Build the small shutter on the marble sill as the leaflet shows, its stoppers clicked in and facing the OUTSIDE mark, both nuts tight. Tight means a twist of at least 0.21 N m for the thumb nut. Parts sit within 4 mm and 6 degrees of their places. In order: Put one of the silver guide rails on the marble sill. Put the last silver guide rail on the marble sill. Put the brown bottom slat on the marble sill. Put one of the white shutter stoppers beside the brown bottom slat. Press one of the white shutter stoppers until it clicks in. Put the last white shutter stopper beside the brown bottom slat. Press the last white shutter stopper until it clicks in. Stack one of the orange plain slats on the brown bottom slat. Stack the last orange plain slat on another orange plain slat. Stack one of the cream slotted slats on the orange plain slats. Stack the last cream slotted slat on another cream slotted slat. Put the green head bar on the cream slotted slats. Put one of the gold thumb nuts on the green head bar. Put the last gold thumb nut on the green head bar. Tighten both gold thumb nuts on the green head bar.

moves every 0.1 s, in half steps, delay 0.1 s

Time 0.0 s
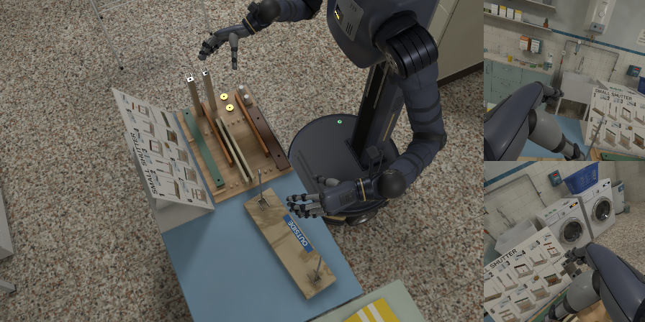C563 R458789483465550421409501541096t515488623i521606624m504606625r487607622l472604602e534816563 L518786370424550541561535571096t515512623i521394624m504394625r487393622l472396602e615811419

hold
R500496500 L500494500
R500482500e500482500 L500482500e500482500
R500466500e502464501 L500466500e500464503
R500454500e500456500 L500454500e500456500
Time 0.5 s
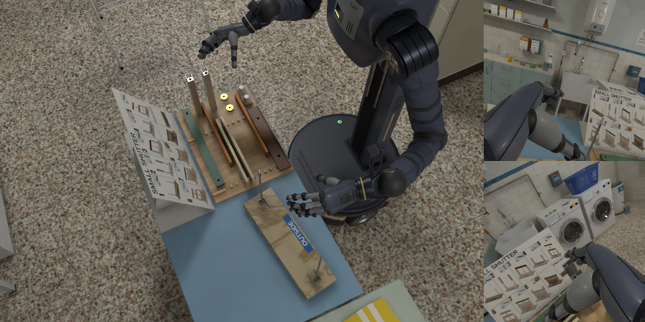C563 R458785483465549421409501541096t515488623i521606624m504606625r487607622l472604602e534812563 L518782370424550541561535571096t515512623i521394624m504394625r487393622l472396602e615807419

R502448501e494458495 L502448501e499456494
R500450500e494460495 L500450500e501458496
R500458500e498460499 L500458500e501460498
R500462500e502460501 L500462500e500460500
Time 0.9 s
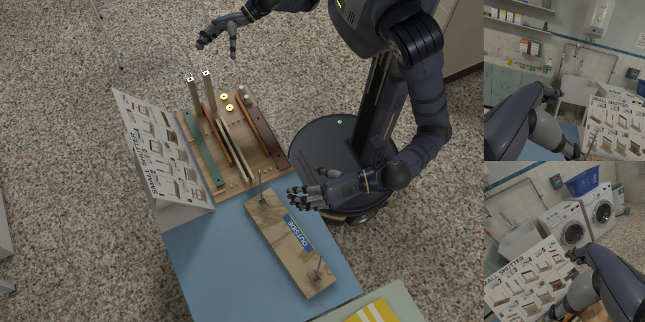C563 R458774483465550421409501541096t515488623i521606624m504606625r487607622l472604602e533803562 L518771370424550541561535571096t515512623i521394624m504394625r487393622l472396602e615798418

R500462500e502460501 L500462500e499460502
R500466500e505460504 L500464500e499460504
R500476500e510462507 L500476500e500466507
hold
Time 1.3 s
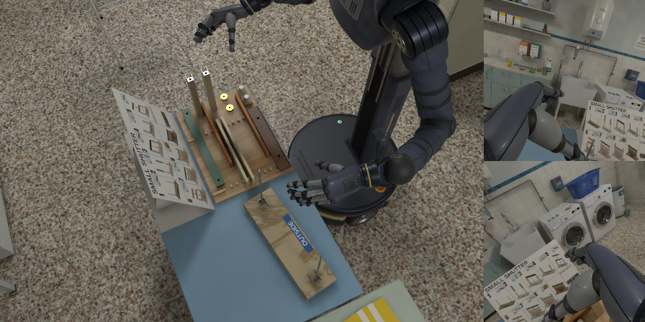C563 R458767483465550421409501541096t515488623i521606624m504606625r487607622l472604602e534794563 L518764370424550541561535571096t515512623i521394624m504394625r487393622l472396602e615789419

hold
hold
hold
hold
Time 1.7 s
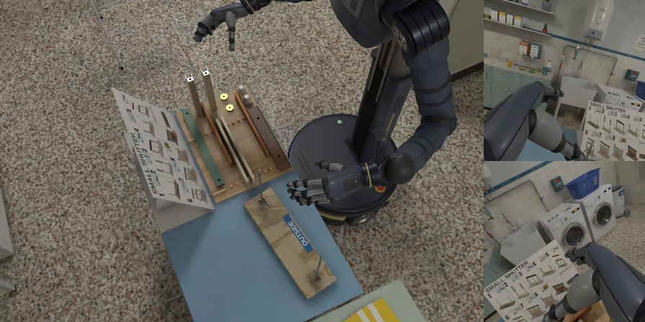C563 R458767483465550421409501541096t515488623i521606624m504606625r487607622l472604602e534793563 L518764370424550541561535571096t515512623i521394624m504394625r487393622l472396602e615789419

B499500502
B494500510
B486500523
B478499538
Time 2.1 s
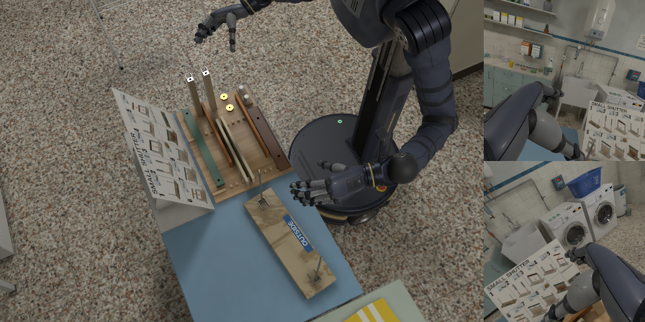C563 R460767480467550420408502538096t515488623i521606624m504606625r487607622l472604602e535793563 L524764369423550539559535573096t515512623i521394624m504394625r487393622l472396602e620789421

L512496501 B471499551
R510496500 B465498560
L506498502 B460498567
B458497571
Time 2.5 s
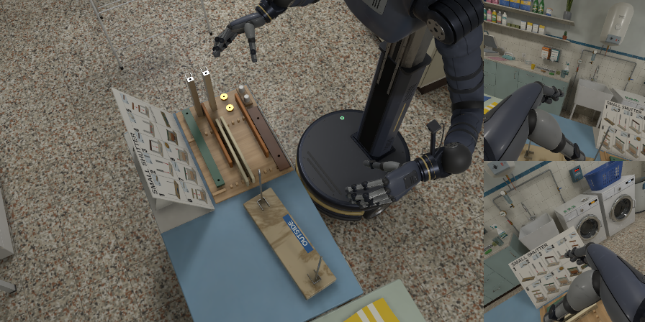C563 R480767465482550415402501521096t515488623i521606624m504606625r487607622l472604602e537793560 L563764367417550525545535582096t515512623i521394624m504394625r487393622l472396602e647789436

B458497571
B460497568
R497500500 B463498562
B467498554
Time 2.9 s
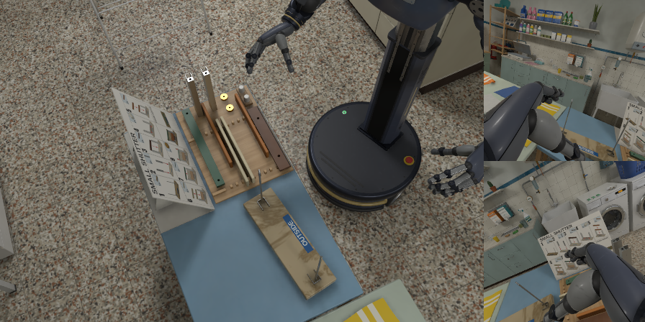C563 R505767453500549413400501501096t515488623i521606624m504606625r487607622l472604602e541794557 L606764375413549507527535590096t515512623i521394624m504394625r487393622l472396602e674789459

B474499543
B482499530
R494502498 L492500497 B490499516
R493502500 L491502496 B500500505
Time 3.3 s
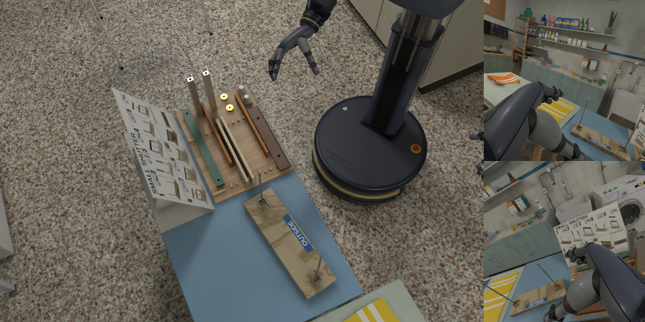C563 R517766450509549413400501491096t515488623i521606624m504606625r487607622l472604602e543793557 L626764382413549498517535592096t515512623i521394624m504394625r487393622l472396602e685789473

B512500501
B525500503
B538500506
B548500508
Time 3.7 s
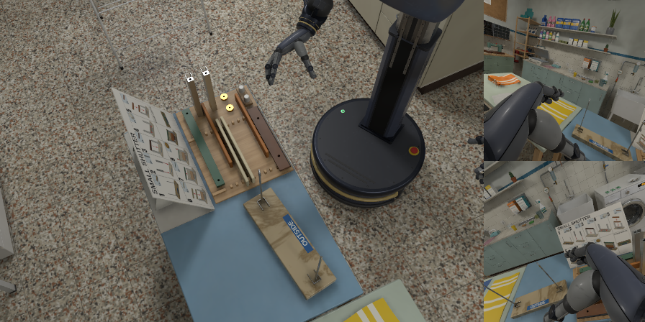C563 R511766443509549413400501490096t515488623i521606624m504606625r487607622l472604602e536793549 L621763375413549497517535592096t515512623i521394624m504394625r487393622l472396602e679789465

B555500510
B560500510
B562501510
R500500500 B560501510
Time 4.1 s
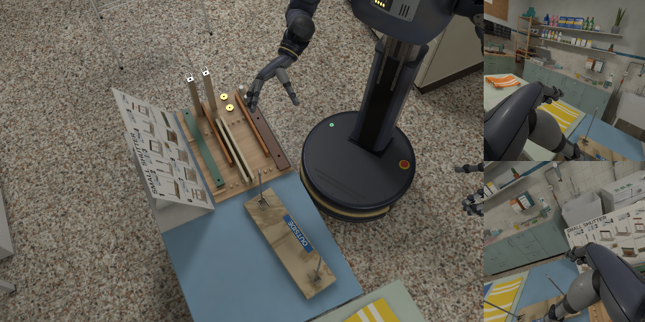C563 R497767418512550414401501487096t515488623i521606624m504606625r487607622l472604602e520793526 L608764353413550495515535593096t515512623i521394624m504394625r487393622l472396602e665789446

B556500507
B549500505
B539500506
B528500505
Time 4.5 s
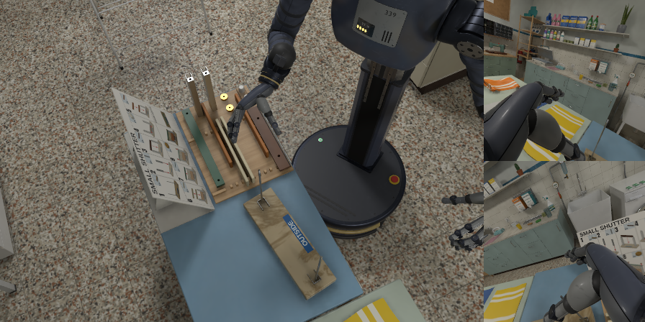C563 R486767398514550414401502485096t515488623i521606624m504606625r487607622l472604602e507793507 L598764335414550494513535593096t515512623i521394624m504394625r487393622l472396602e653789430

B515500502
hold
hold
hold
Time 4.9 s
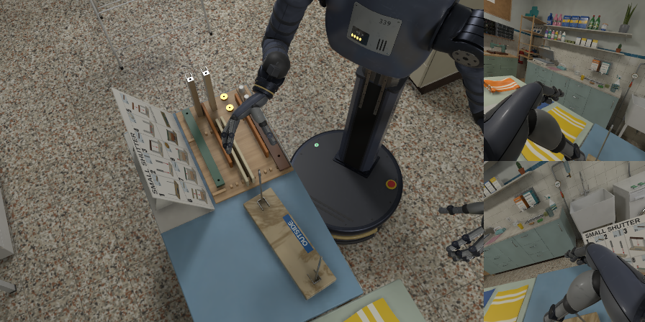C563 R485767395514550414401501485096t515488623i521606624m504606625r487607622l472604602e505793503 L598764333413550493512535593096t515512623i521394624m504394625r487393622l472396602e652789427

hold
hold
hold
hold
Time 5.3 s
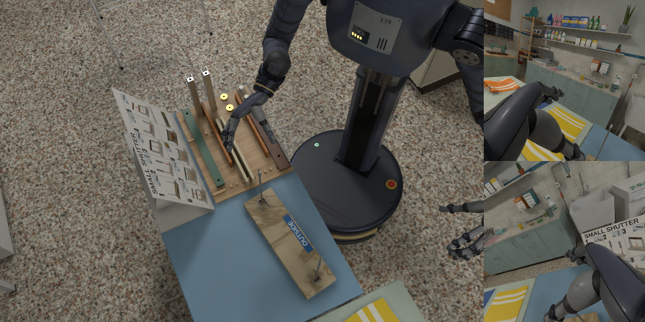C563 R484767395514550414401501485096t515488623i521606624m504606625r487607622l472604602e505793504 L597764333413550493512535593096t515512623i521394624m504394625r487393622l472396602e651789427

hold
hold
hold
hold
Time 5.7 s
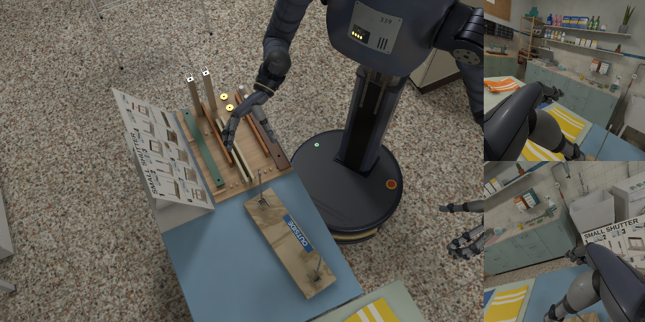C563 R485767395514549414401501485096t515488623i521606624m504606625r487607622l472604602e505793504 L597764333413550493512535593096t515512623i521394624m504394625r487393622l472396602e651789427

Li501500500r500508501l500501501
Li502500500m501500500r500538496l502520507
Lm502500500r502563471l505552498
Li502500500r502553450l507562471
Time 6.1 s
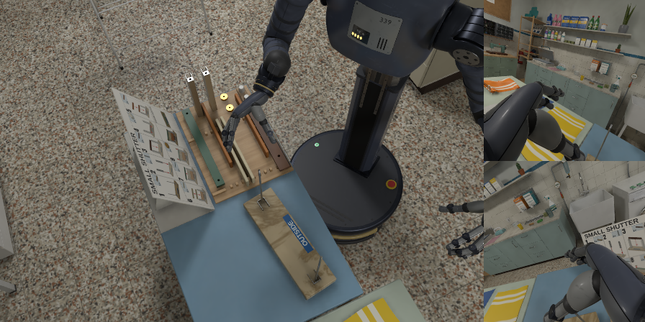C563 R485767395514549414401501485096t515488623i521606624m504606625r487607622l472604602e505793504 L597764333413550493512535593096t515512623i523395624m505394625r487434615l474421609e651789427

Lr502526452l505541452
Ll502513464
Lr501500492l500500483
Lr501499497
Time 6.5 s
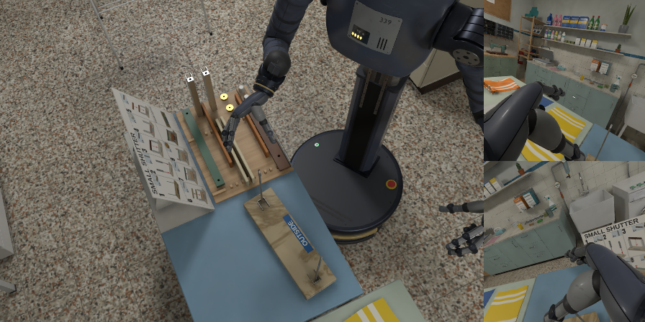C563 R485767395514550414401501485096t515488623i521606624m504606625r487607622l472604602e505793504 L597764333413550493512535593096t515512623i524395624m506394625r490460568l478462563e651789427

Lr500500498l500499497
Ri501500500r500492501l500499501 Lr500500499l501499499
Ri502500500m501500500r500462496l502480507 Ll501499499
Rm502500500r502437471l505448498
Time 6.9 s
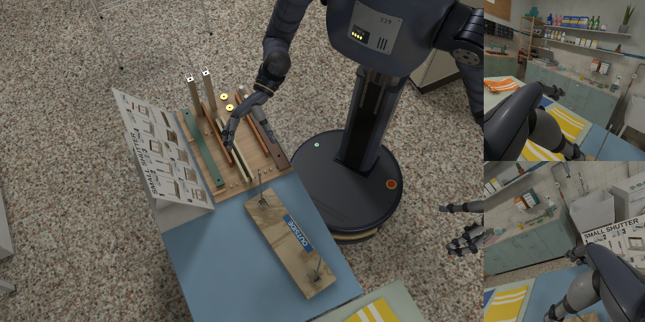C563 R485767395514550414401501485096t515488623i522605624m504606625r487593623l472599605e505793504 L597764333413550493512535593096t515512623i524395624m506394625r490460566l479461560e651789427

Ri502500500m502500500r502447450l507438471
Rr502474452l505459452
Rr501496473l502487464
Rl500500483
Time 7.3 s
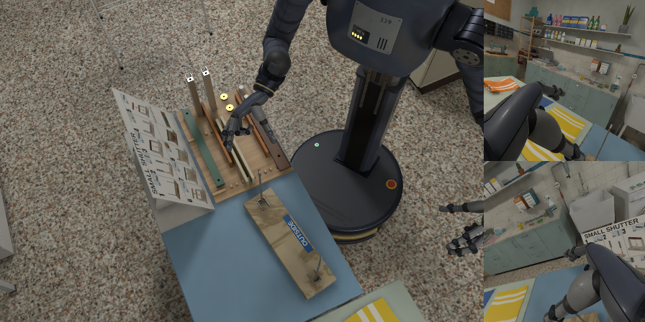C563 R485767395514550414401501485096t515488623i524605624m506606625r490540569l478538565e505793504 L597764333413550493512535593096t515512623i524395624m506394625r490460566l479461560e651789427

hold
R490502503t500508501i500489501m500492500r500500499l501501497 L494506498501506498500t500492501i500511501m500508500
R474506508500498500500t500512501i500485501m500488500 L482516491506514495500t500488501i500515501m500512500
R451512519502496501500t500512501i500487500m500488500 L470528487512522491500t500488501i500513500m500512500
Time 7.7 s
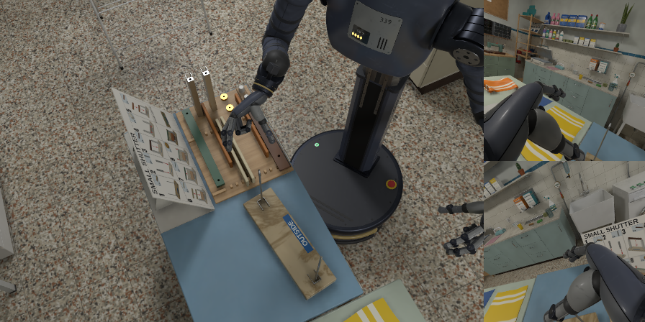C563 R482767396514550414401501484087t515495624i524595626m506599625r490540566l479539560e503793506 L596766332414551498518533593087t515505624i524405626m506401625r490460566l479461560e653788424

R431518529502494501500t500512500i500489500m500488500 L460536483513528490500t500488500i500511500m500512500
R419520539503492500500t500513500i500488500m500488500e438456576 L456538482512532487500t500487500i500512500m500512500
R413516550503492500500t500513500i500488500m500488500e435444587 L455540484512534487500t500487500i500512500m500512500
R413512560502494501500t500512500i500488500m500488500e446436592 L455540484512532487500t500488500i500512500m500512500
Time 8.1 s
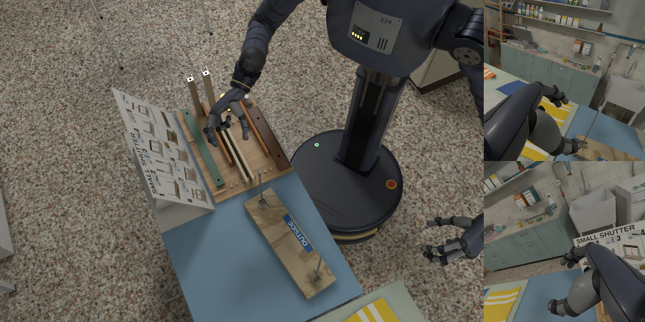C563 R465771404519551416402501479056t515510624i524580625m506584625r490540566l479539560e491784521 L586774330422557524542521588057t515490624i524420625m506416625r490460566l479461560e655784409

R417508568502494501500t500511500i500495500m500488500e458428593 L454540481512532484500t500489500i500512500m501512500
R423506573502494501500t500503500i500496500m500495500e469420592 L456540482512532484500t500491500i500505500m501512500
R428502576502494501500t500502500m500496500 L456540482509532484500t500492500i500504500m500505500
R432500581502496501500t500501500i500498500 L458536483508530486500t500497500m500504500
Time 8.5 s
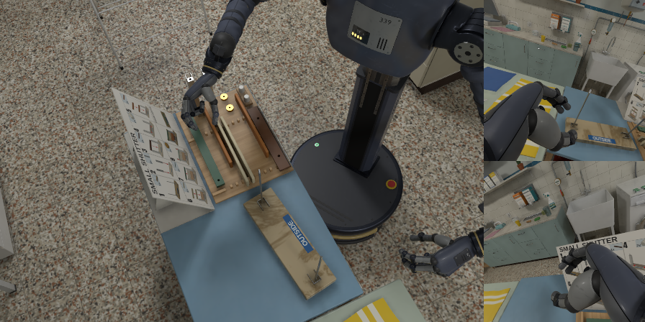C563 R448773420522553418403501474040t515518624i524573625m506574625r490540566l479539560e483766542 L577784327438562547565508576033t515478624i524430625m507430625r490460566l479461560e652779392

R435498584502496501500t501514498i499492499m500492498r500500498l500500498 L464530485507524488500t500500499i500501500m500501500
R441496586502496501500t500503500i500498500m500498500r500500499l500500499 L476522492504516491500t501494499i499505499m500506499r500500499l500500499
R444494588502496501500t500499500i500502500m500501500e504402558 Lt500498500i500501500m500501500r499500500l500501500
R449496589503496500500r500500501l500500501e521438543 L500500500t500493499i500504499m500503499r500500499l500500499
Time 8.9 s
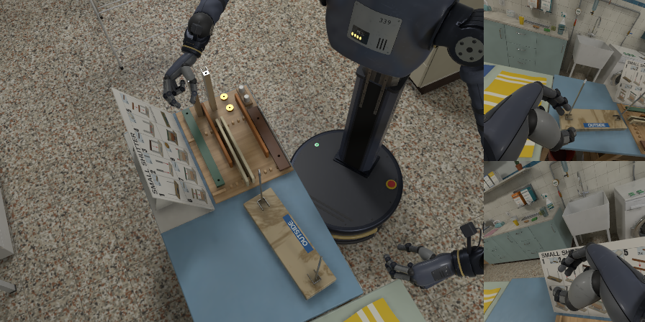C563 R435772439525554419404500471031t515524624i524570625m506570625r490540565l479539559e483744557 L572789325449564557574500567025t516473624i523434625m506434625r490460566l479461559e646776383

R449500589i500502500e539496524 Lt499501500i500498500m500498500r500500501l500500501
R452506591500496500500e558550509 L500500500500500500500l500500501
R457514591500494500500e558570496 Lt500503501l500500501
R463526590502494501500e544556491
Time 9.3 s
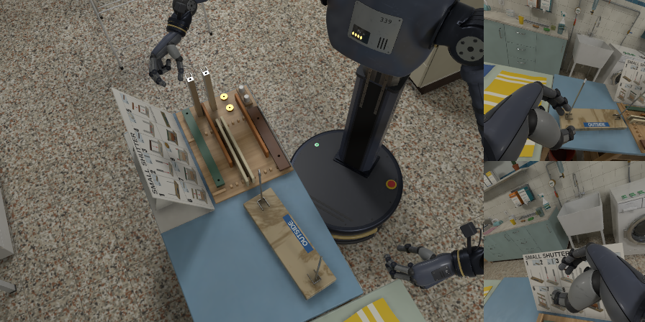C563 R424773459527554421405501469036t515521624i524572625m506572625r490540566l479539560e493750560 L572789325449564557574500567027t515474624i523432625m506432625r490460567l479461560e646776383

R467538588502494501500e532538491 Ll500500499
R475550586502494501500 Lr500500499
R483560582502494501500
R492572574502496501500
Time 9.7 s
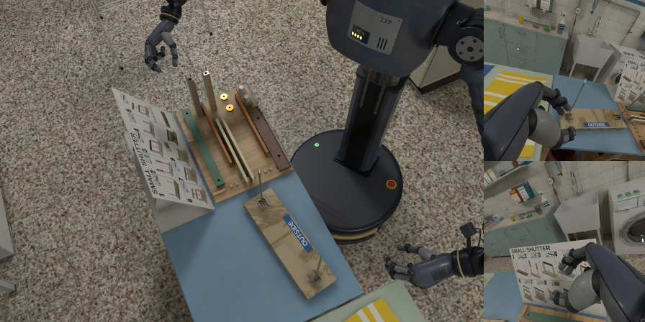C563 R418784479530555422406500465036t515521624i524572625m506572625r490540566l479539560e499758557 L572788325449564557574500567028t515475624i523432625m506432625r490460566l478461559e646776383

R499582564502496501500
R507588558502496501500
R511590553503496500500
R512590551503496500500e505522484
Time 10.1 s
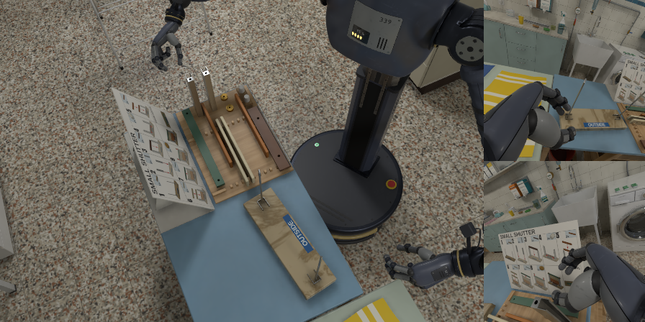C563 R420803492532556423408500462036t515521624i524572625m506572625r490540566l479539560e503766553 L572788325449564557574500567028t515475624i523432625m506432625r490460566l478461559e646776383

R513590550503496502500e499520482
R516580529502496501500
R524560491
R526540465
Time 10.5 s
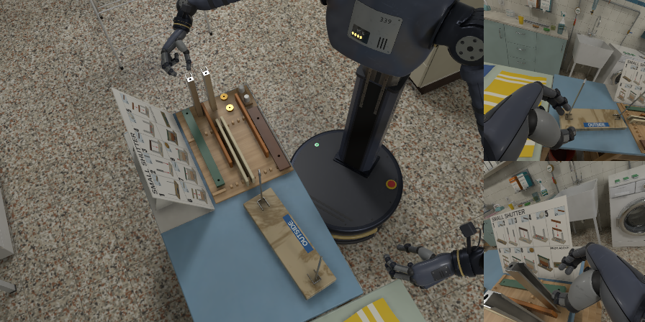C563 R423820497533556425409500459036t515521624i524572625m506572625r490540566l479539560e504771548 L572788325449564557574500567028t515475624i523432625m506432625r490460566l478461559e646776383

R523522460
R516508469502500501500
R506502485
hold
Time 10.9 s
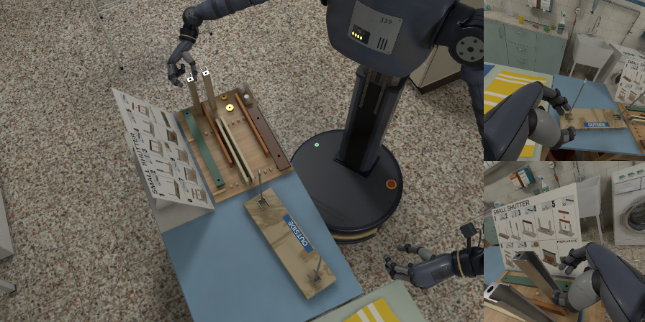C563 R427823491533557425409500459036t515521624i524572625m506572625r490540566l479539560e507773547 L572789325449564557574500567028t515475624i523432625m506432625r490460566l478461559e646776383

R500500500
hold
R504500495
R511504486
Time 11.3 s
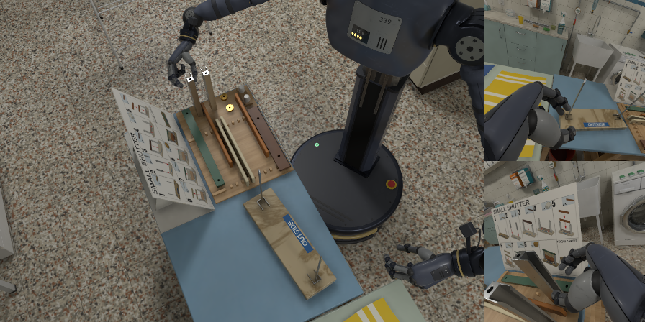C563 R427823490533557425409500459036t515521624i524572625m506572625r490540566l479539560e507773547 L572788325449564557574500567028t515475624i523432625m506432625r490460566l478461559e646776383

R517506478
R518508473
R516508472
R513508472
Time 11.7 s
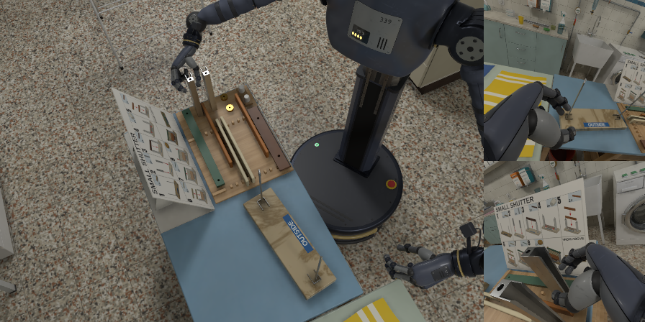C563 R431825485533557425409500459036t515521624i524572625m506572625r490540566l479539560e510775546 L572788325449564557574500567028t515475624i523432625m506432625r490460566l478461559e646776383

R508504479
R504502491
R501500498
hold
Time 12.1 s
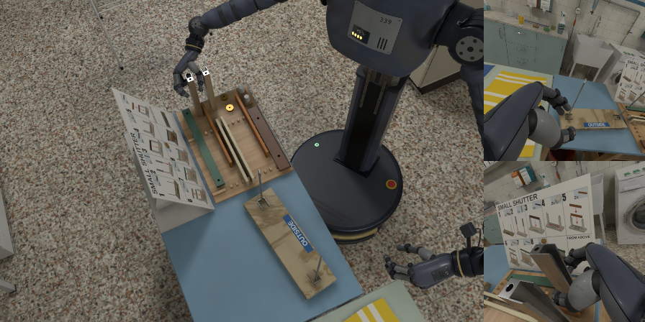C563 R432825482533557425409500459036t515521624i524572625m506572625r490540566l479539560e511776545 L572788325449564557574500567028t515475624i523432625m506432625r490460566l478461559e646776383

hold
Rt500505500i500495500m500495500
hold
Rt500505500i500495500
Rt500504500i500495500m500495500
Rt500504500i500495500
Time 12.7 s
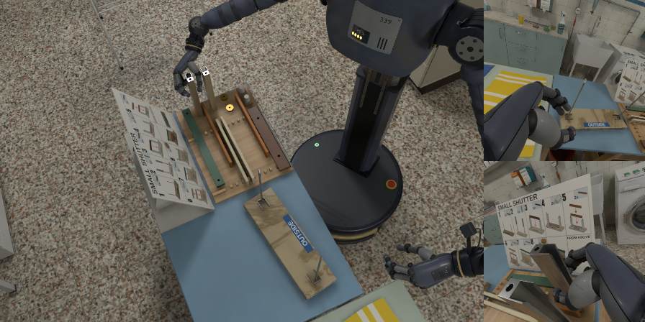C563 R432825482533557425409500459026t515526624i524567625m506567625r490540566l479539560e511776545 L572788325449564557574500567028t515475624i523432625m506432625r490460566l478461559e646776383

Rt500504500i500495500m500495500
Rt500504500i500495500m500495500
Rt500501500i500495500m500495500
Rt500503499i500498499m500499499
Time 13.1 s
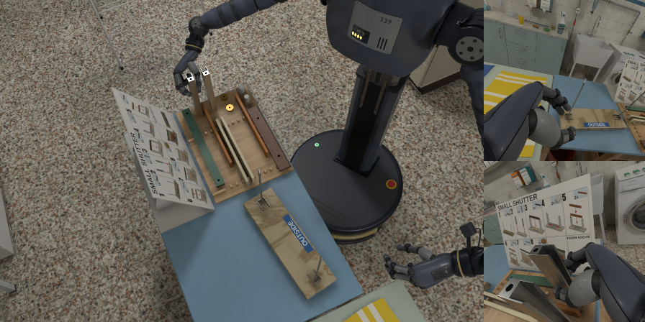C563 R432825482533557425409500459018t515529625i524562626m506562626r490540566l479539560e511776545 L572788325449564557574500567028t515475624i523432625m506432625r490460566l478461559e646776383

Rt501514496i499495498m500496498r500501498l500500498
Rt502524492i498491497m500492496r500500497l501500497
Rt503525491i498489496m500489495r500500497
Rt503524491i498487495m499488494r500500497l501501497
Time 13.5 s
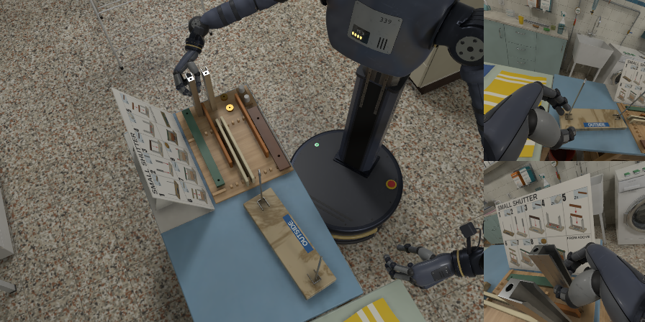C563 R432825482533557425409500459015t515532624i524561626m506562625r490540564l479539558e511776545 L572788325449564557574500567028t515475624i523432625m506432625r490460566l478461559e646776383

Ri498486495r500500497
Rm499488495r500500497l500500498
Rt503524491r500500497l500500498
hold
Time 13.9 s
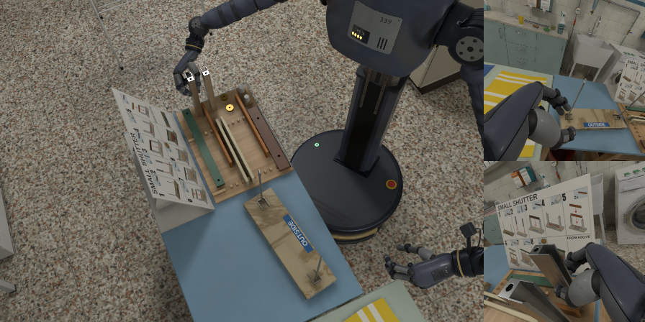C563 R432825482533557425409500459014t515531624i524561625m506561625r490540560l479540555e511776545 L572788325449564557574500567028t515475624i523432625m506432625r490460566l478461559e646776383

Rr500501498l502499502
hold
hold
Rl501498502
hold
Rl501498502
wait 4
R500484500
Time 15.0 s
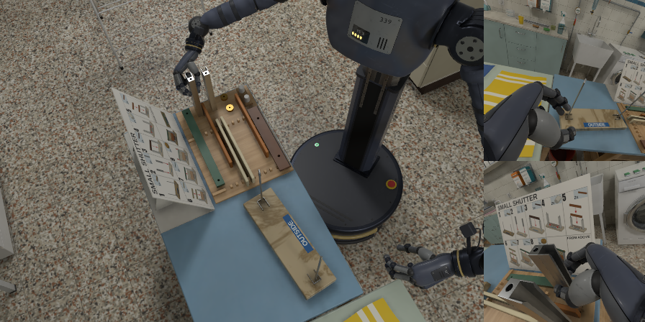C563 R432825482533557425409500459014t515531624i524560625m506561625r490541558l480536558e511776545 L572788325449564557574500567028t515475624i523432625m506432625r490460566l478461559e646776383

R500468500
R500456500e501478526
R502450501
R502452501
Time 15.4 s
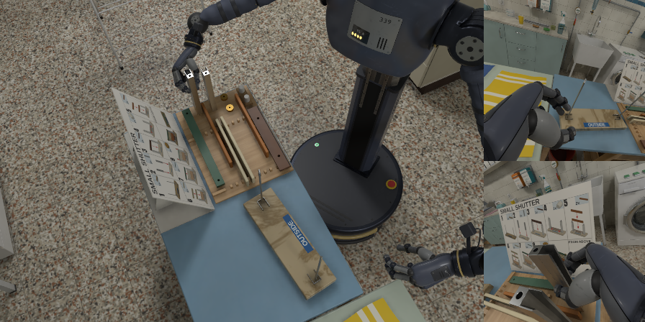C563 R432818482533558425409500459014t515531624i524560625m506561625r490541558l480536558e511772550 L572789325449564557574500567028t515475624i523432625m506432625r490460566l478461559e646776383

R500462500
R498480499
hold
hold
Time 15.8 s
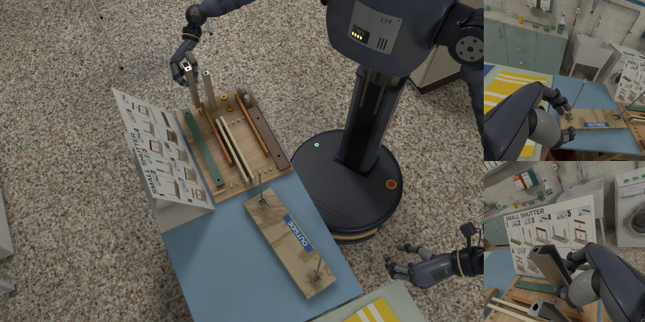C563 R432812482533558425409500459014t515531624i524560625m506561625r490541558l480536558e512770552 L572788325449564557574500567028t515475624i523432625m506432625r490460566l478461559e646776383

R502488484
R504476465
R506464442
R506456425500498500500
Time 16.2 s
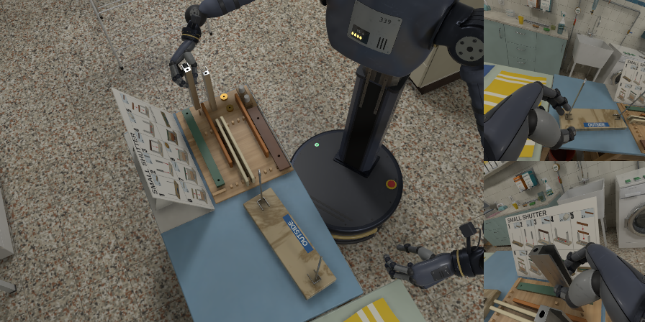C563 R432808477533557425409500459014t515531624i524560625m506561625r490541558l480536558e510769552 L572788325449564557574500567028t515475624i523432625m506432625r490460566l478461559e646776383

R509448414
R511444408e455476507
R515444406
R519446407500498500500
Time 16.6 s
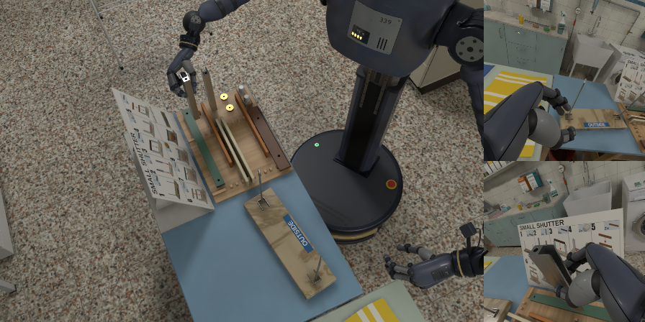C563 R434797457534558426409500458014t515531624i524560625m506561625r490541558l480536558e500764553 L572788325449564557574500567028t515475624i523432625m506432625r490460566l478461559e646776383

R522446407
R524446408
R527448408498500499500
R532450407
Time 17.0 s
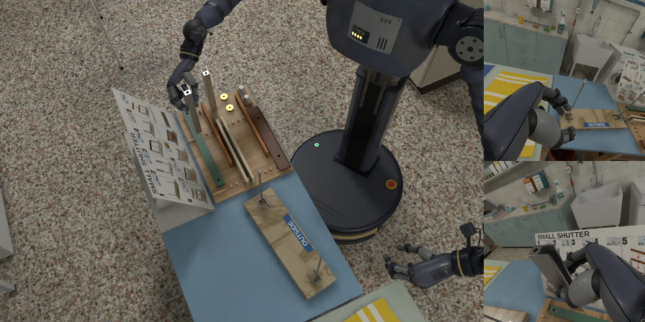C563 R439785437535558426410500457014t515531624i524560625m506561625r490541558l480536558e487762549 L572788325449564557574500567028t515475624i523432625m506432625r490460566l478461559e646776383

R537452407500498500500
R540452410
R546456412
R552458414
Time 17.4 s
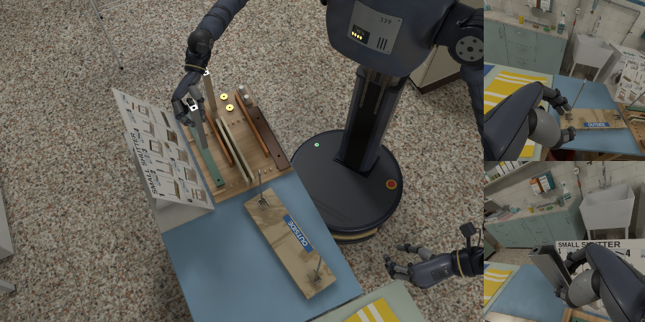C563 R448775416536558427410500456014t515531624i524560625m506561625r490541558l480536558e479770533 L572788325449564557574500567028t515475624i523432625m506432625r490460566l478461559e646776383

R556462415
R562466417500498500500
R570468420
R573472422
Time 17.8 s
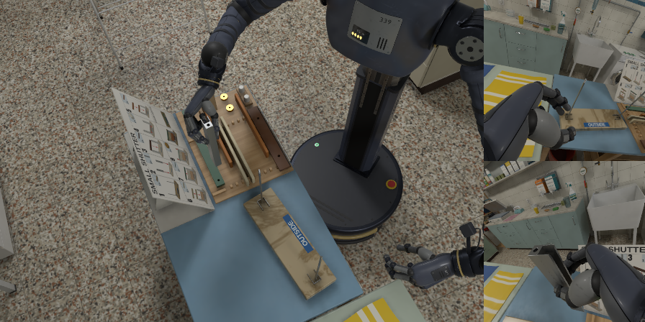C563 R461767397536558427410500456014t515531624i524560625m506561625r490541558l480536558e477779512 L572788325449564557574500567028t515475624i523432625m506432625r490460566l478461559e646776383

R576474425498498499500
R578476426
R578476426500498500500
R578476426
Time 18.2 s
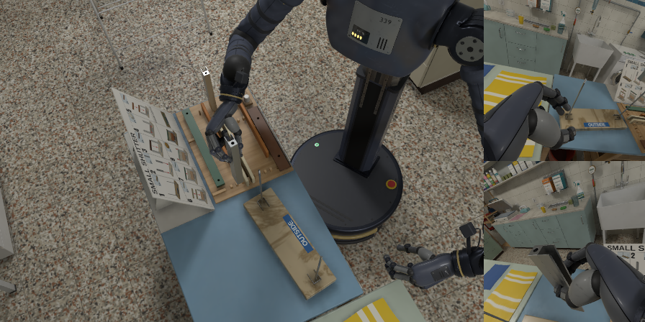C563 R478762380537557427411500455014t515531624i524560625m506561625r490541558l480536558e481784488 L572788325449564557574500567028t515475624i523432625m506432625r490460566l478461559e646776383

R576478425500498500500
R573478425
R573476425500498500500e515482409
R575476423500496500500e485460416
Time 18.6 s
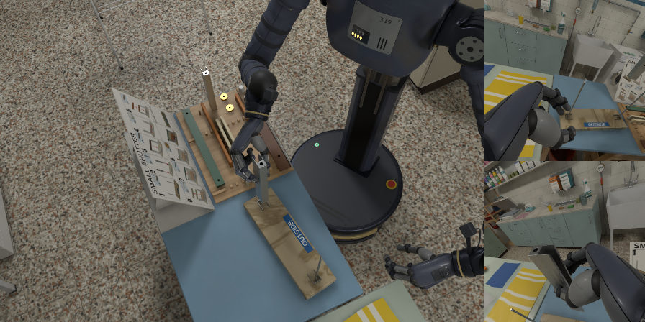C563 R494757363538557428411501454014t515531624i524560625m506561625r490541558l480536558e487783467 L572789325449564557574500567028t515475624i523432625m506432625r490460566l478461559e646776383

R573478422e473446420
R570478423500498497500e474438418
R569478421501498498500e495442416
R570478420500496500500e525456419
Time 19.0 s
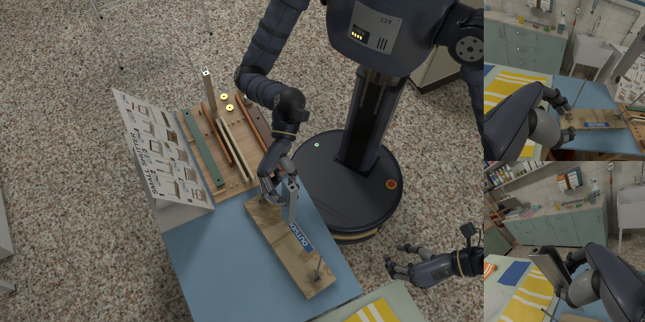C563 R510752346540557428412501452014t515531624i524560625m506561625r490541558l480536558e484771448 L572789325449564557574500567028t515475624i523432625m506432625r490460566l478461559e646776383

R569482421e545466429
R563492429501496498500e537464440
R539518454e510474470
R514542481e498500499
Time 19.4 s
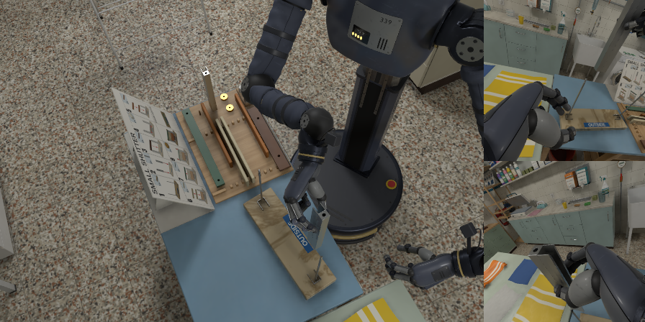C563 R525749329542558430414501450014t515531624i524560625m506561625r490541558l480536558e490763435 L572789325449564557574500567028t515475624i523432625m506432625r490460566l478461559e646776383

R500540497498500499500e499514512
R498524503
R499510502
hold
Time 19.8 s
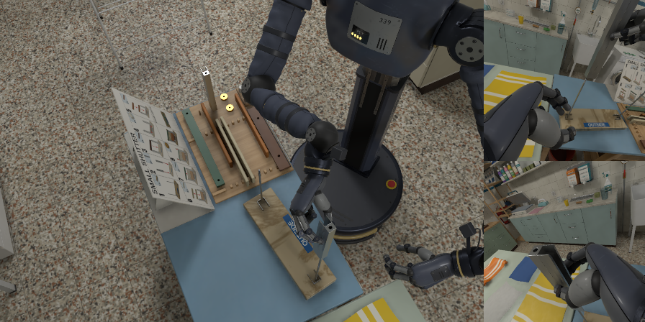C563 R525757328542557430414501450014t515531624i524560625m506561625r490541558l480536558e490766437 L572788325449564557574500567028t515475624i523432625m506432625r490460566l478461559e646776383

hold
hold
hold
hold
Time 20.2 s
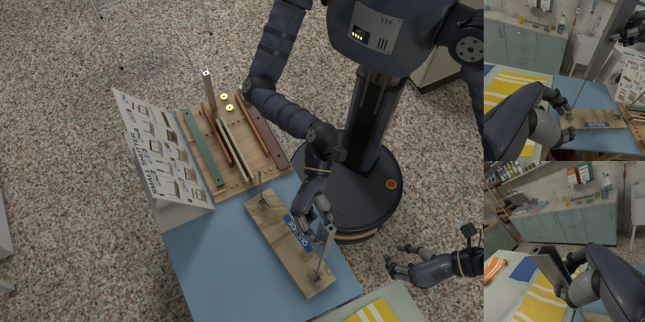C563 R526757328542557430414501450014t515531624i524560625m506561625r490541558l480536558e490766437 L572789325449564557574500567028t515475624i523432625m506432625r490460566l478461559e646776383

R500498503
R500498503
hold
hold
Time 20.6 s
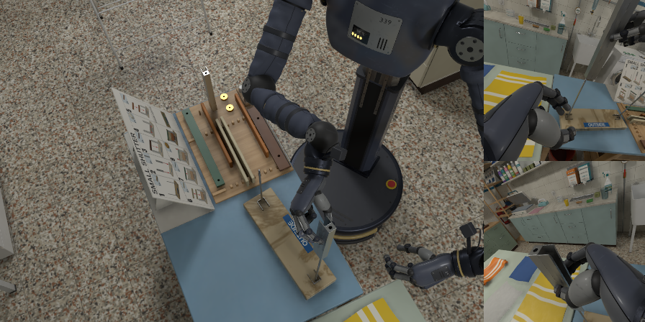C563 R526757328542557430414501449014t515531624i524560625m506561625r490541558l480536558e490766437 L572789325449564557574500567028t515475624i523432625m506432625r490460566l478461559e646776383

R497504500
R497508500
R497510500
R499508502
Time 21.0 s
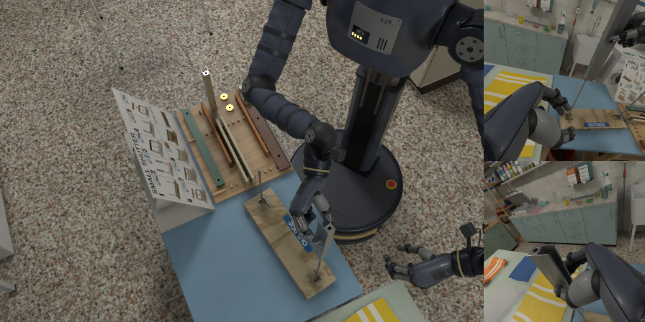C563 R525758328542557430414501450014t515531624i524560625m506561625r490541558l480536558e490766438 L572789325449564557574500567028t515475624i523432625m506432625r490460566l478461559e646776383

R499508502
R500508500
R500510500
R502510501
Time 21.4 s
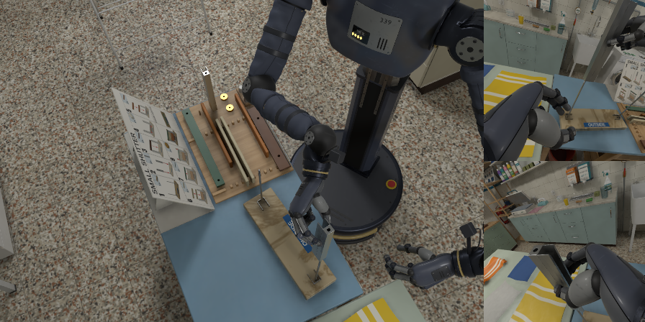C563 R525760328542557430414501449014t515531624i524560625m506561625r490541558l480536558e491767439 L572789325449564557574500567028t515475624i523432625m506432625r490460566l478461559e646776383

hold
hold
hold
R499518502
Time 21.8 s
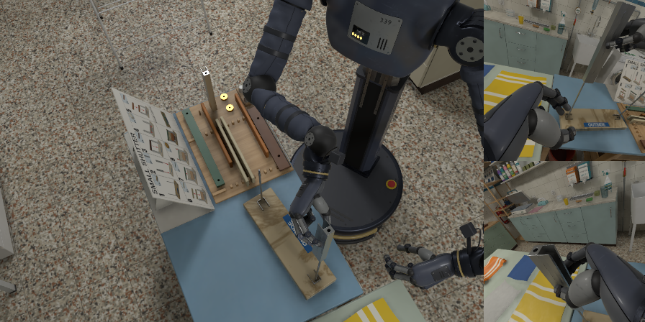C563 R525761328542557430414501450014t515531624i524560625m506561625r490541558l480536558e491768439 L572789325449564557574500567028t515475624i523432625m506432625r490460566l478461559e646776383

R499538502
R499554502e504518518
R500562500e504518518
R500566500e507520520
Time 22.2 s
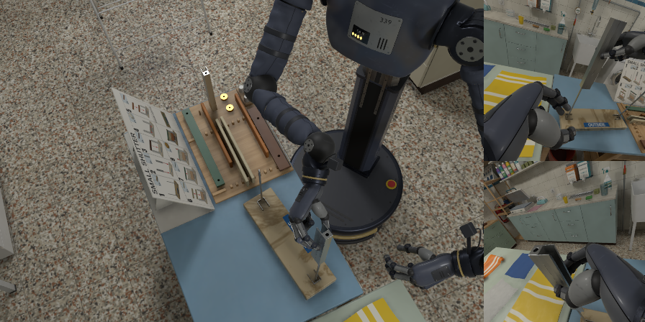C563 R525772328542557430414501450014t515531624i524560625m506561625r490541558l480536558e492771443 L572788325449564557574500567028t515475624i523432625m506432625r490460566l478461559e646776383

R499566502e510522520
R500566503e511520518
R502566501e511518516
R500564500e512518514
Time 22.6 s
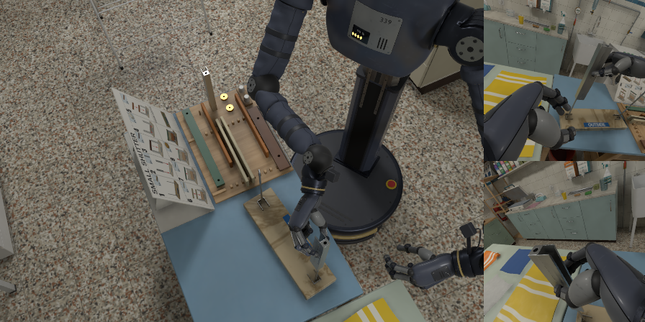C563 R525787328542557430414501450014t515531624i524560625m506561625r490541558l480536558e494776447 L572789325449564557574500567028t515475624i523432625m506432625r490460566l478461559e646776383

R499566502e515518514
R499566502e516514512
R500566503e517514510
R502564501e518514509
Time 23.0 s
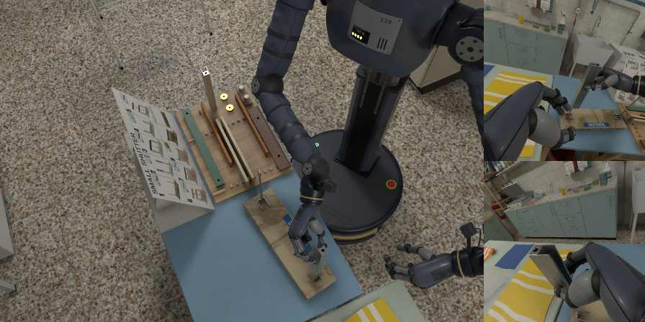C563 R525802328542557430414501449014t515531624i524560625m506561625r490541558l480536558e497779450 L572788325449564557574500567028t515475624i523432625m506432625r490460566l478461559e646776383

R502564501501502498500e521512506
R499558502e519510504
R499552502e518508503
R500536500e512506501
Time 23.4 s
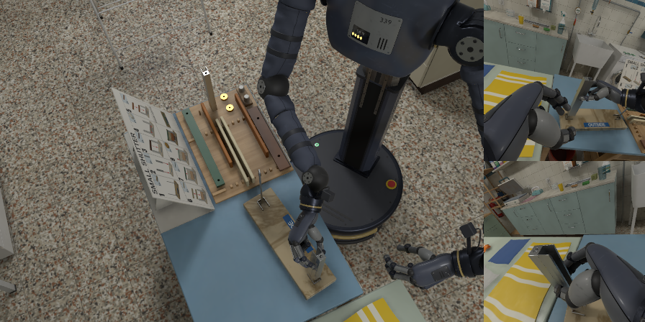C563 R525815328542557430413502450014t515531624i524560625m506561625r490541558l480536558e501782451 L572789325449564557574500567028t515475624i523432625m506432625r490460566l478461559e646776383

R500524500e510504500
R499522502e509502502
R499518502
R500510503
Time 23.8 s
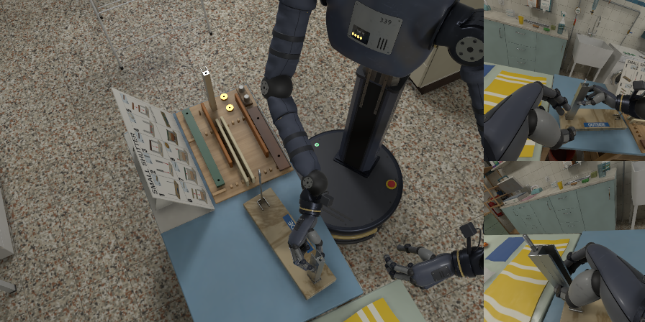C563 R525820328542557429413502450014t515531624i524560625m506561625r490541558l480536558e503782451 L572788325449564557574500567028t515475624i523432625m506432625r490460566l478461559e646776383

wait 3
R498504499t501513496i499493498m500494498l500499501
Rt499500500i500499500m500499500l500500501
Rt500499500i500502500m500502500l500501500
Rt500498500i500503500m500503500l500501499
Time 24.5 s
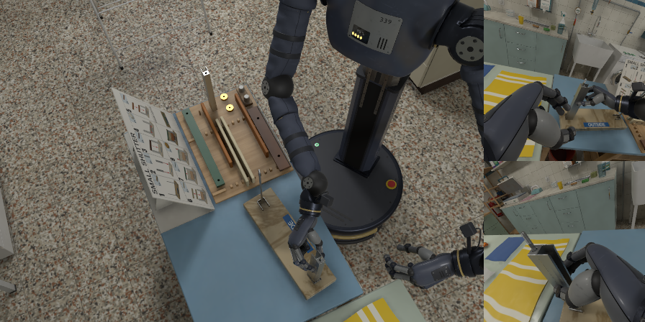C563 R525820328542557429413502450017t516529624i525561626m507561625r490541558l480536559e504782451 L572788325449564557574500567028t515475624i523432625m506432625r490460566l478461559e646776383

R500502500t500497500i500504500m500504500
Rt500493500i500508500m500508500r500500502l500500501
Rt500493500i499509500m500508500l500501501
Rr500499506
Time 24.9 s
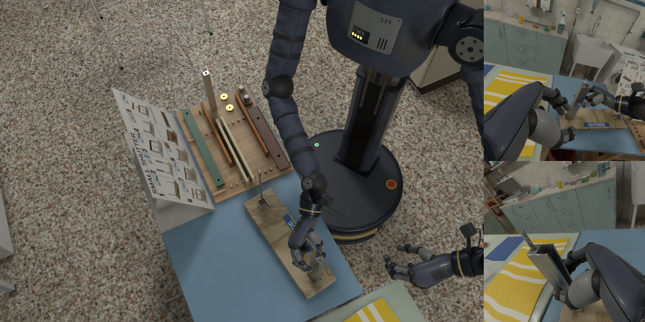C563 R525821328542557430413502450028t515525624i525568626m507568625r490541559l479537558e504782451 L572789325449564557574500567028t515475624i523432625m506432625r490460566l478461559e646776383

hold
Rr500499504l500501500
hold
Rr500500502l500501501
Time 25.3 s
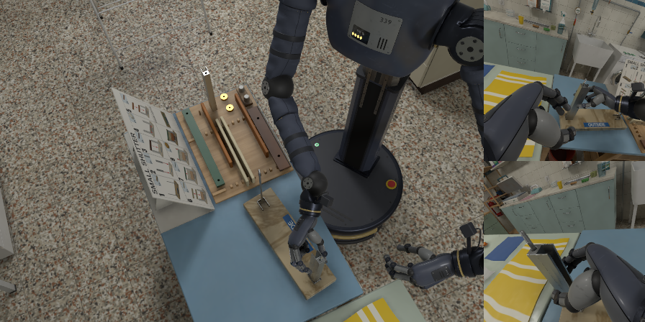C563 R525821328542557430413502450036t515521624i524573626m507572625r491540565l479538559e504782451 L572788325449564557574500567028t515475624i523432625m506432625r490460566l478461559e646776383

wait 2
R496496509
R486490522
R477476540500496500500
R471460556500492500500e432500551
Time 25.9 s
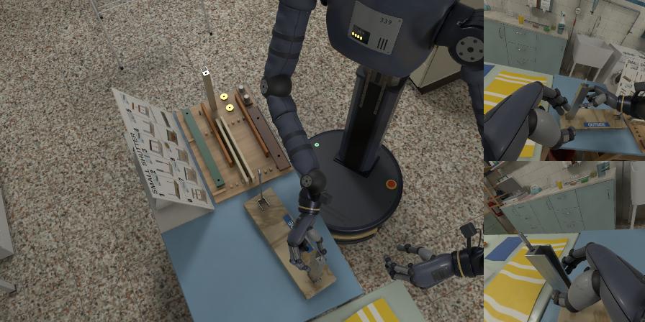C563 R523819331542558430413502450036t515521624i524573626m507572625r491540566l479539560e499783456 L572789325449564557574500567028t515475624i523432625m506432625r490460566l478461559e646776383

R472446564502482501500e409484552
R479428564502468501500e388462546
R485418564503460500500e379438539
R487416565504458501500e380418533
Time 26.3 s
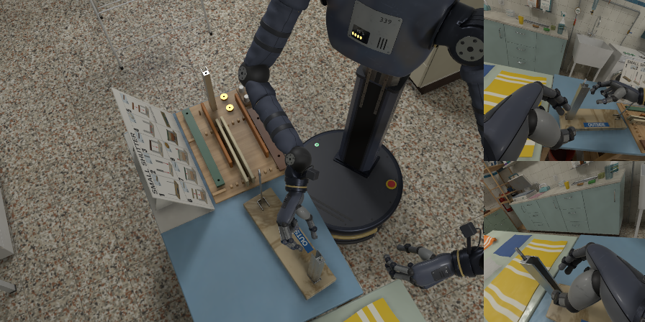C563 R518805346553558438423502436036t515521624i524573626m507572625r491540566l479539560e477776466 L572788325449564557574500567028t515475624i523432625m506432625r490460566l478461559e646776383

R485416566504456501500e386402530
R484418568503452500500e391384529
R482432564503454500500
R481454553503462500500
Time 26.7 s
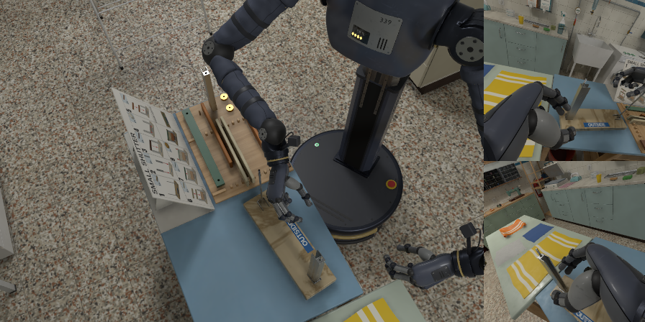C563 R516788361569560460448503415036t515521624i524573626m507572625r491540566l479539560e454753473 L572789325449564557574500567028t515475624i523432625m506432625r490460566l478461559e646776383

R481468546503466500500
R482472541503466500500e456374499
R481480536503472500500
R478488526500480500500
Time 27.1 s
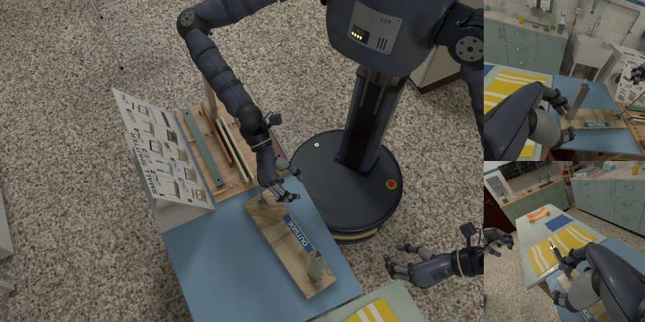C563 R513781372577561480471505404036t515521624i524573626m507572625r491540566l479539560e445730474 L572788325449564557574500567028t515475624i523432625m506432625r490460566l478461559e646776383

R480494520499484502500
R484494521499484502500e498514523
R488494523500482500500e499522524
R488496523500482500500e502526521
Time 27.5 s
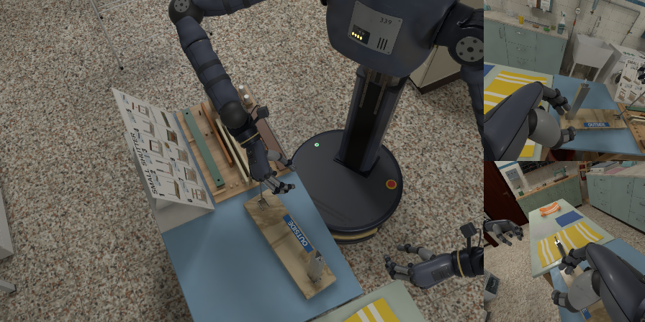C563 R509780378578561489483504402036t515521624i524573626m507572625r491540566l479539560e444730478 L572788325449564557574500567028t515475624i523432625m506432625r490460566l478461559e646776383

R488496523502482501500
R477502538502470501500
R460512560500452500500
R448522573500442500500
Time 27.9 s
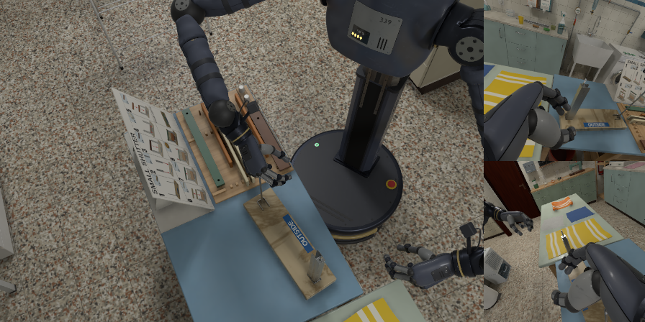C563 R504780386578562506503505400036t515521624i524573626m507572625r491540566l479539560e445736483 L572789325449564557574500567028t515475624i523432625m506432625r490460566l478461559e646776383

R443528577497438500500
R444534575497436500500
R447540575499438502500
R448540576499438502500
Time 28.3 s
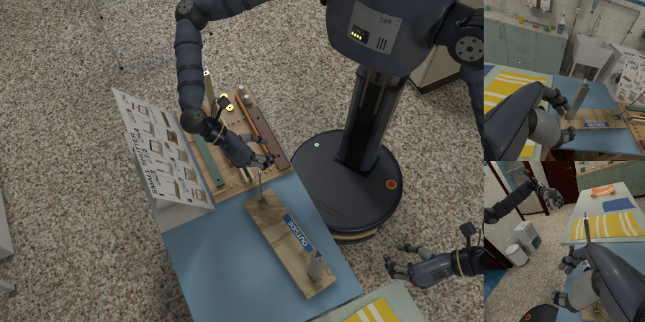C563 R492787404568563539547503412036t515521624i524573626m507572625r491540566l479539560e447741482 L572788325449564557574500567028t515475624i523432625m506432625r490460566l478461559e646776383

R447542578496438502500
R449542579496438502500e506502475
R451542583496440502500e501490478
R452540581495440504500
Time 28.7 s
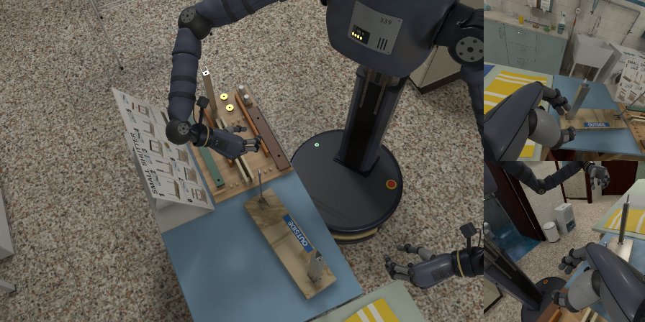C563 R480796422544565562581501442036t515521624i524573626m507572625r491540566l479539560e448741477 L572788325449564557574500567028t515475624i523432625m506432625r490460566l478461559e646776383

R453542583493440502500
R455542587493440502500
R456542589493440502500
R456542589490440503500e493492520
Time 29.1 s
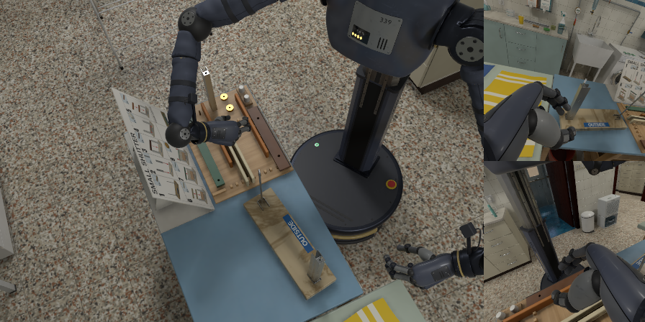C563 R468804441514569571598499482036t515521624i524573626m507572625r491540566l479539560e448742479 L572789325449564557574500567028t515475624i523432625m506432625r490460566l478461559e646776383

R456542589489440502500
R454540588492442501500
R457540588492446501500
R460534580494460501500
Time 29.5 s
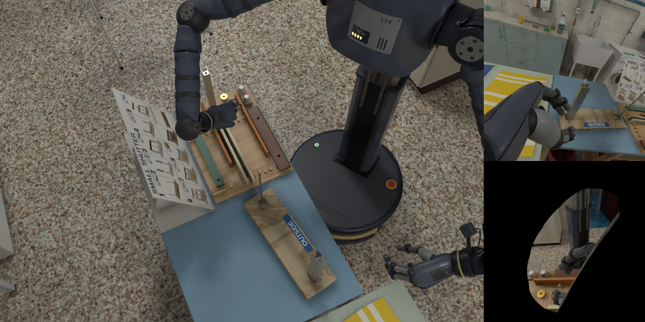C563 R458814461484574565597499525036t515521624i524573626m507572625r491540566l479539560e446741487 L572789325449564557574500567028t515475624i523432625m506432625r490460566l478461559e646776383

R466532572497478500500
R473526560497490500500
R478520546
R487512528
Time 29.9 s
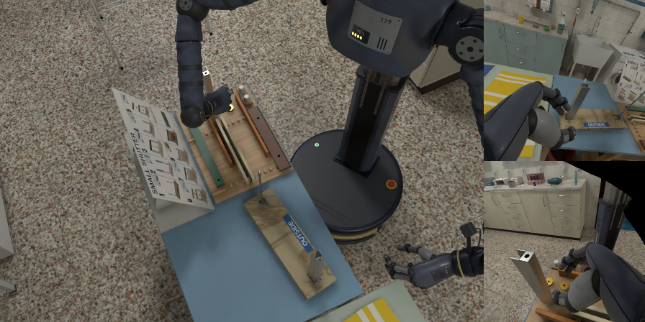C563 R451820475474576560592499540036t515521624i524573626m507572625r491540566l479539560e446740496 L572788325449564557574500567028t515475624i523432625m506432625r490460566l478461559e646776383

hold
R500500500
hold
hold
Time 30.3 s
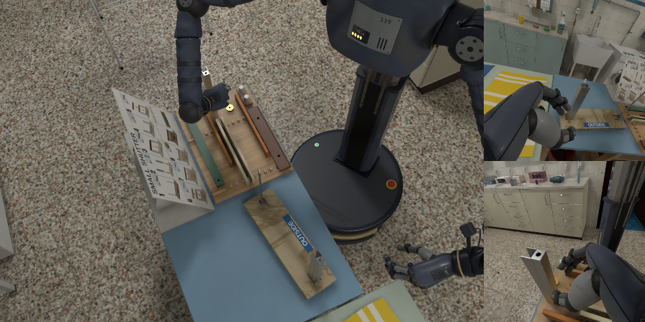C563 R449821478474576560592500540036t515521624i524573626m507572625r491540566l479539560e446740497 L572788325449564557574500567028t515475624i523432625m506432625r490460566l478461559e646776383

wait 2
R501502498
hold
R501500498
hold
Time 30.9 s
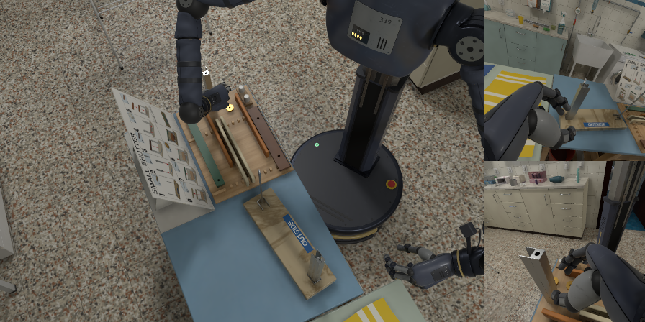C563 R450821477474576560592500540036t515521624i524573626m507572625r491540566l479539560e446740496 L572789325449564557574500567028t515475624i523432625m506432625r490460566l478461559e646776383

hold
R496504512
R492510521
R488514529
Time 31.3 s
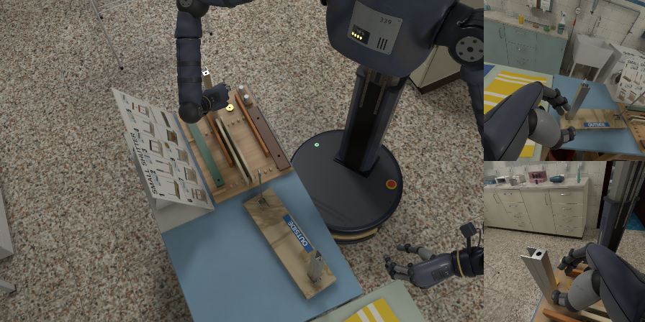C563 R449822479474576560592500540036t515521624i524573626m507572625r491540566l479539560e446740498 L572789325449564557574500567028t515475624i523432625m506432625r490460566l478461559e646776383

R487512530
R487510528
R490510523
R495506514
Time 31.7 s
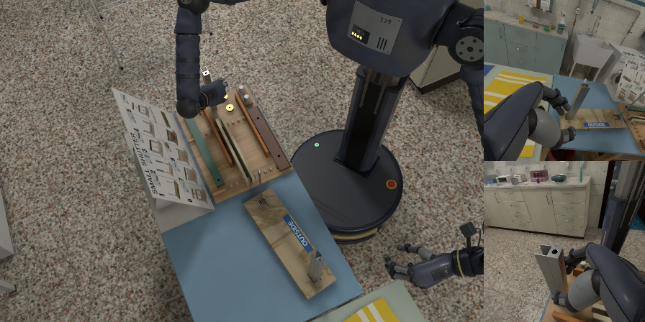C563 R446825485474576560592500540036t515521624i524573626m507572625r491540566l479539560e446740501 L572788325449564557574500567028t515475624i523432625m506432625r490460566l478461559e646776383

hold
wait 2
Rt500505500i500494500m499495500
hold
Ri500494500m500495500
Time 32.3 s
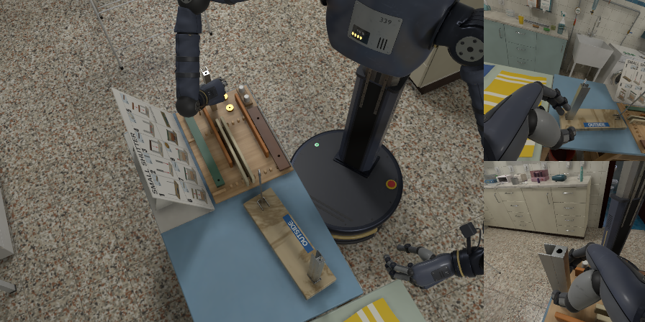C563 R446825486474576560592500540031t516523624i524570626m506570625r491540566l479539560e446740501 L572788325449564557574500567028t515475624i523432625m506432625r490460566l478461559e646776383

Rt499504500i500494500m500495500
Rt499504500i500494500m500495500
Rt500504500i500494500m500495500
Rt500504500i500494500m500495500
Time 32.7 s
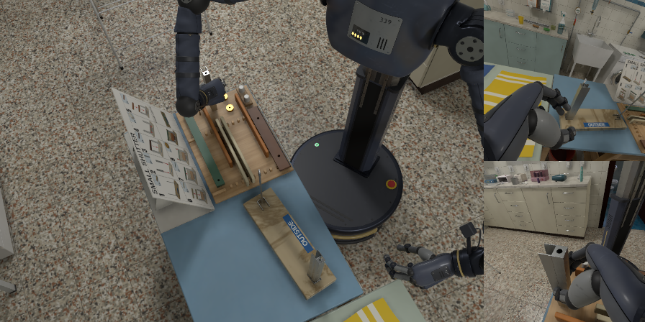C563 R446825486474576560592500540019t515528624i524562626m506563625r491540566l479539560e446740501 L572788325449564557574500567028t515475624i523432625m506432625r490460566l478461559e646776383

Rt500499500i500499500m500495500
Rt500501499i500497499m500499499
Rt501512497i499494498m500496498r500500499l500501499
Rt502522493i498490496m500493496r500500497l501500497
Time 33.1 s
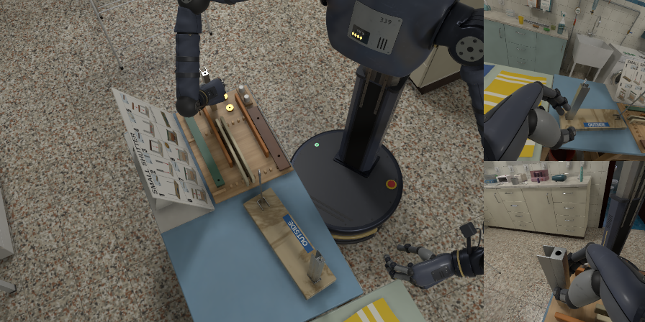C563 R446825486474576560592500540018t515527624i524560626m506560625r491540566l479539560e446740501 L572788325449564557574500567028t515475624i523432625m506432625r490460566l478461559e646776383

Rt503528490i497487495m499489495l501500497
Rt503526491r500500497l501500497
Rr500500497l501500497
Ri498486495m500488495
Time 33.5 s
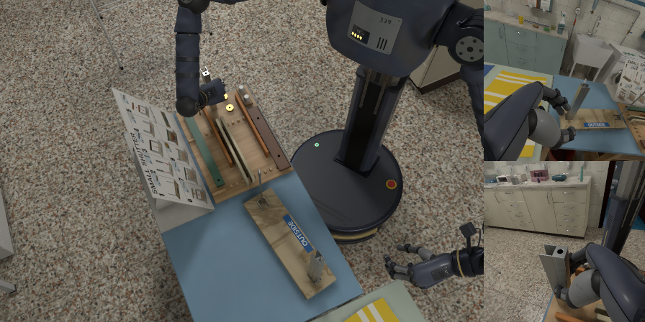C563 R446825486474576560592500540014t514531624i523560625m506560625r491540562l479539556e446740501 L572788325449564557574500567028t515475624i523432625m506432625r490460566l478461559e646776383

Rr499500497l500500498
hold
Rr500500498l501499502
hold
hold
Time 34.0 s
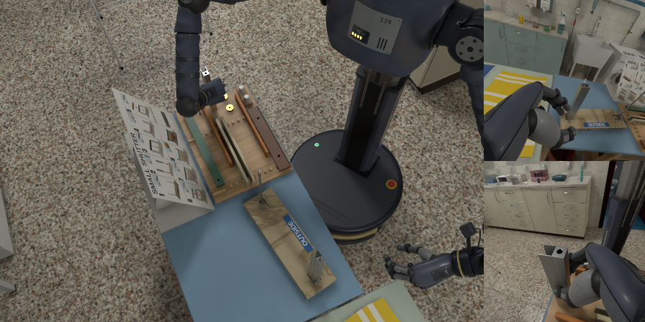C563 R446825486474576560592500540014t514530624i523559626m507560625r491540559l480537556e446740501 L572788325449564557574500567028t515475624i523432625m506432625r490460566l478461559e646776383

Rl501499502
hold
Rl501499502
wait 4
R500486500
R500470500
R500456500e494472515
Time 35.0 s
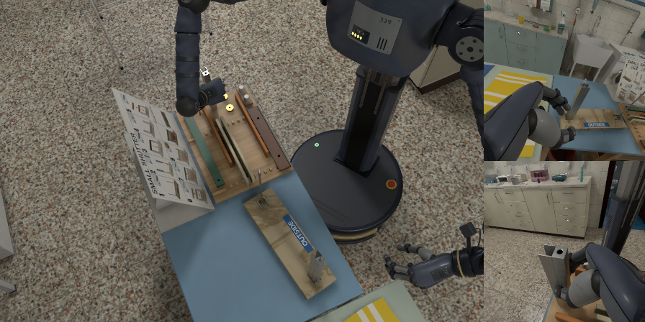C563 R446823486474576560592500540014t514530624i523559626m507560625r491540559l480537558e446738503 L572789325449564557574500567028t515475624i523432625m506432625r490460566l478461559e646776383

R502448501
R502452501
R500464500
R498480499
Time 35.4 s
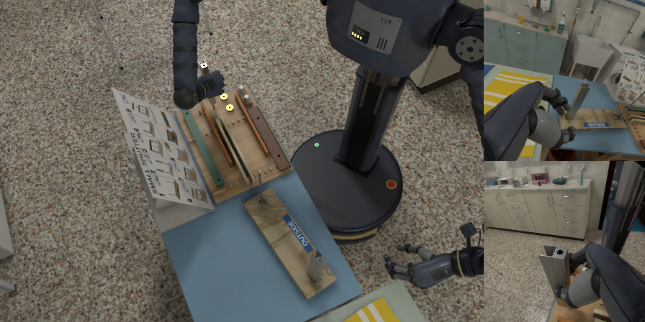C563 R446813486474576560592500540014t514530624i523559626m507560625r491540559l480537558e445733506 L572788325449564557574500567028t515475624i523432625m506432625r490460566l478461559e646776383

hold
hold
hold
R508490486500510500500
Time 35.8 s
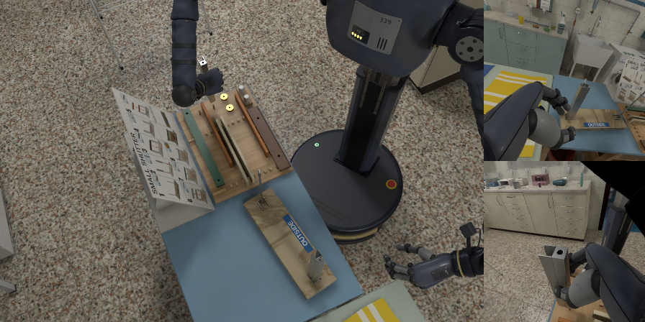C563 R446812486474576560592500540014t514530624i523559626m507560625r491540559l480537558e445733507 L572788325449564557574500567028t515475624i523432625m506432625r490460566l478461559e646776383

R517480470500522500500
R523470452500536500500
R529460437500548500500
R534452428500554500500
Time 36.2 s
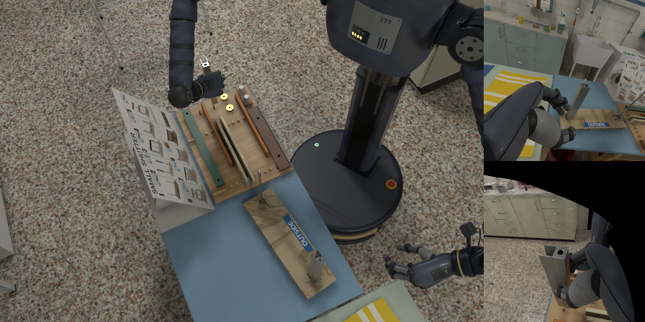C563 R450807478487576564598500520014t514530624i523559626m507560625r491540559l480537558e444732504 L572788325449564557574500567028t515475624i523432625m506432625r490460566l478461559e646776383

R536448425500556500500
R536446425499558502500e495482496
R536444425499558502500
R533442425500558500500
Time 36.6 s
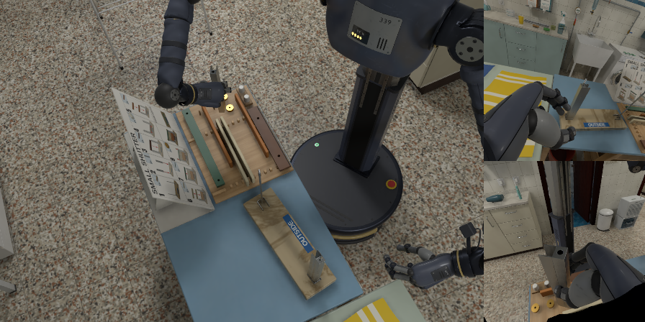C563 R459795461514576564597501478014t514530624i523559626m507560625r491540559l480537558e444730503 L572789325449564557574500567028t515475624i523432625m506432625r490460566l478461559e646777383

R532440427500556500500
R531438426500554500500
R529436427500552500500
R527436428500550500500
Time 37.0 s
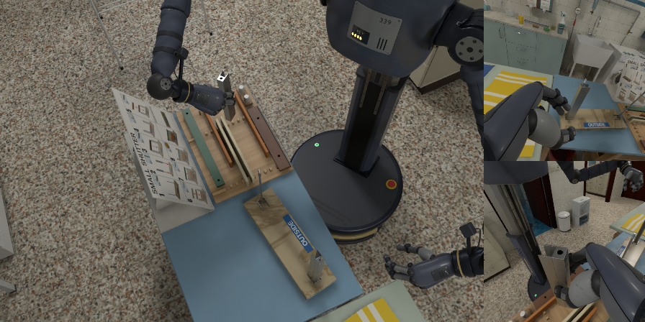C563 R467782444539576553580501440014t514530624i523559626m507560625r491540559l480537558e443727505 L572788325449564557574500567028t515475624i523432625m506432625r490460566l478461559e646777383

R525434429497548500500
R523430430497548500500
R521430431500548500500
R523432430500550500500e500478507
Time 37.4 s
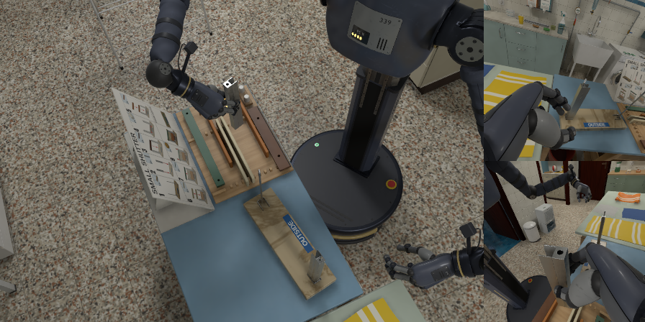C563 R473767428555576535554501416014t514530624i523559626m507560625r491540559l480537558e443723507 L572788325449564557574500567028t515475624i523432625m506432625r490460566l478461559e646777383

R523436430500554500500e500476513
R522444434499558502500e501474518
R521454441499560502500
R522464447499560502500
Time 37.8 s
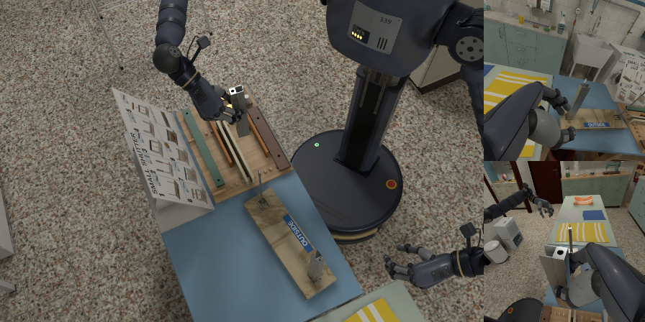C563 R478754412564576511515501401014t514530624i523559626m507560625r491540559l480537558e443718510 L572789325449564557574500567028t515475624i523432625m506432625r490460566l478461559e646776383

R520474453500560500500
R520482460500556500500
R521488466499552502500
R520492470499552502500
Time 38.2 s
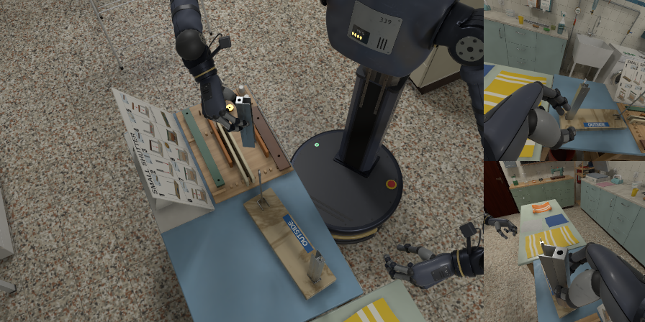C563 R482749401562576484472502404014t514530624i523559626m507560625r491540559l480537558e444715511 L572788325449564557574500567028t515475624i523432625m506432625r490460566l478461559e646776383

R519496472500552500500
R519498472500554500500e493510462 Le500500500
R520498470500558500500
R520500467498558499500
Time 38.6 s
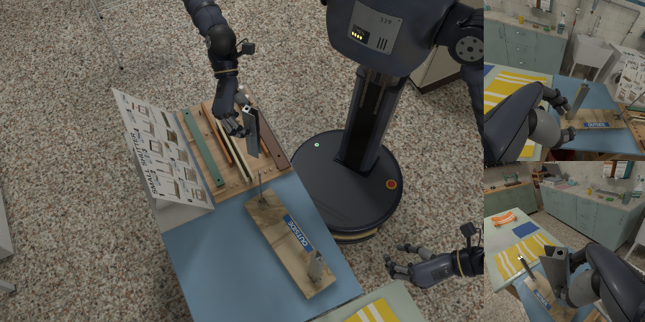C563 R486748394551577461437502422014t514530624i523559626m507560625r491540559l480537558e442716503 L572788325449564557574500567028t515475624i523432625m506432625r490460566l478461559e646776383

R521508466500556500500
R518520473499546502500
R510536487499526502500
R502542497500510500500
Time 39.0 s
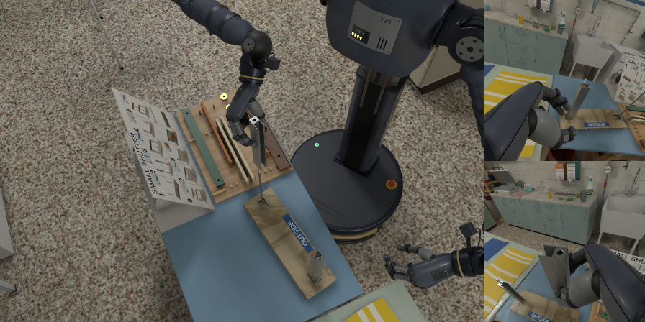C563 R489751387533576444414501450014t514530624i523559626m507560625r491540559l480537558e442720486 L572789325449564557574500567028t515475624i523432625m506432625r490460566l478461559e646776383

R498532503
R498516503
hold
R501502498
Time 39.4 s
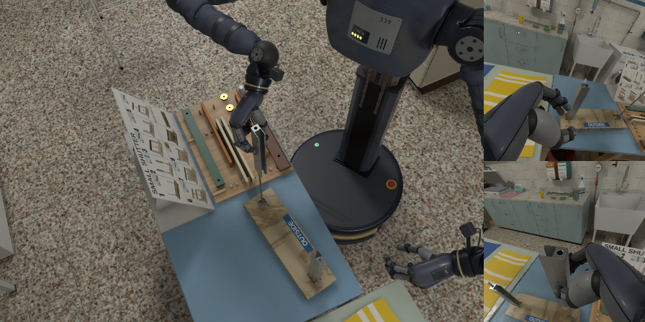C563 R489757387532576444412501452014t514530624i523559626m507560625r491540559l480537558e442723486 L572788325449564557574500567028t515475624i523432625m506432625r490460566l478461559e646776383

hold
hold
R499502502
R497506500501502498500
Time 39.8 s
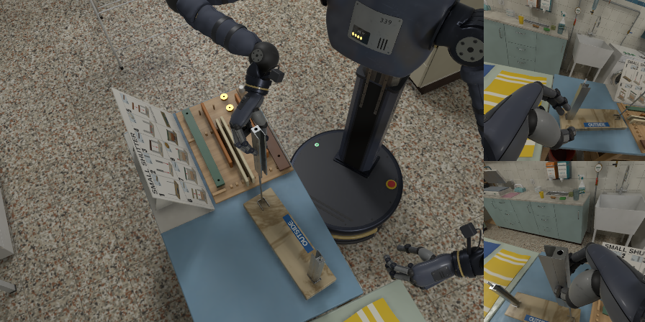C563 R489757386532576444412501452014t514530624i523559626m507560625r491540559l480537558e442723486 L572789325449564557574500567028t515475624i523432625m506432625r490460566l478461559e646776383

R497508500
R500506500e499498502
R502506501e500498500
R502508501
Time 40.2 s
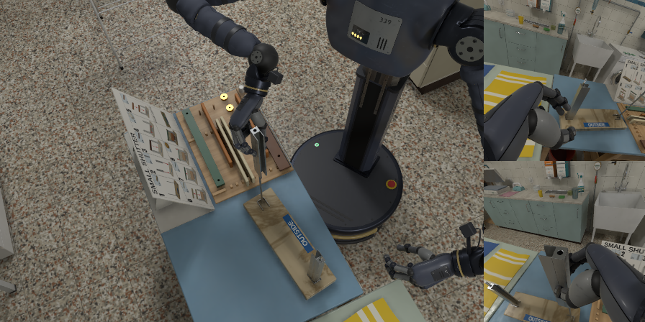C563 R489759386532576444412502452014t514530624i523559626m507560625r491540559l480537558e442723486 L572788325449564557574500567028t515475624i523432625m506432625r490460566l478461559e646776383

R502510501
R500508500
R500506500
R500502500
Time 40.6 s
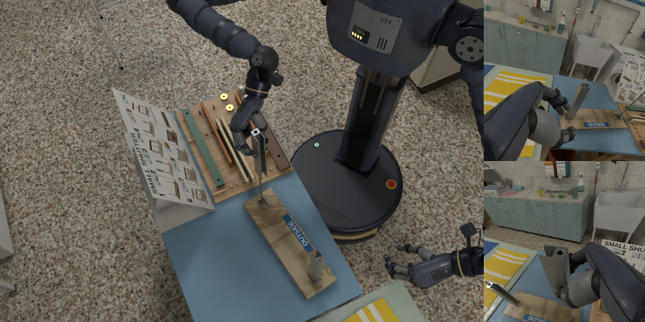C563 R489761387532576444412502452014t514530624i523559626m507560625r491540559l480537558e442725486 L572788325449564557574500567028t515475624i523432625m506432625r490460566l478461559e646776383

hold
hold
R499518502
R499538502
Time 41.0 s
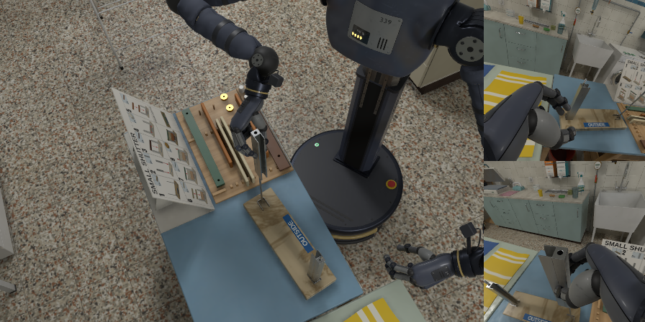C563 R489762387532576444412502452014t514530624i523559626m507560625r491540559l480537558e442725486 L572788325449564557574500567028t515475624i523432625m506432625r490460566l478461559e646776383

R499554502e504522501
R500562500
R500564500
R502566501
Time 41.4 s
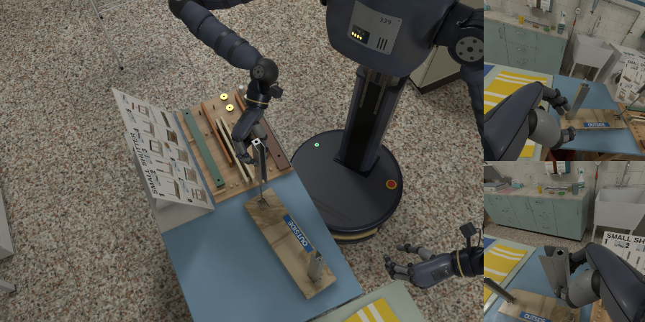C563 R489776386532576444412502452014t514530624i523559626m507560625r491540559l480537558e444732486 L572789325449564557574500567028t515475624i523432625m506432625r490460566l478461559e646776383

R500566503
R499566502e508528499
R500566500e508526496
R502566501e510530497
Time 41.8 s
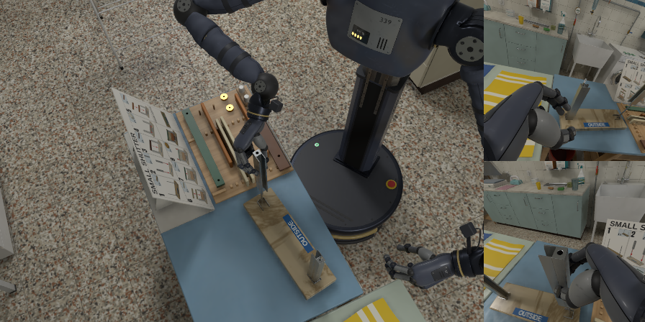C563 R489790386532576444412502452014t514530624i523559626m507560625r491540559l480537558e445739486 L572788325449564557574500567028t515475624i523432625m506432625r490460566l478461559e646776383

R500566503e511532498
R499564502e513532500
R500564500e512530497
R499564502e514530495
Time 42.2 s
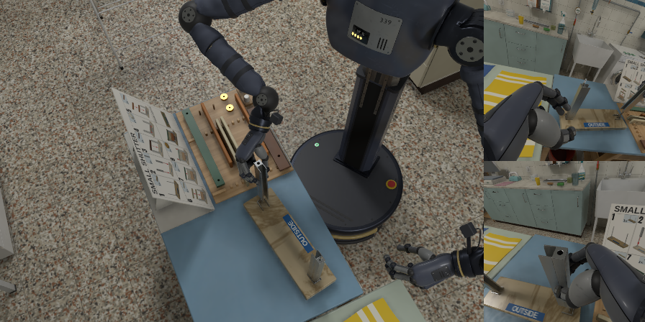C563 R489805386532576444412502452014t514530624i523559626m507560625r491540559l480537558e448746486 L572788325449564557574500567028t515475624i523432625m506432625r490460566l478461559e646776383

R500560503e512528497
R500550500
R500536500
R502526501
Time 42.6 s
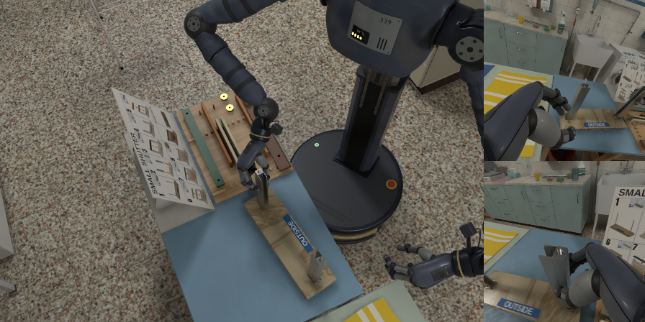C563 R489816387532576444412502452014t514530624i523559626m507560625r491540559l480537558e451751485 L572789325449564557574500567028t515475624i523432625m506432625r490460566l478461559e646776383

R500520500
R499518502
hold
R500502500
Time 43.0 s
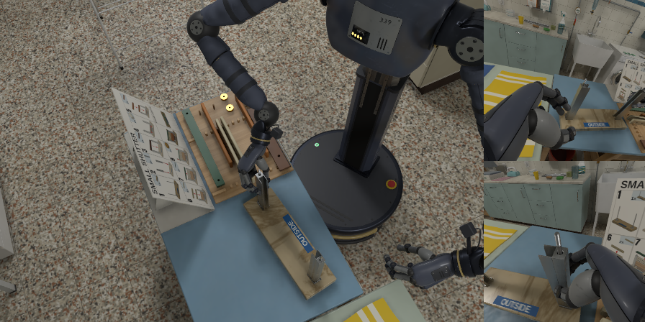C563 R489820387532576444412502452014t514530624i523559626m507560625r491540559l480537558e452753485 L572788325449564557574500567028t515475624i523432625m506432625r490460566l478461559e646776383

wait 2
Rt502519494i498490496m499491496l500499501
Rt501507499i499496499m500497499
Rt500499500i500501500m500501500l500501500
Rt500498500i500502500m500502500l500501499
Rt500497500i500503500m500503500
Rt500497500i500504500m500504500l501500500
Rt500490500i500513500m500512500r500500502l500501501
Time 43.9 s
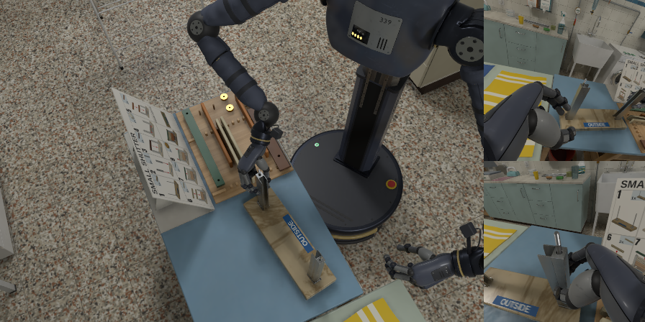C563 R489820387532576444412502452021t514527625i523562626m507563625r491540559l479537557e452753485 L572789325449564557574500567028t515475624i523432625m506432625r490460566l478461559e646776383

Rt500483500i500520500m499519500l500502502
Rt501487500r499501505
Rr499500504
Rr499501503
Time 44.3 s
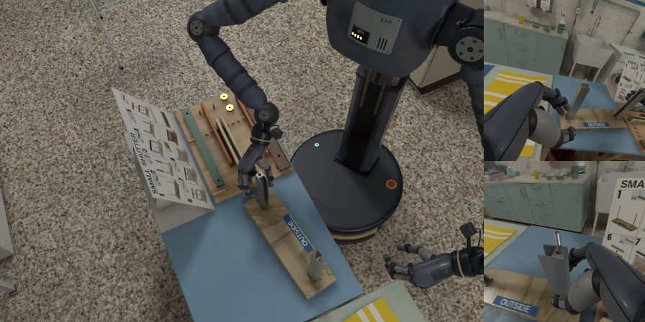C563 R489820387532576444412502452054t515512625i523581626m507581626r490540562l479538559e452753485 L572788325449564557574500567028t515475624i523432625m506432625r490460566l478461559e646776383

Rr500500502
Rr500500502
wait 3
R498498503
R492488514
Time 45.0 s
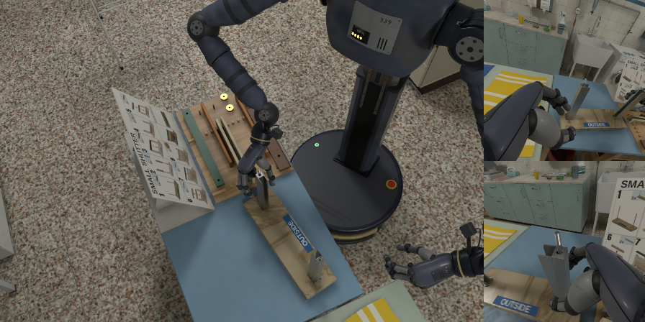C563 R489820387532576444412502452057t515511625i523583626m506583625r490540566l479539559e452753485 L572788325449564557574500567028t515475624i523432625m506432625r490460566l478461559e646776383

R486478529502498501500
R483472550506490505500e479458542
R484472565513480510500e474442548
R495486571521468516500
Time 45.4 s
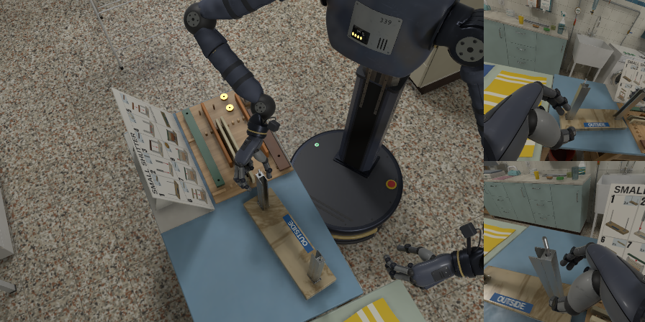C563 R486815395533579448415501448057t515511625i523583626m506583625r490540566l479539559e447745494 L572788325449564557574500567028t515475624i523432625m506432625r490460566l478461559e646776383

R509500572530458520500
R513506570533452522500
R510508570533450522500
R504508575529450522500e488446519
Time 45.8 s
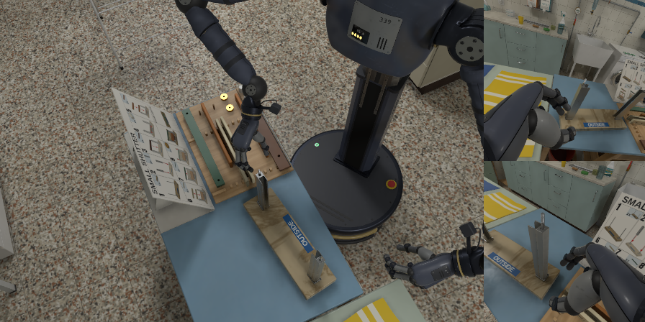C563 R487816412531592478435503424057t515511625i523583626m506583625r490540566l479539559e444734500 L572788325449564557574500567028t515475624i523432625m506432625r490460566l478461559e646776383

R496508579527448520500e493450522
R487510580526446519500
R482512584522444517500e501464548
R475510586520442517500e509476564
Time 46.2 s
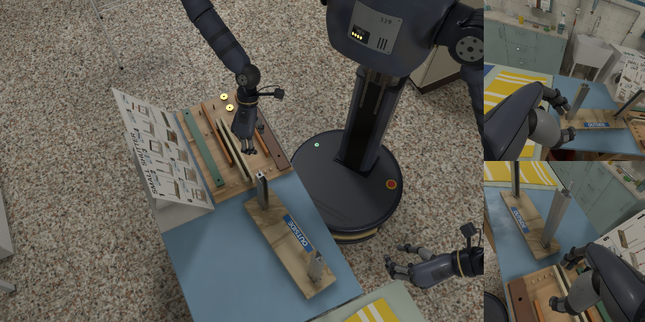C563 R485818431519598507468513406057t515511625i523583626m506583625r490540566l479539559e443724508 L572788325449564557574500567028t515475624i523432625m506432625r490460566l478461559e646776383

R473510587518442516500e516486572
R471512586516442515500e520492570
R469514584515440514500e520490560
R477514575513438510500e519492549
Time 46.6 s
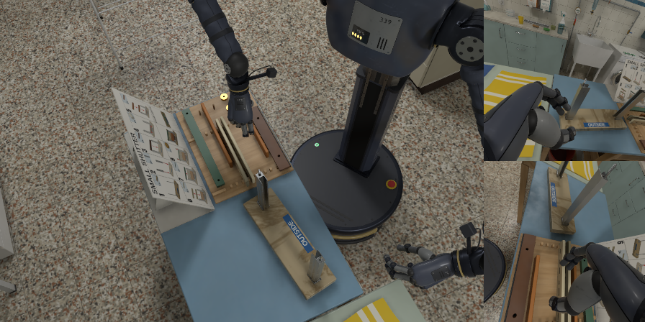C563 R479821450501597524509524403057t515511625i523583626m506583625r490540566l479539559e448721523 L572789325449564557574500567028t515475624i523432625m506432625r490460566l478461559e646777383

R485514564510438507500
R495516556506436505500
R501518548504436501500
R510518540503438500500
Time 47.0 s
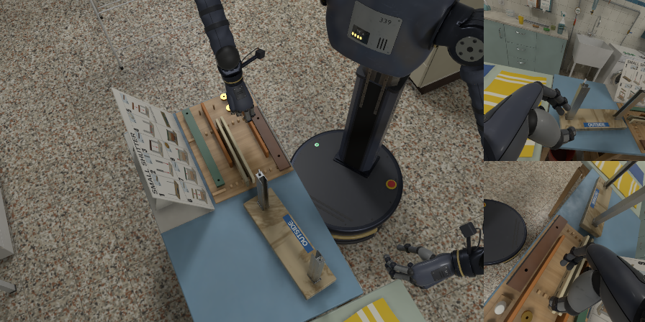C563 R476824464484595526550531419057t515511625i523583626m506583625r490540566l479539559e450720529 L572788325449564557574500567028t515475624i523432625m506432625r490460566l478461559e646777383

R515518534501438498500
R521518526501436496500
R526520519500436493500
R530520513499438492500
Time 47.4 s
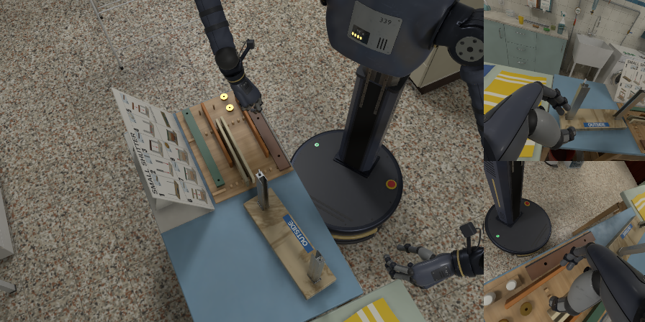C563 R479828471476596517582530452057t515511625i523583626m506583625r490540566l479539559e449722525 L572788325449564557574500567028t515475624i523432625m506432625r490460566l478461559e646777383

R533518510498440489500e492522471
R534518508498440489500e494530468
R537520507498438489500
R535520506498438489500
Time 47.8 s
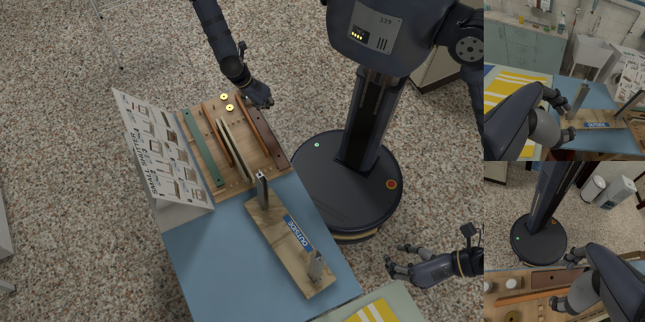C563 R487832472478597505597522494057t515511625i523583626m506583625r490540566l479539559e447727518 L572788325449564557574500567028t515475624i523432625m506432625r490460566l478461559e646776383

R532522507498440489500
R528536506499450492500
R522550504498462493500
R513552502499478494500
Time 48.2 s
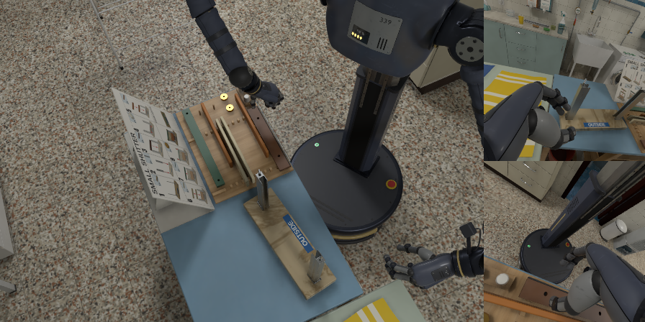C563 R494839473485599496593515534057t515511625i523583626m506583625r490540566l479539559e445734507 L572789325449564557574500567028t515475624i523432625m506432625r490460566l478461559e646776383

R504544501
R500524500
R500506500499500502500
R500500500
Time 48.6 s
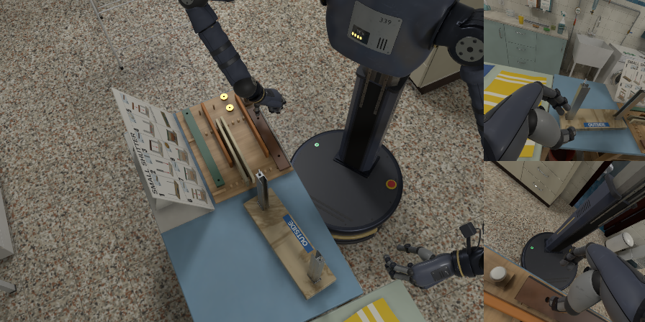C563 R495847473487599495591514540057t515511625i523583626m506583625r490540566l479539559e446738504 L572788325449564557574500567028t515475624i523432625m506432625r490460566l478461559e646776383

R500500500500500500500
hold
hold
R500512500
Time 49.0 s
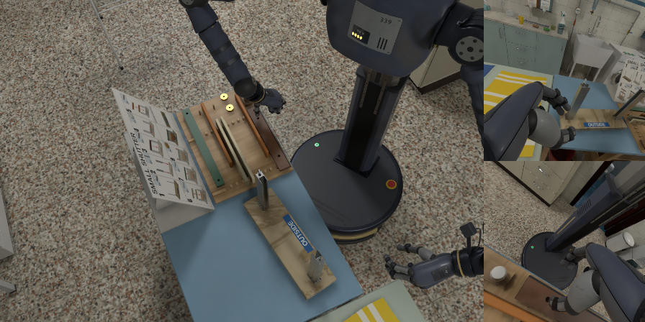C563 R495847473487599494591514540057t515511625i523583626m506583625r490540566l479539559e446738504 L572788325449564557574500567028t515475624i523432625m506432625r490460566l478461559e646776383

R502522501
R502524501
R500522500
R504514501
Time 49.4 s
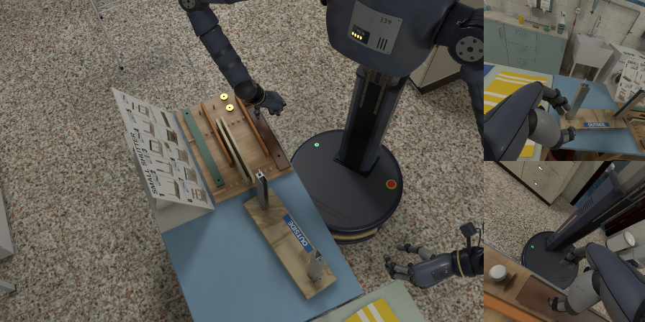C563 R495851474487599494591514540057t515511625i523583626m506583625r490540566l479539559e447741502 L572788325449564557574500567028t515475624i523432625m506432625r490460566l478461559e646776383

R509508504
R514508508t499502500
R517506508
R518504509t499508500
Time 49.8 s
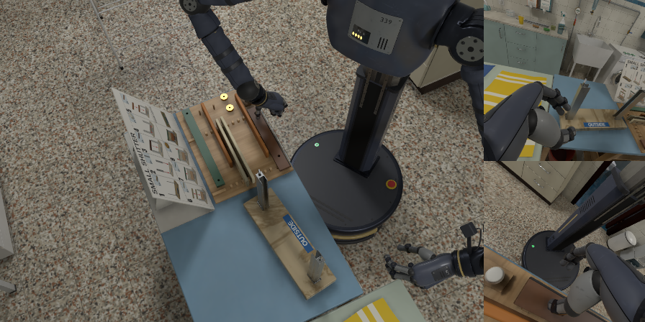C563 R497852474486599494590515540063t516505624i523583626m506583625r490540566l479539559e447742501 L572788325449564557574500567028t515475624i523432625m506432625r490460566l478461559e646776383

R518502509t499510500
R514494508t500511500
R508484506t500511500e501496516
R503474502t500504500e499490522
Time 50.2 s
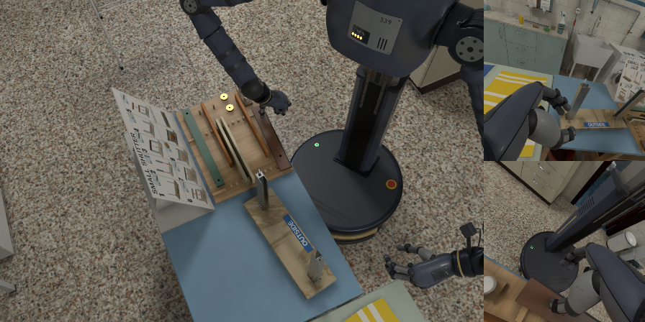C563 R500851476486599494590515540054t515513624i523583626m506583625r490540566l479539559e447742503 L572789325449564557574500567028t515475624i523432625m506432625r490460566l478461559e646776383

R500470500t500498500
R498480499t500496500
R500492500
hold
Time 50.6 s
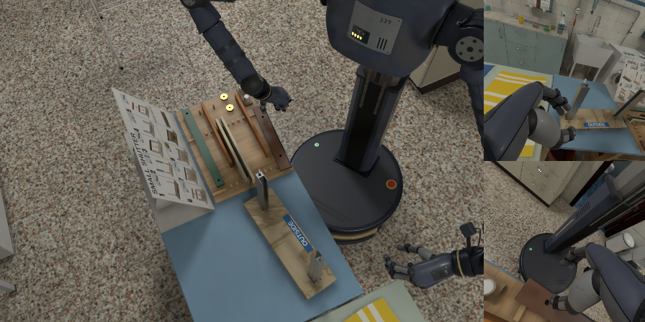C563 R500847476487599494591514540055t514513624i523583626m506583625r490540566l479539559e447740506 L572788325449564557574500567028t515475624i523432625m506432625r490460566l478461559e646777383

hold
R498492489501500498500t501501500
R498480473502502494500t501500500i500499500m500499500
R495468456503504492500
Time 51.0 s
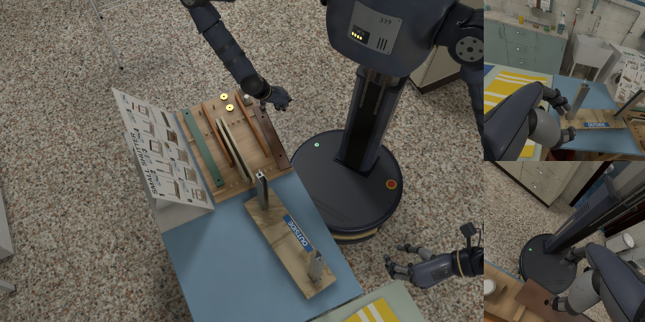C563 R500845474488599495591513540055t515512624i523583626m506583625r490540566l479539559e446739505 L572788325449564557574500567028t515475624i523432625m506432625r490460566l478461559e646776383

R492462447503504492500
R487462443504504491500
R484472448504506491500
R485506466504506491500
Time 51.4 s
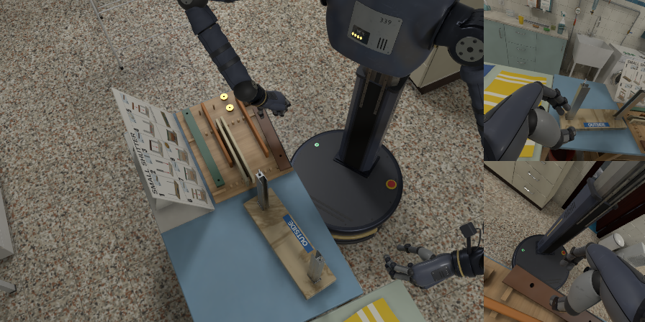C563 R498837463495600498593506537055t515512624i523582626m506582625r490540566l479539559e445738500 L572788325449564557574500567028t515475624i523432625m506432625r490460566l478461559e646776383

R491540486504506491500
R496548495502504494500
R498538499
R500520500
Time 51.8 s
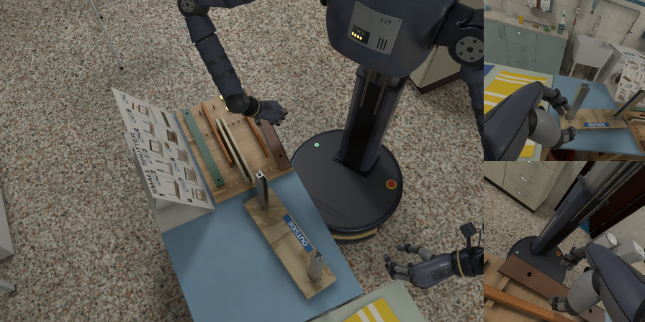C563 R496844459500600500594500534055t515512624i523582626m506582625r490540566l479539559e447743497 L572788325449564557574500567028t515475624i523432625m506432625r490460566l478461559e646776383

R499506502
hold
hold
R502514501e501504488
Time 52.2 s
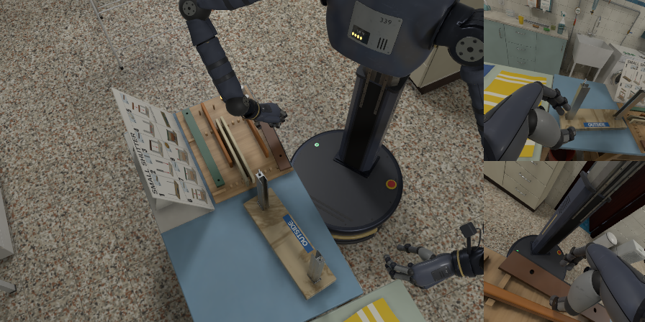C563 R496846459500600500594500534055t515512624i523582626m506582625r490540566l479539559e447743496 L572788325449564557574500567028t515475624i523432625m506432625r490460566l478461559e646776383

R502530501
R500534500
R500530500
R500518500
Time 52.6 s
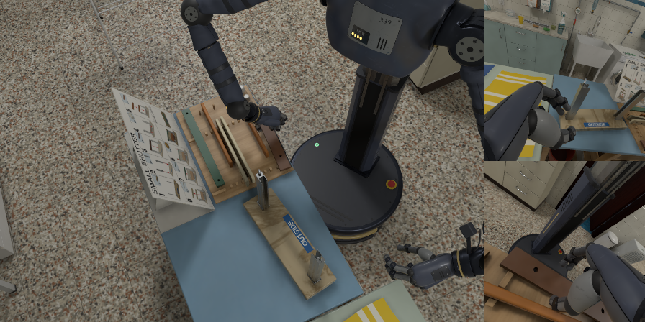C563 R496853459500600500594500534055t515512624i523582626m506582625r490540566l479539559e448747493 L572789325449564557574500567028t515475624i523432625m506432625r490460566l478461559e646776383

hold
hold
hold
Rt500505500i500495500m500495500
hold
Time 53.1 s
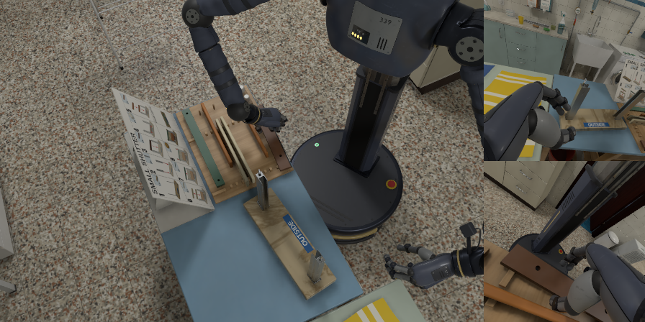C563 R496853460500600500594500534054t515512624i523582626m506582625r490540566l479539559e448747493 L572788325449564557574500567028t515475624i523432625m506432625r490460566l478461559e646776383

Ri500495500m500495500
R500500500t500504500i500494500m500495500
Rt500504500i500494500m500495500
Rt500504500i500494500m500495500
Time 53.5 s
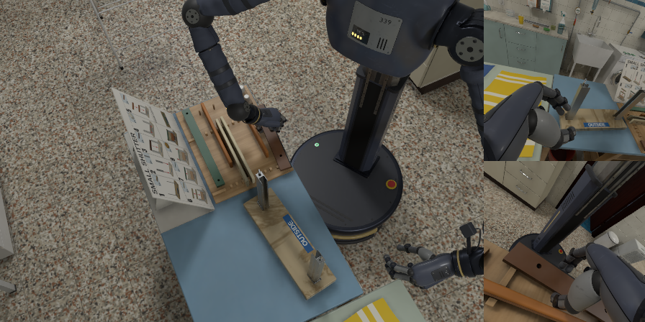C563 R496853460500600500594500534042t515518624i523574626m506575625r490540566l479539559e448747493 L572788325449564557574500567028t515475624i523432625m506432625r490460566l478461559e646776383

Rt500499500i500499500m500495500
Rt500504499i500497499m500498499
Rt501515497i500492498m500494498r500500498l500501498
Rt502525494i499488497m499491496r500500497l500500497
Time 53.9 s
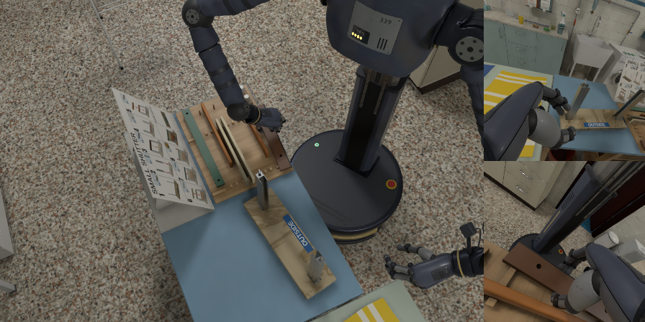C563 R496853460500600500594500534038t515518624i524571625m506572625r490540565l479539559e448747493 L572788325449564557574500567028t515475624i523432625m506432625r490460566l478461559e646776383

Rt502527493i499487497m499489496l501500497
Rt502527493i498486497m499488496r500500497l501501497
Rm500488496r500500497l501501497
hold
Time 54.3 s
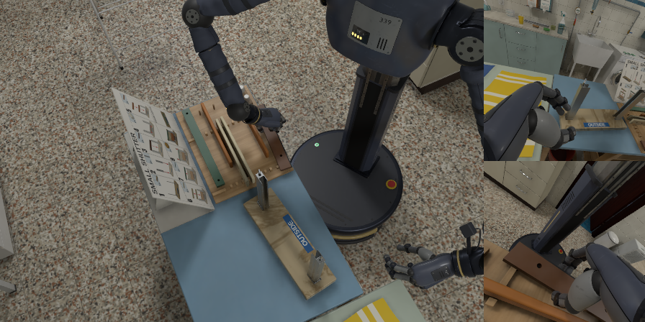C563 R496853460500600500594500534036t515520624i523571625m506571625r490540561l479540555e448747493 L572788325449564557574500567028t515475624i523432625m506432625r490460566l478461559e646776383

Rr500501497l500500498
Rl501498502
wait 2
Rl502499502
hold
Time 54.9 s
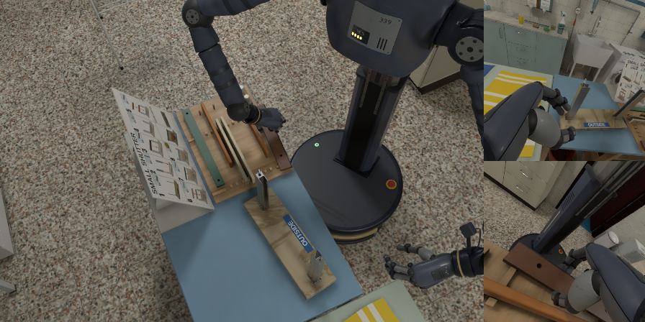C563 R496853460500600500594500534036t515520624i523571626m506571625r490541559l481537557e448747493 L572788325449564557574500567028t515475624i523432625m506432625r490460566l478461559e646776383

Rl502499502
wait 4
R500486500
R500472500
R500460500
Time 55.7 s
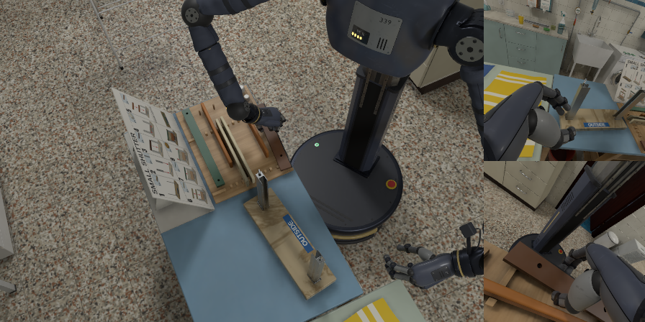C563 R496851459500600500594500534036t515520624i523571625m506571625r490541559l481537558e448746494 L572789325449564557574500567028t515475624i523432625m506432625r490460566l478461559e646776383

R500454500
R500456500
R502466501
R500482500
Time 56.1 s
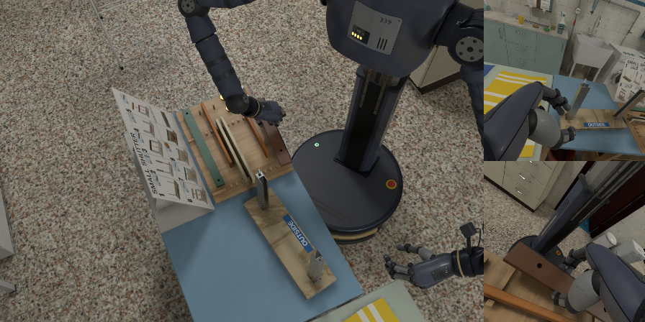C563 R496842460500600500594500534036t515520624i523571625m506571625r490541559l481537558e446741498 L572788325449564557574500567028t515475624i523432625m506432625r490460566l478461559e646776383

hold
hold
R510492487496496505500 L488500513501502496500
R519482472493494512500e497492470 L472502527501502488500
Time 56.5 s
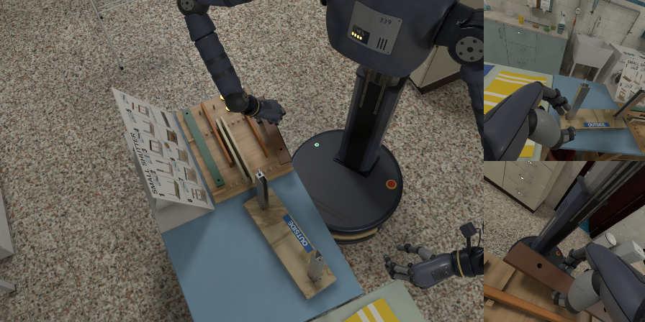C563 R497840458498600499594502535036t515520624i523571625m506571625r490541559l481537558e446740497 L571788326450565557575499566028t515475624i523432625m506432625r490460566l478461559e646777383

R527470453490490520500 L455506544503502482500
R534464441488488526500 L443506557504504478500
R539462434487486528500 L435506567504506475500
R540460433486486529500 L430504570503506472500
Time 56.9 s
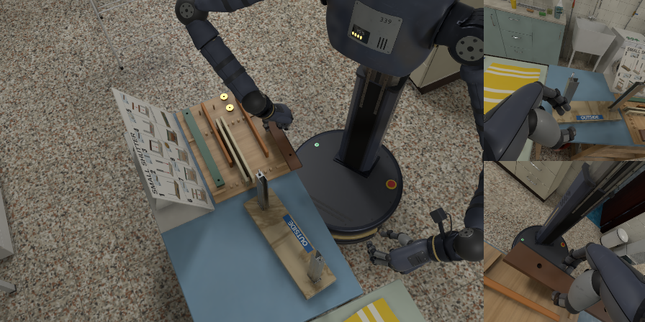C563 R503833446481598490588522542036t515520624i523571625m506571625r490541559l481537558e446739485 L560790338463570560575485564028t515475624i523432625m506432625r490460566l478461559e644777383

R540460433484486531500 L428504573503506472500e459508485
R540460433483486530500 L431502573504506475500e449508485
R540460433482486527500 L438500566504506478500
R540460433482486527500 L445498561504504478500
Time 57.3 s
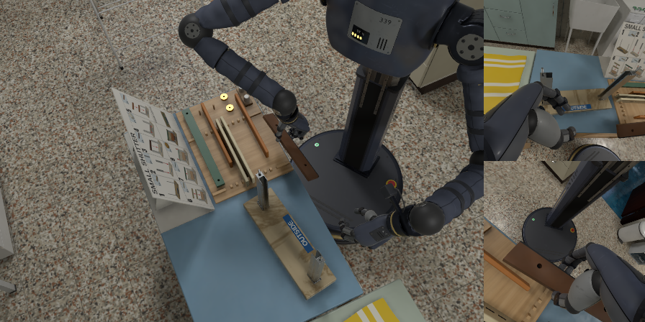C563 R511824430462589475576546547036t515520624i523571625m506571625r490541559l481537558e451740465 L545791354480575563574469560028t515475624i523432625m506432625r490460566l478461559e635778380

R539462434480486527500 L444500565504504478500
R539462434480486527500 L439504572505506476500
R538462436481486526500 L437508578505506474500
R534464438480488523500 L436510579506506472500
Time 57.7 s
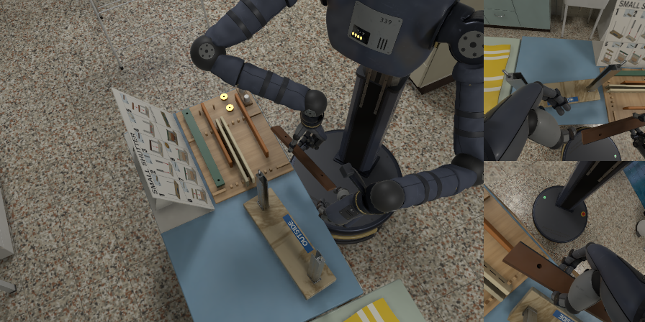C563 R519815415448575458559567546036t515520624i523571625m506571625r490541559l481537558e461740446 L533792370496575567569454556028t515475624i523432625m506432625r490460566l478461559e620778377

R527472450483490520500 L437514581506506472500
R520480467489492514500e535486456 L440520580505506474500e425488494
R510490483494496508500 L458530573504506478500e448492499
R504496495 L481538563505504484500e469506514
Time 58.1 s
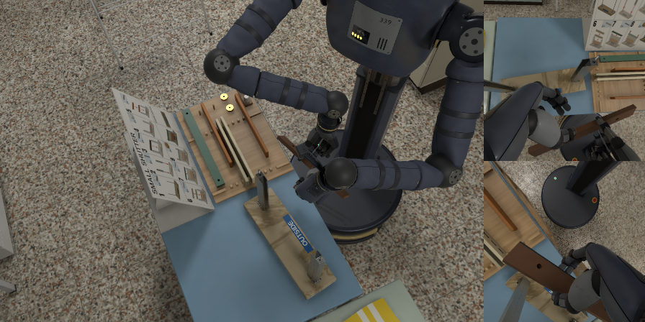C563 R523810406443564449548577542036t515520624i523571626m506571625r490541559l481537558e469737436 L521797387514571569560439551028t515475624i523432625m506432625r490460566l478461559e604777377

L499536544503502492500
L511528526
L512516511500500500500
L505506504
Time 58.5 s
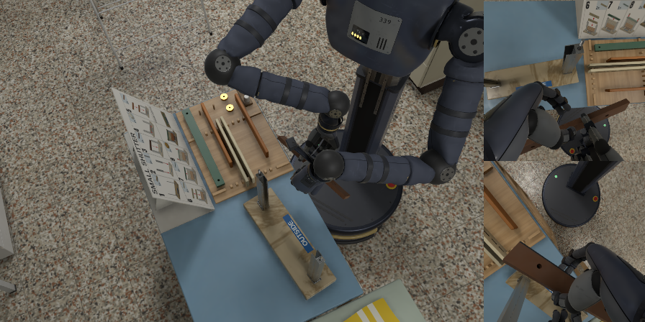C563 R523810406443564449548577542036t515520624i523571625m506571625r490541559l481537558e469737436 L522803394517569570558436549028t515475624i523432625m506432625r490460566l478461559e605780380

hold
hold
hold
hold
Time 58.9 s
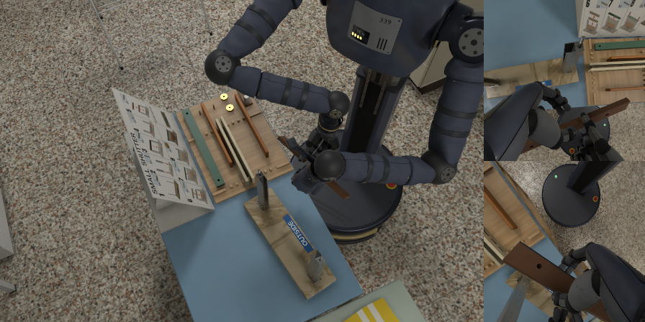C563 R523810406443564449548577542036t515520624i523571626m506571625r490541559l481537558e469737436 L522803394517569570558436550028t515475624i523432625m506432625r490460566l478461559e605780380

L508504503500498500500
L515510506500496500500
L517514510
L514516511
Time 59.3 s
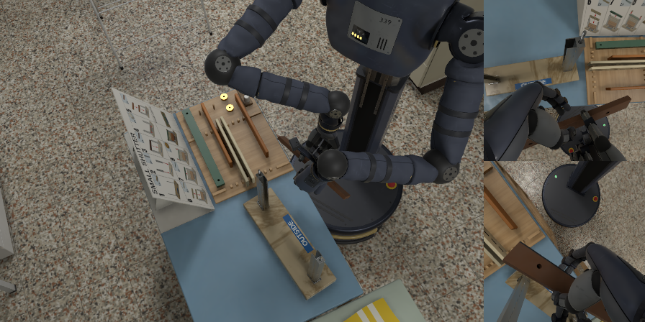C563 R523810406443564449548577542036t515520624i523571625m506571625r490541559l481537558e469737436 L525805395516569570557436551028t515475624i523432625m506432625r490460566l478461559e608781381

L512518511
L508516509
R500500500
L502502501
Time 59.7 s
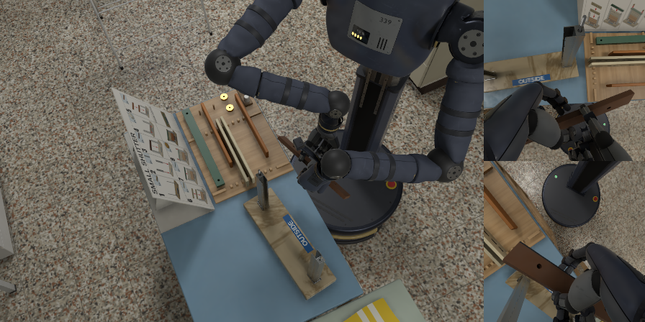C563 R523810406443564449548577542036t515520624i523571625m506571625r490541559l481537558e469737436 L527808397516569570557436550028t515475624i523432625m506432625r490460566l478461559e610782383

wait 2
Lt500495500i500504500m500504500
hold
Lt500495500i500504500m500504500
Lt500496500i500504500m500504500
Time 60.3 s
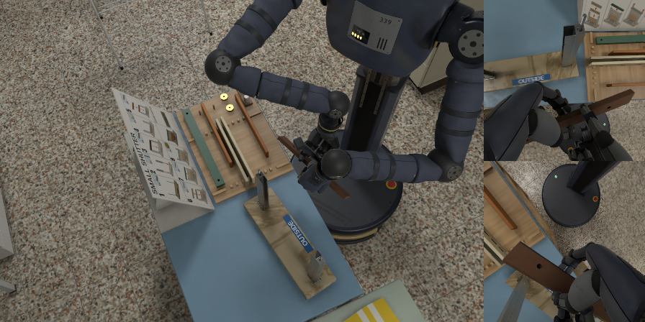C563 R523810406443564449548577542036t515520624i523571625m506571625r490541559l481537558e469737436 L527808397516569570557436550019t515470624i523436625m506436625r490460566l478461559e610782383

Lt500496500i500504500m500504500
Lt500496500i500504500m500505500
Lt500496500i500504500m500505500
Lt500496500i500504500m500505500
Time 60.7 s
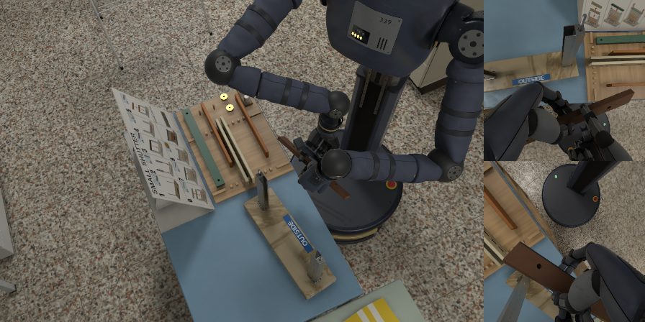C563 R523810406443564449548577542036t515520624i523571626m506571625r490541559l481537558e469737436 L527808397516569570557436551010t515465625i523440625m506441625r490460566l478461559e610782383

Li500504500m499500500
Lt500495498i500501499m500502499
Lt501487495i499505498m500506497r500499498l501500498
Lt502479492i498509496m500511495r500500497
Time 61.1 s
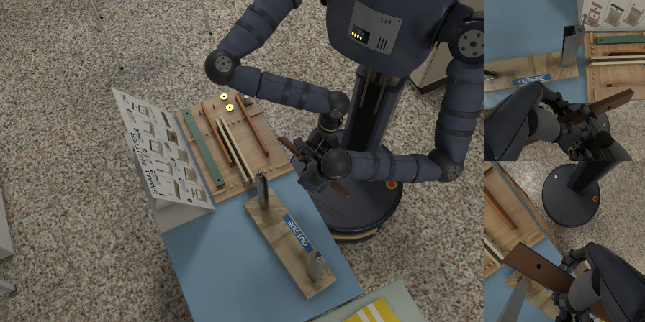C563 R523810406443564449548577542036t515520624i523571626m506571625r490541559l481537558e469737436 L527808397516569570557436551007t515464624i524441625m507441625r490460565l479461559e610782383

Lt502478491i498511496r500500497l501500497
Lm499511495r500500497
Lr500500497l501500498
Lr500500497l500500498
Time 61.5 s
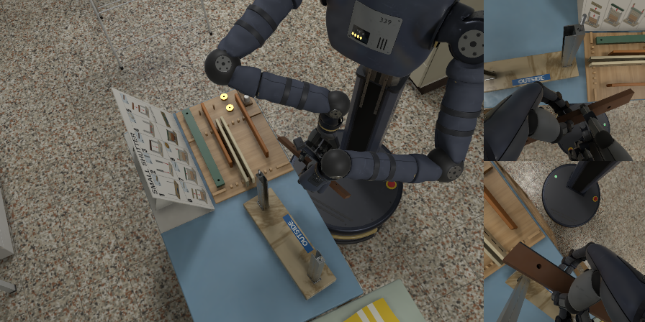C563 R523810406443564449548577542036t515520624i523571626m506571625r490541559l481537558e469737436 L527808397516569570557436551006t515463624i524442625m507442625r490460561l479461556e610782383

Lr500500497l500500498
Ll501501502
Ll502501502
hold
Ll501501502
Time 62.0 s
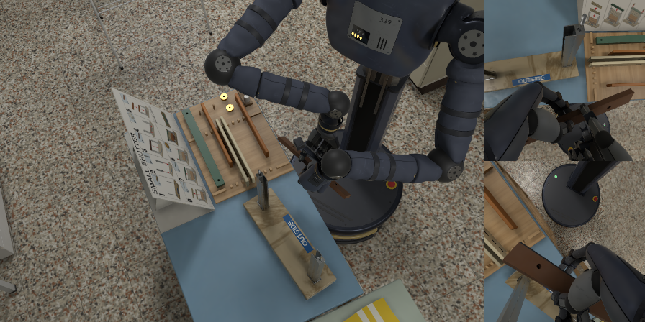C563 R523810406443564449548577542036t515520624i523571626m506571625r490541559l481537558e469737436 L527808397516569570557436551006t515463624i524442625m507442625r491460559l480463558e610782383

hold
Ll501501502
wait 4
Rt501514498i499493499m500494499l500499501
Rt499500500i500499500m500499500l500500501
Rt500499500i500501500m500501500l500501500
Rt500498500i500503500m500503500l500501499
Rt500497500i500504500m500504500
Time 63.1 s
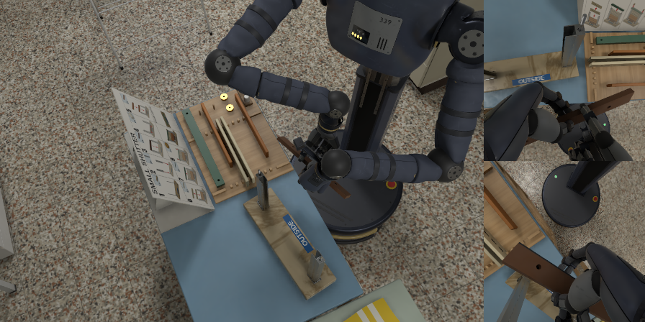C563 R523810406443564449548577542040t514517624i523572626m507573625r490541558l480537558e469737436 L527808397516569570557436551006t515462624i524442625m507442625r491460559l480463558e610782383

Rt500493500i500509500m500508500r500500502l500500501
Rm500508500r500500503l500501501
Rt501496500r500500504
Rr500500504
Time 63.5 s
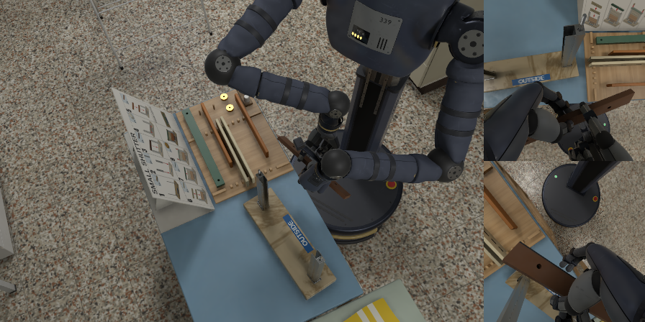C563 R523810406443564449548577542055t514511624i523581626m507581625r490541561l479537558e469737436 L527808397516569570557436551006t515462624i524442625m507442625r491460559l480463558e610782383

Rl500501501
Rt500501500r500500502
Rt500501500r500500502
Rl500501500
Rr500499501l500501500
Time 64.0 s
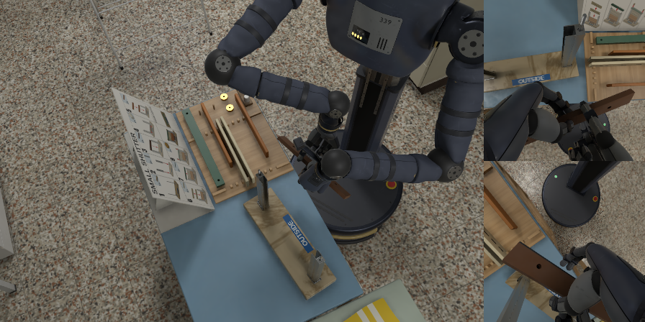C563 R523810406443564449548577542056t515511624i523582626m507582625r490541565l479539559e469737436 L527808397516569570557436551006t515462624i524442625m507442625r491460559l480463558e610782383

R505494506r500499501
R515484514
R521476518
R523474520
R516480515
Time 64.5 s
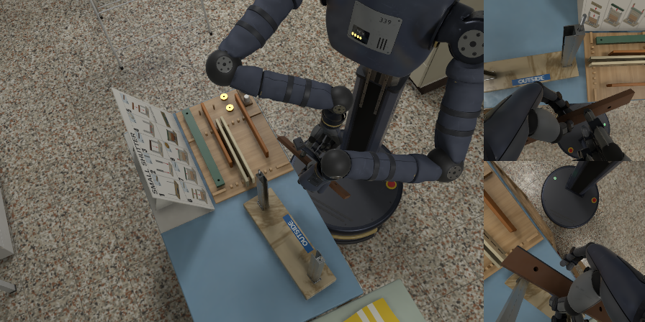C563 R527806409443564449548577542056t515511624i523582626m507582625r490540566l479539559e470737434 L527808397516569570557436550006t515462624i524442625m507442625r491460559l480463558e610782383

hold
R500498503
hold
hold
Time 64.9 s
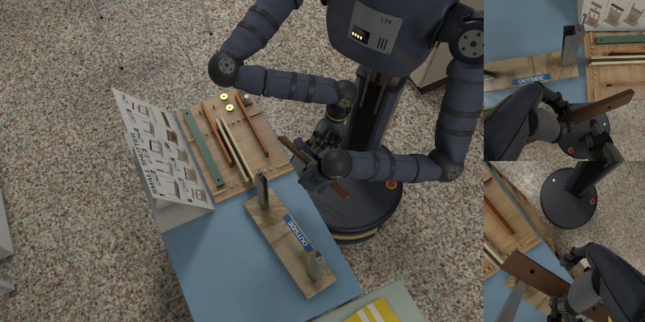C563 R528805411443564449548577542056t515511624i523582626m507582625r490540566l479539559e471737433 L527808397516569570557436551006t515462624i524442625m507442625r491460559l480463558e610782383

R490506513508496499500t500505500i500495500m500495500 L494488488495500504500
R478512529516492499500 L486474472492502507500
R464518545523490500500t500505500i500495500m500495500 L476460455489504512500
R454522555530488497500t500504500i500494500m500495500 L467448443486506515500
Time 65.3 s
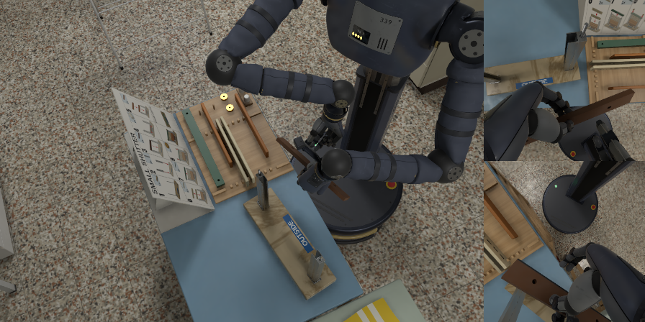C563 R525807415445568452547573550047t515515624i523578626m507578625r490540566l479539559e467736437 L525804392514573567560440552006t515462624i524442625m507442625r491460559l480463558e608780380

R449522562532488497500t500504500m500495500 L465440434484506518500
R449524569533486500500t500504500 L467434430483506520500
R448522576533486502500t500502500i500498500 L471430428483506520500
R447522581533488502500t500510499i500495499m500495499r500500498l500500499 L475430429483508520500
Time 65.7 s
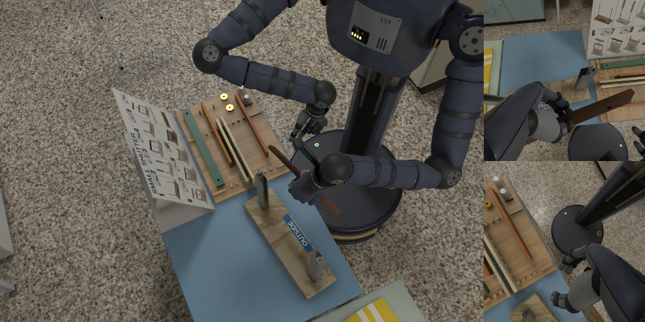C563 R514812430451579464541557571038t515520624i523572626m507573625r490540566l479539559e458735447 L517791377506582557570456556006t515462624i524442625m507442625r491460559l480463558e604773372

R446520582532488504500t499501500i500500499m500499500r499500500l500500501 L480432430483508522500
R447518585530488503500i500502500m500501500l500500501 L482440434484506525500
R448520586529488504500r500500501l500500501 L483460445481508528500
R450522587528488506500e481514548 L487484460481508528500
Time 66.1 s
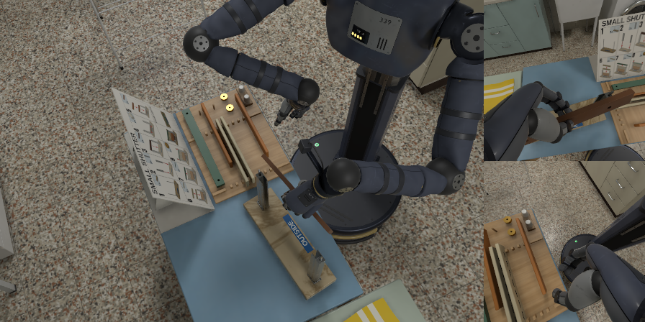C563 R502817449452585479533540586035t515522624i523572625m507572625r490540566l478539560e452735457 L511778362494589546580476556006t515462624i524442625m507442625r491460559l480463558e604768367

R453524587527490508500e484528558 L491514476481508528500
R451528586527490510500e487538568 L492538487484508528500
R449534585527488510500e492536561 L496550495491504518500
R451538583527488510500e496536559 L498550499497502508500
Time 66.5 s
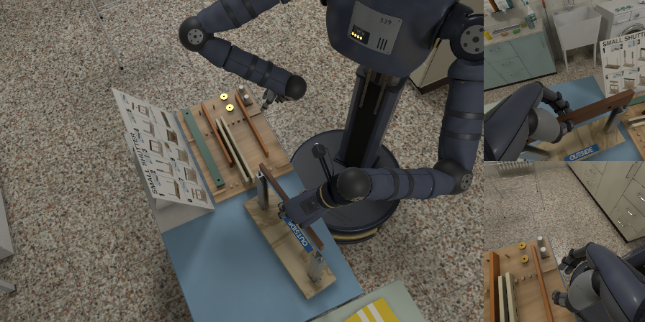C563 R491823469448585493523522595036t515521624i523573626m507573625r490540566l478539560e449741471 L509782356478591536585500552006t515462624i524442625m507442625r491460559l480463558e611773371

R453542580526488512500e501534548 L500536500
R454546575523488512500e506534542 L500522500
R462552564520490510500e510538537
R473558550515494506500e516542532 L502502501
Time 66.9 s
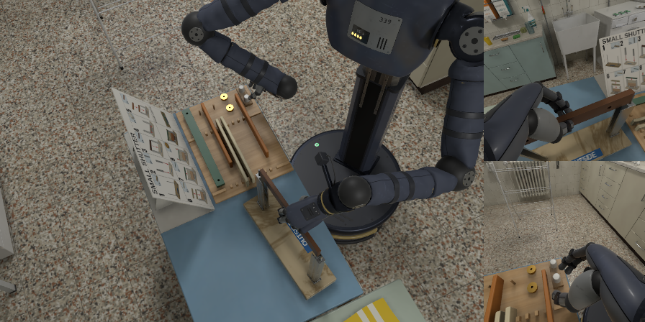C563 R480833487441581503513505599037t515521624i523573626m507573625r490540566l478539560e450750481 L508789356477591535586502551006t515462624i524442625m507442625r491460559l480463558e612775373

R485554526509498504500e518540523
R496542509e514530511
R500522500
hold
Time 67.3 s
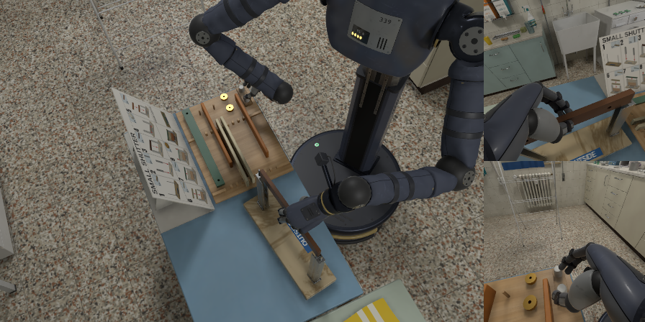C563 R477843492439579507511500599037t515521624i523573626m507573625r490540566l478539560e453756484 L509789356477591535586502552006t515462624i524442625m507442625r491460559l480463558e612775373

R501500498
hold
L500500500
L500504500
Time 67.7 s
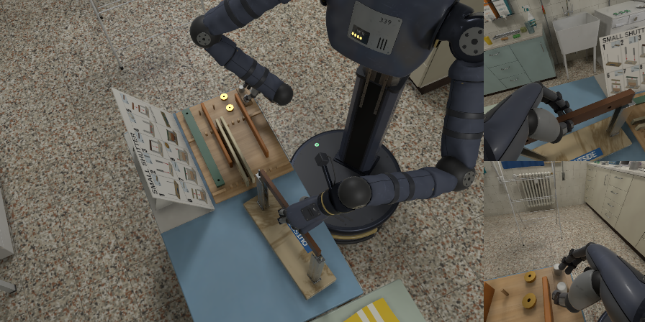C563 R478843492439579507511500599037t515521624i523573626m507573625r490540566l478539560e453756484 L509789356477591535586502552006t515462624i524442625m507442625r491460559l480463558e612775373

L500508500
L499510502
L499508502
L502510501
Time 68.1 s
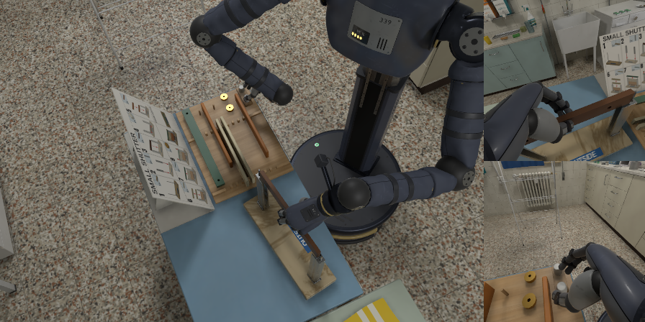C563 R478843492439579507511500599037t515521624i523573626m507573625r490540566l478539560e453756484 L508791356477591535586502552006t515462624i524442625m507442625r491460559l480463558e613776374

L502510501
L500506500
L500502500
hold
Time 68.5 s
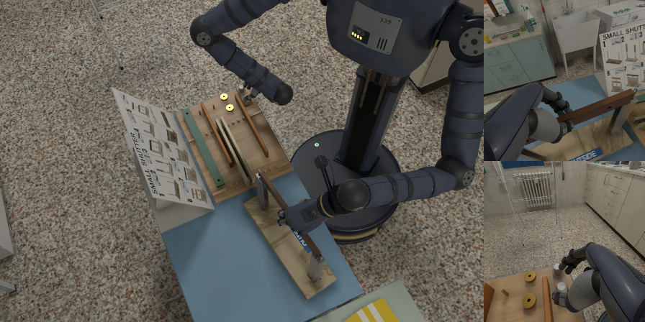C563 R478843492439579507511500599037t515521624i523573626m507573625r490540566l478539560e453756484 L508793356477591535586502552006t515462624i524442625m507442625r491460559l480463558e613776374

hold
L500516500
L500538500
L500560500499498502500
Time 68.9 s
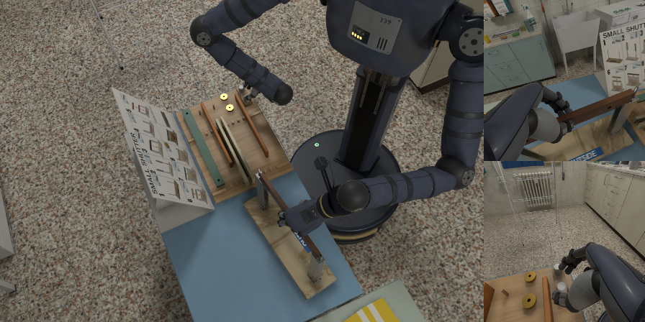C563 R478843492439579507511500599037t515521624i523573626m507573625r490540566l478539560e453756484 L508797356477591535586502552006t515462624i524442625m507442625r491460559l480463558e613777375

L502574501
L503584500500500500500
L501586498
L500586500
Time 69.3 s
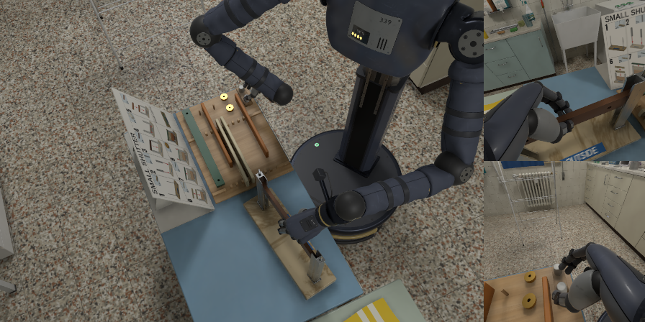C563 R478843492439579507511500599037t515521624i523573626m507573625r490540566l478539560e453756484 L509815356477591535585502552006t515462624i524442625m507442625r491460559l480463558e615781380

L500584500
L502584501
L502582501
L502568501
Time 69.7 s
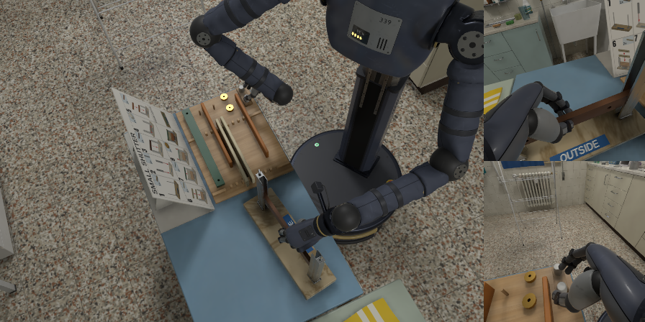C563 R478843492439579507511500599037t515521624i523573626m507573625r490540566l478539560e453756484 L509834356477591535586502552006t515462624i524442625m507442625r491460559l480463558e613784385

L502550501
L500534500
L500524500
L500520500
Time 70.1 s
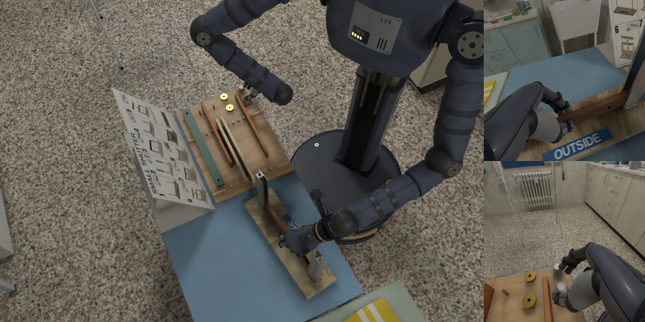C563 R477843492439579507511500599037t515521624i523573626m507573625r490540566l478539560e453756484 L509843356476591535585502552006t515462624i524442625m507442625r491460559l480463558e611785386

L501518498
hold
L500502500
hold
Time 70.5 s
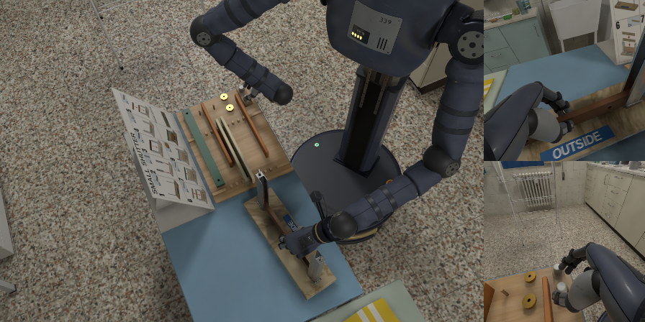C563 R478843492439579507511500599037t515521624i523573626m507573625r490540566l478539560e453756484 L509845356476591535585502552006t516462624i524442625m507442625r491460559l480463558e610785387

hold
R500516500
R500530500
R500534500
R501530498e512520504
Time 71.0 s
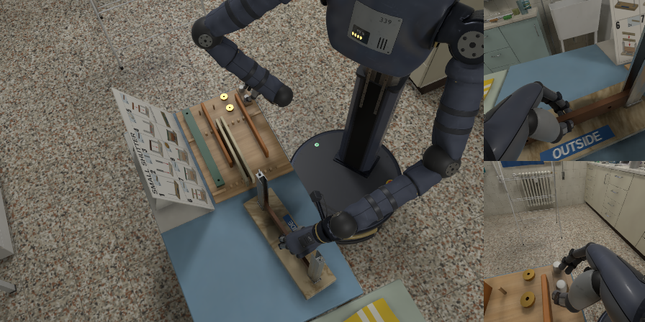C563 R478848492439579507511500599037t515521624i523573626m507573625r490540566l478539560e455759483 L509845356476591535585502552006t516462624i524442625m507442625r491460559l480463558e610785387

R501518498e508514509
hold
hold
hold
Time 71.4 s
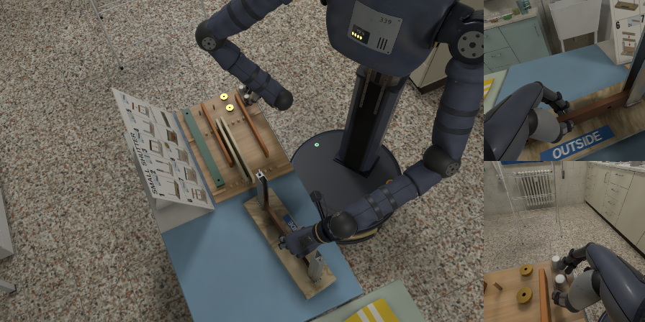C563 R478851492439579507511500599037t515521624i523573626m507573625r490540566l478539560e456761484 L509845356476591535585502552006t516462624i524442625m507442625r491460559l480463558e610785387

Rt500505500i500495500m500496500
Rt500506500m500495500
Ri500494500m500495500
Rt500505500i500494500m500495500
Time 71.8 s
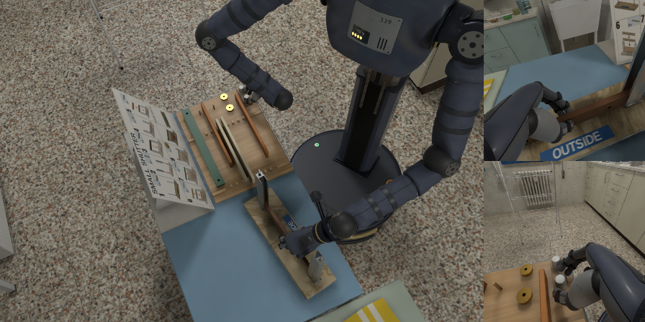C563 R478851492439579507511500599027t515526624i523568626m507568625r490540566l478539560e456761484 L509845356476591535585502552006t516462624i524442625m507442625r491460559l480463558e610785387

Rt500504500i500494500m500495500
Rt500504500i500494500m500495500
Rt500504500i500494500m500495500
Rt500499500i500498500m500495500
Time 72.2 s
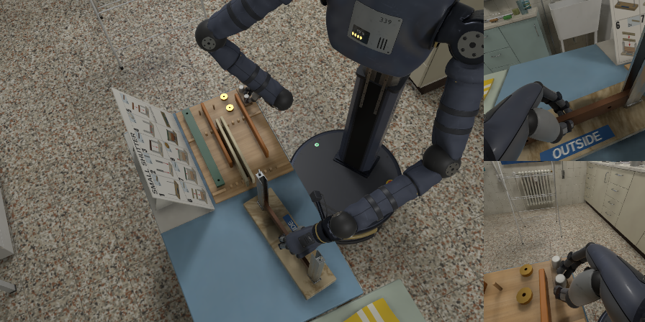C563 R478851492439579507511500599018t515529625i524561626m507562626r490540566l478539560e456760484 L509845356476591535585502552006t516462624i524442625m507442625r491460559l480463558e610785387

Rt500502499i500498499m500499499
Rt501511497i499494498m499497498r500500499l501500499
Rt502520494i499491497m499494497r500500497l501500497
Rt502522493i498490496m499492496
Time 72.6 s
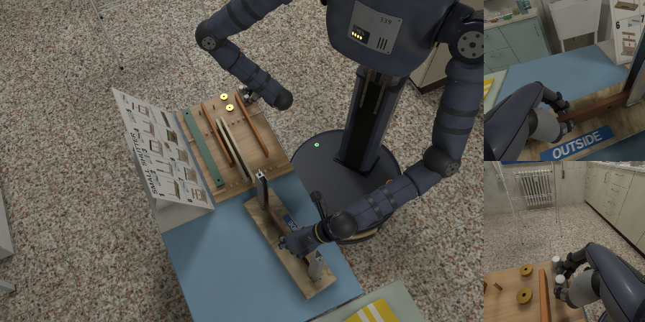C563 R478851492439579507511500599015t515531624i524560626m506561625r490540565l479539559e456760484 L509845356476591535585502552006t516462624i524442625m507442625r491460559l480463558e610785387

Ri498489496m500491496r500500497l501500497
Rr500500497l501500497
Rt503520493i498488496r500500497
Rt503521493r500500497l500500498
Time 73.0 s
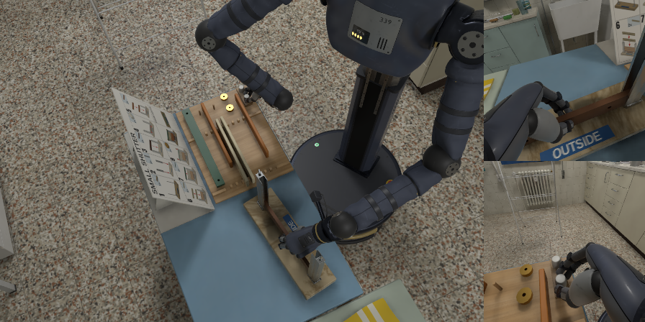C563 R478851492439579507511500599014t514531624i524560625m506561625r490540561l479539555e456761484 L509845356476591535585502552006t516462624i524442625m507442625r491460559l480463558e610785387

Rm499491496r500500497l500500498
Rl501499502
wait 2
Rl501499502
hold
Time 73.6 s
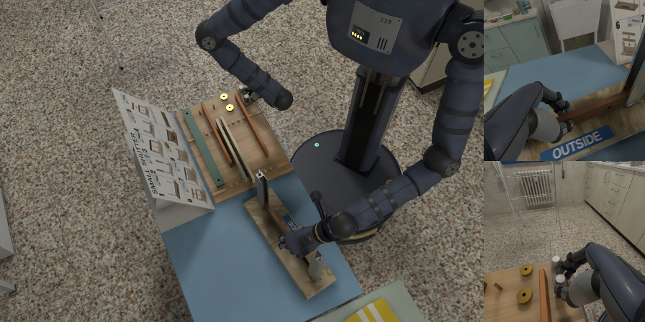C563 R478851492439579507511500599014t514531624i524560626m506561625r491540559l480537557e456760484 L509845356476591535585502552006t516462624i524442625m507442625r491460559l480463558e610785387

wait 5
R500484500
R500466500
R500460500
R498464499
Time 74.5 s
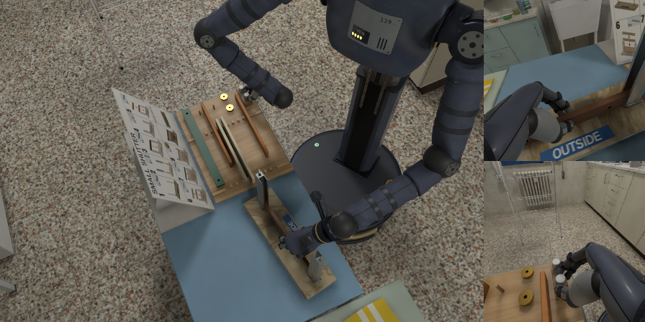C563 R478846492439579507511500599014t514532624i524560626m506561625r491540559l480537557e454757485 L509845356476591535585502552006t516462624i524442625m507442625r491460559l480463558e610785387

R498478499
hold
hold
R500500500
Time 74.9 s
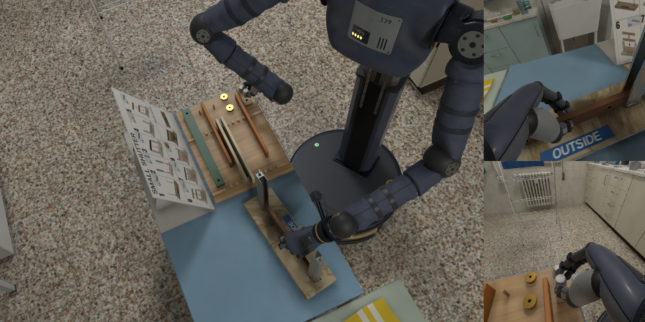C563 R477842491439579507511500599014t514532624i524560626m506561625r491540559l480537557e453756486 L509845356476591535585502552006t516462624i524442625m507442625r491460559l480463558e610785387

R502500497498500499500 Lt501484494i499508497m499508496l500501501
R511502486494502495500 Lt500495498i500503499m500503499
R520506467486504492500 Lt500501500i500499500m500499500l500499500
R532510447477508488500 Lt500502500i500498500m500498500l500499499
R543514429469512482500 Lt500503500i500496500m500497500
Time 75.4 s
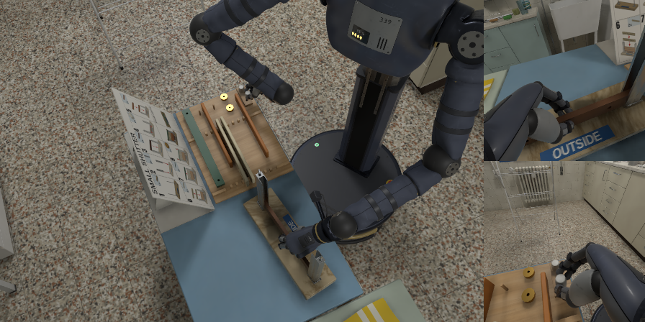C563 R481843486443582502513507599014t514532624i524560626m506561625r491540559l480537557e453756485 L509845356476591535585502552009t516464624i524441625m507441625r490460559l480463558e610785387

R548514419464516481500 Lt500504500i500496500m500496500l501500500
R552514414462518481500 L500496500t500512500i500488500m500488500r500500503l500499501
R553512412460518480500 L500482500t500520500i500481500m499481500r500500504
R553510409460520480500 L503466502t500519500i500483500m499482500r500501503
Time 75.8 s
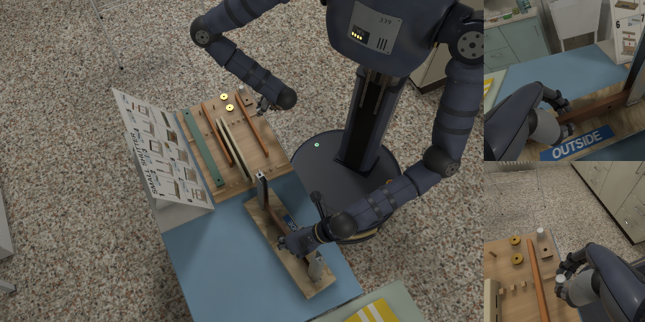C563 R492846467454587485528531591014t514532624i524560626m506561625r491540559l480537557e454756483 L509844356477591535585502552026t515473624i524432625m507432625r491460560l479463558e611785387

R551506408460524483500 L511446516502498501500r500500502l500499501
R548504406461528486500 L522434531505498504500m500496500r500500502
R546498405462532487500 L537434547511496506500
R543492405464538488500 L549438554514494508500r500500502
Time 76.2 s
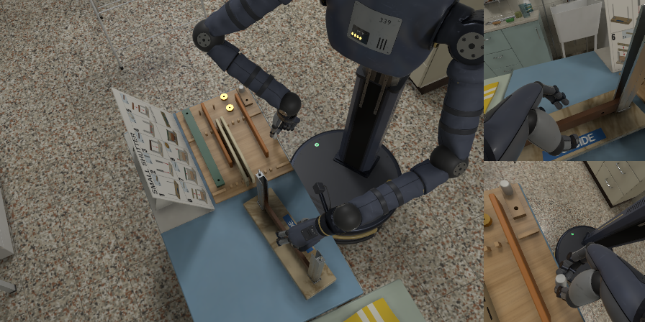C563 R503848446459585468549550571014t514532624i524560626m506561625r491540559l480537557e456760480 L512832361474589537585503553055t515488624i524418625m506418625r491460563l479462559e620786388

R536480405468546493500 L562440534514494508500
R527470408474552498500 L574446505516494509500r499500502
R515460414482556501500 L576456472517494510500
R506454422489560504500 L575466446516496509500
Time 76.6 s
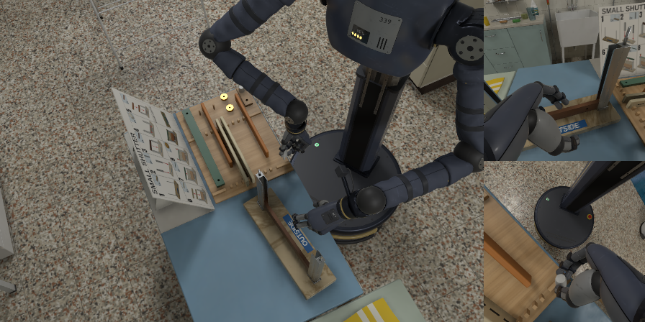C563 R510842425450580466571560536014t514532624i524560626m506561625r491540559l480537557e461764475 L526819366466583544581502558056t515489624i524418625m507418625r490460565l479461559e637784390

R505456424489560502500e519506457 L573468432514496508500
R506460422483558500500 L570468430512496507500
R512470417476554495500 L567464433511496506500
R520482413470552490500 L568460436510496507500
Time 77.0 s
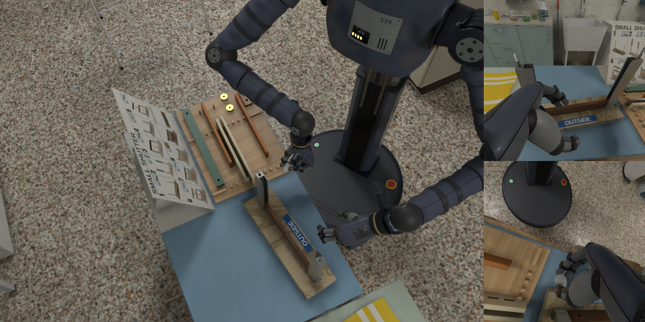C563 R510833409438577484578562495014t514532624i524560626m506561625r491540559l480537557e466766466 L542812352460576551579501561056t515489624i524418625m507418625r490460566l479461560e648777385

R527492410461546489500 L568454439510496507500
R534502408455540487500 L569454441508496506500
R538512409451534486500 L566452442508496506500
R541520411448530486500 L565450443511496506500
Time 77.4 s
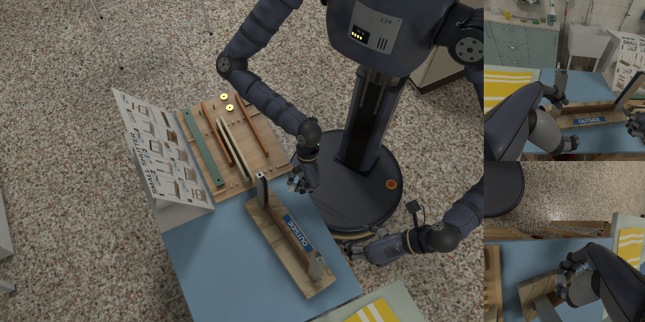C563 R517832388440578482575546452014t514532624i524560626m506561625r491540559l480537557e475774463 L556802339455571554577501564056t515489624i524418625m507418625r490460566l479461560e655770382

R545524413446526485500 L562450447509496504500
R545526413444524485500 L557454450506496505500
R547528413441524486500 L543464462505498504500
R546530415442524487500 L530474477505498504500
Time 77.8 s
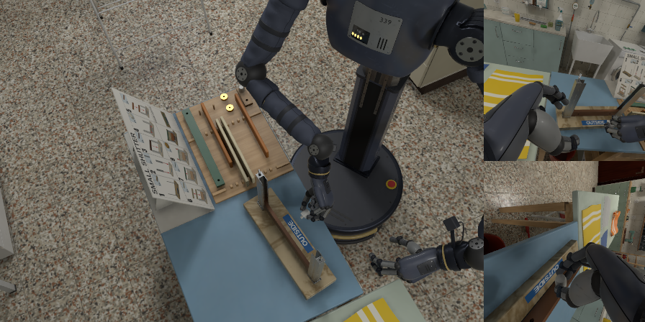C563 R526837368443574464564513424014t514532624i524560626m506561625r491540559l480537557e492785465 L569791327450566556575500566056t515489624i524418625m507418625r490460566l479461560e658765379

R539532421448520489500e600530487 L516488489
R533532430456516489500e577506463
R513532442468510493500e547488450
R487532458482504497500e515478446
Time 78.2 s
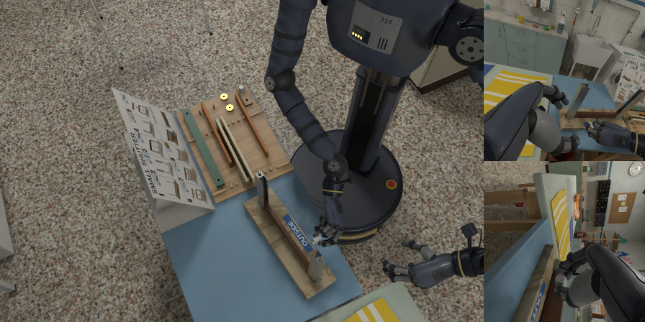C563 R534843350443564449551479416014t514532624i524560626m506561625r491540559l480537557e510787457 L572788325449564557574500567056t515489624i524418625m507418625r490460566l479461560e659764379

R475526474491500498500e497478460 L497500500
R478514486e494486475
R491504496500500500500e496492489
R498500499
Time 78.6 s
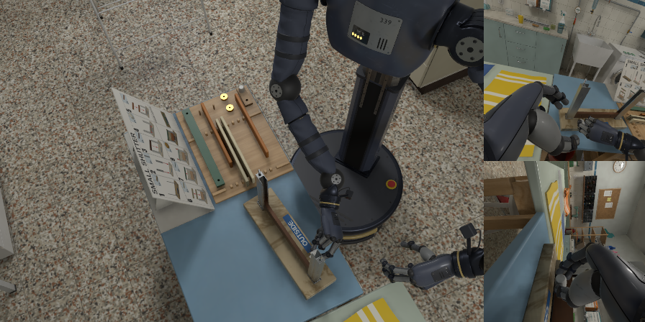C563 R529848344443561446550474417014t514532624i524560626m506561625r491540559l480537557e509784451 L572789325449564557575500567056t515489624i524418625m507418625r490460566l479461560e659764379

hold
hold
R496500499
R491498498497498500500
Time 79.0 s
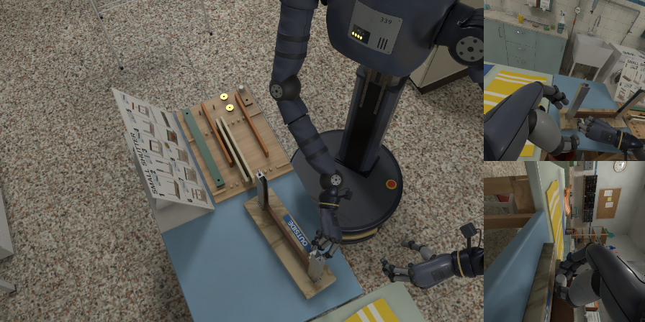C563 R529848344442562446550474417014t514532624i524560626m506561625r491540559l480537557e509784451 L572789325449564557575500567056t515489624i524418625m507418625r490460566l479461560e659764379

R490498497
R491498498497500500500
R492498497
R494500495
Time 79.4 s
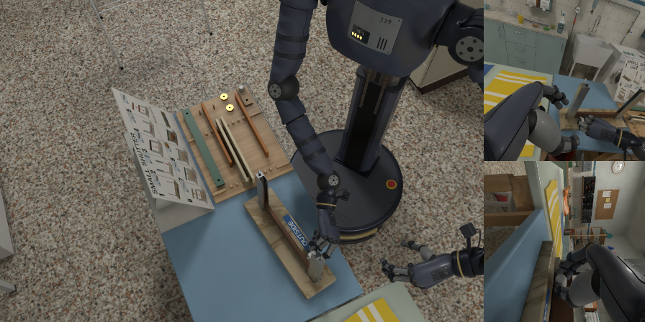C563 R527847344443560445550473418014t514532624i524560626m506561625r491540559l480537557e508783451 L572788325449564557575500567056t515489624i524418625m507418625r490460566l479461560e659764379

R494498495
R491498496
R489500494
R489500494
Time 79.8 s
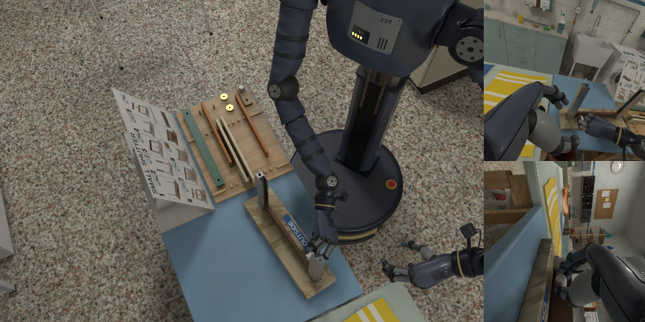C563 R525847343442560445550473418014t514532624i524560626m506561625r491540559l480537557e508783450 L572788325449564557575500567056t515489624i524418625m507418625r490460566l479461560e659764379

hold
R497500498
R498500499
hold
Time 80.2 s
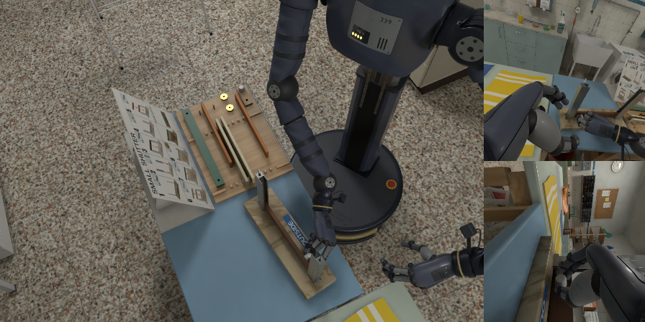C563 R524847342443560445550473418014t514532624i524560626m506561625r491540559l480537557e508783450 L572788325449564557575500567056t515489624i524418625m507418625r490460566l479461560e659764379

Rt502516495i498491497m500493497l500499501
Rt501505499i499497499m500498499
Rt500499500i500501500m500501500l500501500
Rt500498500i500502500m500502500l500501499
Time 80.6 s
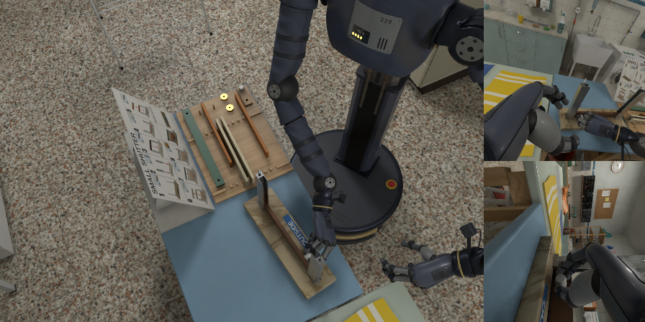C563 R524847342442560445550473418015t515531624i524561626m506561625r491540558l479536558e508783450 L572788325449564557575500567056t515489624i524418625m507418625r490460566l479461560e659764379

Rt500497500i500503500m500503500
Rt500496500i500504500m500504500l501500500
Rt500492500i500511500m500509501r500500502l500501501
Ri500509500r500501505l500501502
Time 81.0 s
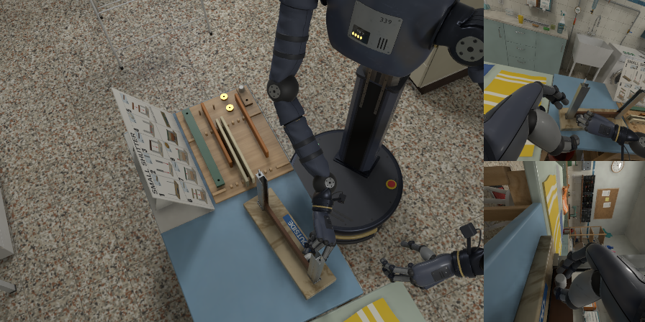C563 R524847342442560445550473418023t514527624i524565626m506565625r491540558l479537557e507783450 L572788325449564557575500567056t515489624i524418625m507418625r490460566l479461560e659764379

Rt501496500l500501502
Rr500499503
R502498501m501501500r499500502 L499502502498500499500t500497500i500503500m500503500
R510484507r499500502e485500504 L489512512494502495500t500493500i499503500r500499500
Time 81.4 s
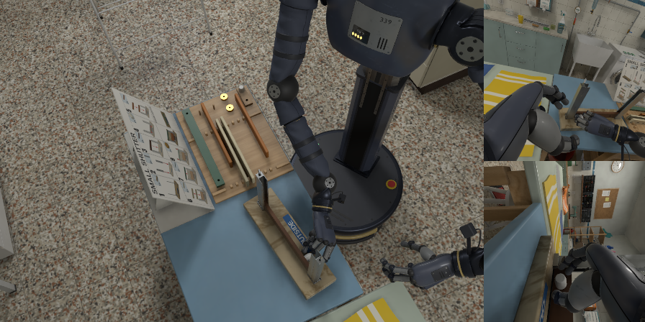C563 R524847342442560445550473418036t515521624i524573626m506572626r491540563l479538559e507783450 L572789325449564557575500567056t515489624i524418625m507418625r490460566l479461560e659764379

R518470516r500500502e473502512 L478522523488502489500t500498500
R516464535506496499500i499499500r500500502e458506529 L466534535480504483500t500492500i499504500m500504499r500499499l500499499
R511466558514492498500e442504544 L458542543474504478500t499502500i500500501m500501500r501500500l500499500
R496480582522488497500e423496553 L451544549472504477500i500499500m500499500
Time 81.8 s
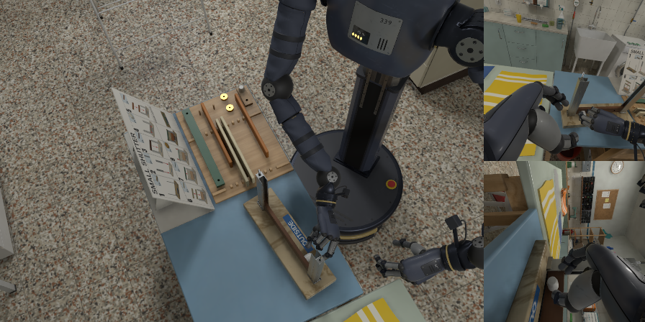C563 R528841347444562445552475418036t515521624i524572626m507572626r490540565l479539559e498783456 L567795330457575550576500565045t516482624i523422625m506422625r490459565l479461559e659765380

R481498598529486494500e411486556 L449544549472504477500r500500501
R472508604532484494500e409474552 L447540548471506478500m500499500
R473510602532482494500e412464544 L444536545471506478500
R473510602532482494500e419458539 L441534546470504477500
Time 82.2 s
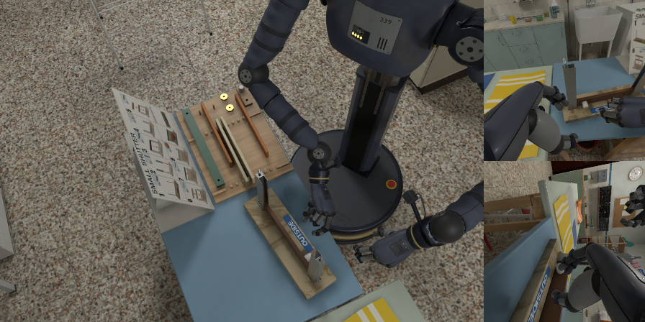C563 R525841369452575454560490421036t515521624i523572626m507572626r490540566l479539559e479778467 L556805340474590534579500562051t515486624i523421625m507420625r490460566l479460559e655768380

R473510602533484492500e425452534 L439532545470504477500
R473510602533484492500 L438526543470506477500
R473510602533484492500 L435522541471506478500
R472510604535484494500 L435522537471504478500
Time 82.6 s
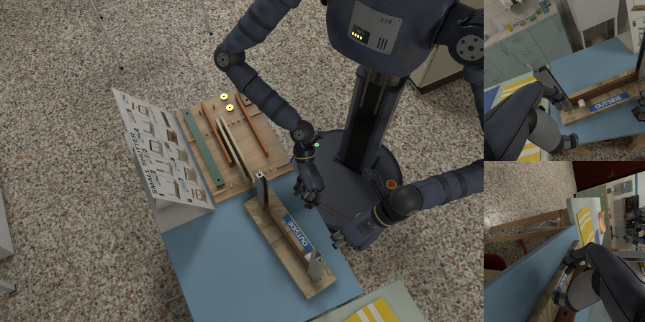C563 R520843393462587468570505429036t515521624i523572626m507572626r490540566l479539559e464768475 L543812349491599513581500559051t515486624i523421625m507420625r490459566l479460559e641776380

R472510601535482494500 L437524528468504479500
R470508600533482492500 L441530516468504479500
R469506602533482492500e454434511 L446538502470504480500
R467506600533482492500e459432505 L453546483470506480500
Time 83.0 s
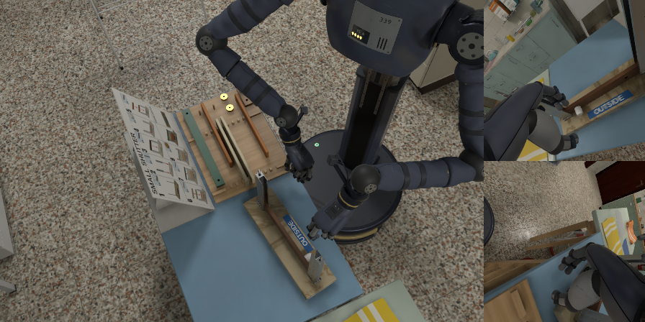C563 R514845416470594485580517442036t515521624i523572626m507572626r490540566l479539559e453755480 L530818354507599491583500556051t515486624i523421625m507420625r490459566l479460559e624782382

R464504598533482492500e466430499 L463554463470506480500
R463502597533484492500 L471564448473504482500
R459500595532484491500e476442505 L477568448476504485500
R457500595533482490500e482460524 L486560465484504491500
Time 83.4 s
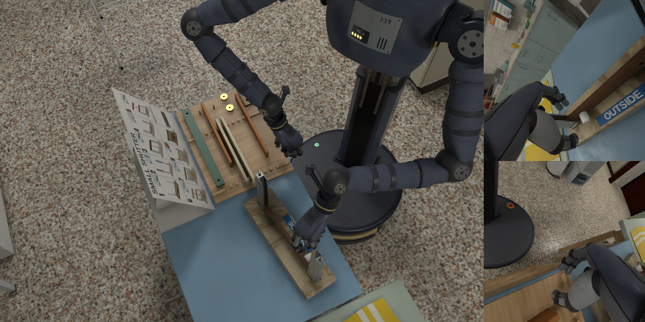C563 R507846439476597505588524459036t515521624i523572626m507572626r490540566l479539559e447741482 L522831344520593470585499553051t515486624i523421625m507420625r490459566l479460559e612782383

R455498594533480490500e486474542 L496546485492502497500
R453494593531480488500e491486558 L501524496
R452490591531482488500e497496570 L503508500
R449486589531482488500e501496563
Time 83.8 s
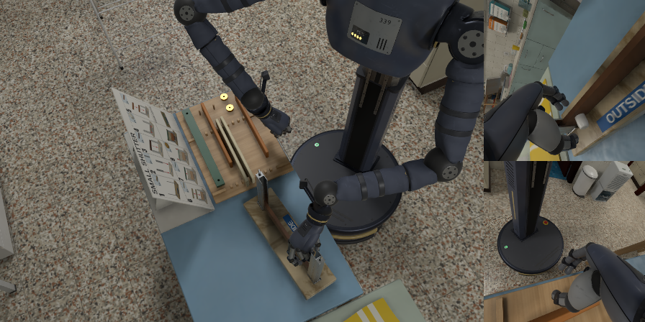C563 R498844461483596524595523478036t515521624i523572626m507572626r490540566l479539559e445738495 L521839341523591464585499552051t515486624i523421625m507420625r490459566l479460559e610783384

R444484585530480487500
R441480583529480484500
R437478581529480484500
R437480581529480484500
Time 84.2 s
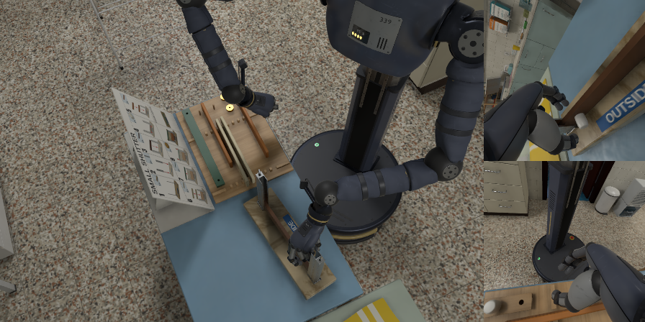C563 R487840480488590542599514497036t515521624i523572626m507572626r490540566l479539559e445734504 L521839341523591464585499552051t515486624i523421625m507420625r490459566l479460559e610783384

R439482582528480486500
R444496575527482488500e504510511
R453514563523484490500
R471530538515490494500
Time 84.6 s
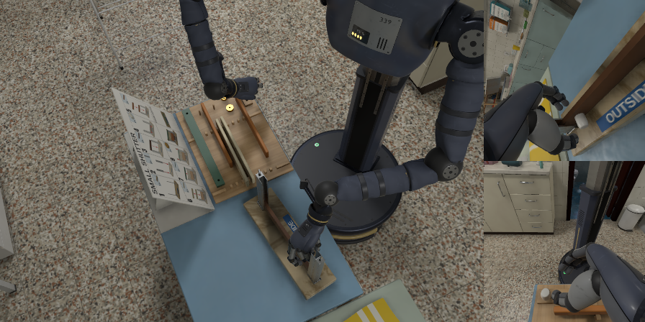C563 R474837498491581557599502512036t515521624i523572626m507572626r490540566l479539559e446736506 L521839341522591464585499552051t515486624i523421625m507420625r490459566l479460559e610783384

R489538512
R497526500
hold
hold
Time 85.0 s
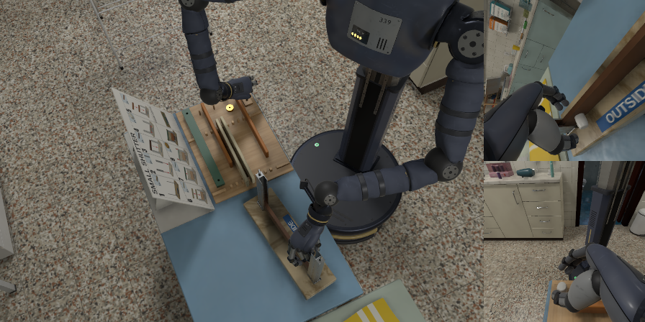C563 R472843501491579561599499515036t515521624i523572626m507572626r490540566l479539559e446740503 L521839341522591464585499552051t515486624i523421625m507420625r490459566l479460559e610783384

hold
R500500500 L500514500
L498530499500500497500
L500538500
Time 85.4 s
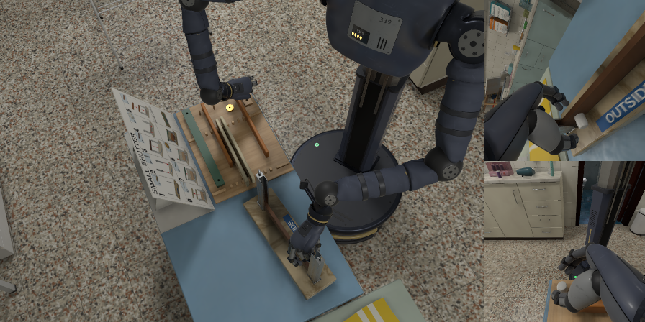C563 R472843501491579561599500515036t515521624i523572626m507572626r490540566l479539559e446740503 L521841341523591464585499552051t515486624i523421625m507420625r490459566l479460559e609783384

L500534500500500500500
L502520501
hold
hold
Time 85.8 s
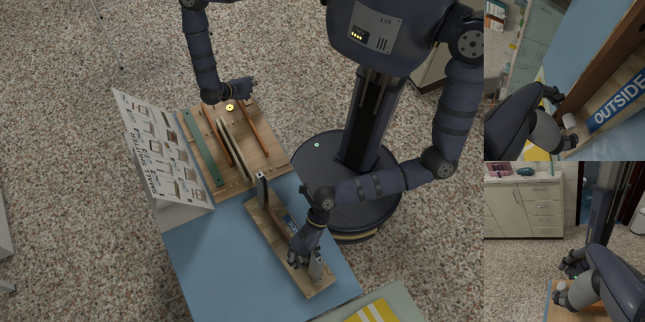C563 R472843501491579561599500515036t515521624i523572626m507572626r490540566l479539559e446740503 L521847341523590464585498552051t515486624i523421625m507420625r490459566l479460559e608784386

Lt500495500i500504500m500504500
Lt500488500i500512500m500512500
Lt500488500m500512500
Lt500496500i500504500m500504500
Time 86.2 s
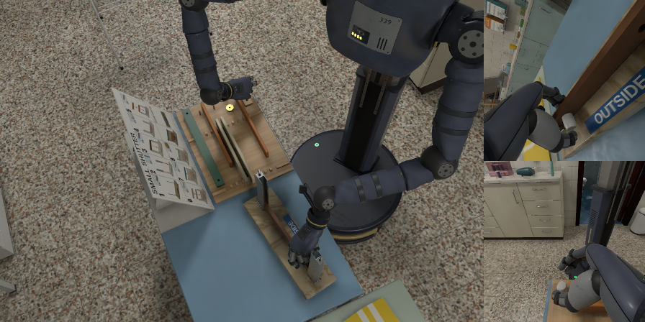C563 R472843501491579561599500515036t515521624i523572626m507572626r490540566l479539559e446740503 L521847341523591464585499552034t515478624i523429625m507430626r490459566l479460559e608784386

Lt501489498i500504499m500504498r500500499l500500499
Lt503471491i499512497m499512495r500500497l500500498
Lt505456481i498522493m499521491l501500497
L500500500t506455478i497524492m499523490r500500497
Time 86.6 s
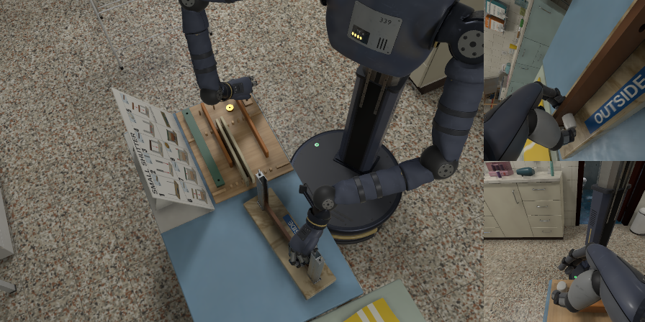C563 R472843501491579561599500515036t515521624i523572626m507572626r490540566l479539559e446740503 L521847341523591465585498552030t515475624i524430625m506430625r490460564l479460558e608784386

Lt506454477i497527491m499526489r500500497l501499498
Li497527490m498526488r500500497l500500498
Lt506456478m497525489r500500497l500500498
Lt505459481i496523492m497522490r500500497l500500498
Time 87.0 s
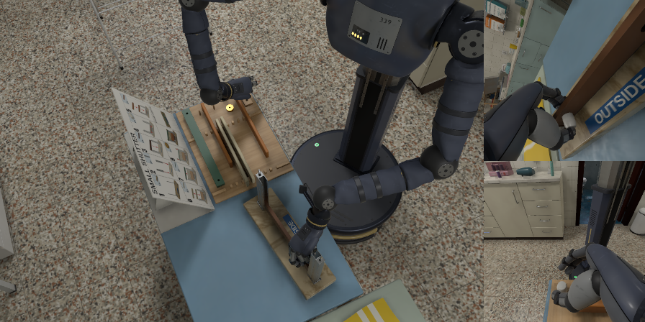C563 R472843501491579561599500515036t515521624i523572626m507572626r490540566l479539559e446740503 L521847341523591465585499552029t515474624i525431625m506431625r490460561l479460555e608784386

Lt504465485i497519494m499518493l500499498
Lt504469488i497517495m500516494r500499497l500499498
Lt504472490i498516496m500515495l500499498
Lt504474491i498515496m500514495l500499498
Lt503480495i499511498m500510497
Lt501493499i500504499m500504499l500500501
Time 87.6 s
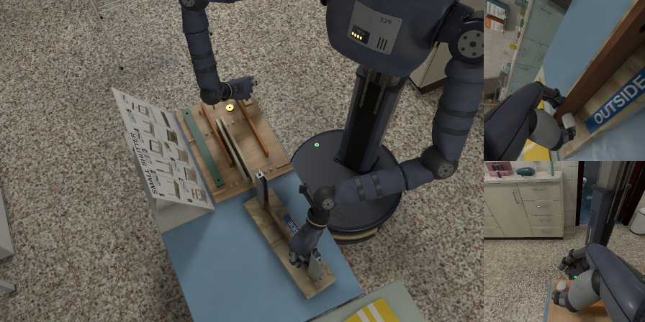C563 R472843501491579561599500515036t515521624i523572626m507572626r490540566l479539559e446740503 L521847341523591464585499552030t515475624i523431625m506431625r490459557l478458551e608784386

Lt500501500i500499500m500499500r500500501
Lt500501500i500498500m499498500
Lt500502500i500497500m499497500
Lt500503500i500496500m500496500
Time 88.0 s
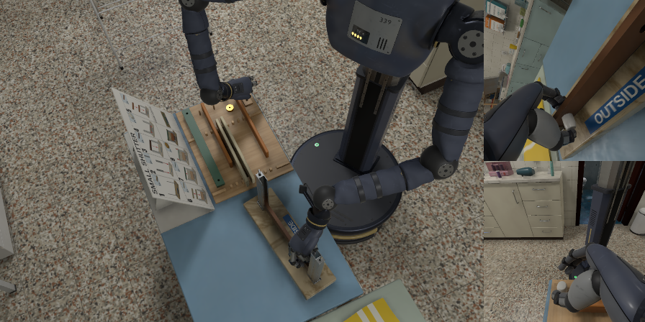C563 R472843501491579561599500515036t515521624i523572626m507572626r490540566l479539559e446740503 L521847341523591464585499552035t514478624i523428626m505428625r490459558l478459552e608784386

Lt500511500i500490500m500490500r500501504l501502503
Lt500509500i500493500m501493500l500501503
Lt501505500i500497500l501502505
R502502501 Lr500500502l500501504
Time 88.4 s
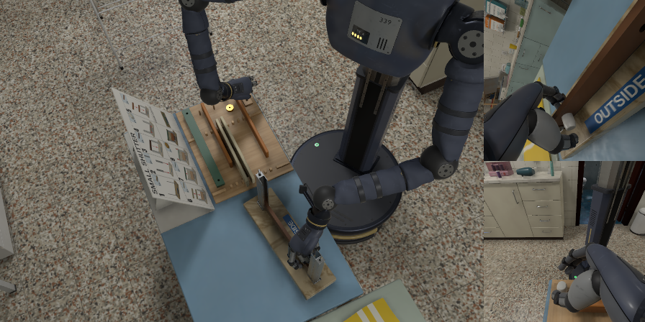C563 R472843501491579561599500515036t515521624i523572626m507572626r490540566l479539559e446740503 L521847341523591464585498552052t515487624i524420626m506420626r490460561l478460556e608784386

R502514501 Lr500500502l501501503
R503528500 Lr500500502l500500502
R501532498 Lr500500502
R500530500 Lr500500502
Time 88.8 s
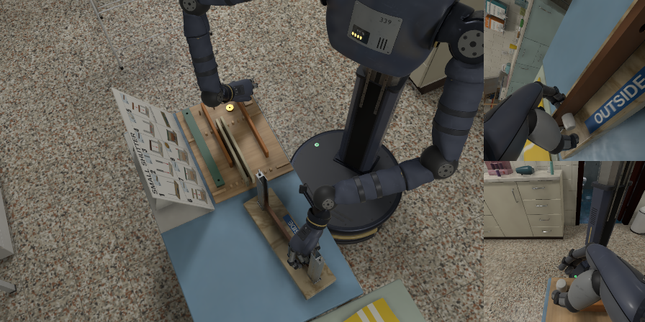C563 R472848501491579561599500515036t515521624i523572626m507572626r490540566l479539559e447743501 L521847341523591464585499552051t515486624i523421626m506420626r491460564l479461559e608784386

R500518500
R502506501 Lr500500501
hold
hold
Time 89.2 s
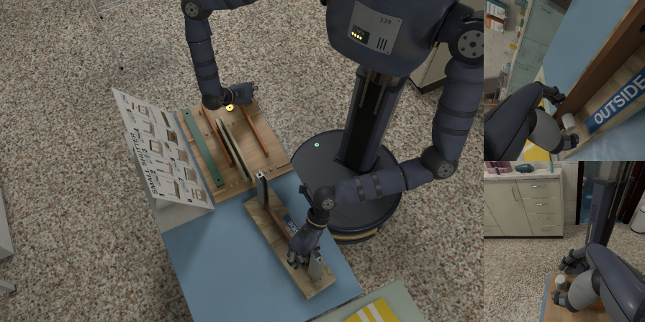C563 R472851501491579561599500515036t515521624i523572626m507572626r490540566l479539559e448745500 L521847341523591464585499552051t515486624i523421626m506420626r491460565l478461560e608784386

Rt500504500i500495500m500495500
Rt500505500i500494500m500494500
Rt500505500i500494500m500494500
Rt500504500i500494500m500494500
Rt500504500i500494500m500494500
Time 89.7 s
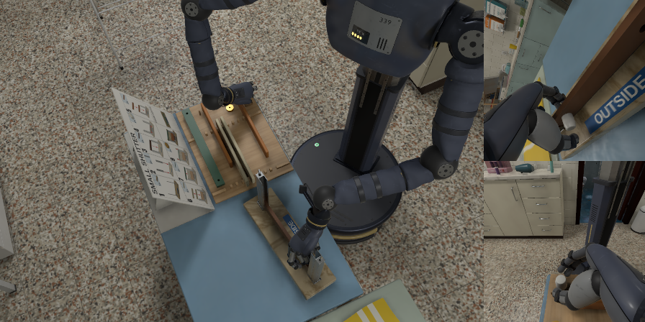C563 R472851501491579561599500515025t515526624i523566626m507566626r490540566l479539559e448745500 L521847341523591464585498552051t515486624i523421626m506420626r491460565l478461560e608784386

Rt500504500i500494500m500494500
Rt500505500i500493500m500494500
Rt499500500i500493500m500499500
Rt500505498i500497498m499497498
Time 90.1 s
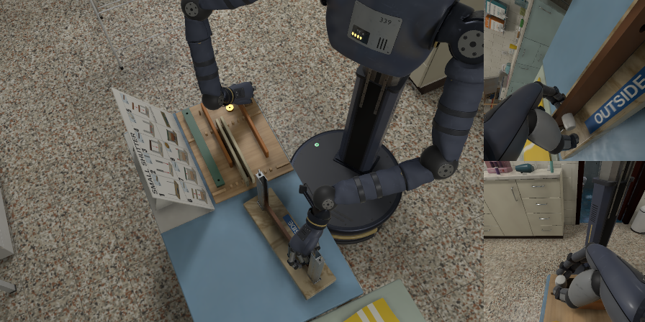C563 R472851501491579561599500515017t515528625i524559626m507561627r490540566l479539559e448745500 L521847341523591464585499552051t515486624i523421626m506420626r491460565l478461560e608784386

Rt501515495i499494497m499493496r500501498l500501499
Rt502523493i498492496m499490495r500500497l501500497
Rt501518495i498493497m500492497r500500497l501500497
Rr500500497l501501497
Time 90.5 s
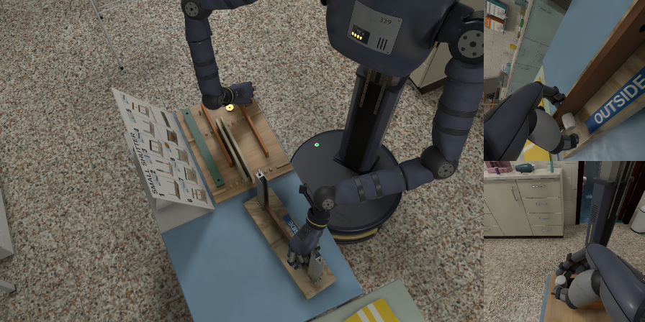C563 R472851501491579560599500515014t516530624i524558625m506560625r490540564l479539557e448745500 L521847341523591464585498552051t515486624i523421626m506420626r491460565l478461560e608784386

Ri499492497r500500497l501500497
Rt501517495m499491496r500500497l500500498
Rr500500497l500500498
Rt501518494i498491497r500501497l500501498
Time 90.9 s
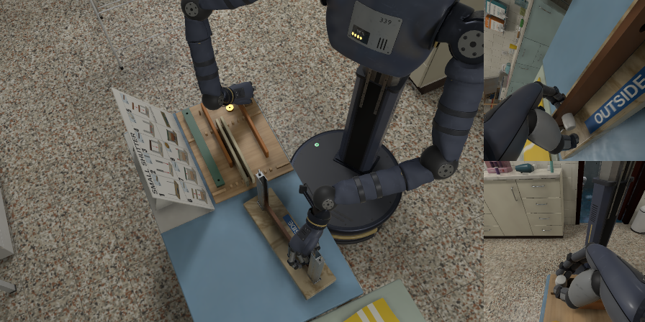C563 R472851501491579560599500515014t516530624i524558625m506560625r490540560l479539554e448745500 L521847341523591464585499552051t515486624i523421626m506420626r491460565l478461560e608784386

Rm500491496l501499502
Rl501499503
hold
Rl501499502
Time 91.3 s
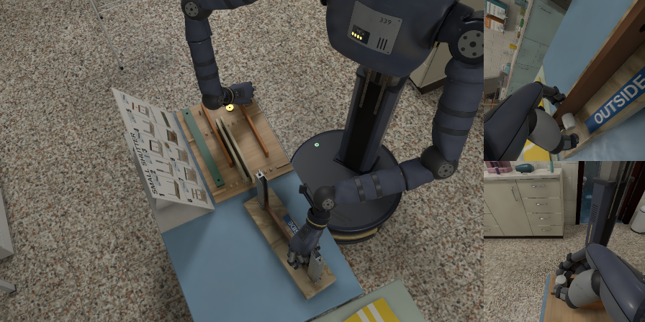C563 R472851501491579560599500515014t516530624i524558625m506560625r490541558l480538556e448745500 L521847341523591464585499552051t515486624i523421626m506420626r491460565l478461560e608784386

hold
Rl502499502
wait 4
R500482500
R500466500
R500460500e490470513
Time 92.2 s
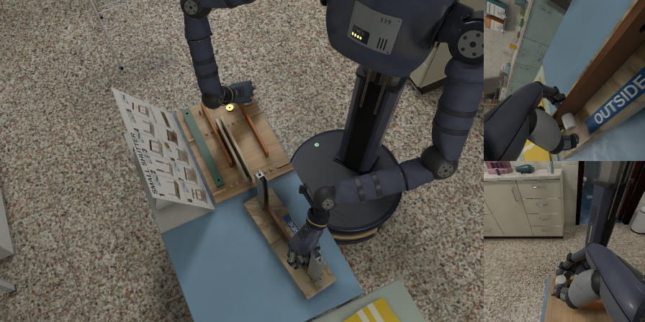C563 R472847501491579560599500515014t516530624i524558625m506560625r490541558l481537557e447742502 L521847341523591465585498552051t515486624i523421626m506420626r491460565l478461560e608784386

R500464500
R500478500
R502492501
hold
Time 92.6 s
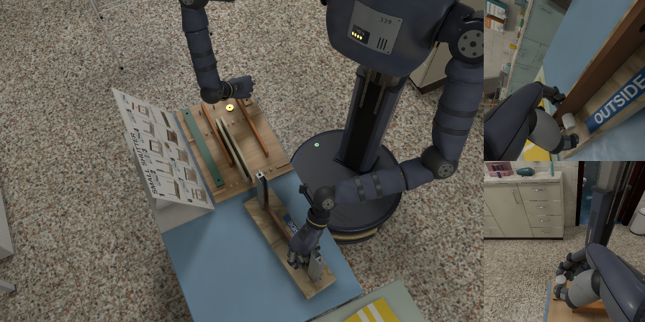C563 R472842501491579560599500515014t516530624i524558625m506560625r490541558l481537557e446739504 L521847341523591464585499552051t515486624i523421626m506420626r491460565l478461560e608784386

hold
R514494491496504499500 L500482500
R532486481488508499500 L502460501
R547476470480514500500 L504438505502500504500
R560472460474518501500 L511426516505498506500e529490482
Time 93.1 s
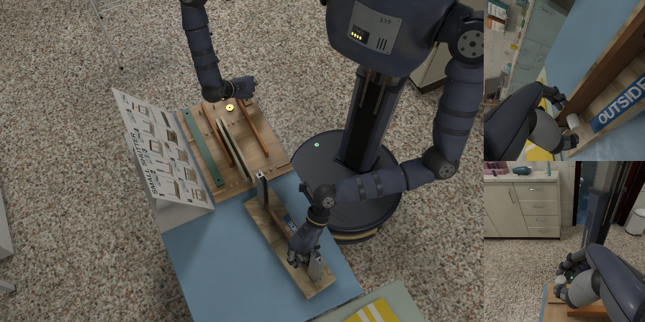C563 R477840498494583556599500511014t516530624i524558625m506560625r490541558l481537557e446736508 L521841341523591465585499552051t515486624i523421626m506420626r491460565l478461560e610783384

R566470452472520501500 L522426541514496511500
R565470443470520500500 L535432561525496516500
R561472435469520502500 L543438567530496517500
R557474430470522503500 L545442556531496518500
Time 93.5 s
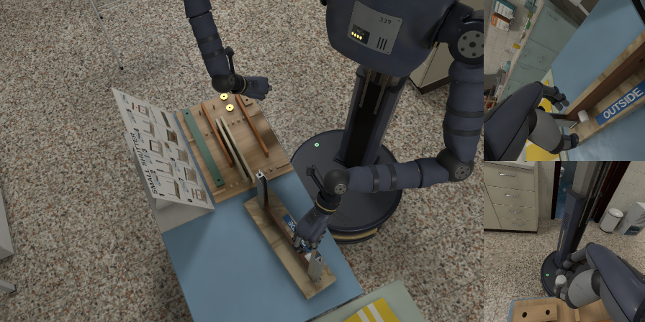C563 R491834486500593537600502496014t516530624i524558625m506560625r490541558l481537557e447732515 L527825351514596478584501554051t515486624i524421626m506420625r491460565l478461560e622783383

R550476423470522503500e498492499 L552450534530494520500
R546480415470520503500 L561456508530494520500
R539482407472520504500 L568464479530496520500
R533486405474518505500 L571472458530496520500
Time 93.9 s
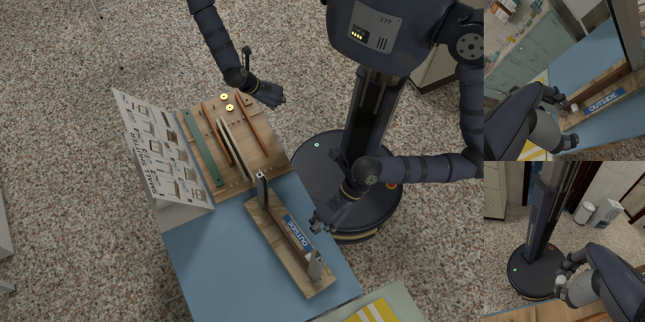C563 R502829467501599516598502480014t516530624i524558625m506560625r490541558l481537557e446731513 L538814358500600500582501557051t515486624i524421626m506420625r491460565l478461560e640779383

R526488402474518505500 L568480449528496519500
R520492400475518506500 L565484443525496516500
R515496399476518509500 L563478439524496518500
R515500399474518511500 L561474438527494520500
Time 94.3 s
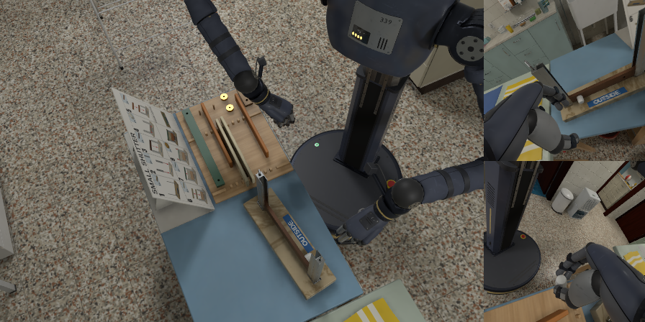C563 R507827445497600497594502466014t516530624i524558625m506560625r490541558l481537557e445736503 L553810347486597519580500560051t515486624i524421626m506420625r491460565l478461560e655768380

R515504404473518512500 L557468440529494522500
R515508409475518514500 L551464445529496522500
R514510418474520515500 L543460452528494523500
R510514423474520518500 L538458459528494523500
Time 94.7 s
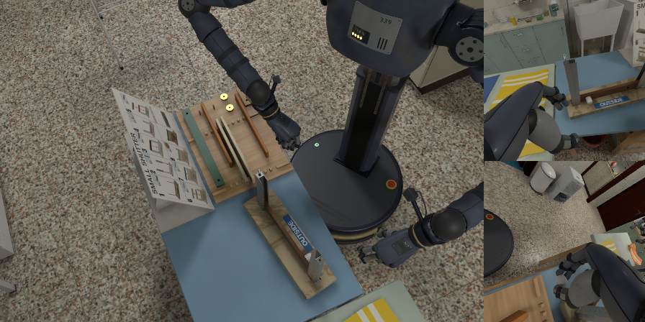C563 R510828423486597480588503453014t516530624i524558625m506560625r490541558l481537557e449747496 L564802335469587538578500563051t515486624i524421626m506420625r491460565l478461560e662761379

R507518430474520518500 L535456464528496523500
R508520436474520518500 L531456466528496523500
R509524442476522519500 L523460472524496521500
R508528446476522522500 L516468479520496517500
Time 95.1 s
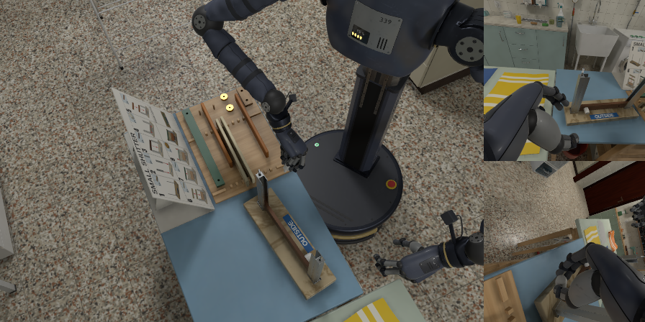C563 R512831407470589466580503440014t516530624i524558625m506560625r490541558l481537557e458764494 L571792327454571553575500566051t515486624i524421626m506420625r491460565l478461560e662761378

R506530452476522522500 L508482489511498508500
R505530454476520522500 L502494497503500502500
R506532452478520523500 L500500500
R506532452478522523500e578560486
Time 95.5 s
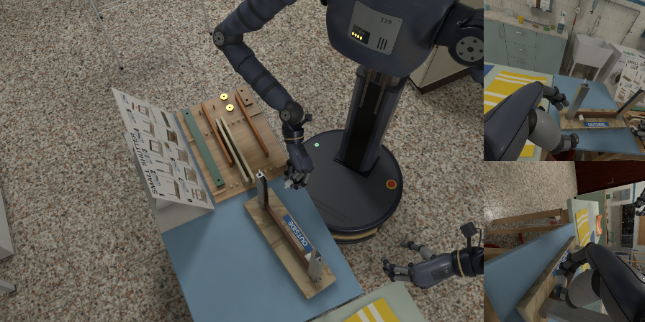C563 R513836395452576457569503427014t516530624i524558625m506560625r490541558l481537557e474779493 L572788325449564557575500567051t515486624i524421626m506420625r491460565l478461560e661761378

R500536450479520522500
R493538450480518520500
R480538460486512515500
R469534472494506508500
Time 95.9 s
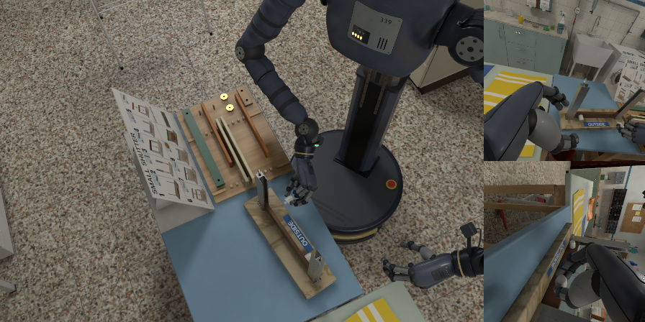C563 R512843384436562455557500418014t516530624i524558625m506560625r490541558l481537557e487788489 L572788325449564557575500567051t515486624i524421626m506420625r491460565l478461560e661761377

R473524482
R482512491
R492504497
hold
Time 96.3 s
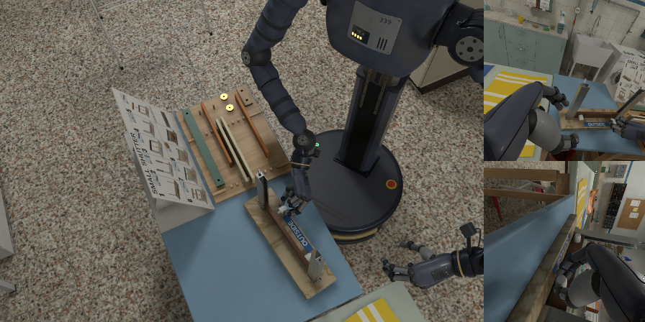C563 R507847380433560455556500417014t516530624i524558625m506560625r490541558l481537557e488788487 L572788325449564557575500567051t515486624i524421626m506420625r491460565l478461560e661761377

R500500500
hold
hold
R497500498497502500500
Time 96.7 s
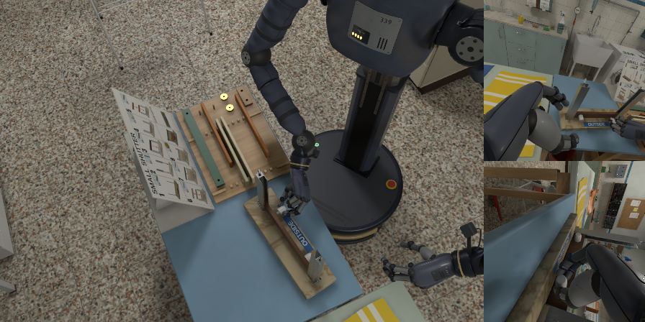C563 R507847380433560455556500417014t516530624i524558625m506560625r490541558l481537557e488788487 L572788325449564557575500567051t515486624i524421626m506420625r491460565l478461560e661761377

R495502496496504502500
R495502496498504503500
R494500498
R492500497
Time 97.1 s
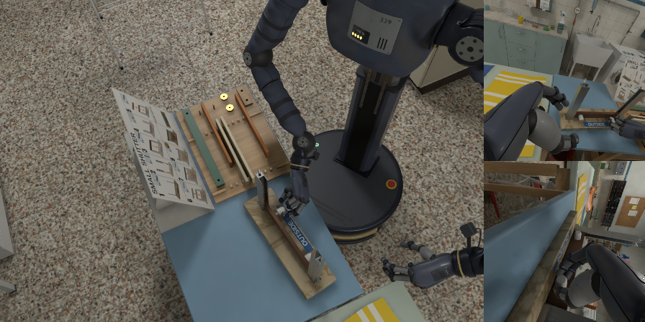C563 R505848380432558455554499416014t516530624i524558625m506560625r490541558l481537557e490789486 L572788325449564557575500567051t515486624i524421626m506420625r491460565l478461560e661761377

R492500497
R492500497
R491500496
R490500493
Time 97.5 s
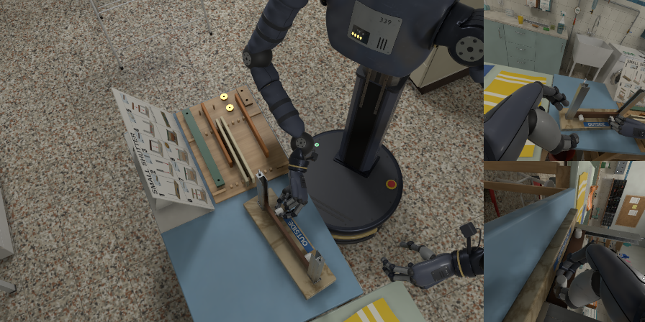C563 R504848379431558456554499416014t516530624i524558625m506560625r490541558l481537557e489788486 L572788325449564557575500567051t515486624i524421626m506420625r491460565l478461560e661761377

R490500493
hold
R497500500
hold
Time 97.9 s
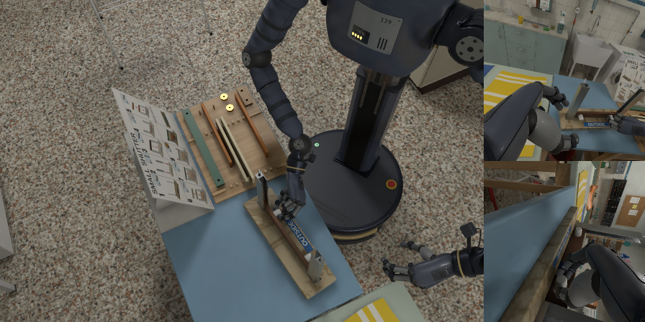C563 R502848378432558455554499416014t516530624i524558625m506560625r490541558l481537557e488788485 L572788325449564557575500567051t515486624i524421626m506420625r491460565l478461560e661761377

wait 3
Rt500509497i499495498m500495498l500499501
R498500499500502500500t501500500i500499500m500499500l500500501
Rt500499500i500502500m500502500l500501500
R499500502500500500500t500498500i500503500m500503500l500501499
Rt500497500i500504500m500504500
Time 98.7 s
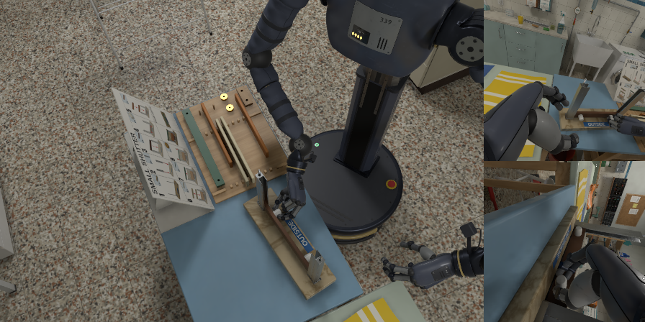C563 R502848378431558456553499415018t516528624i524560625m506562625r490541558l480537557e489788485 L572788325449564557575500567051t515486624i524421626m506420625r491460565l478461560e661761377

Rt499493500i500511500m500509500r500500502l500500501
Ri500512500m500510500r500500504
R501500498i499508500m500507500r500499503l500501502
Rt500499500l500501501
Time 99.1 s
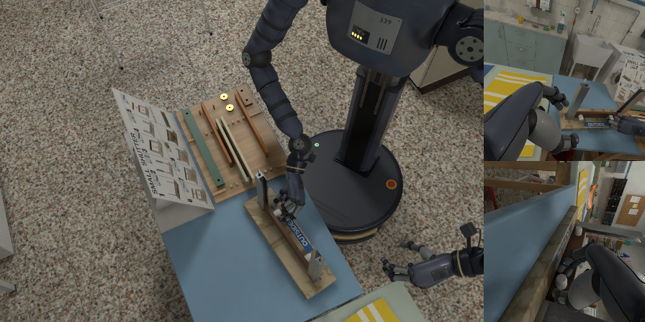C563 R502848378431558456554499416034t515522624i524571625m506572625r491541560l479538558e489788485 L572788325449564557575500567051t515486624i524421626m506420625r491460565l478461560e661761377

R502498501t500505500i500495500m500495500r500500505l500501501 L499500502
R508486506l500501501 L489506512498500499500
R516472512t500501500i500499500m500499500e490496507 L475514524496502495500
R527456518502508494500t500507499i499497499m500497499r499500501l500501499e492496507 L457524541495504494500
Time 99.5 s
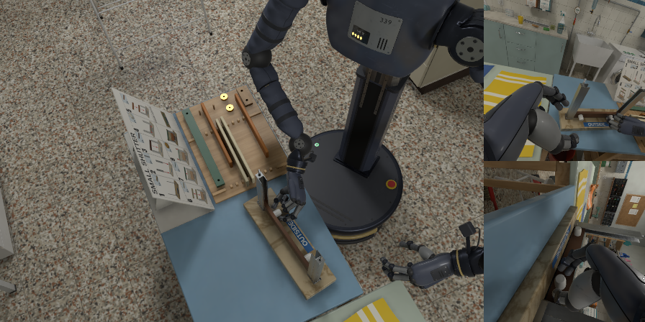C563 R504846378431558456554499416028t515525624i524568626m506568625r491540565l479539560e488788486 L570789327450565557575500566051t515486624i524421626m506420625r491460565l478461560e661762378

R528448519505518486500t500501500i500499500m500498500l500500499 L443532553490504493500
R522460517509530474500t500507499i500495499m500495499 L434536558489504492500
R512472514510540467500t501513496i499492498m500492497r500500497l500500498 L430538560489504492500
R504478521509544464500t500498500i500501500m500501500r500500501l500500501 L427538561487504490500
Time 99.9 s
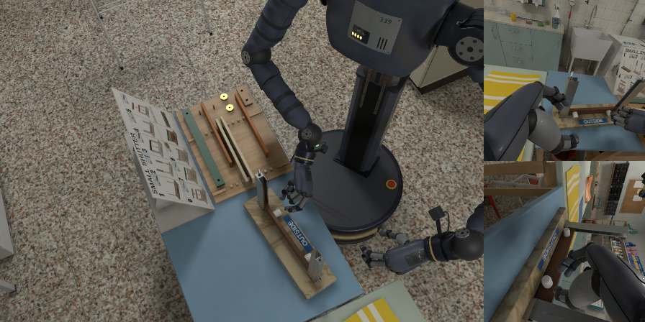C563 R509837383434569470538497408020t515530624i524565625m506565625r490540565l479539559e491789487 L558797338456572554577500564051t515486624i524421626m506420625r491460565l478461560e657766379

R495482534510546463500i500503501r500500501 L427538561488506489500
R483482552506546462500 L425538561487506490500
R473484570500544463500 L424538558486506489500
R462486584497542463500t500499501e489494574 L430532550486504489500
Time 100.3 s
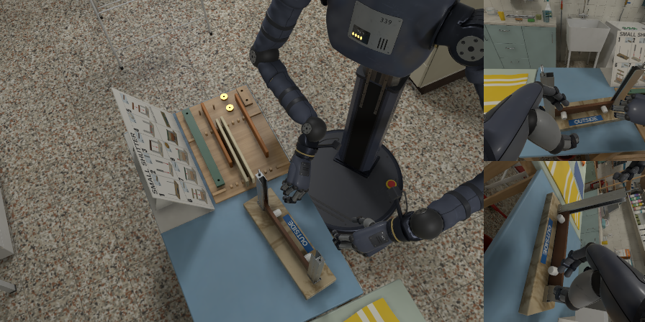C563 R507833393451587494504496400024t515527624i523566625m506567625r490540566l478539560e495791495 L542806351464580548580499560051t515486624i524421626m506420625r491460565l478461560e648773379

R459486592496542465500e484486585 L433528543487504490500
R457488595494540468500 L430532540487506490500
R455492597493536470500 L426540542487506490500
R455494597492536471500 L425544544487504490500
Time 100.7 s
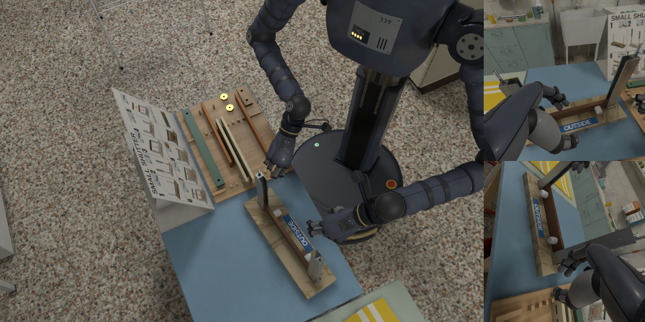C563 R499831414476597502472495404025t515527625i523566625m506567625r490540566l478539560e491786516 L527814360472587541582499557051t515486624i524421626m506420625r491460565l478461560e634779381

R455496597489538472500 L422548544486504492500
R454500598486540469500 L422552544488504493500
R456502599483542470500e491422606 L426554542489504494500
R461506596479544472500 L434556538490504493500
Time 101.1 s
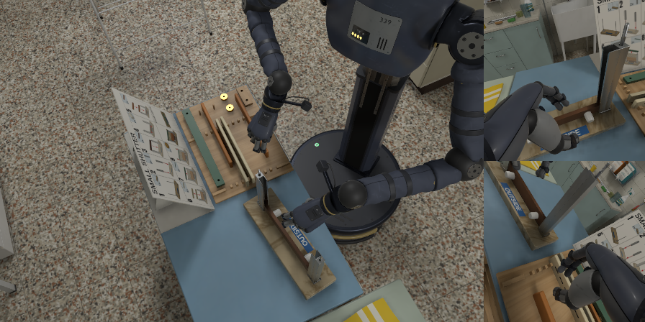C563 R490830435499600495444496417025t515527625i523566625m506567625r490540566l478539560e489771540 L510825370479592534584499554051t515486624i524421626m506420625r491460565l478461560e617784385

R465510591476544472500 L443558533492502494500
R468516586473544472500 L466550519494500498500
R472520581474544475500 L487538508
R478532573476540479500 L499522502
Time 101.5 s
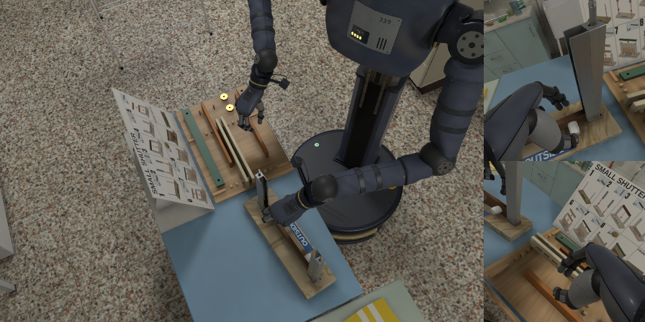C563 R483833454516595474419497441025t515527625i523566625m506567625r490540566l478539560e499757558 L499837375483594530585498553051t515486624i524421626m506420625r491460565l478461560e607786390

R483544560480534483500 L503508500
R491546536488520489500
R496540512
R497524500
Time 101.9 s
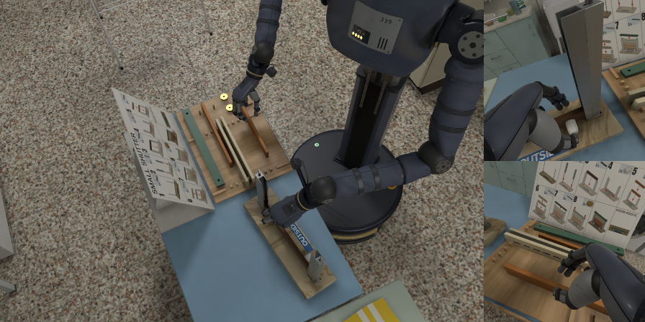C563 R480841464519589458409500459025t515527625i523566625m506567625r490540566l478539560e512759561 L500838376483594530585499553051t515486624i524421626m506420625r491460565l478461560e607787390

hold
hold
R503500500
hold
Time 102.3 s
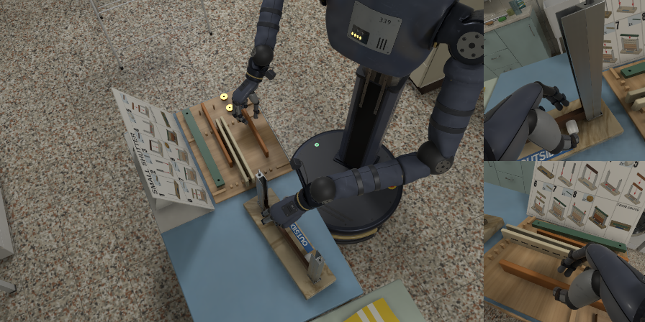C563 R480843464519589459409500459025t515527625i523566625m506567625r490540566l478539560e512759560 L500839376483594530585499553051t515486624i524421626m506420625r491460565l478461560e607787390

L500510500
L500520500499502502500
L500526500
L500528500
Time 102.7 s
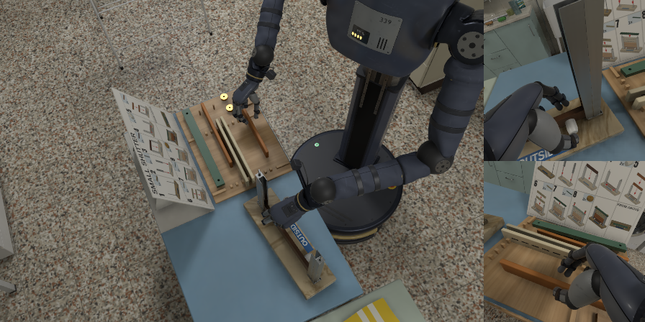C563 R480843464519589459409500459025t515527625i523566625m506567625r490540566l478539560e512760560 L500841376482594529585500552051t515486624i524421626m506420625r491460565l478461560e607787391

L500528500
L500522500
L500512500
L500504500
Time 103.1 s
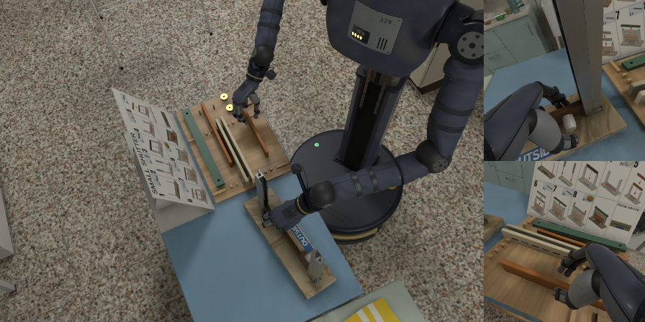C563 R480843464519589459409500459025t515527625i523566625m506567625r490540566l478539560e512760560 L499847376482594529585500552051t515486624i524421626m506420626r491460565l478461560e606787392

Lr499500501
hold
Lt500496500i500504500m500505500
Lt500488500i500512500m500512500
Lt500488500i500512500m500512500
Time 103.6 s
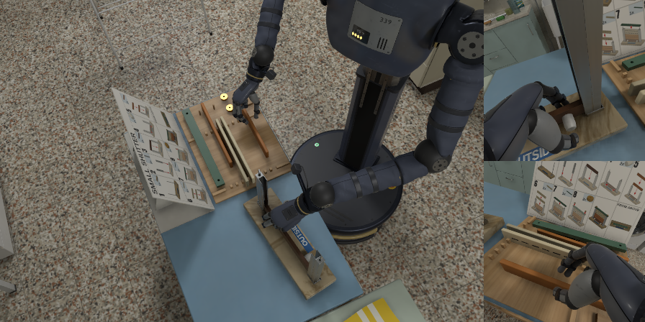C563 R480843464519589459409500459025t515527625i523566625m506567625r490540566l478539560e512760560 L500847375482594529585500552042t515482625i524426626m506425626r490460566l478461560e606787392

Lt500490500i500506500m500506500
Lt500500499m500501499
Lt501488497i499508498m500507497r500499499l501500499
Lt502471490i498516495m499515494r500500497l501500497
Lt505456481i497524492m499522491
Lt506453477i497525491m499523490r500500497l501500497
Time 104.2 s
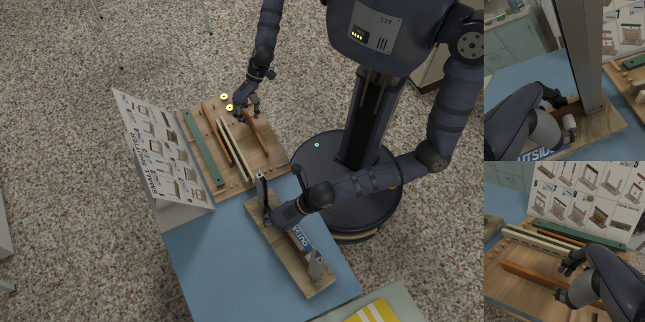C563 R480843464519589459409500459025t515527625i523566625m506567625r490540566l478539560e512760560 L499847375482594529585500552030t515477624i523432625m506431625r490460564l479461558e606787392

Lt506452476i497526490m499524489r500500497l501500497
Lt506453477
Lt505457480i497524492m497521491r500500497l500500498
Lt504462484i497520493m497518493l500500498
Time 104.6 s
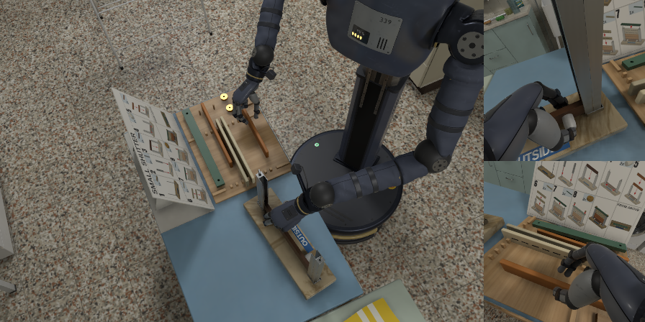C563 R480843464519589459409500459025t515527625i523566625m506567625r490540566l478539560e512760560 L500847375482594529585500552029t515476624i524433625m508432625r490460561l479461555e606787392

Lt500495500i500502500m498503501r500500506l500500504
Lt500494500i501503500
Lt500493500i501504500m500504500r500499506
Lt500491499i500505499m500505499l500500502
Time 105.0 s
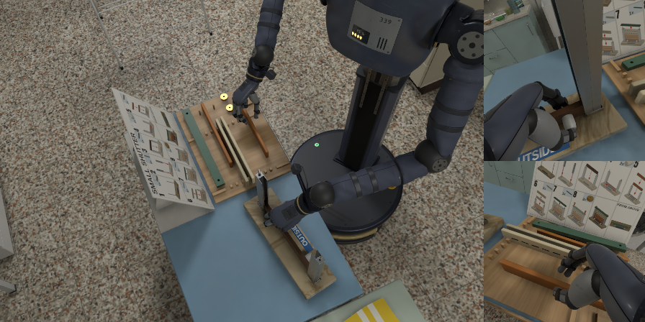C563 R480843464519589459409500459025t515527625i523566625m506567625r490540566l478539560e512760560 L499847375482594529585500552031t515478625i524431626m506431626r490460566l479461558e606787392

Lt500489499i499506499m500506499
Lt500488498m500506498
Lt500492498i499502499m500502498r500500499
Lt500501498i499492499m500492498
Lt500504498i499489499m500489498
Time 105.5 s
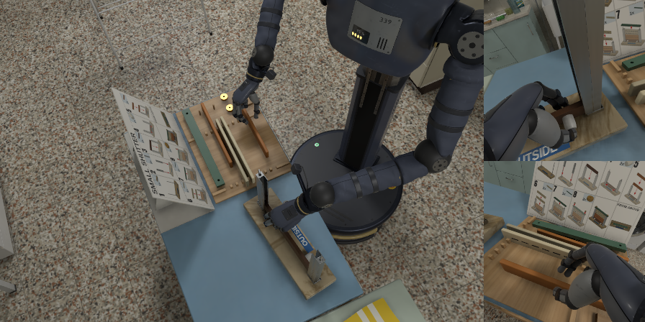C563 R480843464519589459409500459025t515527625i523566625m506567625r490540566l478539560e512760560 L500847375482594529585500552032t515478625i524431626m506431626r490459566l478461559e606787392

Lt500505498i500489499m500489499
Lt500505499i500495500m500495500r500501500
Lt500505501m500499501
hold
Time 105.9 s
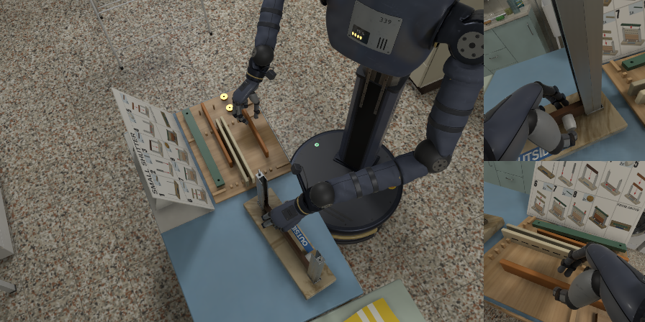C563 R480843464519589459409500459025t515527625i523566625m506567625r490540566l478539560e512760560 L499847375482594529585500552048t515483623i523420625m506420625r490460566l478461559e606787392

hold
R501512498
R503524500499502502500
R503528500
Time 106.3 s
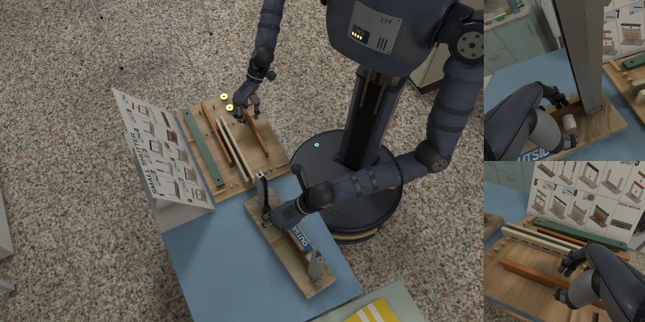C563 R480846464518589458409500459025t515527625i523566625m506567625r490540566l478539560e514762559 L499847375482594529585500552050t515486625i523420625m506420625r490460566l478461559e606787392

R502528501500500500500
R500518500
hold
hold
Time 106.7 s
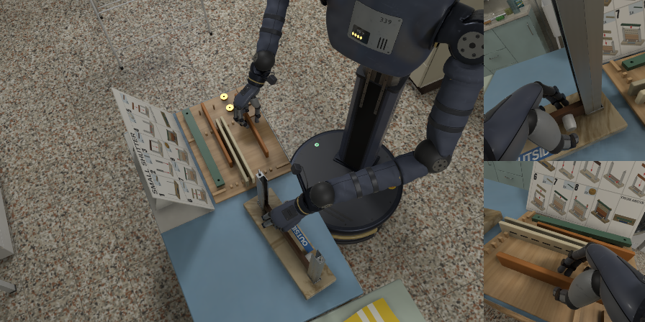C563 R480850464518589458409500459025t515527625i523566625m506567625r490540566l478539560e516764558 L499847375482594529585500552050t515486625i523420625m506420625r490460566l478461559e606787392

hold
Rt500506500i500495500m500496500 Lr500499500
hold
Rt500506500i500495500m500495500
Rt500505500i500495500m500495500
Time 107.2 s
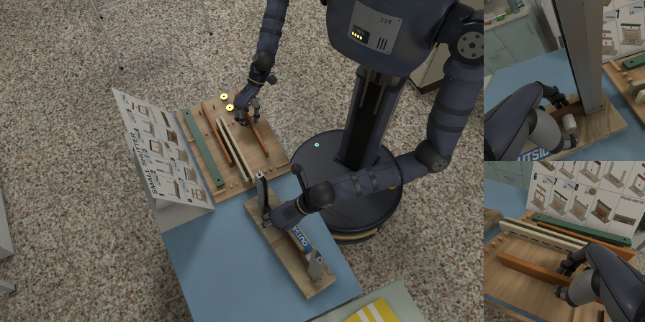C563 R480850464518589458409500459015t515532625i523562625m506563625r490540566l478539560e516764558 L500847375482594529585500552051t515486625i523420625m506420625r490459566l478461559e606787392

Rt500505500i500495500m500495500
Rt500505500i500495500m500495500
Rt500501500i500499500m500495500
Rt500506498i500497499m500498499 Lr501501500
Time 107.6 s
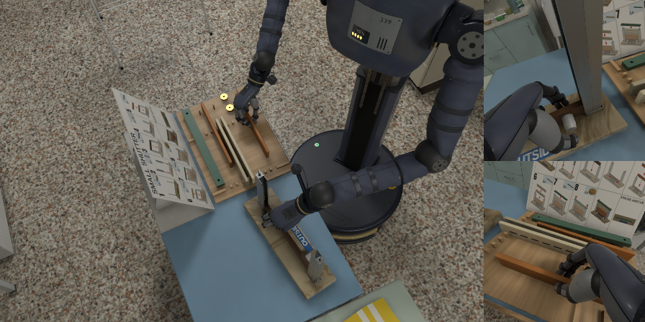C563 R480850464518589458409500459008t515535625i524558626m506558626r490540566l478539560e516764558 L500847375482594529585500552051t515486625i523420625m506420625r490459566l478461559e606787392

Rt501515494i499493497m500495497r500500498l501500498
Rt502524490i498489496m499492495r500500497
Rm499490495l501501497
Rt503522491i498488495r500500497
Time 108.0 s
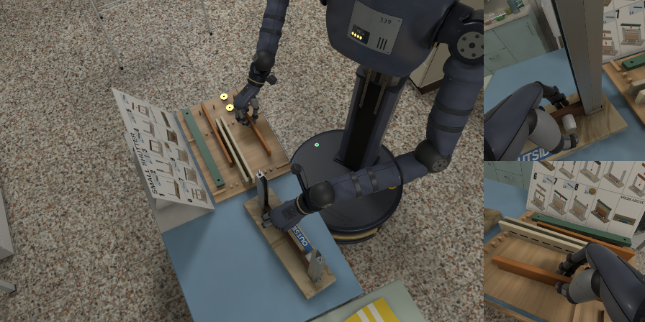C563 R480850464518589458409500459006t515537624i524558626m506559625r490540563l479539558e516764558 L499847375482594529585500552051t515486625i523420625m506420625r491460566l479461559e606787392

Rr500500497l501500498 Lr499500500
Rl500500498
Ri497489496m500489495r500500497l500500498
Rl502498501
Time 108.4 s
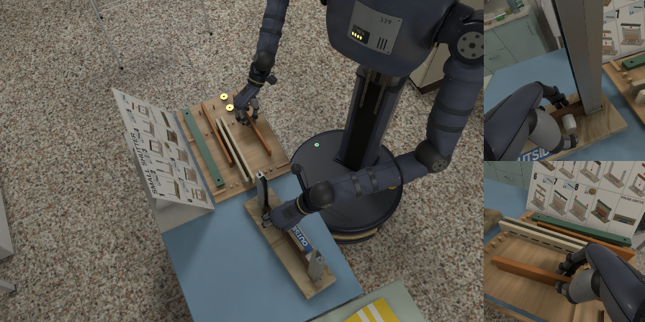C563 R480850464518589458409500459005t515537624i525557625m506558625r490540560l479540555e516764558 L499847375482594529585500552051t515486625i523420625m506420625r490460566l478461559e606787392

Rl502499501
Rl502499502
Rl501499502
hold
Rl501499502
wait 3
Lr500499500
hold
hold
R500486500
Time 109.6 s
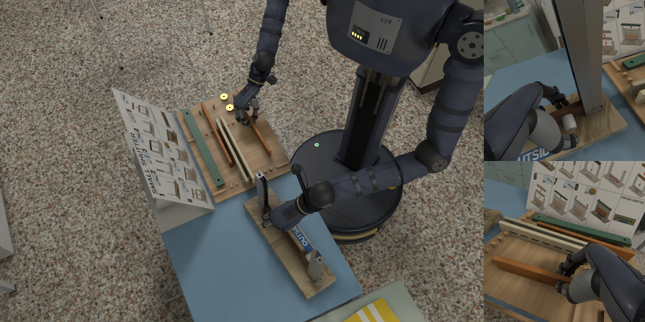C563 R480850464518589458409500459005t515537624i524557625m507558625r490540560l480537558e516764558 L500847375482594529585500552051t515486625i523420625m506420625r490459566l478461559e606787392

R500472500
R500460500
R500454500e480470517 Lr500501501
R500458500
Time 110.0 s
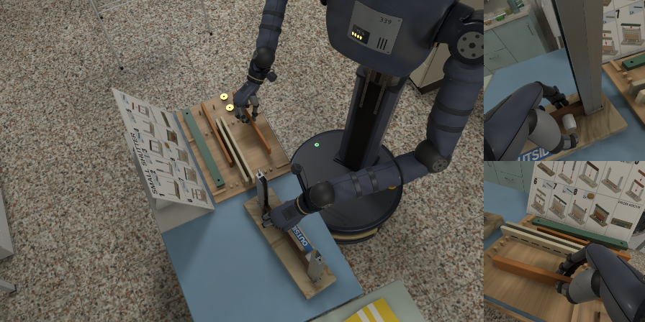C563 R480843464518589458409500459005t515537624i524557625m507558625r490540560l480537558e513759561 L500847375482594529585500552051t515486625i523420625m506420625r490459566l478461559e606787392

R500466500
R500482497
R500494500 Lr501500500
hold
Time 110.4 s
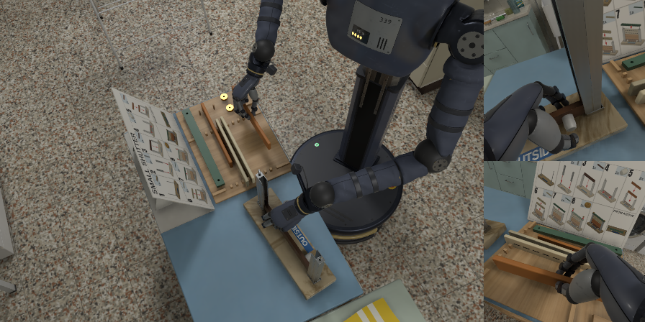C563 R480837464518589458409500459005t515537624i524557625m507558625r490540560l480537558e511756562 L500847375482594529585500552051t515486625i523420625m506420625r490460567l478461559e606787392

R500500500
R501500496 L500500500
R509496482 L500486500t501492499i500503500m500504499r499500499
R518490466 L501466498t501482497i500508499m500508498r499500497l500500498
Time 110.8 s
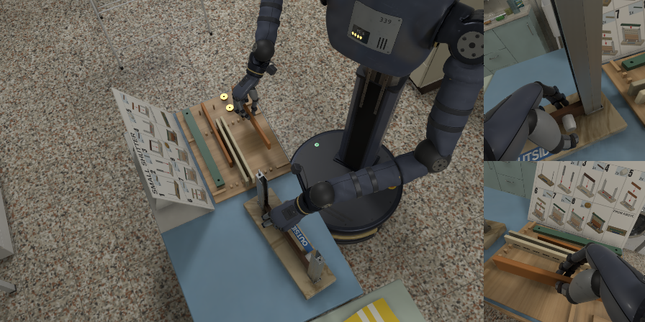C563 R481837463518589458409500459005t515537624i524557625m507558625r490540560l480537558e512757562 L500846376482594529585500552050t515486625i523420625m506420625r491460566l479461559e606787392

R529482444 L504444498501498498500t502473494i499513498m500513497l501500497
R536476425 L511430496503498500500t499506501i500499500m500498501r500500501l500500501
R540472413500498500500e496558455 L532426481506498502500m500494502l500500502
R544468408e496562445 L554428468508498506500l500500502
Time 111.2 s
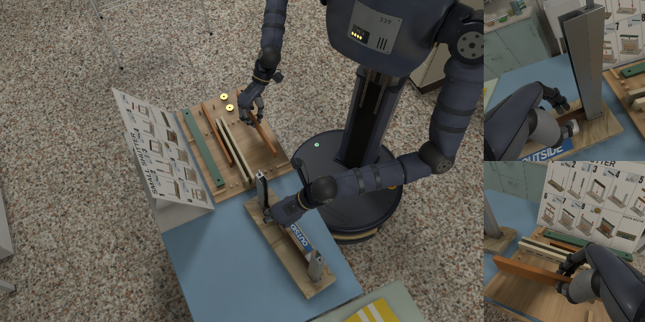C563 R487833450518589458409500459005t515537624i524557625m507558625r490540560l480537558e512767554 L501833375482594530585499553030t515472623i523427625m506427624r490460565l479461558e611786389

R545464406 L565430463510498507500
R544462408500498500500 L569432461512496507500
R541458408 L569434461512496507500
R538456409 L570436460510496507500
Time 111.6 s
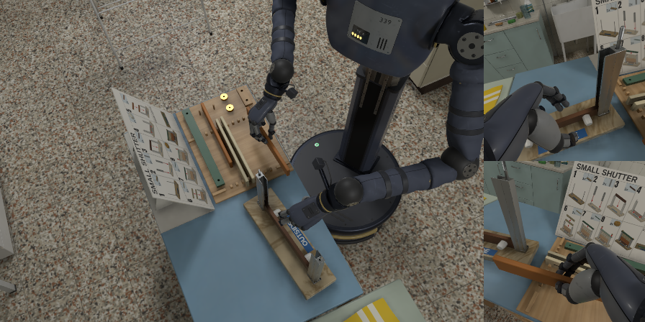C563 R497825429519589459409500458005t515537624i524557625m507558625r490540560l480537558e515782538 L516818367476590536583499556046t514484625i523423625m506423625r490460566l478461560e626782383

R535452409e516556405 L569440457510496507500
R534448411500498500500e513548400 L569444454511498506500
R533444412e509540394 L569448451511498506500
R531440416498498499500e480530390 L567454450508498506500
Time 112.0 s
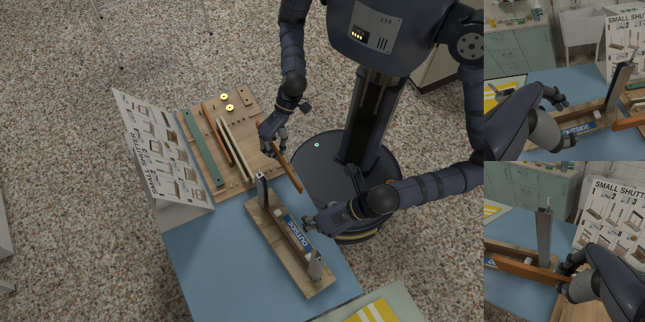C563 R505814409519589459410500457005t515537624i524557625m507558625r490540560l480537558e519793516 L531805357471586542581499558046t514484625i523423625m506423625r490460566l478461560e641775378

R528436419e446518385 L561464451508498506500
R523432422500498500500e432504377 L559470451508496506500
R517426423e430490373 L565472446510496507500
R515422426e438478372 L574472441513496510500
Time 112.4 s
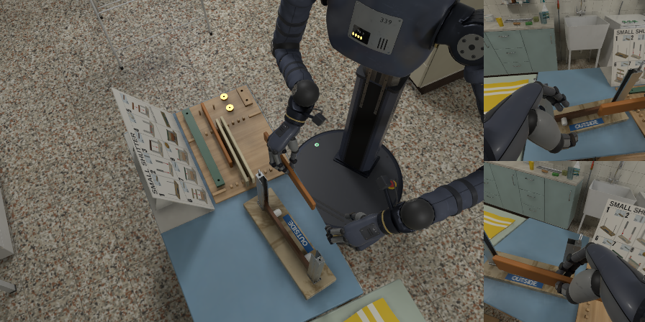C563 R510800391519589458410499456005t515537624i524557625m507558625r490540560l480537558e506794489 L544797347465582546580500560046t514484625i523423625m506423625r490460566l478461560e652768376

R513422425500498500500e466474378 L581476438514494511500
R513424422e496472385 L581480438516494512500
R508430419500496500500e507468393 L577482443518494513500
R498444416e506466405 L568484449515494514500
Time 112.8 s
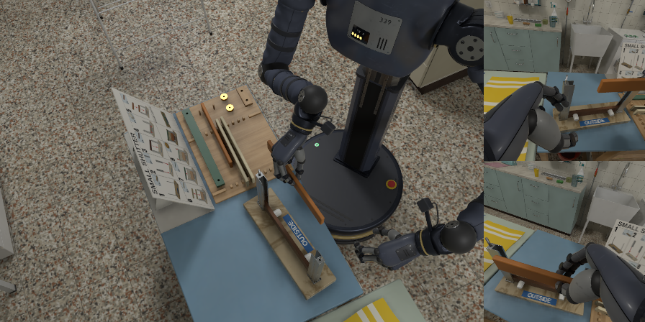C563 R513783374520589459410499455005t515537624i524557625m507558625r490540560l480537558e502788463 L562791333456573553577500564046t514484625i523423625m506423625r490460566l478461560e659763377

R479482422498496499500e491472441 L553488459513494510500
R467522433497496500500e461474476 L536492472510496507500
R471548461497496500500e443478503 L517496488505498504500
R484554488e458492516
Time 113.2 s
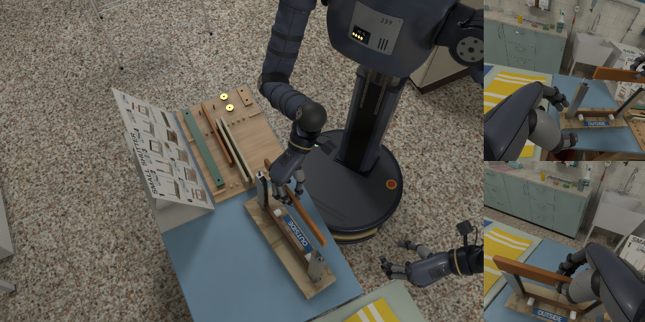C563 R509782358521589459412499453005t515537624i524557625m507558625r490540560l480537558e495782455 L572788325449564557575500567046t514484625i523423625m506423625r490460566l478461560e661762378

R494540501e484504518
R500524503e499506512
R502510501e501502506
R500504500
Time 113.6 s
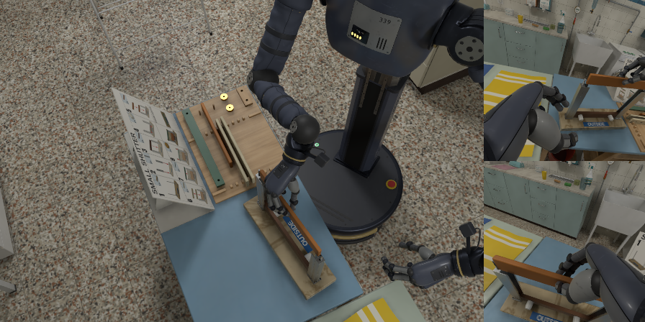C563 R508789357521589459412499452005t515537624i524557625m507558625r490540560l480537558e493782458 L572788325449564557575500567046t514484625i523423625m506423625r490460566l478461560e661762378

hold
hold
hold
hold
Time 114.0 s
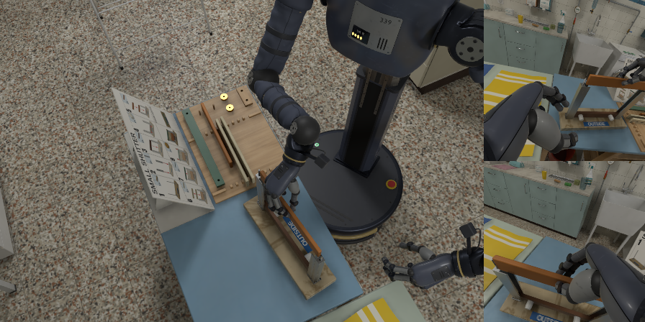C563 R508790357521589459412499452005t515537624i524557625m507558625r490540560l480537558e493782458 L572788325449564557575500567046t514484625i523423625m506423625r490460566l478461560e661762378

R500504500
R499508502
R499510502
R499508502
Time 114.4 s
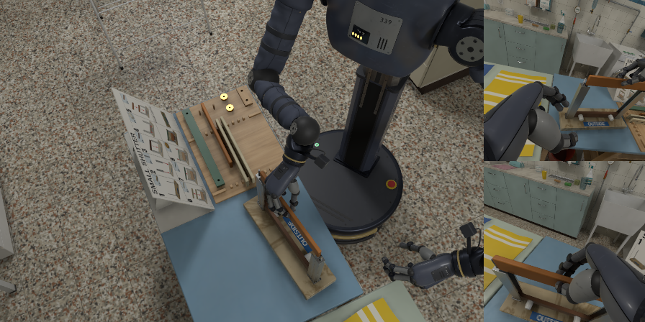C563 R508791357521589459412499452005t515537624i524557625m507558625r490540560l480537558e494783459 L572788325449564557575500567046t514484625i523423625m506423625r490460566l478461560e661762378

R499510502
R500512500
hold
hold
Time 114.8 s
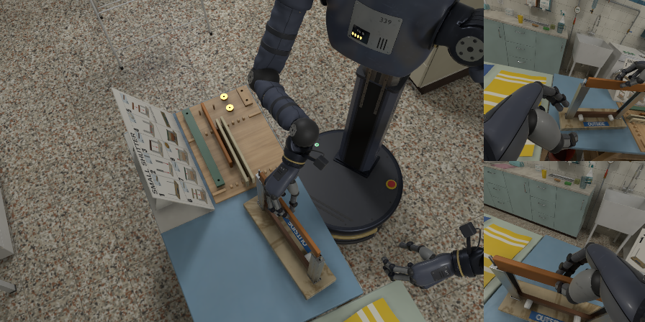C563 R508793357521589459412499452005t515537624i524557625m507558625r490540560l480537558e494783459 L572788325449564557575500567046t514484625i523423625m506423625r490460566l478461560e661762378

hold
R499516502
R499538502
R502560501
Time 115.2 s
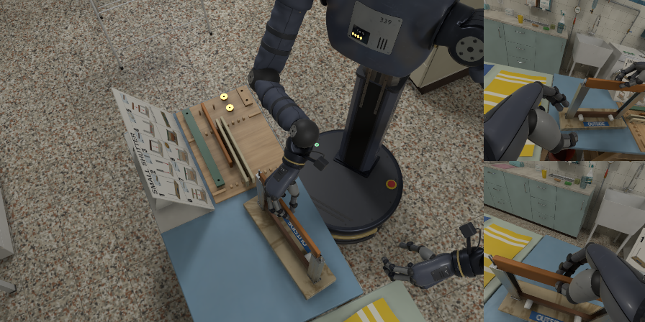C563 R508796357521589459412499452005t515537624i524557625m507558625r490540560l480537558e494784461 L572788325449564557575500567046t514484625i523423625m506423625r490460566l478461560e661762378

R502574501e506512522
R500582500e506510522
R499584502e510512520
R499584502e512512517
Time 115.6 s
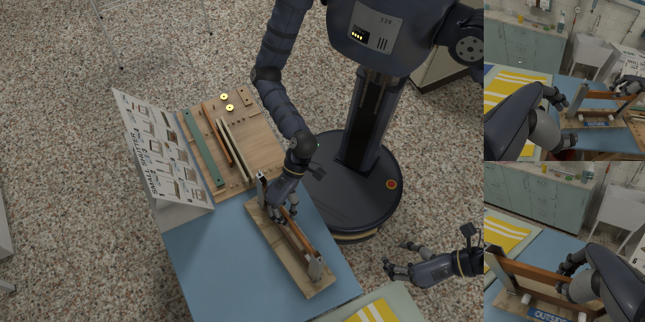C563 R508812357521589459412499452005t515537624i524557625m507558625r490540560l480537558e496787466 L572788325449564557575500567046t514484625i523423625m506423625r490460566l478461560e661762378

R500580503e513510512
R502562501e510506507
R502548501
R500534500
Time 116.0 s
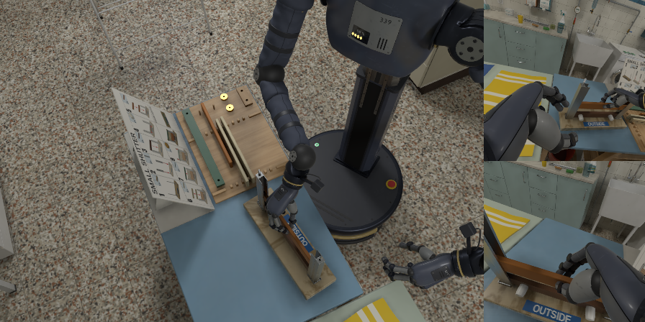C563 R508828357521589459412499452005t515537624i524557625m507558625r490540560l480537558e499789468 L572788325449564557575500567046t514484625i523423625m506423625r490460566l478461560e661762378

R499524502
R499518502
R500516500
R500510500
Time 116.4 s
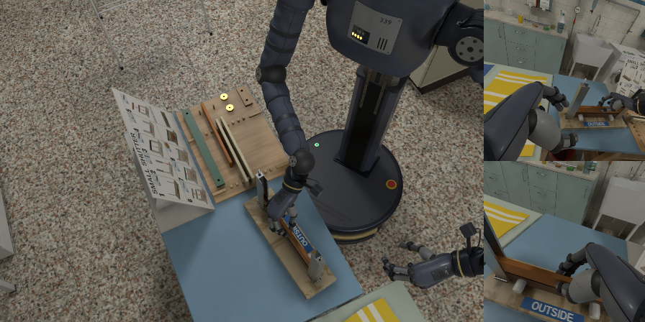C563 R508834357521589459412499452005t515537624i524557625m507558625r490540560l480537558e500789468 L572788325449564557575500567046t514484625i523423625m506423625r490460566l478461560e661762378

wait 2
Rt501511496i499494498m499494498l500499501
Rt499500500i500499500m500499500l500500501
Rt500499500i500502500m500501500l500501500
Rt500498500i500503500m500503500l500501500
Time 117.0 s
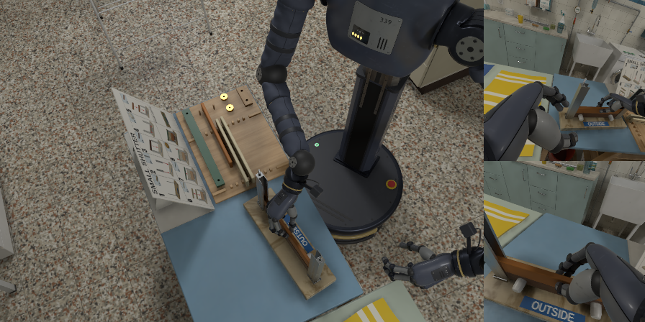C563 R508834357521588459412499452008t515535624i524558626m507559626r490540559l479537558e500789468 L572788325449564557575500567046t514484625i523423625m506423625r490460566l478461560e661762378

Rt500497500i500504500m500504500
Rt500492500i500508500m500508500r500500502
Ri500506500m500506500r500499503l500501501
Rm500503500
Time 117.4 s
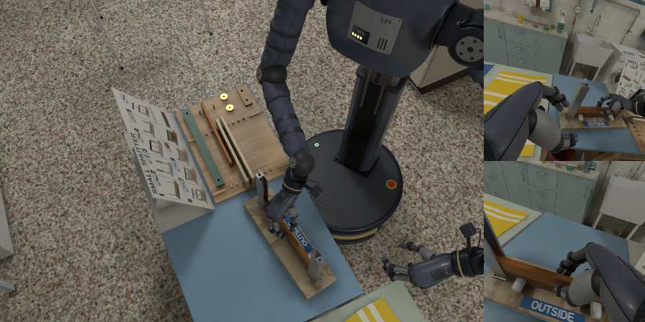C563 R508835357521589459412499452022t515529624i524566626m507566626r490540561l479538558e500789468 L572788325449564557575500567046t514484625i523423625m506423625r490460566l478461560e661762378

Rr500500502
Rr500500502l500501501
Rr500500502
Rr500500502
Rr500500502
hold
R500490500r500501501
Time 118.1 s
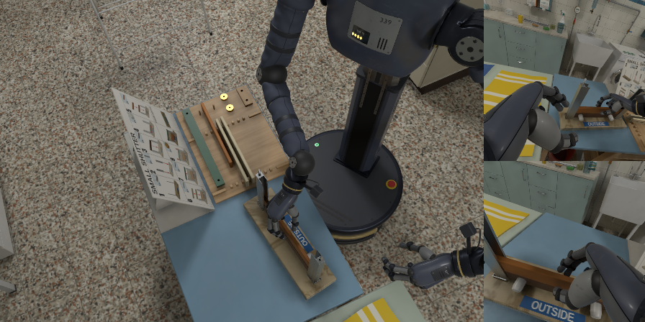C563 R508835357521589459412499452024t515527624i524567626m507567626r490540565l479539560e500789468 L572788325449564557575500567046t514484625i523423625m506423625r490460566l478461560e661762378

R500472500
R493452492502500501500
R481434478e480484473
R467424463502502501500e474474458
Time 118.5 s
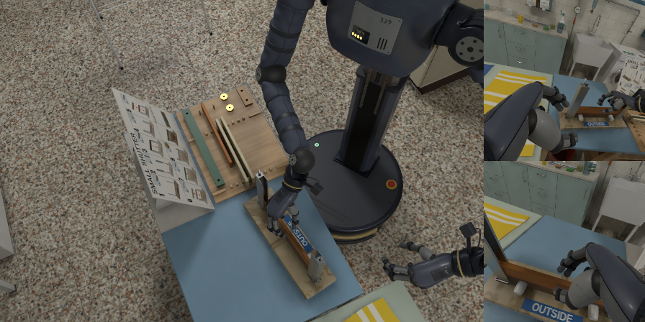C563 R507827356521589459412499452024t515527624i524567626m507567626r490540566l479539560e497787466 L572788325449564557575500567046t514484625i523423625m506423625r490460566l478461560e661762378

R453426453504502501500
R440432463504502501500
R429442495506502502500
R424456531
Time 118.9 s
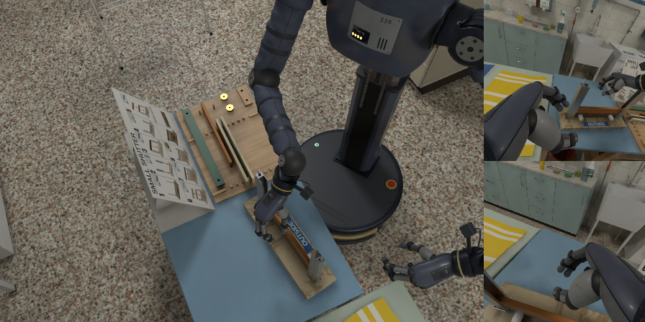C563 R495812348520590461411499454024t515527624i524567626m507567626r490540566l479539560e491781458 L572789325449564557575500567046t514484625i523423625m506423625r490460566l478461560e661762378

R428472563503502502500e448496553
R433488583e448500573
R438496586502500501500e453500583
R444502588503500500500e460498587
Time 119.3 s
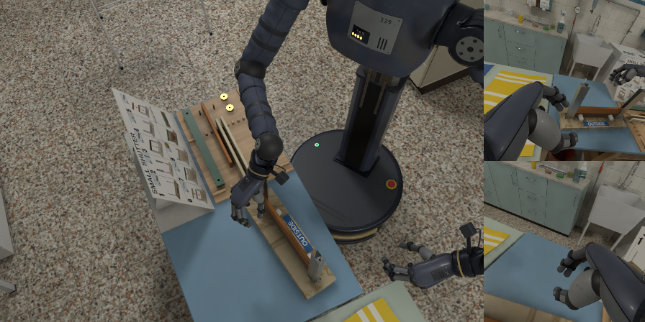C563 R480806363518591463411499454025t515527624i524567626m507567626r490540566l479539560e480781473 L572788325449564557575500567046t514484625i523423625m506423625r490460566l478461560e661762378

R449504589504502501500e463494590
R447506591e466488592
R449508592e468482596
R452510594502500501500e471476598
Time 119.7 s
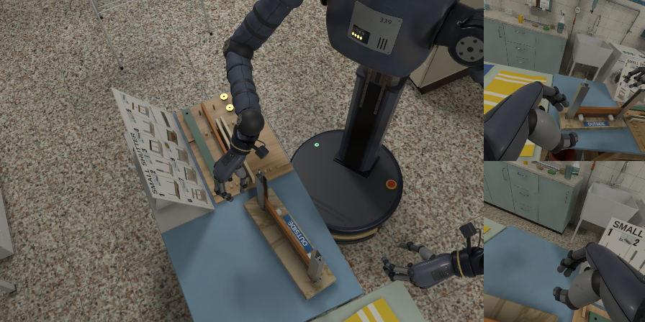C563 R468807383517592465411499455025t515527624i524567626m507567626r490540566l479539560e472778493 L572788325449564557575500567046t514484625i523423625m506423625r490460566l478461560e661762378

R452512594e475468596
R453512593503500500500e477460595
R455514594504502501500e478452593
R458516593
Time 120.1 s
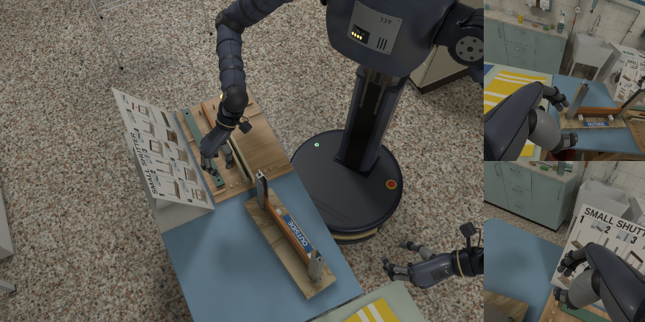C563 R458810404516593466410499456025t515527624i524567626m507567626r490540566l479539560e467770515 L572788325449564557575500567046t514484625i523423625m506423625r490460566l478461560e661762378

R459518595502500501500
R461520596504500501500
R463522597504502501500
R468526596
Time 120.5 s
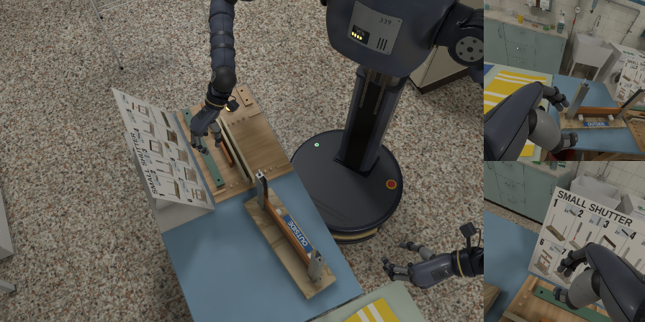C563 R449814425515594468410500456025t515527624i524567626m507567626r490540566l479539560e465754533 L572788325449564557575500567046t514484625i523423625m506423625r490460566l478461560e661762378

R474532595503502502500
R479538594506502502500e496428542
R485542594506502502500
R493548592506502502500
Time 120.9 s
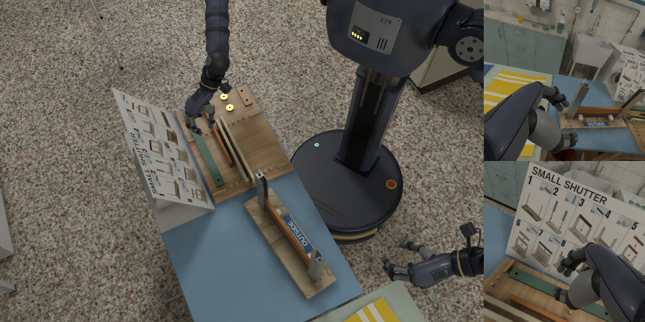C563 R444821446514595471410500457025t515527624i524567626m507567626r490540566l479539560e464739544 L572788325449564557575500567046t514484625i523423625m506423625r490460566l478461560e661762378

R499552592506502502500
R501556583504502501500
R501562568504502501500
R501560546503502502500
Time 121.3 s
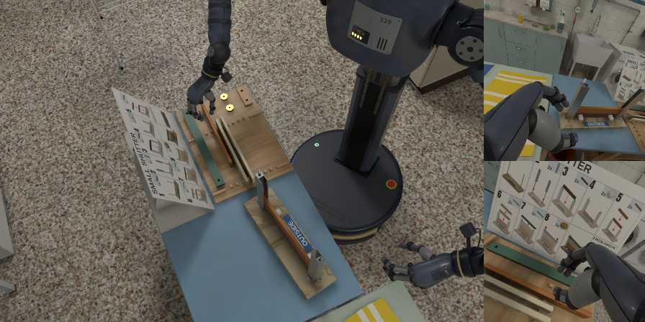C563 R443833465512596474409500458025t515527624i524567626m507567626r490540566l479539560e472739551 L572788325449564557575500567046t514484625i523423625m506423625r490460566l478461560e661762378

R500552520
R499534504
R500514500
hold
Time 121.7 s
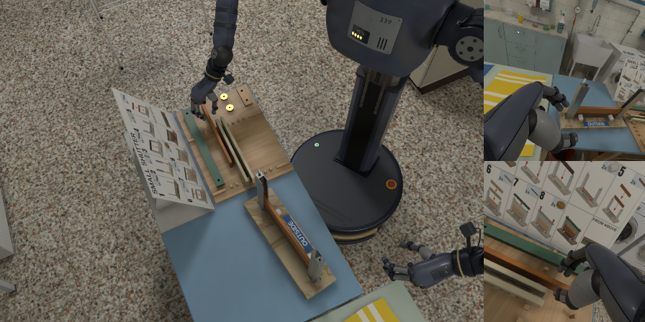C563 R443843469511596475409500459025t515527624i524567626m507567626r490540566l479539560e476746552 L572788325449564557575500567046t514484625i523423625m506423625r490460566l478461560e661762378

hold
R502512501
R500526500
R502532497
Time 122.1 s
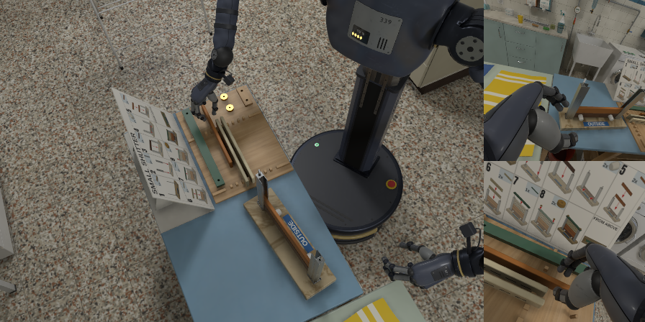C563 R443845469511596475409500459025t515527624i524567626m507567626r490540566l479539560e477749551 L572788325449564557575500567046t514484625i523423625m506423625r490460566l478461560e661762378

R505530494
R505518486e501518488
R509506482
R509500482
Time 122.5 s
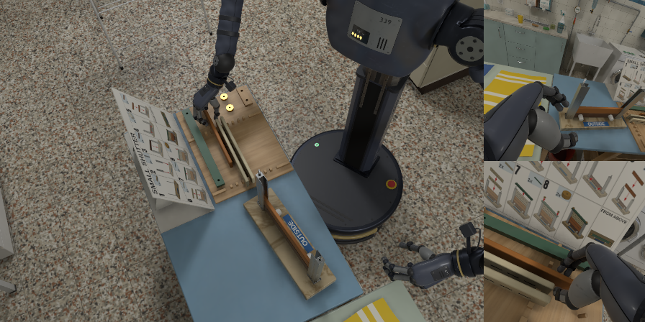C563 R444850467511596475409500459025t515527624i524567626m507567626r490540566l479539560e478753549 L572788325449564557575500567046t514484625i523423625m506423625r490460566l478461560e661762378

R510498480
R508498479
R508500479
R510500480
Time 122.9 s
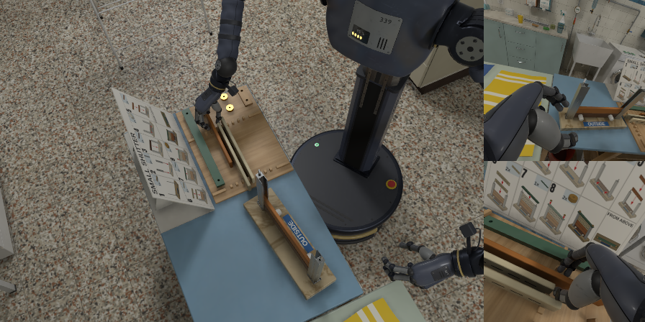C563 R446850463511596475409500459025t515527624i524567626m507567626r490540566l479539560e478756547 L572788325449564557575500567046t514484625i523423625m506423625r490460566l478461560e661762378

R508500483
R504500491
hold
R500500500
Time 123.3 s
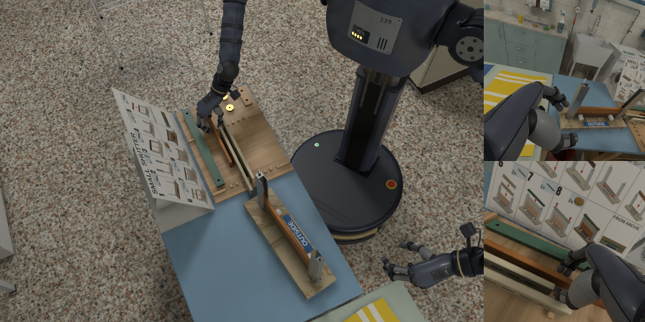C563 R448850460511596475409500459025t515527624i524567626m507567626r490540566l479539560e479757546 L572788325449564557575500567046t514484625i523423625m506423625r490460566l478461560e661762378

hold
Rt500504500i500495500m499495500
Rt500505500i500494500
Ri500494500m500494500
Rt500504500i500493500m500494500
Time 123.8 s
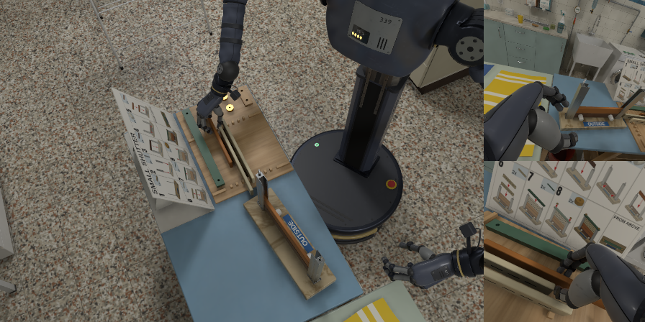C563 R448850459511596475409500459016t515531624i524562626m506562626r490540566l479539560e479757546 L572788325449564557575500567046t514484625i523423625m506423625r490460566l478461560e661762378

Rt500504500i500494500m500494500
Rt500504500i499493499m500494499
Rt500499500
Rt501509497i499495498m500496498l500500499
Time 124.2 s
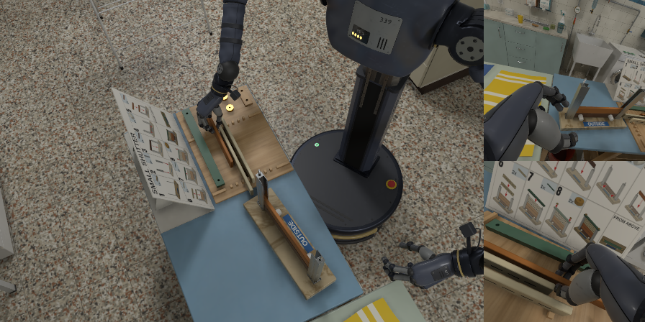C563 R447850460511596475409500459008t515533625i524556626m506557626r490540566l479539560e479757546 L572788325449564557575500567046t514484625i523423625m506423625r490460566l478461560e661762378

Rt502518493i498493497m499493496r500500497l501500497
Rt503525490i498490496m499491495
Rm499490495r500500497l501501497
Rt502521492i497488495r500500497l501500497
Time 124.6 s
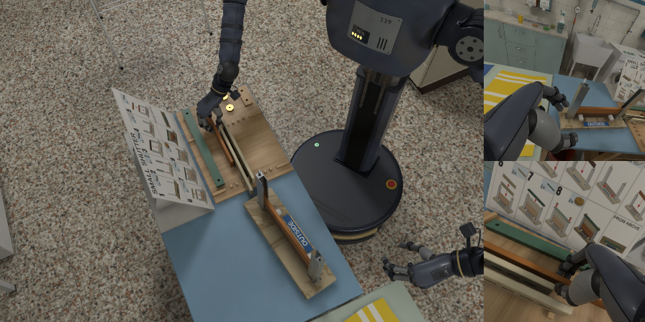C563 R447850460511596475409500459006t515535623i524556626m506556625r490540563l479539557e479757546 L572788325449564557575500567046t514484625i523423625m506423625r490460566l478461560e661762378

Rl500500498
Rr500500497l500500498
hold
Rr500500498l502499502
hold
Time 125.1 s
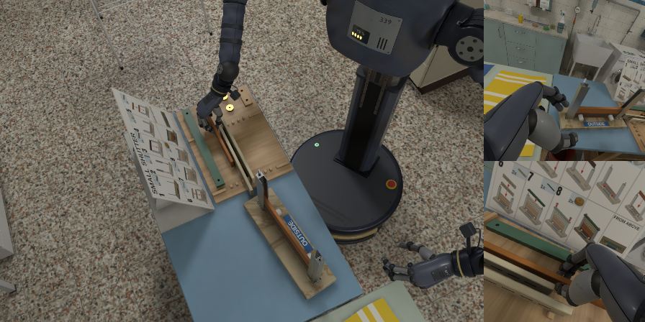C563 R447850459511596475409500459006t515535624i523556626m506556625r491540559l480539555e479757546 L572788325449564557575500567046t514484625i523423625m506423625r490460566l478461560e661762378

hold
Rl501499502
hold
Rl501499502
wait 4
R502484501
R500468503
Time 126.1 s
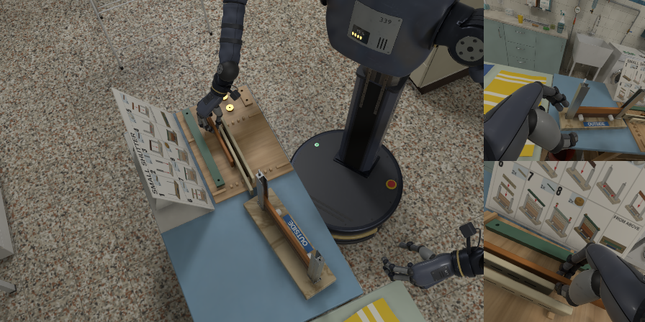C563 R447850460511596475409500459006t515535624i523556626m506556625r491540559l480537558e478756546 L572788325449564557575500567046t514484625i523423625m506423625r490460566l478461560e661762378

R500456503
R500450503
R499452502e475456506
R500464500e478462503
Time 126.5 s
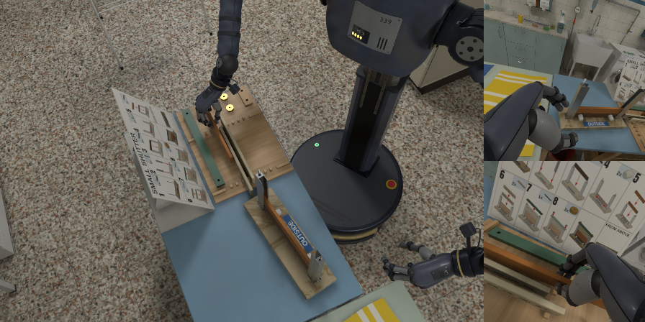C563 R447840460511596475409500459006t515535624i523556626m506556625r491540559l480537558e474747549 L572788325449564557575500567046t514484625i523423625m506423625r490460566l478461560e661762378

R498480499e489480502
Re497494500
hold
hold
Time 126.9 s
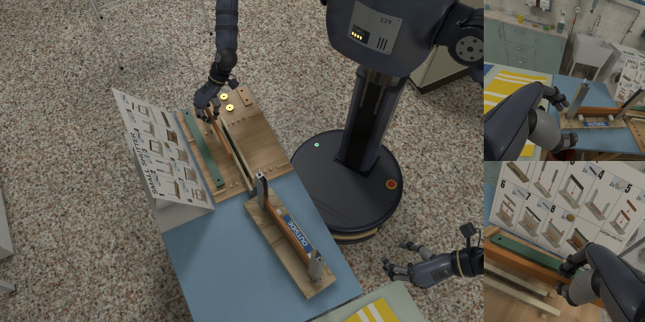C563 R447836460511596475409500459006t515535624i523556626m506556625r491540559l480537558e472745549 L572788325449564557575500567046t514484625i523423625m506423625r490460566l478461560e661762378

R502488487
R507476470
R509462452
R512452437
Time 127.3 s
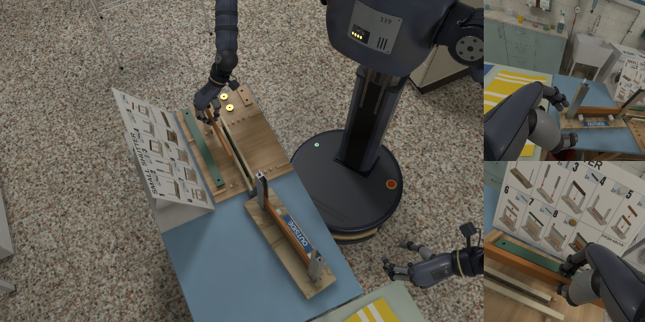C563 R448831454511596475409500459006t515535624i523556626m506556625r491540559l480537558e470745547 L572788325449564557575500567046t514484625i523423625m506423625r490460566l478461560e661762378

R517444428500498500500
R520442420
R521440418500498497500
R523438420
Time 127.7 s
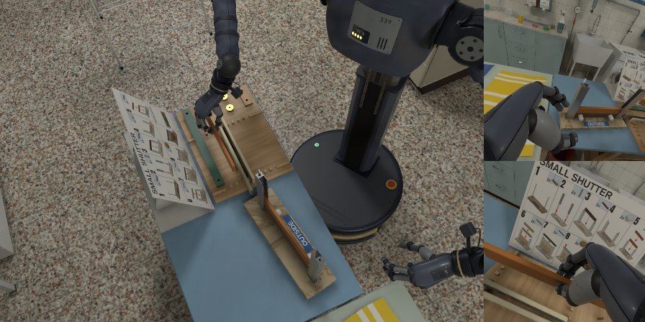C563 R452819437512596475409500458006t515535624i523556626m506556625r491540559l480537558e467752538 L572788325449564557575500567046t514484625i523423625m506423625r490460566l478461560e661762378

R525440419500498500500
R527442418
R528442419498498499500e493550420
R531442418498496499500e491544411
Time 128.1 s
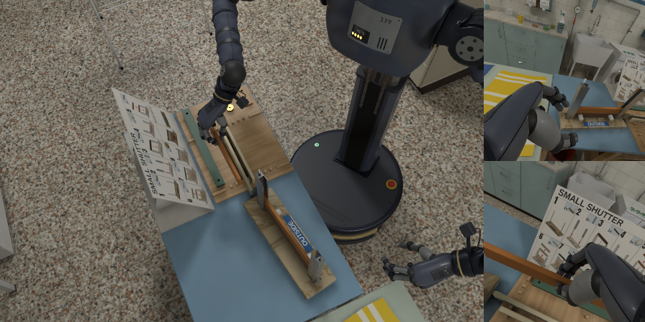C563 R458806419513596475410501457006t515535624i523556626m506556625r491540559l480537558e466764523 L572788325449564557575500567046t514484625i523423625m506423625r490460566l478461560e661762378

R535444419e497542403
R537444420
R541448421500498500500
R546450422
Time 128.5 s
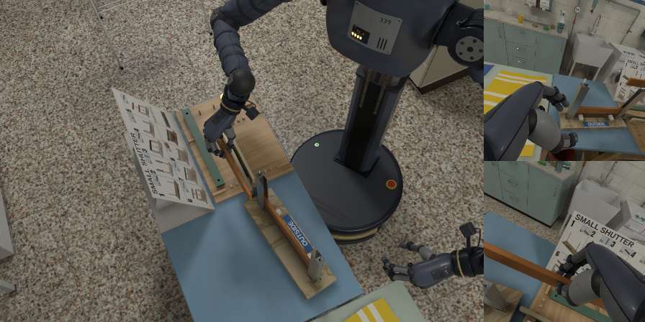C563 R466794401513596475411501455006t515535624i523556626m506556625r491540559l480537558e466772500 L572788325449565557575500567046t514484625i523423625m506423625r490460566l478461560e661762378

R550452423498496499500
R555454423
R559458427500498500500e519498394
R565462429500496500500
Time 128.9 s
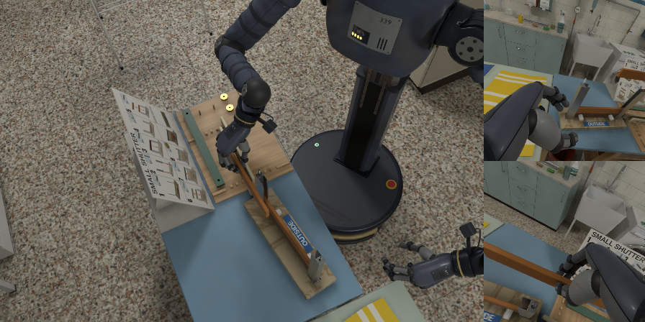C563 R479784384514596475411501453006t514535624i523556626m506556625r491540559l480537558e470774476 L572788325449564557575500567046t514484625i523423625m506423625r490460566l478461560e661762378

R567464430
R567466430498496499500
R570472430498496499500
R572484434500496497500e530474423
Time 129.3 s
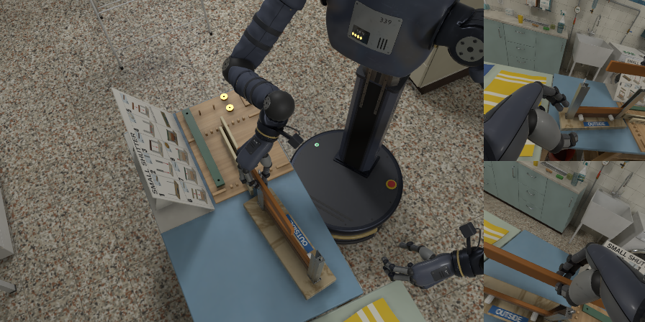C563 R494777369515596475413501451006t515535624i523556626m506556625r491540559l480537558e478772456 L572788325449564557575500567046t514484625i523423625m506423625r490460566l478461560e661762378

R564514451498496499500e509472452
R550544470498496499500e497484480
R528558489e498500503
R508552499
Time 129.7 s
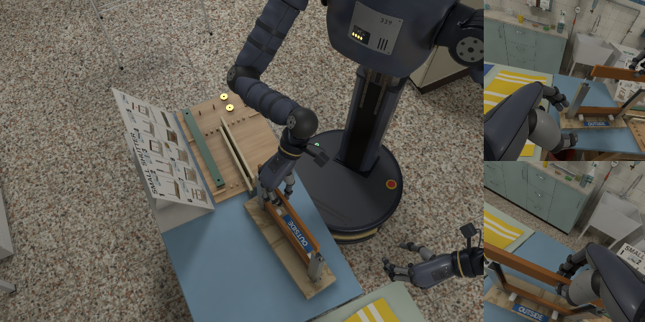C563 R505784361517596476414502449006t515535624i523556626m506556625r491540559l480537558e479768449 L572788325449564557575500567046t514484625i523423625m506423625r490460566l478461560e661762378

R500536503
R500522503
hold
R500502500
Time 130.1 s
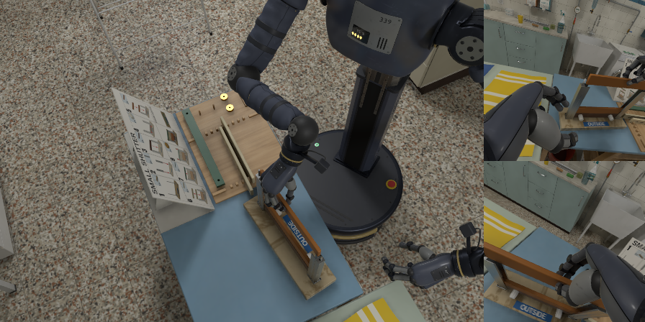C563 R505790361517595476414502449006t515535624i523556626m506556625r491540559l480537558e480770452 L572788325449564557575500567046t514484625i523423625m506423625r490460566l478461560e661762378

hold
hold
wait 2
R499504502
R499506502499500502500
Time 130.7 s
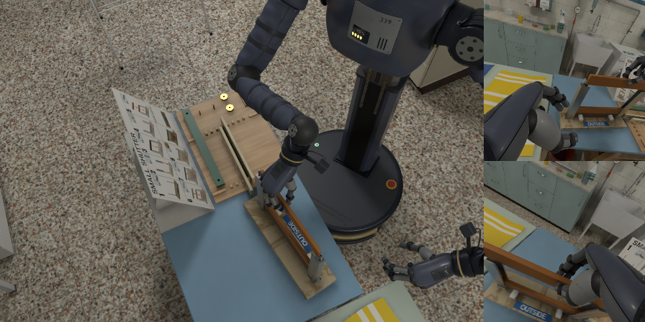C563 R505790361517595476414502449006t515535624i523556626m506556625r491540559l480537558e480771452 L572788325449564557575500567046t514484625i523423625m506423625r490460566l478461560e661762378

R499508502
R500506500
R500506500
R502508501
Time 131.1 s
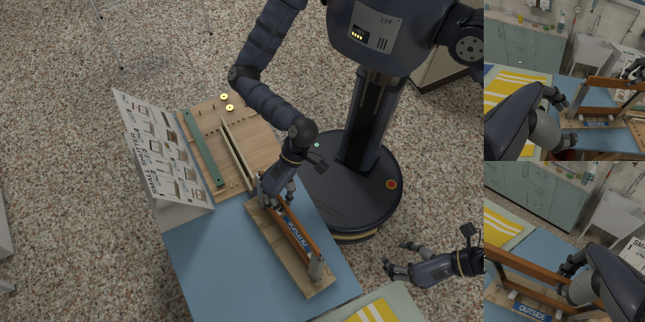C563 R505791361516595475414501449006t515535624i523556626m506556625r491540559l480537558e480771453 L572788325449564557575500567046t514484625i523423625m506423625r490460566l478461560e661762378

R500510500
R500508500
R499504502
hold
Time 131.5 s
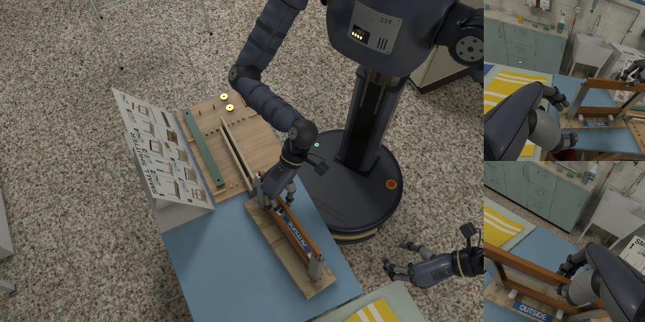C563 R505793361516595475414501449006t515535624i523556626m506556625r491540559l480537558e480772453 L572788325449564557575500567046t514484625i523423625m506423625r490460566l478461560e661762378

R500500500
hold
R500502500
R500516500
R500534500
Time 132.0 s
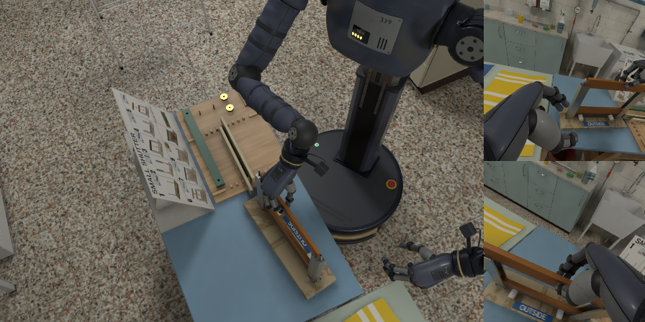C563 R505795361516595475414501449006t515535624i523556626m506556625r491540559l480537558e480772454 L572788325449564557575500567046t514484625i523423625m506423625r490460566l478461560e661762378

R499556502
R500572503e506518519
R502580501e507516518
R500578500
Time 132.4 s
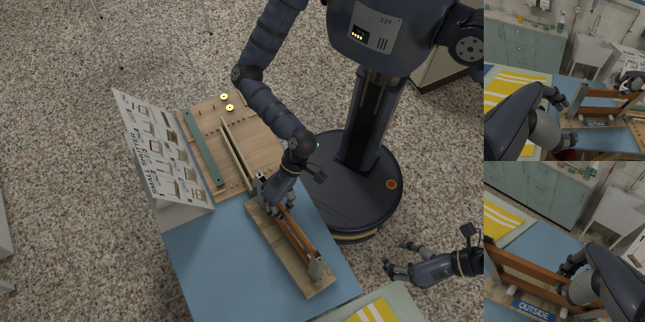C563 R505810361516596475414501449006t515535624i523556626m506556625r491540559l480537558e482776457 L572788325449564557575500567046t514484625i523423625m506423625r490460566l478461560e661762378

R499562502
R500544503
R500530500
R500524500
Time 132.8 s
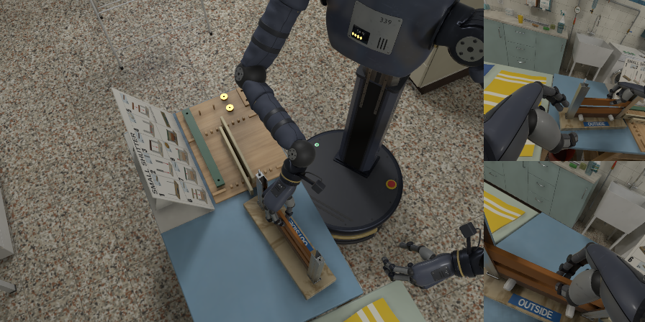C563 R505821361516595475414501449006t515535624i523556626m506556625r491540559l480537558e484779460 L572788325449564557575500567046t514484625i523423625m506423625r490460566l478461560e661762378

R500518500
R500516500
hold
hold
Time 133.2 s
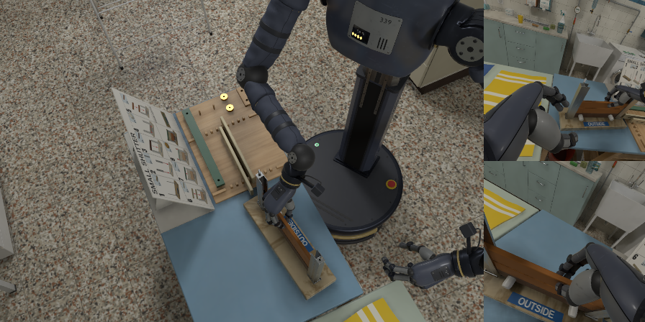C563 R505824361516595475414501449006t514535624i523556626m506556625r491540559l480537558e485779460 L572788325449564557575500567046t514484625i523423625m506423625r490460566l478461560e661762378

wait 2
Rt501511497i499494498m500495498l500499501
Rt501500500i500499500m500499500l500500501
Rt500499500i500502500m500501500l500501500
R500502500t500498500i500503500m500503500l500501499
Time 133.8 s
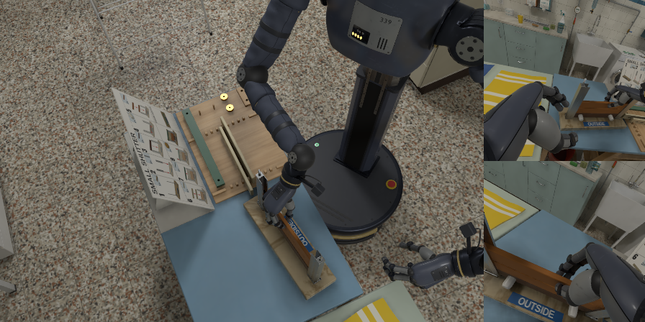C563 R505824361516595475414501449009t515533624i523557626m506557626r491540559l480537558e485779460 L572788325449564557575500567046t514484625i523423625m506423625r490460566l478461560e661762378

Rt500497500i500504500m500504500
Rt500495500i500507500m500507500r500500502l500500501
Rt500497500m500505500l500501501
Rr499501504
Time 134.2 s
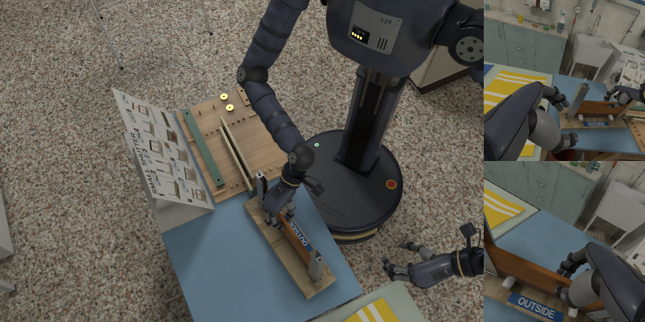C563 R505824361516595475414501449019t515529624i523563626m506564626r491540560l479537558e485779460 L572788325449564557575500567046t514484625i523423625m506423625r490460566l478461560e661762378

Ri501501500r499500504
Rr500500504l500501501
Rr500500502
Rr500500502
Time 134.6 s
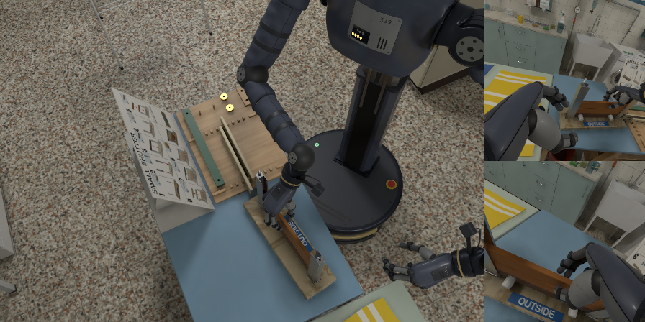C563 R505824361516595475414501449020t515529624i524564626m506564626r490540565l479539560e485779460 L572788325449564557575500567046t514484625i523423625m506423625r490460566l478461560e661762378

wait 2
R500490500
R499474502
R487456500500500503500
R467440500501500506500e469478494
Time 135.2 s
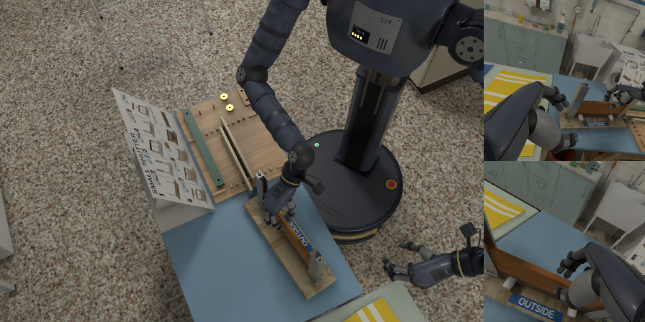C563 R505820361516595475414501449020t515529624i524564626m506564626r490540566l479539560e484778460 L572788325449564557575500567046t514484625i523423625m506423625r490460566l478461560e661762378

R443436503501502506500e460470497
R423444503501504508500e456470505
R414454511502504511500
R412462524500504513500
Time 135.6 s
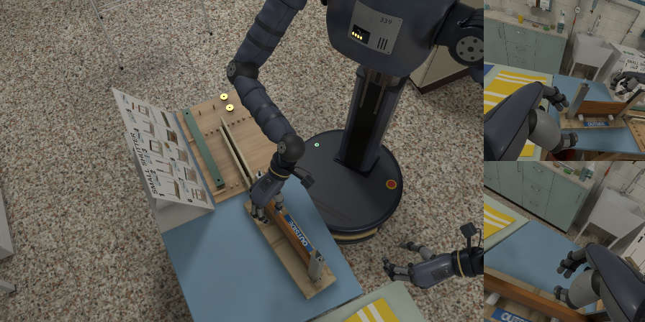C563 R491807361510596475413496450020t515529624i524564626m506564626r490540566l479539560e475772461 L572788325449564557575500567046t514484625i523423625m506423625r490460566l478461560e661762378

R416478539501504516500
R424496558502504517500e459488559
R437514575501506516500e465492571
R452526584500506517500e473498580
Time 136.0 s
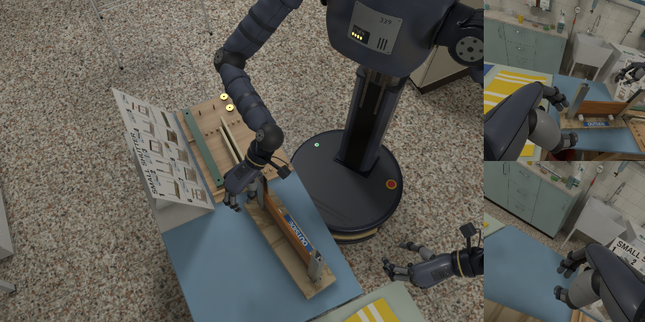C563 R473804372498597476413487453020t515529624i524564626m506564626r490540566l479539560e466770473 L572788325449564557575500567046t514484625i523423625m506423625r490460566l478461560e661762378

R467534590502506517500e482502581
R479538592501506516500e489502579
R491540593501506516500e493500577
R499542594502504514500
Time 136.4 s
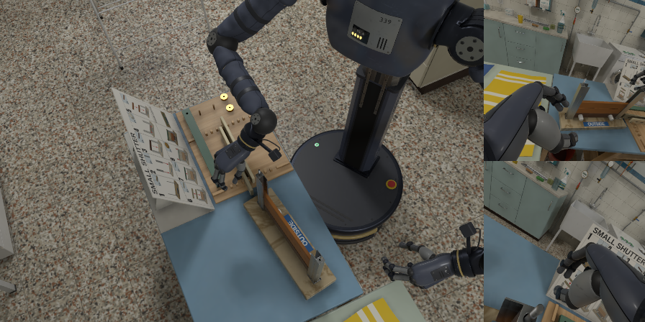C563 R466812392485596477413476457020t515529624i524564626m506564626r490540566l479539560e463770491 L572788325449564557575500567046t514484625i523423625m506423625r490460566l478461560e661762378

R502542594502504514500
R508542593502506514500
R512542594502506514500
R513544592502504514500e508494556
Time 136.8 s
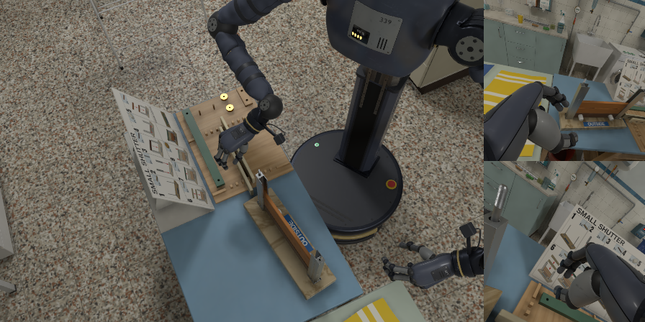C563 R466821413474594479414467460020t515529624i524564626m506564626r490540566l479539560e465770507 L572788325449564557575500567046t514484625i523423625m506423625r490460566l478461560e661762378

R513544592503504512500e507492550
R513544592503504512500e511496548
R512550581502504511500e516502539
R507558560501504508500e519508524
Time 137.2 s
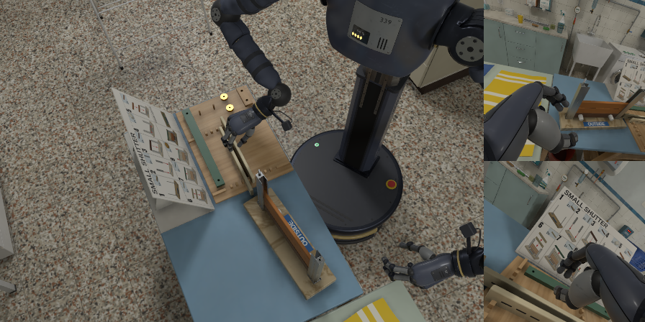C563 R469830433464591481417459462020t515529624i524564626m506564626r490540566l479539560e467769517 L572788325449564557575500567046t514484625i523423625m506423625r490460566l478461560e661762378

R505558536501502506500e520514510
R504550515e517516498
R500532503
R500514500
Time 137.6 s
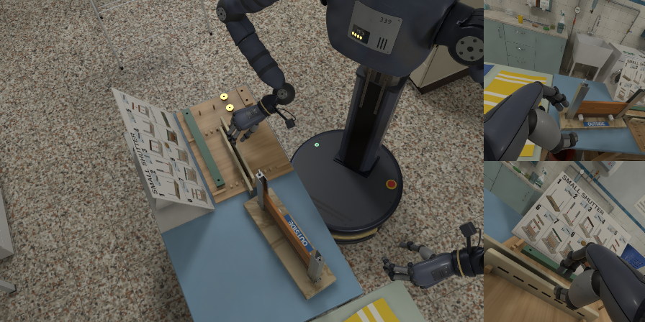C563 R470842440461590482418457463020t515529624i524564626m506564626r490540566l479539560e471771518 L572788325449564557575500567046t514484625i523423625m506423625r490460566l478461560e661762378

hold
hold
R500512500
R500524500
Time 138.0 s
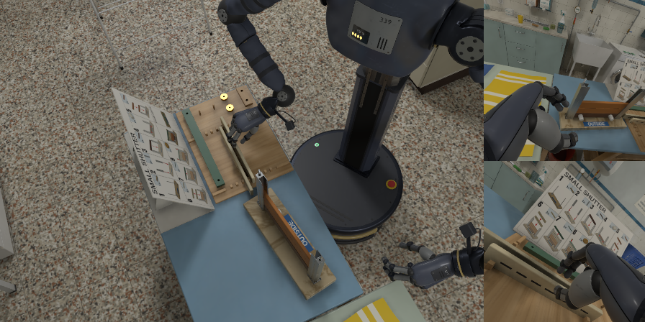C563 R470843440461590482418457463020t515529624i524564626m506564626r490540566l479539560e471772518 L572788325449564557575500567046t514484625i523423625m506423625r490460566l478461560e661762378

R500528500
R500524500
R500520500
R502518501
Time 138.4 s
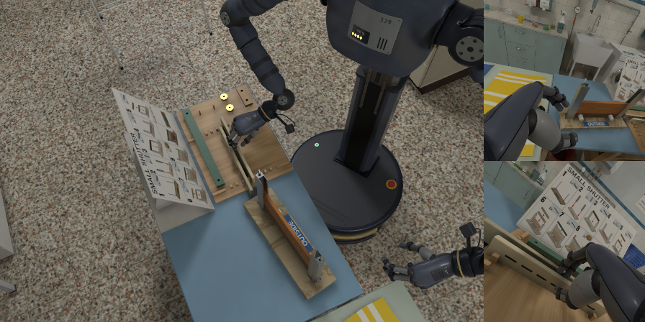C563 R470849440461590482418457463020t515529624i524564626m506564626r490540566l479539560e473774516 L572788325449564557575500567046t514484625i523423625m506423625r490460566l478461560e661762378

R502510501
R500504500
hold
Rm501500500
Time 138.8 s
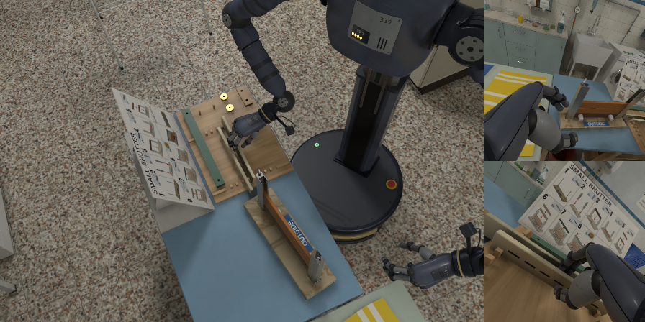C563 R470851440461590482418457463020t515529624i524564626m506564626r490540566l479539560e474775516 L572788325449564557575500567046t514484625i523423625m506423625r490460566l478461560e661762378

Rt500503501i500495500m501495500
Rt500504501i500494500
Rt500504500i500493499m500494499
Rt500506499i500498499m499499499
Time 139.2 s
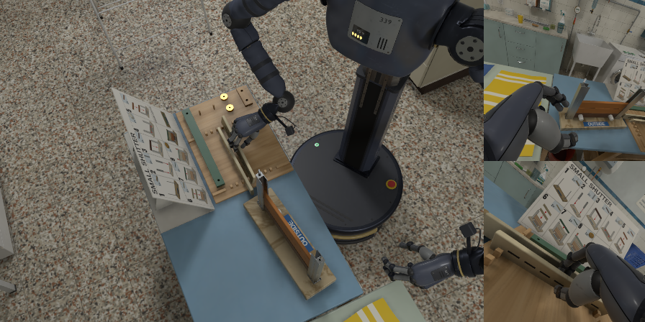C563 R470850440461590482418457463014t515532625i524561626m507561626r490540566l479539560e474775516 L572788325449564557575500567046t514484625i523423625m506423625r490460566l478461560e661762378

Rt500506499
Rt500504500
Rt500503500
Rt501505498i499495498m500496498l500500499
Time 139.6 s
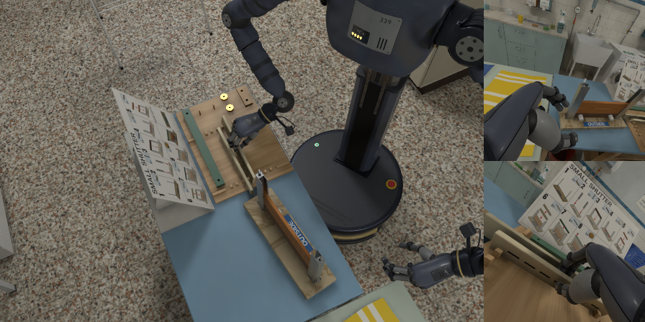C563 R470851440461590482418457463010t515537624i524561626m506561625r490540566l479539560e474775516 L572788325449564557575500567046t514484625i523423625m506423625r490460566l478461560e661762378

Rt502513495i498490497m500491497r500500497l500500498
Rt502520492i497487496m500488495l501500497
Rt502519492r500500497
Ri498488496m499489495r500500497l501501497
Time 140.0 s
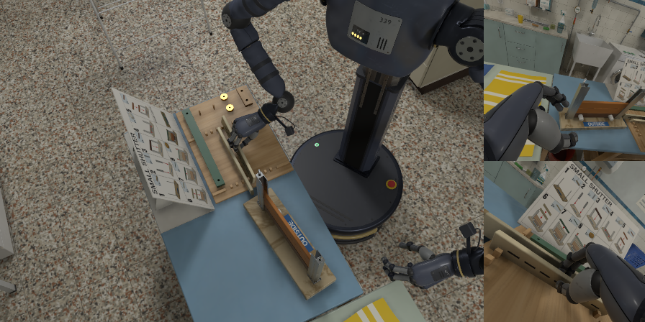C563 R470851440461590482418457463006t515539624i524560625m507560625r490540563l479539557e474775516 L572788325449564557575500567046t514484625i523423625m506423625r490460566l478461560e661762378

hold
Rr500500497l500500498
Rr500501497l500500498
R502496501
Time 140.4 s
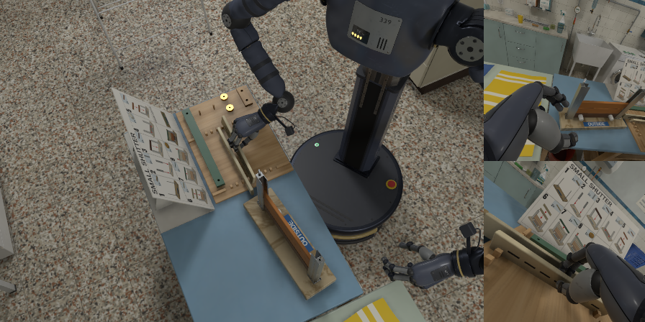C563 R470851440461590482418457463006t515539623i524560625m506560625r490540559l479539554e474775516 L572788325449564557575500567046t514484625i523423625m506423625r490460566l478461560e661762378

R502482501502500497500r500501498l500501498
R500466500503500492500
R496458499509500482500r500501498l500501498
R494456498513500472500e458456509
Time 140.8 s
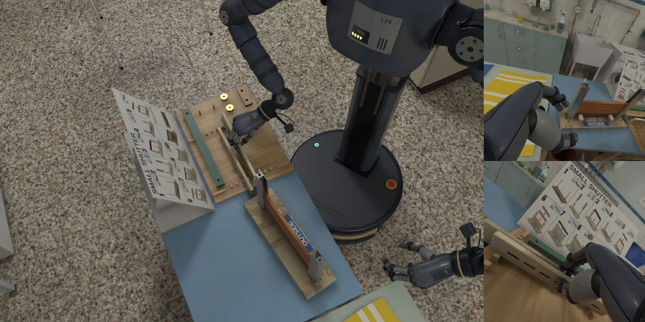C563 R470845440468594485415465461006t515538624i524559625m506559625r490541557l478541552e470771518 L572788325449564557575500567046t514484625i523423625m506423625r490460566l478461560e661762378

R494458498513500472500
R495466496510500477500t502520492m499491496r499501499l500501500
R498482499505500486500
R500494500
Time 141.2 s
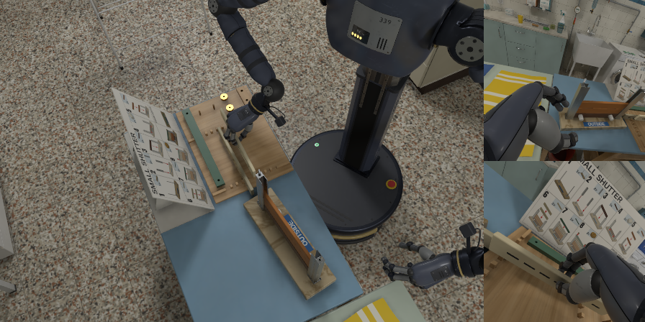C563 R470838440484598492410482459006t514538624i524559625m506559625r490543556l478542551e464764519 L572788325449564557575500567046t514484625i523423625m506423625r490460566l478461560e661762378

hold
hold
Rl501499503
hold
hold
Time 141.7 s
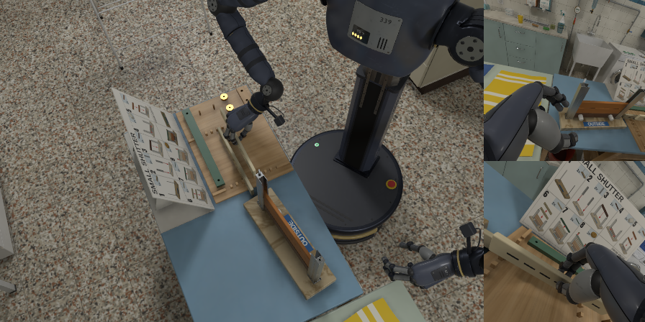C563 R470838440484598492410482459006t514538624i524559625m505559625r490543556l478541552e464764519 L572788325449564557575500567046t514484625i523423625m506423625r490460566l478461560e661762378

Rl501499502
hold
Rl502499502
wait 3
R496484489502498501500
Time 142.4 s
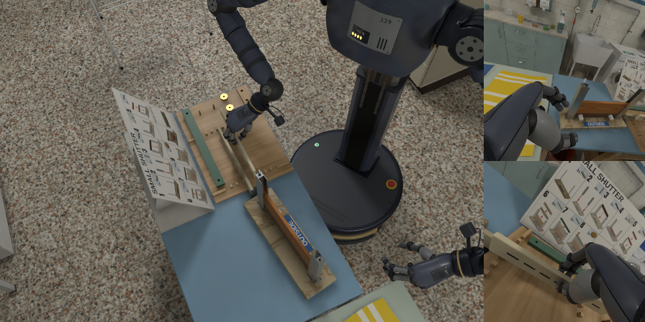C563 R470838440484598492410482459006t514538624i524559625m505559625r490543556l479539555e464764519 L572788325449564557575500567046t514484625i523423625m506423625r490460566l478461560e661762378

R492464477502496501500
R487444460502494501500
R485430446502494501500
R485420436503494500500e479490462
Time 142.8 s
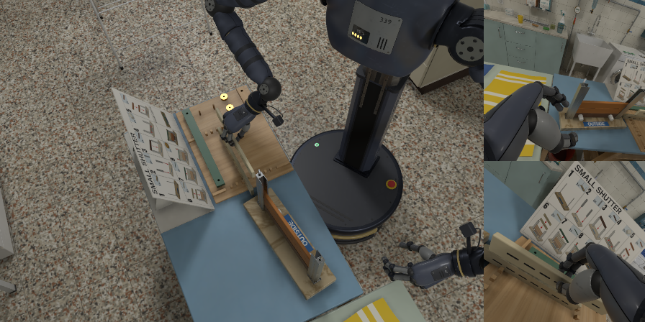C563 R467827432483598493412482455006t514538624i524559625m505559625r490543556l479539555e461762516 L572788325449564557575500567046t514484625i523423625m506423625r490460566l478461560e661762378

R489414432503494500500e480492450
R493414430502496501500e485500439
R499418427503500502500e491510428
R506420425503502502500e499514414
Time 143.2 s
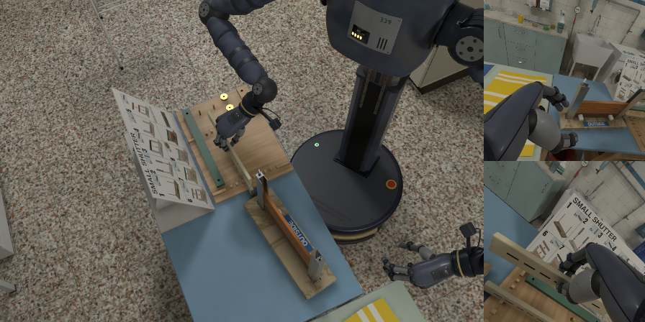C563 R466808416483598495414482453006t514538624i524559625m505559625r490543556l479539555e458762503 L572788325449564557575500567046t514484625i523423625m506423625r490460566l478461560e661762378

R511422421503504502500e505514404
R521430418503508502500e514514388
R530438420503510502500
R528456439503510502500
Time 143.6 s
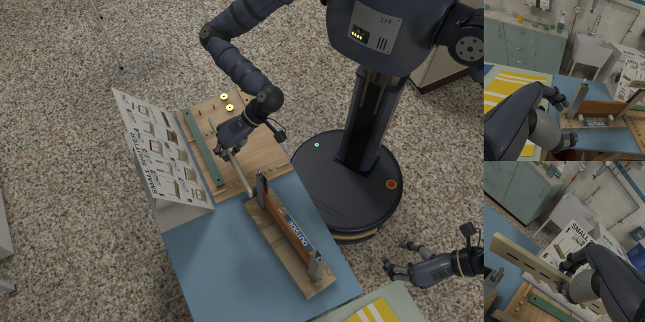C563 R470793399481598498411482457006t514538624i524559625m505559625r490543556l479539555e460765479 L572788325449564557575500567046t514484625i523423625m506423625r490460566l478461560e661762378

R521472461500508503500
R520480470499506502500e505486449
R522482471500504500500e471428436
R516484472502506501500e460398433
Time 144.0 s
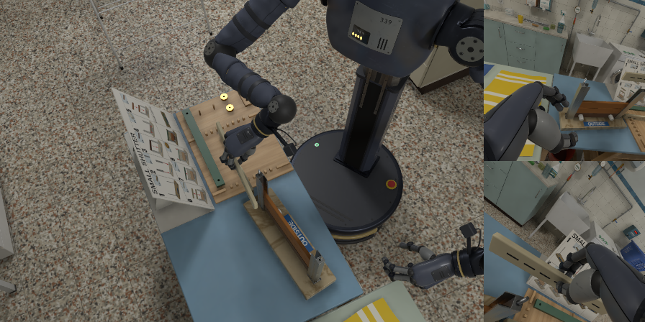C563 R475788391480598499410481461006t514538624i524559625m505559625r490543556l479539555e460759465 L572788325449564557575500567046t514484625i523423625m506423625r490460566l478461560e661762378

R515482466502510501500e478402429
R537472443501512498500e506398402
R558462426502510501500e532398384
R568462419500506500500e550412393
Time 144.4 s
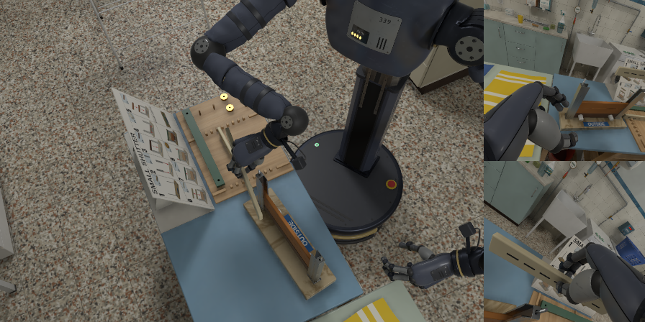C563 R482782379479598502407481468006t514538624i524559625m505559625r490543556l479539555e461736444 L572788325449565557575500567046t514484625i523423625m506423625r490460566l478461560e661762378

R573474422497498498500e559430411
R576486432494486495500e552454437
R576500442491476496500e545484456
R573514449489470494500e532504474
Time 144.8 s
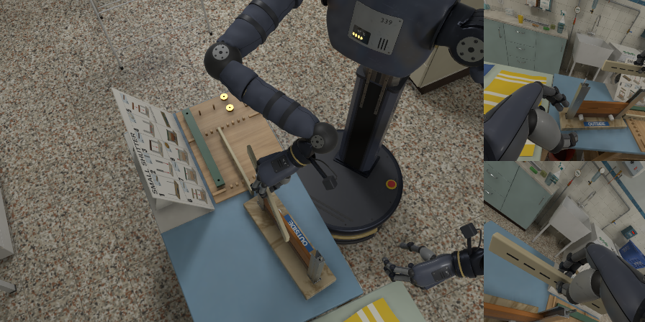C563 R499779363481598497410481461006t514538624i524559625m505559625r490543556l479539555e472726429 L572788325449564557575500567046t514484625i523423625m506423625r490460566l478461560e661762378

R563526459489470494500e525516484
R541542475494480495500e514522495
R517548490497492498500
R503536500
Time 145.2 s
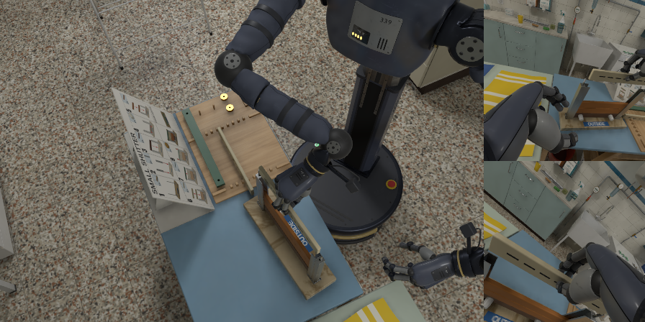C563 R509787357485598489416481449006t514538624i524559625m505559625r490543556l479539555e477730427 L572788325449564557575500567046t514484625i523423625m506423625r490460566l478461560e661762378

R499522502
R499508502498500499500
hold
hold
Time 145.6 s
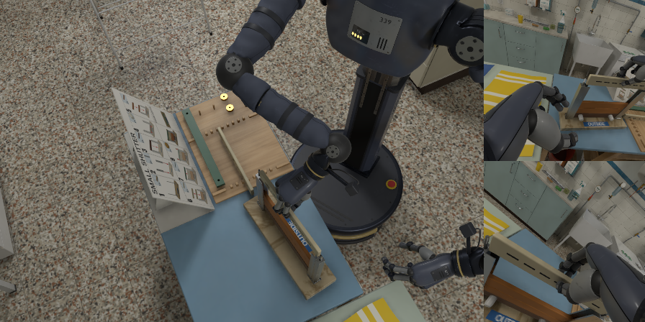C563 R509790357485598489416481449006t514538624i524559625m505559625r490543556l479539555e477732427 L572788325449564557575500567046t514484625i523423625m506423625r490460566l478461560e661762378

R499504502
R499508502
R499508502
R500506500
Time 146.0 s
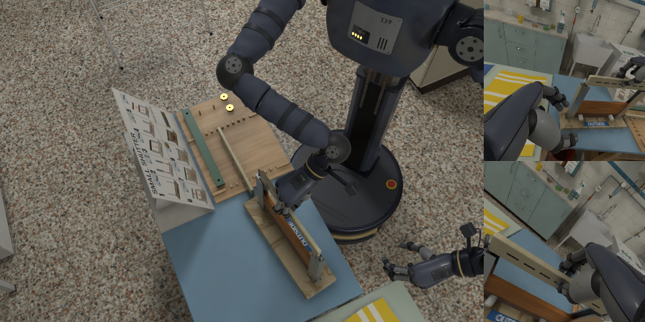C563 R509791357485598489416481449006t514538624i524559625m505559625r490543556l479539555e477733427 L572788325449564557575500567046t514484625i523423625m506423625r490460566l478461560e661762378

R500506500
R500506500
R499508502
R499508502
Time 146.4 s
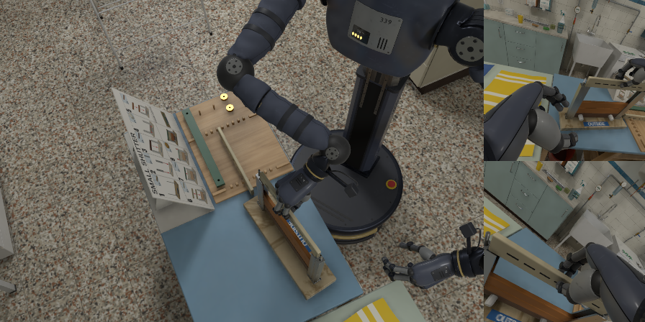C563 R509793357485598489416481449006t514538624i524559625m505559625r490543556l479539555e477734427 L572788325449564557575500567046t514484625i523423625m506423625r490460566l478461560e661762378

R500506500
hold
hold
hold
R499514502
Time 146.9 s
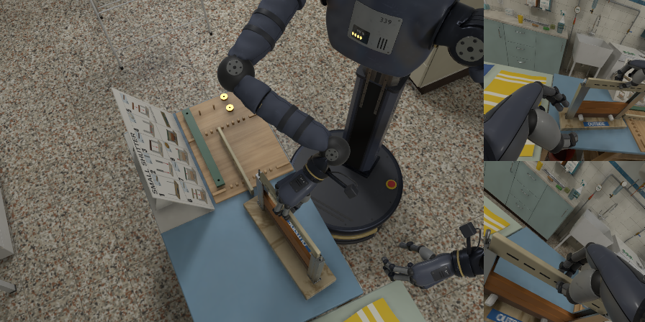C563 R509794357485598489416481449006t514538624i524559625m505559625r490543556l479539555e477734427 L572788325449564557575500567046t514484625i523423625m506423625r490460566l478461560e661762378

R499534502
R500554500e513526500
R500564500e514528501
R502556501e510524503
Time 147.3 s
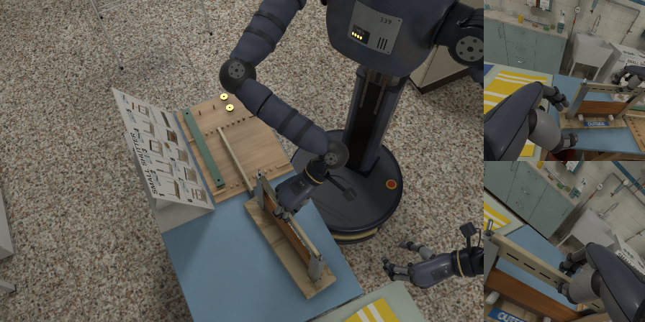C563 R508803357485598489416482449006t514538624i524559625m505559625r490543556l479539555e480740428 L572788325449564557575500567046t514484625i523423625m506423625r490460566l478461560e661762378

R502540501
R500528503
R499522502
R500518500
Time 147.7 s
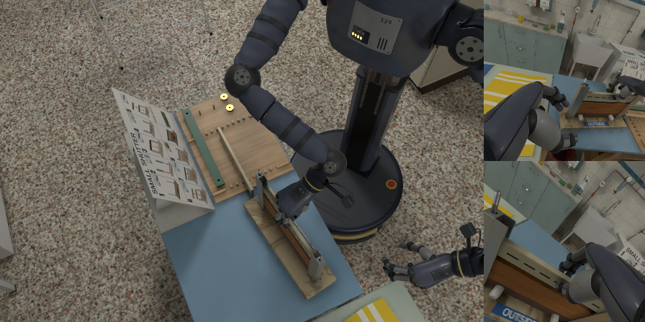C563 R509811357485598489416481449006t514538624i524559625m505559625r490543556l479539555e481743428 L572788325449564557575500567046t514484625i523423625m506423625r490460566l478461560e661762378

R500516500
hold
R500502500
hold
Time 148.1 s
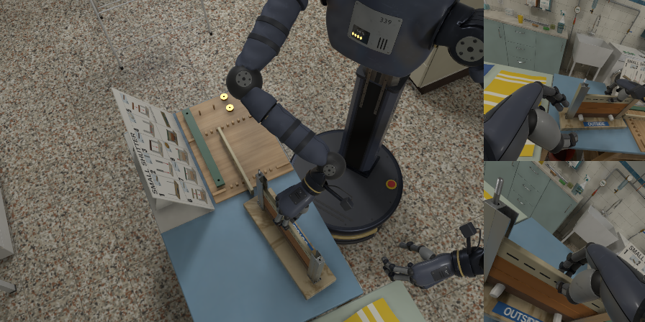C563 R509814357485598489416481449006t514538624i524559625m505559625r490543556l479539555e482745428 L572788325449564557575500567046t514484625i523423625m506423625r490460566l478461560e661762378

hold
Rt502515494i498492497m500493497l500499501
Rt501505498i499497499m500498499
Rt500499500i500501500m500501500l500501500
Rt500498500i501502500m500502500l500501499
Rt500497500i500503500m500503500
Rt500496500i500504500m500504500l501500500
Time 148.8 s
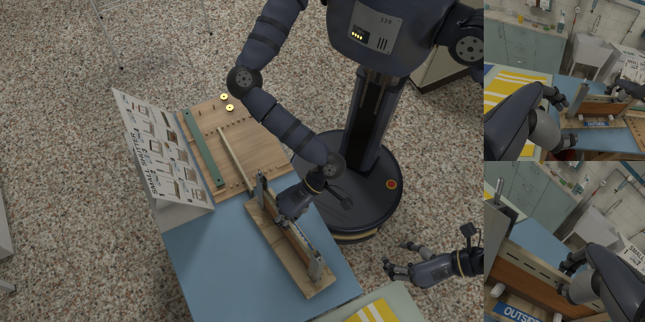C563 R509814357485598489416481449011t514535624i524561625m506561625r490543556l478540555e482745428 L572788325449564557575500567046t514484625i523423625m506423625r490460566l478461560e661762378

Rt501492500i500506500m500506500r500498504l501500502
Rm500504500r500499504
Rm501502500r500498507l500500502
Rl500500502
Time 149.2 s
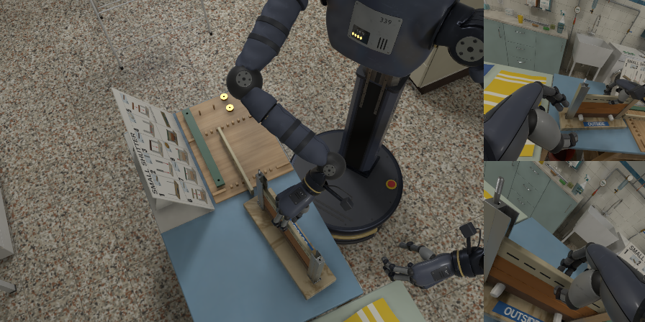C563 R509814357485598489416481449024t515528624i524567625m506567625r490541560l479539557e482745428 L572788325449564557575500567046t514484625i523423625m506423625r490460566l478461560e661762378

Rr500500504
Rt500499501r500500502
R500500500500502500500r500500502l501500501
hold
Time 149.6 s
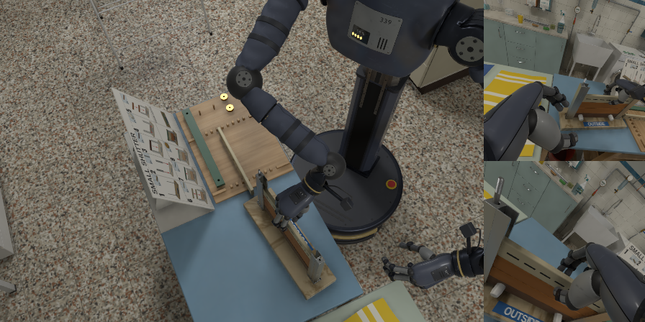C563 R509814357485598489416481450025t515527624i524567625m507567625r490540564l479539559e482745428 L572788325449564557575500567046t514484625i523423625m506423625r490460566l478461560e661762378

R500496503500500500500r500500502
R500482503
R496462502
R478442506498500496500e463464510
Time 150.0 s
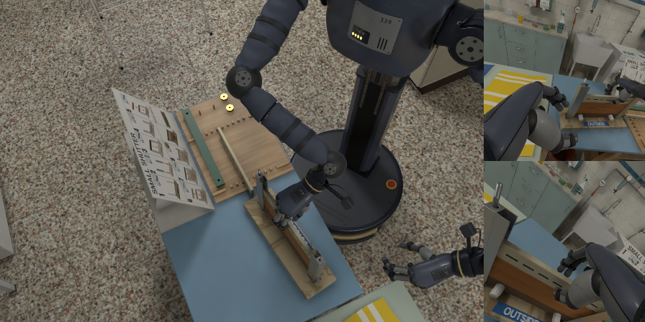C563 R508810357485598488416481450025t515527625i524567625m507567625r490540566l479539560e481743428 L572788325449564557575500567046t514484625i523423625m506423625r490460566l478461560e661762378

R456430515495500494500e441456526
R432434524493502490500e424460548
R416448535491502486500e416470569
R408474543489502484500e415480587
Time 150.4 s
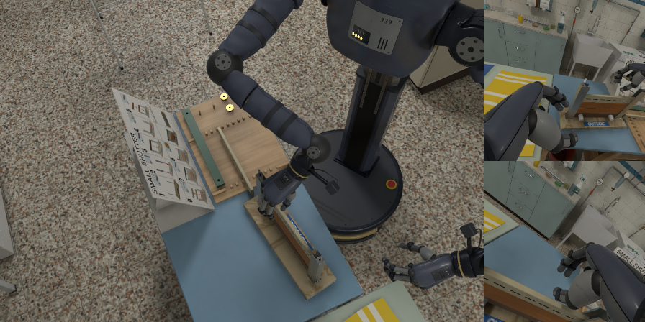C563 R495796362493598483414485451025t515527625i524567625m507567625r490540566l479539560e465735438 L572788325449564557575500567046t514484625i523423625m506423625r490460566l478461560e661762378

R405498551488502486500e423488597
R408516556488502486500e433500607
R415528561488502486500e444504608
R429538569488502486500e457508608
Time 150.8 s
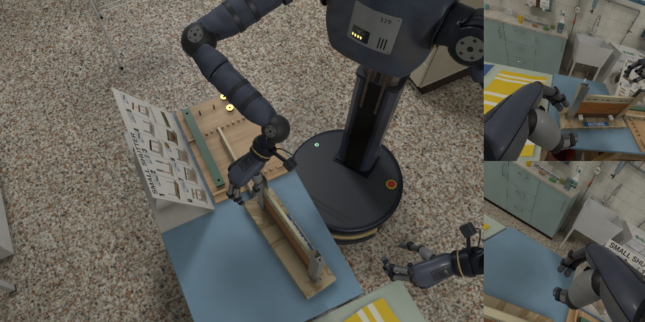C563 R476799374503597474412490454025t515527625i524567625m507567625r490540566l479539560e450734461 L572788325449564557575500567046t514484625i523423625m506423625r490460566l478461560e661762378

R444546578490502487500e468512606
R458552586491502488500e479514602
R471556588493500490500e487514595
R483558590493500492500e494514588
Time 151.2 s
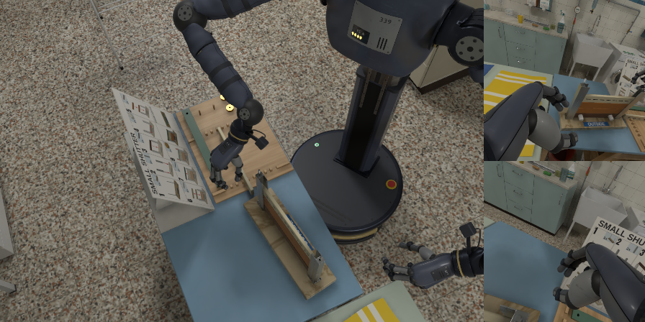C563 R466810392511594467411495455025t515527625i524567625m507567625r490540566l479539560e445736483 L572788325449564557575500567046t514484625i523423625m506423625r490460566l478461560e661762378

R493560590493502492500e501516583
R499560589493502492500e504512575
R500562590495500494500
R503560590495500494500
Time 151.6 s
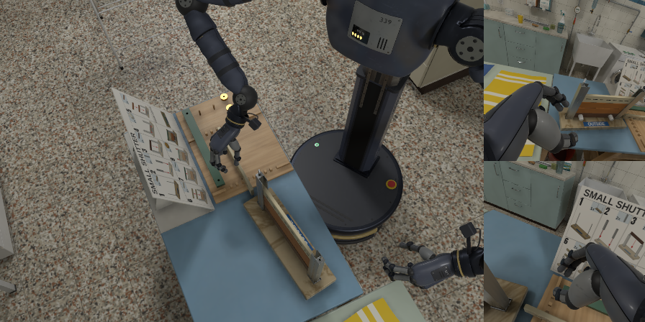C563 R466823411516591463410497456025t515527625i524567625m507567625r490540566l479539560e446739500 L572788325449564557575500567046t514484625i523423625m506423625r490460566l478461560e661762378

R504562588495502494500
R502564574495502494500
R503566557e512518521
R500560533498500499500e509522502
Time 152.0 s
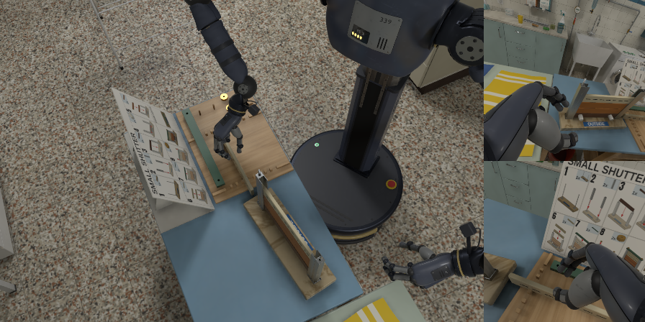C563 R466837428519589459410500457025t515527625i524567625m507567625r490540566l479539560e449743510 L572788325449564557575500567046t514484625i523423625m506423625r490460566l478461560e661762378

R500546510e507524490
R500524500
hold
hold
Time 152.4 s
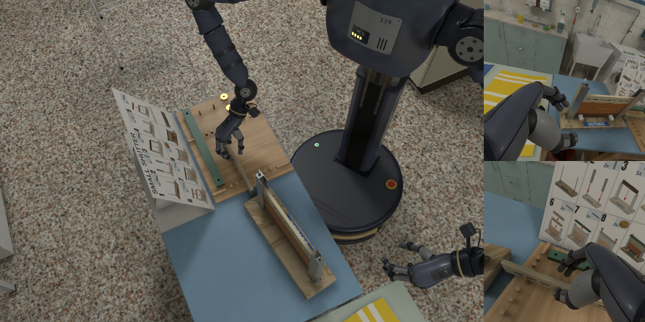C563 R467843429519589459410500457025t515527625i524567625m507567625r490540566l479539560e450746509 L572788325449564557575500567046t514484625i523423625m506423625r490460566l478461560e661762378

hold
hold
R500514500
R500528500
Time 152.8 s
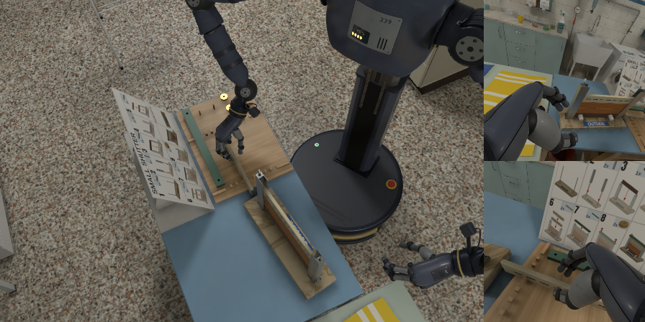C563 R466844429519589459410500457025t515527625i524567625m507567625r490540566l479539560e450747509 L572788325449564557575500567046t514484625i523423625m506423625r490460566l478461560e661762378

R500532500
R500528500
R500518500
hold
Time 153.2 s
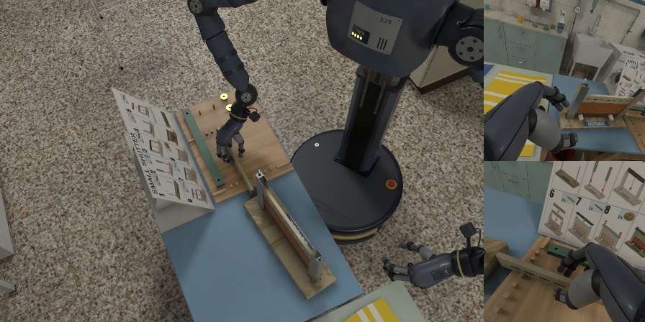C563 R466850429519589459410500457025t515527625i524567625m507567625r490540566l479539560e451751507 L572788325449564557575500567046t514484625i523423625m506423625r490460566l478461560e661762378

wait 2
Rt500506500i500495500m500496500
hold
Rt500506500i500495500m500496500
Rt500505500i500495500m500496500
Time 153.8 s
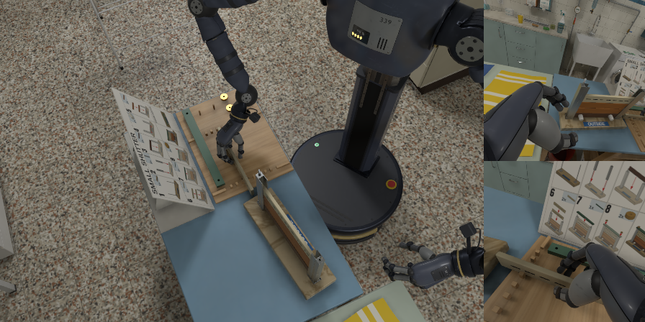C563 R466850429519589459410500457016t515532625i524563625m507563625r490540566l479539560e451751507 L572788325449564557575500567046t514484625i523423625m506423625r490460566l478461560e661762378

Rt500505500i500495500m500496500
Rt500505500i500495500m500496500
Rt500502500i500498500m500495501
Rt500503499m499500500
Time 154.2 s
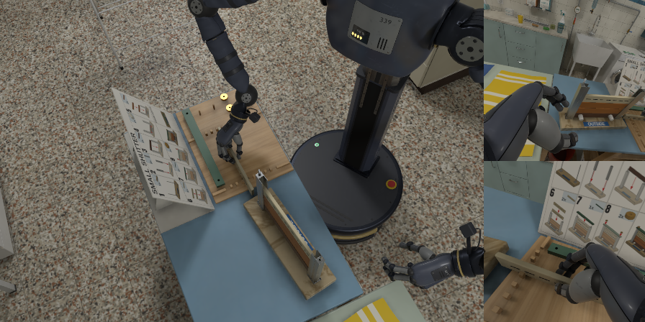C563 R466850429519589459410500457009t515535625i524558626m507559625r490540566l479539560e451750507 L572788325449564557575500567046t514484625i523423625m506423625r490460566l478461560e661762378

Rt501511496i498495498m499497498r500500499l500500499
Rt502520493i498491497m499493496r500500497l500500497
Rt503524490i497487495m500490495
Rm500490495r500500497l501500497
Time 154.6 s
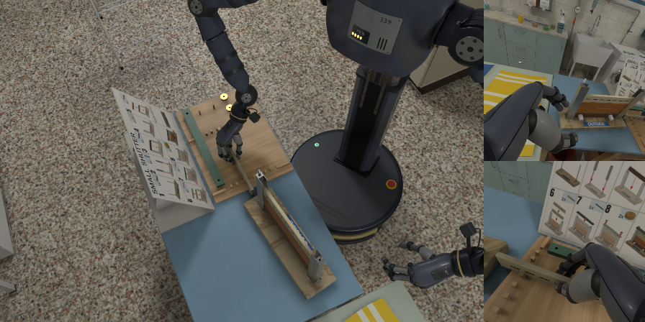C563 R466850429519589459410500457006t515537624i524558626m506559625r490540564l479539558e451751507 L572788325449564557575500567046t514484625i523423625m506423625r490460566l478461560e661762378

Rm500489495r500500497l501501498
Rt502522491l501501498
Rr500500497l500500498
hold
Rr500501497l500500498
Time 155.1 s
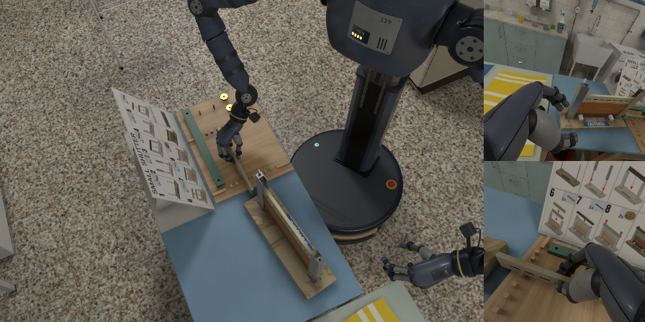C563 R466850429519589459410500457005t515538624i523558626m507558625r490540559l479540554e451751507 L572788325449564557575500567046t514484625i523423625m506423625r490460566l478461560e661762378

Rl502499502
hold
hold
Rl501499502
hold
Rl501499502
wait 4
R502486501
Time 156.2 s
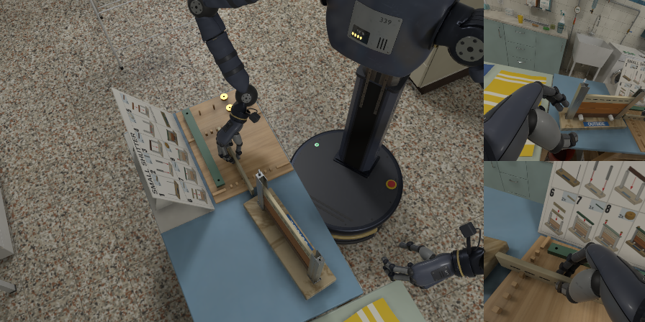C563 R466850429519589459410500457005t515538624i523558626m507558625r490541558l480538557e451751507 L572788325449564557575500567046t514484625i523423625m506423625r490460566l478461560e661762378

R502472501
R500460500e490474510
R500454500e489468512
R500458500
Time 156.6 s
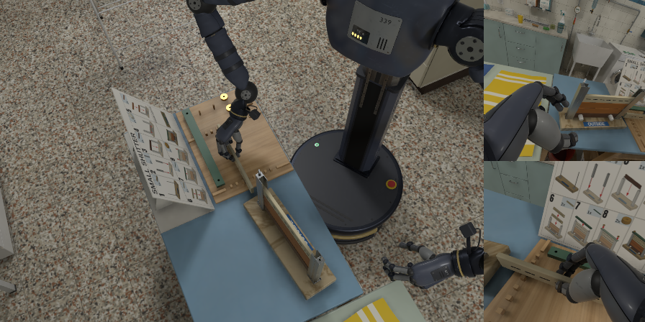C563 R466843429519589459410500457005t515538624i523558626m507558625r490541558l480538557e450745509 L572788325449564557575500567046t514484625i523423625m506423625r490460566l478461560e661762378

R500468500
R500480500
hold
hold
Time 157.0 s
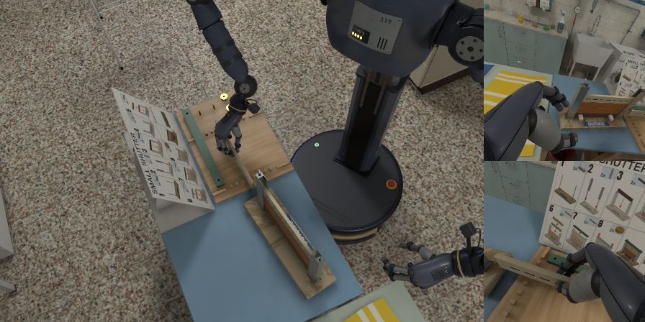C563 R467837429519589459410500457005t515538624i523558626m507558625r490541558l480538557e449743511 L572788325449564557575500567046t514484625i523423625m506423625r490460566l478461560e661762378

hold
R494488488
R488470476
R483450460
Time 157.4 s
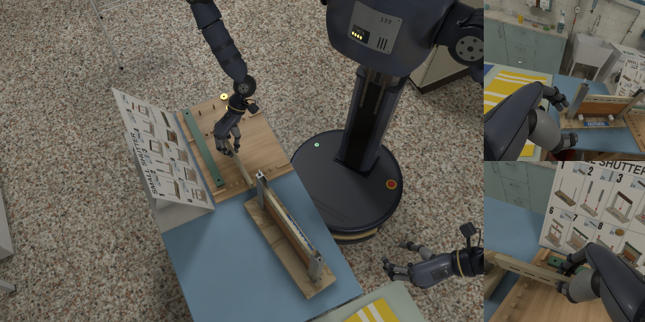C563 R465834426519589459410500457005t515538624i523558626m507558625r490541558l480538557e448741511 L572788325449564557575500567046t514484625i523423625m506423625r490460566l478461560e661762378

R479438447500498500500
R482428437e484468478
R489424432e484470468
R498424429500498500500e487476460
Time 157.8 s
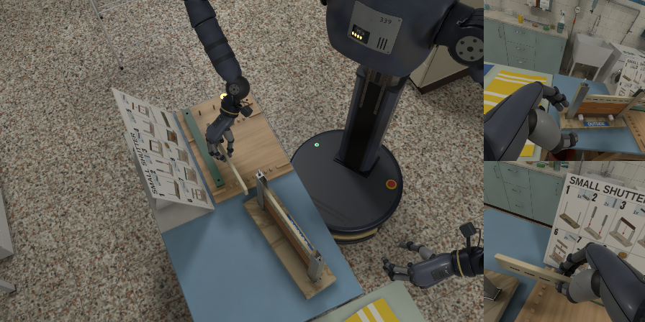C563 R461819413520589459410500456005t515538624i523558626m507558625r490541558l480538557e445735506 L572788325449564557575500567046t514484625i523423625m506423625r490460566l478461560e661762378

R508426429
R519426427
R528430426500498500500
R536436425e494484431
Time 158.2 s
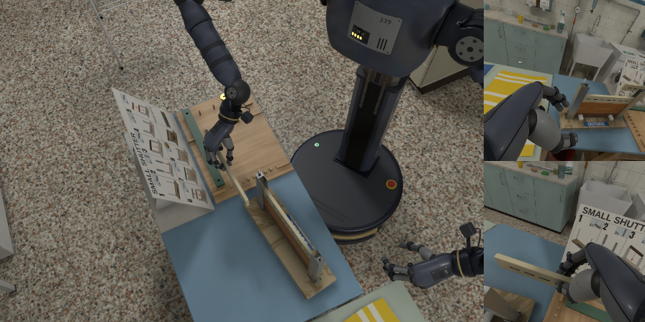C563 R465803397520589459411500455005t515538624i523558626m507558625r490541558l480538557e443732495 L572788325449564557575500567046t514484625i523423625m506423625r490460566l478461560e661762378

R545440426
R553444429
R559446431500498500500
R563448432e516488412
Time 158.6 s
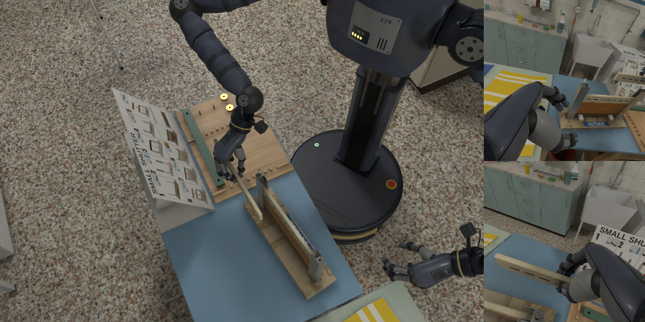C563 R476791381521589460411500454005t515538624i523558626m507558625r490541558l480538557e444730477 L572788325449564557575500567046t514484625i523423625m506423625r490460566l478461560e661762378

R565452433e520488413
R566454435498498499500e527488413
R569456434e532486414
R572460437499498502500e540490413
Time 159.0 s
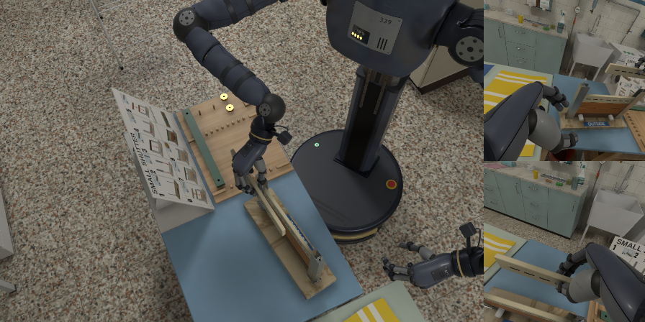C563 R491781366522589460412500453005t515538624i523558626m507558625r490541558l480538557e450727458 L572789325449564557575500567046t514484625i523423625m506423625r490460566l478461560e661762378

R574470441499496502500e545496419
R570502460e541510438
R560536483500496500500e533524460
R535552496500496500500e522532481
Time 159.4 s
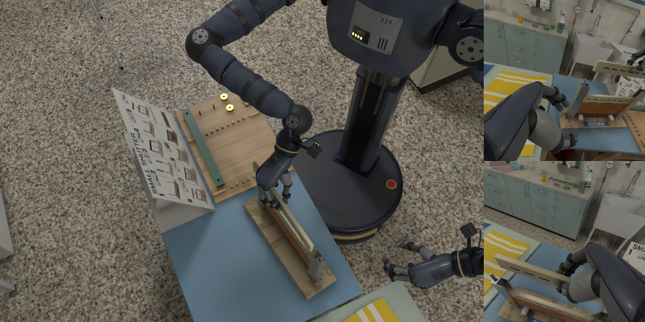C563 R506781357522589460413499451005t515538624i523558626m507558625r490541558l480538557e459729444 L572788325449564557575500567046t514484625i523423625m506423625r490460566l478461560e661762378

R512550501e511528496
R500536503
R499522502
R500508500
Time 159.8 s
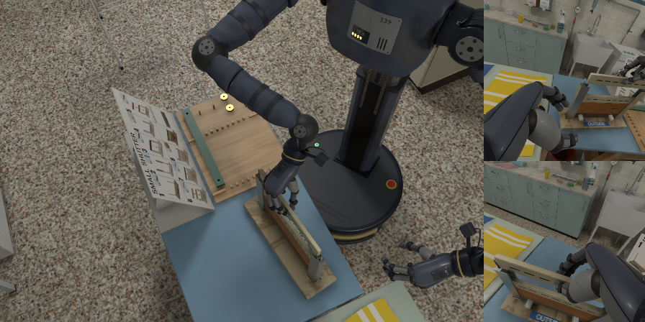C563 R508789357522589460413499450005t515538624i523558626m507558625r490541558l480537557e461734443 L572788325449564557575500567046t514484625i523423625m506423625r490460566l478461560e661762378

R502502501
hold
hold
hold
hold
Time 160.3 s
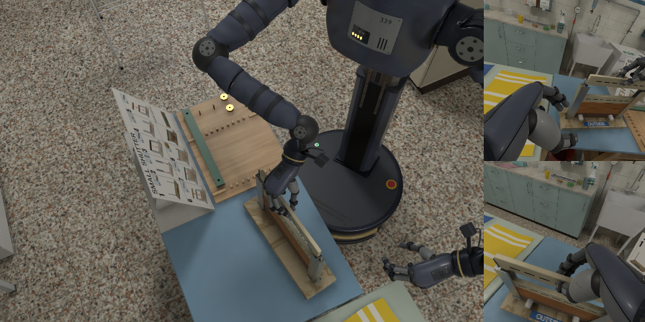C563 R508790357522589460413499450005t515538624i523558626m507558625r490541558l480537557e461734443 L572788325449564557575500567046t514484625i523423625m506423625r490460566l478461560e661762378

R500504500
R500506500
R500508500
R499506502
R499506502
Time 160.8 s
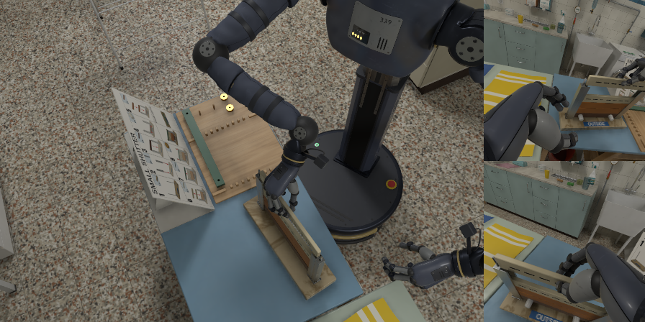C563 R508791357522589460413499450005t515538624i523558626m507558625r490541558l480538557e461735443 L572788325449564557575500567046t514484625i523423625m506423625r490460566l478461560e661762378

R500506500
R500508500
R500510500
hold
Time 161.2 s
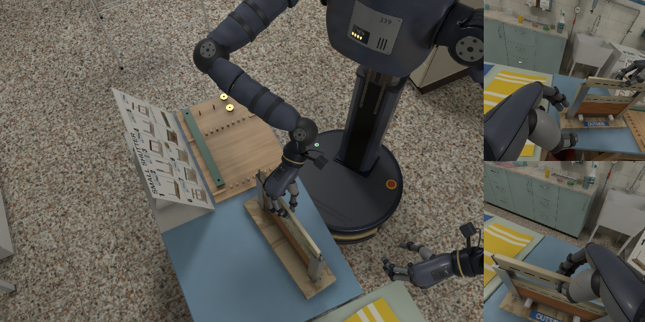C563 R508793357522589460413499450005t515538624i523558626m507558625r490541558l480538557e461736443 L572788325449564557575500567046t514484625i523423625m506423625r490460566l478461560e661762378

hold
hold
R502512501
R502526501
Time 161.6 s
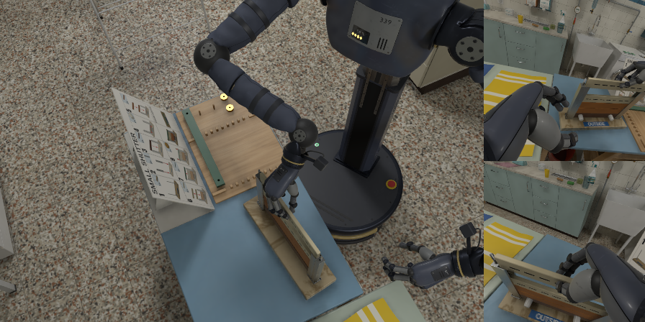C563 R508793357522589460413499450005t515538624i523558626m507558625r490541558l480538557e461737444 L572788325449564557575500567046t514484625i523423625m506423625r490460566l478461560e661762378

R500530500e506512499
R500524500e503506500
R499520502
R500520503
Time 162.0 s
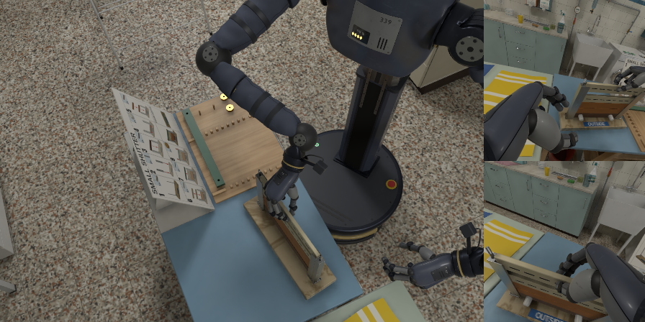C563 R508799357522589460413499450005t515538624i523558626m507558625r490541558l480538557e462739444 L572788325449564557575500567046t514484625i523423625m506423625r490460566l478461560e661762378

R500516500
R500514500
hold
hold
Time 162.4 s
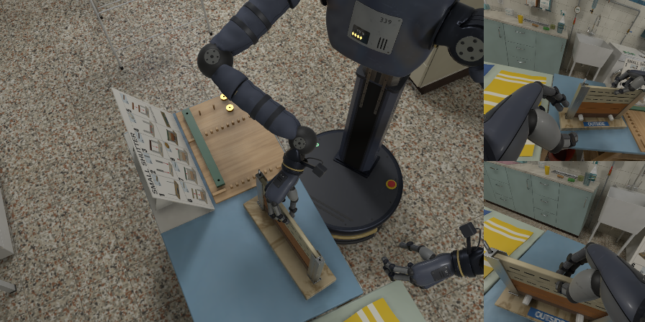C563 R508803357522589460413499450005t515538624i523558626m507558625r490541558l480538557e463741444 L572788325449564557575500567046t514484625i523423625m506423625r490460566l478461560e661762378

hold
Rt502517494i498490497m499492497l500499501
Rt500506498i499497499m500497499
Rt500499500i500501500m500501500l500501500
R500502500t500498500i500502500m500502500l500501499
Rt500497500i500503500m500503500
Rt500496500i500504500m500504500l501500500
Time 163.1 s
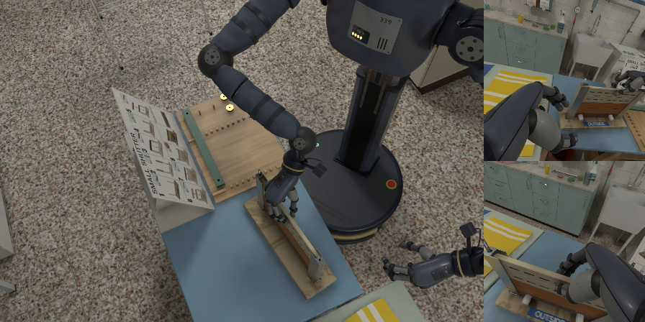C563 R508803357522589460413499450011t515535624i523560626m507561625r490541558l479538557e463741444 L572788325449564557575500567046t514484625i523423625m506423625r490460566l478461560e661762378

Rt500488500i500511500m500511500r500500503l500501501
Rt500484500i500515500m500515500r500500504
Rm499511500r500499503
Rr500500502l500501501
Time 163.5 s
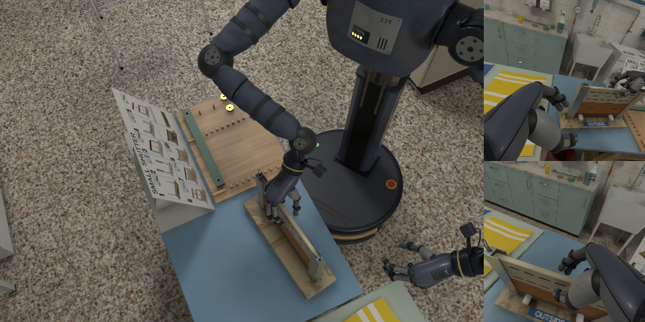C563 R508803357522589460413499450040t514520625i523575626m507575626r490541561l479538558e463741444 L572788325449564557575500567046t514484625i523423625m506423625r490460566l478461560e661762378

Rr500500502
Rr500500502
Rr500500502l500500501
Rr500500502
Rr500500502
hold
Rr500499501
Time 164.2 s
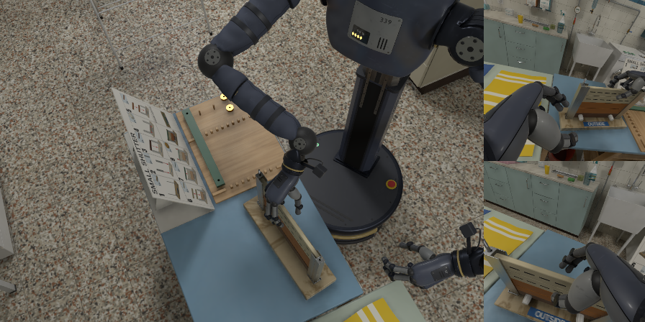C563 R508803357522589460413499450044t514518624i523577626m506576626r490540566l478539560e463741444 L572788325449564557575500567046t514484625i523423625m506423625r490460566l478461560e661762378

hold
R499496502
R499480502
R496462505
R485446524e475468516
R471436546e459454535
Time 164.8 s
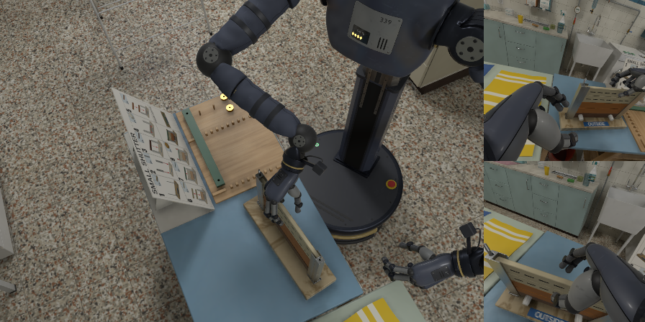C563 R507797358522589460413499450044t514518624i523577626m506576626r490540566l478539560e460737446 L572788325449564557575500567046t514484625i523423625m506423625r490460566l478461560e661762378

R455440567502502501500
R447450581
R442460584504502501500e451464583
R439470585504504501500e455466591
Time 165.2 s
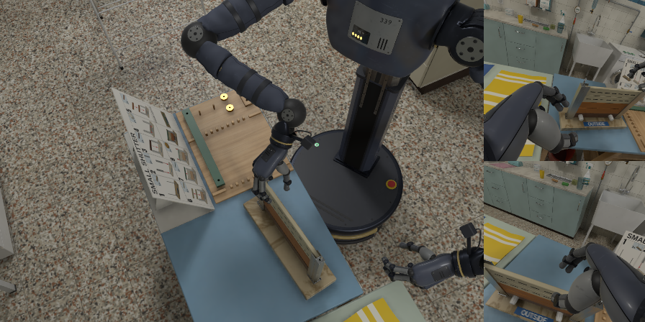C563 R497785373521589461413499451044t514518624i523577626m506576626r490540566l478539560e449729461 L572788325449564557575500567046t514484625i523423625m506423625r490460566l478461560e661762378

R437490585e463480603
R435512584504502501500e472492608
R434532578e482496604
R437546571502502501500
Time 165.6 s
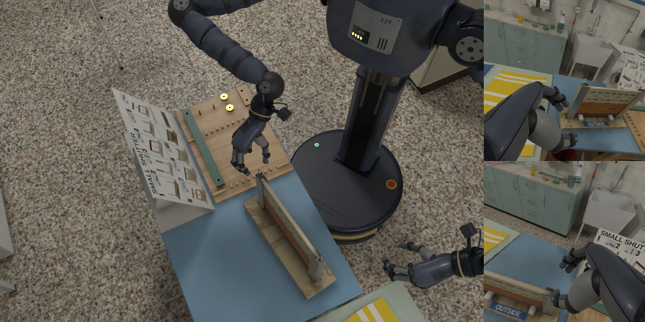C563 R483784392520591462412500453044t514518624i523577626m506576626r490540566l478539560e443726484 L572788325449564557575500567046t514484625i523423625m506423625r490460566l478461560e661762378

R444552558502502501500
R453554550503502500500
R450560550502502501500
R445566557502502501500
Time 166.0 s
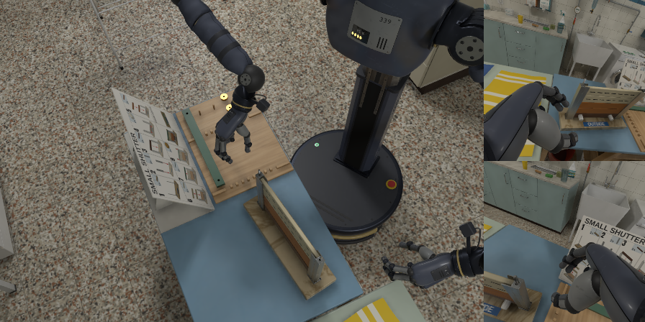C563 R471796405519591463411500454044t514518624i523577626m506576626r490540566l478539560e443728500 L572788325449564557575500567046t514484625i523423625m506423625r490460566l478461560e661762378

R443568563503502500500e509500559
R442568564502504501500e508496553
R442568564502504501500e510500547
R444568565e512502541
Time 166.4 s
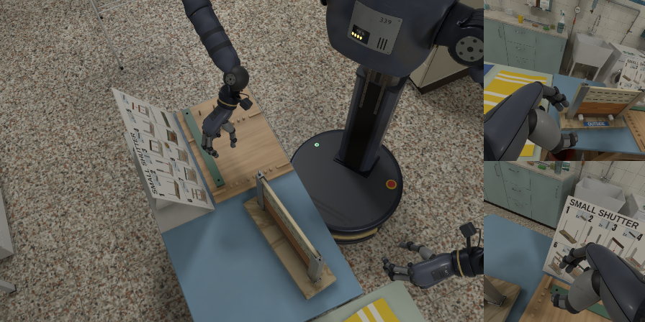C563 R459811418518592464410500456044t514518624i523577626m506576626r490540566l478539560e445728512 L572788325449564557575500567046t514484625i523423625m506423625r490460566l478461560e661762378

R445566567502502501500
R444566568503502502500
R444566568
R447566565503504500500
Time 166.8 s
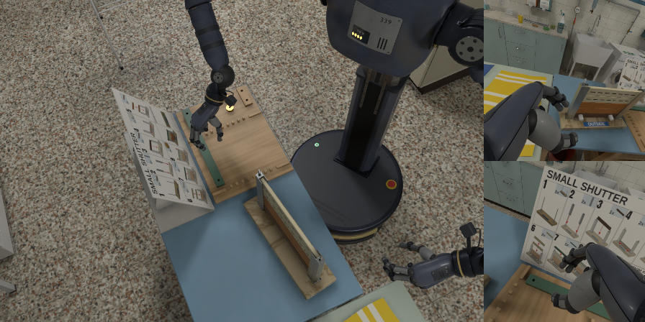C563 R446826433516593466410500457044t514518624i523577626m506576626r490540566l478539560e448729519 L572788325449564557575500567046t514484625i523423625m506423625r490460566l478461560e661762378

R457568555
R467570540502502501500
R483562522e500528480
R494546508
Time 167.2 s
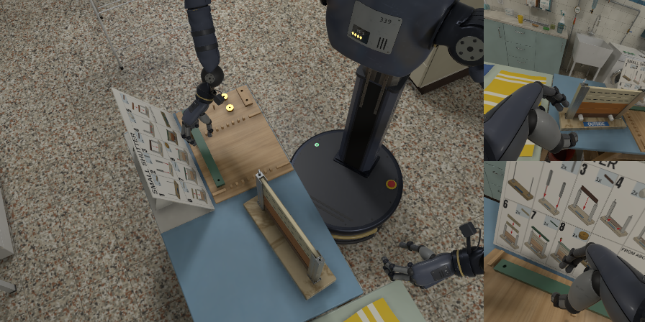C563 R437842444516593467409501458044t514518624i523577626m506576626r490540566l478539560e448735518 L572788325449564557575500567046t514484625i523423625m506423625r490460566l478461560e661762378

R498524499
R502508501
hold
hold
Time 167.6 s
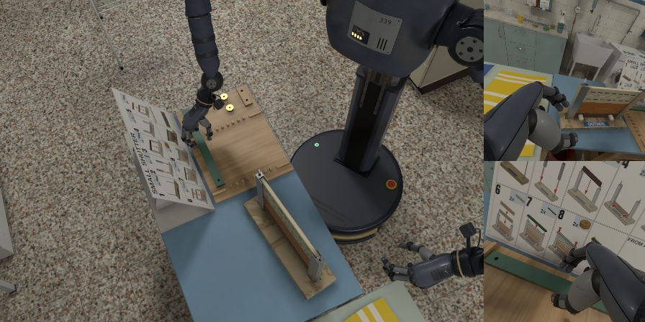C563 R437846444516593467409501459044t514518624i523577626m506576626r490540566l478539560e448737517 L572788325449564557575500567046t514484625i523423625m506423625r490460566l478461560e661762378

R500514500
R500530497
R500536497e509532494
R500530500e512530501
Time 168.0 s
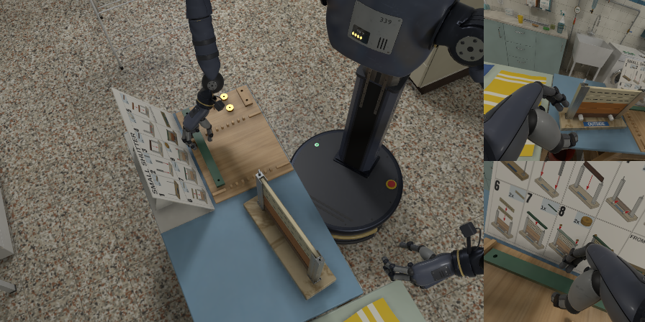C563 R437850444516593467409501458044t514518624i523577626m506576626r490540566l478539560e449741515 L572788325449564557575500567046t514484625i523423625m506423625r490460566l478461560e661762378

R500518503e507518500
hold
hold
R500500500
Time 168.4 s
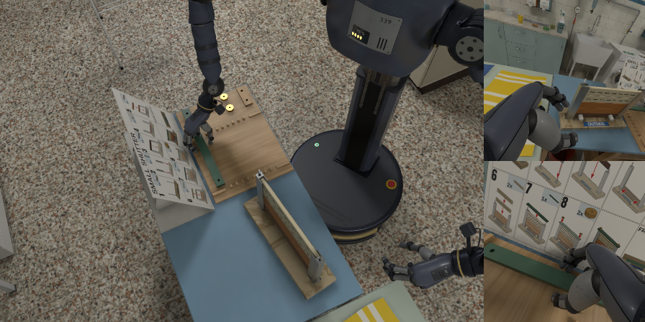C563 R437854444516593467409501459044t514518624i523577626m506576626r490540566l478539560e450744515 L572788325449564557575500567046t514484625i523423625m506423625r490460566l478461560e661762378

Rt501505500i500494500m500495500
hold
Rt500505500i500493500m500495500
Rt500504500i500493500m500494500
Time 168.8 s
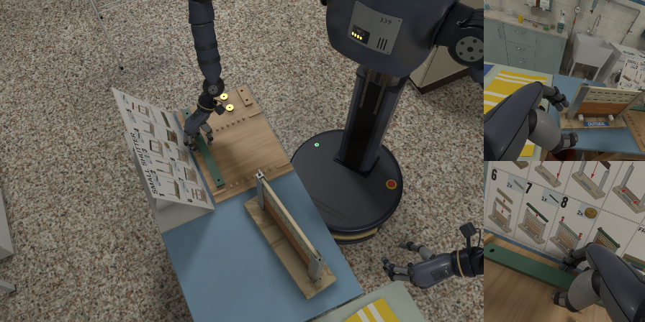C563 R437854444516593467409501459034t515522624i523571626m506571626r490540566l478539560e450744515 L572788325449564557575500567046t514484625i523423625m506423625r490460566l478461560e661762378

Rt500504500i500493500m500495500
Rt500504500i500492499m500494500
Rt500500499i500498499m500494500
Rt501509498i500494498m500496498l501500499
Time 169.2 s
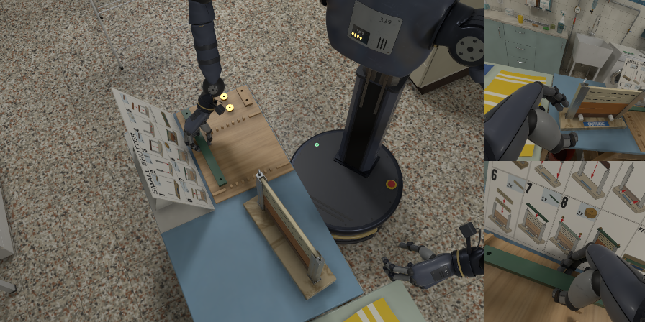C563 R437854444516593467409501459027t515523625i524565626m506566626r490540566l478539560e450744515 L572788325449564557575500567046t514484625i523423625m506423625r490460566l478461560e661762378

Rt502519495i499491497m500494496r500500497l501500497
Rt502526493i499488497m500492496
Rr500500497l501500497
Rm499490496r500500497l501500497
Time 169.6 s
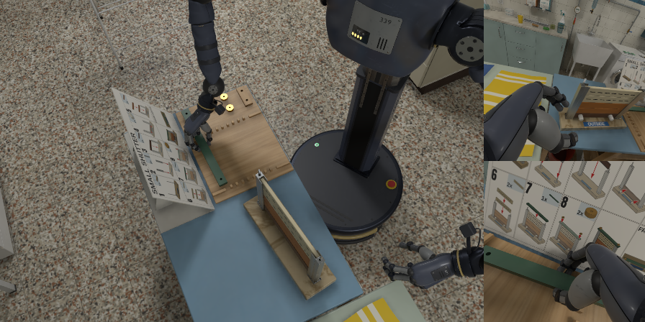C563 R437854444516593467409501459025t515526624i524565626m507566625r490540563l479539557e450744515 L572788325449564557575500567046t514484625i523423625m506423625r490460566l478461560e661762378

Ri498487496r500500497
Rt503523493r500500497l500500498
Rr500500497l500500498
Rl501499502
hold
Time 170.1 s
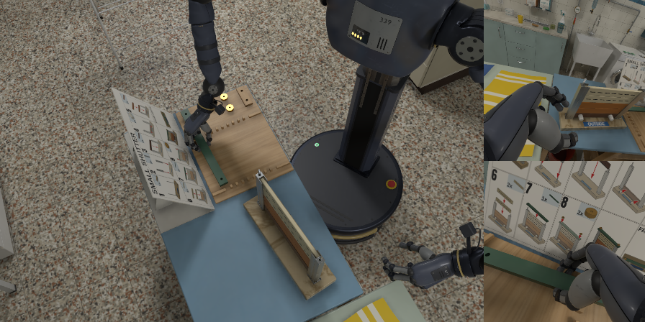C563 R437854444516593467409501459025t515526624i525565626m506566625r491540559l479539554e450744515 L572788325449564557575500567046t514484625i523423625m506423625r490460566l478461560e661762378

hold
Rl501499502
hold
Rl501499502
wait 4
R500490500
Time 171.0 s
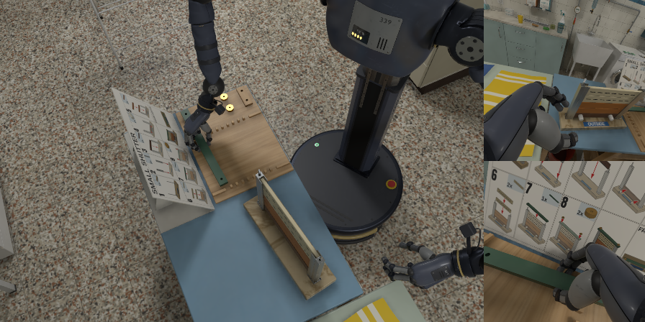C563 R437854444516593467409501459025t515526624i525564626m506566625r491540558l480537558e450744515 L572788325449564557575500567046t514484625i523423625m506423625r490460566l478461560e661762378

R500478500
R500466500
R502460501
R502464501
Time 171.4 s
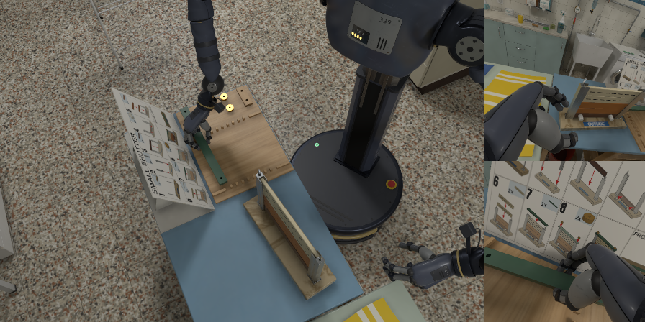C563 R437848444516593467409501459024t515526624i525564626m506566625r491540558l480537558e450739518 L572788325449564557575500567046t514484625i523423625m506423625r490460566l478461560e661762378

R502474501
R500486500
hold
hold
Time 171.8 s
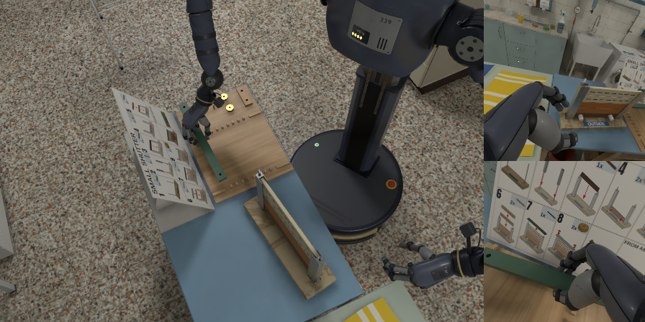C563 R437844444516593467409500459024t515526624i525564626m506566625r491540558l480537558e449737520 L572788325449564557575500567046t514484625i523423625m506423625r490460566l478461560e661762378

R508488486
R517476470
R526460455498498499500
R536450442
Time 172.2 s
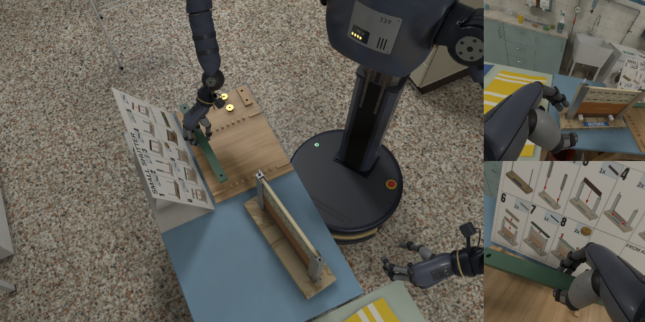C563 R440840440516593467409501458024t515526624i525564626m506566625r491540558l480537558e449735519 L572788325449564557575500567046t514484625i523423625m506423625r490460566l478461560e661762378

R541440431e488486473
R545436426498498499500
R543436425
R545436426
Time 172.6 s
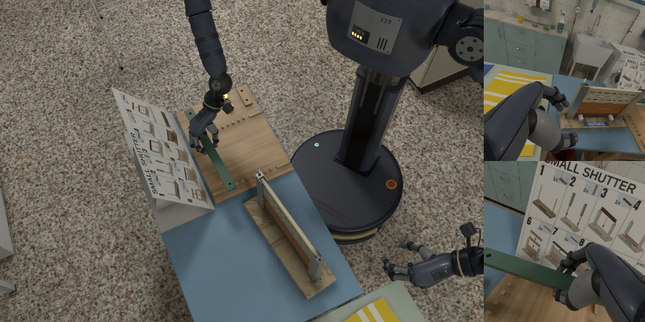C563 R449827425517592466410501457024t515526624i525564626m506566625r491540558l480537558e446734512 L572788325449564557575500567046t514484625i523423625m506423625r490460566l478461560e661762378

R543434425498498499500
R543436425e489496447
R543434425498498499500e490492440
R545434426
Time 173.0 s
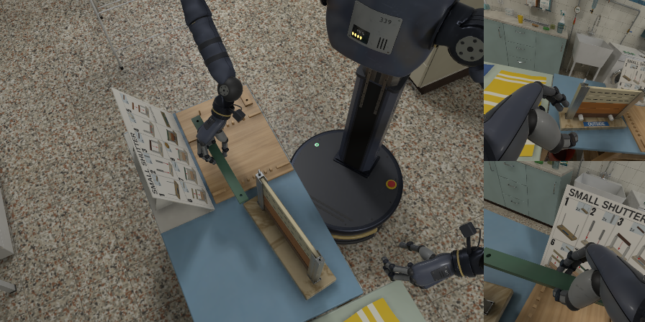C563 R459813408518592465410501456024t515526624i525564626m506566625r491540558l480537558e444733501 L572788325449564557575500567046t514484625i523423625m506423625r490460566l478461560e661762378

R542432427498498499500
R542432427
R542432427e499488427
R544432428e503484422
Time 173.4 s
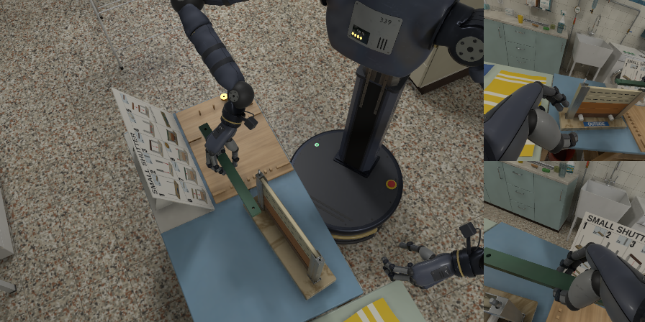C563 R468798392519592465411501455024t515526624i525564626m506566625r491540558l480537558e443731486 L572788325449564557575500567046t514484625i523423625m506423625r490460566l478461560e661762378

R550436430498498499500e509480417
R557442430
R566452432498498499500
R575460433497498500500
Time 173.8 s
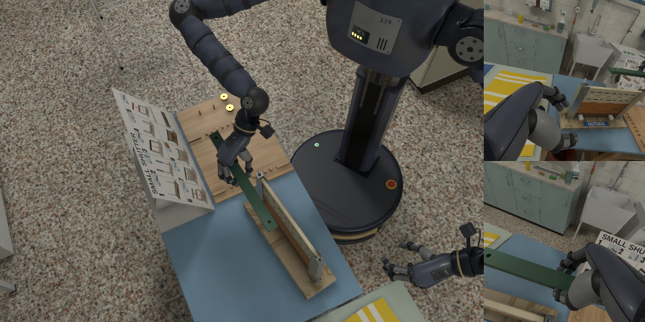C563 R480785376520591464411501454024t515526624i525564626m506566625r491540558l480537558e447728467 L572788325449564557575500567046t514484625i523423625m506423625r490460566l478461560e661762378

R584472438497496500500e538500409
R586482442497496498500e542498414
R585492446e547506420
R577502453498498499500e550514430
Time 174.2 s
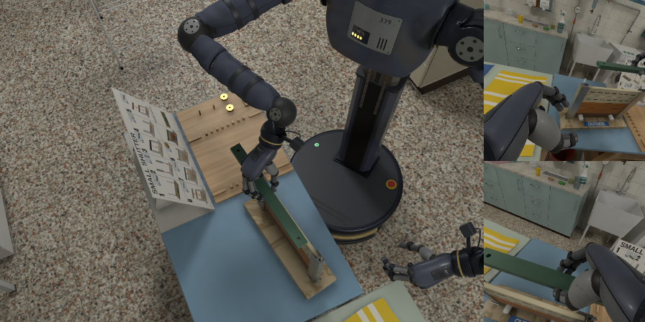C563 R498779363521591463412501452024t515526624i525564626m506566625r491540558l480537558e456729448 L572788325449564557575500567046t514484625i523423625m506423625r490460566l478461560e661762378

R552524471e535518456
R521542488e518520483
R503538500
R499522502
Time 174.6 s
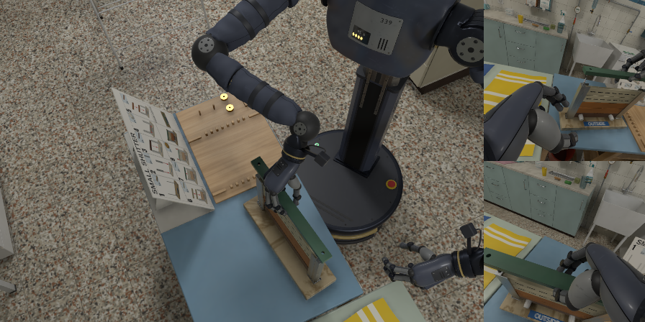C563 R508785357522590463412501452024t515526624i525564626m506566625r491540558l480537558e461733442 L572788325449564557575500567046t514484625i523423625m506423625r490460566l478461560e661762378

hold
hold
hold
hold
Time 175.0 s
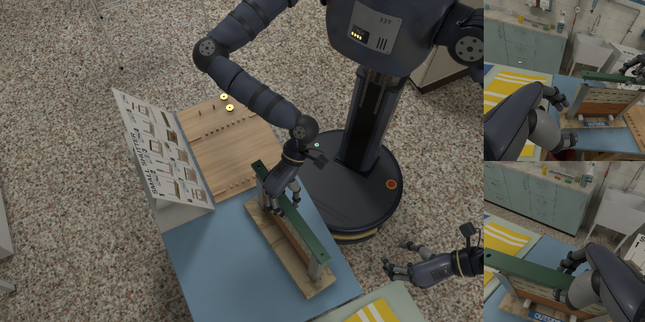C563 R507787357522590463412501452024t515526624i525564626m506566625r491540558l480537558e461734442 L572788325449564557575500567046t514484625i523423625m506423625r490460566l478461560e661762378

R499504502
R498508503
R499510502
R500508500
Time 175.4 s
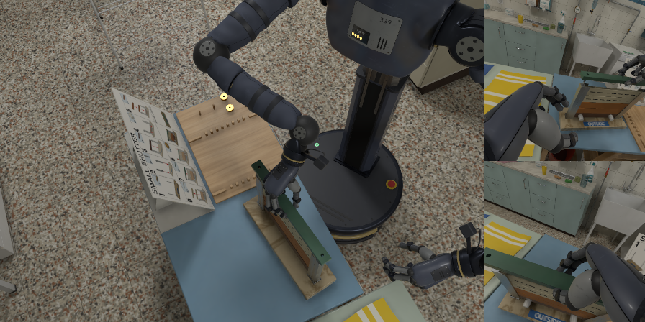C563 R507788357522590463412501452024t515526624i525564626m506566625r491540558l480537558e461735443 L572788325449564557575500567046t514484625i523423625m506423625r490460566l478461560e661762378

R500508500
R500508500
hold
hold
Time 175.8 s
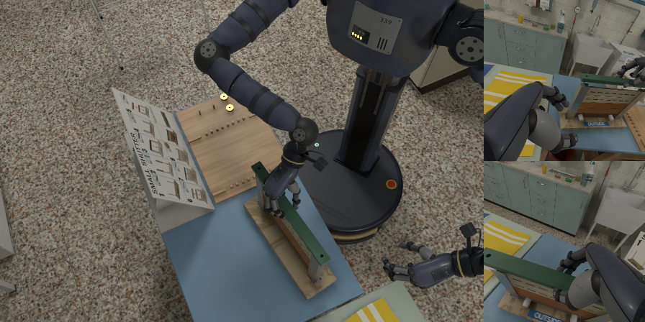C563 R507790357522590463412501452024t515526624i525564626m506566625r491540558l480537558e462736443 L572788325449564557575500567046t514484625i523423625m506423625r490460566l478461560e661762378

hold
R502508501
R502518501499500502500
R499522502
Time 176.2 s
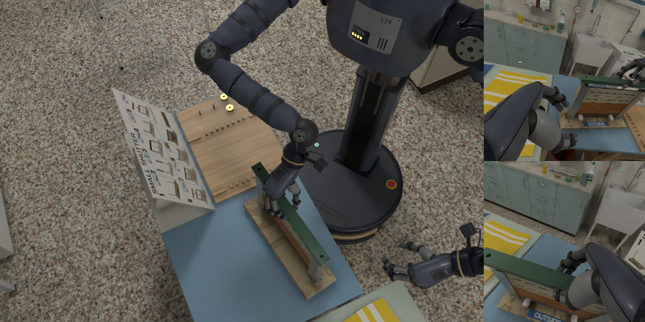C563 R507792357521590463412501452024t515526624i525564626m506566625r491540558l480537558e462737443 L572788325449564557575500567046t514484625i523423625m506423625r490460566l478461560e661762378

R499520502
R499518502
R500516500
hold
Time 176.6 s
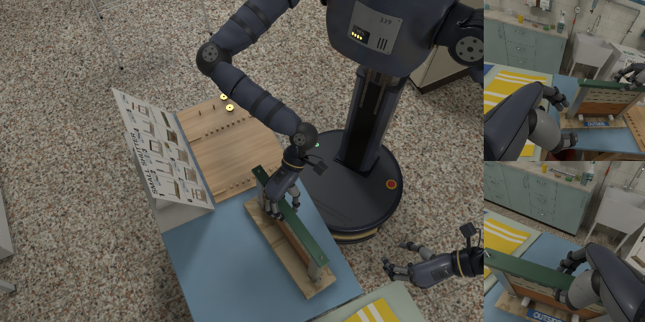C563 R507797357521590463412501452024t515526624i525564626m506566625r491540558l480537558e463739443 L572788325449564557575500567046t514484625i523423625m506423625r490460566l478461560e661762378

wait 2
R500502500t502518495i498490497m500492497l500499501
Rt501506499i499497499m500497499
Rt500499500i500501500m500501500l500501500
Rt500498500i500502500m500502500l500501499
Rt500497500i500503500m500503500
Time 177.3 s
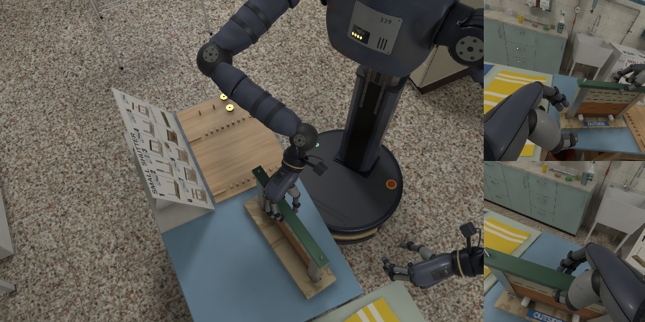C563 R507797357521590463412501452028t515523624i524566626m506567625r491540558l479537558e463739443 L572788325449564557575500567046t514484625i523423625m506423625r490460566l478461560e661762378

Rt500496500i500504500m500504500l501500500
Rt500496500i500507500m500505500r500500503l500501501
Rt500498500r500500504
Rr500499504
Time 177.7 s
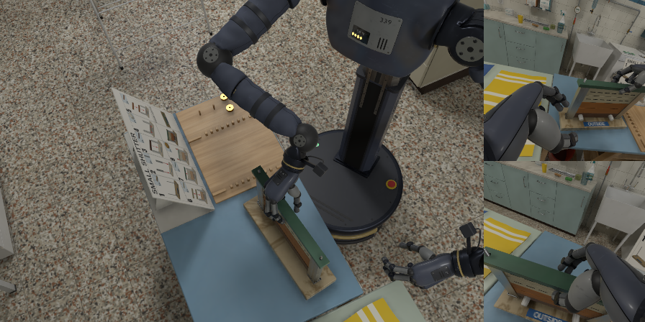C563 R507797357521590463412501452038t515520624i524573626m506572625r491540560l479537558e463740443 L572788325449564557575500567046t514484625i523423625m506423625r490460566l478461560e661762378

Ri499500499r499501504l500501501
Rt500501500r499501504
Rl500501501
Rr500500502
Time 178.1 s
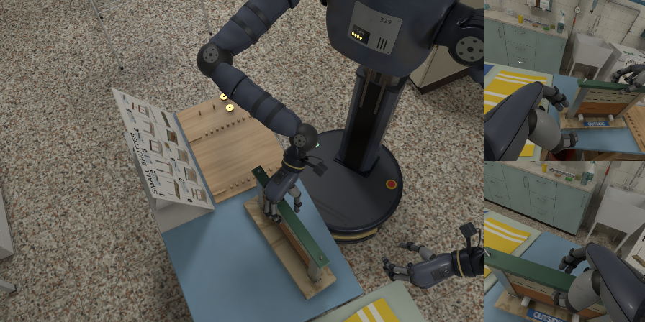C563 R507797357521590463412501452037t515520624i523573625m506573625r490540566l478539560e463739443 L572788325449564557575500567046t514484625i523423625m506423625r490460566l478461560e661762378

hold
R499496502
R499482502e494482498
R496466505498498499500
R481452526495492494500
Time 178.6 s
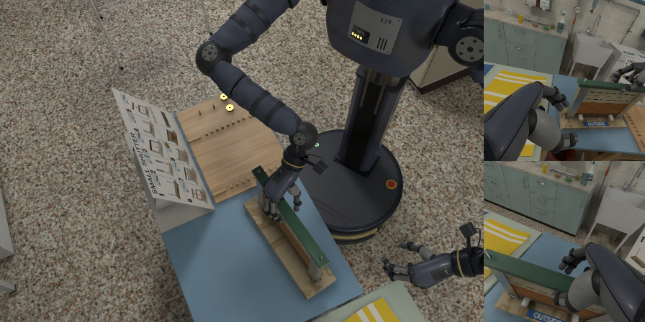C563 R507793357522590462413500451037t515520624i523573625m506573625r490540566l479539560e461737443 L572788325449564557575500567046t514484625i523423625m506423625r490460566l478461560e661762378

R461446549490488487500
R444450565488484483500
R437458578486480482500e435474634
R441478586486482485500e448476641
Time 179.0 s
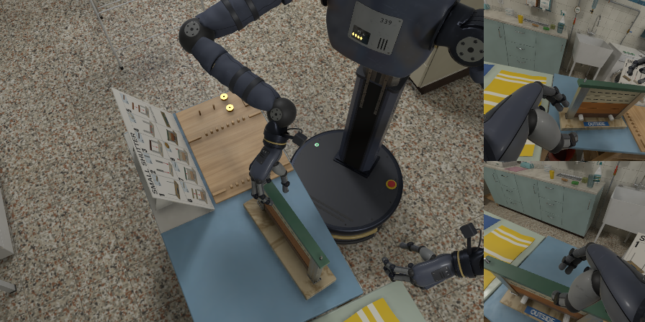C563 R497782370536583458419505441037t515521624i523573625m506573625r490540566l479539560e448731466 L572788325449564557575500567046t514484625i523423625m506423625r490460566l478461560e661762378

R450498590488486489500e466482636
R460522590495490494500
R469538589498494496500
R475552586500498500500
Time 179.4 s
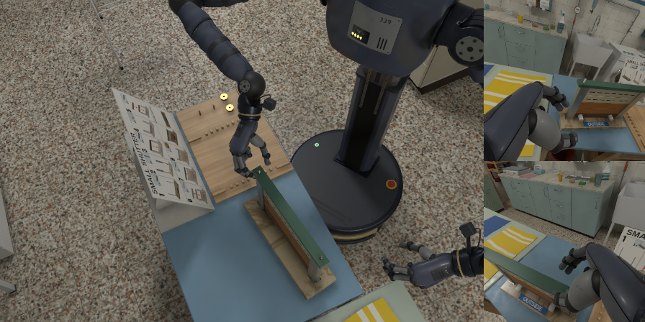C563 R488786390544579456424506435037t515521624i523573625m506573625r490540566l479539560e443730494 L572788325449564557575500567046t514484625i523423625m506423625r490460566l478461560e661762378

R478560583502500504500
R482566581504500505500
R486568579504502505500
R488570576504504508500
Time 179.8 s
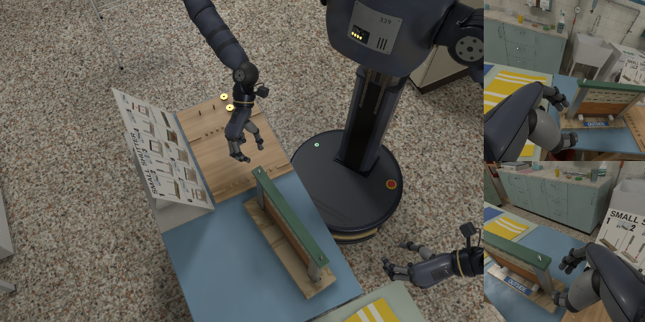C563 R484800408541581458424504435037t515521624i523573625m506573625r490540566l479539560e445732510 L572788325449564557575500567046t514484625i523423625m506423625r490460566l478461560e661762378

R491570576506504509500
R490570577507504508500e511502538
R487570578507504508500e510500533
R484566578506504509500
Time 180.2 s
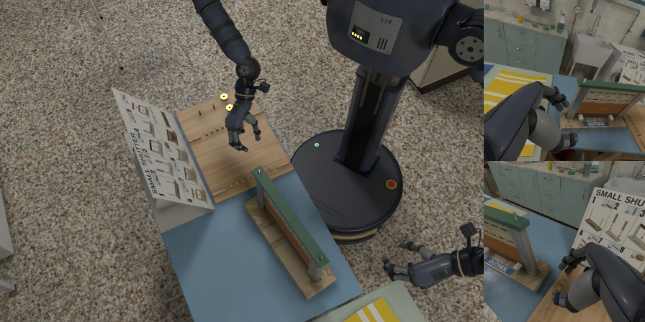C563 R481815425534585460422502438037t515521624i523573625m506573625r490540566l479539560e448733519 L572788325449564557575500567046t514484625i523423625m506423625r490460566l478461560e661762378

R483562582507502510500
R482558584510500510500
R478554586510500510500
R474548588510500510500
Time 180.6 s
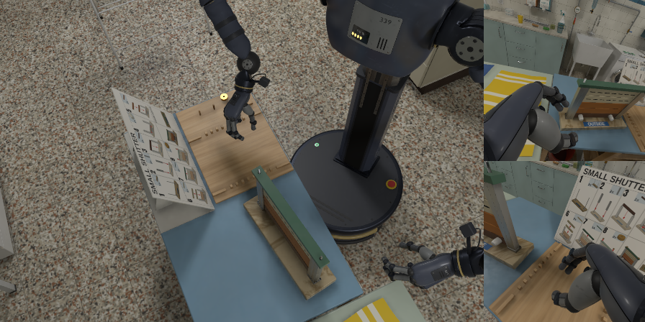C563 R477828444527590466421500438037t515521624i523573625m506573625r490540566l479539560e451733527 L572788325449564557575500567046t514484625i523423625m506423625r490460566l478461560e661762378

R471540588512498511500
R467530590513496512500
R463522593516494512500
R461516593516494512500
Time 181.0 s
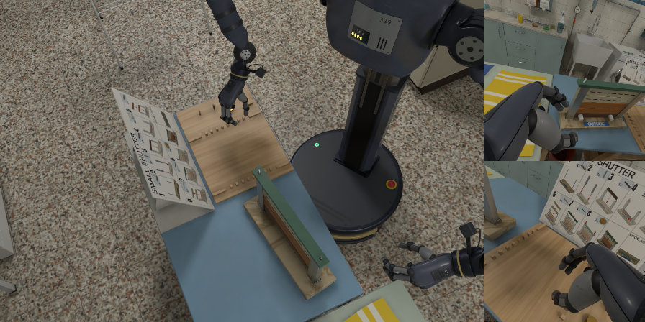C563 R469836465520595476423500436037t515521624i523573625m506573625r490540566l479539560e453727533 L572788325449564557575500567046t514484625i523423625m506423625r490460566l478461560e661762378

R462514591516494512500
R466526579514494511500
R473540560511496508500
R485546534506498505500
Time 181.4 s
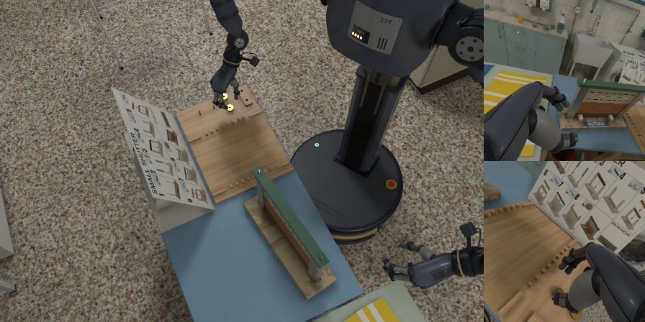C563 R462842482513598486426500433037t515521624i523573625m506573625r490540566l479539560e455724536 L572788325449564557575500567046t514484625i523423625m506423625r490460566l478461560e661762378

R494540511
R499524502
hold
hold
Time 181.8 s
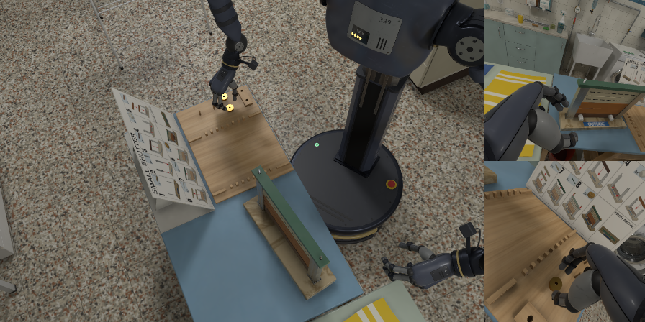C563 R461848484512598487426500433037t515521624i523573625m506573625r490540566l479539560e454728534 L572788325449564557575500567046t514484625i523423625m506423625r490460566l478461560e661762378

hold
R500514500500496500500
R500530500500492500500e494524481
R500534500
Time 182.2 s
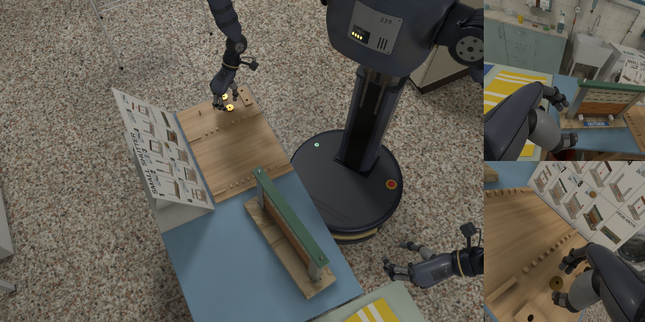C563 R461851484513598488428500431037t515521624i523573625m506573625r490540566l479539560e454731532 L572788325449564557575500567046t514484625i523423625m506423625r490460566l478461560e661762378

R498530496
R500518500
R502506501
hold
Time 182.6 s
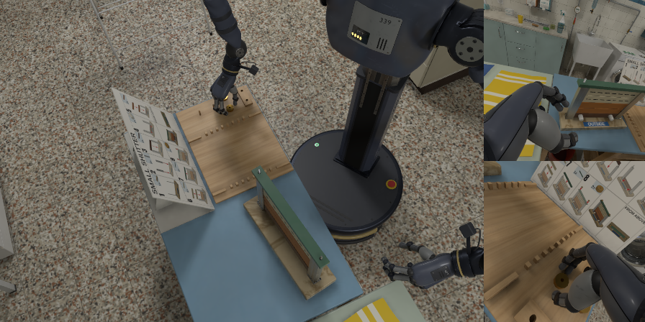C563 R461855484512598487428500430037t515521624i523573625m506573625r490540566l479539560e453734530 L572788325449564557575500567046t514484625i523423625m506423625r490460566l478461560e661762378

hold
Rt500504500i500497500m500496500
Rt500505500i500496500
Rt500505500m500496500
Rt500505500i500497500m500496500
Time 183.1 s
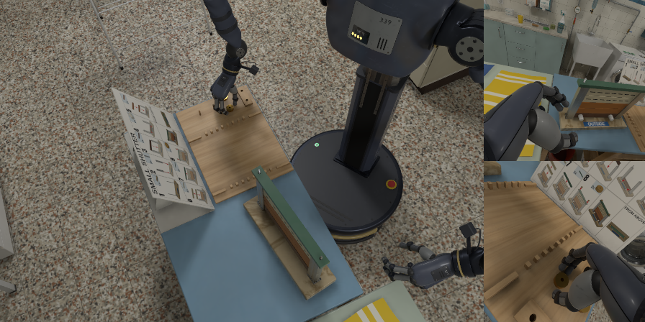C563 R461855484512598487428500430031t515524624i523570625m507570625r490540566l479539560e453734530 L572788325449564557575500567046t514484625i523423625m506423625r490460566l478461560e661762378

Ri500497500m500496500
Ri500497500m500496500
Rt501509498i500496500m500496499r500500499l500500499
Rt502520494i499492498m499492497r500500497l501500497
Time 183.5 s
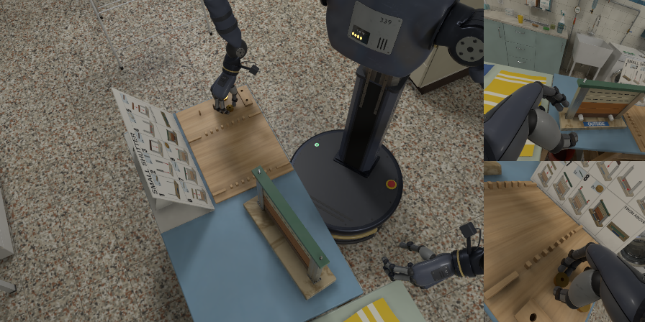C563 R461855484512598488428500430024t515528625i523567625m507567625r490540566l479539560e453734530 L572788325449564557575500567046t514484625i523423625m506423625r490460566l478461560e661762378

Rt503526490i499489496m499489495
Rt502520493i499490497m499490496r500500497l501501497
Rt501517494m500490497r500500497l501501497
Rt500509498i499494499m500494499
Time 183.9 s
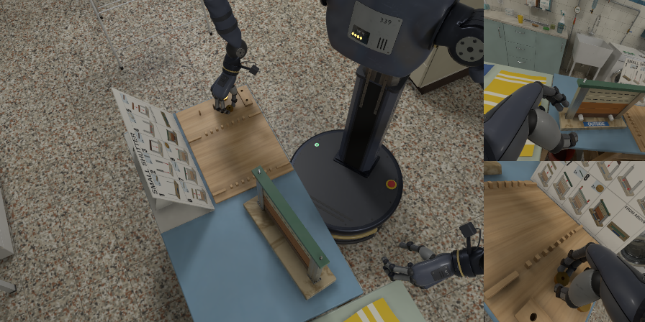C563 R461855484513598488428500430018t516532623i524566625m506566624r490540562l479539556e453734530 L572788325449564557575500567046t514484625i523423625m506423625r490460566l478461560e661762378

Rt500508498m501496499r500500497l500500498
R500498500t499506498i499496499m501497499l500500498
R500490500t499505499i499498500m501498500r500501497l500500498
R498478499t500503499i499499500m500499500l500501499
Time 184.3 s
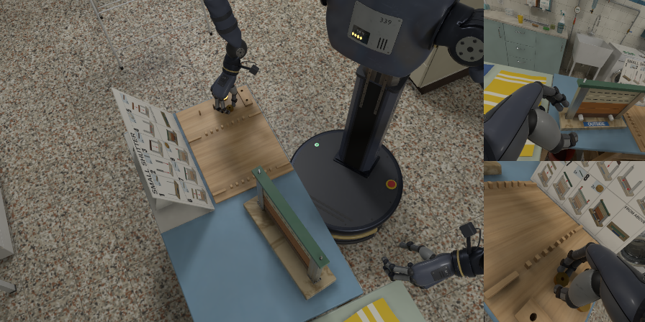C563 R461855484513598488428500430020t515530624i524565625m506566625r490540559l479540553e453734531 L572788325449564557575500567046t514484625i523423625m506423625r490460566l478461560e661762378

R498468499r500502499
R500462500t501502499r500501501l500501501
R500464500
R500474500r500500502l500500501
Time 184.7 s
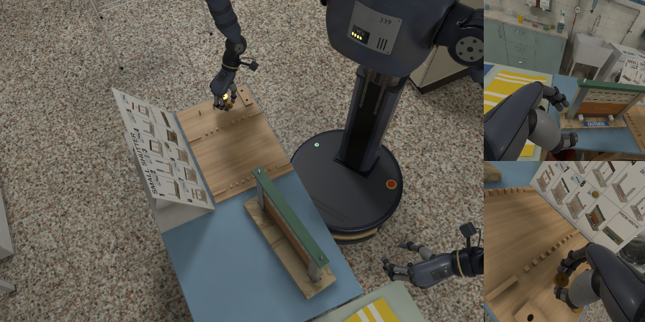C563 R461847484512598488428500430022t515530624i524566625m506567625r490542558l478541553e454727534 L572788325449564557575500567046t514484625i523423625m506423625r490460566l478461560e661762378

R500486500t500505499i499497499m500497499
Rt500508499i499496499m500496499r499501499l500500499
Rr499501498
Rr500501497l500501498
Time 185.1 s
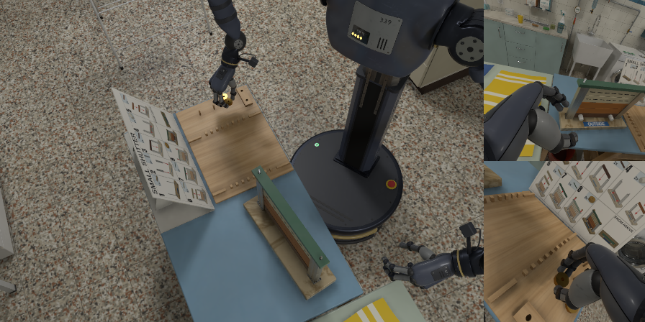C563 R461845484512598488428500430021t515530624i523566625m506566625r490542559l478541553e454726535 L572788325449564557575500567046t514484625i523423625m506423625r490460566l478461560e661762378

R501498498t500505499i500498499m500498499
R502490484500498500500t500503499r500500499l501500500
R502480467t500502499i500499499m500499499r500499502l501499501
R505468444500496500500l501499502
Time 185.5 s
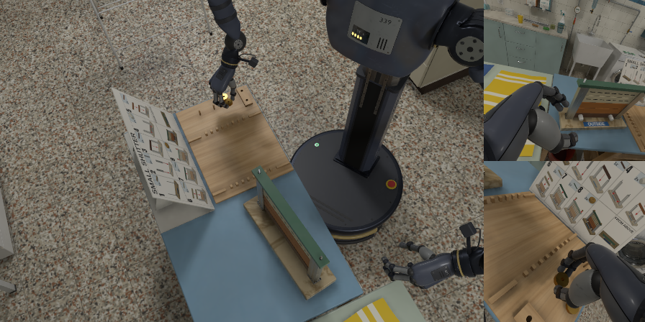C563 R461843481513598488429500430021t515530624i524566625m506566625r490542557l478541552e454725535 L572788325449564557575500567046t514484625i523423625m506423625r490460566l478461560e661762378

R505456426500496503500r500499502
R508450416500496503500t501507498i499497499m500497499r500500501
R510446413500494500500t501511497i499494499m500495498r500501499l500500499
R511444408500494500500t501512497m500494498r500501498l500501498
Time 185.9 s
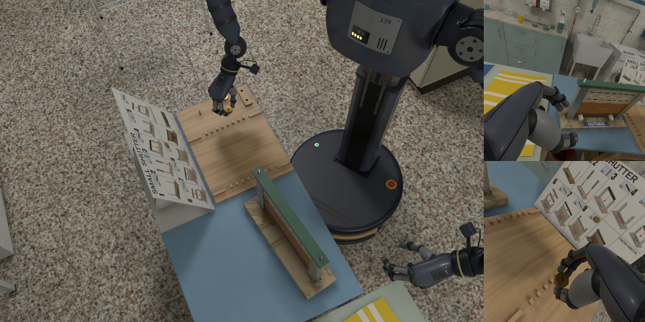C563 R462834465512599488431500428021t515530624i524566624m506566625r490541559l479540554e453724534 L572788325449564557575500567046t514484625i523423625m506423625r490460566l478461560e661762378

R511444408500494500500t501512497i499493499m500493498
R514444408500494500500m500494498r500501498
R514444408500494500500t501510498i499494499m500495499
R515444409t501508498i499496499m500496499l500500499e480514453
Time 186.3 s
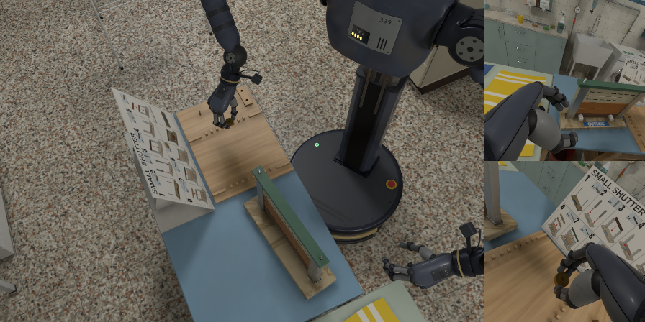C563 R465821445512599489434500424020t515531624i524565625m506566624r490543557l478541552e450726528 L572788325449564557575500567046t514484625i523423625m506423625r490460566l478461560e661762378

R515442409499496502500t500506499i499497499m501497500e479512444
R517442410499494502500t500504499i499498499m501498499
R519444412500494500500t500502499i499499499m500499499r500499501l500500501
R521442411500494500500r500499502l501499502
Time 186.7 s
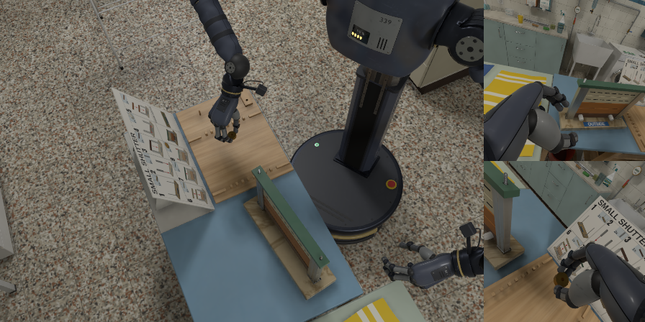C563 R469809425512599489438499422021t515530624i524566625m507566625r490543556l478541551e446729515 L572788325449564557575500567046t514484625i523423625m506423625r490460566l478461560e661762378

R523440412502496501500m500499500r500499503l501499503
R525440414502496501500t501505499i500497500m500498500
R526440412499496502500t501510498i500495499m500495499r499500500e490494413
R529440414499496502500t501512497i499494499m500494498r499501498l500501499e494490411
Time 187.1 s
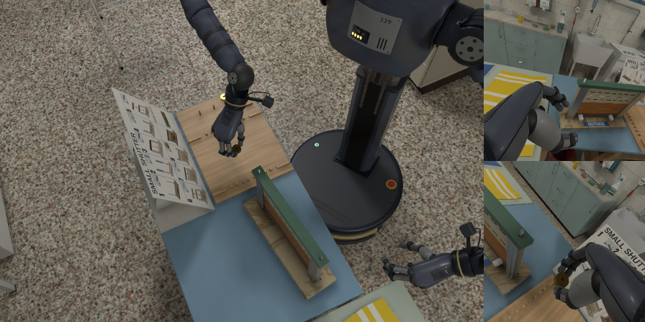C563 R474796405512599491440500420022t515530624i523566625m506566625r490542559l479540554e443730496 L572788325449564557575500567046t514484625i523423625m506423625r490460566l478461560e661762378

R533442415500496500500t501510498l500501498e499490412
R536444415500496500500t500508498i499495499m500496498r500501498e505486406
R537446413499496502500t500506499i499496499m500497499
R542452414499494502500t500504499i500498499m500498499
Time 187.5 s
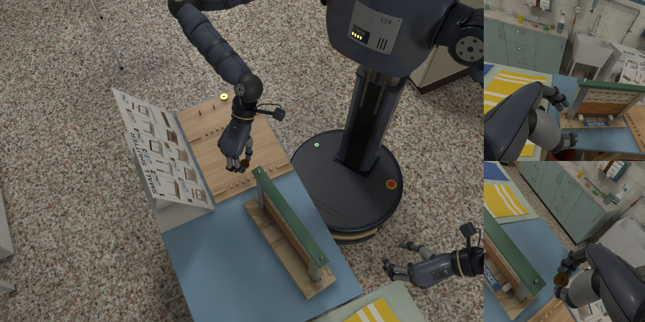C563 R481783386512599491443499418020t515530624i523566625m506566625r490543557l478541552e444727476 L572788325449564557575500567046t514484625i523423625m506423625r490460566l478461560e661762378

R547458413500494500500t500503500m500499500r500499501l500500501
R552464414500496500500i500499500r500499502e532488407
R557472413499496502500r500499502l501499502e541488405
R560482413499494502500t501503499r500499502e548492409
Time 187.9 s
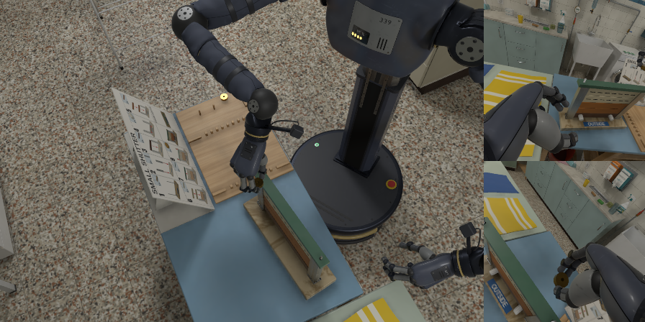C563 R492775367512599492446499416022t514529625i524566625m506566625r490542558l478541553e451724454 L572788325449564557575500567046t514484625i523423625m506423625r490460566l478461560e661762378

R565492416500494500500t501502499l501499502e555498413
R568500419499494502500r500500502e558498419
R571508421497494500500t500501500i500499500m500499500r500500502l500500502
R573514422497494500500
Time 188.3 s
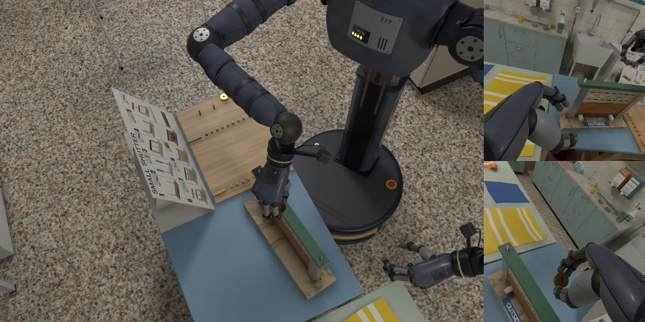C563 R506774348511599492450499413022t515529624i524566625m506566625r490541561l479540555e465725436 L572789325449564557575500567046t514484625i523423625m506423625r490460566l478461560e661762378

R573518425499494502500r500499502l500500502
R572520427499494502500e586510435
R567522430e583504445
R547536450497498500500r500500501
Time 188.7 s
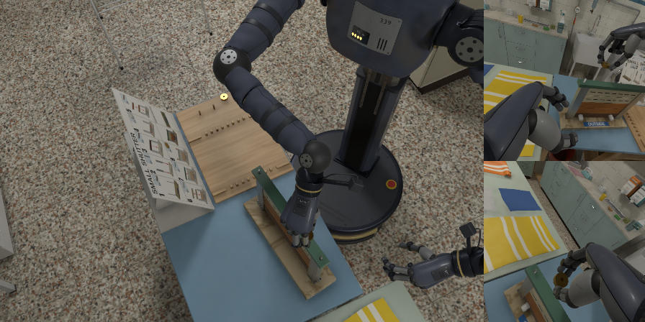C563 R522778331511599493454499411023t515528625i524566626m506566625r490540563l479540557e483726422 L572788325449564557575500567046t514484625i523423625m506423625r490460566l478461560e661762378

R525546474i499500500
R507540490m500500499l500499501
R498524499
hold
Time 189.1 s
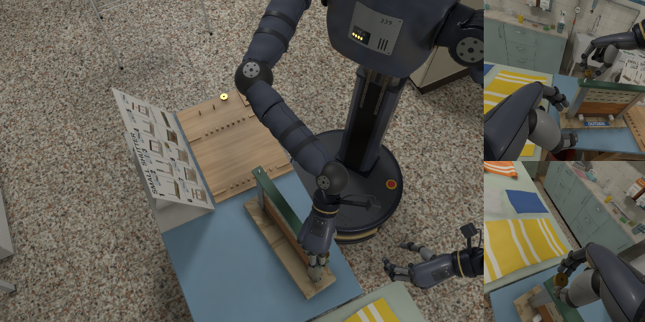C563 R528786326511599493455499411023t515528625i523567626m506566625r490540564l478539558e489731419 L572788325449564557575500567046t514484625i523423625m506423625r490460566l478461560e661762378

R499502502500498500500
Rr500500501
R500500500500500500500
hold
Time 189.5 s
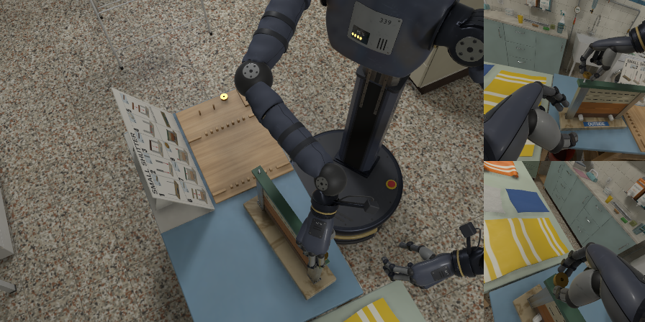C563 R528787326511599493456499410023t515529625i523567626m506567625r490540564l478539558e489731420 L572788325449564557575500567046t514484625i523423625m506423625r490460566l478461560e661762378

R499502502500498500500
R499506502503496500500
R497510500
R500510500
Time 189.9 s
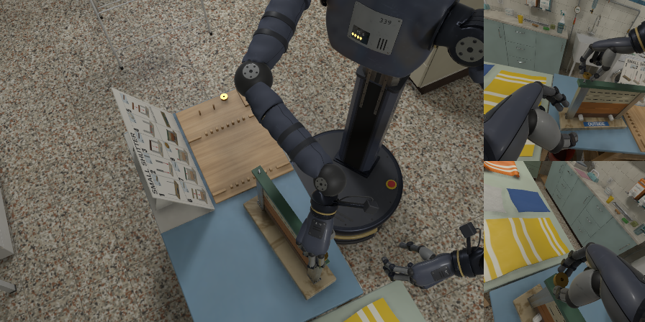C563 R527788326512599494457500410023t515529625i523567626m506567625r490540565l478539558e489732420 L572788325449564557575500567046t514484625i523423625m506423625r490460566l478461560e661762378

R500510500
R500512500
R500512503
R500510503
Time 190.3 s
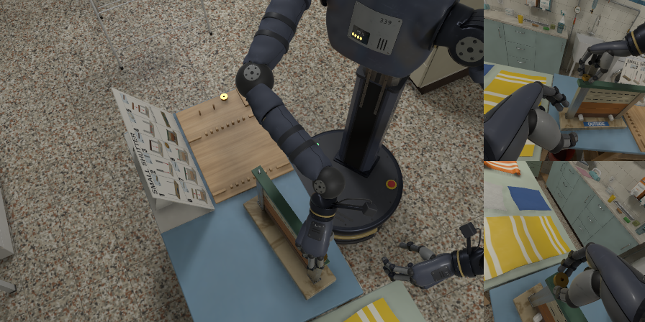C563 R527790326512599494457500410023t515529625i523567626m506567625r490540565l478539558e489733420 L572788325449564557575500567046t514484625i523423625m506423625r490460566l478461560e661762378

R500506500
Rm500499500
hold
hold
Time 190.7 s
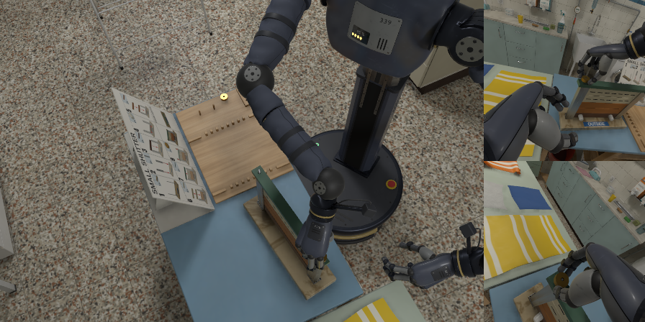C563 R527791326512599494457500410025t515528625i523567626m506567624r490540565l478539558e489734420 L572788325449564557575500567046t514484625i523423625m506423625r490460566l478461560e661762378

Rt500501500
Rt500499500i500499500m500500499
Rt500498500i500502500m500502500
Rt500497500i500503500m500503500
Rt500496500i500505500m500504500
Rt500492500i500506500m500506500
Rt500494500i500504500m500503501r500500501l500500501
Rm500502501
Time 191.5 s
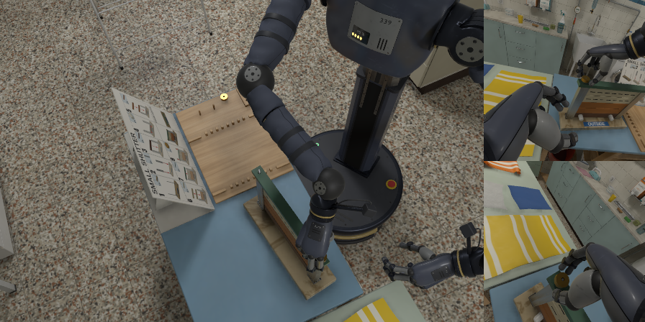C563 R527791326512599494457500410037t515521625i523574626m506573625r490540565l478539558e489734420 L572788325449564557575500567046t514484625i523423625m506423625r490460566l478461560e661762378

Ri501500500
Rl501500501
hold
R500500500500502500500
hold
R500500500500500500500
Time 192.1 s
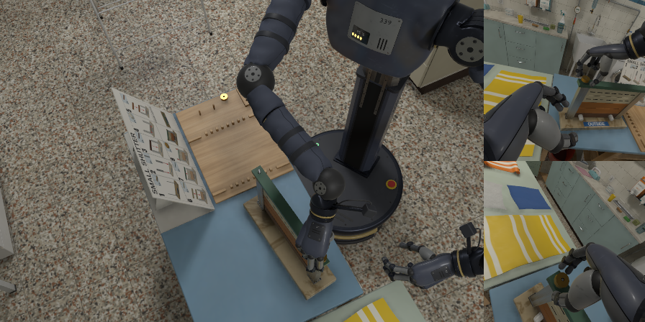C563 R527792326512599494456500410039t515520625i524574626m506573625r490540566l479539560e490734420 L572788325449564557575500567046t514484625i523423625m506423625r490460566l478461560e661762378

R499490502
R498472503
R483456512499498502500
R459450532499496502500e442466524
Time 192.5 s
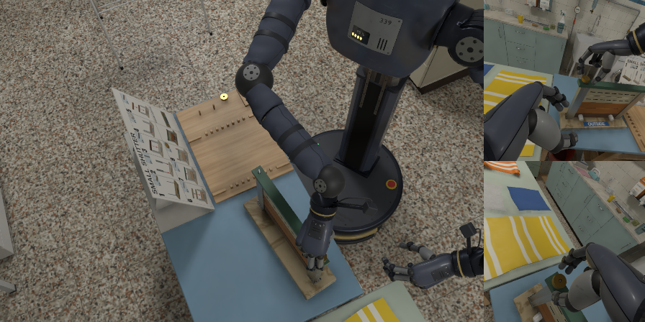C563 R526786327511599494457499410039t515520625i524574626m506573625r490540566l479539560e487731421 L572788325449564557575500567046t514484625i523423625m506423625r490460566l478461560e661762378

R437452551499494502500e422470541
R423458563500494503500e414474555
R419464569500494503500
R420468570499494502500
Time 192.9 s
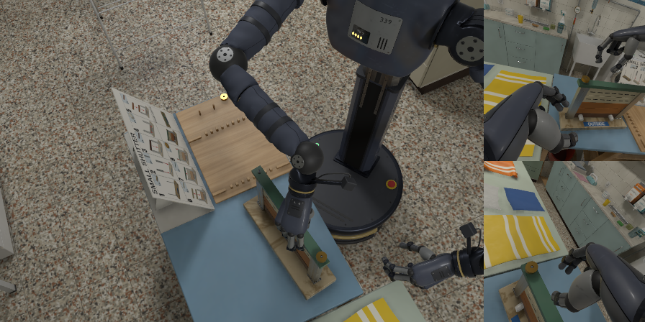C563 R511777340509599493461497408039t515520625i524574626m506573625r490540566l479539560e469725432 L572788325449564557575500567046t514484625i523423625m506423625r490460566l478461560e661762378

R427476575499494502500
R431488583498498503500e430492587
R436500589e437494591
R442510594497502500500e444504598
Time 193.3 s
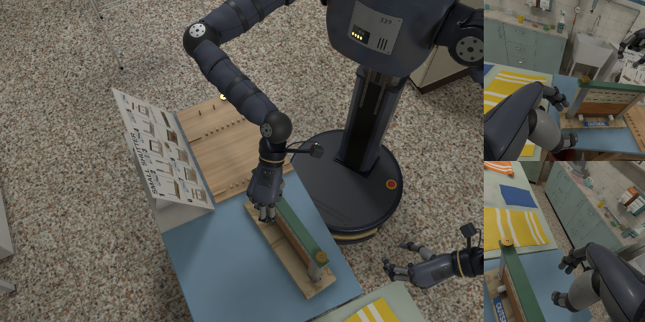C563 R495774357508599491463494407039t515520625i524574626m506573625r490540566l479539560e453724451 L572788325449564557575500567046t514484625i523423625m506423625r490460566l478461560e661762378

R450518597494504501500e454508598
R457526598494506501500
R463532597496506499500
R467534595494506501500
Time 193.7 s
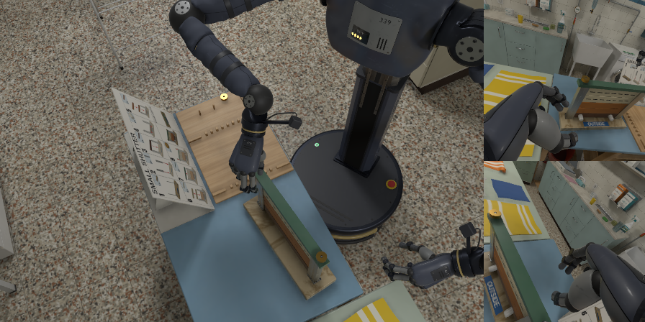C563 R485779379507599486459490409039t515520625i524574626m506573625r490540566l479539560e444727474 L572788325449564557575500567046t514484625i523423625m506423625r490460566l478461560e661762378

R470536590494506501500
R475534584496508499500
R476536582496508499500e499502589
R475540586496506499500
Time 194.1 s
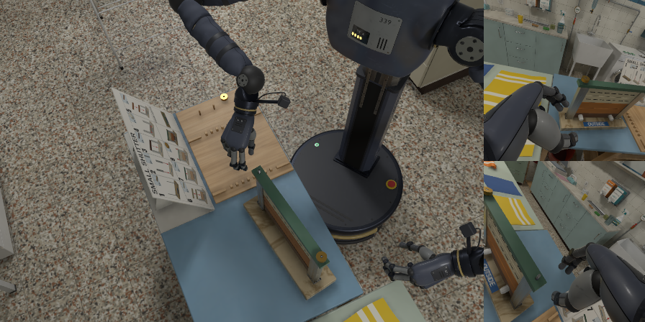C563 R479786398506598481454486412039t515520625i524574626m506573625r490540566l479539560e443729495 L572788325449564557575500567046t514484625i523423625m506423625r490460566l478461560e661762378

R475544594497506500500
R475546596497506500500
R475544596497504500500
R475546596500504500500
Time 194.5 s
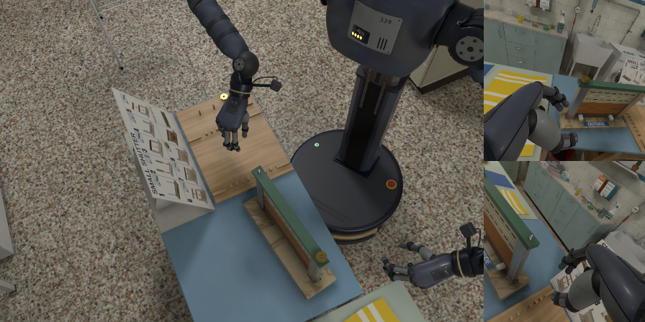C563 R474796418504597478451483415039t515520625i524574626m506573625r490540566l479539560e447727518 L572788325449564557575500567046t514484625i523423625m506423625r490460566l478461560e661762378

R475548594
R476548592503502502500
R477550595
R477550595504500501500
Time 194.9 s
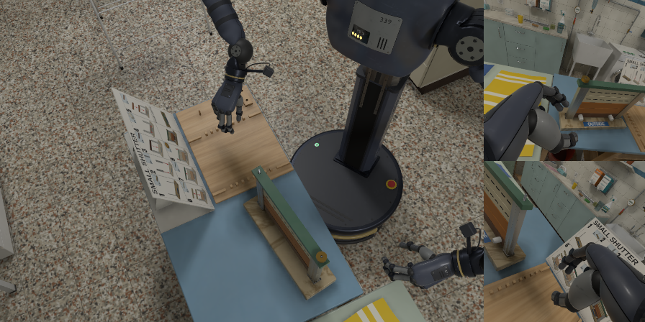C563 R468807439503598479449484415039t515520625i524574626m506573625r490540566l479539560e453721533 L572788325449564557575500567046t514484625i523423625m506423625r490460566l478461560e661762378

R475550594507498500500
R476550592509496502500
R479552592509496502500
R479552592510496503500
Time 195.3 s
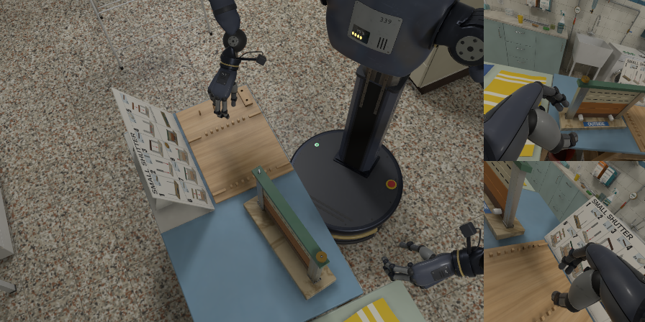C563 R464818460503599485451488413039t515520625i524574626m506573625r490540566l479539560e457714540 L572788325449564557575500567046t514484625i523423625m506423625r490460566l478461560e661762378

R477552590512496501500
R477552590512496501500
R477552590510494503500
R479552592510494503500
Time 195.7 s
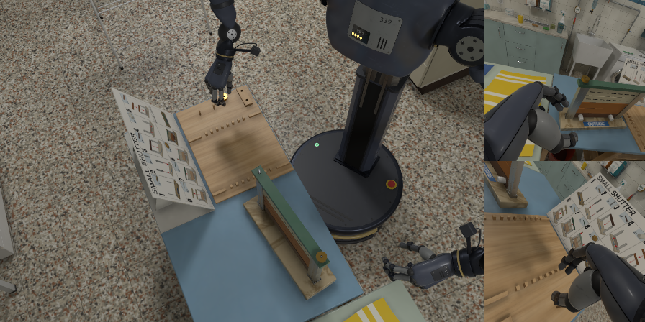C563 R459830481501600493455495411039t515520625i524574626m506573625r490540566l479539560e458713542 L572788325449564557575500567046t514484625i523423625m506423625r490460566l478461560e661762378

R482556581510496503500
R485564566509496502500
R491562543
R496552519503500500500
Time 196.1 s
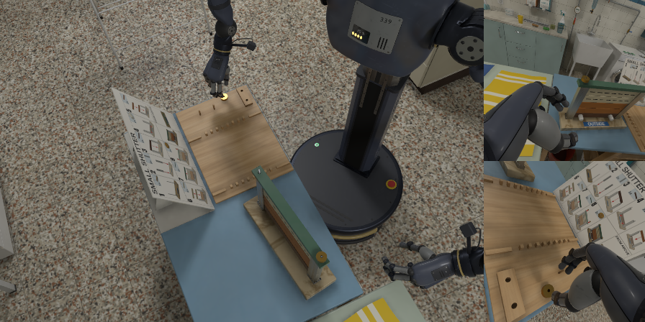C563 R456843496501600499457499410039t515520625i524574626m506573625r490540566l479539560e456719538 L572788325449564557575500567046t514484625i523423625m506423625r490460566l478461560e661762378

R498534503
R500514500502500501500
hold
hold
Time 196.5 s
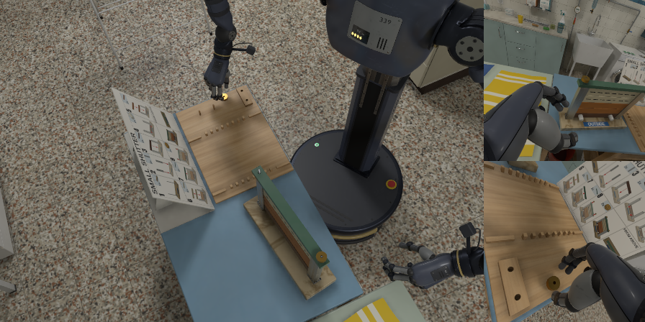C563 R455847496500600500457500410039t515520625i524574626m506573625r490540566l479539560e455723536 L572788325449564557575500567046t514484625i523423625m506423625r490460566l478461560e661762378

R500500500
R498508499
R500522500
R502532501500502500500
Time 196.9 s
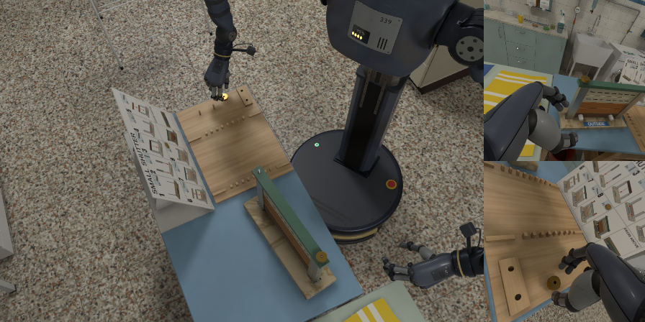C563 R455850496500600500457500410039t515520625i524574626m506573625r490540566l479539560e454725535 L572788325449564557575500567046t514484625i523423625m506423625r490460566l478461560e661762378

R502534501
R500524500
R500510500
R500502500
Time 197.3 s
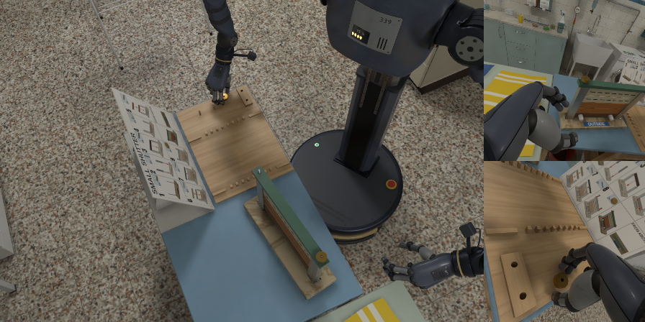C563 R455855496500600500456500410039t515520625i524574626m506573625r490540566l479539560e454730532 L572788325449564557575500567046t514484625i523423625m506423625r490460566l478461560e661762378

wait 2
Rt500507500i500494500m500495500
hold
Rt500507500i500494500m500495500
Rt501505499i499496499m500498499
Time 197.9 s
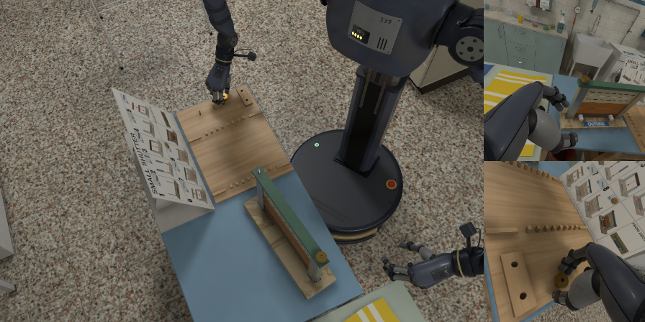C563 R455855496500600500456500410028t515526625i524569626m506569625r490540566l479539560e454730532 L572788325449564557575500567046t514484625i523423625m506423625r490460566l478461560e661762378

Rt502516496i499491498m500492498r500500498l500500498
Rt502524492i498488497m500488496r500500497l500500497
Rt501516495i499491498m500492497l501500497
Rt501513496i499493498m500493498r500500497l501501497
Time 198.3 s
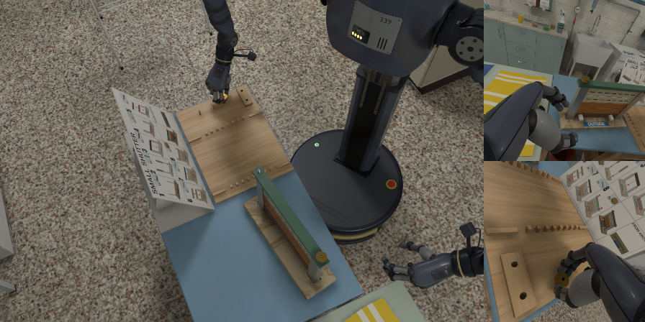C563 R455855496500600500456500410019t515531624i523564625m506566625r490540563l479539557e454730532 L572788325449564557575500567046t514484625i523423625m506423625r490460566l478461560e661762378

Rt500508498i499495499m500495499r500500497
Rt500506498i500497499m500496499l500500498
Rt500504499i500498499m500497499r500500497l500500498
R500494500t500502499i500499499m500498499r500501498
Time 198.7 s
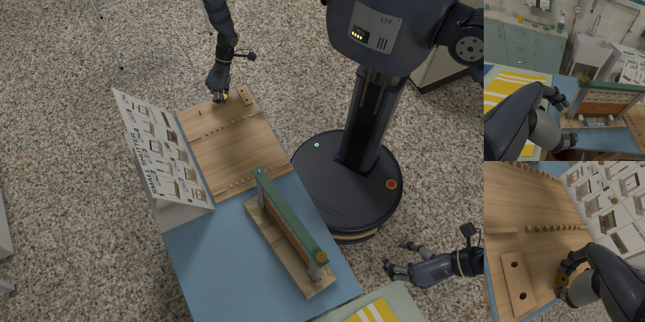C563 R455855496500600500456500410020t515530624i524564625m506566625r490540560l479540555e454730532 L572788325449564557575500567046t514484625i523423625m506423625r490460566l478461560e661762378

R500484500t500502500i500499500l500501499
R500474500t500501500m500499500r500501501l500500501
R500464500t501504499m500498499
R500462500
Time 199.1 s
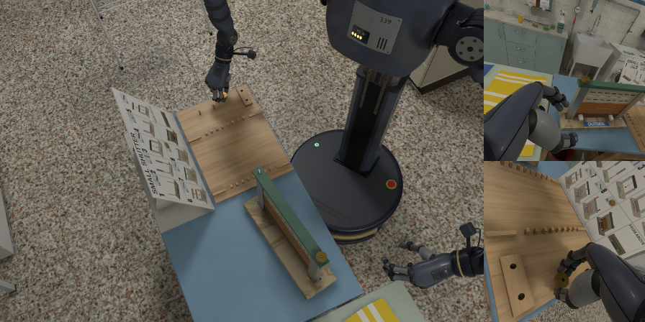C563 R455851496500600500457500410022t515529624i524565625m507566625r490541559l479540554e454725535 L572788325449564557575500567046t514484625i523423625m506423625r490460566l478461560e661762378

R500468500t501504499r500500501
R500480500t500502500m500498500l500500501
R500492500t500503500r500500501
hold
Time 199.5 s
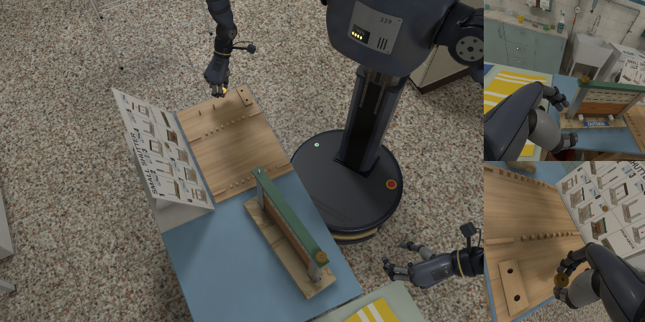C563 R455845496500600500456500410022t515529624i524565625m507566625r490541561l478540555e455721538 L572788325449564557575500567046t514484625i523423625m506423625r490460566l478461560e661762378

Rt500503499
Rt500502499r500500501l501500501
R503494492500498500500r500499502
R505486476500496500500m500499500l500500501
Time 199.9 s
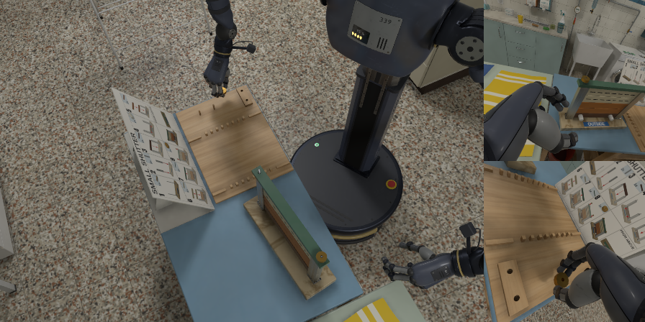C563 R455845496500600500457500410022t515529624i524565625m507566625r491541562l479540556e455720538 L572788325449564557575500567046t514484625i523423625m506423625r490460566l478461560e661762378

R508474456500494500500t500502500i499500500l500500501
R512464437500492500500r499500501l500500501
R516454422500488500500m500499499
R517448413500486500500i500499500l500500501
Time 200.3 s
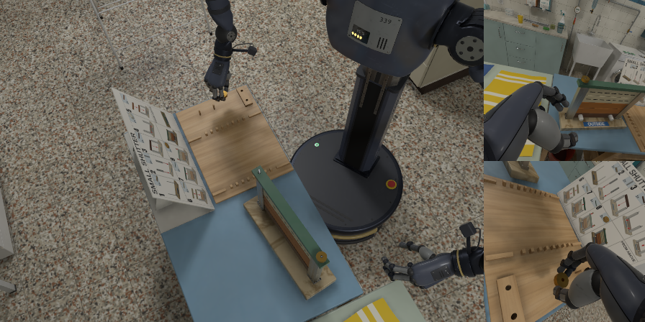C563 R458839485500600500462500408022t515528625i523565625m507566626r490540563l479540557e456718539 L572788325449564557575500567046t514484625i523423625m506423625r490460566l478461560e661762378

R517446410500486500500t500501500r500500501
R518446409500486500500
R520446410500486500500
R520444413500486500500
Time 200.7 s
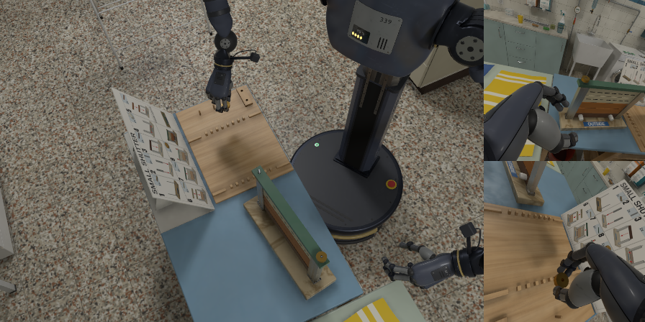C563 R461827465500600500472500404023t515528625i524565626m507566625r490540564l478540558e455717538 L572788325449564557575500567046t514484625i523423625m506423625r490460566l478461560e661762378

R520442413499484502500
R522442414500484500500
R522442417500484500500
R522440417500482500500
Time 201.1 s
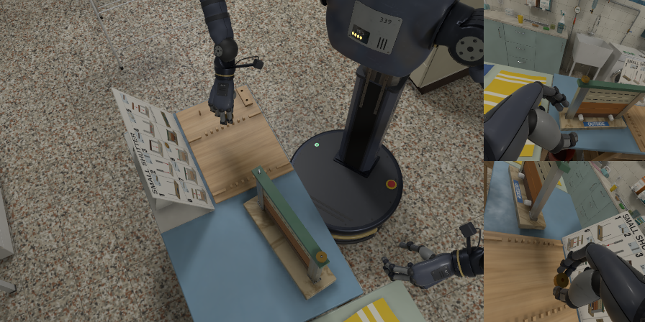C563 R466814446500600500483500401022t515528625i524565626m507566625r490540564l478540558e452721533 L572788325449564557575500567046t514484625i523423625m506423625r490460566l478461560e661762378

R522442424500482500500e481516458
R522448434500484500500e481510456
R521448436500486500500e481510451
R525444429500484500500e479508442
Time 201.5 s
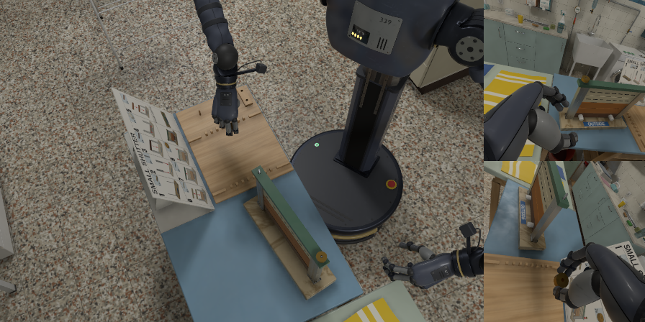C563 R471802430499600500496500400022t515528625i524565626m507566625r490540564l478540558e448723523 L572788325449564557575500567046t514484625i523423625m506423625r490460566l478461560e661762378

R529442422500480500500
R532444417500478500500
R537448413500476500500
R540454413500476500500
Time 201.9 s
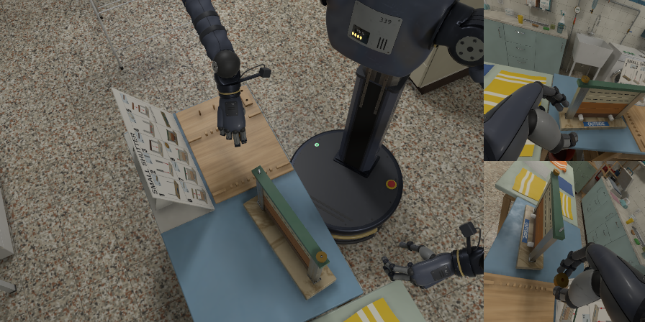C563 R477789412499600500511500401022t515528625i524565626m507566625r490540564l478540558e443725506 L572788325449564557575500567046t514484625i523423625m506423625r490460566l478461560e661762378

R541458411500476500500
R543464412500476500500
R538482426499478502500
R526514452499486502500e507506440
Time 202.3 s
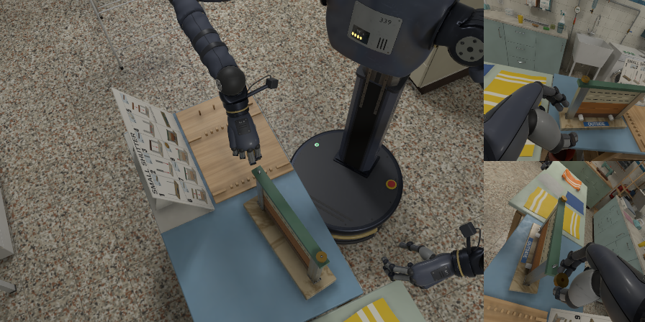C563 R487781393499600501530501404022t515528625i524565626m507566625r490540564l478540558e443726484 L572788325449564557575500567046t514484625i523423625m506423625r490460566l478461560e661762378

R514530475500494500500
R505526494
R500514503
hold
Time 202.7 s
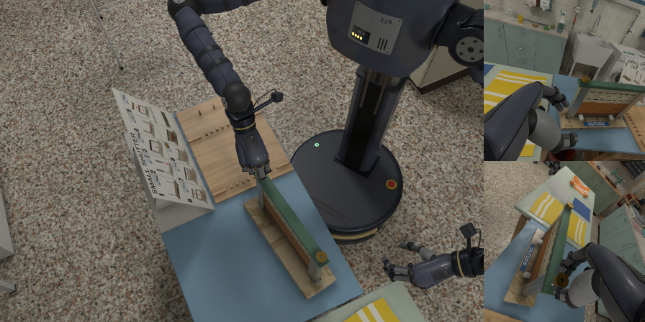C563 R489786388499600501534502406022t515528625i524565626m507566625r490540564l478540558e443727480 L572788325449564557575500567046t514484625i523423625m506423625r490460566l478461560e661762378

hold
R500500500
hold
R500502500503498500500
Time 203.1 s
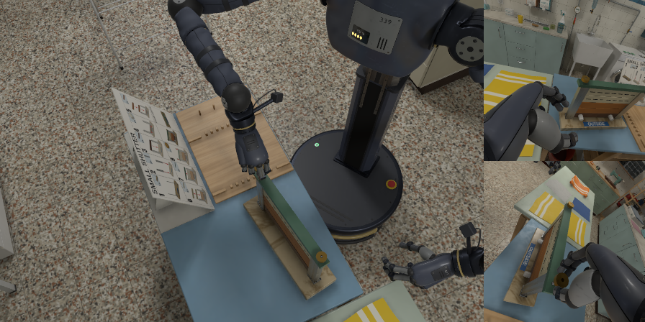C563 R489786388499600501534501406022t515528625i524565626m507566625r490540564l478540558e443728480 L572788325449564557575500567046t514484625i523423625m506423625r490460566l478461560e661762378

R500506500507494498500
R498508499507494498500
R500508500
R500510500
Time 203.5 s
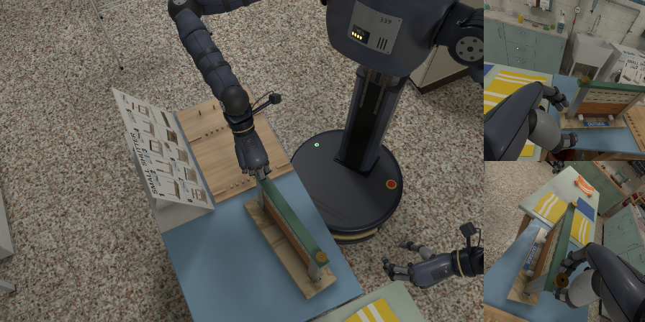C563 R489788388500600505537505407022t515528625i524565626m507566625r490540564l478540558e444728479 L572788325449564557575500567046t514484625i523423625m506423625r490460566l478461560e661762378

R502512501
R500512500
R500512500502500501500
R500510500
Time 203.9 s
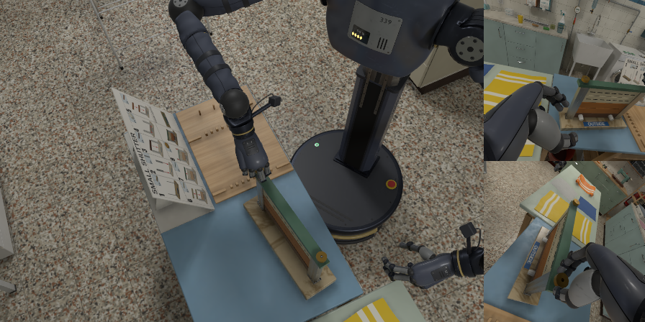C563 R489791388500600505537505407022t515528625i524565626m507566625r490540564l478540558e444729478 L572788325449564557575500567046t514484625i523423625m506423625r490460566l478461560e661762378

R500506500500500500500
hold
hold
hold
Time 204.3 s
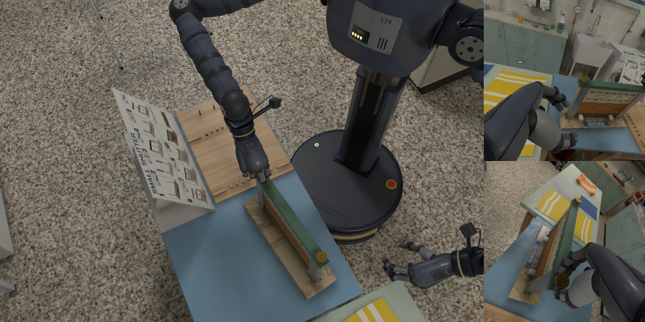C563 R489792388500600505537505407023t515528625i524565626m507566625r490540564l478540558e444729478 L572788325449564557575500567046t514484625i523423625m506423625r490460566l478461560e661762378

Rt500501500
Rt500499500i500501500m500501500
Rt500498500i500503500m500502500
Rt500496500i500504500m500504500
Rt500495500i500506500m500505500
Rm500503500r500500501l500500501
hold
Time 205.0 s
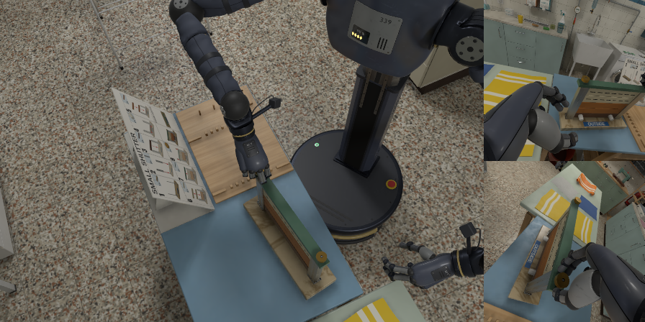C563 R489792388500600505537505407032t515523625i524570626m507571625r490540564l478540558e444729478 L572788325449564557575500567046t514484625i523423625m506423625r490460566l478461560e661762378

Rr500500501 L501502498t501494500i500503500m500504500
R500496500497500500500r500500501 L503516490500496500500i500504500m500505500
R500494500494500498500l501499501 L506534479501492498500i500504500m500505500
R500494500494500498500 L510554467502486497500t500496499i500501500m500502499
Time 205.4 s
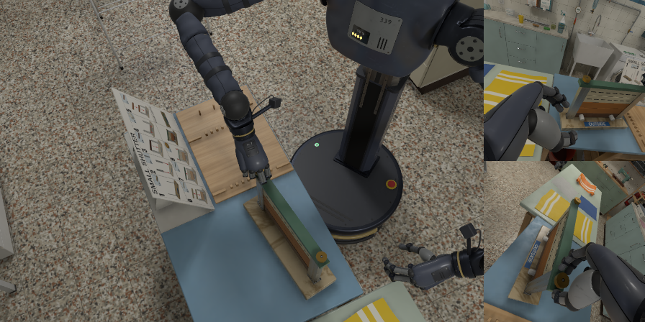C563 R489791388500600504537504407034t515522625i524572626m507571625r490540566l478540559e444729479 L572791323448564556573499568038t515479625i523426625m506427625r490460566l478461560e659763378

R500496500494498498500 L514570458501482496500t501486497i500506499m500506498r500500498l500500498
R500498500496490499500 L513578455502476494500t500497499i500501500m500502499r500500499l501500500
R500500500497480500500 L512576457502472491500t500491498i500505499m500505499r500499498l501500499
R500500500500476500500 L509562464501468488500t499508502i500499501m500498502r500500501l500500501
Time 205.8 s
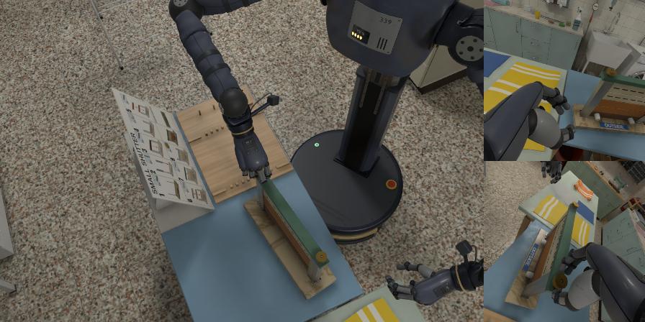C563 R489790388500600500542500409034t515522625i524572626m507571625r490540566l479539560e444729480 L575806314442565549562495578026t516471623i523430625m506431624r490460565l479461559e655768379

R500500500500478500500 L505546476501466486500l500500501
R500498500500478500500 L500526490502466484500m500497501e527488508
R502498501500476500500 L496504502503466482500t500503500e536476505
R502500501500476500500 L492486514502466481500
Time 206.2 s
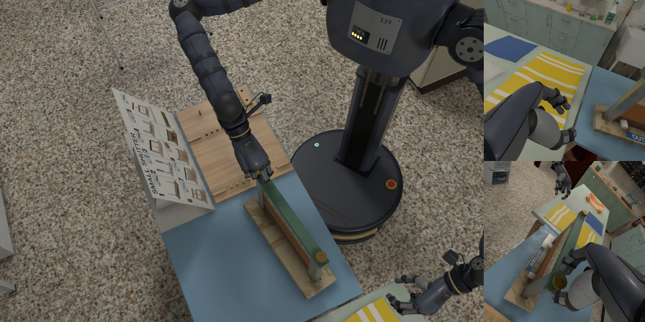C563 R489790388500600500557500418034t515522625i524572626m507571625r490540566l479539560e444729479 L575815309440571535539488591033t515477625i523429625m506429625r490460566l479461560e659766380

R500500500500478500500 L488470523502468481500
R499500502500478500500 L483456532503468482500
R499500502500476500500e502498487 L481446538503468482500
R500500500500476500500 L481436543502470481500
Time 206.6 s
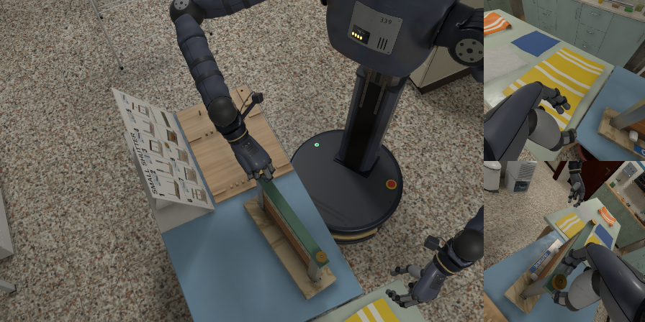C563 R489790388500600500571500430034t515522625i524572626m507571625r490540566l479539560e445730476 L572808315443579522514483597034t515478624i523429626m506429625r490460566l479461560e665761381

R500500500500478500500 L481430543502472481500
R500500500500478500500 L479430544503474482500
R500500500500476500500 L481430546503476482500
R500500500500476500500 L480428547503478482500
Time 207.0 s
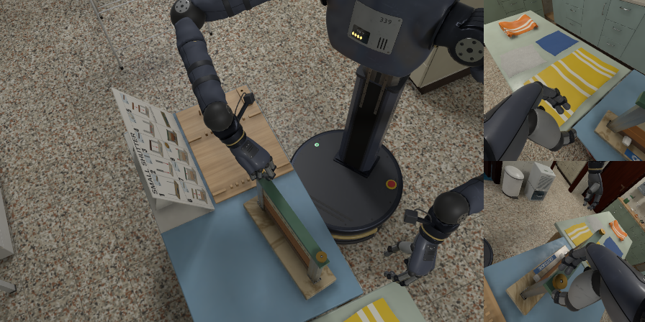C563 R489790388500600500582500443034t515522625i524572626m507571625r490540566l479539560e445731473 L569793324451586511491482598034t515478624i523429626m506429625r490460566l479461560e661762378

R500500500501478498500 L477426548505478484500
R500500500501478498500 L472422551504476481500
R500500500500478500500 L468418553506474479500e398492436
R497500500499482502500 L469432544504480481500e416464432
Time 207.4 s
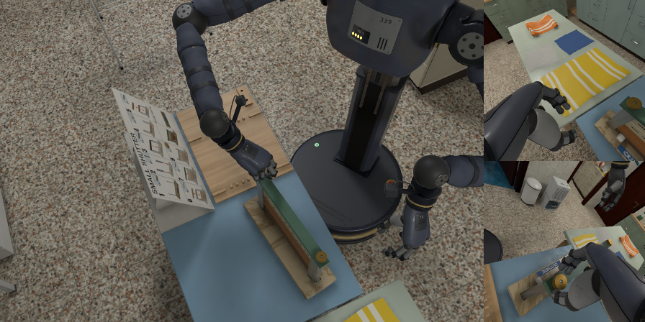C563 R489790388501600500591499459034t515522625i524572626m507571625r490540566l479539560e447732470 L564776335460592504471483594034t515478624i523429626m506429625r490460566l479461560e644763368

R498500499500486500500 L474450531504486485500e457416428
R501500498500488500500 L479460524504488488500e479376424
R503500500502490501500 L486464522504488488500e479366434
R502498501502490501500 L483464522505486486500e468366446
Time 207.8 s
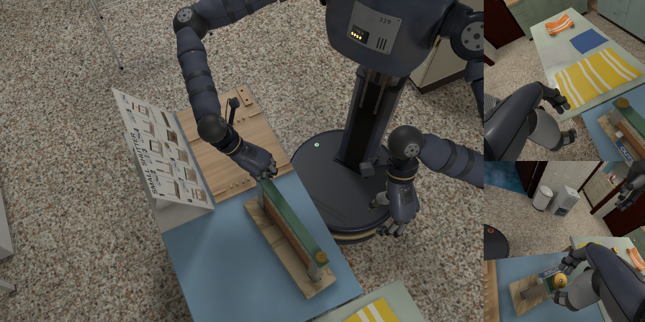C563 R489791388501600500595499469034t515522625i524572626m507571625r490540566l479539560e447733467 L559766342470595501458486590034t515478624i523429626m506429625r490460566l479461560e637740353

R499498502500488500500 L474462521505486486500e451366459
R499500502498486499500 L468462519504484485500e442380471
R499500502500484500500e504500495 L463468513503484482500e426398485
R500500500500482500500 L446482499503482480500e402414494
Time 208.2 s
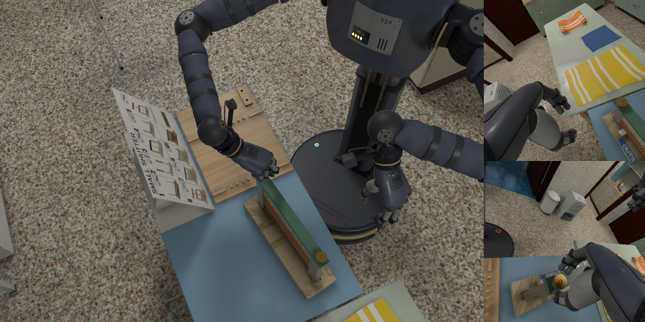C563 R489790388501600500598499478034t515522625i524572626m507571625r490540566l479539560e448733465 L553758346480598500447489584034t515478624i523429626m506429625r490460566l479461560e624714346

R501502498500478500500 L433506480503484480500e393436503
R500500497500476500500 L431538459502492484500e408454509
R498500499502476501500 L437562443501498488500e423468513
R500500500502478501500 L444570438500502490500e432498511
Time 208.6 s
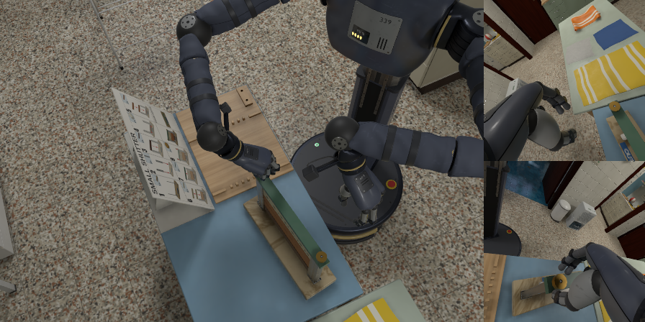C563 R489790388501600500600499495034t515522625i524572626m507571625r490540566l479539560e450733461 L540763340494600500438496578034t515478624i523429626m506429625r490460566l479461560e603703348

R502500501500478500500 L450570440500502493500e437526511
R502500501500476500500 L455574447499502494500
R502500501500476500500e510494477 L462572457498504496500
R501498498500478500500 L478560476
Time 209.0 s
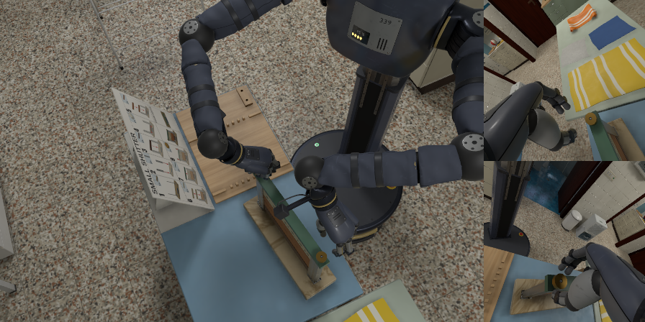C563 R489791388500600500599500513034t515522625i524572626m507571625r490540566l479539560e452733456 L529778327500600500438500579034t515478624i523429626m506429625r490460566l479461560e590710350

R500500500500482500500 L495542494
R502500501500490500500 L502522501
hold
L500500503500500500500
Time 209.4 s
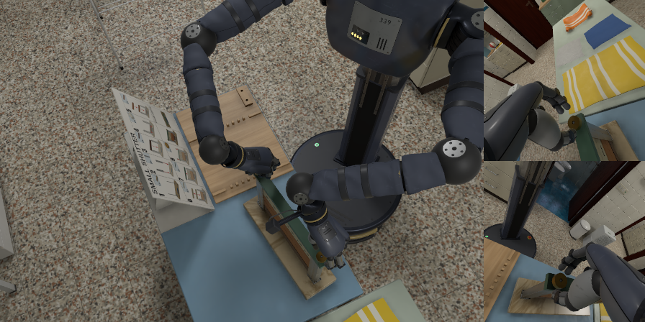C563 R489791388501600500597499524034t515522625i524572626m507571625r490540566l479539560e453732454 L528786325500600500439500579034t515478624i523429626m506429625r490460566l479461560e588713351

hold
hold
L500510500
L499520502
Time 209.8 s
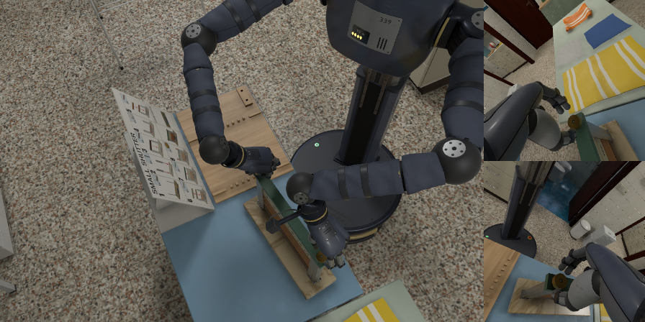C563 R489791388501600500597499524034t515522625i524572626m507571625r490540566l479539560e453732454 L527786326500600500439500579034t515478624i523429626m506429625r490460566l479461560e588714351

L500524503
L500522503
hold
L500504500
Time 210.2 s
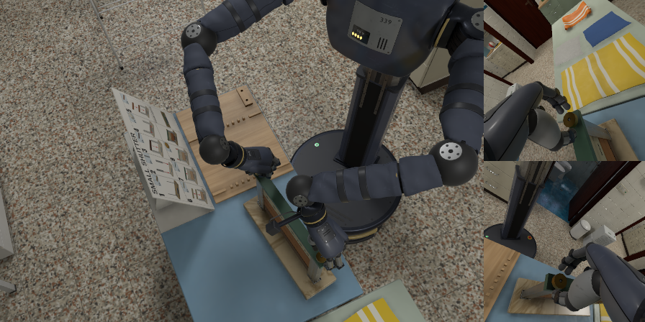C563 R489791388501600500597499524034t515522625i524572626m507571625r490540566l479539560e453732454 L527791326500600500439500579034t515478624i523429626m506429625r490460566l479461560e587717351

hold
hold
R502504501t500506500i500495500m500496501 L500502500t500496500i500505500m500504500
R502506501t500507500i500494500 L500504500t500495500m500505500
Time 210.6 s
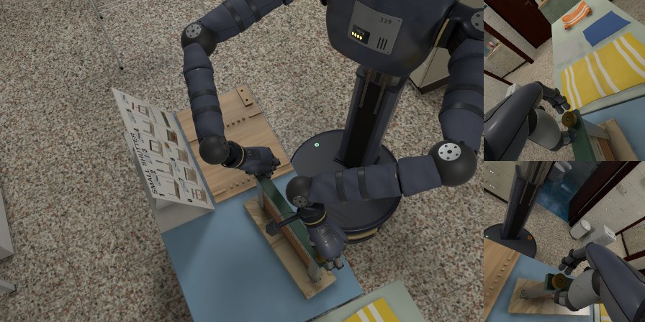C563 R489791388501600500597499523032t515523625i524571626m507570625r490540566l479539560e453733454 L527791326500600500439500579032t515477624i523430626m506430625r490460566l479461560e587717351

R502506501i500494500m500495500 Lt500495500i500506500m500505500
R500502500500502500500t500505499i500498500m500497499 L502502501500502500500t500496500i500504500m500505500
Rt501517495i499493498m499493497r500500498l500501498 L502500501t500499500i500501500m500501500
R503500500500508500500t502521493i499492497m499492496r500500497l501500497 L502500501500508500500t501484495i499508497m500507497r500500498l500500499
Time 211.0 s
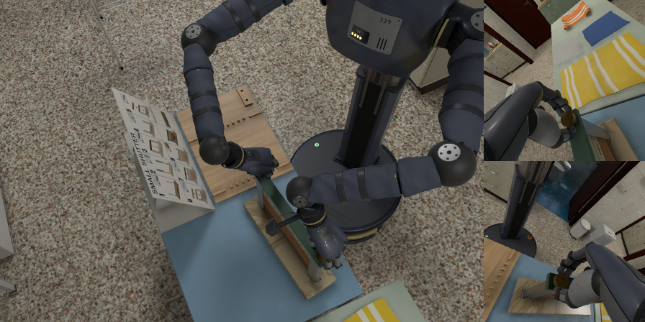C563 R489792388500600500597500523021t515528625i524565625m506565625r490540566l479539559e453733454 L527791326500600500440500580023t515473624i524435626m506436625r490460566l479461560e588717351

R503500500500540500500t502518494l501500497 L500500500500540500500t503470488i498515494m499513493r500500497l500500497
R504498501500578500500t502520493i499492497m500492497r500500497l501500497e468496566 L500498500500576500500t504468486i498518493m499515493l501500497e556474482
R504498501500596500500t502525490i498489496m500491496r500500497 L503496500500592500500t504470487i498517494r500500497
R504498501500598500500t503528489i498487496m500489496l500500498e481498546 L503498500502596501500m500513495r500500497l501499497e578474483
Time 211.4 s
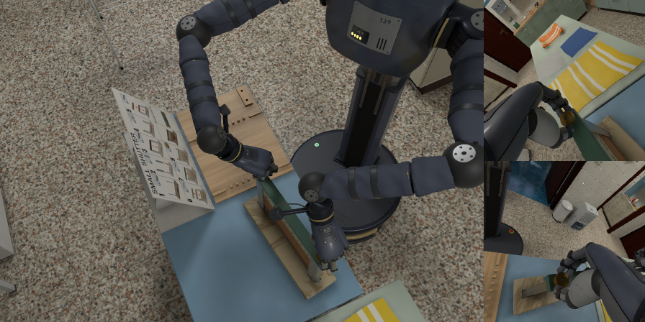C563 R489792388500600501597500474019t514530624i524564625m506564624r490540562l479539556e448732466 L527792326501600500484500599018t514469623i524436625m506438624r490460563l479461557e598713348

R504498501500592500500i498488496r500500497l500500498 L500498500502590501500t504473489i497516495m500512495
R504498501497584500500t504527489m500490496l500501498e481478556 L500498500500582503500t504476491i498514496m500510496r500500497l500500498
R503498500497578500500t504525490i498490496m500491496r500501497l500501498 L500498500500576503500t503480493i498512497m500508497r500500497l500500498e558490496
R503498500498574499500t505523492i498491497m500492497l500501498e493494530 L499498502502572501500t502484495i499510497m500507498l500500498
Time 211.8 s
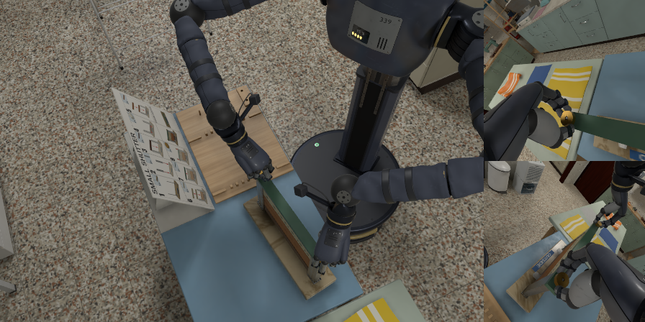C563 R489792388500600501561501421018t513530624i524563624m506564624r490540559l479540553e444729478 L527792326501600500546500589018t515469624i524435625m506437624r490460559l479460554e613710346

R503498500498572499500t505520493i498492498m500493498r500501498 L499498502502570501500t501488497i499509498m500505499r500499498l500499498
R503498500500566500500r500501498l500501499 L499498502502564501500t501491498i499507498m500504499e529482502
R503498500500560500500t504518494i498493498m500494498l500501499 L500498503500556500500t502492498i499506498m500503499l500499499e506474502
R504498498499554502500t504517495r499501499 L502500504500552500500t502492498r499499499l500499499
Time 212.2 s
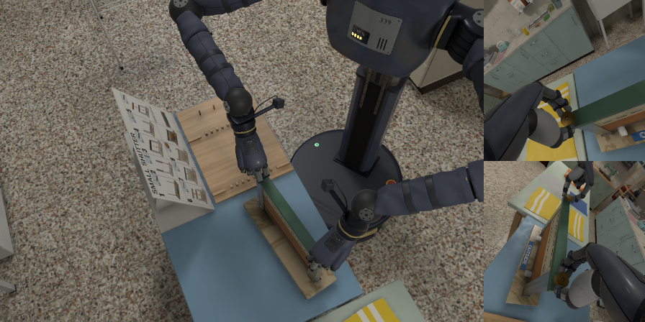C563 R489792388501600501516501401019t514530624i524564625m506564624r490541556l478541551e444731480 L527792326501600500582499557020t515470624i524435626m506437625r490459557l479459552e618706346

R504498498499552502500t504516495r499502499 L502500504502552501500
R503498500499552502500 L500498503502548501500t502489497i499508498m500505498r500499499
R503496500499550502500 L499498504500546500500t502486496i499510497m500506497r500498499e512536497
R503496500500546500500t504519493i499492497m500493497 L499498504500546500500e522562497
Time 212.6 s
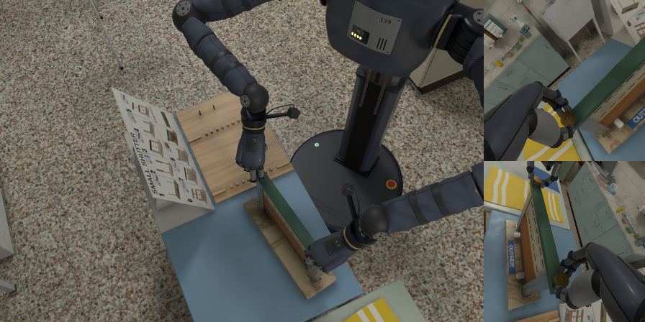C563 R489792388500600500477500403019t515530624i524564625m506564624r490543556l478542551e446736477 L527792325501600500597499524019t515471624i524436625m506437625r490458556l478459551e620707346

R503498500500546500500t504521493i498491497m500492497e504512481 L500498503502546501500e520572500
R503498500502556501500i498490497 L501498506502554501500t503485495m500505498e510580503
R501498498502570501500t504522492 L501498506500568500500t503484495e486586505
R501498498500580503500t504523491i498489496m500491496 L502498504500580500500
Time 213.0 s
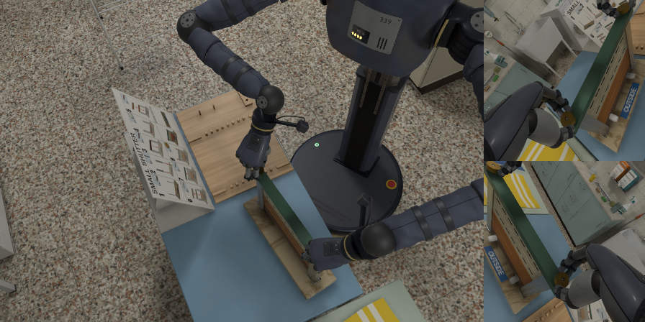C563 R489792388501600500439501421019t515530624i523564625m506564624r490543556l478542551e450741469 L527792325501600499598499482019t515471624i524436625m506437624r490457556l478458551e621724347

R501496498500590503500 L502498504503588500500t503483495i498510497m500506498
R501498498502596501500e551534421 L502498504501594498500
R503498500502596501500t504524491e542494417 L502498504500594500500t503483495
R503496500502588501500t504526490i498488496m500490496e525438416 L502498504500588500500
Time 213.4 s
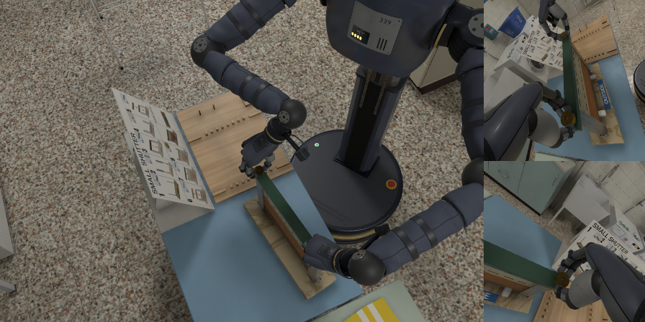C563 R489792388501600500402501478018t515531623i523565624m505564624r490543556l478542551e459745453 L527792325500600500565500424019t515470624i523436625m506437625r490457556l478458551e603730348

R500496500500558503500t505526490i498486496m500489496e513438442 L504498505501556498500
Rt505527489m500488495 L504498505500522497500
Rt505527489
Rt505525490i498487496m501489496 Lt502484495i499509497m500504498
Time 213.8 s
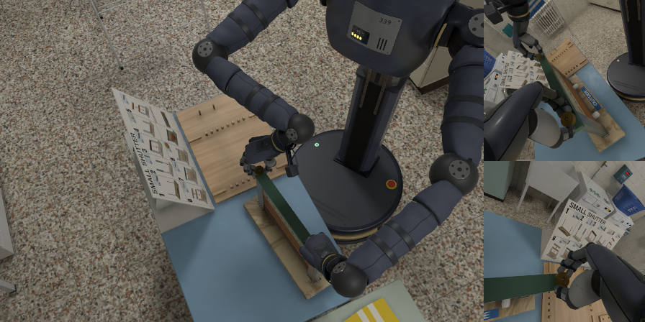C563 R489792388500600500400500503018t514531623i523564625m505564624r490543556l478542551e460738445 L527792326499600500543500410019t515471624i523436625m506438624r490457556l478458551e593729351

Rt504523491i498488496m501490496 Li499508498
Rt504522492i498489496m501491496 Lt503485496
Rt502513496i499494498m500495498 Lt502491498i500504499m500502499
Rt500501500i500499500m499499500e497488498 L504498501t500499500i500501500m500501500
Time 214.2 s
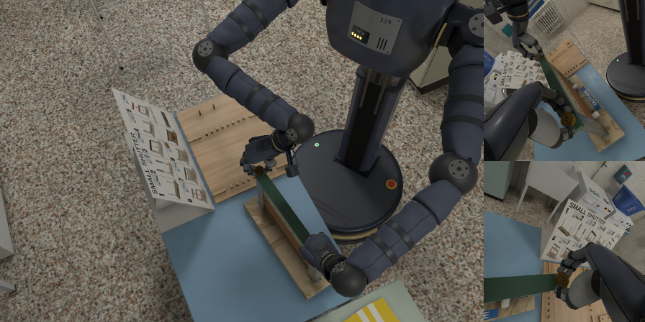C563 R489792388500600500400500503019t515531624i524564625m506564624r490543556l478542551e460738445 L527792326500600500543500410020t514472624i523436625m506438624r490457556l478458551e593729351

R499496502t500499500i500501500m499501500 Lt500501500i500499500m500499500
R499492502t500498500i500502500m500502500 L504494501498498499500t500502500i500497500m500497500
R500490503500480500500t500498500i500504500m500504500 L504492501498478499500t500503500i500496500m500496500
R502494501500442500500t500495500i500505500m500505500r500499502l500499501e470470530 L503496500500442500500t501504500i500495500m500494500r500501502l500501501
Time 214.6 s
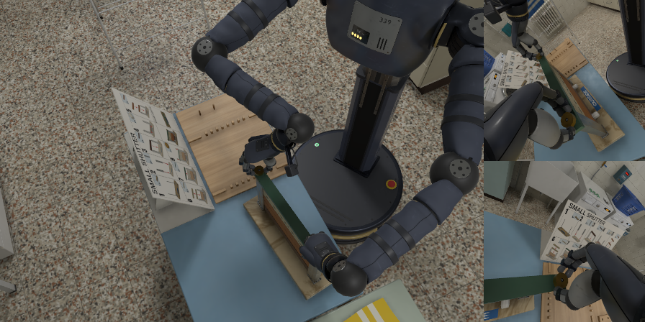C563 R489791388500600500400500497025t514527624i524567625m505567624r490543556l478542551e459735446 L527791326500600500549500413026t514474624i524433625m506435625r490457556l478458551e596729350

R502500501500414500500t500494500m501504500r500498504l500499504 L503500500500414500500i500496500r500502504l500501503
R500500503500402500500t501496500r501497505l500499503e451460566 L503498500500404500500m500496501r500501503l500501503e610488487
R500498503500404500500m501501501r500499506l501499505 L502498501500406500500r500501506l501501506
R499498502498414499500r500500504 L499498502499414502500i500499500m500499500r500501505e571464495
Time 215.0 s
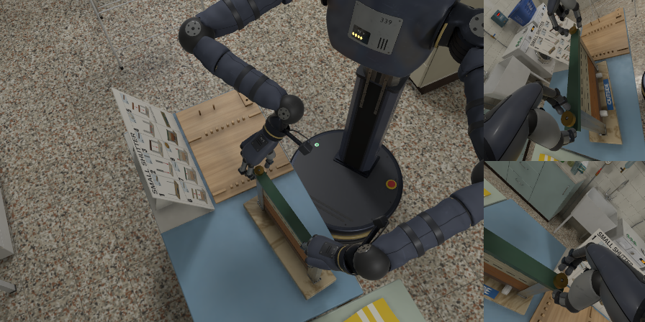C563 R489791388500600501425500434034t515522624i524571625m506571625r490540561l478540555e450727459 L528791325501600500593499462033t515477624i524429625m506429625r490459560l478460555e617727347

R499500502498422499500r500500504l500500503 L499500502499422502500r500501505l501501504
R499500502498430499500l500500502 L500500500499432502500r500500502l500500502
R498500499498438499500r500500502e483476547 L500500500500440500500r500500502l500500501e511458498
R500500500501444498500 L500500500502444501500l500500501e500454497
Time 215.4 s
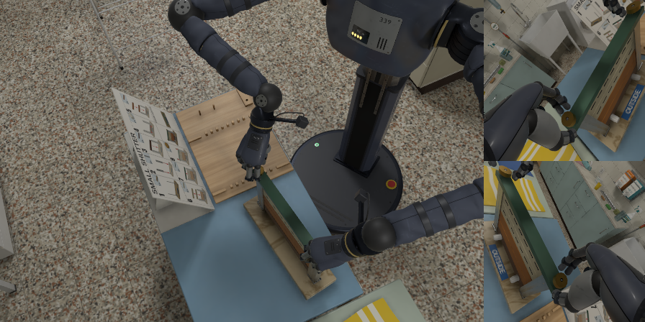C563 R489791388500600500469500405034t515522624i524571625m506571625r490540565l478540558e445722471 L528791326501600500599499515034t515478624i524429625m506429625r490460565l479461559e624718346

R500500500501444498500r500500501l501500501 L499500502502446501500
R497500500500442500500 L499500502500442500500
R499500502498440499500 L500500500498438499500
R500500500500438497500l500499501 L500498500500438500500
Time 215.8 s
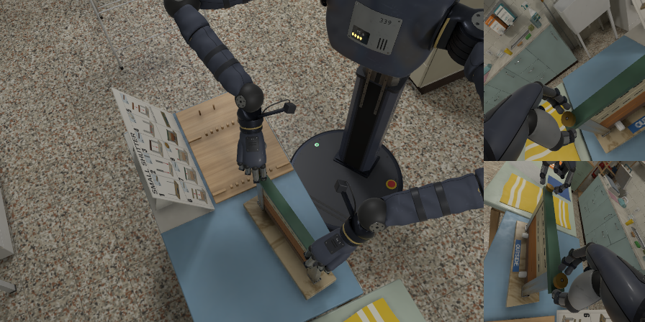C563 R489791388500600501513501401034t515522624i524571625m506571625r490540566l479540559e443717476 L528791326501600500584499555034t515478624i524429625m506429625r490460566l479461560e623714346

R498500499500442500500 L498498499499442502500e481508498
R498498499500446500500 L500500497499446502500
R500500500500446500500 L500500500500446500500
R500500500500442500500e501532496 L500502500501444498500e460504500
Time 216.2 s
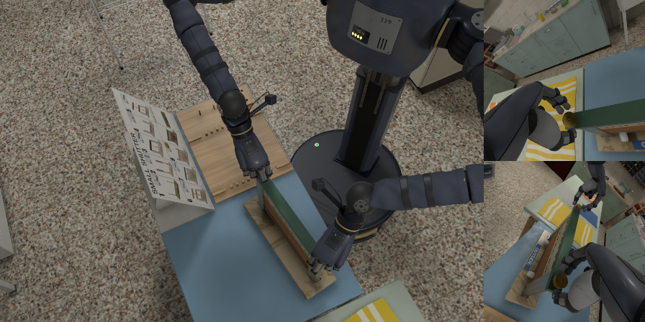C563 R489791388500600500553501415034t515522624i524571625m506571625r490540566l479539560e443712474 L528791326500600500553500585034t515478624i524429625m506429625r490460566l479461560e618716346

R500500500500434500500e504570495 L497500500501438498500
R499500502498428499500 L497498500498430499500
R499502502498420499500 L499500502498420499500
R501500498500408500500 L500502500501410498500e426516512
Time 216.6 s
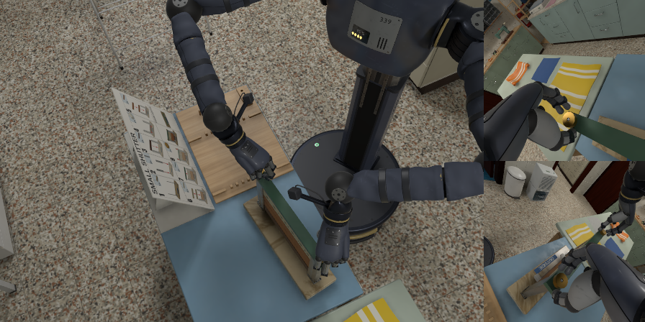C563 R489791388500600500589500454034t515522624i524571625m506571625r490540566l479539560e445724470 L527790326500600500503500600034t515478624i524429625m506429625r490460566l479461560e606718347

R504500498500400500500 L501502498501404498500
R502500497500400500500 L501502498501404498500
R500500500502426501500 L500502503501428498500e441516519
R500500500502466501500 L499500504501468498500
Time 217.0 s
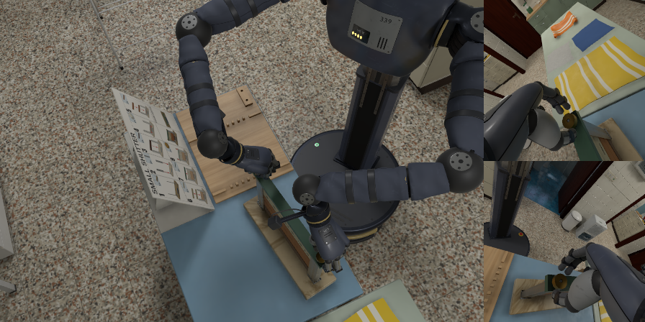C563 R489791388501600500598499520034t515522624i524571625m506571625r490540566l479539560e452727454 L527791325500600501441500581034t515478624i524429625m506429625r490460566l479461560e590722351

R500498503
hold
hold
L501502498500500500500
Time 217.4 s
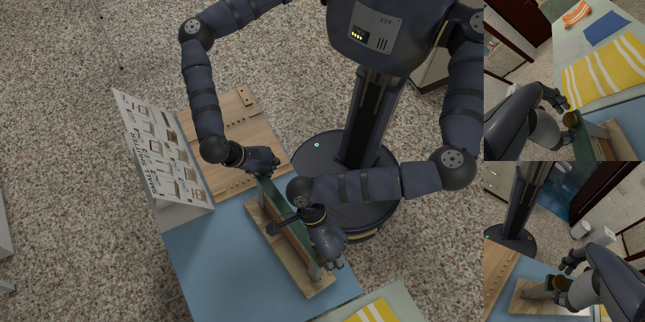C563 R489790388500600500597499524034t515522624i524571625m506571625r490540566l479539560e452727453 L527790326500600501439500579034t515478624i524429625m506429625r490460566l479461560e589722351

R498502499 L501502498
R498502499
hold
R500500500
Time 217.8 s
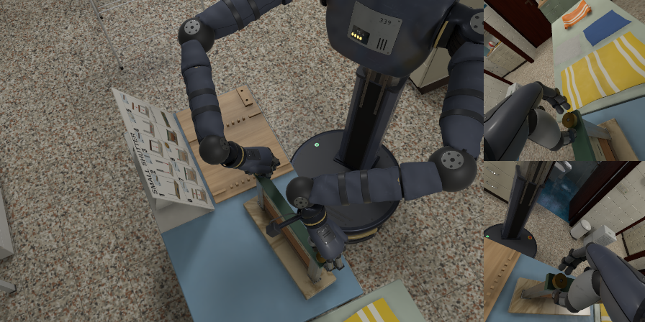C563 R489791388500600500597500524034t515522624i524571625m506571625r490540566l479539560e452728453 L527791326500600501439500579034t515478624i524429625m506429625r490460566l479461560e589722351

hold
hold
R501504498t500504500i500496500m500495500 L499504502t500495500i500505500m500504500
R503506500500502500500 L499506502
R502504501t500504500m500495500 L499504502500502500500t500495500i500505500m500504500
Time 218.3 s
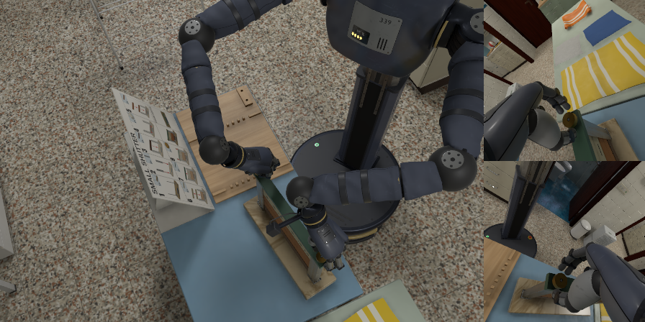C563 R489791388500600500597500523030t515524624i524569625m506569625r490540566l479539560e453728453 L527791326500600501439500579030t515475624i524431625m506431625r490460566l479461560e589723351

Rt500503500i500496500m500496500 Lt500495500i500504500m500504500
R500500500500502500500t500498500 L500500500t501495499m500502500
R500500500500508500500t500503499i499500500m500498499l500500499 L501500498500508500500t502479493i499510497m500509497r500500498l500500498
R500500500500542500500t502522493i499492497m499490495r500500498l500501498e481492536 L501500498500542500500t504465484i498518493m499515493r500500497l501500497
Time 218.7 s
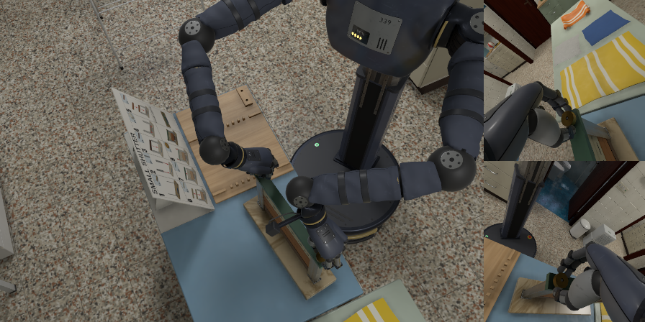C563 R489792388500600500598500521024t515525624i524565625m506564626r490540566l479539560e452728454 L527791326500600501440500580022t515472624i524435626m506435625r490460566l479461560e590723351

R500500500500578500500t504538484i498484494m499482491r500500497l501500497 L501500498499576502500
R502500501500594500500t506544477i497479491m499478488r500500497l501501497 L501498498499592502500t504469487i497517494r500500497l501499497
R502498501500596500500t507542478m499479489r500500497e471482576 L501498498500594500500t504472489i497515495m500511496r500500497e579476481
R503498500498588499500t507540479i497479492m501480490r500500497l501500498 L500498500500586500500t504475491i497514496m500510497l500500498
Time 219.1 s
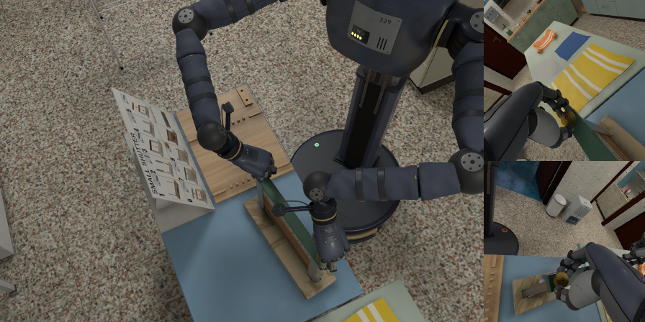C563 R488792388500600501594500465016t514531623i523564624m503561623r490540563l479540557e446726469 L527792326501600500492500600018t514469624i524436625m505437624r490460562l479460556e605719347

R503498500498578499500t506536483i498481493m502484492r500500497l500500498e485460541 L500498500502576501500t504479493i498512497m501507498r500500497l500500498
R504498501500572500500t505531487i497485495m500486494r500500497l500500498 L500498500502570501500t503486496i499508498m501504498l500500498
R503498502500564500500t505525491i496489497m498489496r500500497l500500498 L500498500500564503500t502493498i500505498m501501499r500499497l500499498
R503498502498560499500t504518495i497493498m500493498l500501498e496466505 L499500502500558503500t501495499i500504499m500499500l500499498e534488501
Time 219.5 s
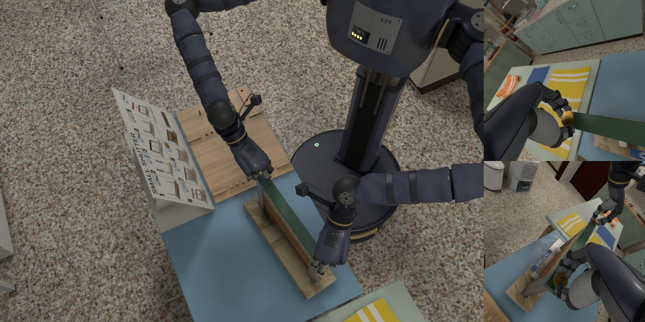C563 R488792388500600501559501419017t514530623i525563624m506562624r490540560l479540554e443718475 L528792326501600500547499588019t515470624i524435626m506437625r490460559l479460553e617717346

R504500501500558500500t504512497i498495498m500495498r500501498l500501498 L499500502500556500500i499505499m500501500
R504500501500558500500t504508498i498497499m500496499l500501498 L499500502500556500500t501491498i499507498m500503499r499498499
R504500501500558500500t504506498i498498499m500498499r500501498 L500500503502558501500t501488497i499508498m500504499e514480501
R504500501500560500500t504509498i498496499m500496499r499501499l500501499 L500500503502558501500i499507498l500499499
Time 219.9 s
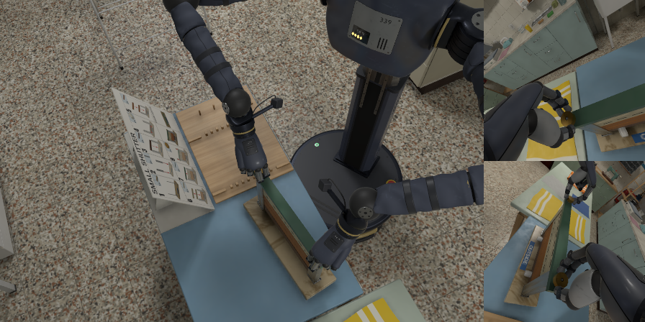C563 R488792388500600501519501402019t514529624i524564625m506562625r490541557l478541552e443718476 L527792326501600500580499560020t515471624i524435625m506436625r490458557l478459552e622713346

R504500501499560502500t504515496i498492498m500493497r499502499 L500500503500558500500t502487496i499508498m500505498r500499499
R504498501499558502500t505523492i498488496m500489495 L500498503500556500500t502488497i499507498m500504499
R503498500500556500500t505526491i498486496m500488495 L500500503500554500500t502487496m500505498e507528500
R504498498500554500500e511518461 L500498503502554501500t502489497m500503499e508558503
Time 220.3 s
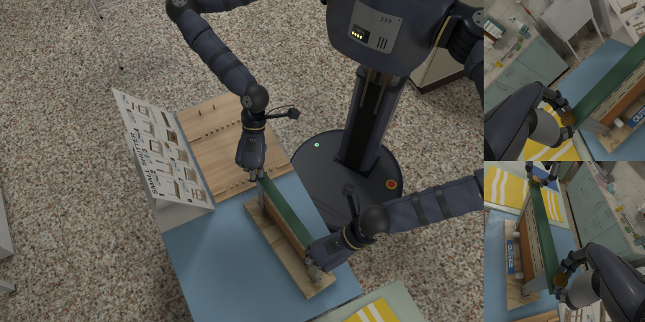C563 R488792388500600500475501403019t515529624i523564625m506562624r490543556l478542551e445724472 L527792326501600500598499521020t514471624i524435625m506436625r490457556l478458551e623714346

R506498499500562500500t505525491 L500498503502560501500t502488497m500504499e504578505
R506500499500572500500t505523492i498488496m499490496 L500498503500572500500t503485496i499508498m500505498e480582507
R504500498499580502500t505519494i499491497m499492497 L500500503500580500500t503484496
R504500498502590501500t505516496i499492498m499493498e540530423 L500500503502588501500t502485496
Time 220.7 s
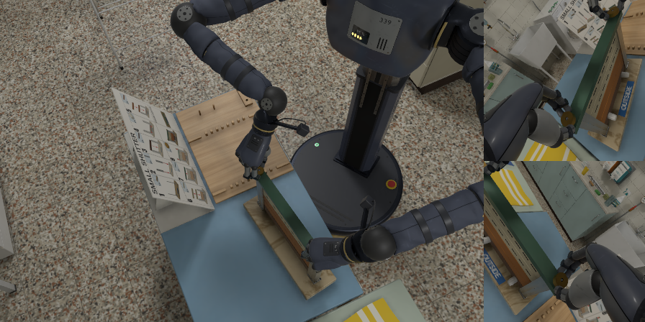C563 R489792388501600500432501427018t514529624i523564625m506562625r490543556l478542551e449729461 L527792325501600500596499473020t515471624i524436625m506437625r490457556l478458551e619729347

R504500498502598501500t505514496i499493498m500494498 L500500503501596498500t502486496m500504498
R504500498502600501500t505513497i499493498e548502419 L500500503501600498500t502487497
R503500500502588501500t505512497m500495498e543472425 L502498504501588498500t502488497i499507498m500503499
R504498498500550503500t505511497i499493498 L502498504501550498500
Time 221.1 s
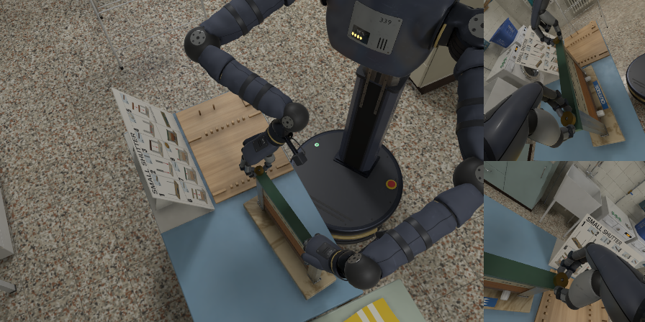C563 R489792388501600500401501490019t514529624i523564625m506562625r490543556l478542551e458730445 L527792325499600500556500417020t515471624i524436625m506437624r490457556l478458551e596731350

R504498498i499494498 Lt501488497i499506498m500502499
R504498498500502500500t505512497 Lt500489497
Rt505513497i499492498m500494498 Li500505498m500501499
Rt503509498i499494499m500496499e501492496 Lt501493498i500503499m500501500
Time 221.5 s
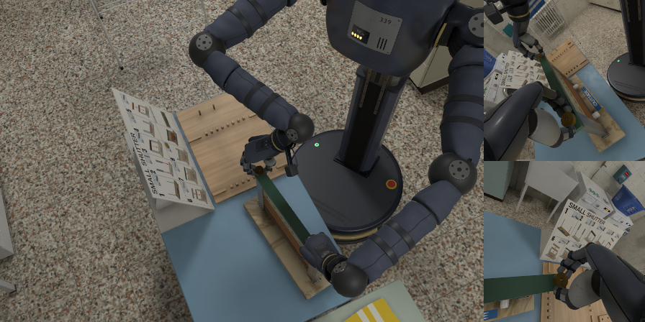C563 R489792388500600500400500504019t515529624i524565625m506562625r490543556l478542551e459729443 L527792326499600501544501410020t515472625i523436625m506437624r490457556l478458551e593730351

R501500498t500502500i500499500m500499500 Lt501498500i500501500m500501500
R501498498t500499500i500501500m500501500e502484494 L504498501t501501500i500499500m500499500
R501496498t500497500i500502500m500502500e499474494 L504496501t501502500i500497500m500497500
R501494498500486500500t500496500i500503500m500503500e494474501 L504496498498486499500t501502500i500496500m500496500
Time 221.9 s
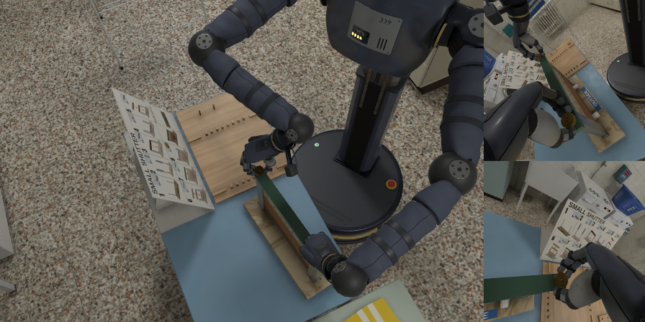C563 R489792388500600500400500504022t515527624i524566626m506563626r490543556l478542551e459726442 L527791326500600501544501410023t515474625i524436625m506436625r490457556l478458551e593730351

R500494500500450500500t500495500i500505500m500507500r500500501l500500501 L502496497498450499500t501504499i500494500m500495500r500500501l500500501
R500496500500418500500i500504500m500508499r500499502l500498504e463466547 L503498500498418499500i500495500m500495500r500502503l500502504e610498480
R502498501500404500500r500498506l500499503 L503498502500406500500t500502500r500501503l500501503
R500498503498404499500m500502500r500499504l501498505 L503496502499406502500r500502506l501502505
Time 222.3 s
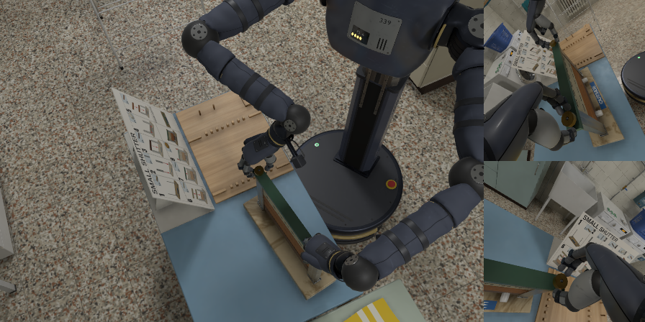C563 R489791387500600501408500461033t515523624i524571626m506571625r490542558l478541553e453719451 L527791325501600500577499437033t516478624i524429625m506430625r490458558l478459553e612730348

R500500503498412499500l501500503 L499498502499412502500r500501504l500500503e576468495
R497500500498420499500r500500502l500500503 L496498502499420502500m500499501r500500504l500500503e548438493
R497500500498428499500r500500502l500500502 L498500499500430500500r500500502l500500502e522420494
R497500500498438499500r500500502 L501500498502438501500r500500502
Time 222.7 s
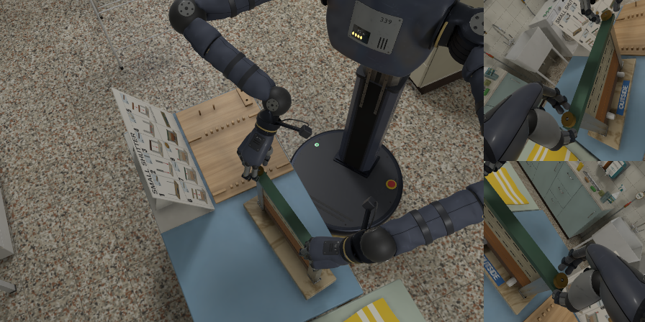C563 R489791388500600500451500413034t515522624i524571626m506572625r490541562l478540557e446715465 L527791326501600500600499495034t515478625i524429625m506429625r490459563l478460557e623718346

R500500500500444500500r500500502l501500501 L503500500502444501500r500500502
R500498500500444500500r500500502l501500501 L502500501500446500500r500500502l501500501
R500500500500442500500 L502500501500444500500r500501501
R497500500501442498500r500499501l500499501 L499500502500442500500
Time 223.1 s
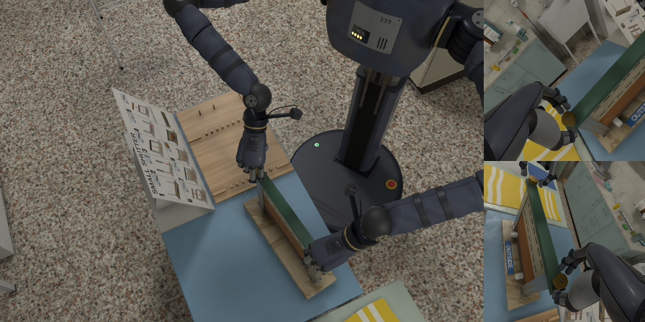C563 R489791388500600501493501400034t515522624i524571626m506572625r490541565l479540559e444711471 L528791326501600500593499537035t515478625i524429625m506428626r490459566l478460559e623711346

R499500502500440497500r500499501 L497498500499440502500l500501501
R500500500498446499500e510448483 L497498498499446502500
R500498497500456500500 L500500497500454500500
R498498496500460500500e507482488 L501500498498460499500
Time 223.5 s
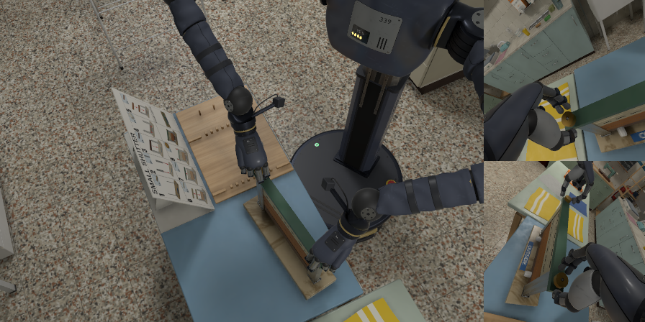C563 R489791388500600501535500406034t515522624i524571626m506572625r490540566l478539560e446700469 L527790326500600500570500572035t515478625i524429625m506428626r490460566l478461560e620713346

R500500497500462500500e493530510 L502502501498462499500
R500500503500462500500e487554520 L499498502500462500500
R498500503500450500500e488578519 L496498502500452500500
R499502502500436500500e496594509 L499500502501440498500
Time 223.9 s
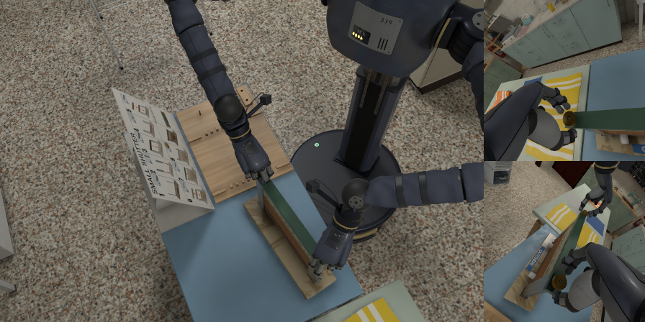C563 R489791388500600501561501421034t515522624i524571626m506572625r490540566l478539560e444711471 L528791326500600500545500589035t515478625i524429625m506428626r490460566l478461560e614715346

R500500500498426499500e506584489 L500500500501430498500
R500500500498416499500 L501502498500418500500
R501502498500406500500 L501502498498408499500
R503500500500400500500e533514420 L500500500500404497500e416522519
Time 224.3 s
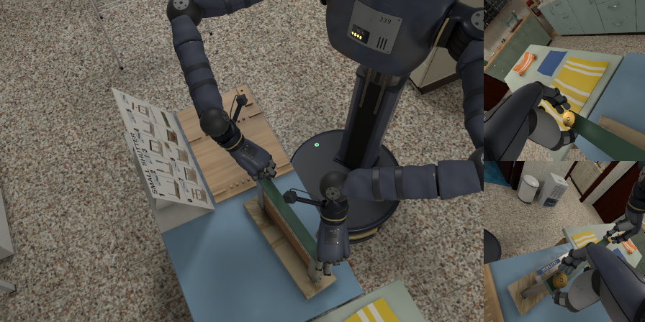C563 R489791388500600500595500468034t515522624i524571626m506572625r490540566l478539560e447725464 L527790326499600500489500599035t515478625i524429625m506428626r490460566l478461560e600718348

R503500500500404500500 L499502502501408498500
R500500500500438500500 L499500502501440498500
R500500500500476503500 L502500501501478498500
L502498501500496500500
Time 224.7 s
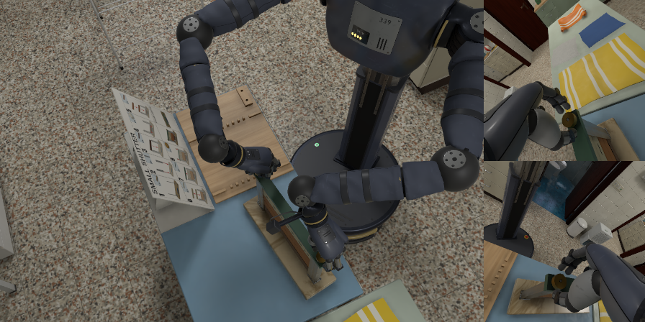C563 R489791388502600500597498523034t515522624i524571626m506572625r490540566l478539560e452726453 L527791325500600500439500579035t515478625i524429625m506428626r490460566l478461560e589722351

hold
hold
L500502500
R498502499t500505500i500495500m501495500 L500504500t500494500i500504500m500505500
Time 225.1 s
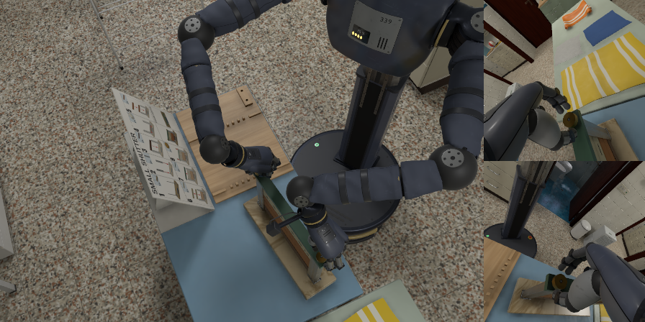C563 R489791388500600500597500524034t515522624i524571626m506572625r490540566l478539560e452725453 L527790326500600500439500579035t515478625i524429625m506428626r490460566l478461560e589722351

R500506500500502500500 L499506502
R502506501i500494500m500495500 L499504502t500494500i500504500m500506500
Rt500504500i500496500m500495500 L500502500498502499500t499500500i500504500m500505500
R500500500500502500500t501504499i500498499m500498499 Lt500499499i500499500m500501499
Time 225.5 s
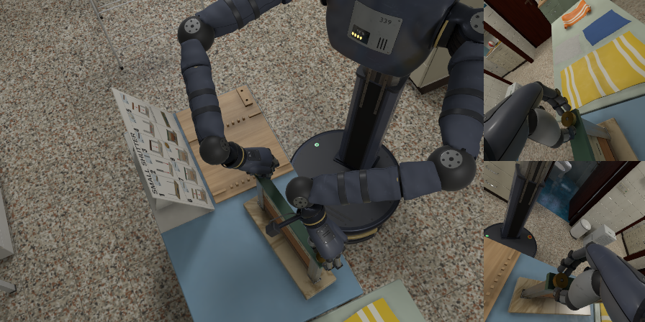C563 R489792388500600500597500523025t515526624i524565626m506567625r490540566l478539560e452726453 L527791326500600500439500579025t515473625i524433625m506434626r490460566l478461560e589722351

Rt502517495i499493497m500493497r500500498l501501498 L500500500500502500500t500489497i499503499m500504498r500500499l501500499
R503500500500520500500t503525491i498489496m499490495r500500497 L500500500502520501500t502477493i499509498m500509496r500500497l501500497
R503500500500558500500t503528489i498487495m499487494l501501497e475492546 L501500498500556500500t503471489i498513496m499513495e544480485
R503498500500586500500t504532486i498485494m499485493r500500497 L503498500500584500500t504470488i498513496m499514494r500500497l501500497
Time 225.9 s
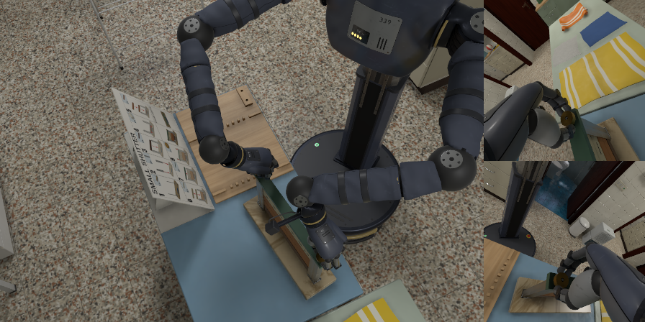C563 R489792388500600500599500511019t515530624i524563624m506564624r490540564l479540558e450725458 L527792326501600501450500586020t515470624i523435625m506436625r490460564l479461558e593720350

R503498500500598500500t504534485i497483494m499484493r500500497l500500498e468482576 L501498498502594501500t504469487i498514495r500500497l501500497e578474479
R503498500500594500500t504534485i497483494m499483493l500500498 L501498498500592503500t503469487i498516495m500514494
R501498498498580499500t503532487i497485495m500485494r500500497l500500498e483464547 L500498500499580502500t502470488i499515495r500500497l500500498
R500500497498572499500t503529489i498486496m500487495l500501498 L500498500500568500500t502473490i499514496m500512495r500499497l500500498
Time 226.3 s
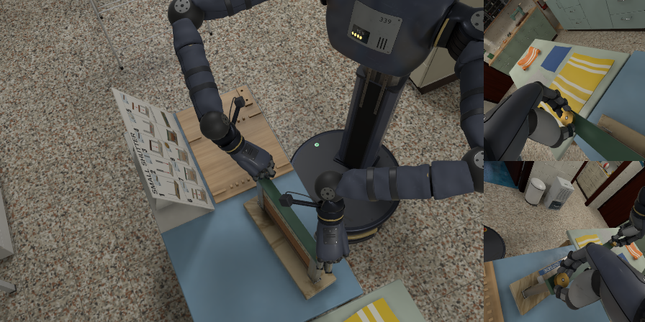C563 R489792388500600501583501444018t515530624i523562624m505563624r490540561l479540555e444720472 L527792326501600500515500599018t516469624i523435625m506438624r490460561l479461555e609716346

R500500497500566500500t502525491i499489497m500490496r500501497l500501498e495450516 L498498499502562501500t501477492i499511497m500510496l500499498e548486496
R500500500500558500500t501520493i499492497m500492497l500501498 L497498500502554501500t501482494i499509497m500508497r500499498l500499498
R500500500500552500500t501515496i499494498m501494498r500501498l500501498e501464498 L497498500502550501500t500486496i499507498m500506498
R500500500500550500500t501512497i499496499m500496499r500501498l500501498 L499498502502548501500t500488496i499506498m500505498r499499498l500499499
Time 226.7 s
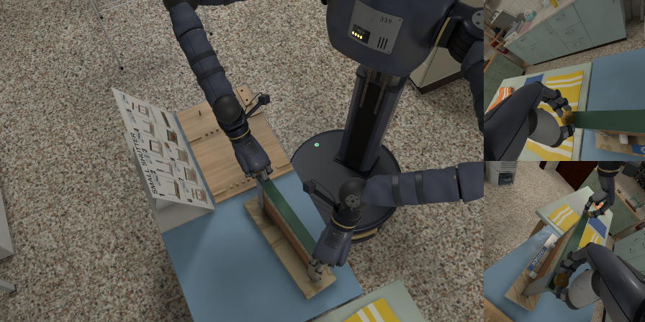C563 R489792388500600500549500413019t514529624i524562625m506564625r490541558l478541552e444711473 L528792326501600500557499582019t515469624i524435625m506437625r490460558l479460552e618714346

R500500500500552500500t502511497m500495498 L499498502500550500500t500489497e524486501
R500500500500556500500r500502499 L499500502500554500500r500499499l500499499e512472501
R498500499500560500500t503513497 L498500503502556501500t501485495i499508498m500507497r500498499l500499499
R498500499500560500500t503514496i499495498m500493497 L500500503502556501500t501482494i499509498m500508497
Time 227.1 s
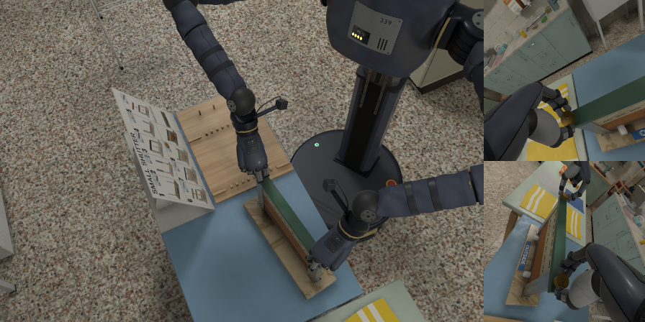C563 R489792388500600500511500401020t513529624i524562625m506565625r490542556l478542551e443716474 L527792326501600500584499554020t515470624i523435625m506437625r490459556l478459551e621710346

R500500500500558500500t504516495i499494498e506528482 L500500503500556500500t502481494
R500498500500556500500 L499498502500554500500t502481494i499510497m500509496e510526500
R500498500500556500500t504519494i499493498m499492497 L498498503500552500500
R500498500502558501500t504521494i499492498m499491497e515516456 L499498504502554501500t502482494i499508497m500507497e510574503
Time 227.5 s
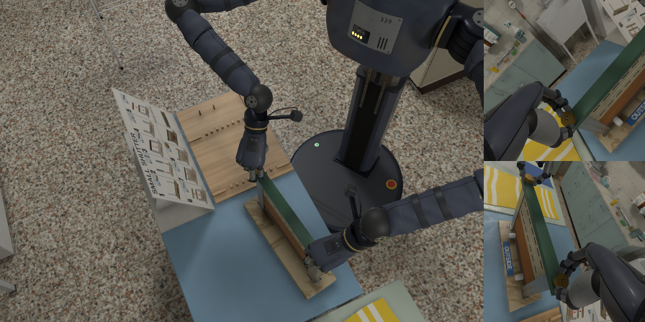C563 R489792388501600500468500405019t514529624i524562625m507564625r490543556l478542551e445721469 L527792325501600500599499516019t514470624i524435625m505437625r490457556l478458551e622714346

R500500500502568501500t504521493i499491497m499489496 L499498504502566501500t502483495i499507498e495590506
R500500500502578501500 L500498503502576501500e471582508
R499500502502588501500t504519494m500490496 L500500503500584500500
R499500502502596501500t504517495i498493498m500491497e543532425 L499500504501592498500
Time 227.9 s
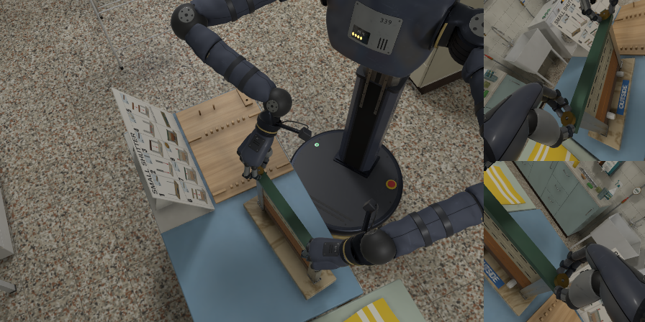C563 R489792388501600499424500435018t514529624i524562625m506564625r490543556l478542551e451726456 L527792325500600500594500465019t515470624i524435625m505437625r490457556l478458551e617730347

R499500502503600500500t503516495i498494498m500492497e547514423 L499500504501598498500
R500500503503600500500t503515496e547482423 L501498506501598498500
R500498503503572502500m500493498e539476441 L501498506501570498500t501484495m501506498
R500498503503532502500 L502498507501530498500
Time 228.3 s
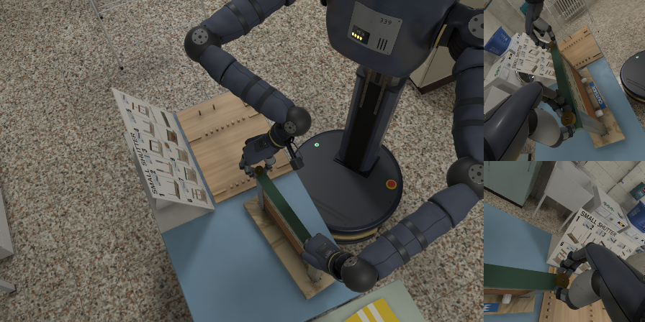C563 R489792387500600499400500500019t514529624i523562625m506564625r490543556l478542551e460725442 L527792325500600500550500413019t515470624i524435625m505438624r490457556l478458551e594730351

R502498504i499494499 Lm500505498
Rt504515496 L504498505500502497500t501484495i499506498
Rt503513496 Lt502485496
R500500503501500498500t502511497i499494498m500494498
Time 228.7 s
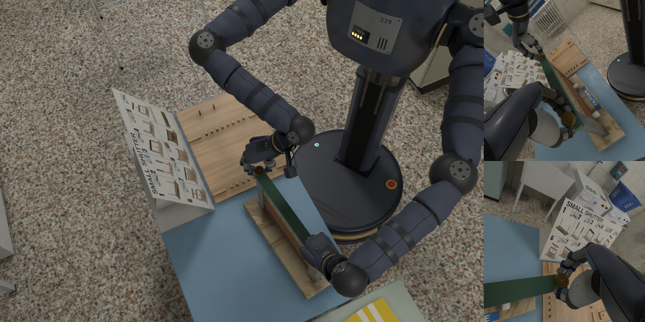C563 R489792387500600500400500508019t515529624i523563626m506565625r490543556l478542551e460725441 L527792325500600500544500410019t514471624i524436625m506437625r490457556l478458551e592730351

Rt502510497i499495498m500495498 Lt502486496i499505498m500504498
Rt501504499i500498499m500498499e498490499 Lt501494498i500502499m500502499
Rt501500500i500501500m500501500 L505500504t499500500i500499500m500499500
R500498503t500499500i500502500m500502500e501484496 L503496502t500501500i500498500m500498500
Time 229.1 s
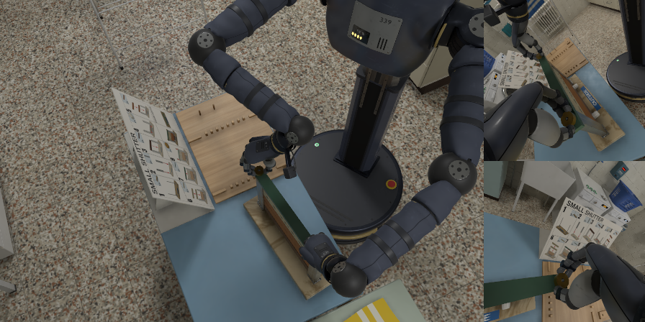C563 R489792387500600500400500508021t514528624i524563625m506565625r490543556l478542551e460724441 L527792326500600500543500410021t515472624i524436624m506437625r490457556l478458551e593731351

R500494503500498500500t500498500i500503500m500503500e501478496 L504494501500496497500t500502500i500497500m500497500
R499492502500468500500t500496500i500504500m500504500e490474510 L503494500498468499500t501503500i500496500m500496500
R499496502500430500500t500494500i500507500m500505500r500499502l500499501e473470532 L503498500500432500500t501505500i500496501m500494501r500501502l500501501
R502498501500408500500i500505500r500498506l501498505 L504500501500410500500r500502506l501502506
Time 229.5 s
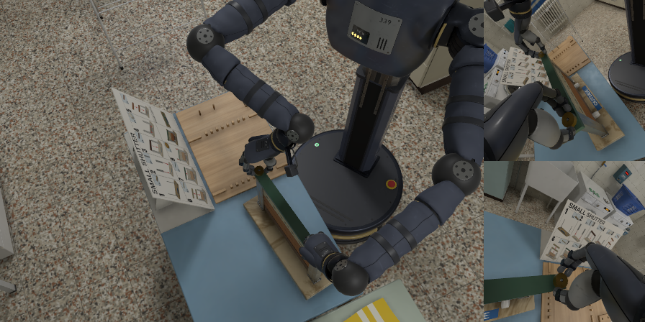C563 R488791388500600500400500490028t515525624i524567625m506569625r490543556l478542551e457718444 L527791325501600500558499419028t514475624i524432625m506433625r490457556l478458551e603731349

R503498502500402500500t500498500r500499504l500499504 L503498502500402500500t500502500i500498501r500501505l500501504
R500498503498406499500r500497504l501498504 L500498503499408502500i500499500r500501503l500501503e589482494
R498500503498416499500r500498504l501498503 L500500503499418502500r500500502l500500502
R497500500498422499500l501499503 L499500502499424502500r500500502e545460496
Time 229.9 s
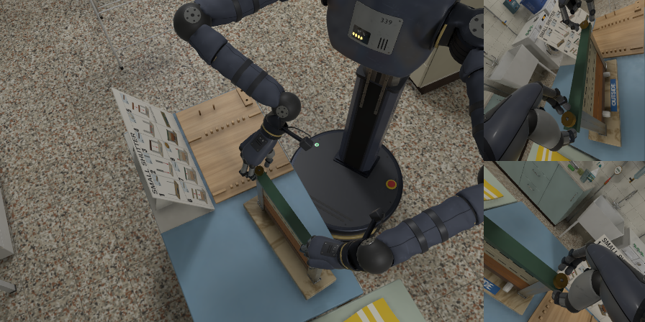C563 R489791388500600500431500428035t515522624i524571625m506572625r490540561l478539556e449713458 L527791326501600500597499474034t515478624i524429625m506429626r490459561l478460555e622728347

R498500499498430499500 L500500500502432501500r500500502
R498498499498436499500r500500502l500500501 L501498498502438501500m501499500r500500502l500500502
R500500500500440500500l500500501 L502500501500440500500r500500502e504468498
R500500500500438500500r500501501l500500501 L502500501500438500500r500500502
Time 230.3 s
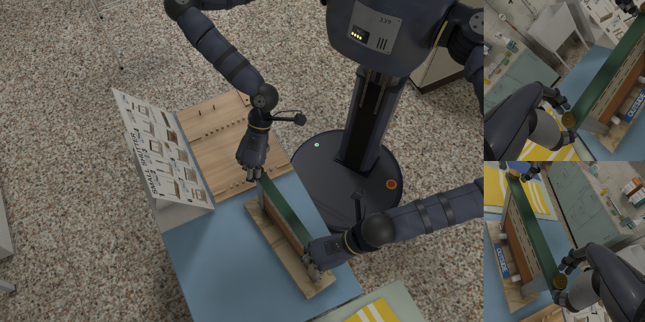C563 R489791388500600500477500403035t515522624i524571625m506572625r490539565l479539558e445709468 L527791326501600500597499524034t515478624i524429625m506429626r490459564l478460558e626720347

R499500502501434498500r500501501e500458513 L499500502500436500500l501500501
R497500500500436497500 L498500499500436500500r500501501
R500498497498448499500 L500498497499446502500
R500498497500462500500e522442467 L500498497499462502500l500501501
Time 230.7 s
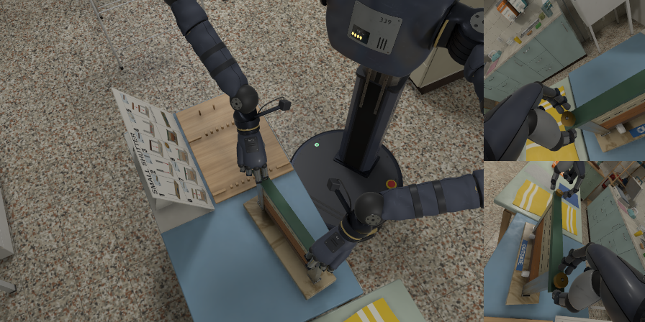C563 R489791388500600500524500403035t515522624i524571625m506572625r490540566l479539559e446700468 L527791326500600500576500565034t515478624i524429625m507428626r490460566l479460559e624721346

R500500500501470498500 L500502500500470500500
R498498499500472500500e518464476 L500500500500472500500
R498500499499474502500 L502500501498472499500
R500500500500472500500 L499500502500474497500e478500499
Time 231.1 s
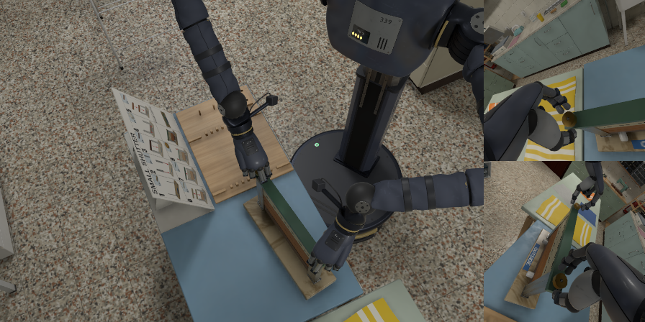C563 R489791387500600500546500411035t515522624i524571625m506572625r490540566l479539559e449693464 L528791325499600500558500581034t515478624i524429625m507428626r490460566l478461560e620722346

R498500503500470500500 L496500502501474498500
R498500503500458500500e478586529 L497500500500460500500
R502500501500440500500e483604522 L502500501500442500500
R500500500498430499500e497594500 L502500501500432500500
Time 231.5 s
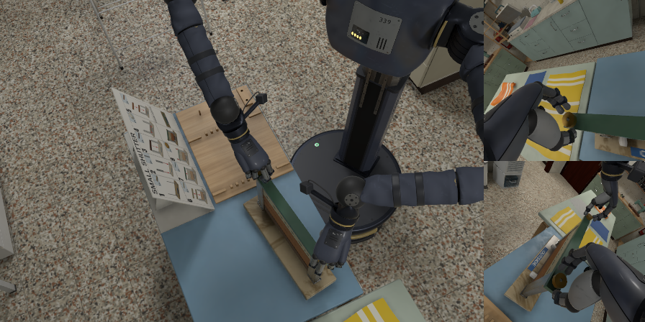C563 R489791388500600501569501428035t515522624i524571625m506572625r490540566l479539559e444712470 L527791326500600500533500594034t515478624i524429625m507428626r490460566l478461560e614723346

R498500499498418499500 L500500500501420498500e427510508
R500500500500406500500 L498500499501410498500
R501502498500400500500 L498500499498404499500
R503502500500402500500 L500502500500406497500e415520524
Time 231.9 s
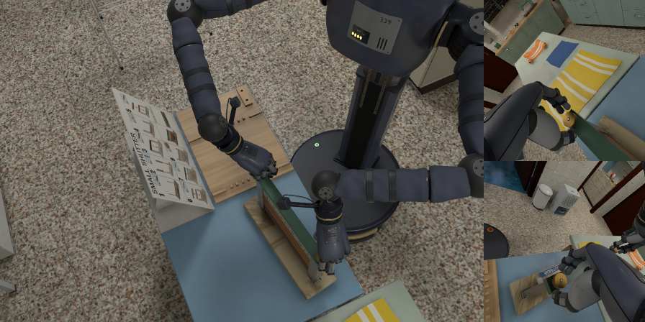C563 R489791388500600500599500484035t515522624i524571625m506572625r490540566l479539559e449722460 L527790326499600500471500596034t515478624i524429625m507428626r490460566l478461560e597727349

R501500498502436501500 L502500501501440498500
R500498500502476501500 L502498501500478500500
hold
hold
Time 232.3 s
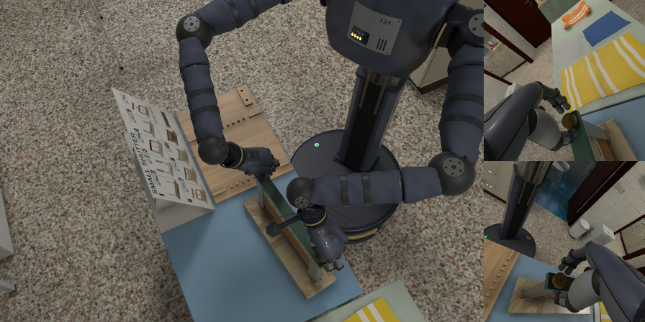C563 R489791388501600500597499523035t515522624i524571625m506572625r490540566l479539559e452723453 L527791325500600500438500579034t515478624i524429625m507428626r490460566l478461560e591728351

R500500500
hold
L498502499
L498502499
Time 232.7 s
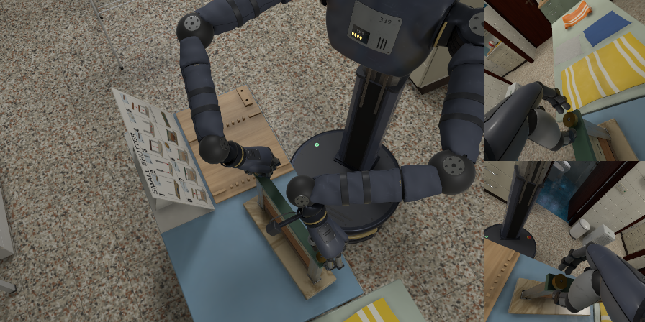C563 R489791388501600500597499523035t515522624i524571625m506572625r490540566l479539559e452723452 L527791326500600500439500579034t515478624i524429625m507428626r490460566l478461560e591728351

hold
hold
hold
hold
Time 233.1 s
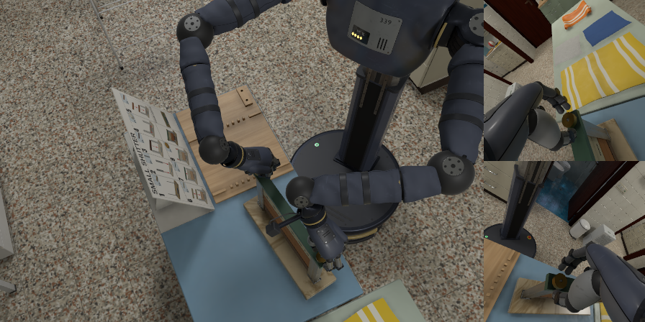C563 R489791388501600500597499522035t515522624i524571625m506572625r490540566l479539559e452723452 L527791326500600500439500579034t515478624i524429625m507428626r490460566l478461560e591728351

R500504500t500505500i500495500m500495500 L500504500t500495500i500505500m500506500
R500506500500502500500 L500506500500502500500
R502506501i500495500m500495500 L500506500t500495500i500505500m500506500
R502502501t500504500i500496500m500495500 L502502501t500495500i500504500m500504500
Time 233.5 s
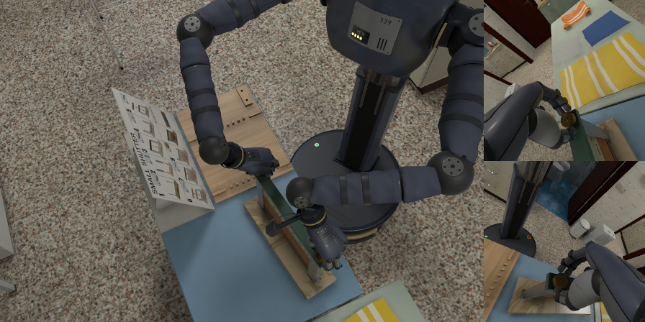C563 R489792388501600500598499522026t515526624i524566625m506567625r490540566l479539559e452724453 L527792326500600500439500580025t515474625i524434625m507434626r490460566l478461560e591729351

R502500501500502500500t501500500i499500500m500499500 Lt501490498i499504499m499505498r500500499l501499499
R500500500500508500500t501512497i499495499m500495498r500500499l500500499 L500500500500508500500t502476492i498510497m499511495r500500497l501500497
R500500500500542500500t503524491i499490496m500490495r500500497l501500498e481490536 L500500500500542500500t503469487i498514495m499515493l501500497
R502500501500578500500t502520494i499491497m500492496l501500497 L501498498500576500500t502474490i499512496m500513494r500500497l501500497
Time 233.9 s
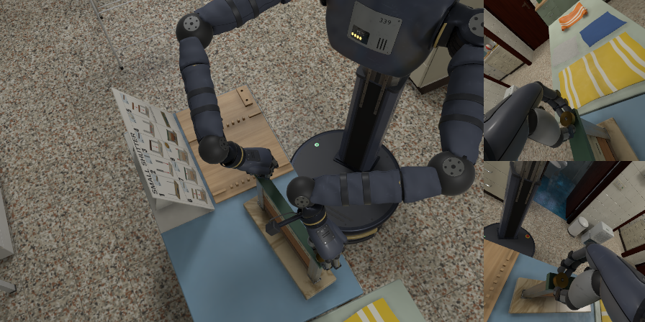C563 R489792388500600500600500508020t514529624i524564625m506563624r490540565l479539558e450723456 L527792326500600500451500587019t516470624i523436625m506436625r490460563l479461557e594728350

R502498501499594502500t503521493i499490497m499491496r500500497 L503498500500592500500i499513496m500514495r500500497l501500497e576476479
R503498502500598500500t504525491i498488496m499489495r500500497l501500497 L503498500500594500500t501477492i499511497m499513495
R502498501500586500500t505528489i498486495m499488495e481464553 L503498500500584500500t501479493i498510497m499512496r500500497l500500498
R503498500500572500500t506530488i498485495m500487495r500500497l500500498e488450529 L501498498499572502500t500483495i498508498m499509497l500500498
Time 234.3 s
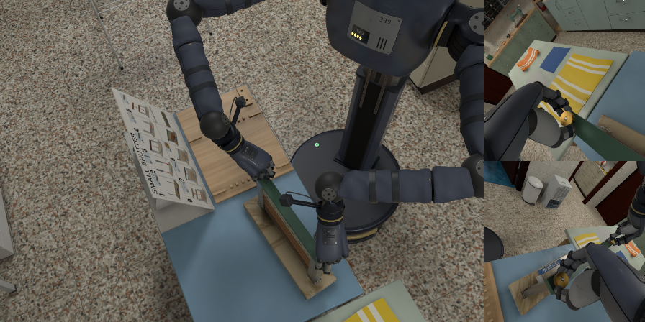C563 R488792388500600501582501442018t513530623i524564625m506563624r491540561l480539555e445718470 L527792326501600500515500599019t516470624i524437625m506436625r490460560l479461554e609724347

R503498500500566500500t506531487i498484494m500485494r499500497l500500498 L501498498500564503500t499488497i499505499m500507498r500499497l500500498
R503498500498556499500t505529489i497485495m500487495e502440501 L503498500502554501500t499490497i500504499m500505498l500499498
R503498500497546500500t505526491i497487496m499488496r500501498l500501498e510434483 L502498501500546500500t499492498i500503499m500504498
R504498501500542500500t505523492i498488496m499490496r500501498 L500498500500542500500t499494498i500502499m500503498r499499499l500499499
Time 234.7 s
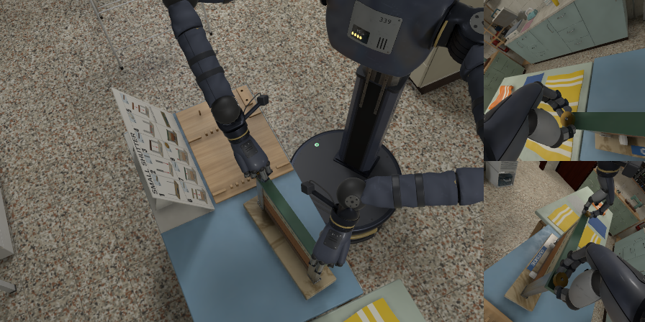C563 R488792388500600500550500413018t514530624i523563625m506562624r490540558l479539553e445705470 L527792326501600500554500584021t516471624i524436625m506436626r491459557l479460552e619722346

R504498501500540500500t504520494i499490497m499492497l500501499 L500498500502540501500r499498500l500499500
R504500501500542500500t504516496i499492498m500494498r500501499l500501499 L500498500500542503500
R504500501502552501500t504514496i498494498m500495498 L502498501502550501500t499489497i499504499m500506498e516476499
R503500502502562501500t504512497i499495499m500496499r500501499l500501499 L502498501500560500500t500483495i499507498m500508497
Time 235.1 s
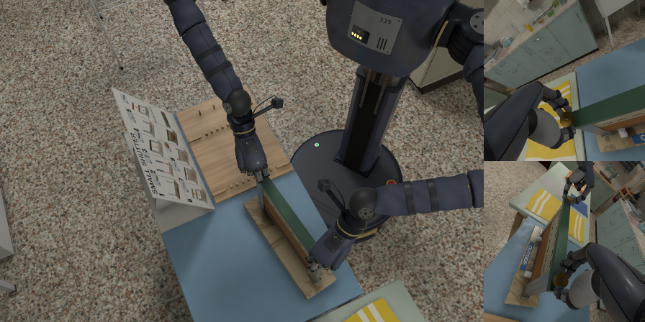C563 R489792388501600501518501402019t514529624i524563625m506563625r490541557l479541551e444707471 L527792326501600500579499561021t515472624i524436625m506436625r490458557l478459552e623719346

R503498500499566502500t504510498r499501499e500542493 L502498501500564500500t501480494i499509497m500510496r500499499l500499499
R503498500499564502500t504511497i499493498m500495498r499501499l500501500 L503498500502562501500
R503500500499562502500t504512497r499502499 L501498498502558501500t500483495i499507498m500509497
R503500500499560502500t504511497i499494498 L501498498500558500500t500482495i498507498r500500499
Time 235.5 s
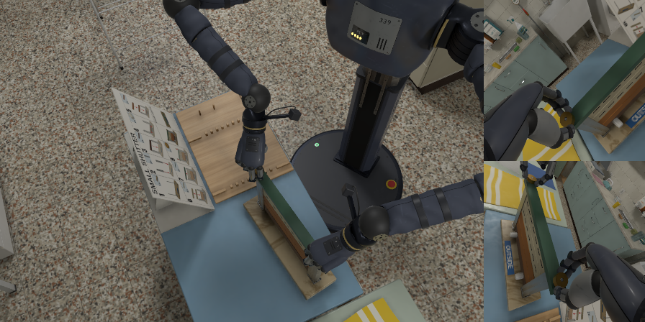C563 R489792388501600500470500405020t515529624i524564625m506563625r490542556l478542551e445715469 L527792326501600501598499519019t515471624i524437625m507436625r490457557l478458551e624719346

R503498500502564501500t503512497r500501500e518516449 L500498500499564502500t500481494i498508498m499510496e494552505
R504498498502572501500t503513496i499493498 L500498500499570502500t500480494e480570507
R502500497502578501500t503515495i498491497m500493497 L501498498502576501500t500482494i499507498m499509496
R502498497502588501500t503516495e538530429 L501498498501586498500t500484495i499506498m500508497
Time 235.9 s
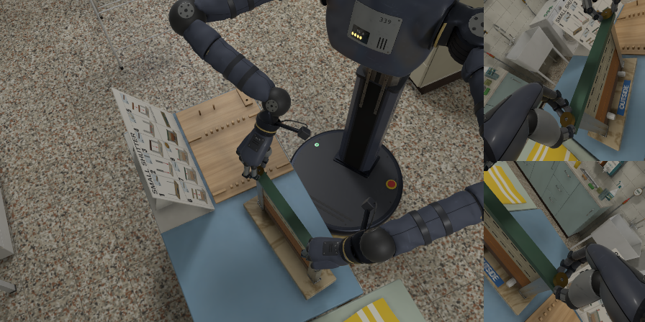C563 R489792388501600500426501433020t515529624i523564625m506563625r490543556l478542551e449720457 L527792326500600500595500468019t515471624i524437625m506436625r490457556l478458551e619730347

R501498498502596501500t504517495i499490497 L500498500501594498500t499486496i499506498m500507497
R501498498502600501500t504520494i499489497m500492497e546528432 L500498500501598498500t499488496i499505498
R501498498502594501500m500491497e547500433 L499498502500592500500t499488497
R501498498502558501500e532482454 L499498502500558500500
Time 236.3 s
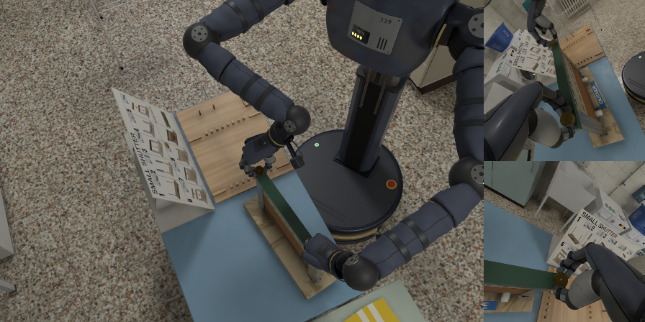C563 R489792388501600500400501499019t515529624i524564625m506563625r490543556l478542551e459724443 L527792325500600500552500415020t516471624i524436625m506436625r490457556l478458551e597731350

R501498498502522501500t504519494m499492497 L500496503501522498500t499484495i499507498m500509497
Rt504517495i498490497m499493497 L500496503t499482495i498508498
Rt503515495i498491497m500494497
Rt502511497i499493498m500496498 Lt499489497i499505499m500506498
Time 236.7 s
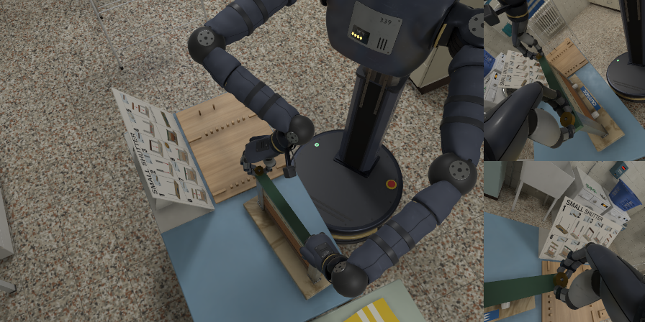C563 R489792388501600500400501509019t515529624i523564625m506563625r490543556l478542551e460723441 L527792326500600500544500410020t515471624i523437625m506436626r490457556l478458551e593731351

R501498498500498500500t501504499i500498499m500498499 Lt500496499i500502499m500502499
Rt500499500i500501500m500501500 L500498500t500501500i501499500m500499500
R500496500t500498500i500502500m500502500 L500496500t500502500i500498500m500498500
R500492500500492500500t500497500i500503500m500503500e498476499 L500494500500492500500t500503500i500497500m500497500
R500494500500458500500t500496500i500504500m500504500e486454512 L501496498500458500500t500504500i500496500m500496500
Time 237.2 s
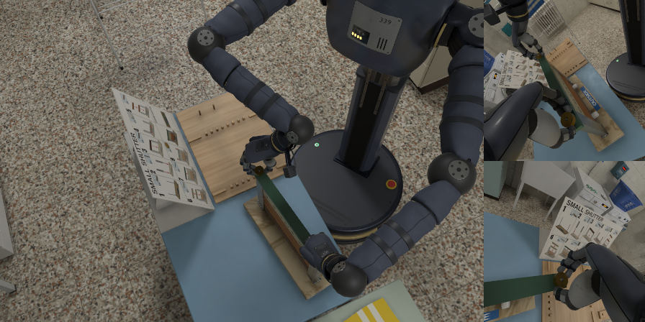C563 R489792388501600500400501507024t515527624i524566625m506565625r490543556l478542551e460721441 L527791326500600500544500410024t515474625i524435625m507434626r490457556l478458551e593731351

R500498500500422500500t500495500i500504500m500506500r500498503l501498502 L503498500498422499500t500504500i500495500m500494500r500501502l501502502
R502498501500404500500t500497500i500503500r500499503l500499503 L506498502500406500500r500502506l500501503
R500496503500402500500r500498506l501498506 L505498504499404502500t500501500r500501504l501502506e604492491
R499498504500410500500r500499504l500499504 L500500503499412502500i500499501r500501503l500500504
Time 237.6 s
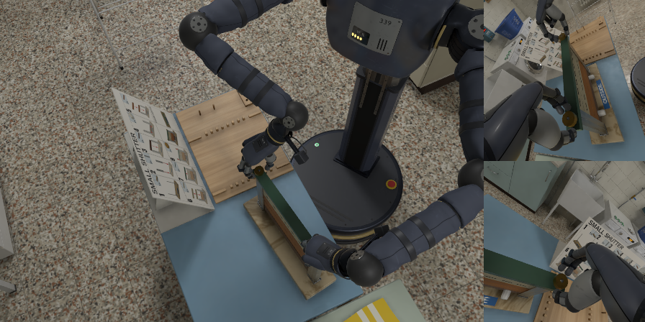C563 R489791388501600501413501451033t515523624i524571625m506571625r490542559l478541553e452713451 L527791325501600500586499449034t515478625i524430625m507428626r490459560l478460553e616731348

R498500503498418499500 L499500502500420503500r500500502l500500502
R497502500498424499500r500500502l500500502 L499502502502426501500i500499500m500501500l500500502e544468498
R498500499498430499500r500500502 L500500500500430500500r500500502
R498500499498434499500r500500502e485480544 L500500500500434500500r500500502e516484499
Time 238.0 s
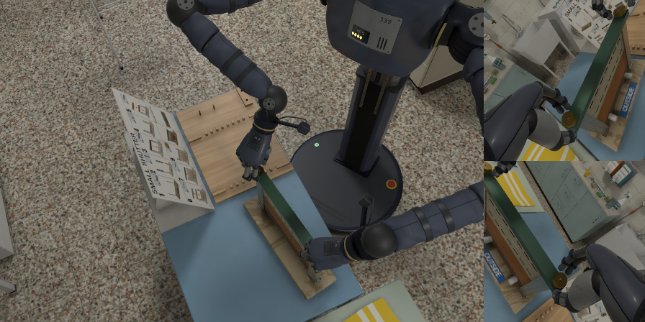C563 R489791388500600501457501409034t515522624i524571625m506571625r490541563l478539557e446710464 L527791326501600500600499506034t515478625i524429626m507428626r490459562l478460557e626725347

R500500500500434500500r500500502l501500501 L502500501500434500500r500500502l500500501
R500500500500430500500l501500501 L502500501500432500500r500500502
R500500500500430497500e507446500 L498500499499430502500l501500501
R498498499498444499500r500499501l500500501 L498500499499442502500
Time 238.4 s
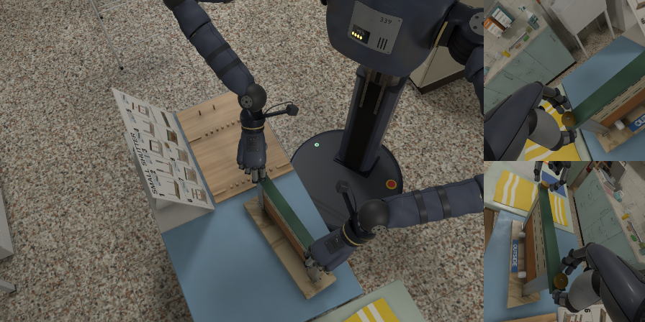C563 R489791388500600501509501400034t515522624i524571625m506571625r490541565l479539559e446701468 L527791326501600500584499554034t515478625i524429625m507429626r490459565l478460559e626725347

R497498498498464499500 L500500497500462500500r500501501l501501501
R500500500501478498500 L500500500500476500500
R500498500500482500500 L500498500500482500500
R502500501500480500500e526462469 L500500500500482500500
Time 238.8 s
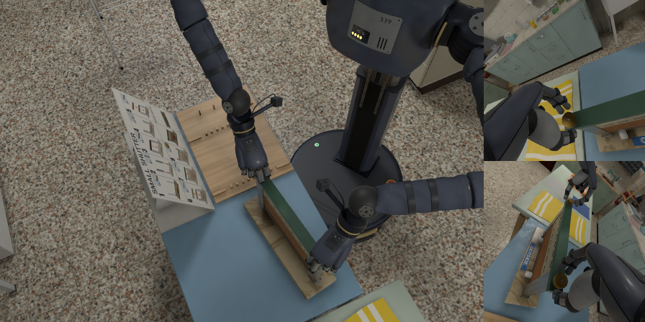C563 R489791388501600500535500406034t515522624i524571625m506571625r490540566l479539560e450691463 L527791326500600500567500575034t515478625i524429625m507429626r490460566l479461560e623727347

R498500499500482500500e518474479 L500500500498482499500
R497498498499482502500e502498497 L500500500498482499500
R500500500500482500500e486528512 L500500500500482500500
R502500501500480500500 L499500502501482498500
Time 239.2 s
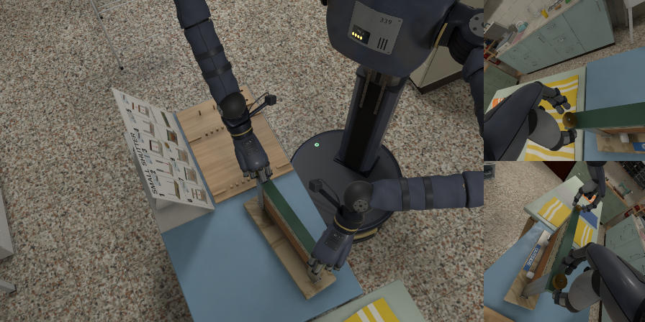C563 R489791388500600500547500412034t515522624i524571625m506571625r490540566l479539560e451690462 L527791325500600500556500583034t515478625i524429625m507429626r490460566l479461560e621728347

R500500503500480500500 L499500502501482498500
R499500502500474500500 L499500502500476500500
R500500500500456500500 L502500501500456500500
R500500500500440500500e488574509 L500500500500440500500e449506502
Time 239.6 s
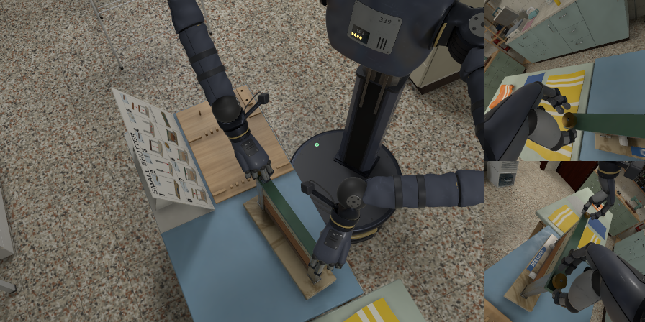C563 R489791388500600500564500423034t515522624i524571625m506571625r490540566l479539560e445705468 L527791326500600500539500592034t515478625i524429625m507429626r490460566l479461560e616729347

R497500500500428500500 L498500499500430500500
R498500499500414500500e511546458 L498500499498416499500
R500502500500404500500 L500502500500406497500
R503500500500400500500e533526425 L500500500501402498500e409514522
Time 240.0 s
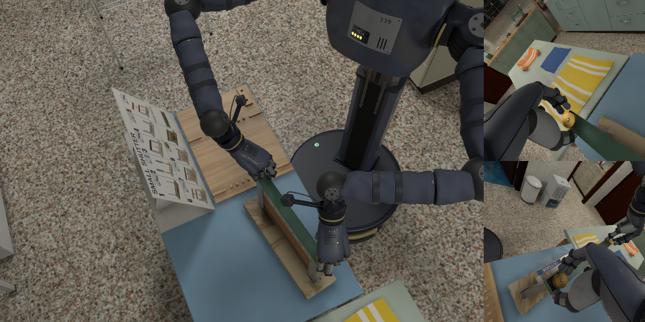C563 R489791388500600500596500471034t515522624i524571625m506571625r490540566l479539560e448716461 L527791326500600500482500598034t515478625i524429625m507429626r490460566l479461560e601733349

R503500500501414498500 L502500501501418498500
R501500498500454500500 L500500503498456499500
hold
R500498503500498503500
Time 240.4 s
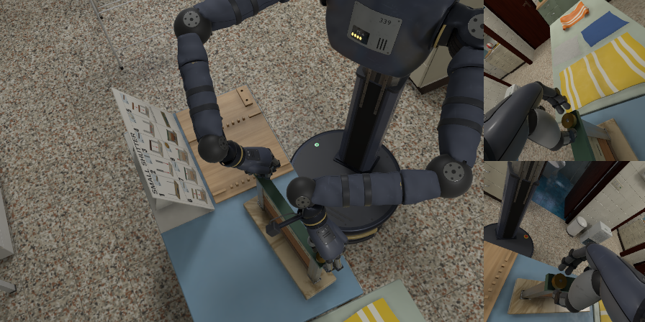C563 R489791388501600500598499520034t515522624i524571625m506571625r490540566l479539560e452718452 L527791325500600500439500579034t515478625i524429625m507429626r490460566l479461560e591734352

hold
R500500500500500500500
Rt500504500i500495500m500496500 Lt500494500i500505500m500506500
R500504500 L500504500
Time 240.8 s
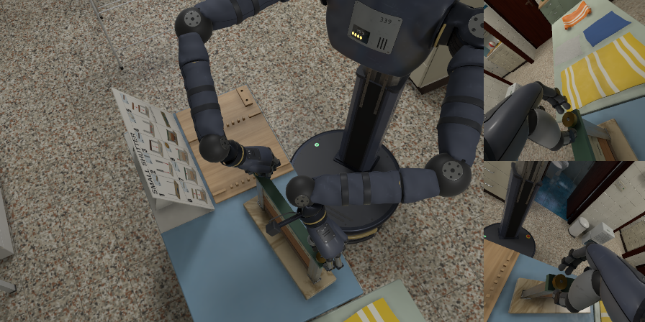C563 R489791388500600500598500520034t515522624i524571625m506571625r490540566l479539560e452718452 L527791326500600500439500579034t515478625i524429625m507429626r490460566l479461560e591734352

R500506500500502500500t500504500i500495500m500496500 L500506500i500505500m500506500
Rt500503500i500496500m500496500 L502504501500502500500i500501500m500502499
R500500500500502500500t500503500m500496500 Lt501484495i499507498m499508496r500499498l500499498
Rm500499500 L500500500t503471489i498513496m499514494r500500497l500500497
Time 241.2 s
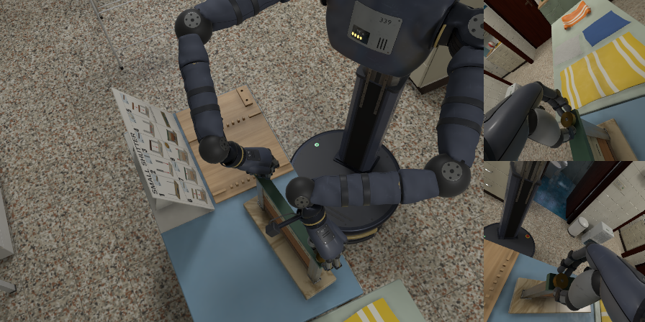C563 R489792388501600500598499519024t515527624i524565625m506566625r490540566l479539560e452719452 L527792326500600500440500580024t515473625i524434625m507435626r490460566l479461560e591734353

R500500500500516500500t502519494i499490497m500492497r500501498l500500498 L500500500500516500500t503470488i498513496m499514494r500500497
R500500500500554500500t504533486i498483493m500486493r500500497e479484539 L501498498500552500500t503470488i498514496m500515494r500500497l501500497
R502500501500584500500t504532486i497483493m500486493r500500497l501500497 L501498498500582500500t503469487i498515495r500500497
R502500501500596500500t505531487i496482494m499486494r500500497 L501498498502594501500t502472489i498513496r500500497l501499498
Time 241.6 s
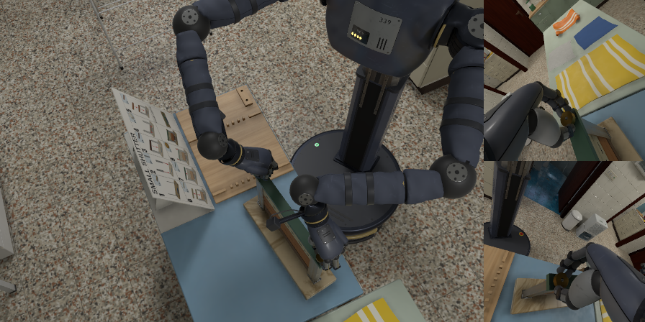C563 R489792388500600500600500492018t514530623i525563625m506563624r490540564l478539558e448716460 L527792326501600500462500593019t516470624i524436625m506437625r490460562l479461556e600733350

R503498500500594500500r500500497l501501498 L500498500502594501500t502476491i498510497m499512496r500500497l500500498
R503498500500582500500t506528489i497484495m499488495r500500497l501501498e488448536 L500500500500582500500t501480493i498508497m499509496l500500498e571480488
R503500500500572500500t505524491i498486495m501490496r500500497l500500498 L500500500500570500500t500485495i499506498m500508497r500499497l500500498
R501500498500560500500t504519494i499489497m501493498l500500498e512422491 L500498500502558501500t500488497i499505499m500506498l500499498
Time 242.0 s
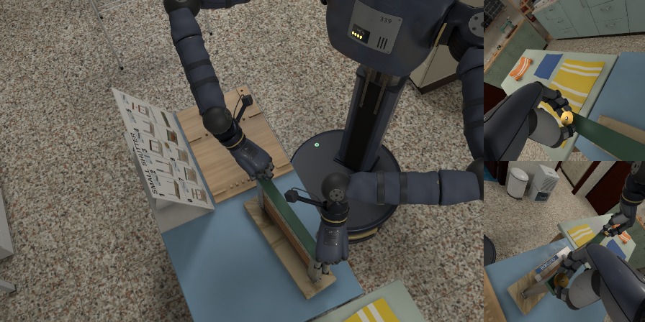C563 R489792388500600501573500432018t514530624i523563625m505562624r490540561l479540555e445706468 L527792326501600500526500597019t516470624i524436625m506437625r490460559l479461553e615729347

R503498500500540500500t503514496i499491497m501496498r500501497l500500498 L500498500500540503500
R503500500500524500500t503511497i499493498m500497499l500501498 L500498500500526503500t500487496i499506498r499499499l500499499
R500500500500520500500t503509498i499495498m500498499r500501498l500501498 L500500500500520500500i499505498l500499499
R500500500499520502500t504509498r500501499e528444469 L500500500500518500500t499488496r500499499
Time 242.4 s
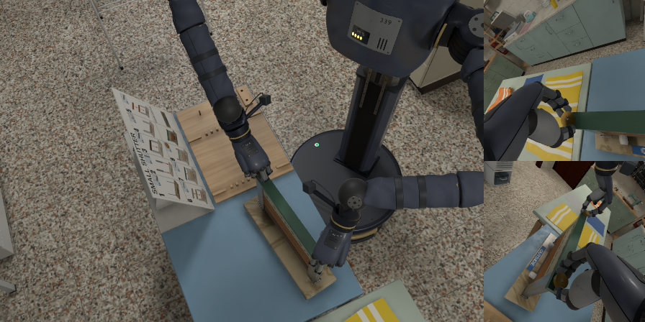C563 R489792388501600500551500414019t513528624i524563625m506563624r490541557l479541552e450693463 L527792326501600500552500585020t516471624i524436625m506436625r490459557l478459552e620728347

R502500501500518500500t504511498i498493498m500497499l500501499e521468476 L500498500502518501500t500486495i499506498m500507497r500499499l500499499
R503500502501518498500t504516496i498491497m500494498r499501499 L500498500502518501500t500482494i499508498m500509496r500498499
R502500501501520498500t504519494i498489497m500493497r499501499e479534524 L500498500500518500500t501478492i499510497m500511495
R502500501500522500500t505519494i498490497r500501499 L499498502500518500500t501475491i498511497m500511495
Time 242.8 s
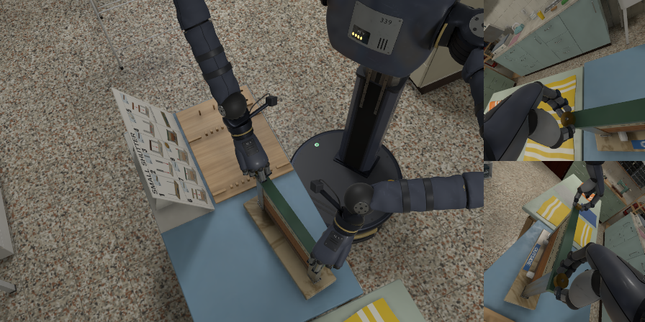C563 R489792388501600500539500408019t513529624i524563625m506563624r490542556l478542551e450692463 L527792326500600500564499577019t515471624i524436625m506437625r490457556l478458551e623727347

R502500501502520501500t505517495 L499498502500518500500
R502500501502524501500t505516495i498491497m500494498 L502498501499524502500
R502500501500542500500t505515496 L502498501500542500500t502476492i499509497m500511496e516482499
R502500501500562500500 L502500501501560498500t502478493i499508497m500510496e510470497
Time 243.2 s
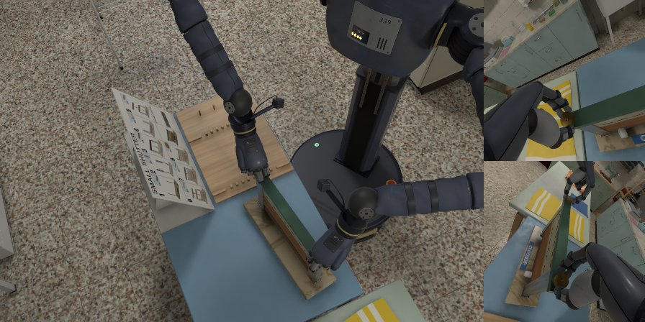C563 R489792388500600501522501402019t513529624i524563625m506563624r490543556l478542551e446702469 L527792326500600500577500564019t514470624i523436625m506437625r490457556l478458551e625726347

R500500500500570500500 L502500501502566501500t501481494m500509497
R500500500500570500500 L502498501502566501500t501483495i499507498m500508497
R502500501500568500500e510526467 L502498501500564500500i499506498
R502500501502568501500 L500498500500564500500t501484495
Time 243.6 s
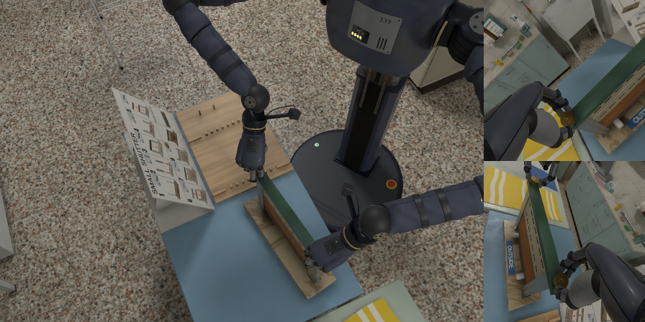C563 R489792388501600500472500404019t514529624i524564625m506563625r490543556l478542551e446711466 L527792326501600500598499521019t514470624i524436625m505436625r490457556l478458551e625724347

R502500501502574501500t505514496m500495498 L499498502500570500500e478550506
R502500501502578501500 L499498502502578501500e460566510
R502500501502586501500 L502500501502584501500
R502500501502596501500t504514496e545520423 L502500501500592500500t501482494i498507498
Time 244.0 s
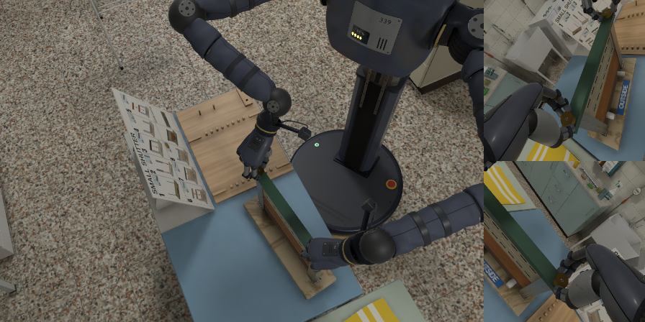C563 R489792388501600499425500434019t515529624i524564625m506563625r490543556l478542551e451717453 L527792325501600500594500467019t515470624i524436625m505436625r490457556l478458551e617734348

R502500501503600500500e548518426 L500500503500598500500i498508498
R502500501503600500500 L500500503500598500500t501482494m501509497
R502498501502574501500 L500498503500574500500t501481494i499509498
R502498501503534500500t504515495m500494498 L500498503501534498500
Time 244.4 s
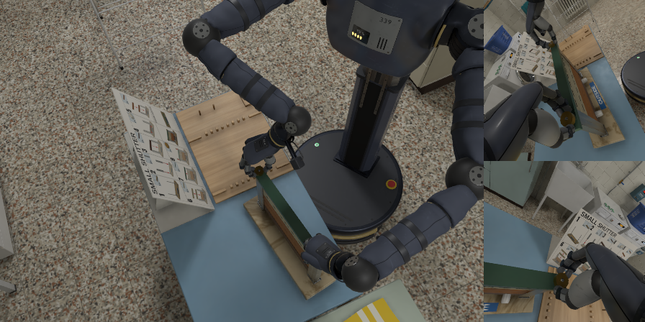C563 R489792388500600499400500500019t515529624i524564625m506563624r490543556l478542551e460722441 L527792325500600500550500414019t515471624i523436625m506436625r490457556l478458551e594733351

R503498502503510500500
Rt504516495 Lt501482495i499506498m500508497
Ri498490497 Lt501485495i499505498m500506497
Rt502507498i499495499m500497499 Lt500493498i499502499m500503499
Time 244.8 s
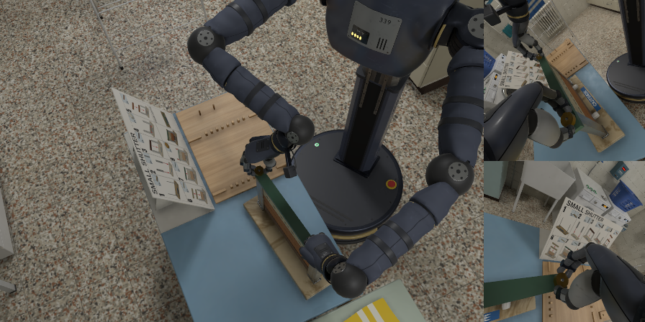C563 R489792388500600500400500508019t515530624i524564625m506564625r490543556l478542551e460722440 L527792326500600501543501410020t514471624i524437625m507436625r490457556l478458551e592733352

R500500503t500499500i500499500m500500499 L502500501t501500500i500500501m499500500
R500498503t500498500i500501500m500502500 L503498500498498499500t500501500i500499500m500499500
R500494503501498498500t500497500i500503500m500503500 L503494500t500502500i500497500m500497500
R500494500500472500500t500497500i500504500m500504500e489482512 L503494500498474499500t500503500i500496500m501496500
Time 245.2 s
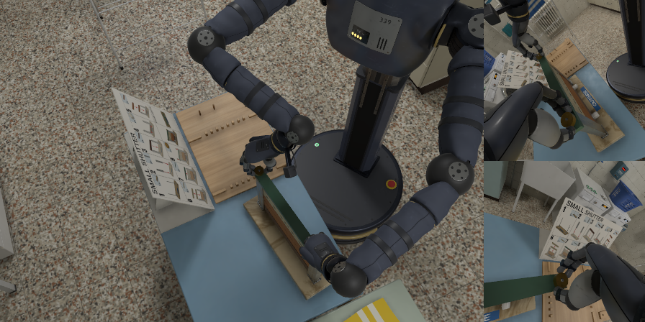C563 R489792388501600500400501507024t515527624i524566626m506566625r490543556l478542551e460722441 L527792326500600501544500410024t514473624i524435625m506434626r490457556l478458551e593733352

R500496500500434500500t500496500i500505499m500505500r500499502l500499502 L501496498498434499500t500505500i500494500m500494500r500502502l500501502
R500498503502410501500i500504500r500499504l501498503 L503498500500410500500r500501504l500501503
R502498504500404500500r500497505l501498506e459466562 L503498502499404502500t501502500r500502507l501502506e616500489
R500498503500408500500r500499506l500499504 L500498503499406502500l501501504
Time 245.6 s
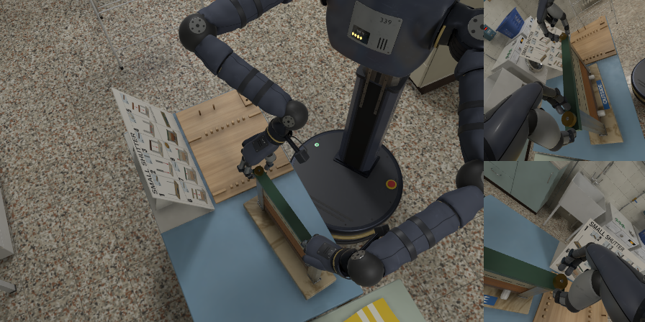C563 R489791388500600500414500449032t514523624i524571626m506571625r490541560l479540554e453716450 L527791325501600500587499450034t514478624i524429625m506428626r490458560l478460554e614734348

R499498502500414500500t501499501 L500500503499414502500r500500504
R497500500498418499500m501501501r500501503l500500502 L499500502499420502500r500500502l500500502
R497500500500424497500r500500502e477472558 L499500502500426503500r500500502
R499500502500428500500r500500502 L500500500500430503500l500500502e524490501
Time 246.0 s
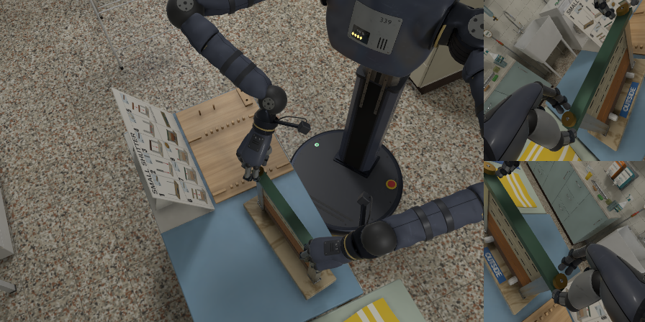C563 R489791388500600501460501408034t515522625i524572626m506572625r490541564l478540558e447710464 L527791326501600500600499509034t515478624i524429625m506428626r490459564l478460558e626730348

R500500500498428499500l500500501 L502500501500430500500r500501501
R499502502501426498500e496462525 L502502501501426498500r500501501
R498498499501426498500 L497496498499424502500l501501501
R498500499500442497500l501500501 L498502499499440502500r500500501
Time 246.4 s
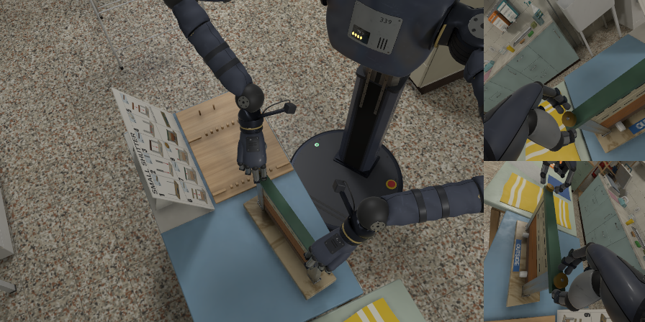C563 R489791388500600501515501401034t515522625i524571626m507572626r490540566l478540559e446702468 L527791326500600500580500560034t515478624i524429625m506428626r490460566l478460559e626731348

R497498498498466499500 L500500497500464500500
R500498497498478499500e518460476 L500500500500476500500
R502500501501480498500 L502500501500480500500
R500498500500480500500e527454468 L502500501500480500500
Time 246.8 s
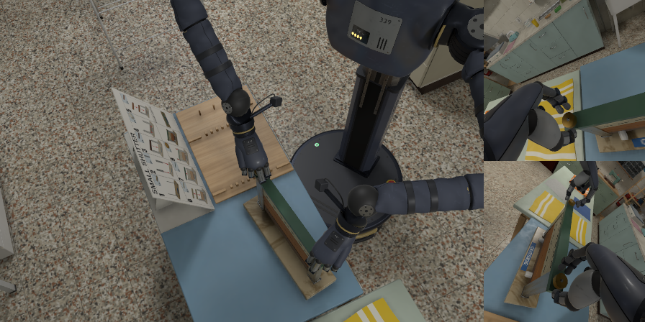C563 R489791388501600501537500407034t515522625i524571626m507572626r490540566l479539560e450691463 L527791326500600500565500576034t515478624i524429625m506428626r490460566l479461560e624733348

R497498498499482502500e512478487 L500500500501480498500
R498500499500482500500 L499500502500482497500
R500502500500480500500e479540522 L499500502498482499500
R500500503500478500500 L499500502500480500500
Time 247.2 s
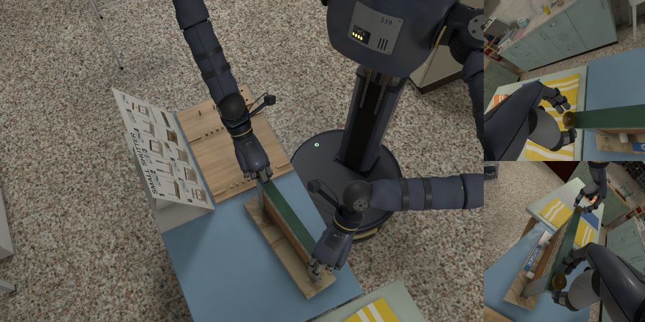C563 R489791388500600500550500413034t515522625i524571626m507572626r490540566l479539560e449693464 L527791325500600500553500585034t515478624i524429625m506428626r490460566l479461560e621734348

R500500503500478500500 L499500502500478500500
R499500502500466500500 L500500500500466500500
R500500500500448500500 L501500498500450500500
R500500500500436500500e494564501 L500500500500440500500
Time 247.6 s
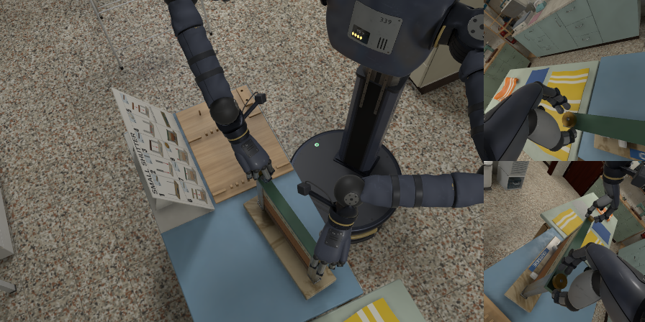C563 R489791388500600500571500430034t515522625i524571626m507572626r490540566l479539560e445708469 L527791326500600500528500596034t515478624i524429625m506428626r490460566l479461560e616736349

R497500500500424500500 L497500500500426497500e432510507
R500500500500410500500 L498500499500412497500
R501500498500402500500e527530433 L498500499498404499500
R501502498500402500500 L502502501500404500500
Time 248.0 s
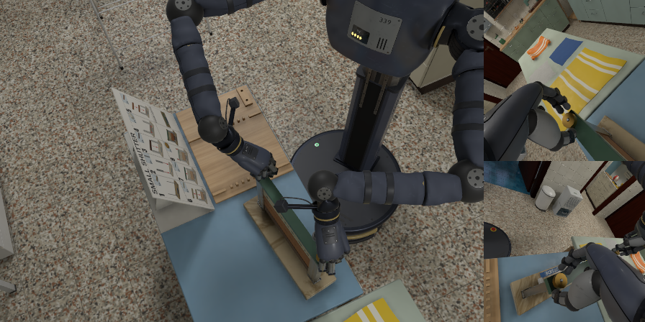C563 R489791388500600500599500487034t515522625i524571626m507572626r490540566l479539560e448717460 L527791325500600500465500594034t515478624i524429625m506428626r490460566l479461560e599739352

R501500498500430500500 L502500501501432498500
R502502501502470501500 L502500501500472497500
R502500501502494501500
hold
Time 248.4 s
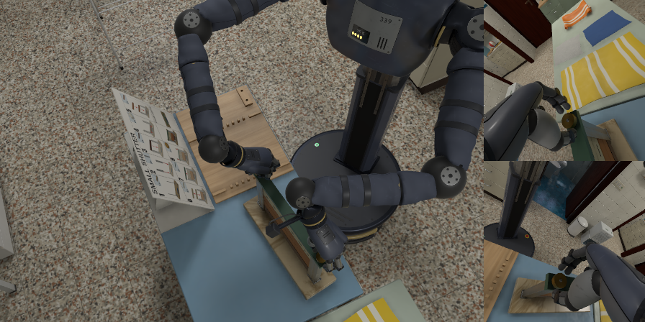C563 R489791388501600500598499519034t515522625i524571626m507572626r490540566l479539560e452719452 L527791325501600500439500579034t515478624i524429625m506428626r490460566l479461560e591740355

L500500503
hold
hold
hold
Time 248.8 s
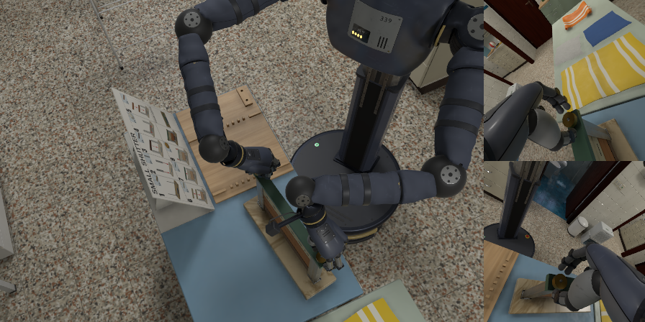C563 R489791388500600500598500519034t515522625i524571626m507572626r490540566l479539560e452719452 L527791326501600500439501579034t515478624i524429625m506428626r490460566l479461560e591740355

hold
R502502501t500503500i500497500m500498500 L500502503t500499500i500501500m500502499
R500506500t500506500i500494500m500494500 L499506502t500495500i500504500m500506499
R500506500500502500500t500506500i500494500 L499506502500502500500m500505500
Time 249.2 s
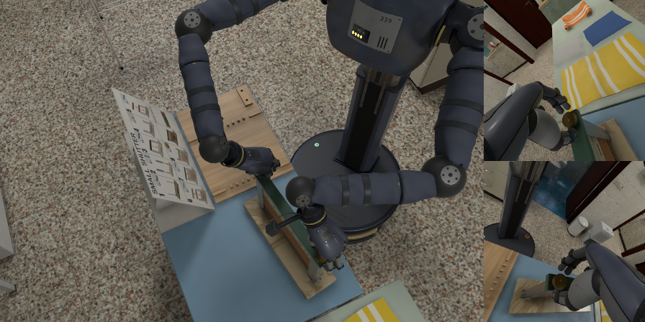C563 R489792388500600500598500519029t515525625i524569626m507569626r490541566l479539560e452719452 L527792326501600500439501579031t515476624i524430625m506430625r490460566l479461560e591741355

Rt500505500i500495500m500494500 Lt500496500i500504500m500504500
Rt500511497i499495498m499496498r500500499l500500499 Lt500496500i500504500m500504500
R500498500500508500500t502522493i498491497m499492496r500500497l500500497 L500500500502508501500t500496499i500502500m500502499
R500498500500542500500t501516495i499495498m499495497e481488536 L501500498502540501500t502480494i498509498m500509497r500500498l500500498
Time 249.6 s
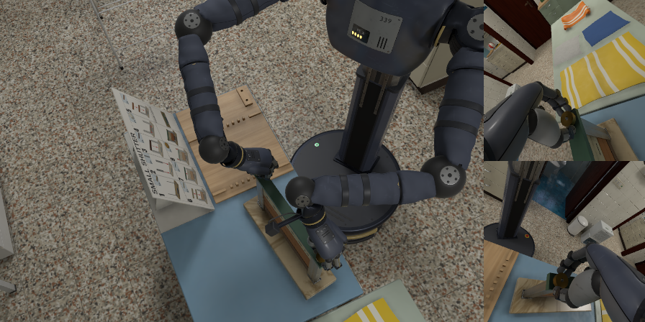C563 R489792388500600501599500515020t515529624i523564625m506565625r490540565l479540558e452720453 L527792326501600500442500581022t515472624i524434625m506435625r490460566l479461560e592741355

R503498500500578500500t502518494i499492498m500493497r500500497l501500497 L500498500500576500500t504466485i497517494m499516493r500500497l500500497e566484475
R503498500499594502500t502522492i499490497m500491496r500500497l501500498 L502498501500592500500t505462482i497519493m499518492l501500497
R503498500499594502500m500490496l500500498 L503498500502594501500t504464484i498520493r500500497l501499497
R503498500498584499500t502524491i498488496m500488495r500500497l500500498e485454544 L501498498500584503500t502468486i498518494m500516493r500500497e575480486
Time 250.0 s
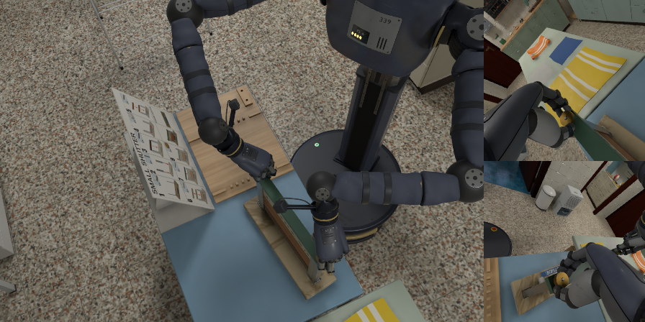C563 R489792388499600501588501453019t515530624i524564625m506565625r491540561l479540555e446715466 L527792326501600500501500600017t517468624i524435625m505437624r490460563l479461556e608738350

R503498500498572499500t502523492m500488496l500500498 L501498498499570502500t501472488i498516494m500513494r500500497l500500498
R501498498500564500500t503522492i498490497m499489496r499500497l500501498e508424496 L501498498500562500500t500478492i497511496m501510496r500500497l500500498
R501498498500548500500t503521493m499490497l500501498 L500498500502546501500t499486496i498507498m501506498l500500498
R501498498498530499500t503519494i499492498m499491497r500501498l500501498 L500498500500528503500t498492498i498504499m501504499r500499497l500499498
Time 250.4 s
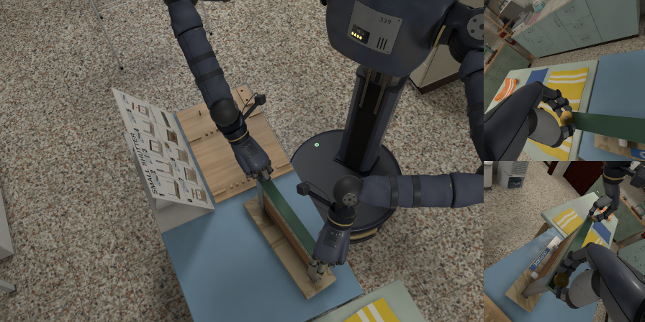C563 R489792388500600500557500418019t515530624i524563625m506564625r490540558l479540553e447700467 L527792326501600500546500589018t516469624i524436625m505436625r490460559l479460553e619735349

R501498498498522499500t502517495i499493498m500492497 L500498500502520501500t498496498i499503499m501503499l500499498
R500498497500520500500t502516495i499494498m500494497r500501499l500501499e529444464 L500498500500518500500t498496498i499502499m501502499
R501498498502520501500t502514496i499495499m500495498r499501499e528454466 L500498500500518500500t498495499i499504499m501504499r499498499l500499500
R506498499503518500500t502512497i499496499 L502498501500518500500t500489497i499505499m500505498
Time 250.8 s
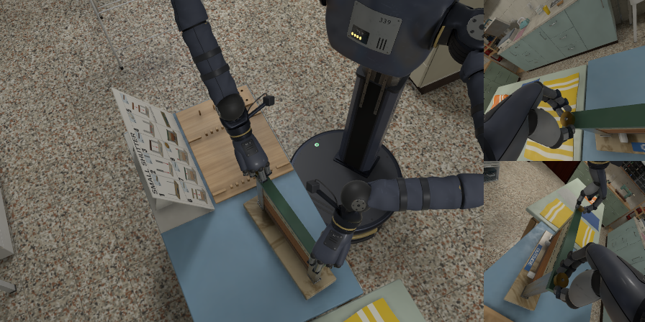C563 R489792388500600500543500410020t514529624i524563625m506565625r490541556l478542551e452689461 L527792326501600500559500581021t515471624i524435625m506435625r490459557l479459552e622734348

R503498500500518500500r500502499e473546532 L500498500500518500500t501482495i498509498m500509497
R500498500500520500500t504513496 L500498500500520500500t501479493i498510497m500510496
R497498500500522500500 L502498501500520500500t501480494r500499499l500500499
R498498499499522502500 L502498501500520503500t501482495i499508498m500508497
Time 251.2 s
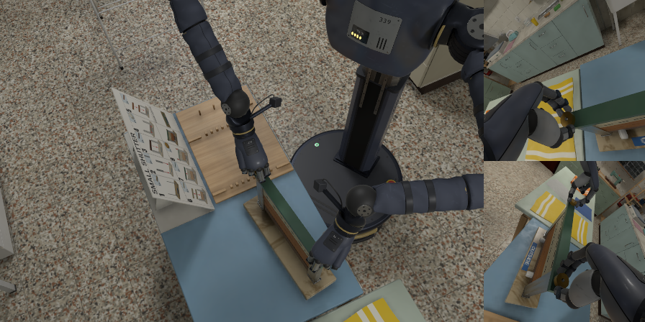C563 R489792388501600501530500405020t515529624i524563625m506565625r490543556l478542551e447698467 L527792326501600500570499571019t514470624i524436625m506436625r490457557l478458552e625733348

R501500498499540502500t502515496i499494498m500493497 L502498501502538501500t501483495e514484498
R500500500500562500500t502517495i499493498m500492497 L502500501501562498500t501485495i499507498m500507497e514470495
R500498500500574500500t503519494 L500500503500572500500t501488496i498506498m500506497
R500498500500574500500i499493498 L500498500502570501500
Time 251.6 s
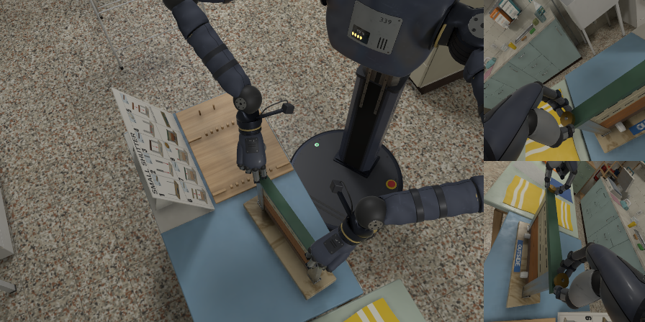C563 R489792388501600500490500401019t515529624i524563625m506565625r490543556l478542551e445710469 L527792326501600500592499538019t514470624i524436625m506436625r490457556l478459551e627729348

R500498500500572500500t502517495e510528463 L500498500502568501500m500507497
R500498500502572501500 L500498503499570502500t501484495i499508497m500508497
R500498500502574501500 L500498503500574500500t501480494i499510497m500509497
R500498500502580501500e528518436 L499498502500578500500t501479493i498511497m500510496
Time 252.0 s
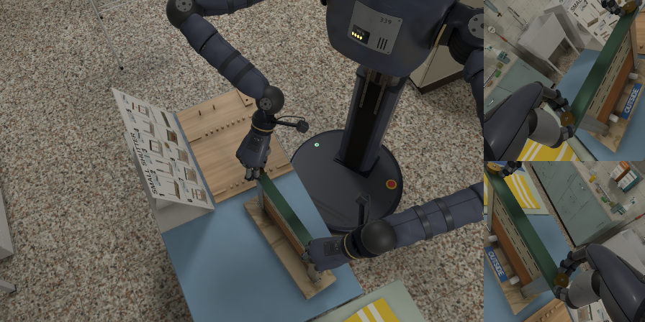C563 R489792388501600500439501421019t515529624i524563625m506565625r490543556l478542551e448716460 L527792326501600500599499486019t515470624i524436625m506436625r490457556l478459551e623731348

R500498500502588501500 L499498502500586500500i498511497m500511496
R500498500502594501500 L500498503500594500500t501480493i498510497m500510496
R500498500502598501500t503516495i499494498m500493497e545532433 L500500503500598500500t501482494i498509497m500509496
R499498502502598501500e545510436 L500498503500596500500t501483495m500508497
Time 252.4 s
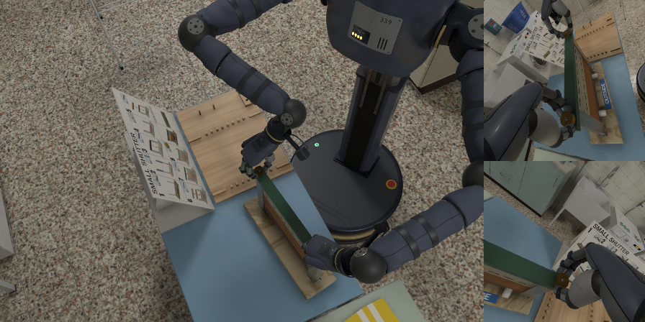C563 R489792387501600499402501478019t515529624i524562625m506565625r490543556l478542551e456723446 L527792325500600500568500426019t515470624i524436625m506437625r490457556l478459551e604734349

R500498503503568500500t503515496e533496455 L500498503501566498500t501484495i499508498
Rt503516495 L500498503501526498500
Lt501484495i499507498m500507497
R502496501502500501500 Lt501485496
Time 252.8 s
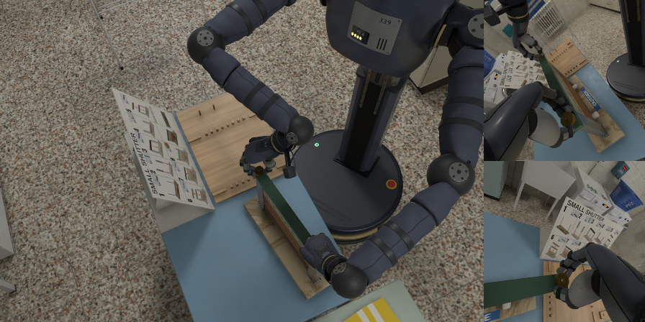C563 R489792388501600500400501508019t515529624i524563625m507565625r490543556l478542551e460722441 L527792326500600501543501410019t515471624i524436625m506437625r490457556l478459551e592732352

Lt501486496i498506498m500506498
Rt502515496m499493498 Lt501488497i499505499m501505498
R500498503t501506498i499498499m500497499 Lt500495499i500502500m500502500
Rt500499500i500501500m500501500 Lt500501500i501500500m500499500
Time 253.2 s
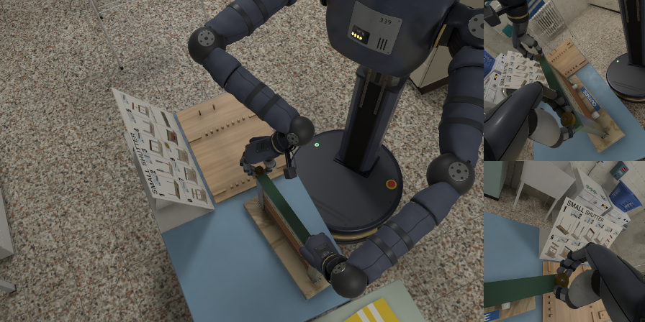C563 R489792388500600500400500508020t515529624i524563625m506565625r490543556l478542551e460722440 L527792326500600501543501410020t515471624i524436625m506437625r490457556l478459551e592732352

R500496503t500498500i500502500m500502500 L502496501498498499500t500501500i500498500m500498500
R500492503500496500500t500497500i500503500m500503500 L502494501498496499500t500502500i500497500m500497500
R500494503500466500500t500496500i500504500m500504500 L503494500498466499500t500503500i500495500m500496500
R500498503500428500500t500495500i500505500r500498504l501498502e472472534 L503498500498428499500t500505500i500495500m500495500r500502503l500500502
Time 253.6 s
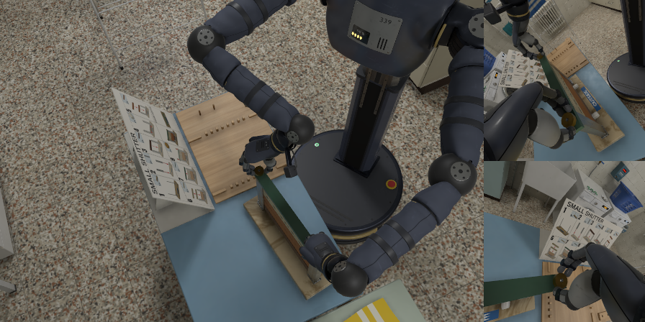C563 R489791388500600500400500497027t515526624i524567625m506568625r490543556l478542551e459721442 L527791326501600500553500415027t515475625i524433625m506433625r490457556l478459551e597733350

R502498501500408500500m500503500l501497503 L503500500498408499500r500501503l500501503
R502498501500404500500t500498500i500503500r500498507l500499504e459468562 L502498501499402502500i499498500m501497500r500502507l501503504
R500500503498410499500l500499503 L502498501499408502500l501502505
R499500502498418499500e465474566 L500500503500416503500r500500504l500500503e571482498
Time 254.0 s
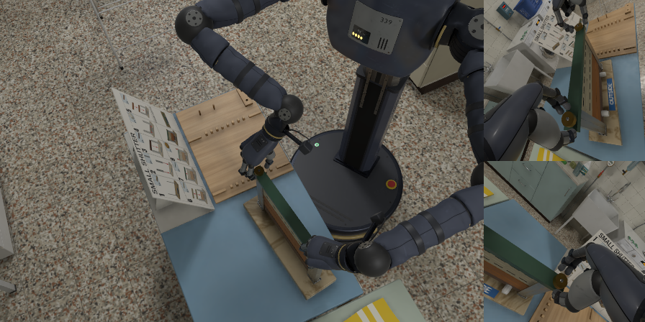C563 R489791388500600500425500433034t515522624i524571625m506571625r490540562l478539555e451714454 L528791326502600500595498469034t514478624i524429625m506429625r490459563l479461556e619733348

R497500500498422499500r500500502l500500502 L499500502500422503500t501500500r500500502l500499503
R499500502501426498500r500500502l500500502 L500500500499426502500r500500502l500500502
R500500500501430498500r500500502e483478550 L500500500500428500500e522490501
R500500500498430499500r500500502l501500502 L499498502500428500500
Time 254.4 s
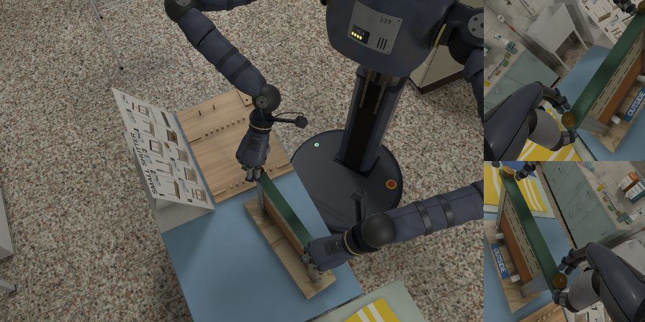C563 R489791388500600501473501404034t515522624i524571625m506571625r490540565l478539557e446709466 L527791326501600500597499525035t515478624i523429625m507429625r490459565l478461559e627729348

R500500500498426499500e495462526 L500500500500426500500r500501501l501500501
R499500502501428498500l500500502 L498498499499428502500
R498498499500446497500l500500501 L498500499499446502500
R498498496498468499500 L500500497500466500500
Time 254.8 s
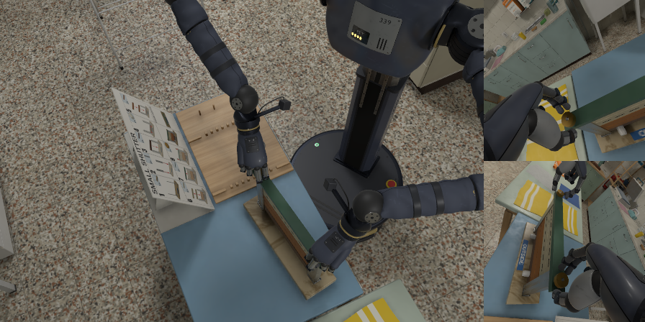C563 R489791388500600500523500403034t515522624i524571625m506571625r490540566l479539560e446700468 L527791326500600500573500568035t515478624i523429625m507429625r490460566l479461560e626731348

R500500497500480500500 L501500498500478500500
R502500501501480498500e520456473 L502500501500480500500
R499500502500480500500 L502500501500480500500
R500498500500482500500e523458472 L500500500500482500500
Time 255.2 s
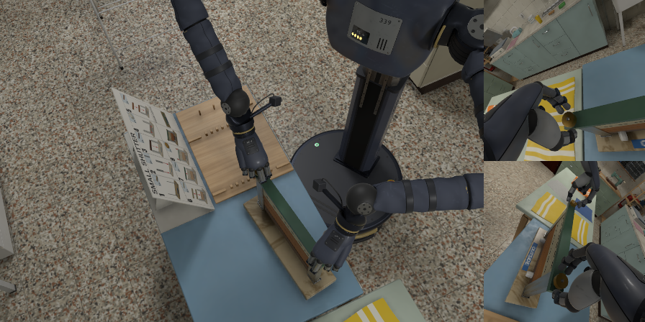C563 R489791388500600500539500408034t515522624i524571625m506571625r490540566l479539560e450691463 L527791326500600500561500579035t515478624i523429625m507429625r490460566l479461560e623732348

R500500497500482500500 L499500502500482497500
R500500497500480500500 L499500502500480497500
R499500502500480500500 L500500500500480500500
R496500505500478500500e471564538 L499500502500478500500
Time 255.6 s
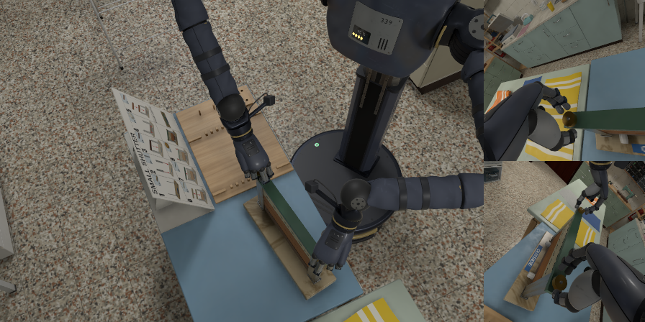C563 R489791388500600500551500414034t515522624i524571625m506571625r490540566l479539560e448695465 L527791326500600500549500587035t515478624i523429625m507429625r490460566l479461560e620733348

R499500502500462500500e474590535 L499500502500462500500
R502500501500446500500e481606528 L500500500500446500500e479506502
R500500500498436499500 L500500500500438500500
R497502500500422500500 L498500499500424497500
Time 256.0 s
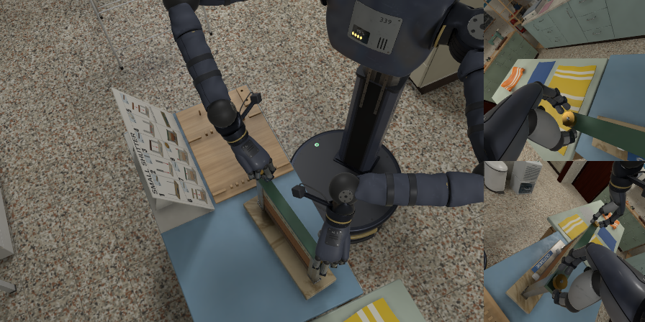C563 R489791388500600500579500439034t515522624i524571625m506571625r490540566l479539560e444715470 L527791326499600500514500599035t515478624i523429625m507429625r490460566l479461560e612735349

R498500499500408500500 L498502499500410497500e414518515
R501500498500404500500 L500502500501404498500
R502500497500406500500 L500500500501406498500
R501500498500438500500 L500500503500440497500
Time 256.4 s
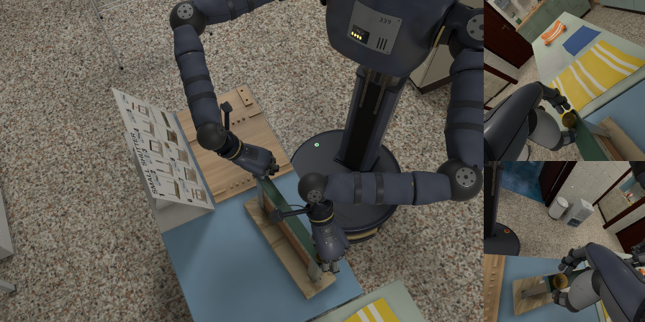C563 R489791388501600500600499504034t515522624i524571625m506571625r490540566l479539560e450722457 L527791325500600501447499585035t515478624i523429625m507429625r490460566l479461560e594740353

L500500503498478499500
hold
hold
R502498501
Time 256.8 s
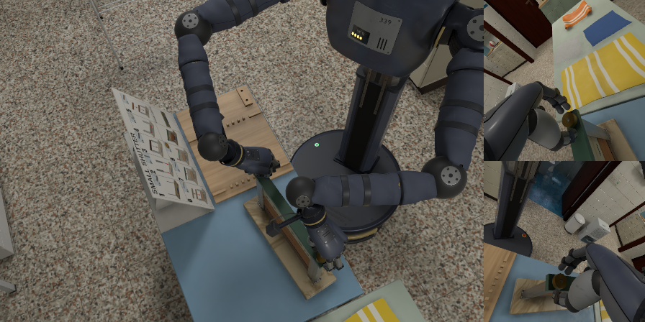C563 R489791388501600500599499513034t515522624i524571625m506571625r490540566l479539560e451723455 L527791326500600500439500579035t515478624i523429625m507429625r490460566l479461560e592740354

R500500500500498500500
L500500497
R500500500500500500500 L500498497
hold
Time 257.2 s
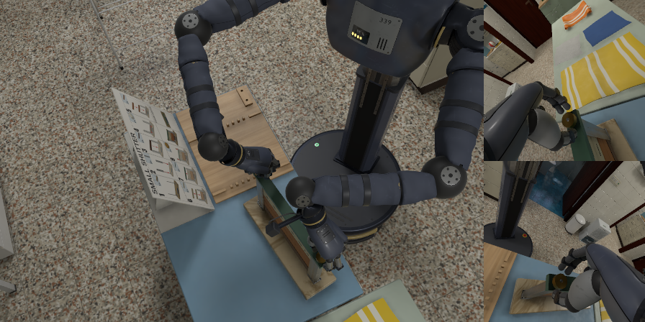C563 R489791388501600500599499514034t515522624i524571625m506571625r490540566l479539560e451723455 L527791325500600500439500579035t515478624i523429625m507429625r490460566l479461560e591740354

hold
hold
hold
R500504497t500505500i500496500m500495500 L500504500t500494500i500505500m500505500e500492497
R500506497 L500506503e501496498
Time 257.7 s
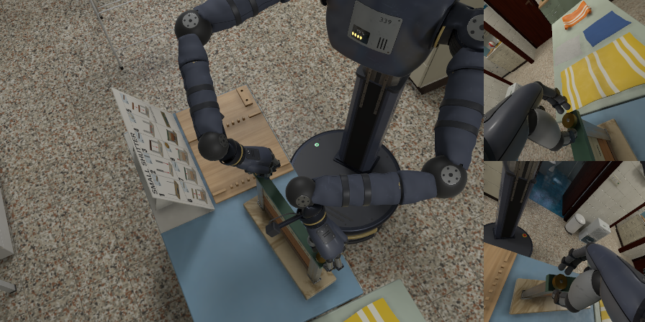C563 R489791388501600500599499514034t515522624i524571625m506571625r490540566l479539560e451723454 L527791326500600500439500579034t515478625i523429625m507429625r490460566l479461560e591739354

R500506500500502500500m500495500 L502504501500502500500i500505500m500505500
R502502501t500504500i500496500m500496500 Li500502500m500502500
Rt500499500m500497500 Lt501488497i500506498m499505498r500500499l500500499
R502500501500508500500t500499500i500499500m499500500 L500500500500508500500t502474491i499512496m499512495r500500497l500500497
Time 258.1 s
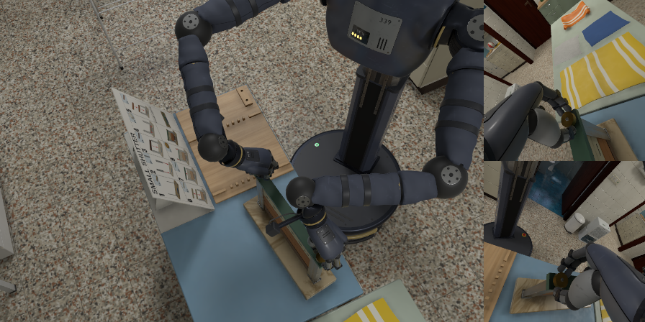C563 R489792388500600500599499513024t515527624i524566625m506565625r490540566l479539560e451723455 L527792326500600500440500580024t515473625i524434625m507434625r490460566l479461560e592740354

R502500501500542500500t502517495i499495498m499493497r500500498l500500499e482486534 L501500498500540500500t504464483i498518493m499516492
R500500500500576500500t504534487i498487495m499485493r500500497l501500497 L501500498500576500500t504467485i497517494m500514494r500500497l501500497
R500498500500592500500t505542480i497482493m499480490 L501498498500592500500t504468486r500500497l501499498
R503498500500594500500t505538481r500500497l501501497e475470564 L501498498500594500500t504470488i497516495m500513495r500500497l501499498e584478481
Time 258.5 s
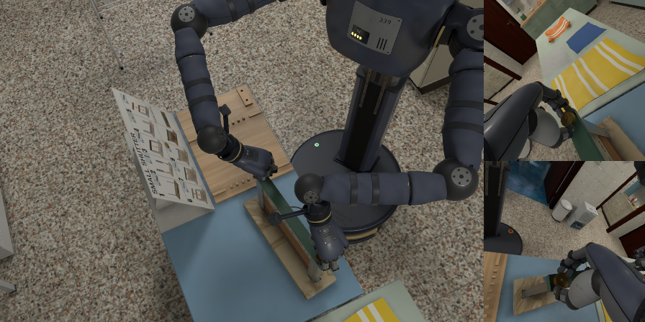C563 R489792388500600500597500474018t515530623i524563624m505564625r490540564l479539558e446720465 L527792326501600500474500597018t515469623i524436625m506437624r490460563l479461556e603738351

R504496498498580499500t505537483r500500497l501500497 L501498498502582501500t504474490i498515496m499511496r500500497l500500498
R504496498498566499500t505533485i498484494m502484492l500500498e493448520 L501498498502566501500t503478492i499512496m499509496r500500497l500500498e538490493
R502498497500558500500t504529488i498486496m503487494r500500497l500500498 L500500500502558501500t502482494i499509497m500507497l500500498
R502498497499554502500t503524491i498490497m503490496l500500498 L500500500500554503500t501487496i499507498m500504498r500499498l500499498e545486496
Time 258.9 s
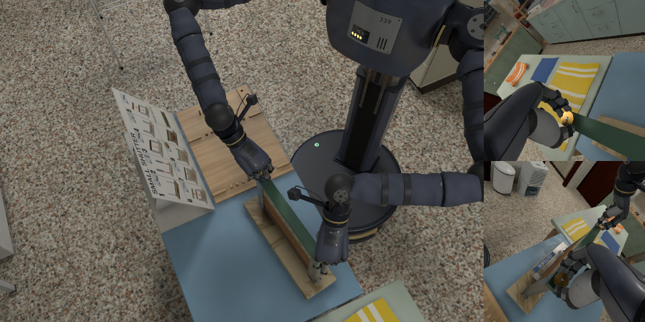C563 R489792388500600501567500426016t514531623i524563624m503561624r491540561l479539555e444710471 L527792326502600500531499595019t515470624i524436625m506437624r490460559l479460554e617735348

R503498500499548502500t502519493i498492498m502492497r500500497l500501498e507452490 L500500500500548503500t501490497i499506498m500503499r500499498l500499498
R504498501500542500500t502515496i498494499m501494498l500501498e499494504 L500500500500544500500
R503498500501542498500t502511497i498496499m501495498r499501498e492530517 L500498500500542500500t501486496i499509498m500505498r500499499l500499499
R503498500500544500500t503508498i498498499m501496498l500501499 L500498500502542501500t502481494i498511497m500507497
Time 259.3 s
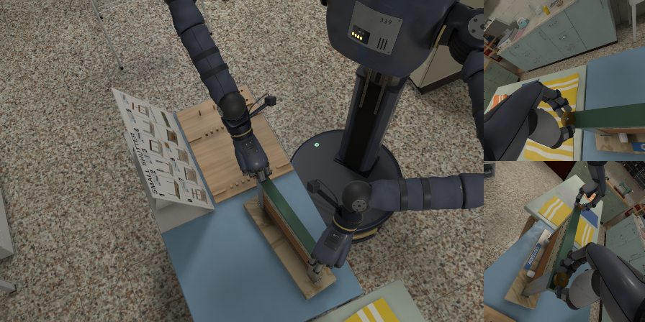C563 R489792388500600501537500407018t513530624i524563625m505563625r491540558l479540552e444707472 L527792326501600500563500578020t515471624i524435625m506437624r490459557l478459551e623732348

R503500500499554502500t504507498 L500500500502554501500t502477492i498512496m500509496r499498499
R503500500499566502500t504509498i499496499m500494498r500502499l500501499 L502500501500566500500i498512496m500509497e517474498
R501498498500572500500t504515496i499493498m500492497l500501500 L502500501500570500500t503478493
R501498498500572500500t505524492i498488496m500488495 L500500500500570500500m500508497
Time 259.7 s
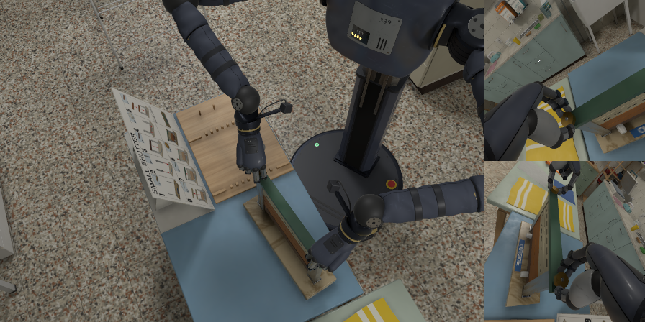C563 R489792388501600501494501400020t513529624i524565625m506563625r490542556l478541551e444717472 L527792326501600500590499544019t515470624i523436625m506437624r490458556l478458551e627728348

R503498500499570502500 L502498501502568501500t503479494i499511497
R501498498499570502500t505522492e518522449 L502500501502568501500t502481494i499510497m500506498
R501498498502574501500t504521493i498489497m500489496 L499500502500574500500t501482495e468532503
R501498498502578501500t504520493i498490497m500490496 L500498503500580500500t501485495i498509497m500505498e452544507
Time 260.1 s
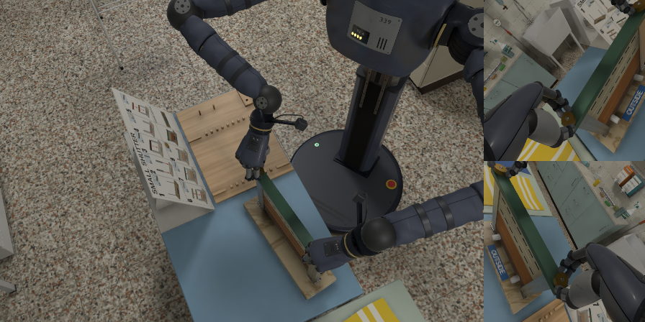C563 R489792388501600500444501417018t514530624i524564625m506563625r490543556l478542551e447722462 L527792325501600500600499494019t516470624i524436625m506437625r490458556l478458551e623731348

R502498497502586501500t504519494m500491496 L500500503500586500500t501486496i498508498m500504498
R501498498500594503500t504517495i498491498m500492497 L502500501500592500500t501488497i499508498
R501498498502598501500t504516495i498492498e548516426 L502500501500598500500t501487497
R501498498502596501500t504515495m500493497e546476425 L500500503500596500500t501486496m500505498
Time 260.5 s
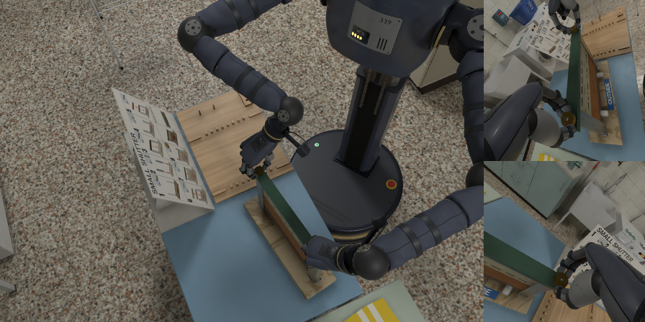C563 R489792388501600500405501470019t514530624i524564625m506563625r490543556l478542551e456728448 L527792325500600500574500433020t515471624i524435625m506437624r490458556l478458551e604735350

R501498498500566503500t503514496i498493498m500494498e532468447 L500500503501566498500
Rt503513497 L502498501t501486496m500504499
R501496498502506501500
Rt504514496 L503498502498500499500t502487496i499506498m500503499
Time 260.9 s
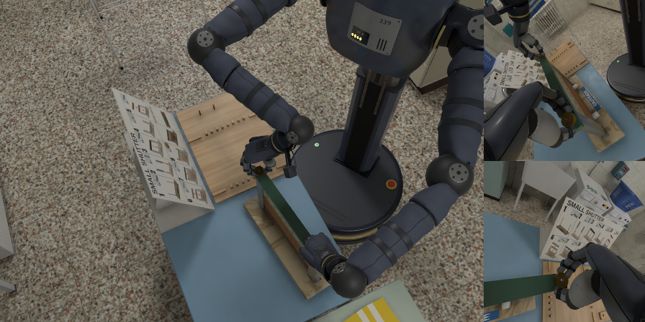C563 R489792388500600500400500508019t514529624i524564625m506563625r490543556l478542551e460724441 L527792326500600501544501410020t515471624i524436625m506437625r490458556l478458551e592733352

R501498498500500500500t504509497i499495498m500496498l500500499 Lt502488497
Rm500495498
Rt503509498m500496498 Lt502490497i499505498m500502499
Rt501504500i500498500m500498500l500500501 L503500500t501496499i500502500m500501500
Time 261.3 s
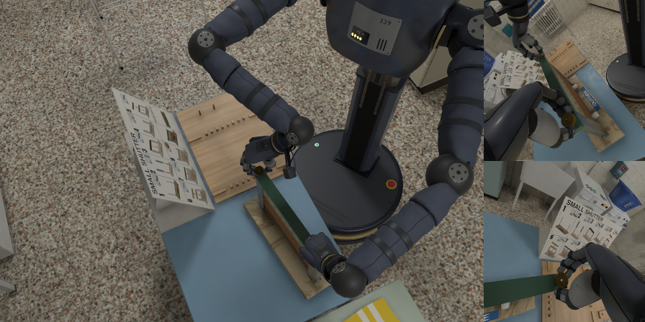C563 R489792388500600500400500508020t514529624i524564625m506563625r490543556l478542550e460724441 L527792326500600501543501410020t515472624i524437625m506437625r490458556l478458551e592733352

R500498500t499500500i500501500m500501500l500500501e502490497 Lt500501500i500499500m500499500
R500496500500498500500t500499500i500502500m500502500e501478496 L503498500t500502500i500498500m500498500
R500492500500496500500t500497500i500503500m500503500e500478497 L503494500498496499500t500503500i500497500m500497500
R502494501500466500500t500497500i500504500m500504500e489476512 L502494497498466499500t500503500i500496500m500496500
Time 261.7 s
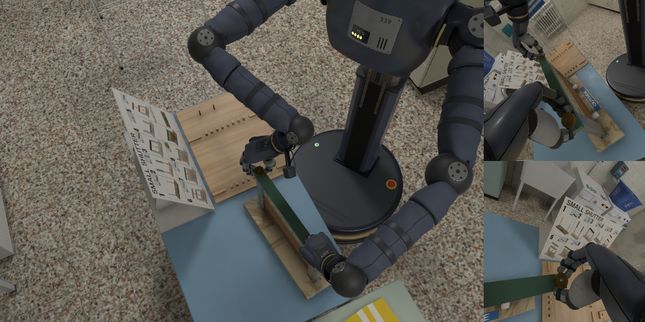C563 R489792388500600500400500507024t514527624i524566625m506565625r490543556l478542551e460721440 L527792326501600501544500410024t514474624i524435625m506436625r490458556l478458551e593733352

R500496500500426500500t501496500i500505500m500507500r500498503l501498502 L501496498497428500500t500504500i500495500m500494500r500500503l501502502
R502498501500406500500i500503500r500497504l501499503 L504500501499408502500i500496500r500501504l501503503
R503498502500400500500t501498500m501503500r500498506l501498505 L503498502499402502500t501501500r501503504l500502505e610506490
R500498503498406499500l500499503 L500498503499406502500r500501505
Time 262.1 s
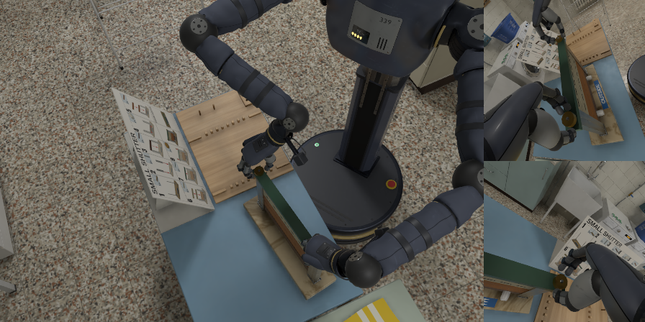C563 R489791388500600501411501454033t515523624i524571625m506572625r490540560l478541554e453714451 L528791325501600500583499445034t514478624i524430625m506430625r490458559l479461553e615735349

R498500503498414499500 L499500502500414503500r500501505l500500503
R496500502498418499500r500500502l500500502 L497500500500422503500r500500504
R497500500498422499500r500500502e479478559 L498500499499426502500l501500502
R500500500498426499500r500500502 L500498500500426500500r500500502
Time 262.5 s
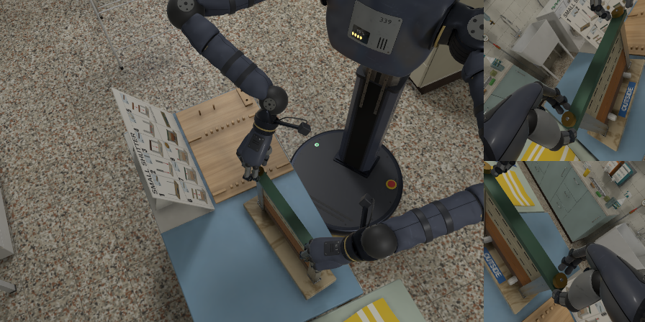C563 R489791388500600500458500409034t515523624i524571625m507572625r490540564l478539557e446710465 L527791325501600500600499505034t515478624i524429625m506429625r490460565l478461557e627732348

R500500500500426500500r500500502l501500502e491468536 L502500501500426500500r500500501l501500502
R500500500500424500500 L500500500500426500500
R500500500500426497500e513432490 L498500499499428502500l500500501
R498498499500446497500 L498498499499448502500
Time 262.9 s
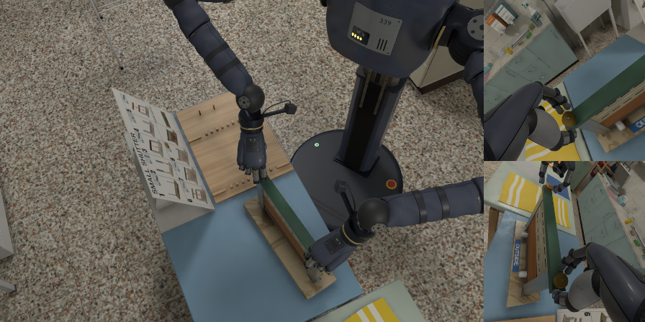C563 R489792388500600501514501401034t515523624i524571625m507572625r490540566l479539559e446700468 L527791326501600500582499557034t515478624i524429625m506429625r490460566l479461559e626733348

R498496496498470499500 L501500498500468500500
R500500497500480500500 L502502501501478498500
R500500500500480500500e524458471 L500500500500482500500
R498498499500482500500e517472480 L500500500500482500500
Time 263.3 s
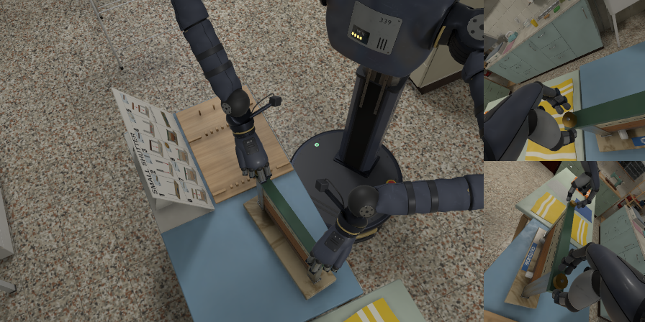C563 R489791388500600500539500408034t515523624i524571625m507572625r490540566l479539559e451690462 L527791326500600500565500576034t515478624i524429625m506429625r490460566l479461559e624734349

R500500497500482500500 L499500502500480500500
R500500500500480500500 L499498502498480499500
R498500503500480500500e467566540 L499500502498482499500
R498500503500480500500 L499500502500482500500
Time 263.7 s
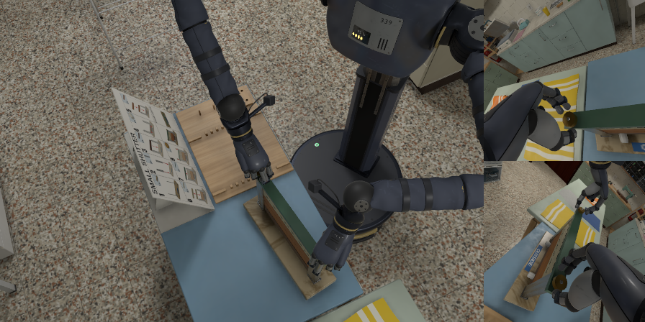C563 R489791388500600500551500414034t515523624i524571625m507572625r490540566l479539559e447698466 L527791325500600500554500584034t515478624i524429625m506429625r490460566l479461559e621735349

R499500502500478500500 L500500500500480500500
R501500498500462500500e485574524 L501500498501464498500
R501500498500440500500e489600514 L501500498501442498500e477504500
R497502500500426500500 L497500500500428500500
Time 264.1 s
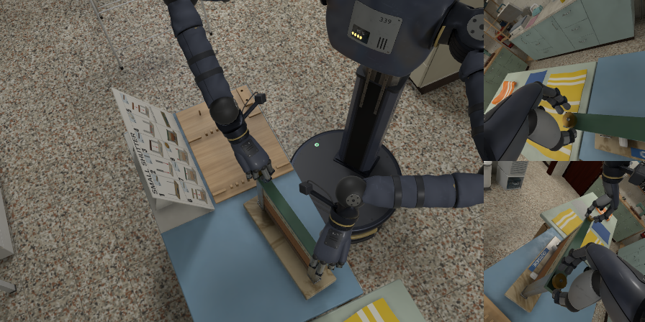C563 R489791388500600501571500430034t515523624i524571625m507572625r490540566l479539559e444714470 L528791325500600501532499595034t515478624i524429625m506429625r490460566l479461559e615736349

R496500502500412500500 L496500502498416499500
R500500500500402500500 L499502502500406497500
R504500498498400499500 L501502498501402498500
R504500498500408500500 L501500498500412500500
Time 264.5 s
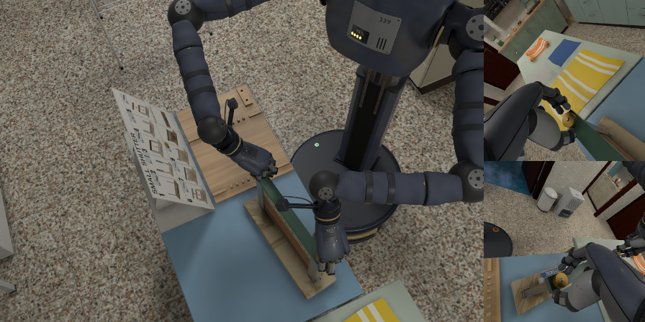C563 R489791388500600500599500490034t515523624i524571625m507572625r490540566l479539559e449723459 L527791326500600500467500595034t515478624i524429625m506429625r490460566l479461559e598741353

R501500498502444501500 L502500501500448497500
R500500500 L502500504500482497500
Re502490494
hold
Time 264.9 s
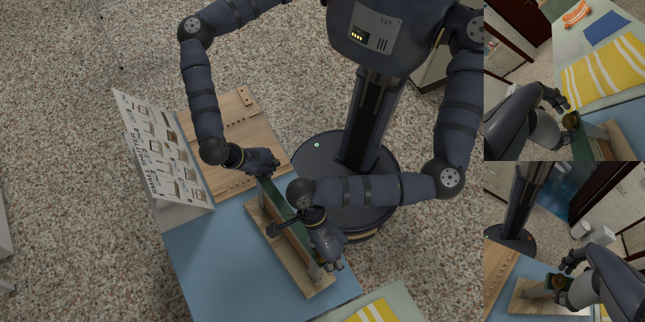C563 R489791388501600500597499524034t515523624i524571625m507572625r490540566l479539559e452723452 L527791325500600500438500579034t515478624i524429625m506429625r490460566l479461559e591742355

hold
R501500498500500500500
Rt500501500m500499500 L498500499t500499500
R500502500t500505500i500496500m500495500 L498502499t500495500i500505500m500504500
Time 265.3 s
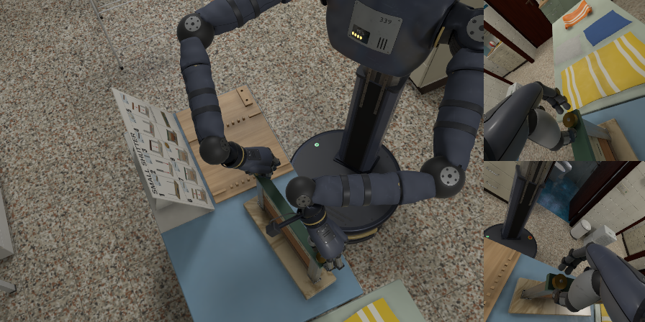C563 R489791388500600500597499524034t515523624i524571625m507572625r490540566l479539559e452723452 L527791326501600500439500579034t515478624i524429625m506429625r490460566l479461559e591742355

R500506500 L500504500500502500500t500495500
R500506500500502500500t500504500m500495500 L500506503t500495500i500505500m500504500
Rt500499500i500496500m500495500 L502504501500502500500t500501500i500504500m500504500
R502500501500502500500 Lt500494499i499502500m500501500
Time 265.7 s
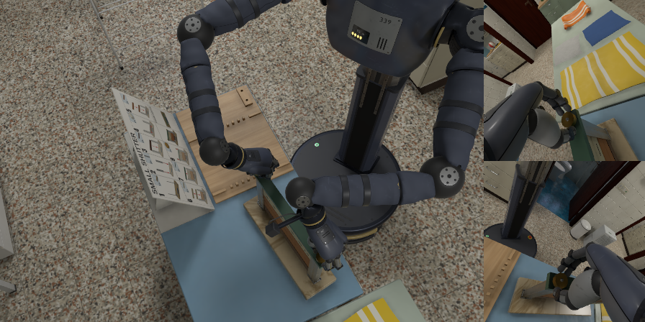C563 R489792388500600500597499523025t515526624i524567625m507566625r490540566l479539559e453724452 L527792326501600500439500579025t515473625i524434625m506433625r490460566l479461559e591743355

Rt500506499i499499500m500498499 L501500498500502500500t502479493i498509497m500508497r500499498l500500498
R500500500500528500500t502525492i498492497m499491495r500500498l500500498 L500500500500526500500t504464485i498516494m500514493r500500497l501500497
R500500500500568500500t505539483i498484494m499484492r500500497 L501498498500564500500t505462482i498518493m500515493r500500497e556488479
R502500501500592500500t505540481i498482493m499482491l501500497e465486574 L502498497502588501500t504463484i498519493m499515494r500500497l501499497
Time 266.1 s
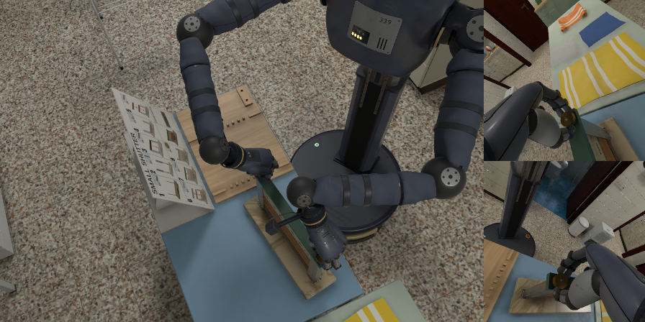C563 R489792388500600501600500507020t515529624i523564624m506564624r490540565l479540558e449723458 L527792326501600500452500588019t515470624i524436625m506437624r490460564l479461557e597742353

R503498500499600502500t504532487i498486495m499484493r500500497 L501498498500596503500t505466485i497518493m499514494r500500497
R503498500500592500500t504528489i498488496m499485494r500500497l501501498 L500498497499588502500t505469487i497516494m499512495r500500497l500500498e579482484
R501498498498576499500l500500498e487456538 L500498497500572500500t504475490i497512496m500509496r500500497l500500498e542488491
R501500498498566499500t504528489i498490496m499488495r500500497l500500498 L498498499502562501500t503480493i498510497m500506498l500500498e555484493
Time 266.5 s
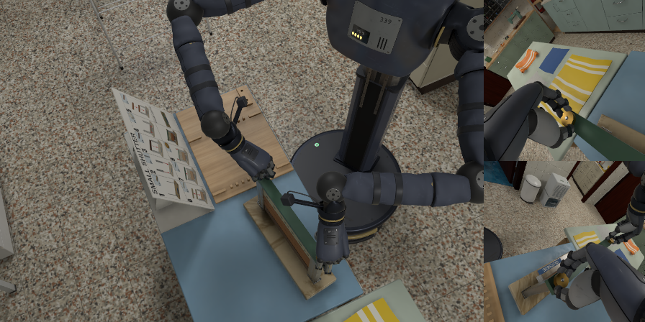C563 R489792388500600501581500441019t514529624i524563624m506563624r490540561l479540555e444717471 L527792326501600500516500599018t515470624i524436625m505438624r490460560l479460554e613738350

R501500498500560500500t503522493i498493498m499491497l500500498 L498498499500558503500t503485496i499507498m501503499r500499497l500499498
R501498498500552500500t503519494i499494498m500492497r500501497l500501498e507440488 L500498500500550503500t502488497i500506498m501502499l500499498
R501500498500544500500t503517495i499494499l500501498 L500498500502542501500t502493498i500504499m501500500
R500500500500540500500t502516495i500495499m500492497l500501498e505470494 L498498499502538501500i499506498r499499499l500499499
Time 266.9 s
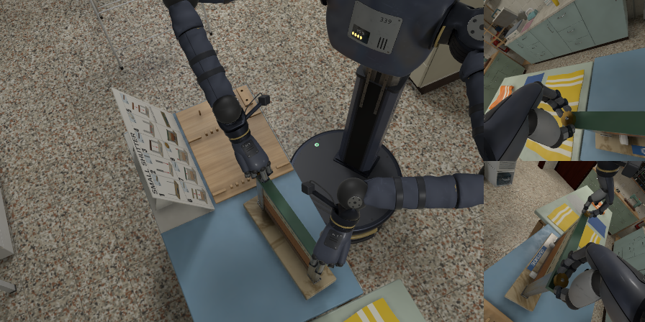C563 R489792388500600500549500413019t514529624i523563624m506564625r490540558l479541553e445705470 L528792326501600500554499584020t515470624i524435625m506436624r490459557l479459552e622735349

R502500501500540500500r500501499 L497498500499538502500t501491498i499507498m500503499
R502500501502548501500t503517495i499495498l500501499 L499498502500544500500t501486496i499509498m500504498r499499499
R500500500502564501500r499501499 L499498502502558501500t502482495i499510498m499506498r500498499e518474496
R500500500500576500500t504519494i499494498m500490496r499501499 L502500501502570501500t502483495
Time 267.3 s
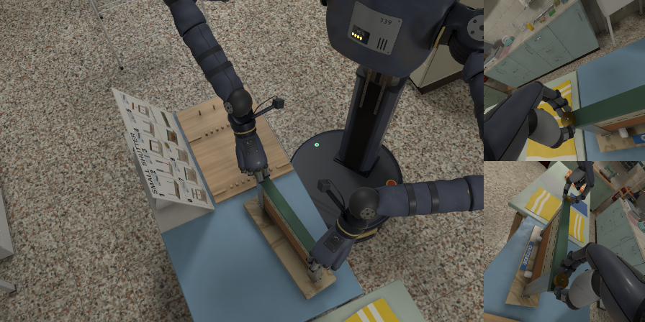C563 R489792388501600501516501401019t514529624i523563624m506564625r490541557l478542551e444710472 L527792326501600500579499562020t515471624i524436625m506437624r490458556l478459551e627732349

R500498500499578502500t504521494i499492498m500489496 L502498501500574500500t503481494i499510497
R501498498499576502500t504522493r500501499e513530460 L502498501500572500500m500506498
R501500498500576503500m499488495 L500500500502570501500
R501500498502578501500t504520493m499489495 L502498501502572501500
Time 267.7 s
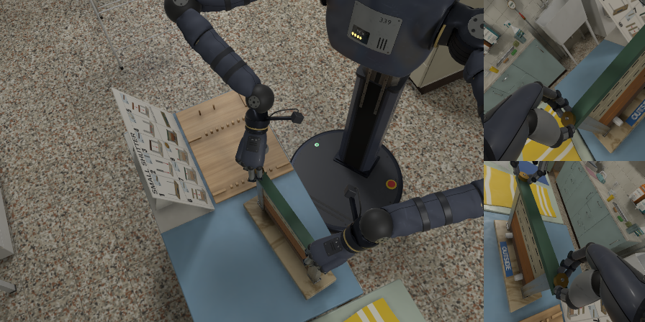C563 R489792388501600500460500408019t514529624i524563625m507564625r490542556l478542551e446718465 L527792325501600500599499512019t515470624i524436625m506437624r490457556l478459551e626731348

R501500498502582501500t504519494i499493498m499490496e531526431 L500498503500578500500t502484495m500505498
R500500500502588501500t504518495 L500500503500584500500t501490498i499507498m500502499
R500498500502596501500t504517495i499494498m500491497e542528427 L500500503500590500500
R500500500503602502500e549526424 L500500503500596500500t501491498
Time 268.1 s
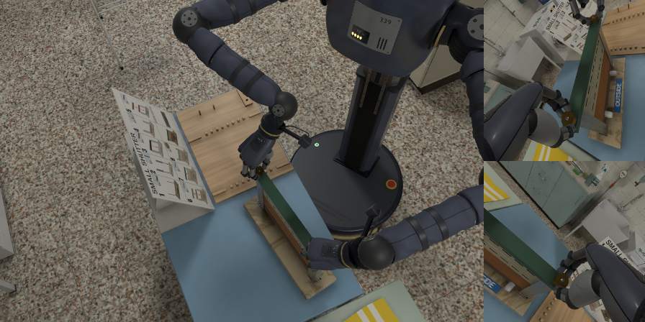C563 R489792388501600499413501450019t514529624i524563625m506564625r490543556l478542551e453724451 L527792325500600500589500454020t515471624i524436625m506437624r490457556l478459551e613735349

R500500500504604501500e553496422 L502500501500598500500t501490497
R502498501503586500500t504516495i499495498e545474436 L502498501501580498500t501489497
R502498501502544501500 L503498502501542498500t501488497i499508498m500503499
R502498504502514501500 L503498502t500486496
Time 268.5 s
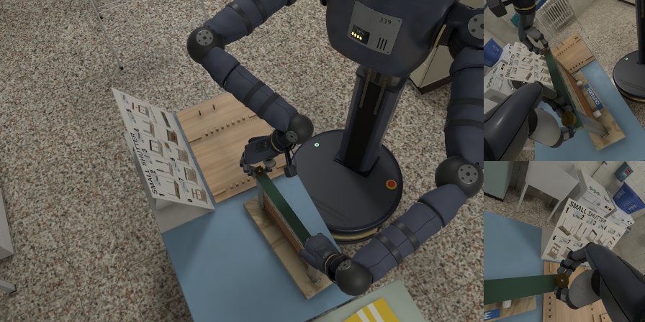C563 R489792387501600499401501514019t514530624i524563624m507565625r490543556l478542551e461722439 L527792325500600501545501411020t516471624i524436625m506437624r490457556l478459551e592733352

R502498504t505518495m499489496 Li498509497
Rt505519494i499494498
Rt503510497i499497499m499494498 Lt500492498i499505498m500502499
Rt500501500i500499500m500499500 Lt500499500i501500500m500501500
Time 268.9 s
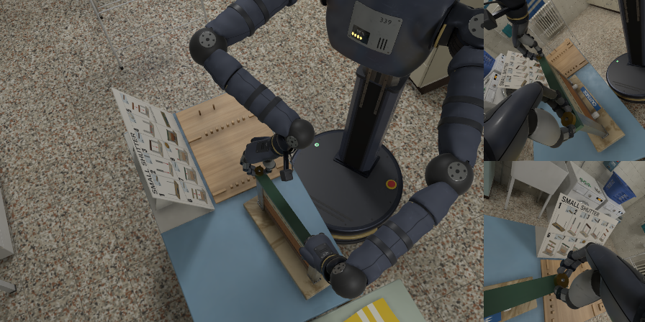C563 R489792387501600500401501516020t514529624i524563624m506565625r490543556l478542551e461722439 L527792325500600501543501410020t516471624i523435625m505437624r490457556l478459551e592732352

R500498503500498500500t500498500i500501500m501501500 L503498500498498499500t500501500i501499500m500499500
R502494504t500497500i500503500m501503500 L503494500t500503500i500497500m500497500
R502492504500482500500t500497500i500504500m500504500 L503492500498482499500t500504500i500496500m500496500
R500494500500448500500t500495500i500505500m500505500r500499502l500499501e479472522 L503496500498446499500t500505500i500494500m500494500r500501502l500501501
R500498500500422500500t501496500i500506501r500499504l500498504 L503500500499420502500i500496500r500502503l500501503
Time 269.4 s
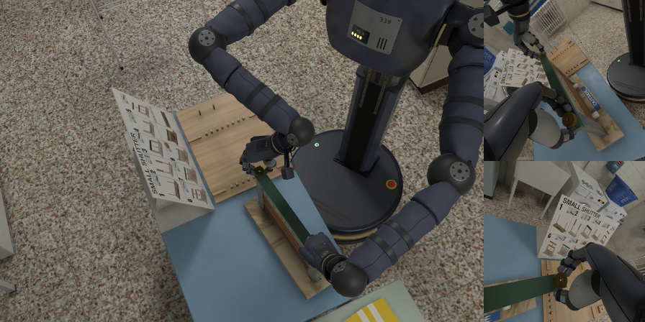C563 R489792388501600500400501504027t514526624i524567625m507569626r490543556l478542551e459719442 L527791325501600500553499415028t516475625i524432625m505434625r490457556l478459551e600733350

R502498501500410500500i500503501m500502500l501497504e463466550 L504498501499410502500m501496501r500502507
R502498501499410502500r500499506l501499505 L502498501499410502500r500500504l501501506
R499500502497414500500 L498500503499412502500t499500500r500501503
R498500503498428499500r500499505l500500503e470478557 L498500503500426503500r500500502
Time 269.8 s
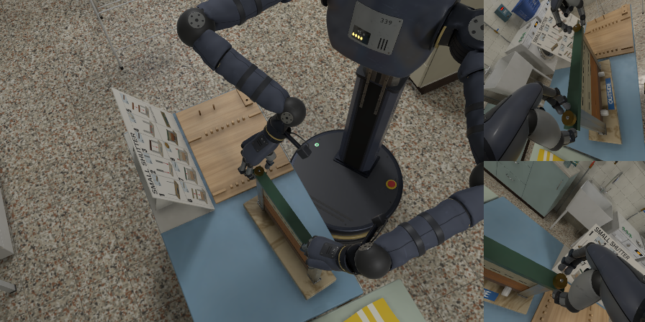C563 R489791388500600500419500442034t515522624i524571626m507572626r490541562l479539556e451713453 L528791325501600500594499466034t516478625i524429625m506429625r490459562l478460556e620734348

R499500502500460500500r500500502 L497498500500458503500l500500502
R500500497500488500500r500500502l500500502 Lr500500502
L501502498r500500502
hold
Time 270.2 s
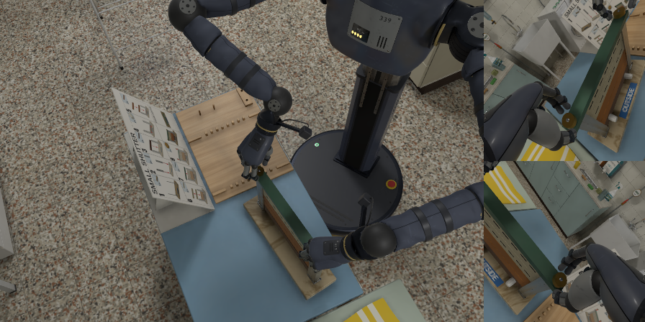C563 R489791388500600500437500423034t515522624i524571626m507572626r490540565l478539559e449711457 L527791326500600500600500493034t515478625i524429625m506429626r490459564l478460559e624733349

Lr500501501
Lr500501501
R499498504 L499498504
R499498504 L502498504
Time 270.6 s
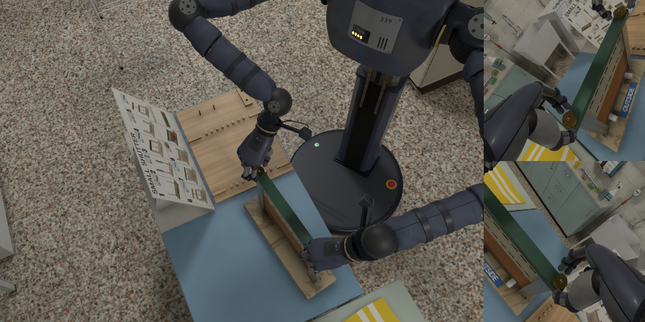C563 R489791388500600500436500423034t515522624i524571626m507572626r490540566l478540559e449711457 L527791326500600500600500492034t515478625i524429625m506429626r490460566l478460559e624733349

L502498501
hold
hold
Ri500499500m500498500 L500500500t500498500i500501500m500501500
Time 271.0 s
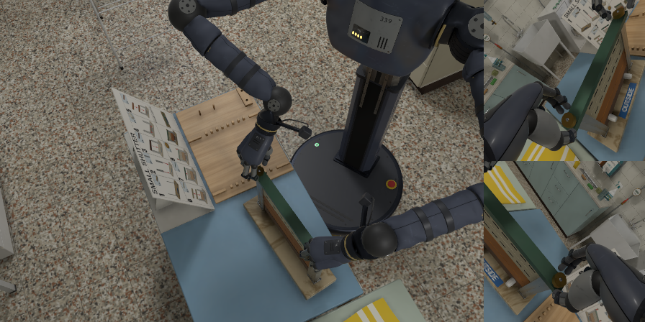C563 R489791388500600500436500423034t515522624i524571626m507572626r490540566l478540559e449711458 L527791326500600500600500492034t515478625i524429625m506429626r490460566l478460559e625732348

R500504500t500509500i500494500m500494500 L500504500t500494500i500505500m500506500
R500508500 L500506500
Rt500504500i500494500m500494500 L500504500500502500500t500495500i500505500m500506500
R500502500500502500500i500499500m500499500 Lt500495500i500505500m500505500
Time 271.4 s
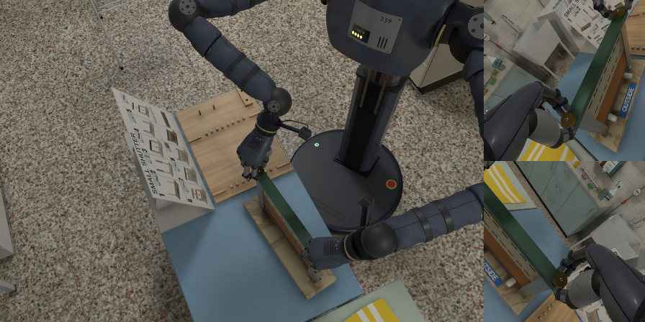C563 R489792388500600500436500423023t514528624i524566626m507566626r490540566l478540559e449712457 L527792326500600500600500492024t515473625i524434625m506434626r490460566l478460559e624733349

Rt502518494i498491497m499491496r500500499l501500499 L500500500500502500500t500499500i499500500m500501500
R500500500500504500500t505536485i497482494m499484492r500500497l501500497 L500502500500506500500t502481494i499508498m500509496r500500499l501500499
R500500500500522500500t506544477i497477491m499479489 L500502500500522500500t504465484i498515494m499517491r500500497l500500497
R498500499500542500500i497477490r500500497 L500500500500540500500t504462482i498518493m499519490l501500497
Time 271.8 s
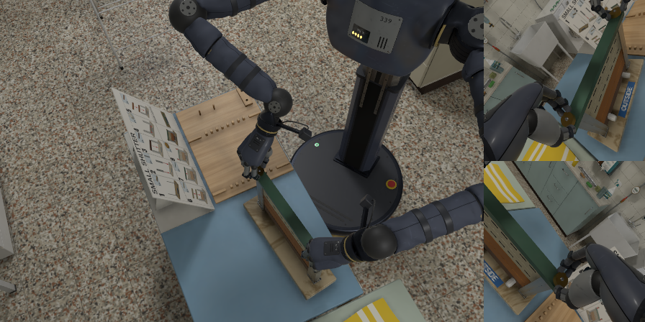C563 R489792388500600500430500428018t515531624i525564625m507565625r490540563l479540557e450713456 L527792326500600500599500484019t516470624i524436625m506436625r490460565l479460558e623734349

R498500499500552500500t506541478i496478491m498478490r500500497l500500498e523514460 L499500502500552500500t502466485i497517494m499518492r500500497
R499498502500554500500t507538481i495482493m496480491l500500498 L499500502500554500500t500472488i497515495m499516493r500500497l501499498
R499498502500554500500t508533486i495486495m495482493r500500497l500501498 L499500502500554500500l500500498
R498500503500556500500t510527490i496489497m495484494r500500497l501501498e525516464 L499500502500556500500t499471488r500500497l500500498
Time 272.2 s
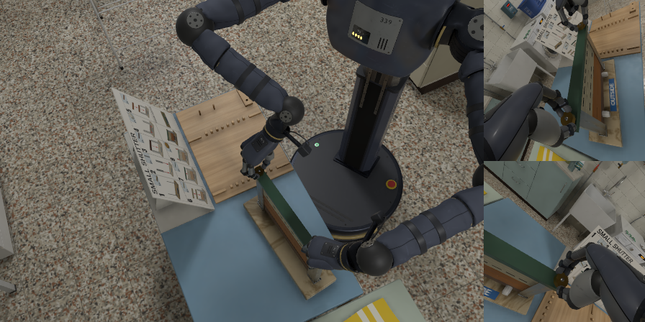C563 R489792388500600500408500461017t510531623i525562625m508566625r490540560l479540555e455717448 L527792325500600500585500447019t518469624i523435625m505437625r490460561l479460555e614736349

R496500505502556501500t510521493i497492497m498488495l500501498 L498500503501556498500t499472489m500515494r500500497l500500498e432492504
R498500503502554501500t510516495i498493498m500491496r500501497l500501498 L499498504500556497500t499473489m501513494l500499498
R498500503500554500500t509513496i498495498m500493497l500501498 L502500504498556499500t498474490i499515495m501511495r500499498l500499498
R498500506500552500500t508512497e520510477 L502500504498552499500t498476491i499514496m501510496l500499498
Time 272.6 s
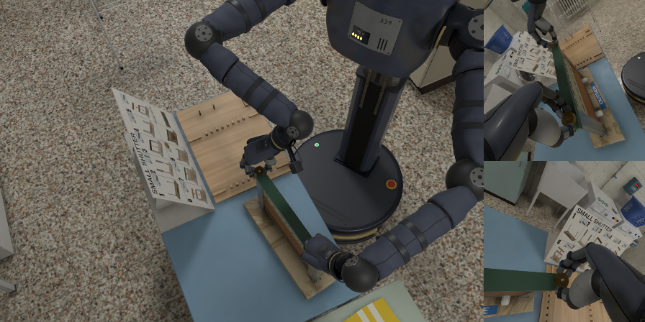C563 R489792388500600500400500502018t513530624i525562625m506565625r490541557l478541552e460721441 L527792325500600500556500417018t517470624i523435625m505438625r490460558l479459552e599734350

R498500506500534500500t508517495i497494498m500491497r499501499 L502500504500532497500t497477492i499513496r500499499
Rt508525491i497488496m500490496r499502499 Lm500509496r499499499l500499499
R500498500t508530488i497485495m500490496 Lt496478493i499511497m500507497
L505500504500502500500t496479493m501506497r500499499
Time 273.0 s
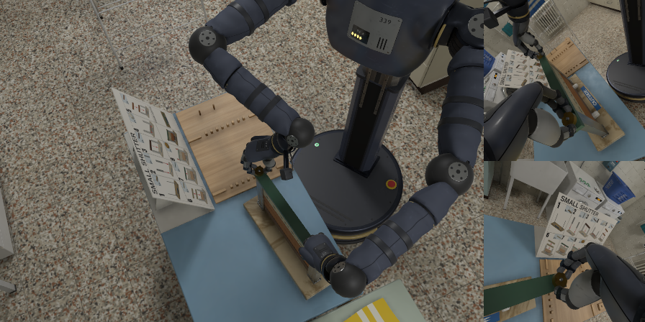C563 R489792388500600500401500517017t514530624i524564625m506561624r490543556l478542551e461721439 L527792325500600500544500410018t517470624i524436625m505439625r490459557l478458551e592733352

Lt496480493i498509497r500498499
Rt508528489 L502500504t496482494
Rt506521493i498489496m499493497 Lt497486496i499506498m501505498
Rt502507498i499496499m500498499 Lt499495499i500502500m500502500r500501500
R498498499500498500500t500499500i500501500m500501500 L502498504t500501500i501500500m500499500
R500496500t500498500i500502500m500502500 L502496504498498499500t500502500i500498500m500498500
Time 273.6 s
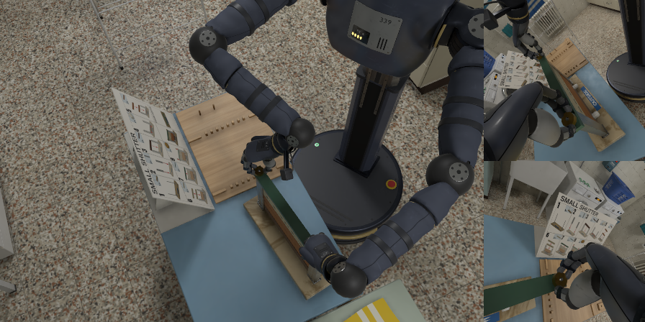C563 R489792388500600500401500516019t513529624i524564625m506562624r490543556l478542551e461721439 L527792326500600501543501410020t516472625i525436625m505438625r490458556l478458551e592733352

R500492500500492500500t501497500i500503500m500503500 L502494501498492499500t500502500i500496500m500497500
R500492500500468500500t501497500i500504500m500504500 L500494500500468500500t500502499i500495500m500496499
R500498500500442500500t501495500i500505500m500506500r500498504l501498502e478472526 L501496498500440500500t500505499i500495500m500493499r500500503l500502504e583504482
R502500501500428500500t501496500m500505500r500499504l501497503 L503498500500426500500t499504499i499497500m501494500r500501503l500501503
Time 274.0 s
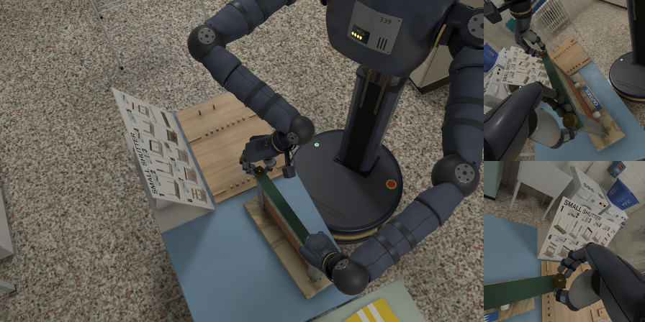C563 R488791388500600500400500499027t514525624i524568625m506566625r490543556l478542551e459717442 L527791326500600500558500418028t516475624i525431625m505434625r490458556l478458551e602734350

R502498501498424499500m500504501r500498507l500498505 L503500502500424500500t499502500i499498500r500501507l501502506
R500500503498424499500 L500500503500424500500r500501505l500500503
R500500503500430500500r500499505l500499503 L499498502499428502500l500500503
R499500502500456500500r500500502l501500502e482480531 L497498500500456503500r500500502l500500502
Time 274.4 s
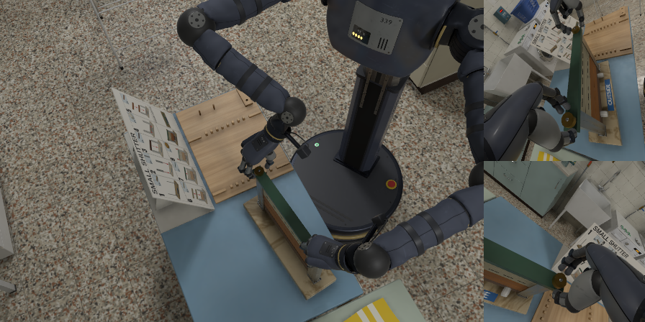C563 R489791388500600500416500445034t515522624i524571625m506571625r490540563l478539556e452713452 L527791326501600500593499463034t515478624i524429625m506429625r490460563l478460557e620734348

Rr500500502 L500500500500484503500r500500502
Rl501500502 Lr500500502
Ll501500501
Rl500500501 Lr500500501
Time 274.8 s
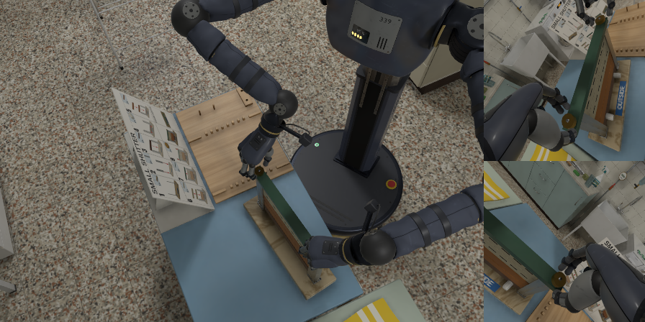C563 R489791388500600500424500435034t515522624i524571625m506571625r490540566l479539559e451712453 L527791326500600500597500475034t515478624i524429625m506429625r490460565l478460558e622734348

Ll500501501
Ll500501501
L501500498
hold
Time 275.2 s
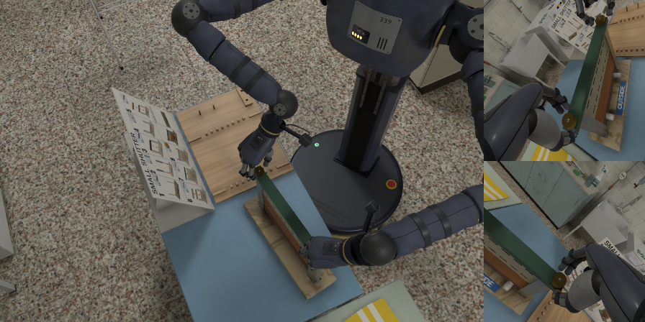C563 R489791388500600500424500435034t515522624i524571625m506571625r490540566l479539559e451712453 L527791326500600500597500475034t515478624i524429625m506429625r490460566l479461560e622734348

hold
hold
hold
R500502500t500508501i500495500m500495500 L499504502t500492500i500508500m500505500
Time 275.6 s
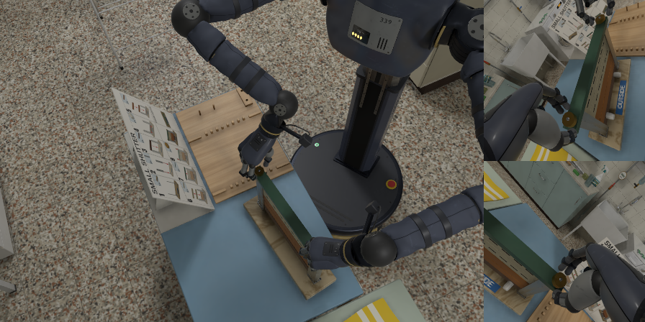C563 R489791388500600500424500435034t515522624i524571625m506571625r490540566l479539559e451712453 L527791326500600500597500475034t515478624i524429625m506429625r490460566l479461560e622734348

R500506500t500510501 L499506502500502500500t500490500i500509500
R500506500t500504500i500495500m500494500 L500504500t500496500i500505500m500505500
Rt500504500i500495500m500494500 Lt500501500m500505500
R500500500500502500500t501510497i499496499m500496498 L500502500498502499500t500500499i500501500m500502500
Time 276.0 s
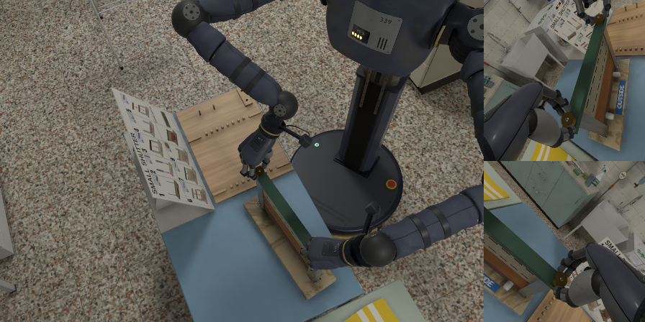C563 R489792388500600500424500435023t514528625i524566626m506565626r490540566l479539559e451712453 L527792326500600500597500474023t515472625i524435626m506434625r490460566l479461560e621734349

R500500500500506500500t503528490i498488496m499490495r500501498l500501498 L500502500498504499500t501481494i498510497m500507497r500500499l500500499
R500500500500518500500t506541480i497481493m499483491r500500497l501500497 L501500498500518500500t503466487i497517494m499514493r500500497l501500497
R500500500500534500500t505536483i498482494m499485493r500500497l501501497 L501500498502534501500t503470489m499513494
R498500499500542500500t506534485r500500497l501501498e518506469 L500500500500542500500t503467486i498518493m499515493r500500497l501499497
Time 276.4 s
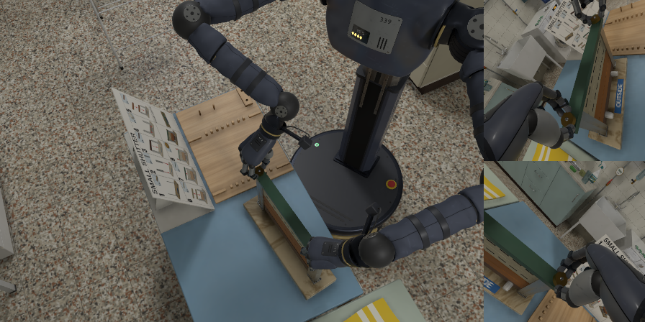C563 R489792388500600500418500443017t513532624i524565625m506563624r490540564l479539557e453714450 L527792326500600500594500465018t516469624i523436625m506436625r490460564l479461558e618735349

R498498499500546500500t507531486i497484494m500486494r500500497l501500498 L499500502501546498500i498519493m500515493r500500497l501500497
R497498500500546500500t509528488i497487495m500488495r500500497l500500498 L499500502501546498500t501466484i497520493m500516493r500500497l500500498e447494501
R499500502500546500500t511524492i497490497m500490497r500500497l500500498 L499498502500546500500t499465483i496520492m501517492r500500497l500500498
R498498503502546501500t513520493i498493498m500492497l500500498 L499498502498546499500t497466483r500500497l500500498
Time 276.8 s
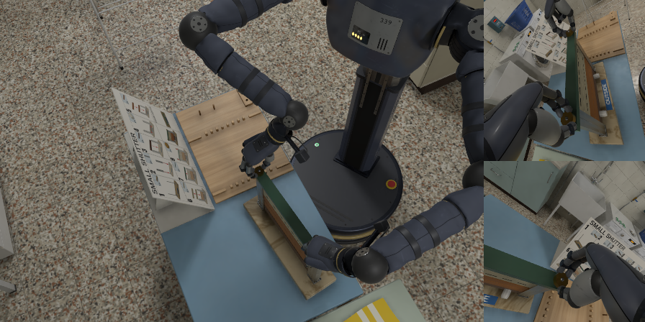C563 R489792388500600500403500474016t507532623i524563625m506564625r490540560l479540554e457717444 L527792325500600500577500436016t521468623i524436625m504437624r490460561l479461555e607735349

R499498502500546500500t514518494i498493498r500501497l500501498 L499500502500546500500t495470486i497519493m501514494l500499498
R498500499500546500500t514515496i498493498m500496498 L499500502500546500500t493472488i498517494m500512495r500499498l500499498
R499498494500544500500t513513496m500501500l500501499e517514480 L499498502500544500500t492474489i499515494m500511495
R499498492500528500500t513514496i498492497m500501500r500501499l500501499 L500500500500528500500t490476490i499514495m500509496r499499498l500499499
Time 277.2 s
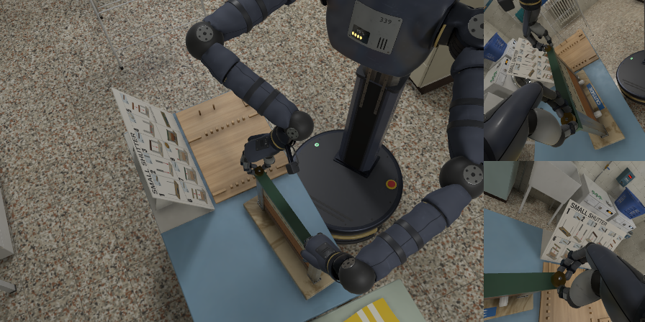C563 R489793389500600500400500508014t509533623i524565625m506559623r490541557l478541552e461721440 L527792326500600500551500414016t522468624i523437625m505438624r491459558l479460552e594733351

R499498492t514514496i498491497 Lt489479492i499512496m501508497r499499499l500499499
Rt515517495i498489497m500497500r500501499 Lt489480492i498509497m501507497
Rt515520493i498488496m500494498r500501499 L497500500t489481492m501509496r500498499l500499499
Rt511515495i499490497m500496498 Lt494486495i499505498m501507497r500499499
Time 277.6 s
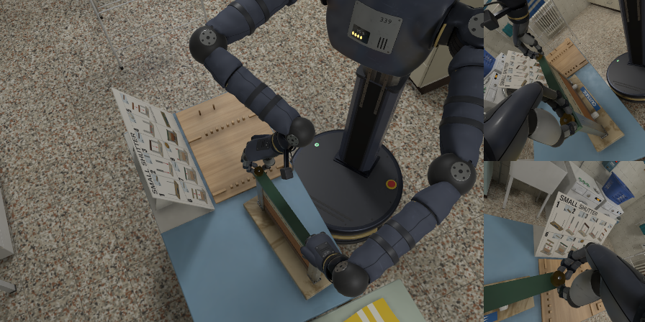C563 R489792389500600501401500517013t510535623i523566625m506560624r490542556l478542551e461721439 L528792326500600500544500410016t520468624i524440624m505436625r490458557l478459551e593733352

Rt504504499i499496499m500500499 Lt498495499i500502500m500503499r500501500
R499498492498498499500t500498500i500501500m500504501r500499501 Lt501500500i500499500m500499500l500501501
R499494492t500497500i499502500m500505501 L497496498498500499500t500502500i500498500m500498500
R499492492500492500500t501496500i500503500m500505501 L497494498498492499500t499502500i500496500m500497500
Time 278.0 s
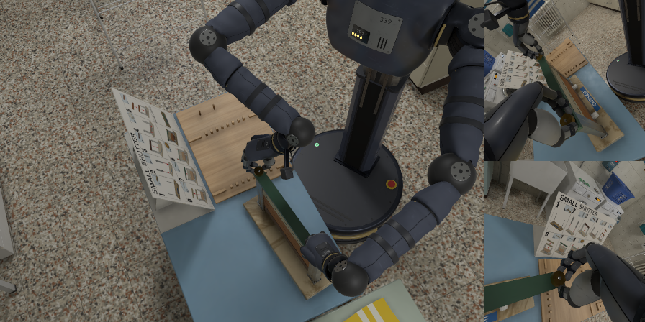C563 R489792389500600501401500516016t507533623i524567625m506561623r490542557l478542551e461721439 L528792326500600500544500410018t522470624i524439625m505435625r490459556l478459551e593733352

R499494494500460500500t502496500i500504500m500505500 L497496498500462500500t499503500i500496500m500496500
R498498499498428499500t505492501i500504500m500508501r500499503l500499504e470468533 L500498497500428500500t496507500i500493500m500495500r500501502l500500502e596508482
R500498503498412499500t507492501i500502500m500508501r500499506l500499503 L502498501500412500500t494507500i499492500r500501506l501501503
R502498504500410500500t507493501m500504501l501498506 L502498504500408500500t495504500m501498500
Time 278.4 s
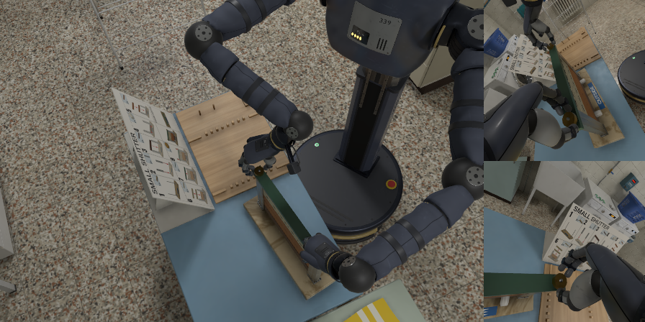C563 R489791388501600500402501479030t511525624i523571625m506569624r490541559l478541553e456716445 L527791325501600500573499432030t519476624i524432625m505430625r490460558l478459553e609734349

R500500503500412500500t503498500r500499503e464472558 L500498503499410502500i499498501l501502504e590492497
R499500502498418499500t500501500r500500502l500500503 L500500500499416502500m501500501r500500502l501502503
R499500502498444499500r500500502l500500502 L500500500500444503500r500500502l501501503
R500500500r500500502 Lr500500502
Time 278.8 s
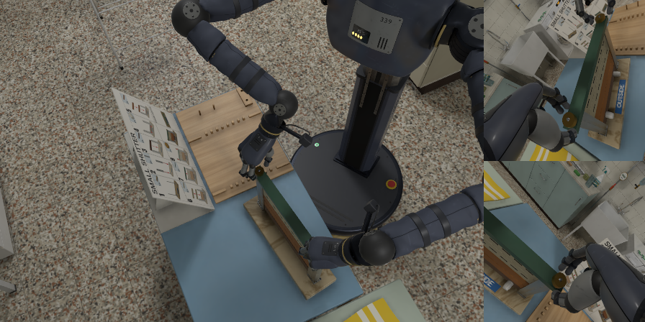C563 R489791388500600500433500426035t515522624i523571625m506571625r490540564l479540558e449711457 L527791326501600500599499488035t515478624i523428626m506429625r490460563l479462557e624732348

Rr500500502 Lr500500502
R501500498500500500500l500500501 L501502498l500500501
Lr500500501
Rt500502500i500498500m500498500 Lt500498501i500503500m500503500l500499501
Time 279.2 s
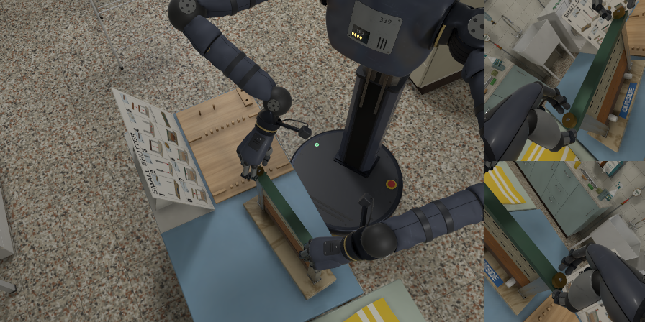C563 R489791388500600500437500422034t515522624i523571625m506571625r490540566l479539559e449711458 L527791325500600500600500492035t515478624i523428626m507429626r490460565l479462558e624732348

R499504502t500505500i500495500m500491500 L499502502t500490501i500506500m500506500
R498508499m500496500 L500506500t500490500
R498506499500502500500t500504500i500495500m500496500 L501506498t500494500i500506500m500506500
Rt500504500i500495500m500497500 Lt500496498i500502499m500502499
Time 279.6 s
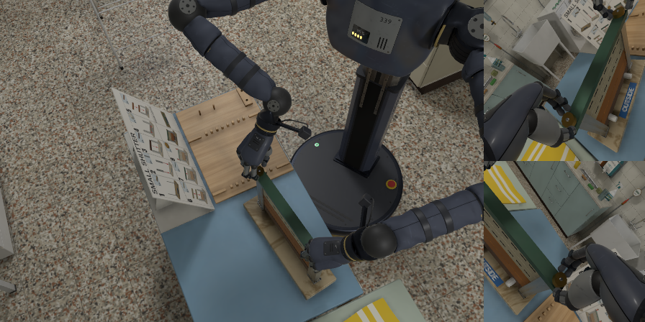C563 R489792388500600500436500423025t515527624i523567625m506566625r490540566l478539560e449712457 L527792326500600500600500492023t515472625i523434626m507434626r490460566l479461559e624733348

Rt500504500i501500500 L500502500500502500500t501484495i499506498m499507497r500499499l500500499
R502500501500502500500t500504499i500497499m500499499 L500502500500504500500t502472489i499512496m499512494r500500497l500500497
R502500501500518500500t502522492i498488496m500491495r500500498l501500498e508498483 L499500502500518500500t504462483i498518494m499517492
R500500500500538500500t504536483i497479492m499483491r500500497 L499498502500538500500t505458479i497520492m499520490r500500497
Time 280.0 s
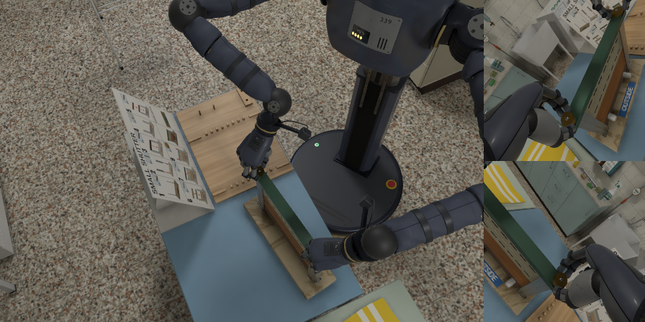C563 R489792388500600500434500425021t515529624i524566626m506564625r490540566l478539560e450712456 L527792326500600500599500489019t516470624i524435625m506436625r490460564l479461557e623733348

R501500498500550500500t505535483i497478492m499483492l501500497 L499498502500550500500t504459479i497521492r500500497l501499498
R498500499500554500500t507537482i496477491m500482492r500500497e524514458 L499500502500554500500t501462481i497520493m500518492l501499498
R498498499500556500500t510539480m501481491r500500497l500500498 L498500503500556500500t500465483i498520493m501516493r500500497l501499498e450500500
R499498502500556500500t511536482i496480492m500483492l500500498 L501498506501556498500t499469486i498517494m501512494l500500498
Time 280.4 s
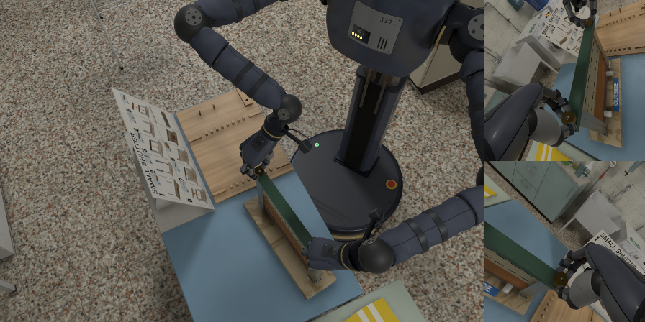C563 R489792388500600500411500454016t509532623i524563625m506562624r491540562l479539556e455715448 L527792325500600500589500454017t518468624i523434625m505438624r490460561l479460555e614735348

R500500500500556500500t513533485i498483494m498485493r500500497l500500498 L501498508501556498500t497473489i499516495m500509496r500499497l500500498
R502498501500556500500t515527489i498487496m497487495l500501498 L503498510501558498500t495477491i499514496m500506497l500500498
R500498503500556500500t518522492i497492497m499490496r499501497l500501498 L504498508501558498500t494480493i499513497m500505498l500499498
R502498501500554500500t519516495i497493498m499493498l500501498 L504500508500556497500t493482493i499513496m501503498r500499499
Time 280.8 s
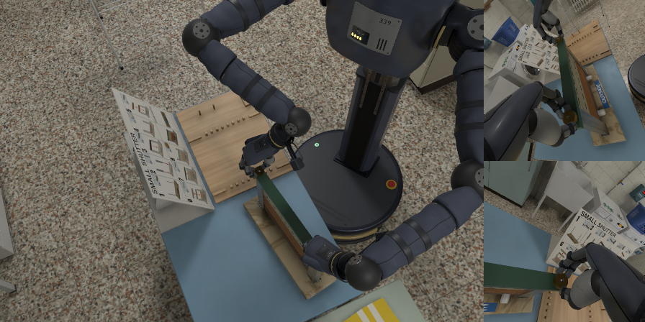C563 R489792388500600500400500494014t505533622i525562625m506561624r491540559l479540554e459720442 L527792325499600500562500422017t520468624i524433626m505440624r490459558l479460552e599734350

R500498500502538501500t517511497i497494498m500497499l500501498 L506500509500538497500t491483494i498514496
R501498496499516502500t515508498i498494498m500499500r500501499e507496490 L506498509500518497500i498513496m502502499r499499499l500499499
Ri498492497m500501500r500501499 Lt491478492i498514496m502503499r499499499
Rt515512497i498491497m500499500r500501499l500501499 Lt491474490i498515495m502504498
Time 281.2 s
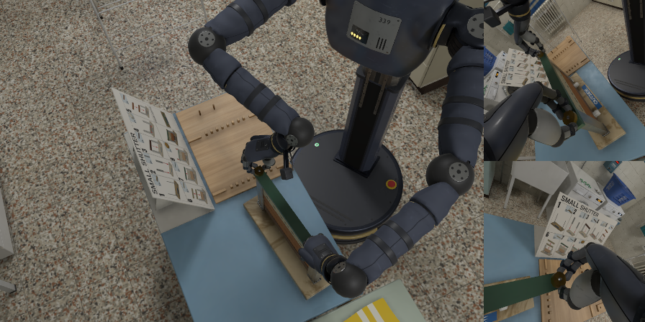C563 R489793389500600501401500516014t508532622i523564625m506559623r490541557l478541552e461721439 L526792325499600499544500410018t520470624i524434625m505441624r490458556l478458551e592733352

Rt514514496m500497499 Lt493478492i498512496m501504498r500499500
R500496493t506506499i500496499m500499500 Lt496491497i499505498m500501499
Rt500499500i500501500m500501500r500500501l500499501 L507500508501500498500t500501500i500499500m500499500r500501500
R500494493498500499500t500498500i500502500m500503500 L505496506t500502500i500498500m500498500r500501500
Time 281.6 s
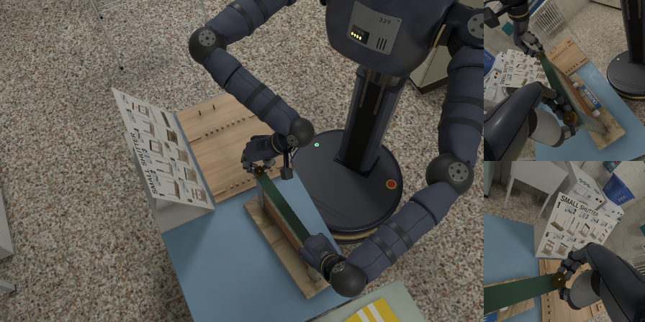C563 R489793389500600501401500516015t506532622i523564625m506559624r490542556l478542551e461721439 L526792325500600499544500410019t521471624i524434625m504440624r490458556l478458551e593733352

R502490494498496499500t502496500i500503500m500504500 L506492505501498498500t500502500i500496500m500496500
R501492496500474500500t502496500i500504500m500504500 L504494501501474498500t500502500i500495500m500497500
R500496497500446500500t505493501i500506500m500507500r500499502l501500502 L502498497500446500500t498505500i500496500m501492500r500501502l500500502e575504483
R500498500500430500500t505495501i500504500m500508501r500497503 L503500500500430500500t496504500m501492501r500501506l501502505
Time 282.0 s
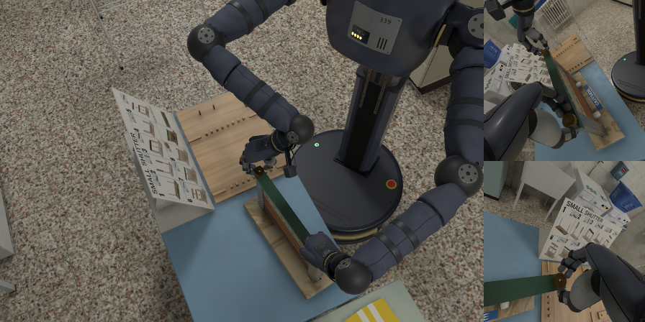C563 R489792388500600501400500495026t509527623i523569625m506566624r490541558l478541552e459719441 L527791325500600500561500421028t520475625i524429625m504434624r490459557l478458551e601733350

R502498501498424499500t505496501r500499506l501497503 L502500501500424500500t496503500m501494501r500500505l501503505
R500500503498424499500t504498501l501498503e467474548 L502498501500422500500t497501500m501498501r500500503l500501504
R498500503500426500500m501500501r500500503l500499502 L499498502499424502500r500500502l500500503
R499500502500450500500r500500502l500500502 L499500502500450503500t499500500r500500502
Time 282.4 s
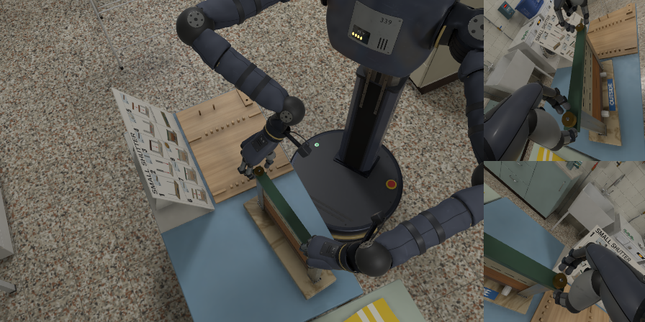C563 R489791388500600501419500441034t514522624i523571625m506572625r490540563l479539556e452713452 L527791326501600500595499467034t516478624i524429625m506429625r490459562l478460557e619734348

R500500500498480499500r500500502l500500502 Lt499500500r500500502l500500502
L500500497500496500500r500500502
Rr500500502l500500502 Lr500500502
R500500500500502500500 Lr500500502l501501501
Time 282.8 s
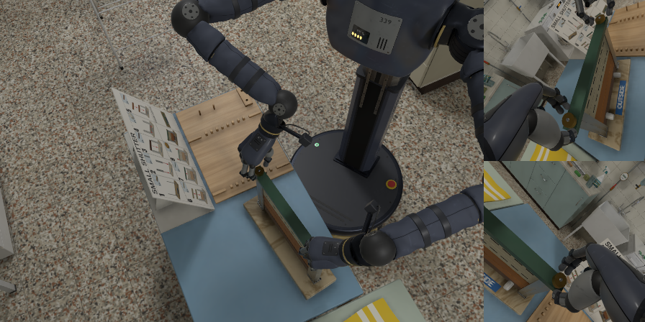C563 R489791388500600500425500434034t515522624i523571625m507571626r490540566l478539558e451713454 L527791326500600500597500476034t515478625i524429625m506429625r490459565l478460559e621733348

hold
Rt500502500i500498500m500497499 Lt500497500i500502500m500503500
R499502502t500510500i500490500m500494499 L502502501t500495500i500510500m500505500
R499506502m500495500 L502506501500502500500t500495500i500504500m500505500
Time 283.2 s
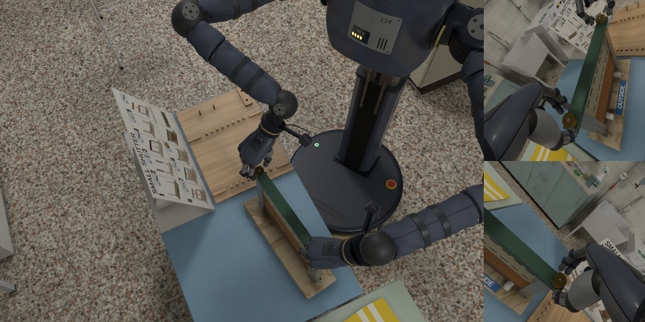C563 R489791388500600500424500435028t515525624i523568625m507568625r490540566l478539559e451713454 L527791326500600500597500475029t515476625i524432625m506431625r490459566l479461559e621734348

R500506500500502500500t500504500i500495500m500496500 L500506500t500495500i500505500m500505500
Rt500498500i500501499m500496500 Lt500495500i500503500m500505500
R500502500500502500500t502514496i499491498m499494498r500501499 L500500500500502500500t499500500i500502500m500501500
R502502501500502500500t504532487i498482494m499487494r500500497l501501498 Lt501485496i499506498m500507497r500500499l500500499
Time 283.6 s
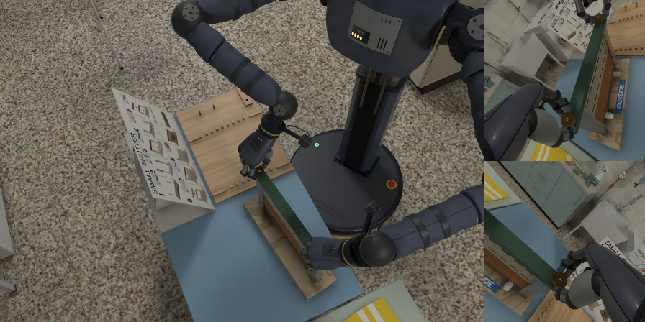C563 R489792388500600500423500436021t515529624i524565625m507564625r490540566l478539559e451714454 L527792326500600500597500474022t515472625i524436626m506435626r490459566l479461559e621734348

R502500501500514500500t505539482i497478493m499484492e508498486 L500500500500516500500t503468487i498514495m500515493r500500497l500500497
R500500500500532500500t504530488i497482494m499488495r500500497l501501497 L500500500500532500500t504462482i497518493m499518491l501500497e476496499
R500500500500542500500r500500497 L500500500500540500500t503465484i497517494m499517492r500500497
R500500500500544500500t506524491i497485495m500491496r500500497l500500498 L500498500500544500500t501466485i497518493m499517492r500500497l501499498
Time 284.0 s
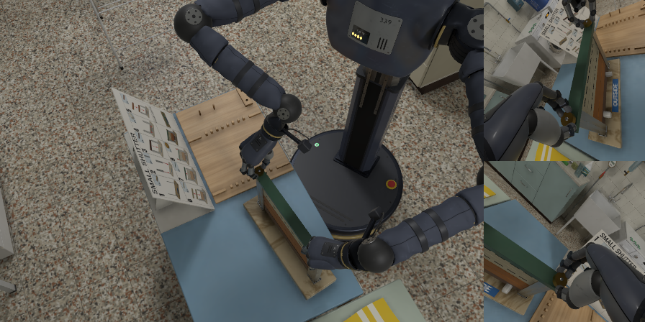C563 R489792388500600500412500453017t511531624i524563625m505563624r490540562l479540556e454715449 L527792326500600500590500456017t519469624i523436625m505437625r490460563l479461557e616734348

R499500502500546500500t508522492i498487495m500492496r500500497l500500498 L499498502500546500500t498468486m500516493l500500498
R499500502502546501500t509521493i498488496r500500497l500500498 L500498503500548500500t495472488i498517494m500514494r500500497l500500498
R499500502502546501500t511521493i498489496l500501498e522512471 L502498504500548500500t492475490i499515495m501511495l500500498
R500498503500546500500m500492497r500501497l500501498 L503498502500546500500t489478491i500513496m501508496r500499497l500499498
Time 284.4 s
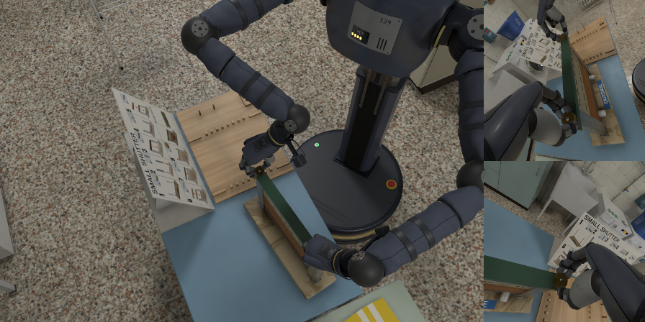C563 R489792388500600500401500485016t508531623i525562625m505562624r490540559l479540554e458718443 L527792325499600500569501428017t524469624i523435625m504440624r490460560l479461554e605734349

R500498500500546500500t513520494m500494498l500501498 L502500504500548497500t487480492i500512496m502506497l500499498
R500498500500546500500t514519494m500496499l500501498 L502500507500546497500t490482494i498511497m502505498r500499498l500499498
R500498500500532500500t516518494r499501499 L504498508501532498500t492483494i497512496
Rt516517495m500499500 Lt492482494m501503499r499499499l500499499
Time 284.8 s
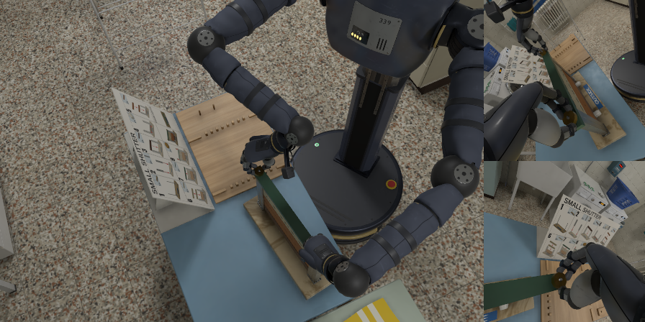C563 R489793389500600501401500515013t507532623i524563625m506559623r490541557l478542551e461722440 L526792325499600500545501411018t518471624i524435626m505441624r490459557l478459552e593733352

Rt517517495r500502499
Lt492479493r500499499
Rt514514496i497490497 L506500505500502497500t501484495i499510497r500499499
Rt506506499i499496499r499500500 Lt503494499i500504499m501500500
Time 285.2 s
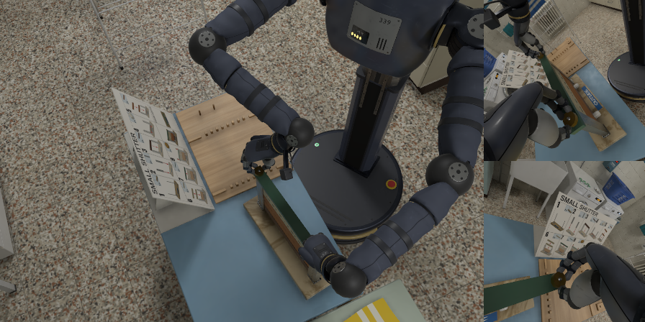C563 R489793389500600501401500516014t508532623i524563625m506559623r490543556l478542551e461722440 L526792325499600500544500410015t508468623i524436625m505442624r490458556l478458551e592733352

Rt500499500i500501500m500501500r499499500 Lt503502500i500499500m500499500r500501500
Rt500498500i501502500m500502500 L508498503t503503500i500497500m500497500
R502496497t501497500i501503500m500504500 Lt502503500i500496500m500496500
R502494497t502497500i500504500m500504500e502490497 L506496499t502503500i500495500m500496500
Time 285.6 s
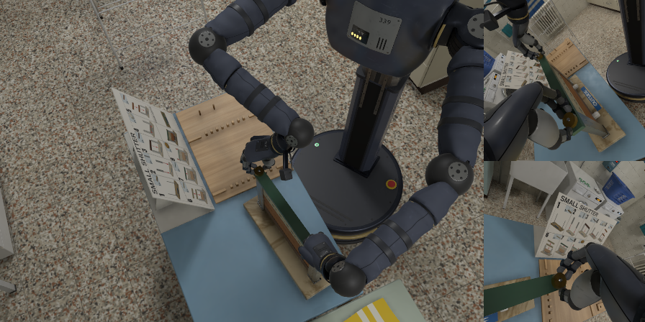C563 R489792389500600501401500516019t506529623i525565625m506562623r490542556l478542551e461722439 L527792326500600500543500410023t510473624i524434625m505438625r490459556l478458551e592733352

R501494498500496500500t505492501i500507500m500508501r500500502l500499503e501476496 L503494500500496500500t503506500i500494500m500491500r500501502l500501503
R500496500500466500500t506493501i499505500m500508501r500499506e491460506 L500496500500466500500t504506500i500496500m501490500r500501506e551504485
R500498500500430500500t506495501m501506501l501498506 L500500500498428499500t503503500m501493500r500501505l501502506
R500496500498410499500m501503501r500499503 L503498500500408500500m501498500
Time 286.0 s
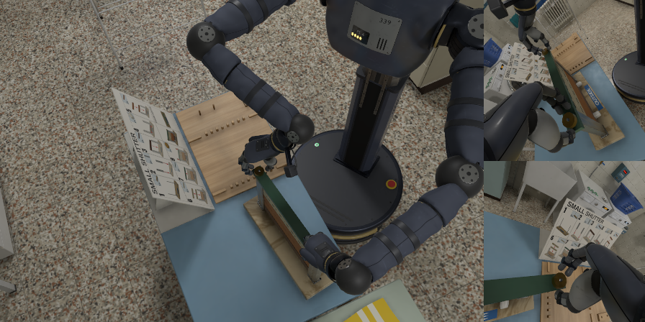C563 R489792388500600501401500490034t512522624i524571625m506570624r490541561l478540555e459715441 L527791325501600500565499424036t514479624i524428625m506427625r490460561l478460555e603733349

R503498502498406499500r500500502l500500503 L503498502499406502500r500500502l500500503e607500490
R502502501500436500500t501500500r500500502l500500502 L500500500500436503500t501500501m500501501r500500502l500500502
R502506497500476500500 L495504496500474503500r500500502l500500502
R500506493r500500502 L495506494r500500502
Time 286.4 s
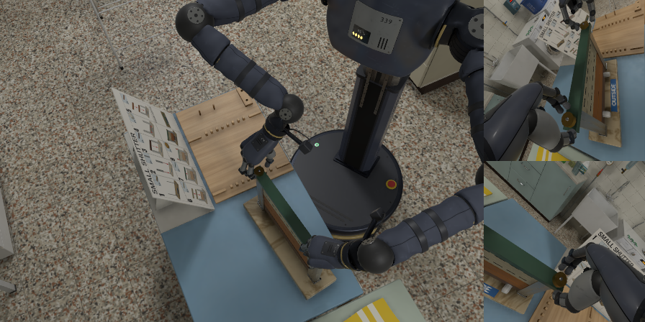C563 R489792388500600500416500446035t514522624i524571625m507571625r490541564l478540558e454712449 L527791326500600500592500462036t515479624i524428625m506428625r490460564l478461559e617734348

Rr500500502l501500501 L499506494r500500502
R501502498 Lr500500502
L502498501
Rr500500501
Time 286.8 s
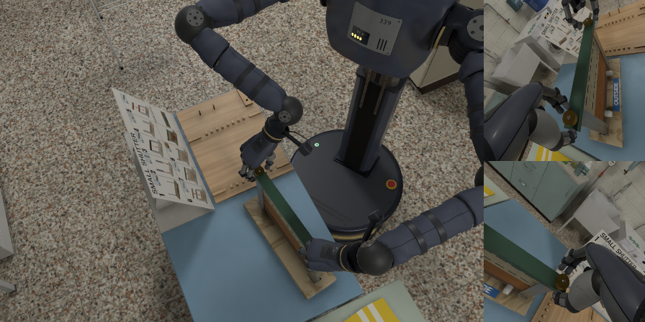C563 R489792387500600500416500446035t514522624i524571625m507571625r490541565l479540559e454713449 L527792325500600500593500462036t515479625i524428625m506428626r490460566l478461559e617734348

hold
Lt501487500i497509501
Lt504468494i497520494
Lt505466492i498520494
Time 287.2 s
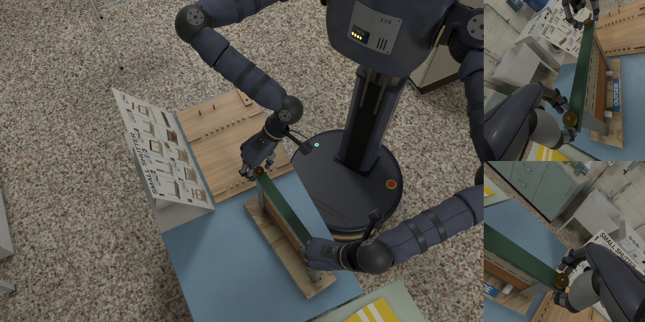C563 R489792387500600500416500446035t514522624i524571625m507571625r490540566l479540559e454713449 L527792325500600500592500462024t515470625i522434626m506428626r490460566l478461559e617734348

Lt506461485i498520493
Lt507459480i498519493
hold
Lt508463481i498522492
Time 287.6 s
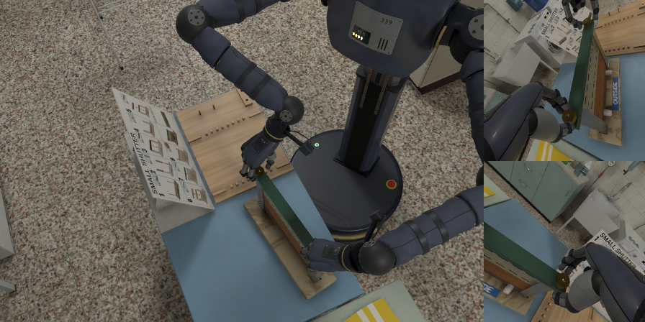C563 R490792387500600500416500446035t514522624i524571625m507571625r490540566l479540559e454713449 L528792324500600500593500462020t515464625i523430626m506428626r490460566l478461559e618734348

Lt508465482i497524492
Li497524491
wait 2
Rt502510500m497488500
Rt504528496m498481492
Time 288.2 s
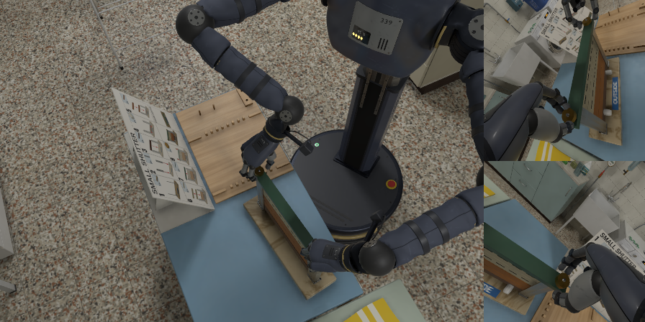C563 R490792387500600500416500446032t515524624i524571625m506569625r490540566l479540559e454713449 L528792324500600500593500462020t515464624i523430625m506428626r490460566l478461559e618734348

Rt505532493m499481491
Rt505534488m501481490
Rt504540480m501482490
Rt502539480
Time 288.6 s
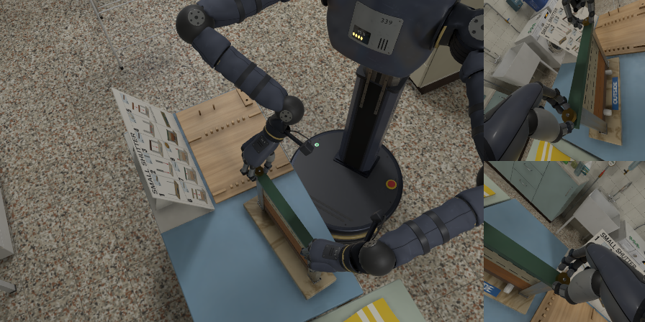C563 R490792388500600501416501446017t522537624i524571625m504566624r490540566l479540559e454713449 L528792324500600500593500462020t515464624i523430625m506428626r490460566l478461559e618734348

Rt499536482
Rt498532484m502479490
Rt497530484
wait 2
R491498498499516502500 L490498507502516501500
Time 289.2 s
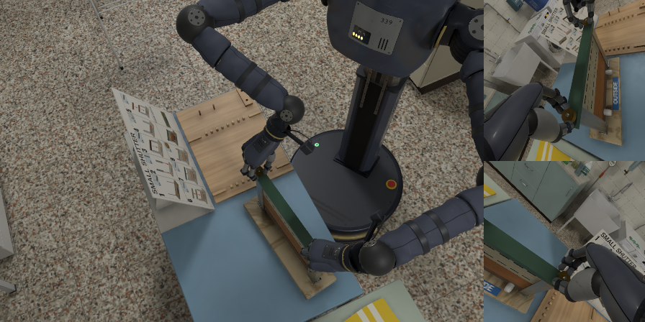C563 R490792388500600501416501446015t523540624i524571625m504569624r490540566l479540559e454713449 L528792324500600500593500462020t514463624i523430625m506428626r490460566l478461559e618734348

R491498498499532502500 L490498507502534501500
R491498498500540500500 L490498507500540500500
R490498500500542500500 L490498510500540500500
R489498502500542500500 L490498510501540498500
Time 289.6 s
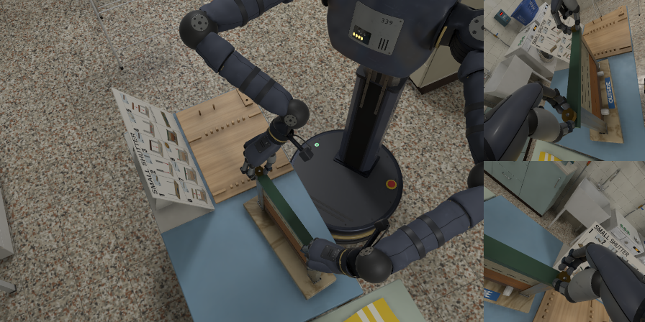C563 R491792387500600501406500466017t520538624i524571625m505569625r490540566l479540559e457716444 L528792324500600500582500442020t518464625i522430625m506428626r490460566l478461559e610735349

R489498502499542502500 L490498510501540498500
R488498503499540502500e513506482 L492498511500540500500
R488500506500540500500 L492498511500542500500e444488508
R488500506502542501500 L492498511501542498500
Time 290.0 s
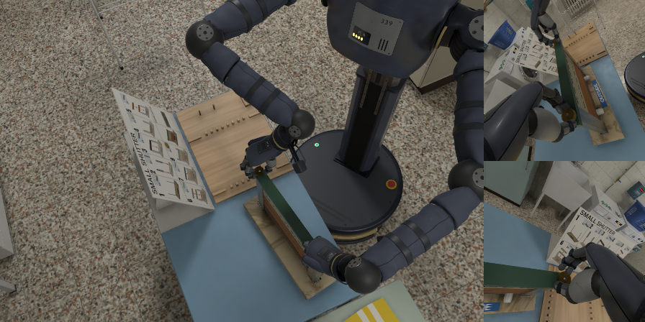C563 R490792387500600500400500493019t516536624i524571625m506570625r490540566l479540559e460718440 L527792324499600500562500422020t521464625i521429625m506428626r490460566l478461559e599734350

R488500506502540501500 L493498512501538498500
R488500509500526500500 L493498512500524500500
L492496511500510500500
hold
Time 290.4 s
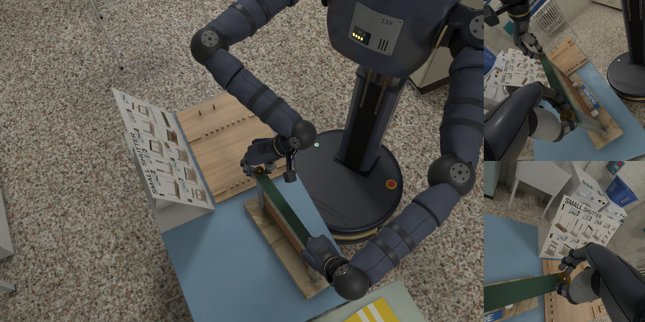C563 R490792386501600500401501514020t514536624i524571625m507571625r490540566l479540559e462720438 L528792324500600500544500410018t522462624i523431625m506428626r490460566l478461559e591732352

R490500507502504501500
hold
R490500510
Rt505527489m499481493 Lt501474488i498517495
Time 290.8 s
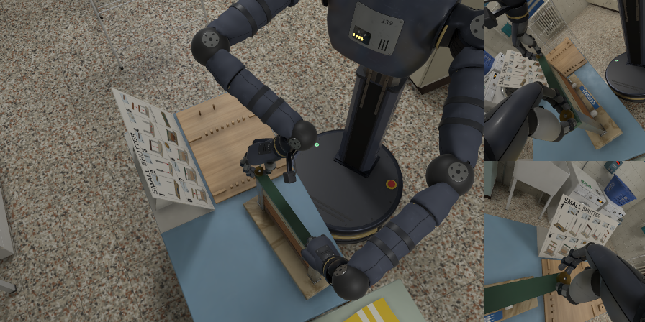C563 R490792386500600500401500515020t514536624i524571625m507571625r490540566l479540559e462720438 L528792324500600500543500410018t521462624i523431625m506428626r490460566l478461559e591732352

Rt501509497m499493498 Lt500491497i499506499
Rt500499500i500501500m500501500 Lt500501500i500499500m500499500
Rt500499500i500503500m499502500 Lt500502500i500498500m500497500
Rt499499499i500504500m500504500 Lt500501499i500496500m500496500
Rt499499499i500505500m500505500 Lt499500499i500495500m500495500
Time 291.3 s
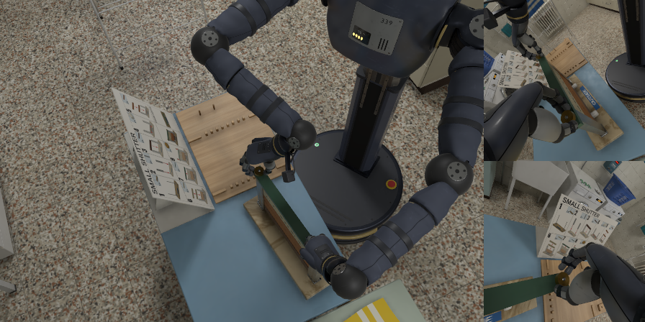C563 R489792387500600500401500516027t514530625i524573625m507572625r490540566l479540559e462720438 L527792325500600500543500410026t523469625i522430625m506426626r490460566l478461559e591732352

Rt500484498i500511500m500512500 Lt495515499i501488500m500489500
Rt500481498i500509500m500509500 L496500502t492519499m500492500
R500500500t501484499i500504500m499504500 L499500502t491518498i501495500m500497499
Rt501495500i500497500m499497500 Lt496506499i501502500m500503499
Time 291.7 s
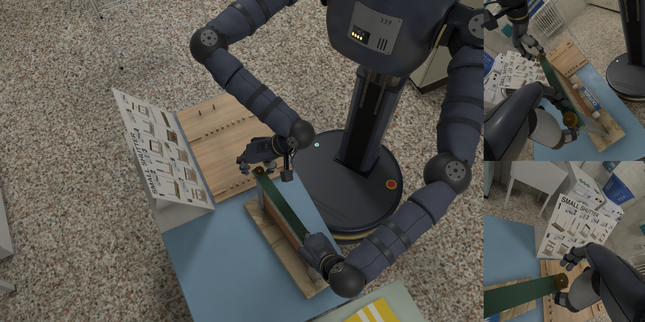C563 R489792388500600501401500516054t514515624i524584625m507583625r490540566l479540559e462720438 L526792325500600501543500410052t517484624i523418625m506416626r490460566l478461559e590732352

Rt501501501i500496500 Lt499499500m500504500
Rt500503501i500497500m500498500
L501500498
R499500502t500501500 L498500499
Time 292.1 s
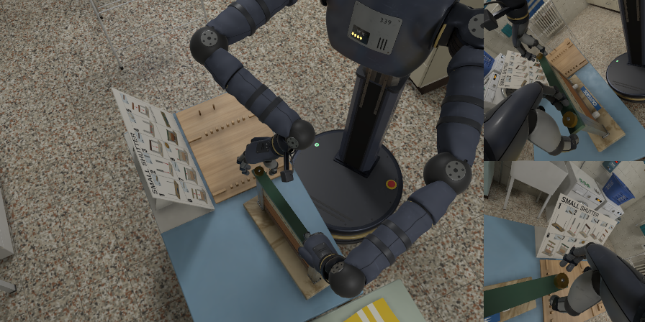C563 R489792387500600501401500516051t515514624i524580625m506580625r490540566l479540559e462720438 L526792325500600501543500410051t515486624i524421625m506420625r490460566l478461559e591732352

R499498502 L497496500
R499484502 L499484502
R500468503e497468500 L502470501
R502452511 L512452497
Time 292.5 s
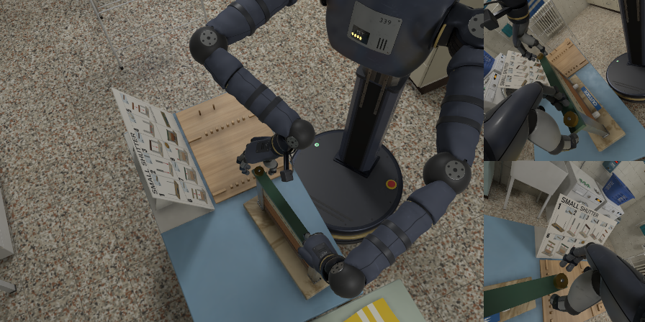C563 R489790388500600501401500516050t515514624i524580625m506580625r490540566l479540559e462717438 L526790325500600501543500410050t515486624i524421625m506421625r490460566l478461559e591731352

R504440525 L527440490
R504438548e495394516 L546438482
R503440567e494386525 L561440475
R505444571e487416538 L565444473
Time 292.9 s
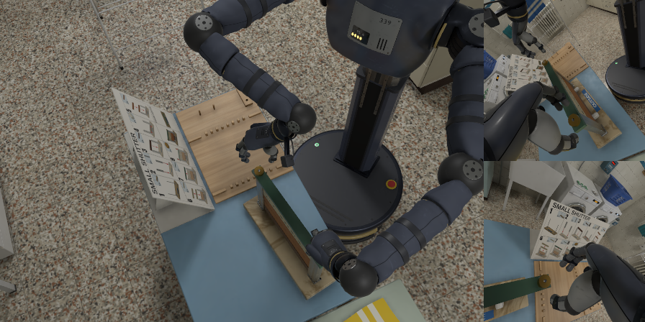C563 R489777395500600500401500516050t515514624i524580625m506580625r490540566l479540559e459700443 L533777322500600500543500410050t515486624i524421625m506421625r490460566l478461559e601725348

R507454565e487440538 L560452477
R503464550e497446528 L543464482
R500476533e503454520 L527476488
R499488514e502472511 L512488494
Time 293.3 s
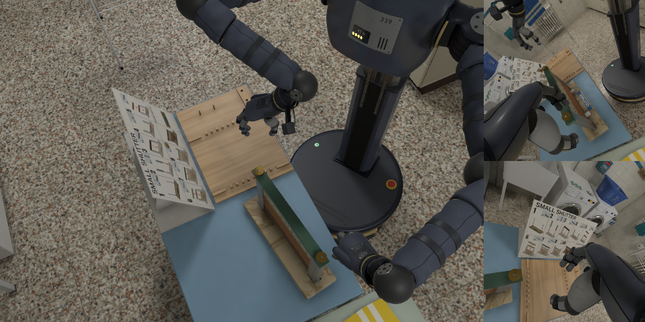C563 R490768408500600500401500516050t515514624i524580625m506580625r490540566l479540559e459688449 L545768318500600500543500410050t515486624i524421625m506421625r490460566l478461559e608722347

Re500492503
R500500500
R500500500500500500500
hold
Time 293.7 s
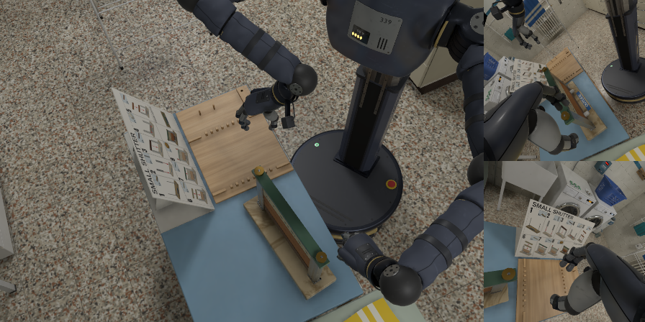C563 R490767409500600501401500516050t515514624i524580625m506580625r490540566l479540559e459687449 L546767317500600501543500410050t515486624i524421625m506421625r490460566l478461559e609721347

hold
hold
R501500498
hold
hold
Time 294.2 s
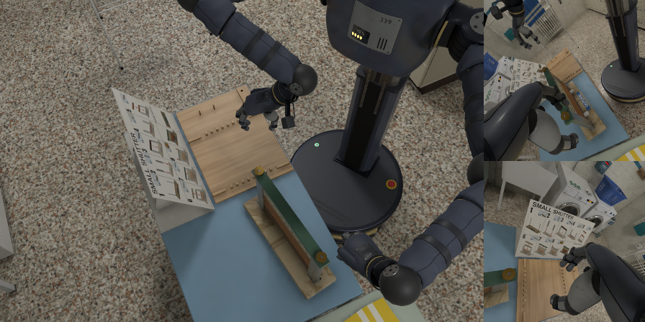C563 R490767409500600500401500516050t515514624i524580625m506580625r490540566l479540559e459687449 L546767317500600501543500410050t515486624i524421625m506421625r490460566l478461559e609721347

hold
hold
hold
hold
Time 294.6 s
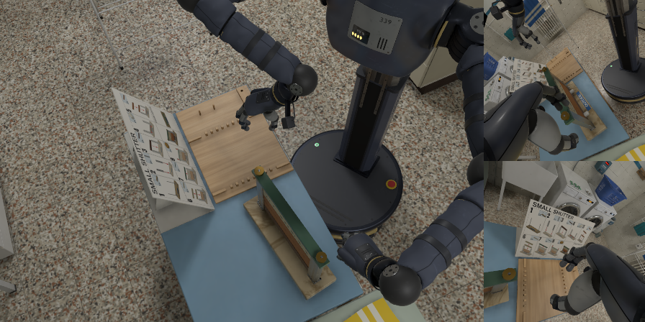C563 R490767409500600500401500516050t515514624i524580625m506580625r490540566l479540559e459687449 L546767317500600501543500410050t515486624i524421625m506421625r490460566l478461559e609721347

hold
hold
hold
hold
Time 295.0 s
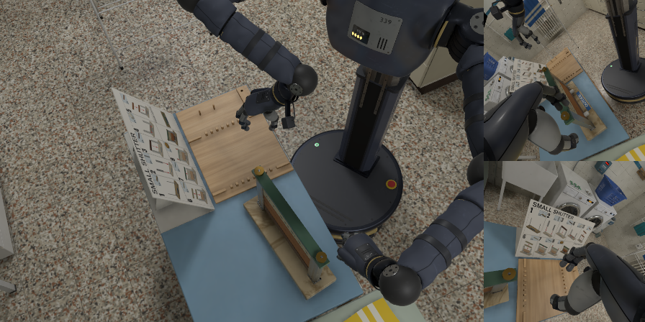C563 R490767409500600500401500516050t515514624i524580625m506580625r490540566l479540559e459687449 L546767317500600501543500410050t515486624i524421625m506421625r490460566l478461559e609721347

done
